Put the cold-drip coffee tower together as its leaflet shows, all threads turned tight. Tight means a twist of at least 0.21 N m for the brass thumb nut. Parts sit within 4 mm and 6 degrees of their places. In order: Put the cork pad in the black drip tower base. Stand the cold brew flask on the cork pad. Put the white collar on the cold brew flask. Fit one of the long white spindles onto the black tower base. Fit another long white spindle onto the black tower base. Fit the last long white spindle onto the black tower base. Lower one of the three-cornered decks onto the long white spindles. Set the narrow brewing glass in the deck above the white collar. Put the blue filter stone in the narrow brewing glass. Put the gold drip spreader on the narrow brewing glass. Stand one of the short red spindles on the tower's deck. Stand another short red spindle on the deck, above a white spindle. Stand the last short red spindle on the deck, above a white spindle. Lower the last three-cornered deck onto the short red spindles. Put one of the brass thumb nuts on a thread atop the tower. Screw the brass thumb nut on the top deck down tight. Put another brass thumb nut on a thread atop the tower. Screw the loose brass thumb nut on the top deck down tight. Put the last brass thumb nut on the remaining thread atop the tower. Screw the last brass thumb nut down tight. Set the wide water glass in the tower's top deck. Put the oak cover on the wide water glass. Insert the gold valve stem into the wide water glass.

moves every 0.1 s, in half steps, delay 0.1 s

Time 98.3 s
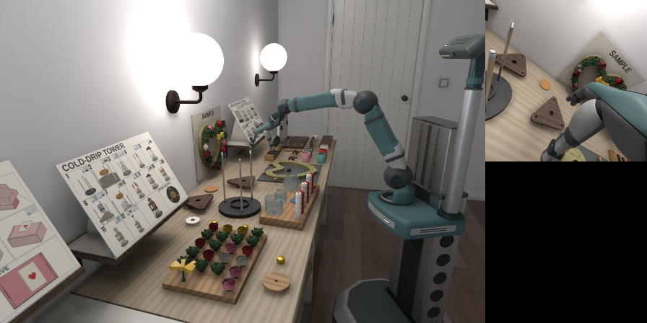C518 R521604637500600500412500547096t515488623i521606624m504606625e626545584

hold
R515490508500502500500
R539476522500508500500
R561460536500512500500
R572454544500514500500
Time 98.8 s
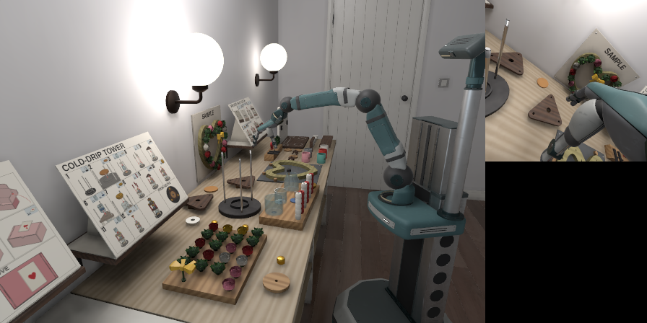C518 R527601640500600500414500551096t515488623i521606624m504606625e629544584

R576452546500516500500
R577452549500516500500
R577450549500516498500
R576452546500516498500
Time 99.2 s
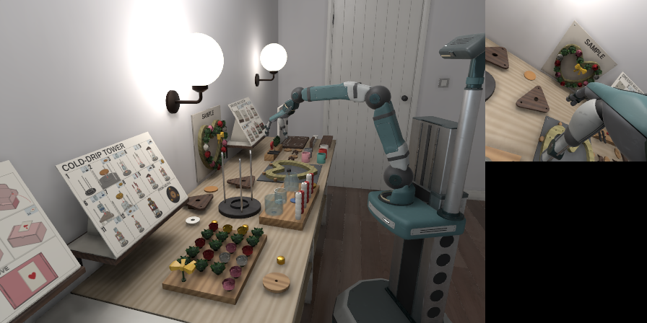C518 R542591649499600500420499560096t515488623i521606624m504606625e638540582

R568458541500514500500
R557466535500512500500
R536478526500508498500
R516490513
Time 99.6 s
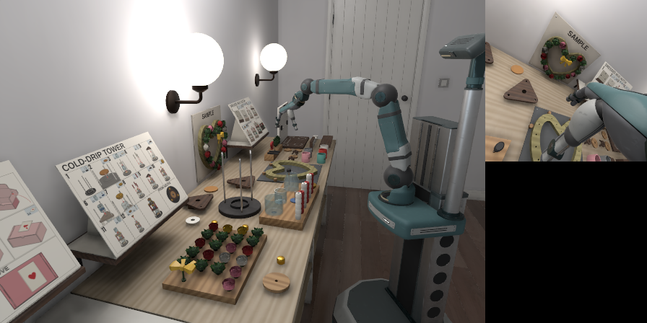C518 R555582657499600500426500568096t515488623i521606624m504606625e644538581

hold
R502500502
hold
hold
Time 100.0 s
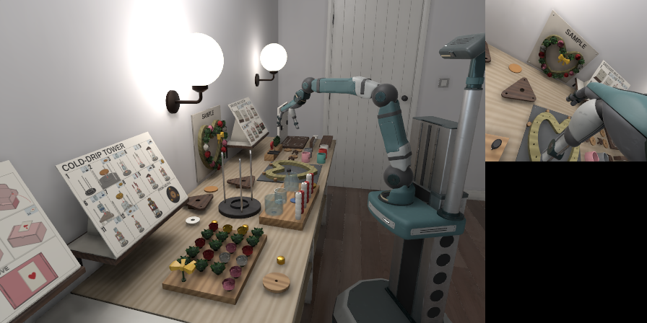C518 R556582658500600500427500568096t515488623i521606624m504606625e644538581

hold
Ri499500500m500491500
Ri497500500m500470494
Ri495500500m501448474
Ri495500500m502451454
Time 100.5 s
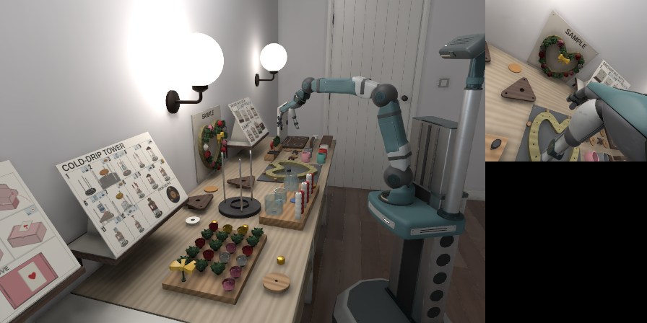C518 R556582658500600500427500568091t515488623i519606624m504583622e644538581

Rm501472458
hold
hold
hold
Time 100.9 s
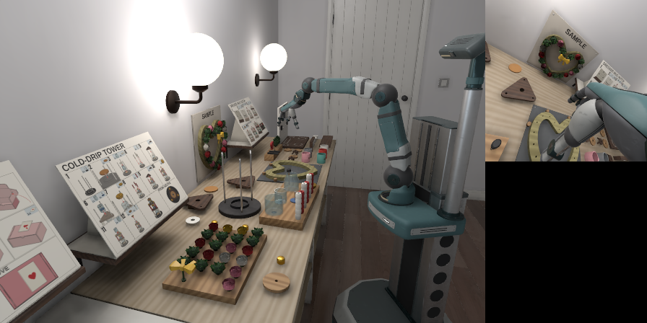C518 R556582658500600500427500568072t515488623i515605624m506544575e644538581

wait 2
R500494500e500492500
R500482500e500482500
R500472500e500472500
R500462500e500464500
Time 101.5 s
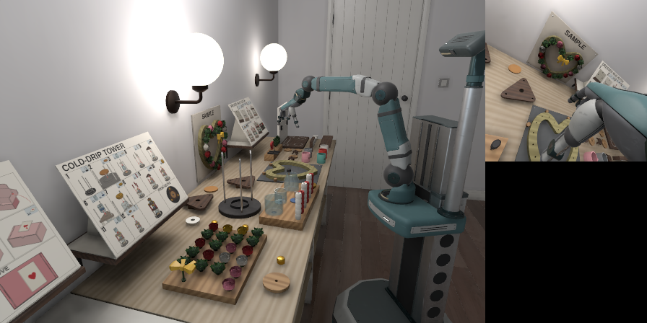C518 R556578658500600500427500568072t515488623i515605624m506544575e644535581

R500454500e500458500
R500446500e500456500
R500448500e500458500
R500458500e500458500
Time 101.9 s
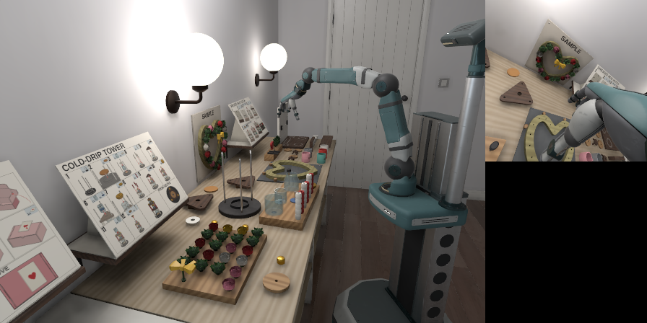C518 R556569658500600500427500568072t515488623i515605624m506544575e644528581

R500462500e500458500
R500458500e500458500
R500456500e500458500
R500458500e500458500
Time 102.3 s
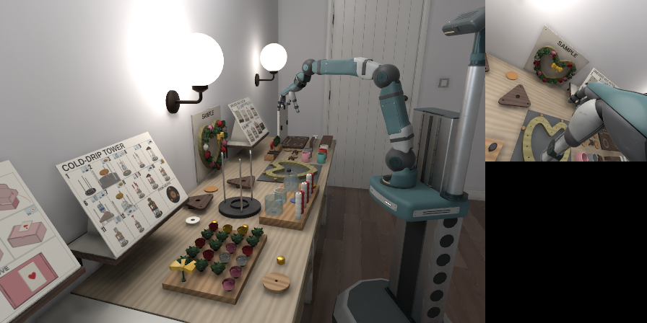C518 R556560658500600500427500568072t515488623i515605624m506544575e644519581

R500458500e500458500
R500460500e500458500
R500458498e500458500
R500458498e500458500
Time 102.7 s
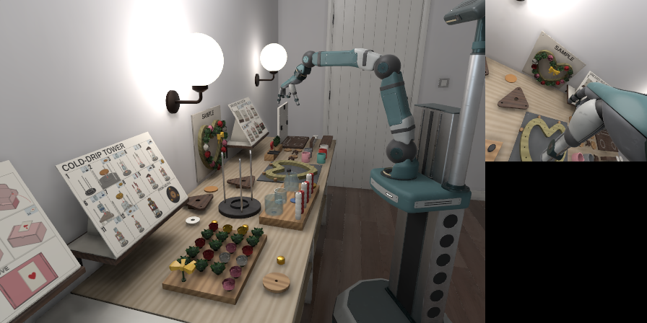C518 R556551658500600500427500568072t515488623i515605624m506544575e644511581

R500460500e500458500
R500458500e500458500
R500458500e500458500
R500458500e500458500
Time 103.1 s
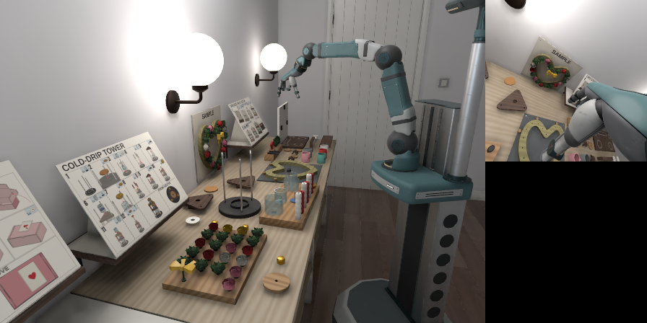C518 R556542658500600500427500568072t515488623i515605624m506544575e644502581

R500458500e500458500
R500460500e500458500
R500460500e500458500
R500462500e500458500
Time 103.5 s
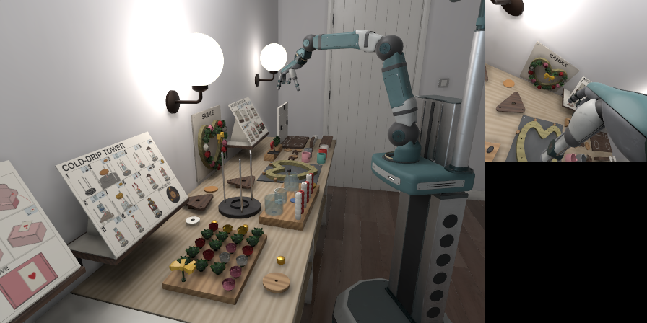C518 R556533658500600500427500568072t515488623i515605624m506544575e644493581

R500470500e500458500
R500480500e500470500
hold
hold
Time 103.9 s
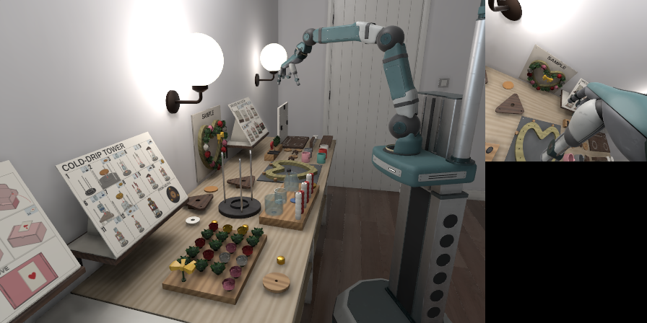C518 R556528658500600500427500568072t515488623i515605624m506544575e644484581

hold
hold
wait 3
R500494500e500494500
R500484500e500484500
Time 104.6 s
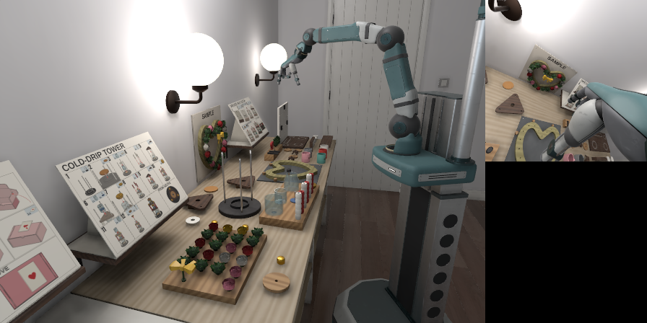C518 R556528658500600500427500568072t515488623i515605624m506544575e644484581

R500472500e500472500
R500462500e500462500
R500454500e500458500
R500446500e498458502
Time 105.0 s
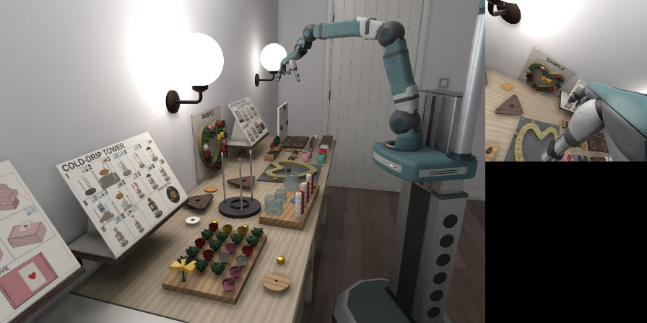C518 R556522658500600500427500568072t515488623i515605624m506544575e644479581

R500452500e500458502
R500454500e500458500
R500456500e500458500
R500460500e500458500
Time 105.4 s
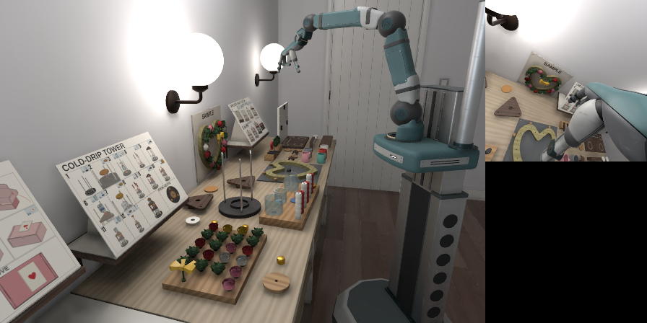C518 R556512658500600500427500568072t515488623i515605624m506544575e644470581

R500460500e500458500
R500460500e500458500
R500458500e500458500
R500456500e500458500
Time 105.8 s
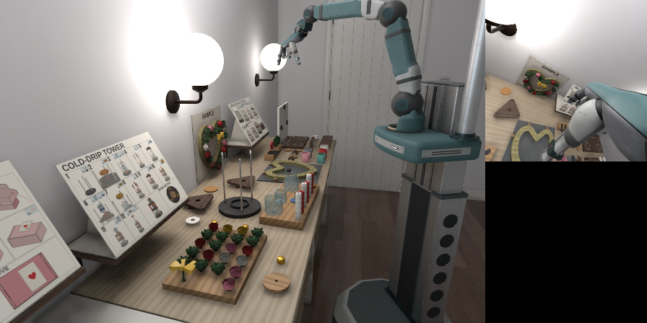C518 R556503658500600500427500568072t515488623i515605624m506544575e644461581

R500458500e500458500
R500458500e500458500
R500458500e500458500
R500458500e500458500
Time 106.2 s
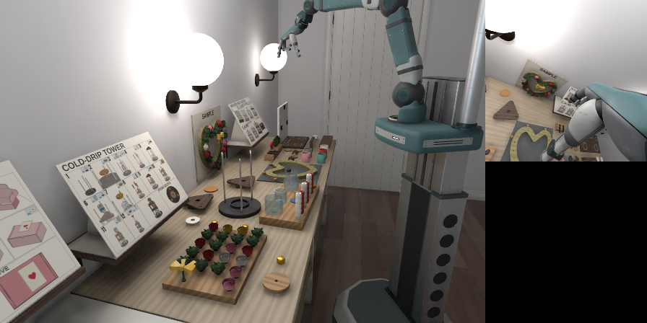C518 R556494658500600500427500568072t515488623i515605624m506544575e644452581

R500458500e500458500
R500458500e500458500
R500458500e500458500
R500460500e500458500
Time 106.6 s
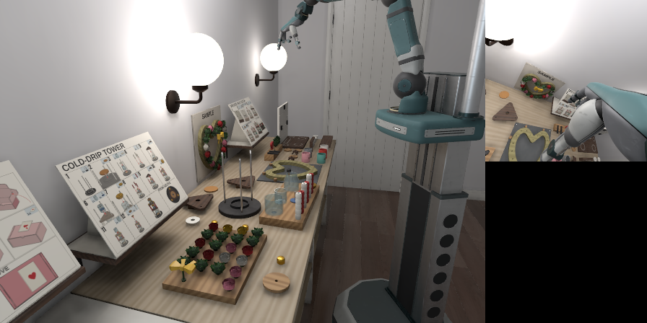C518 R556485658500600500427500568072t515488623i515605624m506544575e644443581

R500458500e500458500
R500460500e500458500
R500468498e500458498
R500480498e500468498
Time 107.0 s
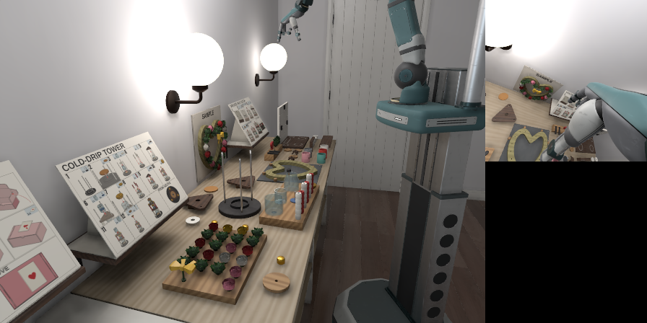C518 R556476658500600500427500568072t515488623i515605624m506544575e644434581

hold
hold
hold
hold
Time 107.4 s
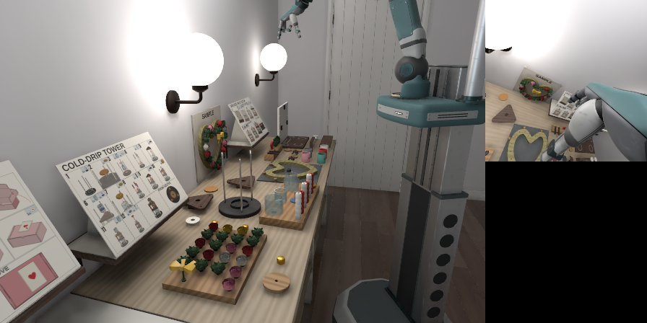C518 R556474658500600500427500568072t515488623i515605624m506544575e644430581

hold
hold
B501500500
B507500501
B517500503
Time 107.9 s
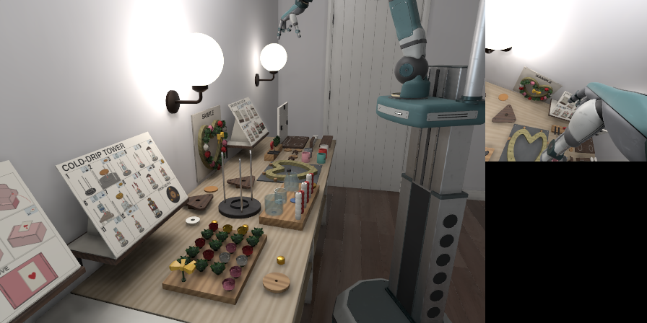C518 R556474658500600500427500568072t515488623i515605624m506544575e644430581

B529500504
B540500506
B549500508
R496500501 B556501509
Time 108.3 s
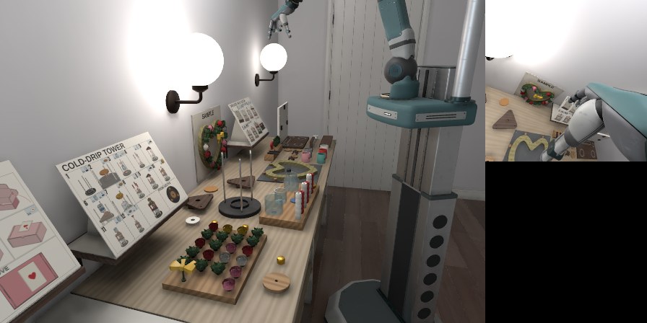C518 R541474655500600500426500567072t515488623i515605624m506544575e633430579

B562501510
R498500500 B566501509
B568500509
B567500509
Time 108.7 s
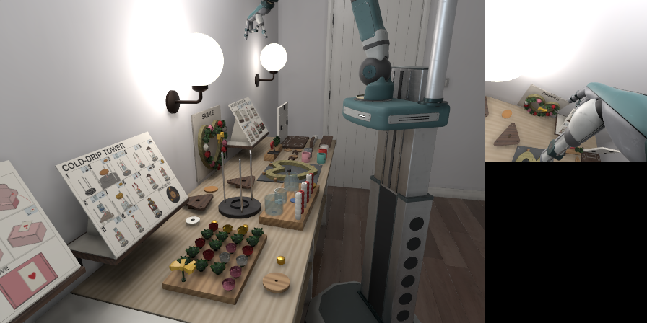C518 R512474648500600500424500565072t515488623i515605624m506544575e607430575

B564501510
B558501510
B551500507
B542500504
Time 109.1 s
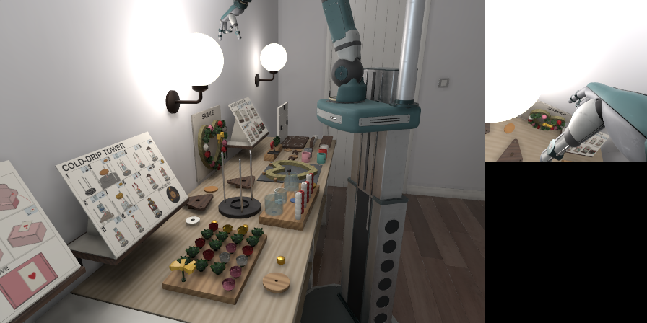C518 R483474640500600500422500563072t515488623i515605624m506544575e580430570

B533500505
B521500504
B509500502
hold
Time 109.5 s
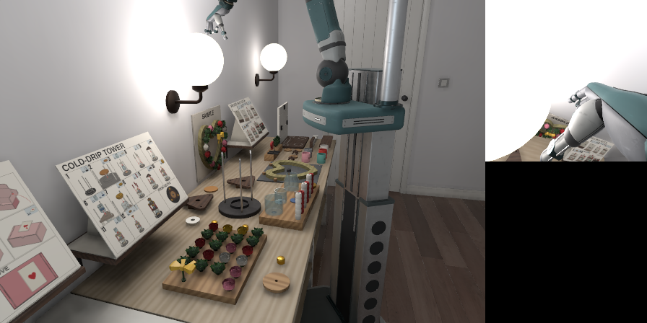C518 R470474636500600500421500562072t515488623i515605624m506544575e565430567

hold
hold
hold
hold
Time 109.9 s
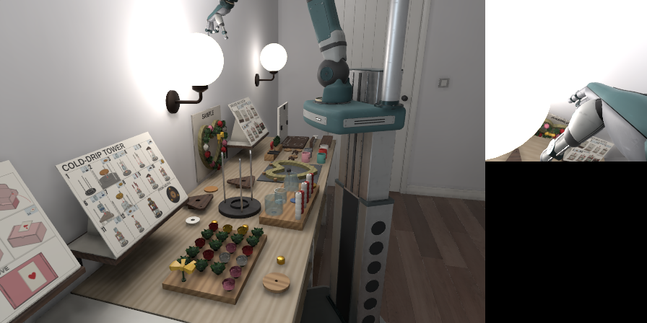C518 R471474636500600500421500562072t515488623i515605624m506544575e565430567

hold
hold
hold
hold
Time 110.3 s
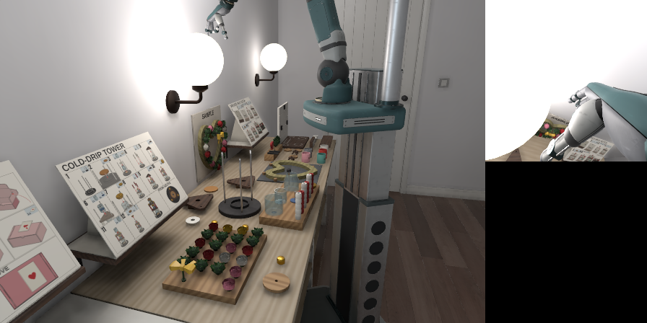C518 R471474636500600500421500562072t515488623i515605624m506544575e565430567

hold
hold
hold
hold
hold
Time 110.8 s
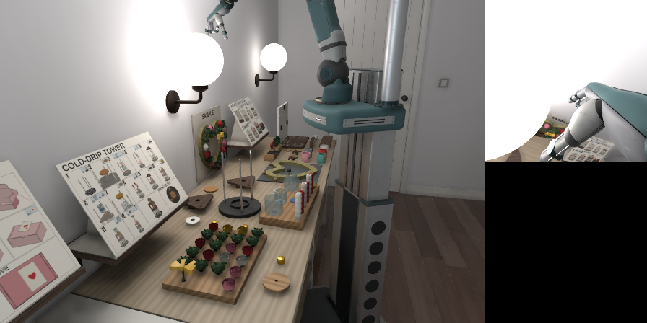C518 R471474636500600500421500562072t515488623i515605624m506544575e565430567

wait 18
R514516529500506500500t500505502i500491502
R529534557500512500500
R536550577500516500500t500505501
R539558583500518500500t500505500
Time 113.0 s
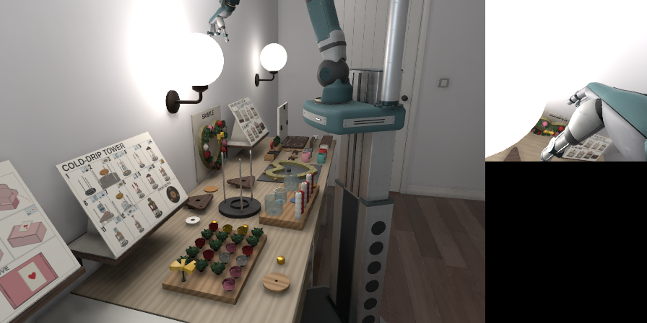C518 R474477642500600500424500565065t515491624i515598625m506544575e565431568

R540564581500516500500t500504500
R538568579502516500500t500503501i500496501
R532576576502514500500t500511502i500487501m501500497
R527582571500512500500t500504500i500498500m500500499
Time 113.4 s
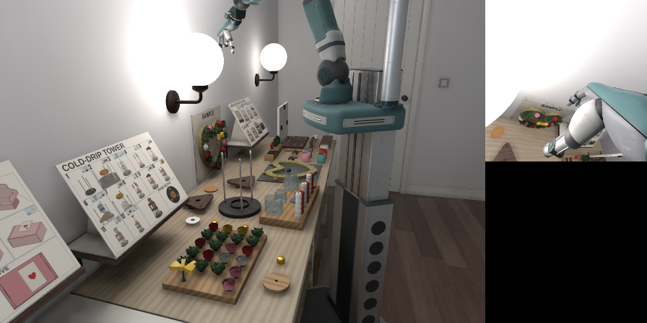C518 R481490659500600500433500574058t515497625i515596626m506544575e563433575

R521590562500510500500t500510500i500493500m500500498
R514594553502508500500t500494499i500508499m500500501
R504598539
R496604526m500500502
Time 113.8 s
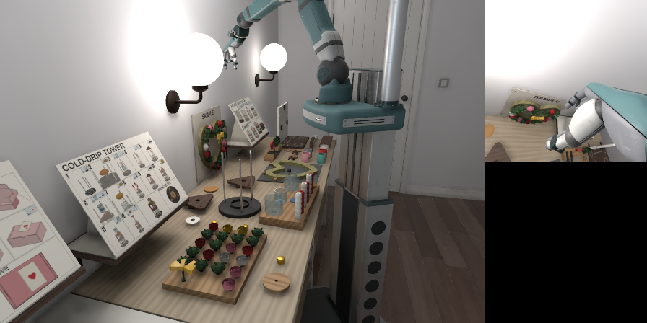C518 R485509672500600500439500579047t516504626i515589626m506544573e559437583

R484606510500498500500m500500501
R476606498500496500500t500499499
R468602487502494500500
R463598476502492500500
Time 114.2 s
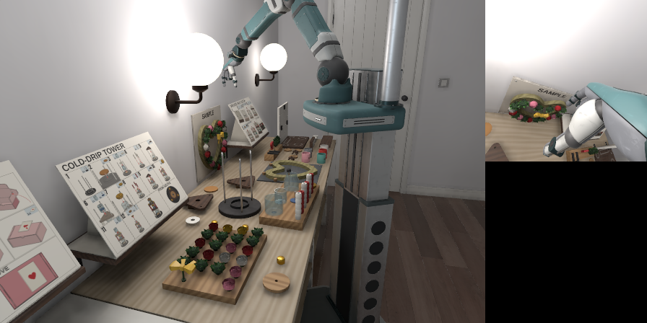C518 R482531675500600500438500578057t515497625i515596626m506544574e552443591

R459594467500490500500
R456592461500490500500
R456592461500490502500
R456594461500490502500
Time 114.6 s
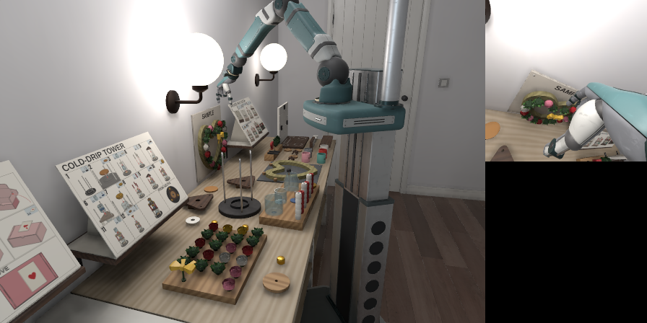C518 R474552669501600500433500574058t515497624i515596626m506544574e544449596

R457594463500490500500
R459596465500490500500
R463598466500492502500
R467600468502492502500
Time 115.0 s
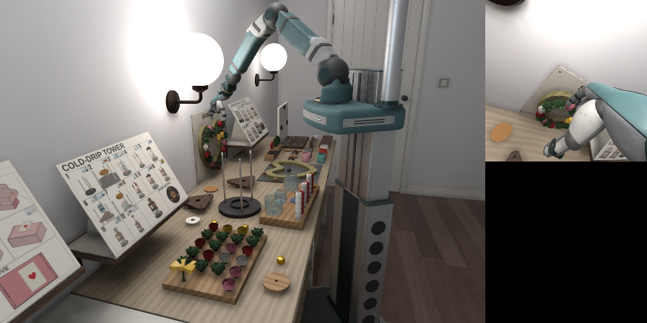C518 R465572661501600500427501569058t515497624i515596626m506544574e535459599

R468600471502492500500
R470600473500494500500
R474604476500494500500
R477604480
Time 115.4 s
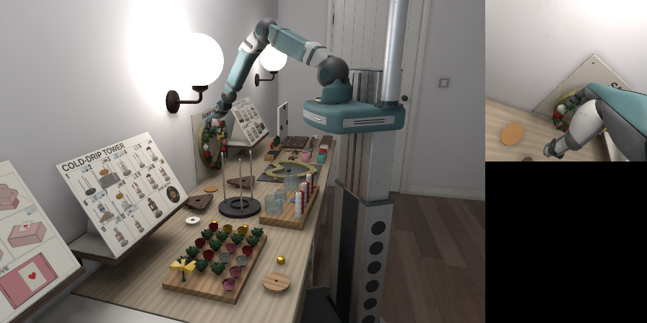C518 R457596654501600500423501564058t515497624i515596626m506544574e523477603

R479604480502496502500
R480604483502496502500
R486606486500496500500
R490608488
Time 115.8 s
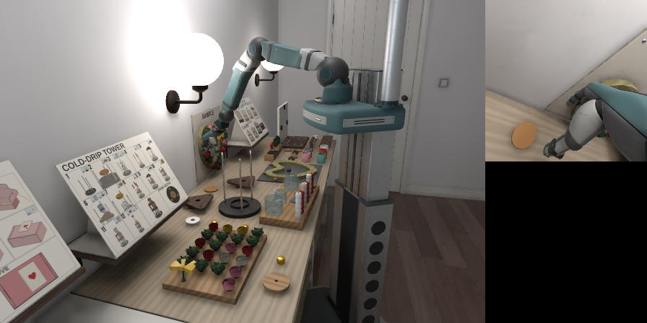C518 R454616651500600500422500562058t515497624i515596626m506544574e518491604

R491608493502498502500
R493606495502498502500
R495598495
R498588498
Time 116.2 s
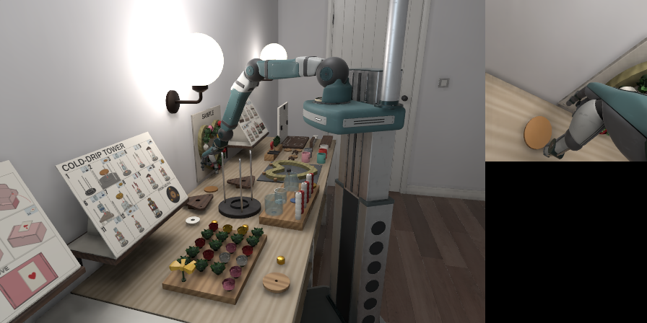C518 R452639649501600500421500561058t515497624i515596626m506544574e515512605

R500566500
R500542500
R500522500
hold
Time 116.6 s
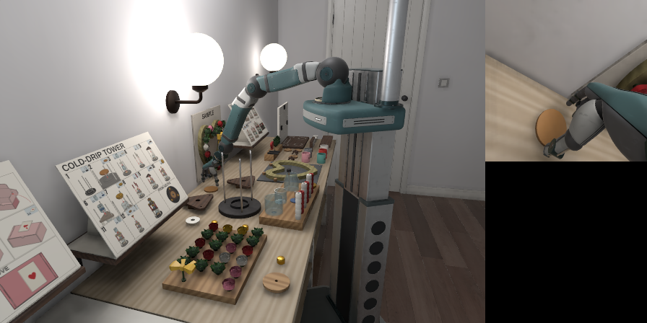C518 R451654649500600500420500561058t515497624i515596626m506544574e516528604

hold
R500500502
hold
hold
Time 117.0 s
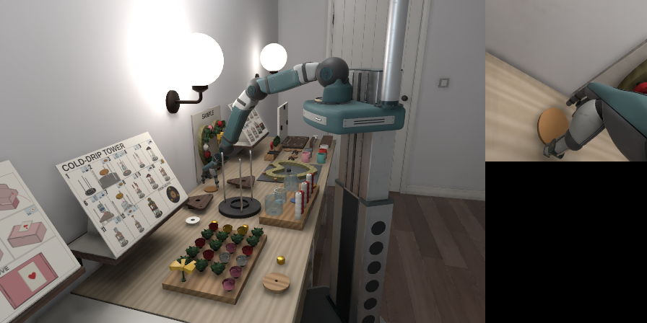C518 R451655649500600500420500561058t515497624i515596626m506544574e516529604

R502514502
R503530505
R504534503
R502526500
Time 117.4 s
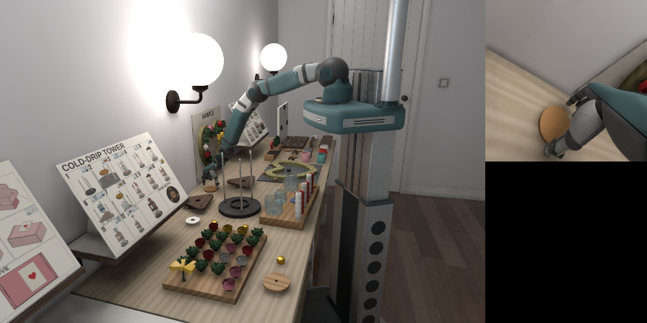C518 R452658649500600500421500561058t515497624i515596626m506544574e517533604

R500516500
R500508500
hold
hold
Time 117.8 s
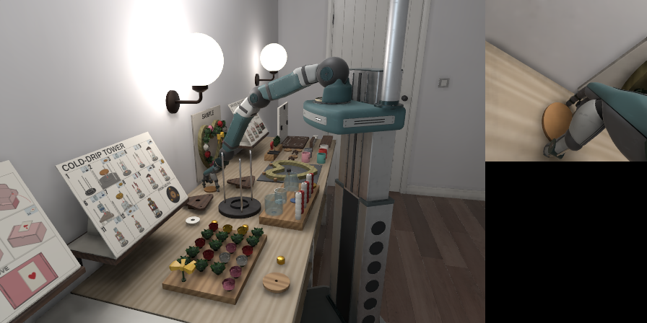C518 R452662649500600501421500561058t515497624i515596626m506544574e518538603

Rt500514501i500489500
hold
Rt500513500i500489500
Rt500501500i501500500
Rt500504501i500496501m500500498
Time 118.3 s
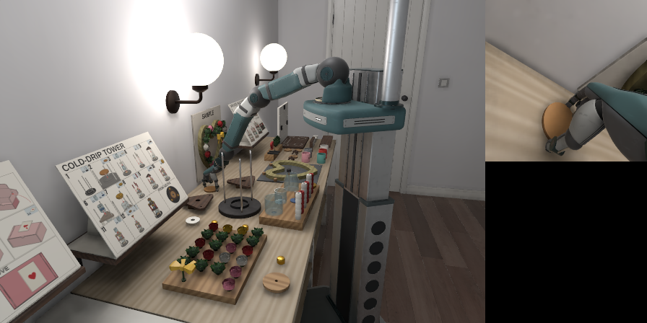C518 R452661649500600500421500561048t515503624i515589625m506544574e518538603

Rt501509501i501492501m500500497
Rm500500497
R502504498m500500497
R502502498m500500497
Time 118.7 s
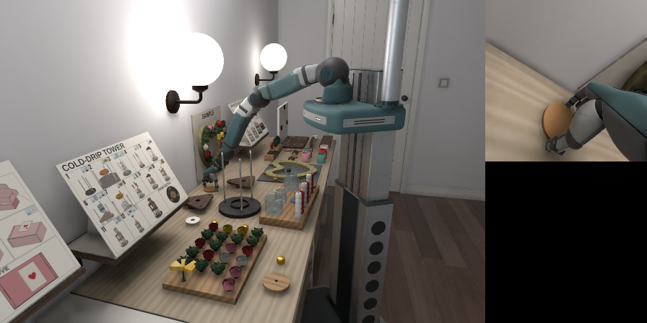C518 R452661649500600501421500561048t515503625i515589626m506544571e518538603

R502498500
R502494500t500508500i500491500m500500497
R500488500
R500474498m500500497
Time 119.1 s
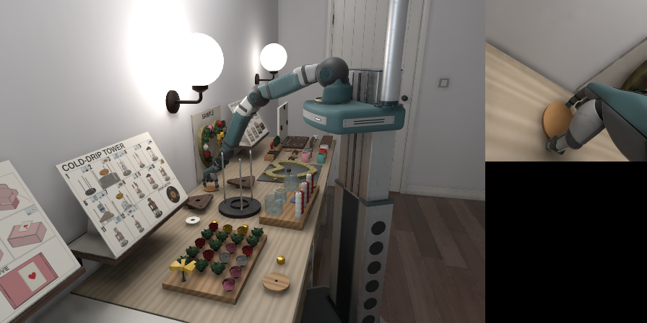C518 R452660649500600501421500561047t515504625i515589626m506544568e518536603

R500454500
R505432497t501509500i501493500m500500497
R509412491
R516398486
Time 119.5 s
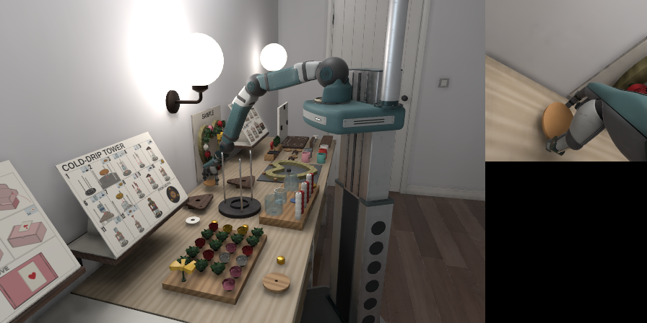C518 R453649649500600501421499561048t515504625i515589626m506544564e516525605

R525394480m500501499
R533396473
R540400468
R546406463
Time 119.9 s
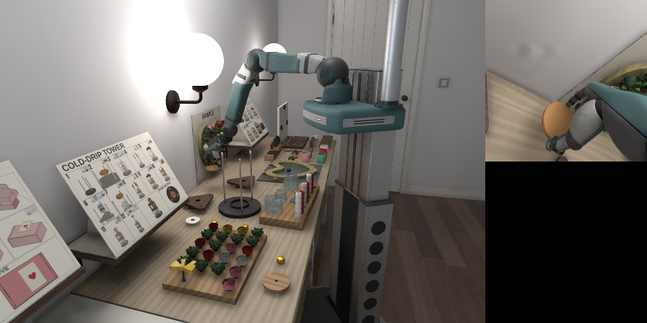C518 R458627644499600501421499561048t516504625i515589626m506545563e516500605

R553410458
R558416453
R563422447
R566428444
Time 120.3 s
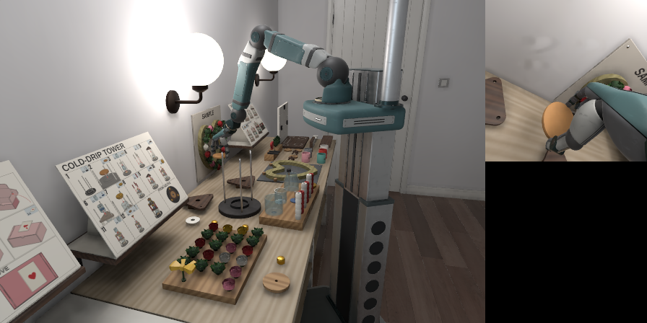C518 R470609635499600501421499561048t516504625i515589626m506545563e521477601

R568432442
R566434440
R563436433498498498500
R559444424498494498500
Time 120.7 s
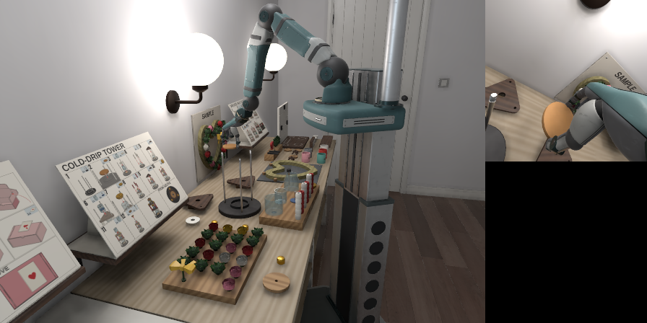C518 R484594623499600501420499560048t516504625i515589626m506545563e529459594

R552454415500490498500
R535478406500486498500
R513512403498480498500
R495550414498480498500
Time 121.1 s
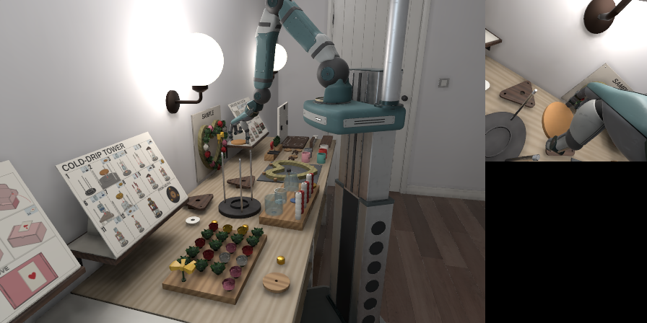C518 R494587605500600501415499553048t516504625i515589626m506545563e536448584

R488582437498484500500
R488602458498490500500
R493608470500492500500
R496610477500494502500
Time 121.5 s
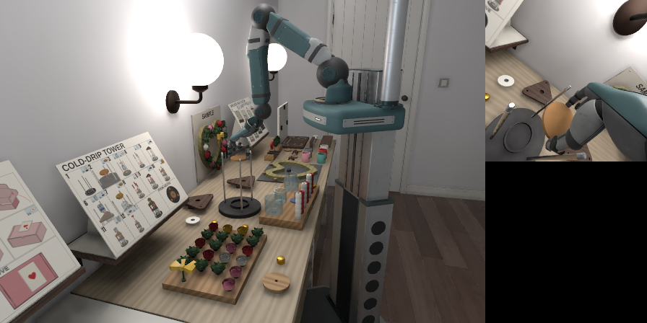C518 R493605593501600500410501544048t516504625i515589626m506545563e522461584

R497610483500496502500
R498610489
R499610494500498500500
R501606496
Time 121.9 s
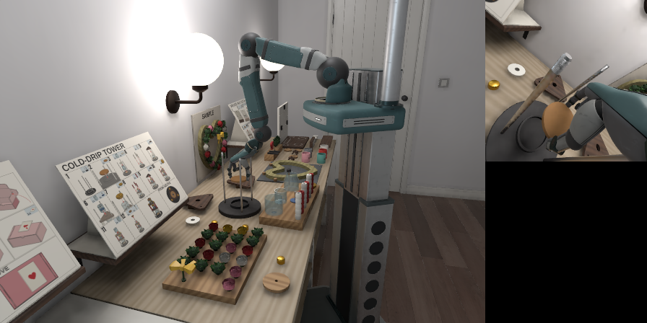C518 R492628590500600500409500542048t516504625i515589626m506545563e509485587

R501598496
R500580498
R500556500
R500532500
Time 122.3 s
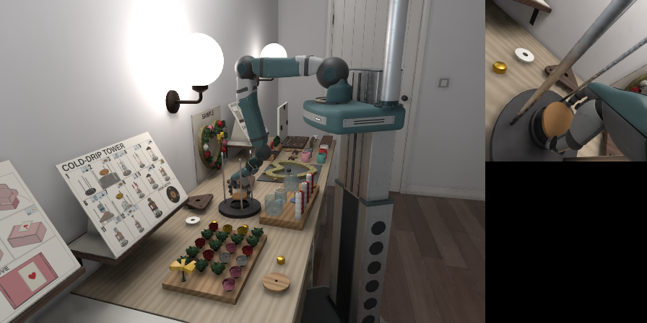C518 R492647590500600500409500541048t516504625i515589626m506545563e505506588

R500514500
R500506500
hold
hold
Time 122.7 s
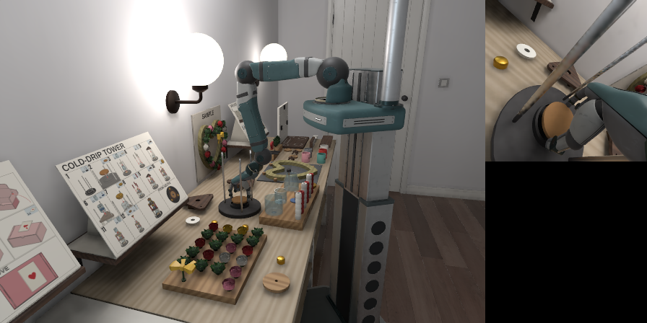C518 R492651590500600500409500541048t516504625i515589626m506545563e505511588

hold
R500504498502498500500
R498510498
R498514498502498500500
R498512498
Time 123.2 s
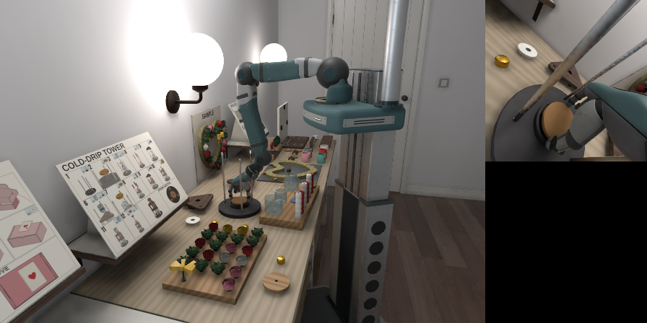C518 R492652590500600501408499540048t516504625i515589626m506545563e505513588

hold
R500502500
R500502500500500500500
hold
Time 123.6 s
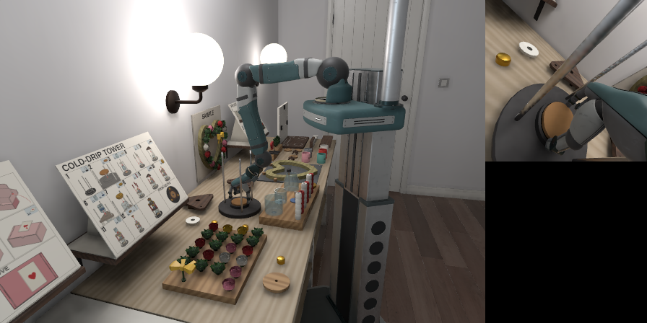C518 R492653590500600501408499540048t516504625i515589626m506545563e504514588

Rt501506500i500494500
Rt500502500i500498500
Rt500499500i500501500
R500498500t500497500i500503500
Rt500496500i500504500
R500500500
Ri500503500m500499505
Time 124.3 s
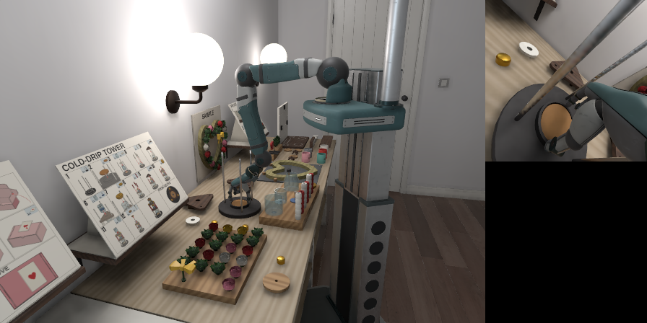C518 R492653589500600501408499540053t516501624i515592625m506545563e504514588

Rt500499500m500498507
Rm500499507
Rm500500506
R500496500
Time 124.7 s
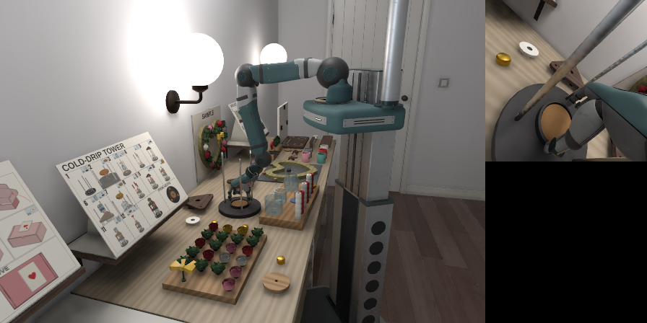C518 R492653589500600501408499540055t516499624i515595625m506543570e504514588

R500484500m500501503
R500468500
R502446500m500500501
R502426502
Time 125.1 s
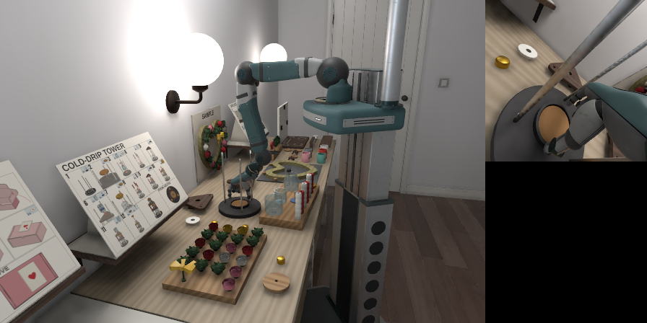C518 R492650589500600501408499540056t516499624i515595625m506544574e504511588

R501412504
R503404505500502500500
R507402507
R510406512500502498500
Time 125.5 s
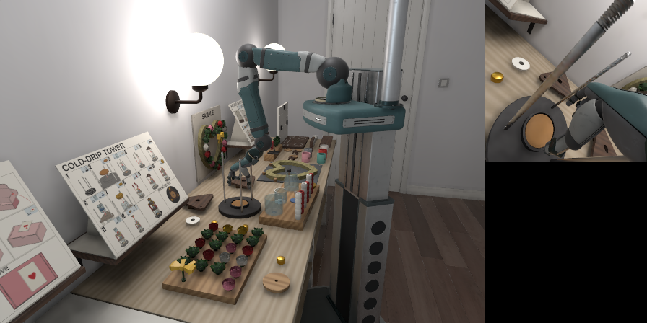C518 R492632590499600501408499540055t516499624i515595625m506543574e507493587

R510420514500502498500
R508440511502502500500
R505466507
hold
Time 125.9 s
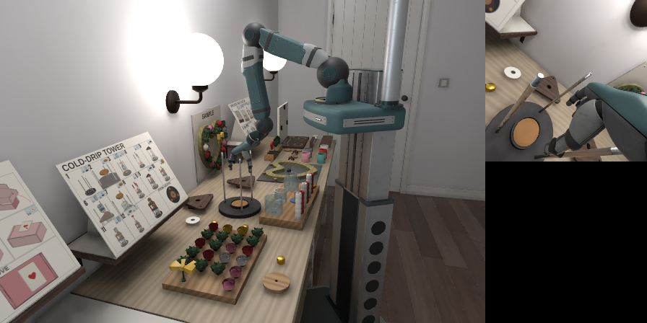C518 R494615593500600502409499542055t516499624i515595625m506543574e514475587

hold
hold
hold
Rt500498500i501501500m500500504
Rt500495500i503505500m499501520
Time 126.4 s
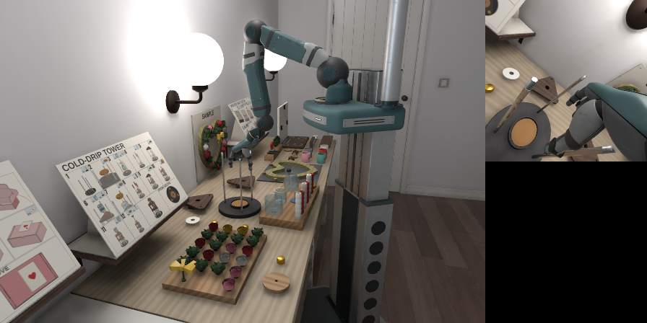C518 R494613593500600503409499542055t516499624i515595625m506543574e515473587

Rt500492499i504508499m498522541
Rt500492499i505508499m498555544
Rt500494499i503505499m499553527
Rm500537508
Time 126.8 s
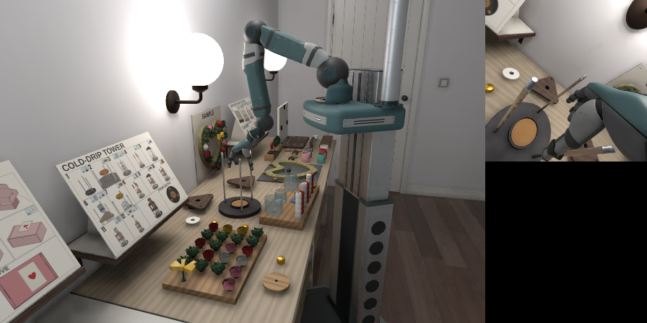C518 R494614593500600503409499542079t515491624i520604625m504566618e515473587

Rm500517500
Rm500508499
R502494500t500504501i500495500m500497499
R502466502m500496499
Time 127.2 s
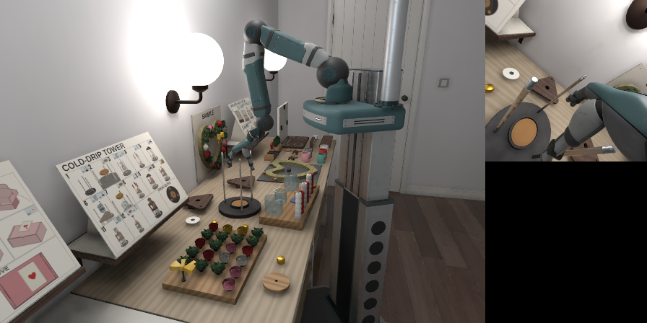C518 R494614593500600503409499542096t515488623i521604625m504605626e515473587

R505434507500502500500t500505501m500495500
R517416521500506498500t500506501i500504499m500500501
R531420537502510498500t500502500i501505498m500499500
R545450558505514497500t500502501i501505499m500498500
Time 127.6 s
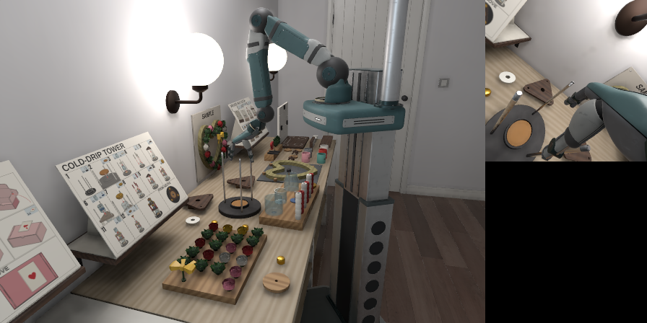C518 R496602595500600503410499544089t516494625i521596627m504600625e522461585

R557486572507518495500t500506501i500501500m500496500
R565514577507520495500t500501500i500504499m500501500
R567532575507520495500t500503500i500502499m500499500
R574540567507518495500t500505501i500498501m500498500
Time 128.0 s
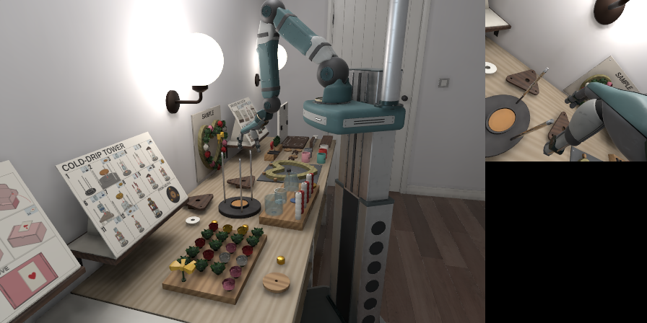C518 R507597608503600506416499554085t516499626i521600626m504598626e532456592

R582544556507518495500t500496499i500499500m500501500
R590544543507518495500m500502500
R597542530507518493500i500500499
R601542516507516493500
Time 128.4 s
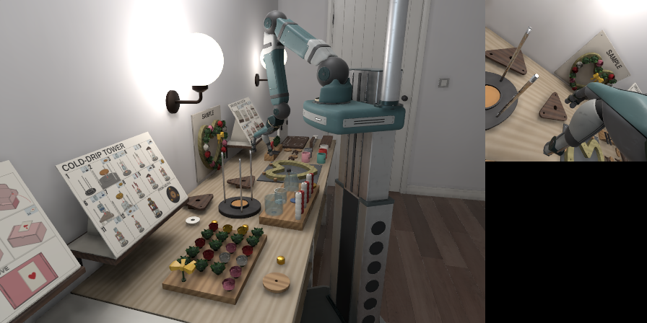C518 R523605620507599510424499565087t515497625i521599626m504599626e536466607

R602542506505518493500
R601542500505520493500
R596544497505520493500
R575552498503516494500
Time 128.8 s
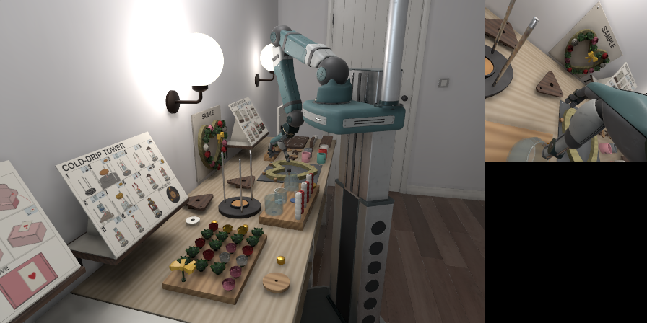C518 R544614622513598512433499574090t515494624i521599625m504599625e545478622

R553560498503512496500
R526552500
R510538500500502498500
R504522501
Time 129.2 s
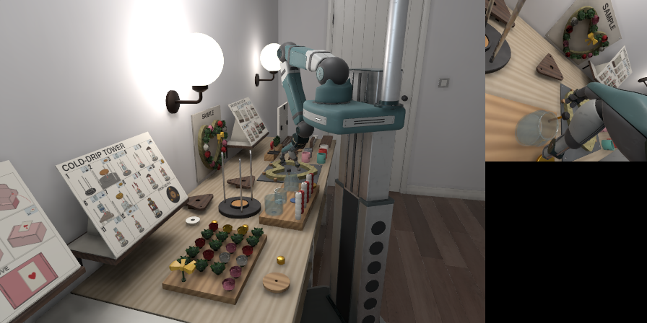C518 R555626622517598513440500580090t515494624i521599625m504599625e552494631

R502510500
hold
hold
hold
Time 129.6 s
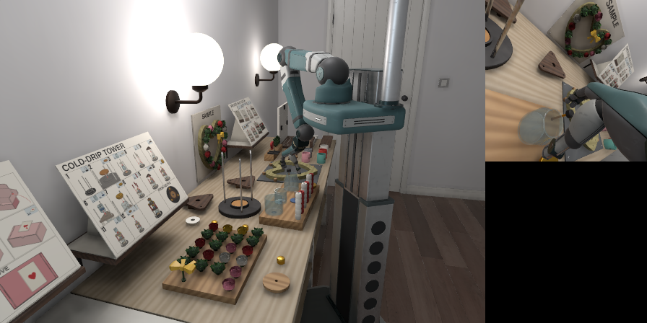C518 R556629622517598513440500580090t515494624i521599625m504599625e553498632

R498520498
R499540494500498500500
R499554496
R498556498
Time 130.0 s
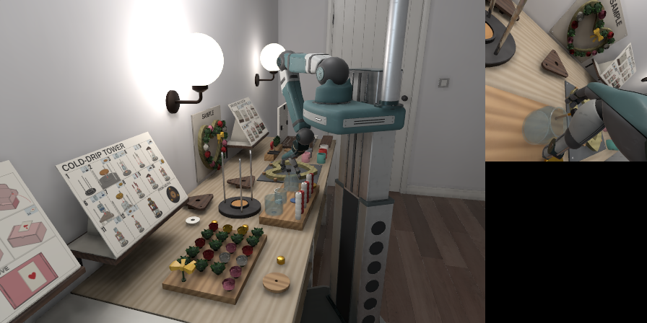C518 R556634621517598513440500580090t515494624i521599625m504599625e552502632

R500546498
R500534498
R500520500
hold
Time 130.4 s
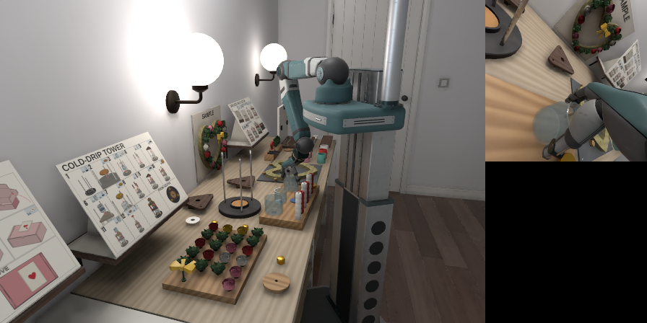C518 R556643621517598513440500580090t515494624i521599625m504599625e552513633

hold
R500500500
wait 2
Rt500507500i500493500m500494500
Rt500513500i500487500m500488500
Rt500512500i500488500m500488500
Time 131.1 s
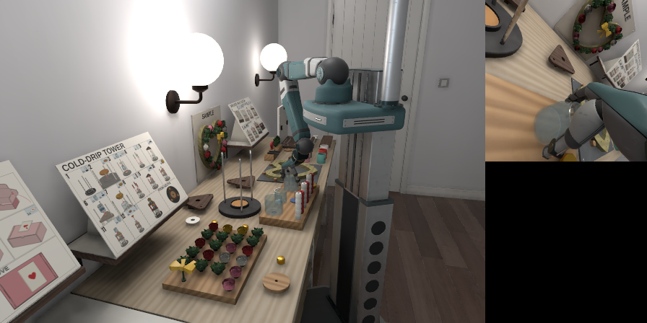C518 R555644621517598513440500580086t516496624i521597625m504598625e552514633

Rt499502500i500495500m500490500
Rt499502500i500499500m500500499
Rt500509500i500495500m500500499
Rt501517500i500492500m500498499
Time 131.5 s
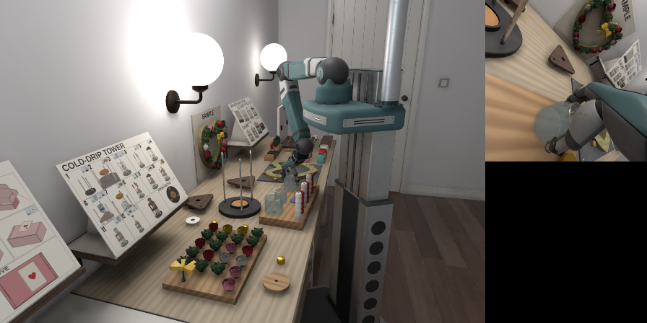C518 R555644621517598513440500580072t515502624i521588625m504588625e552514633

Rt501519500i500489500m500495500
R500496500
R500484500i499487500m500494500
R498468500
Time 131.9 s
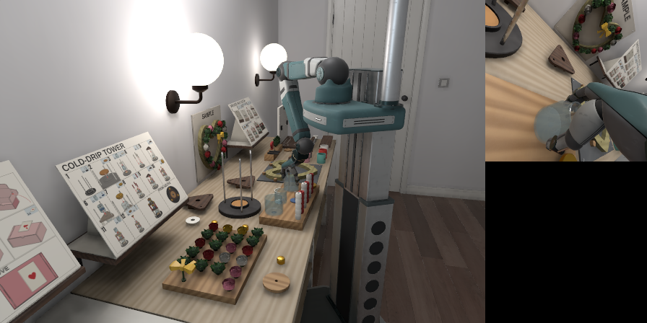C518 R555643621517598513440500580069t515505624i522589625m504589625e552514633

R492446501500496500500
R481428503500494500500
R465416505500488500500
R448412506500484500500
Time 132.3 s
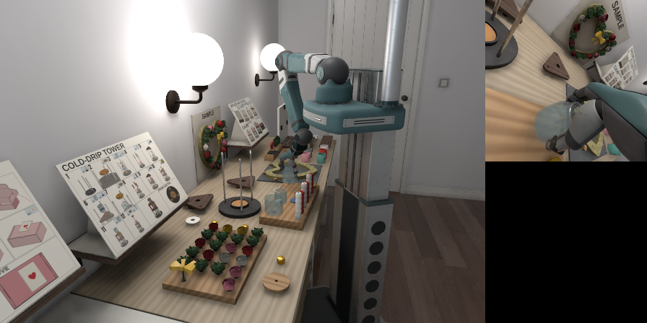C518 R551629622517598514436500577069t515504625i521588625m504589625e548497630

R436414508500480500500
R425420510500478500500
R419426511500478500500
R415430511500478500500
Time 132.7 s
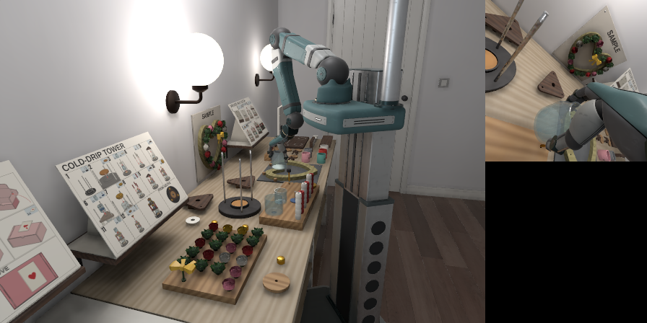C518 R539613623515598516426500567069t516504625i521588625m504588625e543479621

R413432511500480500500
R413432511500482502500
R414432509500482502500
R412432504500482500500
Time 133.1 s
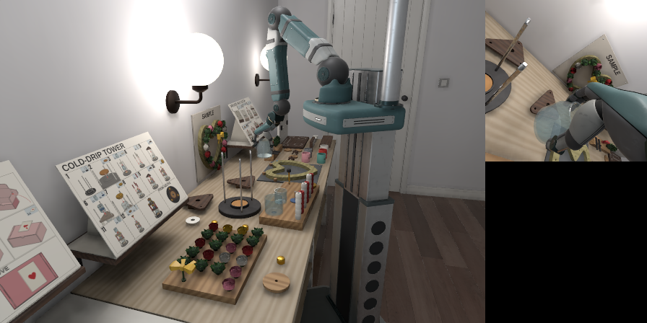C518 R521599626512598518417500556069t516504625i521588625m504588625e540460605

R411434498500482500500
R410434490500482500500
R415438472500480502500
R420444455500478502500
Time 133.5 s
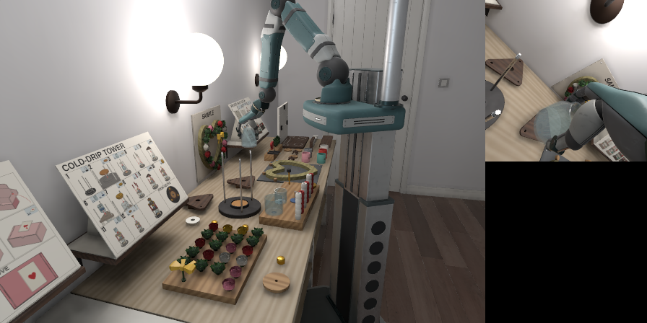C518 R502585625510598520410500544069t516504625i521588625m504588625e541449592

R439464427500476500500
R458484406500474500500
R480516400500476502500
R493544404500478502500
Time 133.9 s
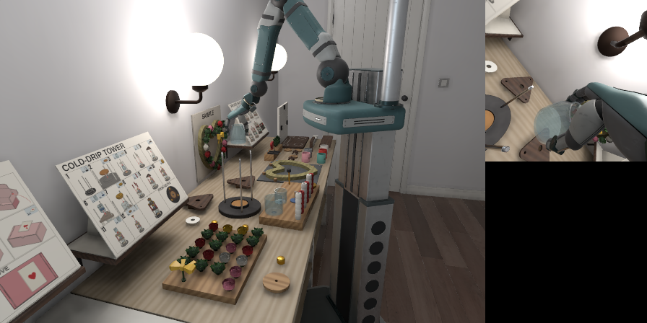C518 R491579609506598521404500527069t516504625i521588625m504588625e541443580

R499570419498482500500
R498588435498484500500
R500600451500488500500
R500606464500492502500
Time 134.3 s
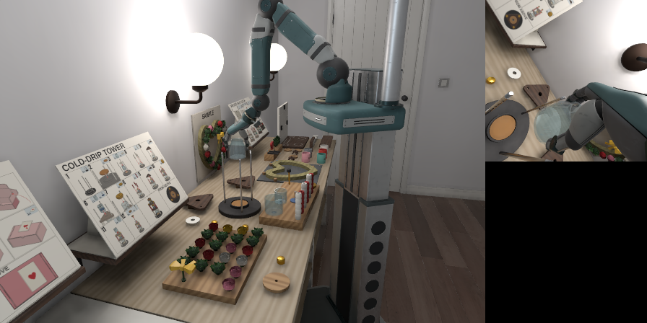C518 R491597593503598522401500514069t516504625i521588625m504588625e523457580

R500606474500494502500
R501606480500496500500
R502608486
R502606490500498500500
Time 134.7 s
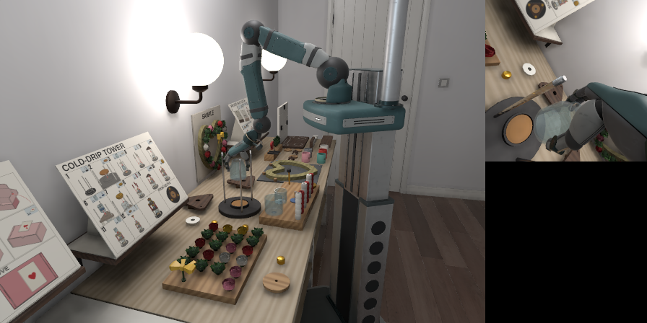C518 R491618590502598522401500511069t516504625i521588625m504588625e512474582

R501598492
R501586496
R500564498
R500542498
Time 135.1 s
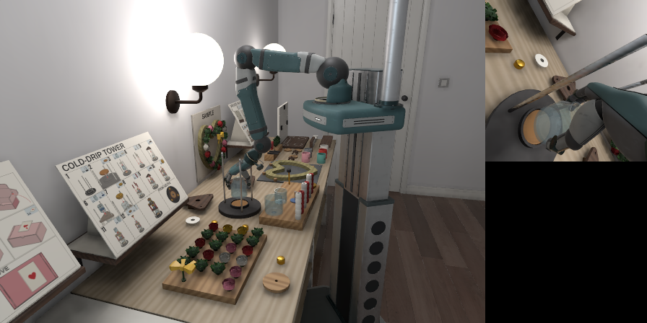C518 R491638589502598522400500510069t516504625i521588625m504588625e504497584

R500520498
R500508500
hold
hold
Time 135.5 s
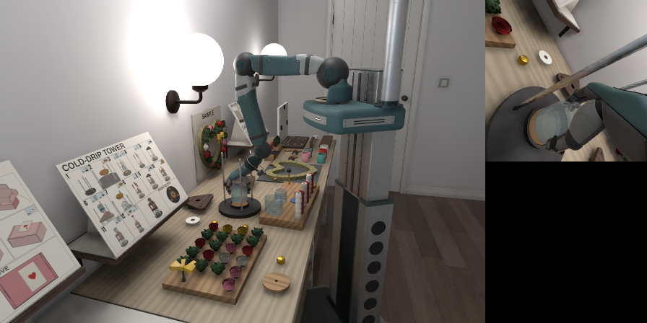C518 R491642588502598522400500510069t516504625i521588625m504588625e504503584

hold
R500506500
R500514500498500498500
R500518500
R500516500
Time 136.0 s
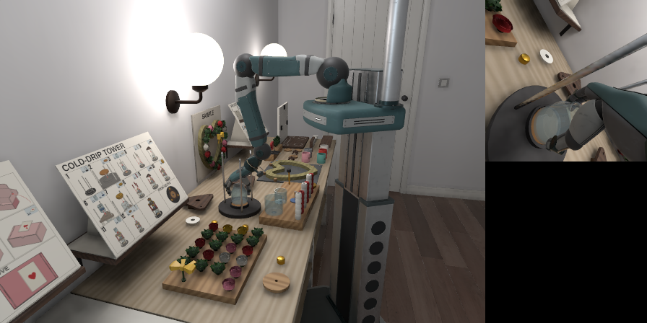C518 R491644589503598521400501510069t516504625i521588625m504588625e503505584

R500510498
hold
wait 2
Rt500509500i500494500m500497500
Rt501500500i500500501m500499500
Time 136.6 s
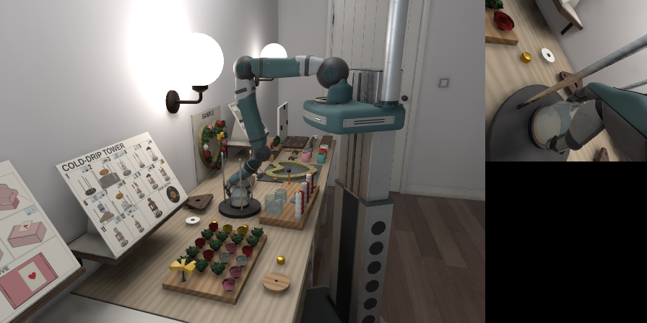C518 R491646588503598521400501510071t515503624i521589626m504589625e503507584

Rt500498500i500502500m500502500
Rt500496500i500504500m500504500
Rt500493500i500508499m500508500
Rt500495500i500507500
Rt500498500i500503500
hold
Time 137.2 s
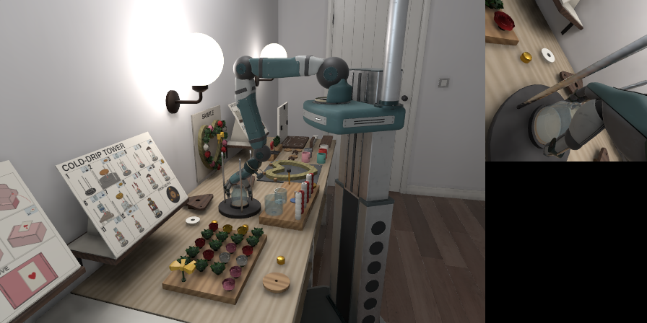C518 R491646588503598521400501510085t516496624i521597625m504596625e503507584

hold
hold
R500490500
R500474500
R500450500
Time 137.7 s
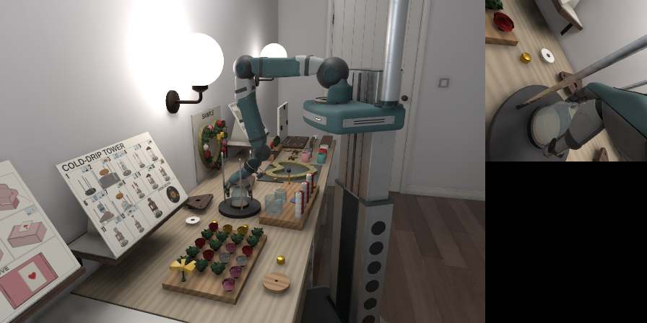C518 R491645588503598521400501510085t515496624i521596625m504597625e503506584

R500424500
R500406500
R498396498
R497390493
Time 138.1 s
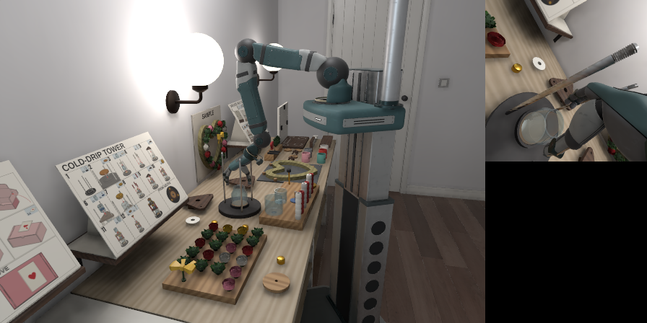C518 R491628588503598521400501510085t515497624i521596625m504597625e506491583

R494390489498500500500
R489394480496498501500
R484396471496498501500
R476404458492496501500
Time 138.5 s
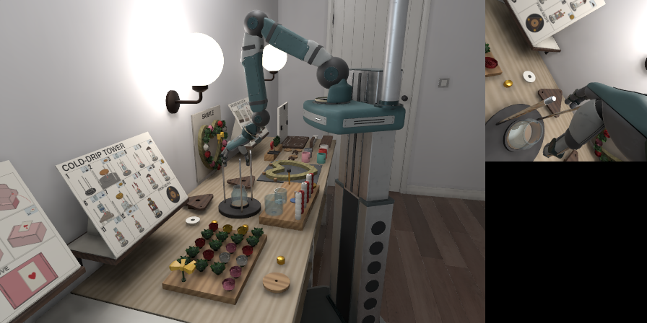C518 R489604585502598519400500509085t515497624i521596625m504597625e515467577

R469418442489496502500
R457438428487496504500
R444462420483498503500
R429488422481500503500
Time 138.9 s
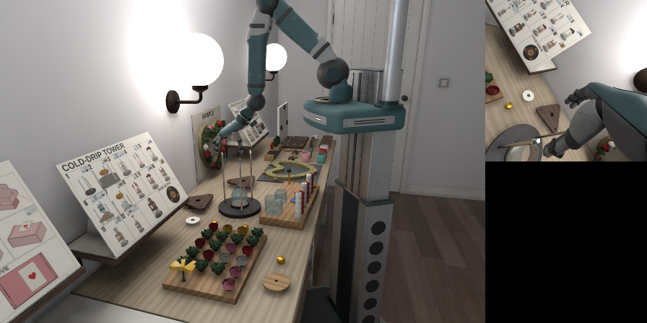C518 R482589572499599511400499506085t515497624i521596625m504597625e526450566

R415512434481506503500
R408532453482510501500
R405548471484514501500
R409564486485516504500
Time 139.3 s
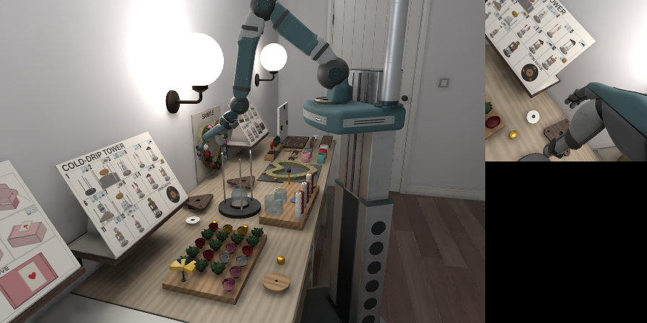C518 R464592559499600498401499511085t515497624i521596625m504597625e521454559

R420576495488516502500
R433586500489512502500
R445596501491510503500
R459604502493508503500
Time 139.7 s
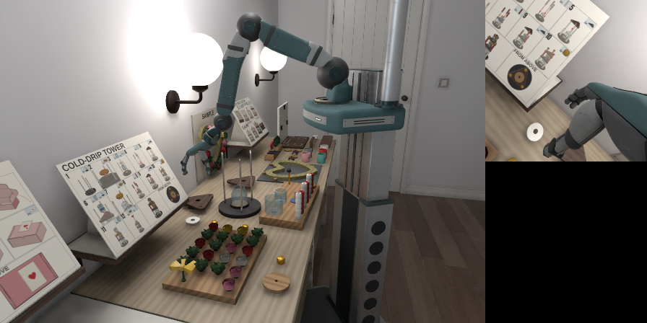C518 R448609558498599490402500521085t515497624i521596625m504597625e508471559

R469608503495506503500
R479610503498504502500
R487612504498504502500
R493610503
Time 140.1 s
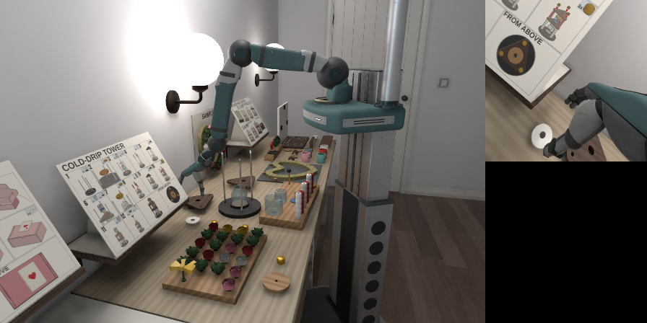C518 R442631557497599486403501525085t515497624i521596625m504597625e500493559

R497602504
R499582504
R501558504
R502534502
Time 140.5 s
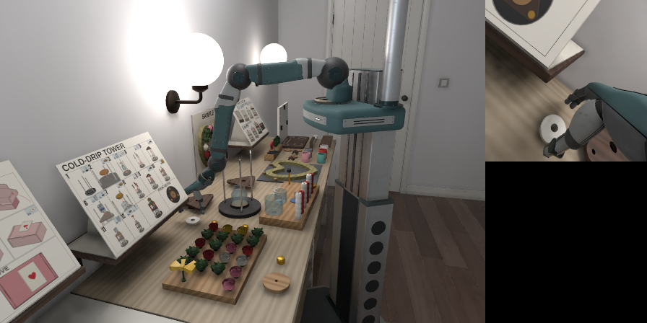C518 R441652558497599486403500526085t515497624i521596625m504597625e497516559

R502518502
hold
hold
hold
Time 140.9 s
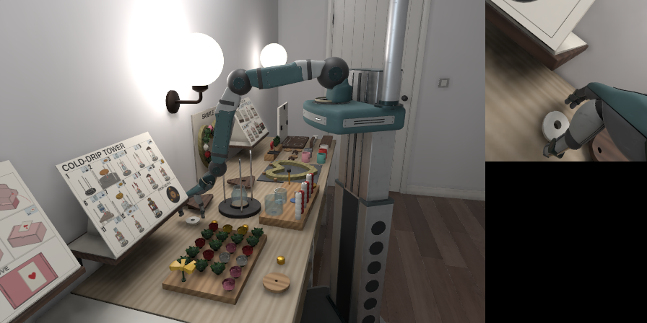C518 R441654558496599486403500526085t515497624i521596625m504597625e497518559

R502514500t500505500i500495500m501495500
R502528498
R502530498t500504500m500495500
R500524500t500504500i500497500m500498500
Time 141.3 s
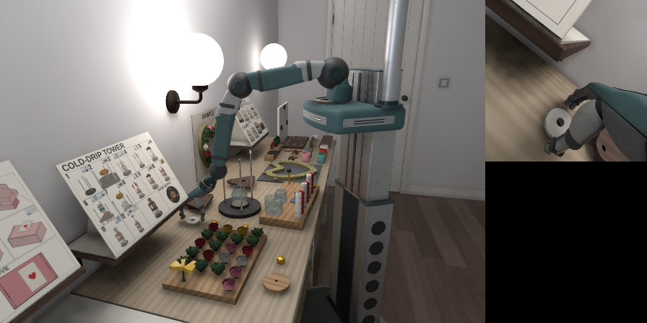C518 R441658558496599486403500526076t516501624i521592625m504593625e498521559

R500514500t499500500i500499500
R500508500t499500500
Ri500501500
hold
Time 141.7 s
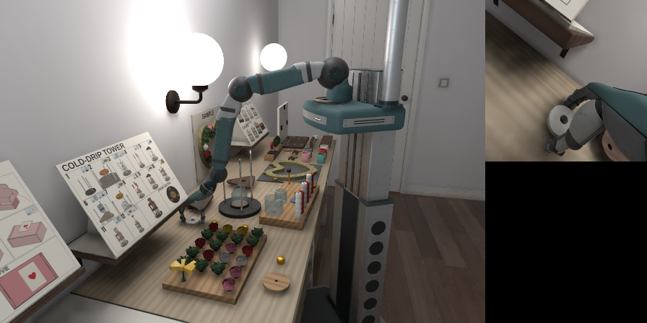C518 R441661558496599486403500526074t515502625i521591625m504592625e498525559

hold
Rt500504500i500495500m500495500
hold
Rt500504500i500495500m500495500
Rt500504500i500495500m500495500
Rt500504500i500495500m500495500
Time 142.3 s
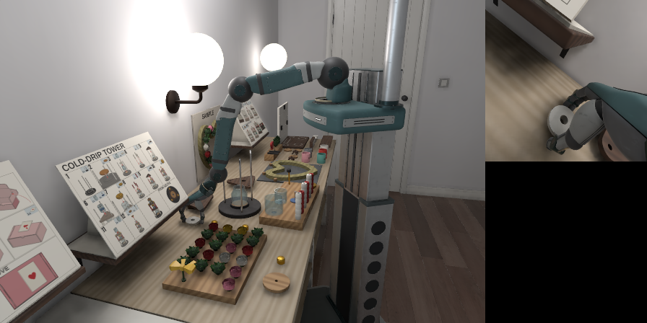C518 R441661558496599486403500526066t515506624i521586625m504587625e498525559

Rt500504500i500495500m500495500
Rt500504500i500495500m500495500
Rt500499500i501500500m500495500
Rt500502500i500499500m499500500
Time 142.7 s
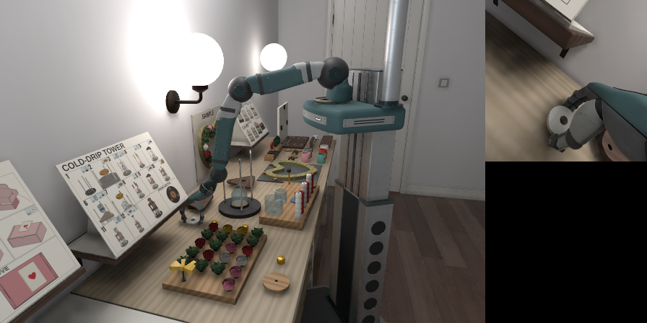C518 R441661558496599486403500526057t515509625i521581625m504581625e498525559

Rt500507500i500496500m500500499
Rt501512499i499493499m500498499
hold
R500492500t500511499i500493499m500495500
R500478500
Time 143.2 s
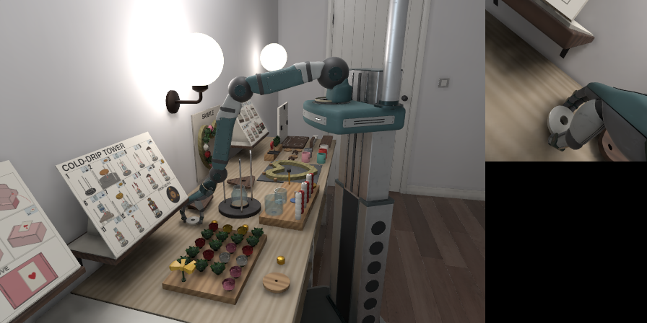C518 R441661558496599486403500526055t515511624i521580625m504581625e498525559

R502456500
R504436503
R507416505500502500500
R513404508
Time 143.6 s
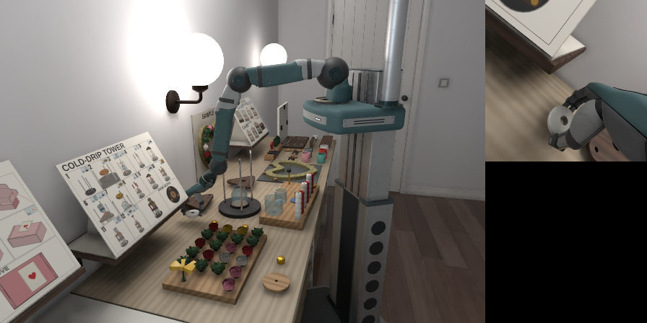C518 R442647558496599486404499526055t515511624i522580625m504580626e497511560

R518396511500502498500
R526396514500504498500
R533398519500506498500
R539402522500506498500
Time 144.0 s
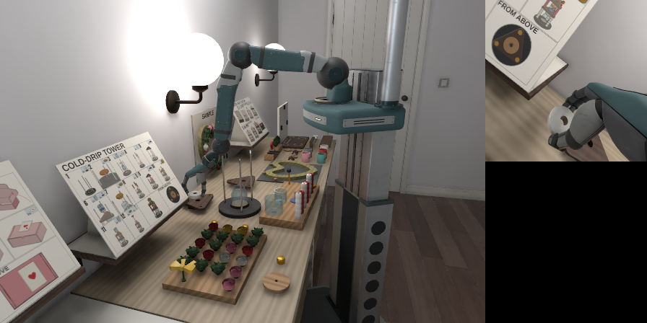C518 R446628561495599486404499529054t515511624i522580625m504580626e499494561

R545406525500506498500
R550410530500508500500
R554412533500510500500
R559416538500510498500
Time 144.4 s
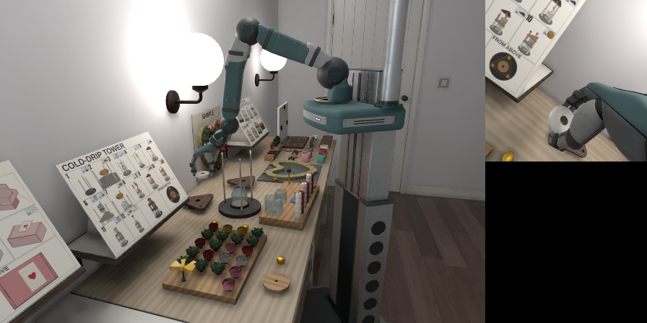C518 R456608567494599486406499534054t515511624i522580625m504580626e507474564

R563420538500512498500
R564422541498514498500
R566426543500514498500
R572432546500514498500
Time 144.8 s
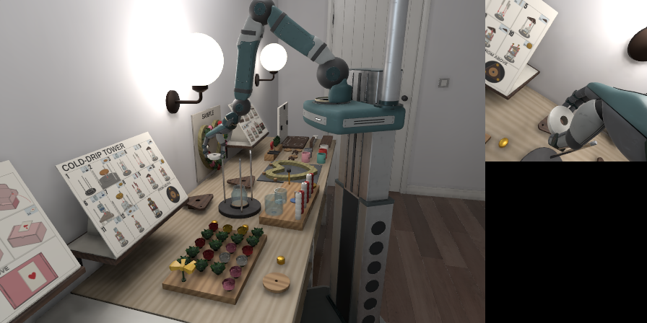C518 R469591575493599486409500542054t515511624i522580625m504580626e520457567

R578450547500518498500
R581476551500520500500
R570518546500518498500
R549564534500512498500
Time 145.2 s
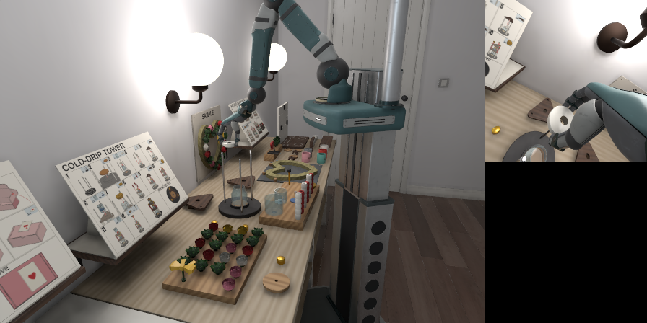C518 R485583584491599488415499553054t515511624i522580625m504580626e533446571

R529596523500508498500
R518608515500506500500
R513608508
R509606506
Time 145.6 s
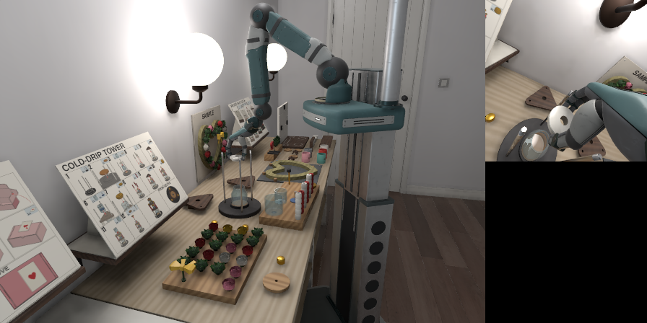C518 R490603588491599488419500558054t515511624i522580625m504580626e521460581

R505602505
R502594502
R502576502500500500500
R502552500
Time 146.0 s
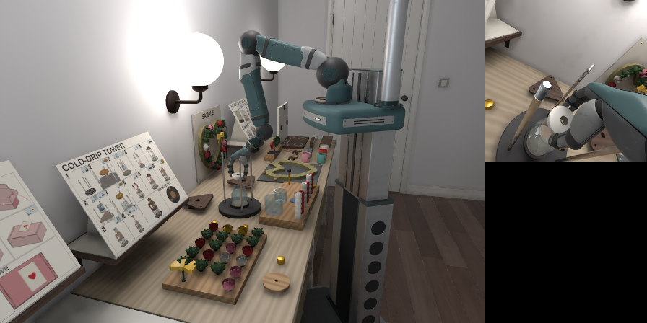C518 R491624589492599488419500558054t515511624i522580625m504580626e510483587

R502530500
R502514500
R500504502
hold
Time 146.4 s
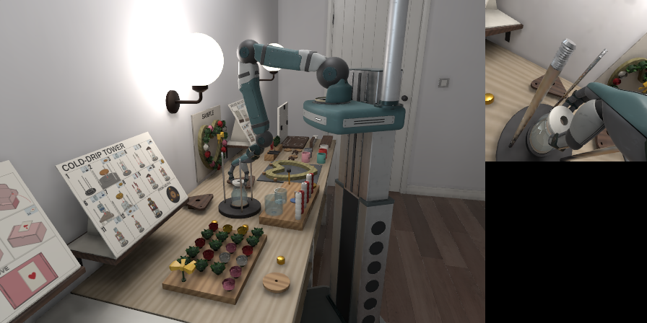C518 R491630589492599488419500558054t515511624i522580625m504580626e507492588

hold
R498508500500498500500
R498518500502496498500
R498522500
R498520500
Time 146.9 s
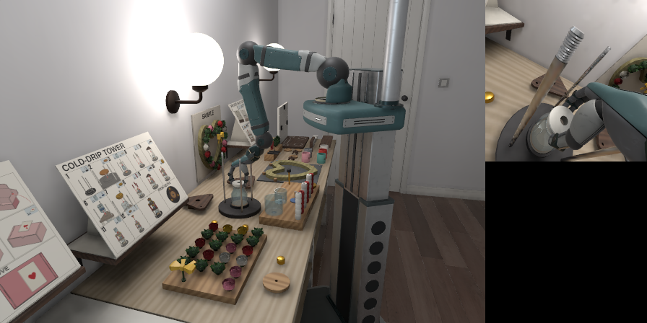C518 R491632589492599489418500557054t515511624i522580625m504580626e507494588

R500512500
hold
hold
hold
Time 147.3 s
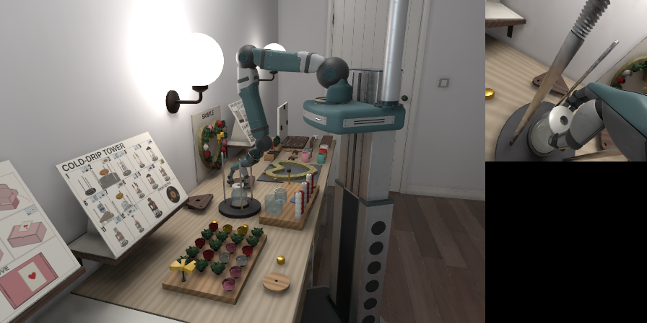C518 R491635589492599489418500557055t515511624i522580625m504580626e506496588

Rt500506500i499496500m500498499
Rt500501500i500499500m500499500
Rt500498500i500502500m500502500
Rt500496500i500504500m500504500
Rt500493500i500509500m500509500
hold
Rt500498500i500504500m500504500
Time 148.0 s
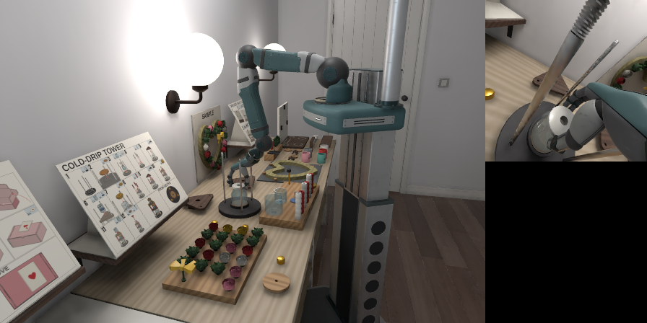C518 R491635589492599489418500557068t515504624i521587625m504587626e506496588

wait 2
Rt500501500
R500490500
R500472500
R499450506500502502500
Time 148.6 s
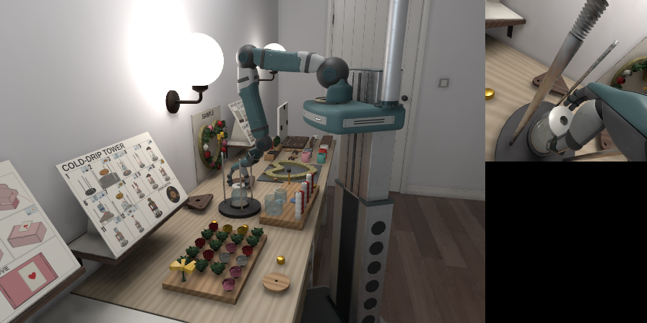C518 R491634589492599489418500557070t515504624i521589625m504589625e506496588

R499428516498506502500
R499412530498512502500
R499404542495518503500
R499406555495522505500
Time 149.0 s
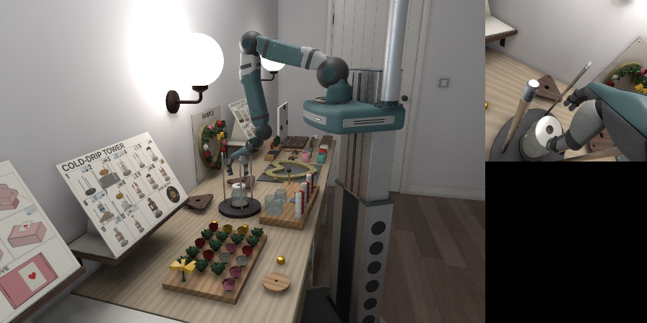C518 R490620592491599489421499561070t515504624i521589625m504589625e512481588

R498408561495524505500
R506412566495526505500
R520416566495530507500
R542432555494532509500
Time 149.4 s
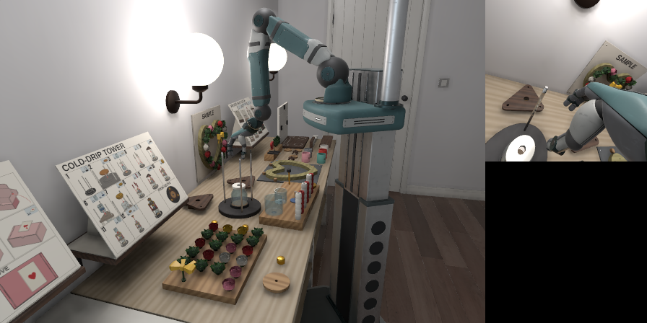C518 R490600605484598487432499574070t515504624i521589625m504589625e525462590

R566454541494534511500
R581492525494534511500
R585536513494532509500
R572572507497526508500
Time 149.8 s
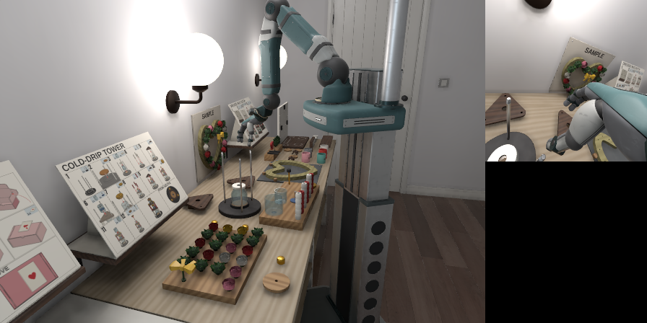C518 R504591614472595488455498589070t515504624i521589625m504589625e535456597

R548594506497516504500
R528596504500508502500
R514584502500504502500
R506556501
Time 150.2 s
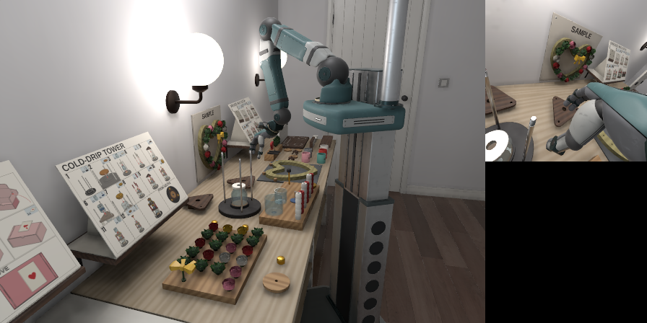C518 R512608614468594489465499594070t515504624i521589625m504589625e530473607

R504524501500500500500
hold
hold
R500500500
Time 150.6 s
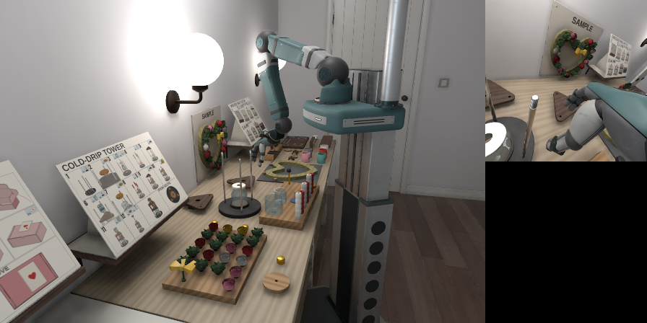C518 R513615614468594490466499594070t515504624i521589625m504589625e527482610

Ri499501500m500499500
Rt500496500i498505500m500487497
Rt500490500i496511500m501466481
Rt500486499i495513499m502460463
Rt500488498i496510498m502471460
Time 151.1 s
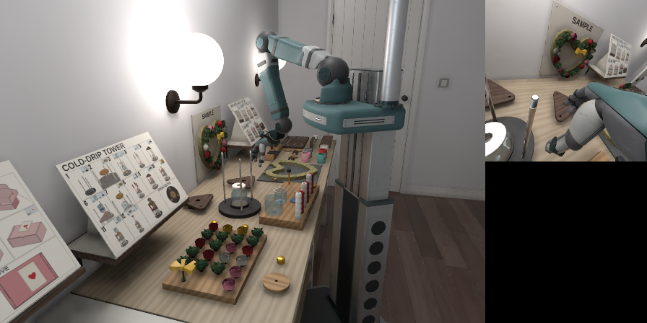C518 R513615614468594490466499594069t515500624i519596626m504572619e527482610

Rm501488473
hold
Rm500499494
Rm500501496
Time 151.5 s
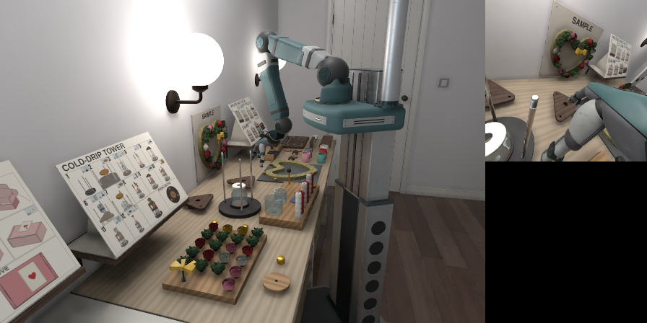C518 R513615614468594490466499594070t515488623i515604624m506543579e527482610

hold
B497500500
B488500500
B476500500
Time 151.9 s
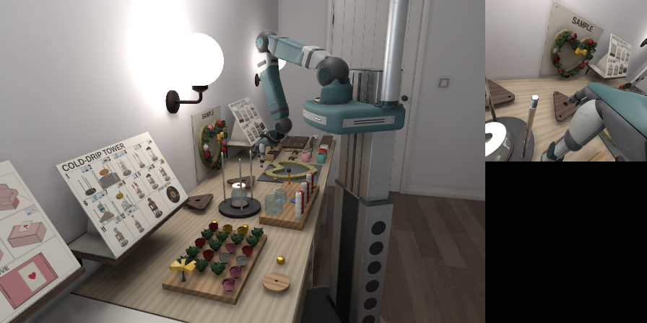C518 R514615615468594490466499594071t515488623i515604624m506544575e529482611

B465500500
B455500500
B446500500
B439500500
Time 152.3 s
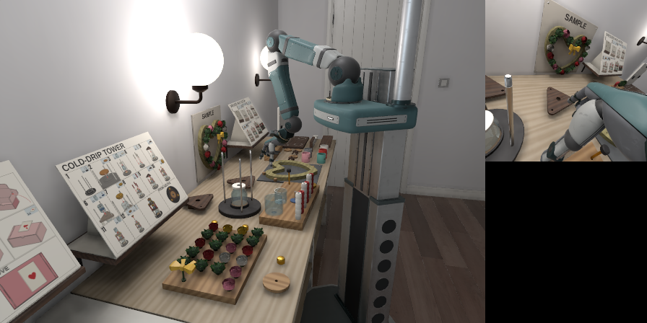C518 R529615618468594490466499594071t515488623i515604624m506544575e547482614

B435500500
B433500500
B433500500
B436500500
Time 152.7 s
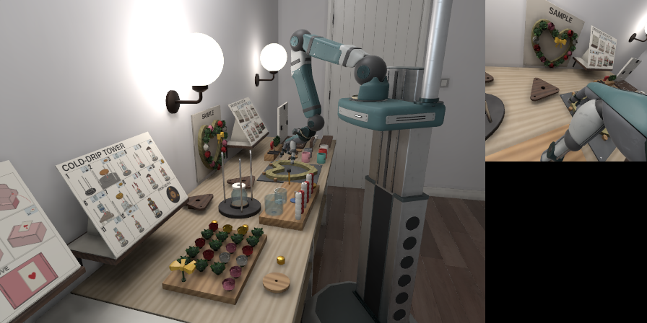C518 R553615622468594490465499594071t515488623i515604624m506544575e568482618

B441500500
B448500501
B456500501
B467500500
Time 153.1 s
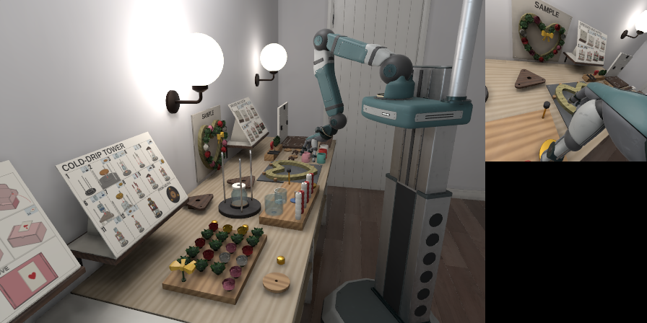C518 R578615627468594490465499594071t515488623i515604624m506544575e592482623

B479500500
B491500500
B498500504
B500500513
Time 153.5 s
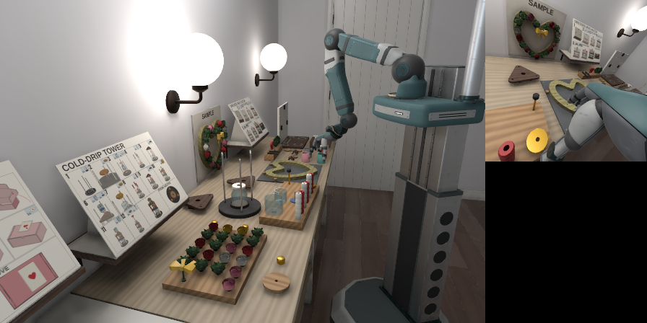C518 R588615629468594490465499594071t515488623i515604624m506544575e602482625

B500500524
R502498500 B500500534
B500500542
B501500551
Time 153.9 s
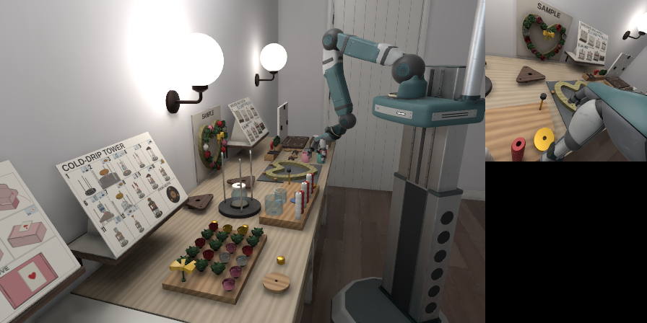C518 R585615624469594488460499591071t515488623i515604624m506544575e599482620

B501500559
R500500498 B500500566
R500500498 B500500571
B500500576
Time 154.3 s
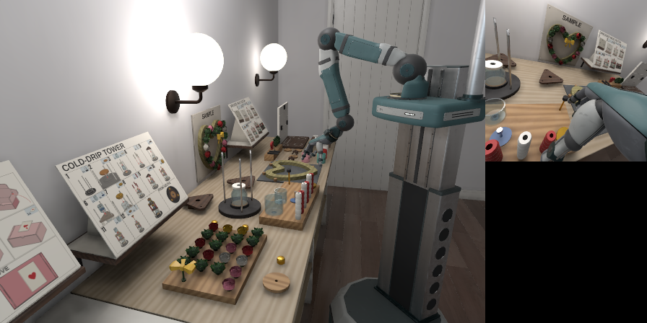C518 R576615608471594482445499583071t515488623i515604624m506544575e592482607

B500500579
B500500582
B500500583
B500500583
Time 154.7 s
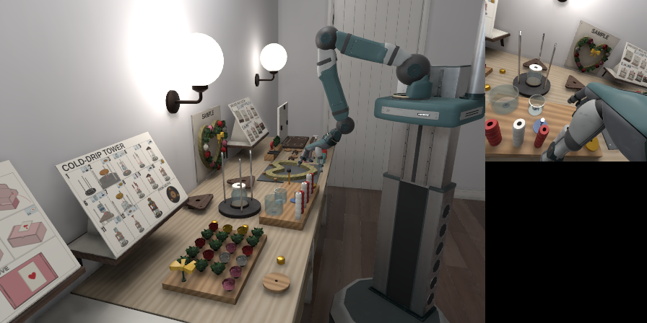C518 R570615585476594476427499568071t515488623i515604624m506544575e585482588

B500500581
B500500578
B500500574
B500500569
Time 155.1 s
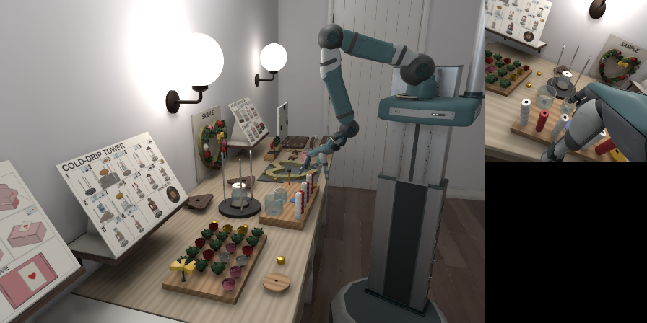C518 R570615560482594471413499549071t515488623i515604624m506544575e584482566

B500500562
B500500555
B500500547
B500500539
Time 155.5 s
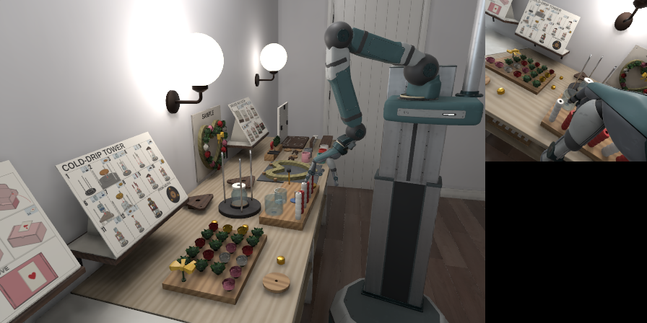C518 R574615541488594468405499532071t515488623i515604624m506544575e586482550

R500500500 B500500529
B500500519
R500500502
B504500502
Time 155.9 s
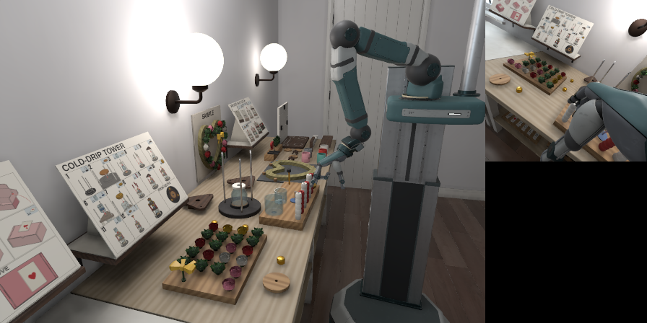C518 R577615532491594468403499523071t515488623i515604624m506544575e588482542

B514500499
B526500499
B538500499
B547500499
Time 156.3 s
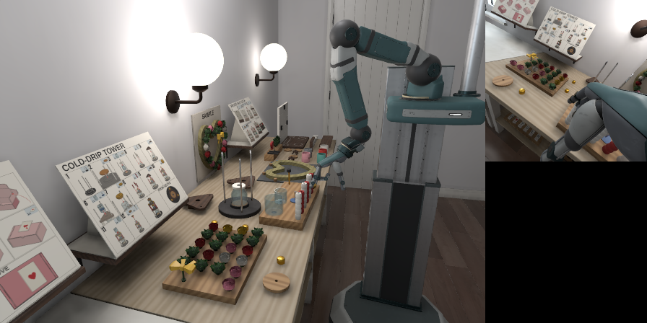C518 R574615526491594467403499523071t515488623i515604624m506544575e584482533

B555500499
B561500499
B566500499
B567500499
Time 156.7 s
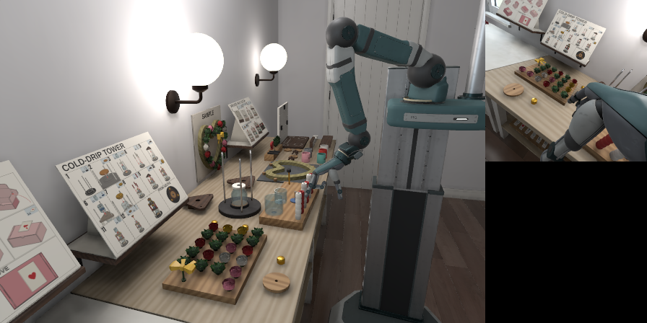C518 R566615507491594467403499523071t515488623i515604624m506544575e577482516

B567500499
B563500499
B558500499
B550500500
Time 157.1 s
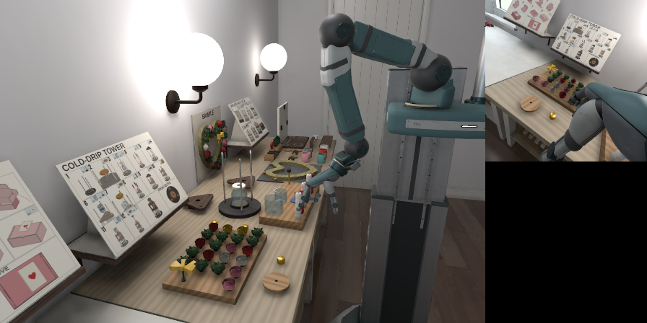C518 R554615478491594468403499523071t515488623i515604624m506544575e564482485

B541500500
B531500500
B519500500
B508500499
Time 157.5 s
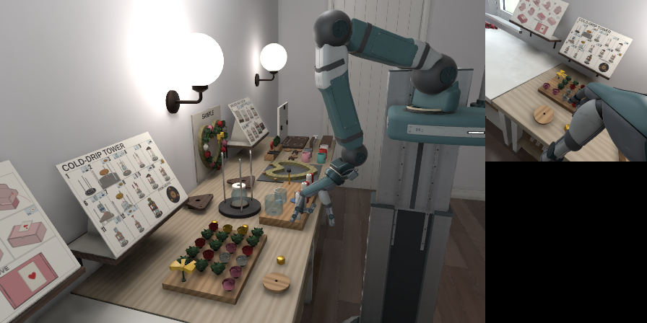C518 R548615463491594468403499523071t515488623i515604624m506544575e559482473

B501500492
B499500481
B499500468
R498500500 B500500457
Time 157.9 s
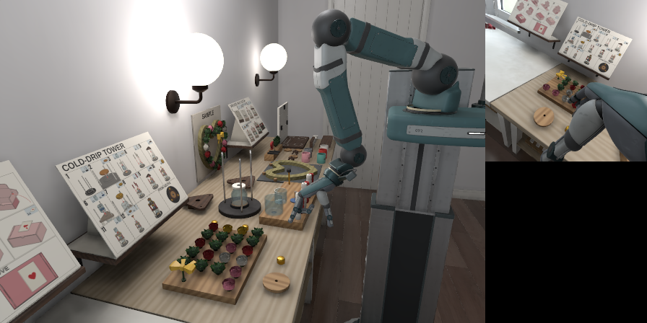C518 R547615465490594468403499526071t515488623i515604624m506544575e558482474

B500500446
R500500502 B500500437
R500500502 B500500430
B500500425
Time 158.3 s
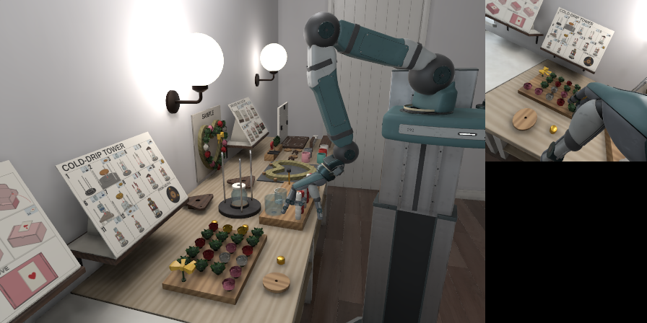C518 R542615480485594470408499540071t515488623i515604624m506544575e555482488

R500500500500500500500 B500500422
B500500421
B500500422
B500500426
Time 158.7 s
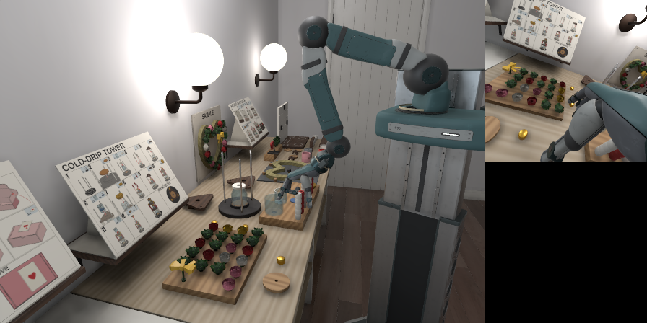C518 R540615503479594474420499560071t515488623i515604624m506544575e555482508

B500500432
B500500440
B500500449
R500500500 B500500459
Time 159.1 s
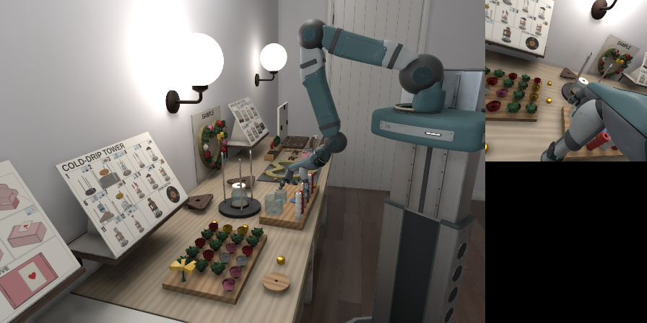C518 R543615524474594479434499575071t515488623i515604624m506544575e558482526

B500500471
B500500484
R500500498
hold
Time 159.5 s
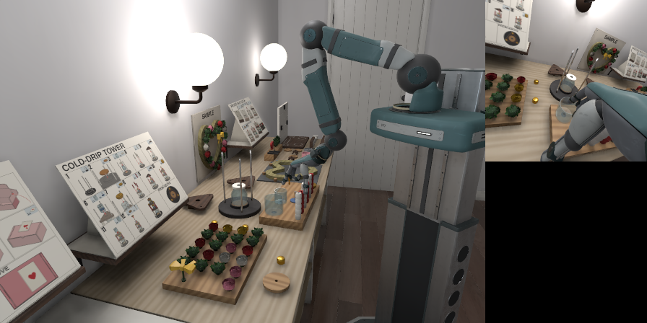C518 R546615533472594481441499581071t515488623i515604624m506544575e561482533

hold
hold
hold
hold
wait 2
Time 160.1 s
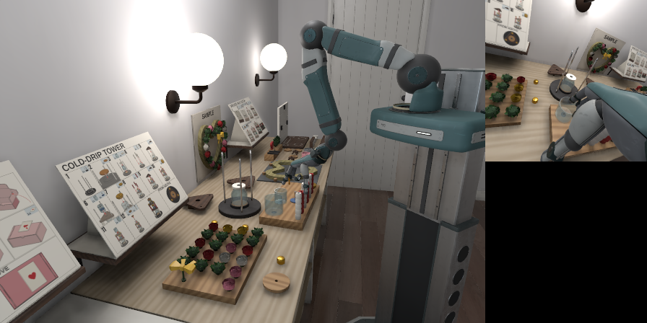C518 R546615533472594481441499581071t515488623i515604624m506544575e561482533

hold
R510494516497510504500t500517502i500488501
R521490532495520505500t500518502i500487501
R530490543495526507500t500515501i500487500
R531496545494528509500t500512500i500489500
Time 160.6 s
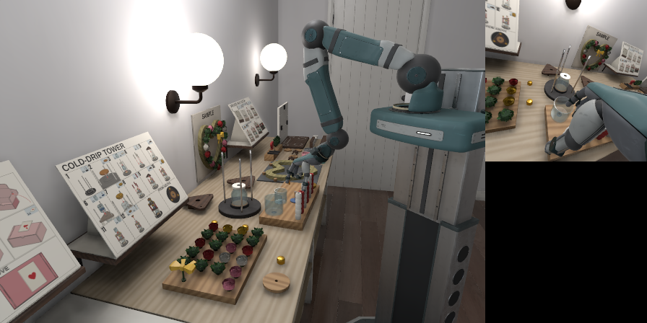C518 R548614537468593482449499586050t515503625i515592626m506544575e563481536

R527514537495524507500t500513500i500488500
R518532527497516506500t500513500i500488500
R510536516500508502500t501500500i500497500
R503530507t500503500i500496500m500500499
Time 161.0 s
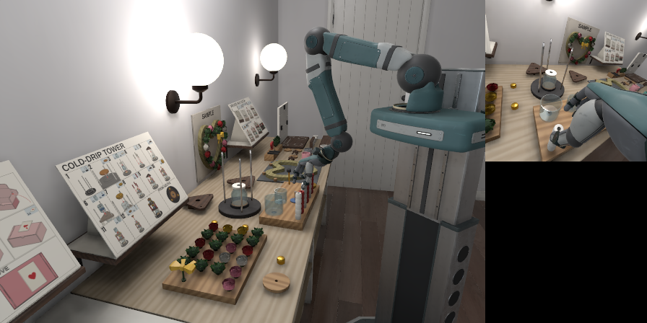C518 R552617544461591484462500593029t515517625i515578625m506544575e566486544

R502518502t500502500i500495500
R502508500
Rt500501500i500498500
R500500500t500505499i500495499
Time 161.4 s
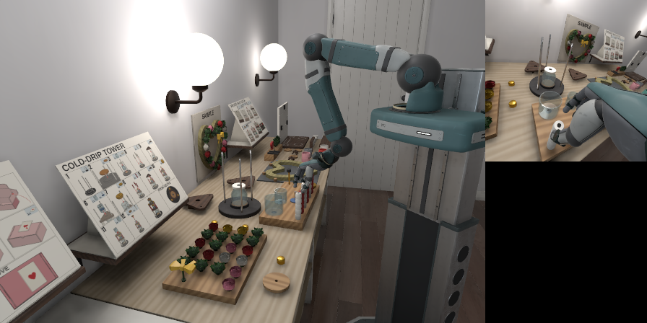C518 R553621545461591485463500593025t515518625i515574626m506544574e565491545

Rt500503500i500499500m500500501
Rt500503500i500496500m501500500
R500502500t500499500i500501500m500500501
R500518500t500499500
R500532498
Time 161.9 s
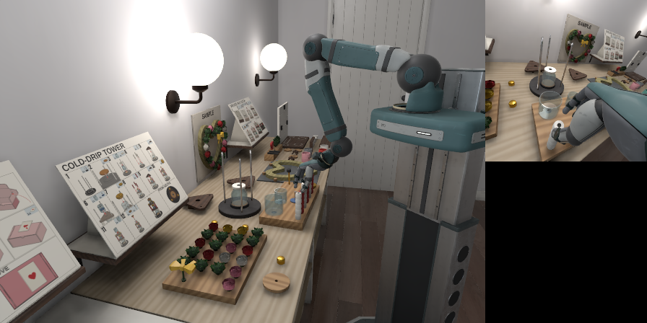C518 R553621545461591485463500593021t515521624i516571625m506544574e565491545

R498534498
R500528498
R500516500
R500506500
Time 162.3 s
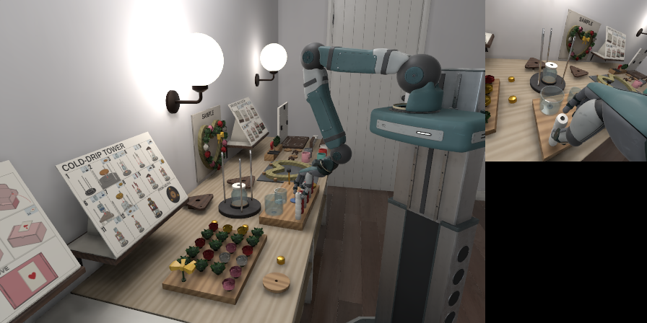C518 R553628544461591484462500593022t515521624i516572625m506544575e564498546

R500502500
hold
hold
Rt500505500i499496500
hold
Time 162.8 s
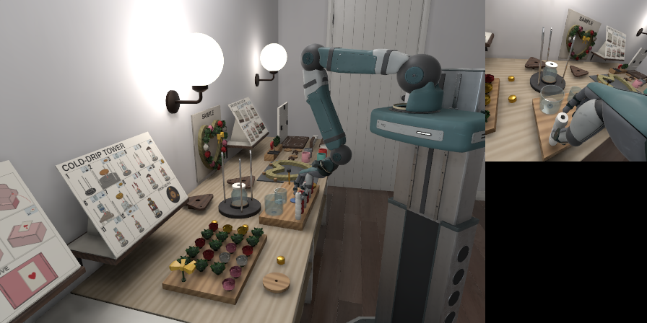C518 R553628544461591484462500593021t515522624i515572625m506544575e564499546

Rt500505500i500496500
Rt500504500i500495500
Rt500504500
Rt500504500i500495500
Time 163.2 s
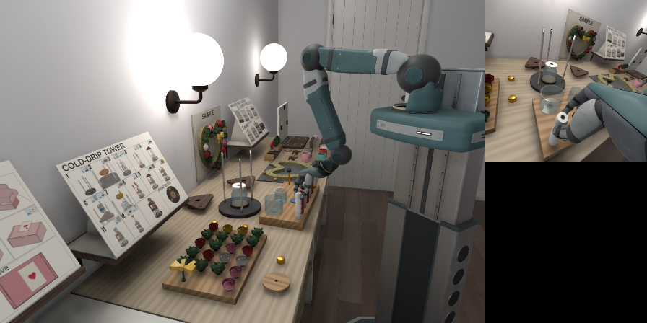C518 R553628544461591484462500593012t515528624i515566625m506544575e564499546

Rt500504500i500495500
Rt500501499i500498499
Rt500505498i501495498m500500498
Rt500509497i501492497m500500497
R500498500t501509498m500500497
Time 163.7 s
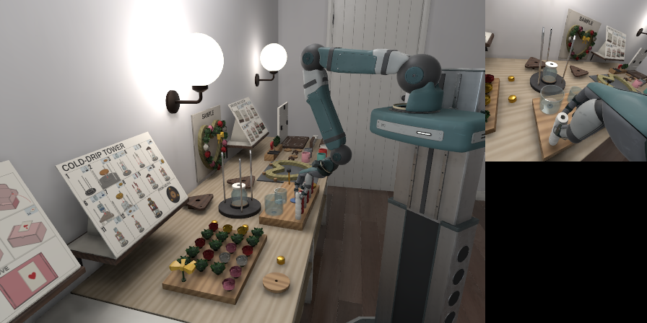C518 R553628544461591484462500593010t515529624i516564625m506544574e564499546

R500486500m500500497
R500472500m500500497
R500456500m500500497
R498442502m500500497
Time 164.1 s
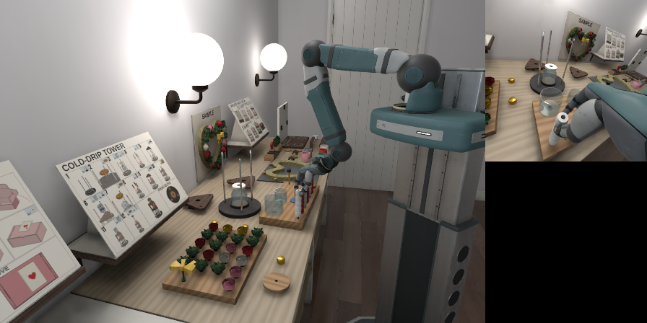C518 R553623545461591484462500593010t515529624i515564625m506544569e565493545

R484426512500500500500
R466418523m500500497
R444424536500498500500
R430436546m500500497
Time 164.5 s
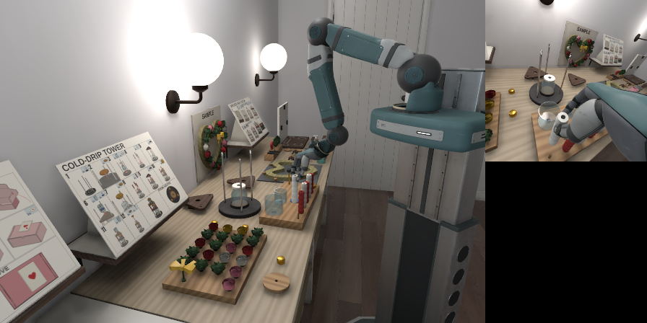C518 R548609548461591484462500593010t515529624i515564625m506544566e568479542

R423442551500498500500
R421444552m500501498
R421444552500498500500
R422444555
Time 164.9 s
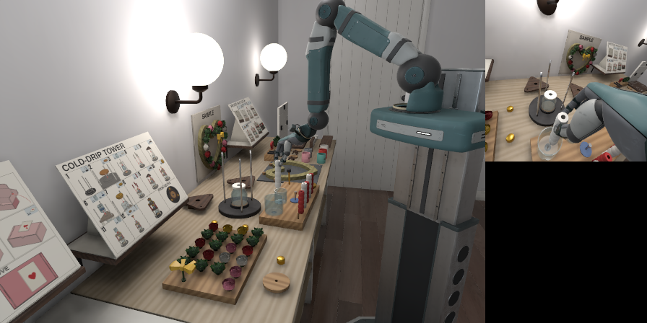C518 R531597558461591483461500592010t515529624i515564625m506545563e574464536

R422444555500498500500
R422446555
R422444555
R425444553
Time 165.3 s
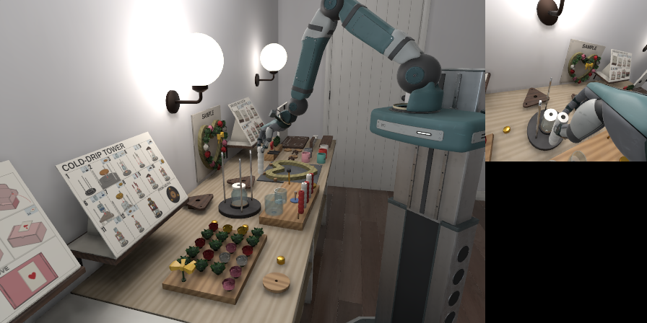C518 R514585570461591483460500592010t515529624i515564625m506545563e577458533

R423444553
R422446555502498500500
R422446555
R422444555
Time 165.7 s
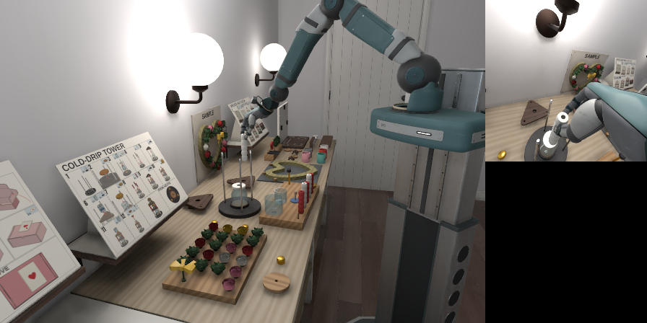C518 R496572582462591483459500591010t515529624i515564625m506545563e576459532

R425444553
R425448553
R427466549
R436486545
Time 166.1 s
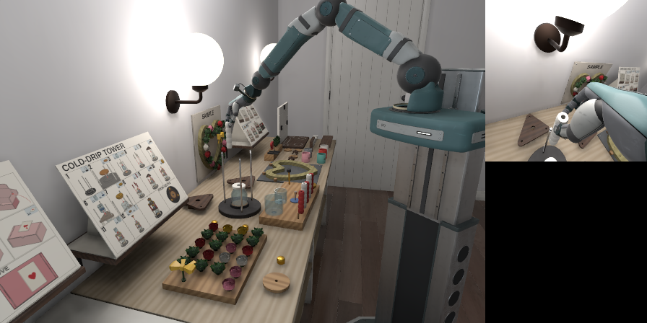C518 R479562593462591482459500591010t515529624i515564625m506545563e573465535

R461512526
R488530510502500500500
R500526500
R502514500
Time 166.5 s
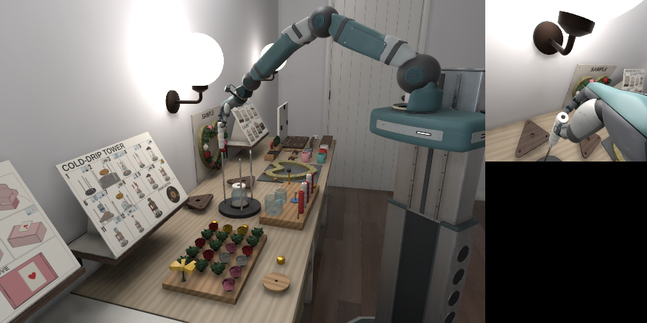C518 R474565596462591482458500591010t515529624i515564625m506545563e569471537

hold
R500506500
hold
hold
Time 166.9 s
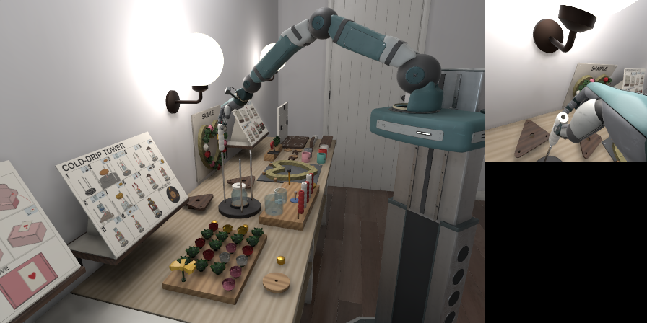C518 R474567596462591483458500591010t515529624i515564625m506545563e569472537

hold
R502506498500502502500
R502512498
hold
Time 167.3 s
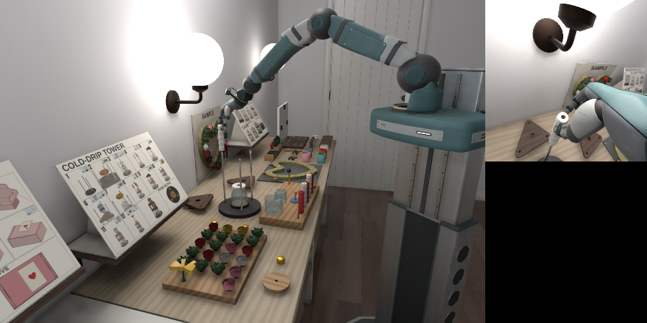C518 R474568596461590483459500591010t515529624i515564625m506545563e569472537

R500506498
R500510498
R500516500
R500514500
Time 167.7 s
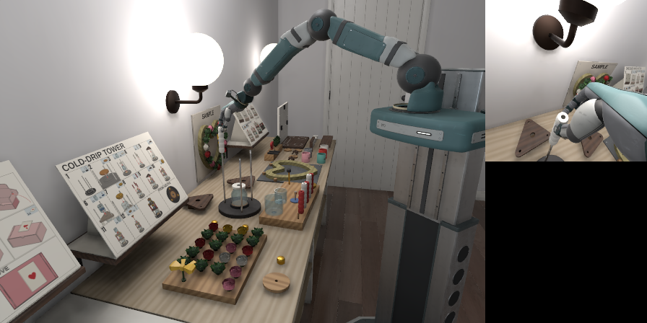C518 R475570596461590483459500591010t515529624i515564625m506545563e568473538

R500508500
hold
hold
R500532500
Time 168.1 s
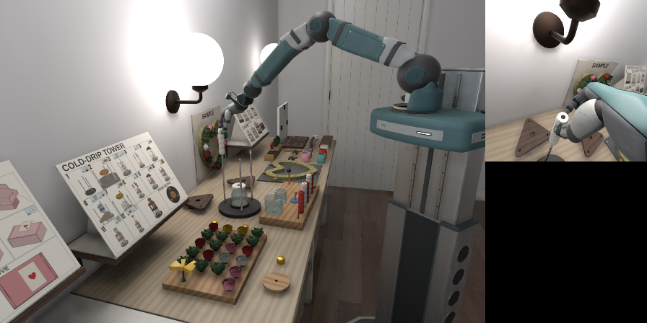C518 R474572596461590483459500591010t515529624i515564625m506545563e568474538

R500568500
R500590500
R500594500500500500500
R500594500
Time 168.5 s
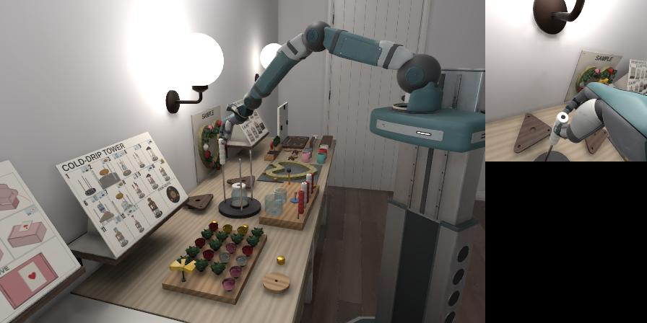C518 R474586596461590482459500591010t515529624i515564625m506545563e565482540

R502596500
R502596500500500500500
R502596500
R500596500
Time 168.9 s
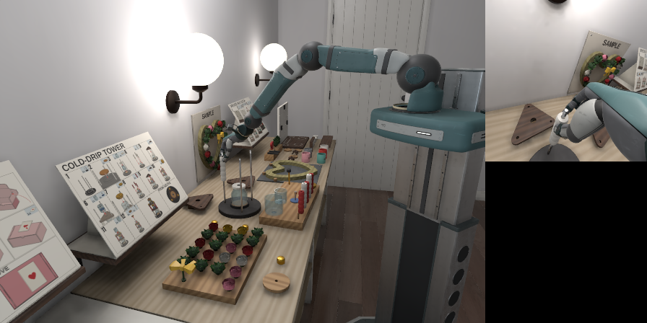C518 R474606596462591482459500591010t515529624i515564625m506545563e562497543

R500594500
R502588500
R502578502
R502556502
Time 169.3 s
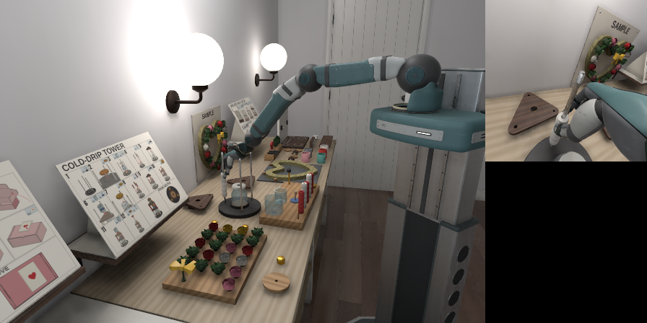C518 R474628596462591482459500591010t515529624i515564625m506545563e561520543

R502536500
R502516500
hold
hold
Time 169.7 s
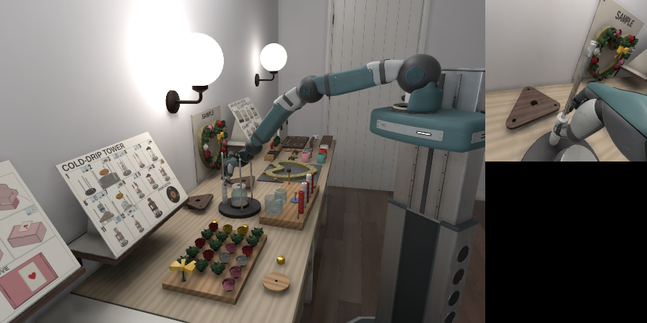C518 R475633596461590482459500591010t515530624i515564625m506545563e561526543

Rt500506499i501495499
Rt500502500i500498500
Rt500499500i500501500
Rt500497500i500503500
Rt500495500i500505500
Rt500493500i500507500m500498503
Ri500504500m500500506
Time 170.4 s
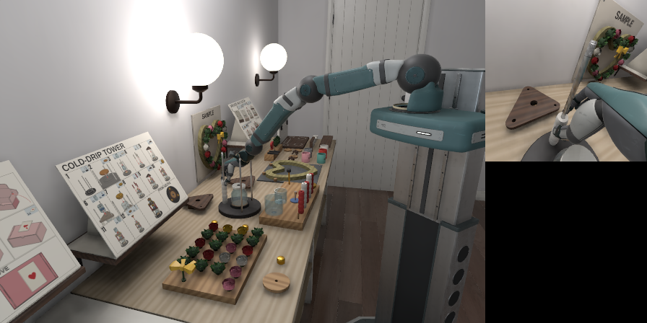C518 R475633596461590482459500591018t515524624i515570625m506544564e561525543

Ri500502500m500500506
Rm500500506
Rm500500502
R500496500m500500502
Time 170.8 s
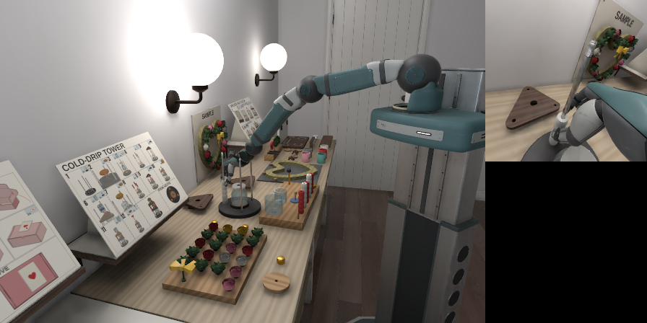C518 R475633596461590482459500591022t515521624i515572625m506544571e561525543

R500482500m500500502
R500462500
R502436498m500500502
R509416497
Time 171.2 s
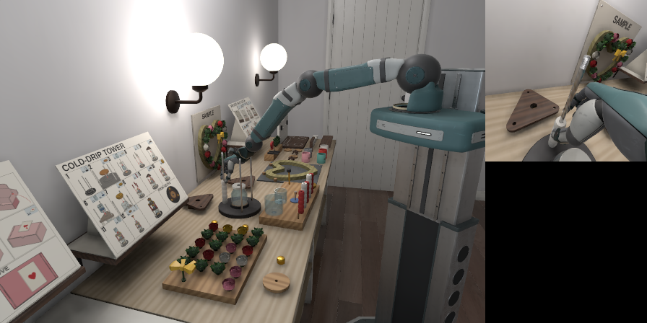C518 R475627596461590482459500591022t515521624i515572625m506544573e561521543

R521404493
R536402488498502498500m500500501
R551406482
R566416478500504500500
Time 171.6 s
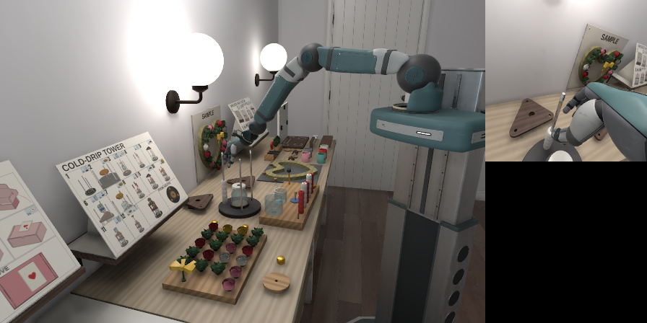C518 R482605594461590483460500592022t515521624i515572625m506544574e563492543

R581434474500506500500
R594452470498506498500
R600470467498506498500
R603482466500506498500
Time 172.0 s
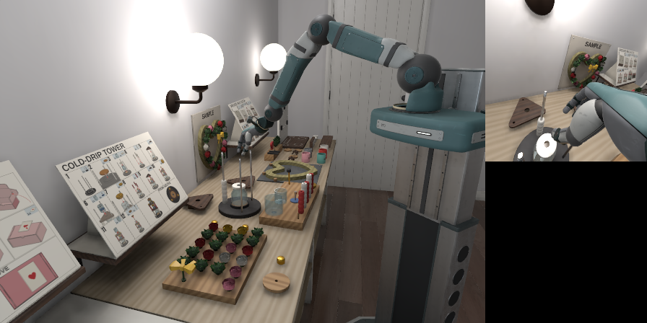C518 R501594589460590485464500593022t515521624i515572625m506544574e571473541

R605494464498508498500
R605500466498510500500
R607506466500510500500
R607510466500510498500
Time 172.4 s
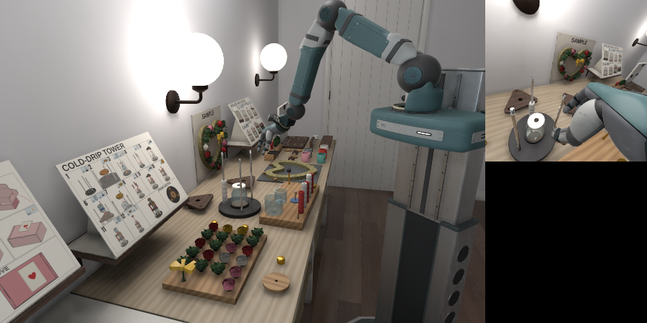C518 R520593583459590487470500595022t515521624i515572625m506544574e577466541

R607514466498510498500
R605518466498512500500
R602526468500514500500
R600536469500514500500
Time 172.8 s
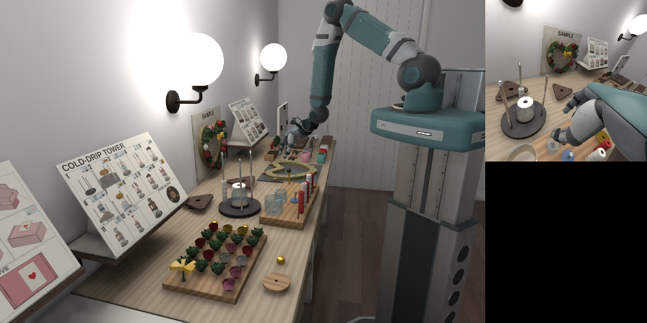C518 R543596576458590491478500597022t515521624i515572625m506544574e582462543

R592552472500512498500
R577568476500512498500
R551580484
R530582493500506500500
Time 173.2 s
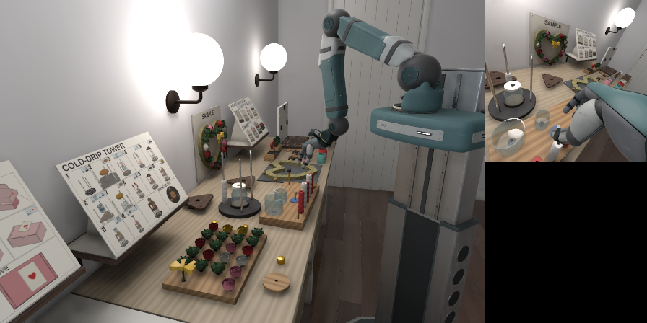C518 R561610570458591495487500599022t515521624i515572625m506544574e583477555

R512566498
R504544501
R502524502
R502510500
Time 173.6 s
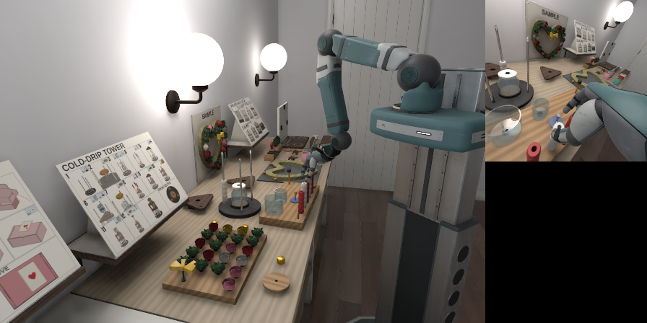C518 R563620570458590495488500599022t515521624i515572625m506544574e581487559

hold
hold
R502518500
R502536498
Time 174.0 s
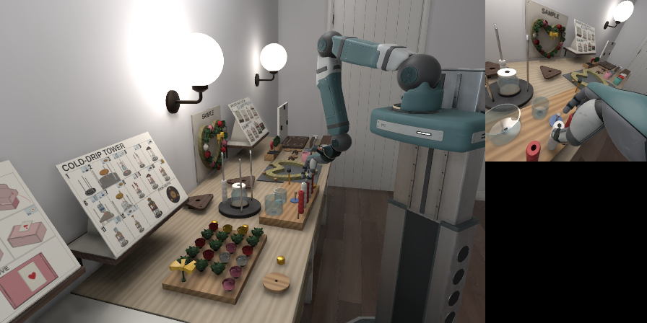C518 R563621570458590495488500599022t515521624i515572625m506544574e581488559

R500538498
R500530500
R502518500
R502508500
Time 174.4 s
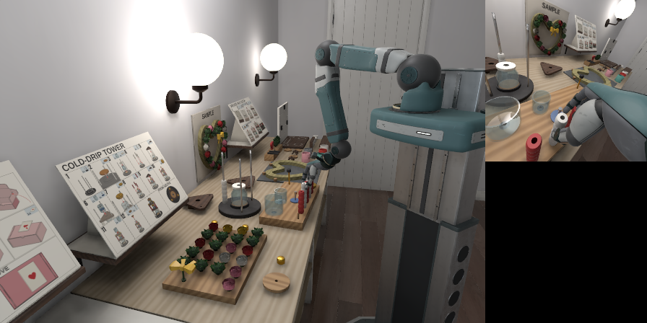C518 R563628570458590495488500599022t515521624i515572625m506544574e580496561

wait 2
R500500500
hold
Rt500505500i500496500
hold
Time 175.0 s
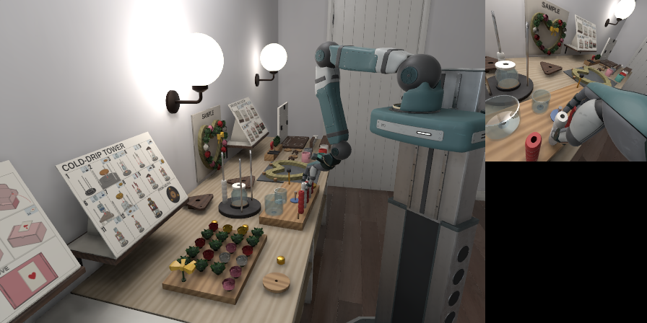C518 R563629570458590495488500599022t515521624i515572625m506544574e580497561

Ri500496500
Rt500504500i500496500
Ri500496500
Rt500504500i500496500
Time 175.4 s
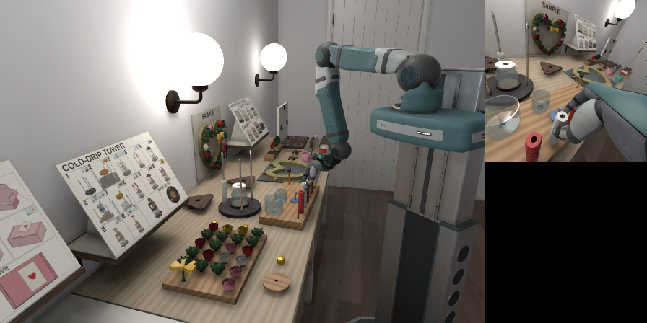C518 R563629570458590495488500599014t515527624i515567625m506544574e580497561

Rt500504500i500496500
Rt500504500i500496500
Rt500501500i500499500
Rt500504498i501495498m500500498
Rt500508497i501492497m500500497
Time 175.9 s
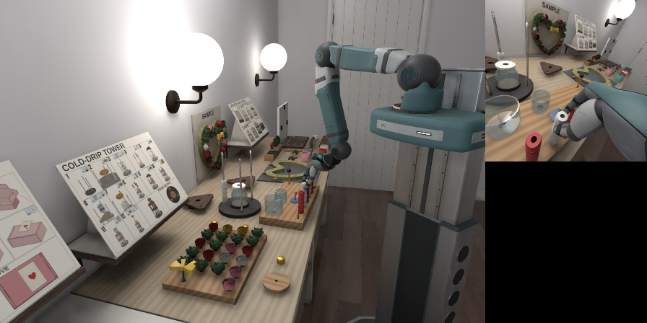C518 R563629570458590495488500599010t515529625i515564626m506544574e580497561

Rm500500497
R500498500t501508498m500500497
R500486500m500500497
R500470500m500500497
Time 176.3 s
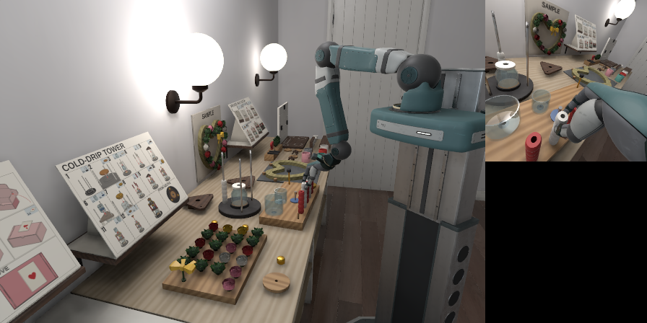C518 R563629570458590495488500599008t515530624i515563625m506544571e580497561

R500452500m500500497
R498434500
R490414500500498500500m500500497
R480400501500496500500
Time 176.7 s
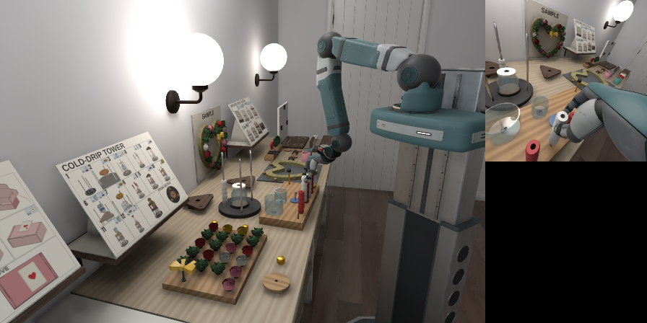C518 R563617570458590495488500599009t515530624i515563625m507544567e582481557

R462398500500492500500m500500497
R445404501500488500500
R427414503500484500500
R415422503500484500500m500501499
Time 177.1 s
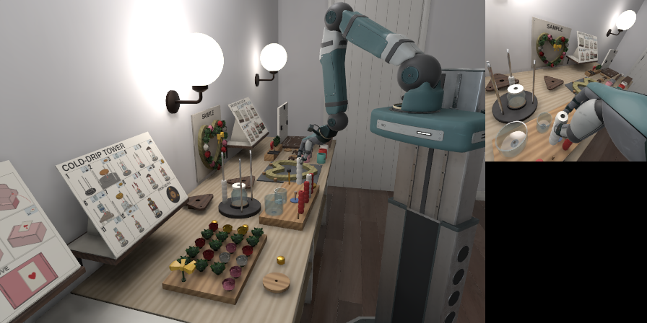C518 R556598570458591493483499598009t515530624i515563625m507544564e585464548

R409430502498484500500
R405436501498484500500
R400440502500484500500
R400440502500484500500
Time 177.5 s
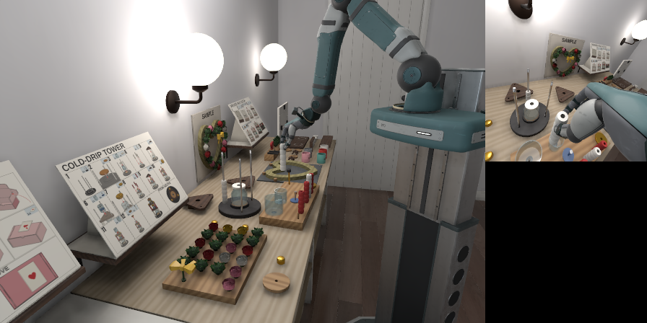C518 R538583571460591488471500596009t515530624i515563625m507545563e586452535

R400440502500486500500
R401440500500488502500
R403440501500488502500
R402444503500488500500
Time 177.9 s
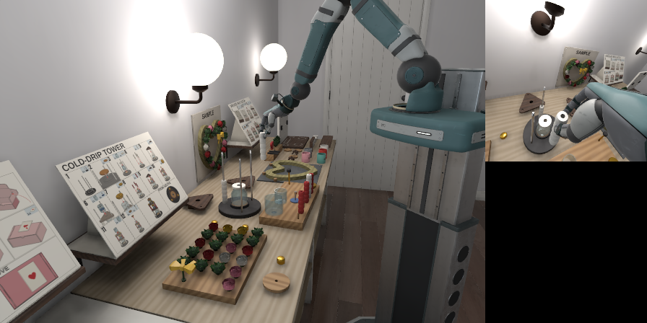C518 R514569571461591483460500592009t515530624i515563625m507545563e585448526

R406458503500490500500
R417478501500492502500
R447508500502494502500
R480530499
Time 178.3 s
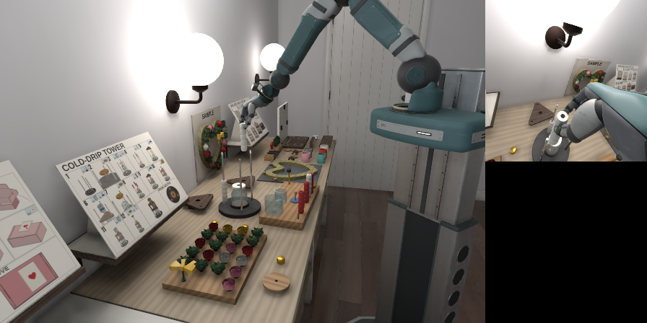C518 R497562571463591481455500589009t515530624i515563625m507545563e582450525

R498528500
R502514500
R502508498
hold
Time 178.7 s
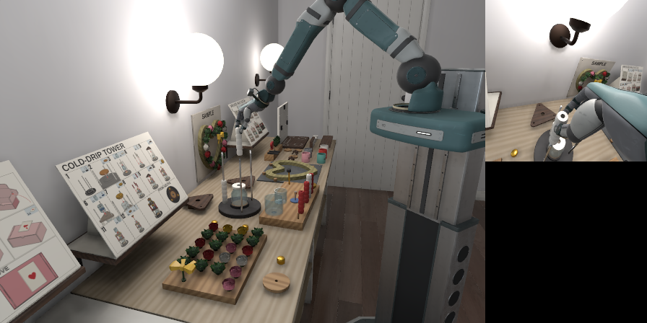C518 R495567571462591481453500588009t515530624i515563625m507545563e578453527

R500502500
hold
hold
hold
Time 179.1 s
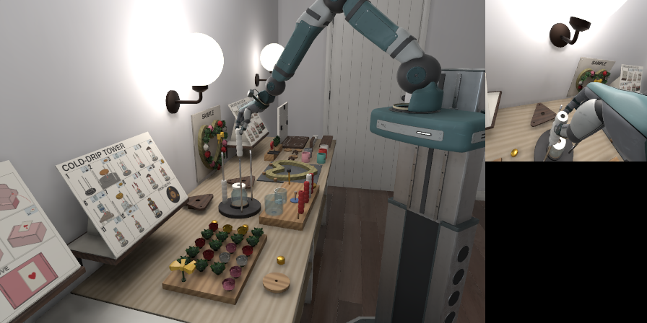C518 R495567571462591481453499588009t515530624i515563625m507545563e578453527

R500506500498502500500
R500512498498502502500
R500510498
R500508500
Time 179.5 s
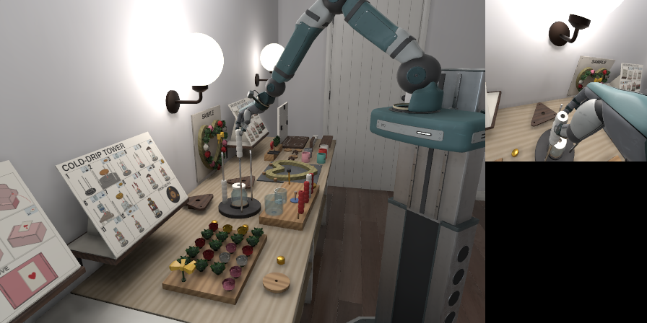C518 R495569571462590480454500589009t515530624i515563625m507545563e577454527

R500510500
R500516500
R500514500
R500508500
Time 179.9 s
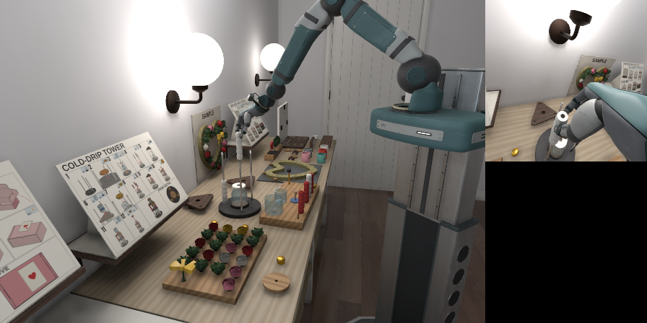C518 R495572571462590480454500589009t515530624i515563625m507545563e576456528

hold
hold
hold
R500534500
R500568500
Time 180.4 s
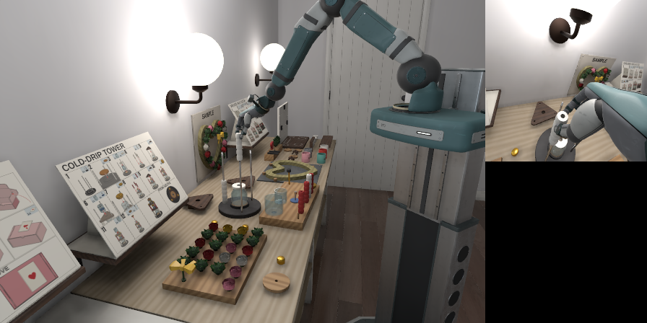C518 R495572571461590480454500589009t515530624i515563625m507545563e576456528

R500588500
R500592502
R502594500
R502596500
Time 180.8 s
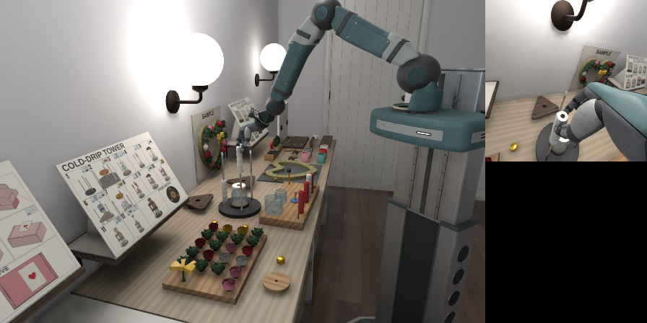C518 R495589571462590480454500589009t515530624i515563625m507545563e569467533

R502596500500502500500
R502596500
R502596500
R502594500
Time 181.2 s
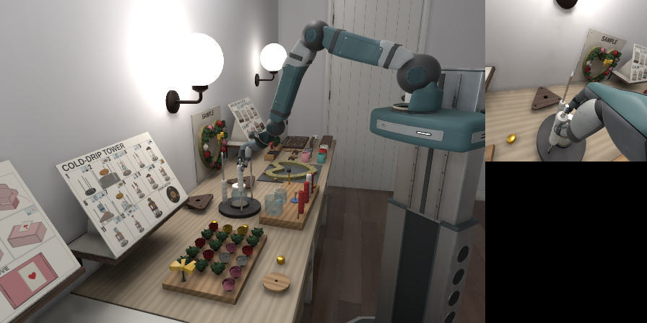C518 R495609571462590480455501589009t515530624i515563625m507545563e562484537

R502588500
R502576500
R502556500
R502536500
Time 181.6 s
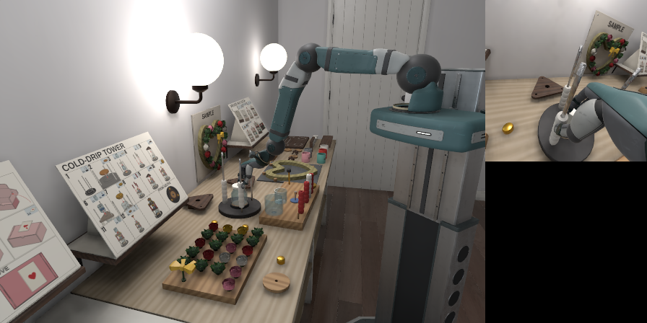C518 R495628571462590480455501589009t515530624i515563625m507545563e559500539

R502518502
hold
R500500500
R500500500500500500500
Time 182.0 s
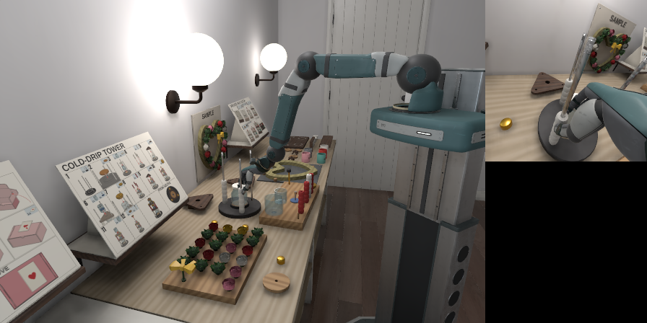C518 R495633571461590480455500589009t515530624i515563625m507545563e558505540

Rt502506499i501495499
Rt500502500i500498500
R500498500t500499500i500501500
Rt500497500i500503500
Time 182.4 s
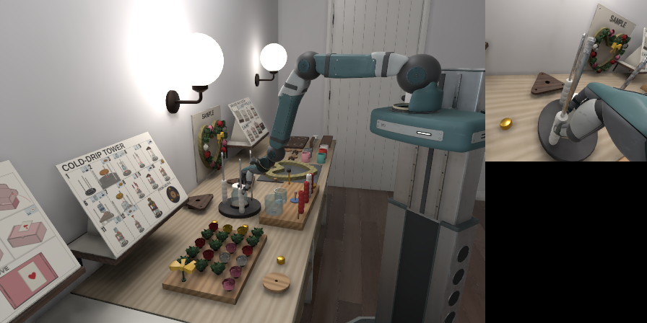C518 R495633571461590480455500589010t516529624i515564625m507545563e558505540

Rt500495500i500505500
Rt500493500i500507500m500499505
R500500500m500499506
Rm500500506
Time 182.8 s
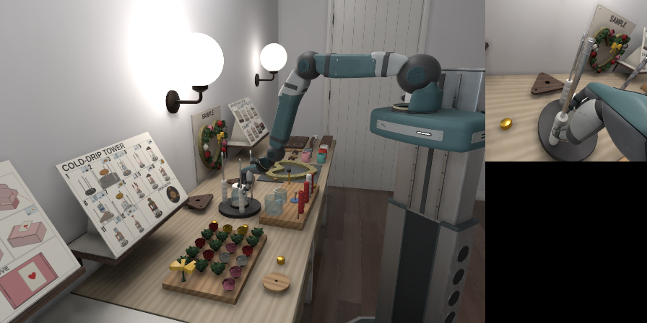C518 R495633571462590480455500589019t515523624i515570625m507544566e558505540

Rm500500506
Rm500500505
R500496500
R500482500
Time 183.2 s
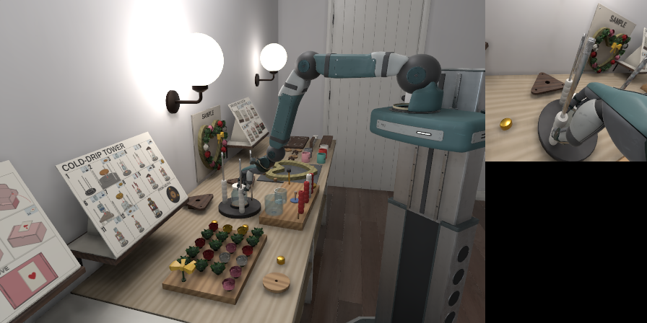C518 R495633571462590480455500589022t515521624i515572625m507544573e558505540

R504466501
R527456506500504500500
R554452515500508500500
R579462523500512500500m500500501
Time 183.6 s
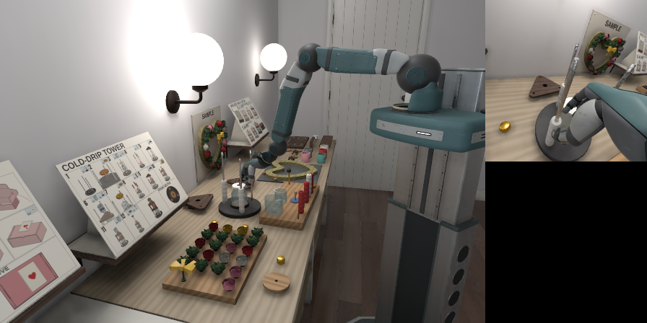C518 R499626572461590481457500590022t515521624i515572625m507544574e559499540

R593474527500516500500
R601482530500518500500
R602484530500518498500
R604484531500518498500
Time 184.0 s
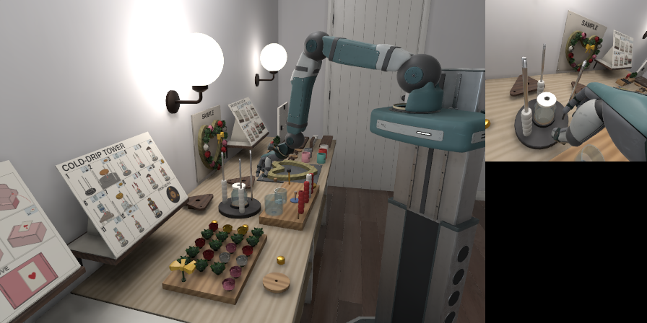C518 R521619579459590487469500595022t515521624i515572625m507544574e569487548

R604484531500520498500
R604484531500520498500
R604484531500522498500
R606484531500522500500
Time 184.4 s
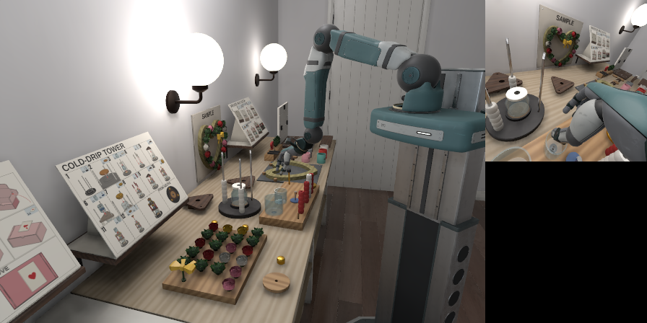C518 R540616585458590492481500598022t515521624i515572625m507544574e576483553

R604484531500524500500
R604484531500524498500
R602488530500524498500
R587510526500520498500
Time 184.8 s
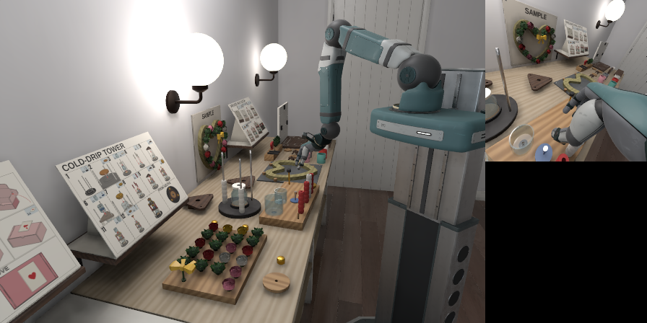C518 R562613592457590499498500600022t515521624i515572625m507544574e588479560

R566532519500516498500
R537540510
R513536506
R504522503
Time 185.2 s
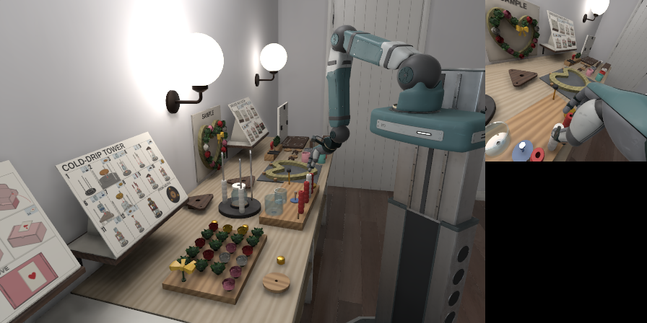C518 R573619595458591503507500600022t515521624i515572625m507544574e595483566

R502510500
hold
hold
hold
R502516498
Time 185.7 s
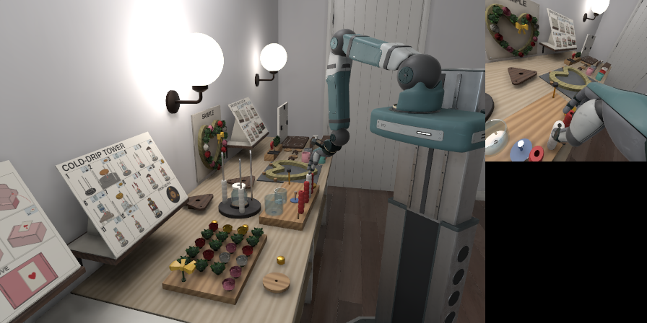C518 R573621595458591503507500600022t515521624i515572625m507544574e595487567

R502532498
R500536498
R500528500
R500518500
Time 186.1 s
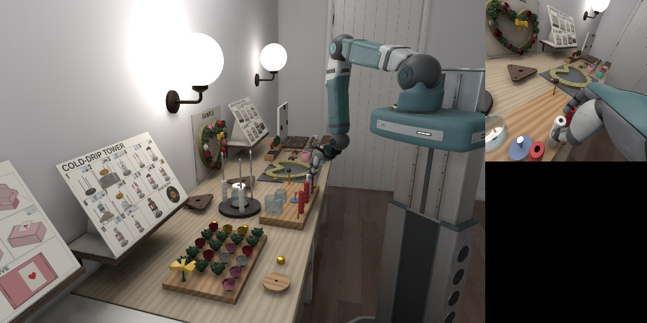C518 R573626595458591503508500600022t515521624i515572625m507544574e595492568

hold
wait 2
Rt500504500i500497500
hold
Rt500504500i500497500
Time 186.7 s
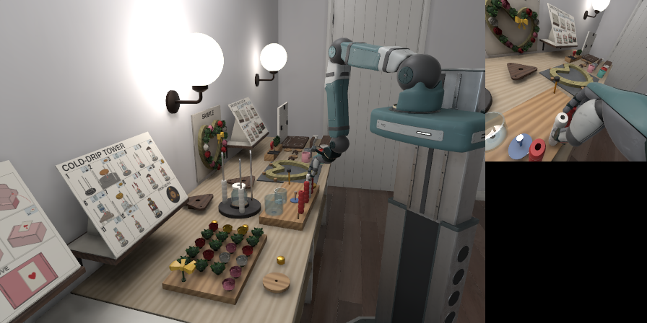C518 R573628595458591503508500600021t515522624i515572625m507544574e594494569

Rt500503500i500497500
Rt500503500i500497500
Rt500503500i500497500
Rt500503500i500497500
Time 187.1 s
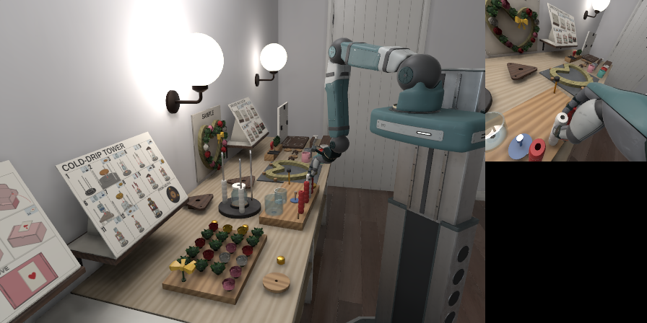C518 R573628595458591503508500600014t516527624i515568625m507544574e594494569

Rt500503500i500497500
Rt500503500i500497500
Rt500498500i500499500
Rt500502499i500498499m500500499
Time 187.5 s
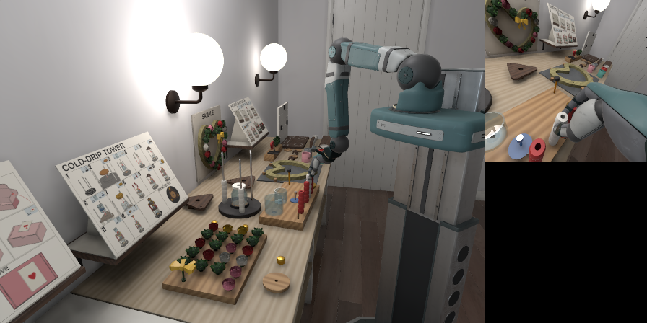C518 R573628595458591503508500600010t516529624i515565625m507544574e594494569

Rt500507498i501494498m500500497
Rt500509498i501493498
Rm500500497
R500494500m500500497
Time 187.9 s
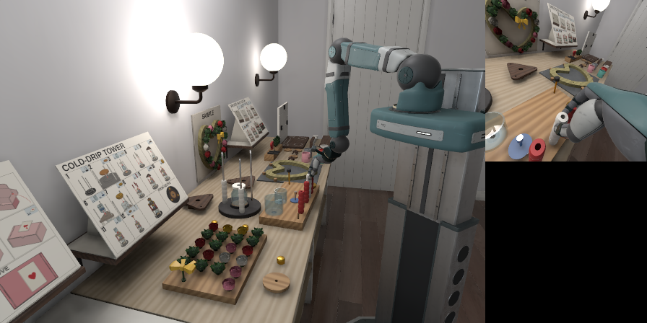C518 R573628595458591503508500600008t515531624i516564625m507544571e594494569

R500480500i501493498m500500497
R500462500m500500497
R500444500m500500497
R496424499
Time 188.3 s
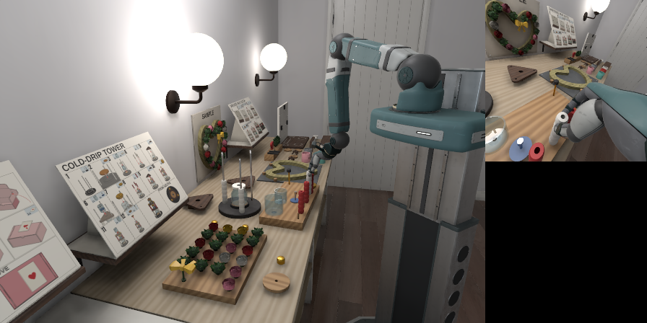C518 R573623595458591503508500600008t515531624i516564625m507544568e595490568

R490406500500498500500m500500497
R473398502500494500500
R455400505500490500500t501507498m500500497
R436410506500488500500
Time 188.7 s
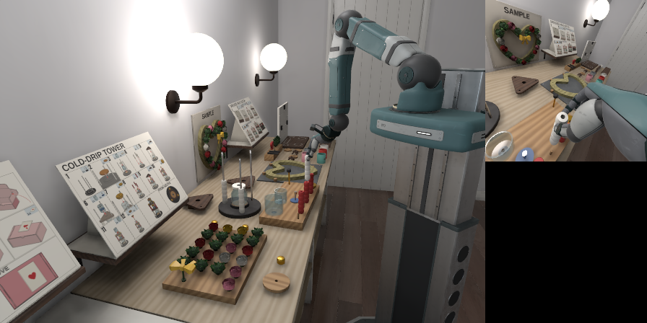C518 R570603596458591503505499600008t515531624i516564625m507544565e597472561

R424418506500486500500
R414426509500484500500
R407432510500484500500
R403438509500484500500
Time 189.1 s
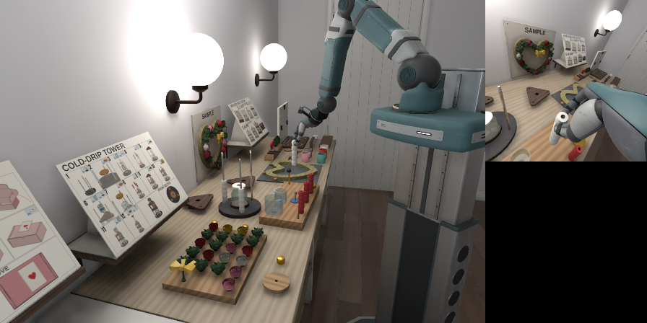C518 R554586597458591498494499600008t516531624i516564625m507544563e595457548

R403440509500484500500
R403440509500486500500
R401438509500486502500
R402440507500486500500
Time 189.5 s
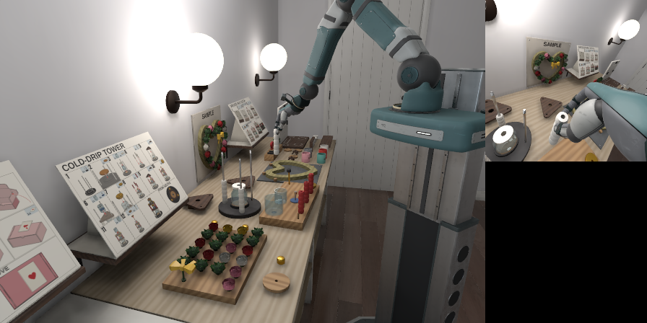C518 R534573599459591493483500599008t516531624i516564625m507544563e592452540

R402440507500488500500
R406450507500488502500
R412466508500490502500
R432492505500492500500
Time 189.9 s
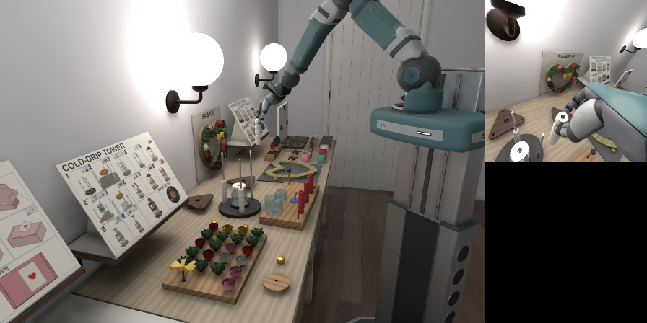C518 R513562600459591489474500597008t516531624i516564625m507544563e588451536

R467522503
R492532499
R500522498
R500510498
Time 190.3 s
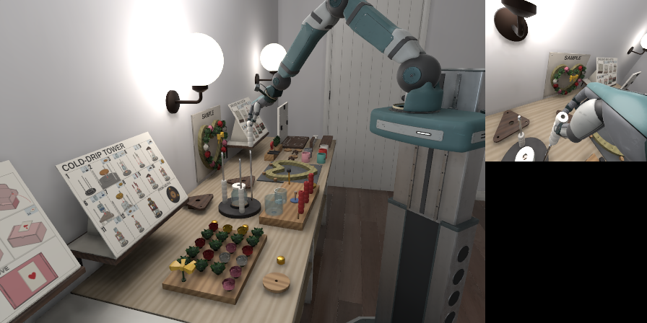C518 R507566601460591488471500596008t516531624i516564625m507544563e584456538

R500506500
hold
hold
R502500500
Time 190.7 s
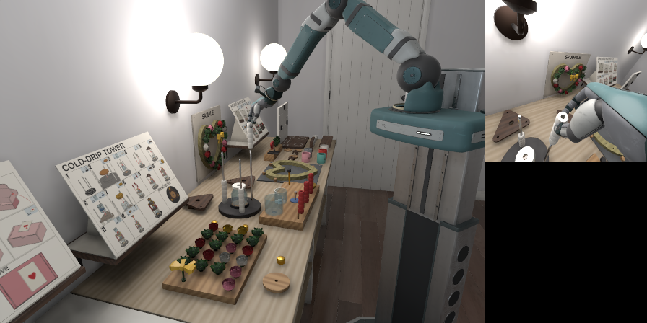C518 R507567601460591488471500596008t516531624i516564625m507544563e583457538

hold
hold
R500506498
R498514498
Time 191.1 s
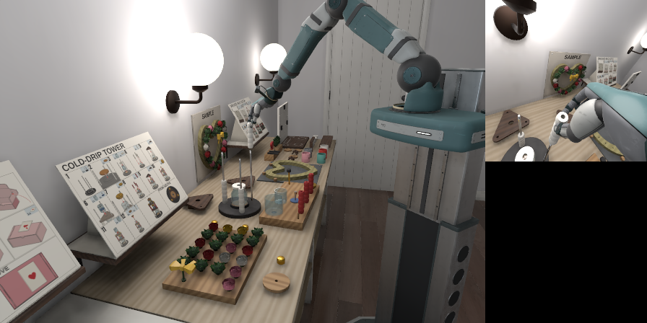C518 R507567601460591488471500596008t516531624i516564625m507544563e583457538

R498520498
R500520500
R500514500
R500508500
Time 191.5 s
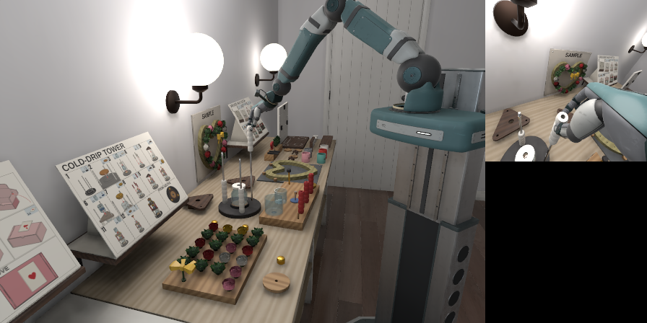C518 R507571601460591488471500596008t516531624i516564625m507544563e582459539

hold
hold
hold
R500532500
R500566500
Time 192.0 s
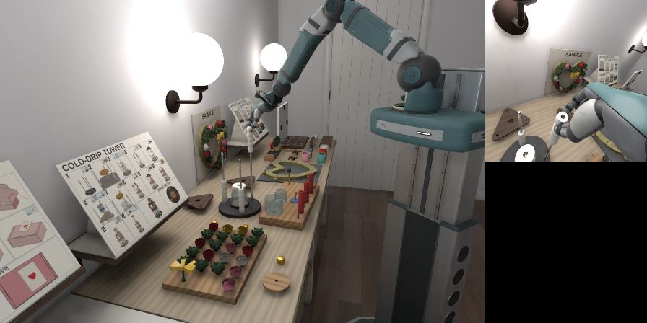C518 R507572601460591488471500596008t516531624i516564625m507544563e582460540

R500590500
R500594500
R502596500
R502594500
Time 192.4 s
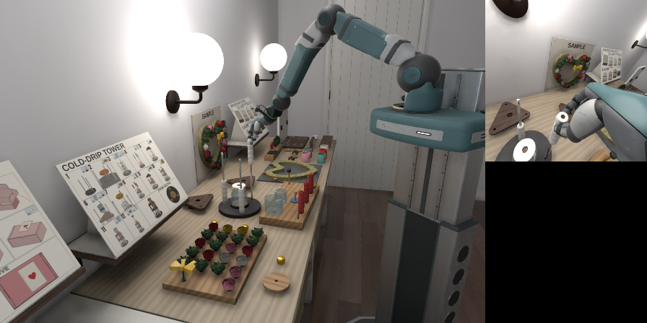C518 R507588601460591488471500596008t516531624i516564625m507544563e576470545

R502596500
R500596500
R500596500
R502594500502500502500
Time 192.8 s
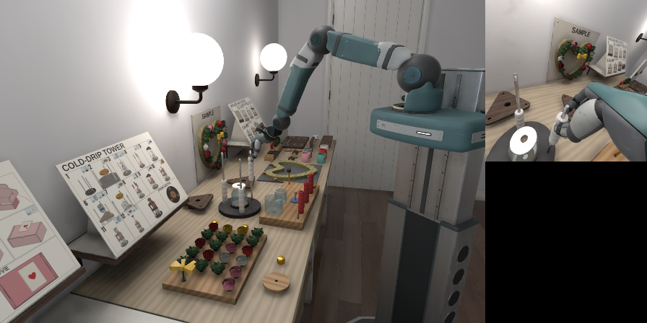C518 R507609601460591488471500596008t516531624i516564625m507544563e571486550

R502586498
R502576500
R502558500
R502538500
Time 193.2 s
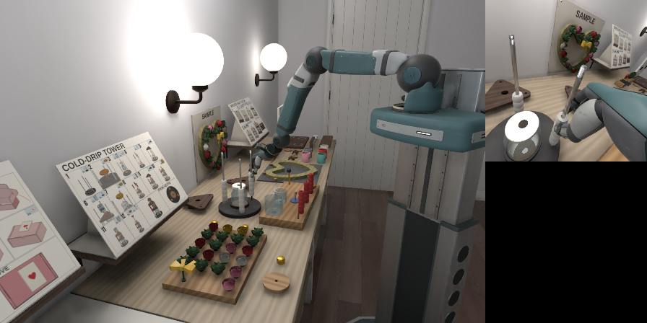C518 R507628601459591488471500596008t516531624i516564625m507544563e568503552

R502516500
hold
hold
R500500500
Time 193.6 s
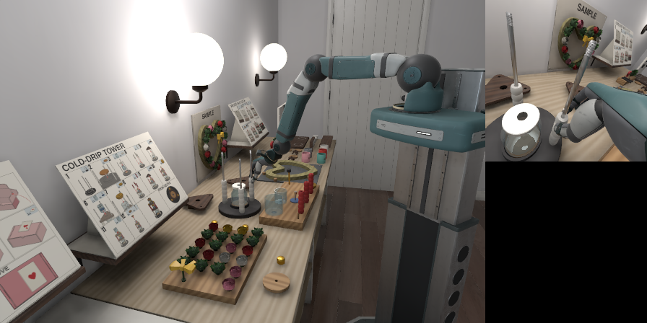C518 R507633601459590488471499596008t516531624i516564625m507544563e568508553

Rt502507499m500501500
Rt501503499i500497499
Rt499500500i500500501m500499500
Rt499498500i500502500m500499500
Rt499496500i500504500
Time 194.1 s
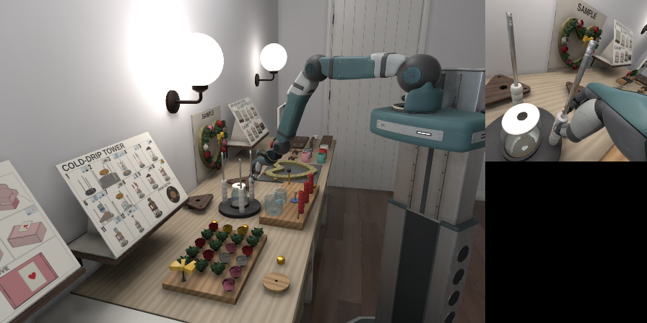C518 R507633601459590488471499596010t516530624i516565625m507545563e568508553

Rt500488500i500511500m500500503
Rt500483500i500516500m500500506
Ri500512500m500499507
Rt500492500m499500506
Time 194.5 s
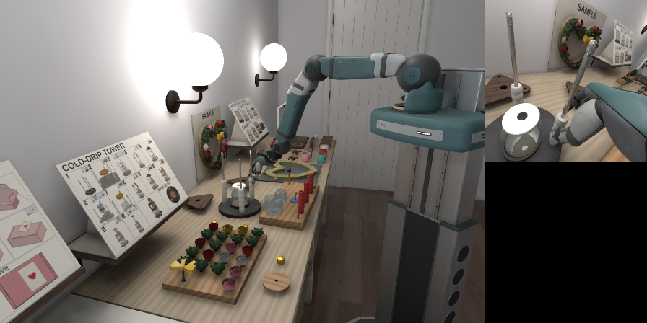C518 R507633601459590488471499596026t515519624i516576625m507544566e568508553

Ri500502500m499500505
hold
Rm500500502
hold
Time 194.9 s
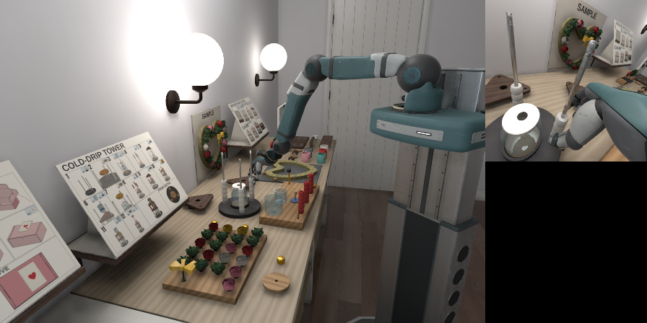C518 R507633601459590488471499596037t515511624i516582625m506543574e568508553

hold
R500498500
R500490500
R500474500
R502452500
R502428500
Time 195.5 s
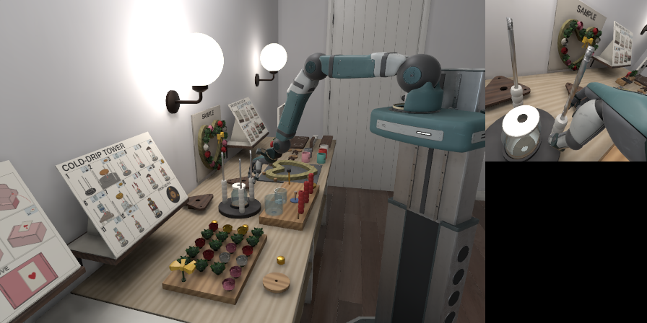C518 R507630601459590488471499596037t515511624i516582625m506543574e568506552

R502412498
R503400494
R506394491500498498500
R510394487
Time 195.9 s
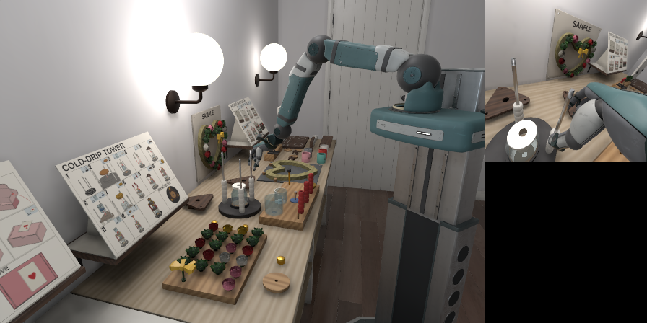C518 R508610600459590489471499596037t515511624i516582625m506543574e572484549

R520400479501496496500
R534412465501496496500
R535436443503490494500
R527470419507480491500
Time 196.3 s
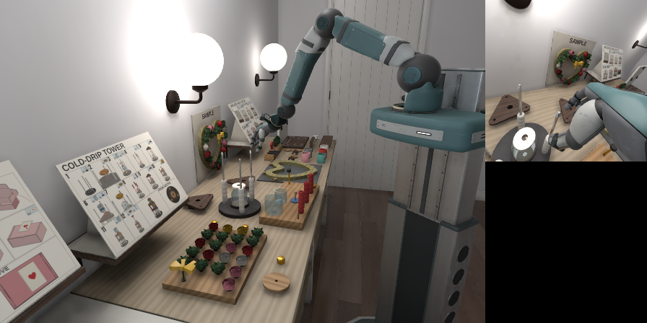C518 R512592596461591489469498595037t515511624i516582625m506543574e577469545

R507492404508472489500
R483500402508468489500
R465500403508466489500
R456498406508466489500
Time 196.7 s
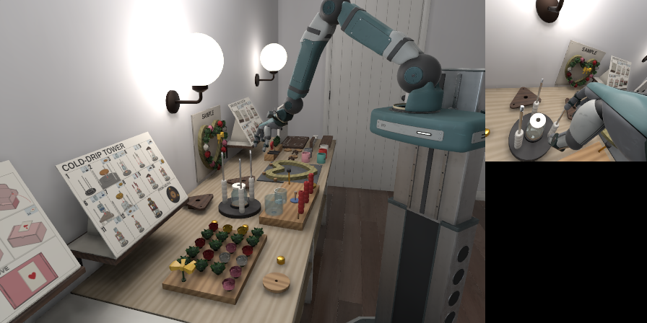C518 R515587578469594489453495588037t515511624i516582625m506543574e577461536

R454498408507466491500
R451498411509466493500
R454498420509468493500
R460498433507474495500
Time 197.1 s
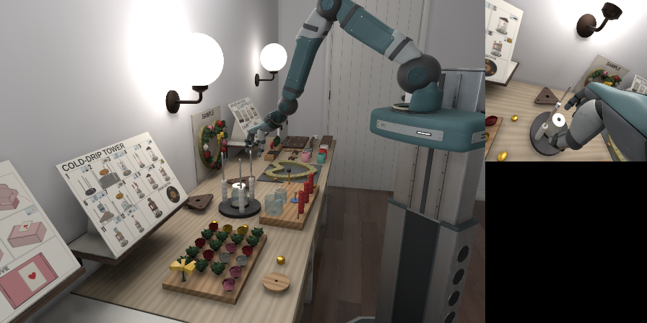C518 R507587560478597489432493573037t515511624i516582625m506543574e573459528

R471500453505484497500
R485500477
R495500493500498500500
hold
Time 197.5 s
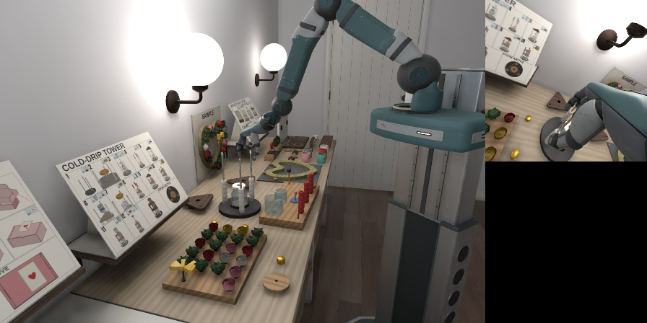C518 R501587550483598490423493563037t515511624i516582625m506543574e570459523

hold
R501500496 B501500497
R500500498 B505500489
B510500477
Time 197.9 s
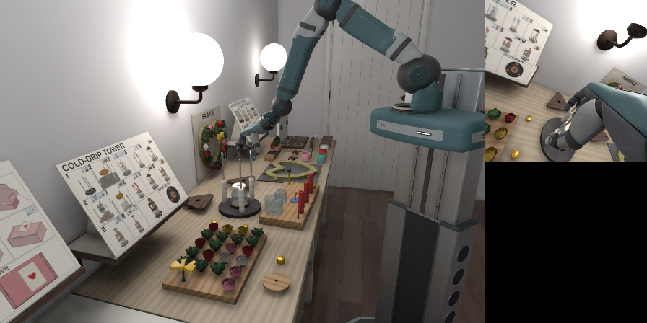C518 R501587550482598490423493563037t515511624i516582625m506543574e570459523

B516500465
R498500502 B521499454
B525499444
B528498437
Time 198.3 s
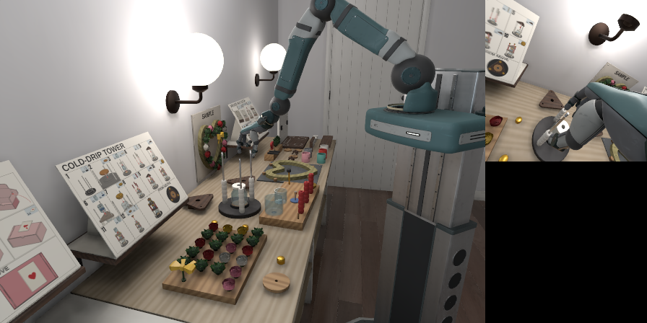C518 R501587563481598492431493572037t515511624i516582625m506543574e565459529

B532498430
R500502502 B534498425
B535497423
B536497421
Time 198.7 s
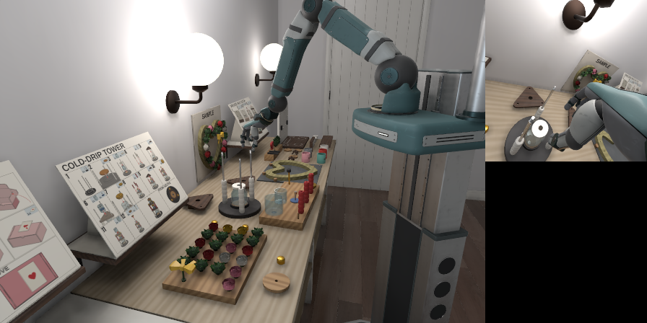C518 R504587583480598495445493583037t515511624i516582625m506543574e561459537

B536497422
B535497425
B533498429
B530498436
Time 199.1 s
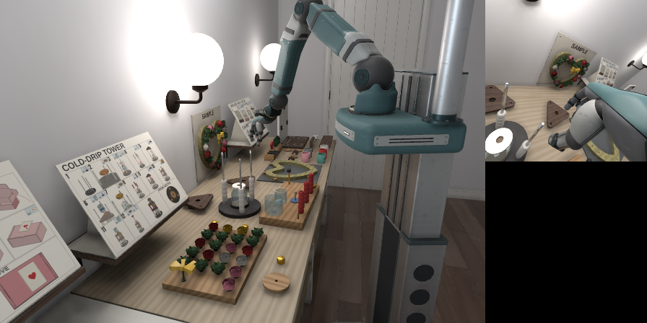C518 R514587611480598501468493595037t515511624i516582625m506543574e558459553

B526498442
R502498498 B522499451
B517499463
B512499473
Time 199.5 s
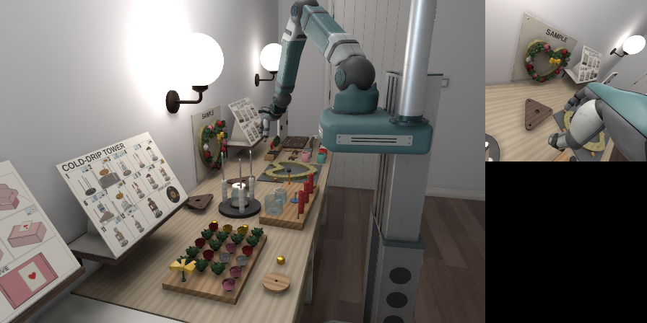C518 R523587625480598504483493598037t515511624i516582625m506543574e557459559

B507499484
R500500498
hold
hold
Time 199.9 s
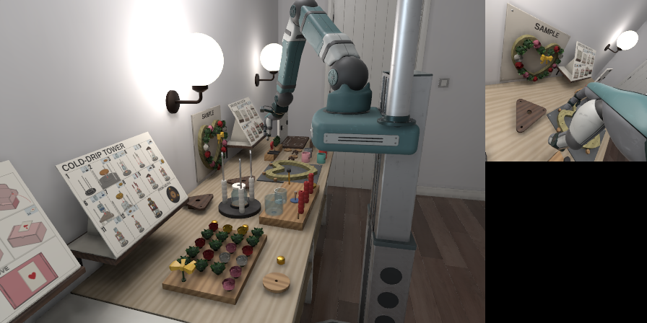C518 R526587629480598505488493599037t515511624i516582625m506543574e557459562

hold
hold
R500502500 B500500500
R500512500e500512500
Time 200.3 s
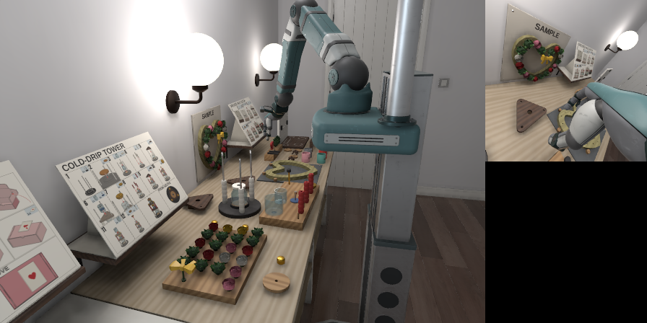C518 R526587629480598505488493599037t515511624i516582625m506543574e557459562

R500526500e500528500
R500542500e500540500
R500552500e499550504
R500554500e497552506
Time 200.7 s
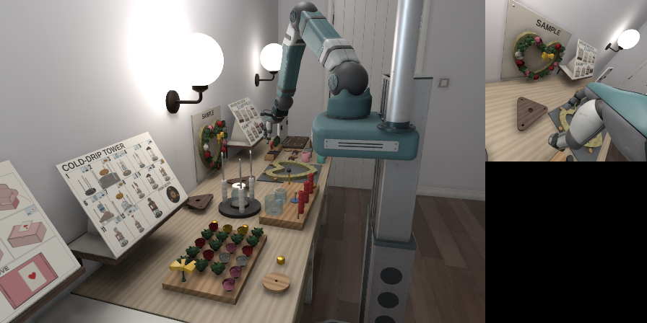C518 R526593629480598505488493599037t515511624i516582625m506543574e557465562

R500546500e500546502
R500540500e500542498
R500542500e500542498
R500544500e500544500
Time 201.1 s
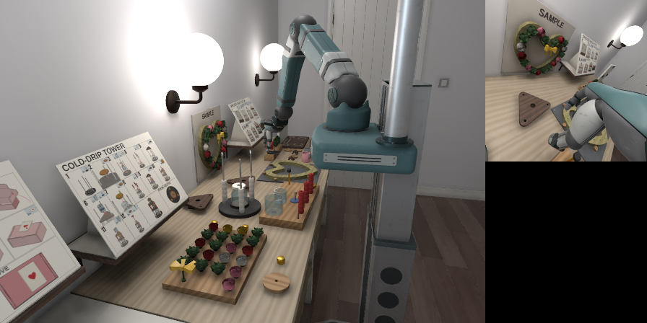C518 R526604629480598505488493599037t515511624i516582625m506543574e557477563

R500546500e500544502
R500540500e500540500
R500538500e500538498
R500532500e501536494
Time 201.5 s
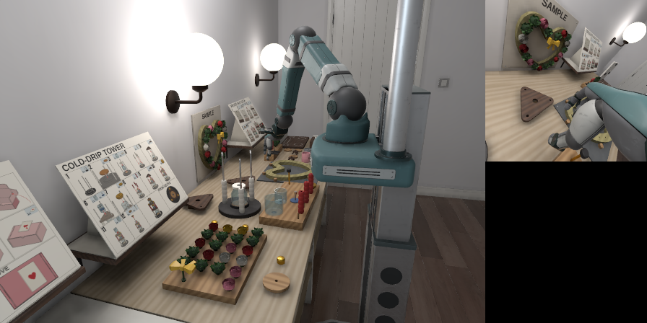C518 R526612629480598505488493599037t515511624i516582625m506543574e557484563

R500520500e503524492
hold
hold
hold
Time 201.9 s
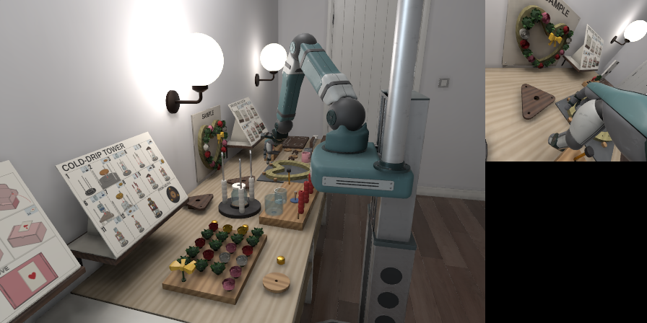C518 R526617629480598505488493599037t515511624i516582625m506543574e557489562

hold
hold
R470502495501488496500
R438502492502478490500
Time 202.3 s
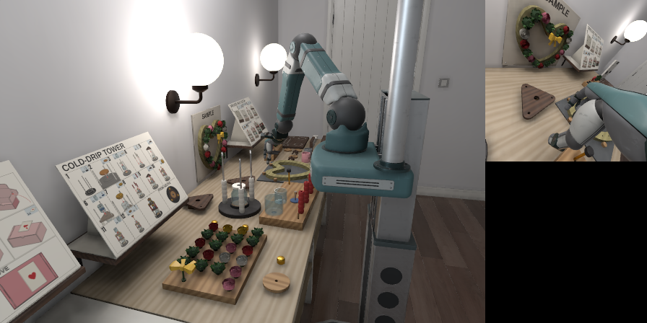C518 R526617629480598505488493599037t515511624i516582625m506543574e557489562

R418500491504470488500
R411500488504468486500
R407500485504466486500
R403500485506466487500
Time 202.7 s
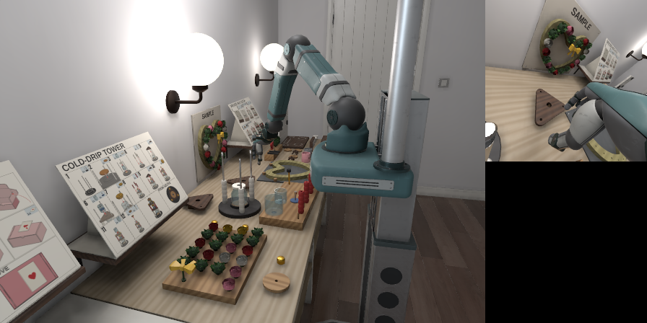C518 R511617627487599504468493594037t515511624i516582625m506543574e550491560

R404500483506466489500
R404500481506466489500
R404500479506466487500
R402500478508466487500
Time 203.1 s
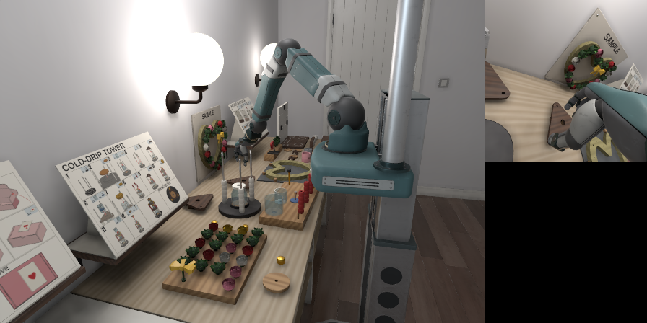C518 R492617624496600506444493583037t515511624i516582625m506543574e541494558

R403502474508466489500
R403500470508466489500
R408500465508466489500
R412500458510466489500
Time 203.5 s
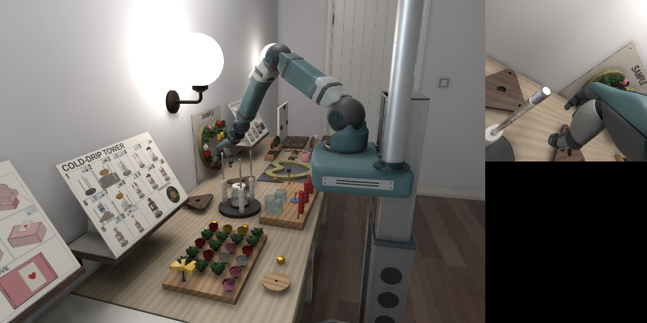C518 R473617619503599511425495566037t515511624i516582625m506543574e532498555

R420504443510466489500
R428508430509466491500
R445534426507470493500
R460562433505476495500
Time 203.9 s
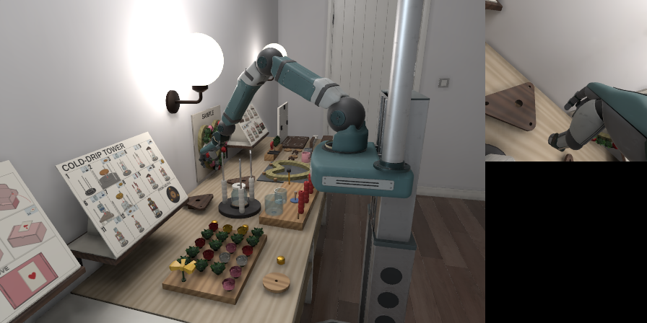C518 R456618608507598519410498544037t515511624i516582625m506543574e524501549

R473588451503484496500
R483600469502490498500
R491598482
R495586491500498500500
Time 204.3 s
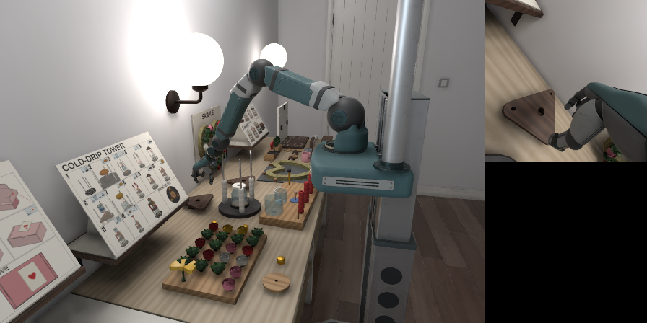C518 R450635598508597523405500532037t515511624i516582625m506543574e517512548

R499564496
R500544498
R500522498
R500510498
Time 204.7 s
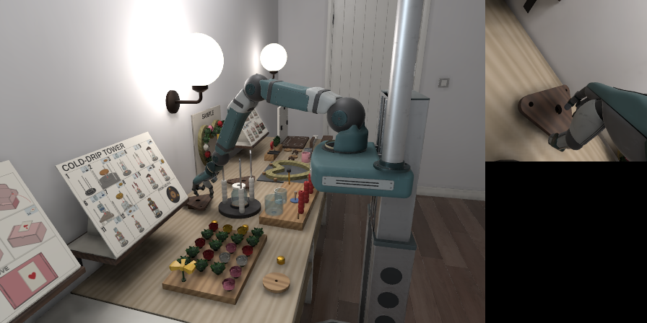C518 R450649597508597523405500531037t515511624i516582625m506543574e513524550

hold
hold
hold
R500512500
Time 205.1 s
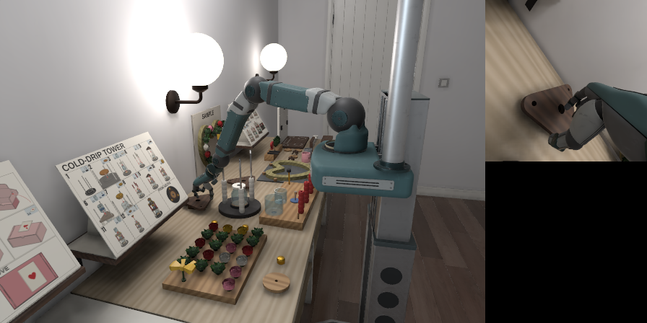C518 R450651596508597523405500531037t515511624i516582625m506543574e513525550

R498526500
R498530500
R500524500
R500514500
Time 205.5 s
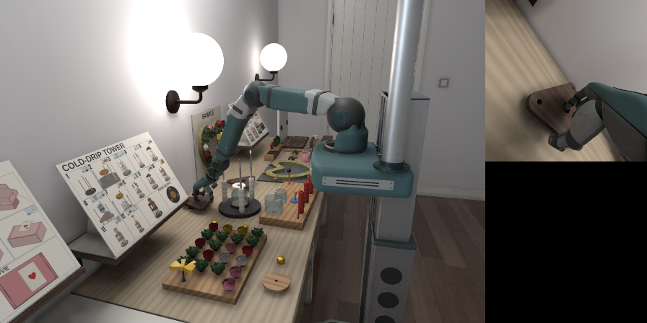C518 R449656596508597523405500531037t515511624i516582625m506543574e513529550

hold
R500502500
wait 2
Ri500501500
Rt500505500i500495500
hold
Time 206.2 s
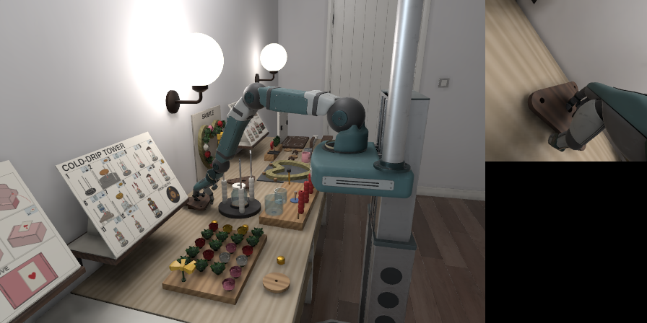C518 R449657596508597523405500531037t515511624i515582625m506543574e512531550

Rt500505500i500495500
Rt500504500i500495500
hold
Rt500503500i500496500
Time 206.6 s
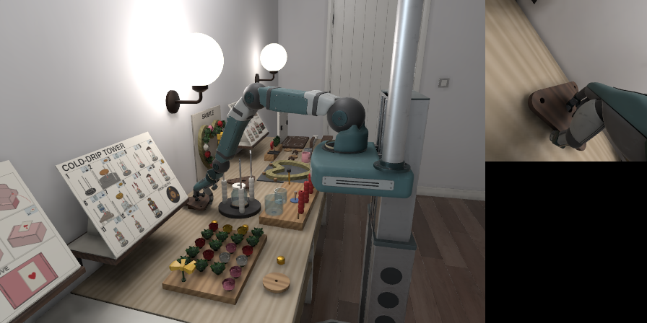C518 R449657596508597523405500531028t516517624i515576625m506543574e512531550

Rt500499500i500499500
Rt500504500i500496500m500500499
Rt500506499i500494499m500500497
R500500498493510503500t500507499i500493499
R498498498485520506500m500500497
R498498498483526507500m500500497
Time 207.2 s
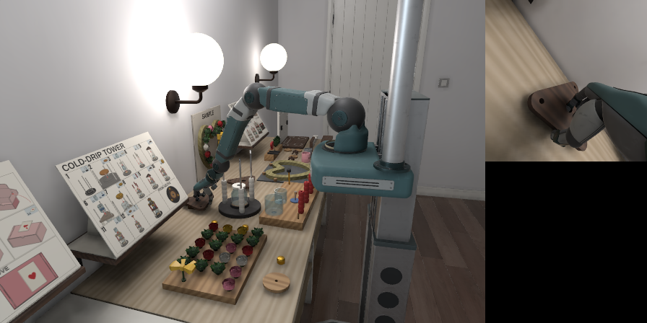C518 R449657596508598520407500536025t515518624i515574625m506543571e512531550

R498498498485524508500m500500497
R498500500495508503500m500500497
R500500502507492497500
R500500500507490497500m500500497
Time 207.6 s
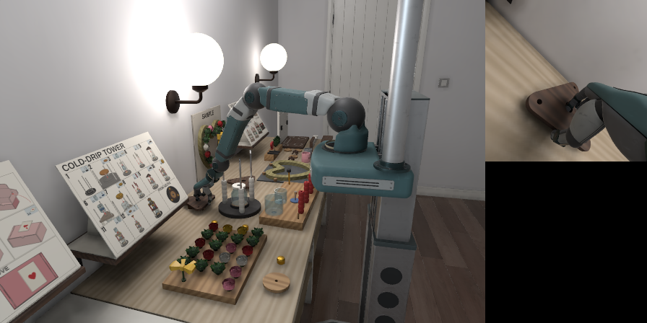C518 R449657595506599512411500545025t515518624i515574625m506543567e513531550

hold
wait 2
Rt501511499i502489499m500501500
R500498500t501517497i502483497
R500486500m500501499
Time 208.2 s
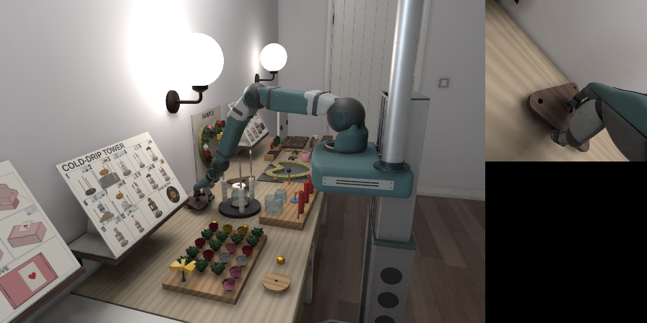C518 R449657596506599514409500542025t515519624i515574625m506544565e512531550

R500472500t501518497i502482496
R500454498m500501498
R503438496
R503416492
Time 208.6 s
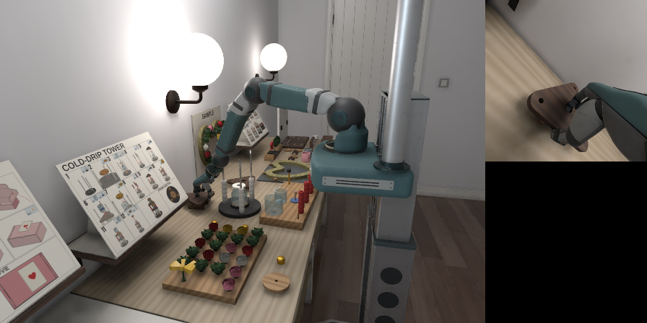C518 R449650595506599514409500542025t515519624i515573625m506545563e513526550

R506402489500498500500
R509394479
R513396472500496498500
R516398462500496498500
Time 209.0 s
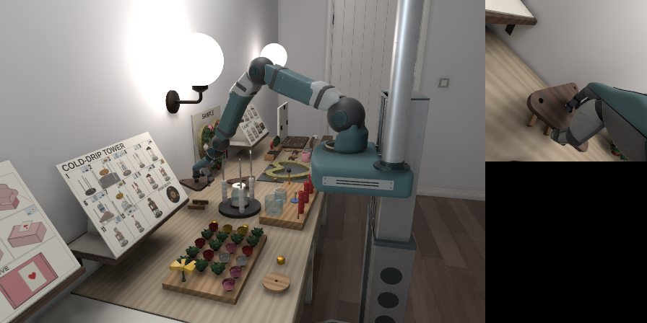C518 R451629592506599515409499541025t515519624i515573625m506545563e517509546

R520404453498496500500
R524412441498494500500
R527420429500492498500
R533430422500490498500
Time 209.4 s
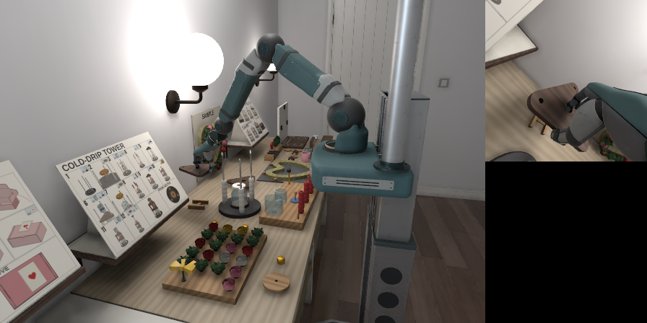C518 R455610581505599515407499537025t515519624i515573625m506545563e525490537

R534440414498490500500
R533446408498488500500
R529450405498486498500
R522452402498484498500
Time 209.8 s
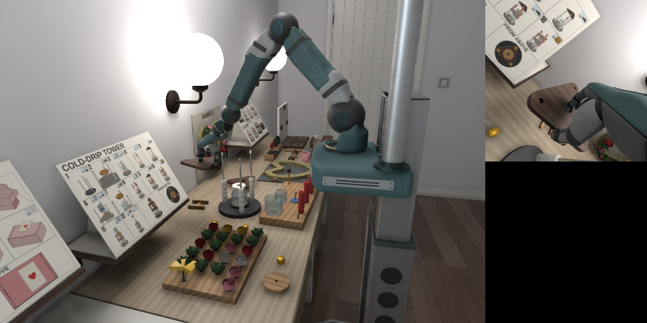C518 R463597563504599516404499529025t515519624i515573625m506545563e534476526

R512452401498482500500
R498452398500480500500
R488454399500478500500
R475456401498478500500
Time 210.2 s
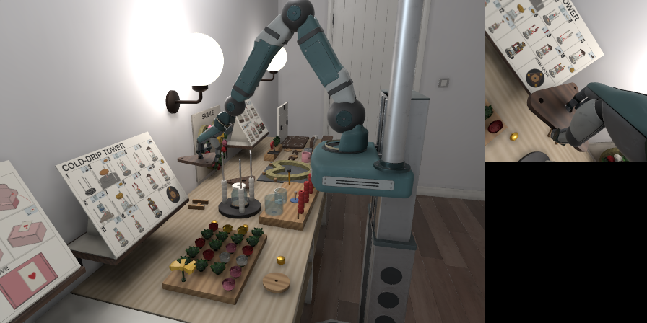C518 R465587543502599516401499516025t515519624i515573625m506545563e544467515

R464458405498478500500
R460464421498480500500
R463474437498486500500
R475486464498492500500
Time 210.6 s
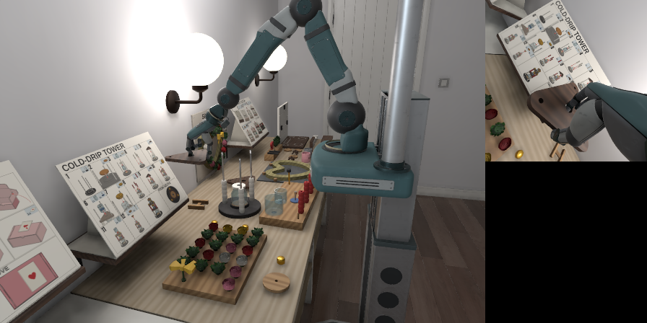C518 R458579526500599516400500502025t515519624i515573625m506545563e548464508

R490494484
hold
Rt500518496
hold
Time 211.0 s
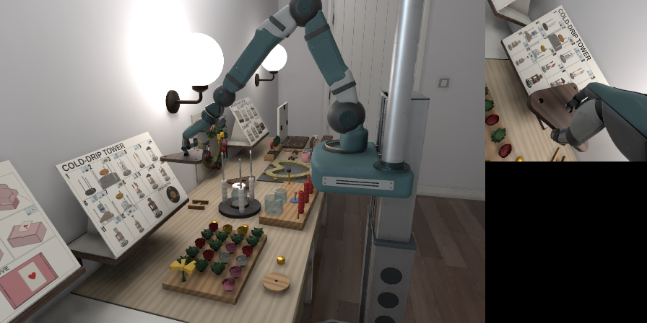C518 R456578523500599516400500499025t515519624i515573625m506545563e547464506

hold
B498500497
B493500489
B485500476
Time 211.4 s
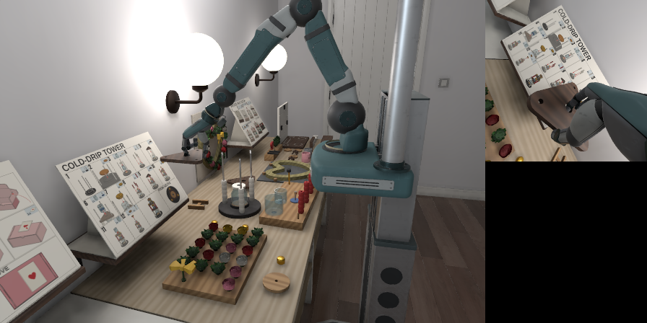C518 R457578524500599516400500500025t515519624i515573625m506545563e548464506

R504498501 B476501462
B469501450
R504498501 B463502441
B457503432
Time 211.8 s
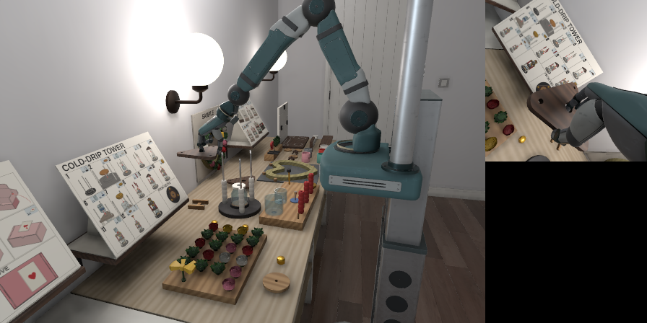C518 R471578536502599515401500512025t515519624i515573625m506545563e558464508

R502498500 B453503427
R502498500 B451503425
B451504422
B451504422
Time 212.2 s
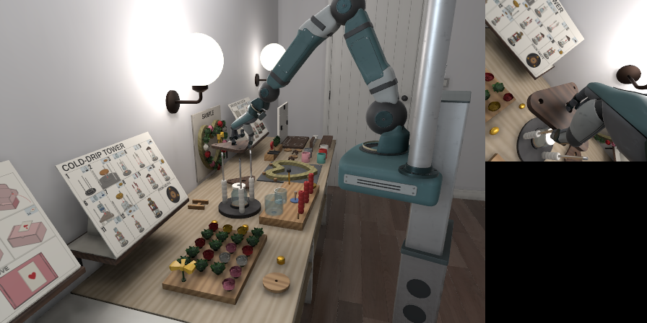C518 R502578554505599515406500533025t515519624i515573625m506545563e579464508

B452503427
B456503433
B461503438
B467502448
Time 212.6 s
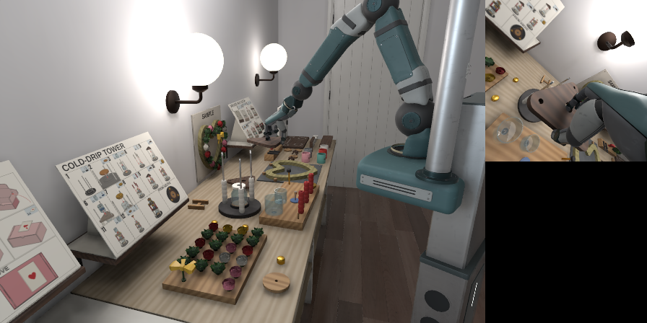C518 R535578565508599513415500553025t515519624i515573625m506545563e601464504

R498500502500500500500 B473501461
B481501472
B489501483
R498502502
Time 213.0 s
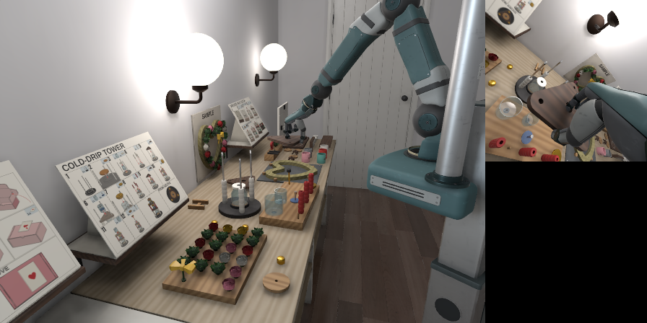C518 R552578568509599512421500562025t515519624i515573625m506545563e613464499

hold
hold
hold
hold
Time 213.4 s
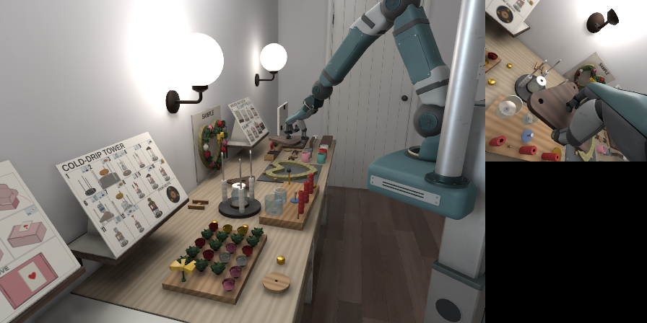C518 R552578568510599512421500562025t515519624i515573625m506545563e613464498

hold
hold
hold
R470500509500496500500
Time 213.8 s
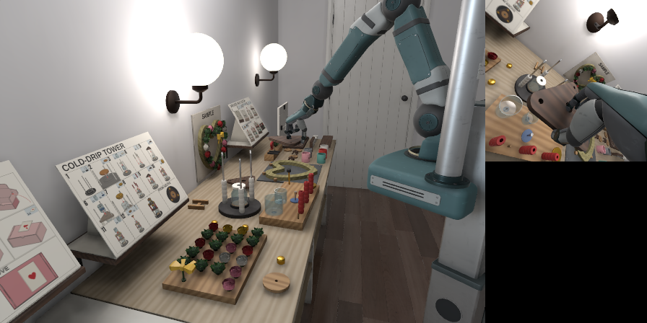C518 R553578568510599512421500562025t515519624i515573625m506545563e614464498

R440502521500492500500
R417506527500490500500
R408504528500490500500
R406502528500490502500
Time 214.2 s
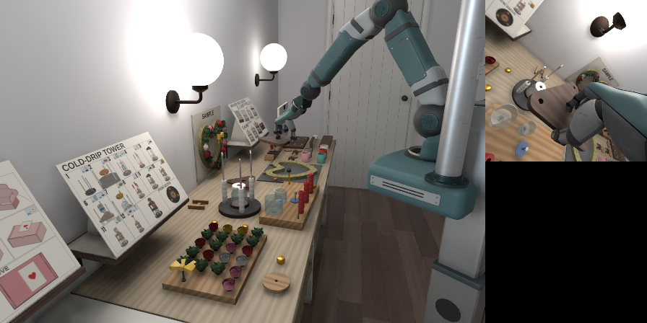C518 R540579573510599512418501557025t515519624i515573625m506545563e608468503

R404504529502492502500
R404504529502492502500
R404504529502492502500t502518497
R404504529502492502500
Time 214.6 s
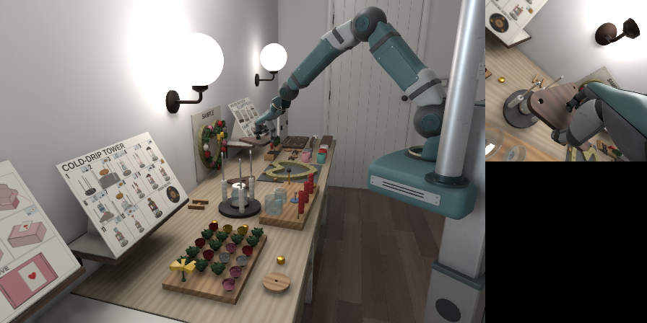C518 R520580579509599513415501552025t515519624i515573625m506545563e596476510

R406508528502492502500
R421522524
R441536517500496502500
R466540509
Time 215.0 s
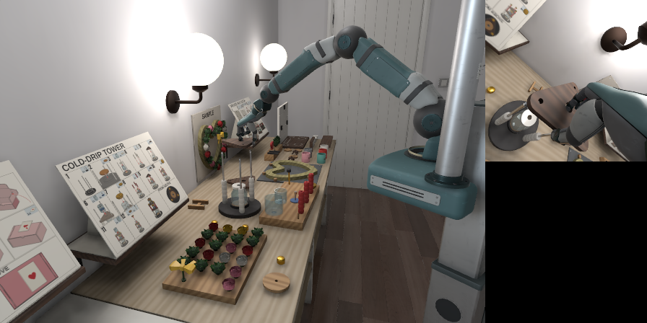C518 R502583584508599513412501548025t515519625i515573625m506545563e585488515

R488536502
R500524500
R502512498
R500506500
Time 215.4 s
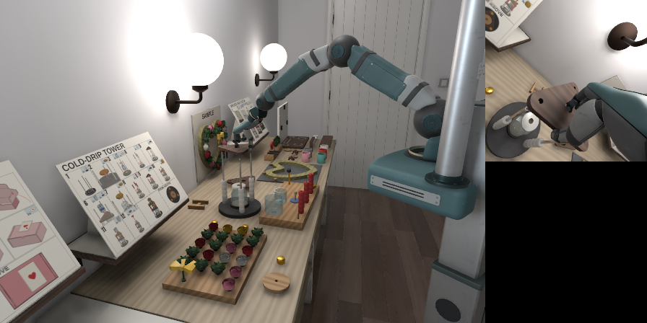C518 R499590585508599513412500548025t515519625i515573625m506545563e581495518

R500504500
hold
hold
hold
R500504498502498500500
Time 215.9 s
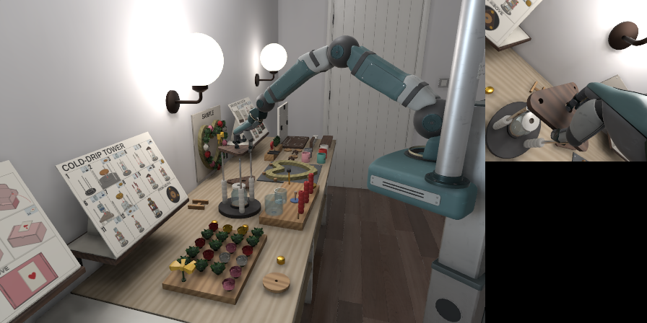C518 R499591585507599513412500548025t515519625i515573625m506545563e581495518

R501508496504496501500
R501508496
R500506498
R502516500
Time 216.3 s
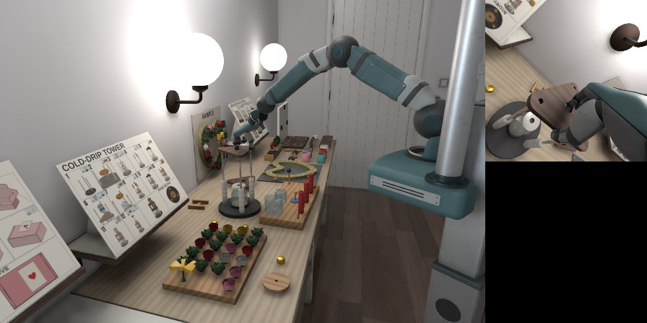C518 R499592585507599515411499546025t515519625i515573625m506545563e581495518

R502524500
R500518500
R500508500
hold
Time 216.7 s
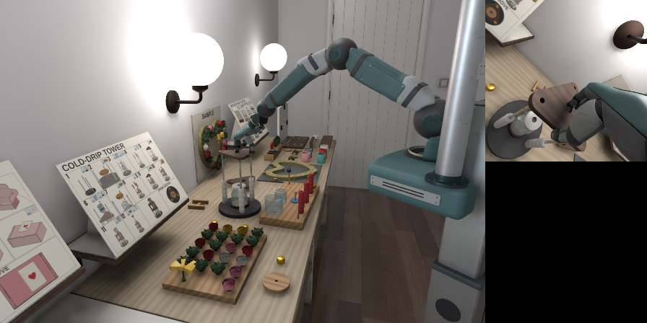C518 R499596585507599515411499546025t515519625i515573625m506545563e580497519

hold
R500500500
hold
R500504500
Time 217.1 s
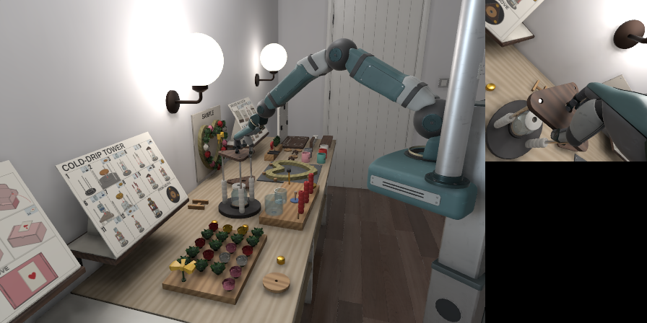C518 R499596585507599515411499546025t515519625i515573625m506545563e580497519

R500532500
R500566500
R500590500502500500500
R500596500
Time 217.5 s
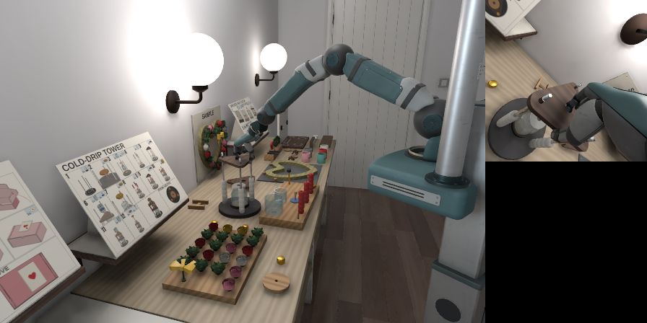C518 R499609585507599515411499546025t515519625i515573626m506545563e577504521

R500590500
R500582500
R500560500
R500538498
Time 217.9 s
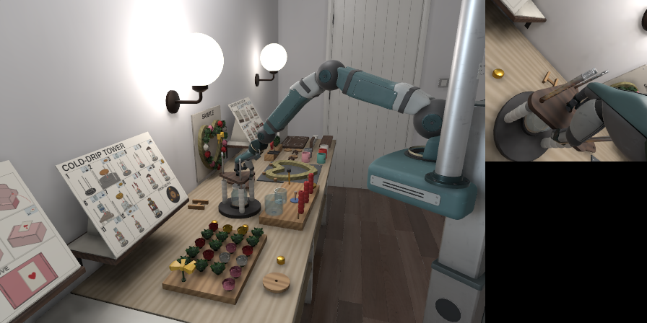C518 R499625585507599515411499546025t515519625i515573626m506545563e574513524

R500516500502500502500
R500506498
hold
hold
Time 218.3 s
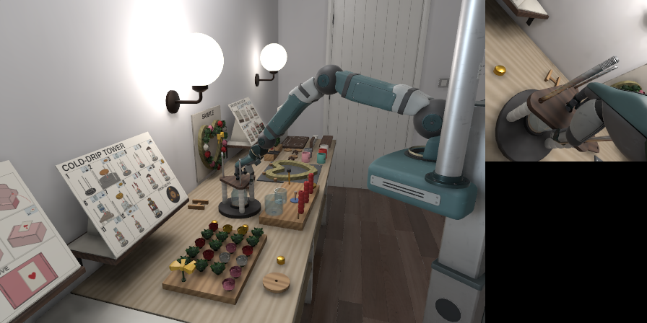C518 R499628585506599516411498546025t515519625i515573626m506545563e573517525

Rt501514497i502486497
Rt500505499i500495499
Rt500499500i500501500
Rt500497500i500503500
Rt500495500i500505500
Rt500484500i500516500m500499505
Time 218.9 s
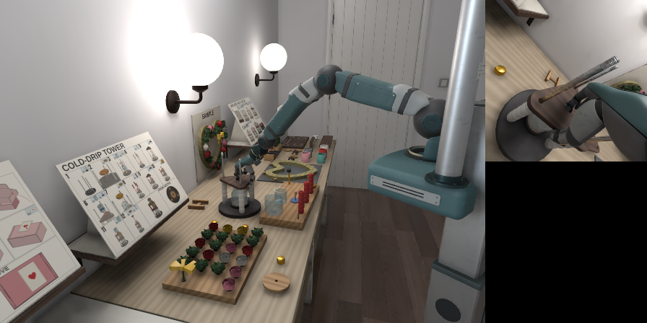C518 R499628585506599516411498546028t515517625i515576626m506545563e573517525

Rt500486500i500513500m500498507
Rt500492500m500498507
Ri501505499m500500506
Rm500500504
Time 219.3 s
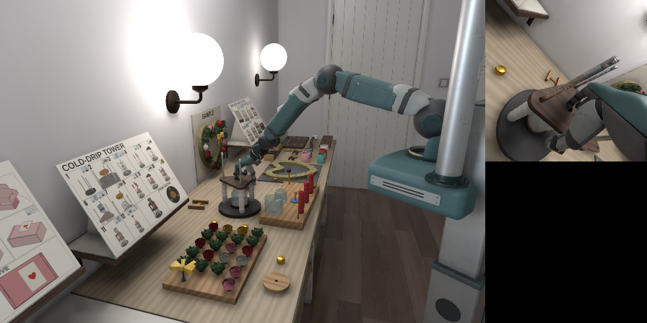C518 R499628585506599516411498546046t515504625i515587626m506543569e573516525

R500496502i501506499m500500503
R500480502
R506466501498502500500i500507500
R536466500496510501500
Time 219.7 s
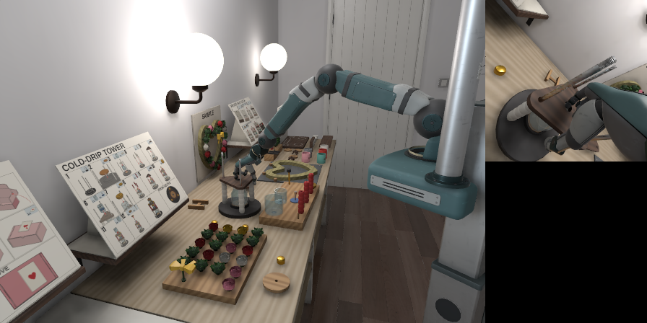C518 R499627585506598516411498546047t515504625i516588625m506543574e573515525

R573476499491520505500i499500500
R599490502489526506500i500497500
R609504501489530506500i500497500
R613512502489532506500i500498500
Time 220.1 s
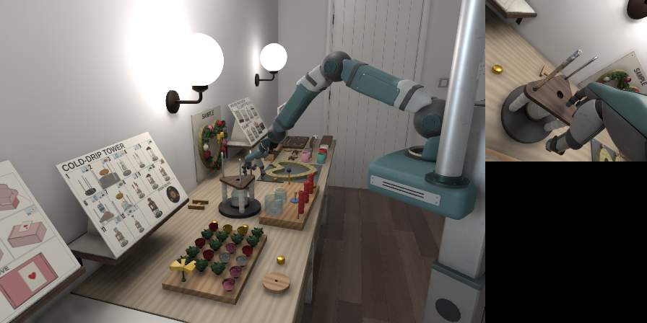C518 R512622585505599510418498557049t515504625i515592625m506543574e579505525

R611516501489532506500
R595532503489528506500
R570546503493522505500
R538550502496512501500
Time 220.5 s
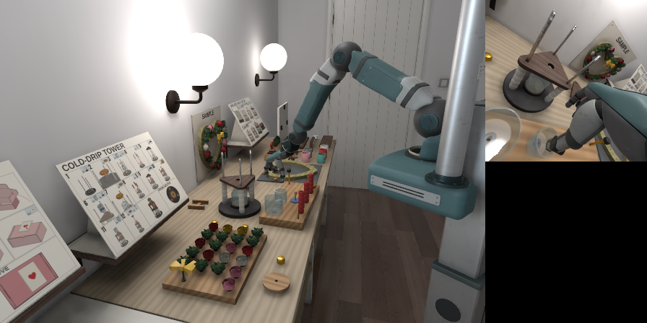C518 R534626584501600502433499574048t515504625i515590625m506543574e587499528

R514540502
R504524503
R502508502
hold
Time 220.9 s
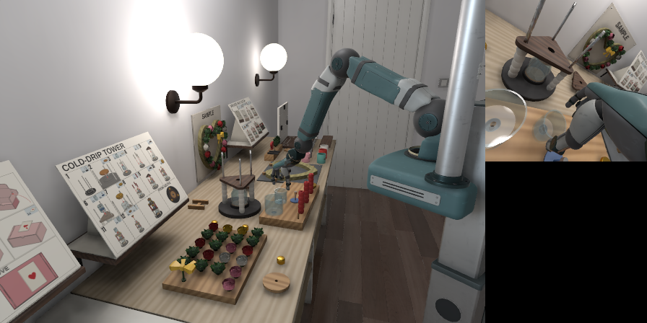C518 R539634584500600500437500577048t515504625i515590625m506543574e587504532

hold
R500500500
hold
R500504500
R500518500
R498532500
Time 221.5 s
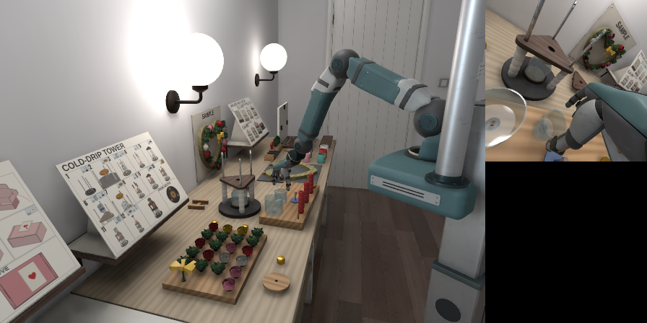C518 R539635585500600500437500577048t515504625i515590625m506543574e587505532

R498534500
R500528500
R502516500
hold
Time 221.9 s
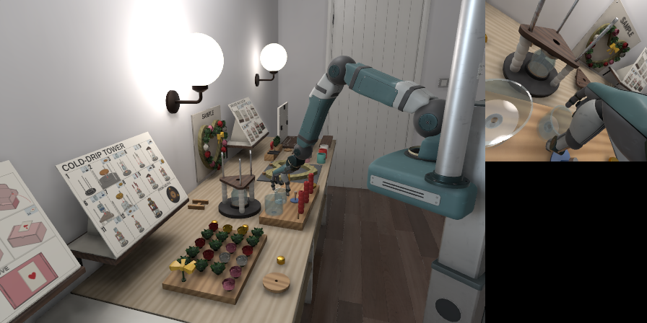C518 R539642585500600500437500577048t515504625i515590625m506543574e585510534

R500502500
hold
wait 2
Rt500503499i500494500
hold
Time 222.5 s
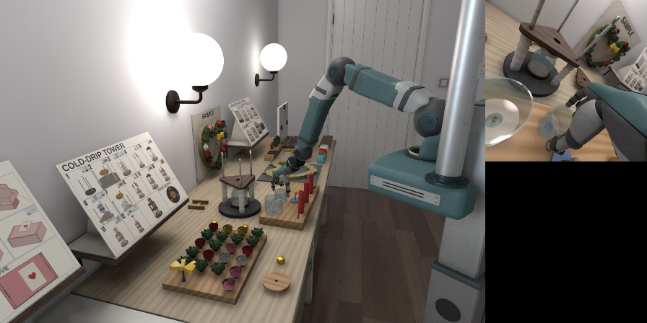C518 R539642585500600500437500577048t515504625i515590625m506543574e585511534

Rt500503500i500494500
Rt500505500i500495500
Rt500505500i500495500
Rt500504500i500495500
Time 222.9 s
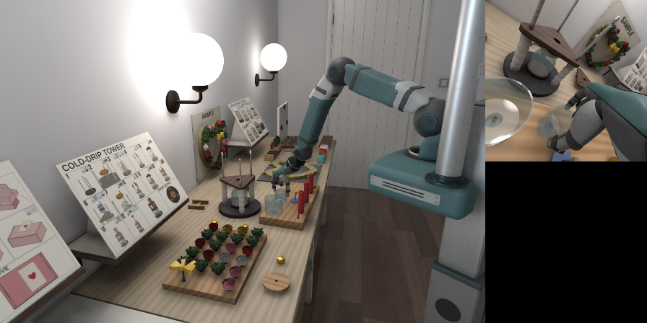C518 R539642585500600500437500577040t515508624i515582625m506543574e585511534

Rt500504500i500501500
Ri500496500
Rt501509499i501490499m500500498
Rt501515499i501483498m500500497
R500492500m500500497
R500480500t501517498i502483497m500500497
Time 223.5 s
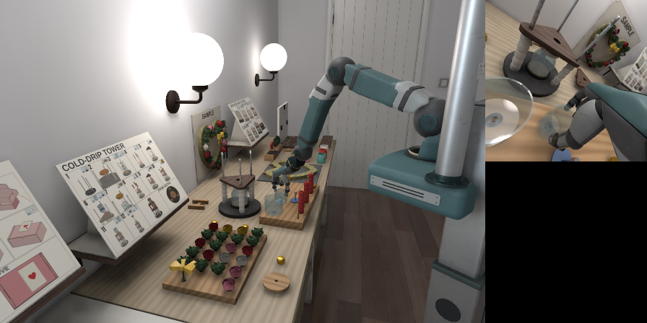C518 R539642585500600500437500577034t515512624i515579625m506543572e585511534

R500464500i502483498m500500497
R498448500m500500497
R494430501m500500497
R488412500500498500500
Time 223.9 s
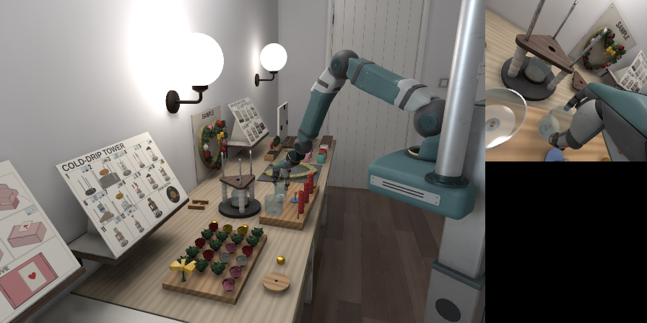C518 R538633585500600500437500577034t515512624i515579626m506543568e587505532

R477400502500496500500m500500497
R463400504500494500500
R448406506500494500500
R436414506498492500500m500501498
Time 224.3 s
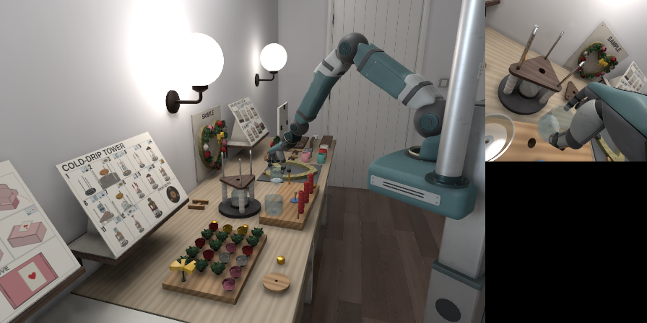C518 R532613585500600501434499575034t515512624i515579626m506543565e590493525

R426422506498490500500
R416432507500490500500
R409444510500490500500
R403454511500490500500
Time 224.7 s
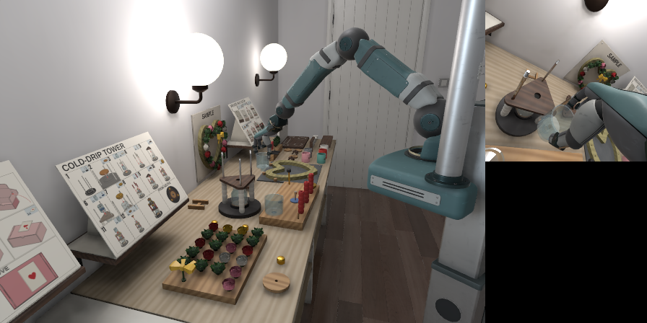C518 R514596587500600500429500570035t515512624i515579626m506544563e587490520

R401472511500490502500
R401496509502490502500
R420530506502492502500
R451560504
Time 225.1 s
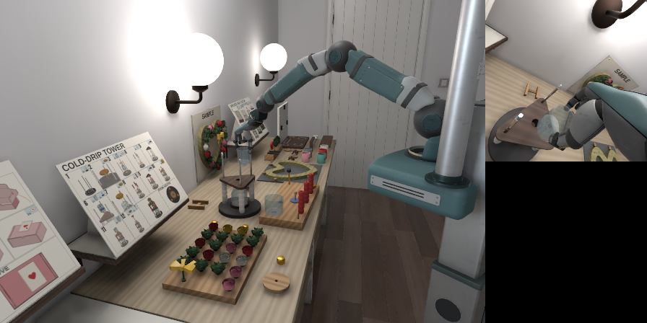C518 R494595589500600500424500565035t515512624i515579626m506544563e578502522

R480568501500498502500
R494554499
R500532500
R502514500
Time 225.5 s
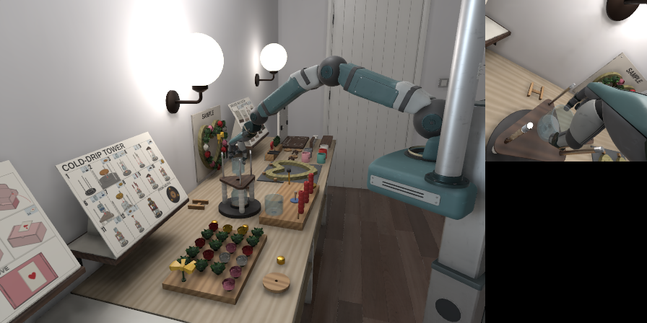C518 R491606589500600500424500565035t515512624i515579626m506544563e575510523

R502504500
R500500500500500500500
R500500500
hold
hold
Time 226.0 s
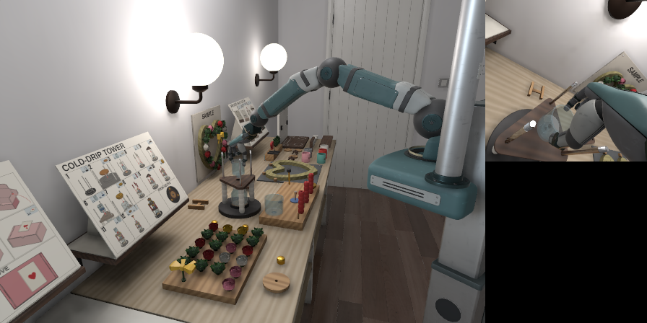C518 R491607589500600500424500565035t515512624i515579626m506544563e575511524

R502510500
R500520502500502502500
R500524502
R500520500
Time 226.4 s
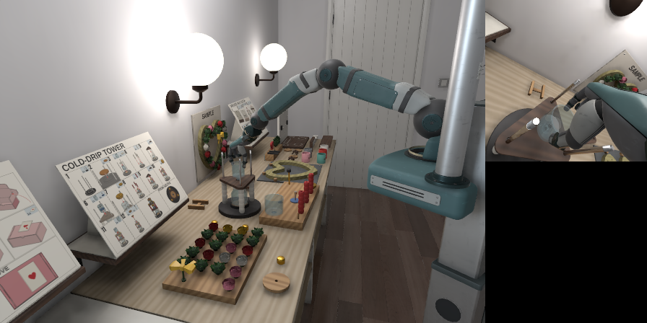C518 R491610589499600500424500565035t515512624i515579626m506544563e574512524

R500520498
R500518500
R500512500
hold
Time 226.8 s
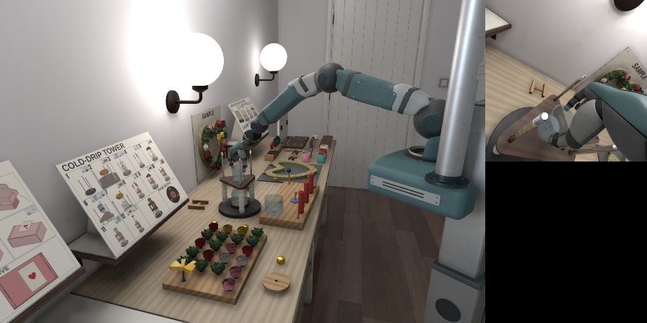C518 R491614589499600500424500565035t515512624i515579626m506544563e573515525

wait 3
Rt501508499i501491499
Rt501500500i500500501
Rt500498500i500502500
Rt500496500i500504500
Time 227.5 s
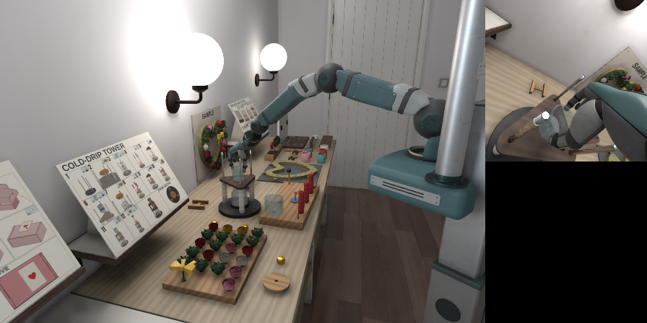C518 R491614589499600500424499565036t515511624i515580626m506544563e573515525

Rt500493500i500508499m500499503
Rt500495500m500500506
Rt500498500i500504500m500499507
Rm500500506
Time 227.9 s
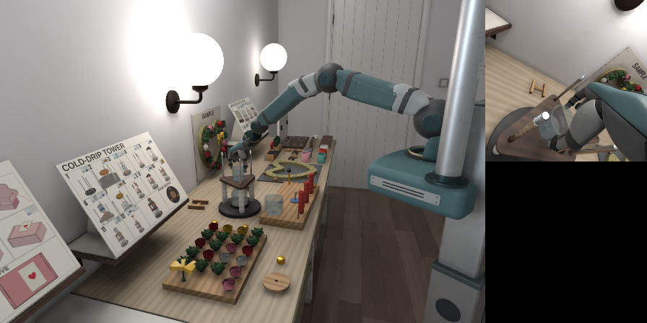C518 R491614589499600500424499565046t515505624i515588625m506544567e573515525

Rt500501500i500499500m500500505
hold
R502490500m500500502
R502476500
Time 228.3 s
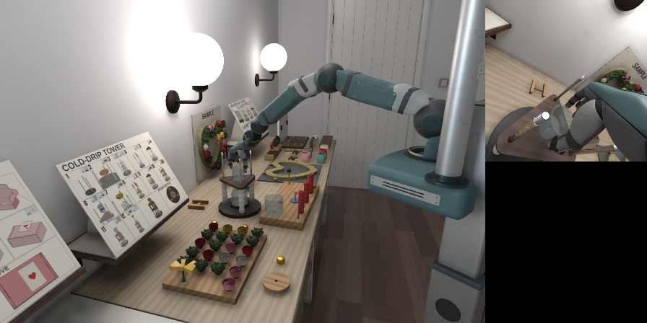C518 R491614589499600500424500565045t515506624i515587625m506544573e574515525

R509458495
R525446484
R549456469
R572484457500502498500
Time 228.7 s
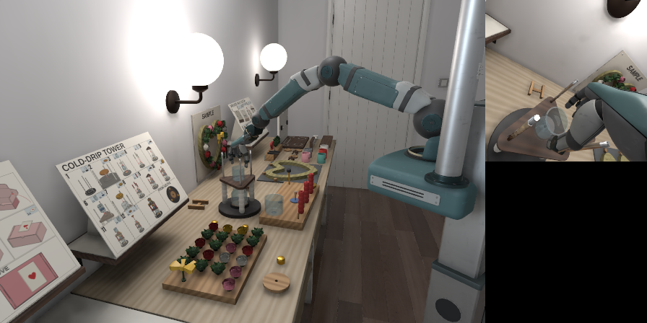C518 R494606588499600500424499565045t515506624i515587625m506543574e576508523

R585510451
R589524451498504498500
R593532460498506500500
R597534473498508500500
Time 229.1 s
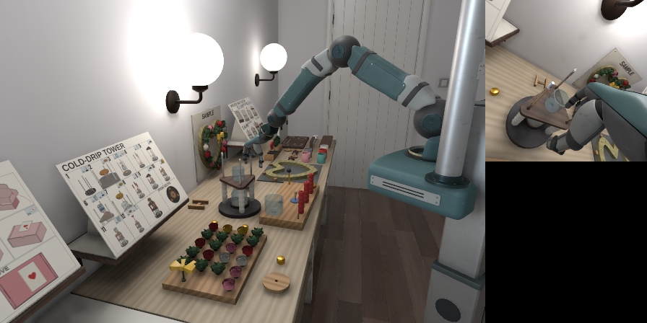C518 R510606578499600500425499567045t515506624i515587625m506543574e583494519

R599534489498510498500
R598534506498514498500
R598534522500516500500
R596534535500518500500
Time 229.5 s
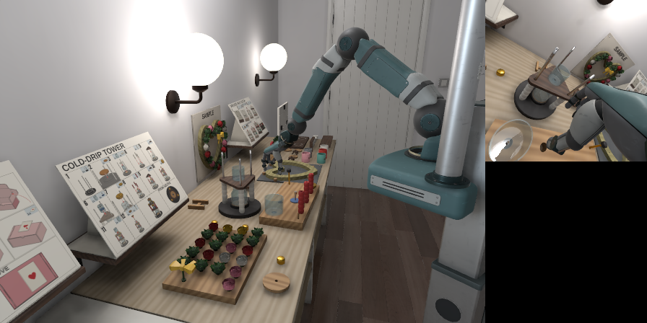C518 R531613575500600500431500572045t515506624i515587625m506543574e589489520

R593540541500518498500
R586550542498518498500
R570564533498514498500
R545572521500510500500
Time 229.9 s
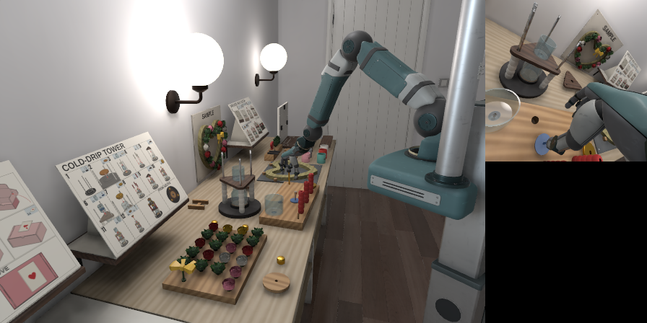C518 R550622583500600500441500581045t515506624i515587625m506543574e595492528

R524566512
R511550506
R506530503
R502514500
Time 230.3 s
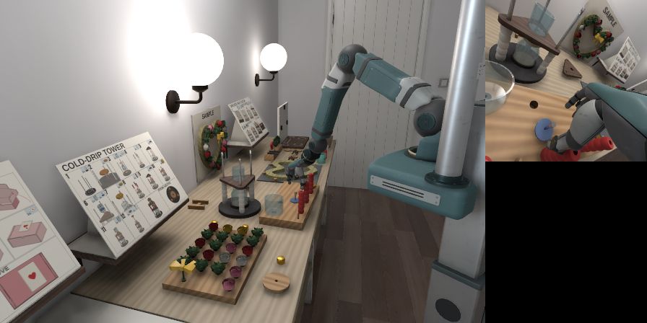C518 R556635586500600500445500583045t515506624i515587625m506543574e594502535

hold
R500502500500500500500
hold
hold
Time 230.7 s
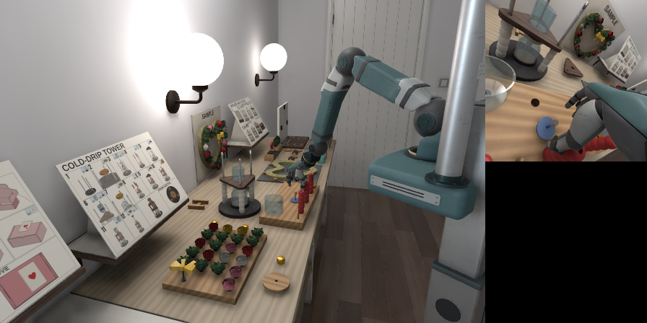C518 R556637586500600500445500583045t515506624i515587625m506543574e593503536

hold
Rt500512500i500488500
R500504500
R500506500t500511500i500488500
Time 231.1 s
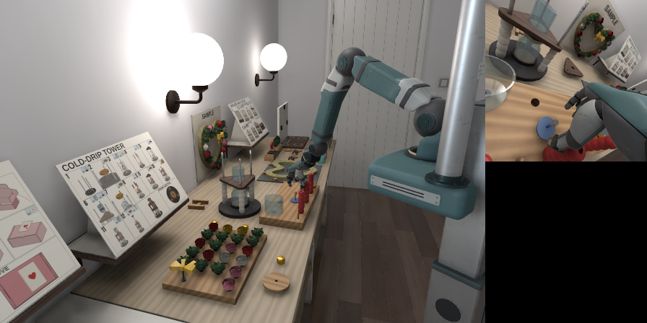C518 R556638586500600500445500583035t515512624i515581626m506543574e594504536

R500506500t500509500i500489500
R500504500t500508500i500495500
R500504500t500507500i500495500
R500504500t500502499i500494499
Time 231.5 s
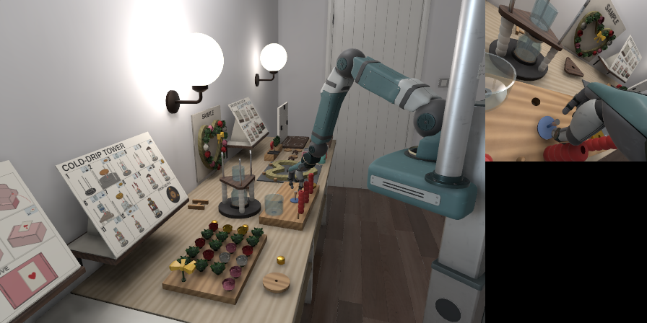C518 R556639586500600500445500583019t515523624i515570626m506543574e593504536

R500506500t500502500i500498500
R500506500t500504499i500495499
R500504500t500501500i500501500
R500504500t500504499i500495499
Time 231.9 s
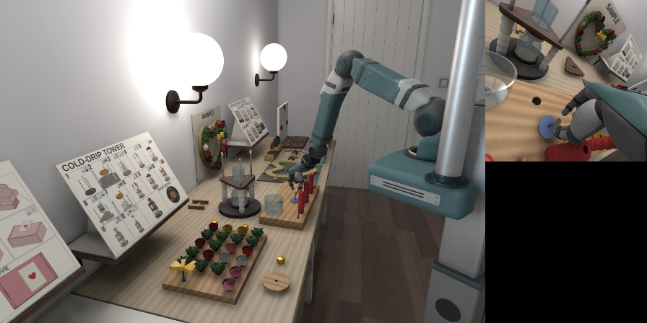C518 R556640586500600500445500583012t515527624i515565625m506543574e593505537

R500506500t500499501i500502501
R500512500
R500516500
R500512500
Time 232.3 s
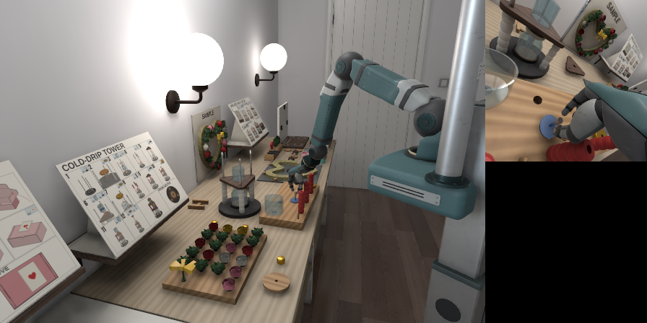C518 R556642586500600500445500583014t515526625i516566626m506543574e593507537

R500506500
hold
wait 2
Rt500507500i500493500
hold
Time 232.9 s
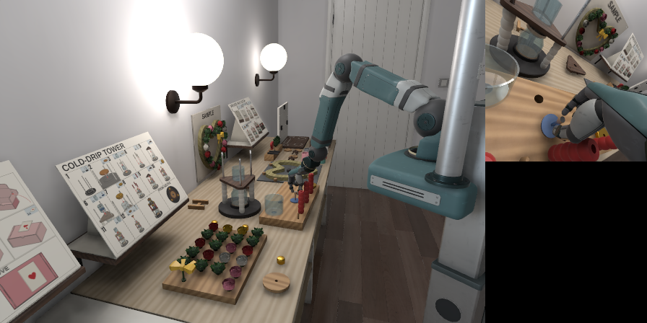C518 R556643586500600500445500583014t515526625i516567626m506543574e592508538

Rt500506500i500493500
Rt500506500i501493500
Rt500505500i501493500
hold
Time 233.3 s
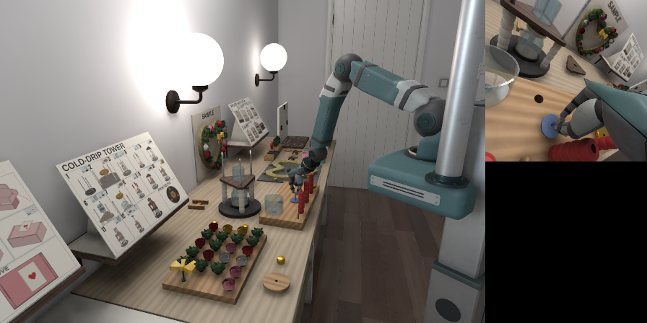C518 R556643586500600500445500583002t515534625i516559626m506543574e592508538

Rt500505498i501493497
Rt500509497i501490496m500500497
Rt501512495i502488495
Rm500500497
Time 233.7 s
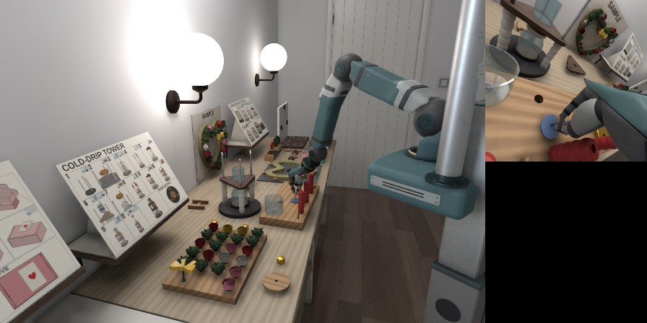C518 R556643586500600500445500583001t515534625i516556626m506543573e592508538

R500492500m500500497
R500476500t502511497m500500497
R496454501
R492432501500498500500m500500497
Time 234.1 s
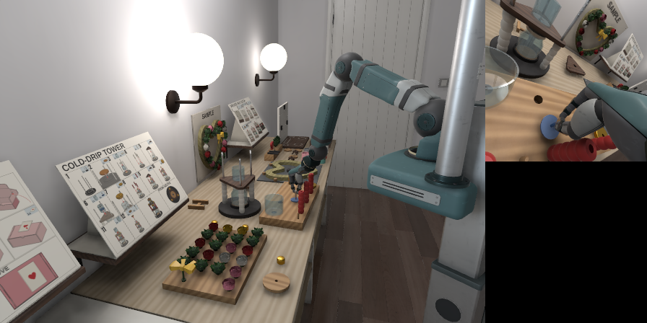C518 R556641586500600500445500583000t515535624i516556626m506544569e593507537

R482416501500496500500
R465404503500494500500m500500497
R449404502500492500500
R433410503500490500500m500500497
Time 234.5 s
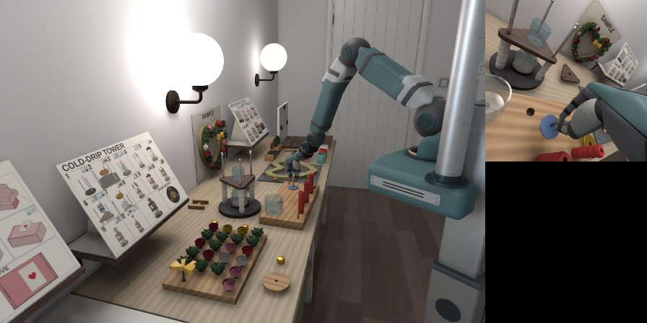C518 R552624586500600500443500582000t515534624i516556626m506544566e595494530

R422422504498488500500
R412430504500488500500
R404440505500488500500m500501499
R398448504500486500500
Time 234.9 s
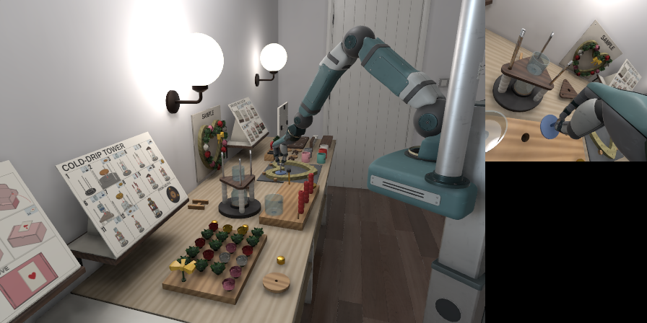C518 R536607587500600500436500577000t515534624i516556626m506544563e594488523

R396454504500486500500
R396458504500488500500
R394458505500490502500
R394458505500490502500
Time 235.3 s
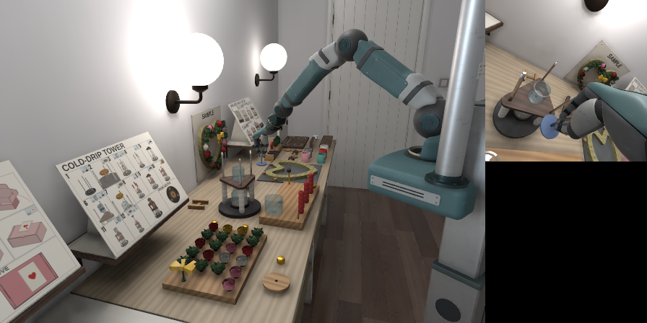C518 R515597588501600500429501570001t515534624i516556626m506545562e587491521

R404474503502490500500
R419500501502490500500
R445522501
R474534500
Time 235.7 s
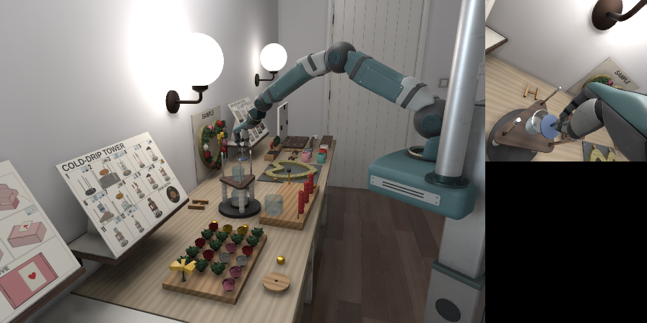C518 R495592589501600500424501565001t515534624i516556626m506545562e579501521

R494528501
R500514500
R500504500
hold
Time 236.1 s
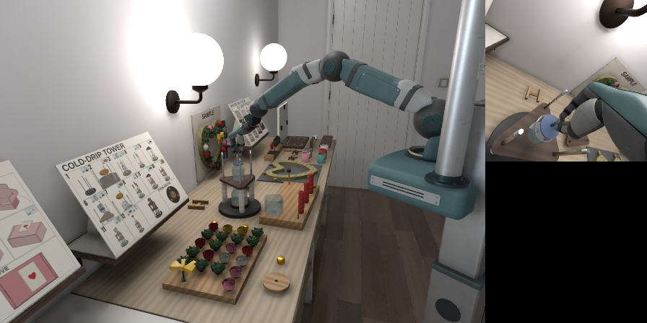C518 R491597589500600500423500564001t515534624i516556626m506545562e576506522

hold
R502500500500500500500
hold
R500500500t503511496i501490496
R500502500
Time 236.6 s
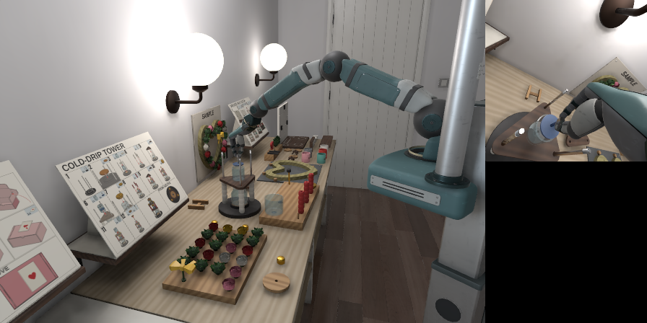C518 R491598589500600500423500564001t515534624i516556626m506545562e576506522

R500510500
R500520500502500502500
R500526500
R500530500
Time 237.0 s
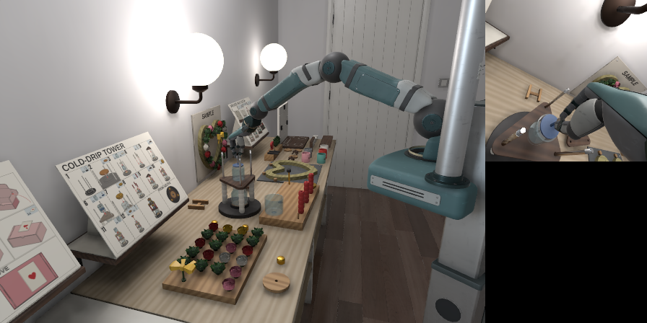C518 R491600589500600501423499564001t517535624i516556626m506545563e576507523

R500544500
R502556500
R500550500
R500534500
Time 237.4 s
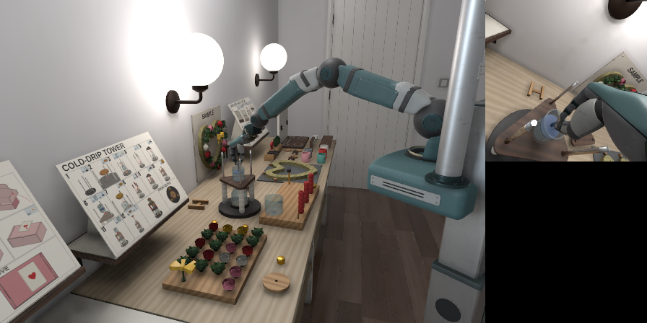C518 R491609589499600501423499564001t517535624i516556626m506545563e574512524

R500516500
R502506500
hold
hold
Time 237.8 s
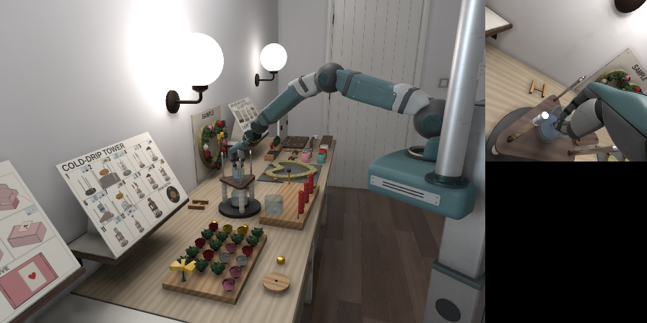C518 R491614589499600501424499564001t517535624i516556626m506545563e573515525

hold
Rt501511497
Rt500505499i501494499
Rt501500500i500499500
Rt500498500i500502500
Rt500496499i499504499
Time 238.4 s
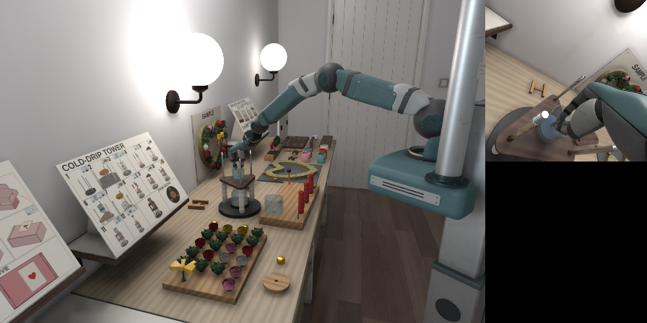C518 R491614589499600501424499564002t516534624i516557626m506545562e574515525

Rt499494500i499508499m500500502
Rt499494500i499508499m500497504
Rt499493501i499509500m500499507
Rt499492501i499509501m500500504
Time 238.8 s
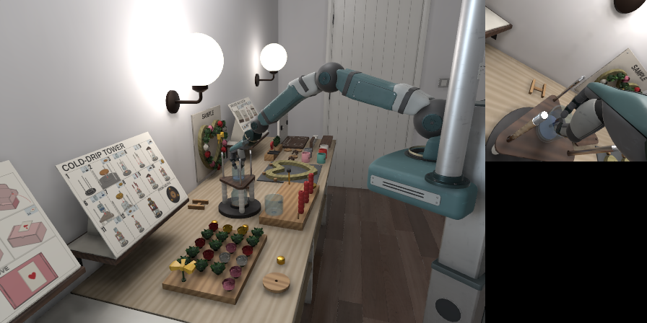C518 R491613589499600501424499564005t516532623i516560624m506544565e574515525

R500498500t499491501i499510502m500500503
R500488500t499495501m500500506
R500476500t500502500i500503501m500500505
R500466500t500508499i500495499m500501500
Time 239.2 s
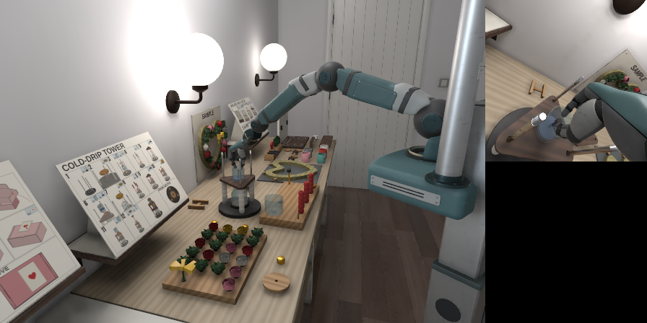C518 R491612589499600501423499564009t515529623i516564624m507543571e574514524

R500466500t501511498i501490498m500500497
Rm500500497
R500496500t499493502i499505502m500500502
Rm500500502
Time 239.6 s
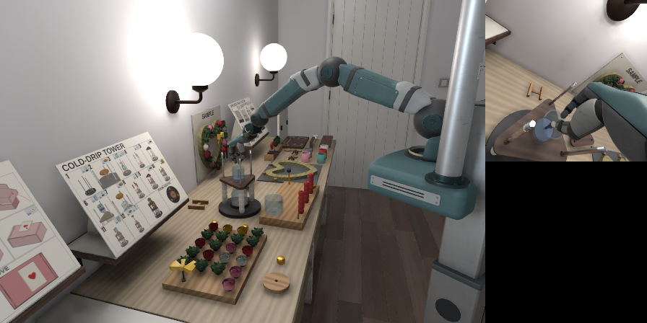C518 R491606589499600501423499564000t516538622i516557623m507543570e575510524

Rt499492502m500500502
R507482505500502500500t500486500i500512500m499500502
R520452513500504500500t500477500i500523500
R542442529500508500500t500475500i500524500
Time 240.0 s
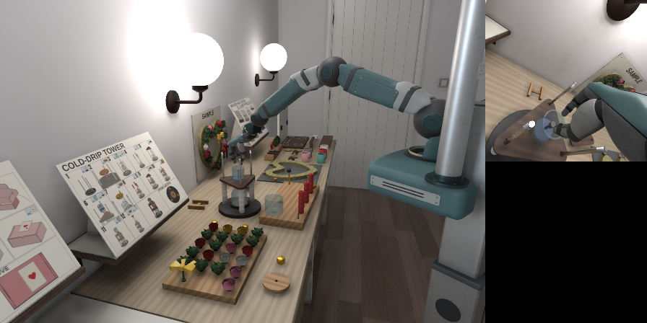C518 R492605590499600501424499565013t515527625i515567626m506543573e575510524

R569460547500512500500
R586484560498516500500
R591500565498518498500
R593506565500518498500
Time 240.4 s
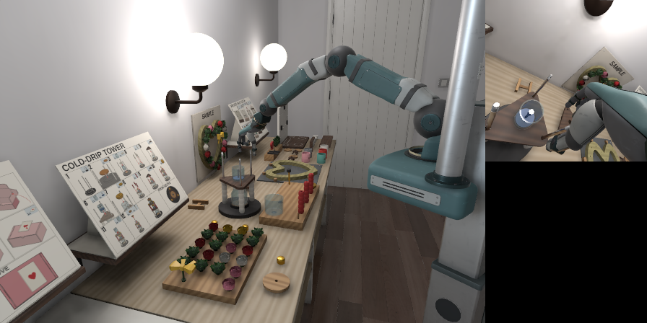C518 R504597599499600501430499571049t515503625i515590626m506543574e582502526

R595510566500518500500
R597510566500518500500
R597512566500518498500
R597516562500518498500
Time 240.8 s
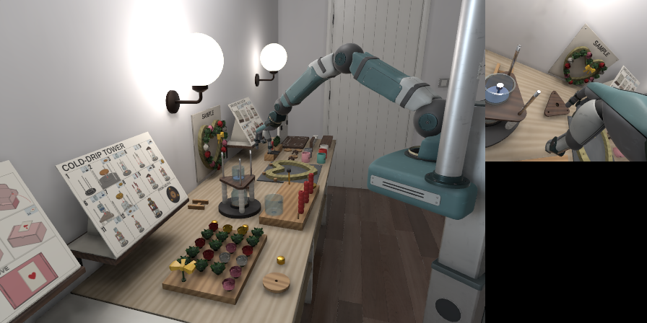C518 R524598612499600500440499580050t515502625i515591626m506543574e590500532

R600520556500518500500
R601526551500518500500
R602532545500516500500
R602540532500516498500
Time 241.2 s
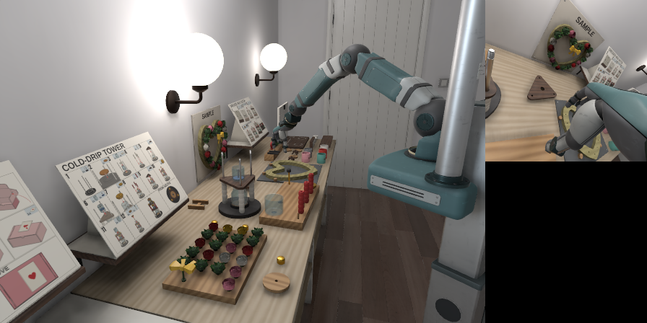C518 R544603624500600500451500587050t515502625i515591626m506543574e598501537

R602550520500516500500
R596560505500514500500
R588572492500512500500
R579580484500510500500
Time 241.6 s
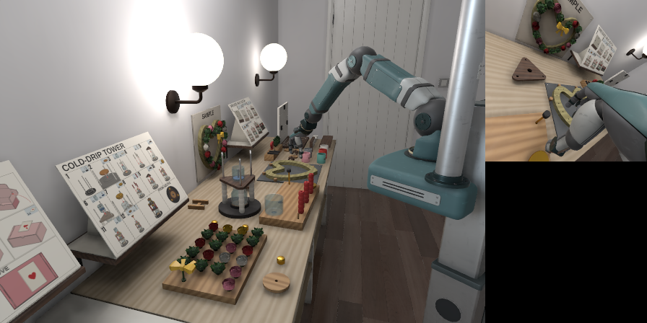C518 R564613629500600500461500592050t515502625i515591626m506543574e606503542

R569590485500510500500
R553592488500508500500
R533594493
R517580497
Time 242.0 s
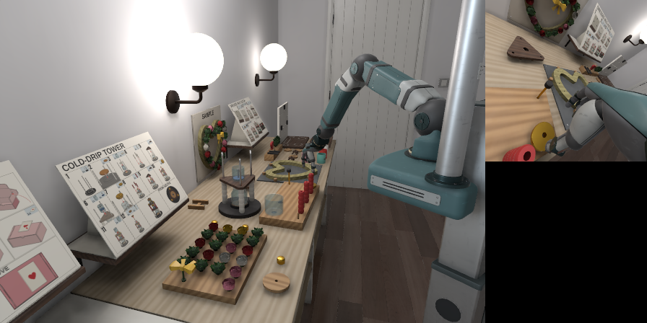C518 R579631626500600500468500595050t515502625i515591626m506543574e610511547

R506558499
R502532500
R502516500500500500500
hold
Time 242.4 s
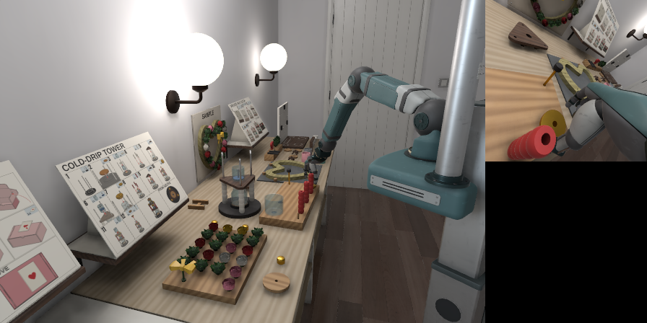C518 R581645626500600500468500595050t515502625i515591626m506543574e609520551

hold
hold
R498514498
R498526498
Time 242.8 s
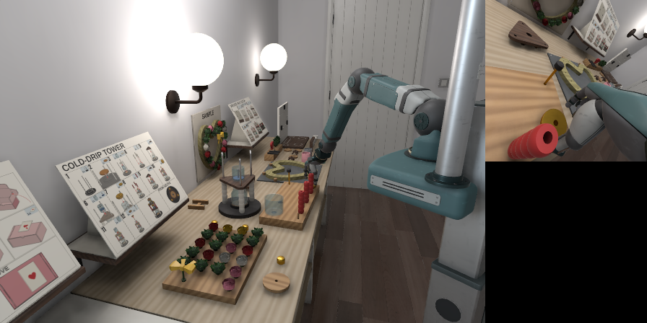C518 R581645626500600500469500595050t515502625i515591626m506543574e609521551

R498528498
R500522500
R500514500
R500506500
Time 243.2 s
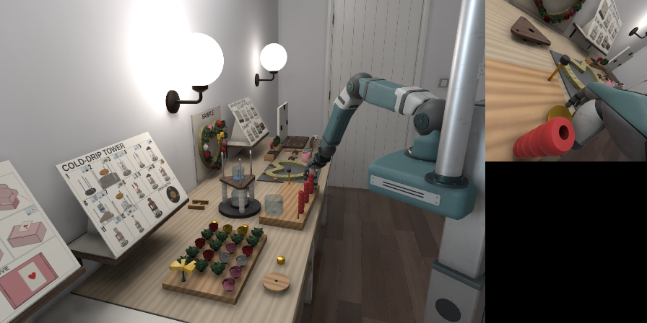C518 R581651625500600500468500595050t515502625i515591626m506543574e609525552

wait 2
Rt500504500i500496500
hold
Rt500504500i500496500
Rt500504500i500496500
Rt500504500i500496500
Rt500504500i500496500
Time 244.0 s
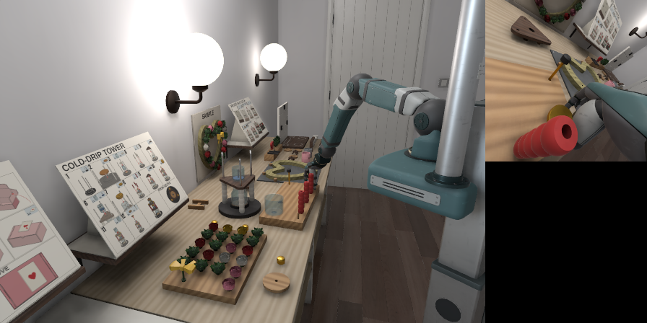C518 R581651625500600500468500595041t515508625i515584626m506543574e609526552

Rt500503500i500496500
Rt500503500i500496500
Rt501500500i500499500
Rt500504500i500496500m500500499
Rt501508499i501492499m501500497
Rt501510499i501490499
R500498500t500509499m500500497
R500484500t500512499i500489499m500500497
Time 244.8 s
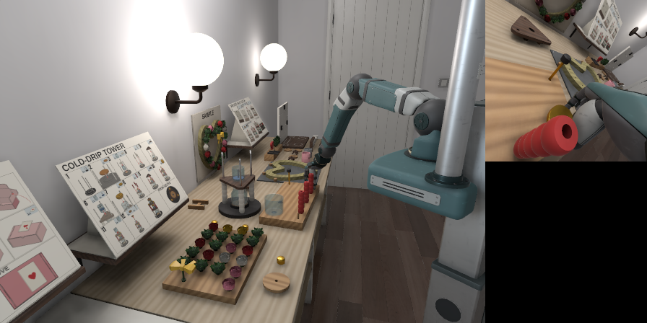C518 R581651625500600500468500595036t515511624i515581625m507543571e609526552

R500466500m500500497
R498442500m500500497
R492422497500498500500
R485406494m500500497
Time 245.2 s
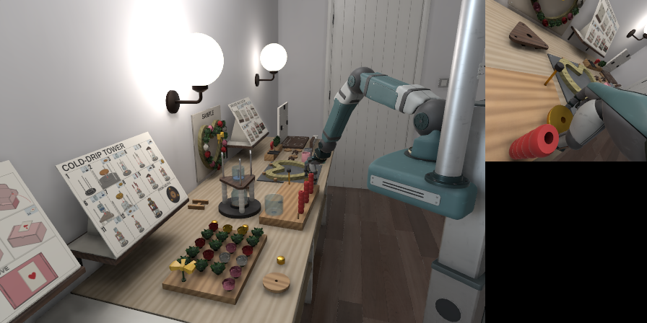C518 R580642625500600500468500595036t515511624i515581625m506543567e609520551

R477396490500496500500
R466396486500494500500m500500497
R456400483498492500500
R443408479498490500500
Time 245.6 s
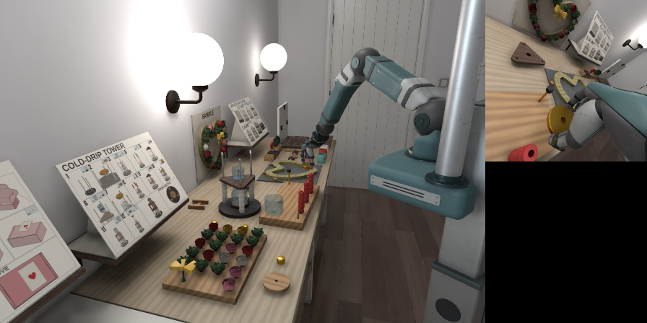C518 R573619622500600500464499593036t515511624i515581625m506543564e608500542

R433416473498486500500i502489499m500501499
R422426469500484500500
R414434466500484500500
R409446463500484500500
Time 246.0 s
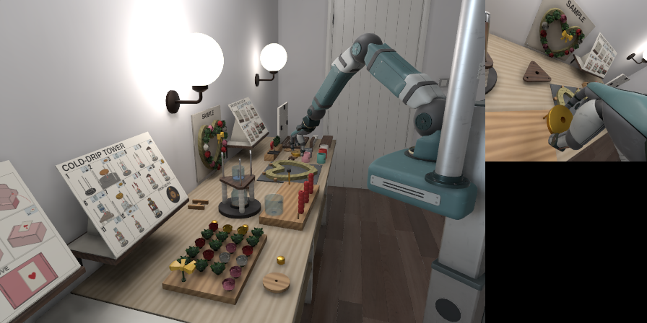C518 R558603616500600500454500589037t515511624i516581625m506544563e604491533

R405454463500482500500
R401460462498482500500
R399464460498482500500
R397468459500482500500
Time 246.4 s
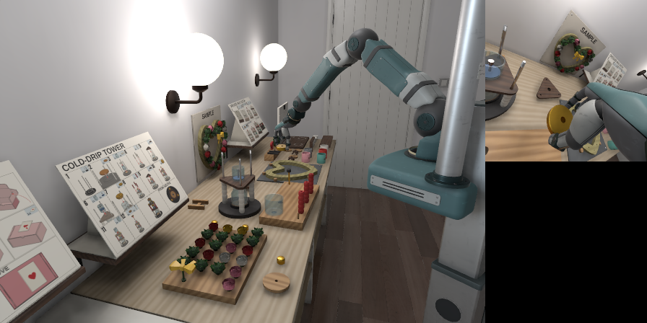C518 R540595609501600500444500583037t515511624i516581625m506544563e599489529

R395472457500482502500
R395476457500484502500
R397478457500484502500
R397484457500482500500
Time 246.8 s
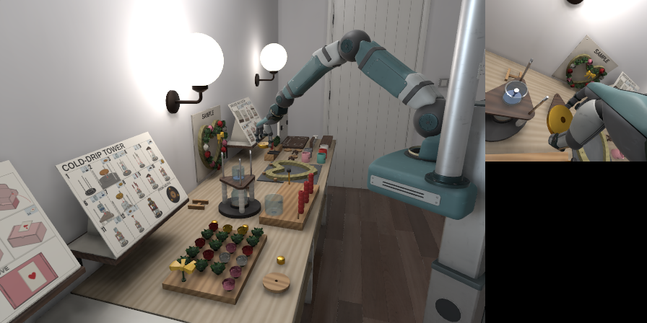C518 R516589599500600500433500574037t515511624i516581625m506544563e589492524

R395492457500482500500
R399514460500484500500
R409538463500488502500
R437562474500492502500
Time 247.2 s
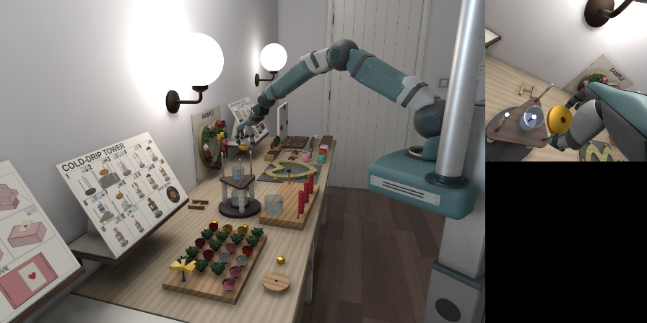C518 R498590592501600500425501567037t515511624i516581625m506544563e582498522

R468574485
R487564494502498502500
R496544497
R500522500
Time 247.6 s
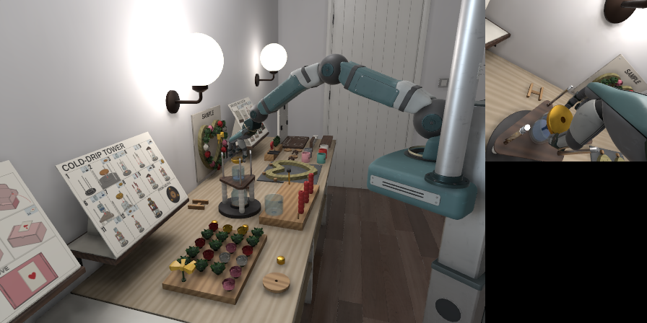C518 R491603589500600500423500564037t515511624i516581625m506544563e575508523

R502510500500500500500
R502502500
hold
hold
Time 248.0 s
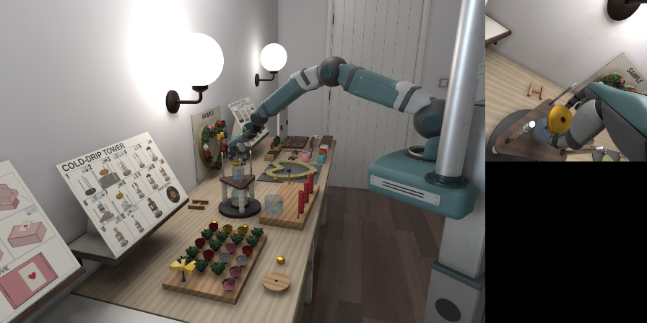C518 R491606589500600500423500564037t515511624i516581625m506544563e575510523

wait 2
R500508500
R498518500500498500500
R498522500
R500518500
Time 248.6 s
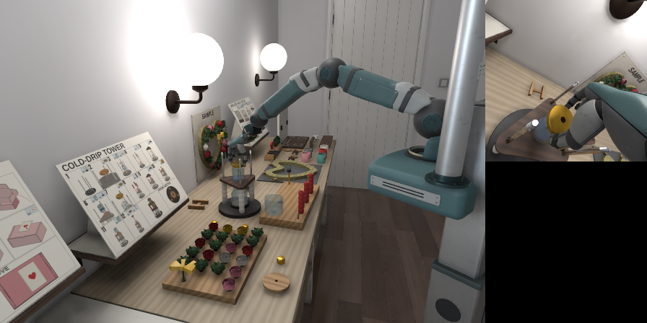C518 R491608589500600500423500564037t515511624i516581625m506544563e574511524

R500510500
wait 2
R502498500500500500500
R502500500t501508500i500491500m500501500
Rt500503500i500497500m500501500
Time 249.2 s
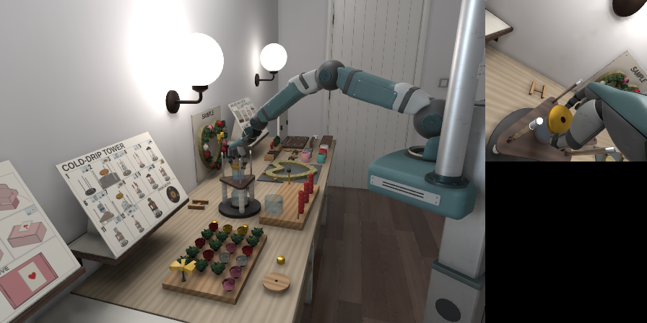C518 R491610589500600500423500564037t515511624i516581625m506544563e574513524

R500498500t500499500i500501500m500499500
Rt500497500i500503500m500499500
Rt500495500i500505500
Rt500494500i500507500m500499505
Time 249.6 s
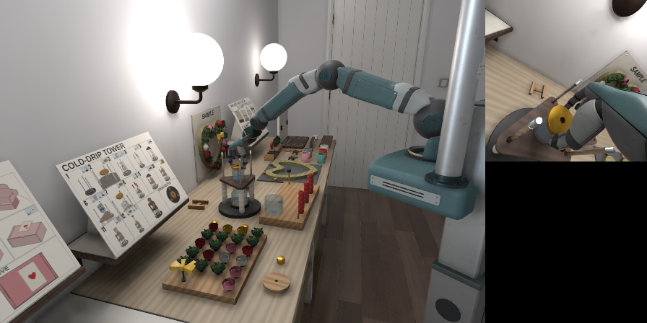C518 R491610589500600500423500564039t515509624i516583626m506544563e574513524

Rt500496500i500505500m500500506
Rm500501507
Rm500500506
Rm500500505
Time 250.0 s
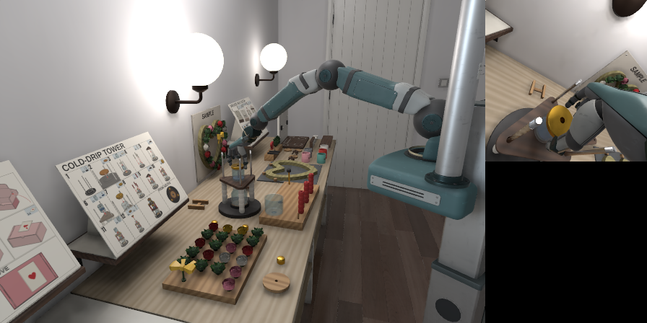C518 R491610589500600500423500564048t515504624i515589626m506544569e574513524

R500498500t500501500
R500482500
R507464497
R530452487497508504500
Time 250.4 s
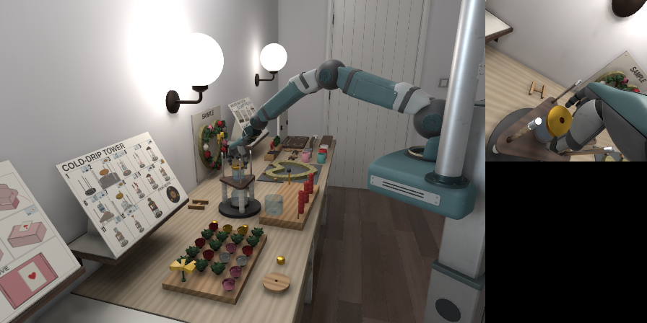C518 R491609589500600500423500564047t515504624i515589626m506544574e574512524

R559454475494516509500
R583476463492524513500
R597504453490528515500
R601522451490530515500
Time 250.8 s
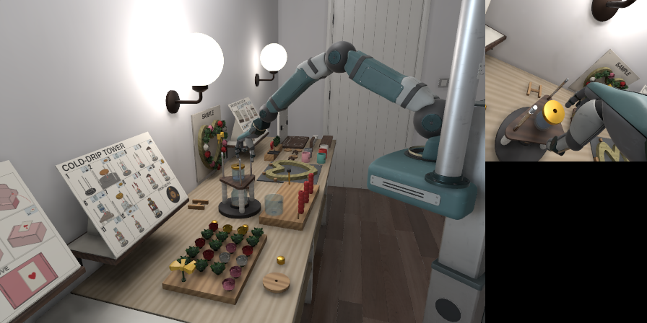C518 R504601583492600497432497574047t515504624i515589626m506544574e583493519

R605526452490530515500
R605528452490530515500
R603528452489530517500
R603530452489530517500
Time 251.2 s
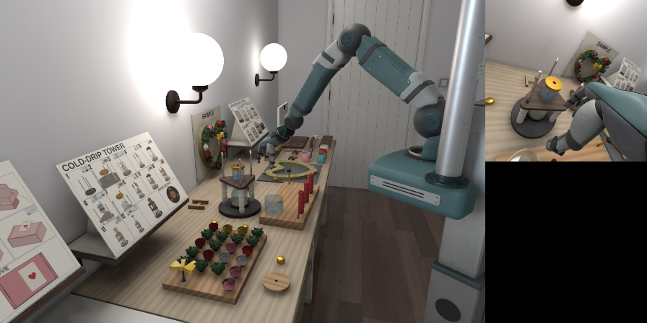C518 R526606572479597493451496587047t515504624i515589626m506544574e591484517

R603530452489532517500
R603530452489532517500
R601532453489530517500
R583544461492526513500
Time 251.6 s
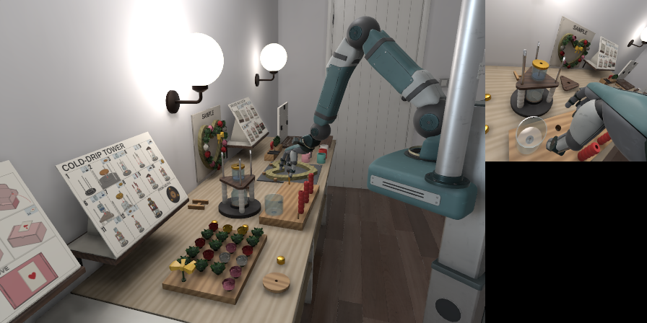C518 R545611563466594492470497595047t515504624i515589626m506544574e595482517

R561556471494520509500
R532556487497510506500
R512544498
R504526501
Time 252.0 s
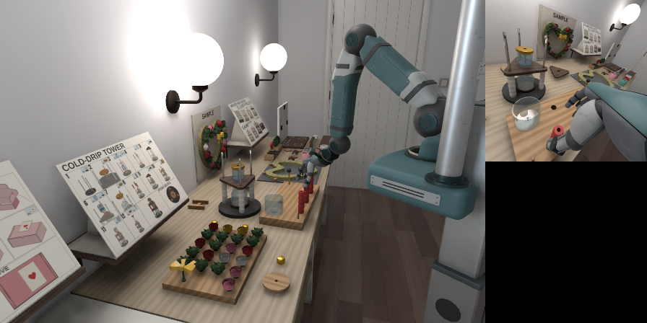C518 R557621557458590494484500599047t515504624i515589626m506544574e594488524

R502510500500500500500
R500502500
hold
hold
hold
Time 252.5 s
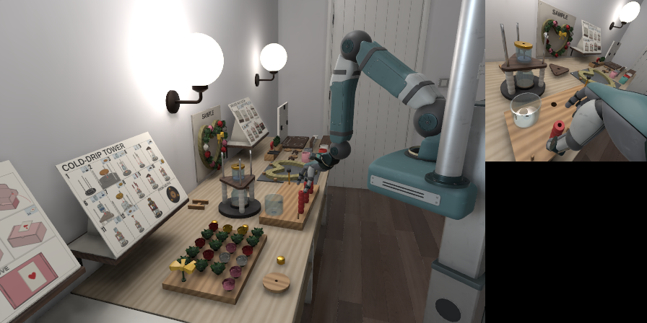C518 R558625557458590494484500599047t515504624i515589626m506544574e593491526

R500502500t500512500i500490500
R500506500i500489500
R500508500t500511500i500490500
R500508500t500499500i500499500
R500508500t500503499i500495499m500500499
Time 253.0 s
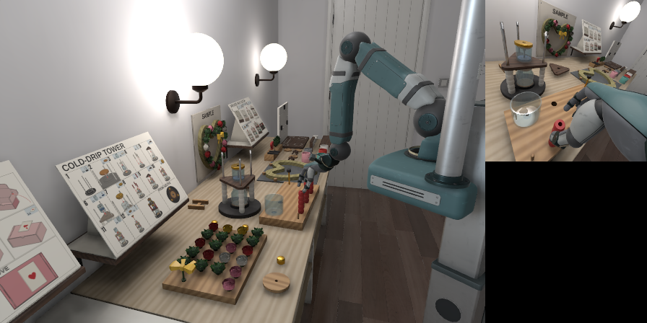C518 R558626557458590494484500599030t515516624i516578626m506544574e593492526

R500508500t500502500i500494500m500500501
R500508500t500504500m500500501
R502508500t500504500
R502506500i500497499
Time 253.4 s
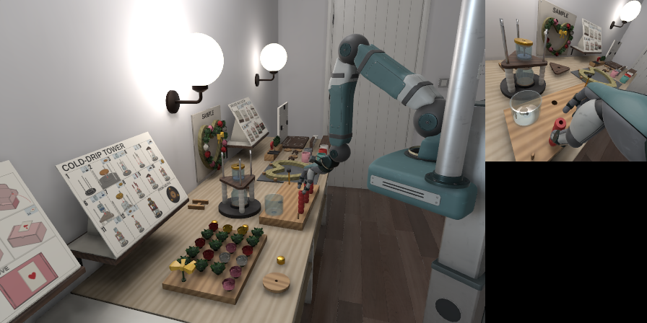C518 R558628557458590494484500599025t515518624i516573626m506544574e592494527

R500508500t500507499i500493498m500500498
R500514500t500501500i499501500m500499500
R500520500m500500501
R500514502m500500501
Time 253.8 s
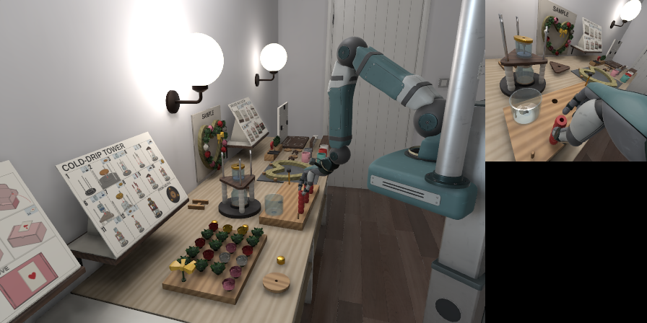C518 R558630557458591494484500599019t515523624i515571625m506543574e591496528

R500508500i500501500
hold
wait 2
Rt500504500i500495500
hold
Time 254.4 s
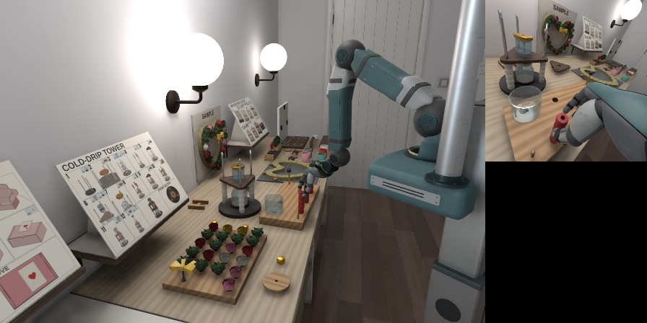C518 R558632557458590494484500599022t515521624i515573625m506544575e590498529

Rt500504500i500495500
Rt500503500i500495500
Rt500503500i500495500
Rt500503500i500495500
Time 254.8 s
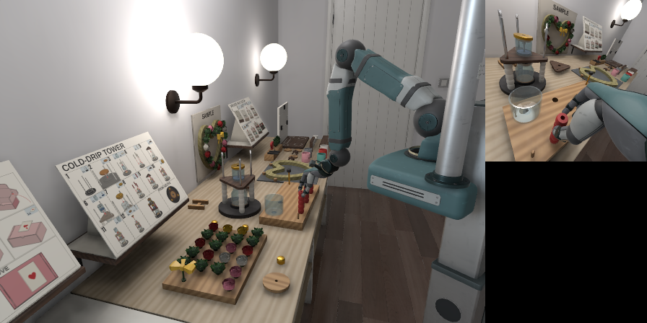C518 R558632557458590494484500599014t515526624i515567625m506543574e590498529

Rt500503500i500495500
Rt500501500i500499500
Rt500503500i500496499m500500499
Rt500507498i501492497m500500497
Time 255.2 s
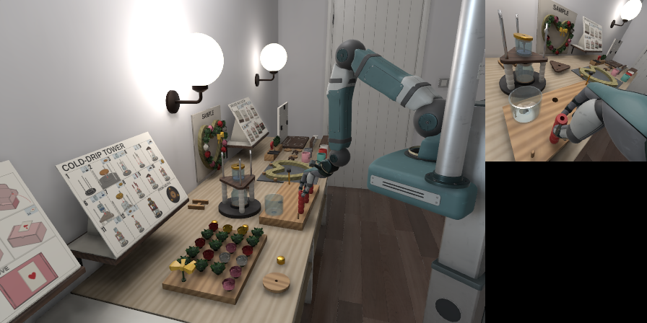C518 R558632557458590494484500599011t515527624i515563626m506543574e590498529

Rt501509498i502491497
Rt501510498i502490498m500500497
R500492500i501491498m500500497
R500480500m500500497
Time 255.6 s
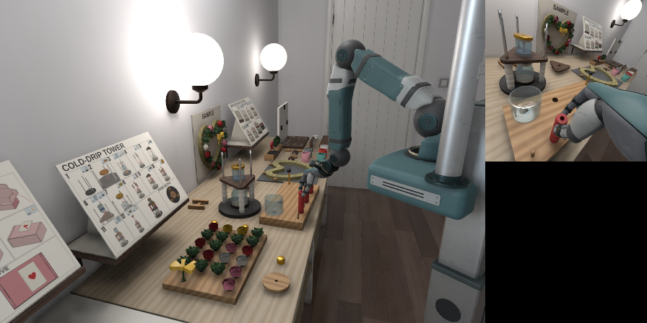C518 R558632557458590494484500599009t515528624i516562626m507544571e590498529

R500464500m500500497
R500448500
R491434505m500500497
R476422512500496500500
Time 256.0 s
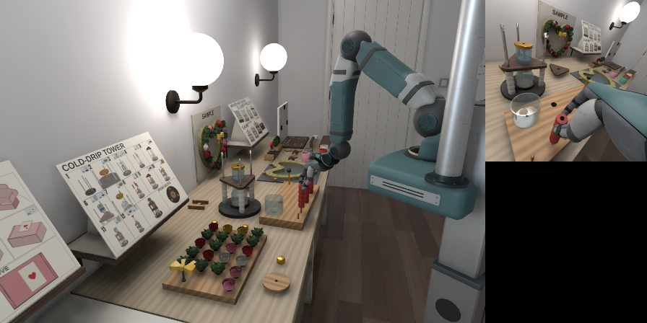C518 R558623557458590494484500599009t515528624i515562626m507544568e593491526

R454420523500494500500m500500497
R432430532498492500500
R419440538498492500500m500501498
R414442541500492500500
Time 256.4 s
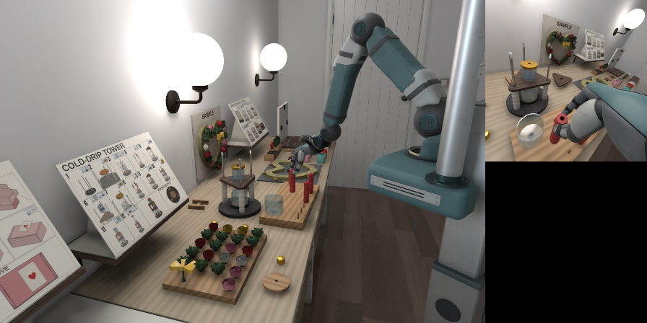C518 R547607562458591491480500598009t515529624i515562626m507544564e598480516

R416444541500492500500
R417444539500492500500
R417444539500494500500
R414444541502494502500
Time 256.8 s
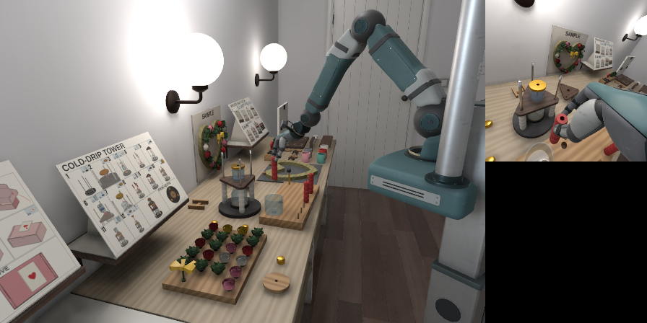C518 R529596571459591489474500597010t515529624i515562626m507545564e597478513

R416444541502494502500
R417444539500494500500
R417444539500494500500
R416444541
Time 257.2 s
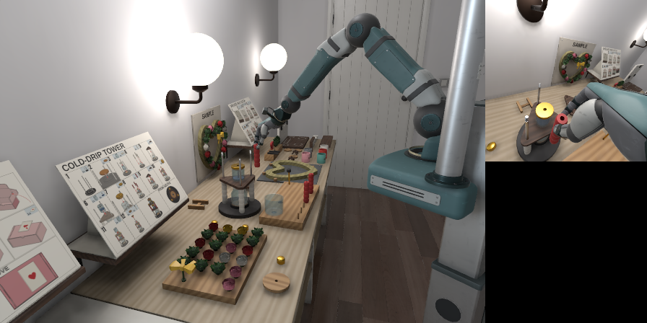C518 R511584579460591487470500595010t515529624i515562626m507545564e593480513

R416446541500496502500
R417446539502496500500
R417444539502496500500
R418444542502496502500
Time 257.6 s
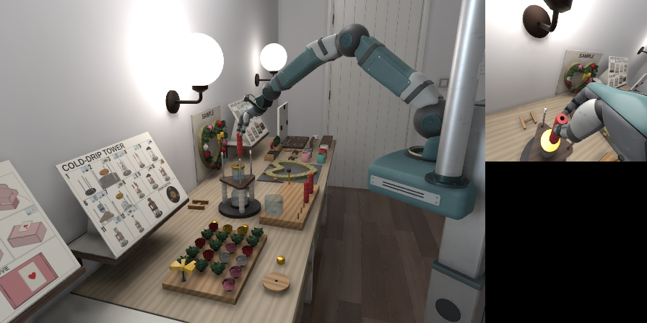C518 R493572587461591486467501594010t515529624i515562626m507545564e587487516

R421456540
R423474536500496502500
R443500527
R473522514
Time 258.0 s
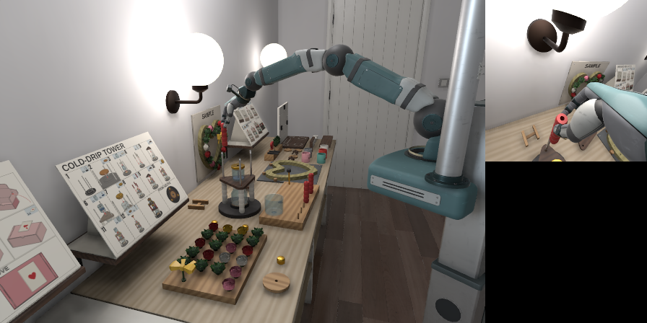C518 R475565596461591484465501593010t515529624i515562626m507545564e576505522

R495526503502500502500
R502516500
R500508500
R500506502
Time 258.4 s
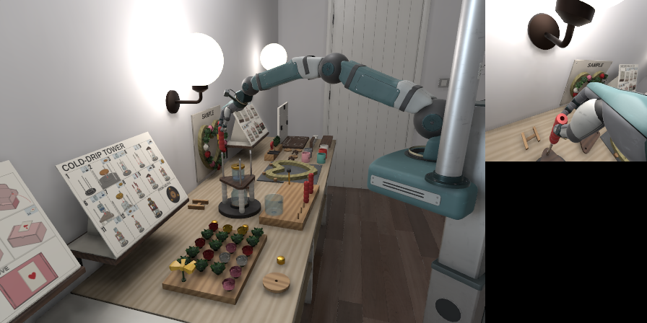C518 R474569596461591485464500593010t515529624i515562626m507545564e575508522

hold
R502500500
hold
hold
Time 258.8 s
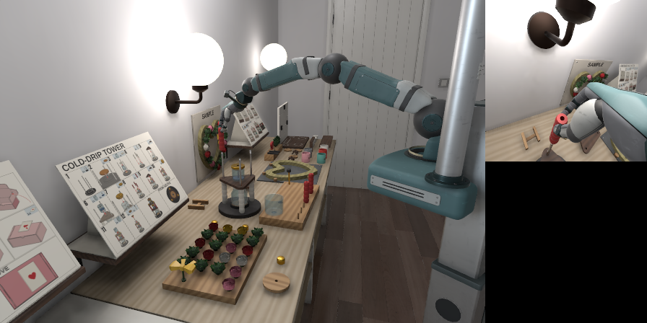C518 R475570596461591485465500593010t515529624i515562626m507545564e575508523

hold
R500506502
R499512504500502502500
R499512504
R502508500
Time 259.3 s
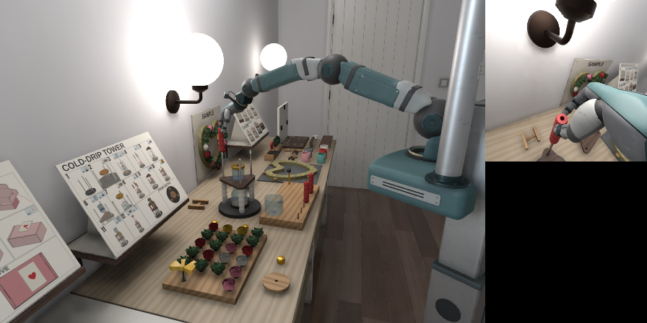C518 R474571596460590485465500594010t515529624i515562626m507545564e575508523

R502510500
R502516500
R500514500
R500508500
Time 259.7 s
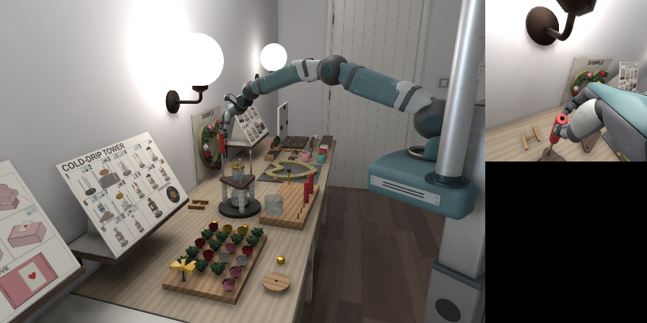C518 R474574597460590485465500594010t515529624i515562626m507545564e575509523

hold
hold
hold
R500532500
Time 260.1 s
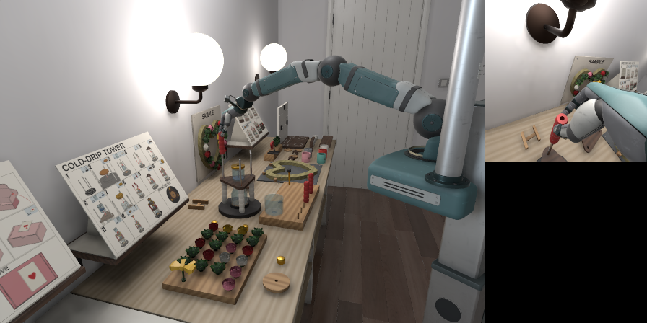C518 R474575597460590485465500594010t515529624i515562626m507545564e575509523

R500564500
R500586500498500500500
R500592500
R502586500
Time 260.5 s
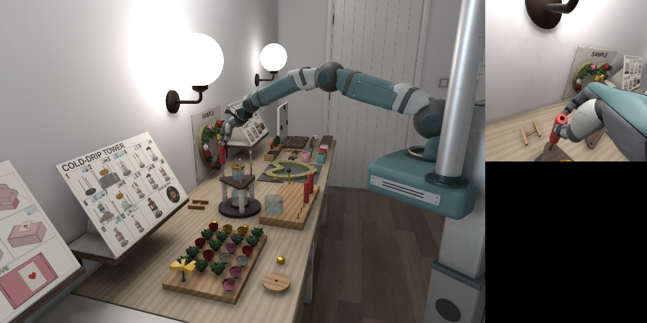C518 R474591597460590485465501594010t515529624i515562626m507545564e573517525

R502574500500500500500
R502554500
R500536500
R500516500
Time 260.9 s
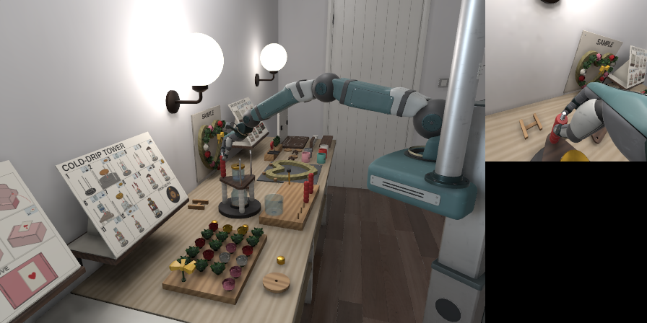C518 R475603597460590484465501594010t515529624i515562626m507545564e571523526

hold
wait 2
Rt501505499i501496499
Rt500501500i500500501
Rt500498500i500502500
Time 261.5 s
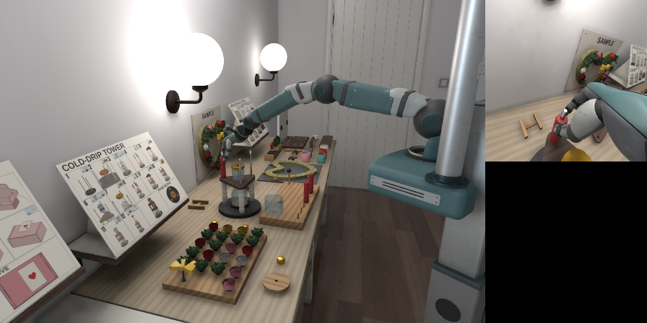C518 R474604597460590485466501594010t515528624i515562626m507545564e571524526

Rt500496500i500503499
Rt500490500i500511499m500500502
Rt500492500m500499505
Rt500497500i500506500m500500506
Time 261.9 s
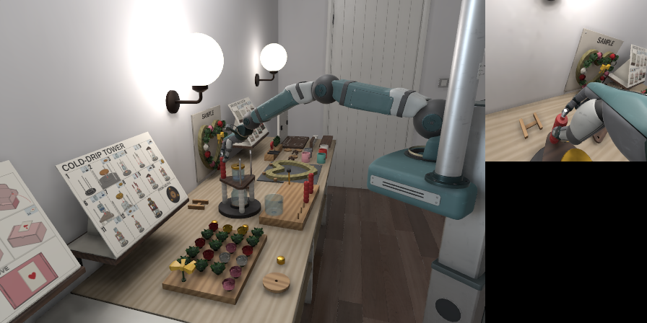C518 R474604596460590485466501594021t515522625i515570626m507545565e571524526

Rm500500506
Rm499500505
Rm499499504
R500490500
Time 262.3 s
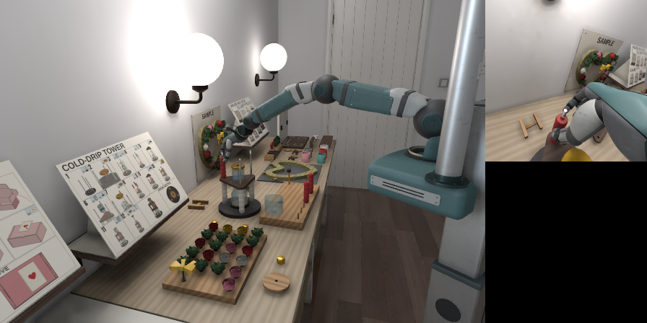C518 R474604596460590485466501594023t515520625i515573626m506544572e571524526

R500472500
R508450499
R523428498500502500500
R548426491500504500500
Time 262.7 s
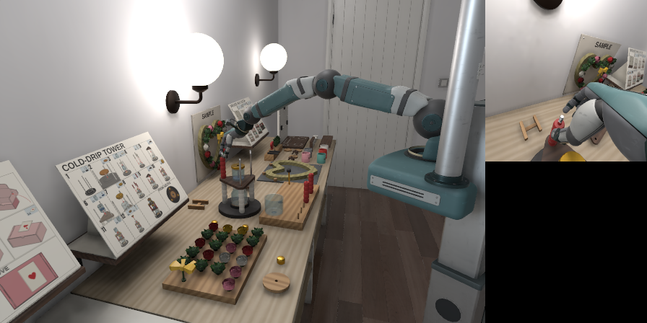C518 R476597596460590485466501594023t515520625i515573626m506543574e572520526

R577444486500506500500
R600472481500508498500
R608494481500508498500
R610510481498510498500
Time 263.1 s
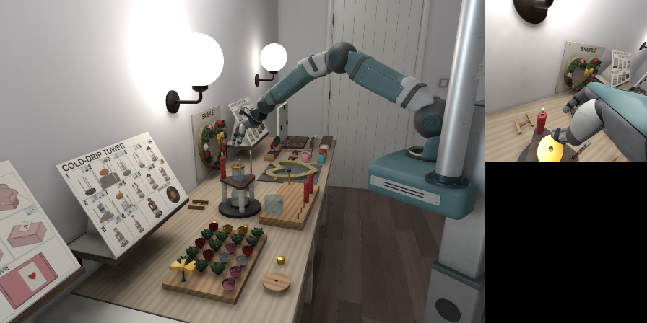C518 R496587593459590488471500596023t515520625i515573626m506543574e584495521

R610520481498510498500
R610524483500510498500
R610524483500512498500
R610524481498512500500
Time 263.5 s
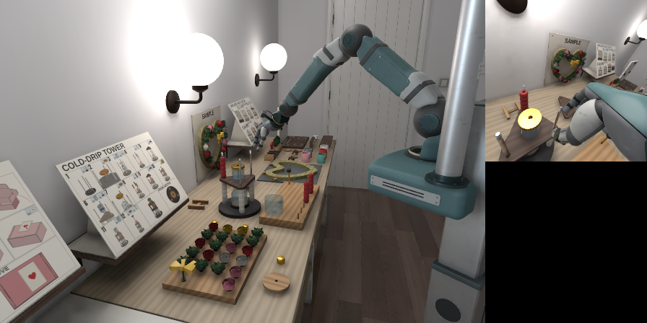C518 R516591590458590491478500597023t515520625i515573626m506543574e591487520

R610524481498512498500
R610524483500514498500
R610526483500514500500
R608530483500514500500
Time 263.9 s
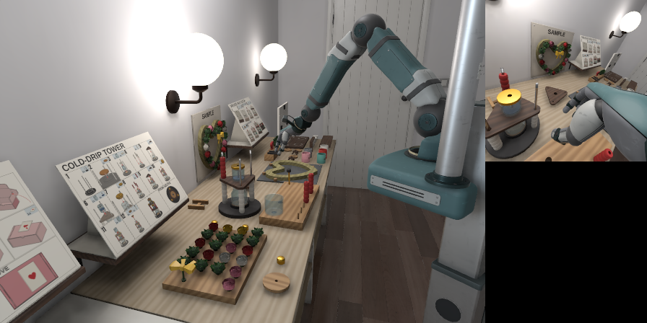C518 R539595587457590495487500599023t515520625i515573626m506543574e600480518

R606538484500516498500
R600552485498516498500
R589568488498514498500
R568580491500510498500
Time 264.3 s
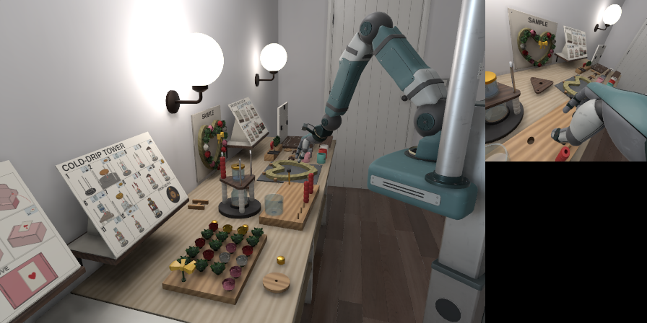C518 R560605583457590499498500600023t515520625i515573626m506543574e606479521

R541586494500506500500
R521578497500504500500
R510558500
R506534501
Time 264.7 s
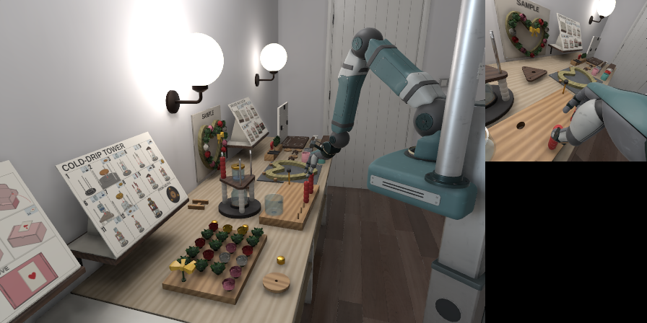C518 R568621582457590501503500600023t515520625i515573626m506543574e604489531

R502516500
hold
hold
hold
R500516500
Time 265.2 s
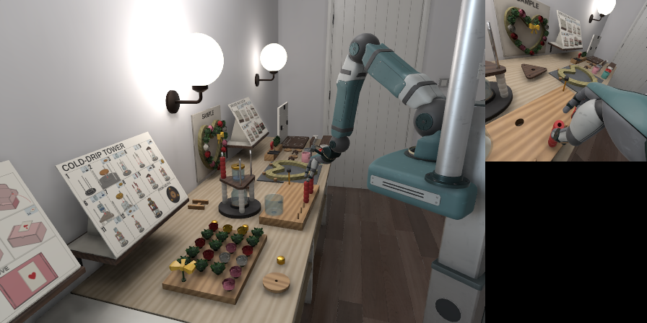C518 R568624582458591501503500600023t515520625i515573626m506543574e603493534

R500532500
R500536502
R500528500
R500516500
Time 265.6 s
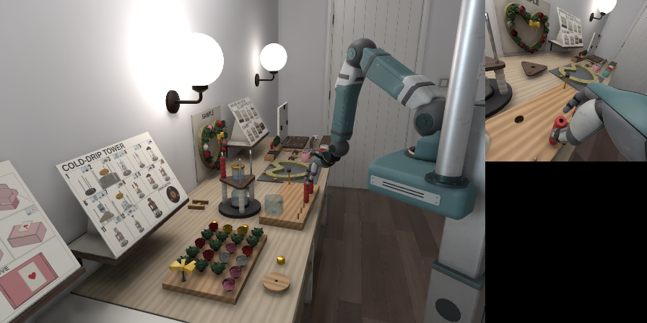C518 R568630582458591501503500600023t515520625i515573626m506543574e601498537

R500506500
hold
hold
hold
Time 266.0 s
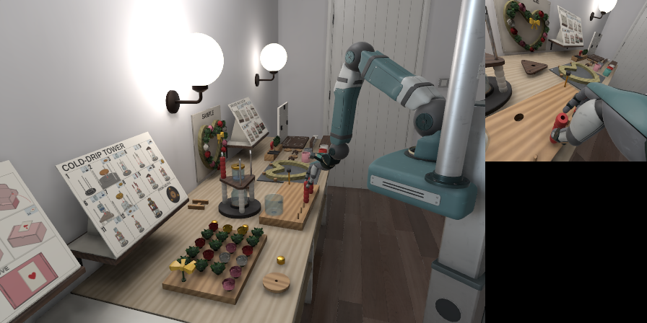C518 R568632582457591501503500600023t515520625i515573626m506543574e601499538

Rt500506500i500495500
hold
Rt500505500i500494500
Rt500505500i500494500
Rt500505500i500494500
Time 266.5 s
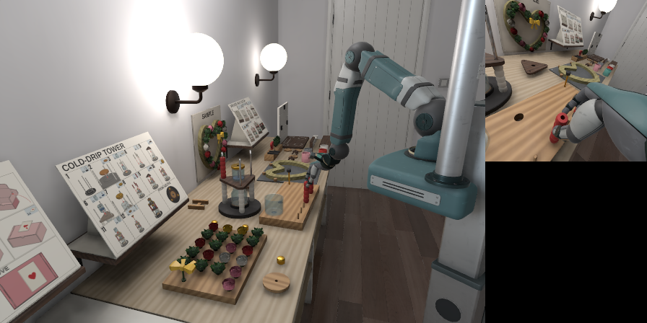C518 R568632582458591501503500600014t515526625i516568626m506543574e601499538

Rt500505500i500494500
Rt500502500
Rt500503499i500495499
Rt501508497i501492497m500500497
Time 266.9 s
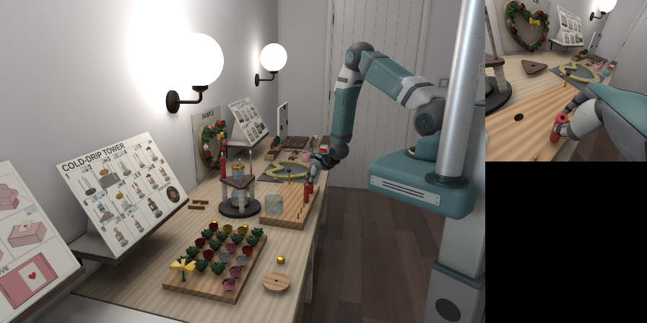C518 R568632582457591501503500600009t515529625i516564626m506543574e601499538

Rt501510497i501491497
R500494500t500511497i501490497m501500497
R500482500m501500497
R500466500m500500497
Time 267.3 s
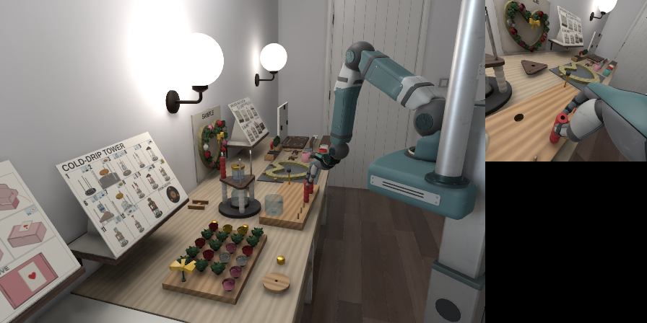C518 R568631582458591501503500600008t515530624i515563625m506544570e601499537

R500450500m500500497
R496432499
R486414498500496500500t502510497m500500497
R468408495500492500500
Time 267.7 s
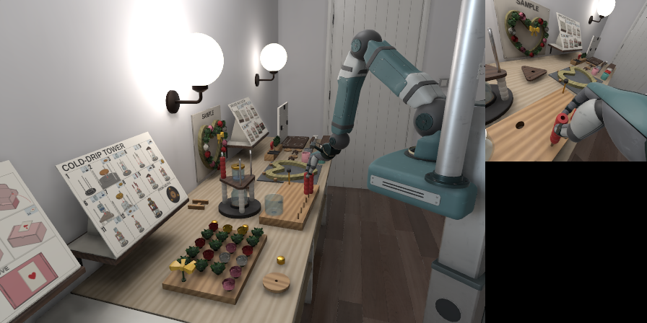C518 R568619582457590501503500600008t515530624i515563625m507544567e604490532

R449412492500490500500t501510498m500500497
R429424491498486500500
R417432489498484500500
R411438488500482500500m500501499
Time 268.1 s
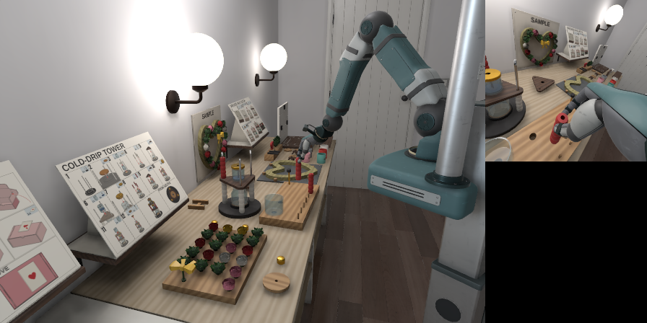C518 R556601581458591497494500600008t515530624i515563625m507544564e606478520

R411440486500482500500
R409440486500484500500
R409442486500484502500
R409442486500486502500
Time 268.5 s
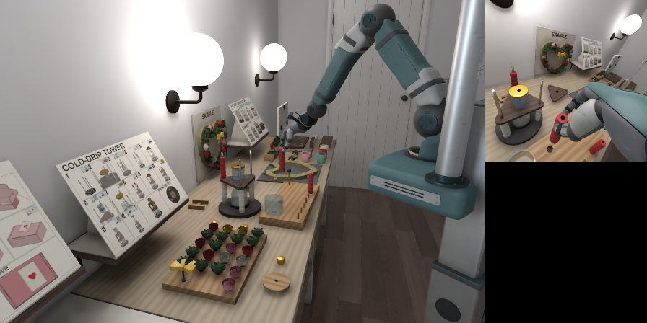C518 R537589578459591492482500598009t515530625i515563625m507545563e603474512

R409442486500486500500
R409440486500486500500
R409440486500486500500
R411442486500488502500
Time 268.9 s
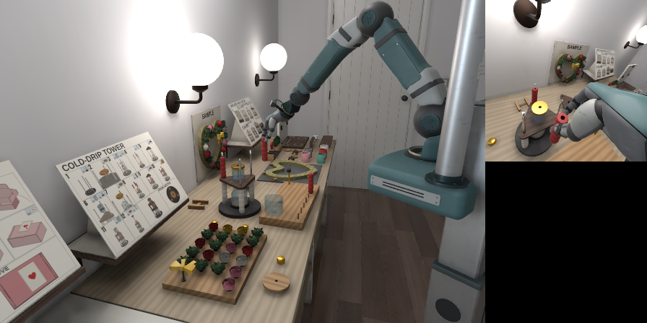C518 R519576575460591488472500596009t515530625i515563625m507545563e600473508

R411442486500488502500
R413452484500488500500
R419472485500488500500
R441498491
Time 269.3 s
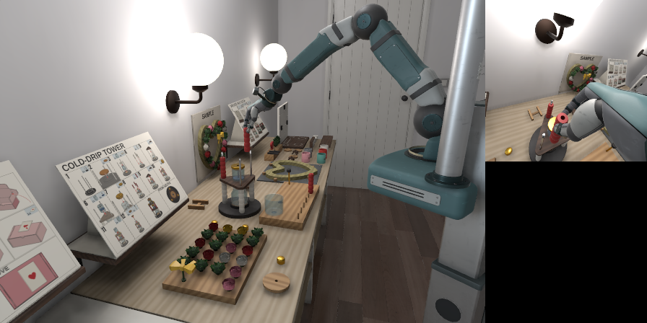C518 R501565572461591484463500593009t515530625i515563625m507545563e595475506

R470522495
R492528499
R500520498
R500512498
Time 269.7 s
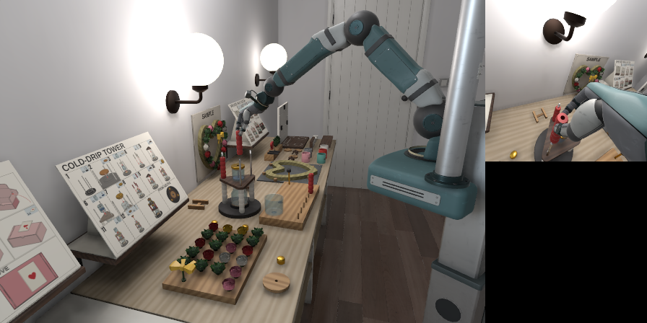C518 R495569571461591483461501592009t515530625i515563625m507545563e590479507

R500506498502500500500
hold
hold
R502500502500500500500
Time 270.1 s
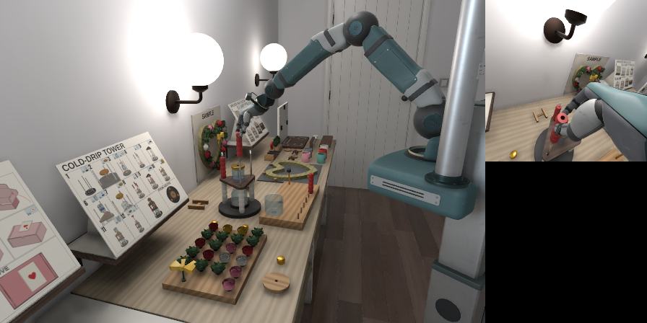C518 R495570570461591483461500592009t515530625i515563625m507545563e590479508

R500500502
R500502502
R500508502498502500500
R500510502
R500508502498502500500
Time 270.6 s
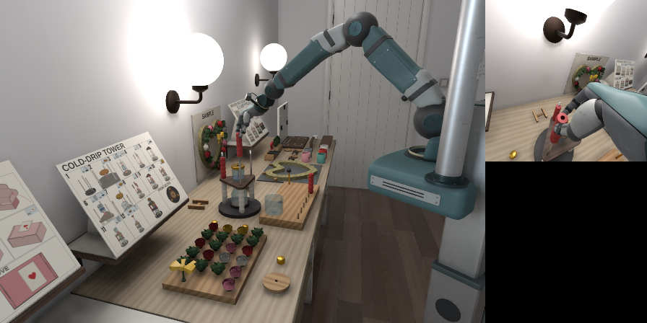C518 R495571571461591483461500592009t515530625i515563625m507545563e589480508

R500508500
R500514500
R500516500
R500512500
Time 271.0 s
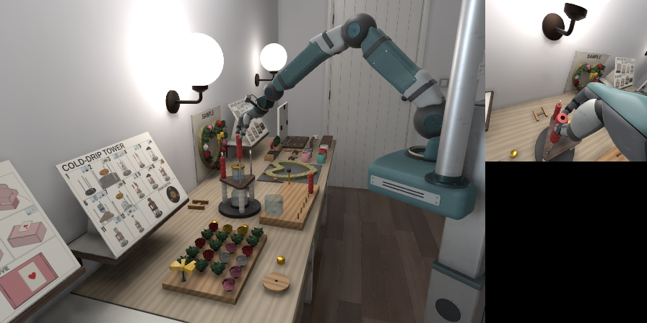C518 R495573571461590483462501593009t515530625i515563625m507545563e589481509

hold
R502500500
hold
hold
R500500500
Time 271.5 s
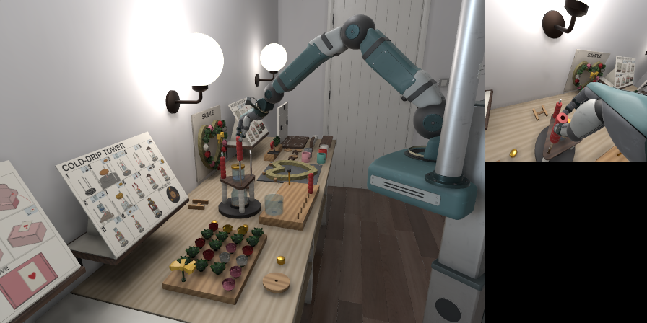C518 R495575571461590483462501593009t515530625i515563625m507545563e588481509

R500518500
R500548500
R500574500
R500588500
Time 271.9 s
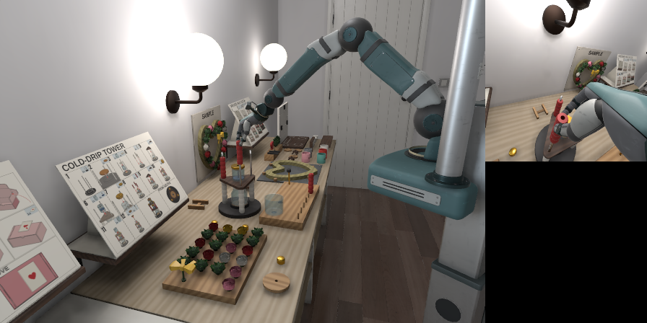C518 R495581571461590483462502593009t515530625i515563625m507545563e587483510

R500590498
R502582498
R502564500
R502544500
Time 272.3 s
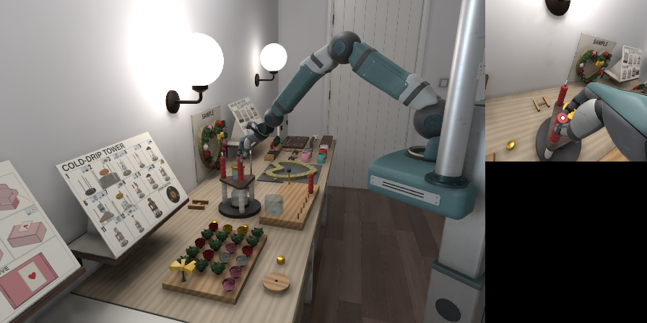C518 R495599571461590483462502593009t515530625i515563625m507545563e581492515

R502526500
hold
R500502500500500502500
R500500500
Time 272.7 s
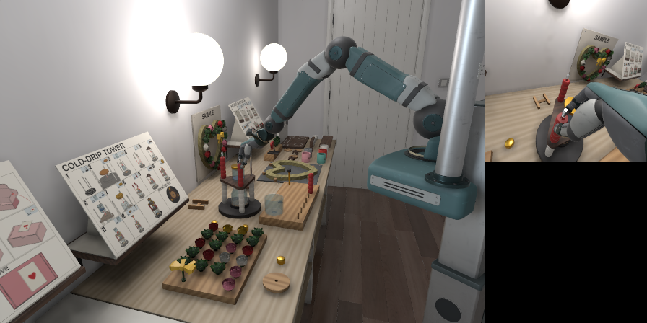C518 R495604571461590483462501593009t515530625i515563625m507545563e579496516

hold
R500500500500500500500t500505499i501495499
Rt501500500i500499500
Rt500498500i500502500
Rt500496500i500504500
Rt500491500i500510500m500500502
Rm500499505
Rt500496500i500505500m500500506
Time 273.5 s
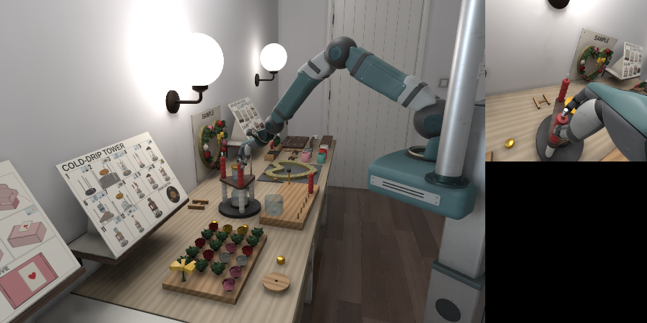C518 R495604571460590483462501593017t515525625i515568626m507545564e579496516

Rm500500506
Rm499500506
hold
Rm500500502
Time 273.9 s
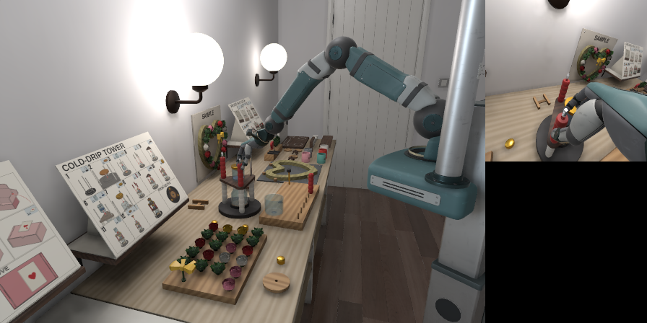C518 R495604571460590483462501593023t515521625i515573626m506544571e579496516

Rm500500501
R500490500
R500474500m500500501
R517466507500502500500
R546470519500506500500
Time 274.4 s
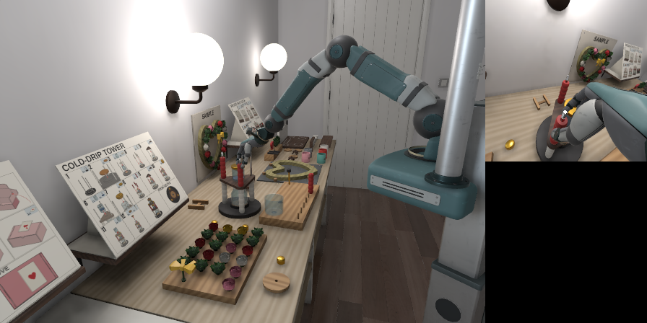C518 R494602571460590483462501593023t515521625i515573626m506544574e580494516

R570484529500512500500
R587504536500514500500
R597518540500516500500
R599522542500516498500
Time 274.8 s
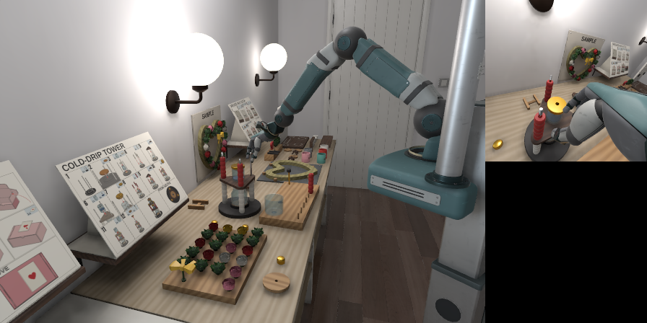C518 R508598576459590486469501595023t515521625i515573626m506544574e586488517

R599522542500518498500
R599522542500518500500
R598522544500518500500
R600522544500518498500
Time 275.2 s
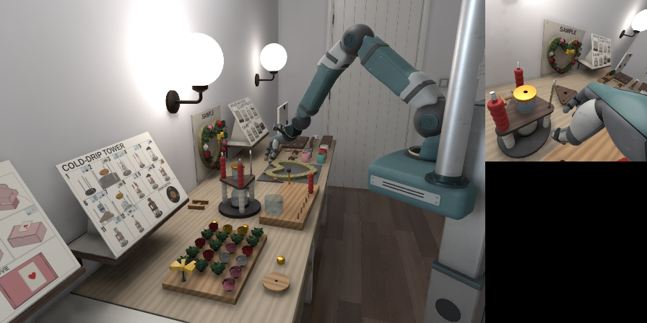C518 R530604586457590492483500599023t515521625i515573626m506544574e595487523

R601522542500518498500
R601522542500520500500
R601522542500520500500
R601522542500520498500
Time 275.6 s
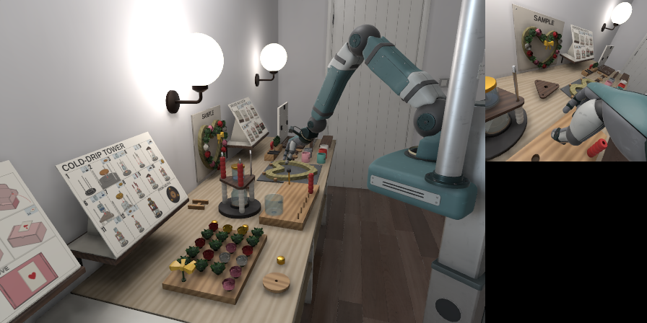C518 R548608594457590498496501600023t515521625i515573626m506544574e601487527

R601524542500520498500
R601526542502520500500
R589534536502518500500
R568548529500514498500
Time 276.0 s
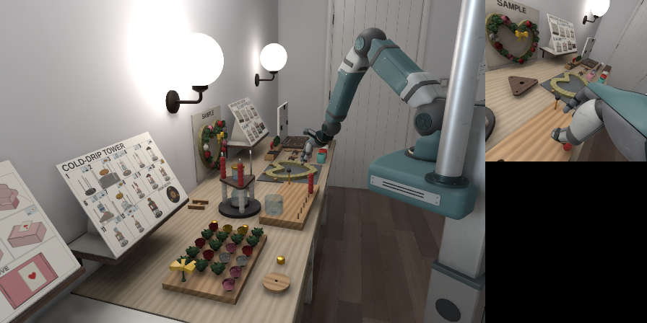C518 R569613604457590504510500599023t515521625i515573626m506544574e608489534

R542552517
R521544509
R508530503
R504516501
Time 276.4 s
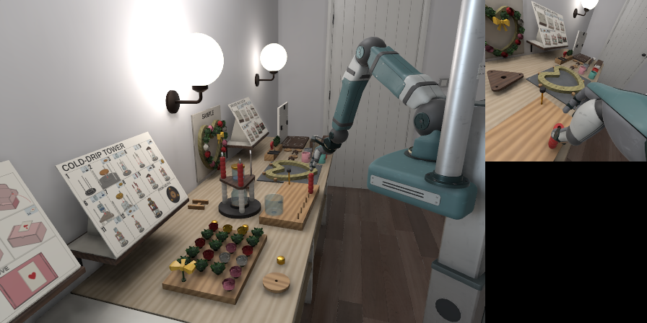C518 R578623608459591507516500599023t515521625i515573626m506544574e611496540

hold
hold
hold
R500516500
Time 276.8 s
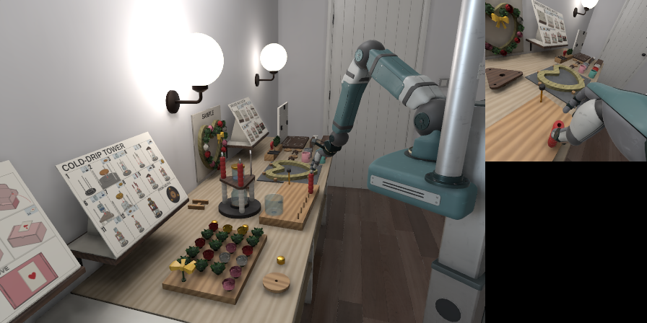C518 R578625608459591507517500599023t515521625i515573626m506544574e611498541

R500532500500502502500
R500534500
R500526500
R502516498
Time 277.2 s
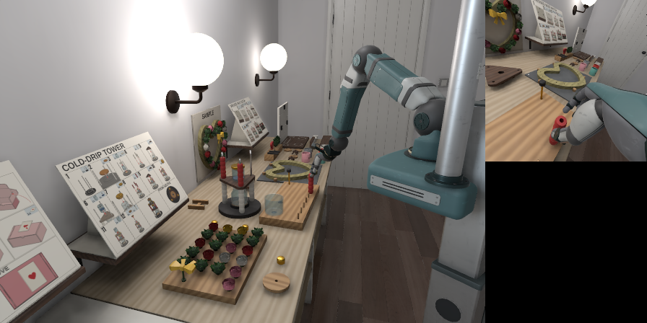C518 R578630608458590507517500598023t515521625i515573626m506544574e610502543

R502508500
hold
R500500500
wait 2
Rt500506500i500493500
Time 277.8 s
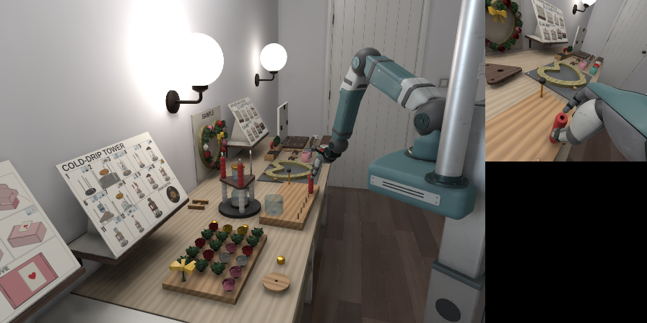C518 R579632608458590507517500598023t515521625i515573626m506544574e610504544

hold
Rt500506500i500493500
Rt500506500i500493500
Rt500505500i500493500
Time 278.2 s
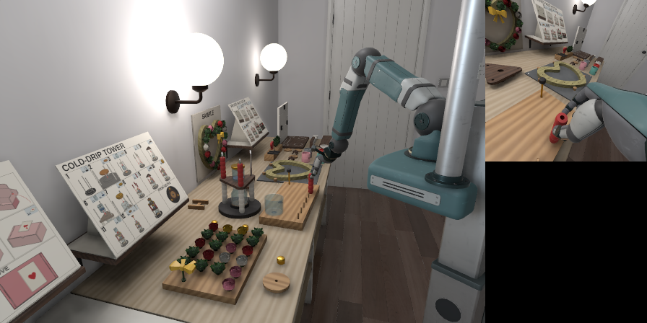C518 R579632608458590507517500598013t515527625i515566626m506544574e610504544

Rt500505499i500493499
hold
Rt501508497i502491497m500500497
R500498500t501510497i502490496
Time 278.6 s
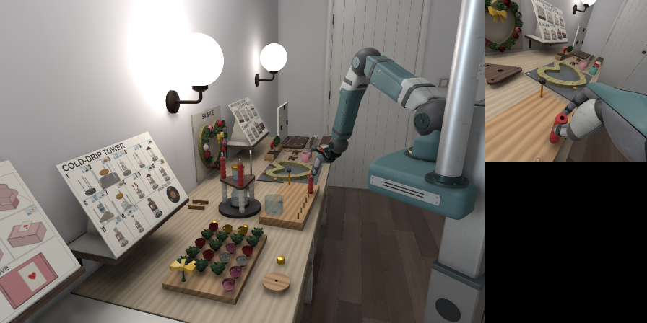C518 R579632608458590507517500598009t515529625i515562626m506544574e610504544

R500486500m500500497
R500472500i501491497m500500497
R500454500m500500497
R499438496500498500500
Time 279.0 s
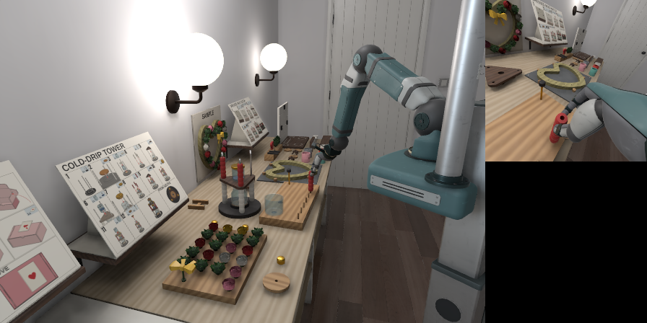C518 R579628608458590507517500598009t515529624i516562625m506544570e610502543

R487426480500496500500m500500497
R474422457500492500500
R459432437500488500500m500500497
R450446421500484500500
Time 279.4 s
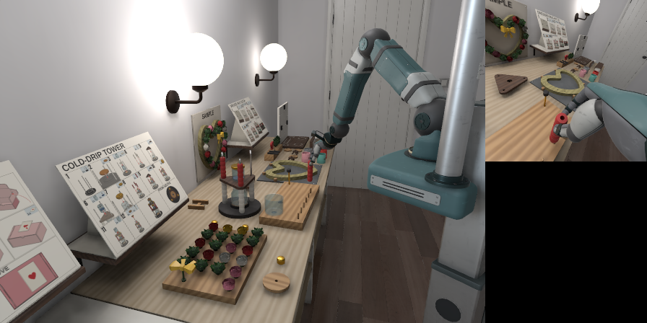C518 R575612602458590506514499599009t515529624i515562625m506544567e611489535

R444454416498482500500m500500497
R443454414498482500500
R443454412498480500500
R443456410500480500500
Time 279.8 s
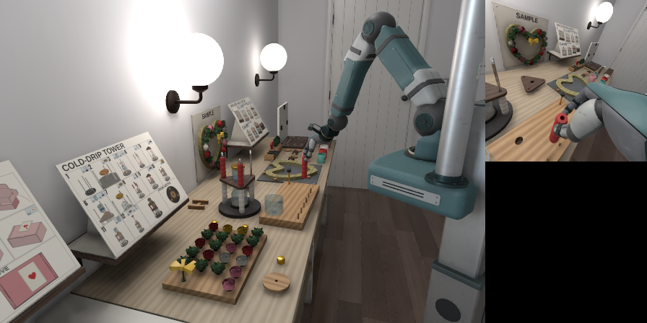C518 R565602584458591501501500600009t515529624i515562625m507544564e609478522

R441456412500478500500
R439456411498478500500
R439454411498478500500
R441454410498478502500
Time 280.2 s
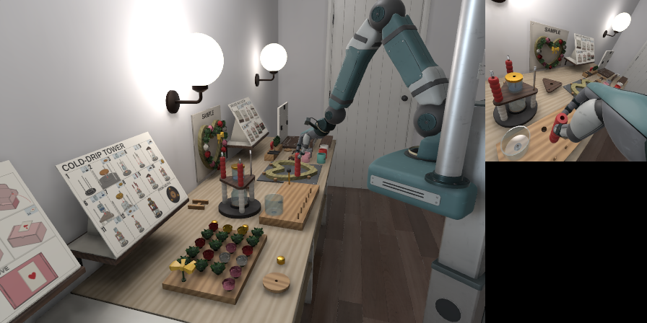C518 R554593566459591494486500599009t515529624i515562625m507544563e609470509

R441454410500476502500
R439456409500476500500
R439456411498476500500
R441456414498476500500
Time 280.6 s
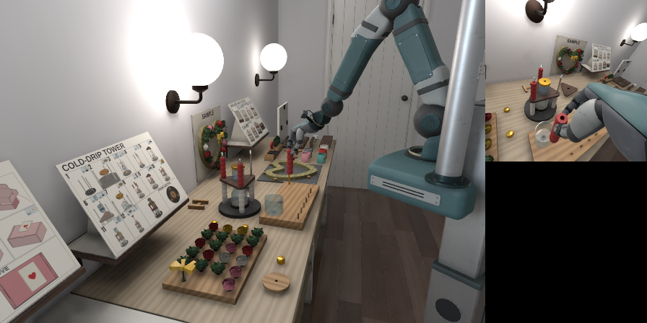C518 R542582545460591487467500594009t515529624i515562625m507544563e612463493

R451462423498480502500
R461472439500484502500
R475484464500490500500
hold
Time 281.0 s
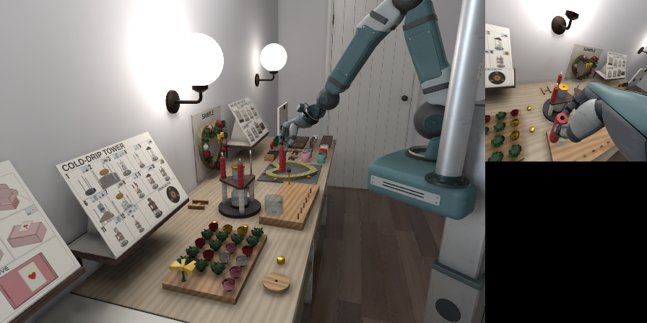C518 R535576534462591482457499590009t515529624i515562625m507544563e615461487

hold
hold
R498500498
hold
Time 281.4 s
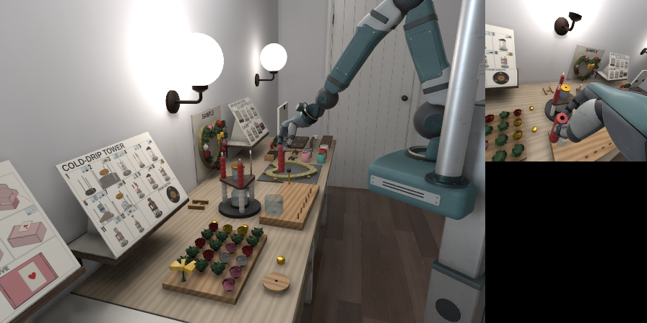C518 R534576533462591482456500590009t515529624i515562625m507544563e615461487

R498500498500500500500
hold
hold
hold
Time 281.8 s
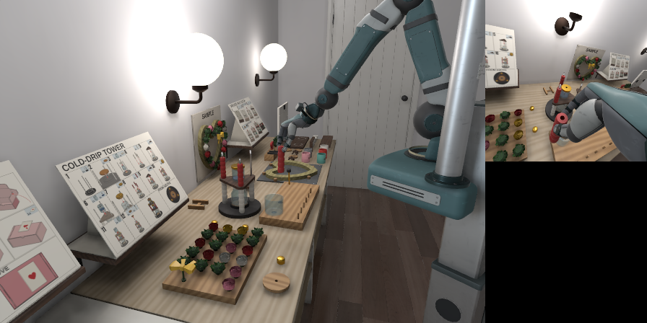C518 R534576532462591481456500590009t515529624i515562625m507544563e615461486

B500500497
B500500487
B500500472
B500500457
R502500502 B500500445
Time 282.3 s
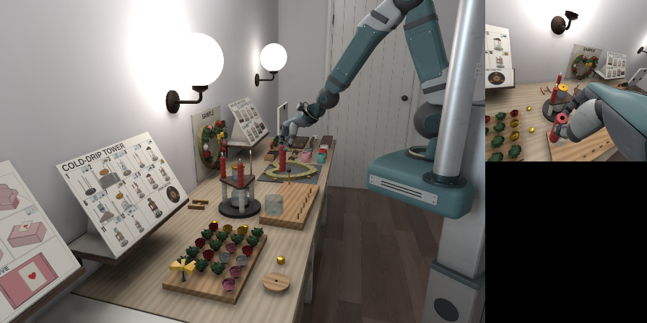C518 R537576536461591483459500591009t515529624i515562625m507544563e616461488

B500500436
B500500430
B500500426
B501500426
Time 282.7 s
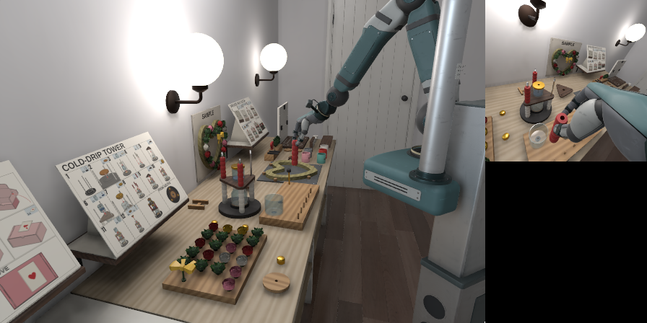C518 R552576554459591490477500597009t515529624i515562625m507544563e621461492

B501500429
B501500434
B501500444
B501500455
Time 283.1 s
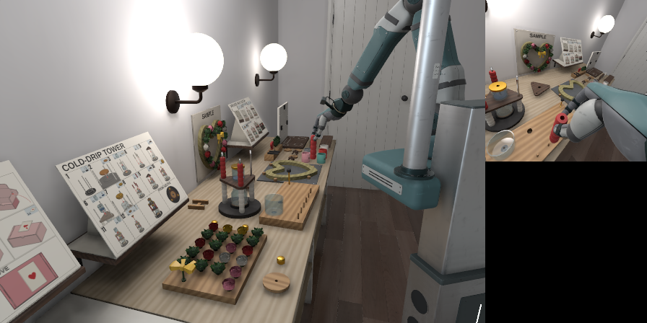C518 R574576571458591499497500600009t515529624i515562625m507544563e629461496

B501500469
B501500484
R498498498 B505500498
B514500508
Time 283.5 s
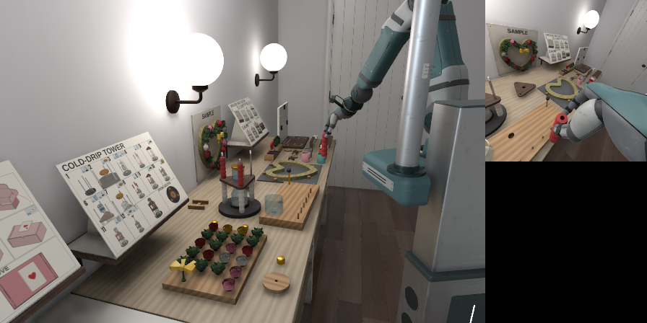C518 R585576578458591503507500600009t515529624i515562625m507544563e632461497

B528501515
B541501519
R499504508 B551501522
B557501527
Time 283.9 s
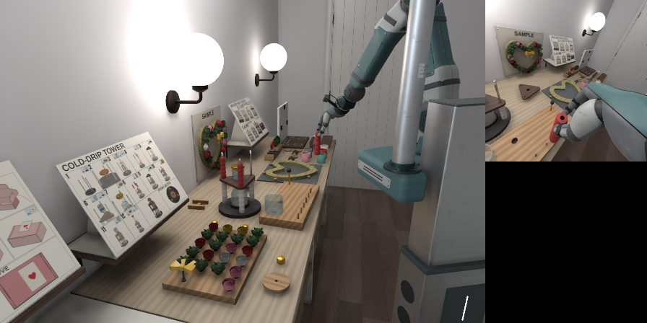C518 R576576586458591500500500600009t515529624i515562625m507544563e627461512

R498500500 B562501531
R498500500500500500500 B564501533
B561501533
B555500531
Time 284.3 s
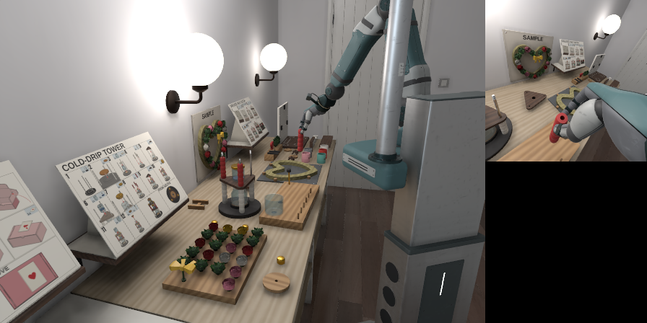C518 R561576603458591496491500600009t515529624i515562625m507544563e620461531

B547500526
B536499521
B523499514
R503498496 B510499507
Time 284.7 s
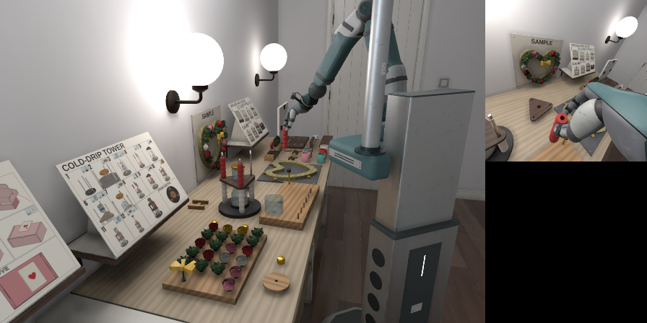C518 R547576616458591493483500599009t515529624i515562625m507544563e612461549

hold
hold
hold
hold
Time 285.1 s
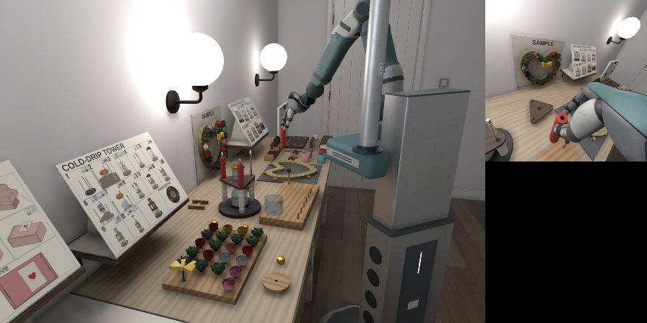C518 R546576617458591493482500598009t515529624i515562625m507544563e611461551

hold
hold
hold
hold
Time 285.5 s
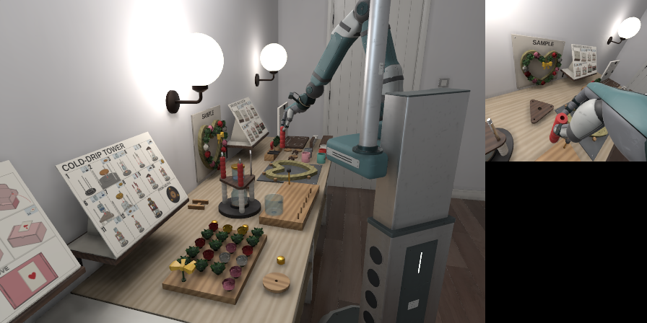C518 R545576617458591493482500598009t515529624i515562625m507544563e611461551

R467486489500492500500 B500500500
R433472473500484500500
R409464463500478500500
R401462460500478500500
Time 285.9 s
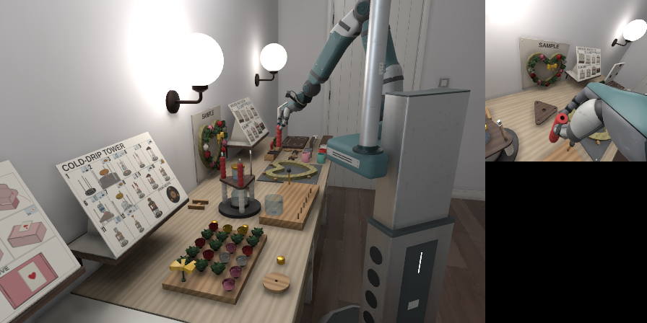C518 R539573615459591490476500597009t515529624i515562625m507544563e610461550

R397460459500478500500
R397462457500478502500
R401476458500480502500
R411494462500484502500
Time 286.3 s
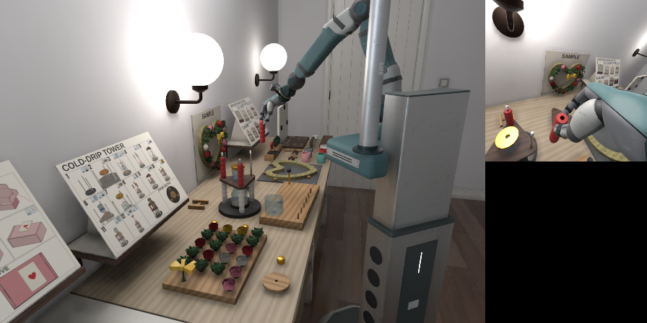C518 R519565606461591484461500592009t515529624i515562625m507544563e606462548

R443518477500490502500
R478534488
R497528495
R500516498
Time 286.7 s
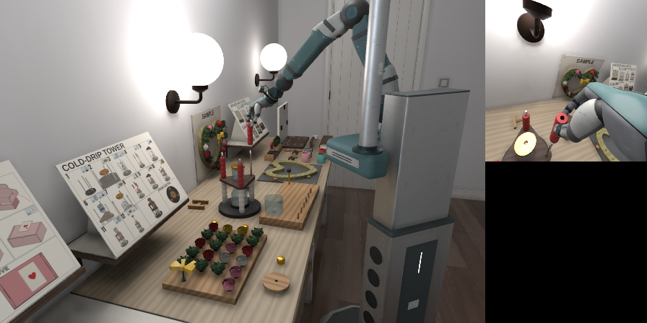C518 R506568601462591481454500589009t515529624i515562625m507544563e599464551

R500508498500500500500
hold
R500502500
hold
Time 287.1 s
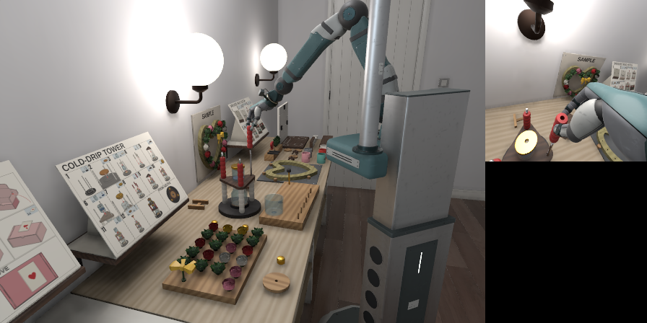C518 R506570601462591481454500589009t515529624i515562625m507544563e597465551

hold
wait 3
R504498501
hold
hold
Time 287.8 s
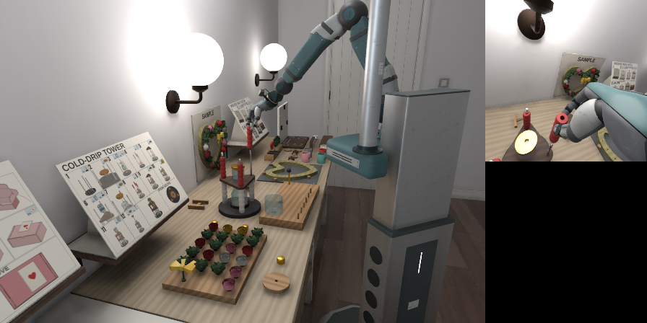C518 R507570601462591481454500589009t515529624i515562625m507544563e597465551

hold
R500500502
R500502502
R500506502498500498500t500510497i501492498m500501499
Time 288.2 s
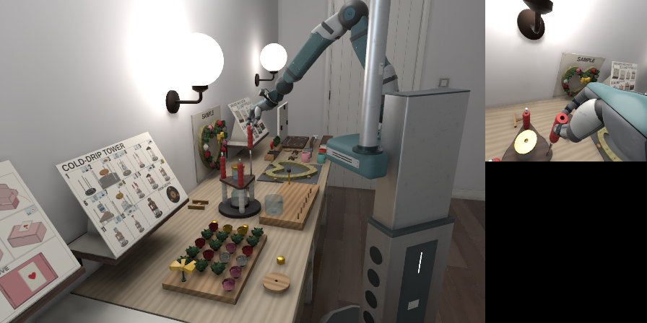C518 R507570601462591481454500589009t515529624i515562625m507544563e597465551

R500510502
R500508500498502498500
R500506500
R500510500500500500500
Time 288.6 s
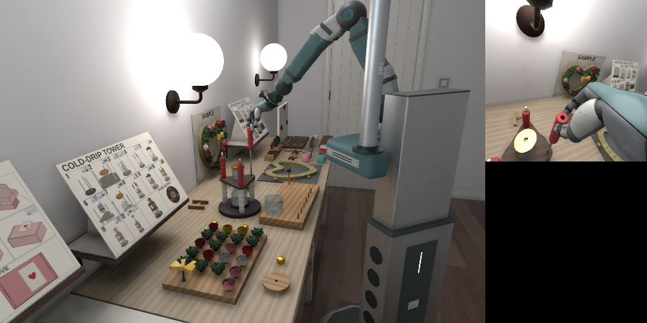C518 R507572601463591480454502589009t515530624i515563626m507545562e596466552

R500516500
R500514500
R500510500
hold
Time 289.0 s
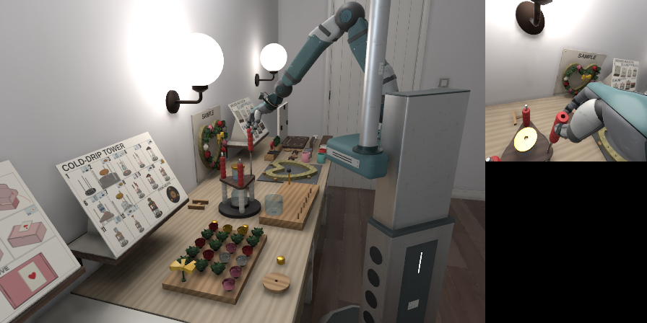C518 R507574601463591480454501589009t515530624i515563626m507545562e595466553

hold
hold
R502494500
R502486500
R500478500
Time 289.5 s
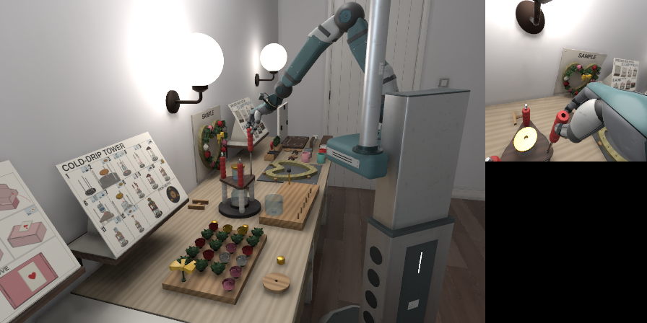C518 R507574601463591480454501589008t515531624i515563626m507545562e595466553

R500478500
R500484500
hold
R500496500
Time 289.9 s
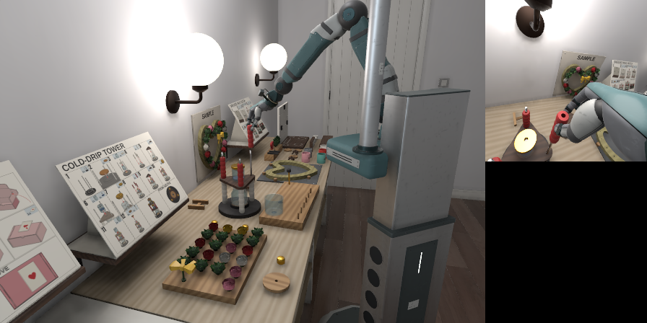C518 R507570601463591480454501589009t515530624i515563626m507545562e597465552

R500498500
hold
hold
R500508498504498503500
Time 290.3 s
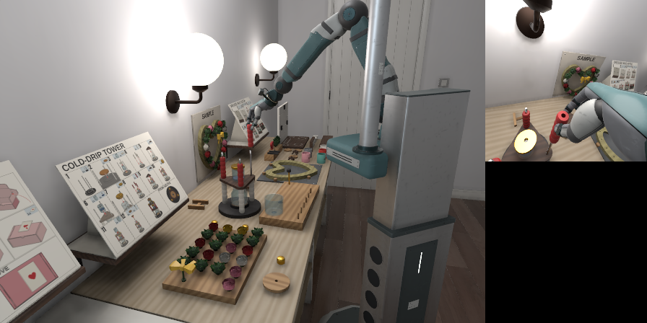C518 R507570601463591480454501589009t515530624i515563626m507545562e597465551

R501514496507496505500
R501512496
hold
R500502500
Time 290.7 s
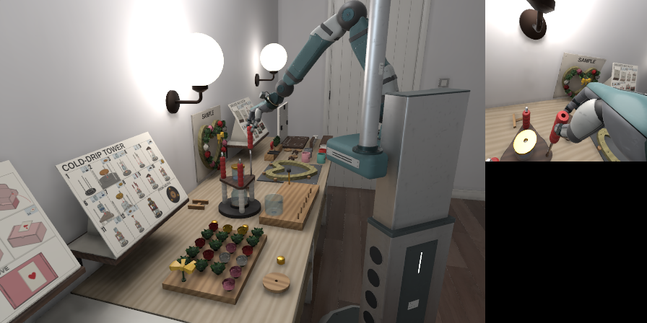C518 R507572601462591482453497588009t515530624i515563626m507545562e596465552

hold
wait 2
R502504500502500500500
R502510500
R502516500
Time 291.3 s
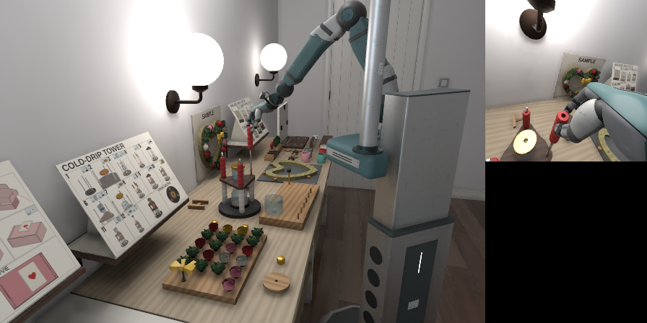C518 R507573601461591482453497588009t515530624i515563626m507545562e596466552

R500518500
R500512500
R500506500t501508498i501490497
hold
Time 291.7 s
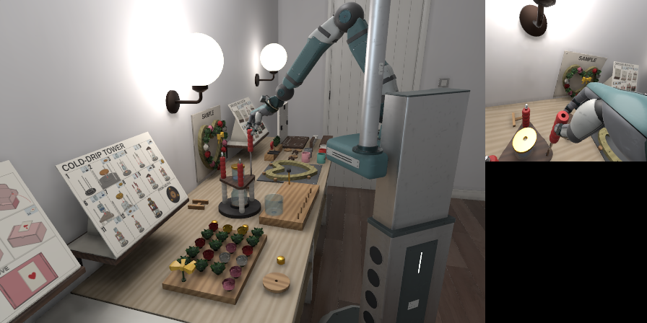C518 R507576601461591482453497588009t515530624i515563626m507545562e594467553

hold
R500500500
hold
R500506500
R500532500
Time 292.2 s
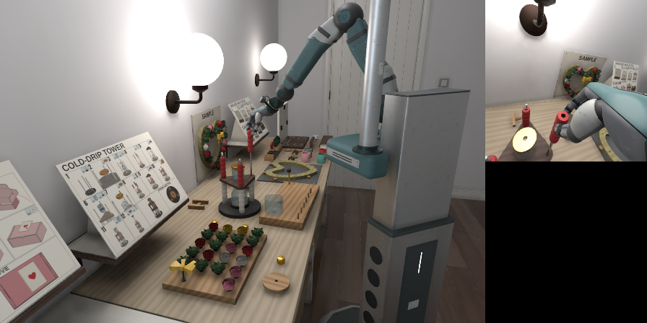C518 R507576601461591482453497588009t515530624i515563626m507545562e594467553

R500562500
R500584502500500500500
R500590502
R502586500
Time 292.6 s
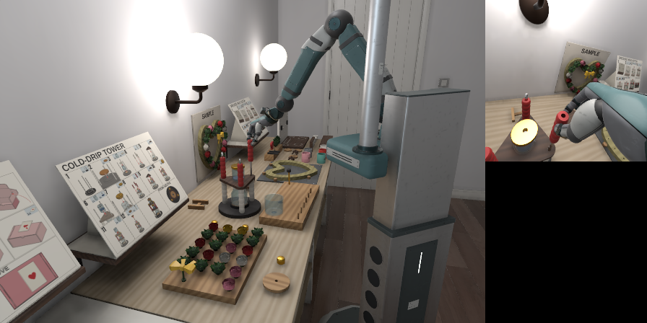C518 R507590601462591482452497588009t515530624i515563626m507545562e587471558

R502574500
R500554500
R500536500
R502516500
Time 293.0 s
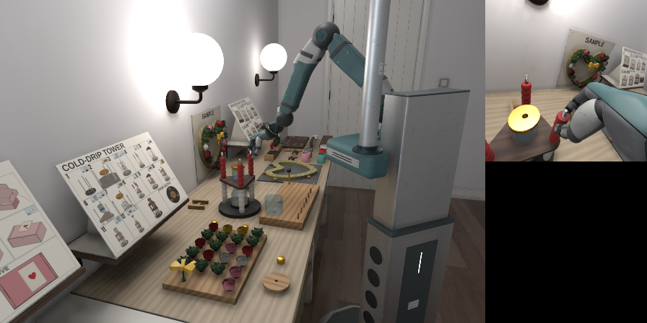C518 R506605601461591482452497588009t515530624i515563626m507545562e577481565

hold
hold
hold
R500500500t501504499i501495499
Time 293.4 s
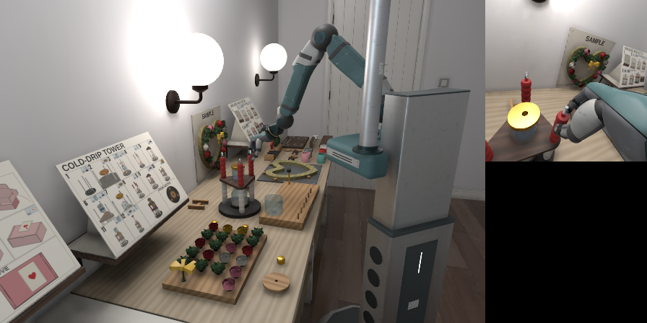C518 R507606601461591483453497588009t515530624i515563626m507545562e577482565

Rt499500500i500499500
Rt500498500i500502500
Rt500496500i500504500
Rt500490500i500512499m500500502
Rt500483500i500519499m500497504
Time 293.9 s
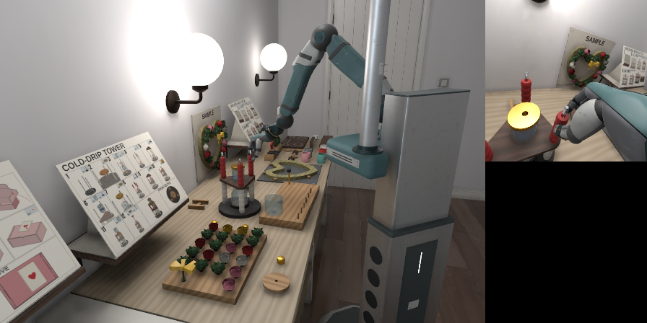C518 R507606601461591483453497588013t514527624i515565626m507545562e577482565

Ri500515500m500498507
Rt501492500m500499507
Rm500500506
Rm500501504
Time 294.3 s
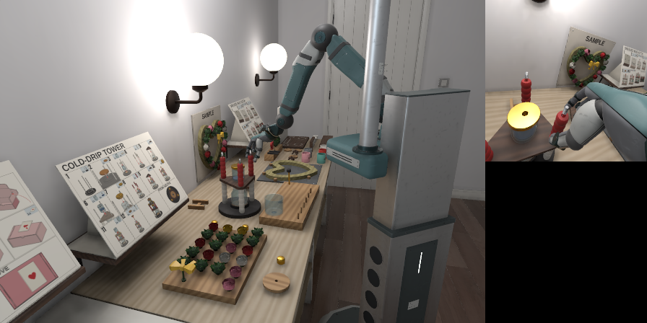C518 R507606601461591483453497588036t515512624i515583625m507543569e577482565

Rm500501503
Ri500499500
hold
hold
R500490500
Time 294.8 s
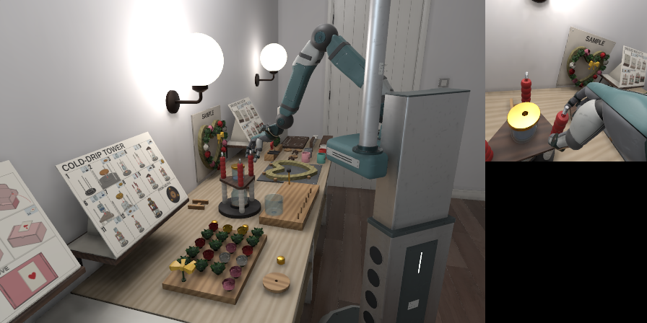C518 R507606601461591483453497588037t515511624i515583626m507544574e577482565

R500474500
R513468510503498496500
R534474528509496491500
R549492548518490487500
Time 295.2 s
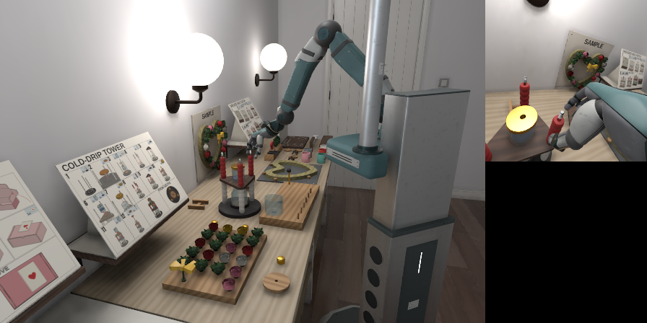C518 R510600604464592485451495587037t515511624i515583626m507544574e581478564

R557518564524486479500
R543538576528478476500
R517546586531472472500
R494548590533466469500
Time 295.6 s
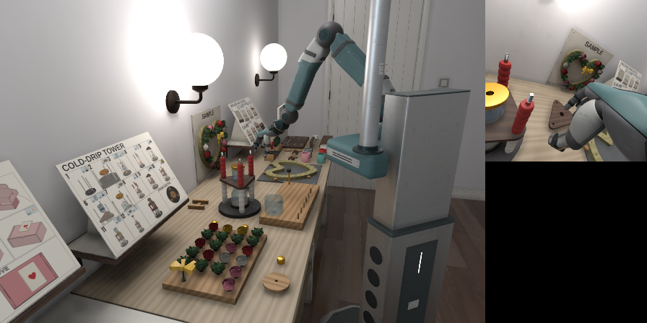C518 R518605617478598498440488579037t515511624i515582626m507544574e582480569

R480548590531462469500
R470550588531462469500
R464550585531460471500
R463556579529462472500
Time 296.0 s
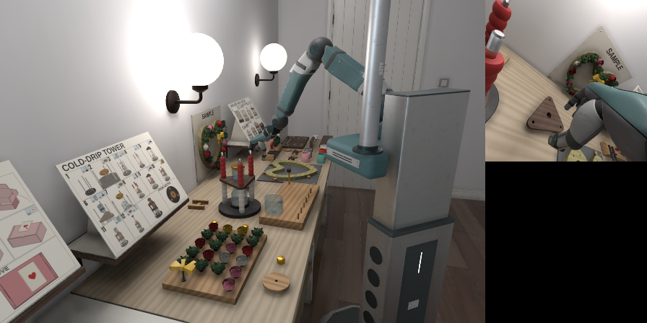C518 R513616636499598517418489556037t515511624i515582626m507544574e577492579

R464564573526464474500
R468576564524468477500
R473586552521474483500
R482592536514482488500
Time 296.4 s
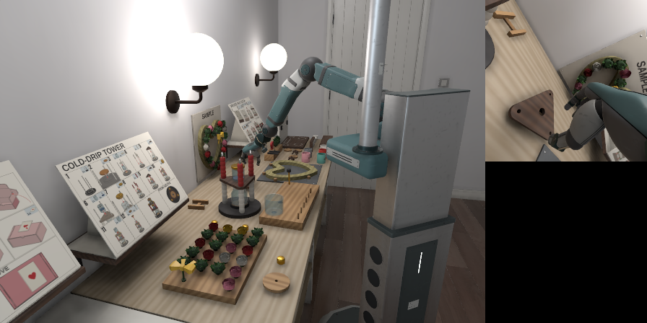C518 R507631652510593536405498532037t515511624i515582626m507544574e570510587

R489588518509490493500
R495572507
R498550502502498500500
R498530500
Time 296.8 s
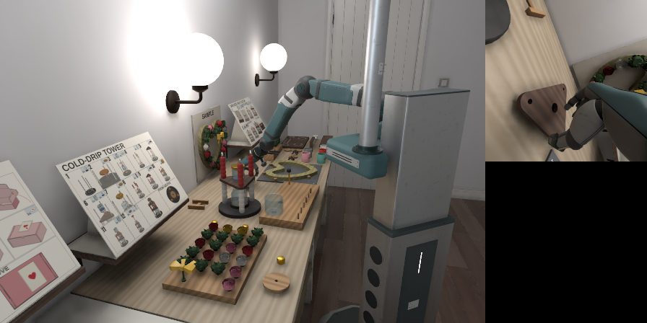C518 R505647656512590541403501526037t515511624i515582626m507544574e567528591

R498516498
hold
R500502498
hold
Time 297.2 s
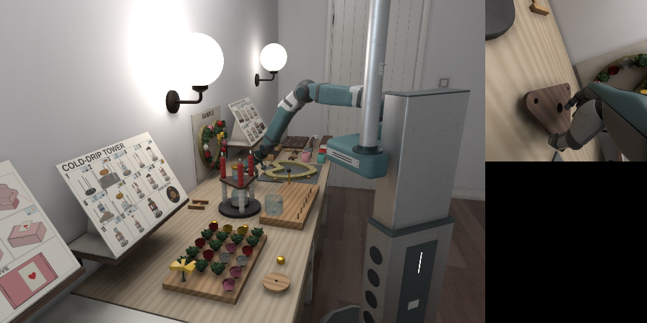C518 R505650656511590542403501525037t515511624i515582626m507544574e566532592

hold
hold
R500514498
R500526498
R500530498
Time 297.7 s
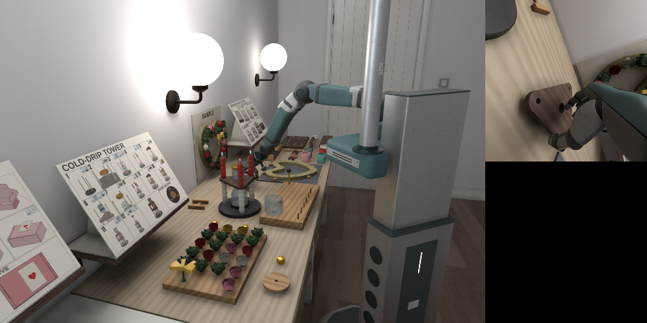C518 R505653656512590542403501525037t515511624i515582626m507544574e566533592

R500522500
R500514500
hold
R500504500i500501500
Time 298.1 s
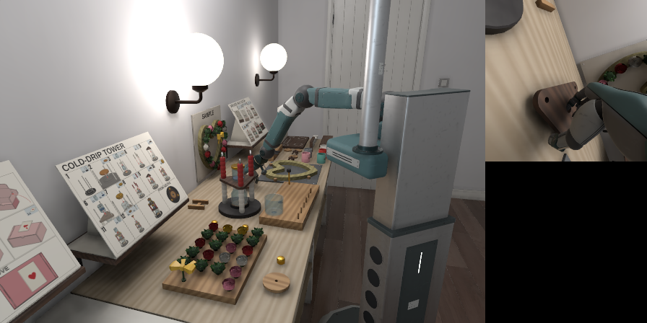C518 R505657656511590542403501525037t515511624i515582625m507544574e566538592

R500502500
hold
hold
Rt500505500i501495500
hold
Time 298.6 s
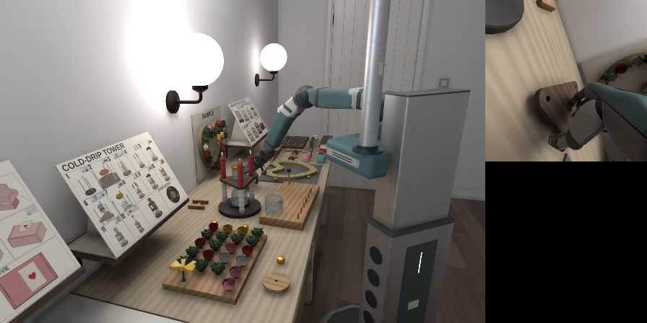C518 R505657656511590542403501525037t515511624i515583625m507544574e566538592

Rt500505500i500495500
Rt500504500i500495500
Rt500503500i500495500
Rt500503500i500501500
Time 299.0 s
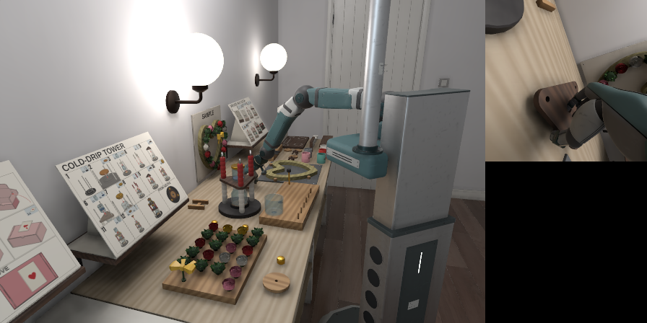C518 R505657656511590542403501525028t515517624i515576626m507544574e566538592

Rt500499500i500502500
Rt500503500i500495499m500500499
Rt500506500i501491499m500500497
hold
R500498500496504501500t500506499m500500497
R500498498487514504500i500493499m500500497
R498498498483520507500t500506499m500500497
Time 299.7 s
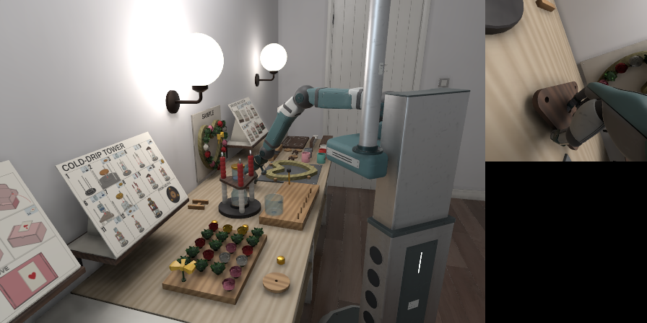C518 R505657656512591541403501526026t515518625i516574625m507544571e566538592

R498498498481522507500m500500497
R498498498481522507500
R498498498482522509500m500500497
R498500498484524510500
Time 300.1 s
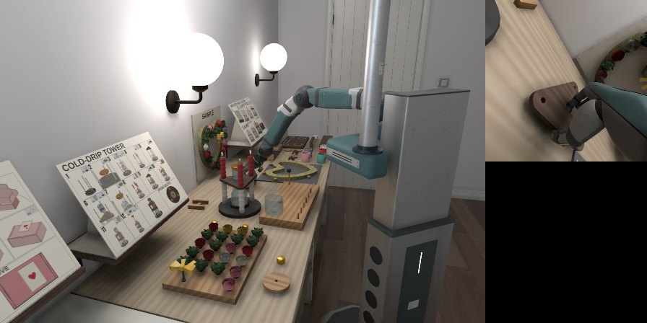C518 R504657655512596526409501541026t515518624i515574625m507544567e566538592

R498498498484524510500
R498498498484522510500
R496498497486522510500
R496500497486524510500
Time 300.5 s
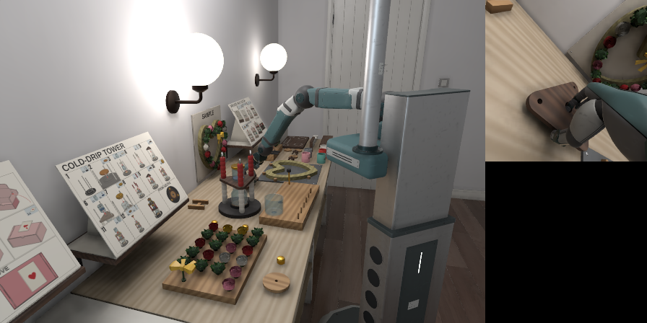C518 R504657653509599512417500556026t515518624i515574625m507544565e566538593

R498500498486524512500
R498500498488524512500
R498500498488522512500
R498500498488522512500
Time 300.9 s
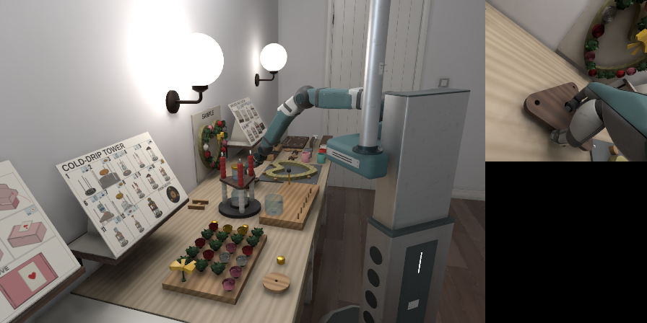C518 R503657652501600501428500569026t515518624i515574625m507544565e567538593

R498500498490522513500
R498500498494514509500
R500500500500498498500
R502500502505490493500
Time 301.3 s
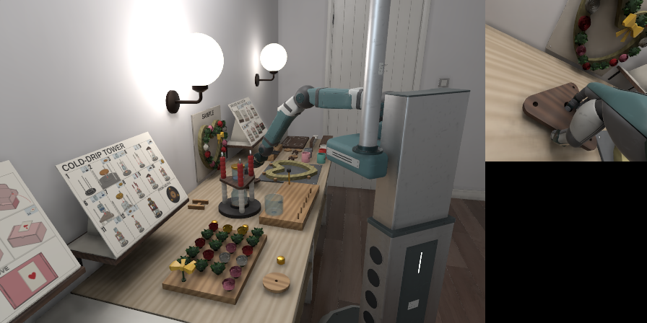C518 R502657652493600495438500579026t515518624i515574625m507544565e567538593

hold
hold
R500500500500500500500
hold
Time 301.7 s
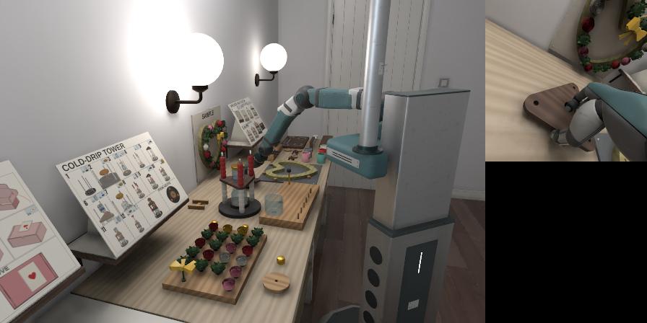C518 R502657652496600497435500576025t515518624i515573625m507544565e567538593

Rt501511498i502489498
Rt501517497i502484497m500501499
R500492500t501517497i502483497
R500480498t501518496i502483496m500501498
R500462498
R500444498
R499424496500498500500
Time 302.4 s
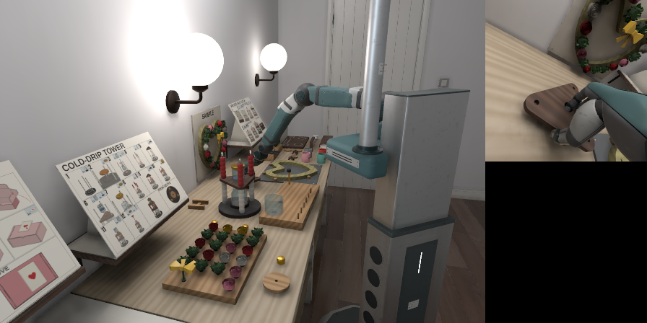C518 R502653652496600497435500576025t515519624i515573625m507545563e567534593

R498406488
R499394480500498500500
R498392471500496500500
R498396461498494498500
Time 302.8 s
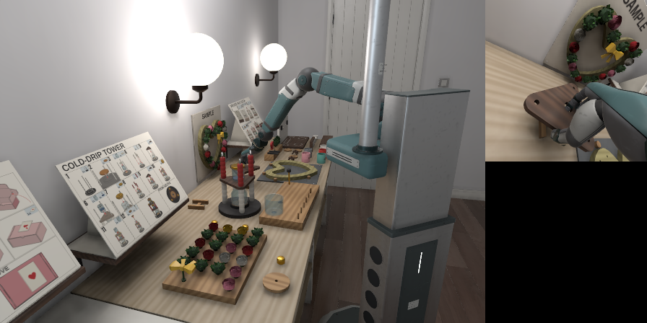C518 R502634649496600497434499575025t515519624i515573625m507545563e569517590

R496400451498494498500
R495404441500492500500
R497410433500492500500
R494418424498490500500
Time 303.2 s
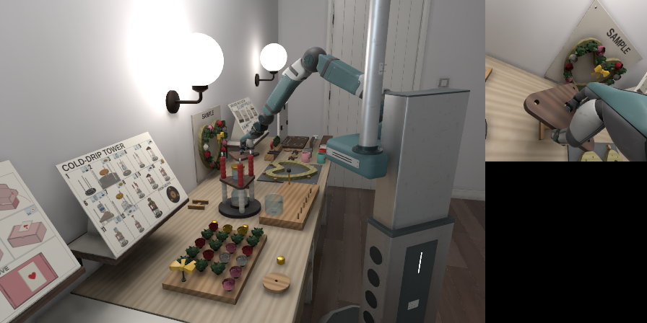C518 R502613640496600497431499572025t515519624i515573625m507545563e573498581

R493426416498488498500
R492432410500486498500
R493436406500486500500
R493440402498486500500
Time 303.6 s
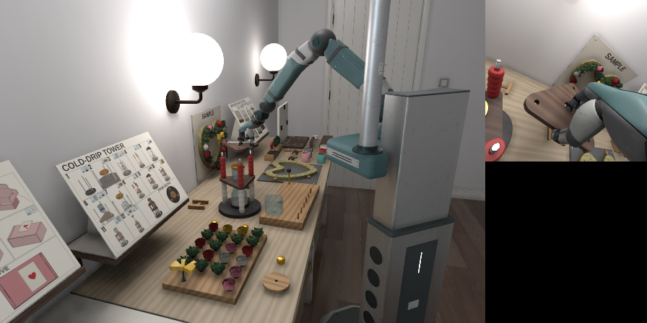C518 R501597623497600497425500566025t515519624i515573625m507545563e578484570

R491444401498484500500
R490446399500482500500
R490448397500482500500
R493470402498482498500
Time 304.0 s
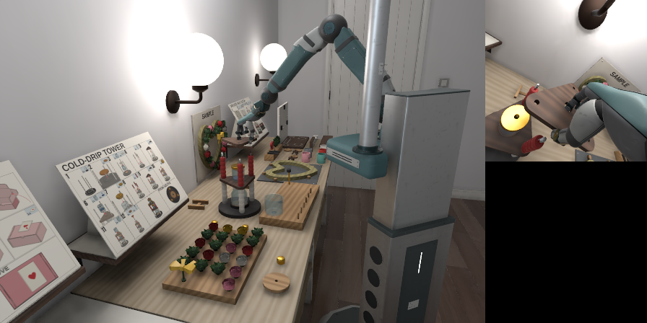C518 R500585603497600497418499557025t515519624i515573625m507545563e584474558

R493506414498484498500
R493534440498490500500
R493544470
R498536489
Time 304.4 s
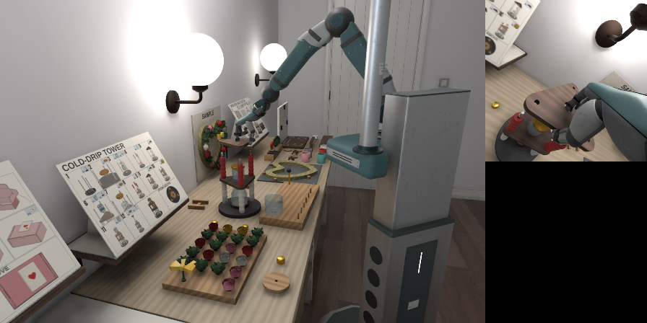C518 R499584586498600496412500548025t515519624i515573625m507545563e585471551

R499520496
R500508498
R500504500
R500502500
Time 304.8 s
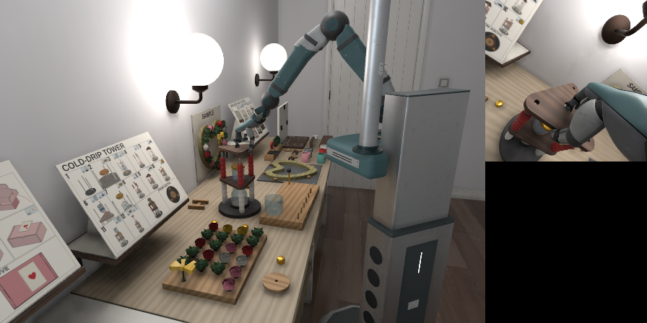C518 R499590585498600495412500548025t515519624i515573625m507545563e582473552

hold
hold
R502500498504496501500
R502502498508492503500
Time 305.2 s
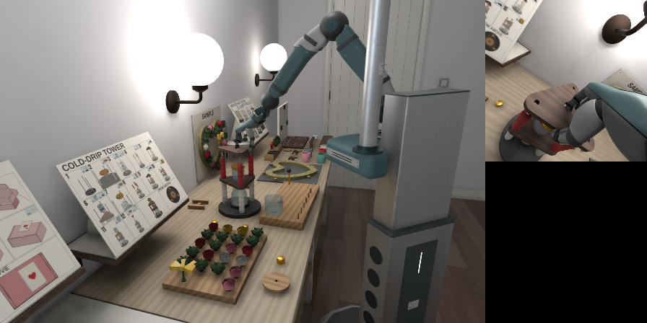C518 R499590585498600496412500547025t515519624i515573625m507545563e582473552

R500502498
R500502500
R500502500
hold
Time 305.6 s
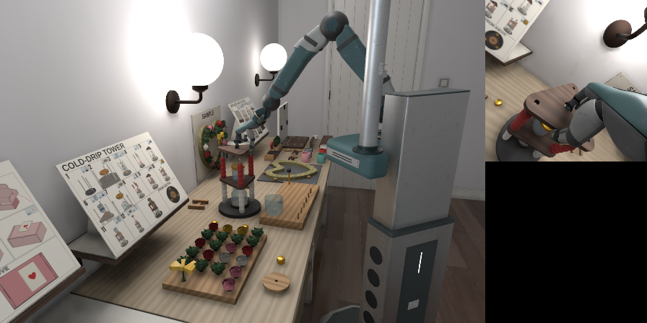C518 R499591585497600498410498544025t515519624i515573625m507545563e582473552

hold
hold
R502506500
R502512500
R502518500
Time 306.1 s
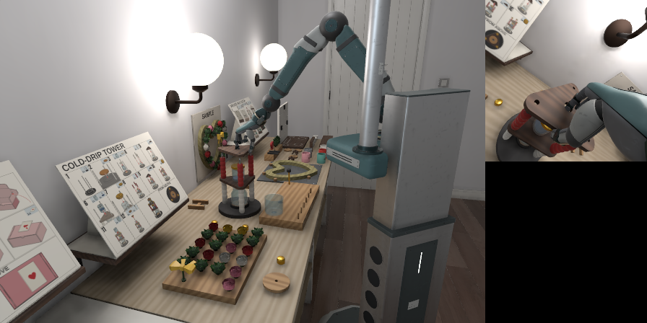C518 R499592585496600498410498545025t515519624i515573625m507545563e581473553

R500520500
R500516500
R500508500
hold
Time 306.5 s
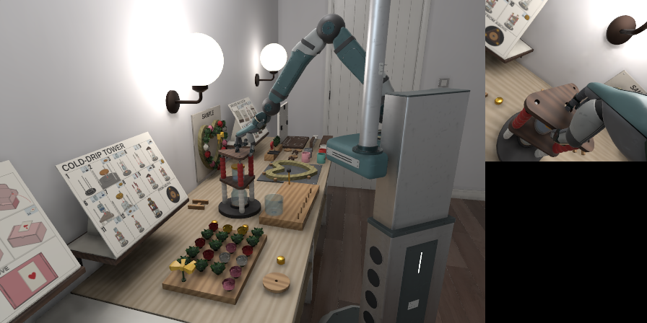C518 R499596585496600498410497545025t515519624i515573625m507545563e579475554

hold
hold
R500510500
R500520500500500498500
R500520500
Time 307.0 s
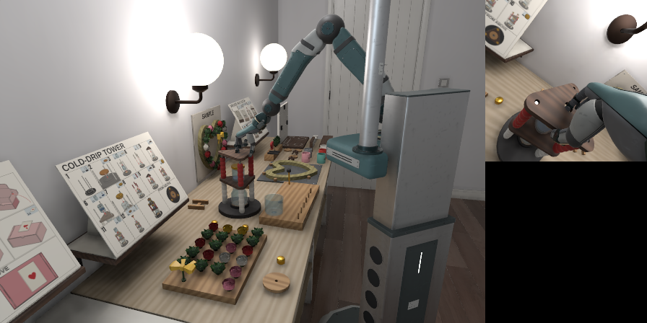C518 R499597585496600498411498545025t516519624i515573625m507545563e578476554

R500512500
R502506500
hold
hold
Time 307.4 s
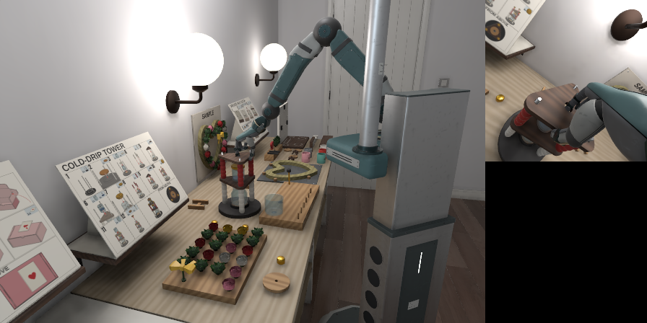C518 R499600585497600498410498544025t516519624i515573625m507545563e576477555

hold
R500500500500500500500t500509499i501491499
Rt500499500i500499500
Rt500498500i500502500
Rt500496500i500504500
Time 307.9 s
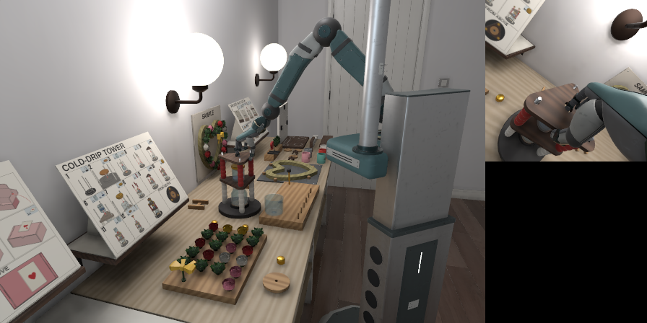C518 R499600585497600498410498544026t515518624i515574625m507545563e576478555

Rt500494500i500506500m500499503
Ri500506500m500499507
Rt500497500i500503500m500498507
Rm500500506
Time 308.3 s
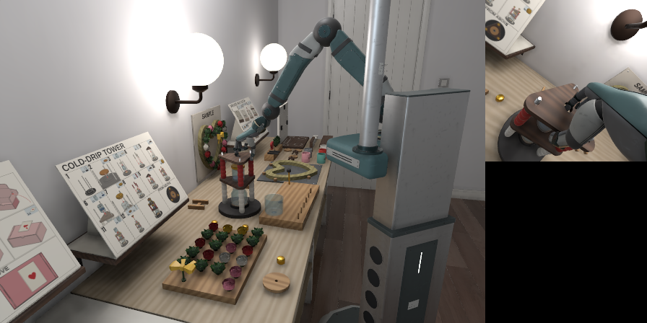C518 R499600585497600498410498544034t515513624i515580625m507544566e576478555

Rm500500504
R500498500m500500503
R500492500t500501500
R500480500
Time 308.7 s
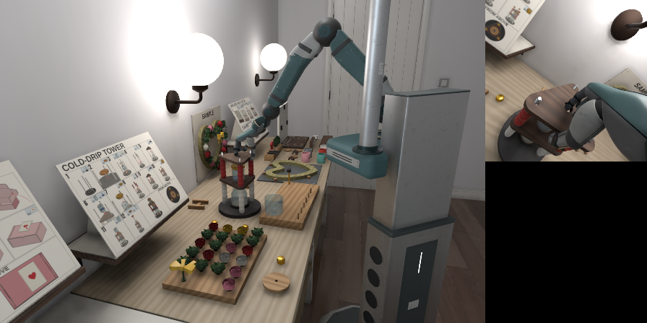C518 R499600585497600498410498544036t515512624i515581625m507543573e576477555

R501470494500498500500
R501466484500496500500
R501472482
R500486490500498500500
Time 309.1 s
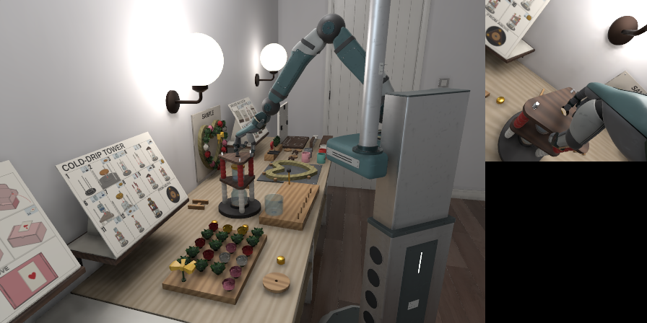C518 R499594584497600498410498543035t515512624i515581625m507543574e580475553

Rm500500501
hold
hold
Rt500499500i500501500
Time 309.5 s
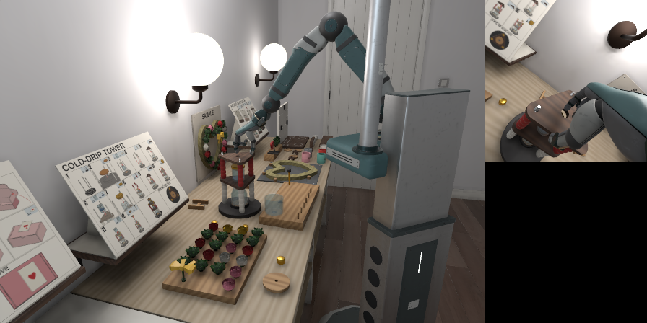C518 R499593582497600498409498542035t515512624i515581625m507543574e581474552

Rt500494501i501508501m499501511
Rt500485501i503514501m498510531
Rt500480499i505520499m498538546
Rt500483498i505514498m498559536
Ri503509498m500543518
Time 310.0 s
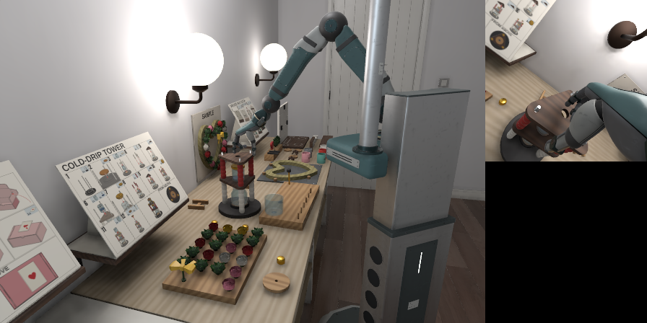C518 R499593582497600498409498542063t515498625i518597626m505555609e581474552

Rm500524501
Rm500511499
Rt500499500
hold
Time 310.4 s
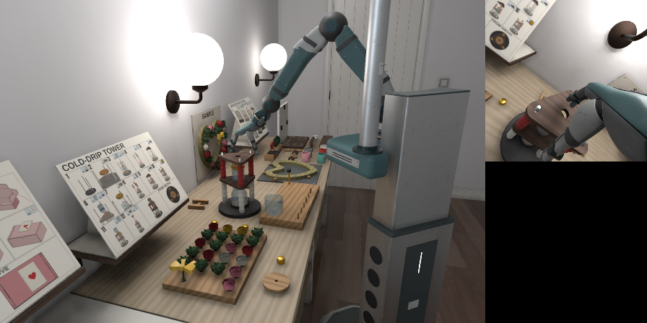C518 R499593582497600498409498542096t515488623i521606624m504602625e581474552

hold
R499486465500492500500t500512501i500489501m500488500
R497474431500484498500t500514501
R497474404502478498500t500512501i500487500m500488500
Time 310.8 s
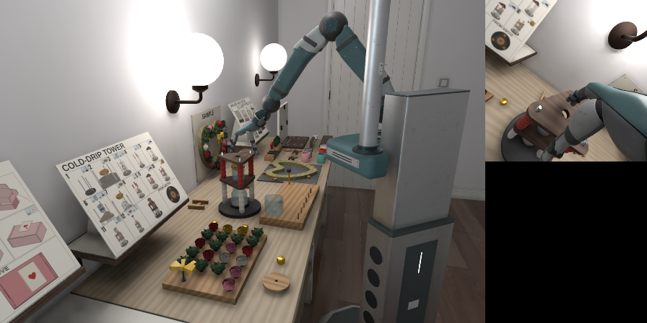C518 R499591578498600498408498539091t515493624i521598626m504599625e583472549

R495488394502476498500t500508501i500489500m500488500
R493514392500476498500i500488500m500488500
R492538395500476498500t500503498i500488500m500488500
R494564410500480498500t500508499i501489500m500489500
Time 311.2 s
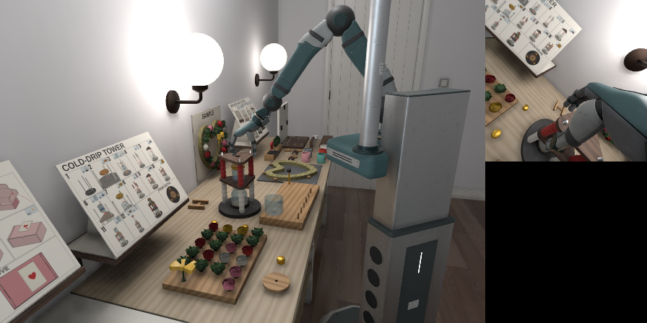C518 R498591557499600500403499523064t515504625i521583625m504584625e581471541

R497586429500484498500t500510500i501495500m500495500
R496600447500488500500t500511500i500497500m500496500
R496606459500492500500t500501500i500497500
R499608469500494500500t500505499i500493499m500496499
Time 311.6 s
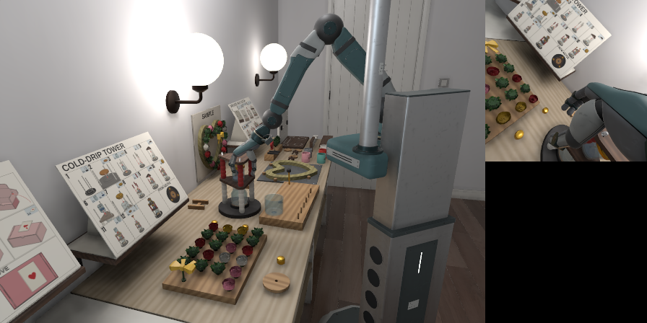C518 R498606545500600500401500512047t515514625i521576625m504576625e571478539

R501608478500496500500t500501500i500499500m500499500
R500610486500498502500t500509499i500497499m500498499
R499610492500498502500t500503500i500503500m500501500
R501604494
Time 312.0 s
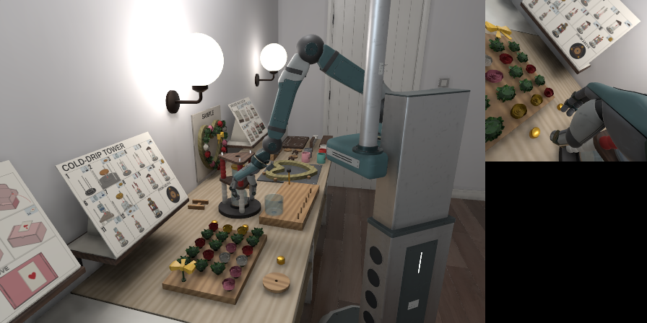C518 R498630540500600500400500509039t515518624i521571625m504573625e557494538

R501592496
R502568498
R502544500
R500522500
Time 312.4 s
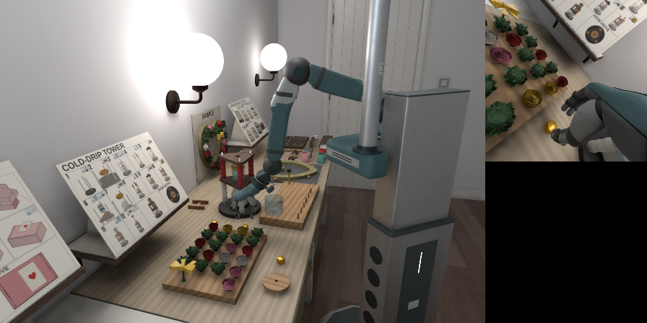C518 R498649539500600500400500508039t515520624i521574625m504574625e548511539

R500508500
R500502500
hold
hold
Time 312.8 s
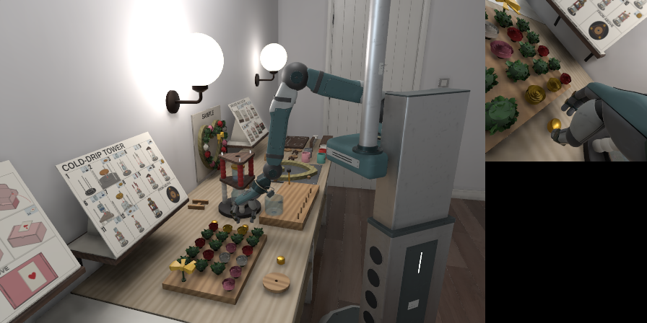C518 R497652539500600500400500508039t515520624i521574625m504574625e547514539

hold
R502516502
R501532504
R500536502
R500528500
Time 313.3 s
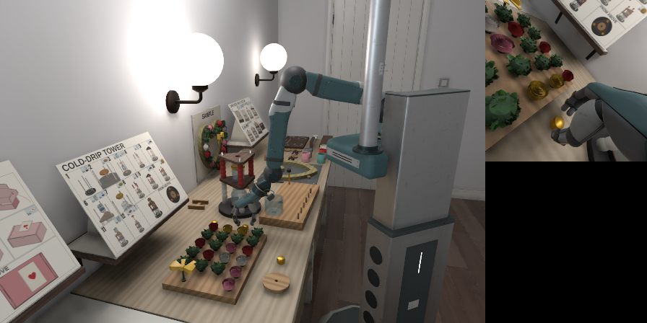C518 R498657539500600500400500508039t515520624i521574625m504574625e546517539

R502516500
R502508500
hold
R500500500
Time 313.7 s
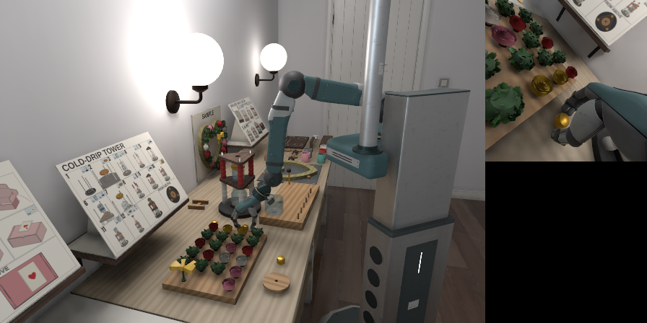C518 R498660539500600500400500508039t515520624i521574625m504574625e544521539

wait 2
Rt500504500i500496500m500496500
hold
Rt500504500i500496500m500496500
Rt500504500i500496500m500496500
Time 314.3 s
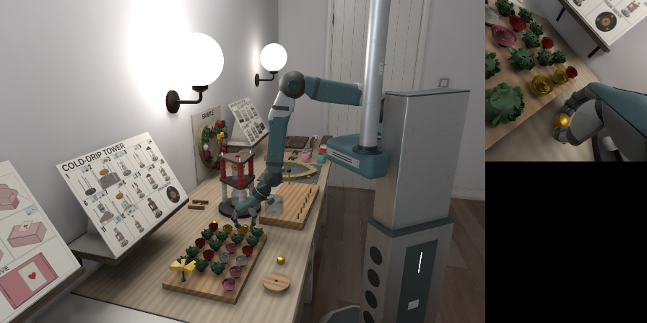C518 R498660539500600500400500508032t515523624i521570625m504571625e544521539

Rm500496500
Rt500503500i500496500m500496500
Rt500503500i500496500m500496500
Rt500504500i500496500m500496500
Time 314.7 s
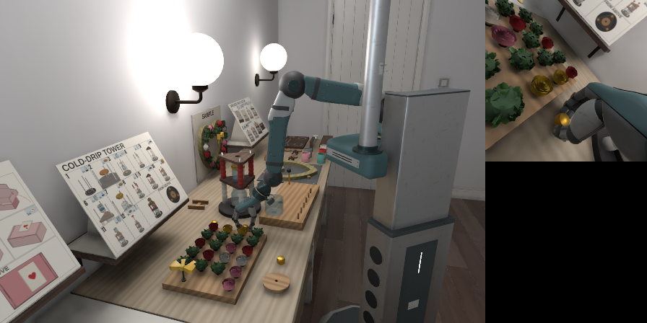C518 R498660539500600500400500508024t515527624i521566625m504566625e544521539

Rt500499500i500501500m500501500
Rt500504499i500498500m500500499
Rt500509498i499495499m500498499
Rt501512497i499492498m500496499
R500498500
R500484500t501512497i500492498m500495499
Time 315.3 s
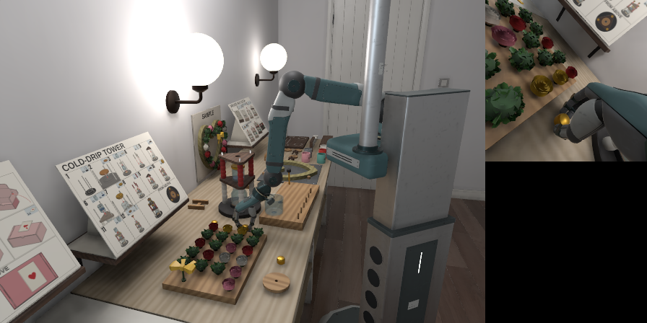C518 R498660539500600500400500508021t515529624i521564625m504565625e544521539

R500466500
R502442502
R505424505
R511406510500502500500
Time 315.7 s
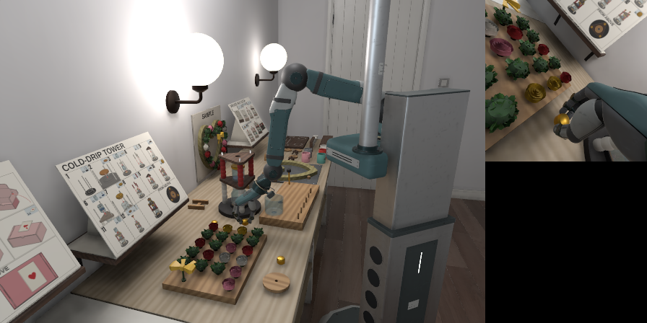C518 R498651540500600500400500508020t515529624i521564625m504564625e546515539

R518398515500504500500
R528398525500506500500
R541404537500510498500
R553420549498514498500
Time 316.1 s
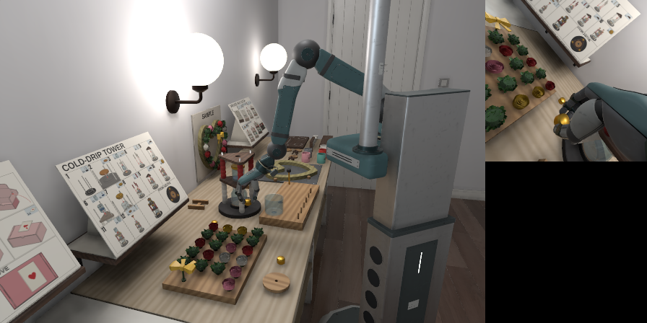C518 R502630544499600500401499512020t515529624i521564625m504564625e556496540

R563436561500518498500
R561450576500520500500
R553456589500524500500
R545458596500526498500
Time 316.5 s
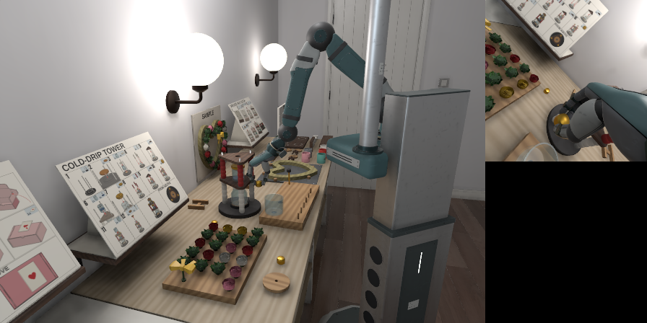C518 R514617557499600500403499525020t515529624i521564625m504564625e569482546

R539458601500526498500
R534456605500526498500
R529456608502526500500
R527458608502524500500
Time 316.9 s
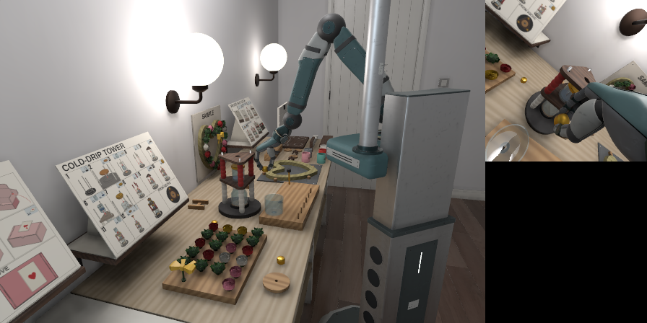C518 R522608577500600500410500543020t515529624i521564625m504564625e579475553

R525458607500524498500
R523456609500524498500
R523456611502522500500
R523456609502522500500
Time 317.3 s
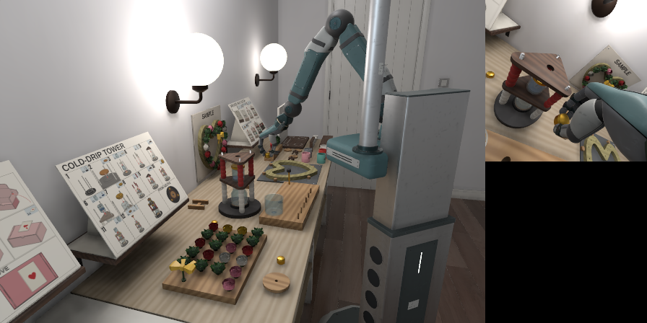C518 R526599599500600500419500558020t515529624i521564625m504564625e588471558

R523458607500520500500
R521458609500520500500
R519456608502518500500
R519456608502518500500
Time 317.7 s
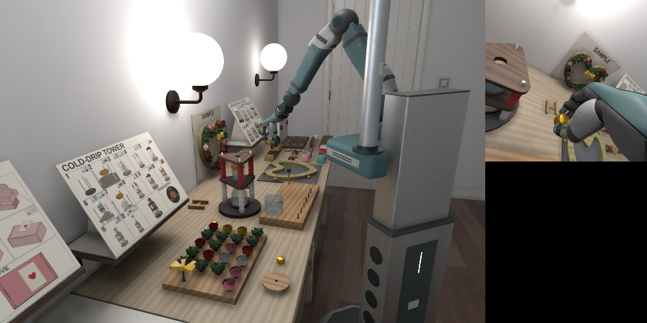C518 R529590620500600500428500570020t515529624i521564625m504564625e594470563

R520458606500516500500
R520458604500516500500
R519458600500514500500
R517464586502512500500
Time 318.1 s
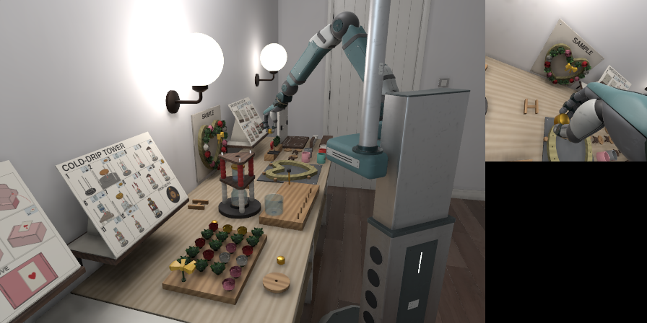C518 R532581642500600499437501578020t515529624i521564625m504564625e596472569

R514474567502508500500
R508484538
R504494515
hold
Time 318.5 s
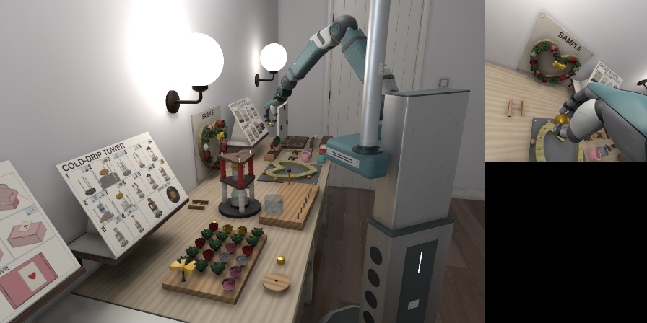C518 R534576654500600500441500581020t515529624i521564625m504564625e597474573

hold
B500500501
B501500507
B503500520
B505500536
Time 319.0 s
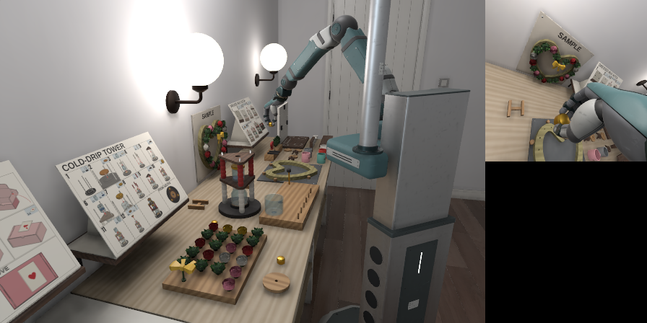C518 R533576654500600500441500580020t515529624i521564625m504564625e596474573

R496500497 B506500550
B508500560
B509501568
B510501573
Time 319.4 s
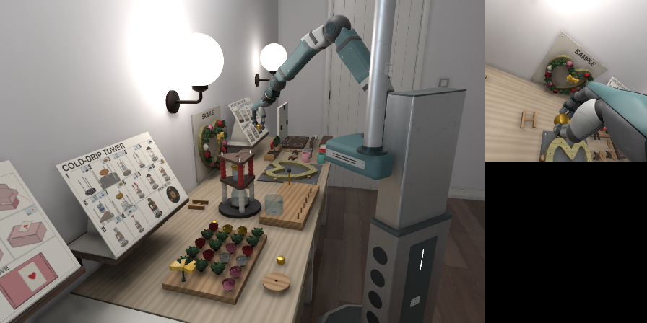C518 R515576641500600500430500572020t515529624i521564625m504564625e588474570

B510501574
B510501572
R500498500 B509501568
B508501560
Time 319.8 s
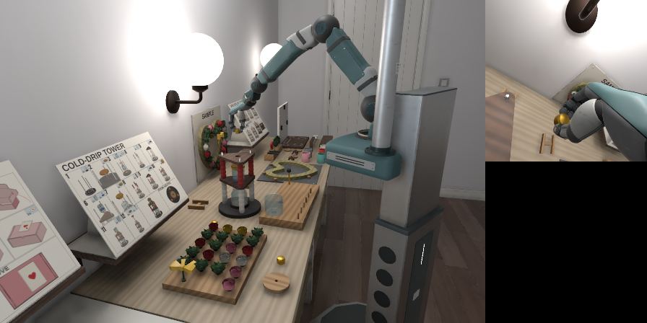C518 R489576617500600500416500555020t515529624i521564625m504564625e576474564

B506500549
B505500536
R502498500 B503500522
R502500502
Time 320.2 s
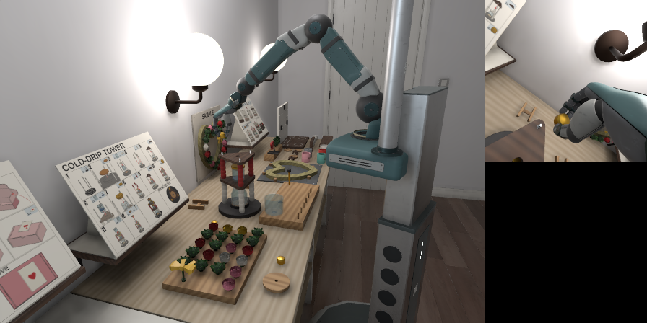C518 R475576597500600500409500542020t515529624i521564625m504564625e569474558

R502500502
hold
hold
hold
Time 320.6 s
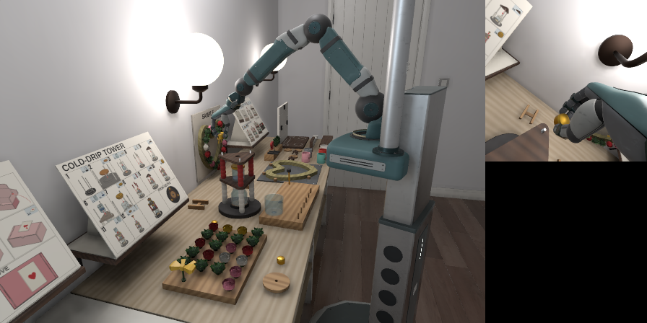C518 R474576595500600500409500540020t515529624i521564625m504564625e568474557

R500528502
R502556502
R500558502
R500542502t500511497m501495498
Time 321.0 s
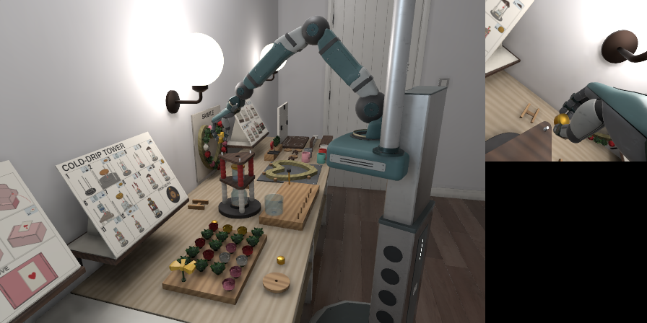C518 R474582596500600500409500541020t515529624i521564625m504564625e566476558

R502526500
R502514500
R502506500500500500500
R500502500
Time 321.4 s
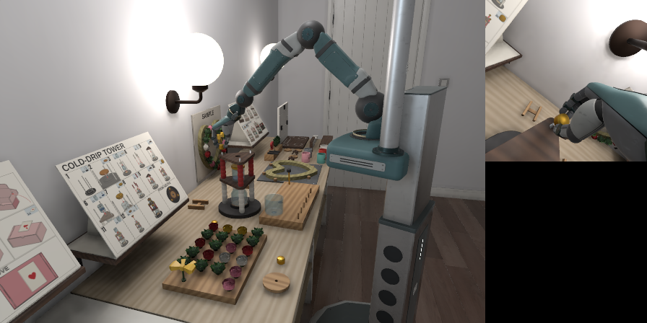C518 R474589596500600501409500541020t515529624i521564625m504564625e563479560

R500500500
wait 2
R500506498
R500512498
R500510498
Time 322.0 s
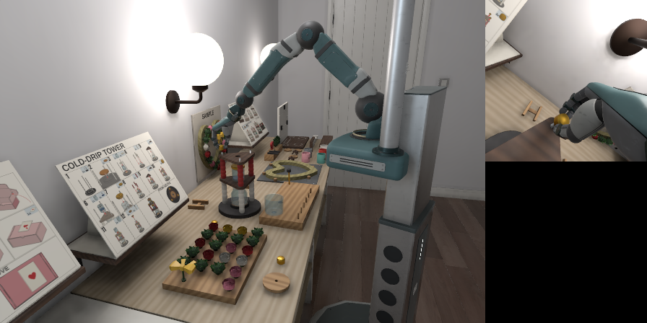C518 R474590596500600500409500541020t515529624i521564625m504564625e562480560

R500506500
R502510500
R502516500
R500514500
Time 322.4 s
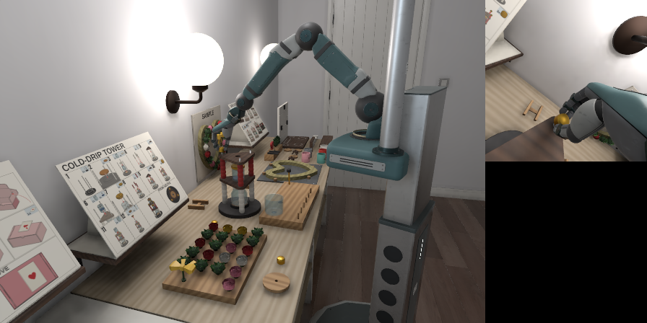C518 R474592595500600500409500540020t515529624i521564625m504564625e561480560

R500506500
hold
hold
hold
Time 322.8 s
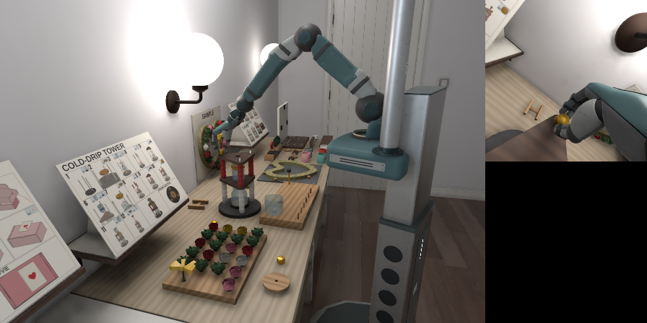C518 R474594595500600500409500540020t515529624i521564625m504564625e561481560

hold
R500500498
hold
hold
R498504498
R498504498500498498500
Rt502512497
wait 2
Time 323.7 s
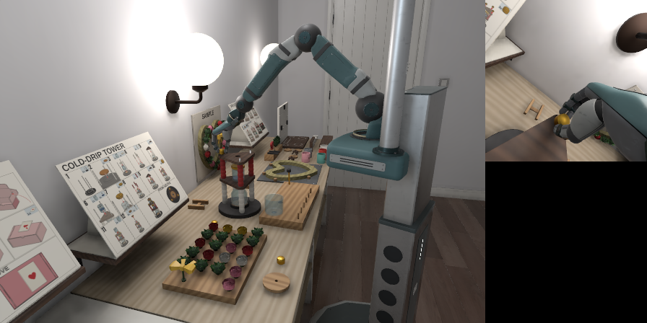C518 R474594595501600501408500540020t515528624i521563625m504564625e560482560

R498504498t501506499i500496499m500498499
Rt499500500i500499500m500499500
R498502498t500498500i500502500m500502500
Rt500496500i500505500m500504500
R500502500t500496500i500505500m500505500
hold
Ri500503500
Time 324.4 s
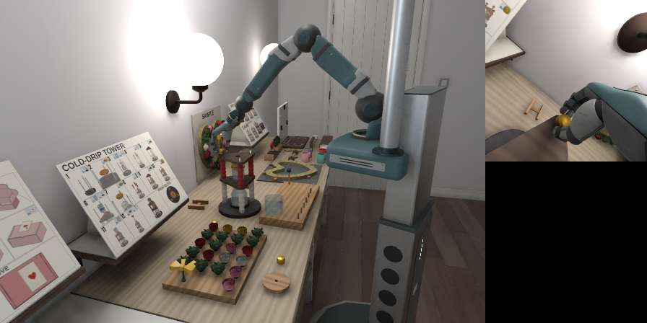C518 R473594595501600501408501540029t515524624i522567625m504568625e560482560

Rm500501500
Rt501500500
hold
R500496500510480489500
R498494498525444470500
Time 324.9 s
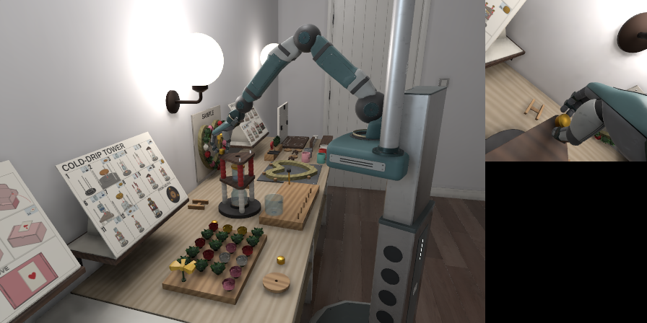C518 R474594595504600504406502535032t515523624i522570625m504570625e560482560

R495494493535416455500
R493496491534404451500
R494496489528400450500
R498500488520398449500
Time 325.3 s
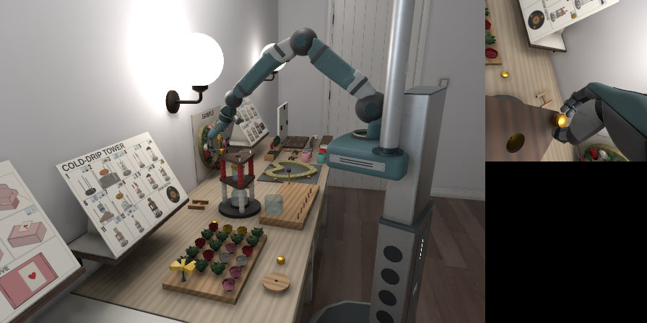C518 R473593595522592533406529482032t515523624i522570625m504570625e557485560

R500502488514396450500
R501502492508394453500
R505502495503394458500
R509502497499394465500
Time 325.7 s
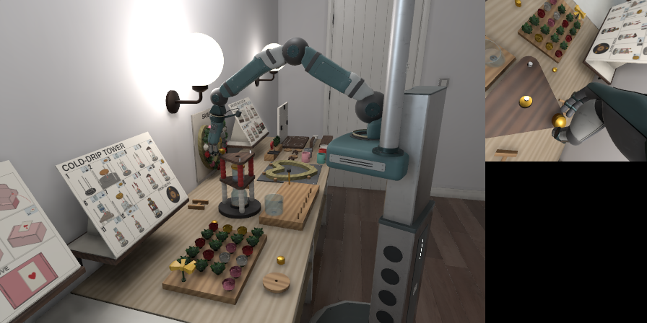C518 R473593594513580559467560427032t515523624i522570625m504570625e548495559

R512500500498396477500
R514500502500398490500
R515500504500398498500
R515500506500400500500
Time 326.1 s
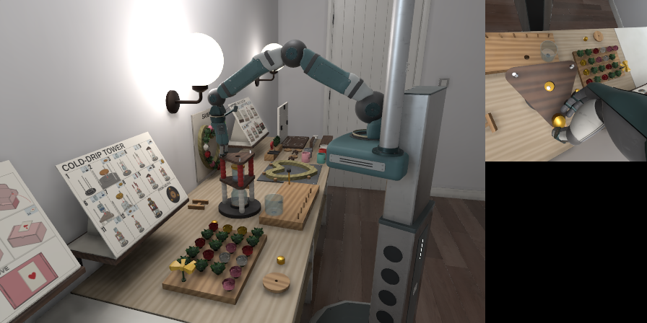C518 R474593594481580557525560424032t515523624i522570625m504570625e548495559

R509498506500424500500
R504500503500462498500
hold
hold
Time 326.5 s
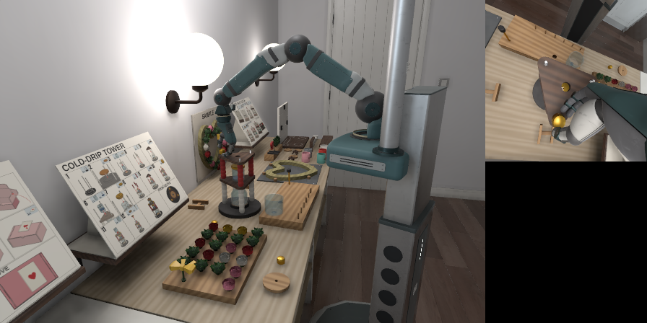C518 R475593594458580543556560443032t515523624i522570625m504570625e551491559

R500500500500500500500
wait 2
R500502502t500505500i500495500m500496500
hold
R502502502t500505500i500495500m500496500
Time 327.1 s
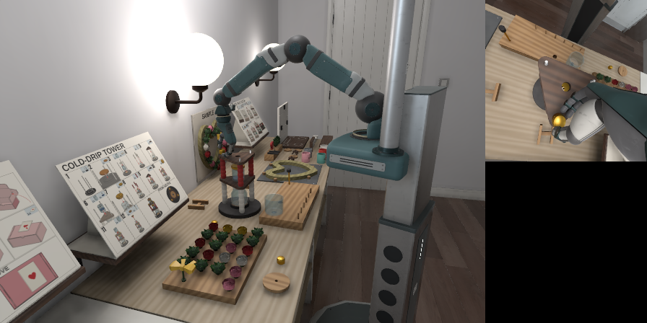C518 R475593594458580543556560443028t515525624i522568625m504568625e551491559

Rt500504500i500495500m500495500
Rt500499500i499500500
R498502500500508500500m500495500
R494502497500544500500m500495500
R489500494500584500500t500503500i500498500m500500499
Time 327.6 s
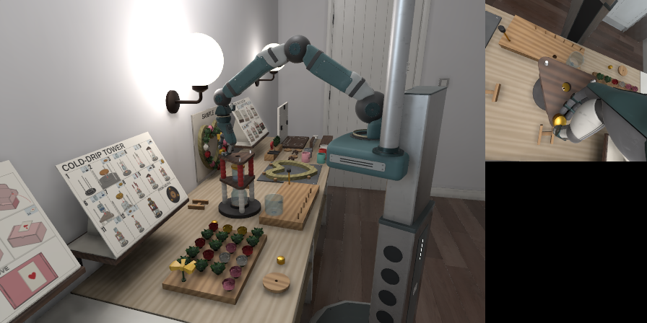C518 R475594594459580544554560441023t515527624i521566626m504563625e551491559

R485500496500604500500t501509498i500494499m500499499
R484500499500610502500t501513497i500491498m500497498
R486502502501612504500t502513496i500492497m500496498
R485502504501614506500t502512497i500492497m500494498
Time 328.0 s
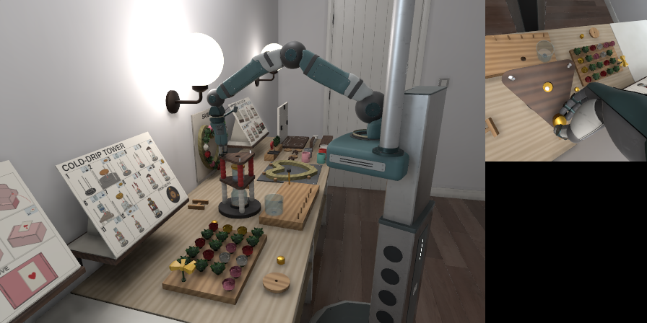C518 R474593594497580560504560420019t514529624i521564625m504563625e547496559

R487502508499616506500
R488502512499618508500
R492502515498618510500t504512497i499494499
R496502515498618512500
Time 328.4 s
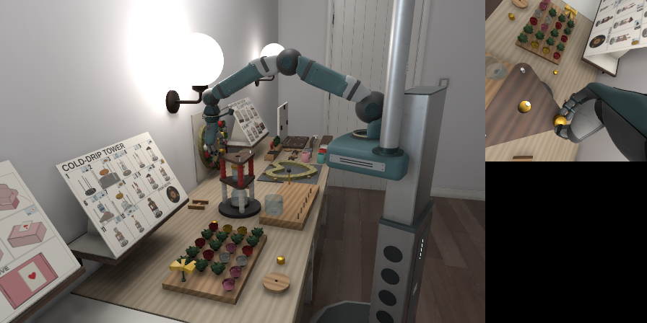C518 R473593594540581543441559445018t513529624i522562624m504563625e544502562

R499504518496618510500
R503504517493620509500
R507504517493620507500t504507499i499496499m501495498
R512506516491618505500t504505499i499498499m501496498
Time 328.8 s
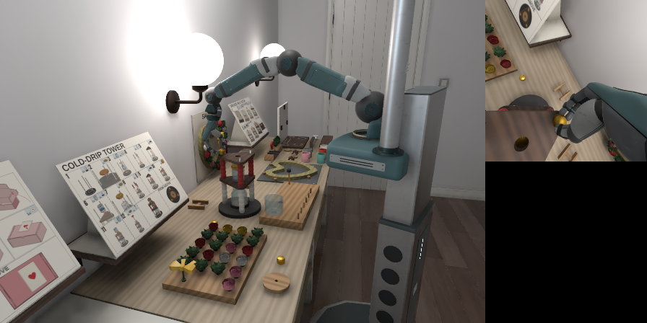C518 R472593596553585497416553510017t513530624i521562625m503563625e545503566

R514506512489618502500
R515506508490618500500
R515506504490618498500
R516506501490614496500
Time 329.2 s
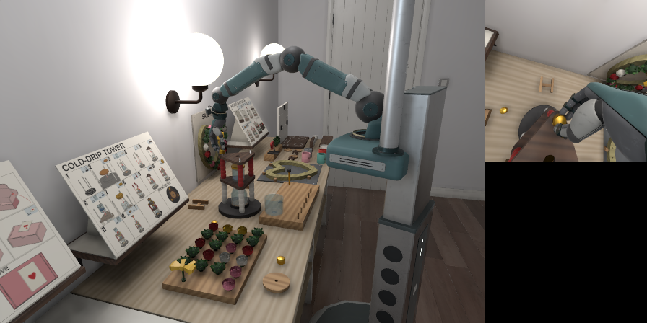C518 R473593598528584453451555568018t515530624i521563625m504563625e549499569

R515504496491614494500
R515504494493612493500
R514504490495610495500t500506499i500496499m500497500
R512504486497608495500
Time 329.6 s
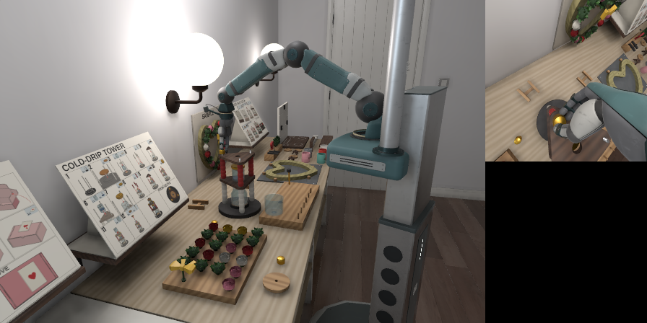C518 R475593598484580442518560578018t516529624i521563625m504563625e552495568

R511504483498608498500
R507504483498606498500
R505504481500606498500
R503504482500598500500
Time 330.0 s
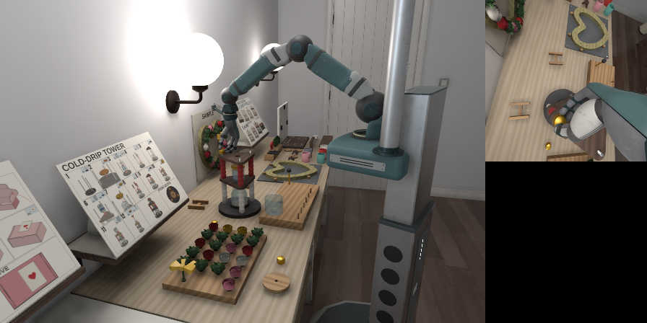C518 R476593597448580470569560540018t515530624i521563625m503563626e554490565

R500504488500562500500
hold
hold
hold
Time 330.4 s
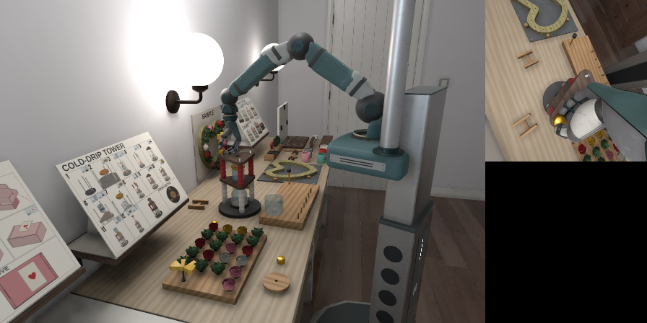C518 R476593596440580497579561505018t515530624i521563625m504563626e554488562

R498500498500500498500t501503499i500498499m500498499
R500498498500492500500t501500500i500499500m501500500
R499498504500456500500t500498500i500502500m500502500
R498498512500418500500t500496500i500503500m500504500
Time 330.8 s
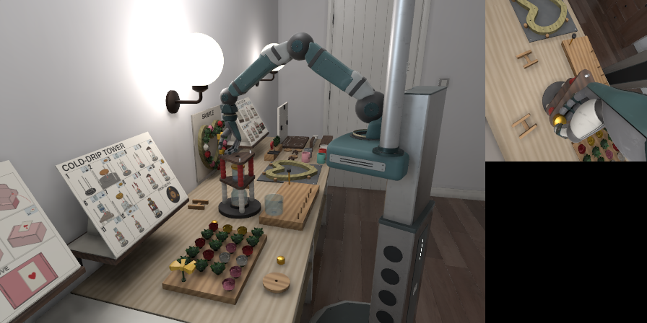C518 R476593596440580496580560506019t515530624i521564625m504563626e554488562

R496498515500398500500
R492500515500394500500t500498500
R488500512502394502500m500502500
R486500510502392502500i500501500
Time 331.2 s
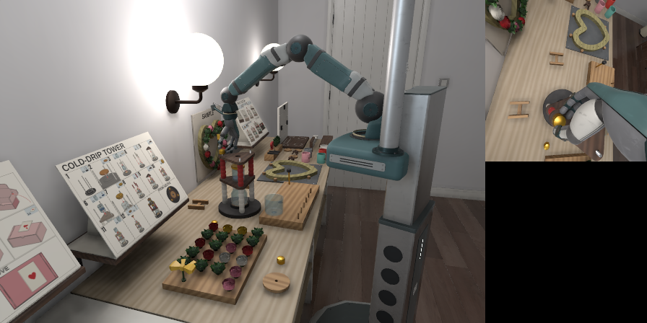C518 R476593597456580459559560554025t515526624i521566625m504567626e554491566

R485500506503390505500
R486500502505388505500m500500499
R484500497507388505500
R483500495509386506500
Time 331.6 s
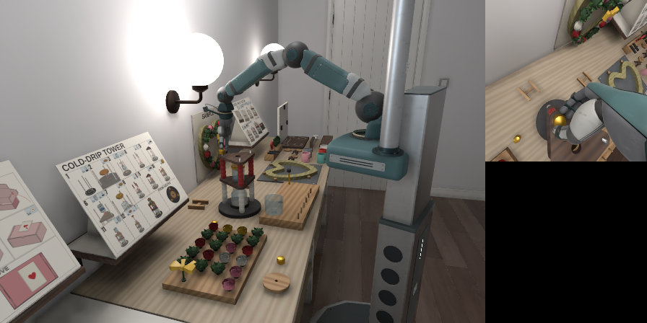C518 R474593598497581441500559581027t515526624i521567625m504568626e551496569

R485500492510384504500
R486498488510382502500
R490500484510382500500
R493500483511380498500
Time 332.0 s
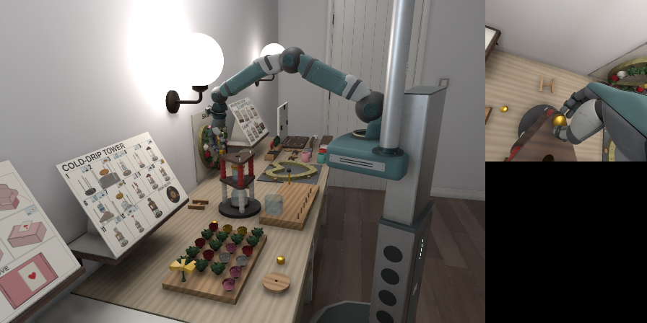C518 R472593597539584463437554556027t515526624i521567625m504568625e548501568

R495500481509380495500
R499500482507380493500
R503500480505382493500
R507500483506382491500
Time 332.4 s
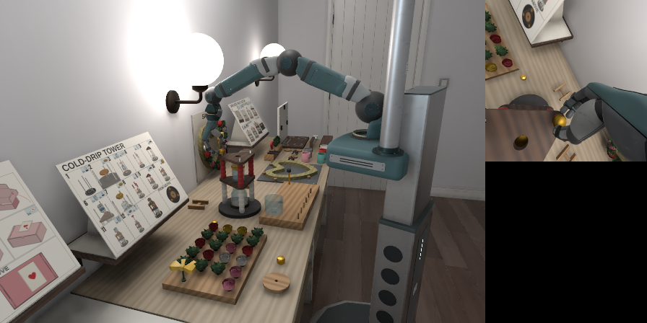C518 R472593595553584512417554490027t515526624i521567625m504568625e545503565

R510498485504382490500
R512500488502382490500
R515500492501384492500
R517500495499386494500
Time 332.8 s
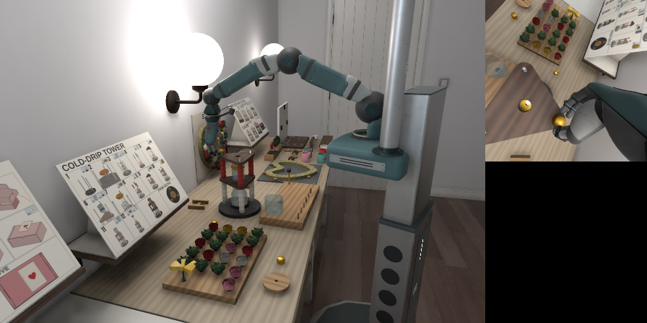C518 R473593594529580552457560432027t515526624i521567625m504568625e545500561

R518498499499388496500
R518498503500390498500
R517500507500390498500
R515500508500398498500
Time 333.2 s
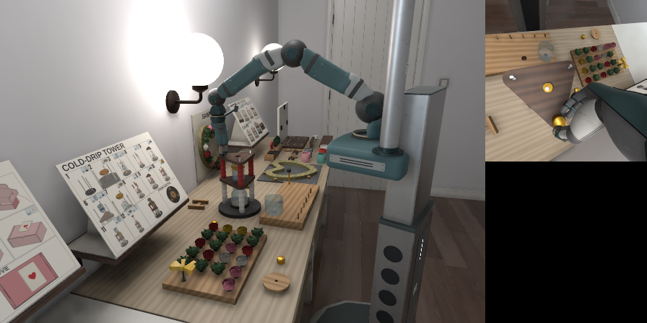C518 R475593594483580558522560423027t515526624i521567625m504568625e549493559

R507500505500436498500
hold
hold
R500500500500500500500
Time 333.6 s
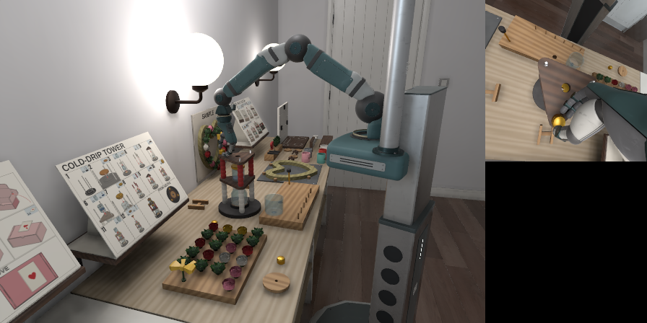C518 R476593594458580543556560443027t515526624i521567625m504568625e551490559

hold
hold
R498502502t500504500i500497500m500496500
R497504504
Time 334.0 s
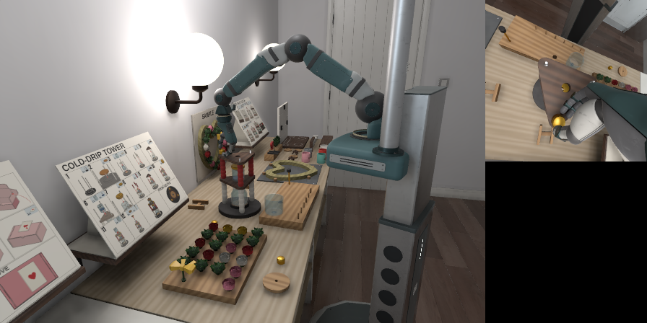C518 R476593594458580543556560443027t515526624i521567625m504568625e551490559

Rt500504500i500497500m500495500
R500502500t500501500m500495500
R500502500t500498500i500501500m500495500
R498502500500508500500t500502500i500499500m501500500
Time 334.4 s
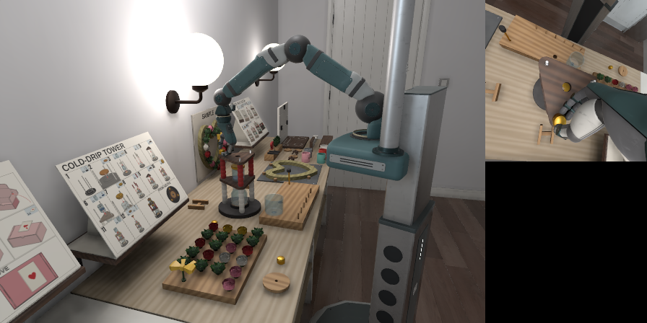C518 R475593594458580543556560443020t515529624i521565625m504563625e551491559

R494502499500544500500t501507498i499497499m501499499
R488502496500584500500
R485502496500606500500i500497500
R484502497500610502500t501506499i500496500m500496499
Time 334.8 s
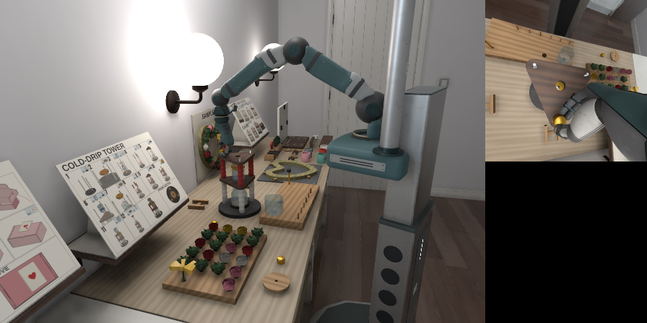C518 R475593594479580556528560425019t515530624i521564625m504563625e548495559

R484502501501612504500i500496499
R485502506501614506500t502507499
R486502510499616506500
R488502512499616508500
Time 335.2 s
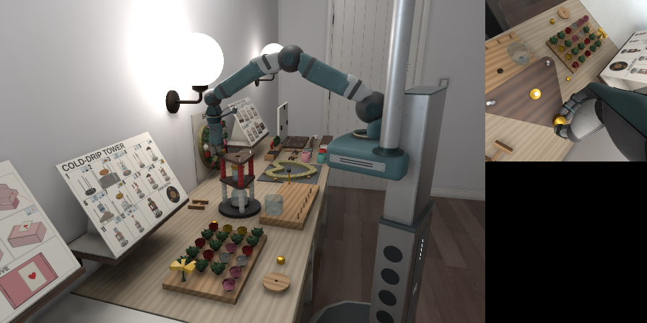C518 R473593594520580557470560426018t514530624i521563625m504563626e545500560

R492502515498618510500t502509498i500496499m500496498
R496502515496618512500
R499504518496618510500
R503504519494620509500t504509498i499495499m500495498
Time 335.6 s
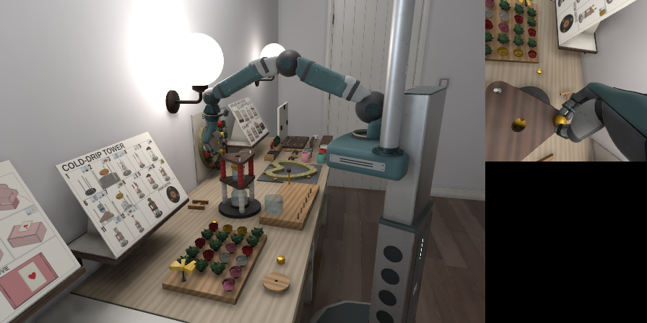C518 R472593595551583522421556475018t513530624i522563625m504564626e544503564

R507504517493620507500t504505499i499498499m500496498
R510504516491620505500
R512506514489618502500
R515506510490618500500
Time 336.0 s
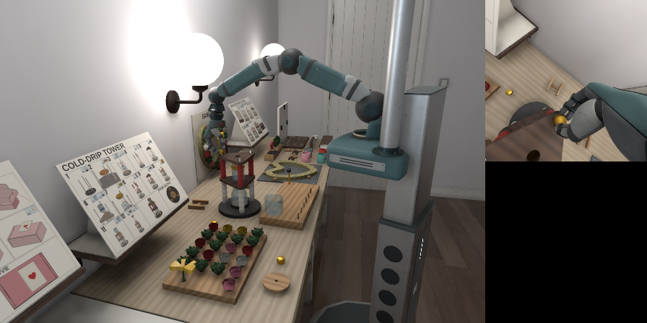C518 R472593597545585472427553543018t514531624i521564625m504563625e547501567

R515504506490616498500
R516504503490616496500
R516504499491614494500
R517504495493612495500
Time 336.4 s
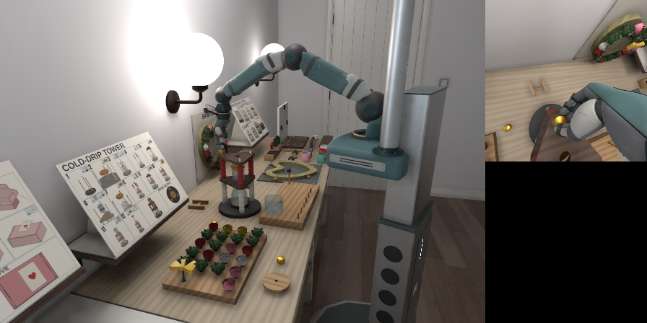C518 R474593598506582443484558580018t515530624i521563625m503563625e550497569

R516504490495610495500
R512504488497608495500
R510504485496608497500
R509504483498606498500
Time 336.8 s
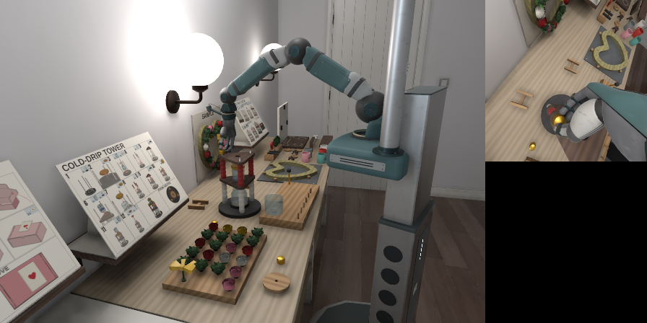C518 R475593598463580452548560564018t516530624i521563624m504563625e553492567

R505502483498606498500
R503502484500598500500t500505499i500498500m501498500
R500502490500562500500
hold
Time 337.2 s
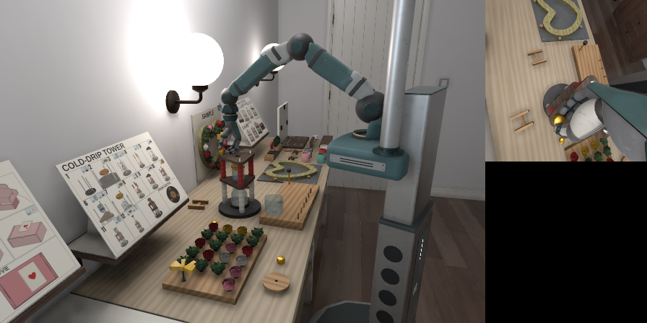C518 R476593596440580490579560513018t516530624i521564625m504563625e554488563

hold
hold
R498500500500500500500t500502500i500499500m500498500
R500498500500492500500t501500500i499500500m500499500
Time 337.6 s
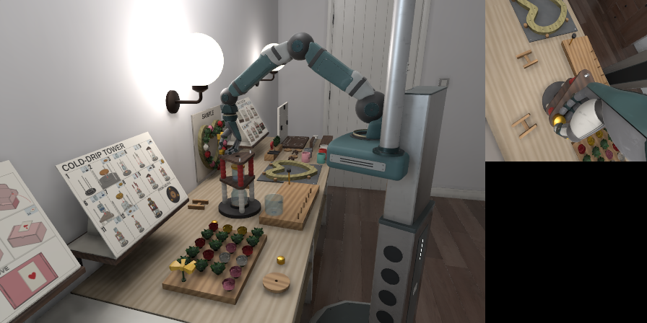C518 R476593596440580497580560505018t516531624i521564625m504563625e554488562

R499498506500456500500t500498500i500502500m500502500
R498498514500418500500t500497500i500503500m500503500
R495500517500400500500
R492500515500396500500t500498500i500501500m500503500
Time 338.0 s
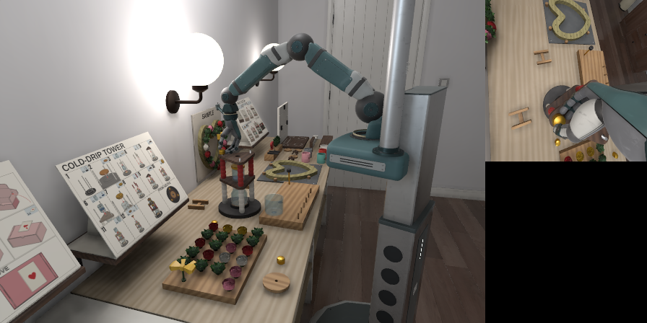C518 R476593597446580473572560535022t516528624i521566625m504565625e555489564

R488500510502394502500t500498500
R487500508501392504500
R485500506503388505500i500501500
R483500503505388505500
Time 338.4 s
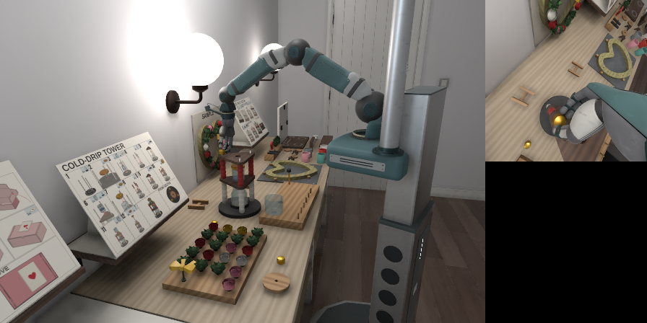C518 R475593598480580443525560576026t516526624i521567625m504568625e553493568

R484500499507386505500
R485498496509386506500
R485500490510384504500
R486500486510382502500
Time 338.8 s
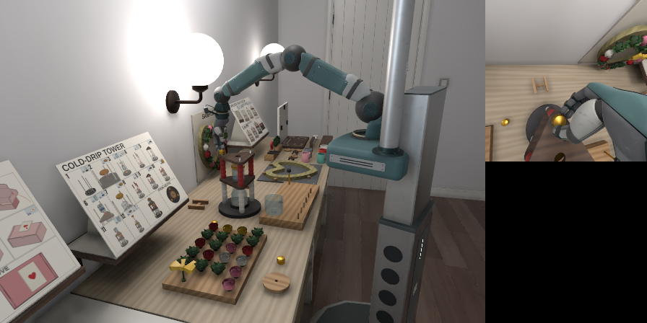C518 R473593598524583450457556571026t516526624i521568625m504568625e549499569

R488502484510382500500
R491500482510382500500
R495500481509380495500
R499498482507380493500
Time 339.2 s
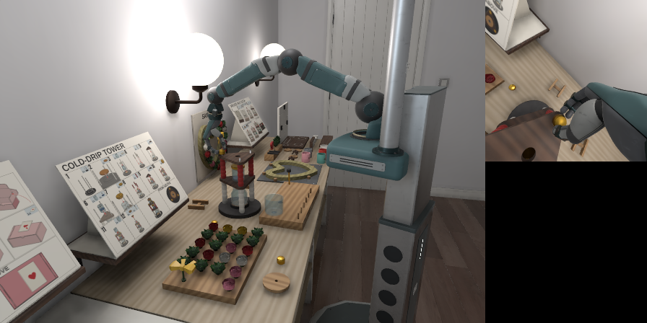C518 R472593596553585499416553508026t516526624i521568625m504568625e545503566

R503500482506382491500
R507500483506382491500
R511500483504382490500
R514498488502382490500
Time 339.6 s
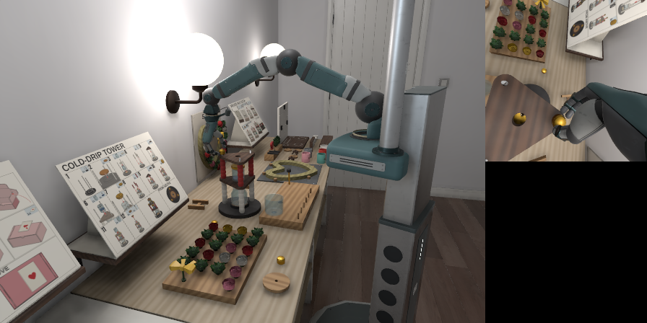C518 R472593594542581540436558450026t516526624i521568625m504568625e544502562

R515500492501384492500
R517500497499386494500
R518500499499388496500
R518498503500388498500
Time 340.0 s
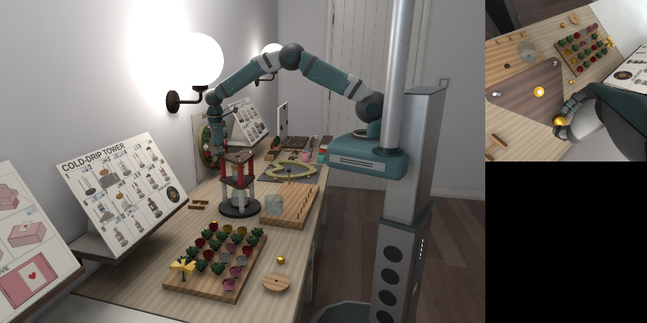C518 R474593593501580560498560420026t516526624i521568625m504568625e546497559

R517498507500390498500
R515500508500400498500
R509500506500438498500
R502500500500476500500
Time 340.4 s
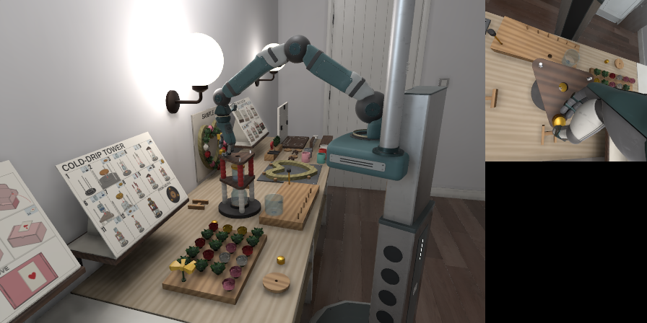C518 R476593594460580545553560440026t516526624i521568625m504568625e551491559

hold
hold
R498502502t500504500i500496500m500495500
R497504504
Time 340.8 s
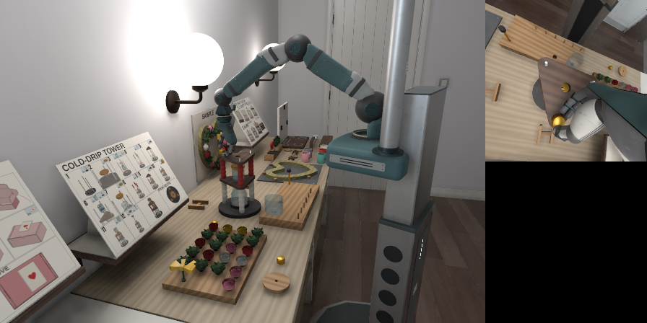C518 R476593594458580543556560443026t516526624i521568625m504568625e551490559

Rt500504500i500496500m500495500
Rt499501500i500501500m500495500
Rt500502499i500499499m500499499
R498502502500508500500t500506498i500496499m500498498
R494502499500544500500
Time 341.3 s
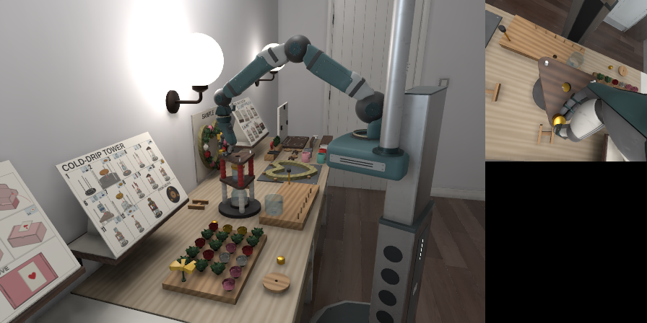C518 R475593594458580543556560443020t515529624i521565625m504563626e551491559

R489500494500584500500m500497499
R483500495500606500500
R482502497500610502500
R484502501501612504500
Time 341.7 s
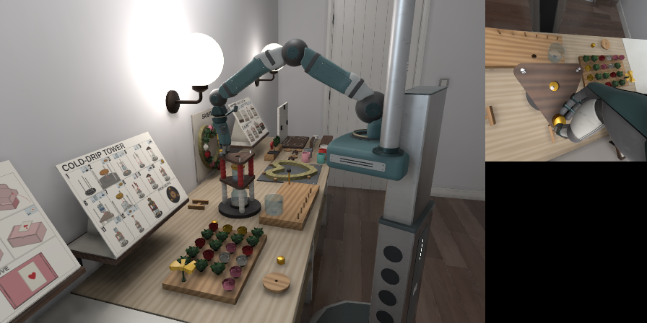C518 R474593594485580558520560423017t515531623i521563625m504563625e548495559

R485502506501614506500t502504499
R486504510499616506500
R490504513499616508500
R491504517498618510500
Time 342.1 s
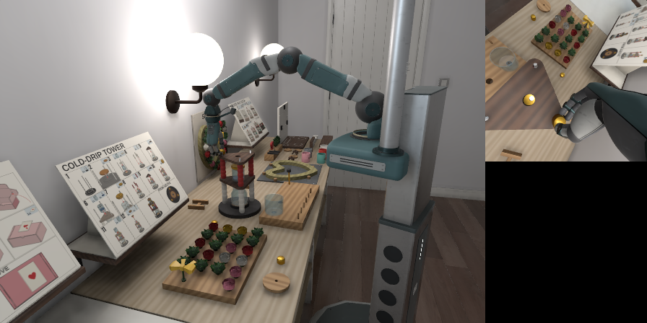C518 R473593594531580551455560434015t514532623i521562625m504562625e544501561

R495504517496618510500
R501504518494620509500
R503504519494620509500
R507506519493620507500
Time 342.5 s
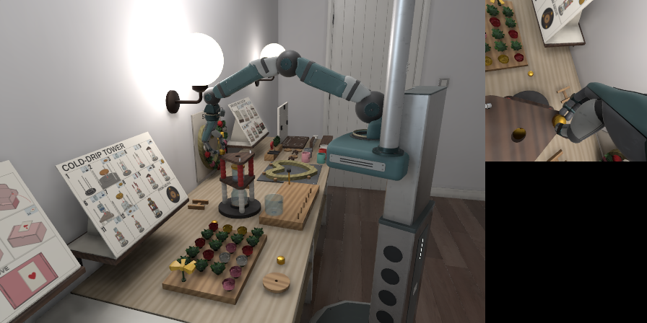C518 R472593595554584510416554492015t514532623i521562625m504562625e545503565

R511506518491620505500
R514506514489618502500
R517506511490618500500
R517506509490618498500
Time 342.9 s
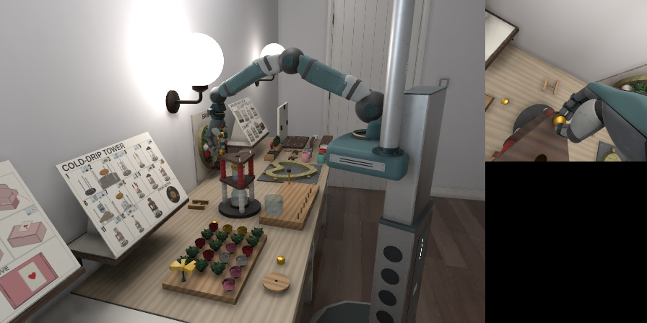C518 R472593597537585462438553557016t515532623i521562625m504562625e548500568

R518506503491616494500
R518504499491612494500
R517504495493610495500
R516504490495610495500
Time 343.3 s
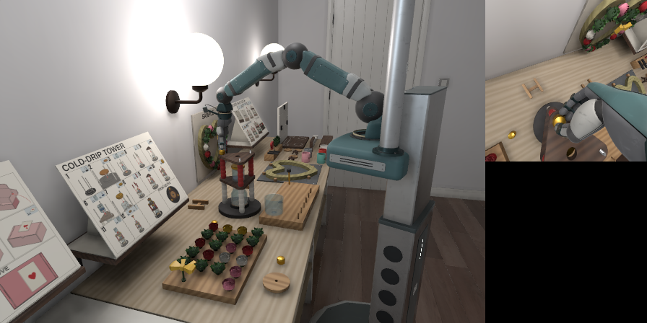C518 R474593598495581441501559581016t515532623i521562625m504562625e551496569

R514504486497610495500t500503500
R511504483498608498500t500503500
R507504483498606498500
R505504481498606498500
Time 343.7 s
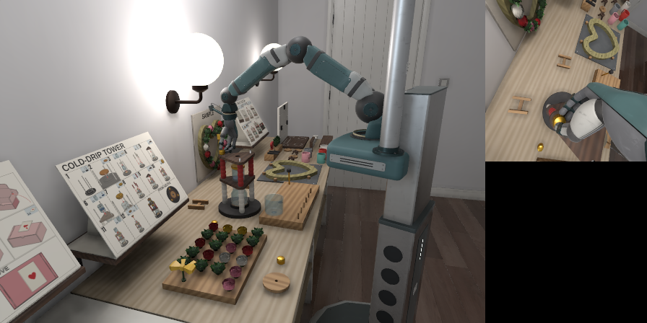C518 R476593598454580460559560553015t515532623i521562625m504563625e554491566

R501506482500598498500
R498504488500560500500
R497504495500522500500
hold
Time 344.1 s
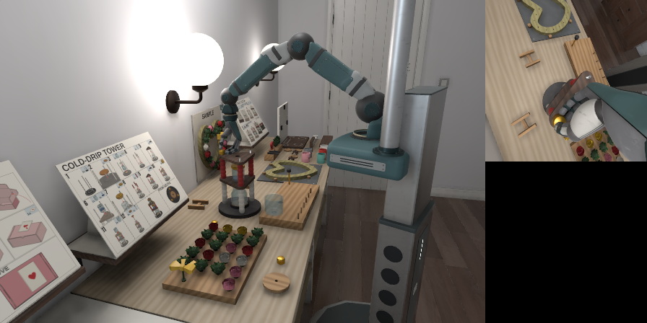C518 R476593596440580496579560506015t516533624i521563625m504563625e554488563

hold
R498502498
R500498500500492500500t500501500i500499500m500499500
R499498506500458500500t500499500i500501500m500501500
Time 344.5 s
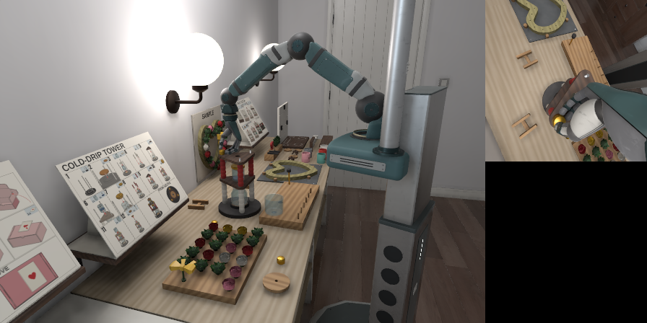C518 R476593596440580496580560506015t516533624i521563625m504563625e555488562

R496500512500418500500t500496500i500503500m500504500
R493500517500398500500i500503500
R491500517500394500500i500502500
R490500513502394502500t500498500m500502500
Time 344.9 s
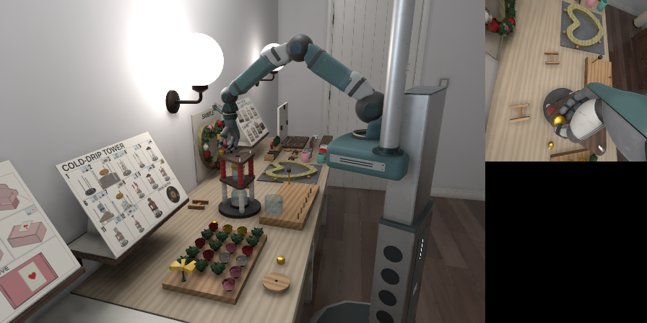C518 R476593598452580464564560548022t515530624i521566625m504566625e554490565

R487500508502392502500t500498501i500501500
R485500506503390505500t500497501
R483500503505388505500
R484500499507386505500
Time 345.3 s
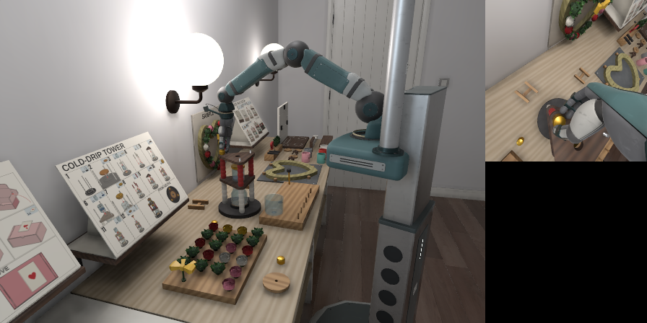C518 R474593598491580441509559580026t515527624i522567625m504568625e552495569

R483500493509384506500
R483500489510384504500
R486500488510384502500
R490500484510382500500
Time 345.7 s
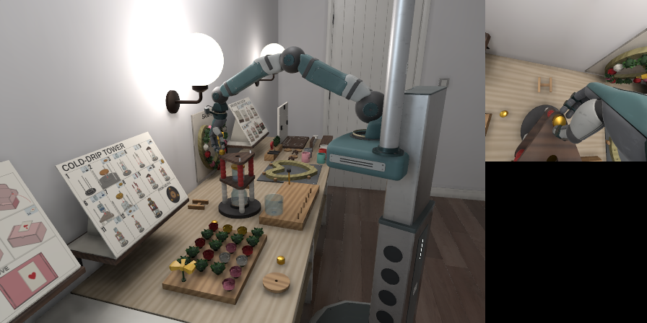C518 R472593598534584458443554562026t515526624i522567625m504568625e548500569

R493500483511380498500
R495500479509380495500
R499500480507382493500
R501500480505382493500
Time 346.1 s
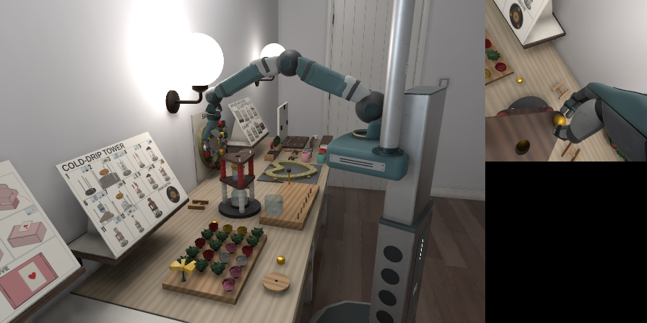C518 R472593595553584512417554490026t515526624i522567625m504568625e545503565

R507500483506382491500
R510498485504382490500
R514498488502382490500
R515500492501384492500
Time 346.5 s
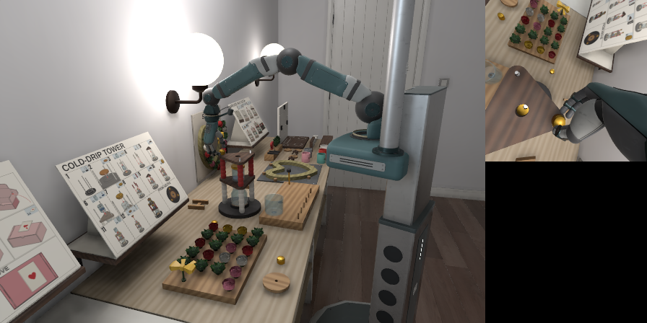C518 R472593594534581549449559438026t515526624i522567625m504568625e544501562

R517500495499386494500
R518500499499388494500
R518500503500388498500
R517500507500390500500
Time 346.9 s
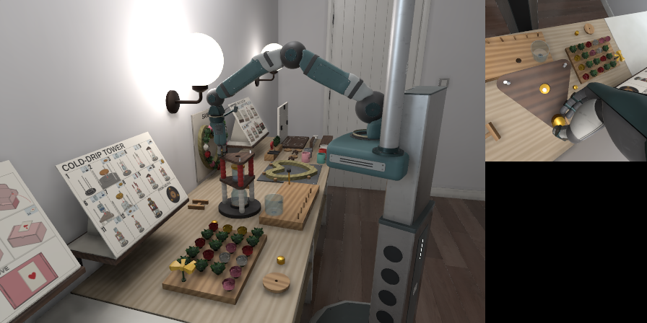C518 R474593593489580559514560421026t515526624i522567625m504568625e547496559

R517498509500400498500
R509498506500436498500
hold
hold
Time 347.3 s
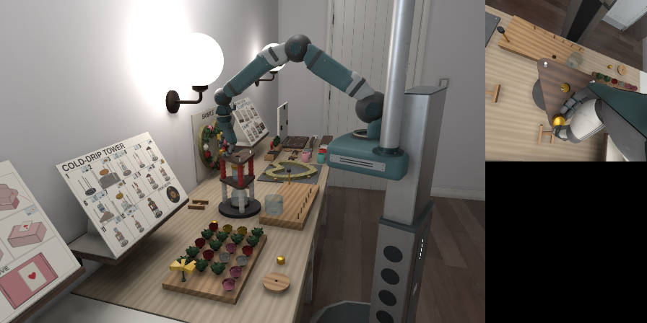C518 R476593594458580543555560443026t515526624i522567625m504568625e551490559

hold
R500504502t500506500i500496500m500495500
R497506504
R498504502500500500500t500505500i500496500m500495500
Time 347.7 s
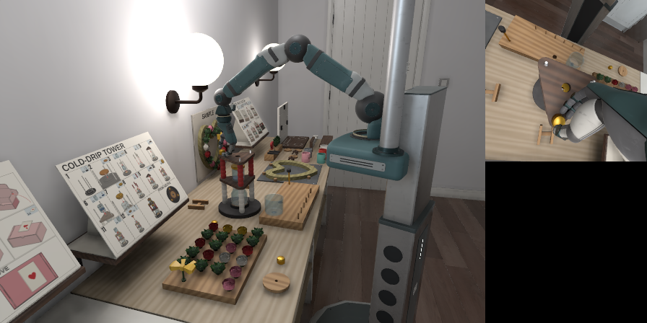C518 R475594594458580543555560442019t515530625i522565625m504564625e551491559

Rt500499500i500501500m500495500
R500502500t500503499i499499500m500499500
R498502500500508500500t500508498i499496499m500499499
R494502497500544500500
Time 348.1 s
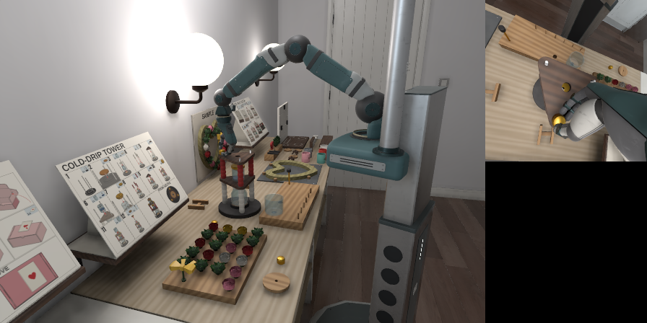C518 R475594594459580544555560442018t516530625i521564625m504562626e551491559

R489502494500584500500m500498499
R483502495500606500500
R482504497500612500500t502507498
R484504501499612504500
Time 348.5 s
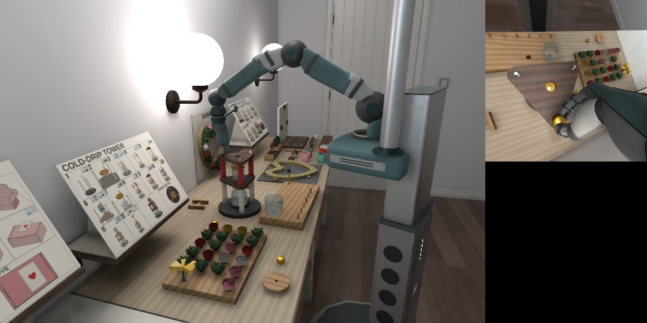C518 R474593594491580559512560421016t514531624i521563625m504563625e548495559

R483504505501614506500
R487504508501616508500
R488504512499618508500
R492504515498620510500
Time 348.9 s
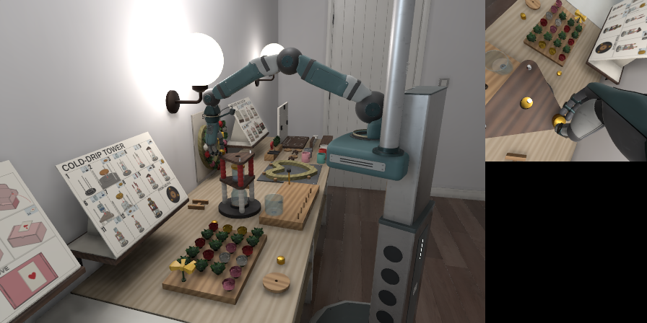C518 R473593594535581548448559439015t514532624i521562625m504562625e544501561

R495504517496620510500
R499504518494620509500
R501506518493620509500t504505499
R505506519493620507500
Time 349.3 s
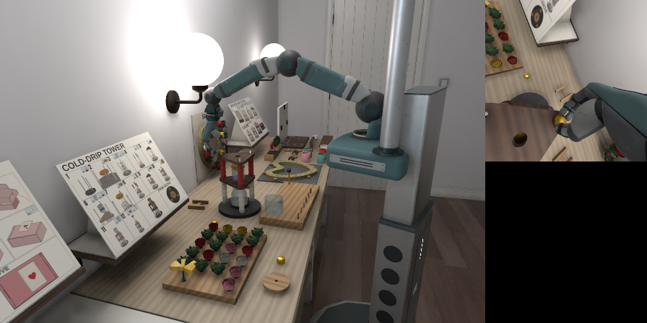C518 R472593596554584504416554501015t513532624i521563625m504562625e545503565

R509506518491620505500
R512506514489620502500
R515506510490620500500
R517506509490618498500
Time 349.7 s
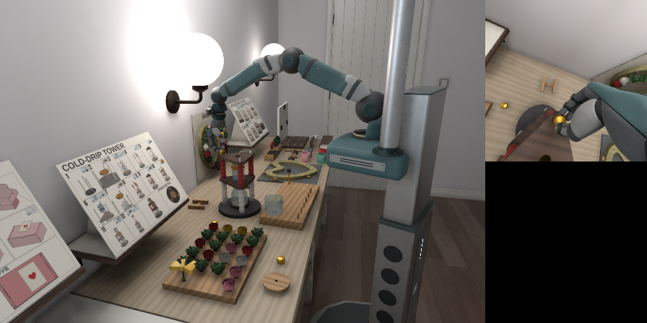C518 R473593598528584453451555568016t515532624i521563625m503562625e549499569

R516506503490616496500
R516506499491614494500
R517506495493614495500
R516504490495612495500
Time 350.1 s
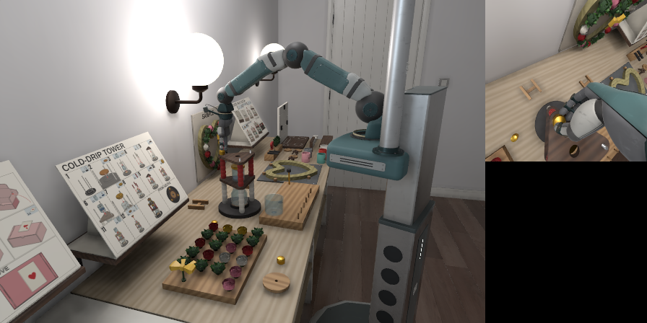C518 R474594598489580442509559580015t516532624i521563625m503562625e551496569

R512504488497610495500
R510504485496608497500
R509504483498608498500
R505504483498606498500
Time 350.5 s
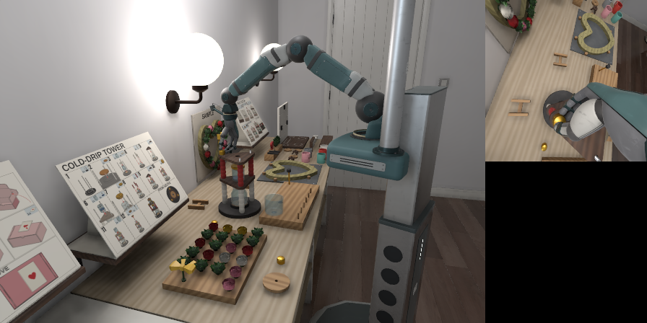C518 R476593597451580465564560547015t516532624i521563625m504563625e554491566

R501504484500598498500
R500504490500562500500
R499504496500524500500
hold
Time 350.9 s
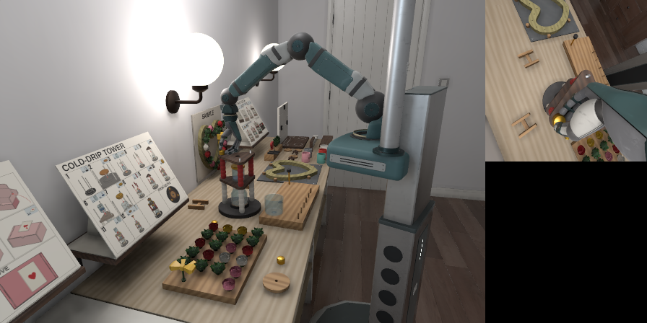C518 R476594596440580496579561505015t516532624i521563625m504562625e554488563

hold
R498500500t500504499
R500498500500494500500t500501500i500499500m500499500
R499498506500458500500t500499500i500501500m500501500
R498498514500420500500t500496500i500503500m500504500
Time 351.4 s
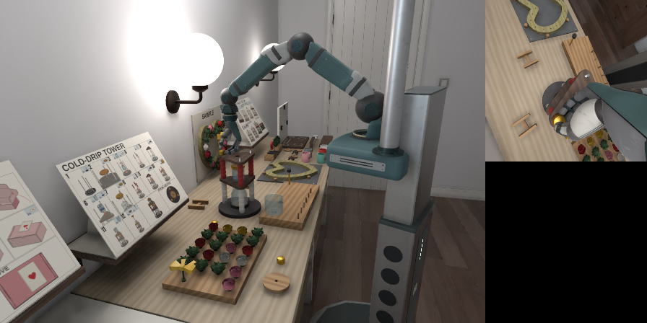C518 R476593596440580496580560506015t516533624i521563625m504562625e555488562

R495500517500400500500t500496500i500503500m500505500
R491500517500394500500
R488500512502392502500t500497500m500502500
R486500510502392502500t499497500
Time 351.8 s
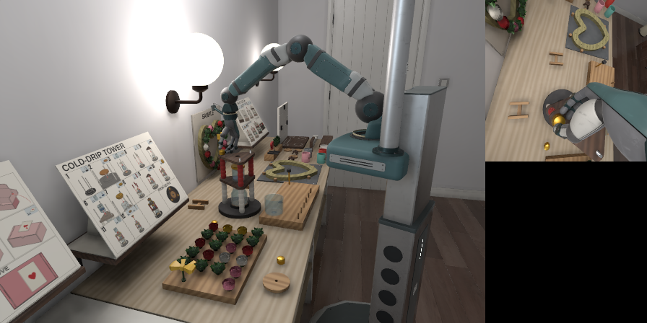C518 R476593598456580459559560554023t516529624i521567625m504567625e554491566

R485500506503390505500i500501500
R483500503505388505500
R482500499507388505500
R483500495509386506500
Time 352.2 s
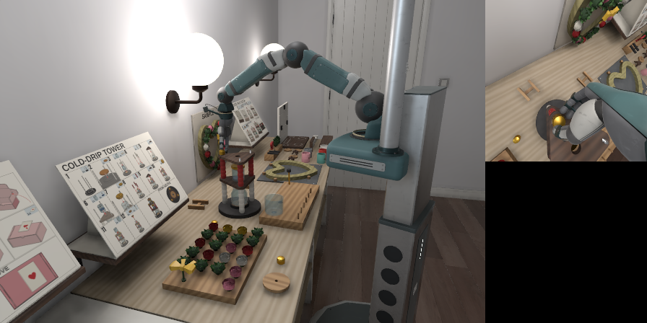C518 R474593598497581441500559581026t516526624i521568625m504567625e551496569

R483500489510384504500
R486500486510382502500
R488500484510382500500
R491500482511382498500
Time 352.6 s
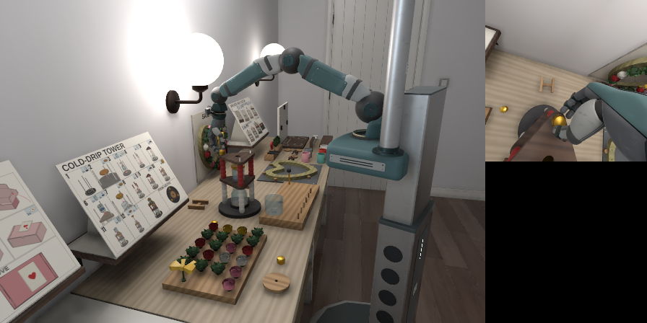C518 R472593597539584463436554555026t515526624i521568625m504567625e547501568

R495500479509380495500
R499500480507380493500
R503500480505382493500
R507500483506382491500
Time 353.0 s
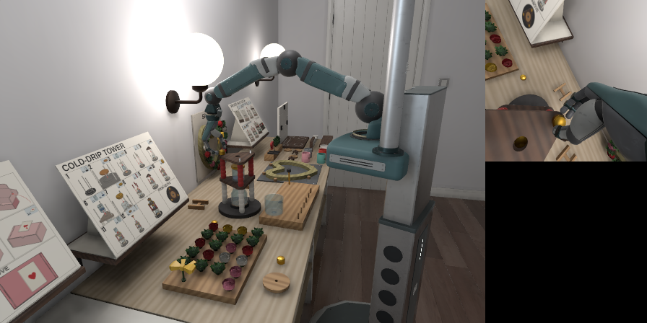C518 R472593595553584512417554490026t515526624i521568625m504567625e545503565

R510498485504382490500
R514498488502382490500
R516500490501384492500
R517500495499386494500
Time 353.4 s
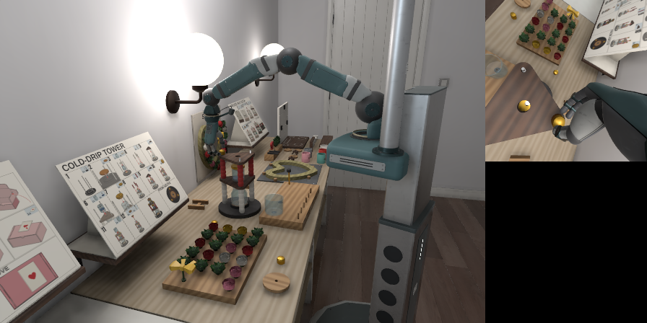C518 R473593594529580552456560433026t515526624i521568625m504567625e545501561

R518500499499388494500
R520500503500388498500
R519500507500390500500
R517498509500400498500
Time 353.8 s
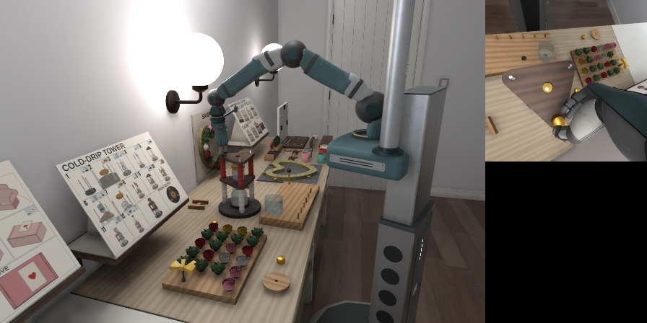C518 R475593593483580558522560423026t515526624i521568625m504567625e548494559

R509500506500438498500
R502500502500476500500
R498500500
hold
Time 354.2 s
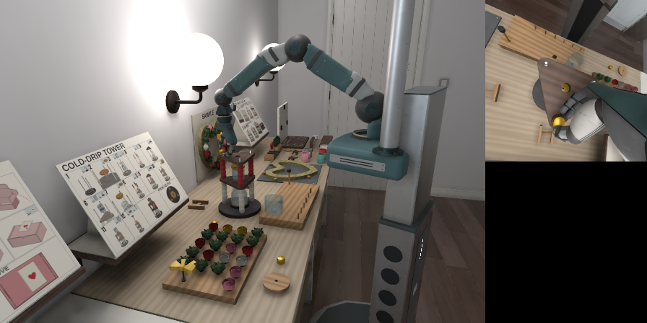C518 R476593594458580543555560443026t515526624i521568625m504567625e552490559

Rt500504500i500495500m501495500
R500502502
R498504502i500495500m500495500
Rt500503500i500495500m500495500
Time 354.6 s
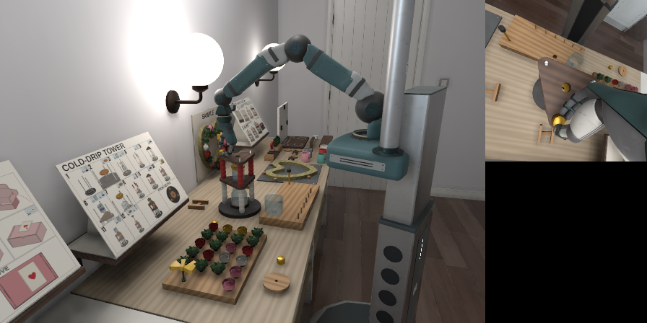C518 R476593594458580543555560443019t516529624i521564625m504563625e551490559

Ri500501500m500501500
R500502502t499500501i500501500m500501500
R498502502500508500500t500504499i500495499m500498499
R492502497500544500500i500493498m500496499
R487502494500584500500t501506498
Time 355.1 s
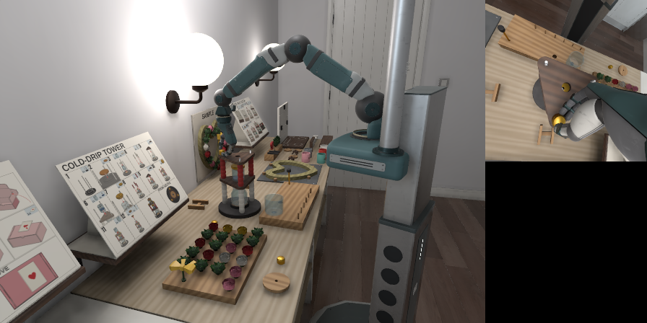C518 R475594594459580544554560441017t515530624i521563626m504563625e551491559

R483502495500606500500i499495499
R482502499500610500500
R481502503499612504500
R483502507501616506500m500497499
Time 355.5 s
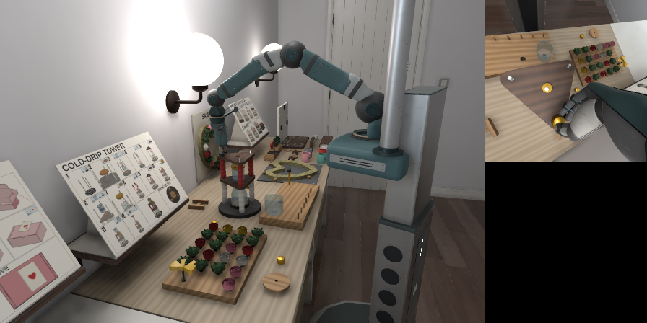C518 R474594593497580560505560420013t515532624i521561625m504561625e547497559

R486502512501618508500
R488504514498618510500
R491504517498618510500
R495504519496620510500
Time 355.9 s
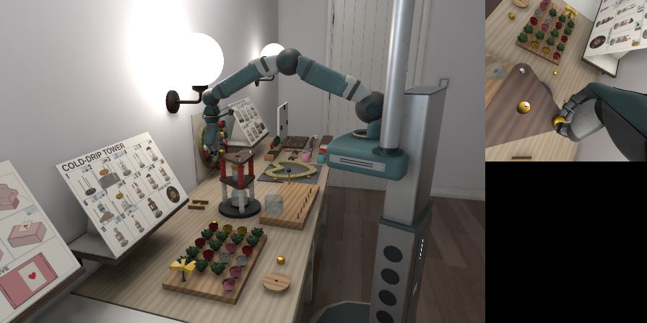C518 R472594594539581544441559445013t515533623i521560625m504561625e544502562

R499504520494622509500
R505504521494622509500
R509504520493620507500
R511506518491620505500t503502500
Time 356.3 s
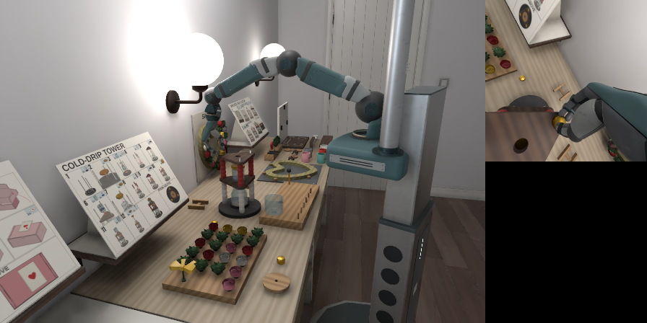C518 R471593596553585497416553510012t514533623i521560625m504561625e545503566

R516506517489620502500
R518506511490620500500
R519506505490618498500
R520506501491616494500
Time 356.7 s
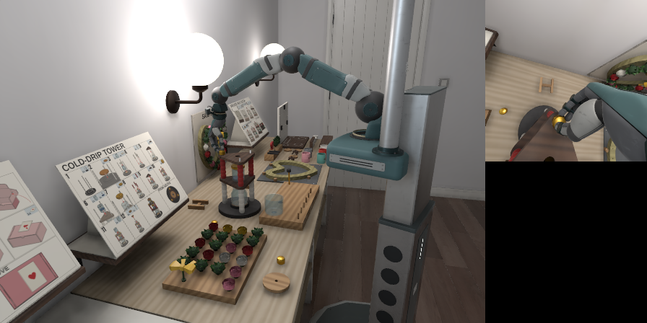C518 R472593598528584453451554568012t515533623i521561626m504561625e549500569

R519504497491614494500
R517504493493614495500
R516504488495612495500
R513504484497610495500i500495498
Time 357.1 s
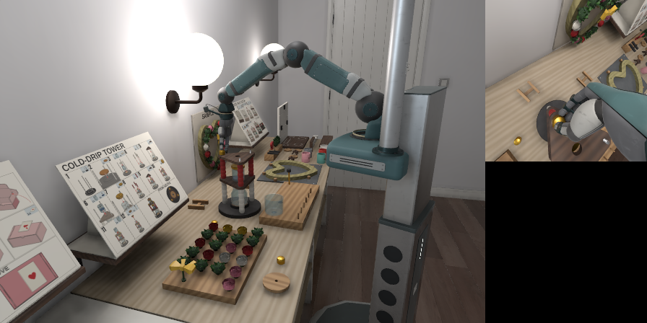C518 R474594599483580443518560578012t516533623i521560626m504561625e552495569

R511504482496608497500
R507504479498606498500
R503504478498606498500t500502500
R499504480500598498500
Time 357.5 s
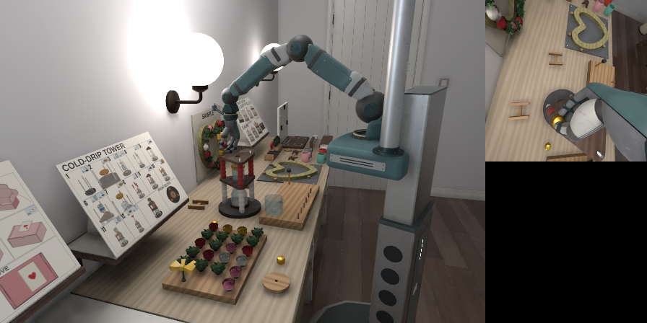C518 R476594597448580470569560541012t516533623i521561625m504561625e554490565

R496502485500562500500
R495504493500524500500
R496504499
hold
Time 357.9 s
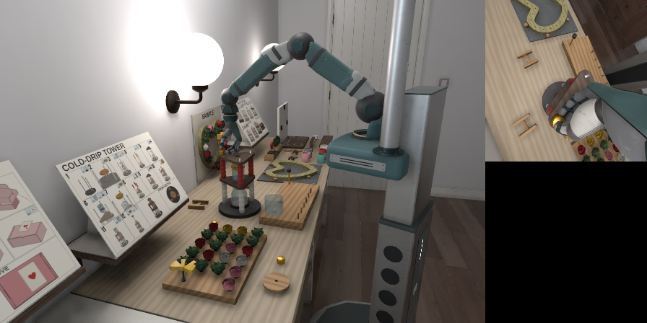C518 R477594596440580496580560505012t517533624i522561625m504560625e554488562

Ri499496499
R494500499t500501500i500499500m500499500
R494496499500494500500t500499500i500501500m500501500
R495496503500464500500t500496500i500503500m500503500
R496496510500432500500t500494500i500504499m500505499
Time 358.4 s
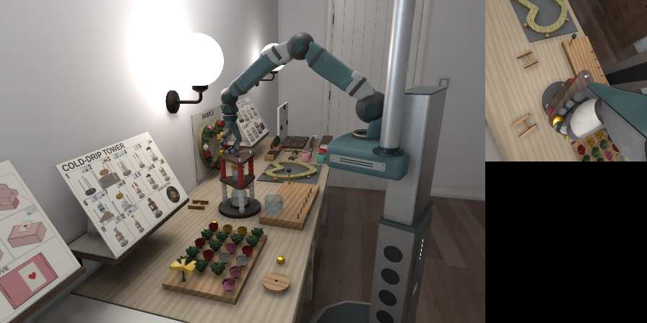C518 R476593596440580495580560506013t517533624i522562626m504561625e554488562

R496498514500416500500t499492500i500507499m500510500
R494500515500412500500i500508500m500508501
R492500513500410500500t499495501i499505501m500504501
R490500511502410502500i499501500
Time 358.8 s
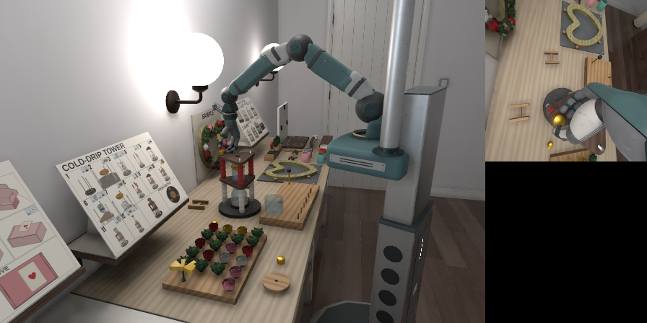C518 R476593597452580464565560547029t516526624i522570625m504570625e554490565

R489498508501410504500i500499500
R487498504505408505500
R490500500512406514500
R492498497521406522500
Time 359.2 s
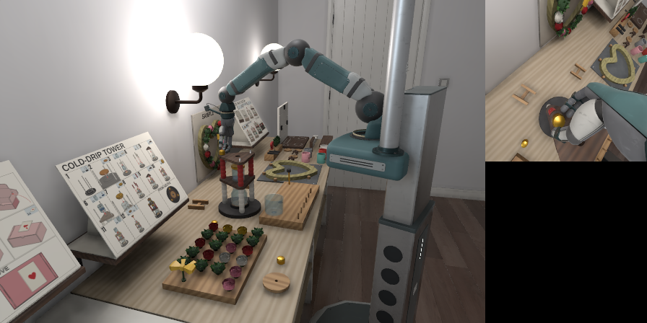C518 R475593598483580443520560578033t515523625i521571625m504571626e552494568

R495496491528406525500
R496496489535406524500
R494500489537406520500
R496502487542406515500
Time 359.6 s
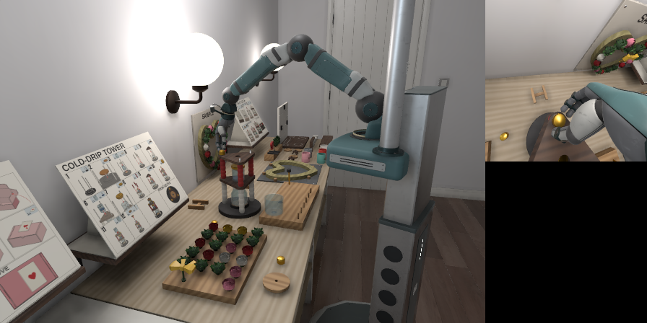C518 R474593597506589455454542578033t515523625i521571625m504571626e555489566

R498504486545408511500
R500504486551412512500
R502510486558414515500
R504512486560422516500
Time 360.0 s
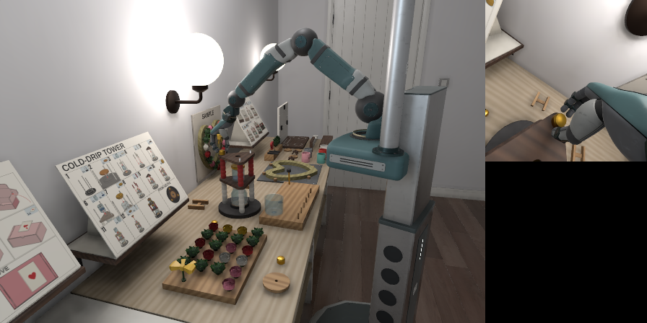C518 R474594596514599495409515539033t515523625i521571625m504571626e558484562

R504508490541452511500
R503504496515482504500
R500500500
R500500500500500500500
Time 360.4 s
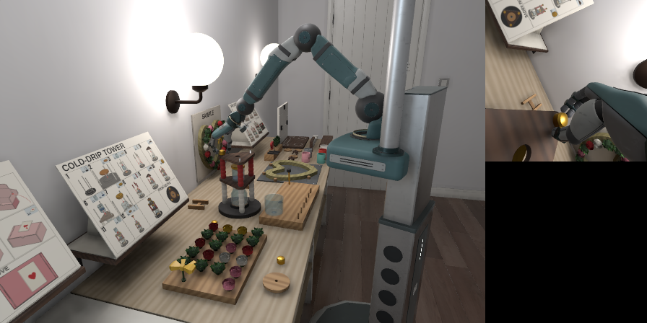C518 R474595596501596527400500505033t515523625i521571625m504571626e560482559

Rt500507500i500495500m500494500
hold
R498498500t500507500i500495500m500494500
Rt500501500i500495500m500494500
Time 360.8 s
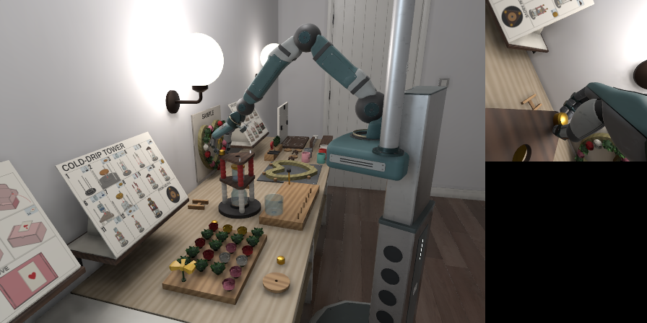C518 R474595596501596528400500505024t515527625i521567625m504565626e560482559

R500500500i499500500m500494500
Rt500504499i500499500m501499500
R500502500498502500500t501514496i500493498m501498498
R500500502490512500500t501521494i500488497m501495497
R499500504481524503500t502521494i499488496m500493497
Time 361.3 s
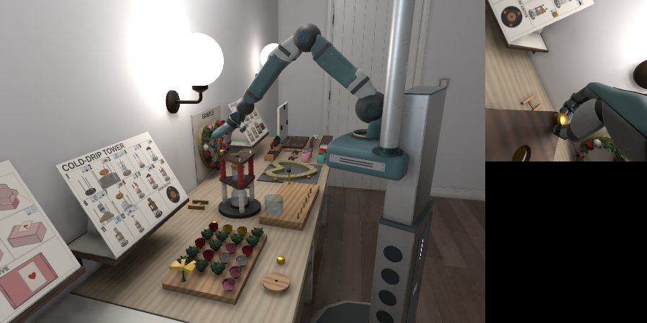C518 R474595596502596527400500506021t515528625i521566626m504563626e560482559

R499500504477530504500t502521493i499487496
R499498504477532506500t503520494i499489497
R501500504477532506500t504520494
R501500504479532507500t505522493i499487496
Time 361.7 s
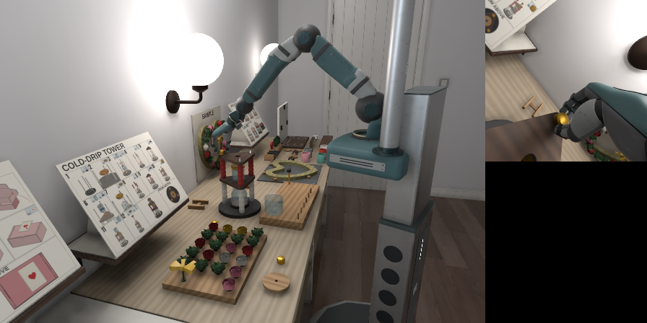C518 R474595596503599512403500526019t513529625i521565625m504562625e560482560

R501500504480532509500t505524492i499485495m501492497
R501500504480532511500t506527490i499484494
R503500505480532511500
R504500503480532513500t506526491
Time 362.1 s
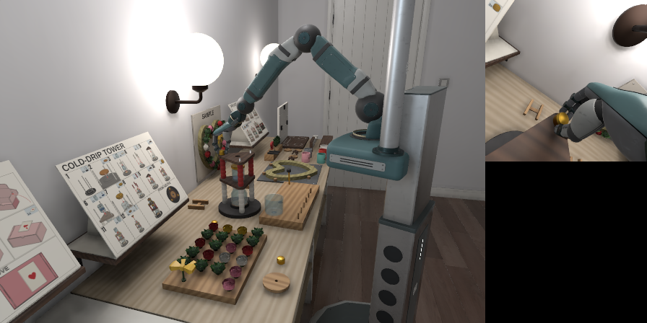C518 R474595596496600494413500550019t513530624i522564625m504562625e560482561

R504500503481532515500t506523492i498486495m500493497
R504502503481530515500t506520494i499488496m500494498
R504502501481530515500t506523492i499486495m500493497
R504502501483528518500t506525491i499484494
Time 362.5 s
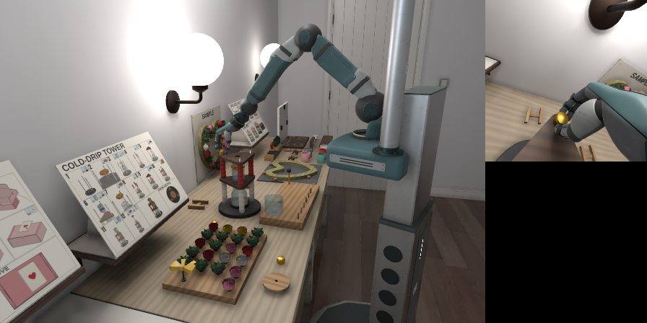C518 R474595596485598484425499566019t514529625i521565625m504562625e561481562

R502502500490518513500t506526491i498483494m501492497
hold
hold
Rt504520494i500487496m501494498
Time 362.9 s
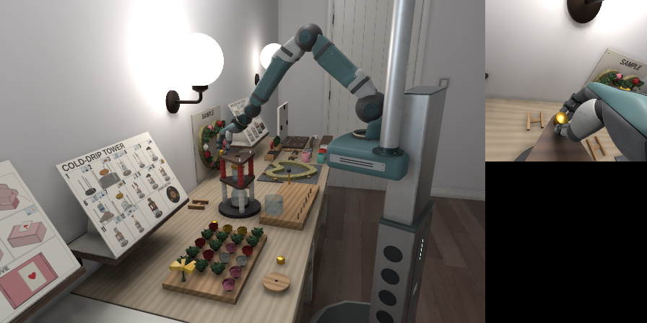C518 R475595597475594479435499576019t514529624i521565625m504562625e562481562

Rt501507498i500496499m500498499
Rt500499500i500501500m500501500
Rt500497500i499503500m500503500
Rt500495500i500505500m500506500
Rt501495500i500505500m500507501
Rt501497500i500502500
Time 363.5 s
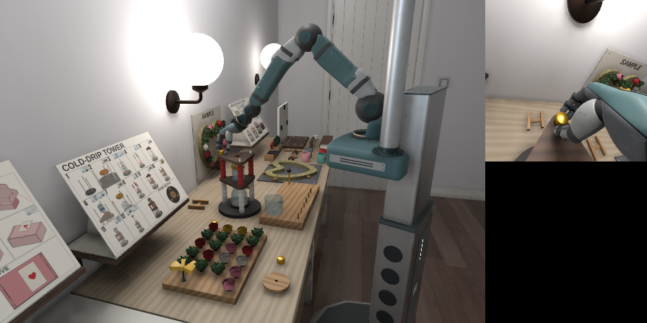C518 R475596596475595479435499576026t514526625i521568626m504565625e562481562

Rt501499500
Ri500499500
Rt500501500
R500498500503496496500m501500500
R496498497517472482500
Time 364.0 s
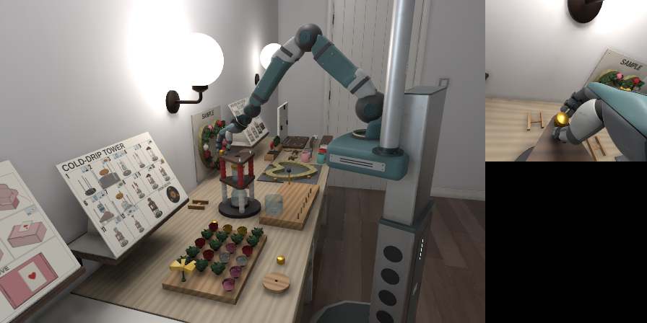C518 R474596596475594479435499576032t515523625i521570626m503570626e562481562

R493498495533444471500
R491498494543430468500
R493498493547426473500
R498500489550426480500
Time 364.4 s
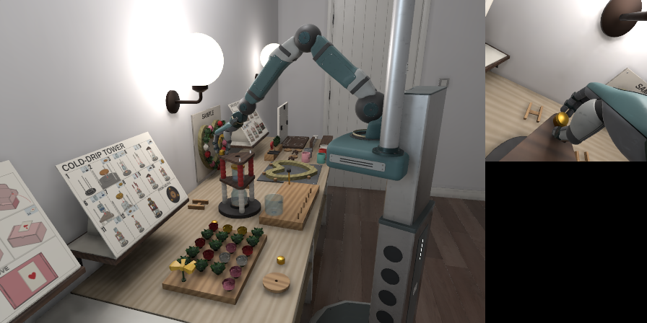C518 R474595596496600495413499550031t515524625i521570626m504570626e560482561

R498500489549432485500
R499500492532458493500
R499500496512484498500
hold
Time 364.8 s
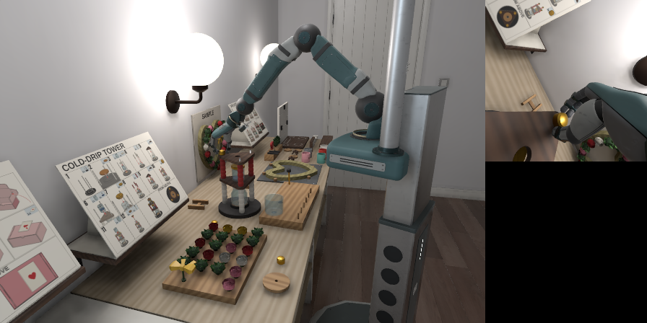C518 R474595596502596527400500506031t515524625i521570626m504570626e560482559

R500500500
Rt500506500i500494500m500494500
hold
Rt500505500i500494500m500494500
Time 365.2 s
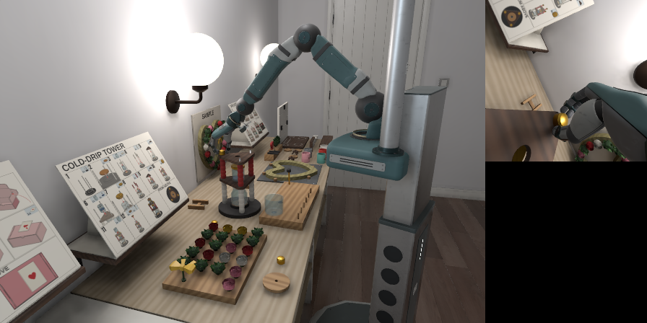C518 R474595596501596527400500505026t515526625i521567626m504567626e560482559

Rt500500499i500498500m500494500
Rm500494499
Rt500507499i500494499m500498499
R502500500t501517496i499489497m500497498
Rt502521494i499487495m500496497
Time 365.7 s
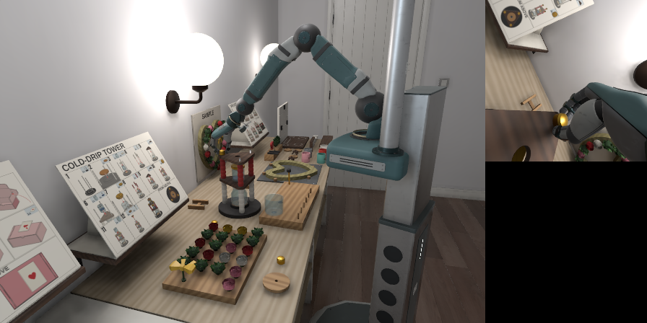C518 R474595596501596527400500505022t515526624i521565626m504562626e560482559

Rm500495497
Ri499487496m500494498
Rt502519494m500494498
Ri499486496
R500500500498502500500t502520494
R500500502490512500500i499485495
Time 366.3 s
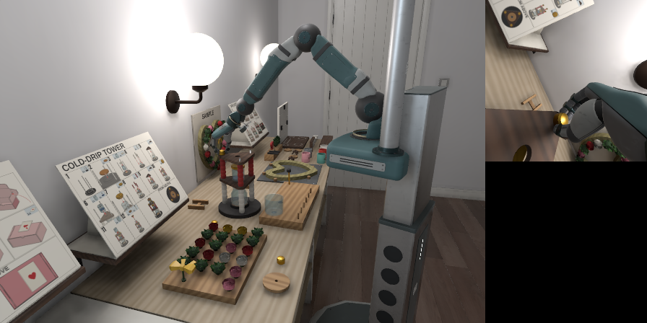C518 R474595596502596527400500505020t515529624i521564626m504562625e560482559

R499498504481524503500t502521493
R501498506477530504500m501493497
R501500506477532506500t504523493i499484495
R501500506479532507500t504524492i499483494
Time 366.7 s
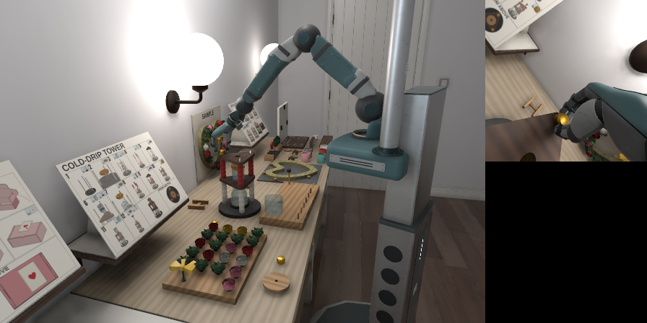C518 R474595596503599514403500523019t514529624i521564626m504562625e560482560

R503500507479532507500t505525491m500492497
R503500507478532509500
R505500505480532511500
R505500505480532511500
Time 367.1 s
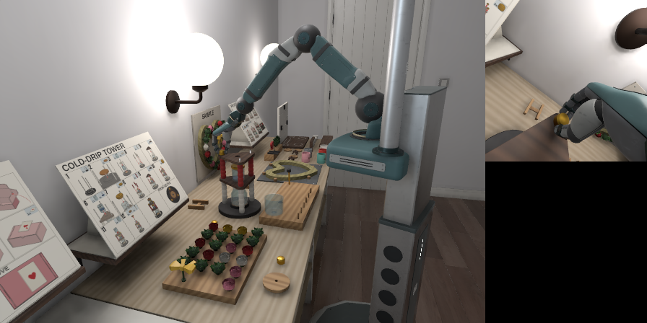C518 R474595596499600498411500545019t513529624i521564626m504562625e560482561

R505500505480532513500
R505500505482532513500
R506502503481530515500
R506502503483530518500
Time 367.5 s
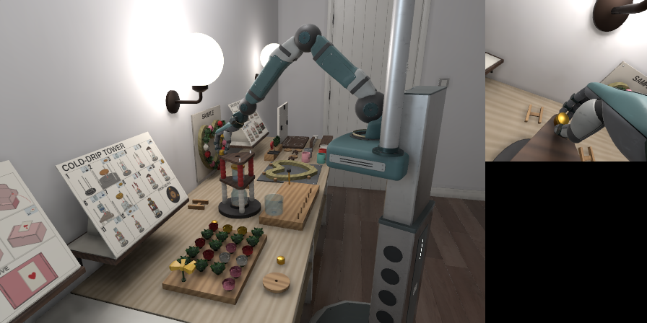C518 R474595596487598485423500564019t514529624i521564626m504562625e561482562

R508502503483528518500
R506502503488518510500
hold
hold
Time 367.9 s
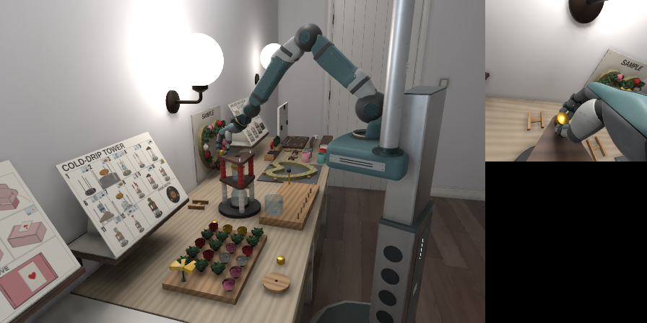C518 R474595596475595479435500576019t513529624i521564626m504563625e562481562

R502500500500500500500t505519495i499486496m501494498
Rt502506499i500495499m500498500
Rt500499500i500501500m500501500
Rt500497500i500503500m500503500
Rt500495500i500505500m500505500
Rt501495500i500505499m500506500
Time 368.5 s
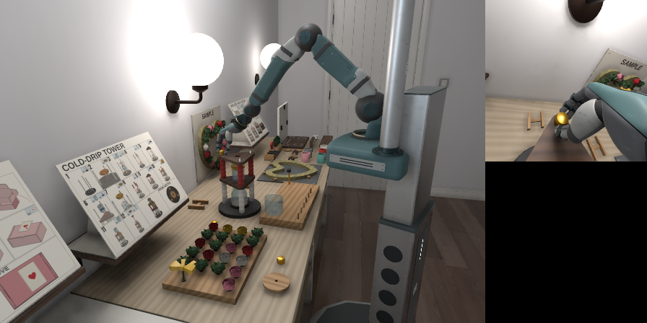C518 R475596596475595479435500576025t513527624i521568626m504566625e562481562

Rt501497500i500502499m500504500
Rt501500500
Rt501501500
hold
R500500500502496498500t501500500i500499500
R496498499517472484500
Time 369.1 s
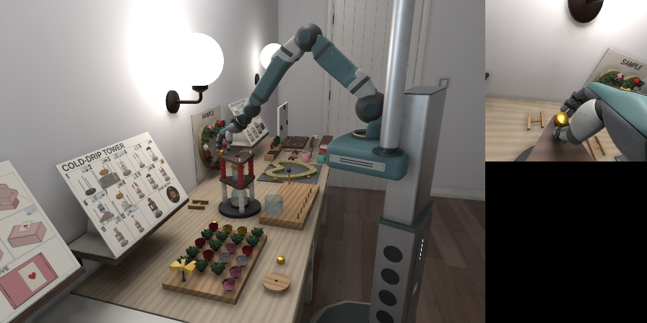C518 R475596596475595479435500576031t515524624i522570625m504570625e562481562

R492498497533444471500
R491498493543430468500
R493498491547426473500
R498500489550426480500
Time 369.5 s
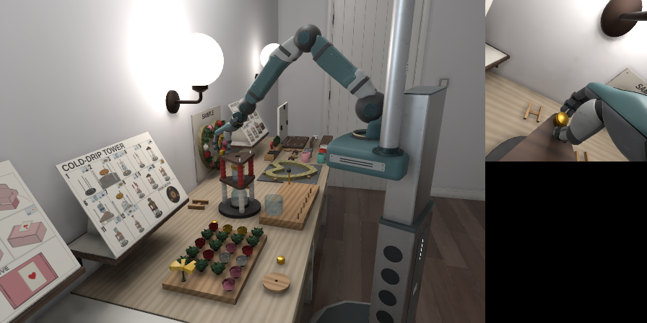C518 R474596596496600495413499550031t515524624i521570625m504570625e560482561

R498500489549432487500
R499500494532458493500
R500500498512484498500
R500500498
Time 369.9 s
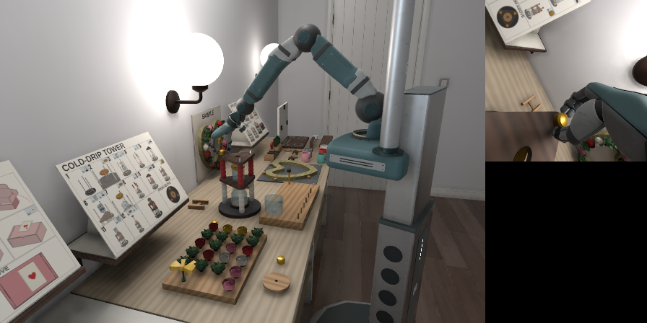C518 R474595596501596527400500506031t515524624i521570625m504570625e560482559

hold
hold
hold
Rt500505500i500495500m500495500
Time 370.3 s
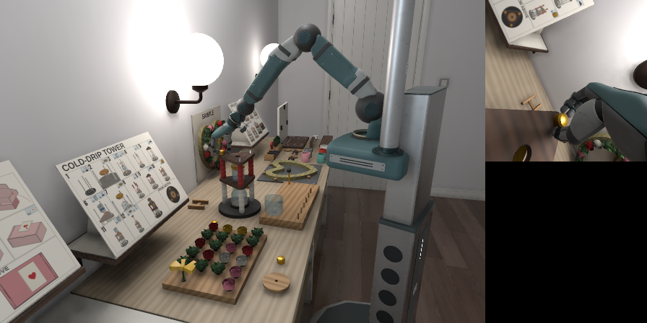C518 R474595595501596527400500505031t515524624i521570625m504570625e560482559

R500498502
Ri500495500m500495500
Rt500499500m500495500
Ri499500500m500495500
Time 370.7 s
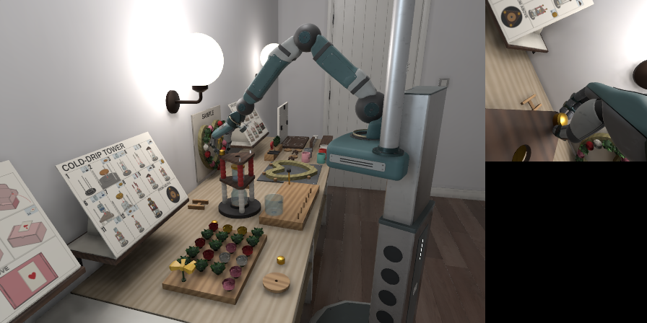C518 R474595596501596527400500505024t515526625i522566626m504565625e560481559

Rm500495500
Rt500505499i500496499m500499499
Rt501514496i500490497m500497498
Rt502521494i500486496m501495497
Rt501518495i499488496
hold
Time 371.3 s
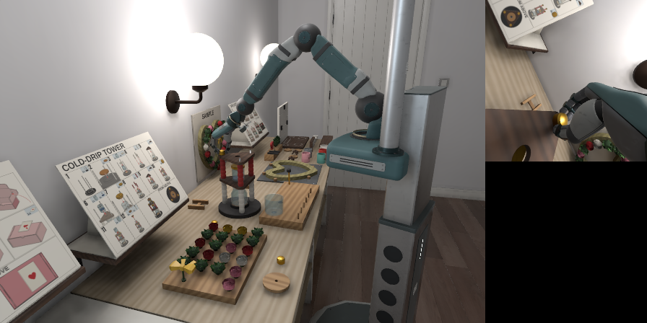C518 R474595596501596527400500505020t516528624i521564625m504562625e560482559

R500500500m500495498
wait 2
R500500502494506499500
R499500504486518502500
R501500504479528503500
R501500504477532504500
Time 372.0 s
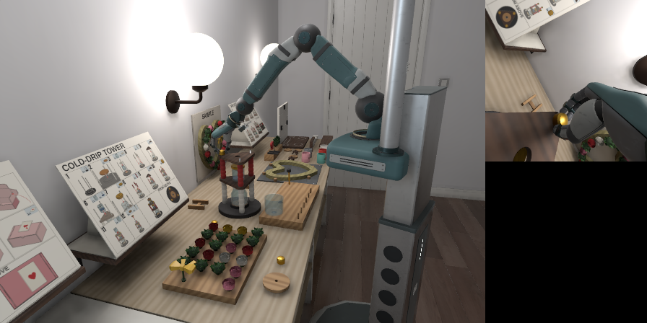C518 R474595596502597523401500511020t515528624i521564625m504562625e560482560

R501500506477532506500t503518495i499488496
R503500507479532507500t505520494i499487496m500493498
R503500507478532509500t506523493i499485495m500492497
R505500507478532509500t507524492
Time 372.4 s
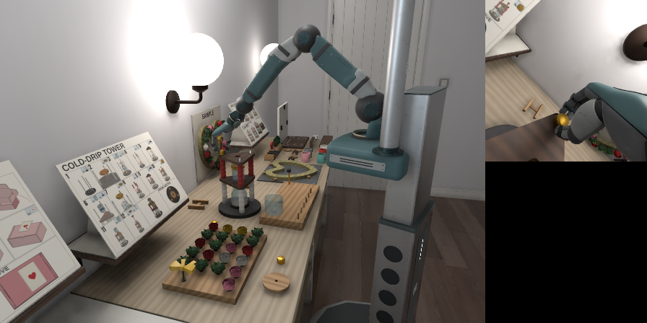C518 R474595596501600504407500536019t511528624i521563625m504562625e560482561

R505500507480532511500t508524492
R507502507480532513500
R507502505482532513500
R507502505482532513500t510523493
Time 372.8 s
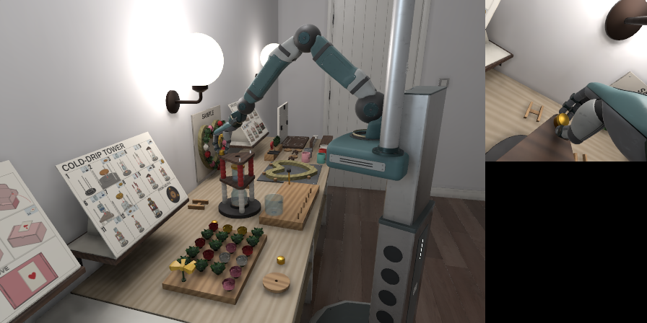C518 R474595596493599491416499555019t511529624i522563625m503562625e560482561

R506502503481532515500i498483494
R506502503483532518500
R506502503486524514500
R502502500493512507500t512522493
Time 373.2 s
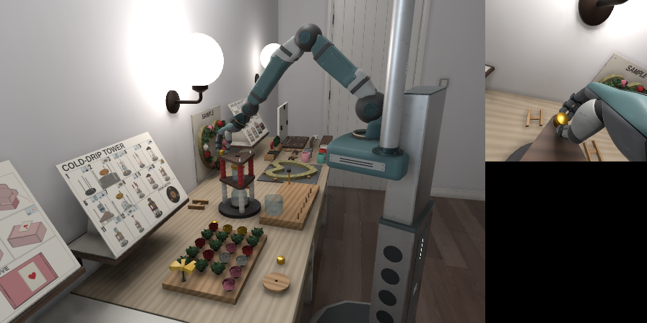C518 R474595596477595480433500574018t510530623i522564626m503562625e562481562

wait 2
Rt510517495i499487495m501494497
Rt503506499i500495499m500498499
Rt500499500i500501500m500501500
Rt500497500i499503500m500503500
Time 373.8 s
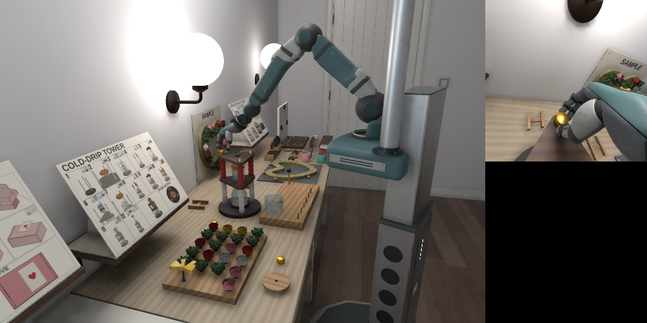C518 R475595596475595479435500576019t510530623i522565626m503562625e562481562

Rt501495500i499505500m500505500
Rt503494500m500507500
Rt504497501m501505501
hold
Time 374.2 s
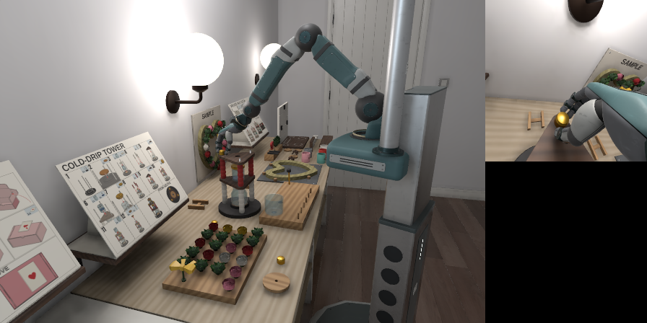C518 R474596596475595479435500576031t512524624i521570626m503569625e561481562

hold
Rt501500500
R500498500502496498500t501500500
R496498499519472485500i500499499
R492498497535444471500
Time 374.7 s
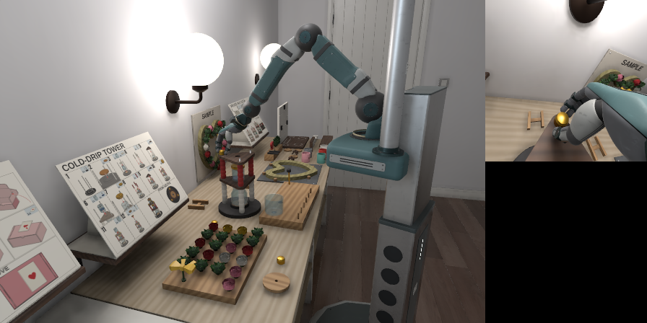C518 R474595596481597482429499570032t514524624i521570626m504570626e561481562

R491498493543430468500
R493498491547426473500
R498500489550426480500
R500500490549432485500
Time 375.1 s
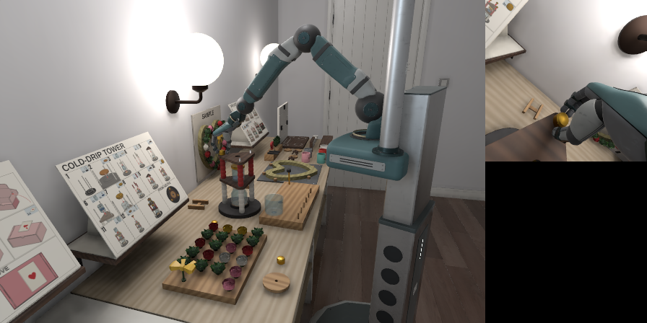C518 R474595596501600508405499531031t515523624i521569625m504570626e560482561

R499500494532458493500
R498500498512484498500
hold
hold
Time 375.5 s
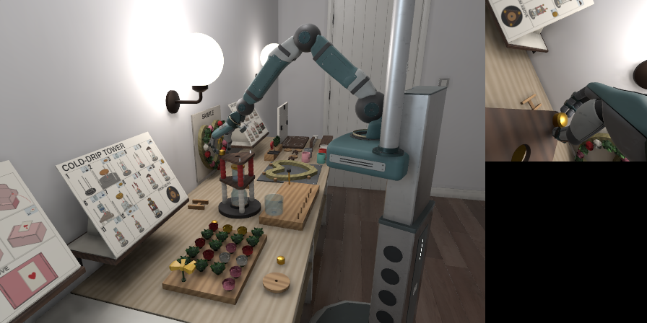C518 R474595596501596528400500505031t515523624i521569625m504570626e560482559

R500498498t501505500i500497500m500494499
hold
Rt500505500i500497501m500494500
R500500500t500499500i500496500m500495500
Ri500495500m500495500
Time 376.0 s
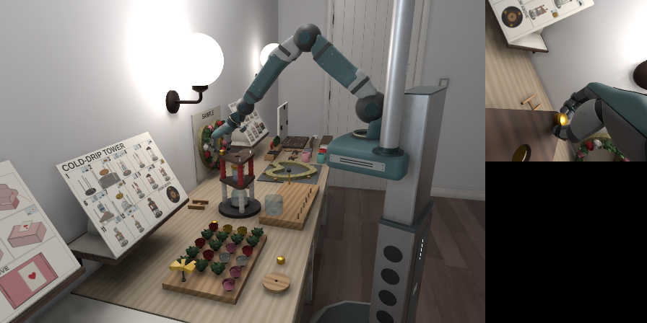C518 R474595596501596528400500505024t515527625i521567625m504565625e560481559

R500502500498502500500t501506499i500497499m500499499
R502502502490514500500t502517496i499493498m500497498
R501500504481524503500t503525492i499488495m500495497
R501500504477530504500t503526491i499485495m500493497
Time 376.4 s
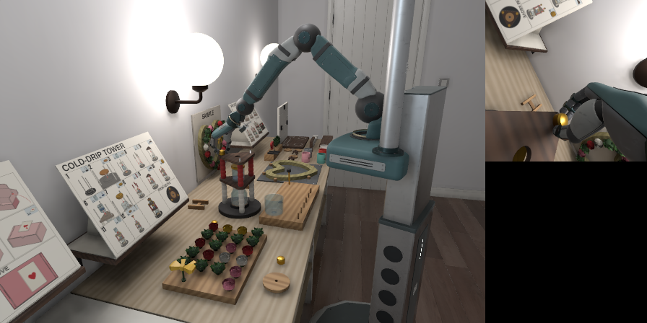C518 R474595596502597524400500509021t515528624i521565625m504563625e560482559

R499500504477532504500i499484495m501492497
R501498506477532506500
R501498506479532507500t507524492
R503500507480532509500t509524492
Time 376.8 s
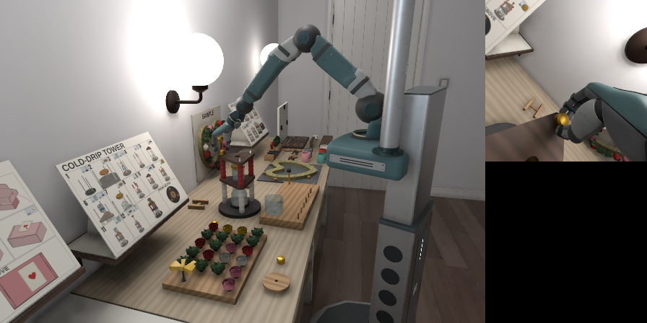C518 R474595596502600507405500531019t511529624i521564625m504563625e560482560

R505500507480532511500
R505500507480532511500
R505502507480532513500
R507502507482532513500t510525491i499486495m500491497
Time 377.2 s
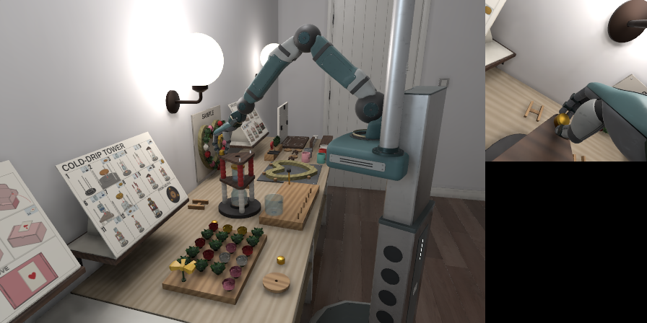C518 R474595596495600493415500552019t511529624i522563625m505563625e560482561

R507502505481532515500
R507502505481532517500
R509502506483530518500
R507502505490518511500t511524492
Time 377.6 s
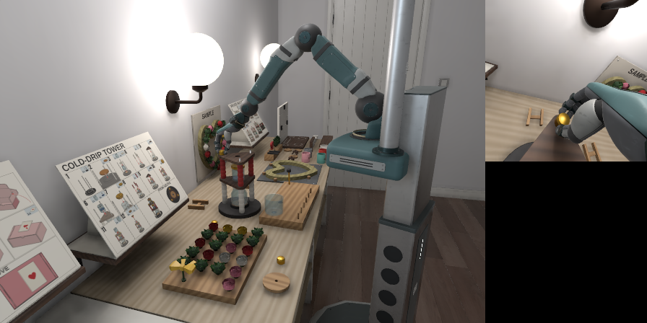C518 R474595596481597482429499570019t511530624i523563625m504564625e561481562

R505502505495508503500
Rt512524492m500489496
hold
Rt510518494i498489496m500492497
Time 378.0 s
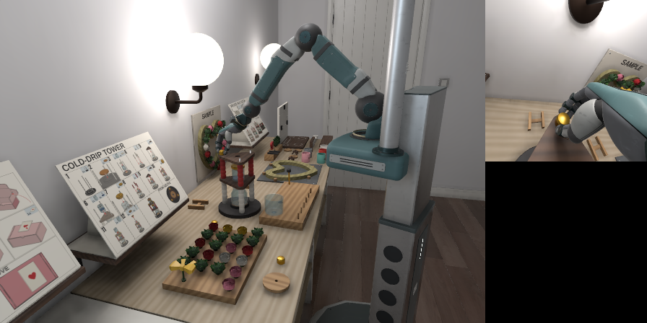C518 R474595596475595479435500576019t512530624i523563625m504565625e561481562

Rt503506499i499496499m500497499
Rt499499500i500501500m500501500
Rt499497500i500503500m500503500
Rt500495500i500504500m500505500
Rt502495500i499504499
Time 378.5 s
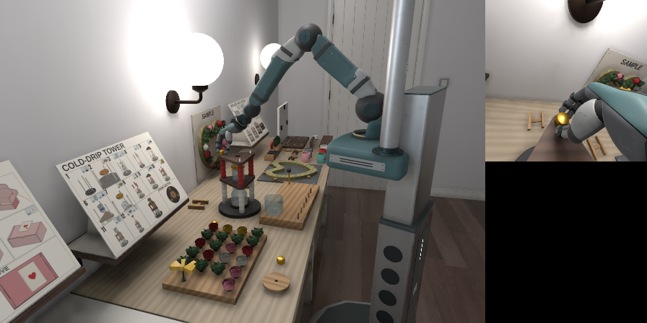C518 R474596596475595479435500576023t511528624i523566626m504566625e562481562

Rt503497500m500502500
R498498500i498501500
hold
Rt501500500
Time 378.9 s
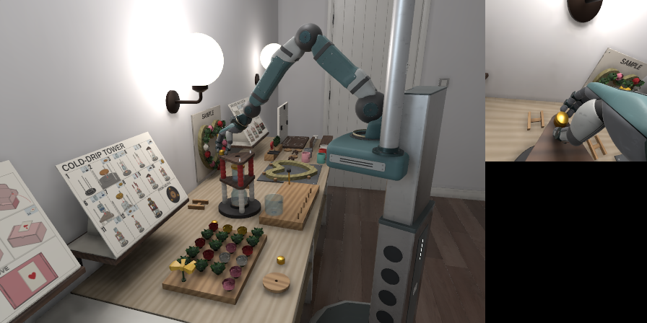C518 R475596596475594479435500576031t514524624i522570625m504570625e562481562

R500500498505494497500
R496498497519470485500
R492498497533444471500
R493498495542432468500
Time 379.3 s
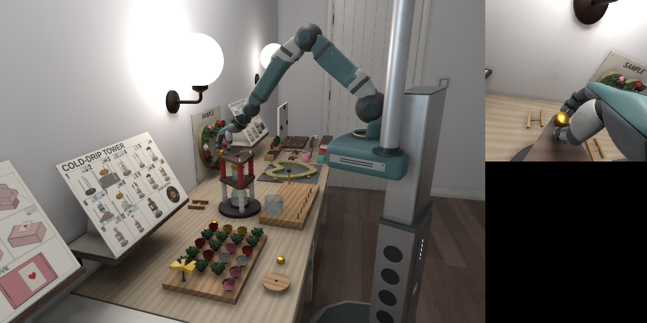C518 R474595596481597482428499570031t515524624i521570625m504570625e561481562

R493498493547428473500
R498500489550426480500
R498500489549432485500
R499500492532456493500
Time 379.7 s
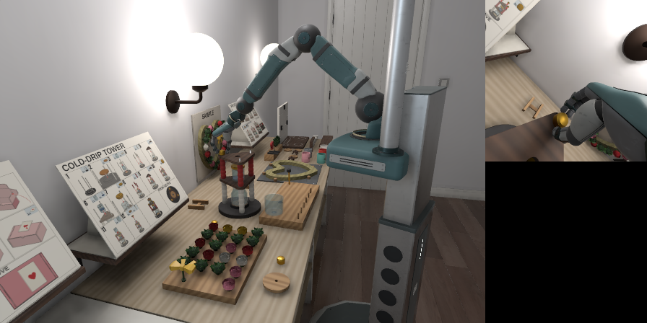C518 R474595596502599513403499524031t515524624i521570625m504570625e560482560

hold
R500500500502498500500
hold
Rt500504500i500495500m500495500
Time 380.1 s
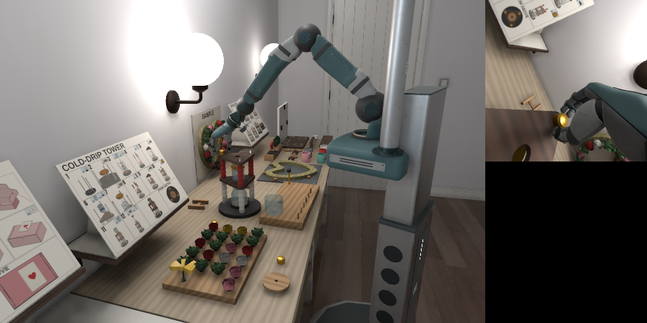C518 R474595596501596527400500505031t515524624i521570625m504570625e560482559

hold
Ri500495500m500495500
Rt500498500i500499500m500495500
Rm500495500
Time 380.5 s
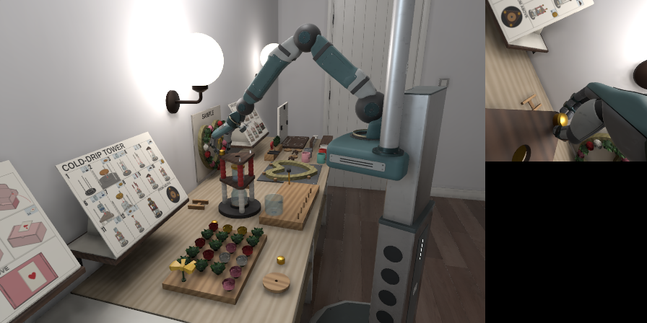C518 R474595596501596527400500505024t515526624i521566626m504565625e560482559

Rm500495500
R502500500t501504500i500496499m500499499
Rt501514497i500490497m500496498
Rt502522494i499485495m501493497
Rt502519494m501493497
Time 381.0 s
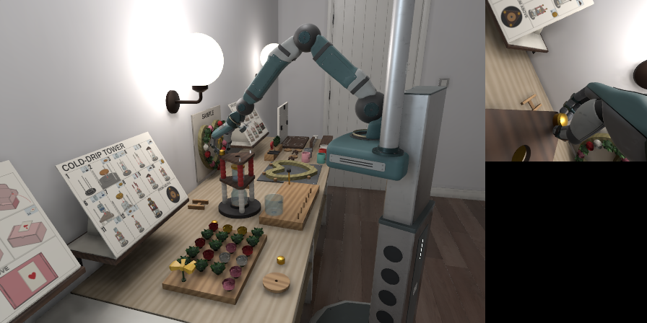C518 R474595596501596527400500505021t515527624i521565625m504562625e560482559

Rt501514496i499489496m501494497
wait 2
R502500500i500489497
R502500500498502500500
R502500502490512500500
R501500504481524503500t502515496i499488497
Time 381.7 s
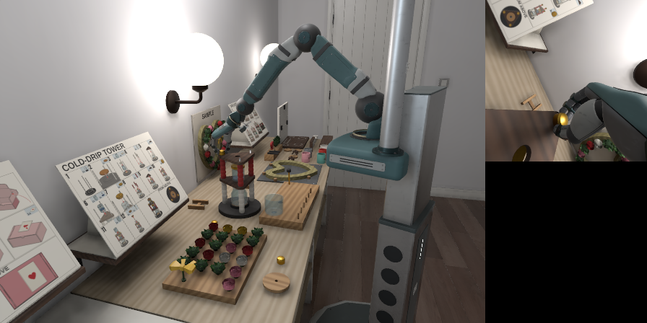C518 R474595596502597526400500507020t515528624i522564625m504562625e560482559

R501500504477530504500t502518495i498487496
R501500504477532504500t504520494i498485495m500492497
R503500507477532506500t505522493
R505500507478532509500t507522493
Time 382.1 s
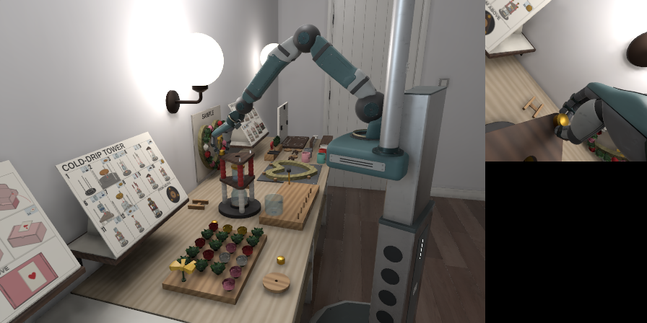C518 R474595596502600507405500531019t511528624i521563625m504562625e560482560

R505500505480532509500
R505500505480532509500
R505500505480532511500
R505502505480532513500t511521493i499485494
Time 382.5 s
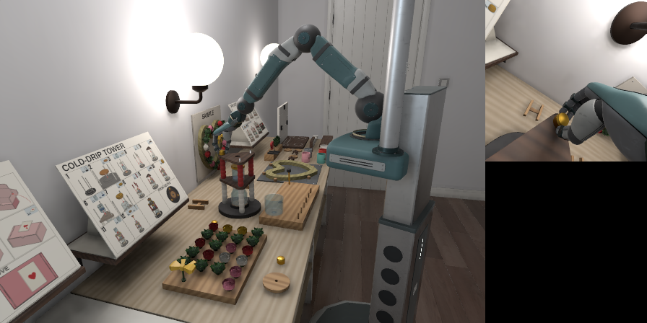C518 R474595596497600495413500550018t510529623i521563625m504562625e560482561

R506502503481532515500
R508502503481532515500
R508502503481532517500t514520494
R506502501483530518500
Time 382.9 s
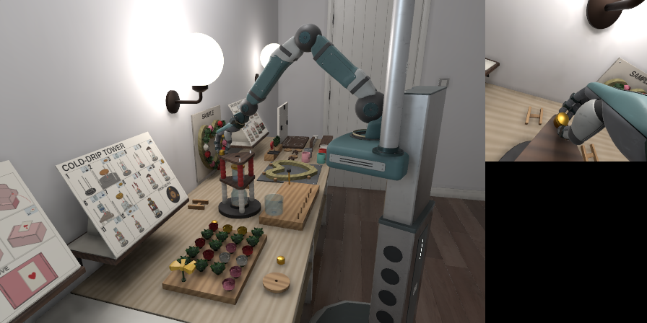C518 R474595596483597483427499568018t508530623i523564625m504562625e561481562

R504502501488518510500t516519494i498483494m500491496
R504502503495508503500
hold
hold
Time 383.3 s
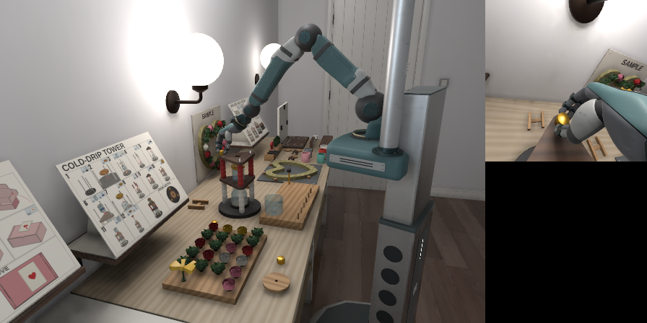C518 R474596596475595479434500576019t514529623i523563625m504563625e561481562

Rt505511497i498492497m500495498
Rt499500500i499500500m500499500
R504500503t500498500i500502500m500502500
Rt501496500i500504500m500504500
Rt501496500
Rt500498500i500502500
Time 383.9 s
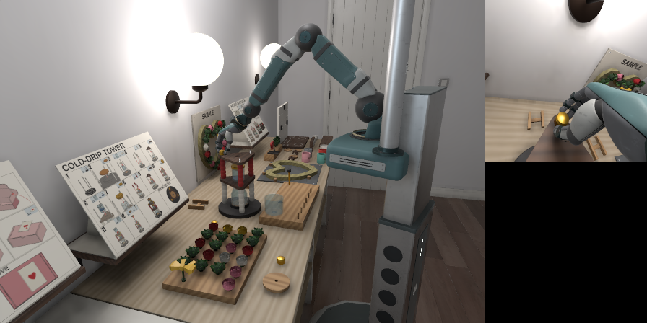C518 R474596596475595479435500576026t514526624i523567625m503567625e561481562

Rt500499500m500502500
Ri499501500
Ri499501500
Rt501500501i499501500m501501501
R498498498509484491500
R494498497526456476500
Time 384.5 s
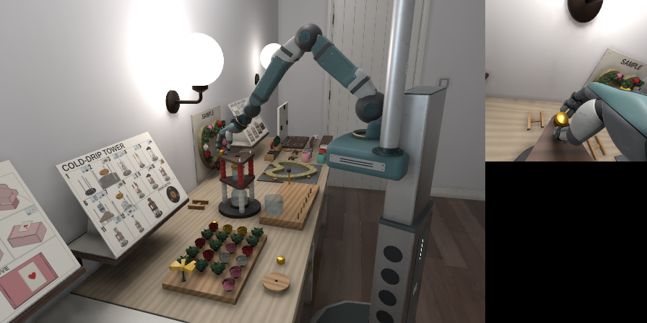C518 R475596596476595479434500575030t515524624i522569625m504570625e562481562

R491498494539436470500
R491498493545428471500
R495498491548426477500
R498500489551426484500
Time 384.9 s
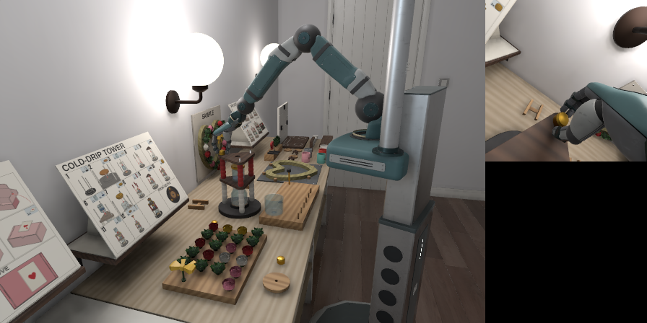C518 R474595596500600503407499537030t515524624i522570625m504570626e560482561

R499500492542442490500
R499500494521472495500
hold
R500500500
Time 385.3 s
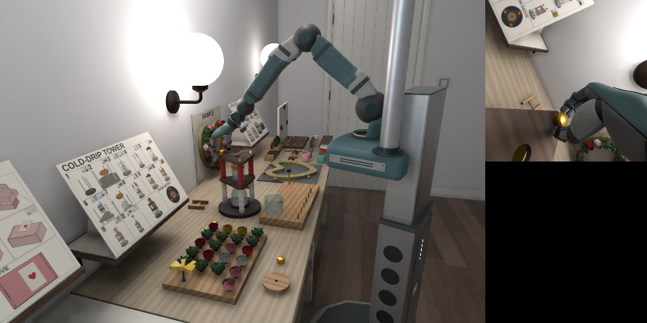C518 R474595596501596528400500505030t515524624i522570625m504570626e560482559

hold
Rt500505500i500495500m500494500
hold
Rt500505500i500494500m500494500
Rt500500499i500499500m500494500
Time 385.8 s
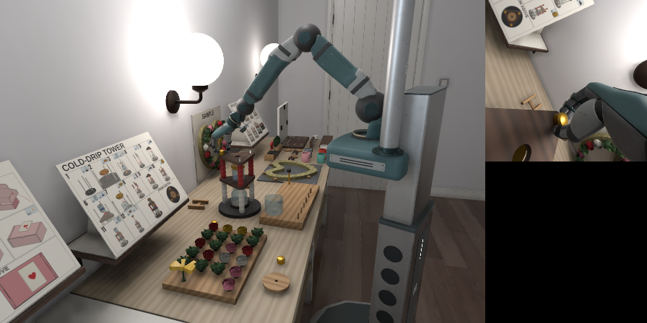C518 R474595596501596527400500505023t515527625i522566626m504565626e560482559

Rm500494500
Rt500507499i499495499m500498499
Rt501517496i499489497m500497497
Rt502520495i499487496m500495497
hold
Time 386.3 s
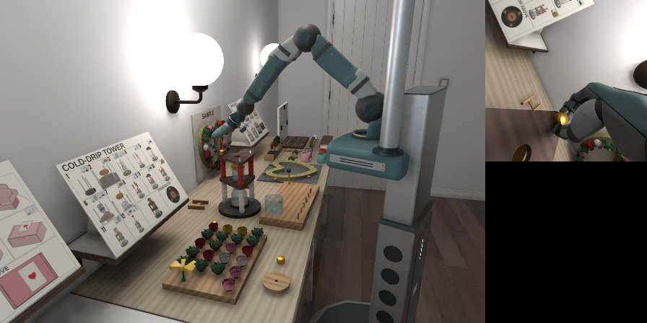C518 R474595596501596527400500505020t515528624i521565626m504562626e560482559

Ri499487496
Rt502519494m501494497
Rt502520494i499486496
R500500502494506501500
R499500504486520502500m500493497
R499500504479528503500t502521493i499485495
R501500506477532504500t503523492
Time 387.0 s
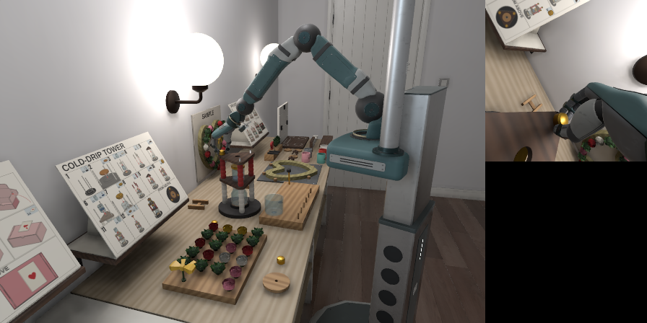C518 R474595596502597522401500512020t514529624i521564626m504562625e560482560

R501500506477532506500t505525491i499484494m501492497
R503500507479532507500
R503500507478532509500t508525491
R505500507480532509500t509525491m500491496
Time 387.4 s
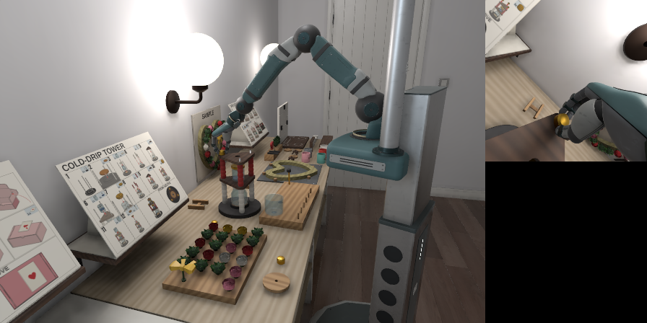C518 R474595596502600505406500534019t510529624i522563625m504563625e560482561

R505500507480532511500
R505500505480532511500t511525491
R505500505482532513500
R505502505481532515500t513524492i498483494
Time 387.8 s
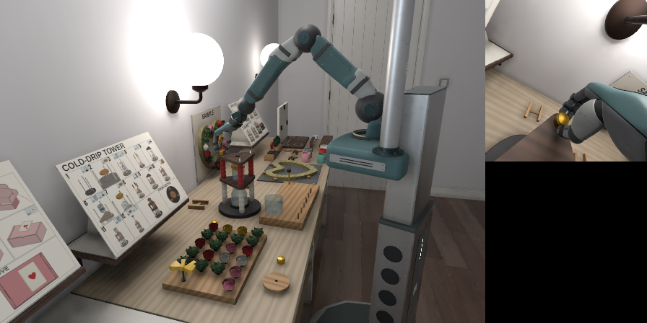C518 R474595596492599490418500557017t509530623i522564625m504562625e561482562

R506502503481532515500
R506502503481530517500t515523492
R506502501486524514500t517524492
hold
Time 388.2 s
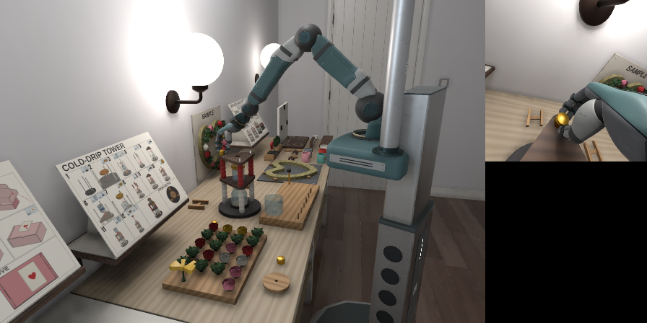C518 R474595596479596481431500572017t507531623i522564626m504563625e561481562

R502502500498504502500
Rt517522492i499480493m500492497
hold
Rt509511497i499490497m500496499
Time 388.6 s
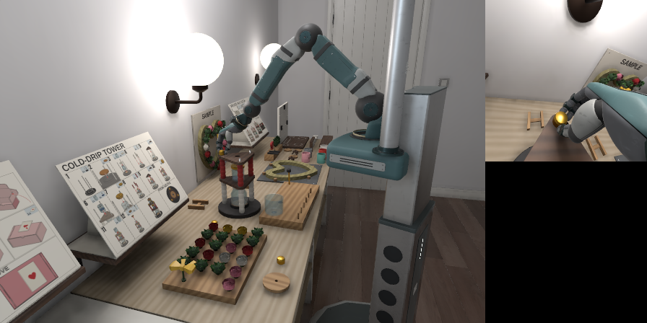C518 R475596597475595479435500576016t509532623i521565626m504562625e562481562

Rt499500500i499500500m501500500
Rt499498500i499502500m501503500
Rt500496500i500504500m500505500
R495500495509484491500t503493500i500504499m500507500
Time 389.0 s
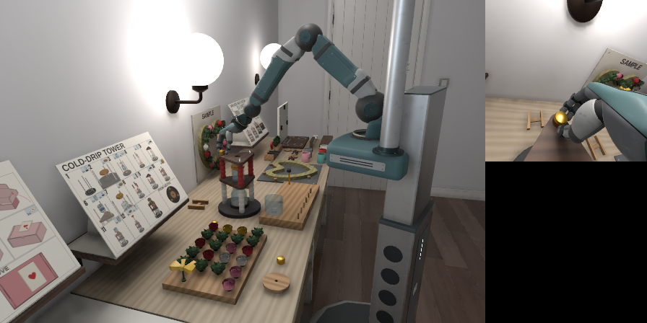C518 R475596596475595479435500576019t508531623i521567626m504562625e562481562

R492498497526456476500t505493501m500507500
R492498497539436470500t505496501i500501500m500505501
R493498493545428471500i500499500m500501501
R495498491548426477500
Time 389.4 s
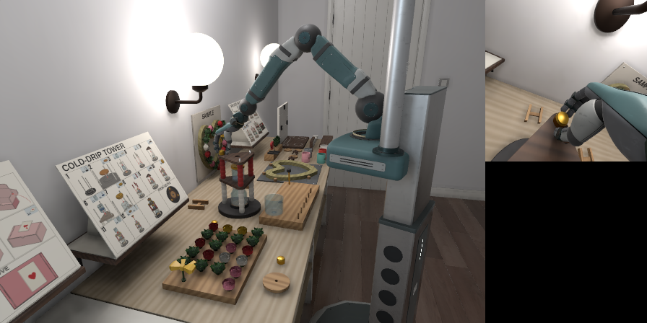C518 R474596596493599491417499556032t513523624i521571625m504570625e561482561

R498498489551426484500t501501500m500499500
R499500492542442490500
R499500494521472495500t501500500
hold
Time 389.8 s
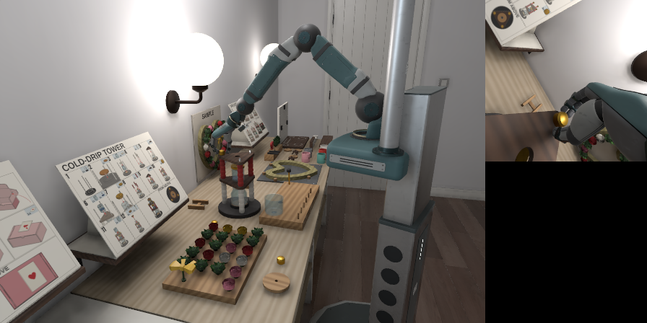C518 R474595596501597525400499508031t514524624i521570625m504570625e560482559

R500500500
R500500500500500500500
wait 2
Rt500504500i500495500m500495500
hold
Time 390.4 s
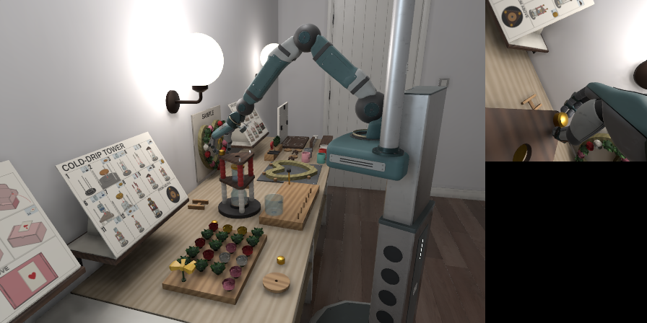C518 R474595596501596527400500505031t515524624i521570625m504570625e560482559

Rt500504500i500495500m500495500
Rt500504500i500500499m500494500
Rt500499500m500495500
R502500502498502500500t500501500i500498500m500499500
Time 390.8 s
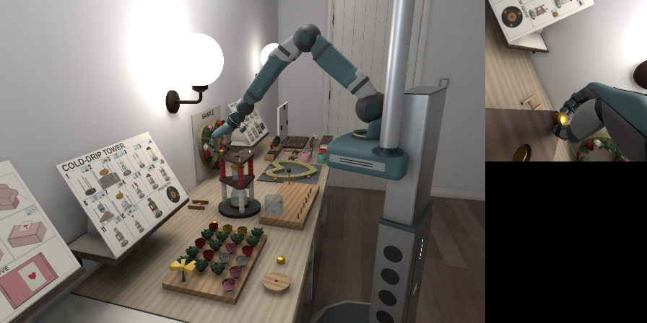C518 R474595596501596527400500505023t515527624i521567625m504563626e560482559

R502500502490514500500t501509498i500491499m500498498
R501500504481524503500t502517495i500487497m500495497
R501500504477530504500t502517495i499487496
R501500506477532506500t502518494i499486495m501493497
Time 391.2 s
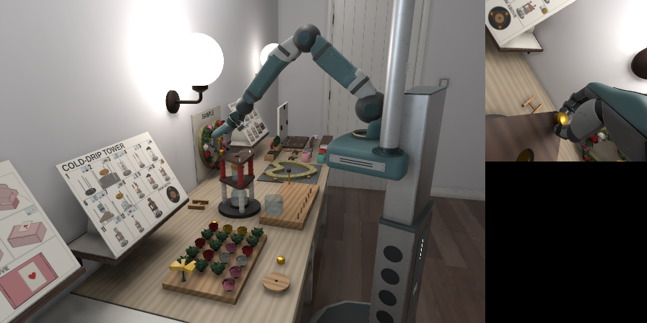C518 R474595596503598518401500517020t514529624i522565626m504563625e560482560

R503500507479532507500t504520493i499485495
R503500507479532507500t505523492i499484495m501492497
R503500505478532509500t506523492
R503500505480532511500t507522493
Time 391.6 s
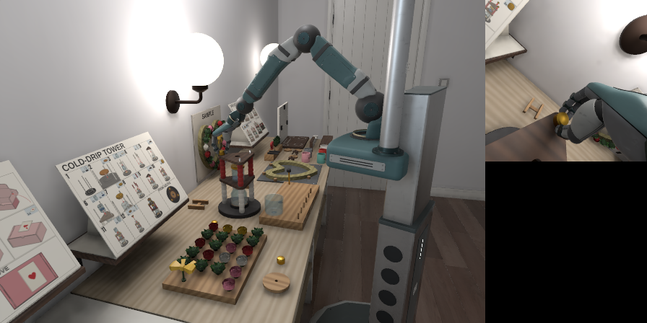C518 R474596596500600501408500540018t512530623i523564625m504562625e560482561

R505500505480532511500
R505500505480532511500t510522492
R505500505482532513500
R506500503483530516500
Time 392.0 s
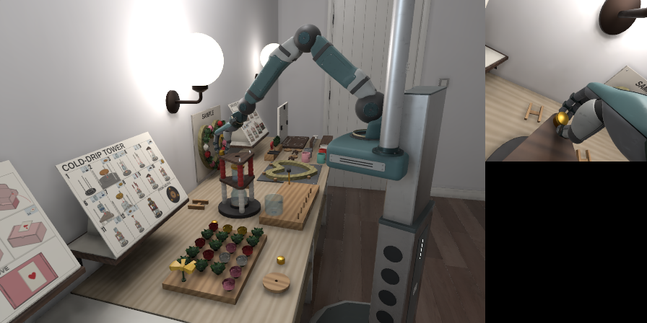C518 R474596596491599488420500560017t510531623i523564625m504562625e561482562

R506502503483530518500t513521493i497483494m500492497
R506502503483530518500
R504502503488520510500
Rt515520493
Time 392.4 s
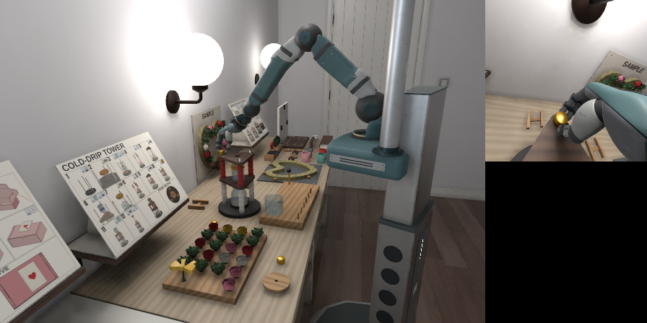C518 R475596597475595479435500576016t509532623i521565626m504562625e561481562

R498500498
Rt516521493
Rt512516496i499487496m500495498
Rt504505499i500495499m500498499
Rt500499500i500501500m500501500
Rt500497500i500503500m500503500
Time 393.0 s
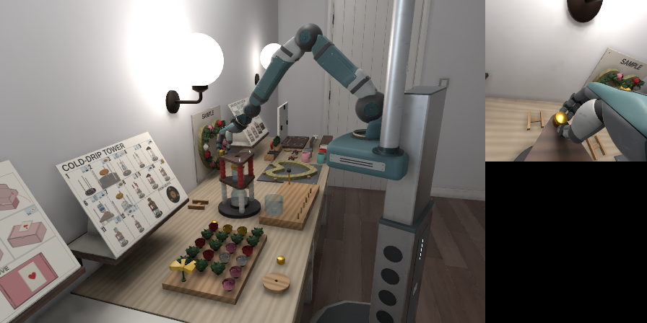C518 R475596596475595479435500576018t508531623i522566626m504562625e562481562

R498500498504496499500t501495500i500504500m500505500
R496498497519472485500t505494501i500504499m500507500
R492498497533444471500t505495501i500502499m500507500
R491498494543430468500t504497501m500503500
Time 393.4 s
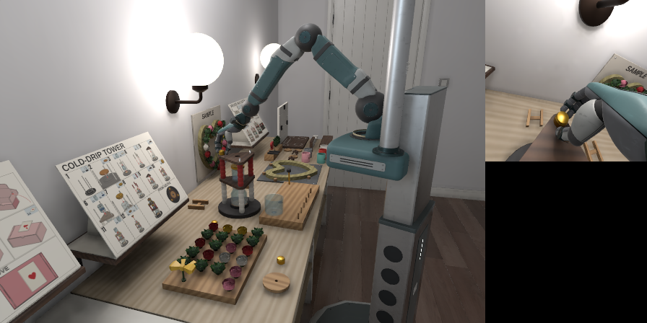C518 R474596596485598484425499566029t511526623i522570625m504569625e561481562

R493498493547426473500t503499500i500499500
R498498489550426480500t502500500
R498500489549430485500
R499500494532456493500
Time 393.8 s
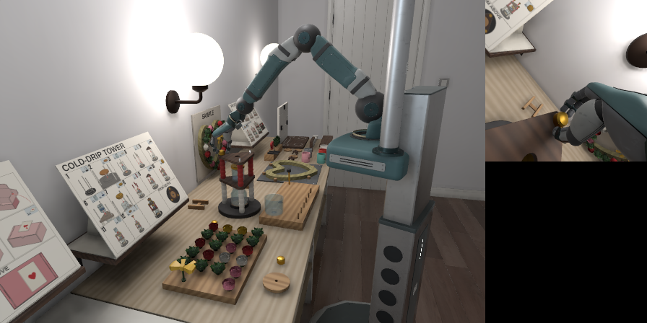C518 R474595596502598518402499518031t515524624i522570625m504571625e560482560

R498500498512484498500
hold
hold
R500500498t500503500i500496500m500496500
hold
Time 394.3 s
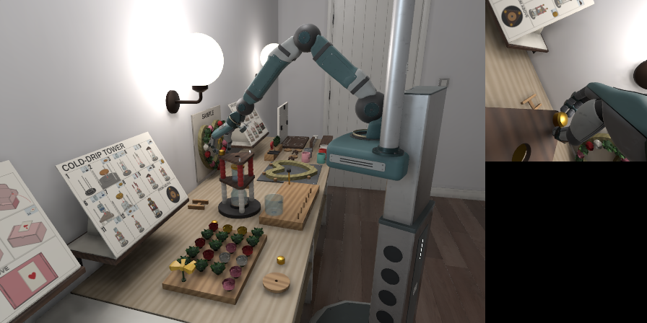C518 R474595596501596528400500505031t515524624i522570625m504570625e560482559

Rt500503500i500496500m500496500
Rt500503500i500501500m500496500
Rm500496500
R502500500498502500500t500498500m500496500
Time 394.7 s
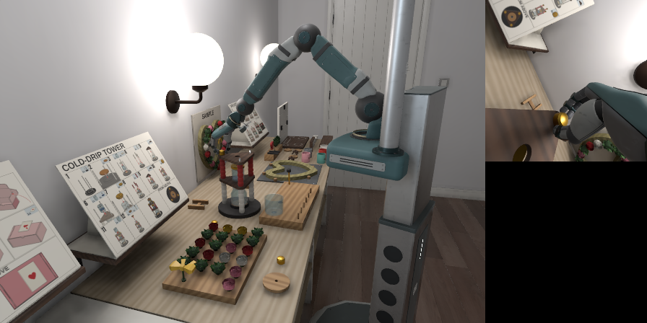C518 R474595596501596527400500505024t515527624i522567625m504565625e560482559

R502500502489514502500t500499500m500501500
R499500504481524503500t501507499i499494499m500498499
R501500504477530504500t501515496i499490497m500496498
R501498504477532504500t501515496i499490497m500495498
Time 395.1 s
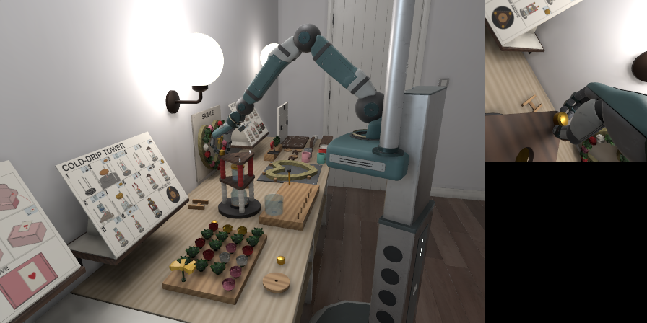C518 R474595596503598520401500514023t515528624i521567625m504564625e560482560

R501498506479532507500t502515496i499490497m501495498
R503498507478532509500t503516495i499489497m501494498
R503498505480532509500t504514496i500491498m500495499
R503500505480532509500t505516495i500489497m500494498
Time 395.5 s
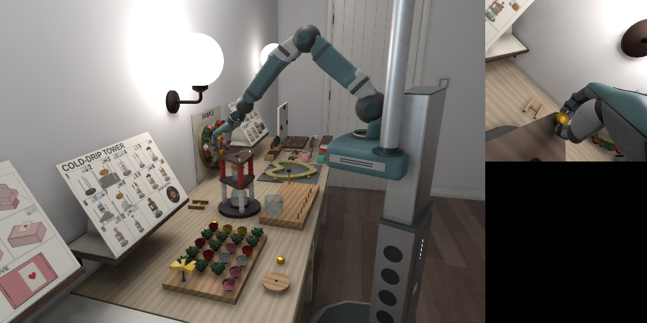C518 R474595596501600503407499537020t513530623i521566625m504563624e560482561

R503500505480532511500t506519494i499488496
R503500505482532513500t507521493i498486495m501494497
R505500505482532513500
R505500505481530515500t510521493
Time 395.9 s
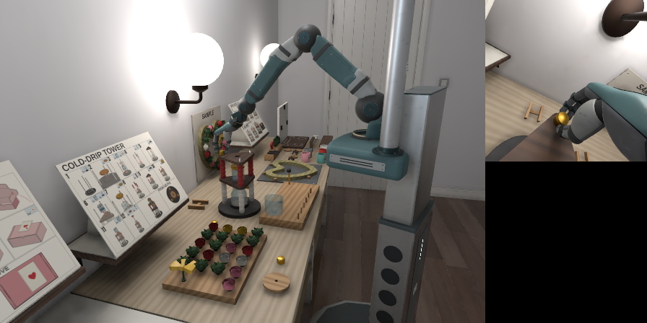C518 R474596596492599489418499557018t510530623i522565625m504563624e561482561

R508502503483530518500m500493498
R508502503483528518500
R506502503488518510500t514520494
R500500500
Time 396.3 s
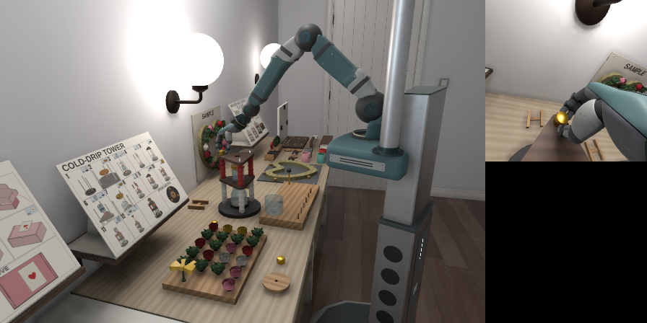C518 R475596596477595480433499574017t509532623i521566625m504563624e561481562

hold
R498500498500500500500
Rt511514496i499488497m500495498
Rt504505499i500496499m500498499
Rt500499500i500501500m500501500
Rt500497500i500503500m500503500
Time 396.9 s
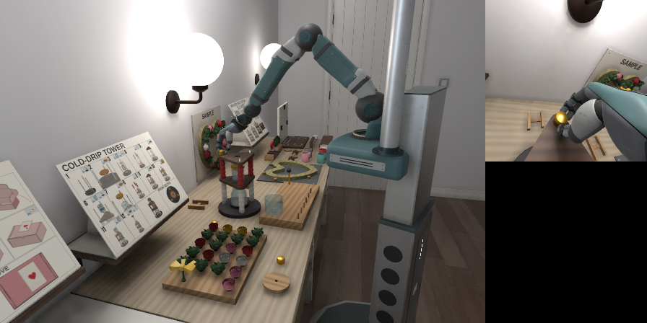C518 R475595596475595479435500576018t509532623i521567625m504563625e562481562

Rt501495500i500504500m500505500
R500500502t504489501i500509500m500511500
Rt505490501i500506500m501511500
Ri500502500m500506500
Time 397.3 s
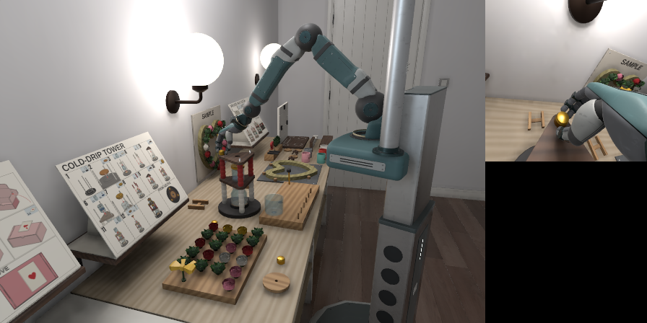C518 R474596596475595479435500576030t510526623i521573625m504569625e562481562

Rm500501500
Rt502499500
R500496500
R500482500
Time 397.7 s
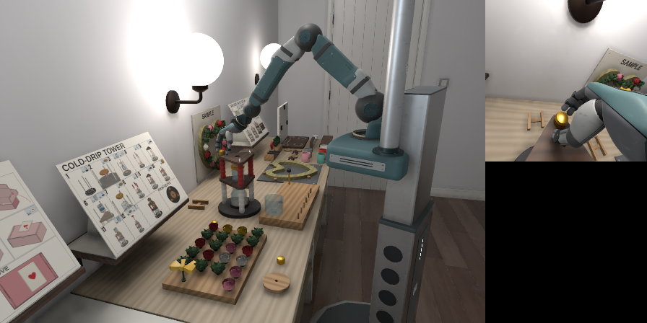C518 R474595596475595479435500576041t515519624i521575625m504575625e562481562

R500466498
R497454481502492498500
R492454462507484495500
R485478443509474491500
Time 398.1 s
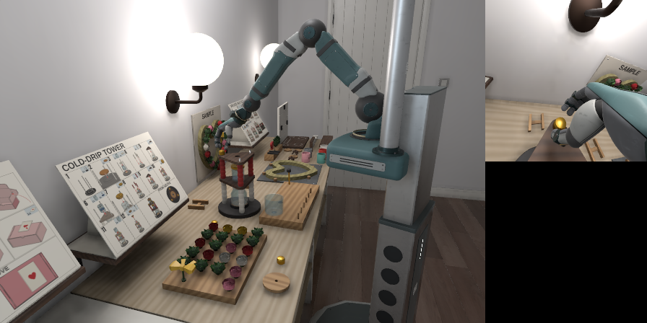C518 R474588594477595480432499573041t515519624i521575625m504575625e565478560

R481508430511468492500
R480530424513466492500
R482538422513466492500
R482542422513466492500
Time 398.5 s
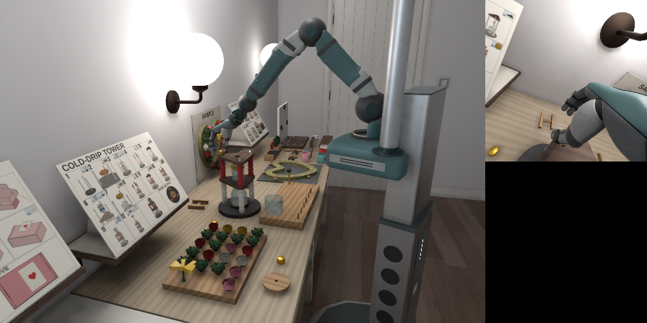C518 R471590580487598484417498556041t515519624i521575625m504575625e563477555

R480548422513466492500
R482560422513466492500
R484572424511468494500
R484584433511472496500
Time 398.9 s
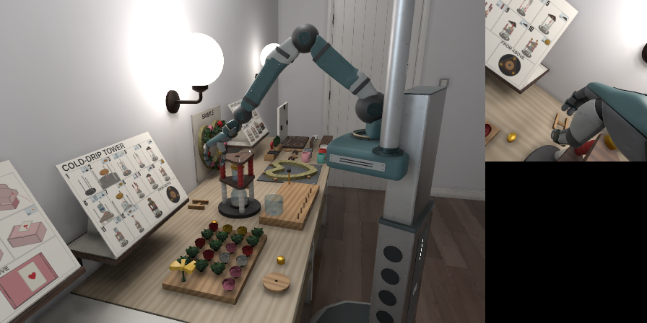C518 R468602564496600492406498533041t515519624i521575625m504575625e556482550

R487592443509476497500
R489600454509480497500
R492604464506484499500
R494606473504490499500
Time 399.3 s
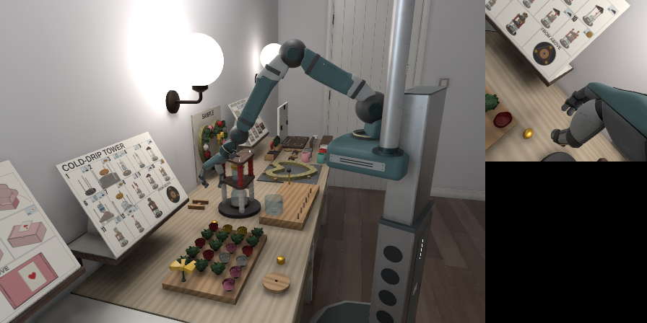C518 R466622554499600499401500516041t515519624i521575625m504575625e545494547

R497606481502494500500
R500600490502496500500
R501588494
R500566498
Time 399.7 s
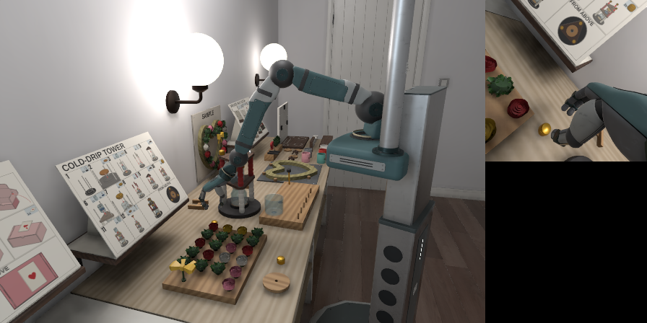C518 R465644550500600500401500512041t515519624i521575625m504575625e536512546

R502544500
R500522500
hold
R500500500
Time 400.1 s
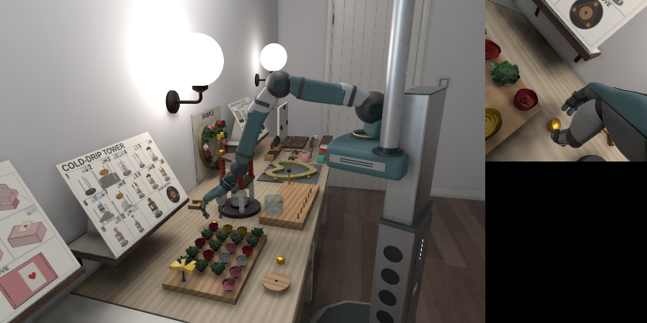C518 R465652550500600500401500512041t515519624i521575625m504575625e533521546

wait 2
R500500500
R500502500
R500518502
R502532502
R502536502
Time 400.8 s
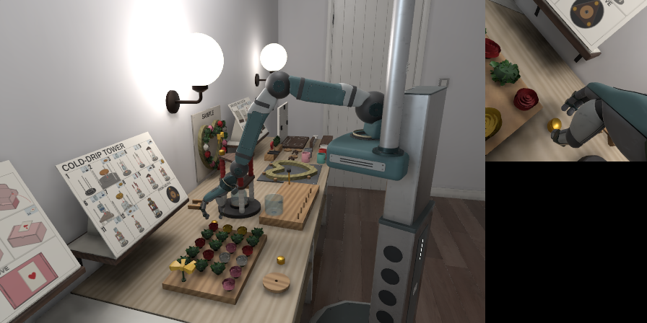C518 R465654550500600500401500512041t515519624i521575625m504575625e532522546

R500528502
R500516500
R500508500
R500502500
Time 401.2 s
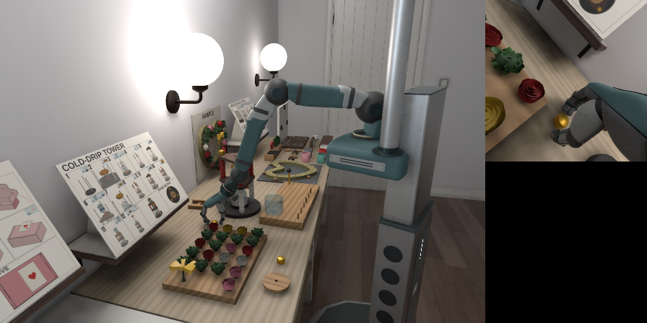C518 R465660551500600500401500512041t515519624i521575625m504575625e531527546

hold
hold
Rt500504500i500496500m500496500
hold
Ri500496500m500496500
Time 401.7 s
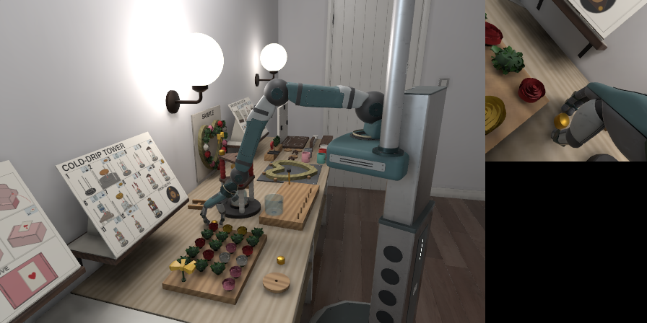C518 R465660551500600500401500512039t515520624i521574625m504574625e531528546

Rt500503500i500496500m500496500
Ri500496500m500496500
Rt500503500i500496500m500496500
Ri500496500m500496500
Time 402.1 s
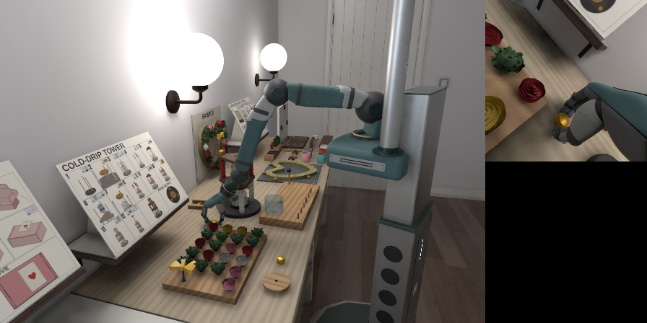C518 R465660551500600500401500512029t515524624i521568625m504569625e531528546

Rt500503500i500496500m500496500
Ri501500500m500496500
Rt500500501i500501500m500496501
Ri500498500m500501500
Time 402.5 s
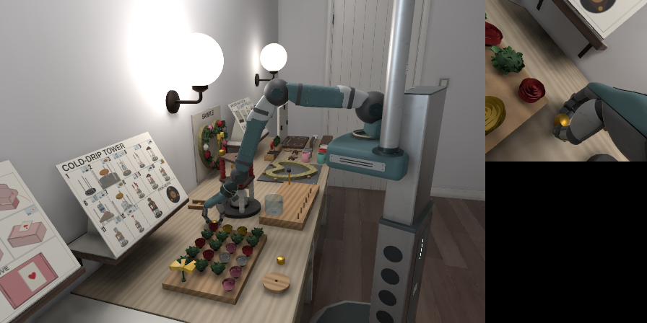C518 R465660551500600500401500512023t515526624i522565625m504564625e531528546

Rt500505499i499495499m500499499
Rt500507499i500494499
Rt500505499i500496499
R500492500t500505499i500496499
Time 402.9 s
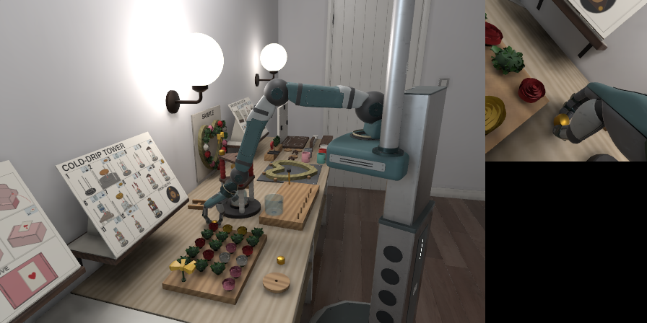C518 R465660551500600500401500512022t515527624i521564625m504564625e531528546

R500478500t501506498i499495498m500498499
R500456500t501507498
R502436500t501509498i500493498m500496499
R504416503t501510498
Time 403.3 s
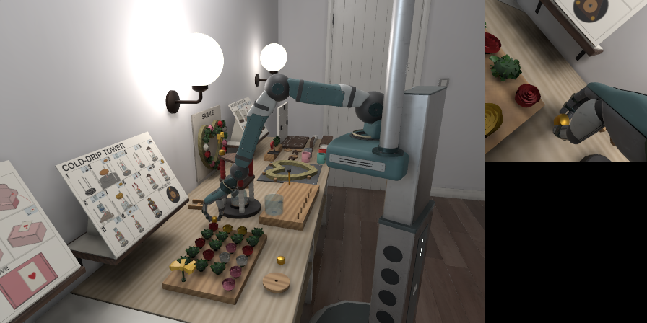C518 R465654551500600500401500512021t515527624i521563625m504563625e532523546

R507402505t501511497i500492498
R511396508500502500500t501513497i499491498m501496499
R515394510
R520394513500504498500
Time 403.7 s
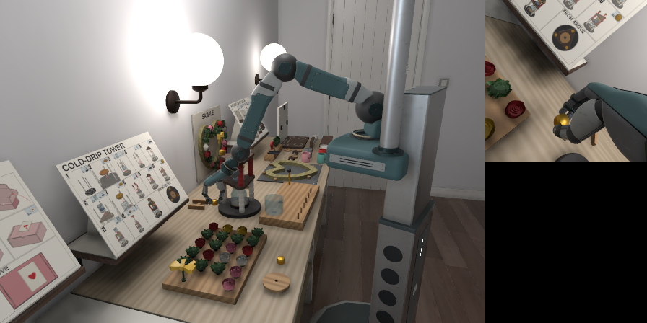C518 R467630552499600501401499513020t515528624i521563625m504563625e540502546

R526396516500504498500
R531400521500506498500
R538402526500506498500
R546406532500508500500
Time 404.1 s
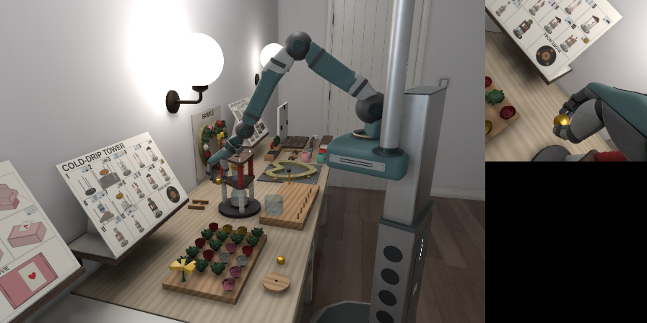C518 R472611555499600500401499516020t515528624i521563626m504563625e550489546

R553412537500510500500
R557416539500510498500
R558418542500512498500
R558430542500512498500
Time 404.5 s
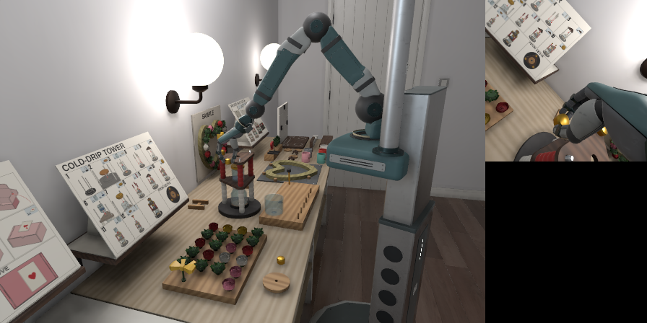C518 R484593563499600501403499522020t515528624i521563626m504563625e565474547

R558450540500512498500
R544480531500510498500
R522514518
R505528509
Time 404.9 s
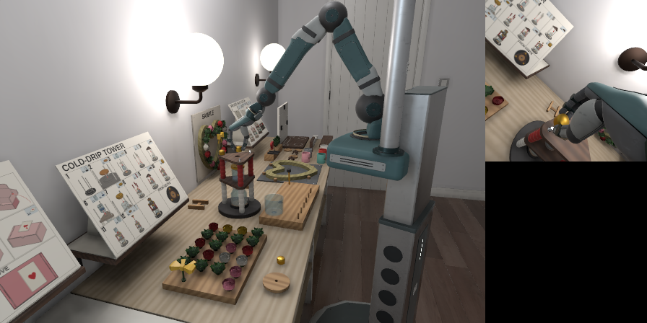C518 R494585569499600500404499530020t515528624i521563626m504563625e578466547

R499522504
R502510502
R502504500
R500502500
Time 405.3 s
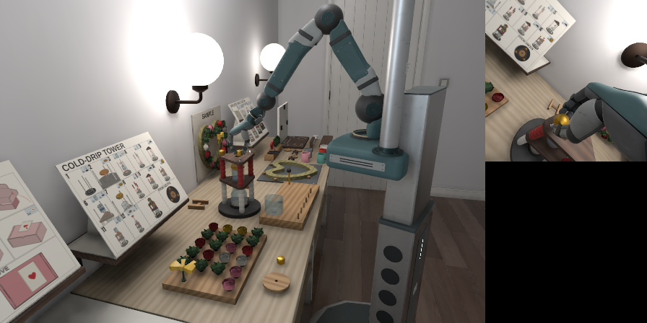C518 R494589570500600500405500530020t515528624i521563626m504563625e576468548

hold
hold
hold
R500506500500502502500
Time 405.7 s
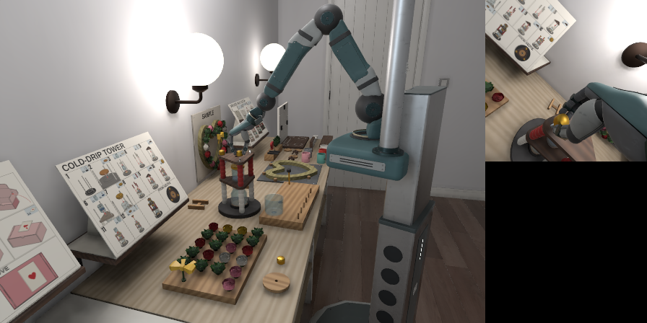C518 R494589570500600500405500530020t515528624i521563626m504563625e575468548

R498512500
R498512500
R500506500
R500510500
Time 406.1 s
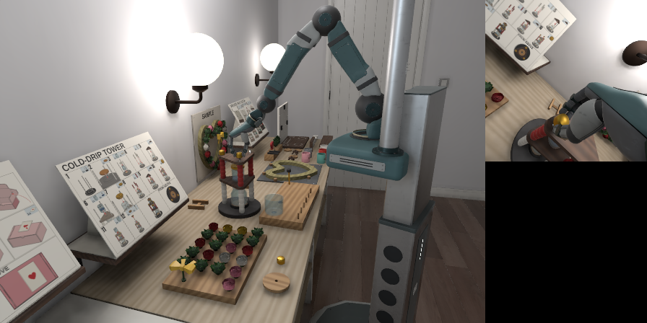C518 R493591570499600500405499530020t515528624i521563626m504563625e574469549

R500516500
R500514500
hold
hold
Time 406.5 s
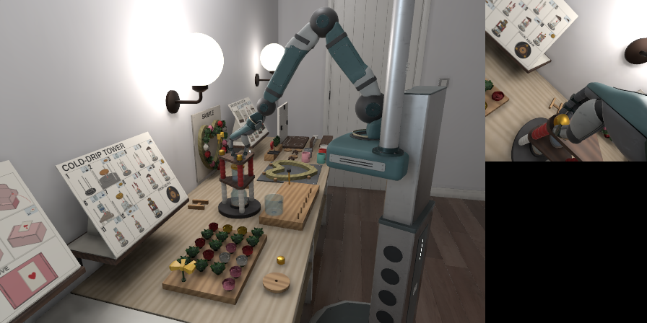C518 R494594570499600500405499530020t515527624i521562625m504563625e572470550

R500504500
R500506500498500498500
hold
hold
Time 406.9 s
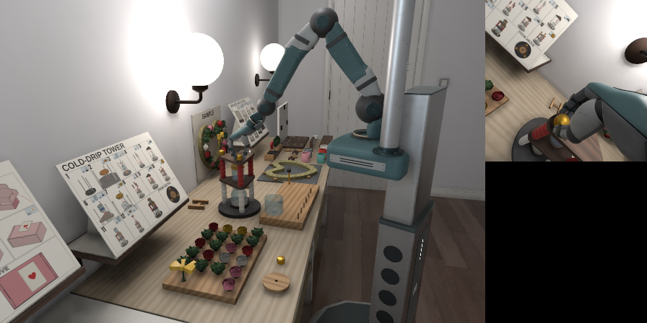C518 R494594570500600500405500531020t515527624i521562625m504563625e572470550

R500504498500500500500t501509498i500494498m500497499
Rt500503499i500498499m500499499
Rt500499500i500501500m500501500
R500502498503494496500t500497500i500503500m500503500
R501498496520462479500t500495500i500505500m500505500
R499494494536428463500t500495500i500508500m500508500
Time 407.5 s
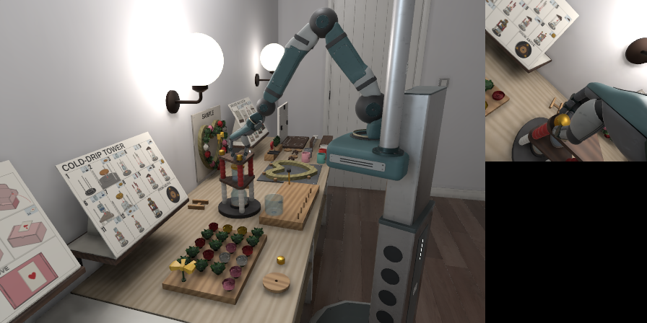C518 R494594570500600501404500529024t515525624i521564625m504564625e571470550

R495492491539406456500t500499500
R496496487536400453500i500503500m500503500
R498498488530396452500
R500500488524394451500m500499500
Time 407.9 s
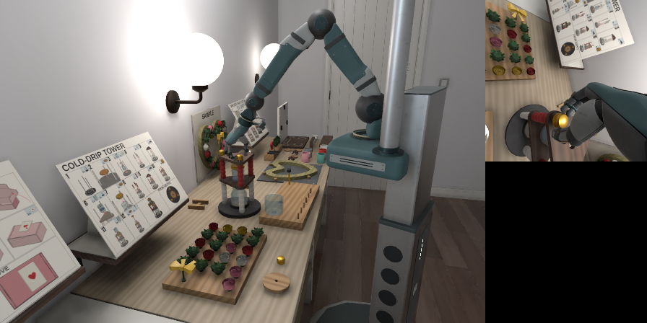C518 R494593570519592534408529472034t515522624i521571625m504572625e569472548

R502502490516392452500
R503502492509392455500
R507502495506392464500
R510502500502392474500
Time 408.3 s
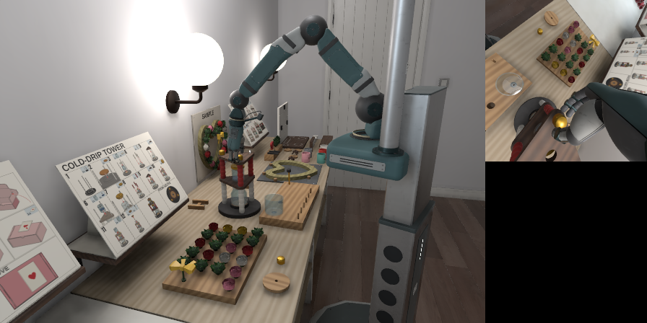C518 R494593568510580559467559426033t515522624i521571625m504571625e561477547

R514500502500396486500
R514500504499398494500
R513498508500398498500
R513500508500406500500
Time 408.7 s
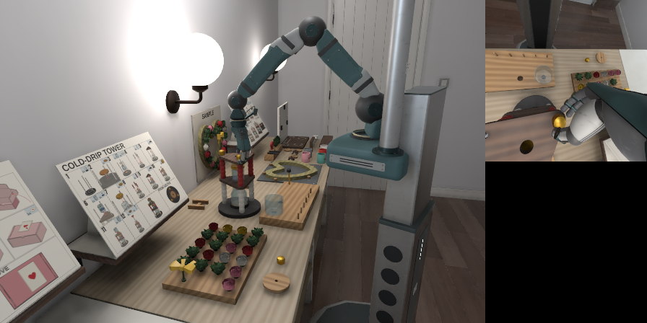C518 R495593568474580554535560428033t515522624i521571625m504571625e562477546

R507500505500442500500
R502500502500478500500
hold
R500500500
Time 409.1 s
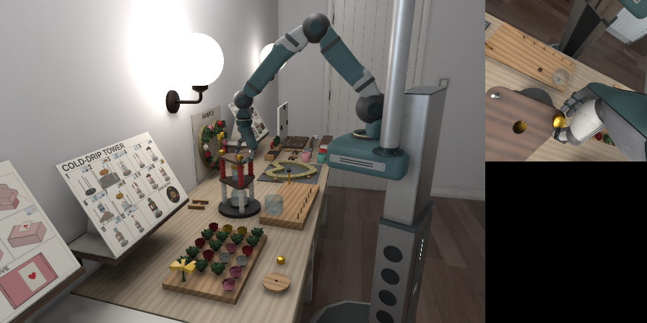C518 R496593569453580537563560450033t515522624i521571625m504571625e564475547

Rt500505500i500495500m500496500
R500502502
Rt500505500i500495500m500495500
R500502502t500504500i500495500m500495500
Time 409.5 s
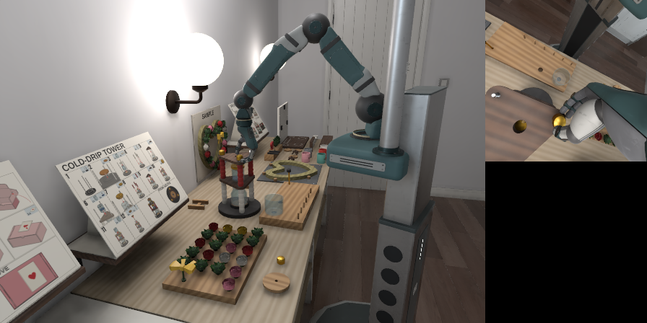C518 R496593569453580537563560450025t515527624i521567625m504567625e564475547

Rt500501500i500495500m500495500
R500502500t500499500i499500500m500495500
R498502500500508500500m500495500
R494502497500540500500t501504499i500496499m500500499
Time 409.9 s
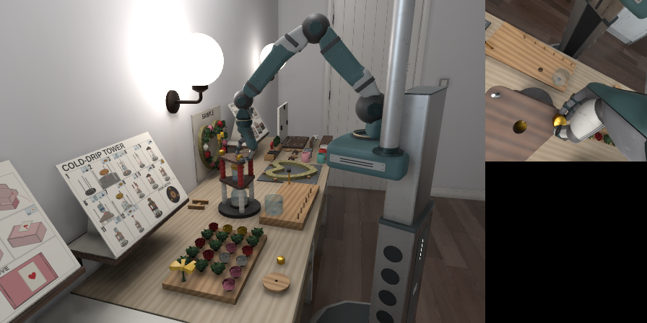C518 R496594569453580538562560450022t515526625i521565626m504562625e564475547

R491502494500576500500t501510498i500492498m500499499
R487502494500598500500t501514496i500490497m500497498
R485500496500602500500t501509498i499495498m500498499
R484502499500604500500t502506499i499496499
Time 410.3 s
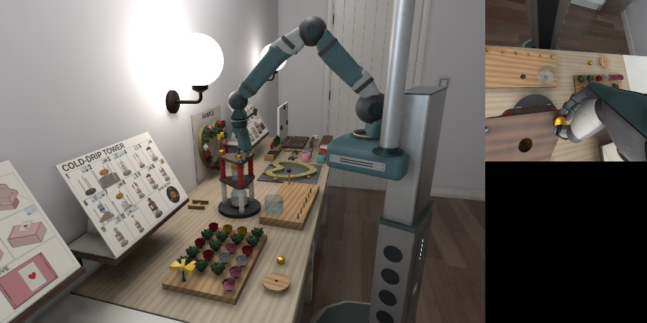C518 R495594569481580557526560424019t514529624i522563625m504562625e561477547

R484502501500606500500
R485502504500608500500
R487502508500608502500
R488502512500610502500
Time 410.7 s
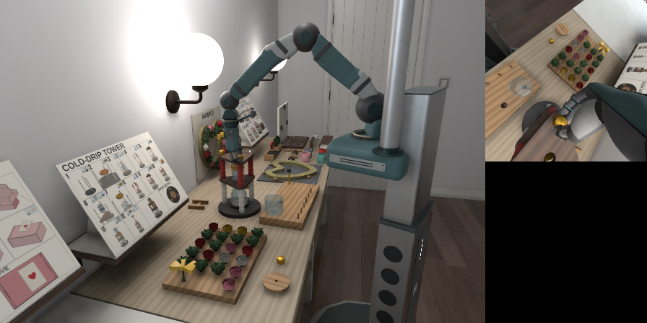C518 R493594568527580554466560428020t514528624i521563625m504562625e556482548

R492502515500610500500
R494502515500612500500
R497502518500614502500
R501502518500612502500
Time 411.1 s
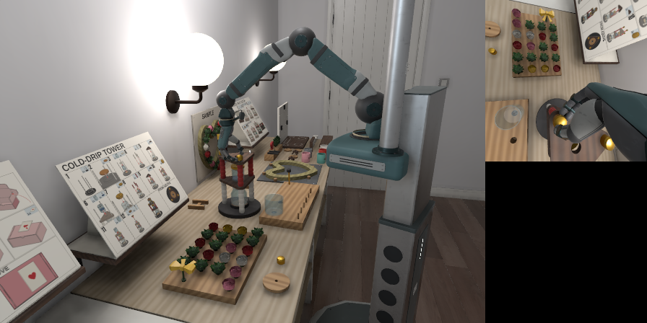C518 R492594570558580518424561476020t514528624i521563625m504563625e554485552

R505502517500612500500
R510502516500612500500
R512502514500612500500
R514502512500612500500
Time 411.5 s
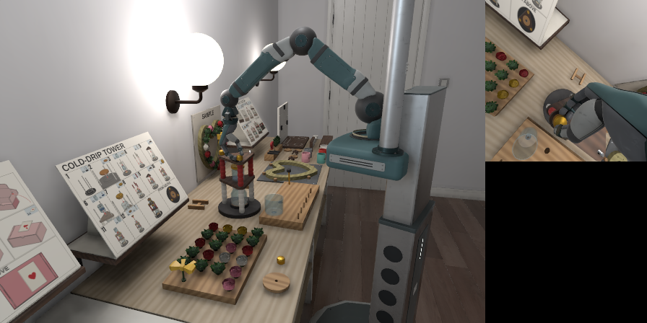C518 R492594572549580465435560546020t514528624i521563625m504563625e556484556

R517502509500610500500
R519502505500608500500
R520502501500606500500
R519502497500606500500
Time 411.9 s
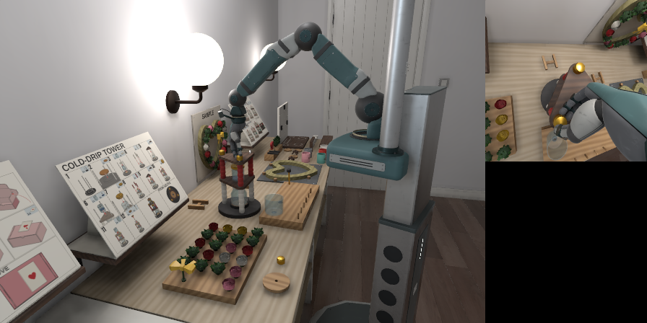C518 R493594573514580442480560577020t514528624i521563625m504563625e560481557

R519502495500604500500
R518502491500602500500
R514502488498600498500
R512502486498598498500
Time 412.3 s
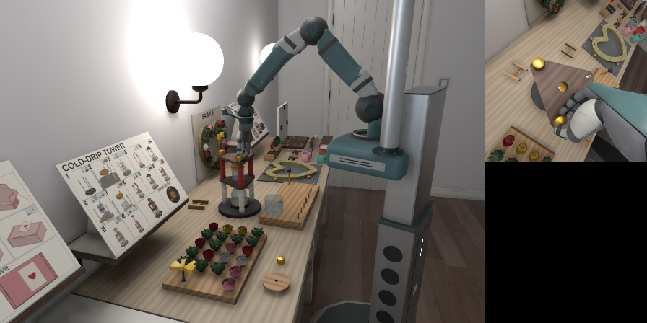C518 R495594572470580448539560570020t515529624i521564625m504563625e565476555

R510504485498596498500
R507502483500596498500
R505502483500590498500
R502502488500556500500
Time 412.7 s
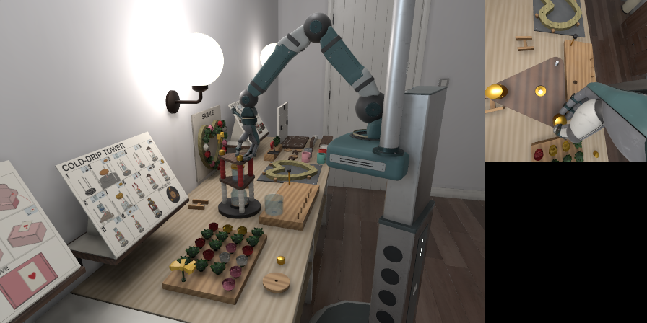C518 R496594571443580480575560527020t515529624i521564625m504563625e567474552

R501502496500520500500
hold
R498502498
Rt500504499i500496499m500498499
R500500498t500501500i500499500m500499500
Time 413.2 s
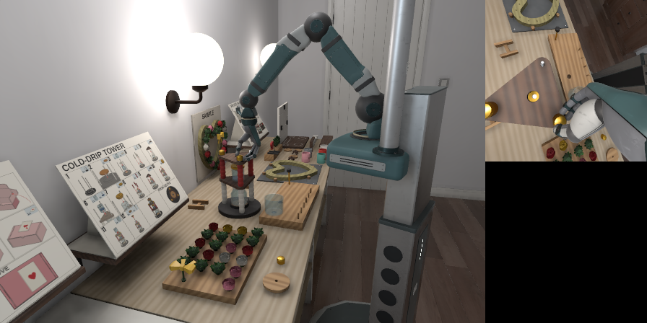C518 R496594571441580489579560514020t515529624i521564625m504563625e567474550

R500496500500492500500t500499500i500501500m500501500
R499496504500460500500t500497500i500503500m500503500
R498498510500426500500t500497500m500503500
R496500514500408500500t500498500
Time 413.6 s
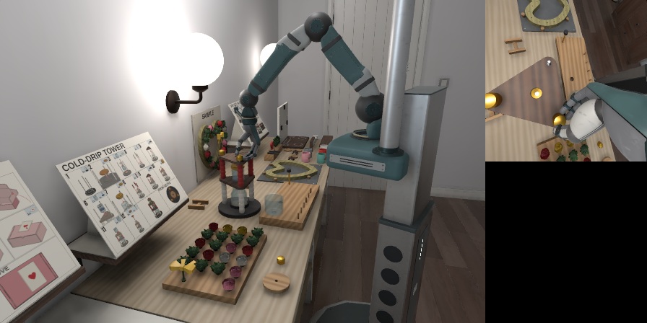C518 R496593571444580478574560529024t515527624i521567626m504565625e567473551

R492500515500404500500i500501500m500502500
R488500512500402500500
R487500508500402500500
R485500506500400500500m500501500
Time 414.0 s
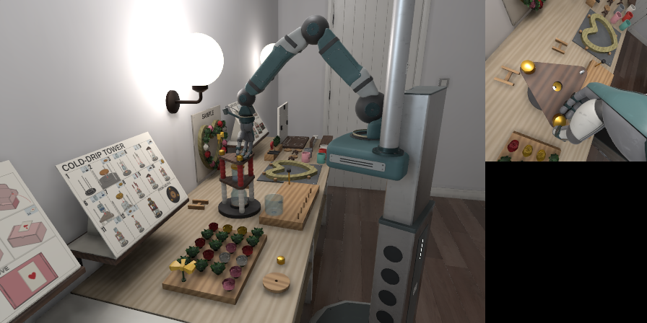C518 R495593572472580447538560570027t515526624i521568626m504567625e565475554

R485498504500398502500
R484500499500396502500
R485500496500394500500
R485500492500392500500
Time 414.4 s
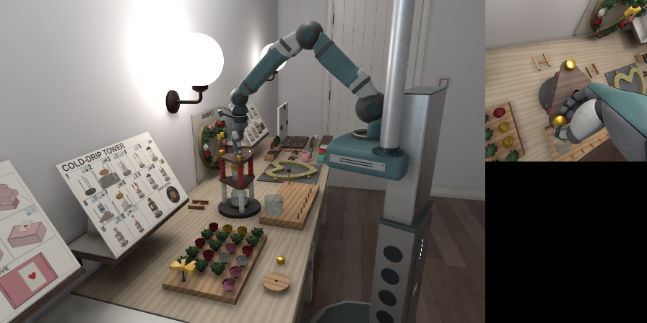C518 R494593573516580442479560577027t515526624i521568626m504568625e561479557

R485500490500390502500
R488500488500390502500
R492500485500388500500
R495500483500388500500
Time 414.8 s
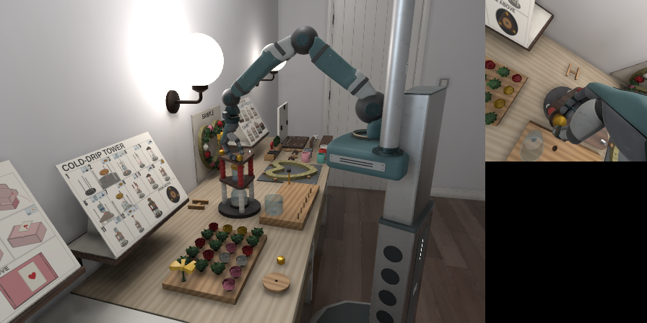C518 R492593571556580477426560531027t515525624i521568626m504568625e556484555

R497500481500388500500
R501500482500388500500
R505500483500386500500
R508500485500386500500
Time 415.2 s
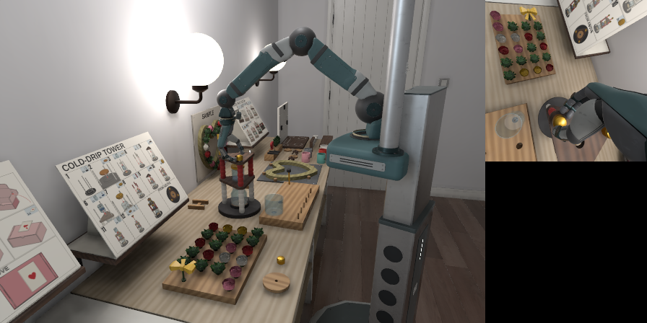C518 R492593569557580520424560474027t515526624i521568626m504568625e554485552

R512500486500388500500
R516498490500390498500
R517498493500392498500
R517500497500394500500
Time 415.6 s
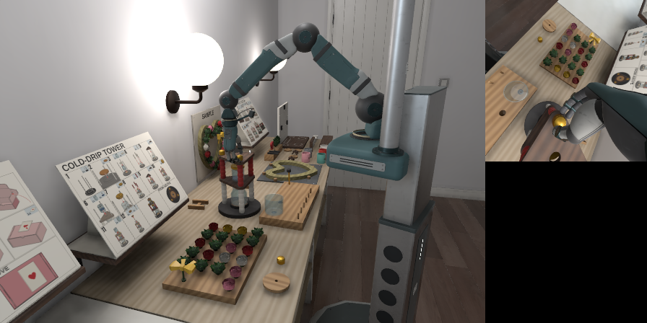C518 R493593568524580555468560427027t515526624i521568626m504568625e556482548

R516500499500394500500
R516500501500396498500
R517500505500398498500
R515500508500398500500
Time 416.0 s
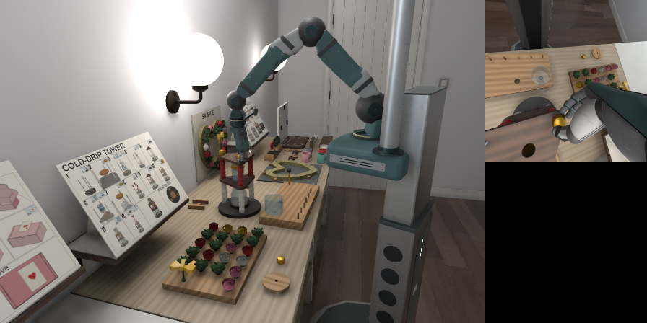C518 R495593568479580556528560425027t515526624i521568626m504568625e561478546

R513500510500406500500
R507498507500442500500
R502500502
hold
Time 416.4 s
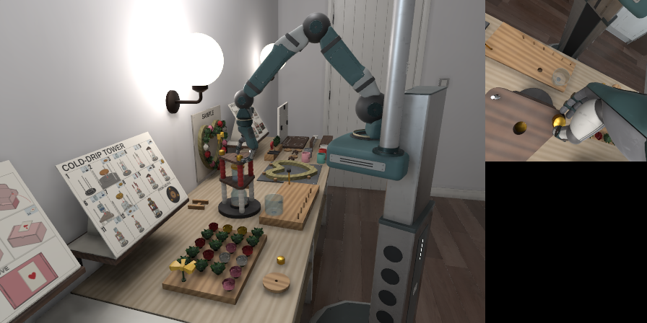C518 R496593569453580537562560450027t515526624i521568626m504568625e565474547

hold
R500500502t500505500i500494500m500495500
R498502502
R498504502t500505500i500494500m500495500
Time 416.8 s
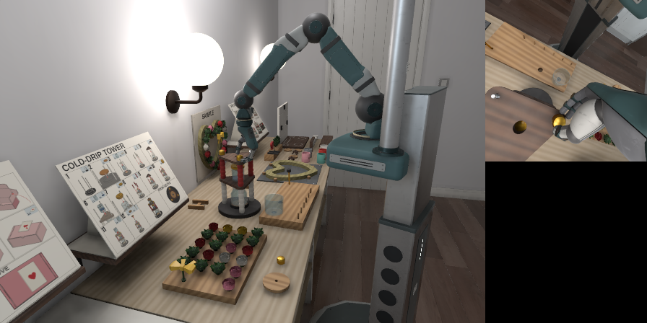C518 R496593569453580538562560450022t515528624i521565626m504565625e564475547

Rt500499500i500499500m500495500
Rm500495500
R498502502500506500500t500503499i500496499m500499499
R492502497500540500500t500509498i499493498m501498498
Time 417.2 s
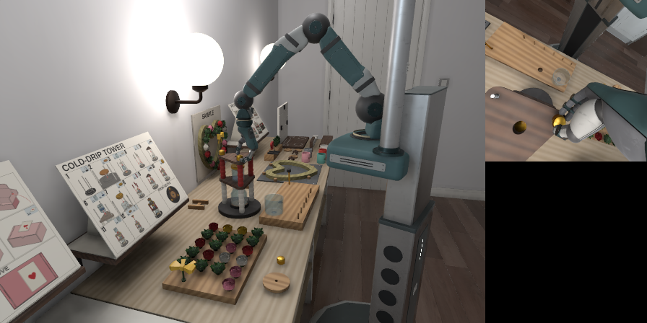C518 R496594569453580538562560450020t515527625i521563626m504561626e564475547

R489502494500578500500
R485502494500596500500
R483502495500602500500t502507499
R482502499500606500500
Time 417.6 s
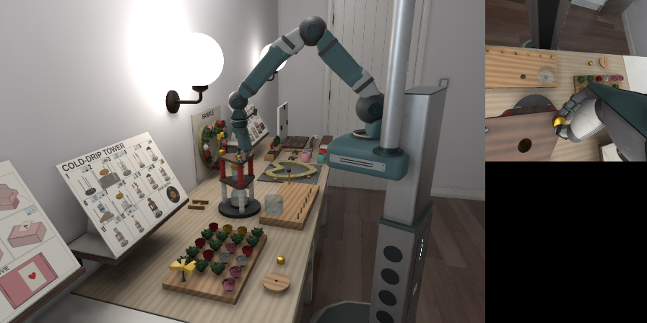C518 R495594568480580557527560425018t514529624i521561626m504563625e561477546

R483502503500608500500
R485502508500608500500
R486502510500610502500
R488502512500612502500
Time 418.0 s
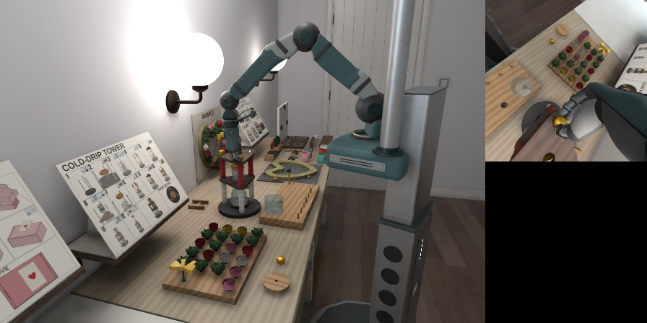C518 R493594568526580554467560428018t514529624i521561626m504563625e556481548

R492502515500612502500
R495502517500612500500
R497502520500614500500
R501504518500616500500
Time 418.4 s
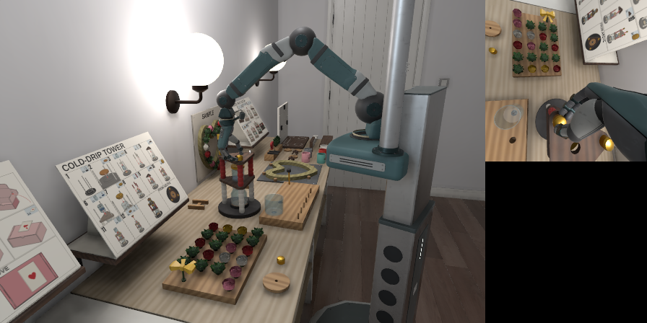C518 R492593570557580519424560475018t514529624i521562626m504563625e554485551

R507504519500616502500
R510502516500614500500t503506498m500496499
R514502514500612500500
R516504513500612500500
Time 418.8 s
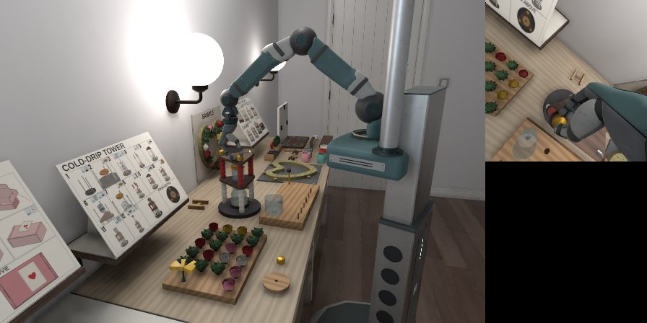C518 R492594572552580470430560539018t515530624i521562626m504563625e556484555

R519504509500612500500
R518502503500610500500
R518502499498608500500
R519504495498606498500
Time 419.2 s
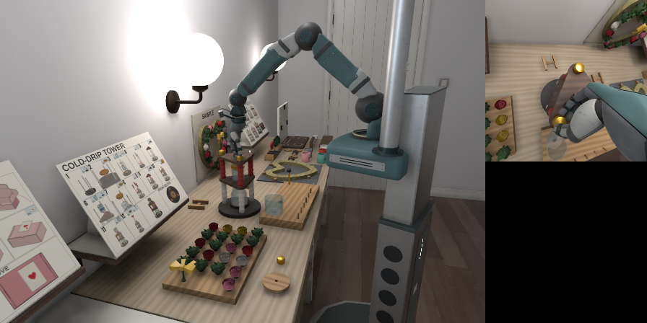C518 R493594573514580442480560578018t515530624i521562626m504563625e560480557

R517504493498604498500
R516504490500602500500
R514504486500602500500
R511504483498600498500
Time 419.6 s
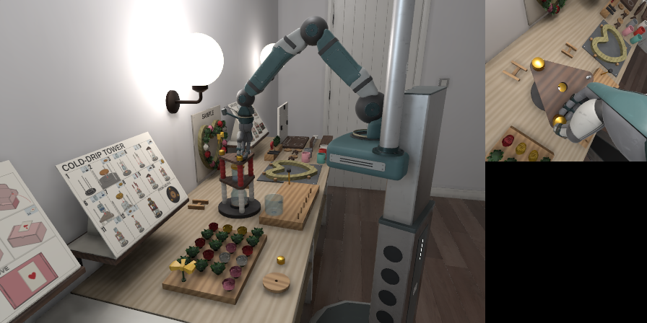C518 R495594573470580448538560570018t516530624i521562626m504563625e565476555

R509504483498598498500
R505502483500596498500
R503502482500590498500
R500504488500558500500
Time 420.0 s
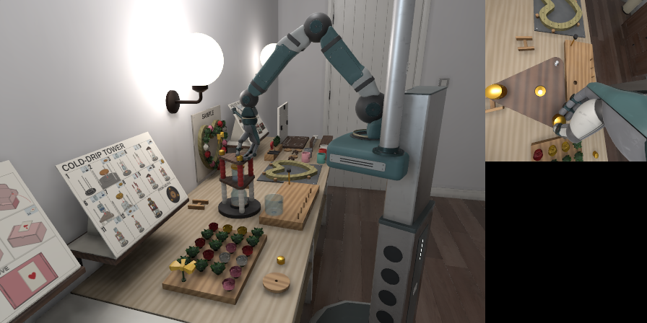C518 R496594571443580479575560528018t517530624i521562626m504563625e567474552

R499504496500522500500
hold
Rt499506499m500498499
R496502497t499505499i500495499m500499500
R498500498t500502500i500498500
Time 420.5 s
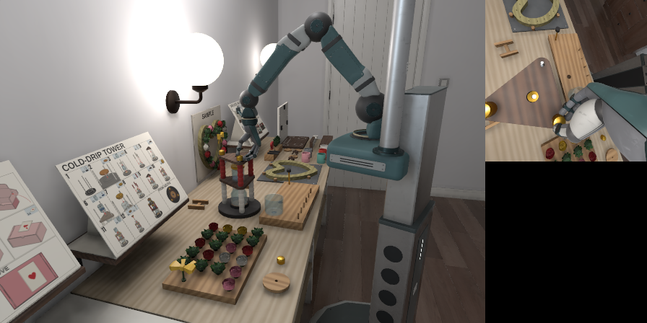C518 R497594571441580489579560514017t517529624i521562626m504562625e567473550

R498498500500494500500t500499500i500501500m500501500
R497498506500462500500t500497500i500503500m500503500
R496498512500426500500t500496500i500503500m500504500
R494498515500408500500t500498500
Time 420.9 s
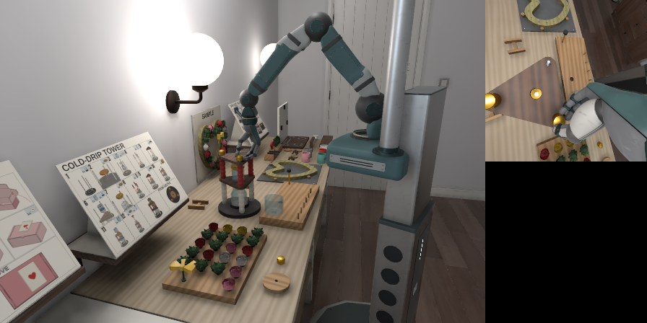C518 R496593571444580478575560529022t517528624i522565626m504564625e567473551

R492500513500404500500t501500500
R488500510500402500500t500501500
R487500508500402502500t499500500i500502499m500502500
R485500506500400502500
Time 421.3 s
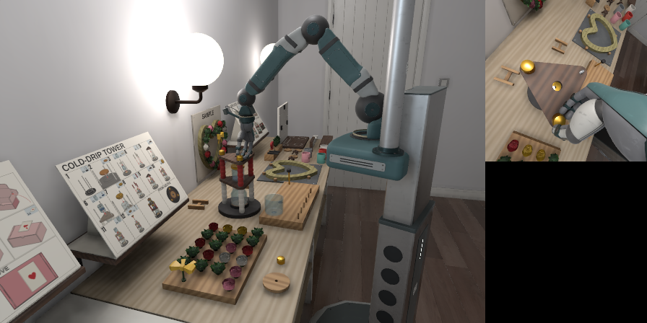C518 R495593572472580447538560570024t517527624i522566626m504566625e565475554

R483500503500398500500
R482500499500394500500
R482500497500394502500t499499500
R485500494500392502500
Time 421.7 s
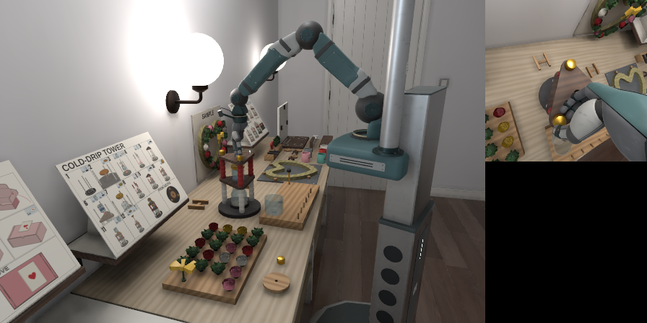C518 R493593573522580444471560575026t516526624i522568625m504567625e560481557

R487500490500390500500
R488500488500390500500
R490500484500388500500
R495500483500388500500
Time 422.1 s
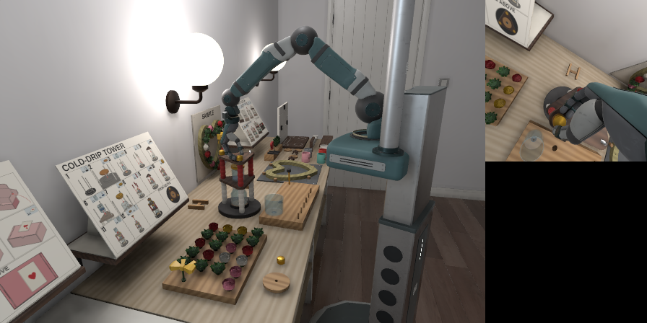C518 R492593572553580471430560538027t515526624i522568625m504567625e556484556

R499500482500388500500
R501498482500388500500
R505498483500388500500
R509500483500388500500
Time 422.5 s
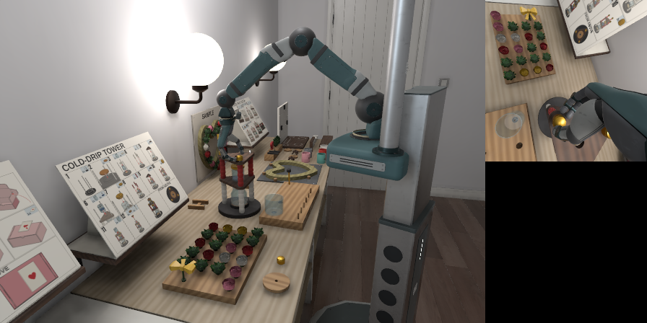C518 R492593570557580520425560474027t515526624i522568625m504567625e554485552

R512500486500388500500
R516500490500388500500
R517500493500390498500
R517500495500392498500
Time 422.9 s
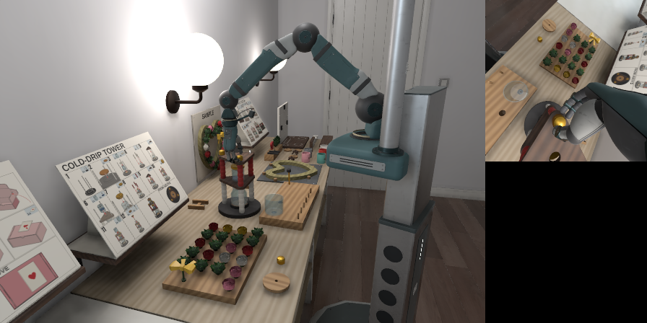C518 R493593568524580555468560427027t515526624i522568625m504567625e556482548

R516500499500394500500
R516500503500396500500
R517500505500398498500
R515498508500400498500
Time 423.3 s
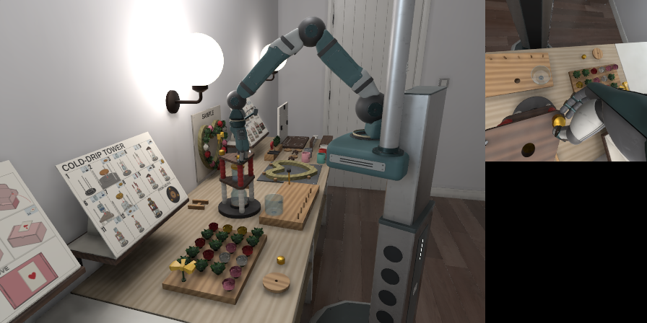C518 R495593568478580556529560425027t515526624i522568625m504567625e561477546

R513500508500408500500
R507500505500442500500
hold
hold
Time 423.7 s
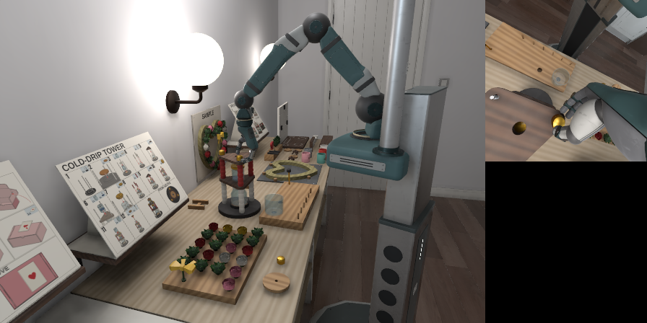C518 R496593569453580537562560450027t515526624i522568625m504567625e564474547

R500500500500500500500
hold
hold
R498502502t500504500i500496500m500495500
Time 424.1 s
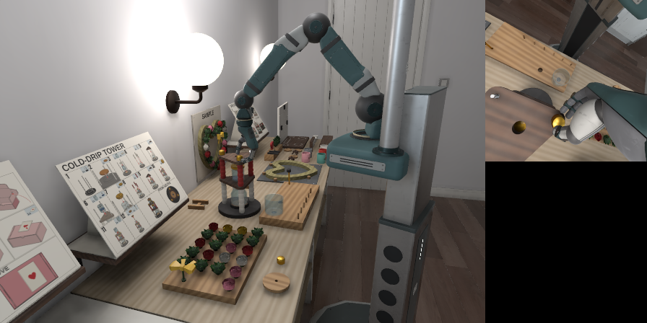C518 R496593569453580537563560450027t515526624i522568625m504567625e565474547

R495504503
Rt500504500i500496500m500495500
Rt500501500i500496500m500495500
Rt500501500i499499500m500499500
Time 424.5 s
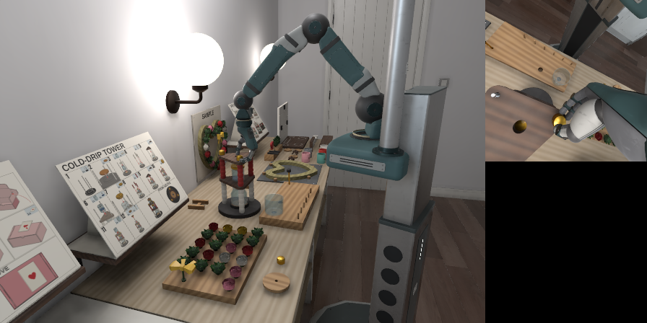C518 R496594569453580537563560450020t515529624i522564625m504563626e564475547

R498502502500508500500t500506499i499497499m500498499
R494502499500540500500
R491502494500576500500t501507499i500496499m501496499
R487502494500598500500
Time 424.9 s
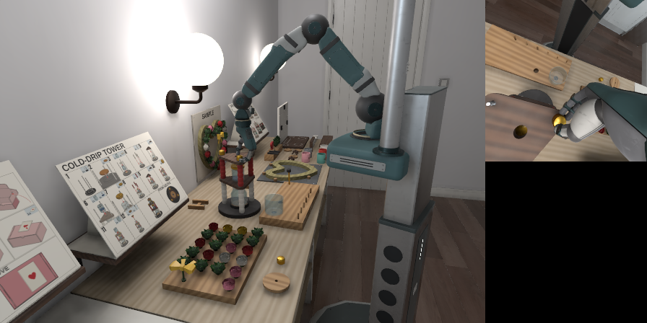C518 R496594569461580546552560439018t514530624i521563625m504563626e563475547

R485502496500604500500
R484502499500604500500t502506498m500495498
R483502503500606500500
R485502506500608500500
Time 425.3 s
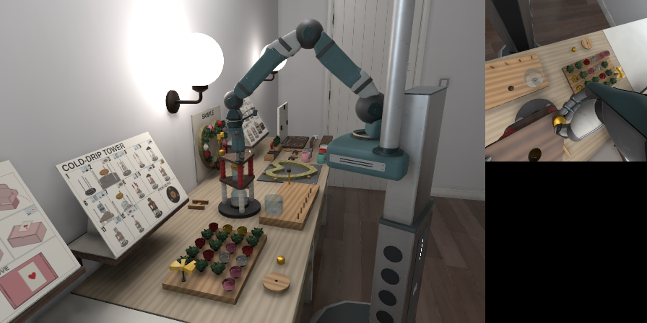C518 R494594568503580560497560420018t515530624i521562625m504563626e559479547

R486502510500610500500
R488502512500612502500
R492502515500612502500
R495502517500612500500
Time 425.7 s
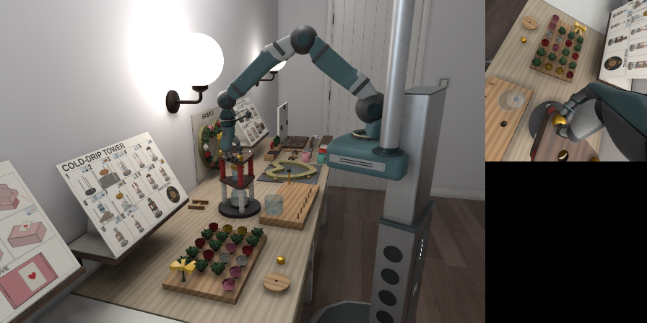C518 R492594569549580535435560454017t515530624i521562625m504563626e554484550

R497504518500614500500
R501504518500614500500
R505502519500614502500
R510502516500614500500
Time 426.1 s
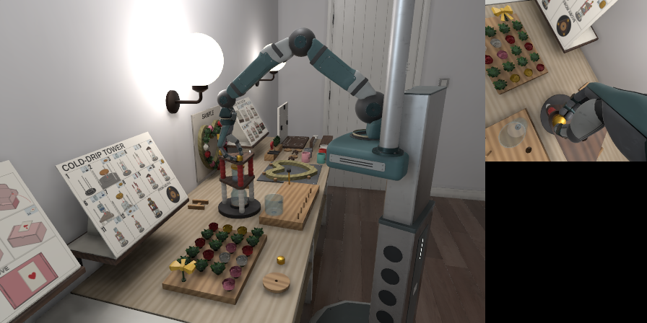C518 R492594571560580494421560508017t515530624i521562625m504562626e554485554

R512502514500612500500
R514504512500612500500
R517502507500612500500
R518502503500610500500
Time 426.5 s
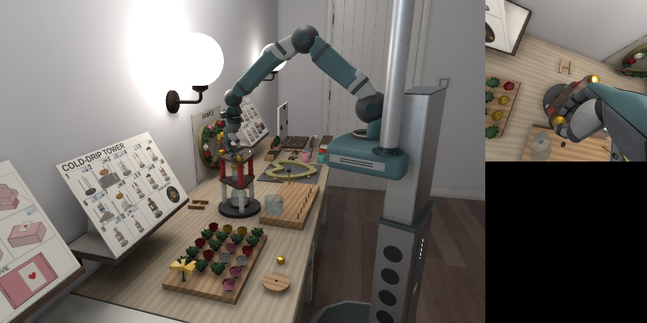C518 R493594572536580452452560564017t515530624i521562625m504563626e557483557

R518504501500608500500
R519504497500606500500
R517502493498604498500
R516504490498602498500
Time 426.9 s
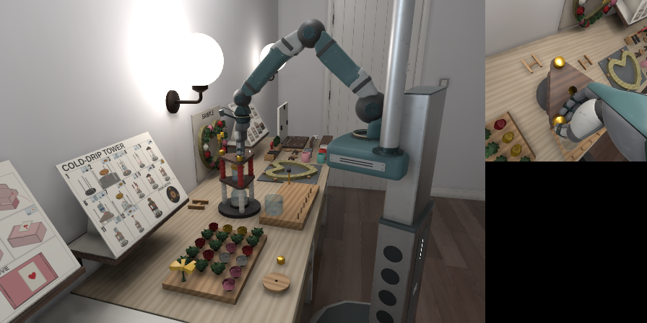C518 R494594573491580441511560579017t515530624i521562625m504563626e563478556

R514504488500600500500
R510504485500598500500
R508504485498598498500
R504504485498598498500
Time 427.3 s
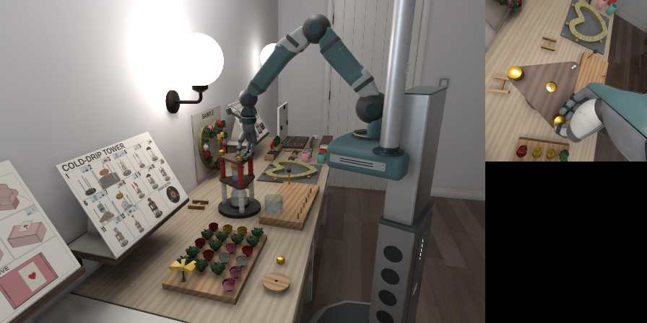C518 R496594572453580461561561552017t516531624i521563625m504563626e566475553

R502502486500590498500
R500502490500556500500
R499504496500522500500
hold
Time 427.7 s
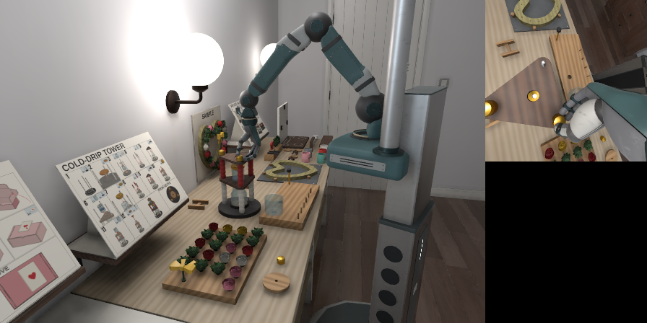C518 R496594571441580489578560514017t516531624i521563625m504562626e567474550

hold
R498500500t500504500i500498500m500497499
R500496500500494500500t500501500i500499500m500499500
R499496506500460500500t500499500i500501500m500501500
R496498512500426500500t500496500i500503500m500504500
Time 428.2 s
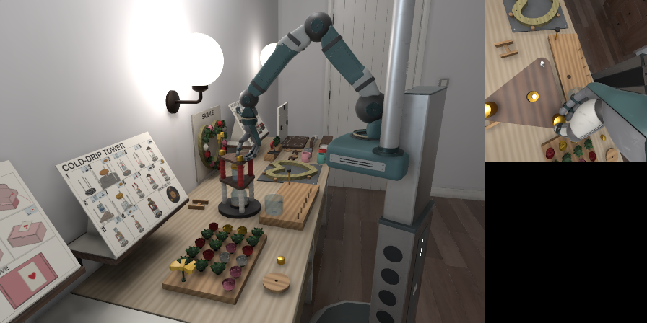C518 R496593571441580489578560515017t516531624i521563626m504562626e567473550

R494500515500408500500
R492502515500404500500t500498500m500503500
R488500512500402500500i500501500m500503500
R487500508500400500500t500499500i500501500
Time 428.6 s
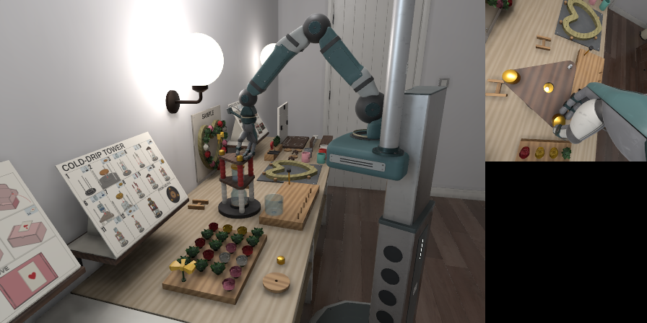C518 R496593572458580457556560557023t516527624i522566626m504566626e566475554

R485500506500400502500i500501500
R483500503500398502500
R484500499500396500500
R483500495500394500500i500501500
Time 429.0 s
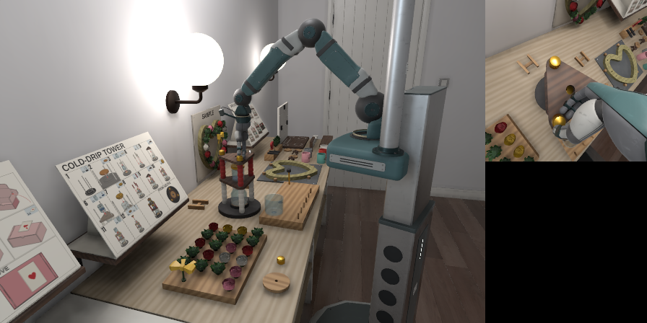C518 R494593573498580440502560580026t516527624i522567626m504568626e562478556

R483500493500392502500
R485500490500390502500
R488498488500390500500
R490500484500388500500
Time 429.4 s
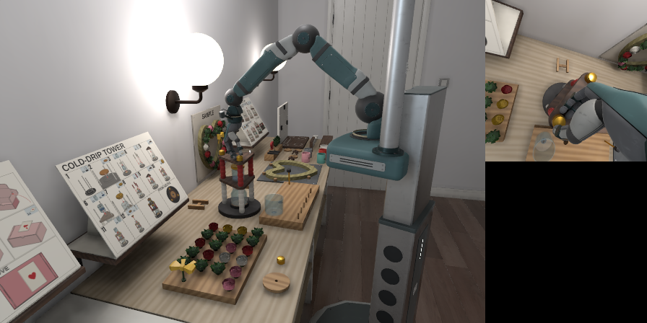C518 R492593572542580457444560557026t516527624i522568626m504568626e557483557

R495500483500388500500
R499500482500388500500
R501500482500386500500
R505500481500386500500
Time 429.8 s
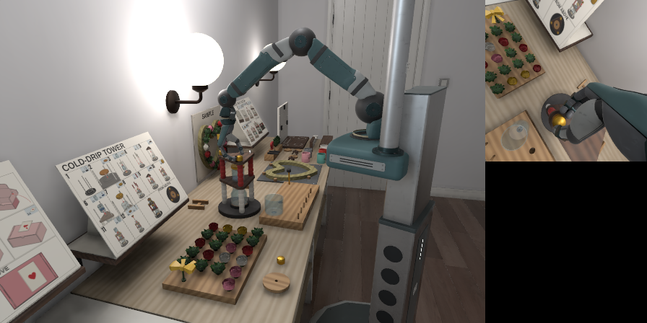C518 R492593570560580501420560498026t516527624i522568626m504568626e554485554

R509500483500388500500
R512498486500388500500
R516500490500390500500
R517500493500390498500
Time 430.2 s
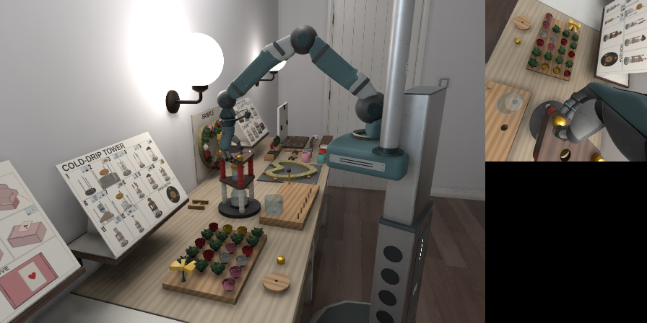C518 R492593569539580545447560440026t516527624i522568626m504568626e555483549

R517500495500392498500
R516498499500394498500
R518500501500396500500
R517500505500398500500
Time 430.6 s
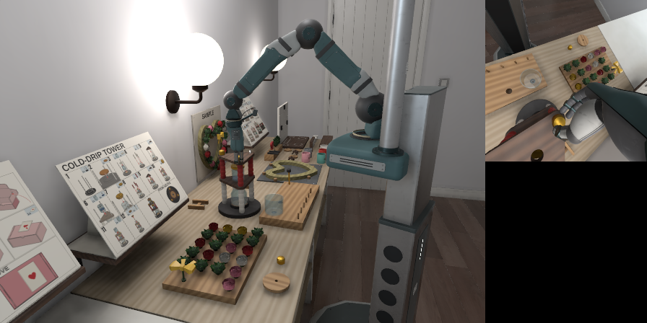C518 R494593568490580559514560421026t516527624i522568626m504568626e561478546

R515500508500400500500
R513500510500408498500
R507500507500442498500
R504500503500478500500
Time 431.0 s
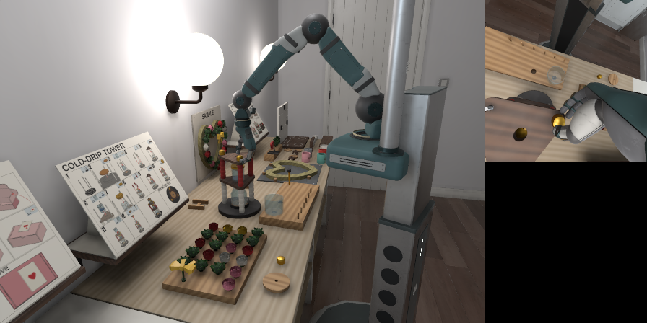C518 R496593569455580539561560448026t516527624i522568626m504568626e564475547

R500500500500496500500
hold
Rt500504501i500494500m501494500
R498502502
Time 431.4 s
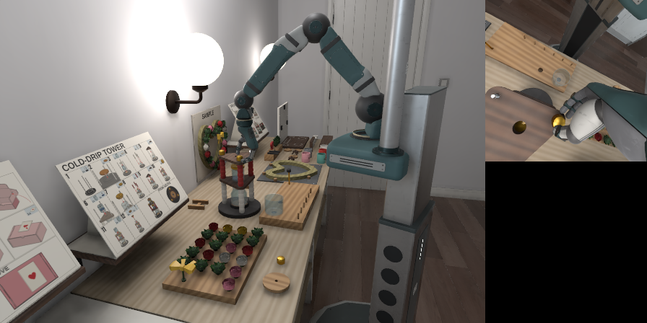C518 R496593569453580537563560451026t516527624i522568626m504568626e564475547

Rt500505500i500494500m500494500
R498502502t500506500i500494500m500494500
Rt500505499i499497499m500498499
Rt500508497i499496498m500498498
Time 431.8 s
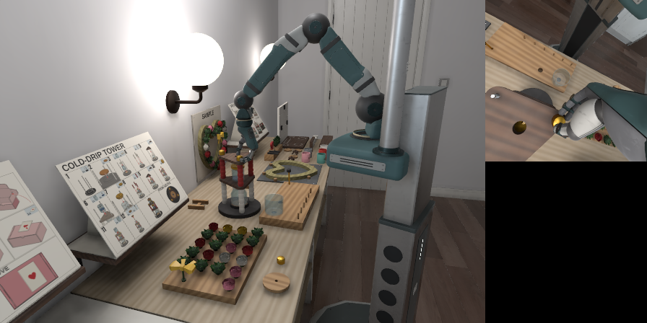C518 R496593569453580537563560450017t516530625i522562626m504562626e564475547

R496504501500508500500t500508497
R492502497500540500500t500507498
R489502492500576500500m500497499
R485502494500598500500
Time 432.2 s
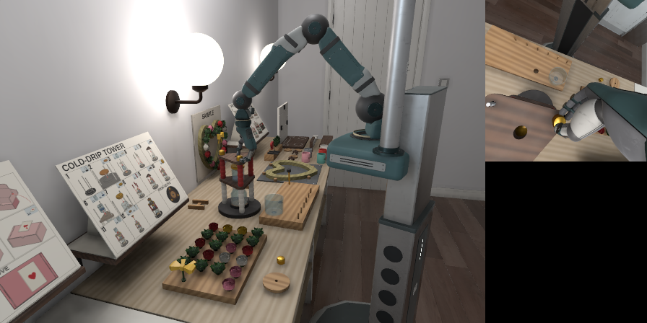C518 R496593569461580546552560439016t515531624i521562625m504563625e563475547

R483502495500604500500
R482504499500604500500
R481504503500606502500
R483504505500608502500
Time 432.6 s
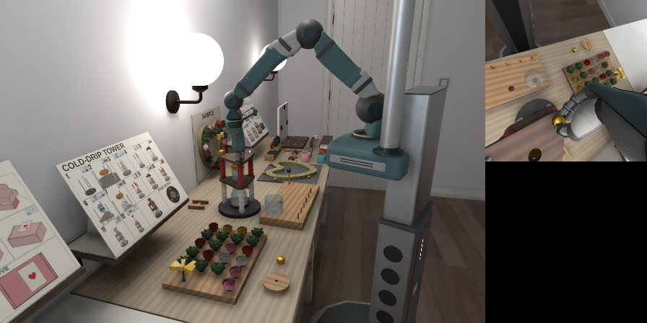C518 R494594568503580560497560420015t515531624i521561625m504562625e559479547

R484504510500610500500
R488504512500612500500
R489504517500612502500
R493504517500614502500
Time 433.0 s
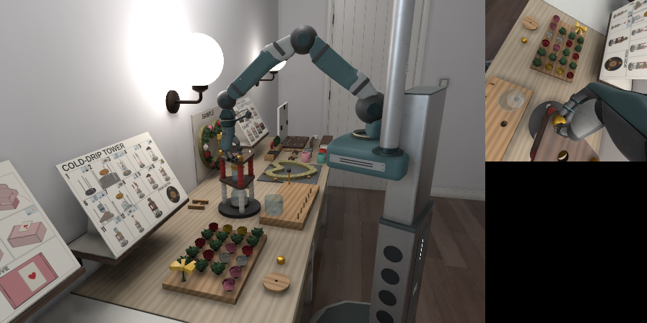C518 R492594569545580540441560447015t514531624i521561625m504562625e555483549

R497504520500614500500
R501504520500614500500
R505504519500614500500
R509504518500614500500
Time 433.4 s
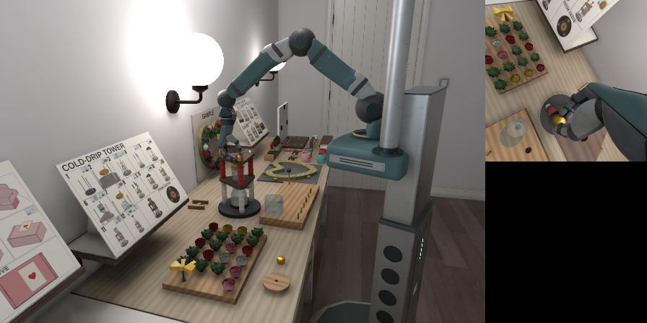C518 R492594571560580494421560508015t514531624i521561625m504562625e554485554

R514504516500614500500
R516504513500612500500
R519504509500612500500t503506498
R519504505500610500500
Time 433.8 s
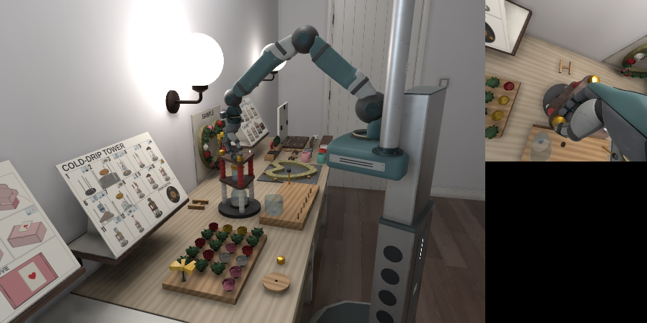C518 R492594572536580452452560564015t515532624i521561625m504562625e557483557

R520504501500608500500
R519504497500606500500
R517504493498604498500
R516504490498602498500t501504499i500496499m500497499
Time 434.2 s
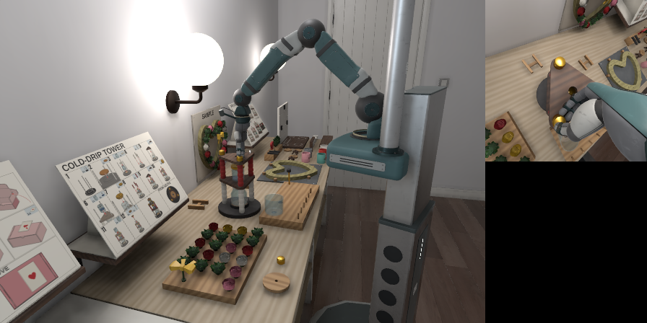C518 R494594573491580441510560579015t516532624i521562625m504562625e563478556

R514504488498602498500
R512504486500600500500
R509504483500598500500
R505504483498598498500
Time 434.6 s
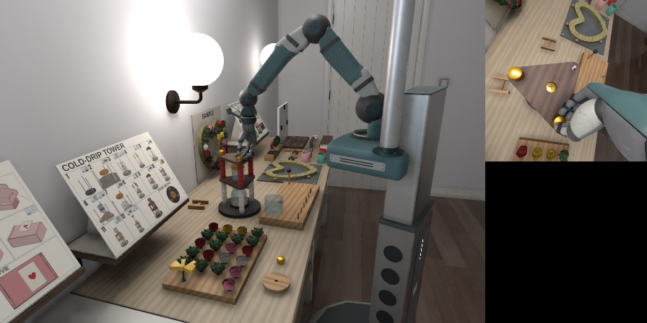C518 R496594572453580461560561552014t516533623i522562625m504562625e566475553

R503504482498590498500
R500504488500558498500
hold
R498504498500504500500
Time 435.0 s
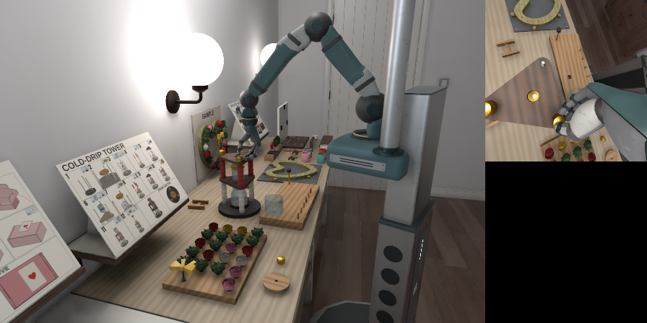C518 R497594571441580489579560514014t516532624i522562625m504561625e567474550

hold
hold
R498500500t499503500
R498498500500494498500t500501500i500499500m500499500
R497498506500462500500t500499500i500501500m500501500
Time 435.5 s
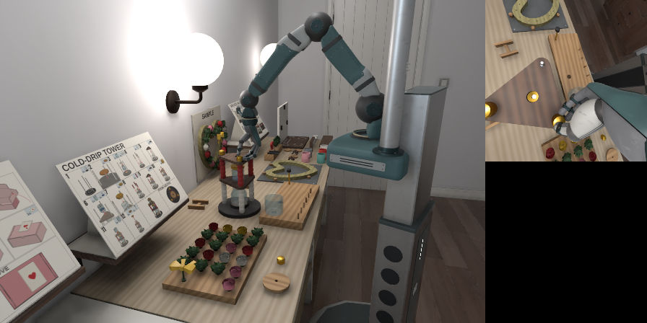C518 R497594571441580489578560514014t516532624i522562625m504561625e567473550

R496498512500426500500t500496500i500503500m500504500
R494500515500408500500t500495500i500503500m500505500
R490502515500404500500t500497500
R488500512500402500500i500502500m500503500
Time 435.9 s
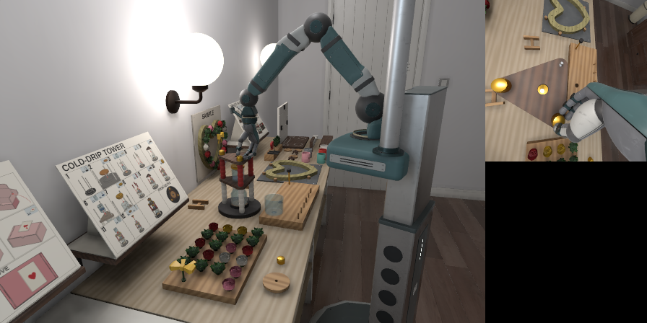C518 R496593572451580465565560547020t516529624i522565625m504564625e567474553

R487498508500400502500t500499500
R485500506500400502500t499498501i499502500
R483500503500398500500
R482502499500396500500
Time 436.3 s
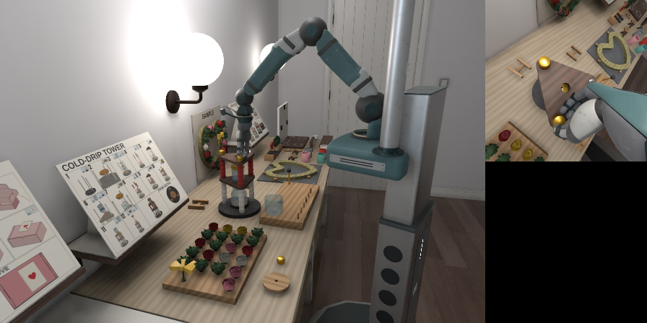C518 R495593573487580441517560578025t516527624i522567626m504567625e564477556

R483500495500394500500
R485500494500392502500
R485500490500390502500
R488500486500390502500
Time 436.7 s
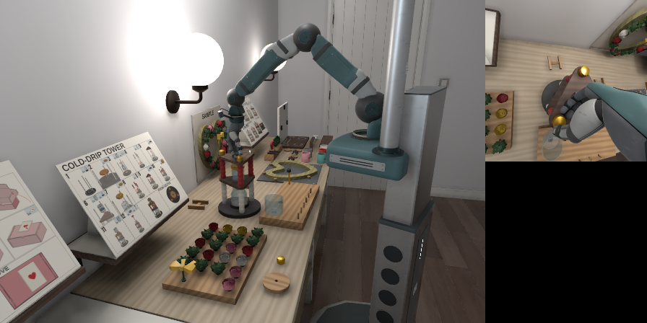C518 R493593573532580449457560567026t515526625i521568626m504567625e558482557

R490500484500388500500
R495498483500388500500
R497500481500386500500
R501500480500386500500
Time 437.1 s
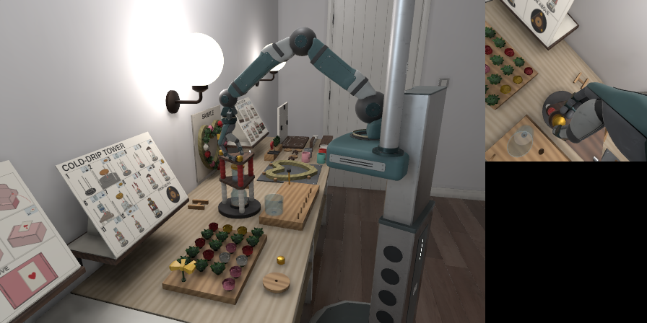C518 R492593571560580495420560506026t515526625i521568626m504567625e554485553

R505500481500388500500
R511500483500388500500t500499500
R512500486500388500500
R516500490500390498500
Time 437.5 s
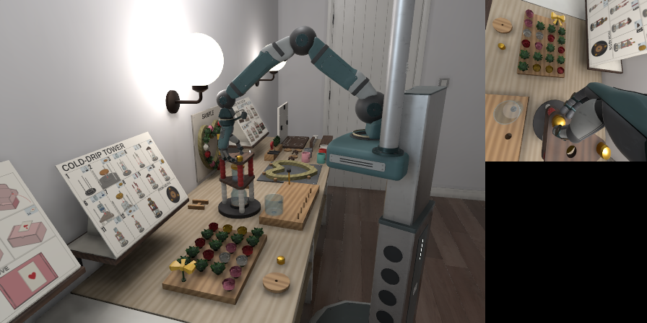C518 R492593569548580537436560452026t515526625i521568626m504567625e555484550

R517498493500390498500
R517500495500392498500
R518500499500394500500
R518500503500396500500
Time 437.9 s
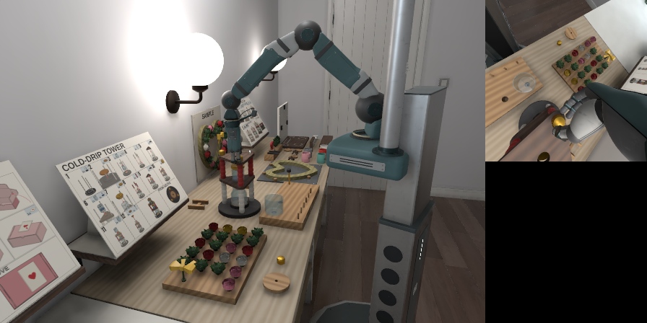C518 R494593568507580560491560421027t515526625i521568626m504567625e558480547

R517498505500398498500
R515498508500400498500
R513500510500408500500
R507500507500442500500
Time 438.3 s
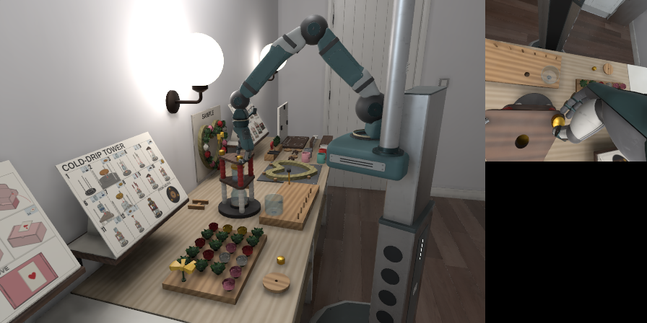C518 R496593568460580545553560440027t515526625i521568626m504567625e564475547

hold
hold
R500500500500500500500
R500500500
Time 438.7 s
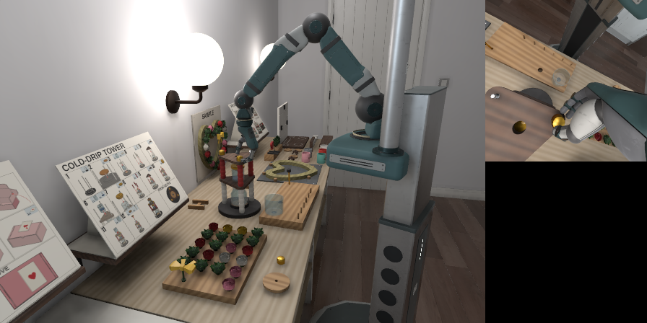C518 R496593569453580537563560450027t515526625i521568626m504567625e565474547

hold
Rt500506500i500494500m501496501
R498502502
R498504502t500506500i500494500m500495500
Rt500506500i500496500m500494500
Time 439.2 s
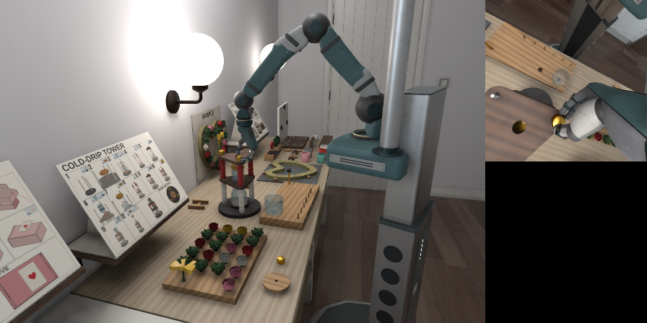C518 R496593569453580537563560451019t515530625i521564626m504564626e564475547

R500502502t500500499i500499500m500494500
Rt500503499i500497499m500499499
R498504502500508500500t500509497i500493498m500498498
R492502499500542500500i500494498
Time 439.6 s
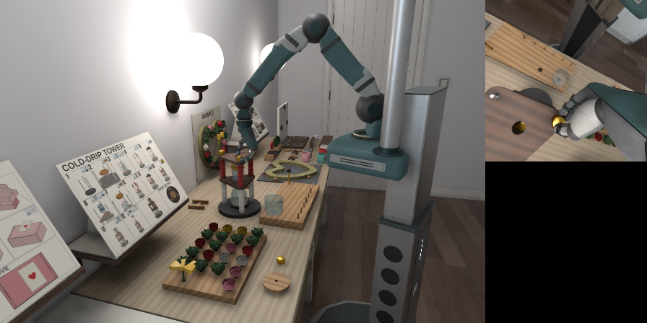C518 R496594569453580537563560451016t515530625i521562626m504561626e564475547

R489502494500578500500
R485504494500596500500t502507499m500497499
R482504497500602500500
R482504499500604500500
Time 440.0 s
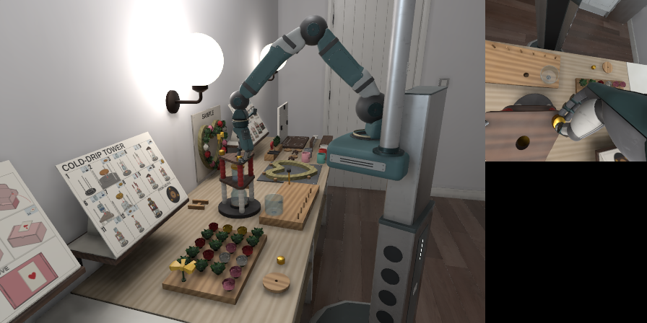C518 R495594568475580555534560428013t514533624i521560625m504561625e561477546

R481504503500606500500
R483504507500608500500
R484504512500610500500
R488504514500612502500
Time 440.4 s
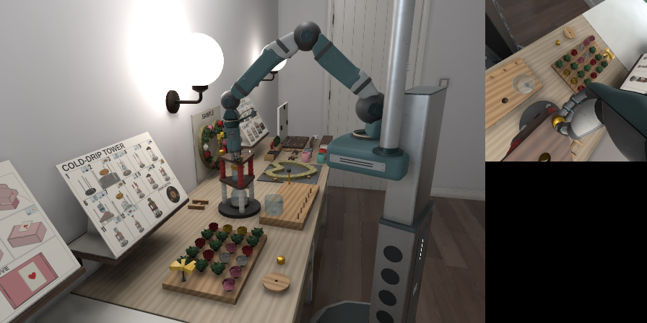C518 R493593568520580557474560425012t514533624i521560625m504561625e556481548

R491504517500614502500
R493504517500614500500
R497506520500614500500
R503506521500614502500
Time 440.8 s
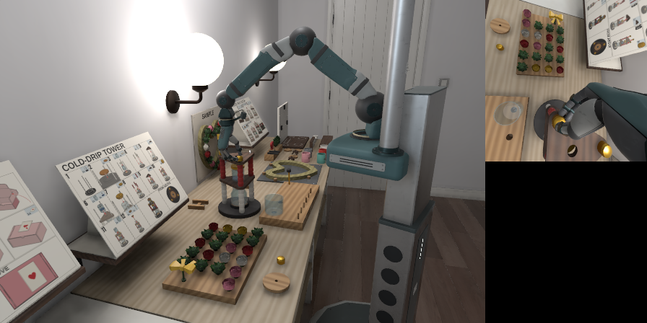C518 R492593569555580524427560468012t514534624i521560625m504561625e554485551

R507504519500614502500t503506498
R511504518500614500500
R514506516500614500500
R517506511500612500500
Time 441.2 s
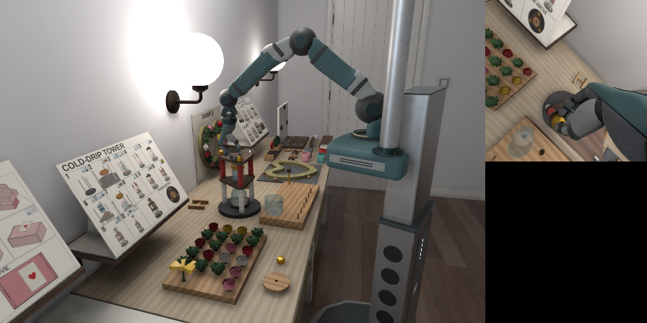C518 R492593572555580476427560532012t515534624i521560625m504561625e555484555

R519504507500612500500
R520506503498610500500
R520506499498608498500
R519506495498606498500
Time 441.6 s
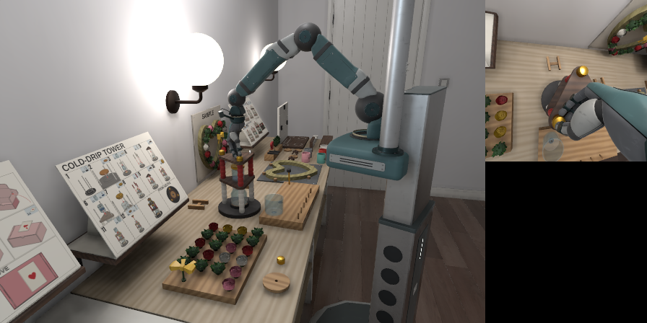C518 R493594573520580444472560575012t515534624i521560625m504561625e560480557

R517506493498604498500
R516506488500602500500
R514506486500602500500
R513506484498600498500
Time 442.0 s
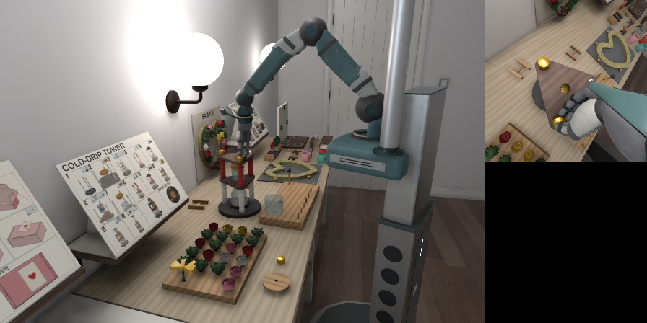C518 R495594573475580445532560573012t515534624i521560625m504561625e565476555

R509506481498598498500
R505506481498598498500
R503504480500590498500
R500504486500558498500
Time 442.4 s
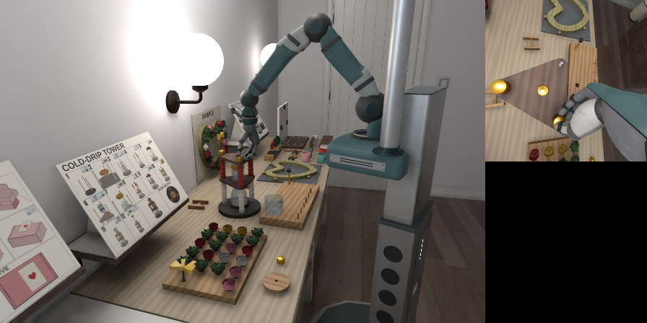C518 R496594572445580475572561534012t515534624i522560625m504562625e567474552

hold
Rt502504499i499494498
R496506499500500500500
hold
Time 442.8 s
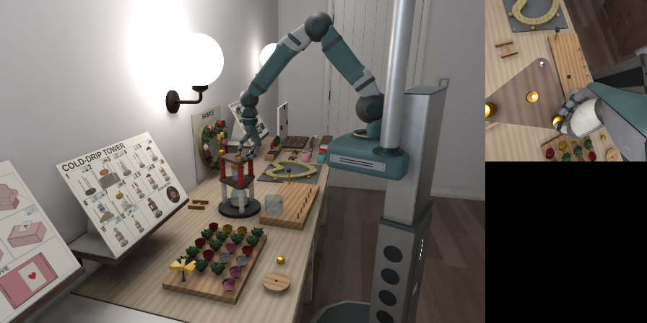C518 R497594571441580489579560514010t516535624i522561625m504560625e567473550

hold
R496500497t501503499i499496499
R496498499500494500500t500501500i500499500m500499500
R495498505500466500500t500499500i500501500m500501500
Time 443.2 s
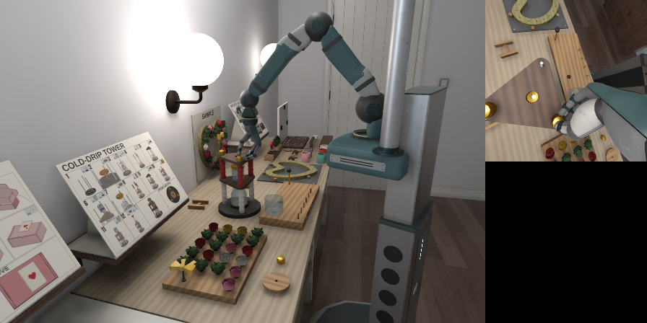C518 R497593571441580489578560515010t516535623i521561625m504560625e567473550

R494496509500434500500t500496500i500503500m500503500
R492498513500416500500t500494500i500504500m500506500
R490500513500412500500t500491500i500508499m500510500
R490500511500412500500t499492500i500508499
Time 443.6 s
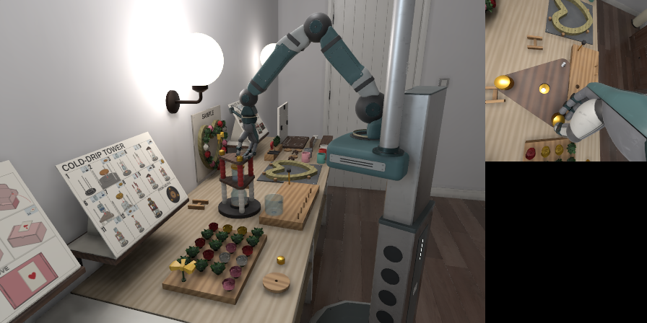C518 R496593572453580463563560549020t516530624i522566625m504565625e567474552

R489500508500412500500t499494501i500505500
R487500506502410502500i500501501
R487500504503408505500
R490498500510406514500
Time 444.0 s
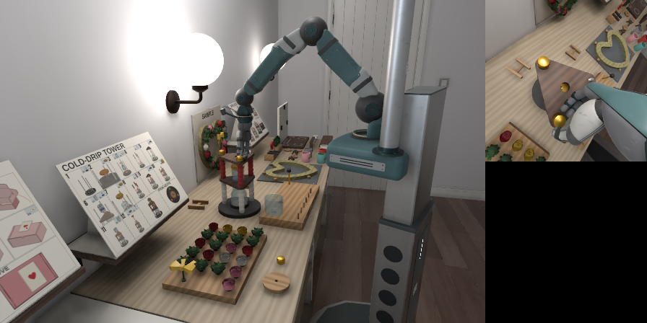C518 R495593573485580442519560578033t515523624i522572626m504571625e564476555

R493498495518406525500
R495498491526406530500
R498498489532406529500
R498500488535404524500
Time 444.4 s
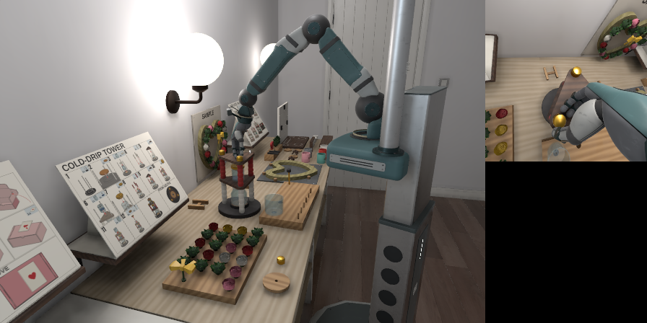C518 R494593572509588452454546576033t515523625i522571626m504571625e566475554

R498500488540406518500
R498502486544408517500
R500504486550410518500
R504510485557410521500
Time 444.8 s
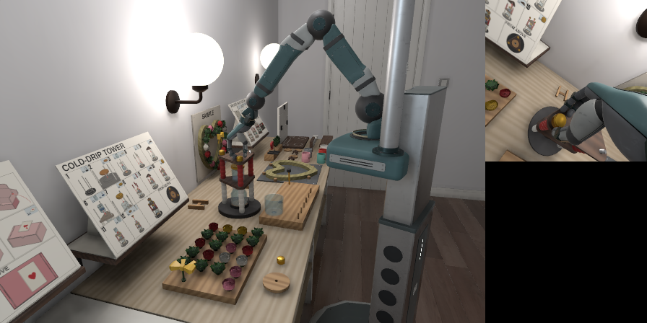C518 R494594571516598491408518536033t515523625i522571626m504571625e570472551

R506514485559420524500
R506510491538452516500
R503504496515482506500
hold
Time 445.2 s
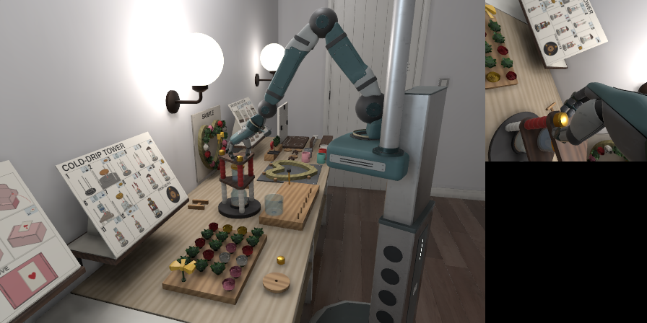C518 R494595570498596527400500493033t515523625i521571626m504571625e571471549

hold
Rt500506500i500494500m500496501
R498498500
Rt500506500i500493500m500495500
Rt500501500i500493500m500494500
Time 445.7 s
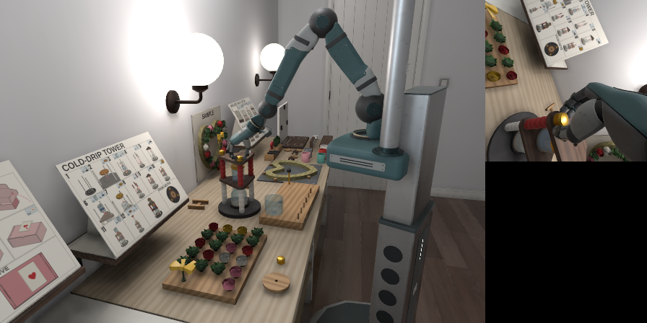C518 R494595570498596527400500493026t515527625i522567626m504568626e571471548

R500500500i500499500m500494500
R500500500498502500500m500494500
R502500502490514500500i499500499m500494500
R501500504480526501500t501511497i499489497m501497498
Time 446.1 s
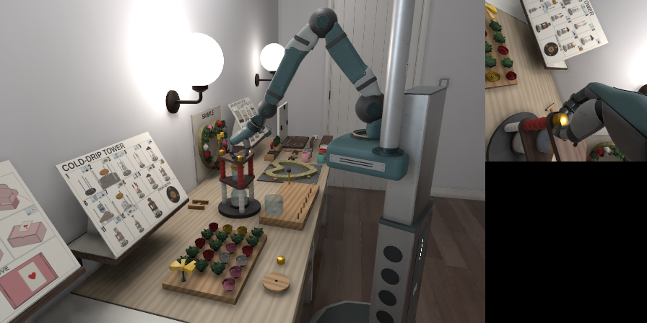C518 R494595570498596527400500493023t515526625i522566626m504562626e571471548

R501500504478530500500t502518495i499484496m501495497
R501500504477532502500t503522493i499483495m501493496
R503500505477532504500t504524492i499482494m500492496
R503500505477534504500t505526491i499482493m500491496
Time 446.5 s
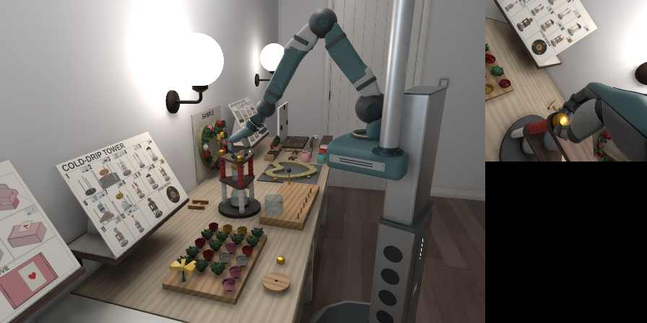C518 R494595570501599512401499514020t513528624i521563626m504562626e571471549

R503500505477534504500t507525491
R503500505479532507500i498482493
R505500505480532509500t510525492
R505500505480532511500
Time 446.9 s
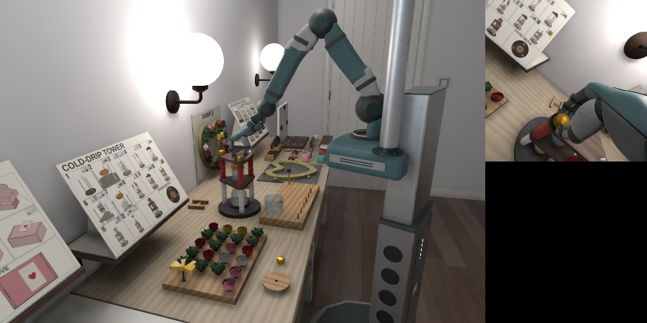C518 R494596571498600496407500537018t510529624i523562626m504562625e571471550

R505502505480532511500
R507502505480532513500t511525491
R508502503479532515500
R506502503479530515500
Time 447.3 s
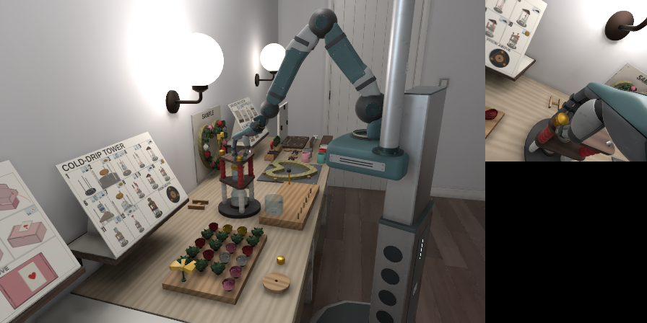C518 R494595571487598483418499557018t510529624i522563626m504562625e571471551

R506502501486520510500t512525492i498481493
hold
Rt513524492
hold
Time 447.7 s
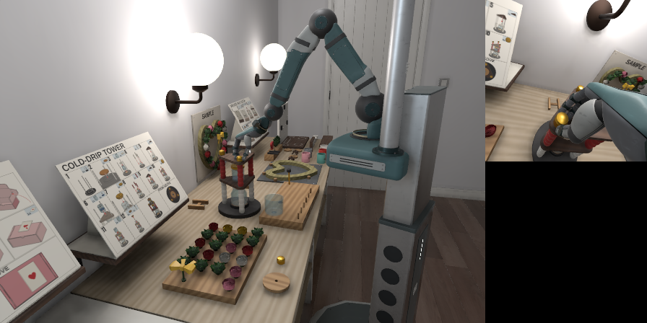C518 R495595571477595476427499568018t511530624i523563626m504562625e571471552

Rt510519495i497485495m501493498
Rt502507498i499495498m500498499
Rt498499500i500501500m500501500
Rt498497500i501502500m500504500
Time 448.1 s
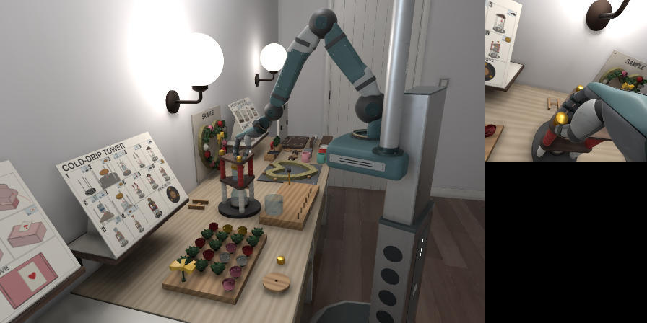C518 R495596571477595476427499568019t512529624i523564626m504562625e571471552

Rt499495500i500504500m500505500
Rt502494500i499506499m500507500
Rt503497500i498504499m500507500
Rt503499500i498501499m501506500
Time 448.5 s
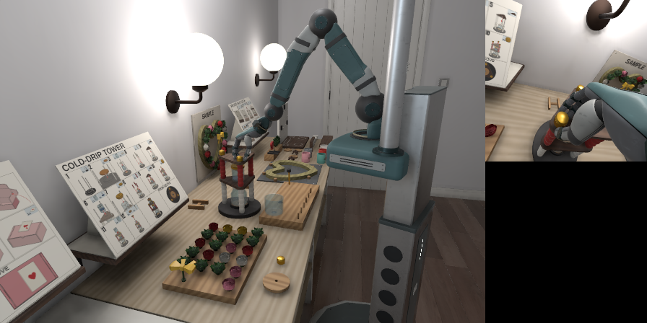C518 R495596571477594476427500568029t511524624i523569626m504567625e571471551

Rt502501500m501504501
Rt502501500
R498500500502494498500m500501501
R494500497519470485500m500500501
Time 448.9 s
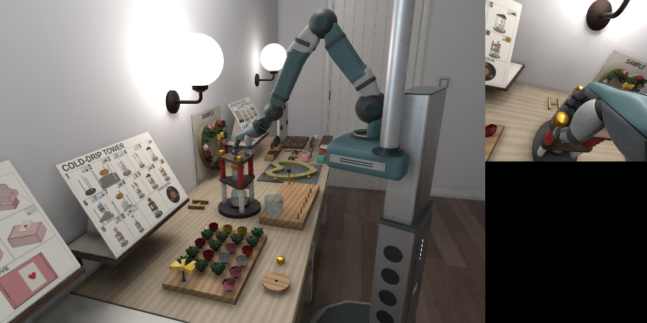C518 R495596571477594476427500568032t514524624i521570625m505572625e571471551

R493498495537444473500
R491498493547430475500m500499500
R493498491550426480500m500498499
R498500489551426486500
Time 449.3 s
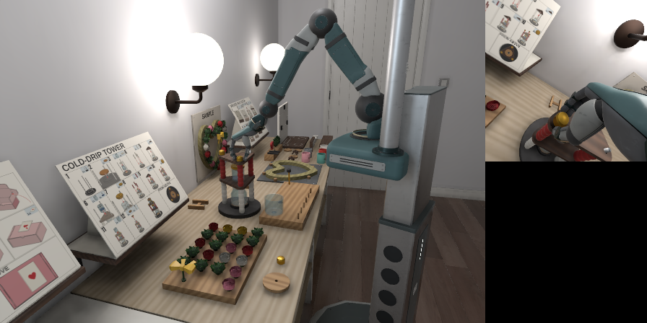C518 R494596571496600494408499539032t515524624i521570625m505572626e571471550

R500500490550430492500
R501500492533456497500
R501500496512484500500
hold
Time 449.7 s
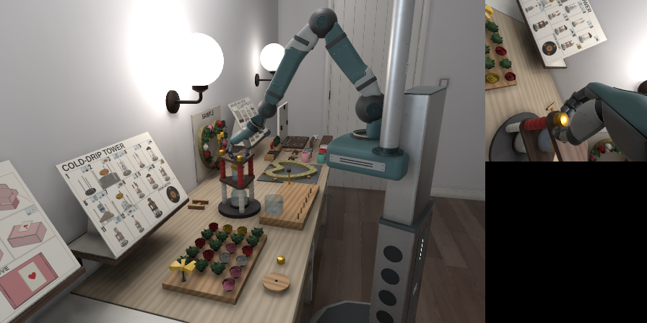C518 R494595570498596527400500494031t515524624i521570625m505571625e571471549

R500500500500500500500
hold
Rt500504500i500496500m500496500
hold
R500498500i500496500m500496500
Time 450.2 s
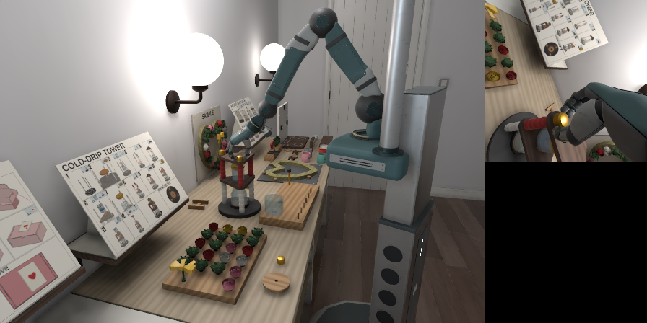C518 R494595570498596527400500493029t515525624i521569625m505570625e571471548

Rt500499500i500496500m500496500
Ri500501500m500496500
R500500500i500501500m500496500
R500500500498502500500m500498500
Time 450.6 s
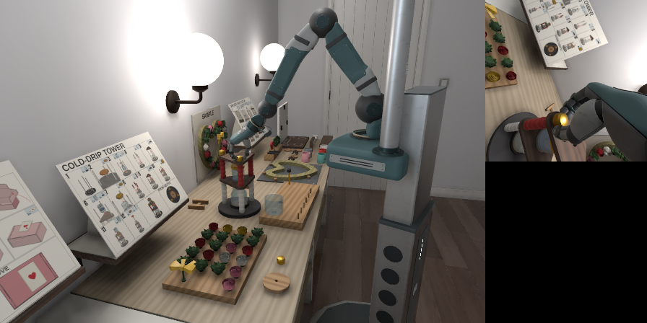C518 R494595570498596527400500493025t515526624i521567625m505564625e571470548

R500500502490512500500t501507499i500494499
R499500504482524499500t501512498i500491498m500498499
R501500506476532500500m500497498
R501500506475534502500t502512497i499492498m500496498
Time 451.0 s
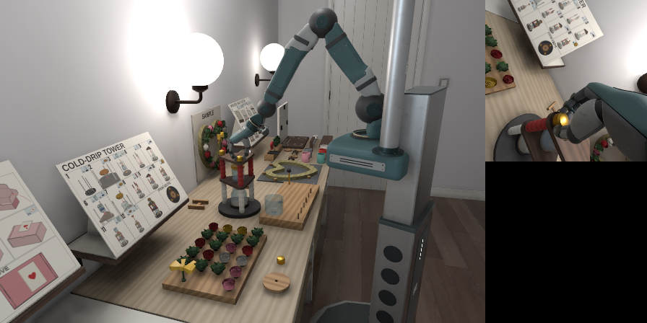C518 R494595570501598518400500505021t514528624i521565625m505564625e571471549

R501500504477532504500t503514496i499491497m500495498
R501500504479532505500t504516495i499489497m500494498
R503500507479532507500t505519494i499488496
R503500507478532509500t505515496i499490497
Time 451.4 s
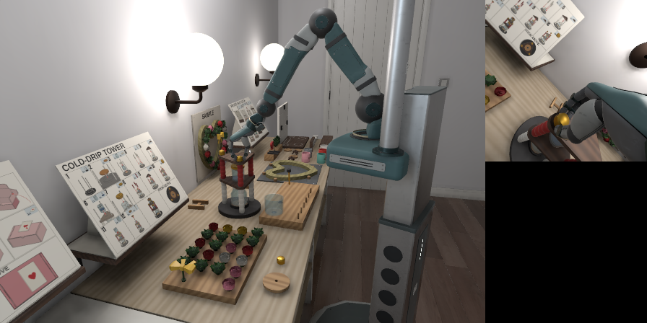C518 R494595570500600501404500528020t513529624i522564625m504563625e571471550

R503500507480532509500t505518494i499489496
R505500507480532511500t506520494i499487496m500492497
R505502507480532511500t507521493
R507502507480532513500i498487495
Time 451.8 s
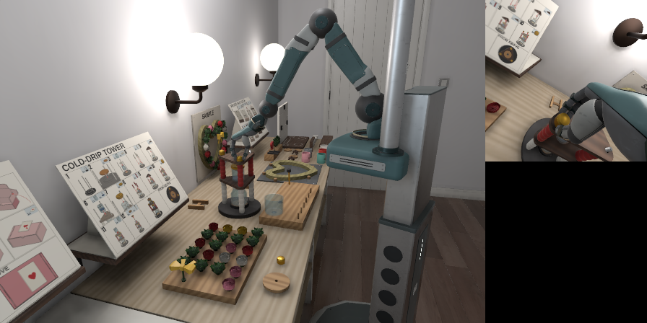C518 R494595570492599487413499550019t511529623i522563625m504564625e571471550

R507502507479532515500t509521493
R507502507481530515500
R507502507488520510500
R505502505495508503500t510520493i498486495
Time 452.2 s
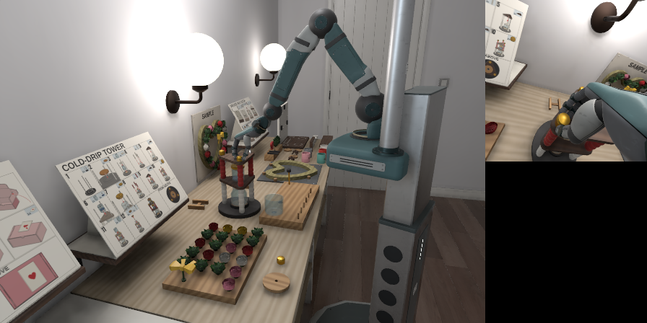C518 R494595570478595477426499567019t511530623i522563625m504564625e571471551

hold
hold
Rt505511498i499493498m500495499
Rt499500500i500499500m500501500
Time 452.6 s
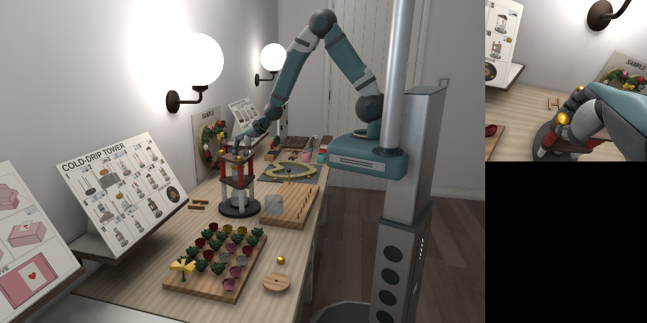C518 R494596571477595476427499568020t512529623i521564625m504564625e571471551

R502500502t499498500i500502500m500503500
Rt499496500i500503500m500505500
R500500500
R500500500
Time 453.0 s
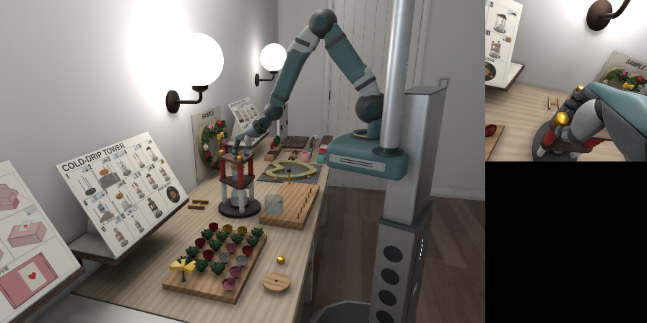C518 R495596571477595476427500568026t511526623i522568625m504567625e571471552

hold
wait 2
Rm500502501
R498500500509484491500
R494498497528456478500
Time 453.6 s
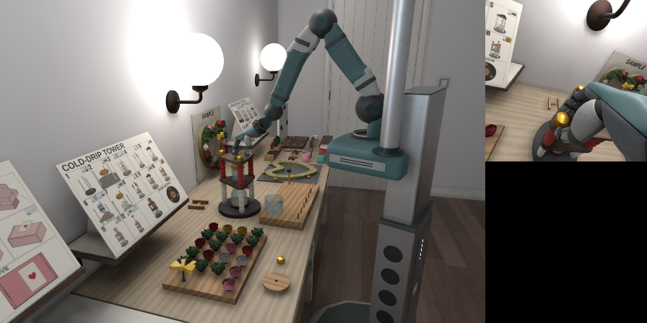C518 R495596571478595477426499567028t511525624i522568625m504569625e571471551

R491498494543436474500m500501500
R493498491548426477500t501500500
R496498489550426482500t502499501i500501500
R498498489553426488500t503499501
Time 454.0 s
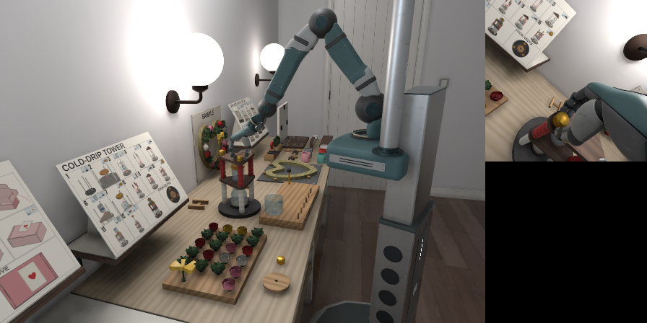C518 R494596571500600503403499526029t512525624i522568625m504570625e571471550

R499500492543442495500
R501502494522470500500t502500500
Ri499501500
hold
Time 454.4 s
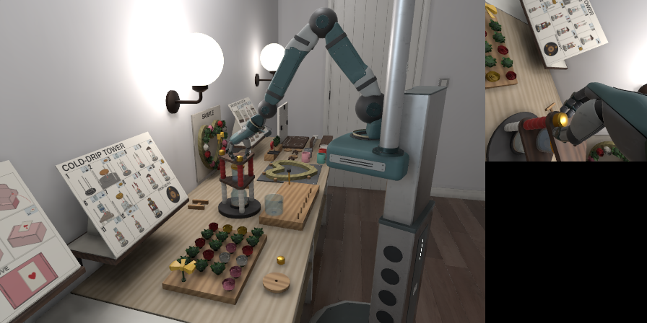C518 R494595570498596528400500492031t514524624i522569625m504570625e571471548

hold
R500498500t500505500i500495500m501495500
hold
Rt500505500i500494500m500495500
R500500500t500499500i500499500m500495500
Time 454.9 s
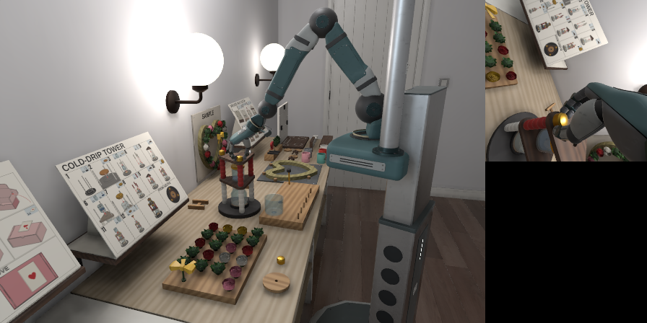C518 R494595570498596527400500493024t515527625i521566626m504566625e571470548

Rm500495500
R500502500498502500500m500495500
R502502502490514498500t501511498i500492498m500498499
R501500504480526499500t502519495i500488496m500497497
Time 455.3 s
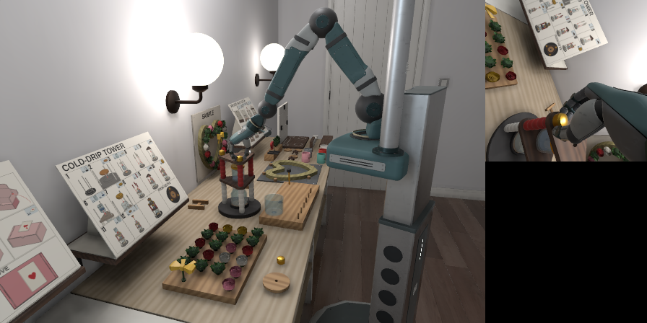C518 R494595570498597526400500494023t515526625i521566626m504562626e571471549

R501500504478530500500t502517496
R501500506477532502500t503517495i499488497m500494498
R501498506477532504500t504520494i498487496m500493498
R501500506479534507500t506522493i498485495m501492497
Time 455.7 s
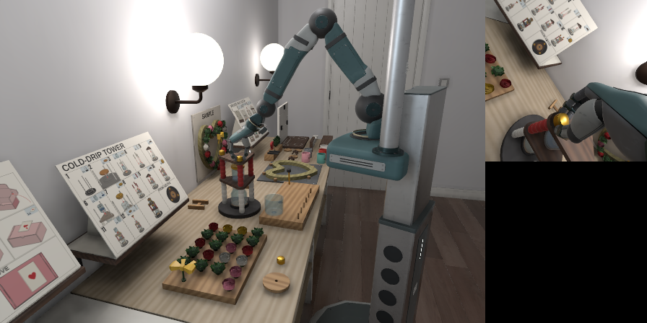C518 R494596570502599512401500514020t513528624i522564625m504563625e571471549

R503500507479532507500t507524492i499484495m501492497
R503500505479532507500t508524492
R503500505478532509500t509524492i499484494
R505500505480532511500t511524492
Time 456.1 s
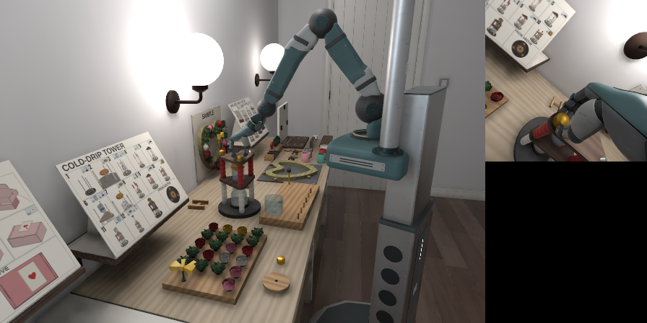C518 R494595571497600494408500540018t509530624i522563626m504562625e571471550

R505500505480532511500
R505502505480532513500
R505502505479532515500t514523492
R506502503481530515500
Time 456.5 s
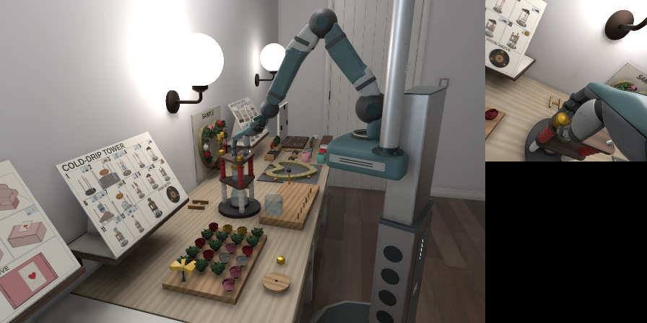C518 R494595571485597481420499560018t509530623i523563625m504563625e571471551

R504502501488518510500
Rt516523492i497483493m500491496
hold
hold
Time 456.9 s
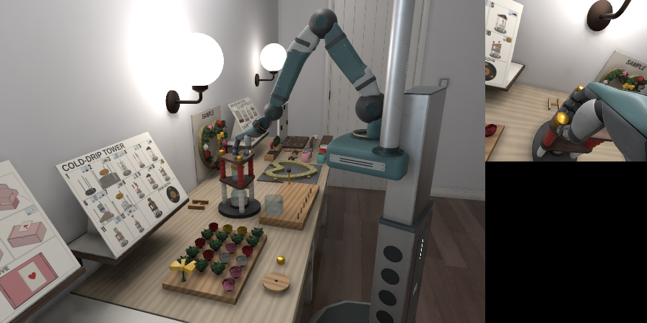C518 R495595571478595476426499568018t509531623i522564626m504563625e571471551

Rt508512497i499490497m500495498
Rt499500500i501500500m501500500
Rt500498500i501502500m501502500
R500500500502496498500t500496500i501504500m500504500
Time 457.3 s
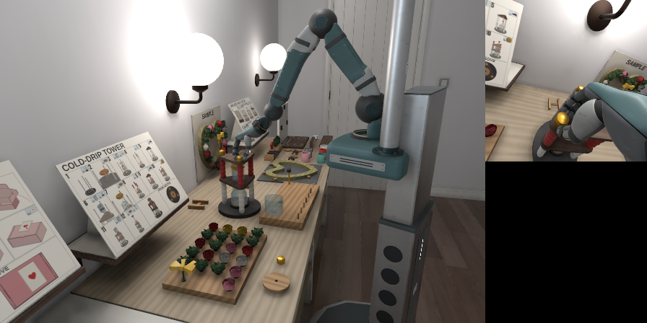C518 R495595571478595476427499568020t508529623i522566626m504564625e571471551

R496500499518472487500t503495500i500504500m500506500
R492498497537444473500t505495501i499503500
R493498493547430473500t505498501i499501500
R495498491550426480500
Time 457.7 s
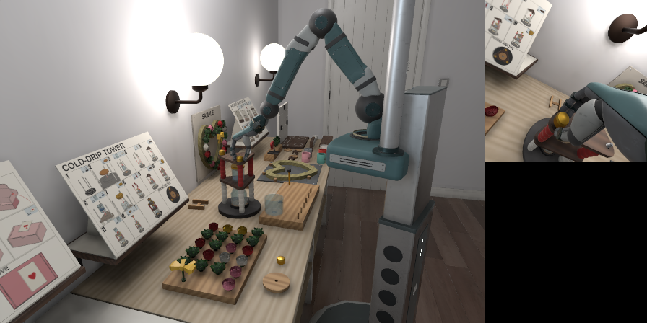C518 R494596571494599490411499546031t512524624i522570626m504570625e571471551

R498498489553424486500t502500500
R500498490550430492500
R499500492533456497500
hold
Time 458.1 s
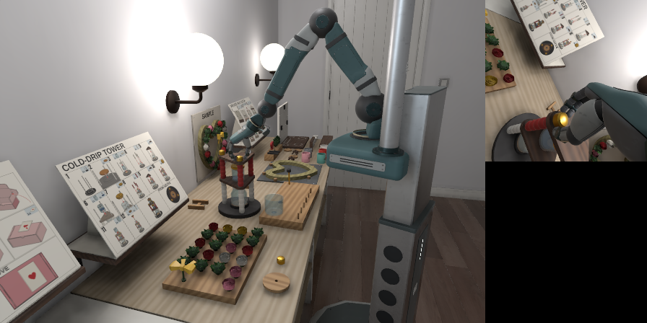C518 R494595570499597525400500496031t514524624i522570626m504570625e571470549

hold
hold
R502500500t501504500i500494499m500496500
Ri500494499
Rt500504500i500495500m500496500
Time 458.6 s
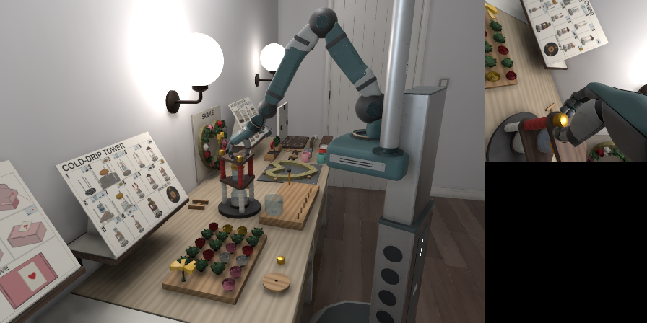C518 R494595570498596527400500493029t515525624i522568625m504569625e571471548

Rt500499500i500501500m500496500
Rm500496500
R500500500498502500500m500496500
R500500502490514500500t500504500i499498500m500499500
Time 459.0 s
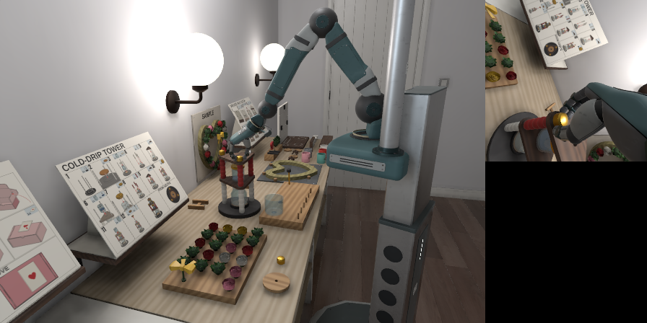C518 R494595570498596527400500493025t515526624i522567625m504564625e571470548

R499500504482524499500t501510498i499494499m500498499
R501500504478530500500t501512497i499493498
R501500506477532502500i500493498m500497498
R501500506477534504500t502512497i500491498m500496498
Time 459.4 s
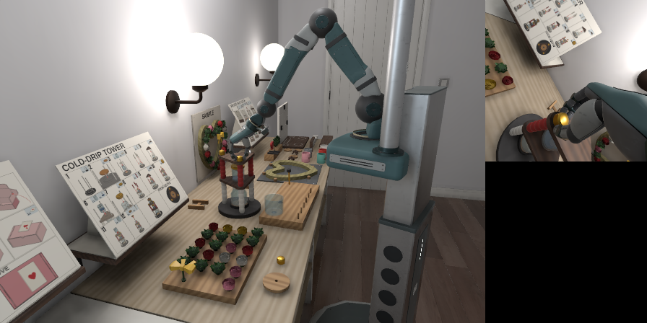C518 R494595570501599516400500508021t514528624i521565625m504564625e571471549

R501500506477534504500t503514496i499490497m500495498
R501500506479532507500t504517495i499489497m501494498
R503500507478532509500t505519494i499488496
R505500507480532509500t507522493i499487495m501493497
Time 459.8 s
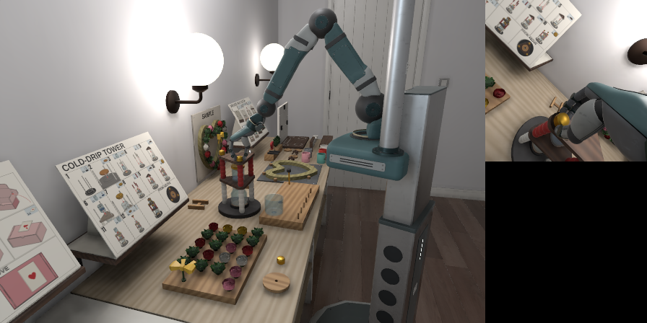C518 R494596570500600499405500531020t512529624i522564625m504563624e571471550

R505500507480532509500m500492497
R505500507480532511500t510521493
R507502507480532513500
R505502505479532515500
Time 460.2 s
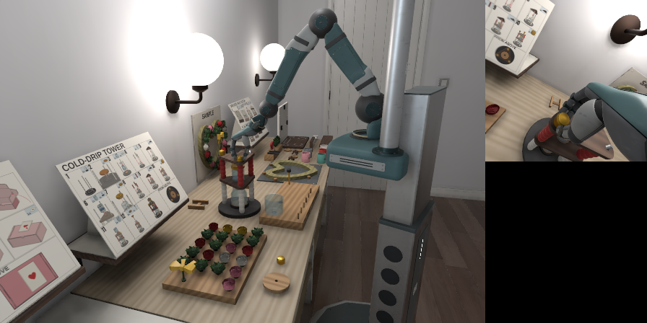C518 R494596571491599485415500552018t510530623i522564625m504563624e571471551

R506502503481530515500
R504502503488518510500t512520493i498485495
hold
Rt514520494
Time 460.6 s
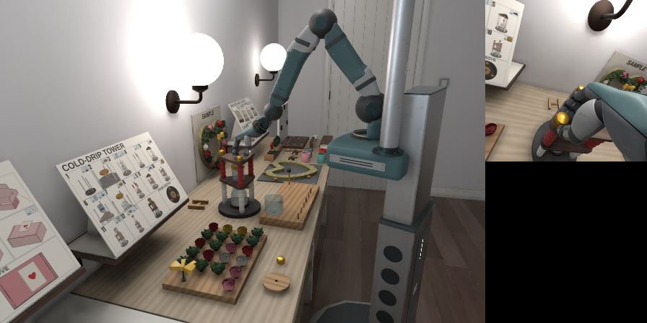C518 R495596571478595476426500568018t509531623i522565625m504563624e571471551

hold
Rt511515496i499488496m500494498
Rt504505499i499496499m500498499
Rt500499500i500501500m500501500
Rt500497500i500503500m500503500
Rt501497500i500504500m500504500
hold
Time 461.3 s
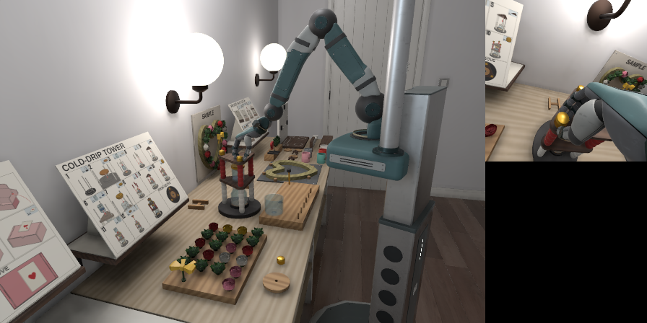C518 R495596571478595476427500568023t508528623i522568625m504565624e571471551

Ri500501500
Rt500499500i500499500
R500498500502496498500m500502501
R496498497518472487500
R493498495537444473500t501499500
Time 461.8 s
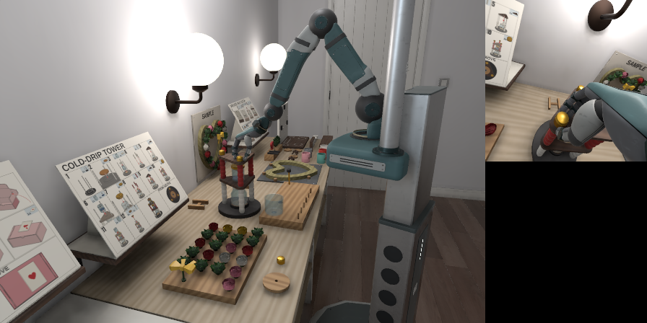C518 R495596571480595478424499566027t509527623i522569625m504568625e571471551

R491498493547430473500t503498501
R493498491550426480500t504498501i499501500
R498500489553424486500t504498501m500501500
R500500490550430492500t503499501
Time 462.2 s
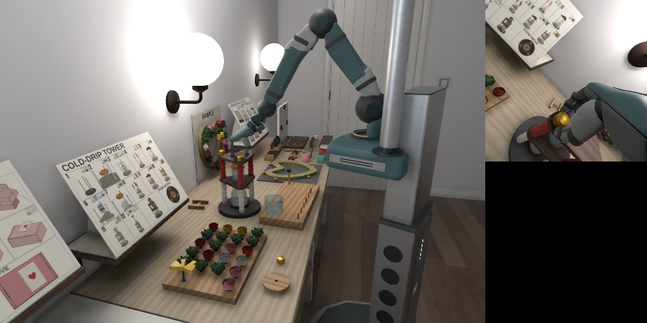C518 R494596571500600508402499519029t512525624i522569625m504569625e571471550

R501500494533456497500
R501500496
hold
hold
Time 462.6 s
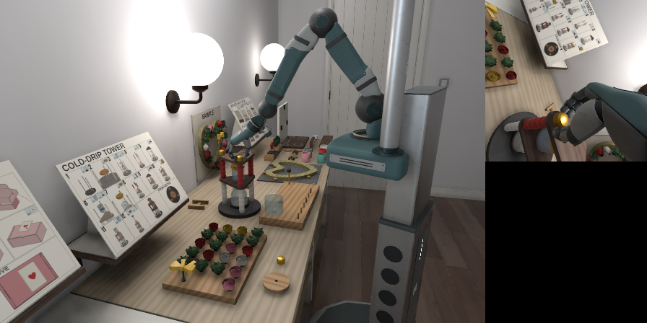C518 R494595570498596528400500493031t514524624i521569625m504570625e571471549

Rt501506500i500496500m500495500
R500498500
Rt500505500i500496500m500495500
Rt500499500i500498500m500495500
Ri500501500m500495500
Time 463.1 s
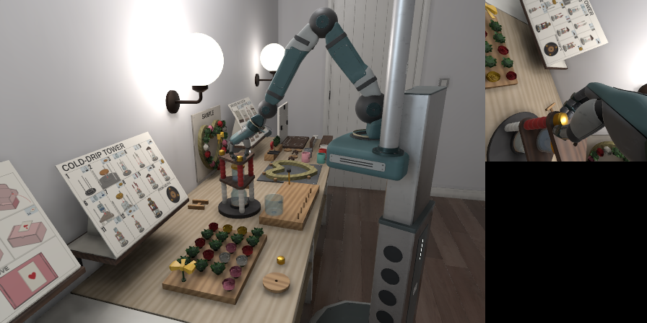C518 R494595570498596527400500493024t515527625i521567625m504565625e571470548

R500500500498502500500t501506498i500497499m500499499
R500500502490512498500t501517496i500492498m501498498
R499500504482524499500t501517496i500491498m501497498
R499500504477532502500t502517495i499490497m500495498
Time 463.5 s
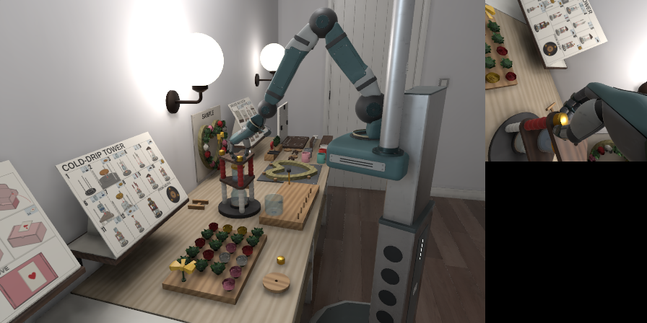C518 R494595570499597524400500496021t515528624i521565625m504564625e571471549

R499500506477534502500t503518495
R499500506477532504500i499490497m500495498
R501500506479532505500t505519494i499489497
R501500506479532507500t506521493i499488496m501494498
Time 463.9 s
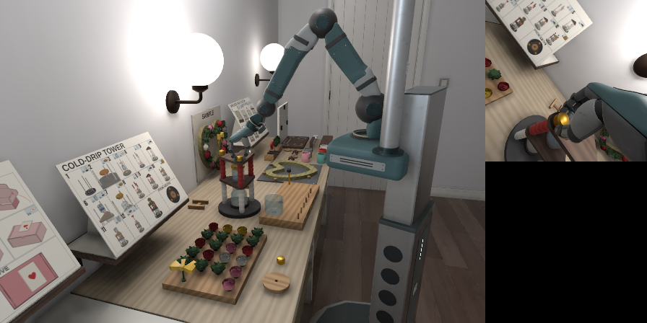C518 R494595570501600506403500522020t512529624i522564625m504563625e571471550

R503500507479534507500t508523492i499487495m501493497
R503500507478534509500t508524491i499486495m500492497
R505502507480532511500t509524492m500491497
R505502509480532511500t510524492
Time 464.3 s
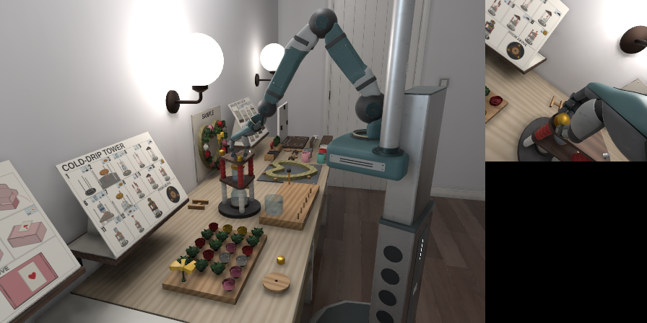C518 R494595570496600492409500542019t510530624i522563625m504564625e571471550

R505502509480532513500
R507502507479532515500t513524492
R505502505481530515500
R504502503488518510500
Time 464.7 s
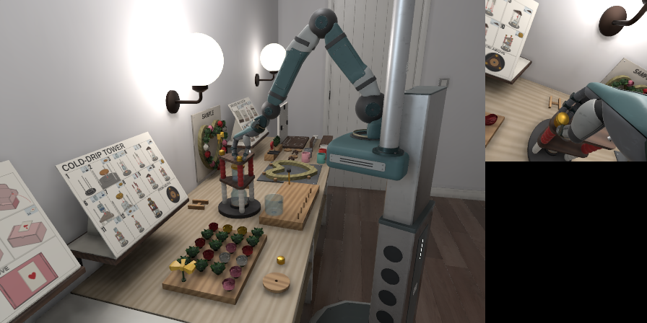C518 R494595571483596480421500562018t509531623i523564625m504563625e571471551

hold
Rt515523492i497484495
hold
Rt512518495i498488496m500494498
Rt504506499i500495499m500498499
Rt500499500i501501500m500501500
Rt500497500i501503500m500503500
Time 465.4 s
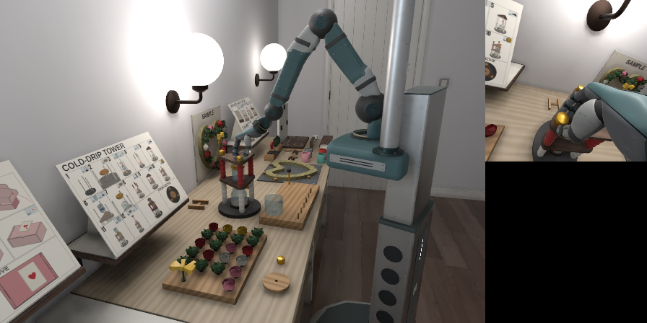C518 R495595571477595476427499568020t508530624i523566626m503564625e571471551

R500498500t501495500i500505500m500505500
R500484502t504489500i499510499m500511500
R502466498t505490500i499506499m501509500
R505450483502494498500t504494501i499503500m501505500
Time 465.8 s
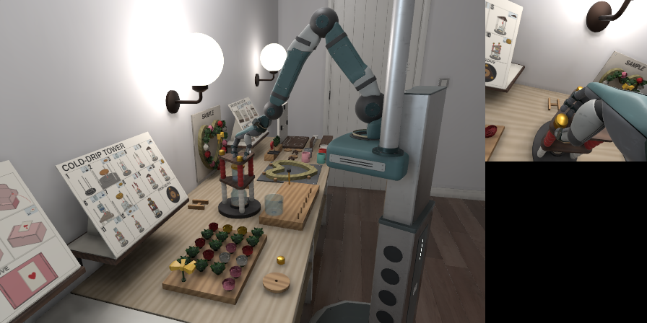C518 R494593571477595476427499568036t511522624i522573625m503572625e572470551

R506446462505486497500
R508468438507478495500t502501500
R509498418509470495500t501501500
R510520410511466494500
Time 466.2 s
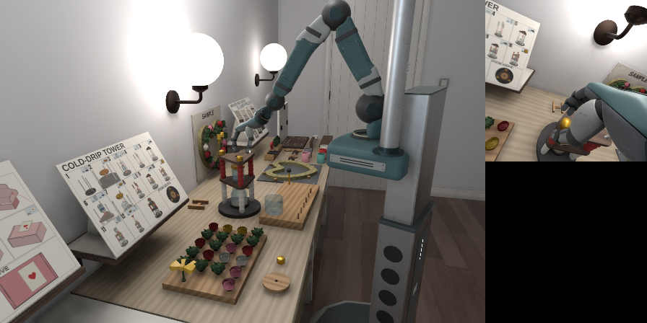C518 R497585562482596478419499559041t514519624i522575625m504575625e581465546

R510528410511466496500
R512532409509466495500
R512534409509466495500
R510544410511464496500
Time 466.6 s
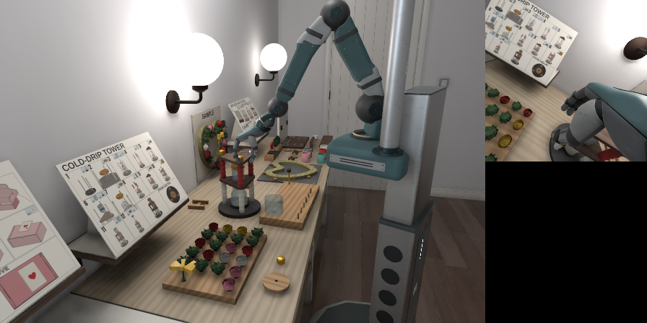C518 R500592541492598483406498533041t515519624i522575625m504575625e577466540

R510554412511466498500
R511568417509468497500
R510578427506472499500
R507588442504478499500
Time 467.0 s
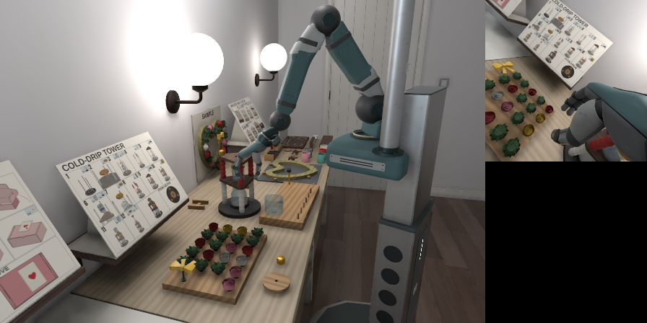C518 R502604527497599488401498512041t515519624i522575625m504575625e569470535

R507592459504484501500
R504582474502490500500
R502564486
R503536494
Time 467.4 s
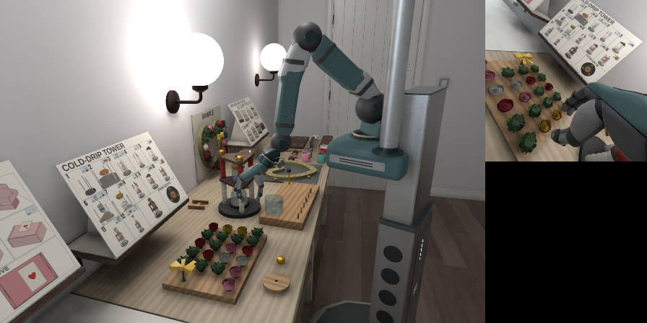C518 R503622520498600491400499502041t515519624i522575625m504575625e554483530

R500512498
hold
hold
B499500501
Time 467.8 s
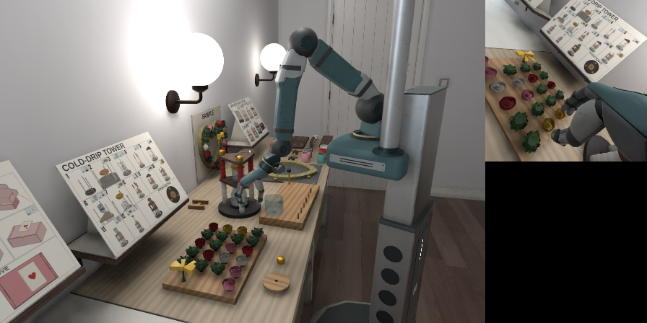C518 R504625519498600491400498502041t515519624i522575625m504575625e551487529

B490500509
R502500500 B476500521
R505498495 B465499530
B464499530
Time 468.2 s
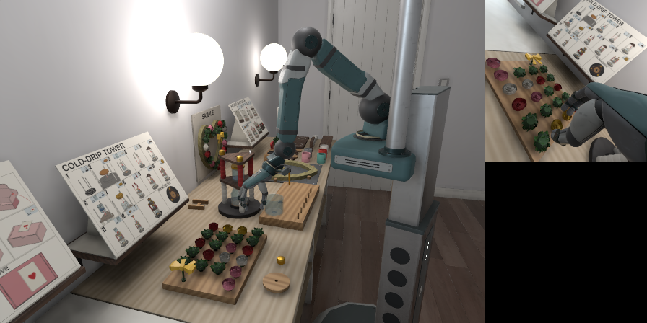C518 R509625511499600490400499498041t515519624i522575625m504575625e554487524

B474500521
R497502508
hold
hold
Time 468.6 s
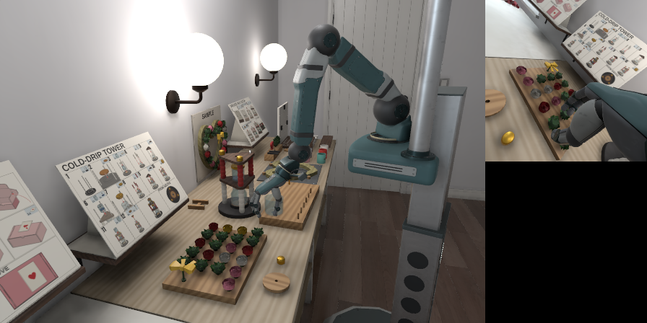C518 R517625499499600490400498493041t515519624i522575625m504575625e563487513

hold
hold
hold
hold
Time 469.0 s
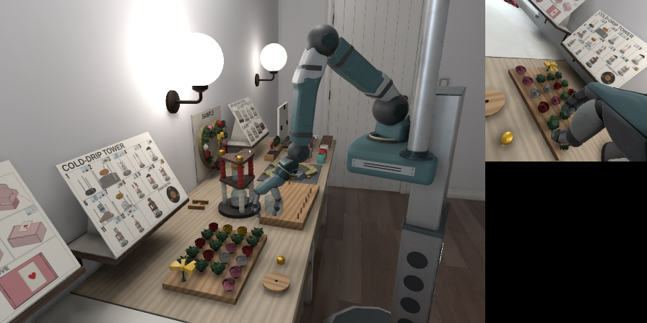C518 R517625499499600490400498493041t515519624i522575625m504575625e562487513

hold
hold
R514504478504490501500
R527512456508478499500
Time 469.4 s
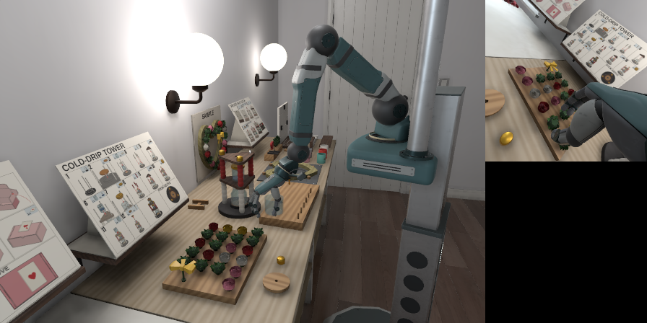C518 R517625499499600491400498492041t515519624i522575625m504575625e562487513

R538524441510470500500
R540538438510468502500
R537562443508472501500
R530580452506478501500
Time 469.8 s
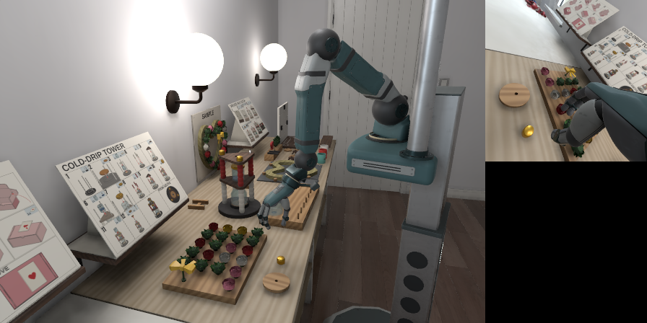C518 R525631488500600498404499471041t515519624i522575625m504575625e561490505

R519584469504486501500
R509578483502492500500
R503560492
R502540498
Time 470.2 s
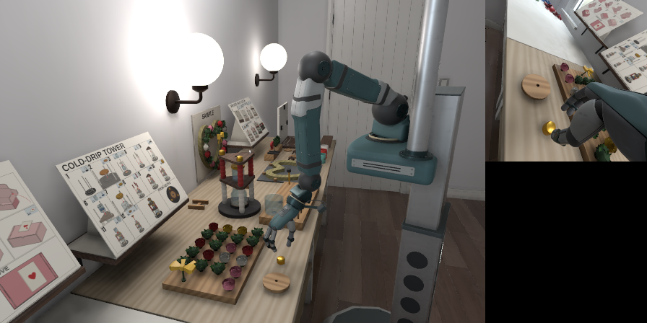C518 R528649482500600501408500462041t515519624i522575625m504575625e554506497

R502520500
R500508500
hold
hold
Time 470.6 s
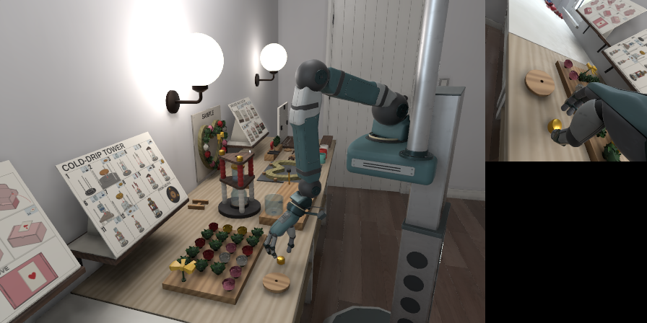C518 R528653482500600500408500462041t515519624i522575625m504575625e552512496

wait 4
R502500502
hold
hold
hold
R500516502500502500500
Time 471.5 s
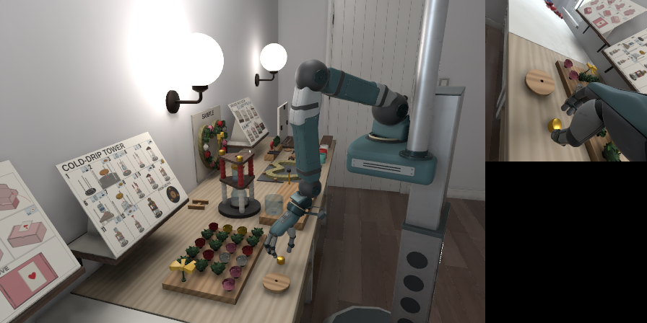C518 R528653482500600500407500462041t515519624i522575625m504575625e552512496

R499532506
R499534504
R500526502
R500516500
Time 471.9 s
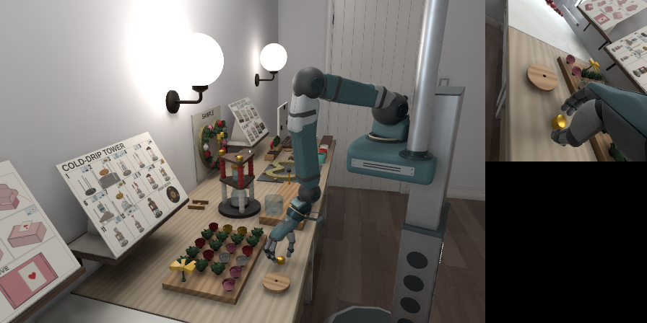C518 R528659483500600500407500463041t515519624i522575625m504575625e550518496

R500508500
hold
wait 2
Rt501505500i500495500m500496500
hold
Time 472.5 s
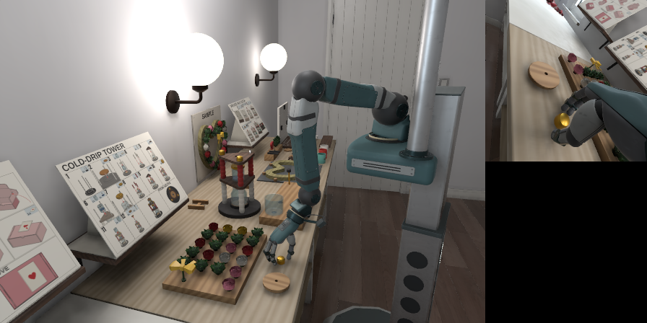C518 R528660483500600500407500463041t515519624i522575625m504575625e549519495

Ri500495500m500495500
Rt500504500i500495500m500496500
Rt500504500i500495500m500496500
Rt500504500i500495500m500496500
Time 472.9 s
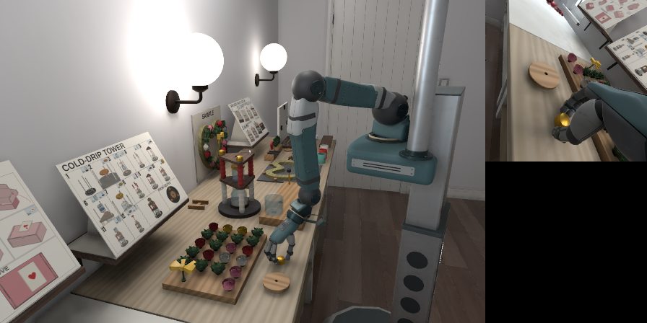C518 R528660483500600500407500463029t515524624i522568625m504569625e549519495

Rt500504500i500499500m500496500
Rt500501500m500496500
Rt500499500m500498500
Rt500505499i499495499m500499500
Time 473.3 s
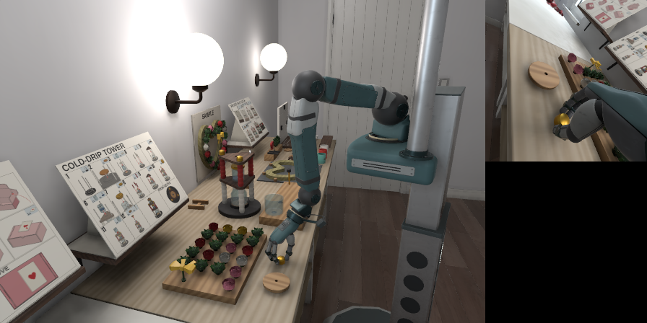C518 R528660483500600500407500463023t515527625i522566626m504565625e549519495

Rt500511497i499492498m500498499
Rt500508498i499494499m500499499
R500492500t501509498m500498499
R500476500i500494498
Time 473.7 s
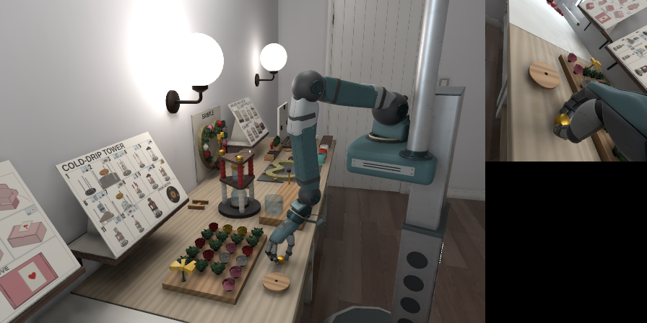C518 R528660483500600500407500463021t515528624i521564625m504565625e549519495

R499454504500502500500t501509498i500493498m500496499
R499432508t501510498
R497416518500506500500i500493498
R493404531500508500500t501512497i499492498
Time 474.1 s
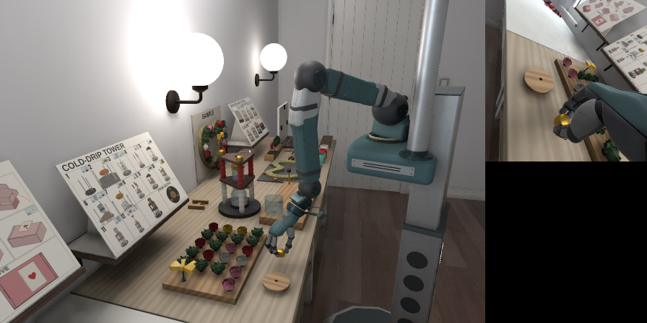C518 R528651484500600500407500464021t515528624i521564625m504565625e552510497

R490402549500512500500t501513496i499491497m500496498
R490408561500516500500
R488416573500520500500
R485426583500522498500
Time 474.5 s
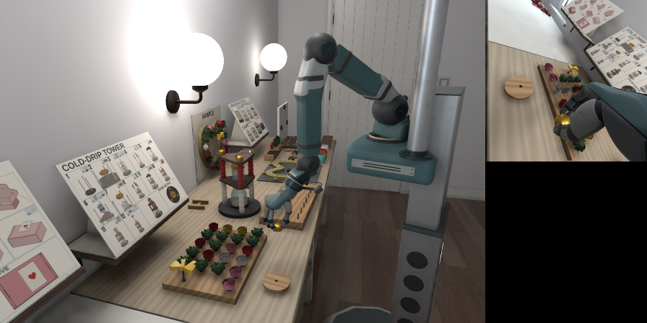C518 R526631493499600500404499472020t515529624i521564625m504565625e561491507

R484432591500524498500
R483440596500526500500
R480446600500526500500
R481452604502528500500
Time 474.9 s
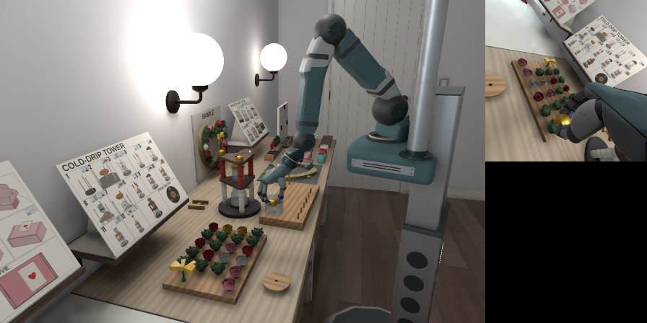C518 R523616510500600500401499489020t515529624i521564625m504565625e570478519

R481454608502528500500
R480458610502528500500
R480458610502526498500
R480460610502526498500
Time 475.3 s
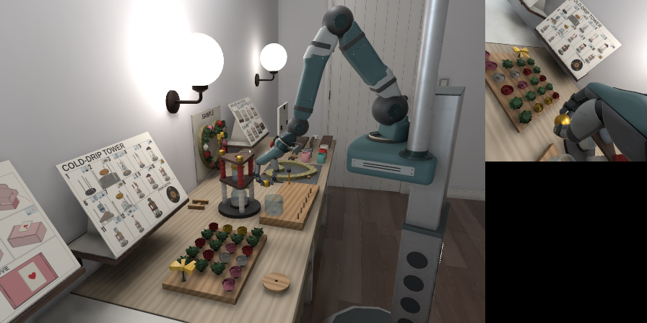C518 R519607531499600500400499509020t515529624i521564625m504565625e579472530

R480458610502526500500
R482458611502524500500
R482458611502524500500
R482458611502522500500
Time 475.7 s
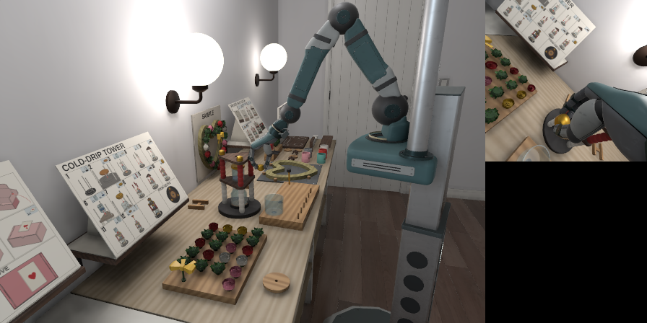C518 R514598553500600500404500527020t515529624i521564625m504565625e585469537

R482458611502522500500
R482460611500520500500
R482460611500520500500
R483458609502518500500
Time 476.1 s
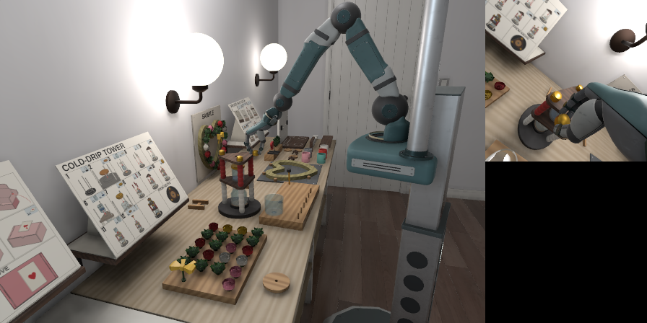C518 R510589575500600500409500542020t515529624i521564625m504565625e588468543

R485468605502516500500
R487486597502514500500
R490510573500510500500
R496528538
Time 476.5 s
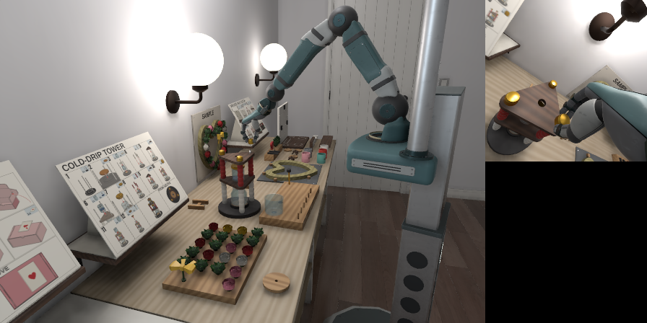C518 R506583596500600500415500553020t515529624i521564625m504565625e587470550

R500532510
R502520500502500502500
R502510500
hold
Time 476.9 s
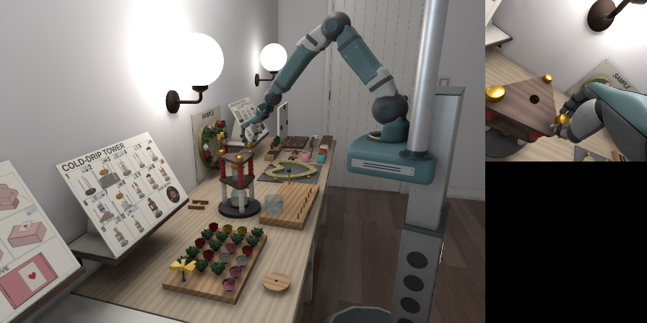C518 R505588600500600500416500555020t515529624i521564625m504565625e584474553

R502504500
hold
hold
hold
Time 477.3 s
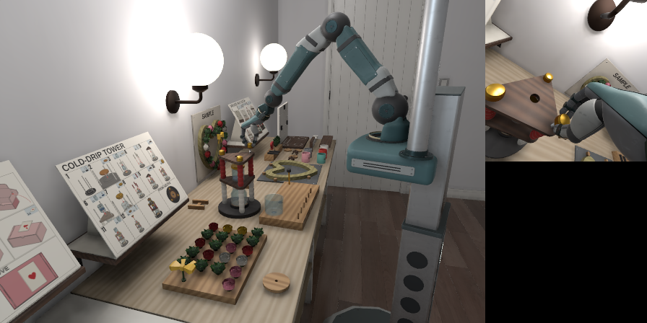C518 R505589600500600500416499555020t515529624i521564625m504565625e583474553

R500506500498500500500
R500514498498502500500
R500512498
R500506500
R500510500
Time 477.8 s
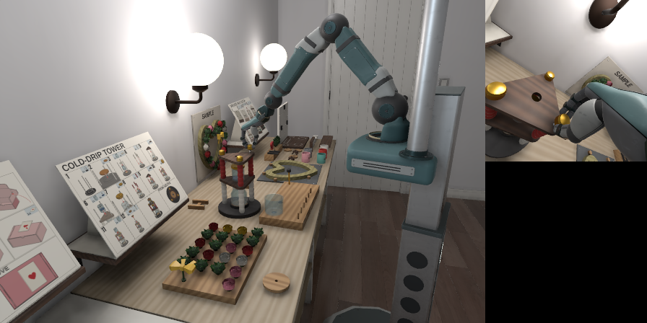C518 R505591600500600499417500556020t515529624i521564625m504565625e582475554

R500516500
R500514500
R502506500
hold
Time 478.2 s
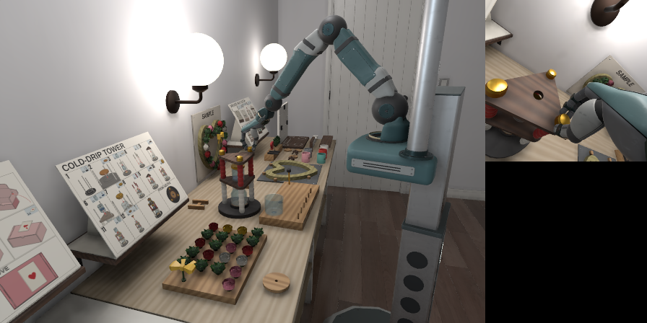C518 R505594600500600500417500555020t515529624i521564625m504565625e581476555

hold
hold
R502502500
R502504500500502500500
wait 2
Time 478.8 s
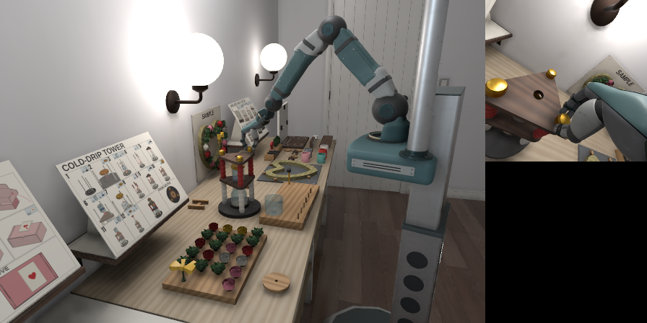C518 R505594600499600500417500556020t515529624i521564625m504565625e581476555

Rt501509498i500493498
Rt500503500i500498500m500499500
R502502498t500499500i500501500m500501500
Rt500497500i500503500m500503500
Rt500496500i500504500m500504500
R500500500
R500498500500500500500
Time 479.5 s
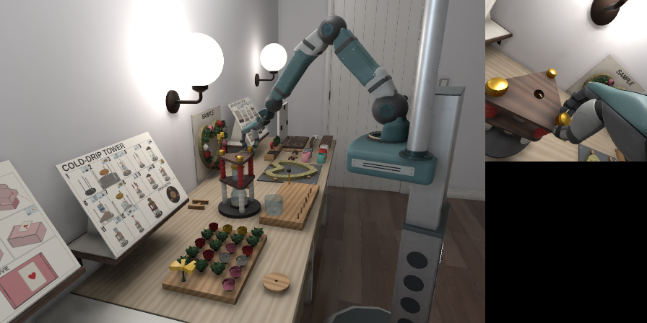C518 R506594600500600499417500556029t515525624i521569626m504569625e581476555

Rt500498500i500502500
R500500500m500501500
hold
R500500500503494496500
R498496500514464476500
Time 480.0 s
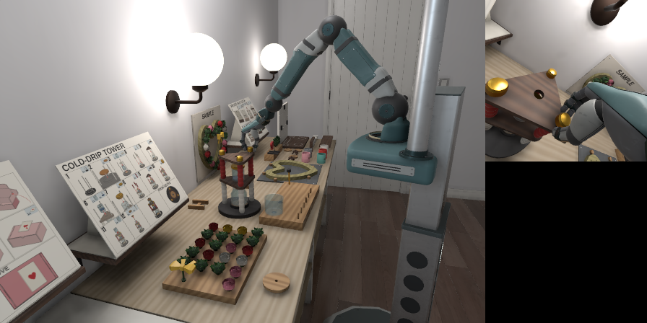C518 R506594600500600499417500556032t515523624i521571626m504571625e581476555

R494492499523428455500
R493492495527408446500
R494496489523400445500
R494498489515396446500
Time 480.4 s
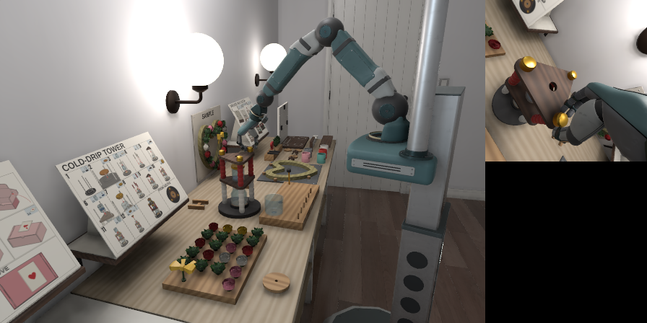C518 R506593600525594523403524508032t515523624i521571626m504571625e579478555

R496500489508394447500
R498502489502392450500
R501502492497392455500
R505502493494392463500
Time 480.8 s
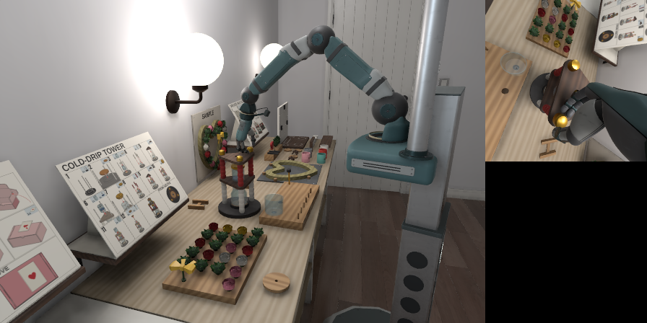C518 R505593599528581551439557444032t515523624i521571626m504571625e571484555

R511502496494394473500
R512502498496396485500
R516500501499398496500
R515498504500398500500
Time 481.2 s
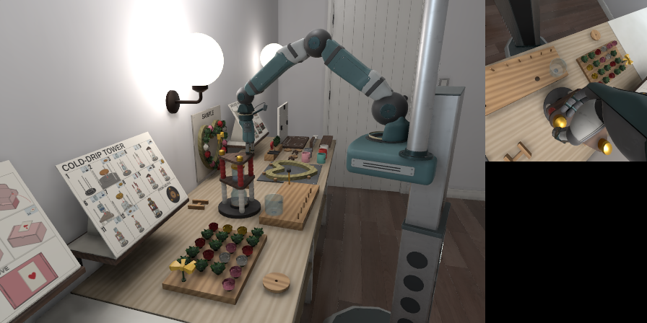C518 R506593598496580560505560420032t515523624i521571626m504571625e569486555

R513500506500406500500
R508500503500440500500
hold
hold
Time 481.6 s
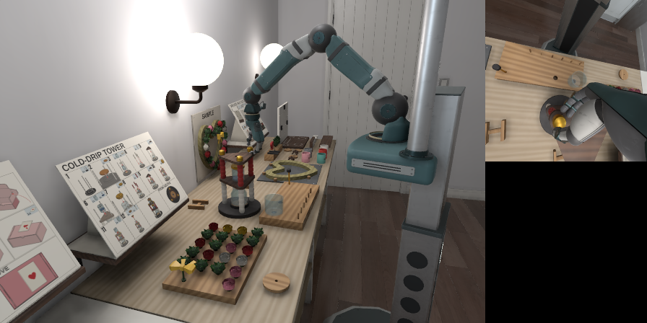C518 R507593599465580549545560435032t515523624i521571626m504571625e572483555

hold
R500504502t500505500i500494500m500496500
R499506504
Ri500494500m500496500
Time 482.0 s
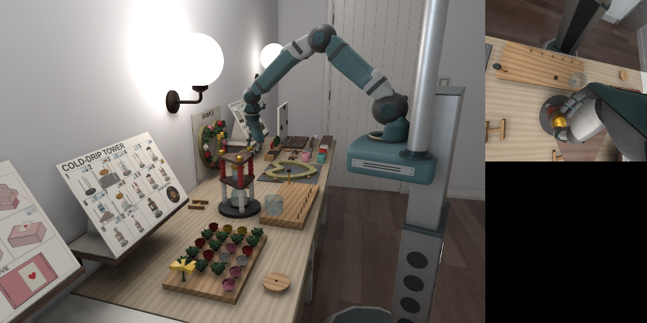C518 R507593599466580550545560434025t515527624i521566626m504568625e572483555

Rt500501500i500494500m500495500
R500502500t500499500i500499499
R498502500500506500500i500500499m500495500
R492502499500544500500m500495500
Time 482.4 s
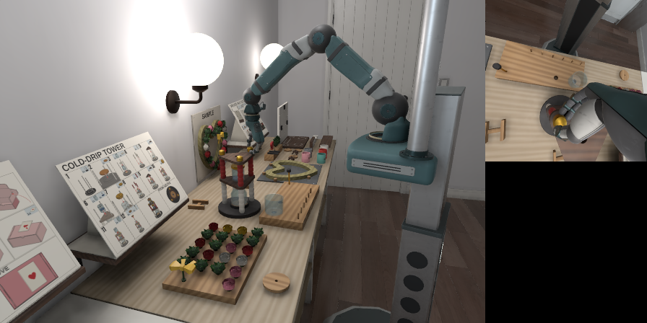C518 R507594599466580550545560434023t515526624i522564625m504563625e572483555

R488500496500584500500m500495500
R484500497500604500500t501505499i499498499m500499499
R484502501500610500500t501508498i499496499m501499498
R485502506500614500500t501509498i500496499m501498498
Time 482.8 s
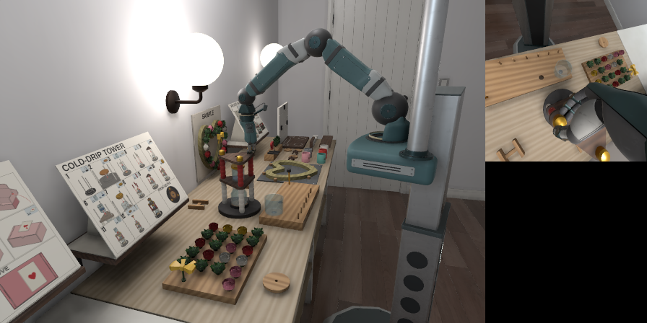C518 R506594599500580560500560420021t515527624i521564625m504562626e569486555

R485502508500614500500m500496499
R486502512500616500500i500496500
R490502515500618500500i499496499m500495498
R493502517500620500500t502507499
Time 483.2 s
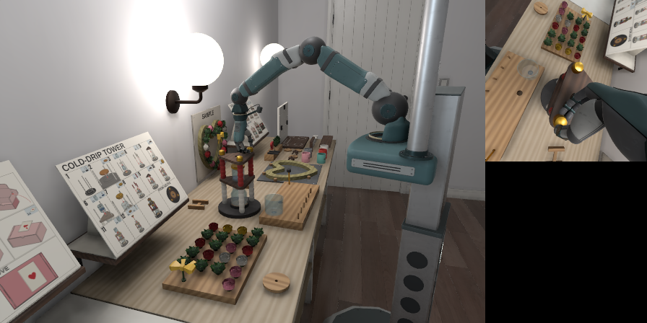C518 R504594599545580540441560447019t514529624i521563625m504563626e565493558

R497502520502620502500
R503502521502620502500t502509498i500496499m500494498
R507502519500622500500
R509502518500622500500t502509498i500494499
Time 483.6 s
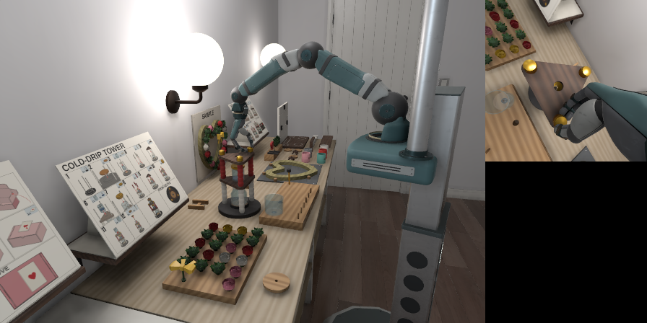C518 R504593601559580491421560512018t514529624i521563625m504563626e564496563

R514504516500622500500
R516504513500620500500
R519502509500620500500
R522502503500618500500
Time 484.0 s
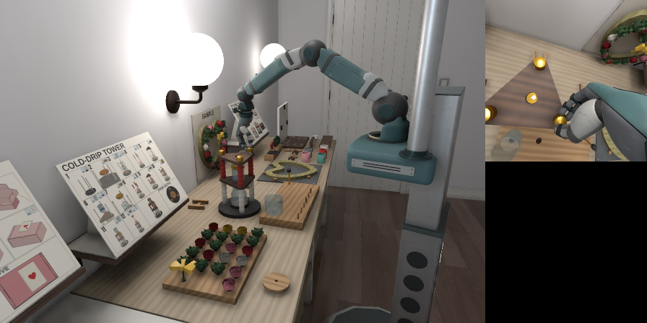C518 R504594603531580448459560569018t515529624i522562625m503562626e568495566

R520504499500616500500
R521504495500614500500
R519504493498612500500
R516504488498612500500
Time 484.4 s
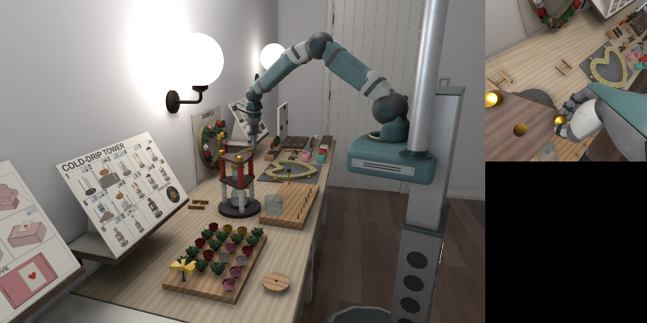C518 R506594603481580443524560576018t515529624i522562625m503562626e573488565

R514502486498610500500
R511504483498608498500t501510498i499494498
R507504483498606498500
R505504483498606498500
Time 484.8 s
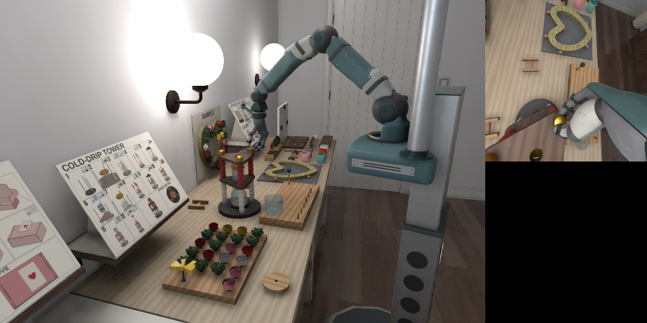C518 R508594602446580473571560536018t515529624i522562625m503562626e576483561

R501504482498598500500
R500502488500562500500
R499502494
R498504498498504498500
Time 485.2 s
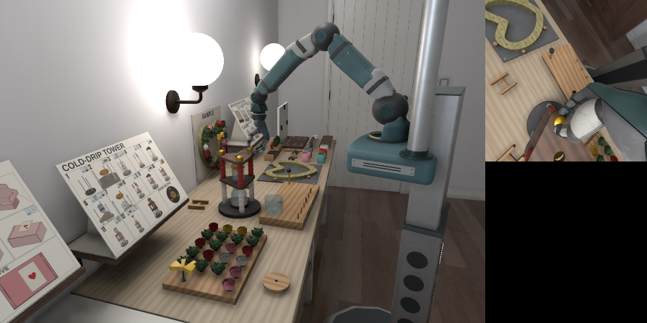C518 R508594601440579506579561492018t515529624i521562625m503562626e576481558

hold
hold
R500500498t501508498i499496499m501496499
R500496498500492500500t500503499i500499499m500499499
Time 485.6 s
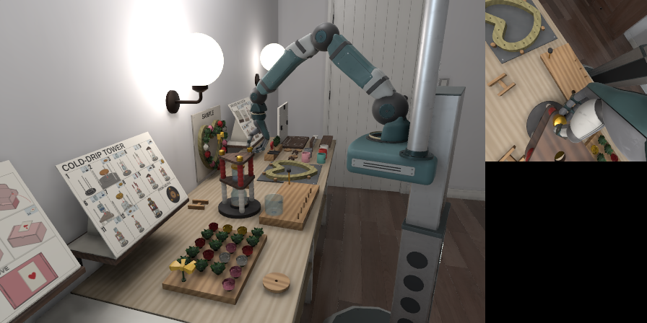C518 R508594601440580506579560491018t515529624i521562625m503562626e576481558

R501496504500460500500t500499500i500501500m500501500
R502498511500426500500t500496500i500503500m500503500
R499500516500406500500t500495500i500503500m500504500
R493500517500402500500t500497500
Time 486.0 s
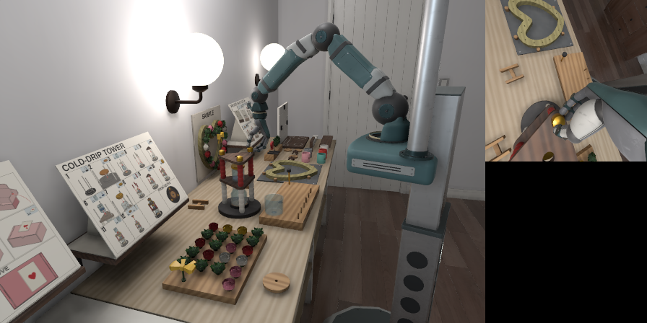C518 R508593601442580484577560521022t515527624i521565625m503564626e576481559

R490500513500402500500m500504500
R490500511500402500500t500501500i500501500
R488500510500400502500
R487500508500396502500i500501500m501500499
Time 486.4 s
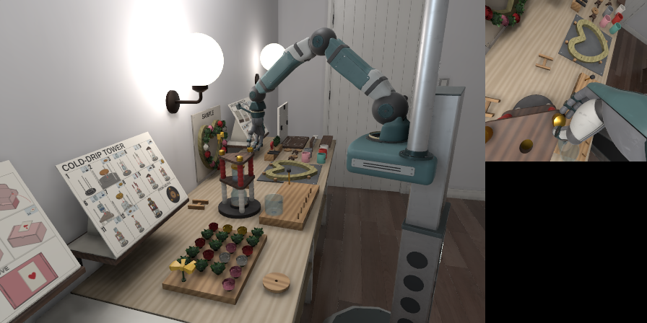C518 R507593603467580450544560566027t515525624i522567625m503568626e575485563

R483500505500394502500
R482500501500394500500
R482500497500394500500
R485500494500392502500
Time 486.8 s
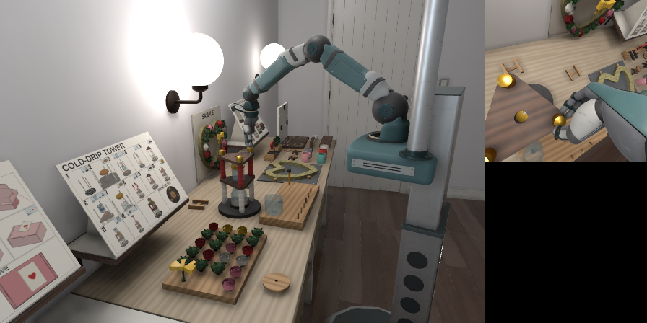C518 R505593603512580441485560578027t515526624i522567625m504568625e571491566

R485500490500390502500
R488500488500390500500
R490500486500390500500
R492498485500388500500
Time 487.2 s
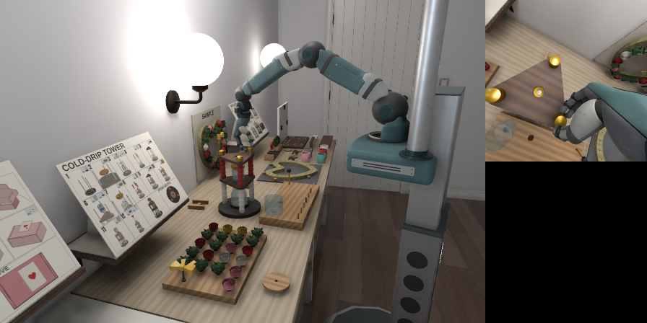C518 R504593602551580467433560543027t515526624i522567625m504568625e566496566

R497500481500388500500
R501500482500388500500
R505500483500388500500
R507500483500390500500
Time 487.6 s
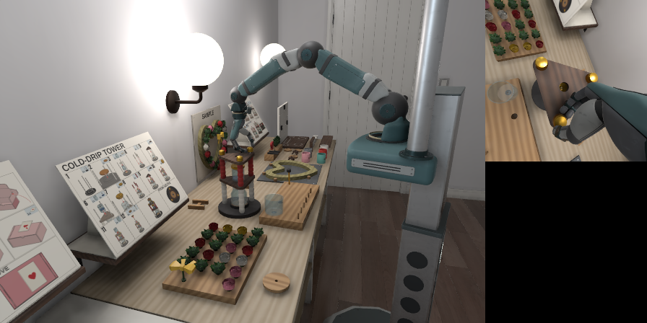C518 R504593600558580515423560480027t515526624i522567625m504568625e564496562

R510500485500390500500
R512500488500392500500
R516498490500392498500
R517498495500394498500
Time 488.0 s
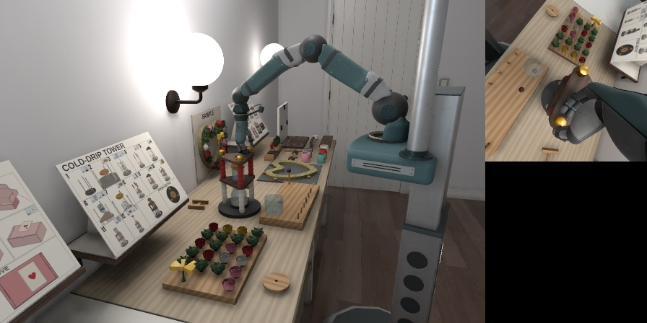C518 R505593598524580555468560427027t515526624i522567625m504568625e567489557

R516500499500396498500
R516500501500398500500
R516500503500400500500
R515500504500408498500
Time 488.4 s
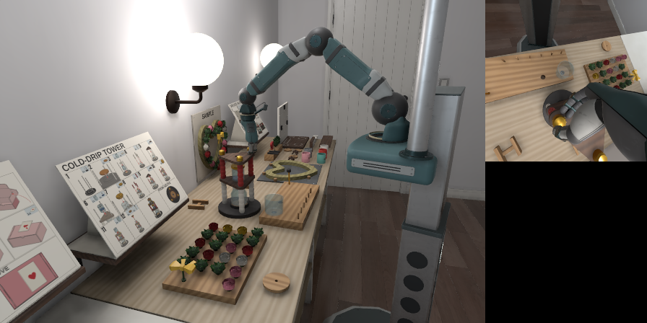C518 R507593598484580558520560423027t515526624i522567625m504568625e570485555

R509500506500440498500
hold
hold
R498500498500500500500
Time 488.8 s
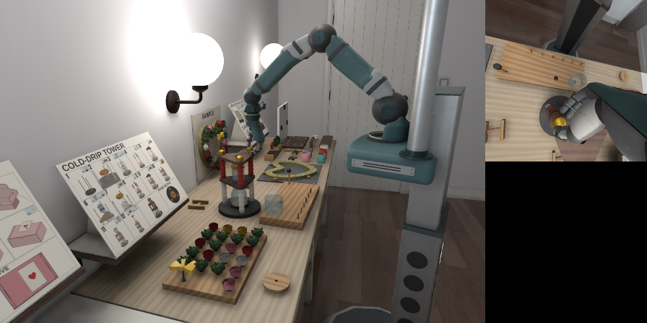C518 R507593599465580549546560435027t515526624i522567625m504568625e573483555

Rt500504500i500497500m500496500
R500502502
R497502504t500504500i500496500m500496500
Rt500499500i500496500m500496500
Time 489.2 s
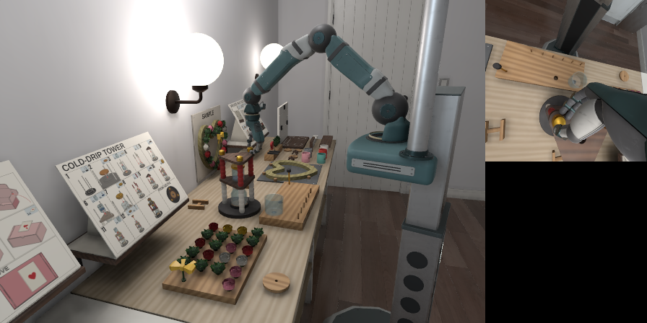C518 R507593599465580549546560435021t515528624i522565625m504564625e572483555

R500502500m500496500
Rt500503499i499500500m500501500
R498502502500508500500t501508498i499499499m500501499
R492502499500546500500t500507499i500498499m500500499
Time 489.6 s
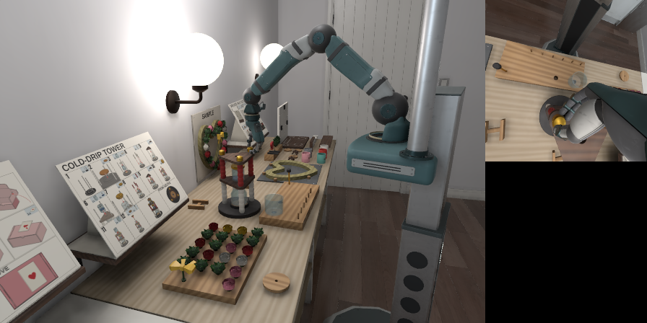C518 R507593599466580549546560434020t515528624i521563625m504563625e572483555

R488502496500584500500i500497499m500498500
R484504497500604500500m500498500
R484504501500612500500t502505499
R483504505500614500500
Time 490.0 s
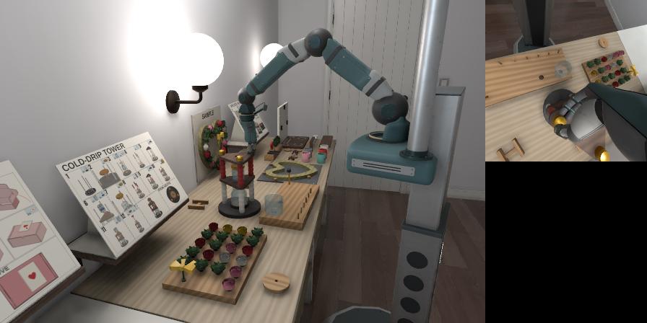C518 R506593598500580560500560420018t514530624i521562625m504563625e569486555

R485504508500616500500
R488504512500616500500
R490504515500618500500
R493504517500620500500
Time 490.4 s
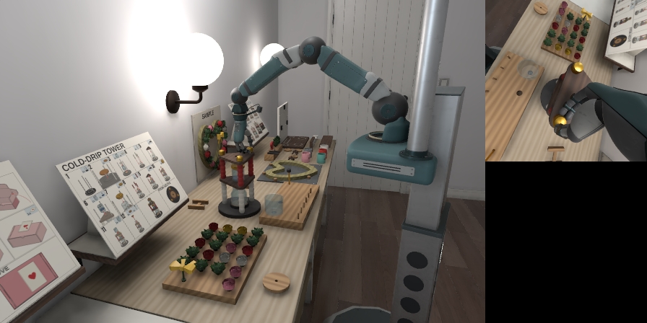C518 R504593599549580535435560453018t514530624i521562625m504563625e564494559

R499504518500620500500
R503504519500622500500
R507504519500622500500
R511504518500622500500
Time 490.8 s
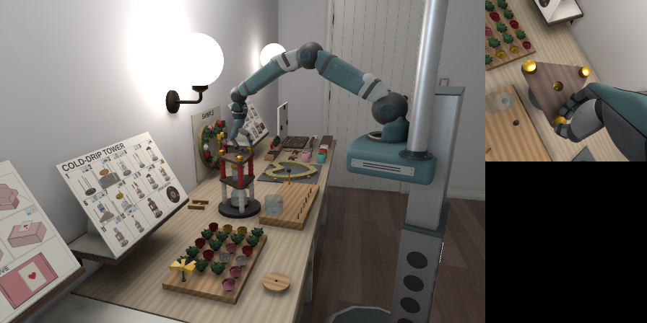C518 R503593601560580491421560512018t514530624i521562625m504564625e564497563

R514504514500622500500
R518504511500620500500
R519504507500620500500
R520504503500620500500
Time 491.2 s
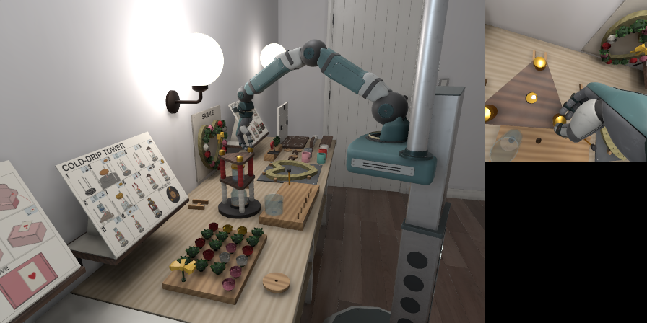C518 R505593603531580449459560568018t515531624i521563625m504564625e568495566

R520504499500618500500
R521504495500614500500
R520504491498612500500
R516504488498612500500
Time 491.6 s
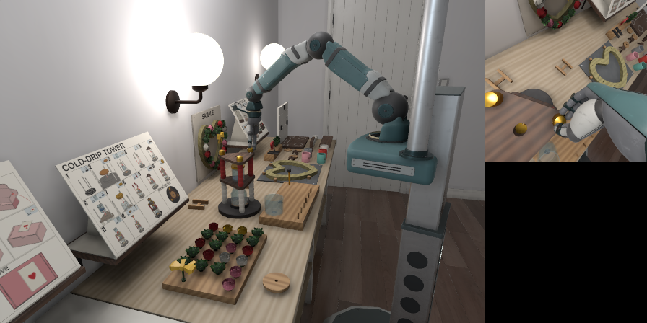C518 R506593603481580443523560577018t516531624i521563625m504564625e573488565

R512504486498610500500
R511504483498608498500
R507504483498608498500m500497499
R503504482498606498500
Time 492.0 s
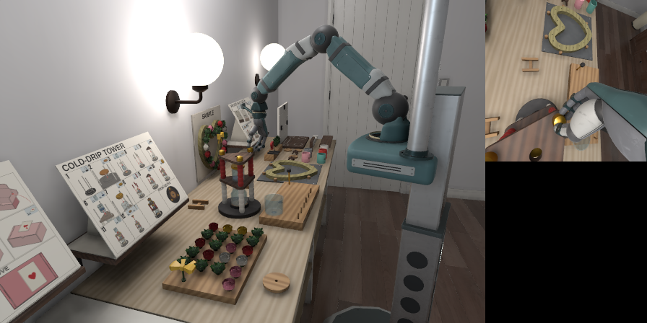C518 R508593602444580479574560529018t516531624i521563625m504563625e576482560

R501504482500598500500
R500504488500562500500
R499504496498524498500
R498504498
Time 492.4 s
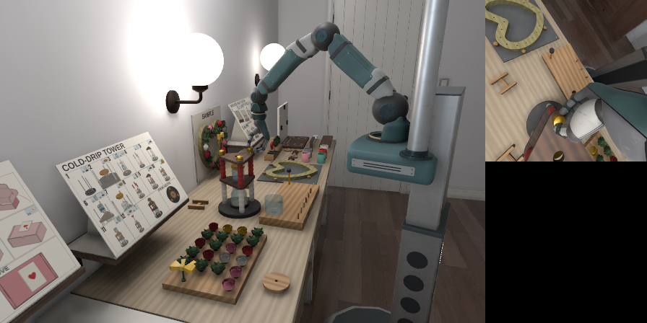C518 R508594601440580506579560492017t516530624i521563625m504562625e576481558

hold
R498504498500500500500t499503499m500499499
R500500498t500501500i500499500m500499500
R500498500500494500500t500499500i500501500m500501500
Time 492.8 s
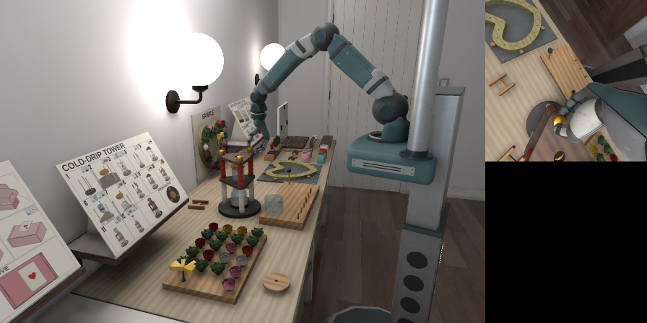C518 R508594601440580506579560492018t516530624i521563625m504562624e576481558

R501498504500460500500t500497500i500503500m500504500
R500498512500426500500m500504500
R499498516500408500500
R496500515500402500500m500502500
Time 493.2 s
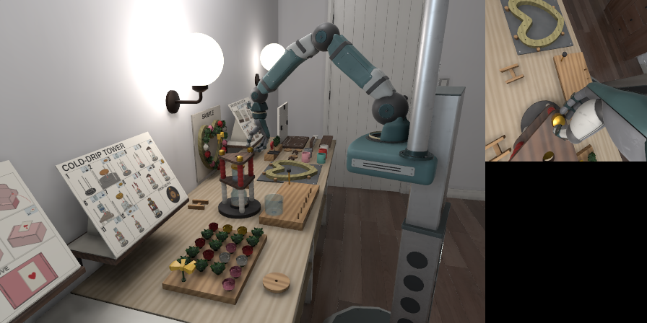C518 R508593601442580485577560520023t516527624i521565625m504565624e576482559

R492500513500400500500t500499500i500501500m500502500
R490500513500400500500i500502501m500502501
R486500510500400502500m500501501
R485500508500398502500
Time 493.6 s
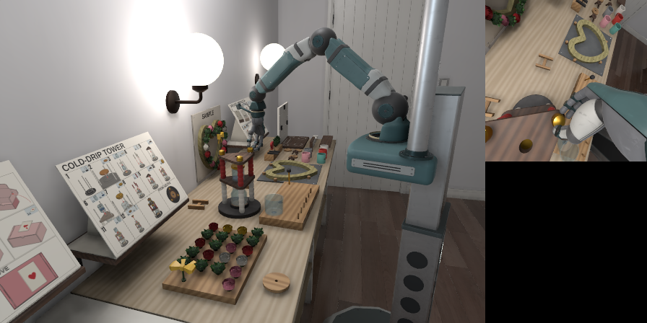C518 R507593603468580449544560567026t516526624i521567625m504568625e575485563

R483500505502396502500
R484500501500394500500
R484500497500392500500
R483500493500392500500
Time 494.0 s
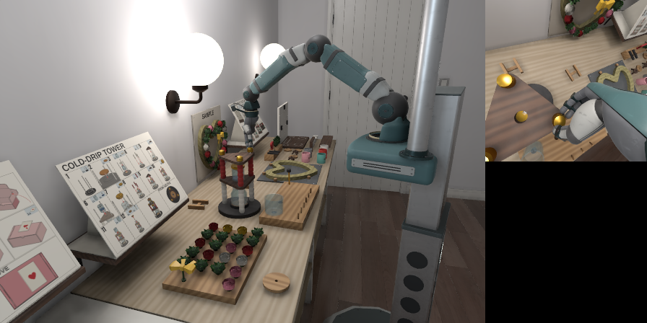C518 R506593603512580441485560578027t516526624i521568626m504568625e571491566

R483500489500390500500
R486500488500390500500
R490500486500390500500
R492500485500388502500
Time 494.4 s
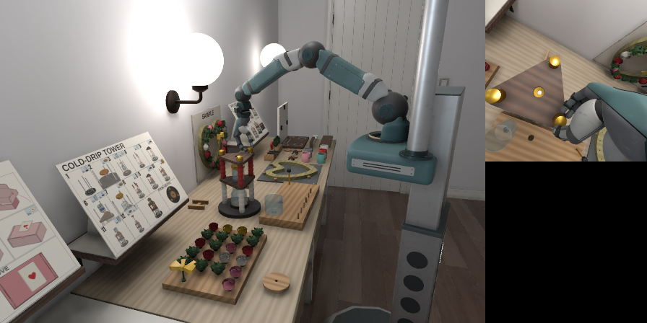C518 R504593602551580467433560543027t516526624i521568626m504568625e566496566

R497500481500388500500
R501500480500388500500
R505500483500388500500
R506500485500390500500
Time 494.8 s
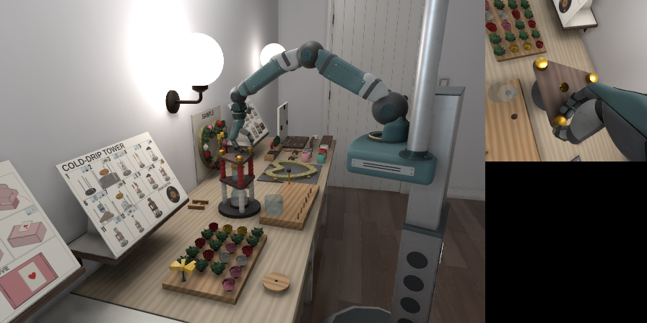C518 R504593600558580515423560480027t516526624i521568626m504568625e564496562

R510500485500390500500
R514500488500390500500
R516498490500392498500
R515498494500396498500
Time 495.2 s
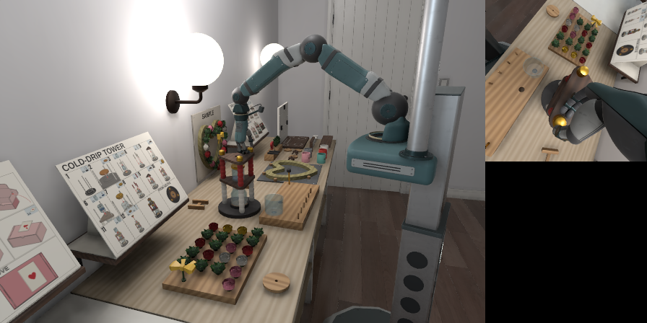C518 R505593598524580555468560427027t516526624i521568626m504568625e567489557

R517500497500396498500
R518500501500398500500
R516500503500400500500
R515500504500406498500
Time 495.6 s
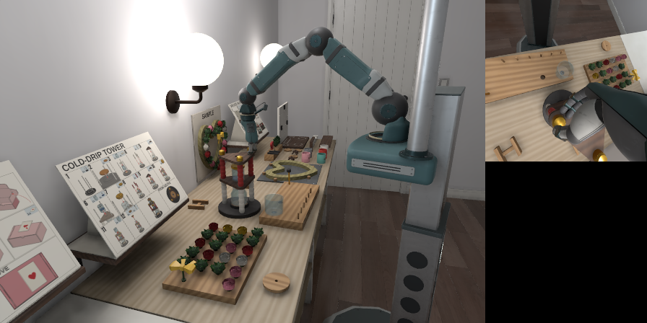C518 R507593598485580558520560423027t516526624i521568626m504568625e570485555

R510500504500440498500
hold
hold
R498500500500500500500
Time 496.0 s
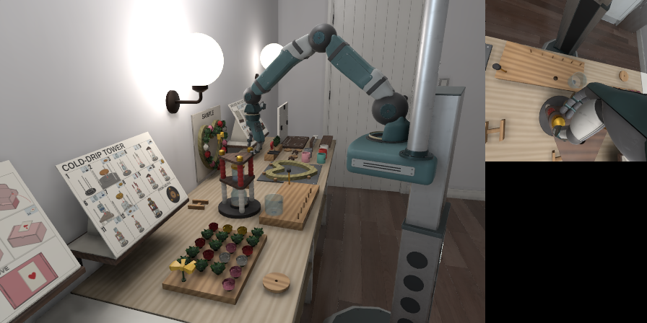C518 R507593598466580549546560435027t516526624i521568626m504568625e573482555

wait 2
R499502504t500504501i500494500m500495500
R499504506
Rt500505500i500493500m500495500
Rt500501500i500498500m500495500
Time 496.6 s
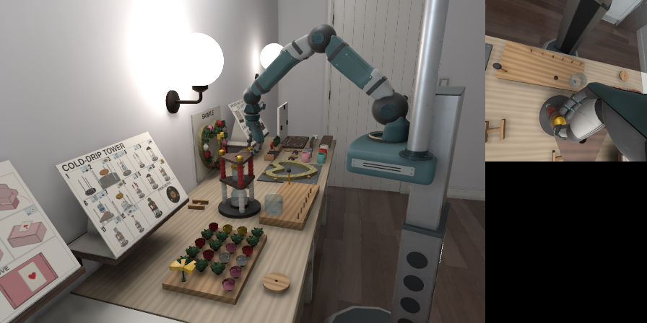C518 R507594599465580549546560435020t516528625i521564626m504564625e572483555

Rt500505499i499496499m500499500
R498502502500508500500t500510497i499493497m500498498
R494502499500544500500t501515496i499491497m500496498
R488502496500584500500i500491497m500495498
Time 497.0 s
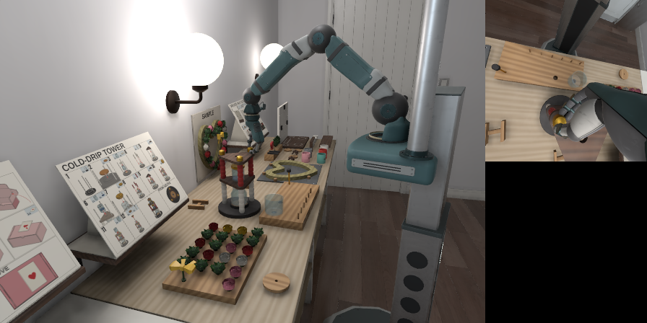C518 R507594599468580551542560432018t515530625i521562626m504564626e572483555

R482502497500604500500
R482502501500610500500m501494497
R483502505500612500500
R484502510500614500500
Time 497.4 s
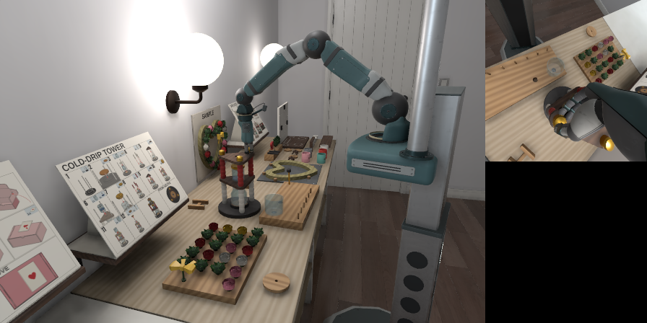C518 R505594599519580557476560424017t514531624i522561625m504564625e567489557

R486502512500616500500
R489502517502618502500
R493502519502618502500t504513496
R497502520500618500500
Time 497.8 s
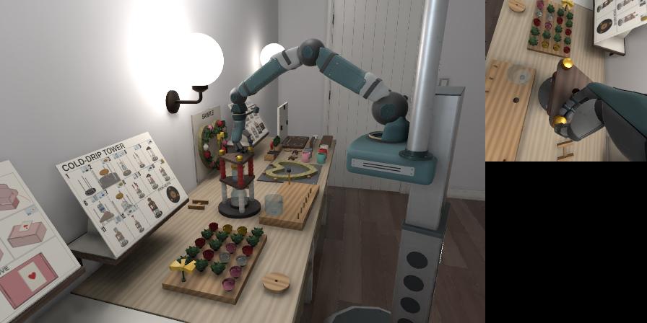C518 R504593600553580529430560461017t514531624i522562625m504564625e564494560

R503502521500620500500
R507504519500622500500
R511504518500622500500
R516504517500620500500
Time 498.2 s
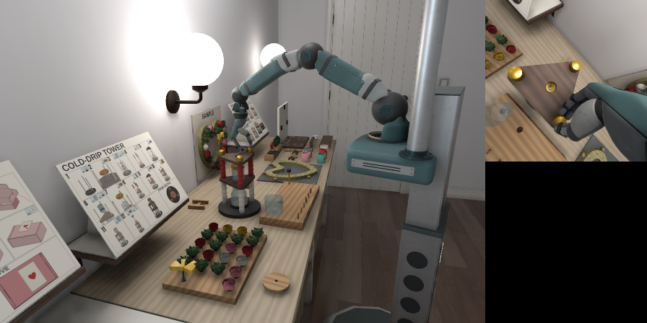C518 R504594602556580478426560529017t515531624i522562626m504564625e565497564

R518502513500620500500
R519502509500618500500
R522504503500616500500t502510498
R522504500500616500500t502509498i499493498m500495499
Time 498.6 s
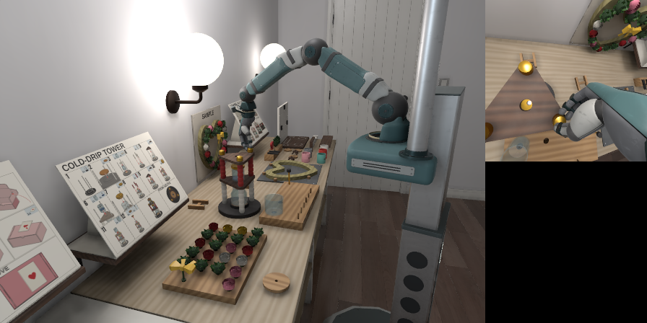C518 R505594603519580443475560576016t516531624i522562625m504563625e569494566

R521504497500616500500t501506499i499495499m500497499
R519504493500612500500
R518504489498610500500
R514502486498610498500
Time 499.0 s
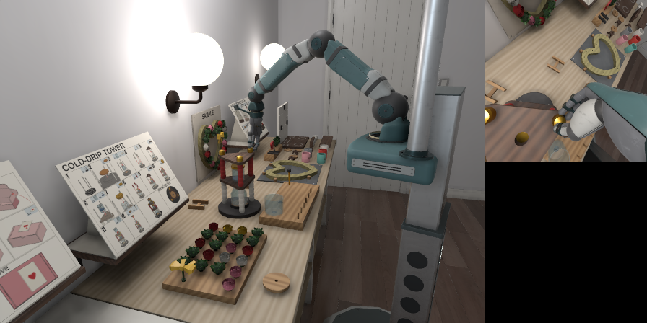C518 R507594603470580448539560570017t516530625i522562626m504563625e574487564

R511502483498608498500
R509504483498606500500
R505504483500604500500
R501504482498596500500
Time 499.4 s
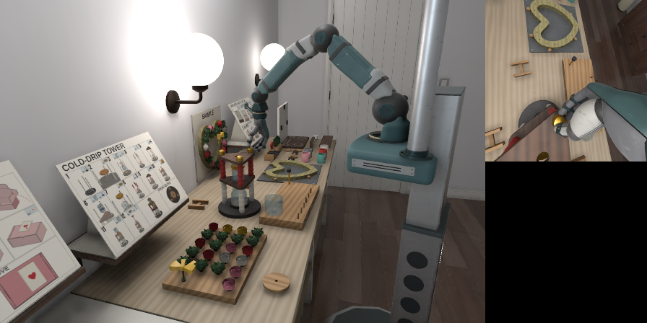C518 R508594602441580485577561521017t515530625i522561626m504563625e576482560

R498502488498560498500
R499502496498524498500
R498504498
hold
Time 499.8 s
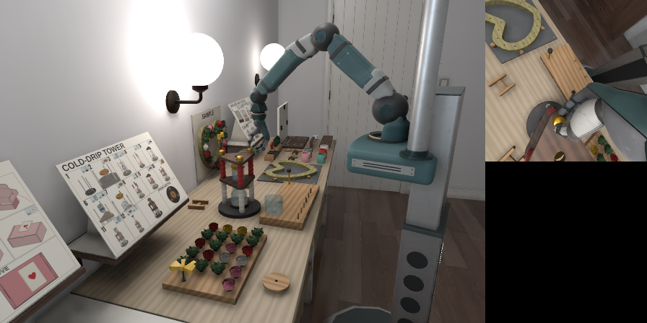C518 R508594601440580507579560491017t515530625i522561626m504562625e576481558

R498502500500498500500t502506499i499496499m500499500
R500500498t500502500i500499500
R502498500500492500500t500499500i500501500m500501500
R501498506500460500500t500497500i500503500m500504500
R500498512500424500500t500495500i500505500m500506500
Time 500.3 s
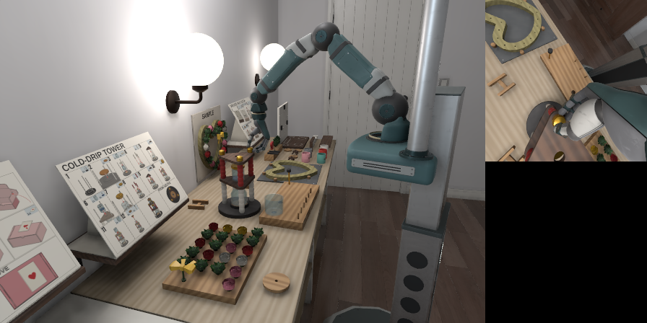C518 R508593601440580505580560493018t516530625i522562626m504562625e576481558

R499498516500406500500i500506499m500504500
R496500515500404500500i500504499
R492500513500402500500t500500499i499501499
R488500512500400500500i499500500
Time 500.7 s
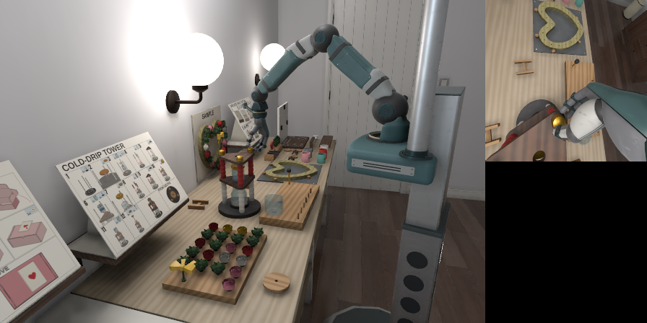C518 R508593602451580465565560546028t515525625i522569625m504568625e576484562

R486500510500398502500
R485500508500398502500
R483500503500396502500i500499500
R484500501500394500500
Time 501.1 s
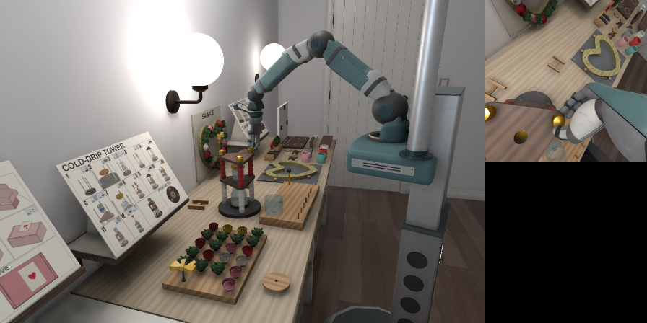C518 R507593603483580442523560576027t516526624i521568625m504568625e573488565

R482500497500394500500
R483500493500392502500
R485500490500390502500
R488500488500390500500
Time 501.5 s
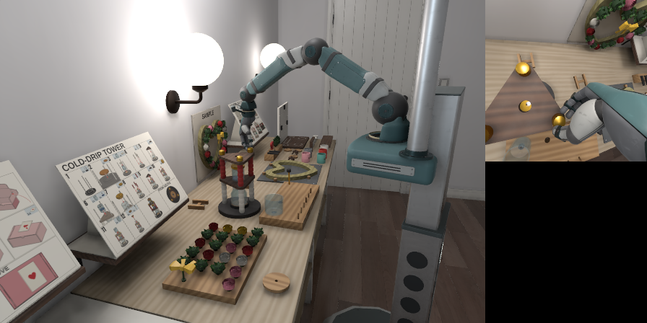C518 R505593603529580447463560570027t516526624i521568625m504568625e569494566

R490500486500388500500
R490500484500388500500
R497500481500388500500
R501500480500388500500
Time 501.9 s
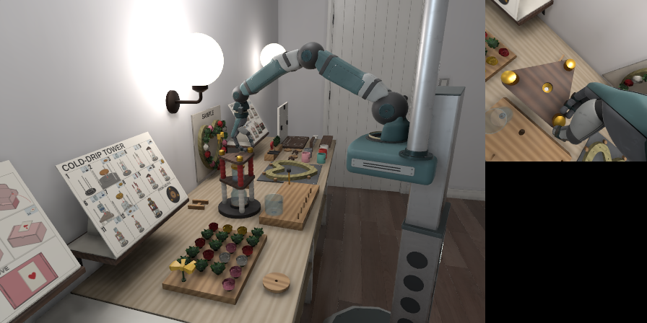C518 R503593601558580484423560521027t516526624i521568625m504568625e565497564

R505498483500388500500
R507500483500388500500
R510500485500390500500
R512500488500392500500
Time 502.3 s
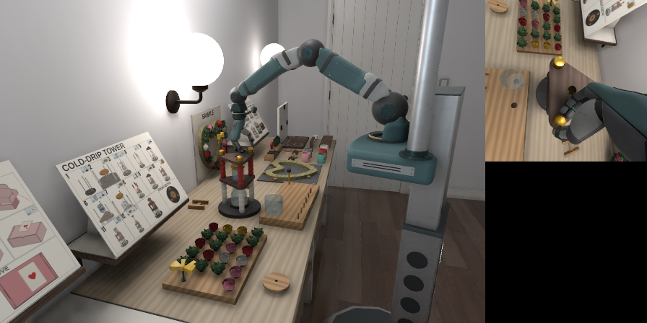C518 R504593599551580532433560457027t516526624i521568625m504568625e564494560

R516498490500394498500
R517498495500394498500
R517500497500396498500
R516500501500398500500
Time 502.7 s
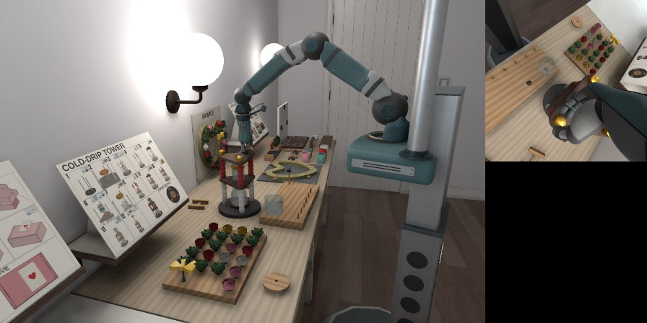C518 R506593598507580560491560421027t516526624i521568625m504568625e569487555

R515500504500400500500
R515500504500408498500
R510500504500442498500
R504500503500478500500
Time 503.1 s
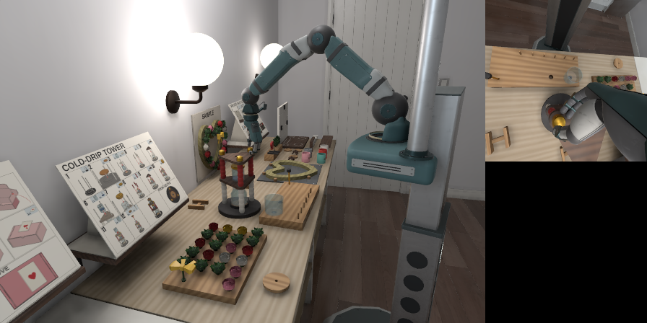C518 R507593599470580553539560430027t516526624i521568625m504568625e572483555

R500500500
hold
Rt500504500i500496500m500496500
R498502502
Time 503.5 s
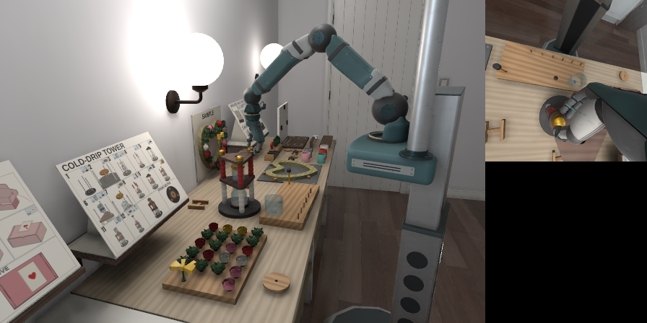C518 R507593599465580549546560435027t516526624i521567625m504567625e573482555

R497504504t500504500i500496500m500496500
Rt499504500i500496500m500496500
Rt499499500i500501500m500496500
Rt500501500i500499500m501500500
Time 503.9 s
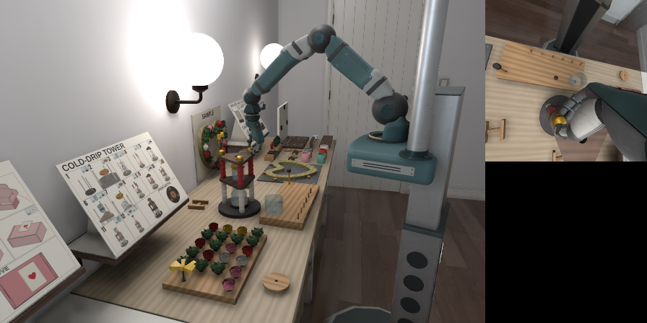C518 R507594599466580549546560434018t515530624i521563625m504563625e572483555

R498502500500508500500t500505498i500497499m500499499
R492502499500544500500i500496499
R486502496500582500500t500506499i500496499m500498499
R482502497500604500500m500497499
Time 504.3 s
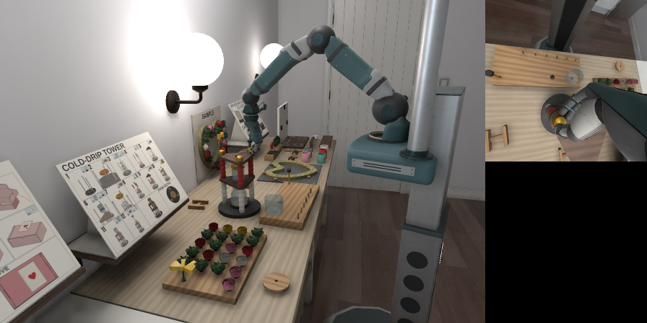C518 R507593599477580556531560426017t515531623i521562625m504563625e571484555

R482502501500610500500
R483502505500612500500t501504499
R484502510500614500500t502504499
R486504512500616500500
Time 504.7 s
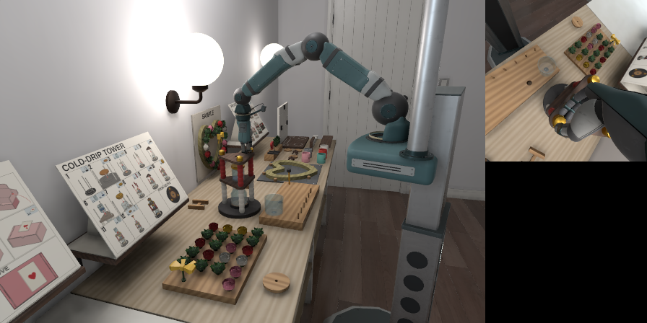C518 R505593598524580555468560427015t514532624i521562625m504562625e567489556

R489504517500618500500
R493504519500620500500
R497504520502620502500
R503504521502620502500
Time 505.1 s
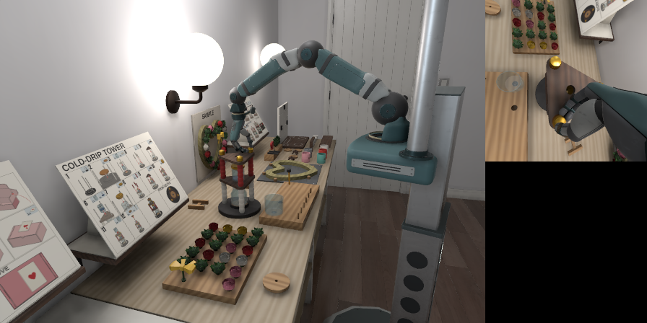C518 R503593600558580517424561477015t515532624i521561625m504562624e564496561

R507504521500620500500
R511504518500622500500
R516504517500622500500
R518504513500620500500
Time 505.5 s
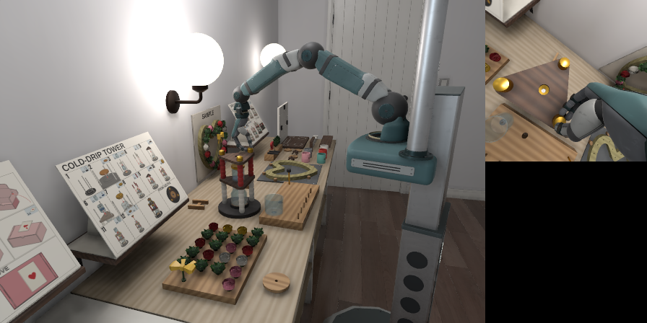C518 R503593602550580466434560545015t515532624i521561625m504563625e565497565

R521504507500618500500
R522504503500618500500
R522504500500616500500
R521504495500614500500
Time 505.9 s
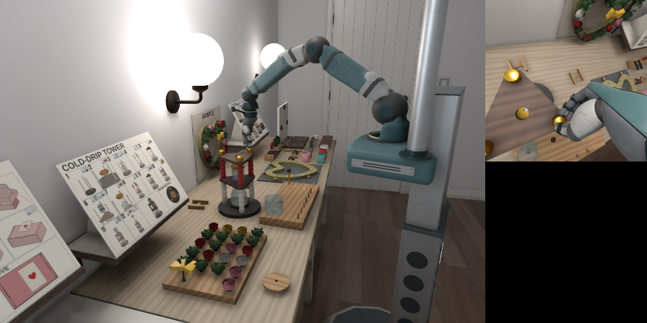C518 R505594603506580440491560580015t515532624i521562625m504562625e570492566

R520504491498612500500
R518504489498610498500
R514504486498608498500
R511504483498608500500
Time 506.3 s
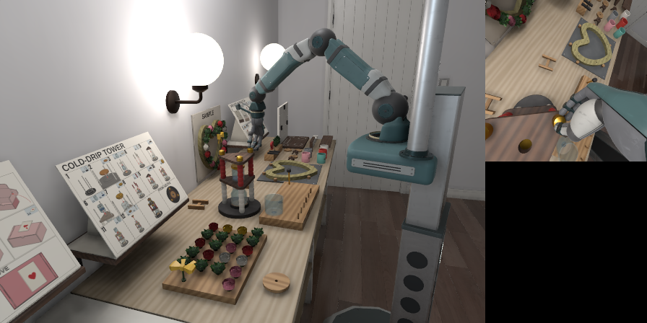C518 R507594603460580455552560560015t515532624i521562625m504562625e575486563

R507504481500606500500
R503504480498604500500
R501504482498596498500
R498504488498562498500
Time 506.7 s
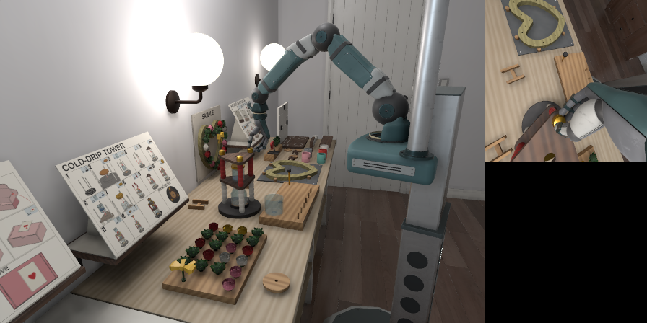C518 R508594601440580495579561507015t516532624i521562625m504562625e576482559

hold
hold
hold
R498500498500500500500t500502500i500498500m500499500
R500498498500494500500t499500500i500499500m500501500
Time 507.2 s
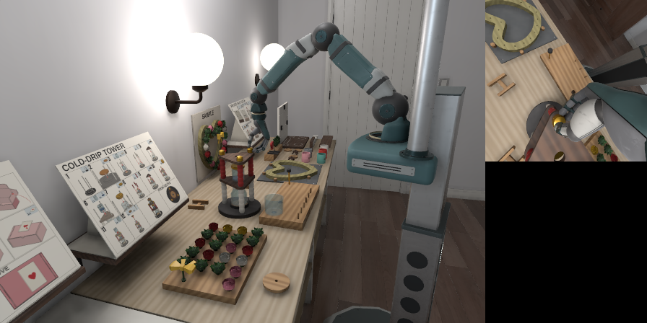C518 R508594601440580506579560491014t516532624i521562625m504562625e576481558

R501498504500460500500t500498500i500502500m500502500
R500498512500424500500t500496500i500504500m500504500
R497498516500406500500t500496500
R496500515500402500500m500503500
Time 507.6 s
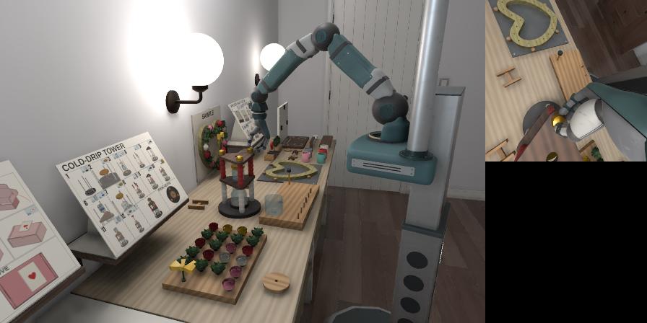C518 R508593601441580490579560513018t516530624i521564625m504564625e576481559

R492500515500402500500t500498500i500501500
R490500513500400500500i500501500
R486500510500398500500t500498501m500501501
R485500508500398500500i500501500
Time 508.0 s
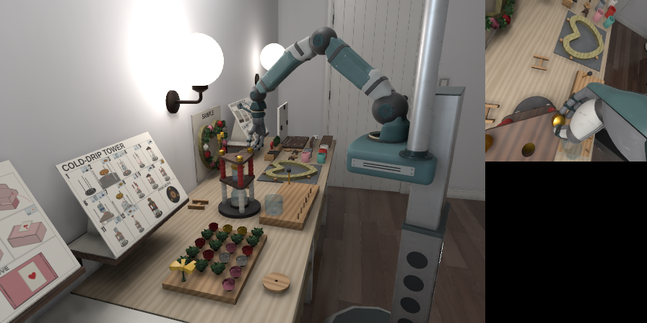C518 R507593603467580449544560567024t516527624i522567625m504567625e574486564

R483500505502396502500
R482500501502394502500
R482500497500392500500
R483500493500392500500
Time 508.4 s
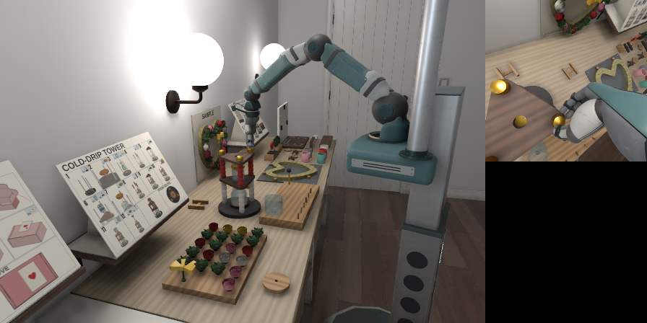C518 R505593603505580440492560580026t515526625i522567625m504568626e571491566

R483500491500390500500
R486500488500390500500
R490500484500388500500
R493500483500388500500
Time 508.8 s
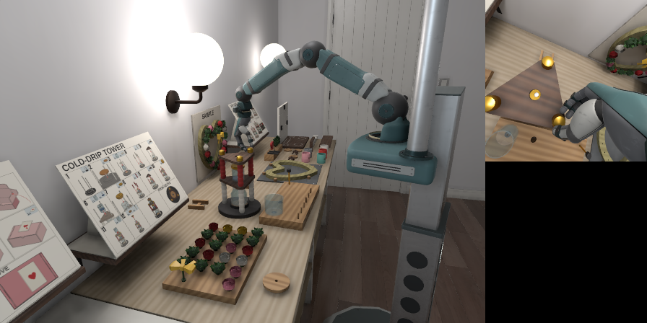C518 R504593602547580462438560550026t515526625i522567625m504568626e566496566

R497500481500388500500
R499500482500388500500
R505500483500388500500
R509500483500390500500
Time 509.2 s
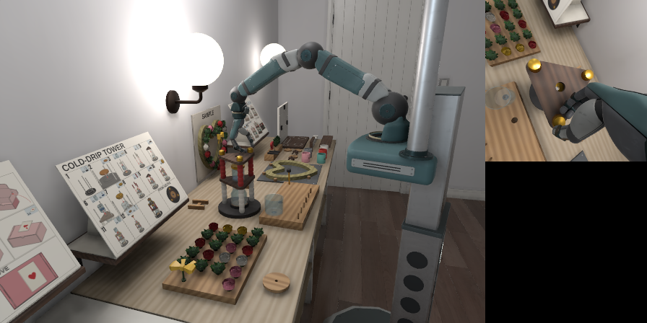C518 R503593600559580509421560488026t515526625i522567625m504568626e564496562

R510498485500392500500
R512500486500392500500
R516500490500392498500
R517500495500394498500
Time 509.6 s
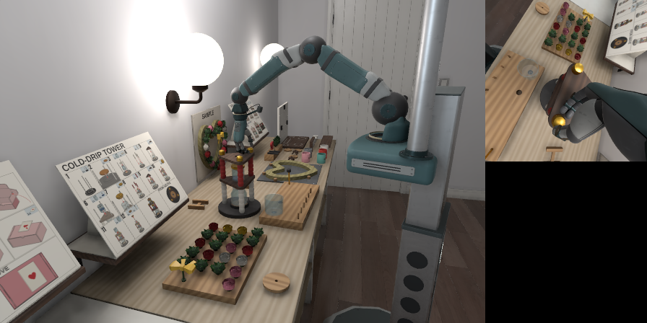C518 R504593599534580550454560435026t515526625i522567625m504568626e565491557

R519500497500396498500
R518500499500398500500
R516498503500398500500
R515498506500406498500
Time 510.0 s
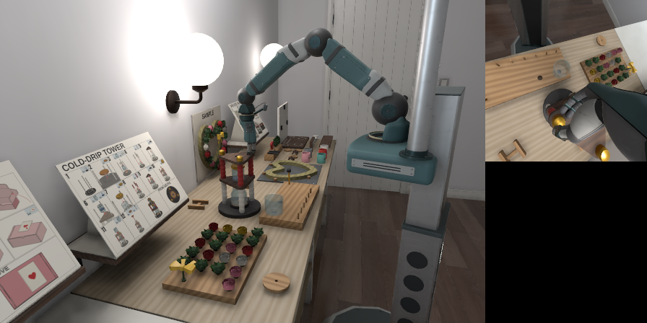C518 R506593598490580560513560421026t515526625i522567625m504568626e570485555

R509500506500442498500
R504500503500478500500
hold
hold
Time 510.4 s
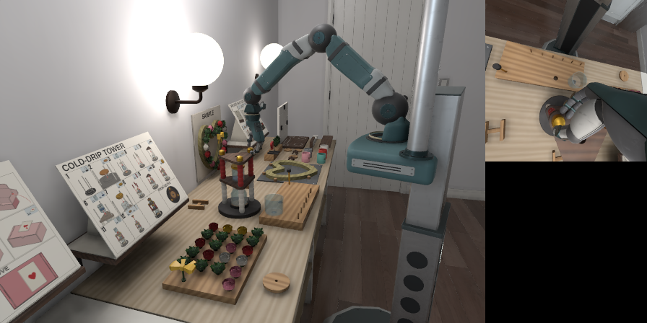C518 R507593599465580549546560435026t515526625i522567625m504568626e573482555

R498502500t500506500i500495500m500494500
R498504502
R498504502t500506500i500494500m500494500
Rt500501500i500494500m500494500
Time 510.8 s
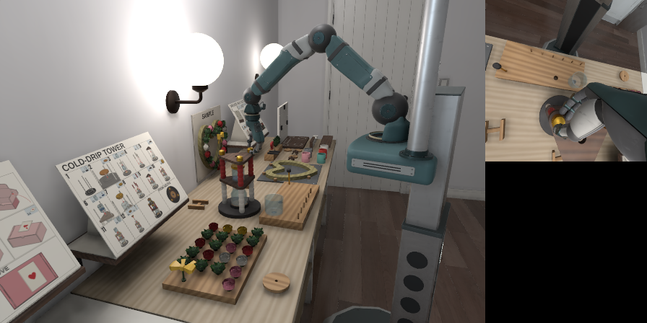C518 R507594599465580549546560435019t515530625i522564626m504563626e572483555

Rt500502499i499499499m500499499
R498502502500508500500t500508497i499496498m501498498
R492502499500544500500t500509497
R488502496500584500500t500508498
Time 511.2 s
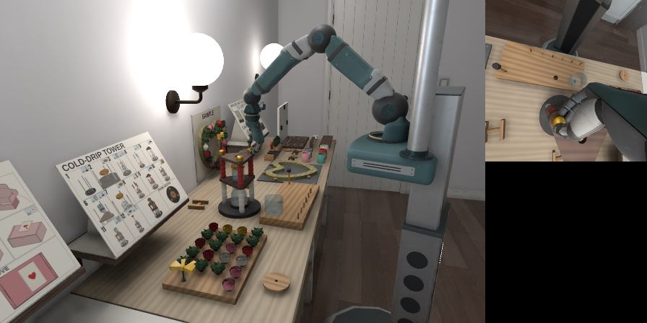C518 R507594599466580550544560434016t515531624i521562625m504561625e572483555

R484502497500606500500t501506499i500496499m500497499
R481504503500612500500m500496499
R481504507500614500500
R484504510500614500500
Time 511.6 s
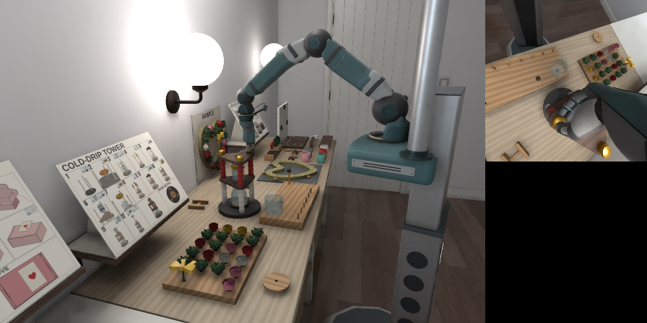C518 R506593598506580560492560421012t514534624i521560625m504561625e568487556

R486504514500616500500
R489504517500618500500
R495504519500620500500
R499504522500622500500
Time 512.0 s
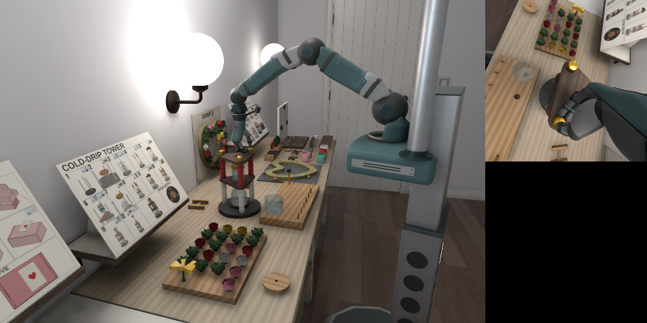C518 R504593599549580535436560453011t514534624i521560625m504561625e564494559

R505506521500622500500
R509506520500622500500
R513506518500622500500
R518506515500622500500
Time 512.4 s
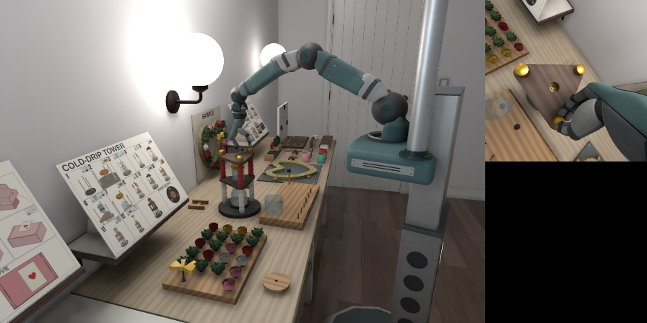C518 R503593601558580485423560520011t515534624i521560625m504562625e564497564

R520506511500620500500
R523506508500620500500
R524506502500620500500t500504499m500497499
R523506498498618500500
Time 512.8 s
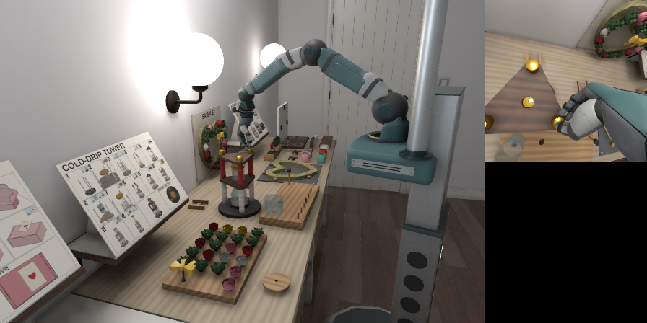C518 R504593603525580446466560573011t515534624i521560625m504561625e569494566

R521506493498614500500
R520506489498614500500
R517506484498612498500
R513506482498610498500
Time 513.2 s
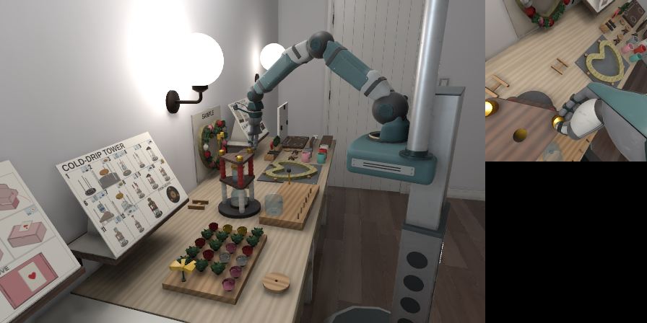C518 R507593604475580445531560574011t515535624i521560625m504561625e574487564

R509506481498608498500
R505506479500606500500
R501506478500606500500
R499506482498598498500
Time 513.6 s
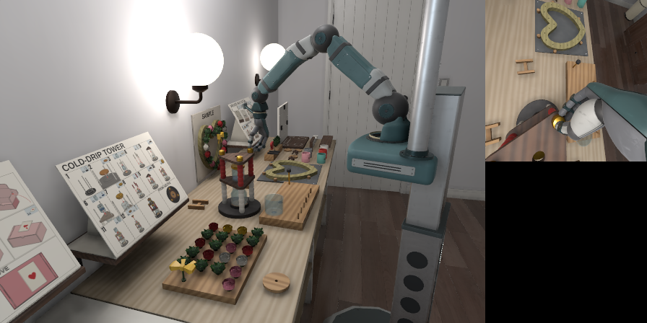C518 R508594602443580479574561529011t515535624i521560625m504562625e576482560

R496504487498562498500
hold
hold
hold
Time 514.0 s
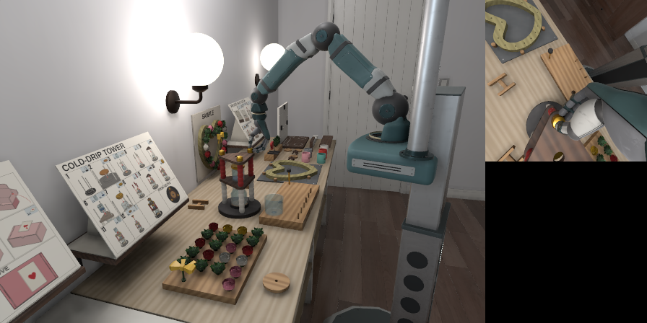C518 R508594601440580506579560492011t515535624i521560625m504561625e576481558

R496502497t500502500i500499500m500499500
R496498499500494500500t499500500i500499500m501500500
R497496504500466500500t500498500i500502500m500502500
R498496510500434500500t500495500i500504500m500504500
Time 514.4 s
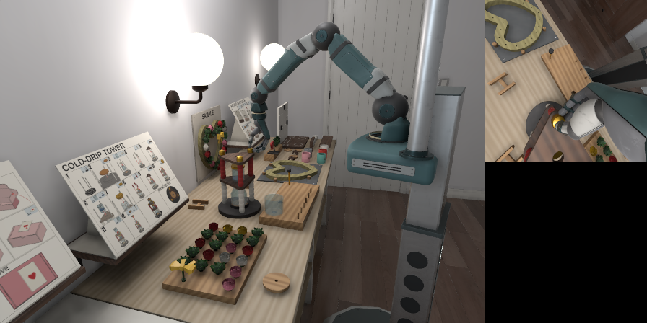C518 R508593601440580500580560500013t515534624i522562625m505562625e576481558

R498498514500416500500t500490501i500508500m500509500
R496500515500412500500t500491501i500509500m500507500
R492502513500410500500t500493500i500505500
R492502511500410500500
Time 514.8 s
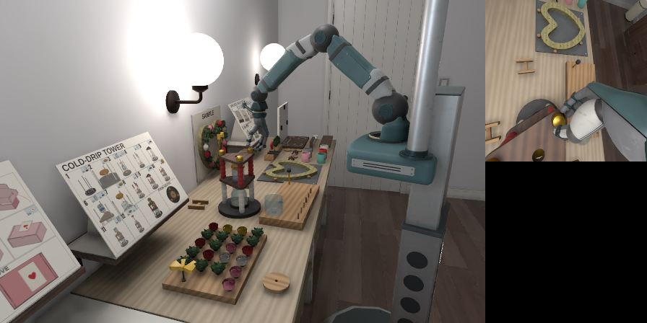C518 R508593602449580468568560542030t515525625i522571625m505570625e576482560

R490500511502410502500
R489500508504408503500
R489498502513406510500
R490498496525406520500
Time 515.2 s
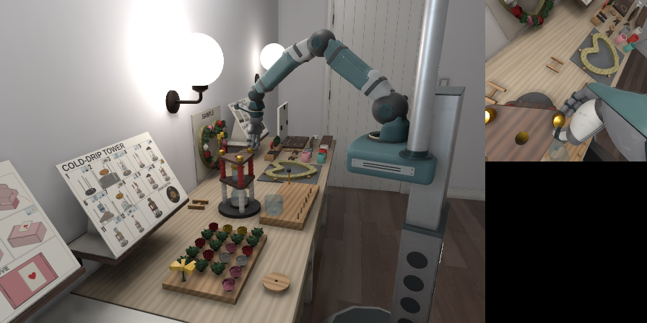C518 R507593603478580444526560576032t515523624i522571625m504571625e574486564

R493496493533406523500
R496496489537406520500
R494500489540406514500
R494502489543406509500
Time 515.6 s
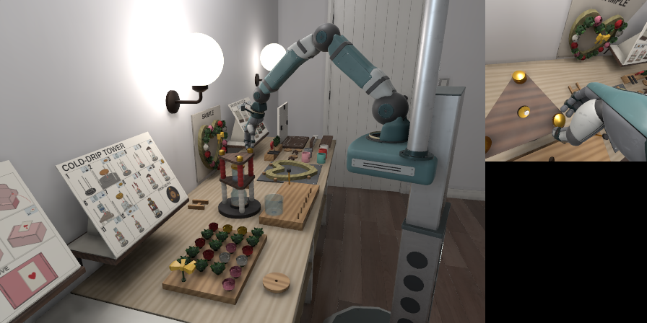C518 R506593602501591458460539583033t515523624i522571625m504571625e577482561

R496502487548408506500
R498504486552410502500
R501510484560412503500
R502514486562420506500
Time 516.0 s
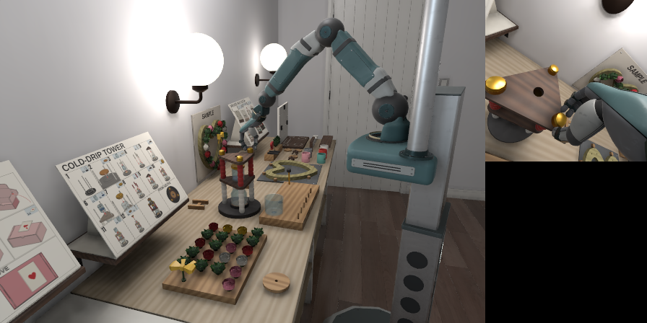C518 R506594601513599499413511547033t515523624i522571625m504571625e579478557

R502508490542452505500
R501502496516482503500
hold
hold
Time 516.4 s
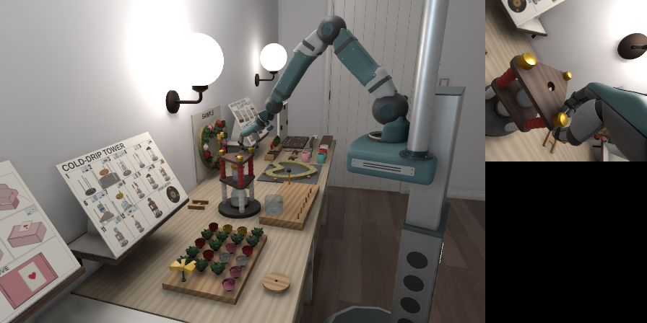C518 R506595601506596527402500521033t515523624i522571625m504571625e580476554

Rt500505500i500496500m500495500
hold
Ri500495500m500495500
R500500500t500503500i500495500m500495500
Rt500499500i499500500m500495500
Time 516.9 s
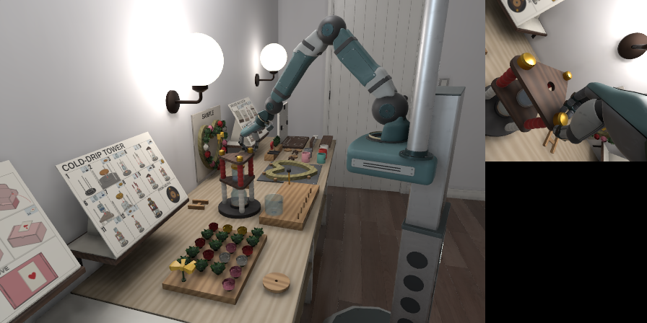C518 R506595601506596527402500521024t515527624i522567625m504565626e580476554

Ri499499500m500499500
Rt501509498i499493498m500498498
Rt502517496i500488497m500495497
Rt501514496i500490497
R500500500t501515496i500489497m500494498
Rt501516495i499488496
hold
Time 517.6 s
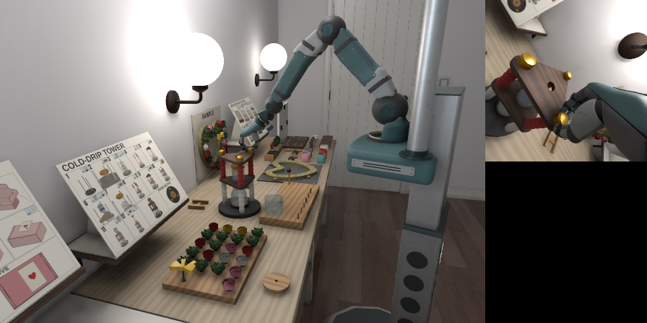C518 R506595601506596527402500521020t515529624i522565625m504563625e580476554

R500502500498502500500
R500500502491512503500t501517495i499488496
R501500504483524505500t501518495
R501500504478532509500t502518494i499487496
R503500505478532509500t503519494m500494498
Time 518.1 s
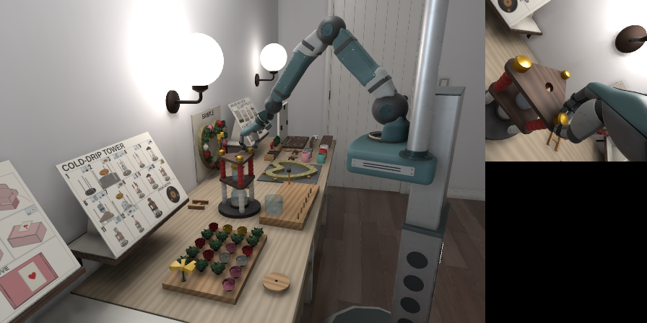C518 R506595601506598520404500529020t514529624i521565625m504563625e580477555

R503500505478532509500t503520494i499486496
R503500505480532511500m501493497
R503502505482532513500t504521493i499484495
R505502505482532513500t504522492
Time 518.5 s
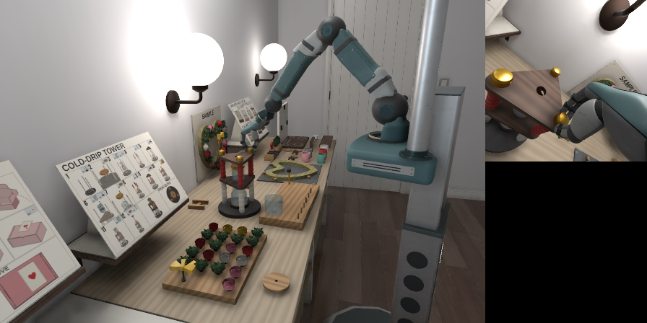C518 R506595601502600503414500551019t514529624i521565625m504563625e580477555

R505502505482532513500
R506502503483532516500m500493498
R506502503485532518500
R506502503485532518500
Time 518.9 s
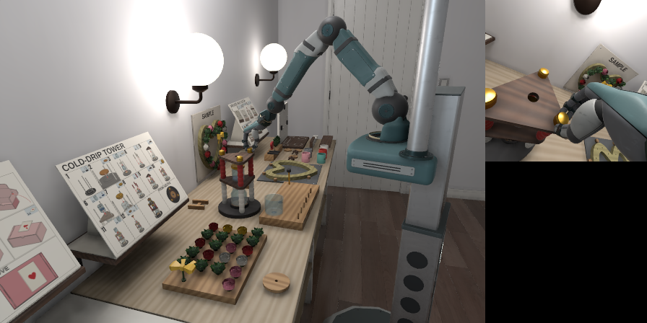C518 R506595601490599491429500570019t515530624i521565626m504563624e581476556

R506502503485530518500
R506502501487528518500
R504502501492518513500
hold
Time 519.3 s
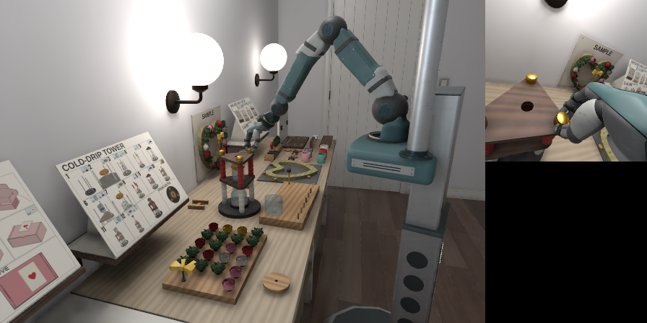C518 R506595601475595484445499584019t515530624i521565626m504563625e582476557

R502502500
hold
Rt503516495i499487496m501495498
Rt501506499i500496499m500498500
Rt500499500i500501500m500501500
Rt500497500i500503500m500503500
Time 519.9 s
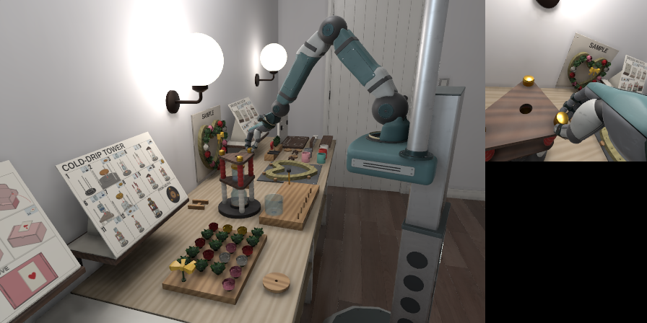C518 R506596601472595484448499585021t515529624i521566626m504563625e582476557

Rt500496500i500504500m500505500
hold
Rm500503500
Rm500502500
hold
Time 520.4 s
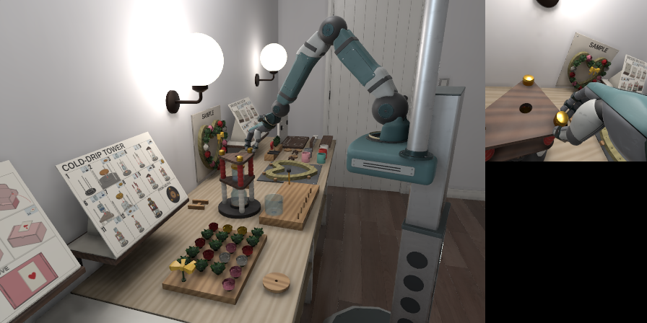C518 R507596601472595484448499585030t515525624i521571626m504569625e582476557

Ri500499499
R500498500503496496500
R496498499513472482500
R490498496528446466500
R489498494537430461500
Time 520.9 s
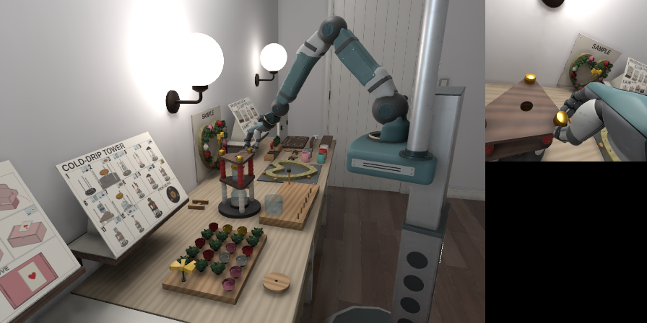C518 R507596601479597485441499581030t515525624i521569625m504569625e582476557

R491498493542426466500
R495498491547426473500
R498500489546430479500
R499500494530456487500
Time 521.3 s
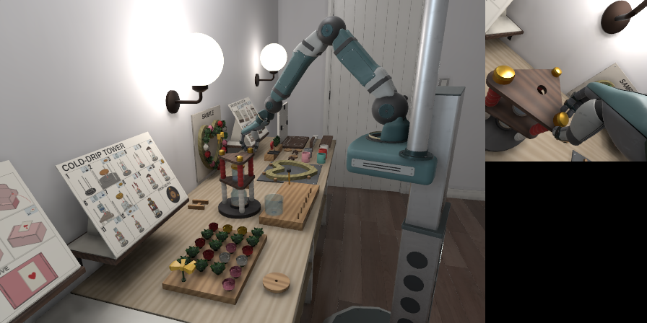C518 R506595601504599512408499540030t515525624i521569625m504569625e580477555

R498500498
hold
hold
Rt500504500i500496500m500496500
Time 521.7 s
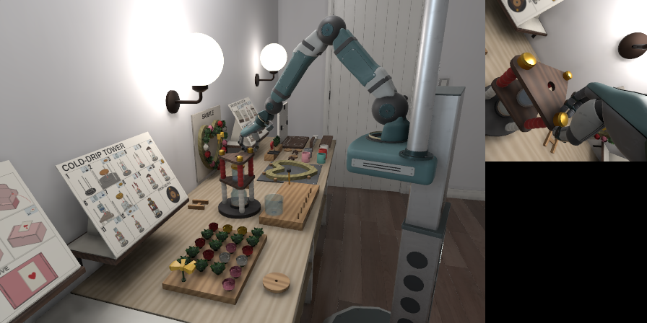C518 R506595601506596527402500521030t515525624i521569625m504569625e580476554

hold
Rm500496500
R500498500t500498500i500501500m500496500
Rm500496500
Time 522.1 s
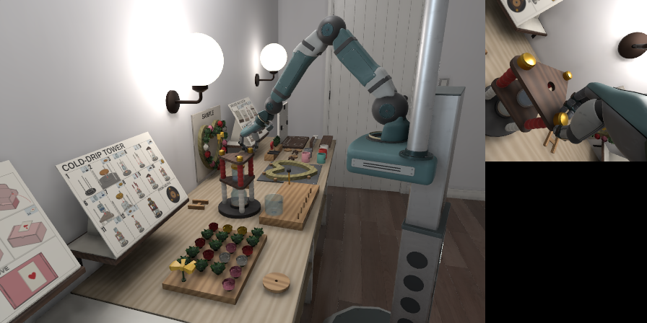C518 R506595601506596526402500521024t515527624i521567625m504565625e580476554

Rt500499500m500501500
Rt501508499i499495499m500499499
Rt502515497i499490498m500496498
Rt502517495i499489497m501495498
Rt501512497i500492498
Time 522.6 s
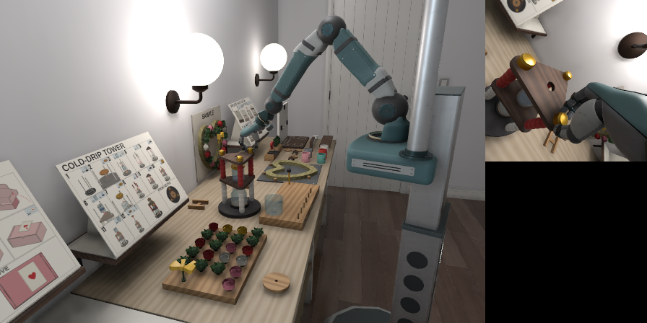C518 R506595601506596526402500521021t515529624i521566625m504564625e580476554

Rt502514496i500490497
Rt502515495m500495498
Rt502517495i499489497m500494498
R500502498i499488497
R500502500496506501500t502517495
R500500502487518504500t502519494i499487496m500494498
R501500504479528507500t503521493i499486495m500493497
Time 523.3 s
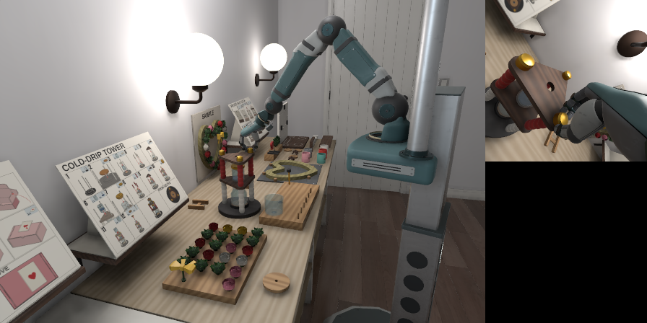C518 R506595601506597524403500524020t514529624i521565625m504563625e580476554

R501500504478532509500t504523492i499485495
R501500504478532509500
R503500507480532511500t506523492m501493498
R503500507480532511500
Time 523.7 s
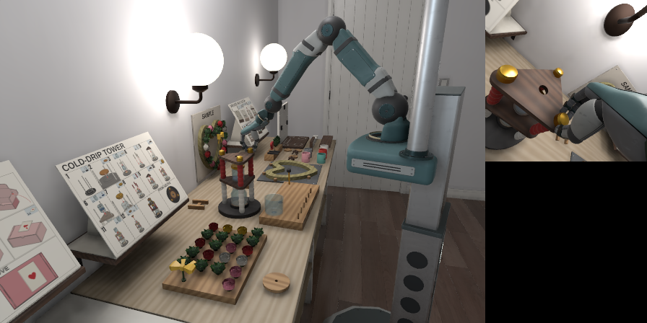C518 R506595601503600507411500546019t512529624i521565625m504563624e580477555

R505502505482532513500
R505502505482532513500
R505502505481532515500
R505502505483532516500
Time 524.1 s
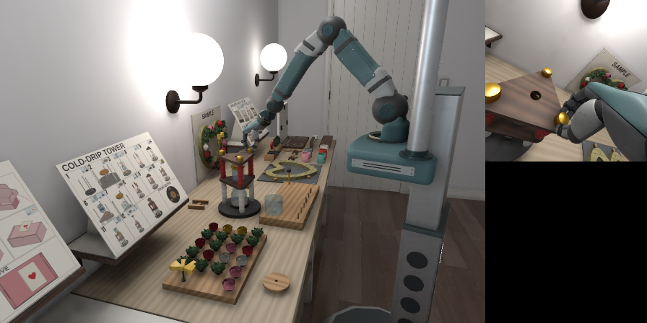C518 R506595601494600494424500565019t512530623i521565625m504563625e581477556

R506502503483532518500t508522492
R508502503485532520500
R508504503485530520500
R506502503489524517500
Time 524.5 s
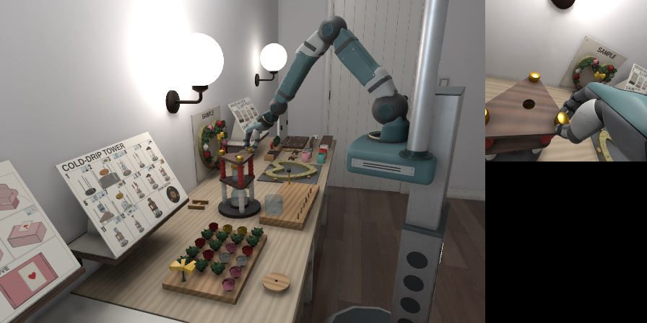C518 R506595601478596485441499581019t514530623i521565625m504564625e582476556

hold
R504502503498504502500
hold
hold
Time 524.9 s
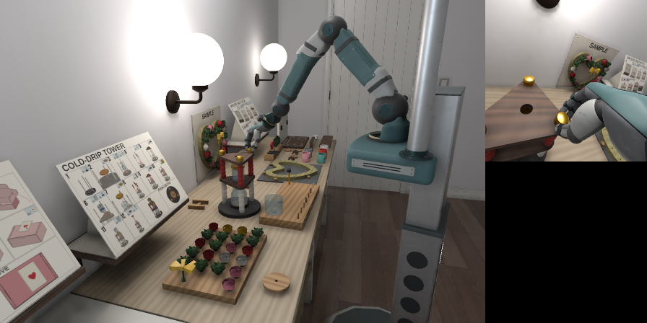C518 R506595601472595484448499585019t514530623i522565625m504564625e582476557

Rt503511497i499492498m500496499
Rt499500500i500499500m500499500
Rt500498500i500502500m500502500
Rt500496500i500504500m500505500
hold
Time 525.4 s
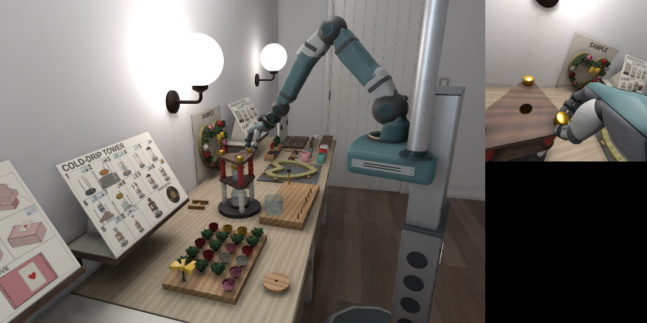C518 R507596601472595483448500586024t514528624i522568626m504565625e582476557

hold
Rt501498500
Rm500501500
Rt501499501
Ri499500500
R496498497508484489500
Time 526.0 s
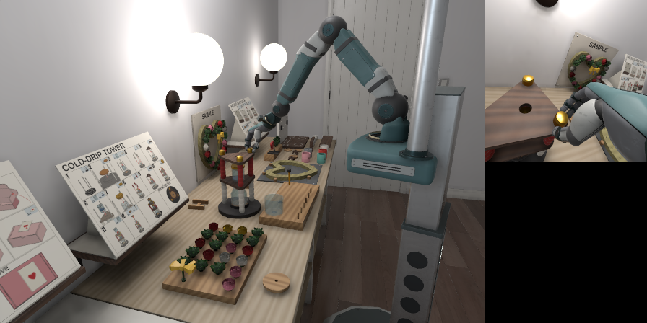C518 R507596601472595483448500586031t515524624i522570626m504569625e582476557

R492498497522456473500
R490498496534436463500
R491498494538428464500
R493498491543426468500
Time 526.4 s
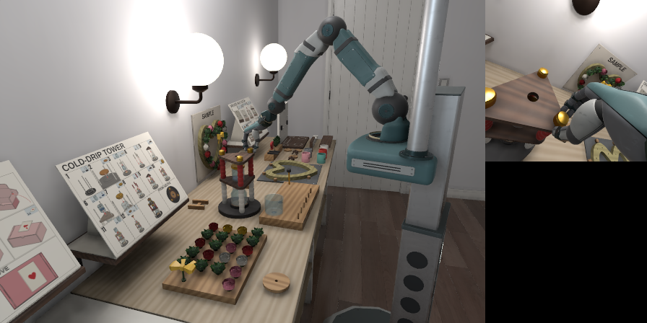C518 R506596601498600499418499558031t515524624i521570626m504569625e581477556

R496500489548426475500
R497500491539442484500
R499500496519472493500
hold
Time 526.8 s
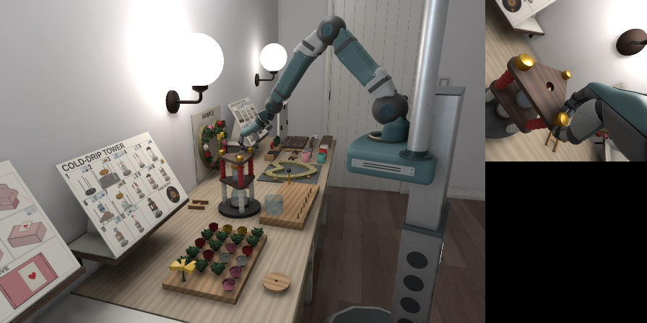C518 R506595601506596526402500522031t515524624i521570626m504569625e580476554

R500500500500500500500
hold
Rt500505500i500494500m500495500
hold
Rt500505500i500494500m500495500
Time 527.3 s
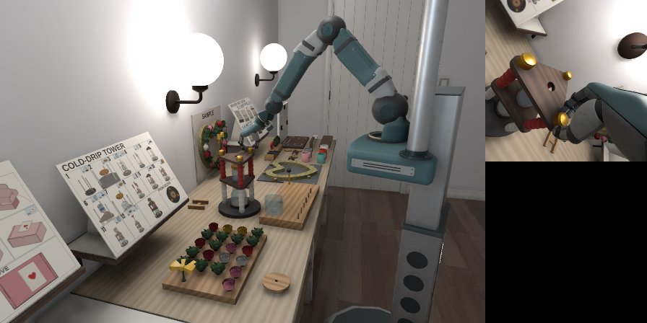C518 R506595601506596527402500521025t515526625i521567626m504567625e580476554

Rt500500499i500499500m500495500
Rm500495500
Rt501507498i500494498m500499499
R502500500496506501500t501516496i500488496m500498498
R502500502485518504500t502520495i500486496m500496498
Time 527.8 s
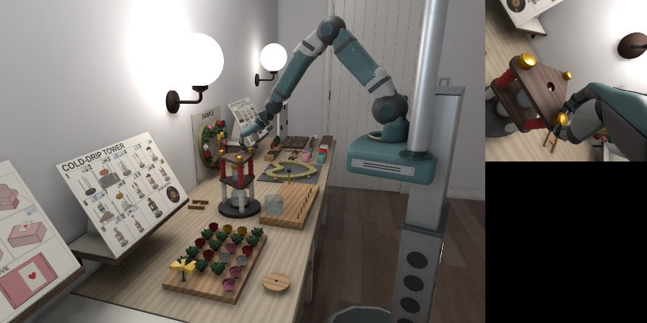C518 R506595601506596527402500521022t515527624i521566626m504563626e580476554

R501500504479528507500
R501498504478532509500i499486496m501495498
R501500504478532509500t503518495
R503500505480532511500t504517495
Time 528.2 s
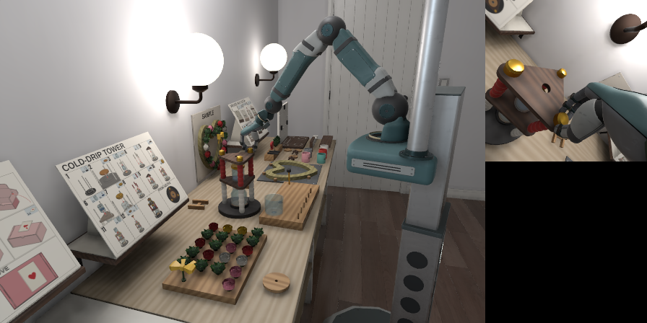C518 R506595601505599513408500538019t513529624i522565626m504563625e580477555

R503500505480532511500t506520494i498486495
R505500505482532511500t507522493i498485495m500493498
R505500505482532513500t508524492i498483494m500492497
R507500505483532516500t509524492
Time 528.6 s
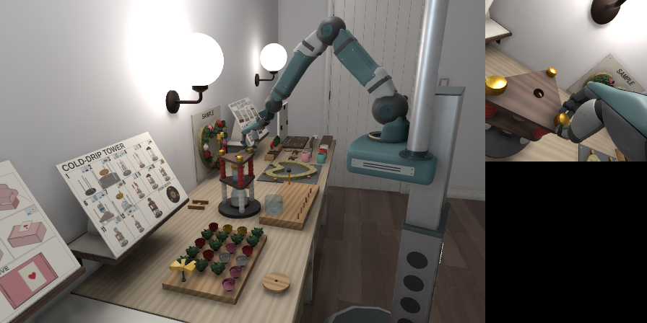C518 R506595601497600496421500561019t511530624i522564626m504564625e581477556

R507500505483532516500
R507502505483532518500t510524492
R510502504485532520500
R510502504485532520500
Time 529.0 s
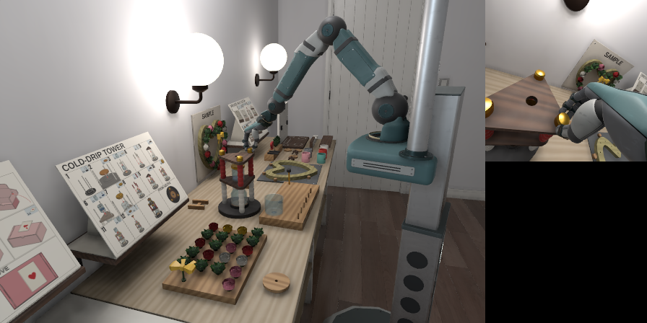C518 R506595601485598487434500576019t511530624i522563626m504564625e581476556

R508502503489524517500
R508502503494512509500t511523492
hold
hold
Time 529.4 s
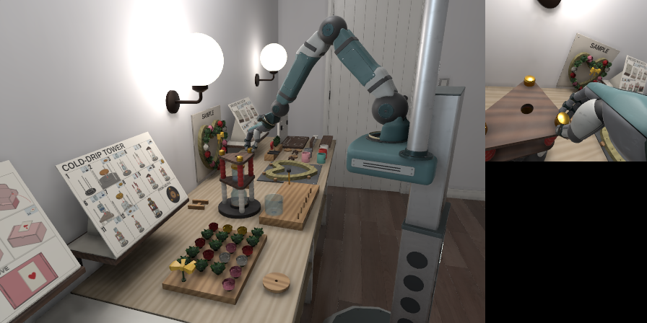C518 R506596601472595483448499585019t512530624i523564626m504564625e582476557

R502500500
Rt505512497i498490497m500496499
Rt500499500i500499500m500499500
Rt500498500i500502500m500502500
Rt500496500i500504500m500504500
Rt501495500i500505499m500506500
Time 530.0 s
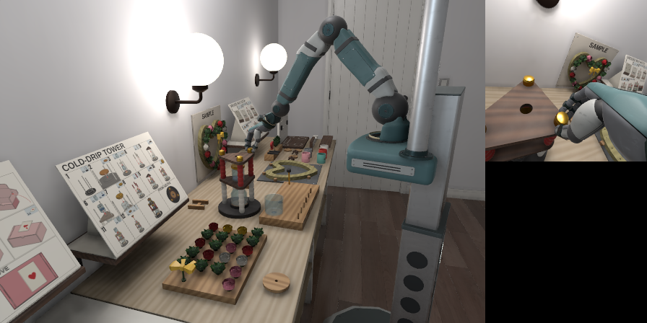C518 R507596601472595483448500585022t512528624i523567626m504564625e582476557

Rt502496500i499504499m500506500
Ri499501499m500502500
Ri499499500
Rt501500500
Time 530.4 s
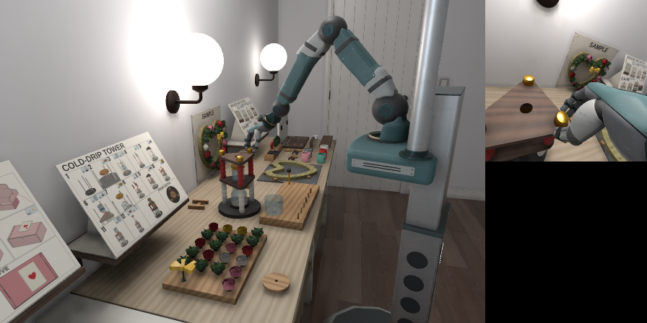C518 R507596601472595483448500585031t514524624i521570625m504570625e582476557

hold
R496498499508484489500
R492498499521456473500
R490498496532436463500
R491498494540428464500
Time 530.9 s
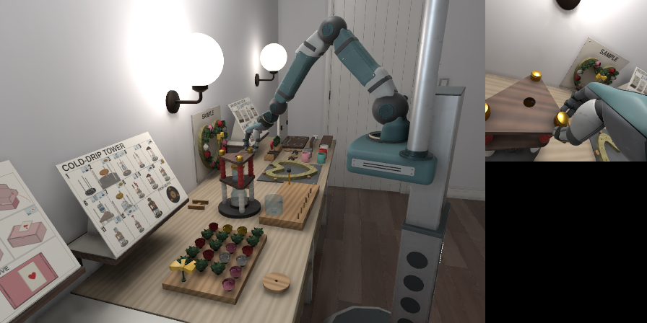C518 R506596601487599489432499573031t515524624i521570625m504570625e582476556

R493498491543426470500
R496500489548426475500
R497500491539442484500
R499500496519472493500
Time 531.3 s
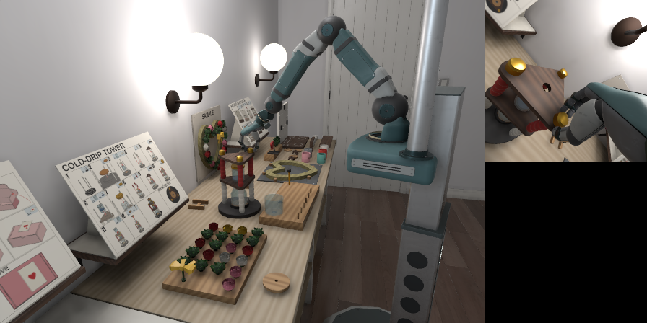C518 R506595601506598521404499528031t515524624i521570625m504570625e580477555

hold
hold
R500500498500500500500
hold
Rt500504500i500495500m500496500
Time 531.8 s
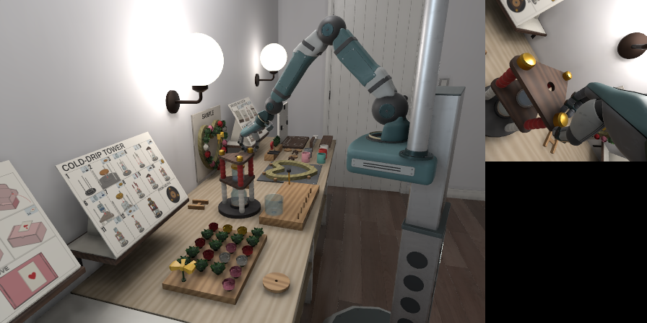C518 R506595601505596527402500521031t515524624i521570625m504570625e580476554

hold
Ri500495500m500496500
Rt500503501i500499500m500496501
Rt500498500m500496500
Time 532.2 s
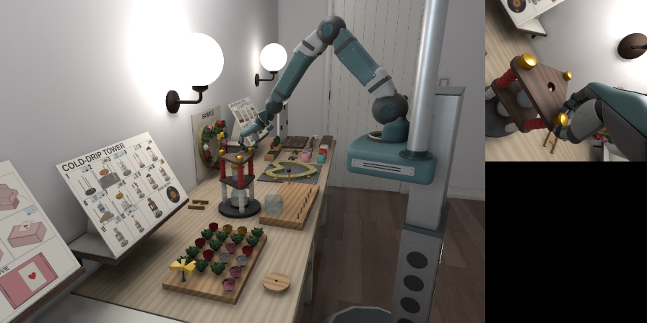C518 R506595600505596527402500521024t515527624i521566626m504566625e580476554

Rm500495500
Rt501506499i500495499m500498499
R502500500t501516496i499489497m500496498
Rt502521494i499486496m501494497
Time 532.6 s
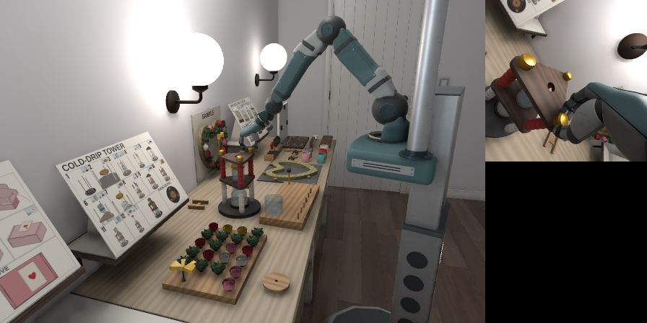C518 R506595600505596527402500521022t515528624i521565626m504563626e580476554

Rt502518495
hold
Rm500493497
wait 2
R502500502494506501500
R501500504485520504500
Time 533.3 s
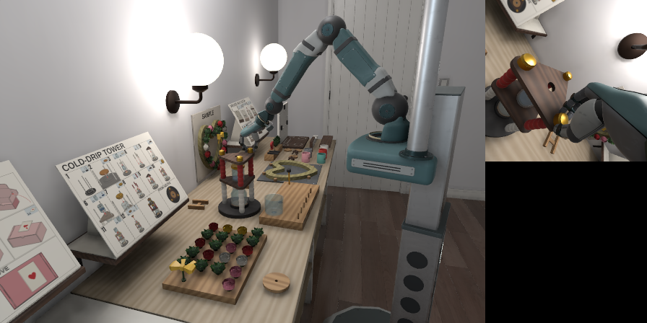C518 R506595600506596526402500521020t515529624i521565626m504563625e580476554

R501500504479528507500
R503500507478532509500t503520493i499486495
R505500507478532509500t505523492i499485495m501492497
R505500507480532511500t506524492i499484495
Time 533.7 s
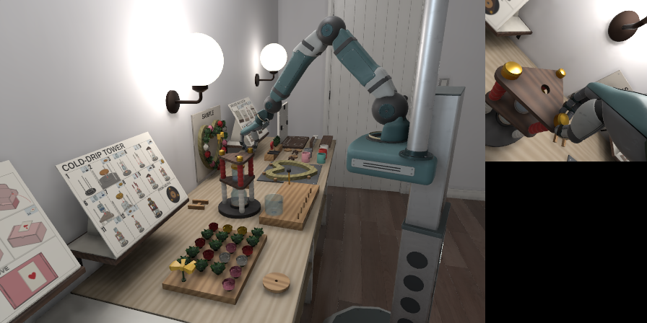C518 R506595600505599511409500541019t512529624i522564625m504563625e580477555

R505500505480532511500i498484494
R505500505482532513500t508523492
R505500505482532513500
R506500503481532515500
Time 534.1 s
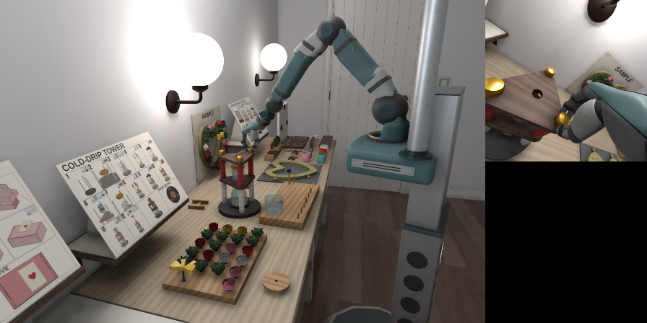C518 R506595601497600497421499561018t510530624i521564625m504563625e581477556

R508502503483532516500t511523492i499483494m500491497
R508502503485532518500
R508502503485532518500t514522492
R508502503485532520500
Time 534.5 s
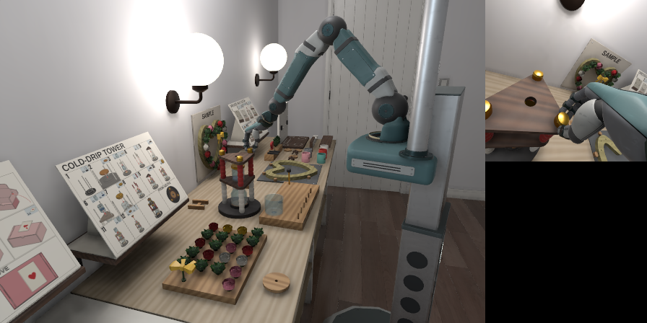C518 R506595601483598487437499577017t508531623i523564625m504564625e581476556

R508502503489524517500t516522492
R506502503494514509500
hold
hold
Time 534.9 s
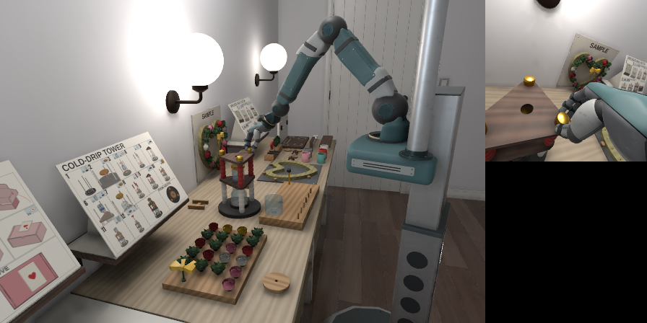C518 R506596601472595483448499585019t514530624i523564626m504564625e582476557

Rt508518495i498487496m500492498
Rt503506499i499496499m500497499
Rt500499500i500501500m500501500
Rt500497500i500503500m500503500
Rt500496500i500504500m500505500
hold
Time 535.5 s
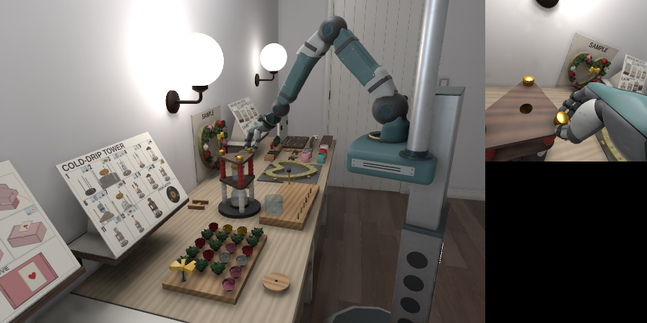C518 R507596601472594483448500586024t514527624i523568626m504566625e582476557

hold
R500498500t501499500i499501500m500501500
Rt501499500
Ri498500499
R498500500503494496500
R494498499515470480500i499500500
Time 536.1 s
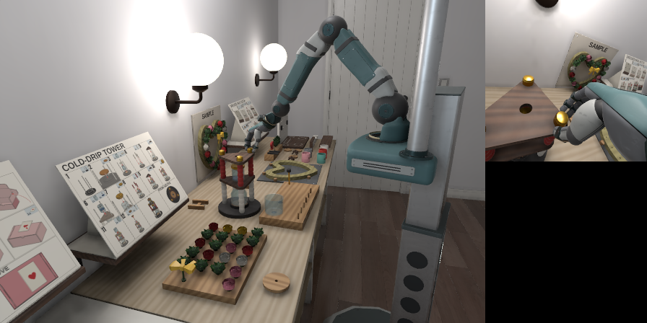C518 R507596601472594483448500586030t514525624i522570626m504570625e582476557

R492498497528444466500
R491498494536430463500t501499500
R491498493542426466500
R495498491545426473500
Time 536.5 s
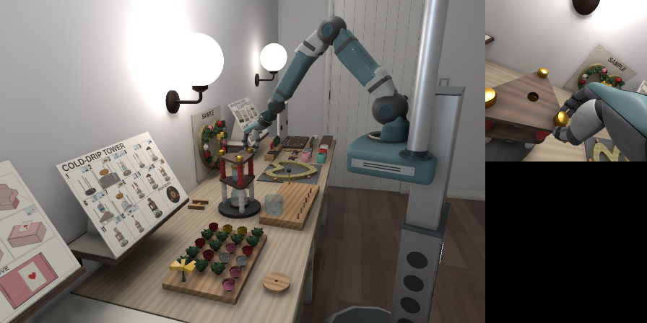C518 R506596601495600496422499563030t515524624i521570626m504570625e581477556

R498500489546432479500
R499502494530456489500
R498500498
hold
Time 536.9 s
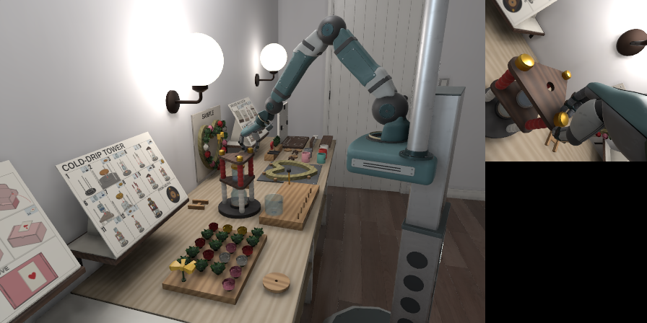C518 R506595601506596526402500522031t515524624i521570626m504570625e580476554

R500500500500500500500
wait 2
Rt500504501i500494500m500495500
R500498500
Rt500504500i500494500m500495500
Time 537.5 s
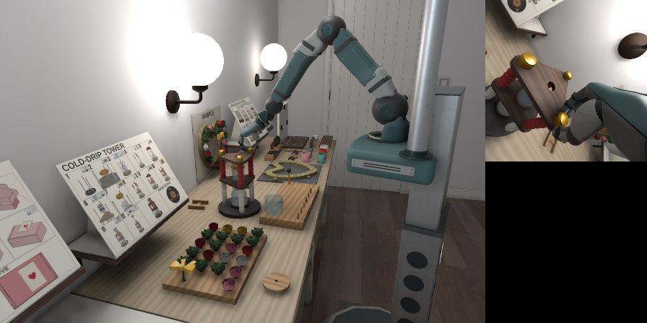C518 R506595601506596527402500521029t515524624i521568626m504569625e580476554

R500500498t500506500i500499500m500495500
Rt500501500i500500499m500495500
R500500500498502500500t500502500i500496499m500499500
R500500502489512502500t501510497i499489497m501497498
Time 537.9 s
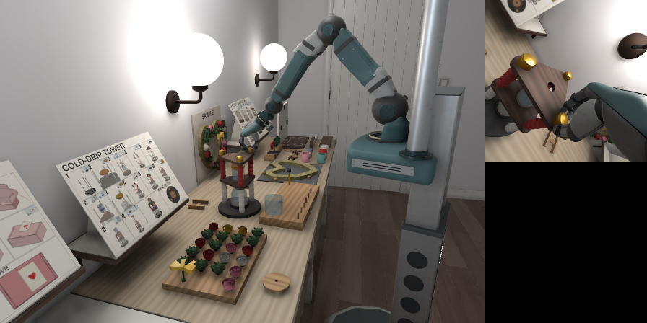C518 R506595600506596527402500521022t515528625i521567626m504563626e580476554

R501500504483524505500t502518494i499485496m501495497
R503500505478530509500t502519494m500494497
R503500505478532509500t503519494i499486496
R503500507478532511500t505521493i499485495m500493497
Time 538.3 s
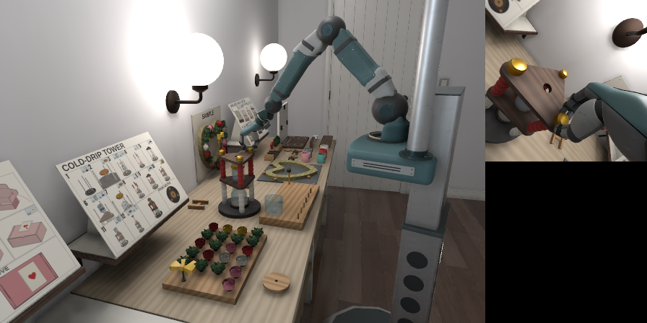C518 R506595600505599515406500535020t513529624i521564626m504563625e580477555

R505500507480534511500t506523492i499483494m501492497
R507500507480534511500t508525491m501491497
R507500505482532513500
R507500505484532514500t510524492
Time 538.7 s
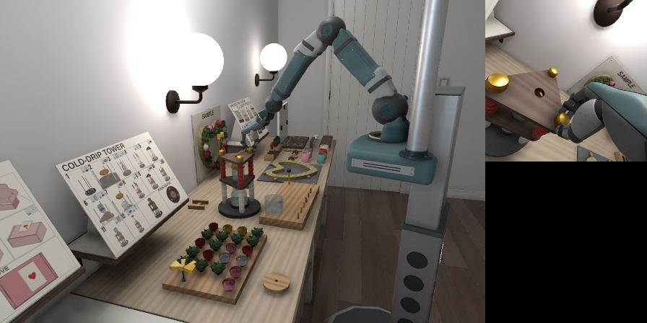C518 R506595601499600499417500556019t510530624i523564626m504563625e581477556

R506500503483532516500
R506500503483532518500
R508502503485532518500t513523492i497482494
R508502501485532520500
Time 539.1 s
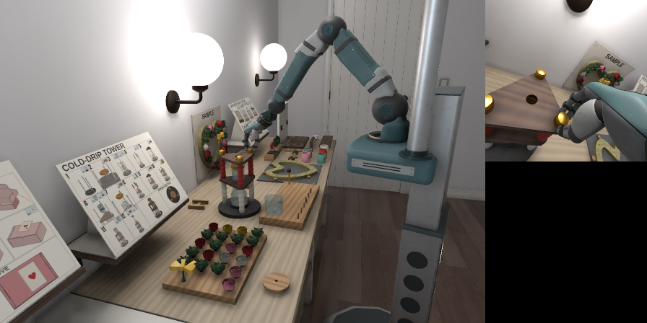C518 R506595601487598489433499574017t509531623i523564626m504563625e581476556

R506502501487528518500t515523492
R506502501492518513500
Rt517523492i498480493
hold
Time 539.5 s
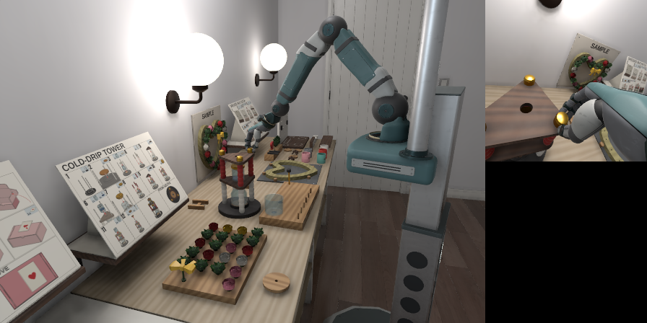C518 R507596601472595484447499585017t509532623i521565626m504562625e582476557

hold
Rt509511497i500489497m500496498
Rt499500500i501500500m500499500
R498500498t500498500i500502500m500502500
R496500497501496496500t501496500i499504500m500504500
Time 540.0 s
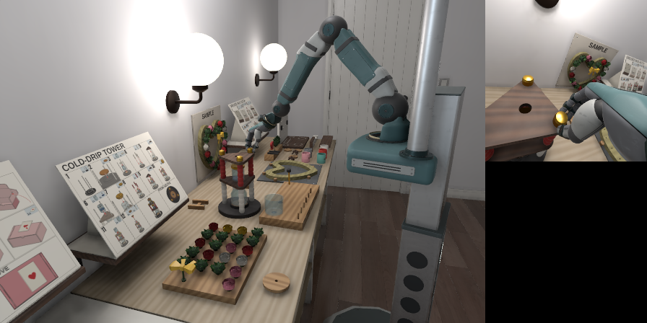C518 R507596601472595484448499585019t508531623i522567627m504562625e582476557

R494500497513472480500t503493500i499505499m500507500
R490498496528444466500t505493501m500507500
R488496496539428462500t504497501i500501499
R491498493542424466500i500499500m500501500
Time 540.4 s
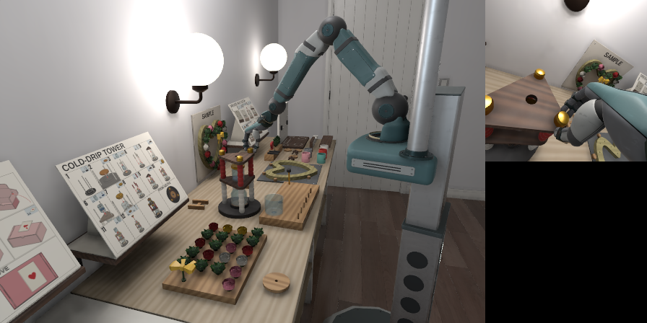C518 R506596601491599492427499568032t513524624i521572626m504570625e581476556

R495500491547426473500t502501500
R497500491546432479500t501500500m500499500
R497500491530456489500i501499500
hold
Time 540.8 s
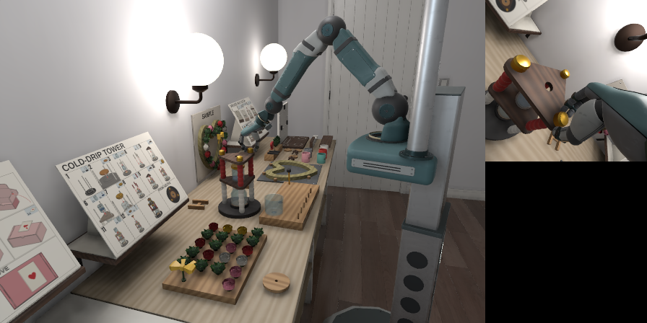C518 R506595601506597524403500524031t515524624i521571626m504570625e580476555

hold
R500500500500500500500
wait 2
R500498500t501504500i500494499m500496500
R502498502
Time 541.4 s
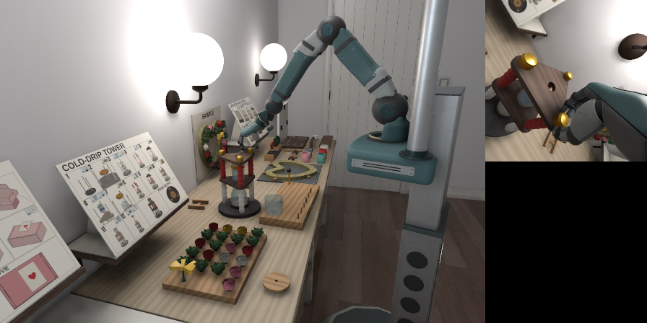C518 R506595600506596527402500520031t515524624i522570626m504570625e580476554

Rt500504500i500495500m500495500
Rt500504500i499501500m500495500
Rt500499500m500495500
R500500500498502500500t500498500m500498500
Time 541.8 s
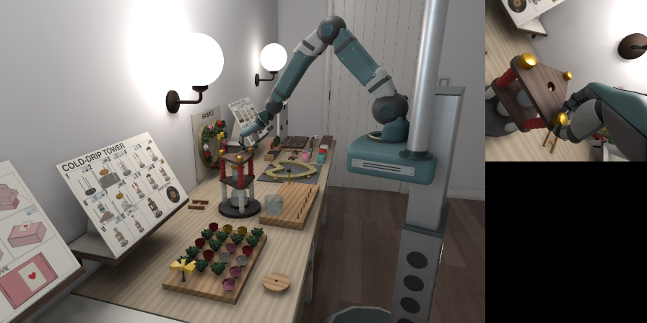C518 R506595601506596527402500521023t515527624i522566626m504565625e580476554

R500500502489514502500t501509498i500492499m500498499
R501500504481526505500t501517496i500488497m500496498
R501500504478530509500t501515496
R501500504478532509500t502516496i499488497m501495498
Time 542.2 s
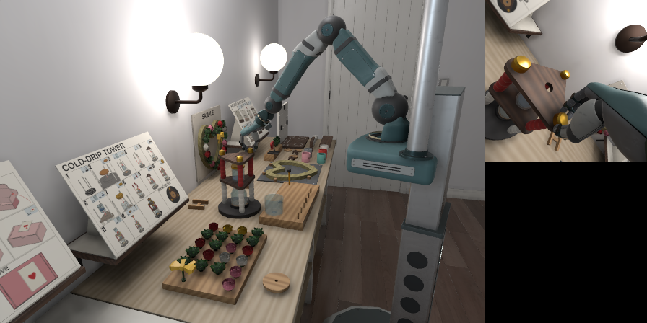C518 R506595601506598519405500530020t515529624i521565625m504563625e580476554

R503500507480532511500t503517495i499488497
R505500507480532511500t505520494i499487496m501494498
R505500505480532511500t506522492i499486495m500493497
R505502505482532513500t507523492i499485495m500492497
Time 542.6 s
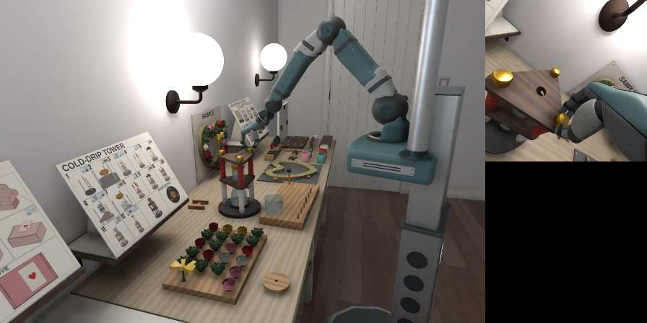C518 R506595601501600503414499551020t512529624i522564625m505564625e581477555

R505500505483532516500t508523492
R505500505483532516500t509522492i498485494
R506502503483532516500
R506502503483532518500t512521493i497484494
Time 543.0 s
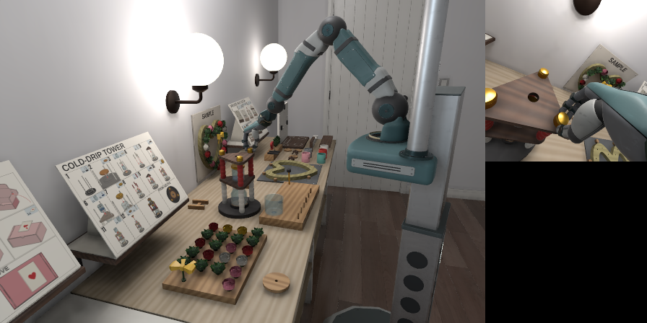C518 R506595601490599491428499570018t510531623i523564625m504563625e581476556

R506502503485532520500
R508502503487528520500
R506502503492518513500t516521493
R502502500
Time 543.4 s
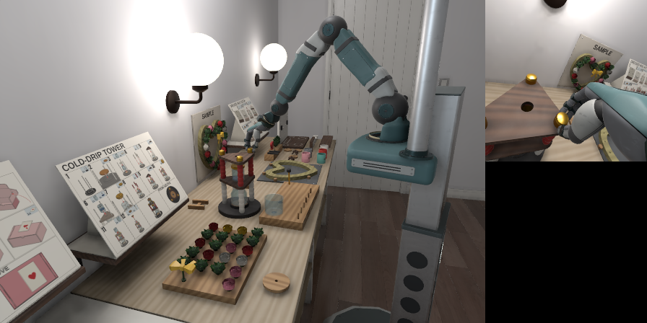C518 R507595601474595484446499584017t509531623i521565625m504563625e582476557

hold
hold
Rt508511498i500491498m500497499
Rt499500500i500499500m500500501
Rt500498500i500502500m500502500
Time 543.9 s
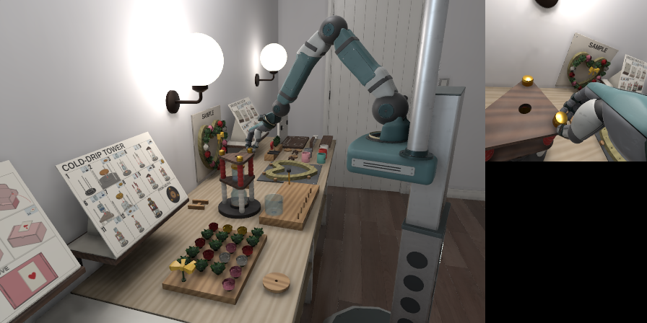C518 R507595601472594483448499586018t510531623i521566626m504562625e582476557

R498500498503496496500t501496500i499504500m500504500
R494500497515470480500t502496500m500505500
R490498496528444464500t501497500i500502500m500503500
R490498496537430461500i500500499m500502500
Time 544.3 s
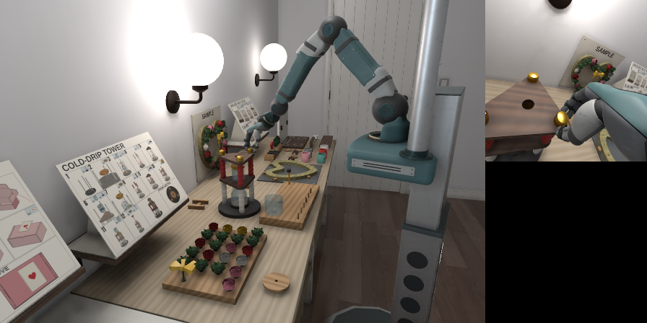C518 R506596601487599489432499573027t510527623i520570626m504567625e581476556

R491498493542426466500t503498501i501499500m500502500
R493498491547426473500t504498501i501500500
R498500489546432479500
R499500494530456489500t502499500m500501500
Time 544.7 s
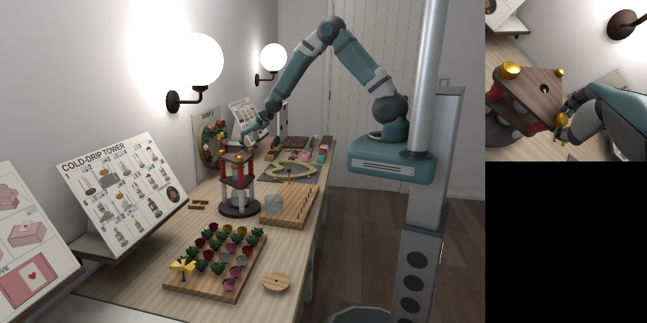C518 R506595601505598517406499533030t513525624i521570625m504569625e580477555

R498500498t502499500
hold
R500500498500500500500
hold
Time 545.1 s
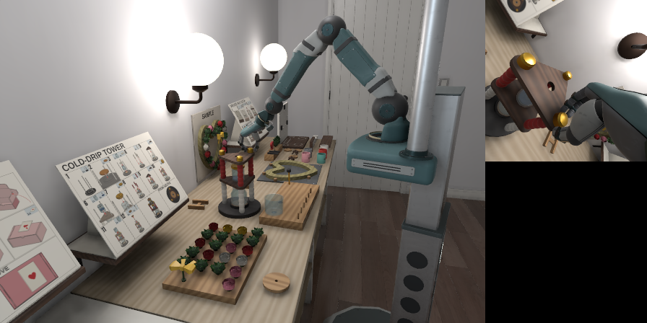C518 R506595601506596527402500521031t515524624i521570625m504570625e580476554

R500500500t500504500i500495500m500496500
hold
Rt500504500i500495500m500495500
Rt500503500i500500499m500495500
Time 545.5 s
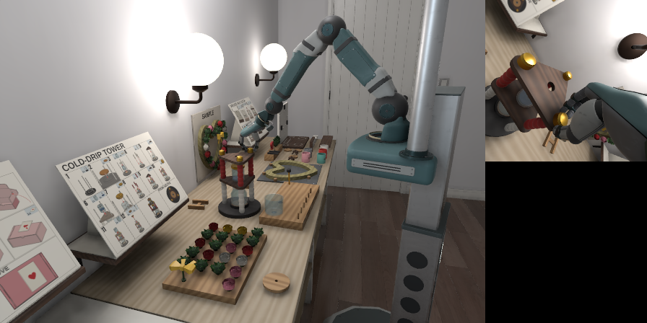C518 R506595601506596527402500521025t515527624i521567626m504566625e580476554

Rt500499500m500495500
Rm500498500
R500500500498502500500t501508498i500493499m500498499
R502500500489514502500t501517496i499488498m500496498
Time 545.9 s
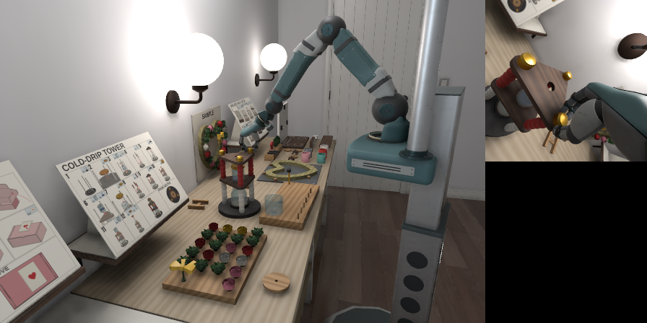C518 R506595601506596527402500521024t515526624i521567625m504563626e580476554

R502500502481524505500t501515496i499490498
R501500504478530509500t502515496i499489497m501495498
R503500507478532509500t503517495i499487496m501493497
R503500507480532509500t504520494i499486496
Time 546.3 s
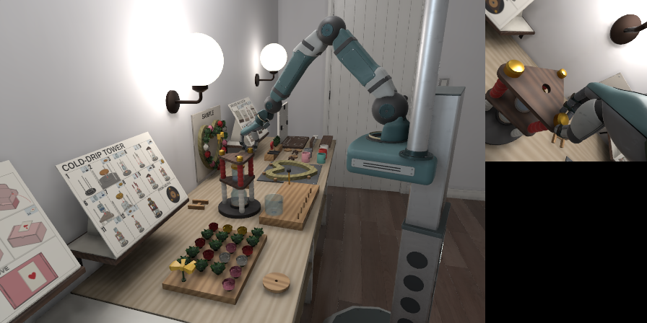C518 R506595600505599513407500538020t513529624i521565625m504563625e580477555

R505500507480532511500t506522493i499485495m500492497
R507500507480534513500
R507500505482534513500t509522493
R507500505482532513500
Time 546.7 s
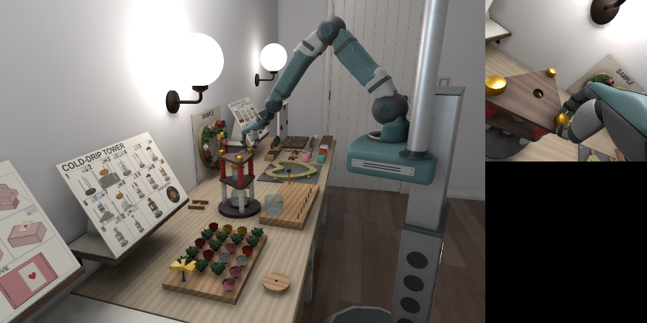C518 R506595601498600498419500559019t510530624i522564625m504563625e581477556

R506500503483532516500
R506502503485532518500t510521492
R508502503485532518500t512521492
R508502503485532518500
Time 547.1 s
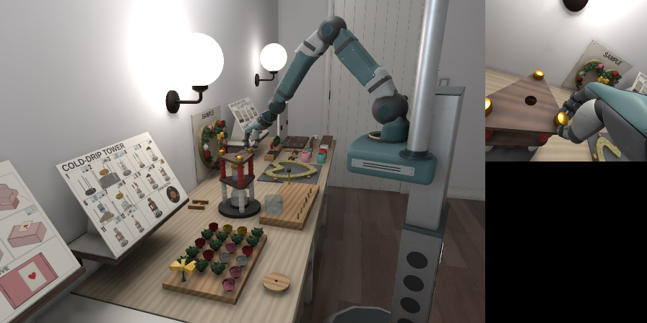C518 R506595601485598488435499576017t509531623i522564625m504562625e581476556

R506502501487528518500t514520493i498484494
R506502501492518513500
hold
Rt515519494i498482494
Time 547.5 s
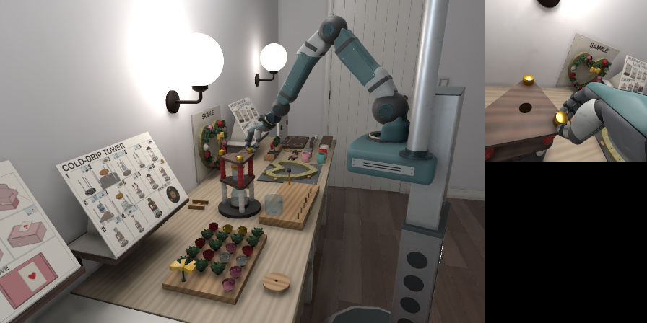C518 R507596601472595483448500585017t510532622i521565625m504562625e582476557

hold
Rt511515496i499486496m500495498
Rt504505499i500495499m500498499
Rt500499500i501501500m500501500
R498500498t500497500i501503500m500503500
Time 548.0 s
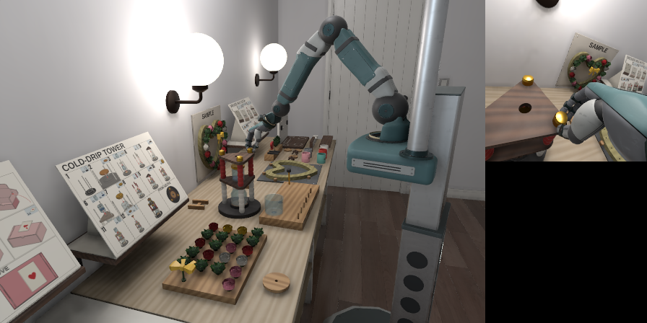C518 R507596601472595484448499585018t509531623i521566626m504562625e582476557

R498500498503496496500t501495500i500504500m500505500
R494498497515472482500
R490498496528444466500
R488498496537430461500t501499500i500499499m500502500
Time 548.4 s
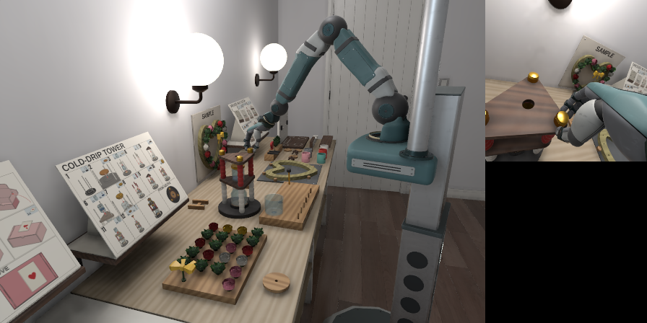C518 R506596601483598487436499577027t510527623i521571626m504567625e582476556

R491498494542426466500t503499501m500502500
R495498491547426473500t504498502
R498500489546430479500
R497500491530456489500t502499501m500501501
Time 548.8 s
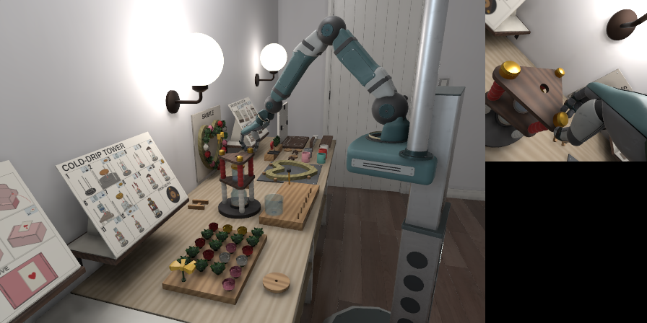C518 R506595601505598517406499533029t513525624i521569625m504569625e580477555

R498500498511484496500
R500500500
hold
Rt501506500i500497501m500494500
hold
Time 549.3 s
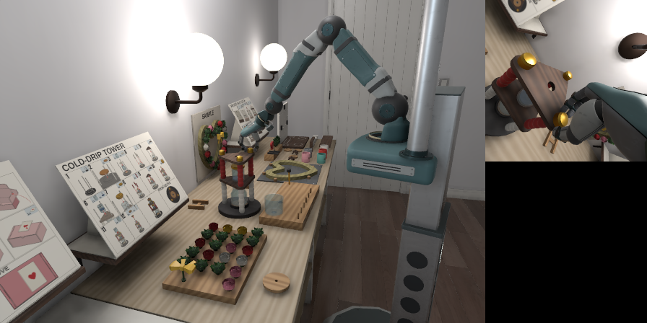C518 R506595601506596527402500521030t514524624i521569625m504570626e580476554

Rt501505500i500496500m500494500
Rt500500499i500494500m500494500
Rt500501499i500498499m500499499
Rt501511497i499493498m501497498
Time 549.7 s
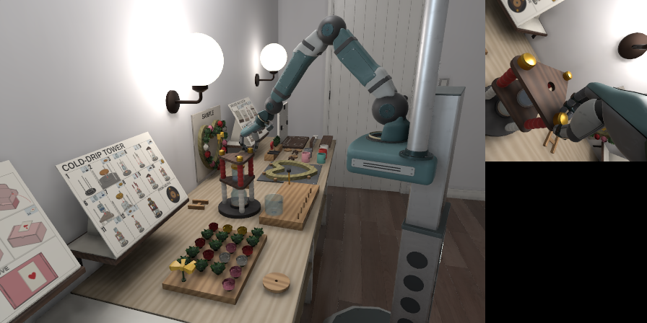C518 R506595601506596527402500521022t515527625i521566626m504563626e580476554

R502500500498502502500t502521494i499488496m501495497
R502500502491512503500t503526492i499484495m501492497
R501498504483524505500
R501498504478532509500
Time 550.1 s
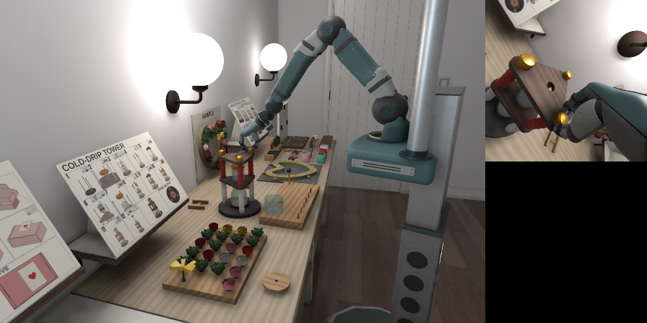C518 R506595601506597524403500524019t515530624i521565625m504563625e580476554

R501500506478532509500
R503500507478532509500
R503500507480532511500
R505500507482534513500t508524491m500491496
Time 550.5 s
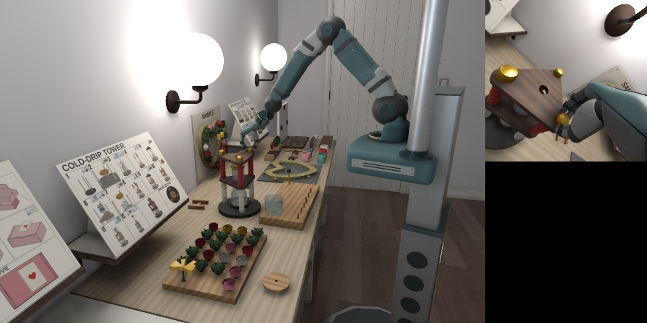C518 R506595600504600507411500546019t511530624i522564625m505564625e580477555

R507500507482534513500
R507500505482532513500t511524491
R506500503483532516500
R506500503483532518500
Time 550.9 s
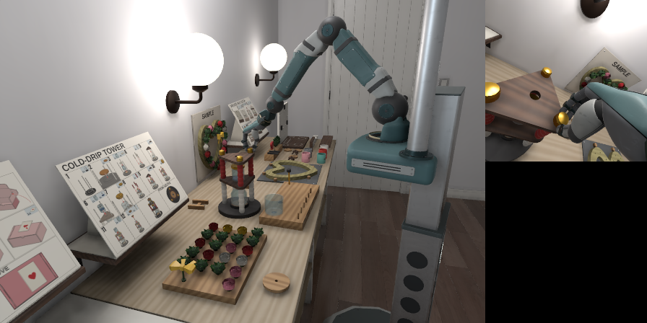C518 R506595601492599492426500568018t510531623i522565625m504563625e581476556

R506502503485532518500t512523492i499484494m500492497
R506502503485530520500
R506502501487528518500t515522492i498483494
R504502501490518513500
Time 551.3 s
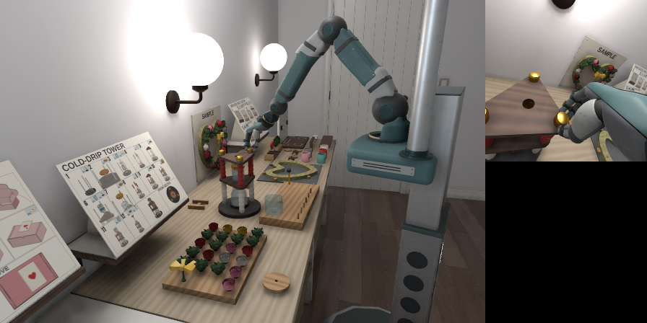C518 R506595601478597485441499581017t508532623i523565625m504563625e582476556

Rt517522492
R500500500500502502500
hold
hold
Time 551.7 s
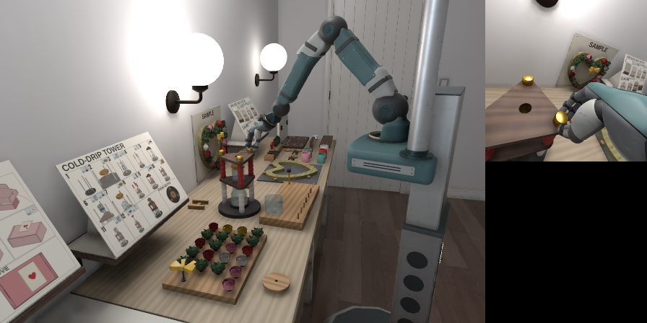C518 R507596601472595483448500586016t509532623i522566626m504562625e582476557

Rt512517495i498486495m500495498
Rt505506499i499495499m500498500
Rt500499500i500501500m500501500
R496500497503496496500t500497500i501503500m500503500
R492500497515470480500t501495500i501504500m500505500
R490498496528444464500t504493501i500504500m501507500
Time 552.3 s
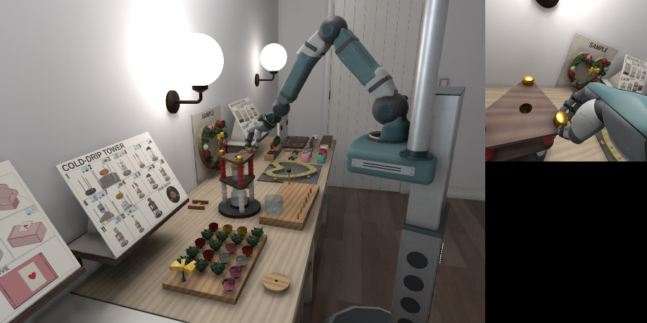C518 R507595601473595483447500585020t508530623i522568626m503563625e582476557

R491498494537430461500t505495501i499502499m501506500
R493498493542426466500i499499499m501503500
R495498491547426473500t503499501
R497500491546430479500i500499500m500499500
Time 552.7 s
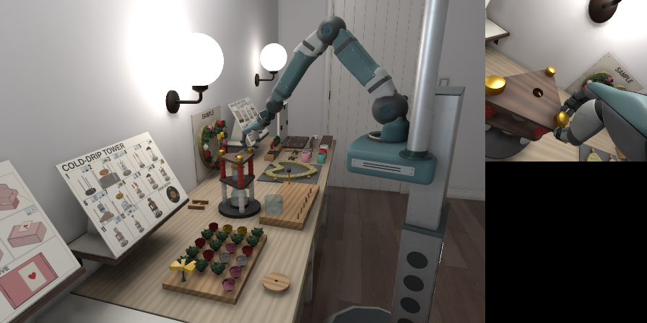C518 R506595601503600507411499546031t513524624i521570625m504571625e580476555

R497500493530456489500
R497500495513484496500
hold
R500500500500500500500
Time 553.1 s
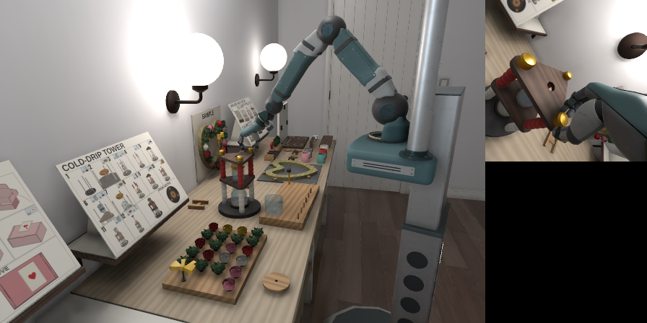C518 R506595601506596527402500520031t515524625i521570625m504570625e580476554

Rt501506500i500496501m500496501
hold
Rt500506500i500495500m500495500
Rt500500499i500493500m500494500
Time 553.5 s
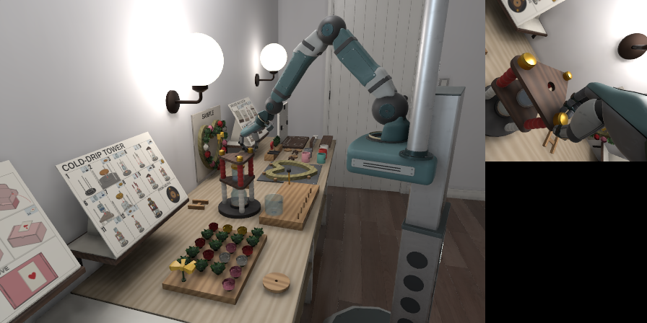C518 R506595601506596527402500521024t515527625i521567626m504566626e580476554

Ri500498499m500494499
Rt500506498i499495498m500499499
R502500500498502500500t501517496i499490497m500498498
R502500502489514502500t502524493i499485495m500495497
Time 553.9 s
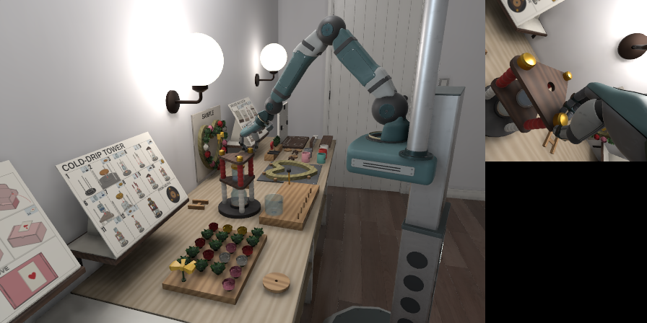C518 R506595601506596527402500521022t515527624i521565625m504563625e580476554

R501498504481526505500m500493497
R501498506478530509500i499484495
R503500507478532509500t504523492i499483494
R503498507480532511500t505525491m501493497
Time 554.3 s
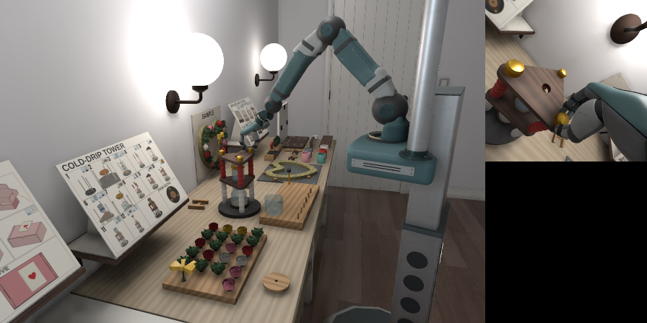C518 R506595601505599513407500538019t512530624i522564625m504563625e580477555

R503500507480532511500
R505500507480532511500t508525492
R507500507482532513500
R507500505483532516500t511524492
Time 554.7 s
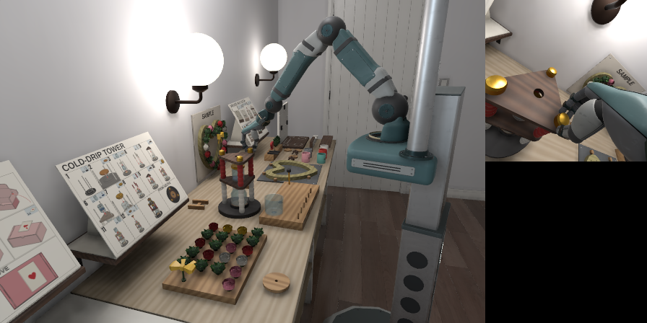C518 R506595601498600498419500558019t509530624i523564625m505564624e580477556

R506500503483532516500
R506500503483532516500
R506502503483532518500t513523492i498482494
R506502503485532520500
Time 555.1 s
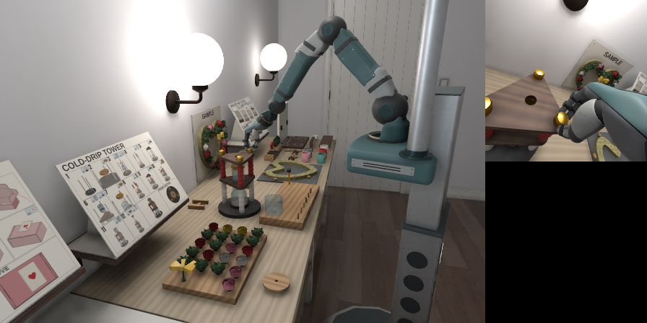C518 R506595601485598488435500576017t509531623i523564625m505563624e581476556

R508502501487528520500t515523492i497482494m500492498
R506502501492518513500
Rt517523492i497481493
hold
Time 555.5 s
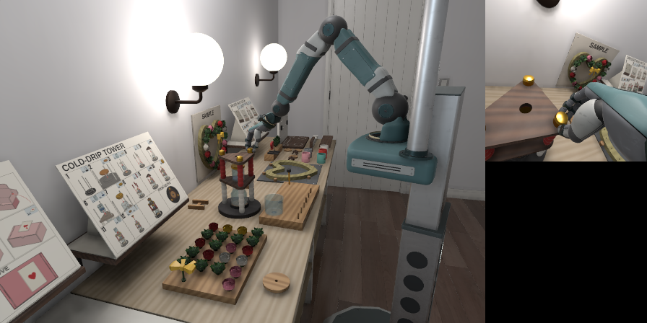C518 R507595601472595483448500585016t509532623i522565626m504562625e582476557

hold
Rt512517495i498485495m500495498
Rt504506499i499495499m500498500
Rt500499500i500501500m500501500
R498498498t500497500i500503500m500503500
R498484498t501495500i500504500m500505500
R498464498t504482501i500515499m500514500
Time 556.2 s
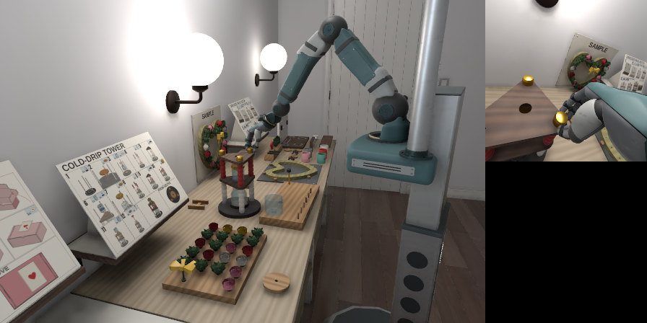C518 R507595601472595483448500585020t509530623i522568626m504563625e582476557

R504440490502496498500t505472500i499525498m500528499
R512430478503492496500t504470501i499527500m500531500
R521448455507482491500t503478500i499517500m500523500
R531476432510472487500i500508499
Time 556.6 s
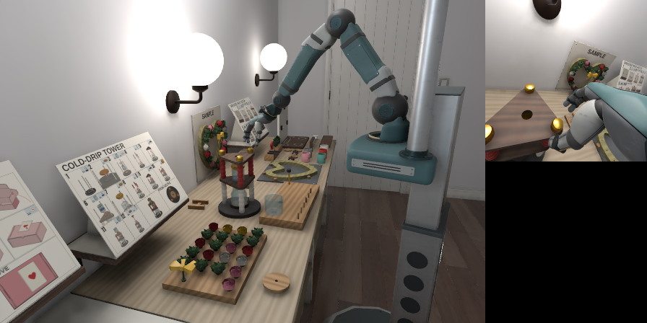C518 R508584599473595484446499584074t513503625i521594626m504591625e589470551

R535504422512468486500
R535524422512468488500
R535540422512468488500
R535550422512468488500
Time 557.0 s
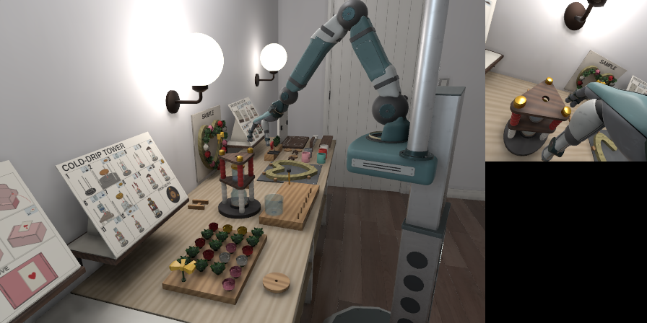C518 R516584584485598488429498570094t515492624i521601625m504602625e595465544

R532560424512466488500
R530568428512468490500
R526580437509472491500
R523590445507476493500
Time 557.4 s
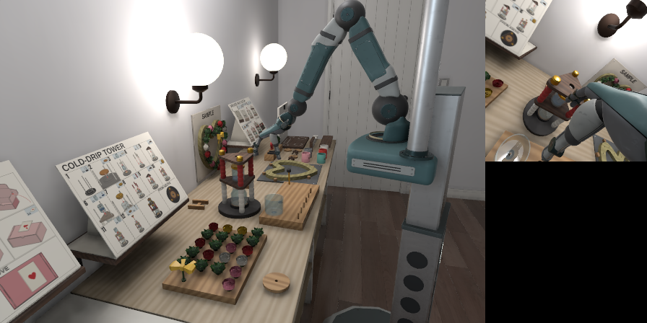C518 R524596570495600495414498551095t515492624i521602625m504602625e590467543

R517598456505480495500
R513600470505486497500
R507596483502492498500
R504586490
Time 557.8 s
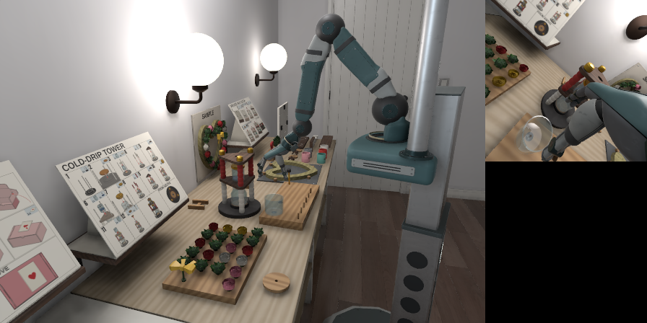C518 R528616561500600500407500538095t515492624i521602625m504602625e574478547

R501564494500498500500
R500540498
R500520500
R500508500
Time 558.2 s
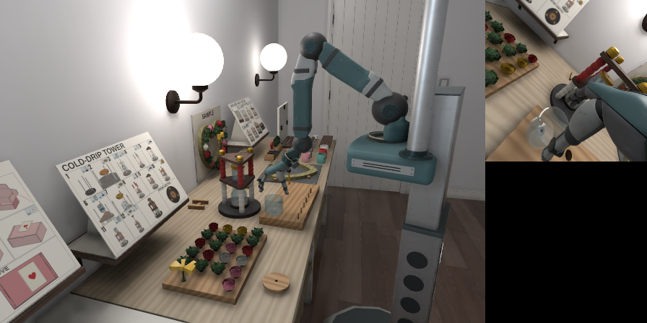C518 R529631560500600501407500536095t515492624i521602625m504602625e563490550

hold
R500500500
hold
hold
R500514500
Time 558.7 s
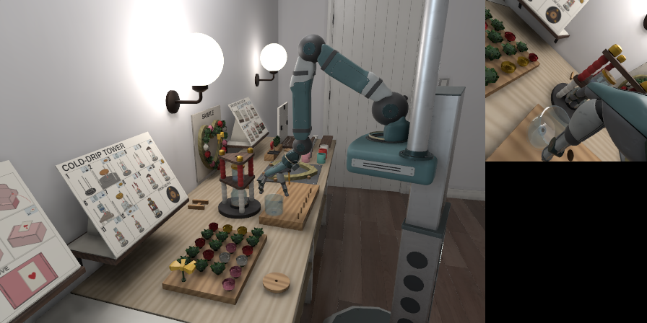C518 R529632560500600501407500536095t515492624i521602625m504602625e562491550

R500528500
R500534500
R500532500
R502528500
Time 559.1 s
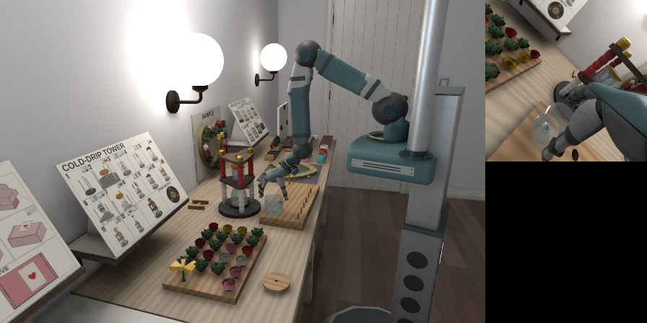C518 R529637560500600500407500536095t515492624i521602625m504602625e559496552

R502522500
R500512500
R500506500
hold
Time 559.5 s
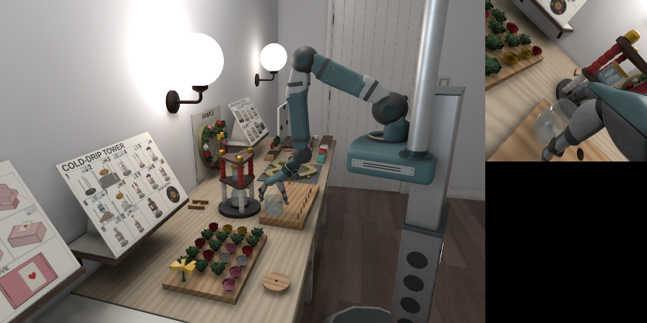C518 R529641560500600500407500536095t515492624i521602625m504602625e557500553

hold
hold
Rt500511500i500487500m500488500
Rt500512500
Rt500510500i500489500m500488500
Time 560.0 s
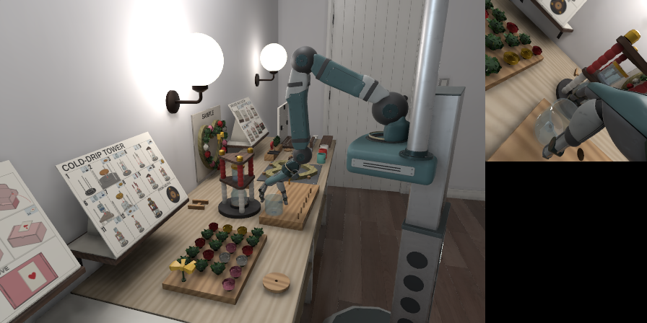C518 R529641560500600501407500536080t515499625i521593626m504595626e556501553

Rt500496500i500501500m500495500
Rt500505501i500496501m500499500
Rt500513501i499492501m500499500
Rt500519500i499489500m500497499
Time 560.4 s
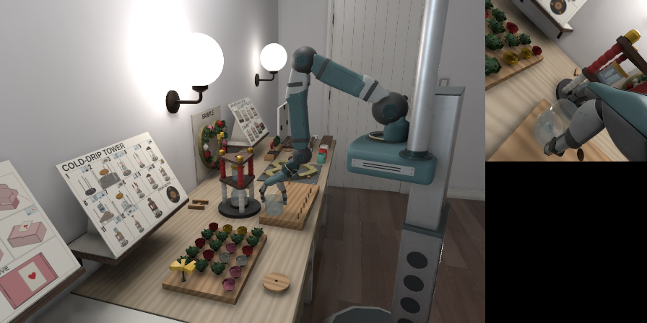C518 R529641560500600501407500536076t515500625i521590626m504591626e556501553

Rm500495499
R500492500t501515500i500489500
R500480500
R500462500
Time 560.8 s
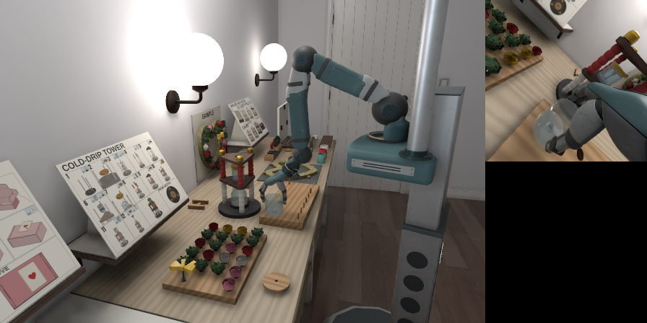C518 R529641560500600500407500536074t515502625i521590625m504591625e557500553

R500444500
R498424502
R495406505
R493394507500502500500
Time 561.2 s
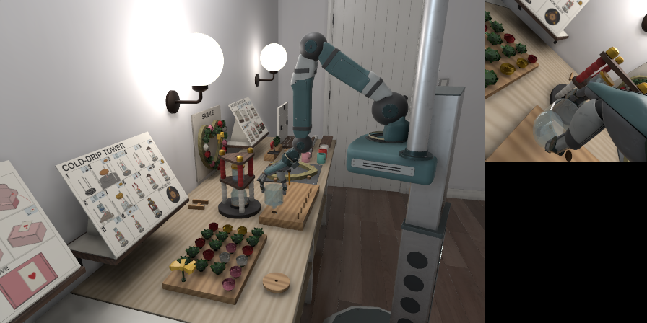C518 R528627560500600501407500536074t515502625i522590626m504591625e563489550

R488390510
R479390515500502500500
R475394520500502500500
R465398527500504500500
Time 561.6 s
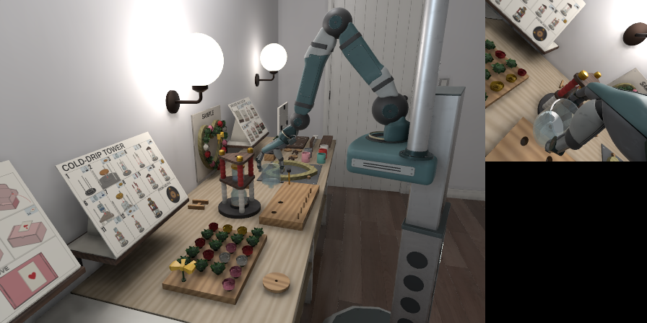C518 R525604562500600500407500537074t515502625i522590626m504591625e582472543

R458402534
R451408541500504500500
R444416546500504500500
R435424550500504500500
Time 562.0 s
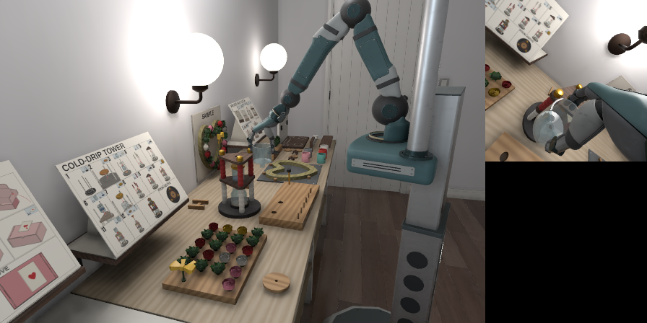C518 R516584569500600500408500540074t515502625i522590626m504591625e595464539

R430430556500504500500
R428436559500504500500
R428442559500504500500
R435470554502504502500
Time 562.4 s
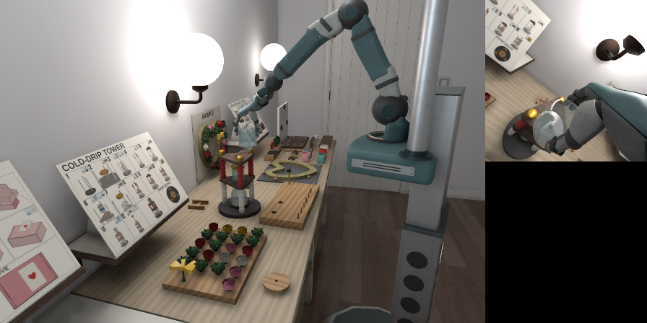C518 R501570581501600500409501543074t515502625i522590626m504591625e594465541

R449514542
R467542527
R486544512
R500530502
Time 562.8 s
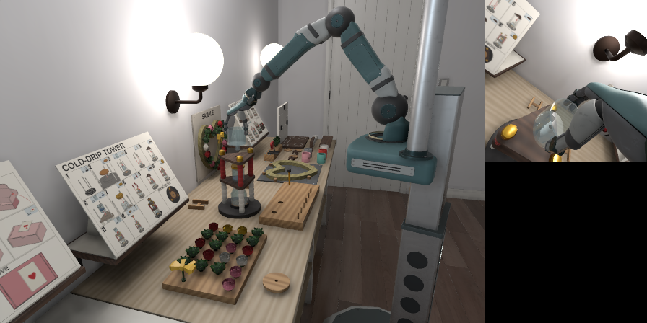C518 R491573588500600500410500544074t515502625i522590626m504591625e585471546

R504514499
R502504500
hold
hold
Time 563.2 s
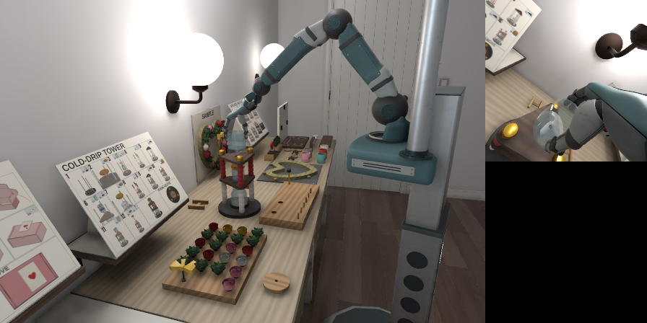C518 R491576588500600501410499544074t515502625i522590626m504591625e583472547

hold
R500506498498504500500
R500514498496506501500
R500518498
R500518500
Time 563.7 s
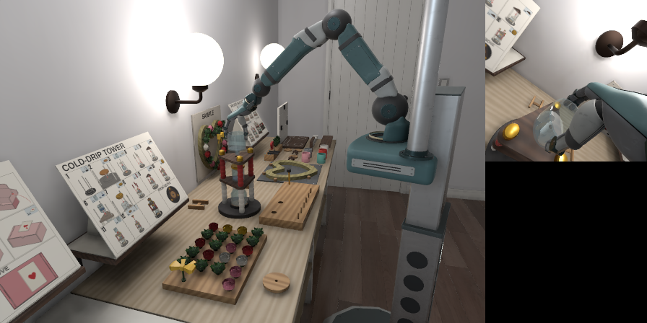C518 R491578588499600499411500546074t515502625i522590626m504591625e582473547

R500522500
R500526500
R500526500
R500520500
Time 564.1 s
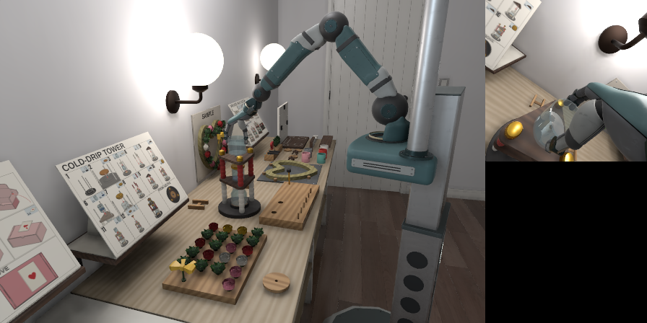C518 R491583588499600499411500546074t515502625i522590626m504591625e580474548

R502510498
hold
R500498500
hold
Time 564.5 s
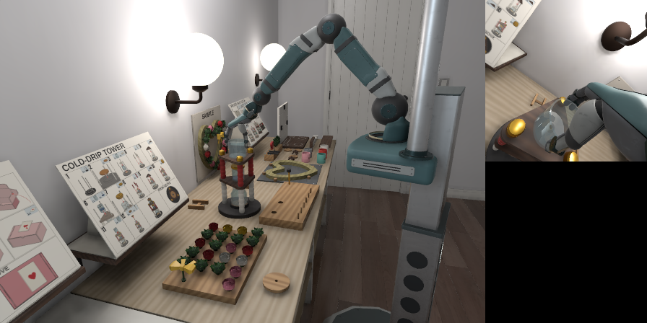C518 R491586588499600499411500546074t515502625i522590626m504591625e579475549

R500500500t500511500i499492500m501496500
Rt500504500i500497500m500499500
Rt500499500i500501500m500501500
Rt500497500i500503500m500503500
Rt500495500i500505500m500505500
Rt500490499i500512499m500512500
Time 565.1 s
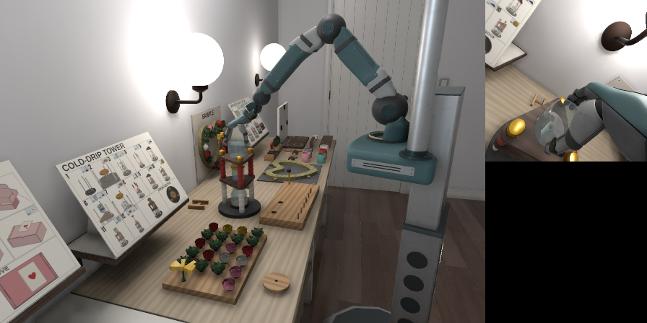C518 R491586588499600499411500546078t515499624i522592625m504593625e578475549

Rt500493499i500510499m500509500
Ri500505500
Rt500499500
hold
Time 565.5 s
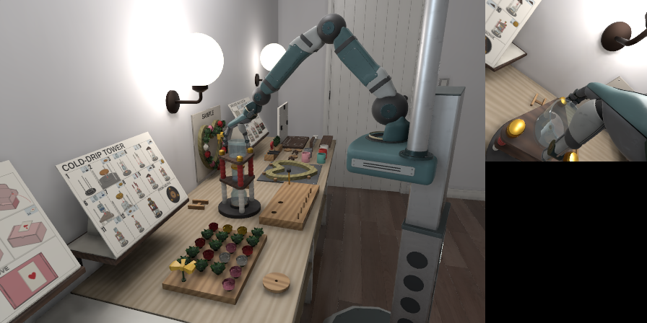C518 R491586588499600499411500546096t515491624i522604625m504603625e579475549

hold
hold
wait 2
R500496500
R500480500
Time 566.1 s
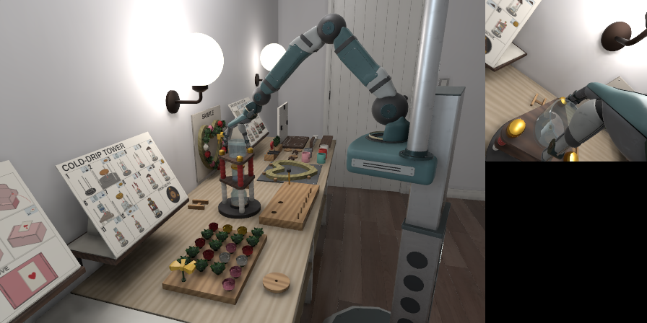C518 R491586588499600499411500546096t515490624i522603625m504603625e579475549

R500462498
R503436492
R505422479500498500500
R513438445500492500500
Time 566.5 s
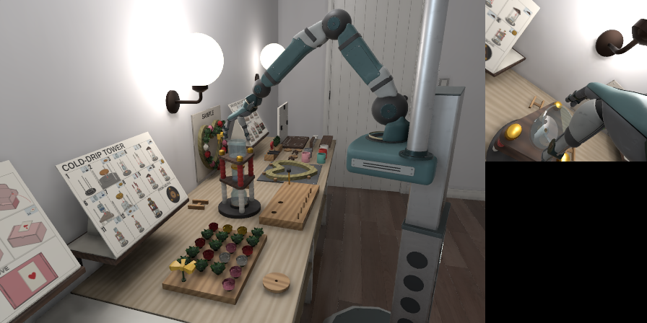C518 R491576587499600499411499546096t515490624i522603625m504603625e582472547

R518470414500486500500
R520504398500482498500
R521528394500480498500
R521542394500480498500
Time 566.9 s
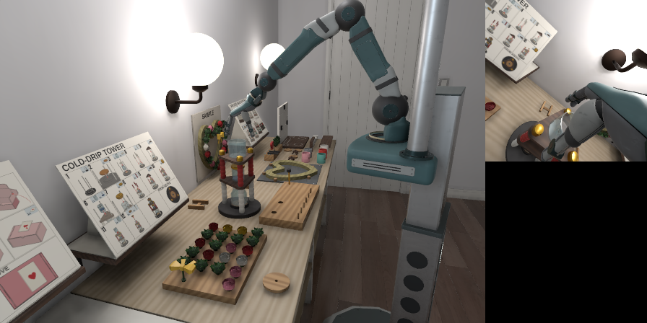C518 R496572567499600499406499534096t515490624i522603625m504603625e591466538

R521546396500480500500
R521548396500480500500
R519548396498480500500
R519550396498478498500
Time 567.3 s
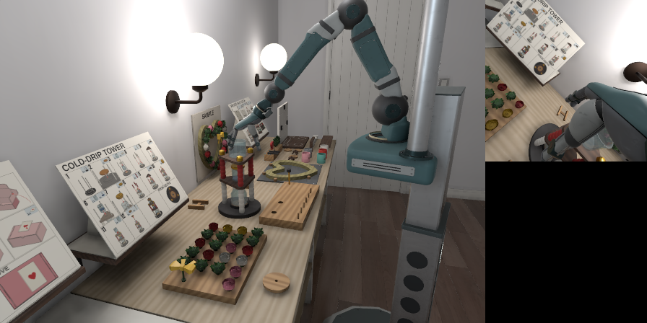C518 R500581548499600500402499522096t515490624i522603625m504603625e590465534

R521550394500476500500
R521548394500476500500
R521548394498476500500
R521548394498476500500
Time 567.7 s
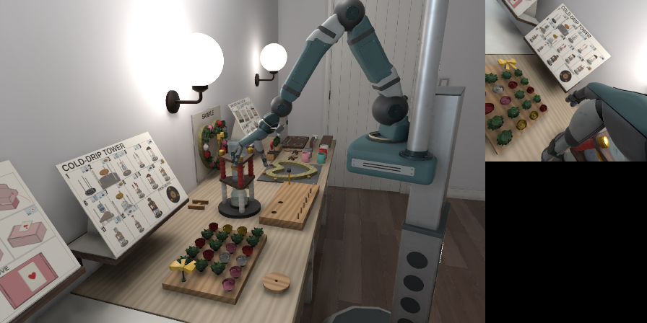C518 R505591527500600500400500505096t515490624i522603625m504603625e586467528

R521548394500476500500
R523548394500476500500
R523548394500474500500
R521548394500474500500
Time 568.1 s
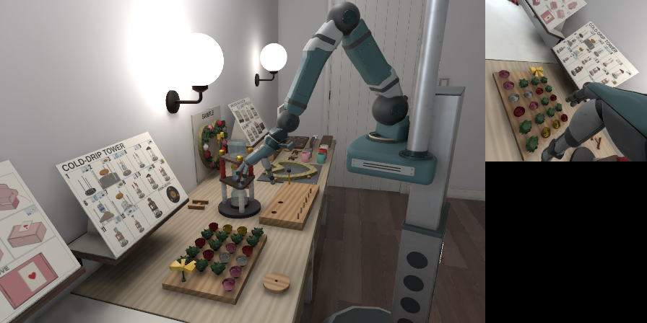C518 R510602506500600500401500487096t515490624i522603625m504603625e580471521

R521548394498476500500
R521548394498476500500
R523550394500476500500
R523554396500476502500
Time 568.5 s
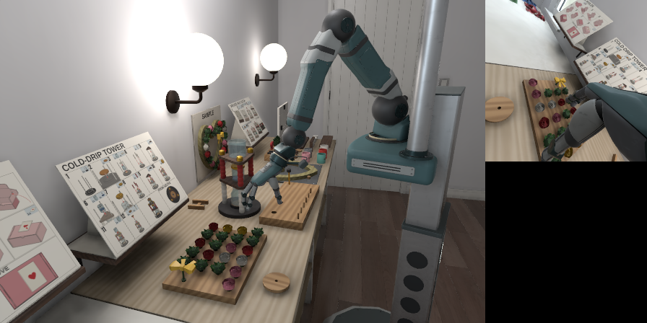C518 R515612485500600500405500469096t515490624i522603625m504603625e573477510

R520558400500476502500
R521568406500478500500
R520576414498482500500
R516586428498486500500
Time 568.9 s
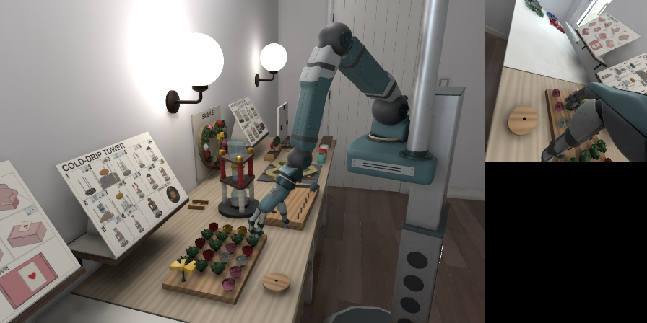C518 R519625466500600501412501453096t515490624i522603625m504603625e568487497

R511594441498488500500
R508596461500492502500
R505592479500496502500
R504570490
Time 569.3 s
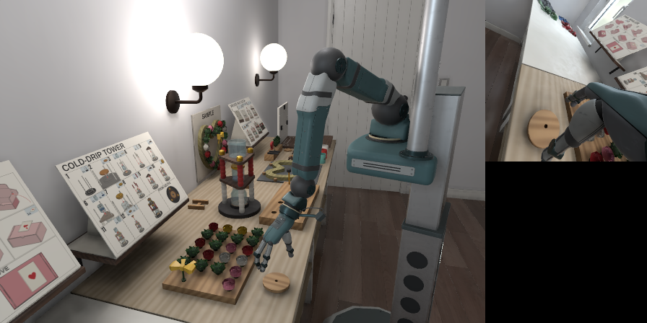C518 R521645456500600501416500446096t515490624i522603625m504603625e561504485

R501546496
R500524500
R500510500500500500500
hold
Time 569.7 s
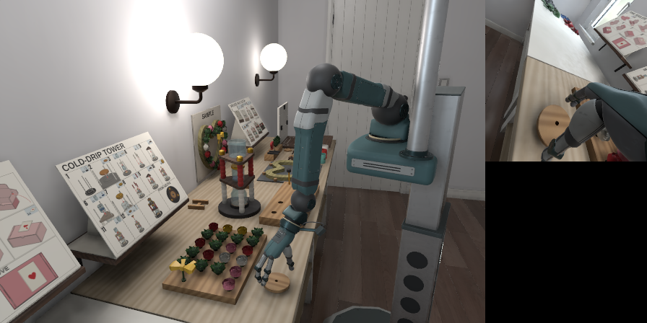C518 R522654455500600500416500446096t515490624i522603625m504603625e558514482

hold
hold
R500514500
R498528500
R498530500
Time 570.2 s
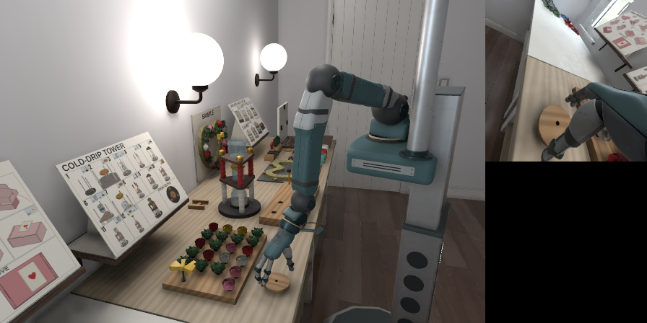C518 R522655455500600500416500446096t515490624i522603625m504603625e557516482

R500524500
R502514502
R500506500
R500502500
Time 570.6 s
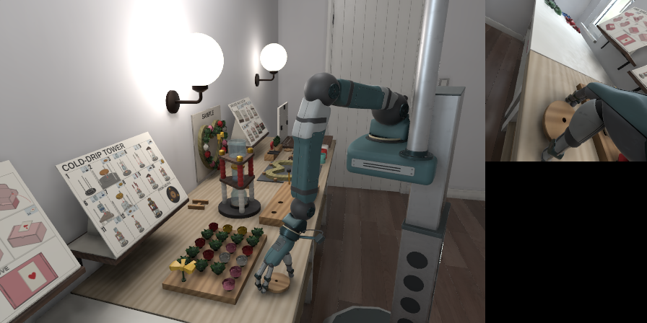C518 R521660455500600500416500446096t515490624i522603625m504603625e556521481

hold
hold
Rt500514500i500489500m500488500
hold
Rt500512500i500490499m500488500
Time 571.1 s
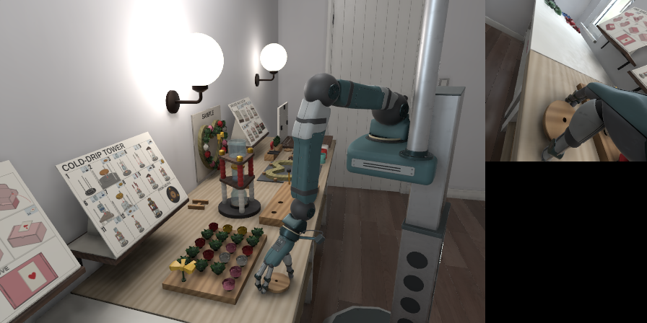C518 R521661455500600500416500446082t515499625i521595626m504596625e556521481

Rt500501500i500501500m500499500
Rt500506501i499499501m500499500
Rt500512501i499495501m500498500
Rt500515501i499491501m500495500
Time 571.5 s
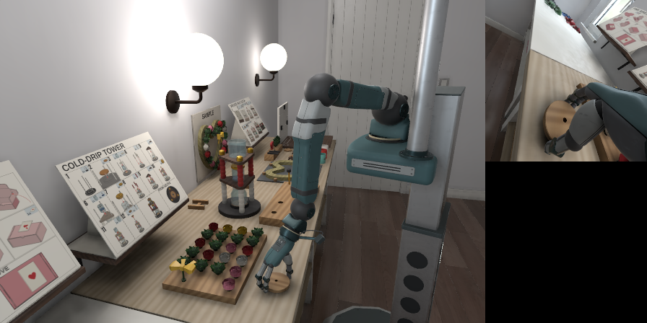C518 R521661455500600500416500446078t515501624i521594626m504594625e556521481

hold
R500492500m501494500
R500476500
R499454504
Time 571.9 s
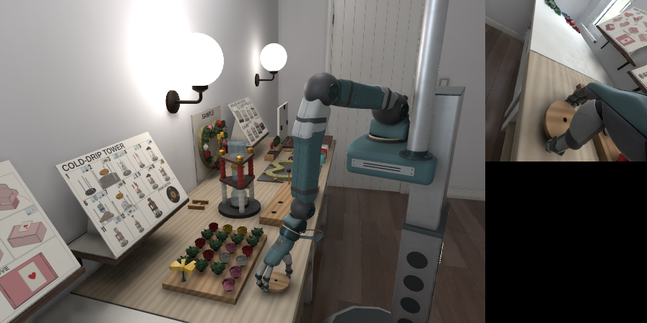C518 R521658455500600500416500446076t515502625i521593626m504594625e556519482

R498432510500502500500
R495414517500504500500
R493404529500508500500
R491402545500510500500
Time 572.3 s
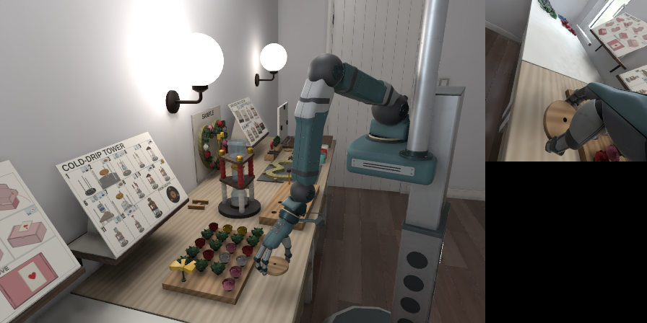C518 R521644457500600500415500448076t515502625i521593626m504594625e559508485

R489406559500512500500
R485412569500516500500
R483420578500518498500
R480428586500520498500
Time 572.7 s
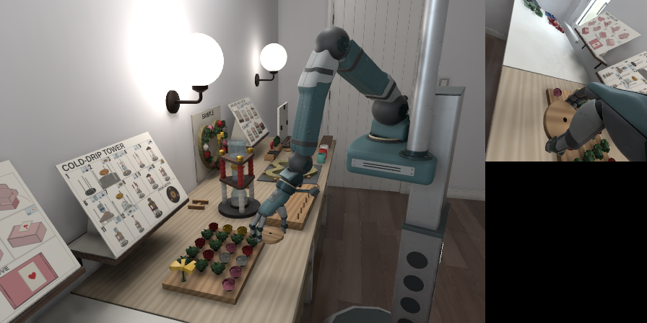C518 R518625470499600500410499457076t515502625i521593626m504594625e566490496

R479434592502520500500
R479440596502522500500
R478446600500524500500
R477452604500526498500
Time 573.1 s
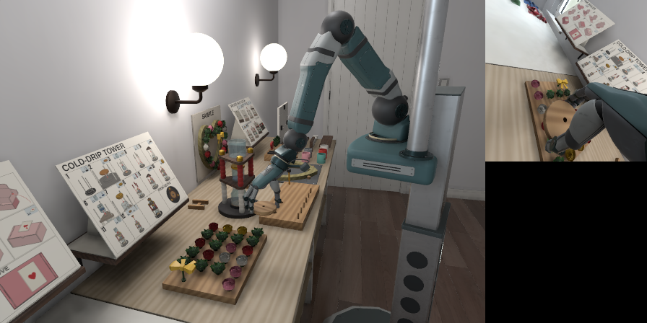C518 R514611488499600500404499471076t515502625i521593626m504594625e572478508

R477454606502526498500
R477454608502524500500
R477454608502524500500
R477454608502524500500
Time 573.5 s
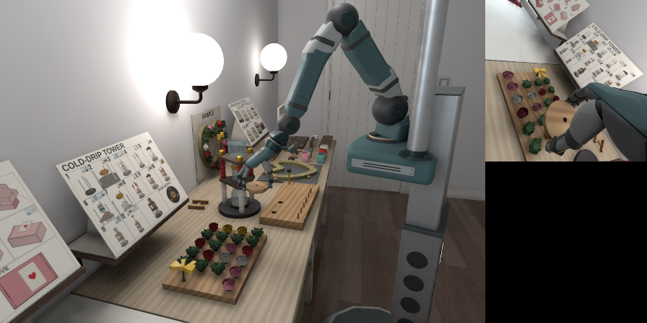C518 R509601509500600500401500489076t515502625i521593626m504594625e579472519

R477454610500524500500
R477454610500524500500
R477454608500524500500
R477454608502522500500
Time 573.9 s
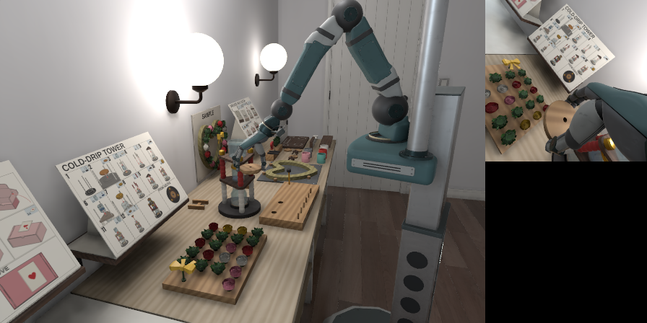C518 R504591530500600500400500507076t515502625i521593626m504594625e585468528

R478454610502522500500
R479454608502522500500
R479454608500522500500
R479454608500520500500
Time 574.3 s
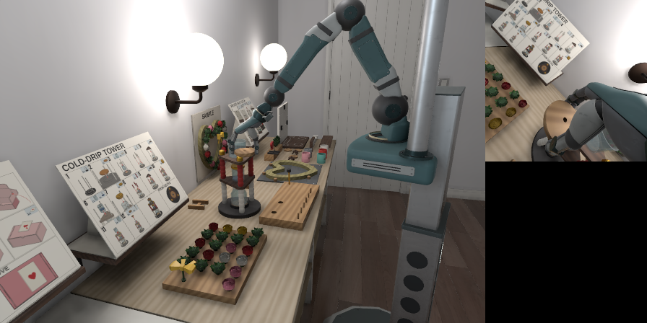C518 R499582552500600500403500523076t515502625i521593626m504594625e588466534

R481454608502518500500
R481456606502518500500
R481456606500518500500
R483470596500516500500
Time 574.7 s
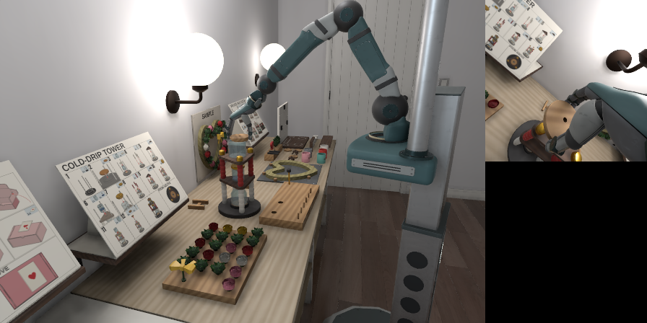C518 R494572573500600500407500537076t515502625i521593626m504594625e589467539

R485496583502512500500
R491520557502508500500
R495532530
R500528510
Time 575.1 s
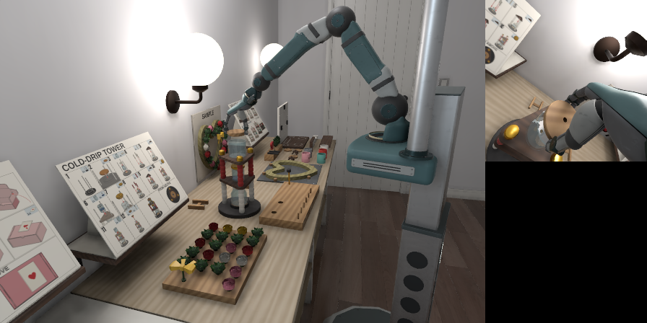C518 R491572588501600500410501544076t515502625i521593626m504594625e585470545

R502514502
R502504500
hold
Ri501492500m500494500
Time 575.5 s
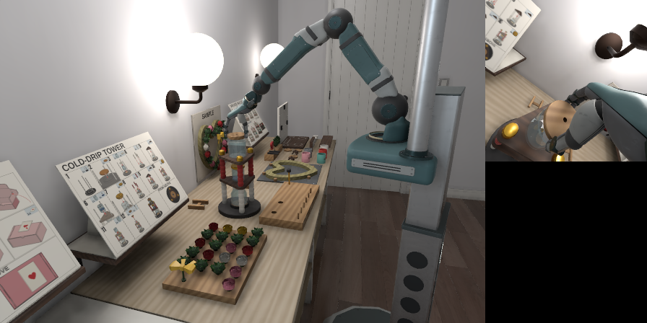C518 R491575588500600500410500544076t515502625i521593626m504594625e583472547

hold
hold
R500508498500502502500
R499518496
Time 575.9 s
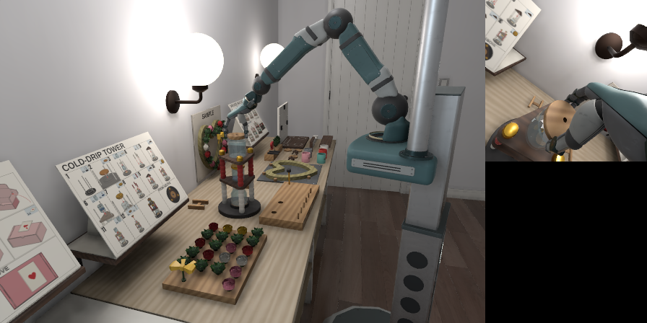C518 R491575588500600500410500544076t515502625i522593625m504593625e583472547

R499522496500500502500
R500520498
R502512500
hold
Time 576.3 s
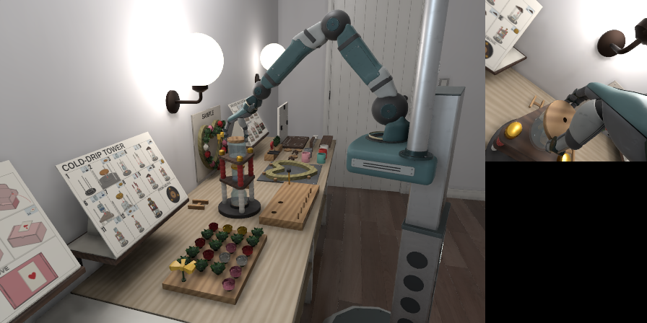C518 R491580588499600500411499545076t515502625i523593625m504593625e582473547

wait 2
Rt500507500i499497500m500497500
Rt499500500i500499500m500499500
Rt500498500i500502500m500502500
Rt500496500i500504500m500504500
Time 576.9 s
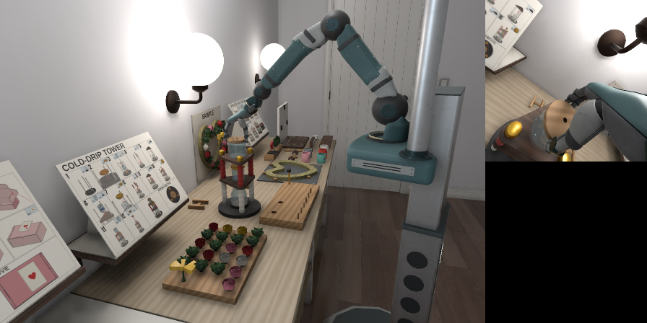C518 R491580588499600500411499545077t515501624i522593625m504594625e581473547

Rt500493500i500508500m500508500
Ri499506500m500506500
Rm500503500
hold
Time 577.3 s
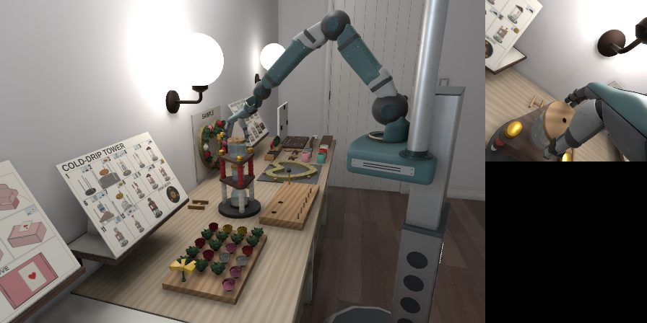C518 R491580588499600500411499545092t514494624i522601625m504601625e581473547

Rt501500500
hold
R500490500
R500472500
R513460510500504500500
R538460528500508500500
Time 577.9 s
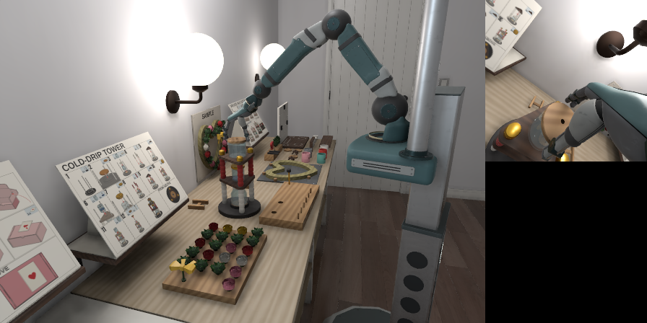C518 R491577588499600500411499545093t515493624i521601625m504601625e583472547

R560480546500514500500
R576512559500518498500
R581536565500518498500
R582546568500520498500
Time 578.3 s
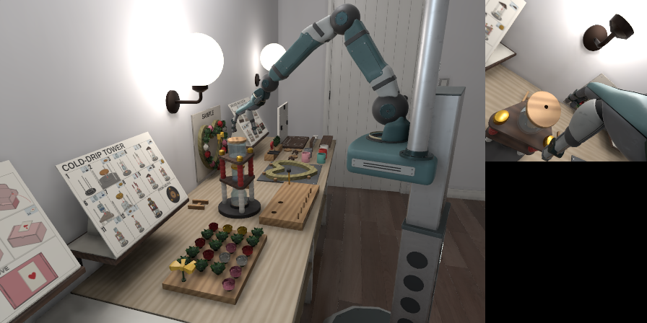C518 R502574596499600500415499553093t515493624i521601625m504601625e590469548

R584548568500520500500
R584550568500522500500
R584550568500522498500
R584550568500520498500
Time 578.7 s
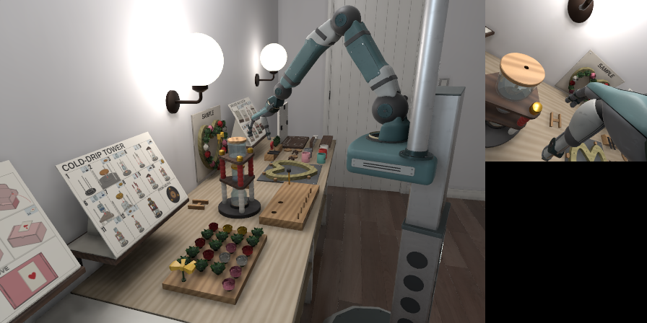C518 R519584610499600500424499565093t515493624i521601625m504601625e592469554

R585548566500520498500
R587550566500522500500
R583554566502522500500
R579562563500520498500
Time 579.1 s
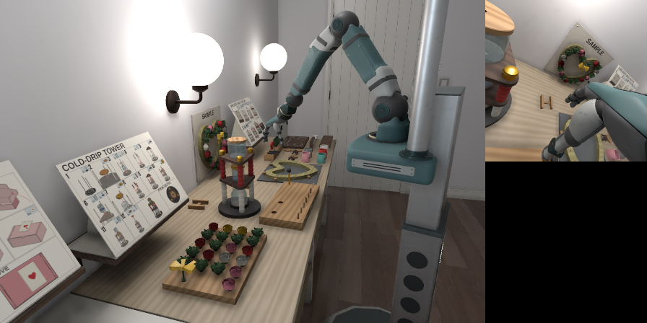C518 R536594624500600500435500576093t515493624i521601625m504601625e594473563

R574574556500518498500
R565584549500516498500
R549590538502512500500
R530592525502508500500
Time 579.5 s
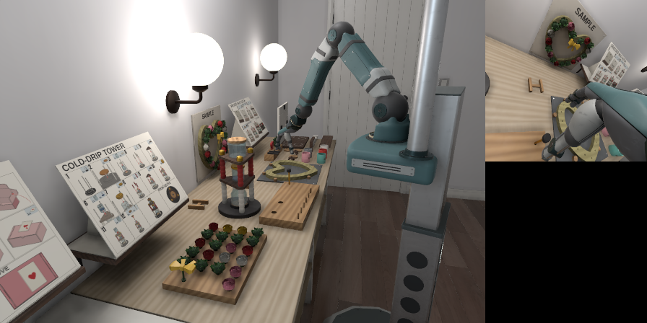C518 R550609635500600500446501584093t515493624i521601625m504601625e594481575

R516582513
R507558505
R504534501
R502516500
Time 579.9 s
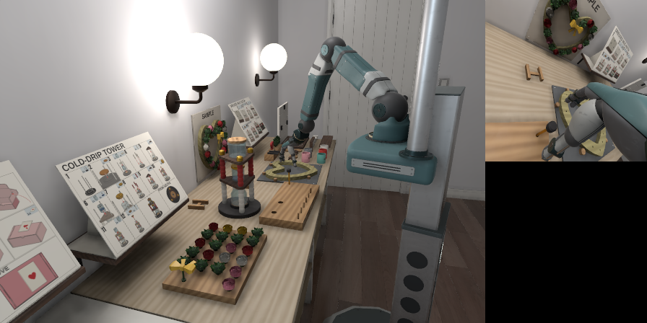C518 R554626639500600500449500586093t515493624i521601625m504601625e590493585

hold
hold
hold
R500502498t500512500i500488500m500488500
hold
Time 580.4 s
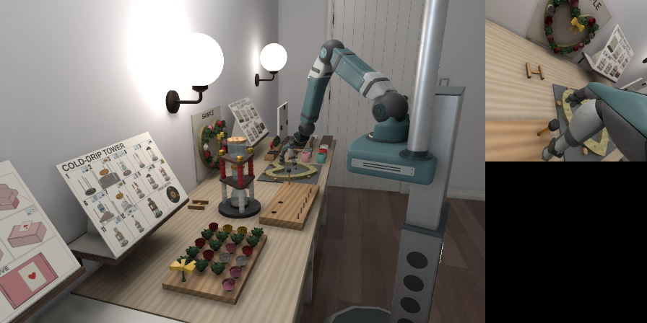C518 R555628639500600500449500586093t515493624i521601625m504601625e590494586

R500504500t500510500i500490500m500489500
R500504500t500510500i500489500m500488500
R500504500t500511500i500488500m500488500
R500504500t500510500i500489500m500488500
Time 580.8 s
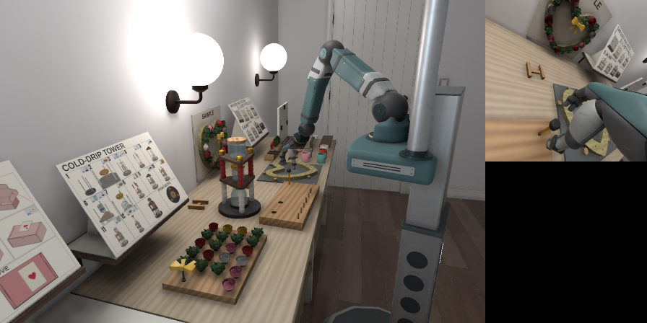C518 R555629639500600500449500586064t515507625i521586626m504586626e590495587

Rt500509500i500495500m500495500
R500502498t500503500i500494500m500495500
R500504498t500503500
Rt500500499i500498500m500499500
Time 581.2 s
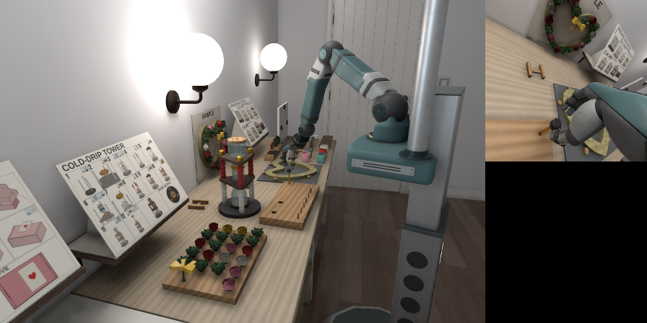C518 R555630639500600500449500586042t515518625i521575626m504575626e590495587

R500504500t500506499i500496499m500498499
R500504500t500503500i500499500m500499500
R500504500t500504500i500497500m500498500
Rt499500500i500502500m500500501
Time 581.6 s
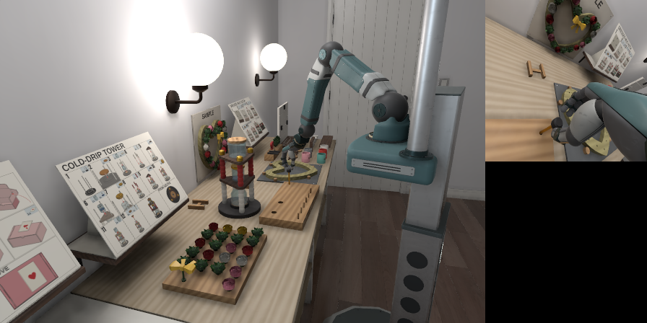C518 R555631638500600500449500586034t516522624i521570625m504572625e589496587

R500504500m500501500
Rt500499500i500502500m500501500
R500504500
R500504498
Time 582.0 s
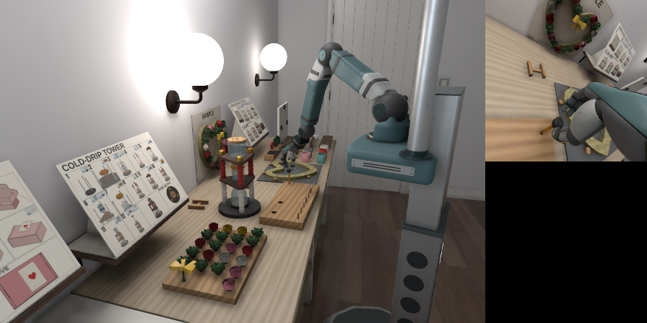C518 R555631638500600500449500586035t515522624i521572625m504572626e589497588

R500504498
R500506500
R500512500
R500518500
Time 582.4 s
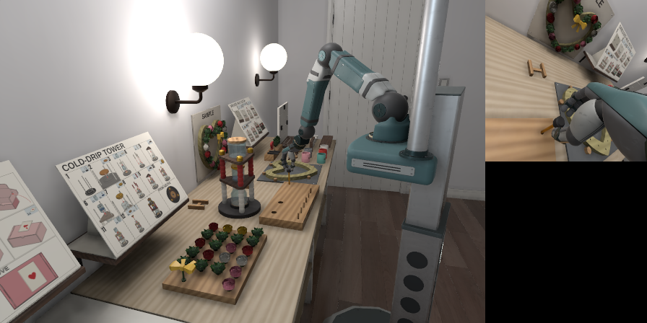C518 R555632638500600500449500586035t515522624i521572625m504573626e589498588

R500514500
hold
R500502500
hold
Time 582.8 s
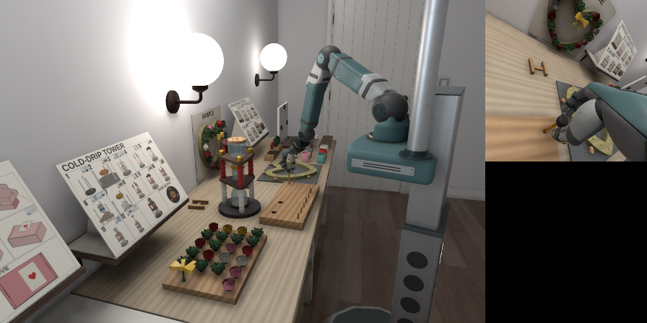C518 R555635638500600500449500586035t515522624i521572625m504573626e588500589

hold
hold
Rt500505500i500495500m500494500
hold
Ri500495500m500494500
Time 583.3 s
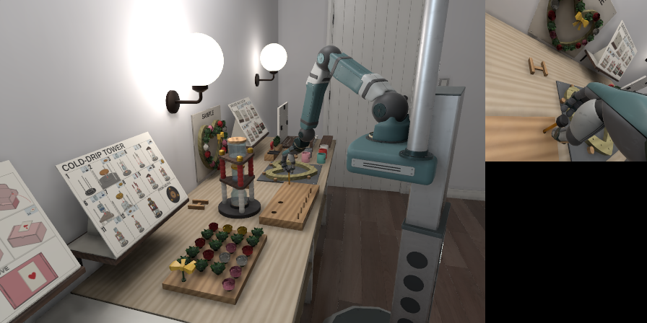C518 R555635638500600500449500586030t515524624i521570625m504569626e588500589

Rt500504500i500495500m500494500
Rt500504500i500495500m500494500
Rt500504500i500495500m500494500
Rt500504500i500495500m500494500
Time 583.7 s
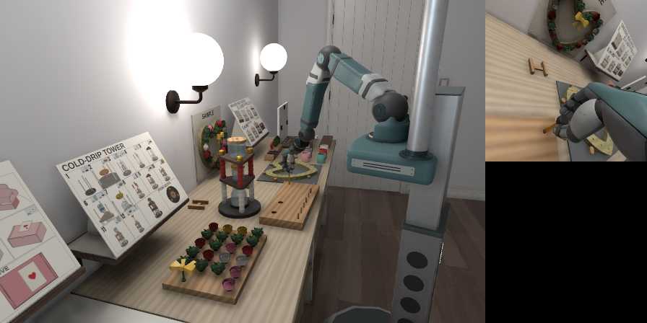C518 R555635638500600500449500586020t515529624i521564625m504563626e588500589

Rt500499500i500495500m500499499
Rt500502499i500499499m500498499
R500500500t500507498i500497499m500498499
Rt500509498
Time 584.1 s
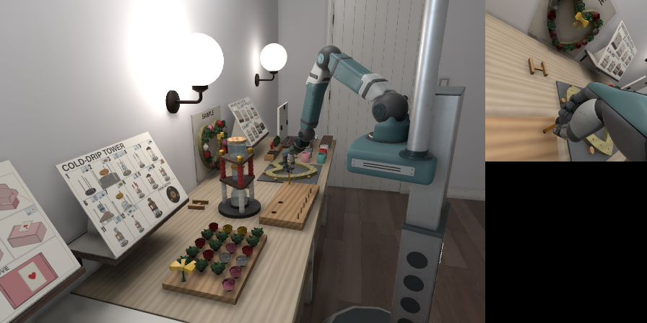C518 R555635638500600500449500586017t515528625i521560626m504560625e588500589

hold
R500492500i499496499m501497499
R500480500
R500464500
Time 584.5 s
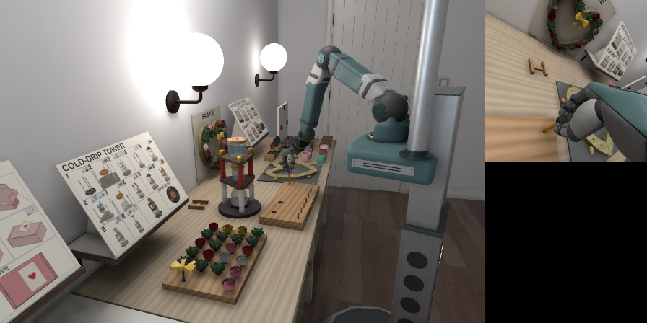C518 R555635638500600500449500586015t515530624i522561626m504560626e588499589

R500448500
R496428497
R491410493500498500500
R482400485500494500500
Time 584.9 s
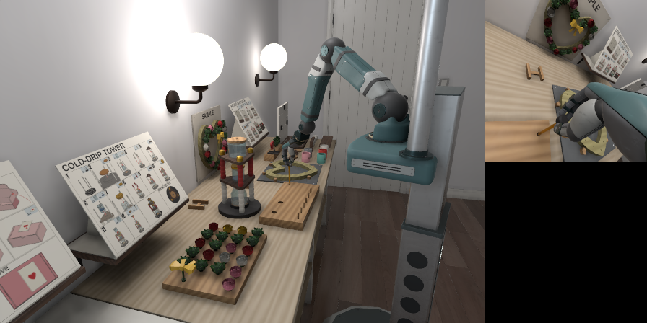C518 R554624638500600501449499586015t515530624i521561626m504560626e591491584

R469400477498492500500
R458406469498490500500t501508498i500495498m500496498
R449412464500486500500t501509498
R444416457500484500500i500494498
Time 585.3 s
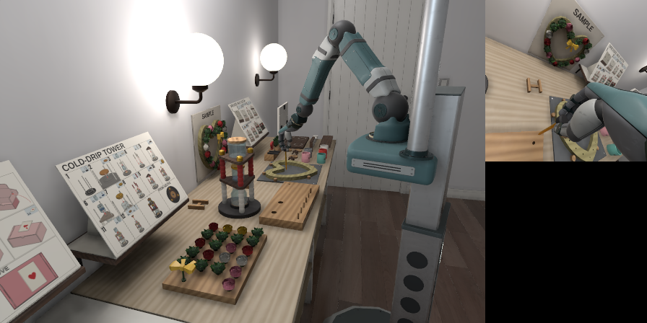C518 R549603634500600500444500583015t515530624i521561626m504560626e595477571

R438422454498484500500
R435424451498484500500
R433426451500482500500
R433428449500482500500
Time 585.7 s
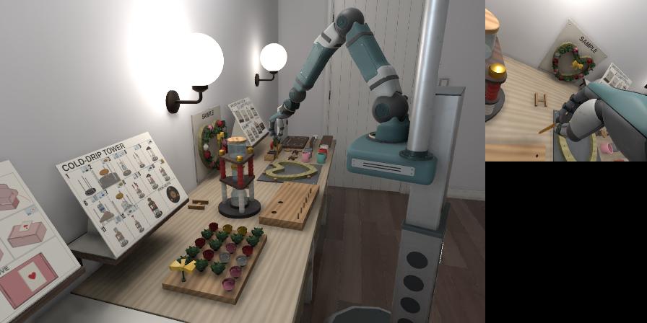C518 R537586624500600500435500576015t516530624i522560625m504560625e597469559

R431426449500482500500
R431426449498484500500
R431426449498484500500
R433428449500484500500
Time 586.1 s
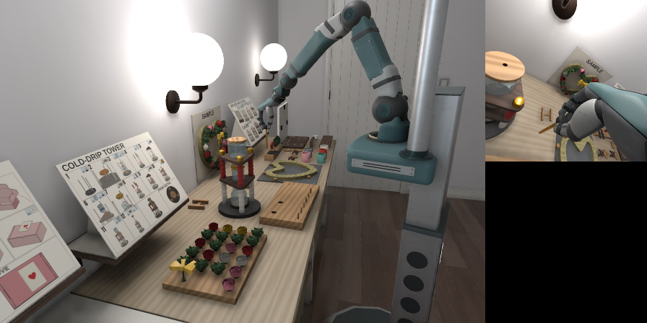C518 R523570614500600500425500567015t516530624i522560625m504560625e599465549

R434428447500484500500
R432428447500484500500t501508498i499496499
R432426447500484500500t501507498m500497499
R431428449500484500500i499497499
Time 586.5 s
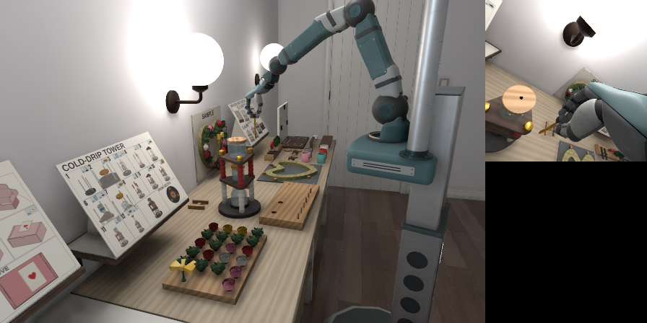C518 R510555603500600500418500557015t516530624i522560625m504560625e600463544

R432430447500484502500
R435454449500486502500i500496499
R441492452498488500500
R457522465498492500500
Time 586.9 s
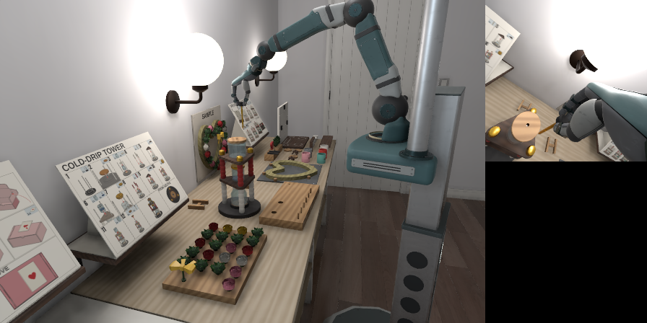C518 R496541593500600501412500547015t516530624i521561625m504560626e597464541

R478536482
R495532495
R500522498
R500510498
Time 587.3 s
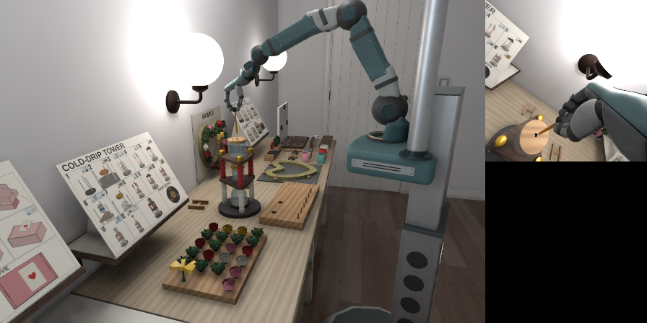C518 R490548588500600500410500544015t516530624i521561626m504560626e592466542

R500504500
R500502500
hold
hold
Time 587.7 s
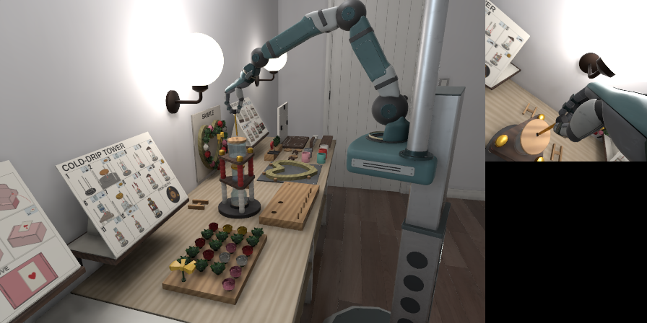C518 R490549588500600500410500544015t516530624i521561626m504560626e592466542

hold
R506502501501502506500
R510504504502504511500
R508504503501504506500t500506499
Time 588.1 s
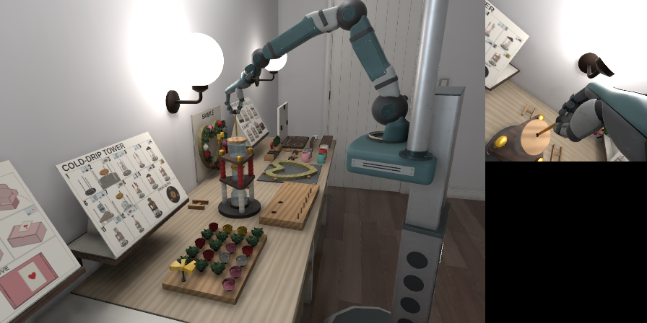C518 R491549588497600500411498545015t516530624i521561626m504560626e593466542

R502504500
hold
R500502500
hold
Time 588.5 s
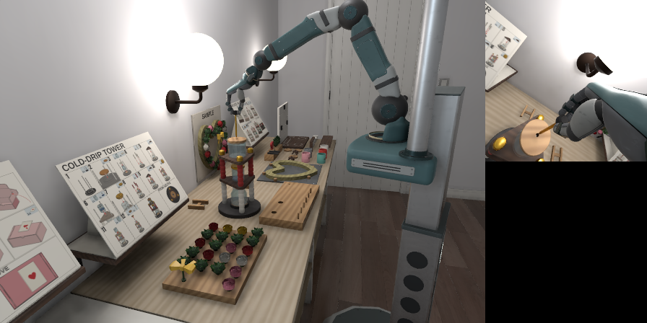C518 R491550588496600501411496546015t516530625i521561626m504560626e594465542

hold
R500502502498502500500
R500504502496504497500
hold
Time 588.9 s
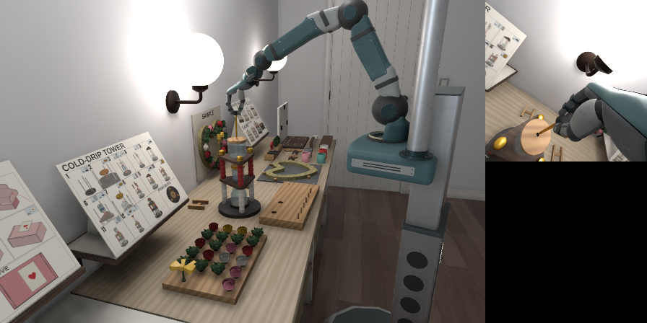C518 R491550588496600500412497547015t516530625i521561626m504560626e594465542

R502504500
R502508500
R500512500
R500510500
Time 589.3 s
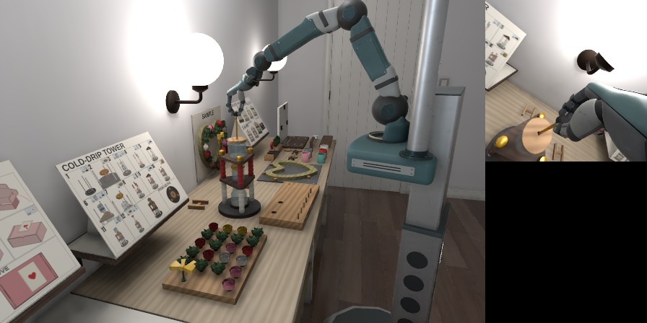C518 R491552589497600499412498548015t516530625i521561626m504560626e593466542

R500506500
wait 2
R500500500
hold
R500504500
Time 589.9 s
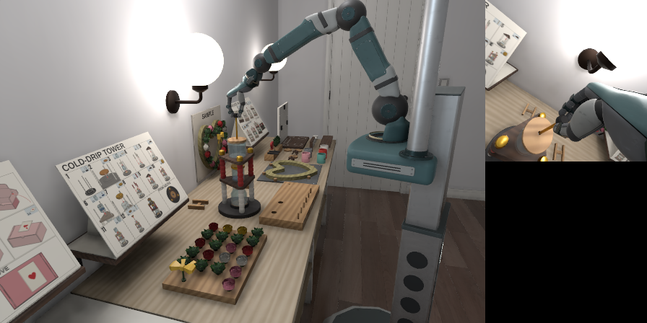C518 R491553589497600499412498548015t516530625i521561626m504560626e592466542

R500524500
R500546500
R498558500
R498558500
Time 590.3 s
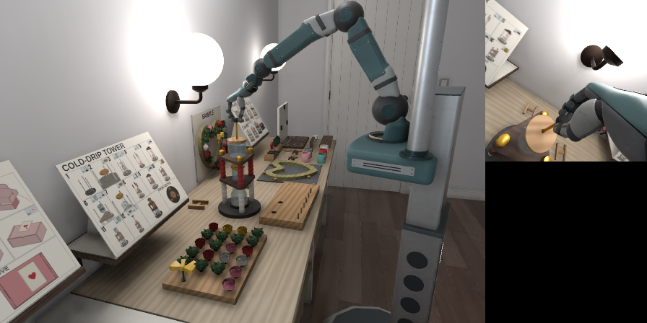C518 R491560589497600499412498548015t516530625i521561626m504560626e591467543

R500548498
R502536498
R500524500
R500520500
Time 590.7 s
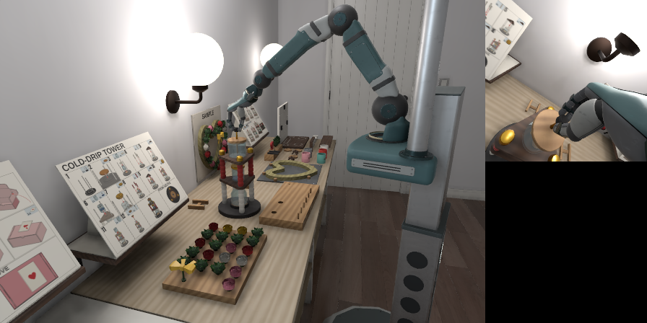C518 R491569588497600499412498548015t516530625i521561626m504560626e587469545

R500516500
R500514500
R502514500t499507498m500498499
R502514500
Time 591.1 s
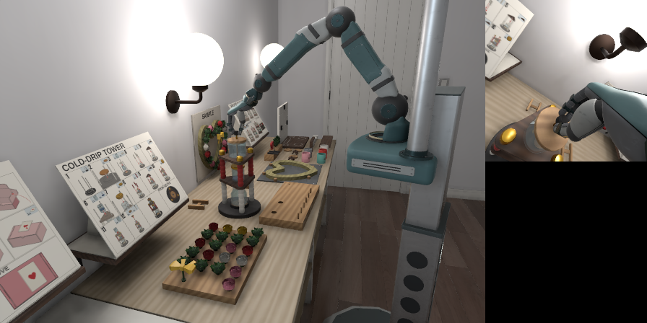C518 R491572588497600499412498548015t516530625i521561626m504560626e585470546

R500518500
R500518500
R500512500
hold
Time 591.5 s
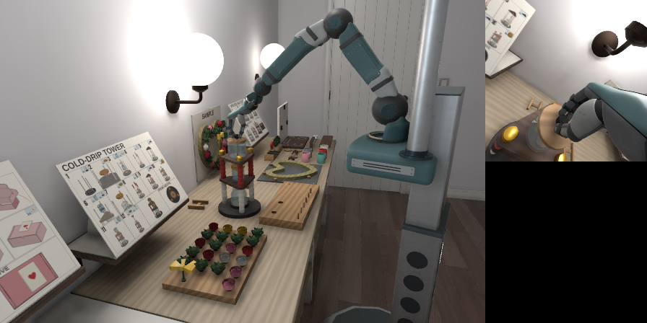C518 R491576588497600499412498548015t515530624i521561626m504561626e583472547

hold
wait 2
Rt500503499i500498499m500499499
Rt500499500i500501500m500501500
Rt500498500i500503500m500502500
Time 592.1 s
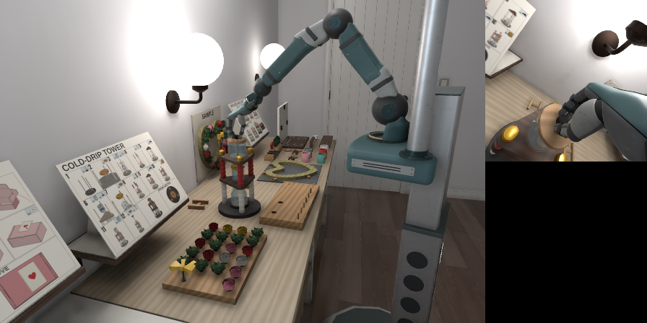C518 R491576588497600499412498548016t515530624i522561625m504561626e583472547

Rt500496500i500504500m500504500
Rt500489500i500512500m500513500
Rt500488500i500514500m500514500
Rt500492500
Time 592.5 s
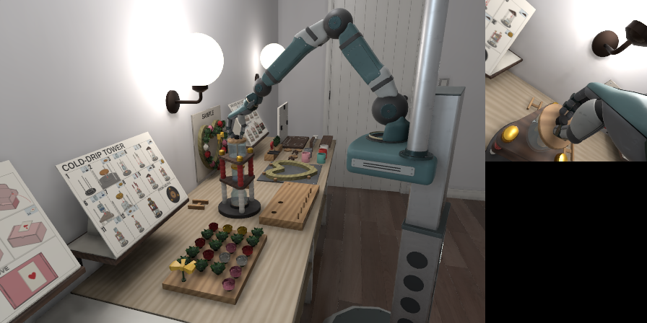C518 R491576588497600499412498548033t515522624i522570626m504570626e583472547

hold
hold
Rt501500500
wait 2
R500490500
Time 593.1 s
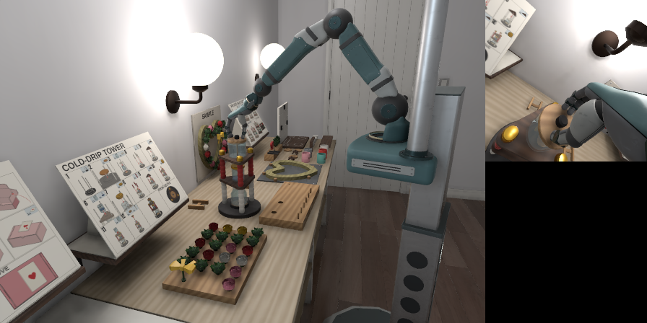C518 R491576588497600499412498548045t515517624i522577625m504577626e583472547

R500474500
R515460492
R540454480
R566458470
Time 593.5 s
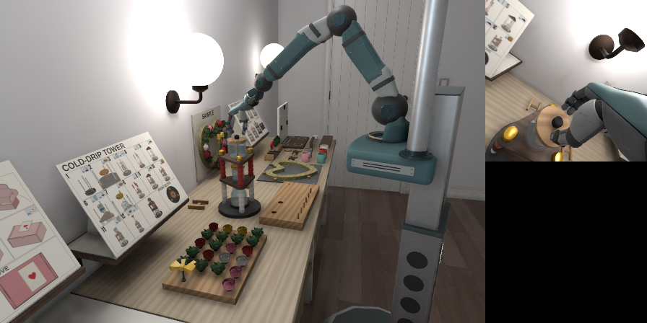C518 R493570587497600499412498548045t515517624i522577625m504577626e586470545

R583468461
R590476456
R590480456
R581484462
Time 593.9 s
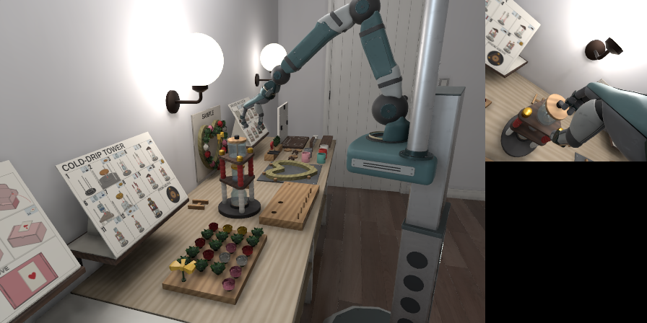C518 R511564579496600499412497548045t515517624i522577625m504577626e602462538

R566488468
R542492478
R518496491
hold
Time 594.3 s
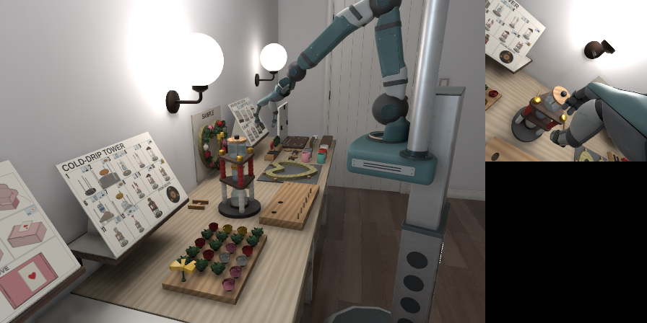C518 R523561573496600499412497548045t515517624i522577625m504577626e615458531

hold
hold
hold
hold
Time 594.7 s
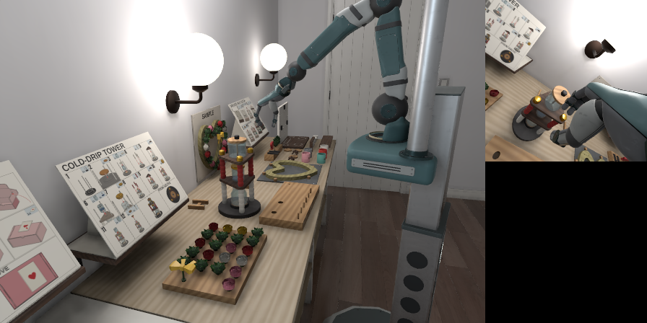C518 R523561574497600499412498548045t515517624i522577625m504577626e615458531

hold
hold
hold
hold
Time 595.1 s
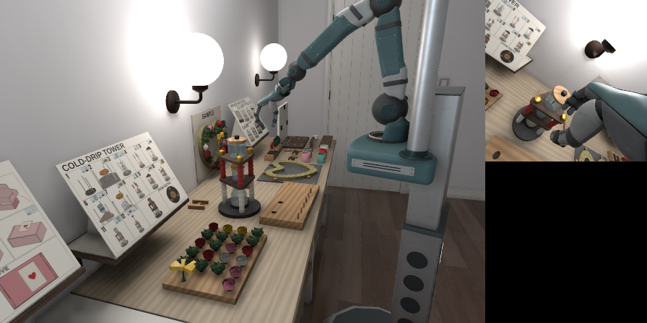C518 R523561574497600499412498548045t515517624i522577625m504577626e615458531

hold
hold
hold
hold
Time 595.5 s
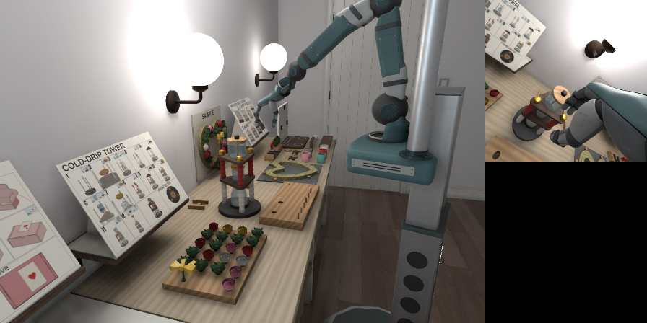C518 R523561574497600499412498548045t515517624i522577625m504577626e615458531

done
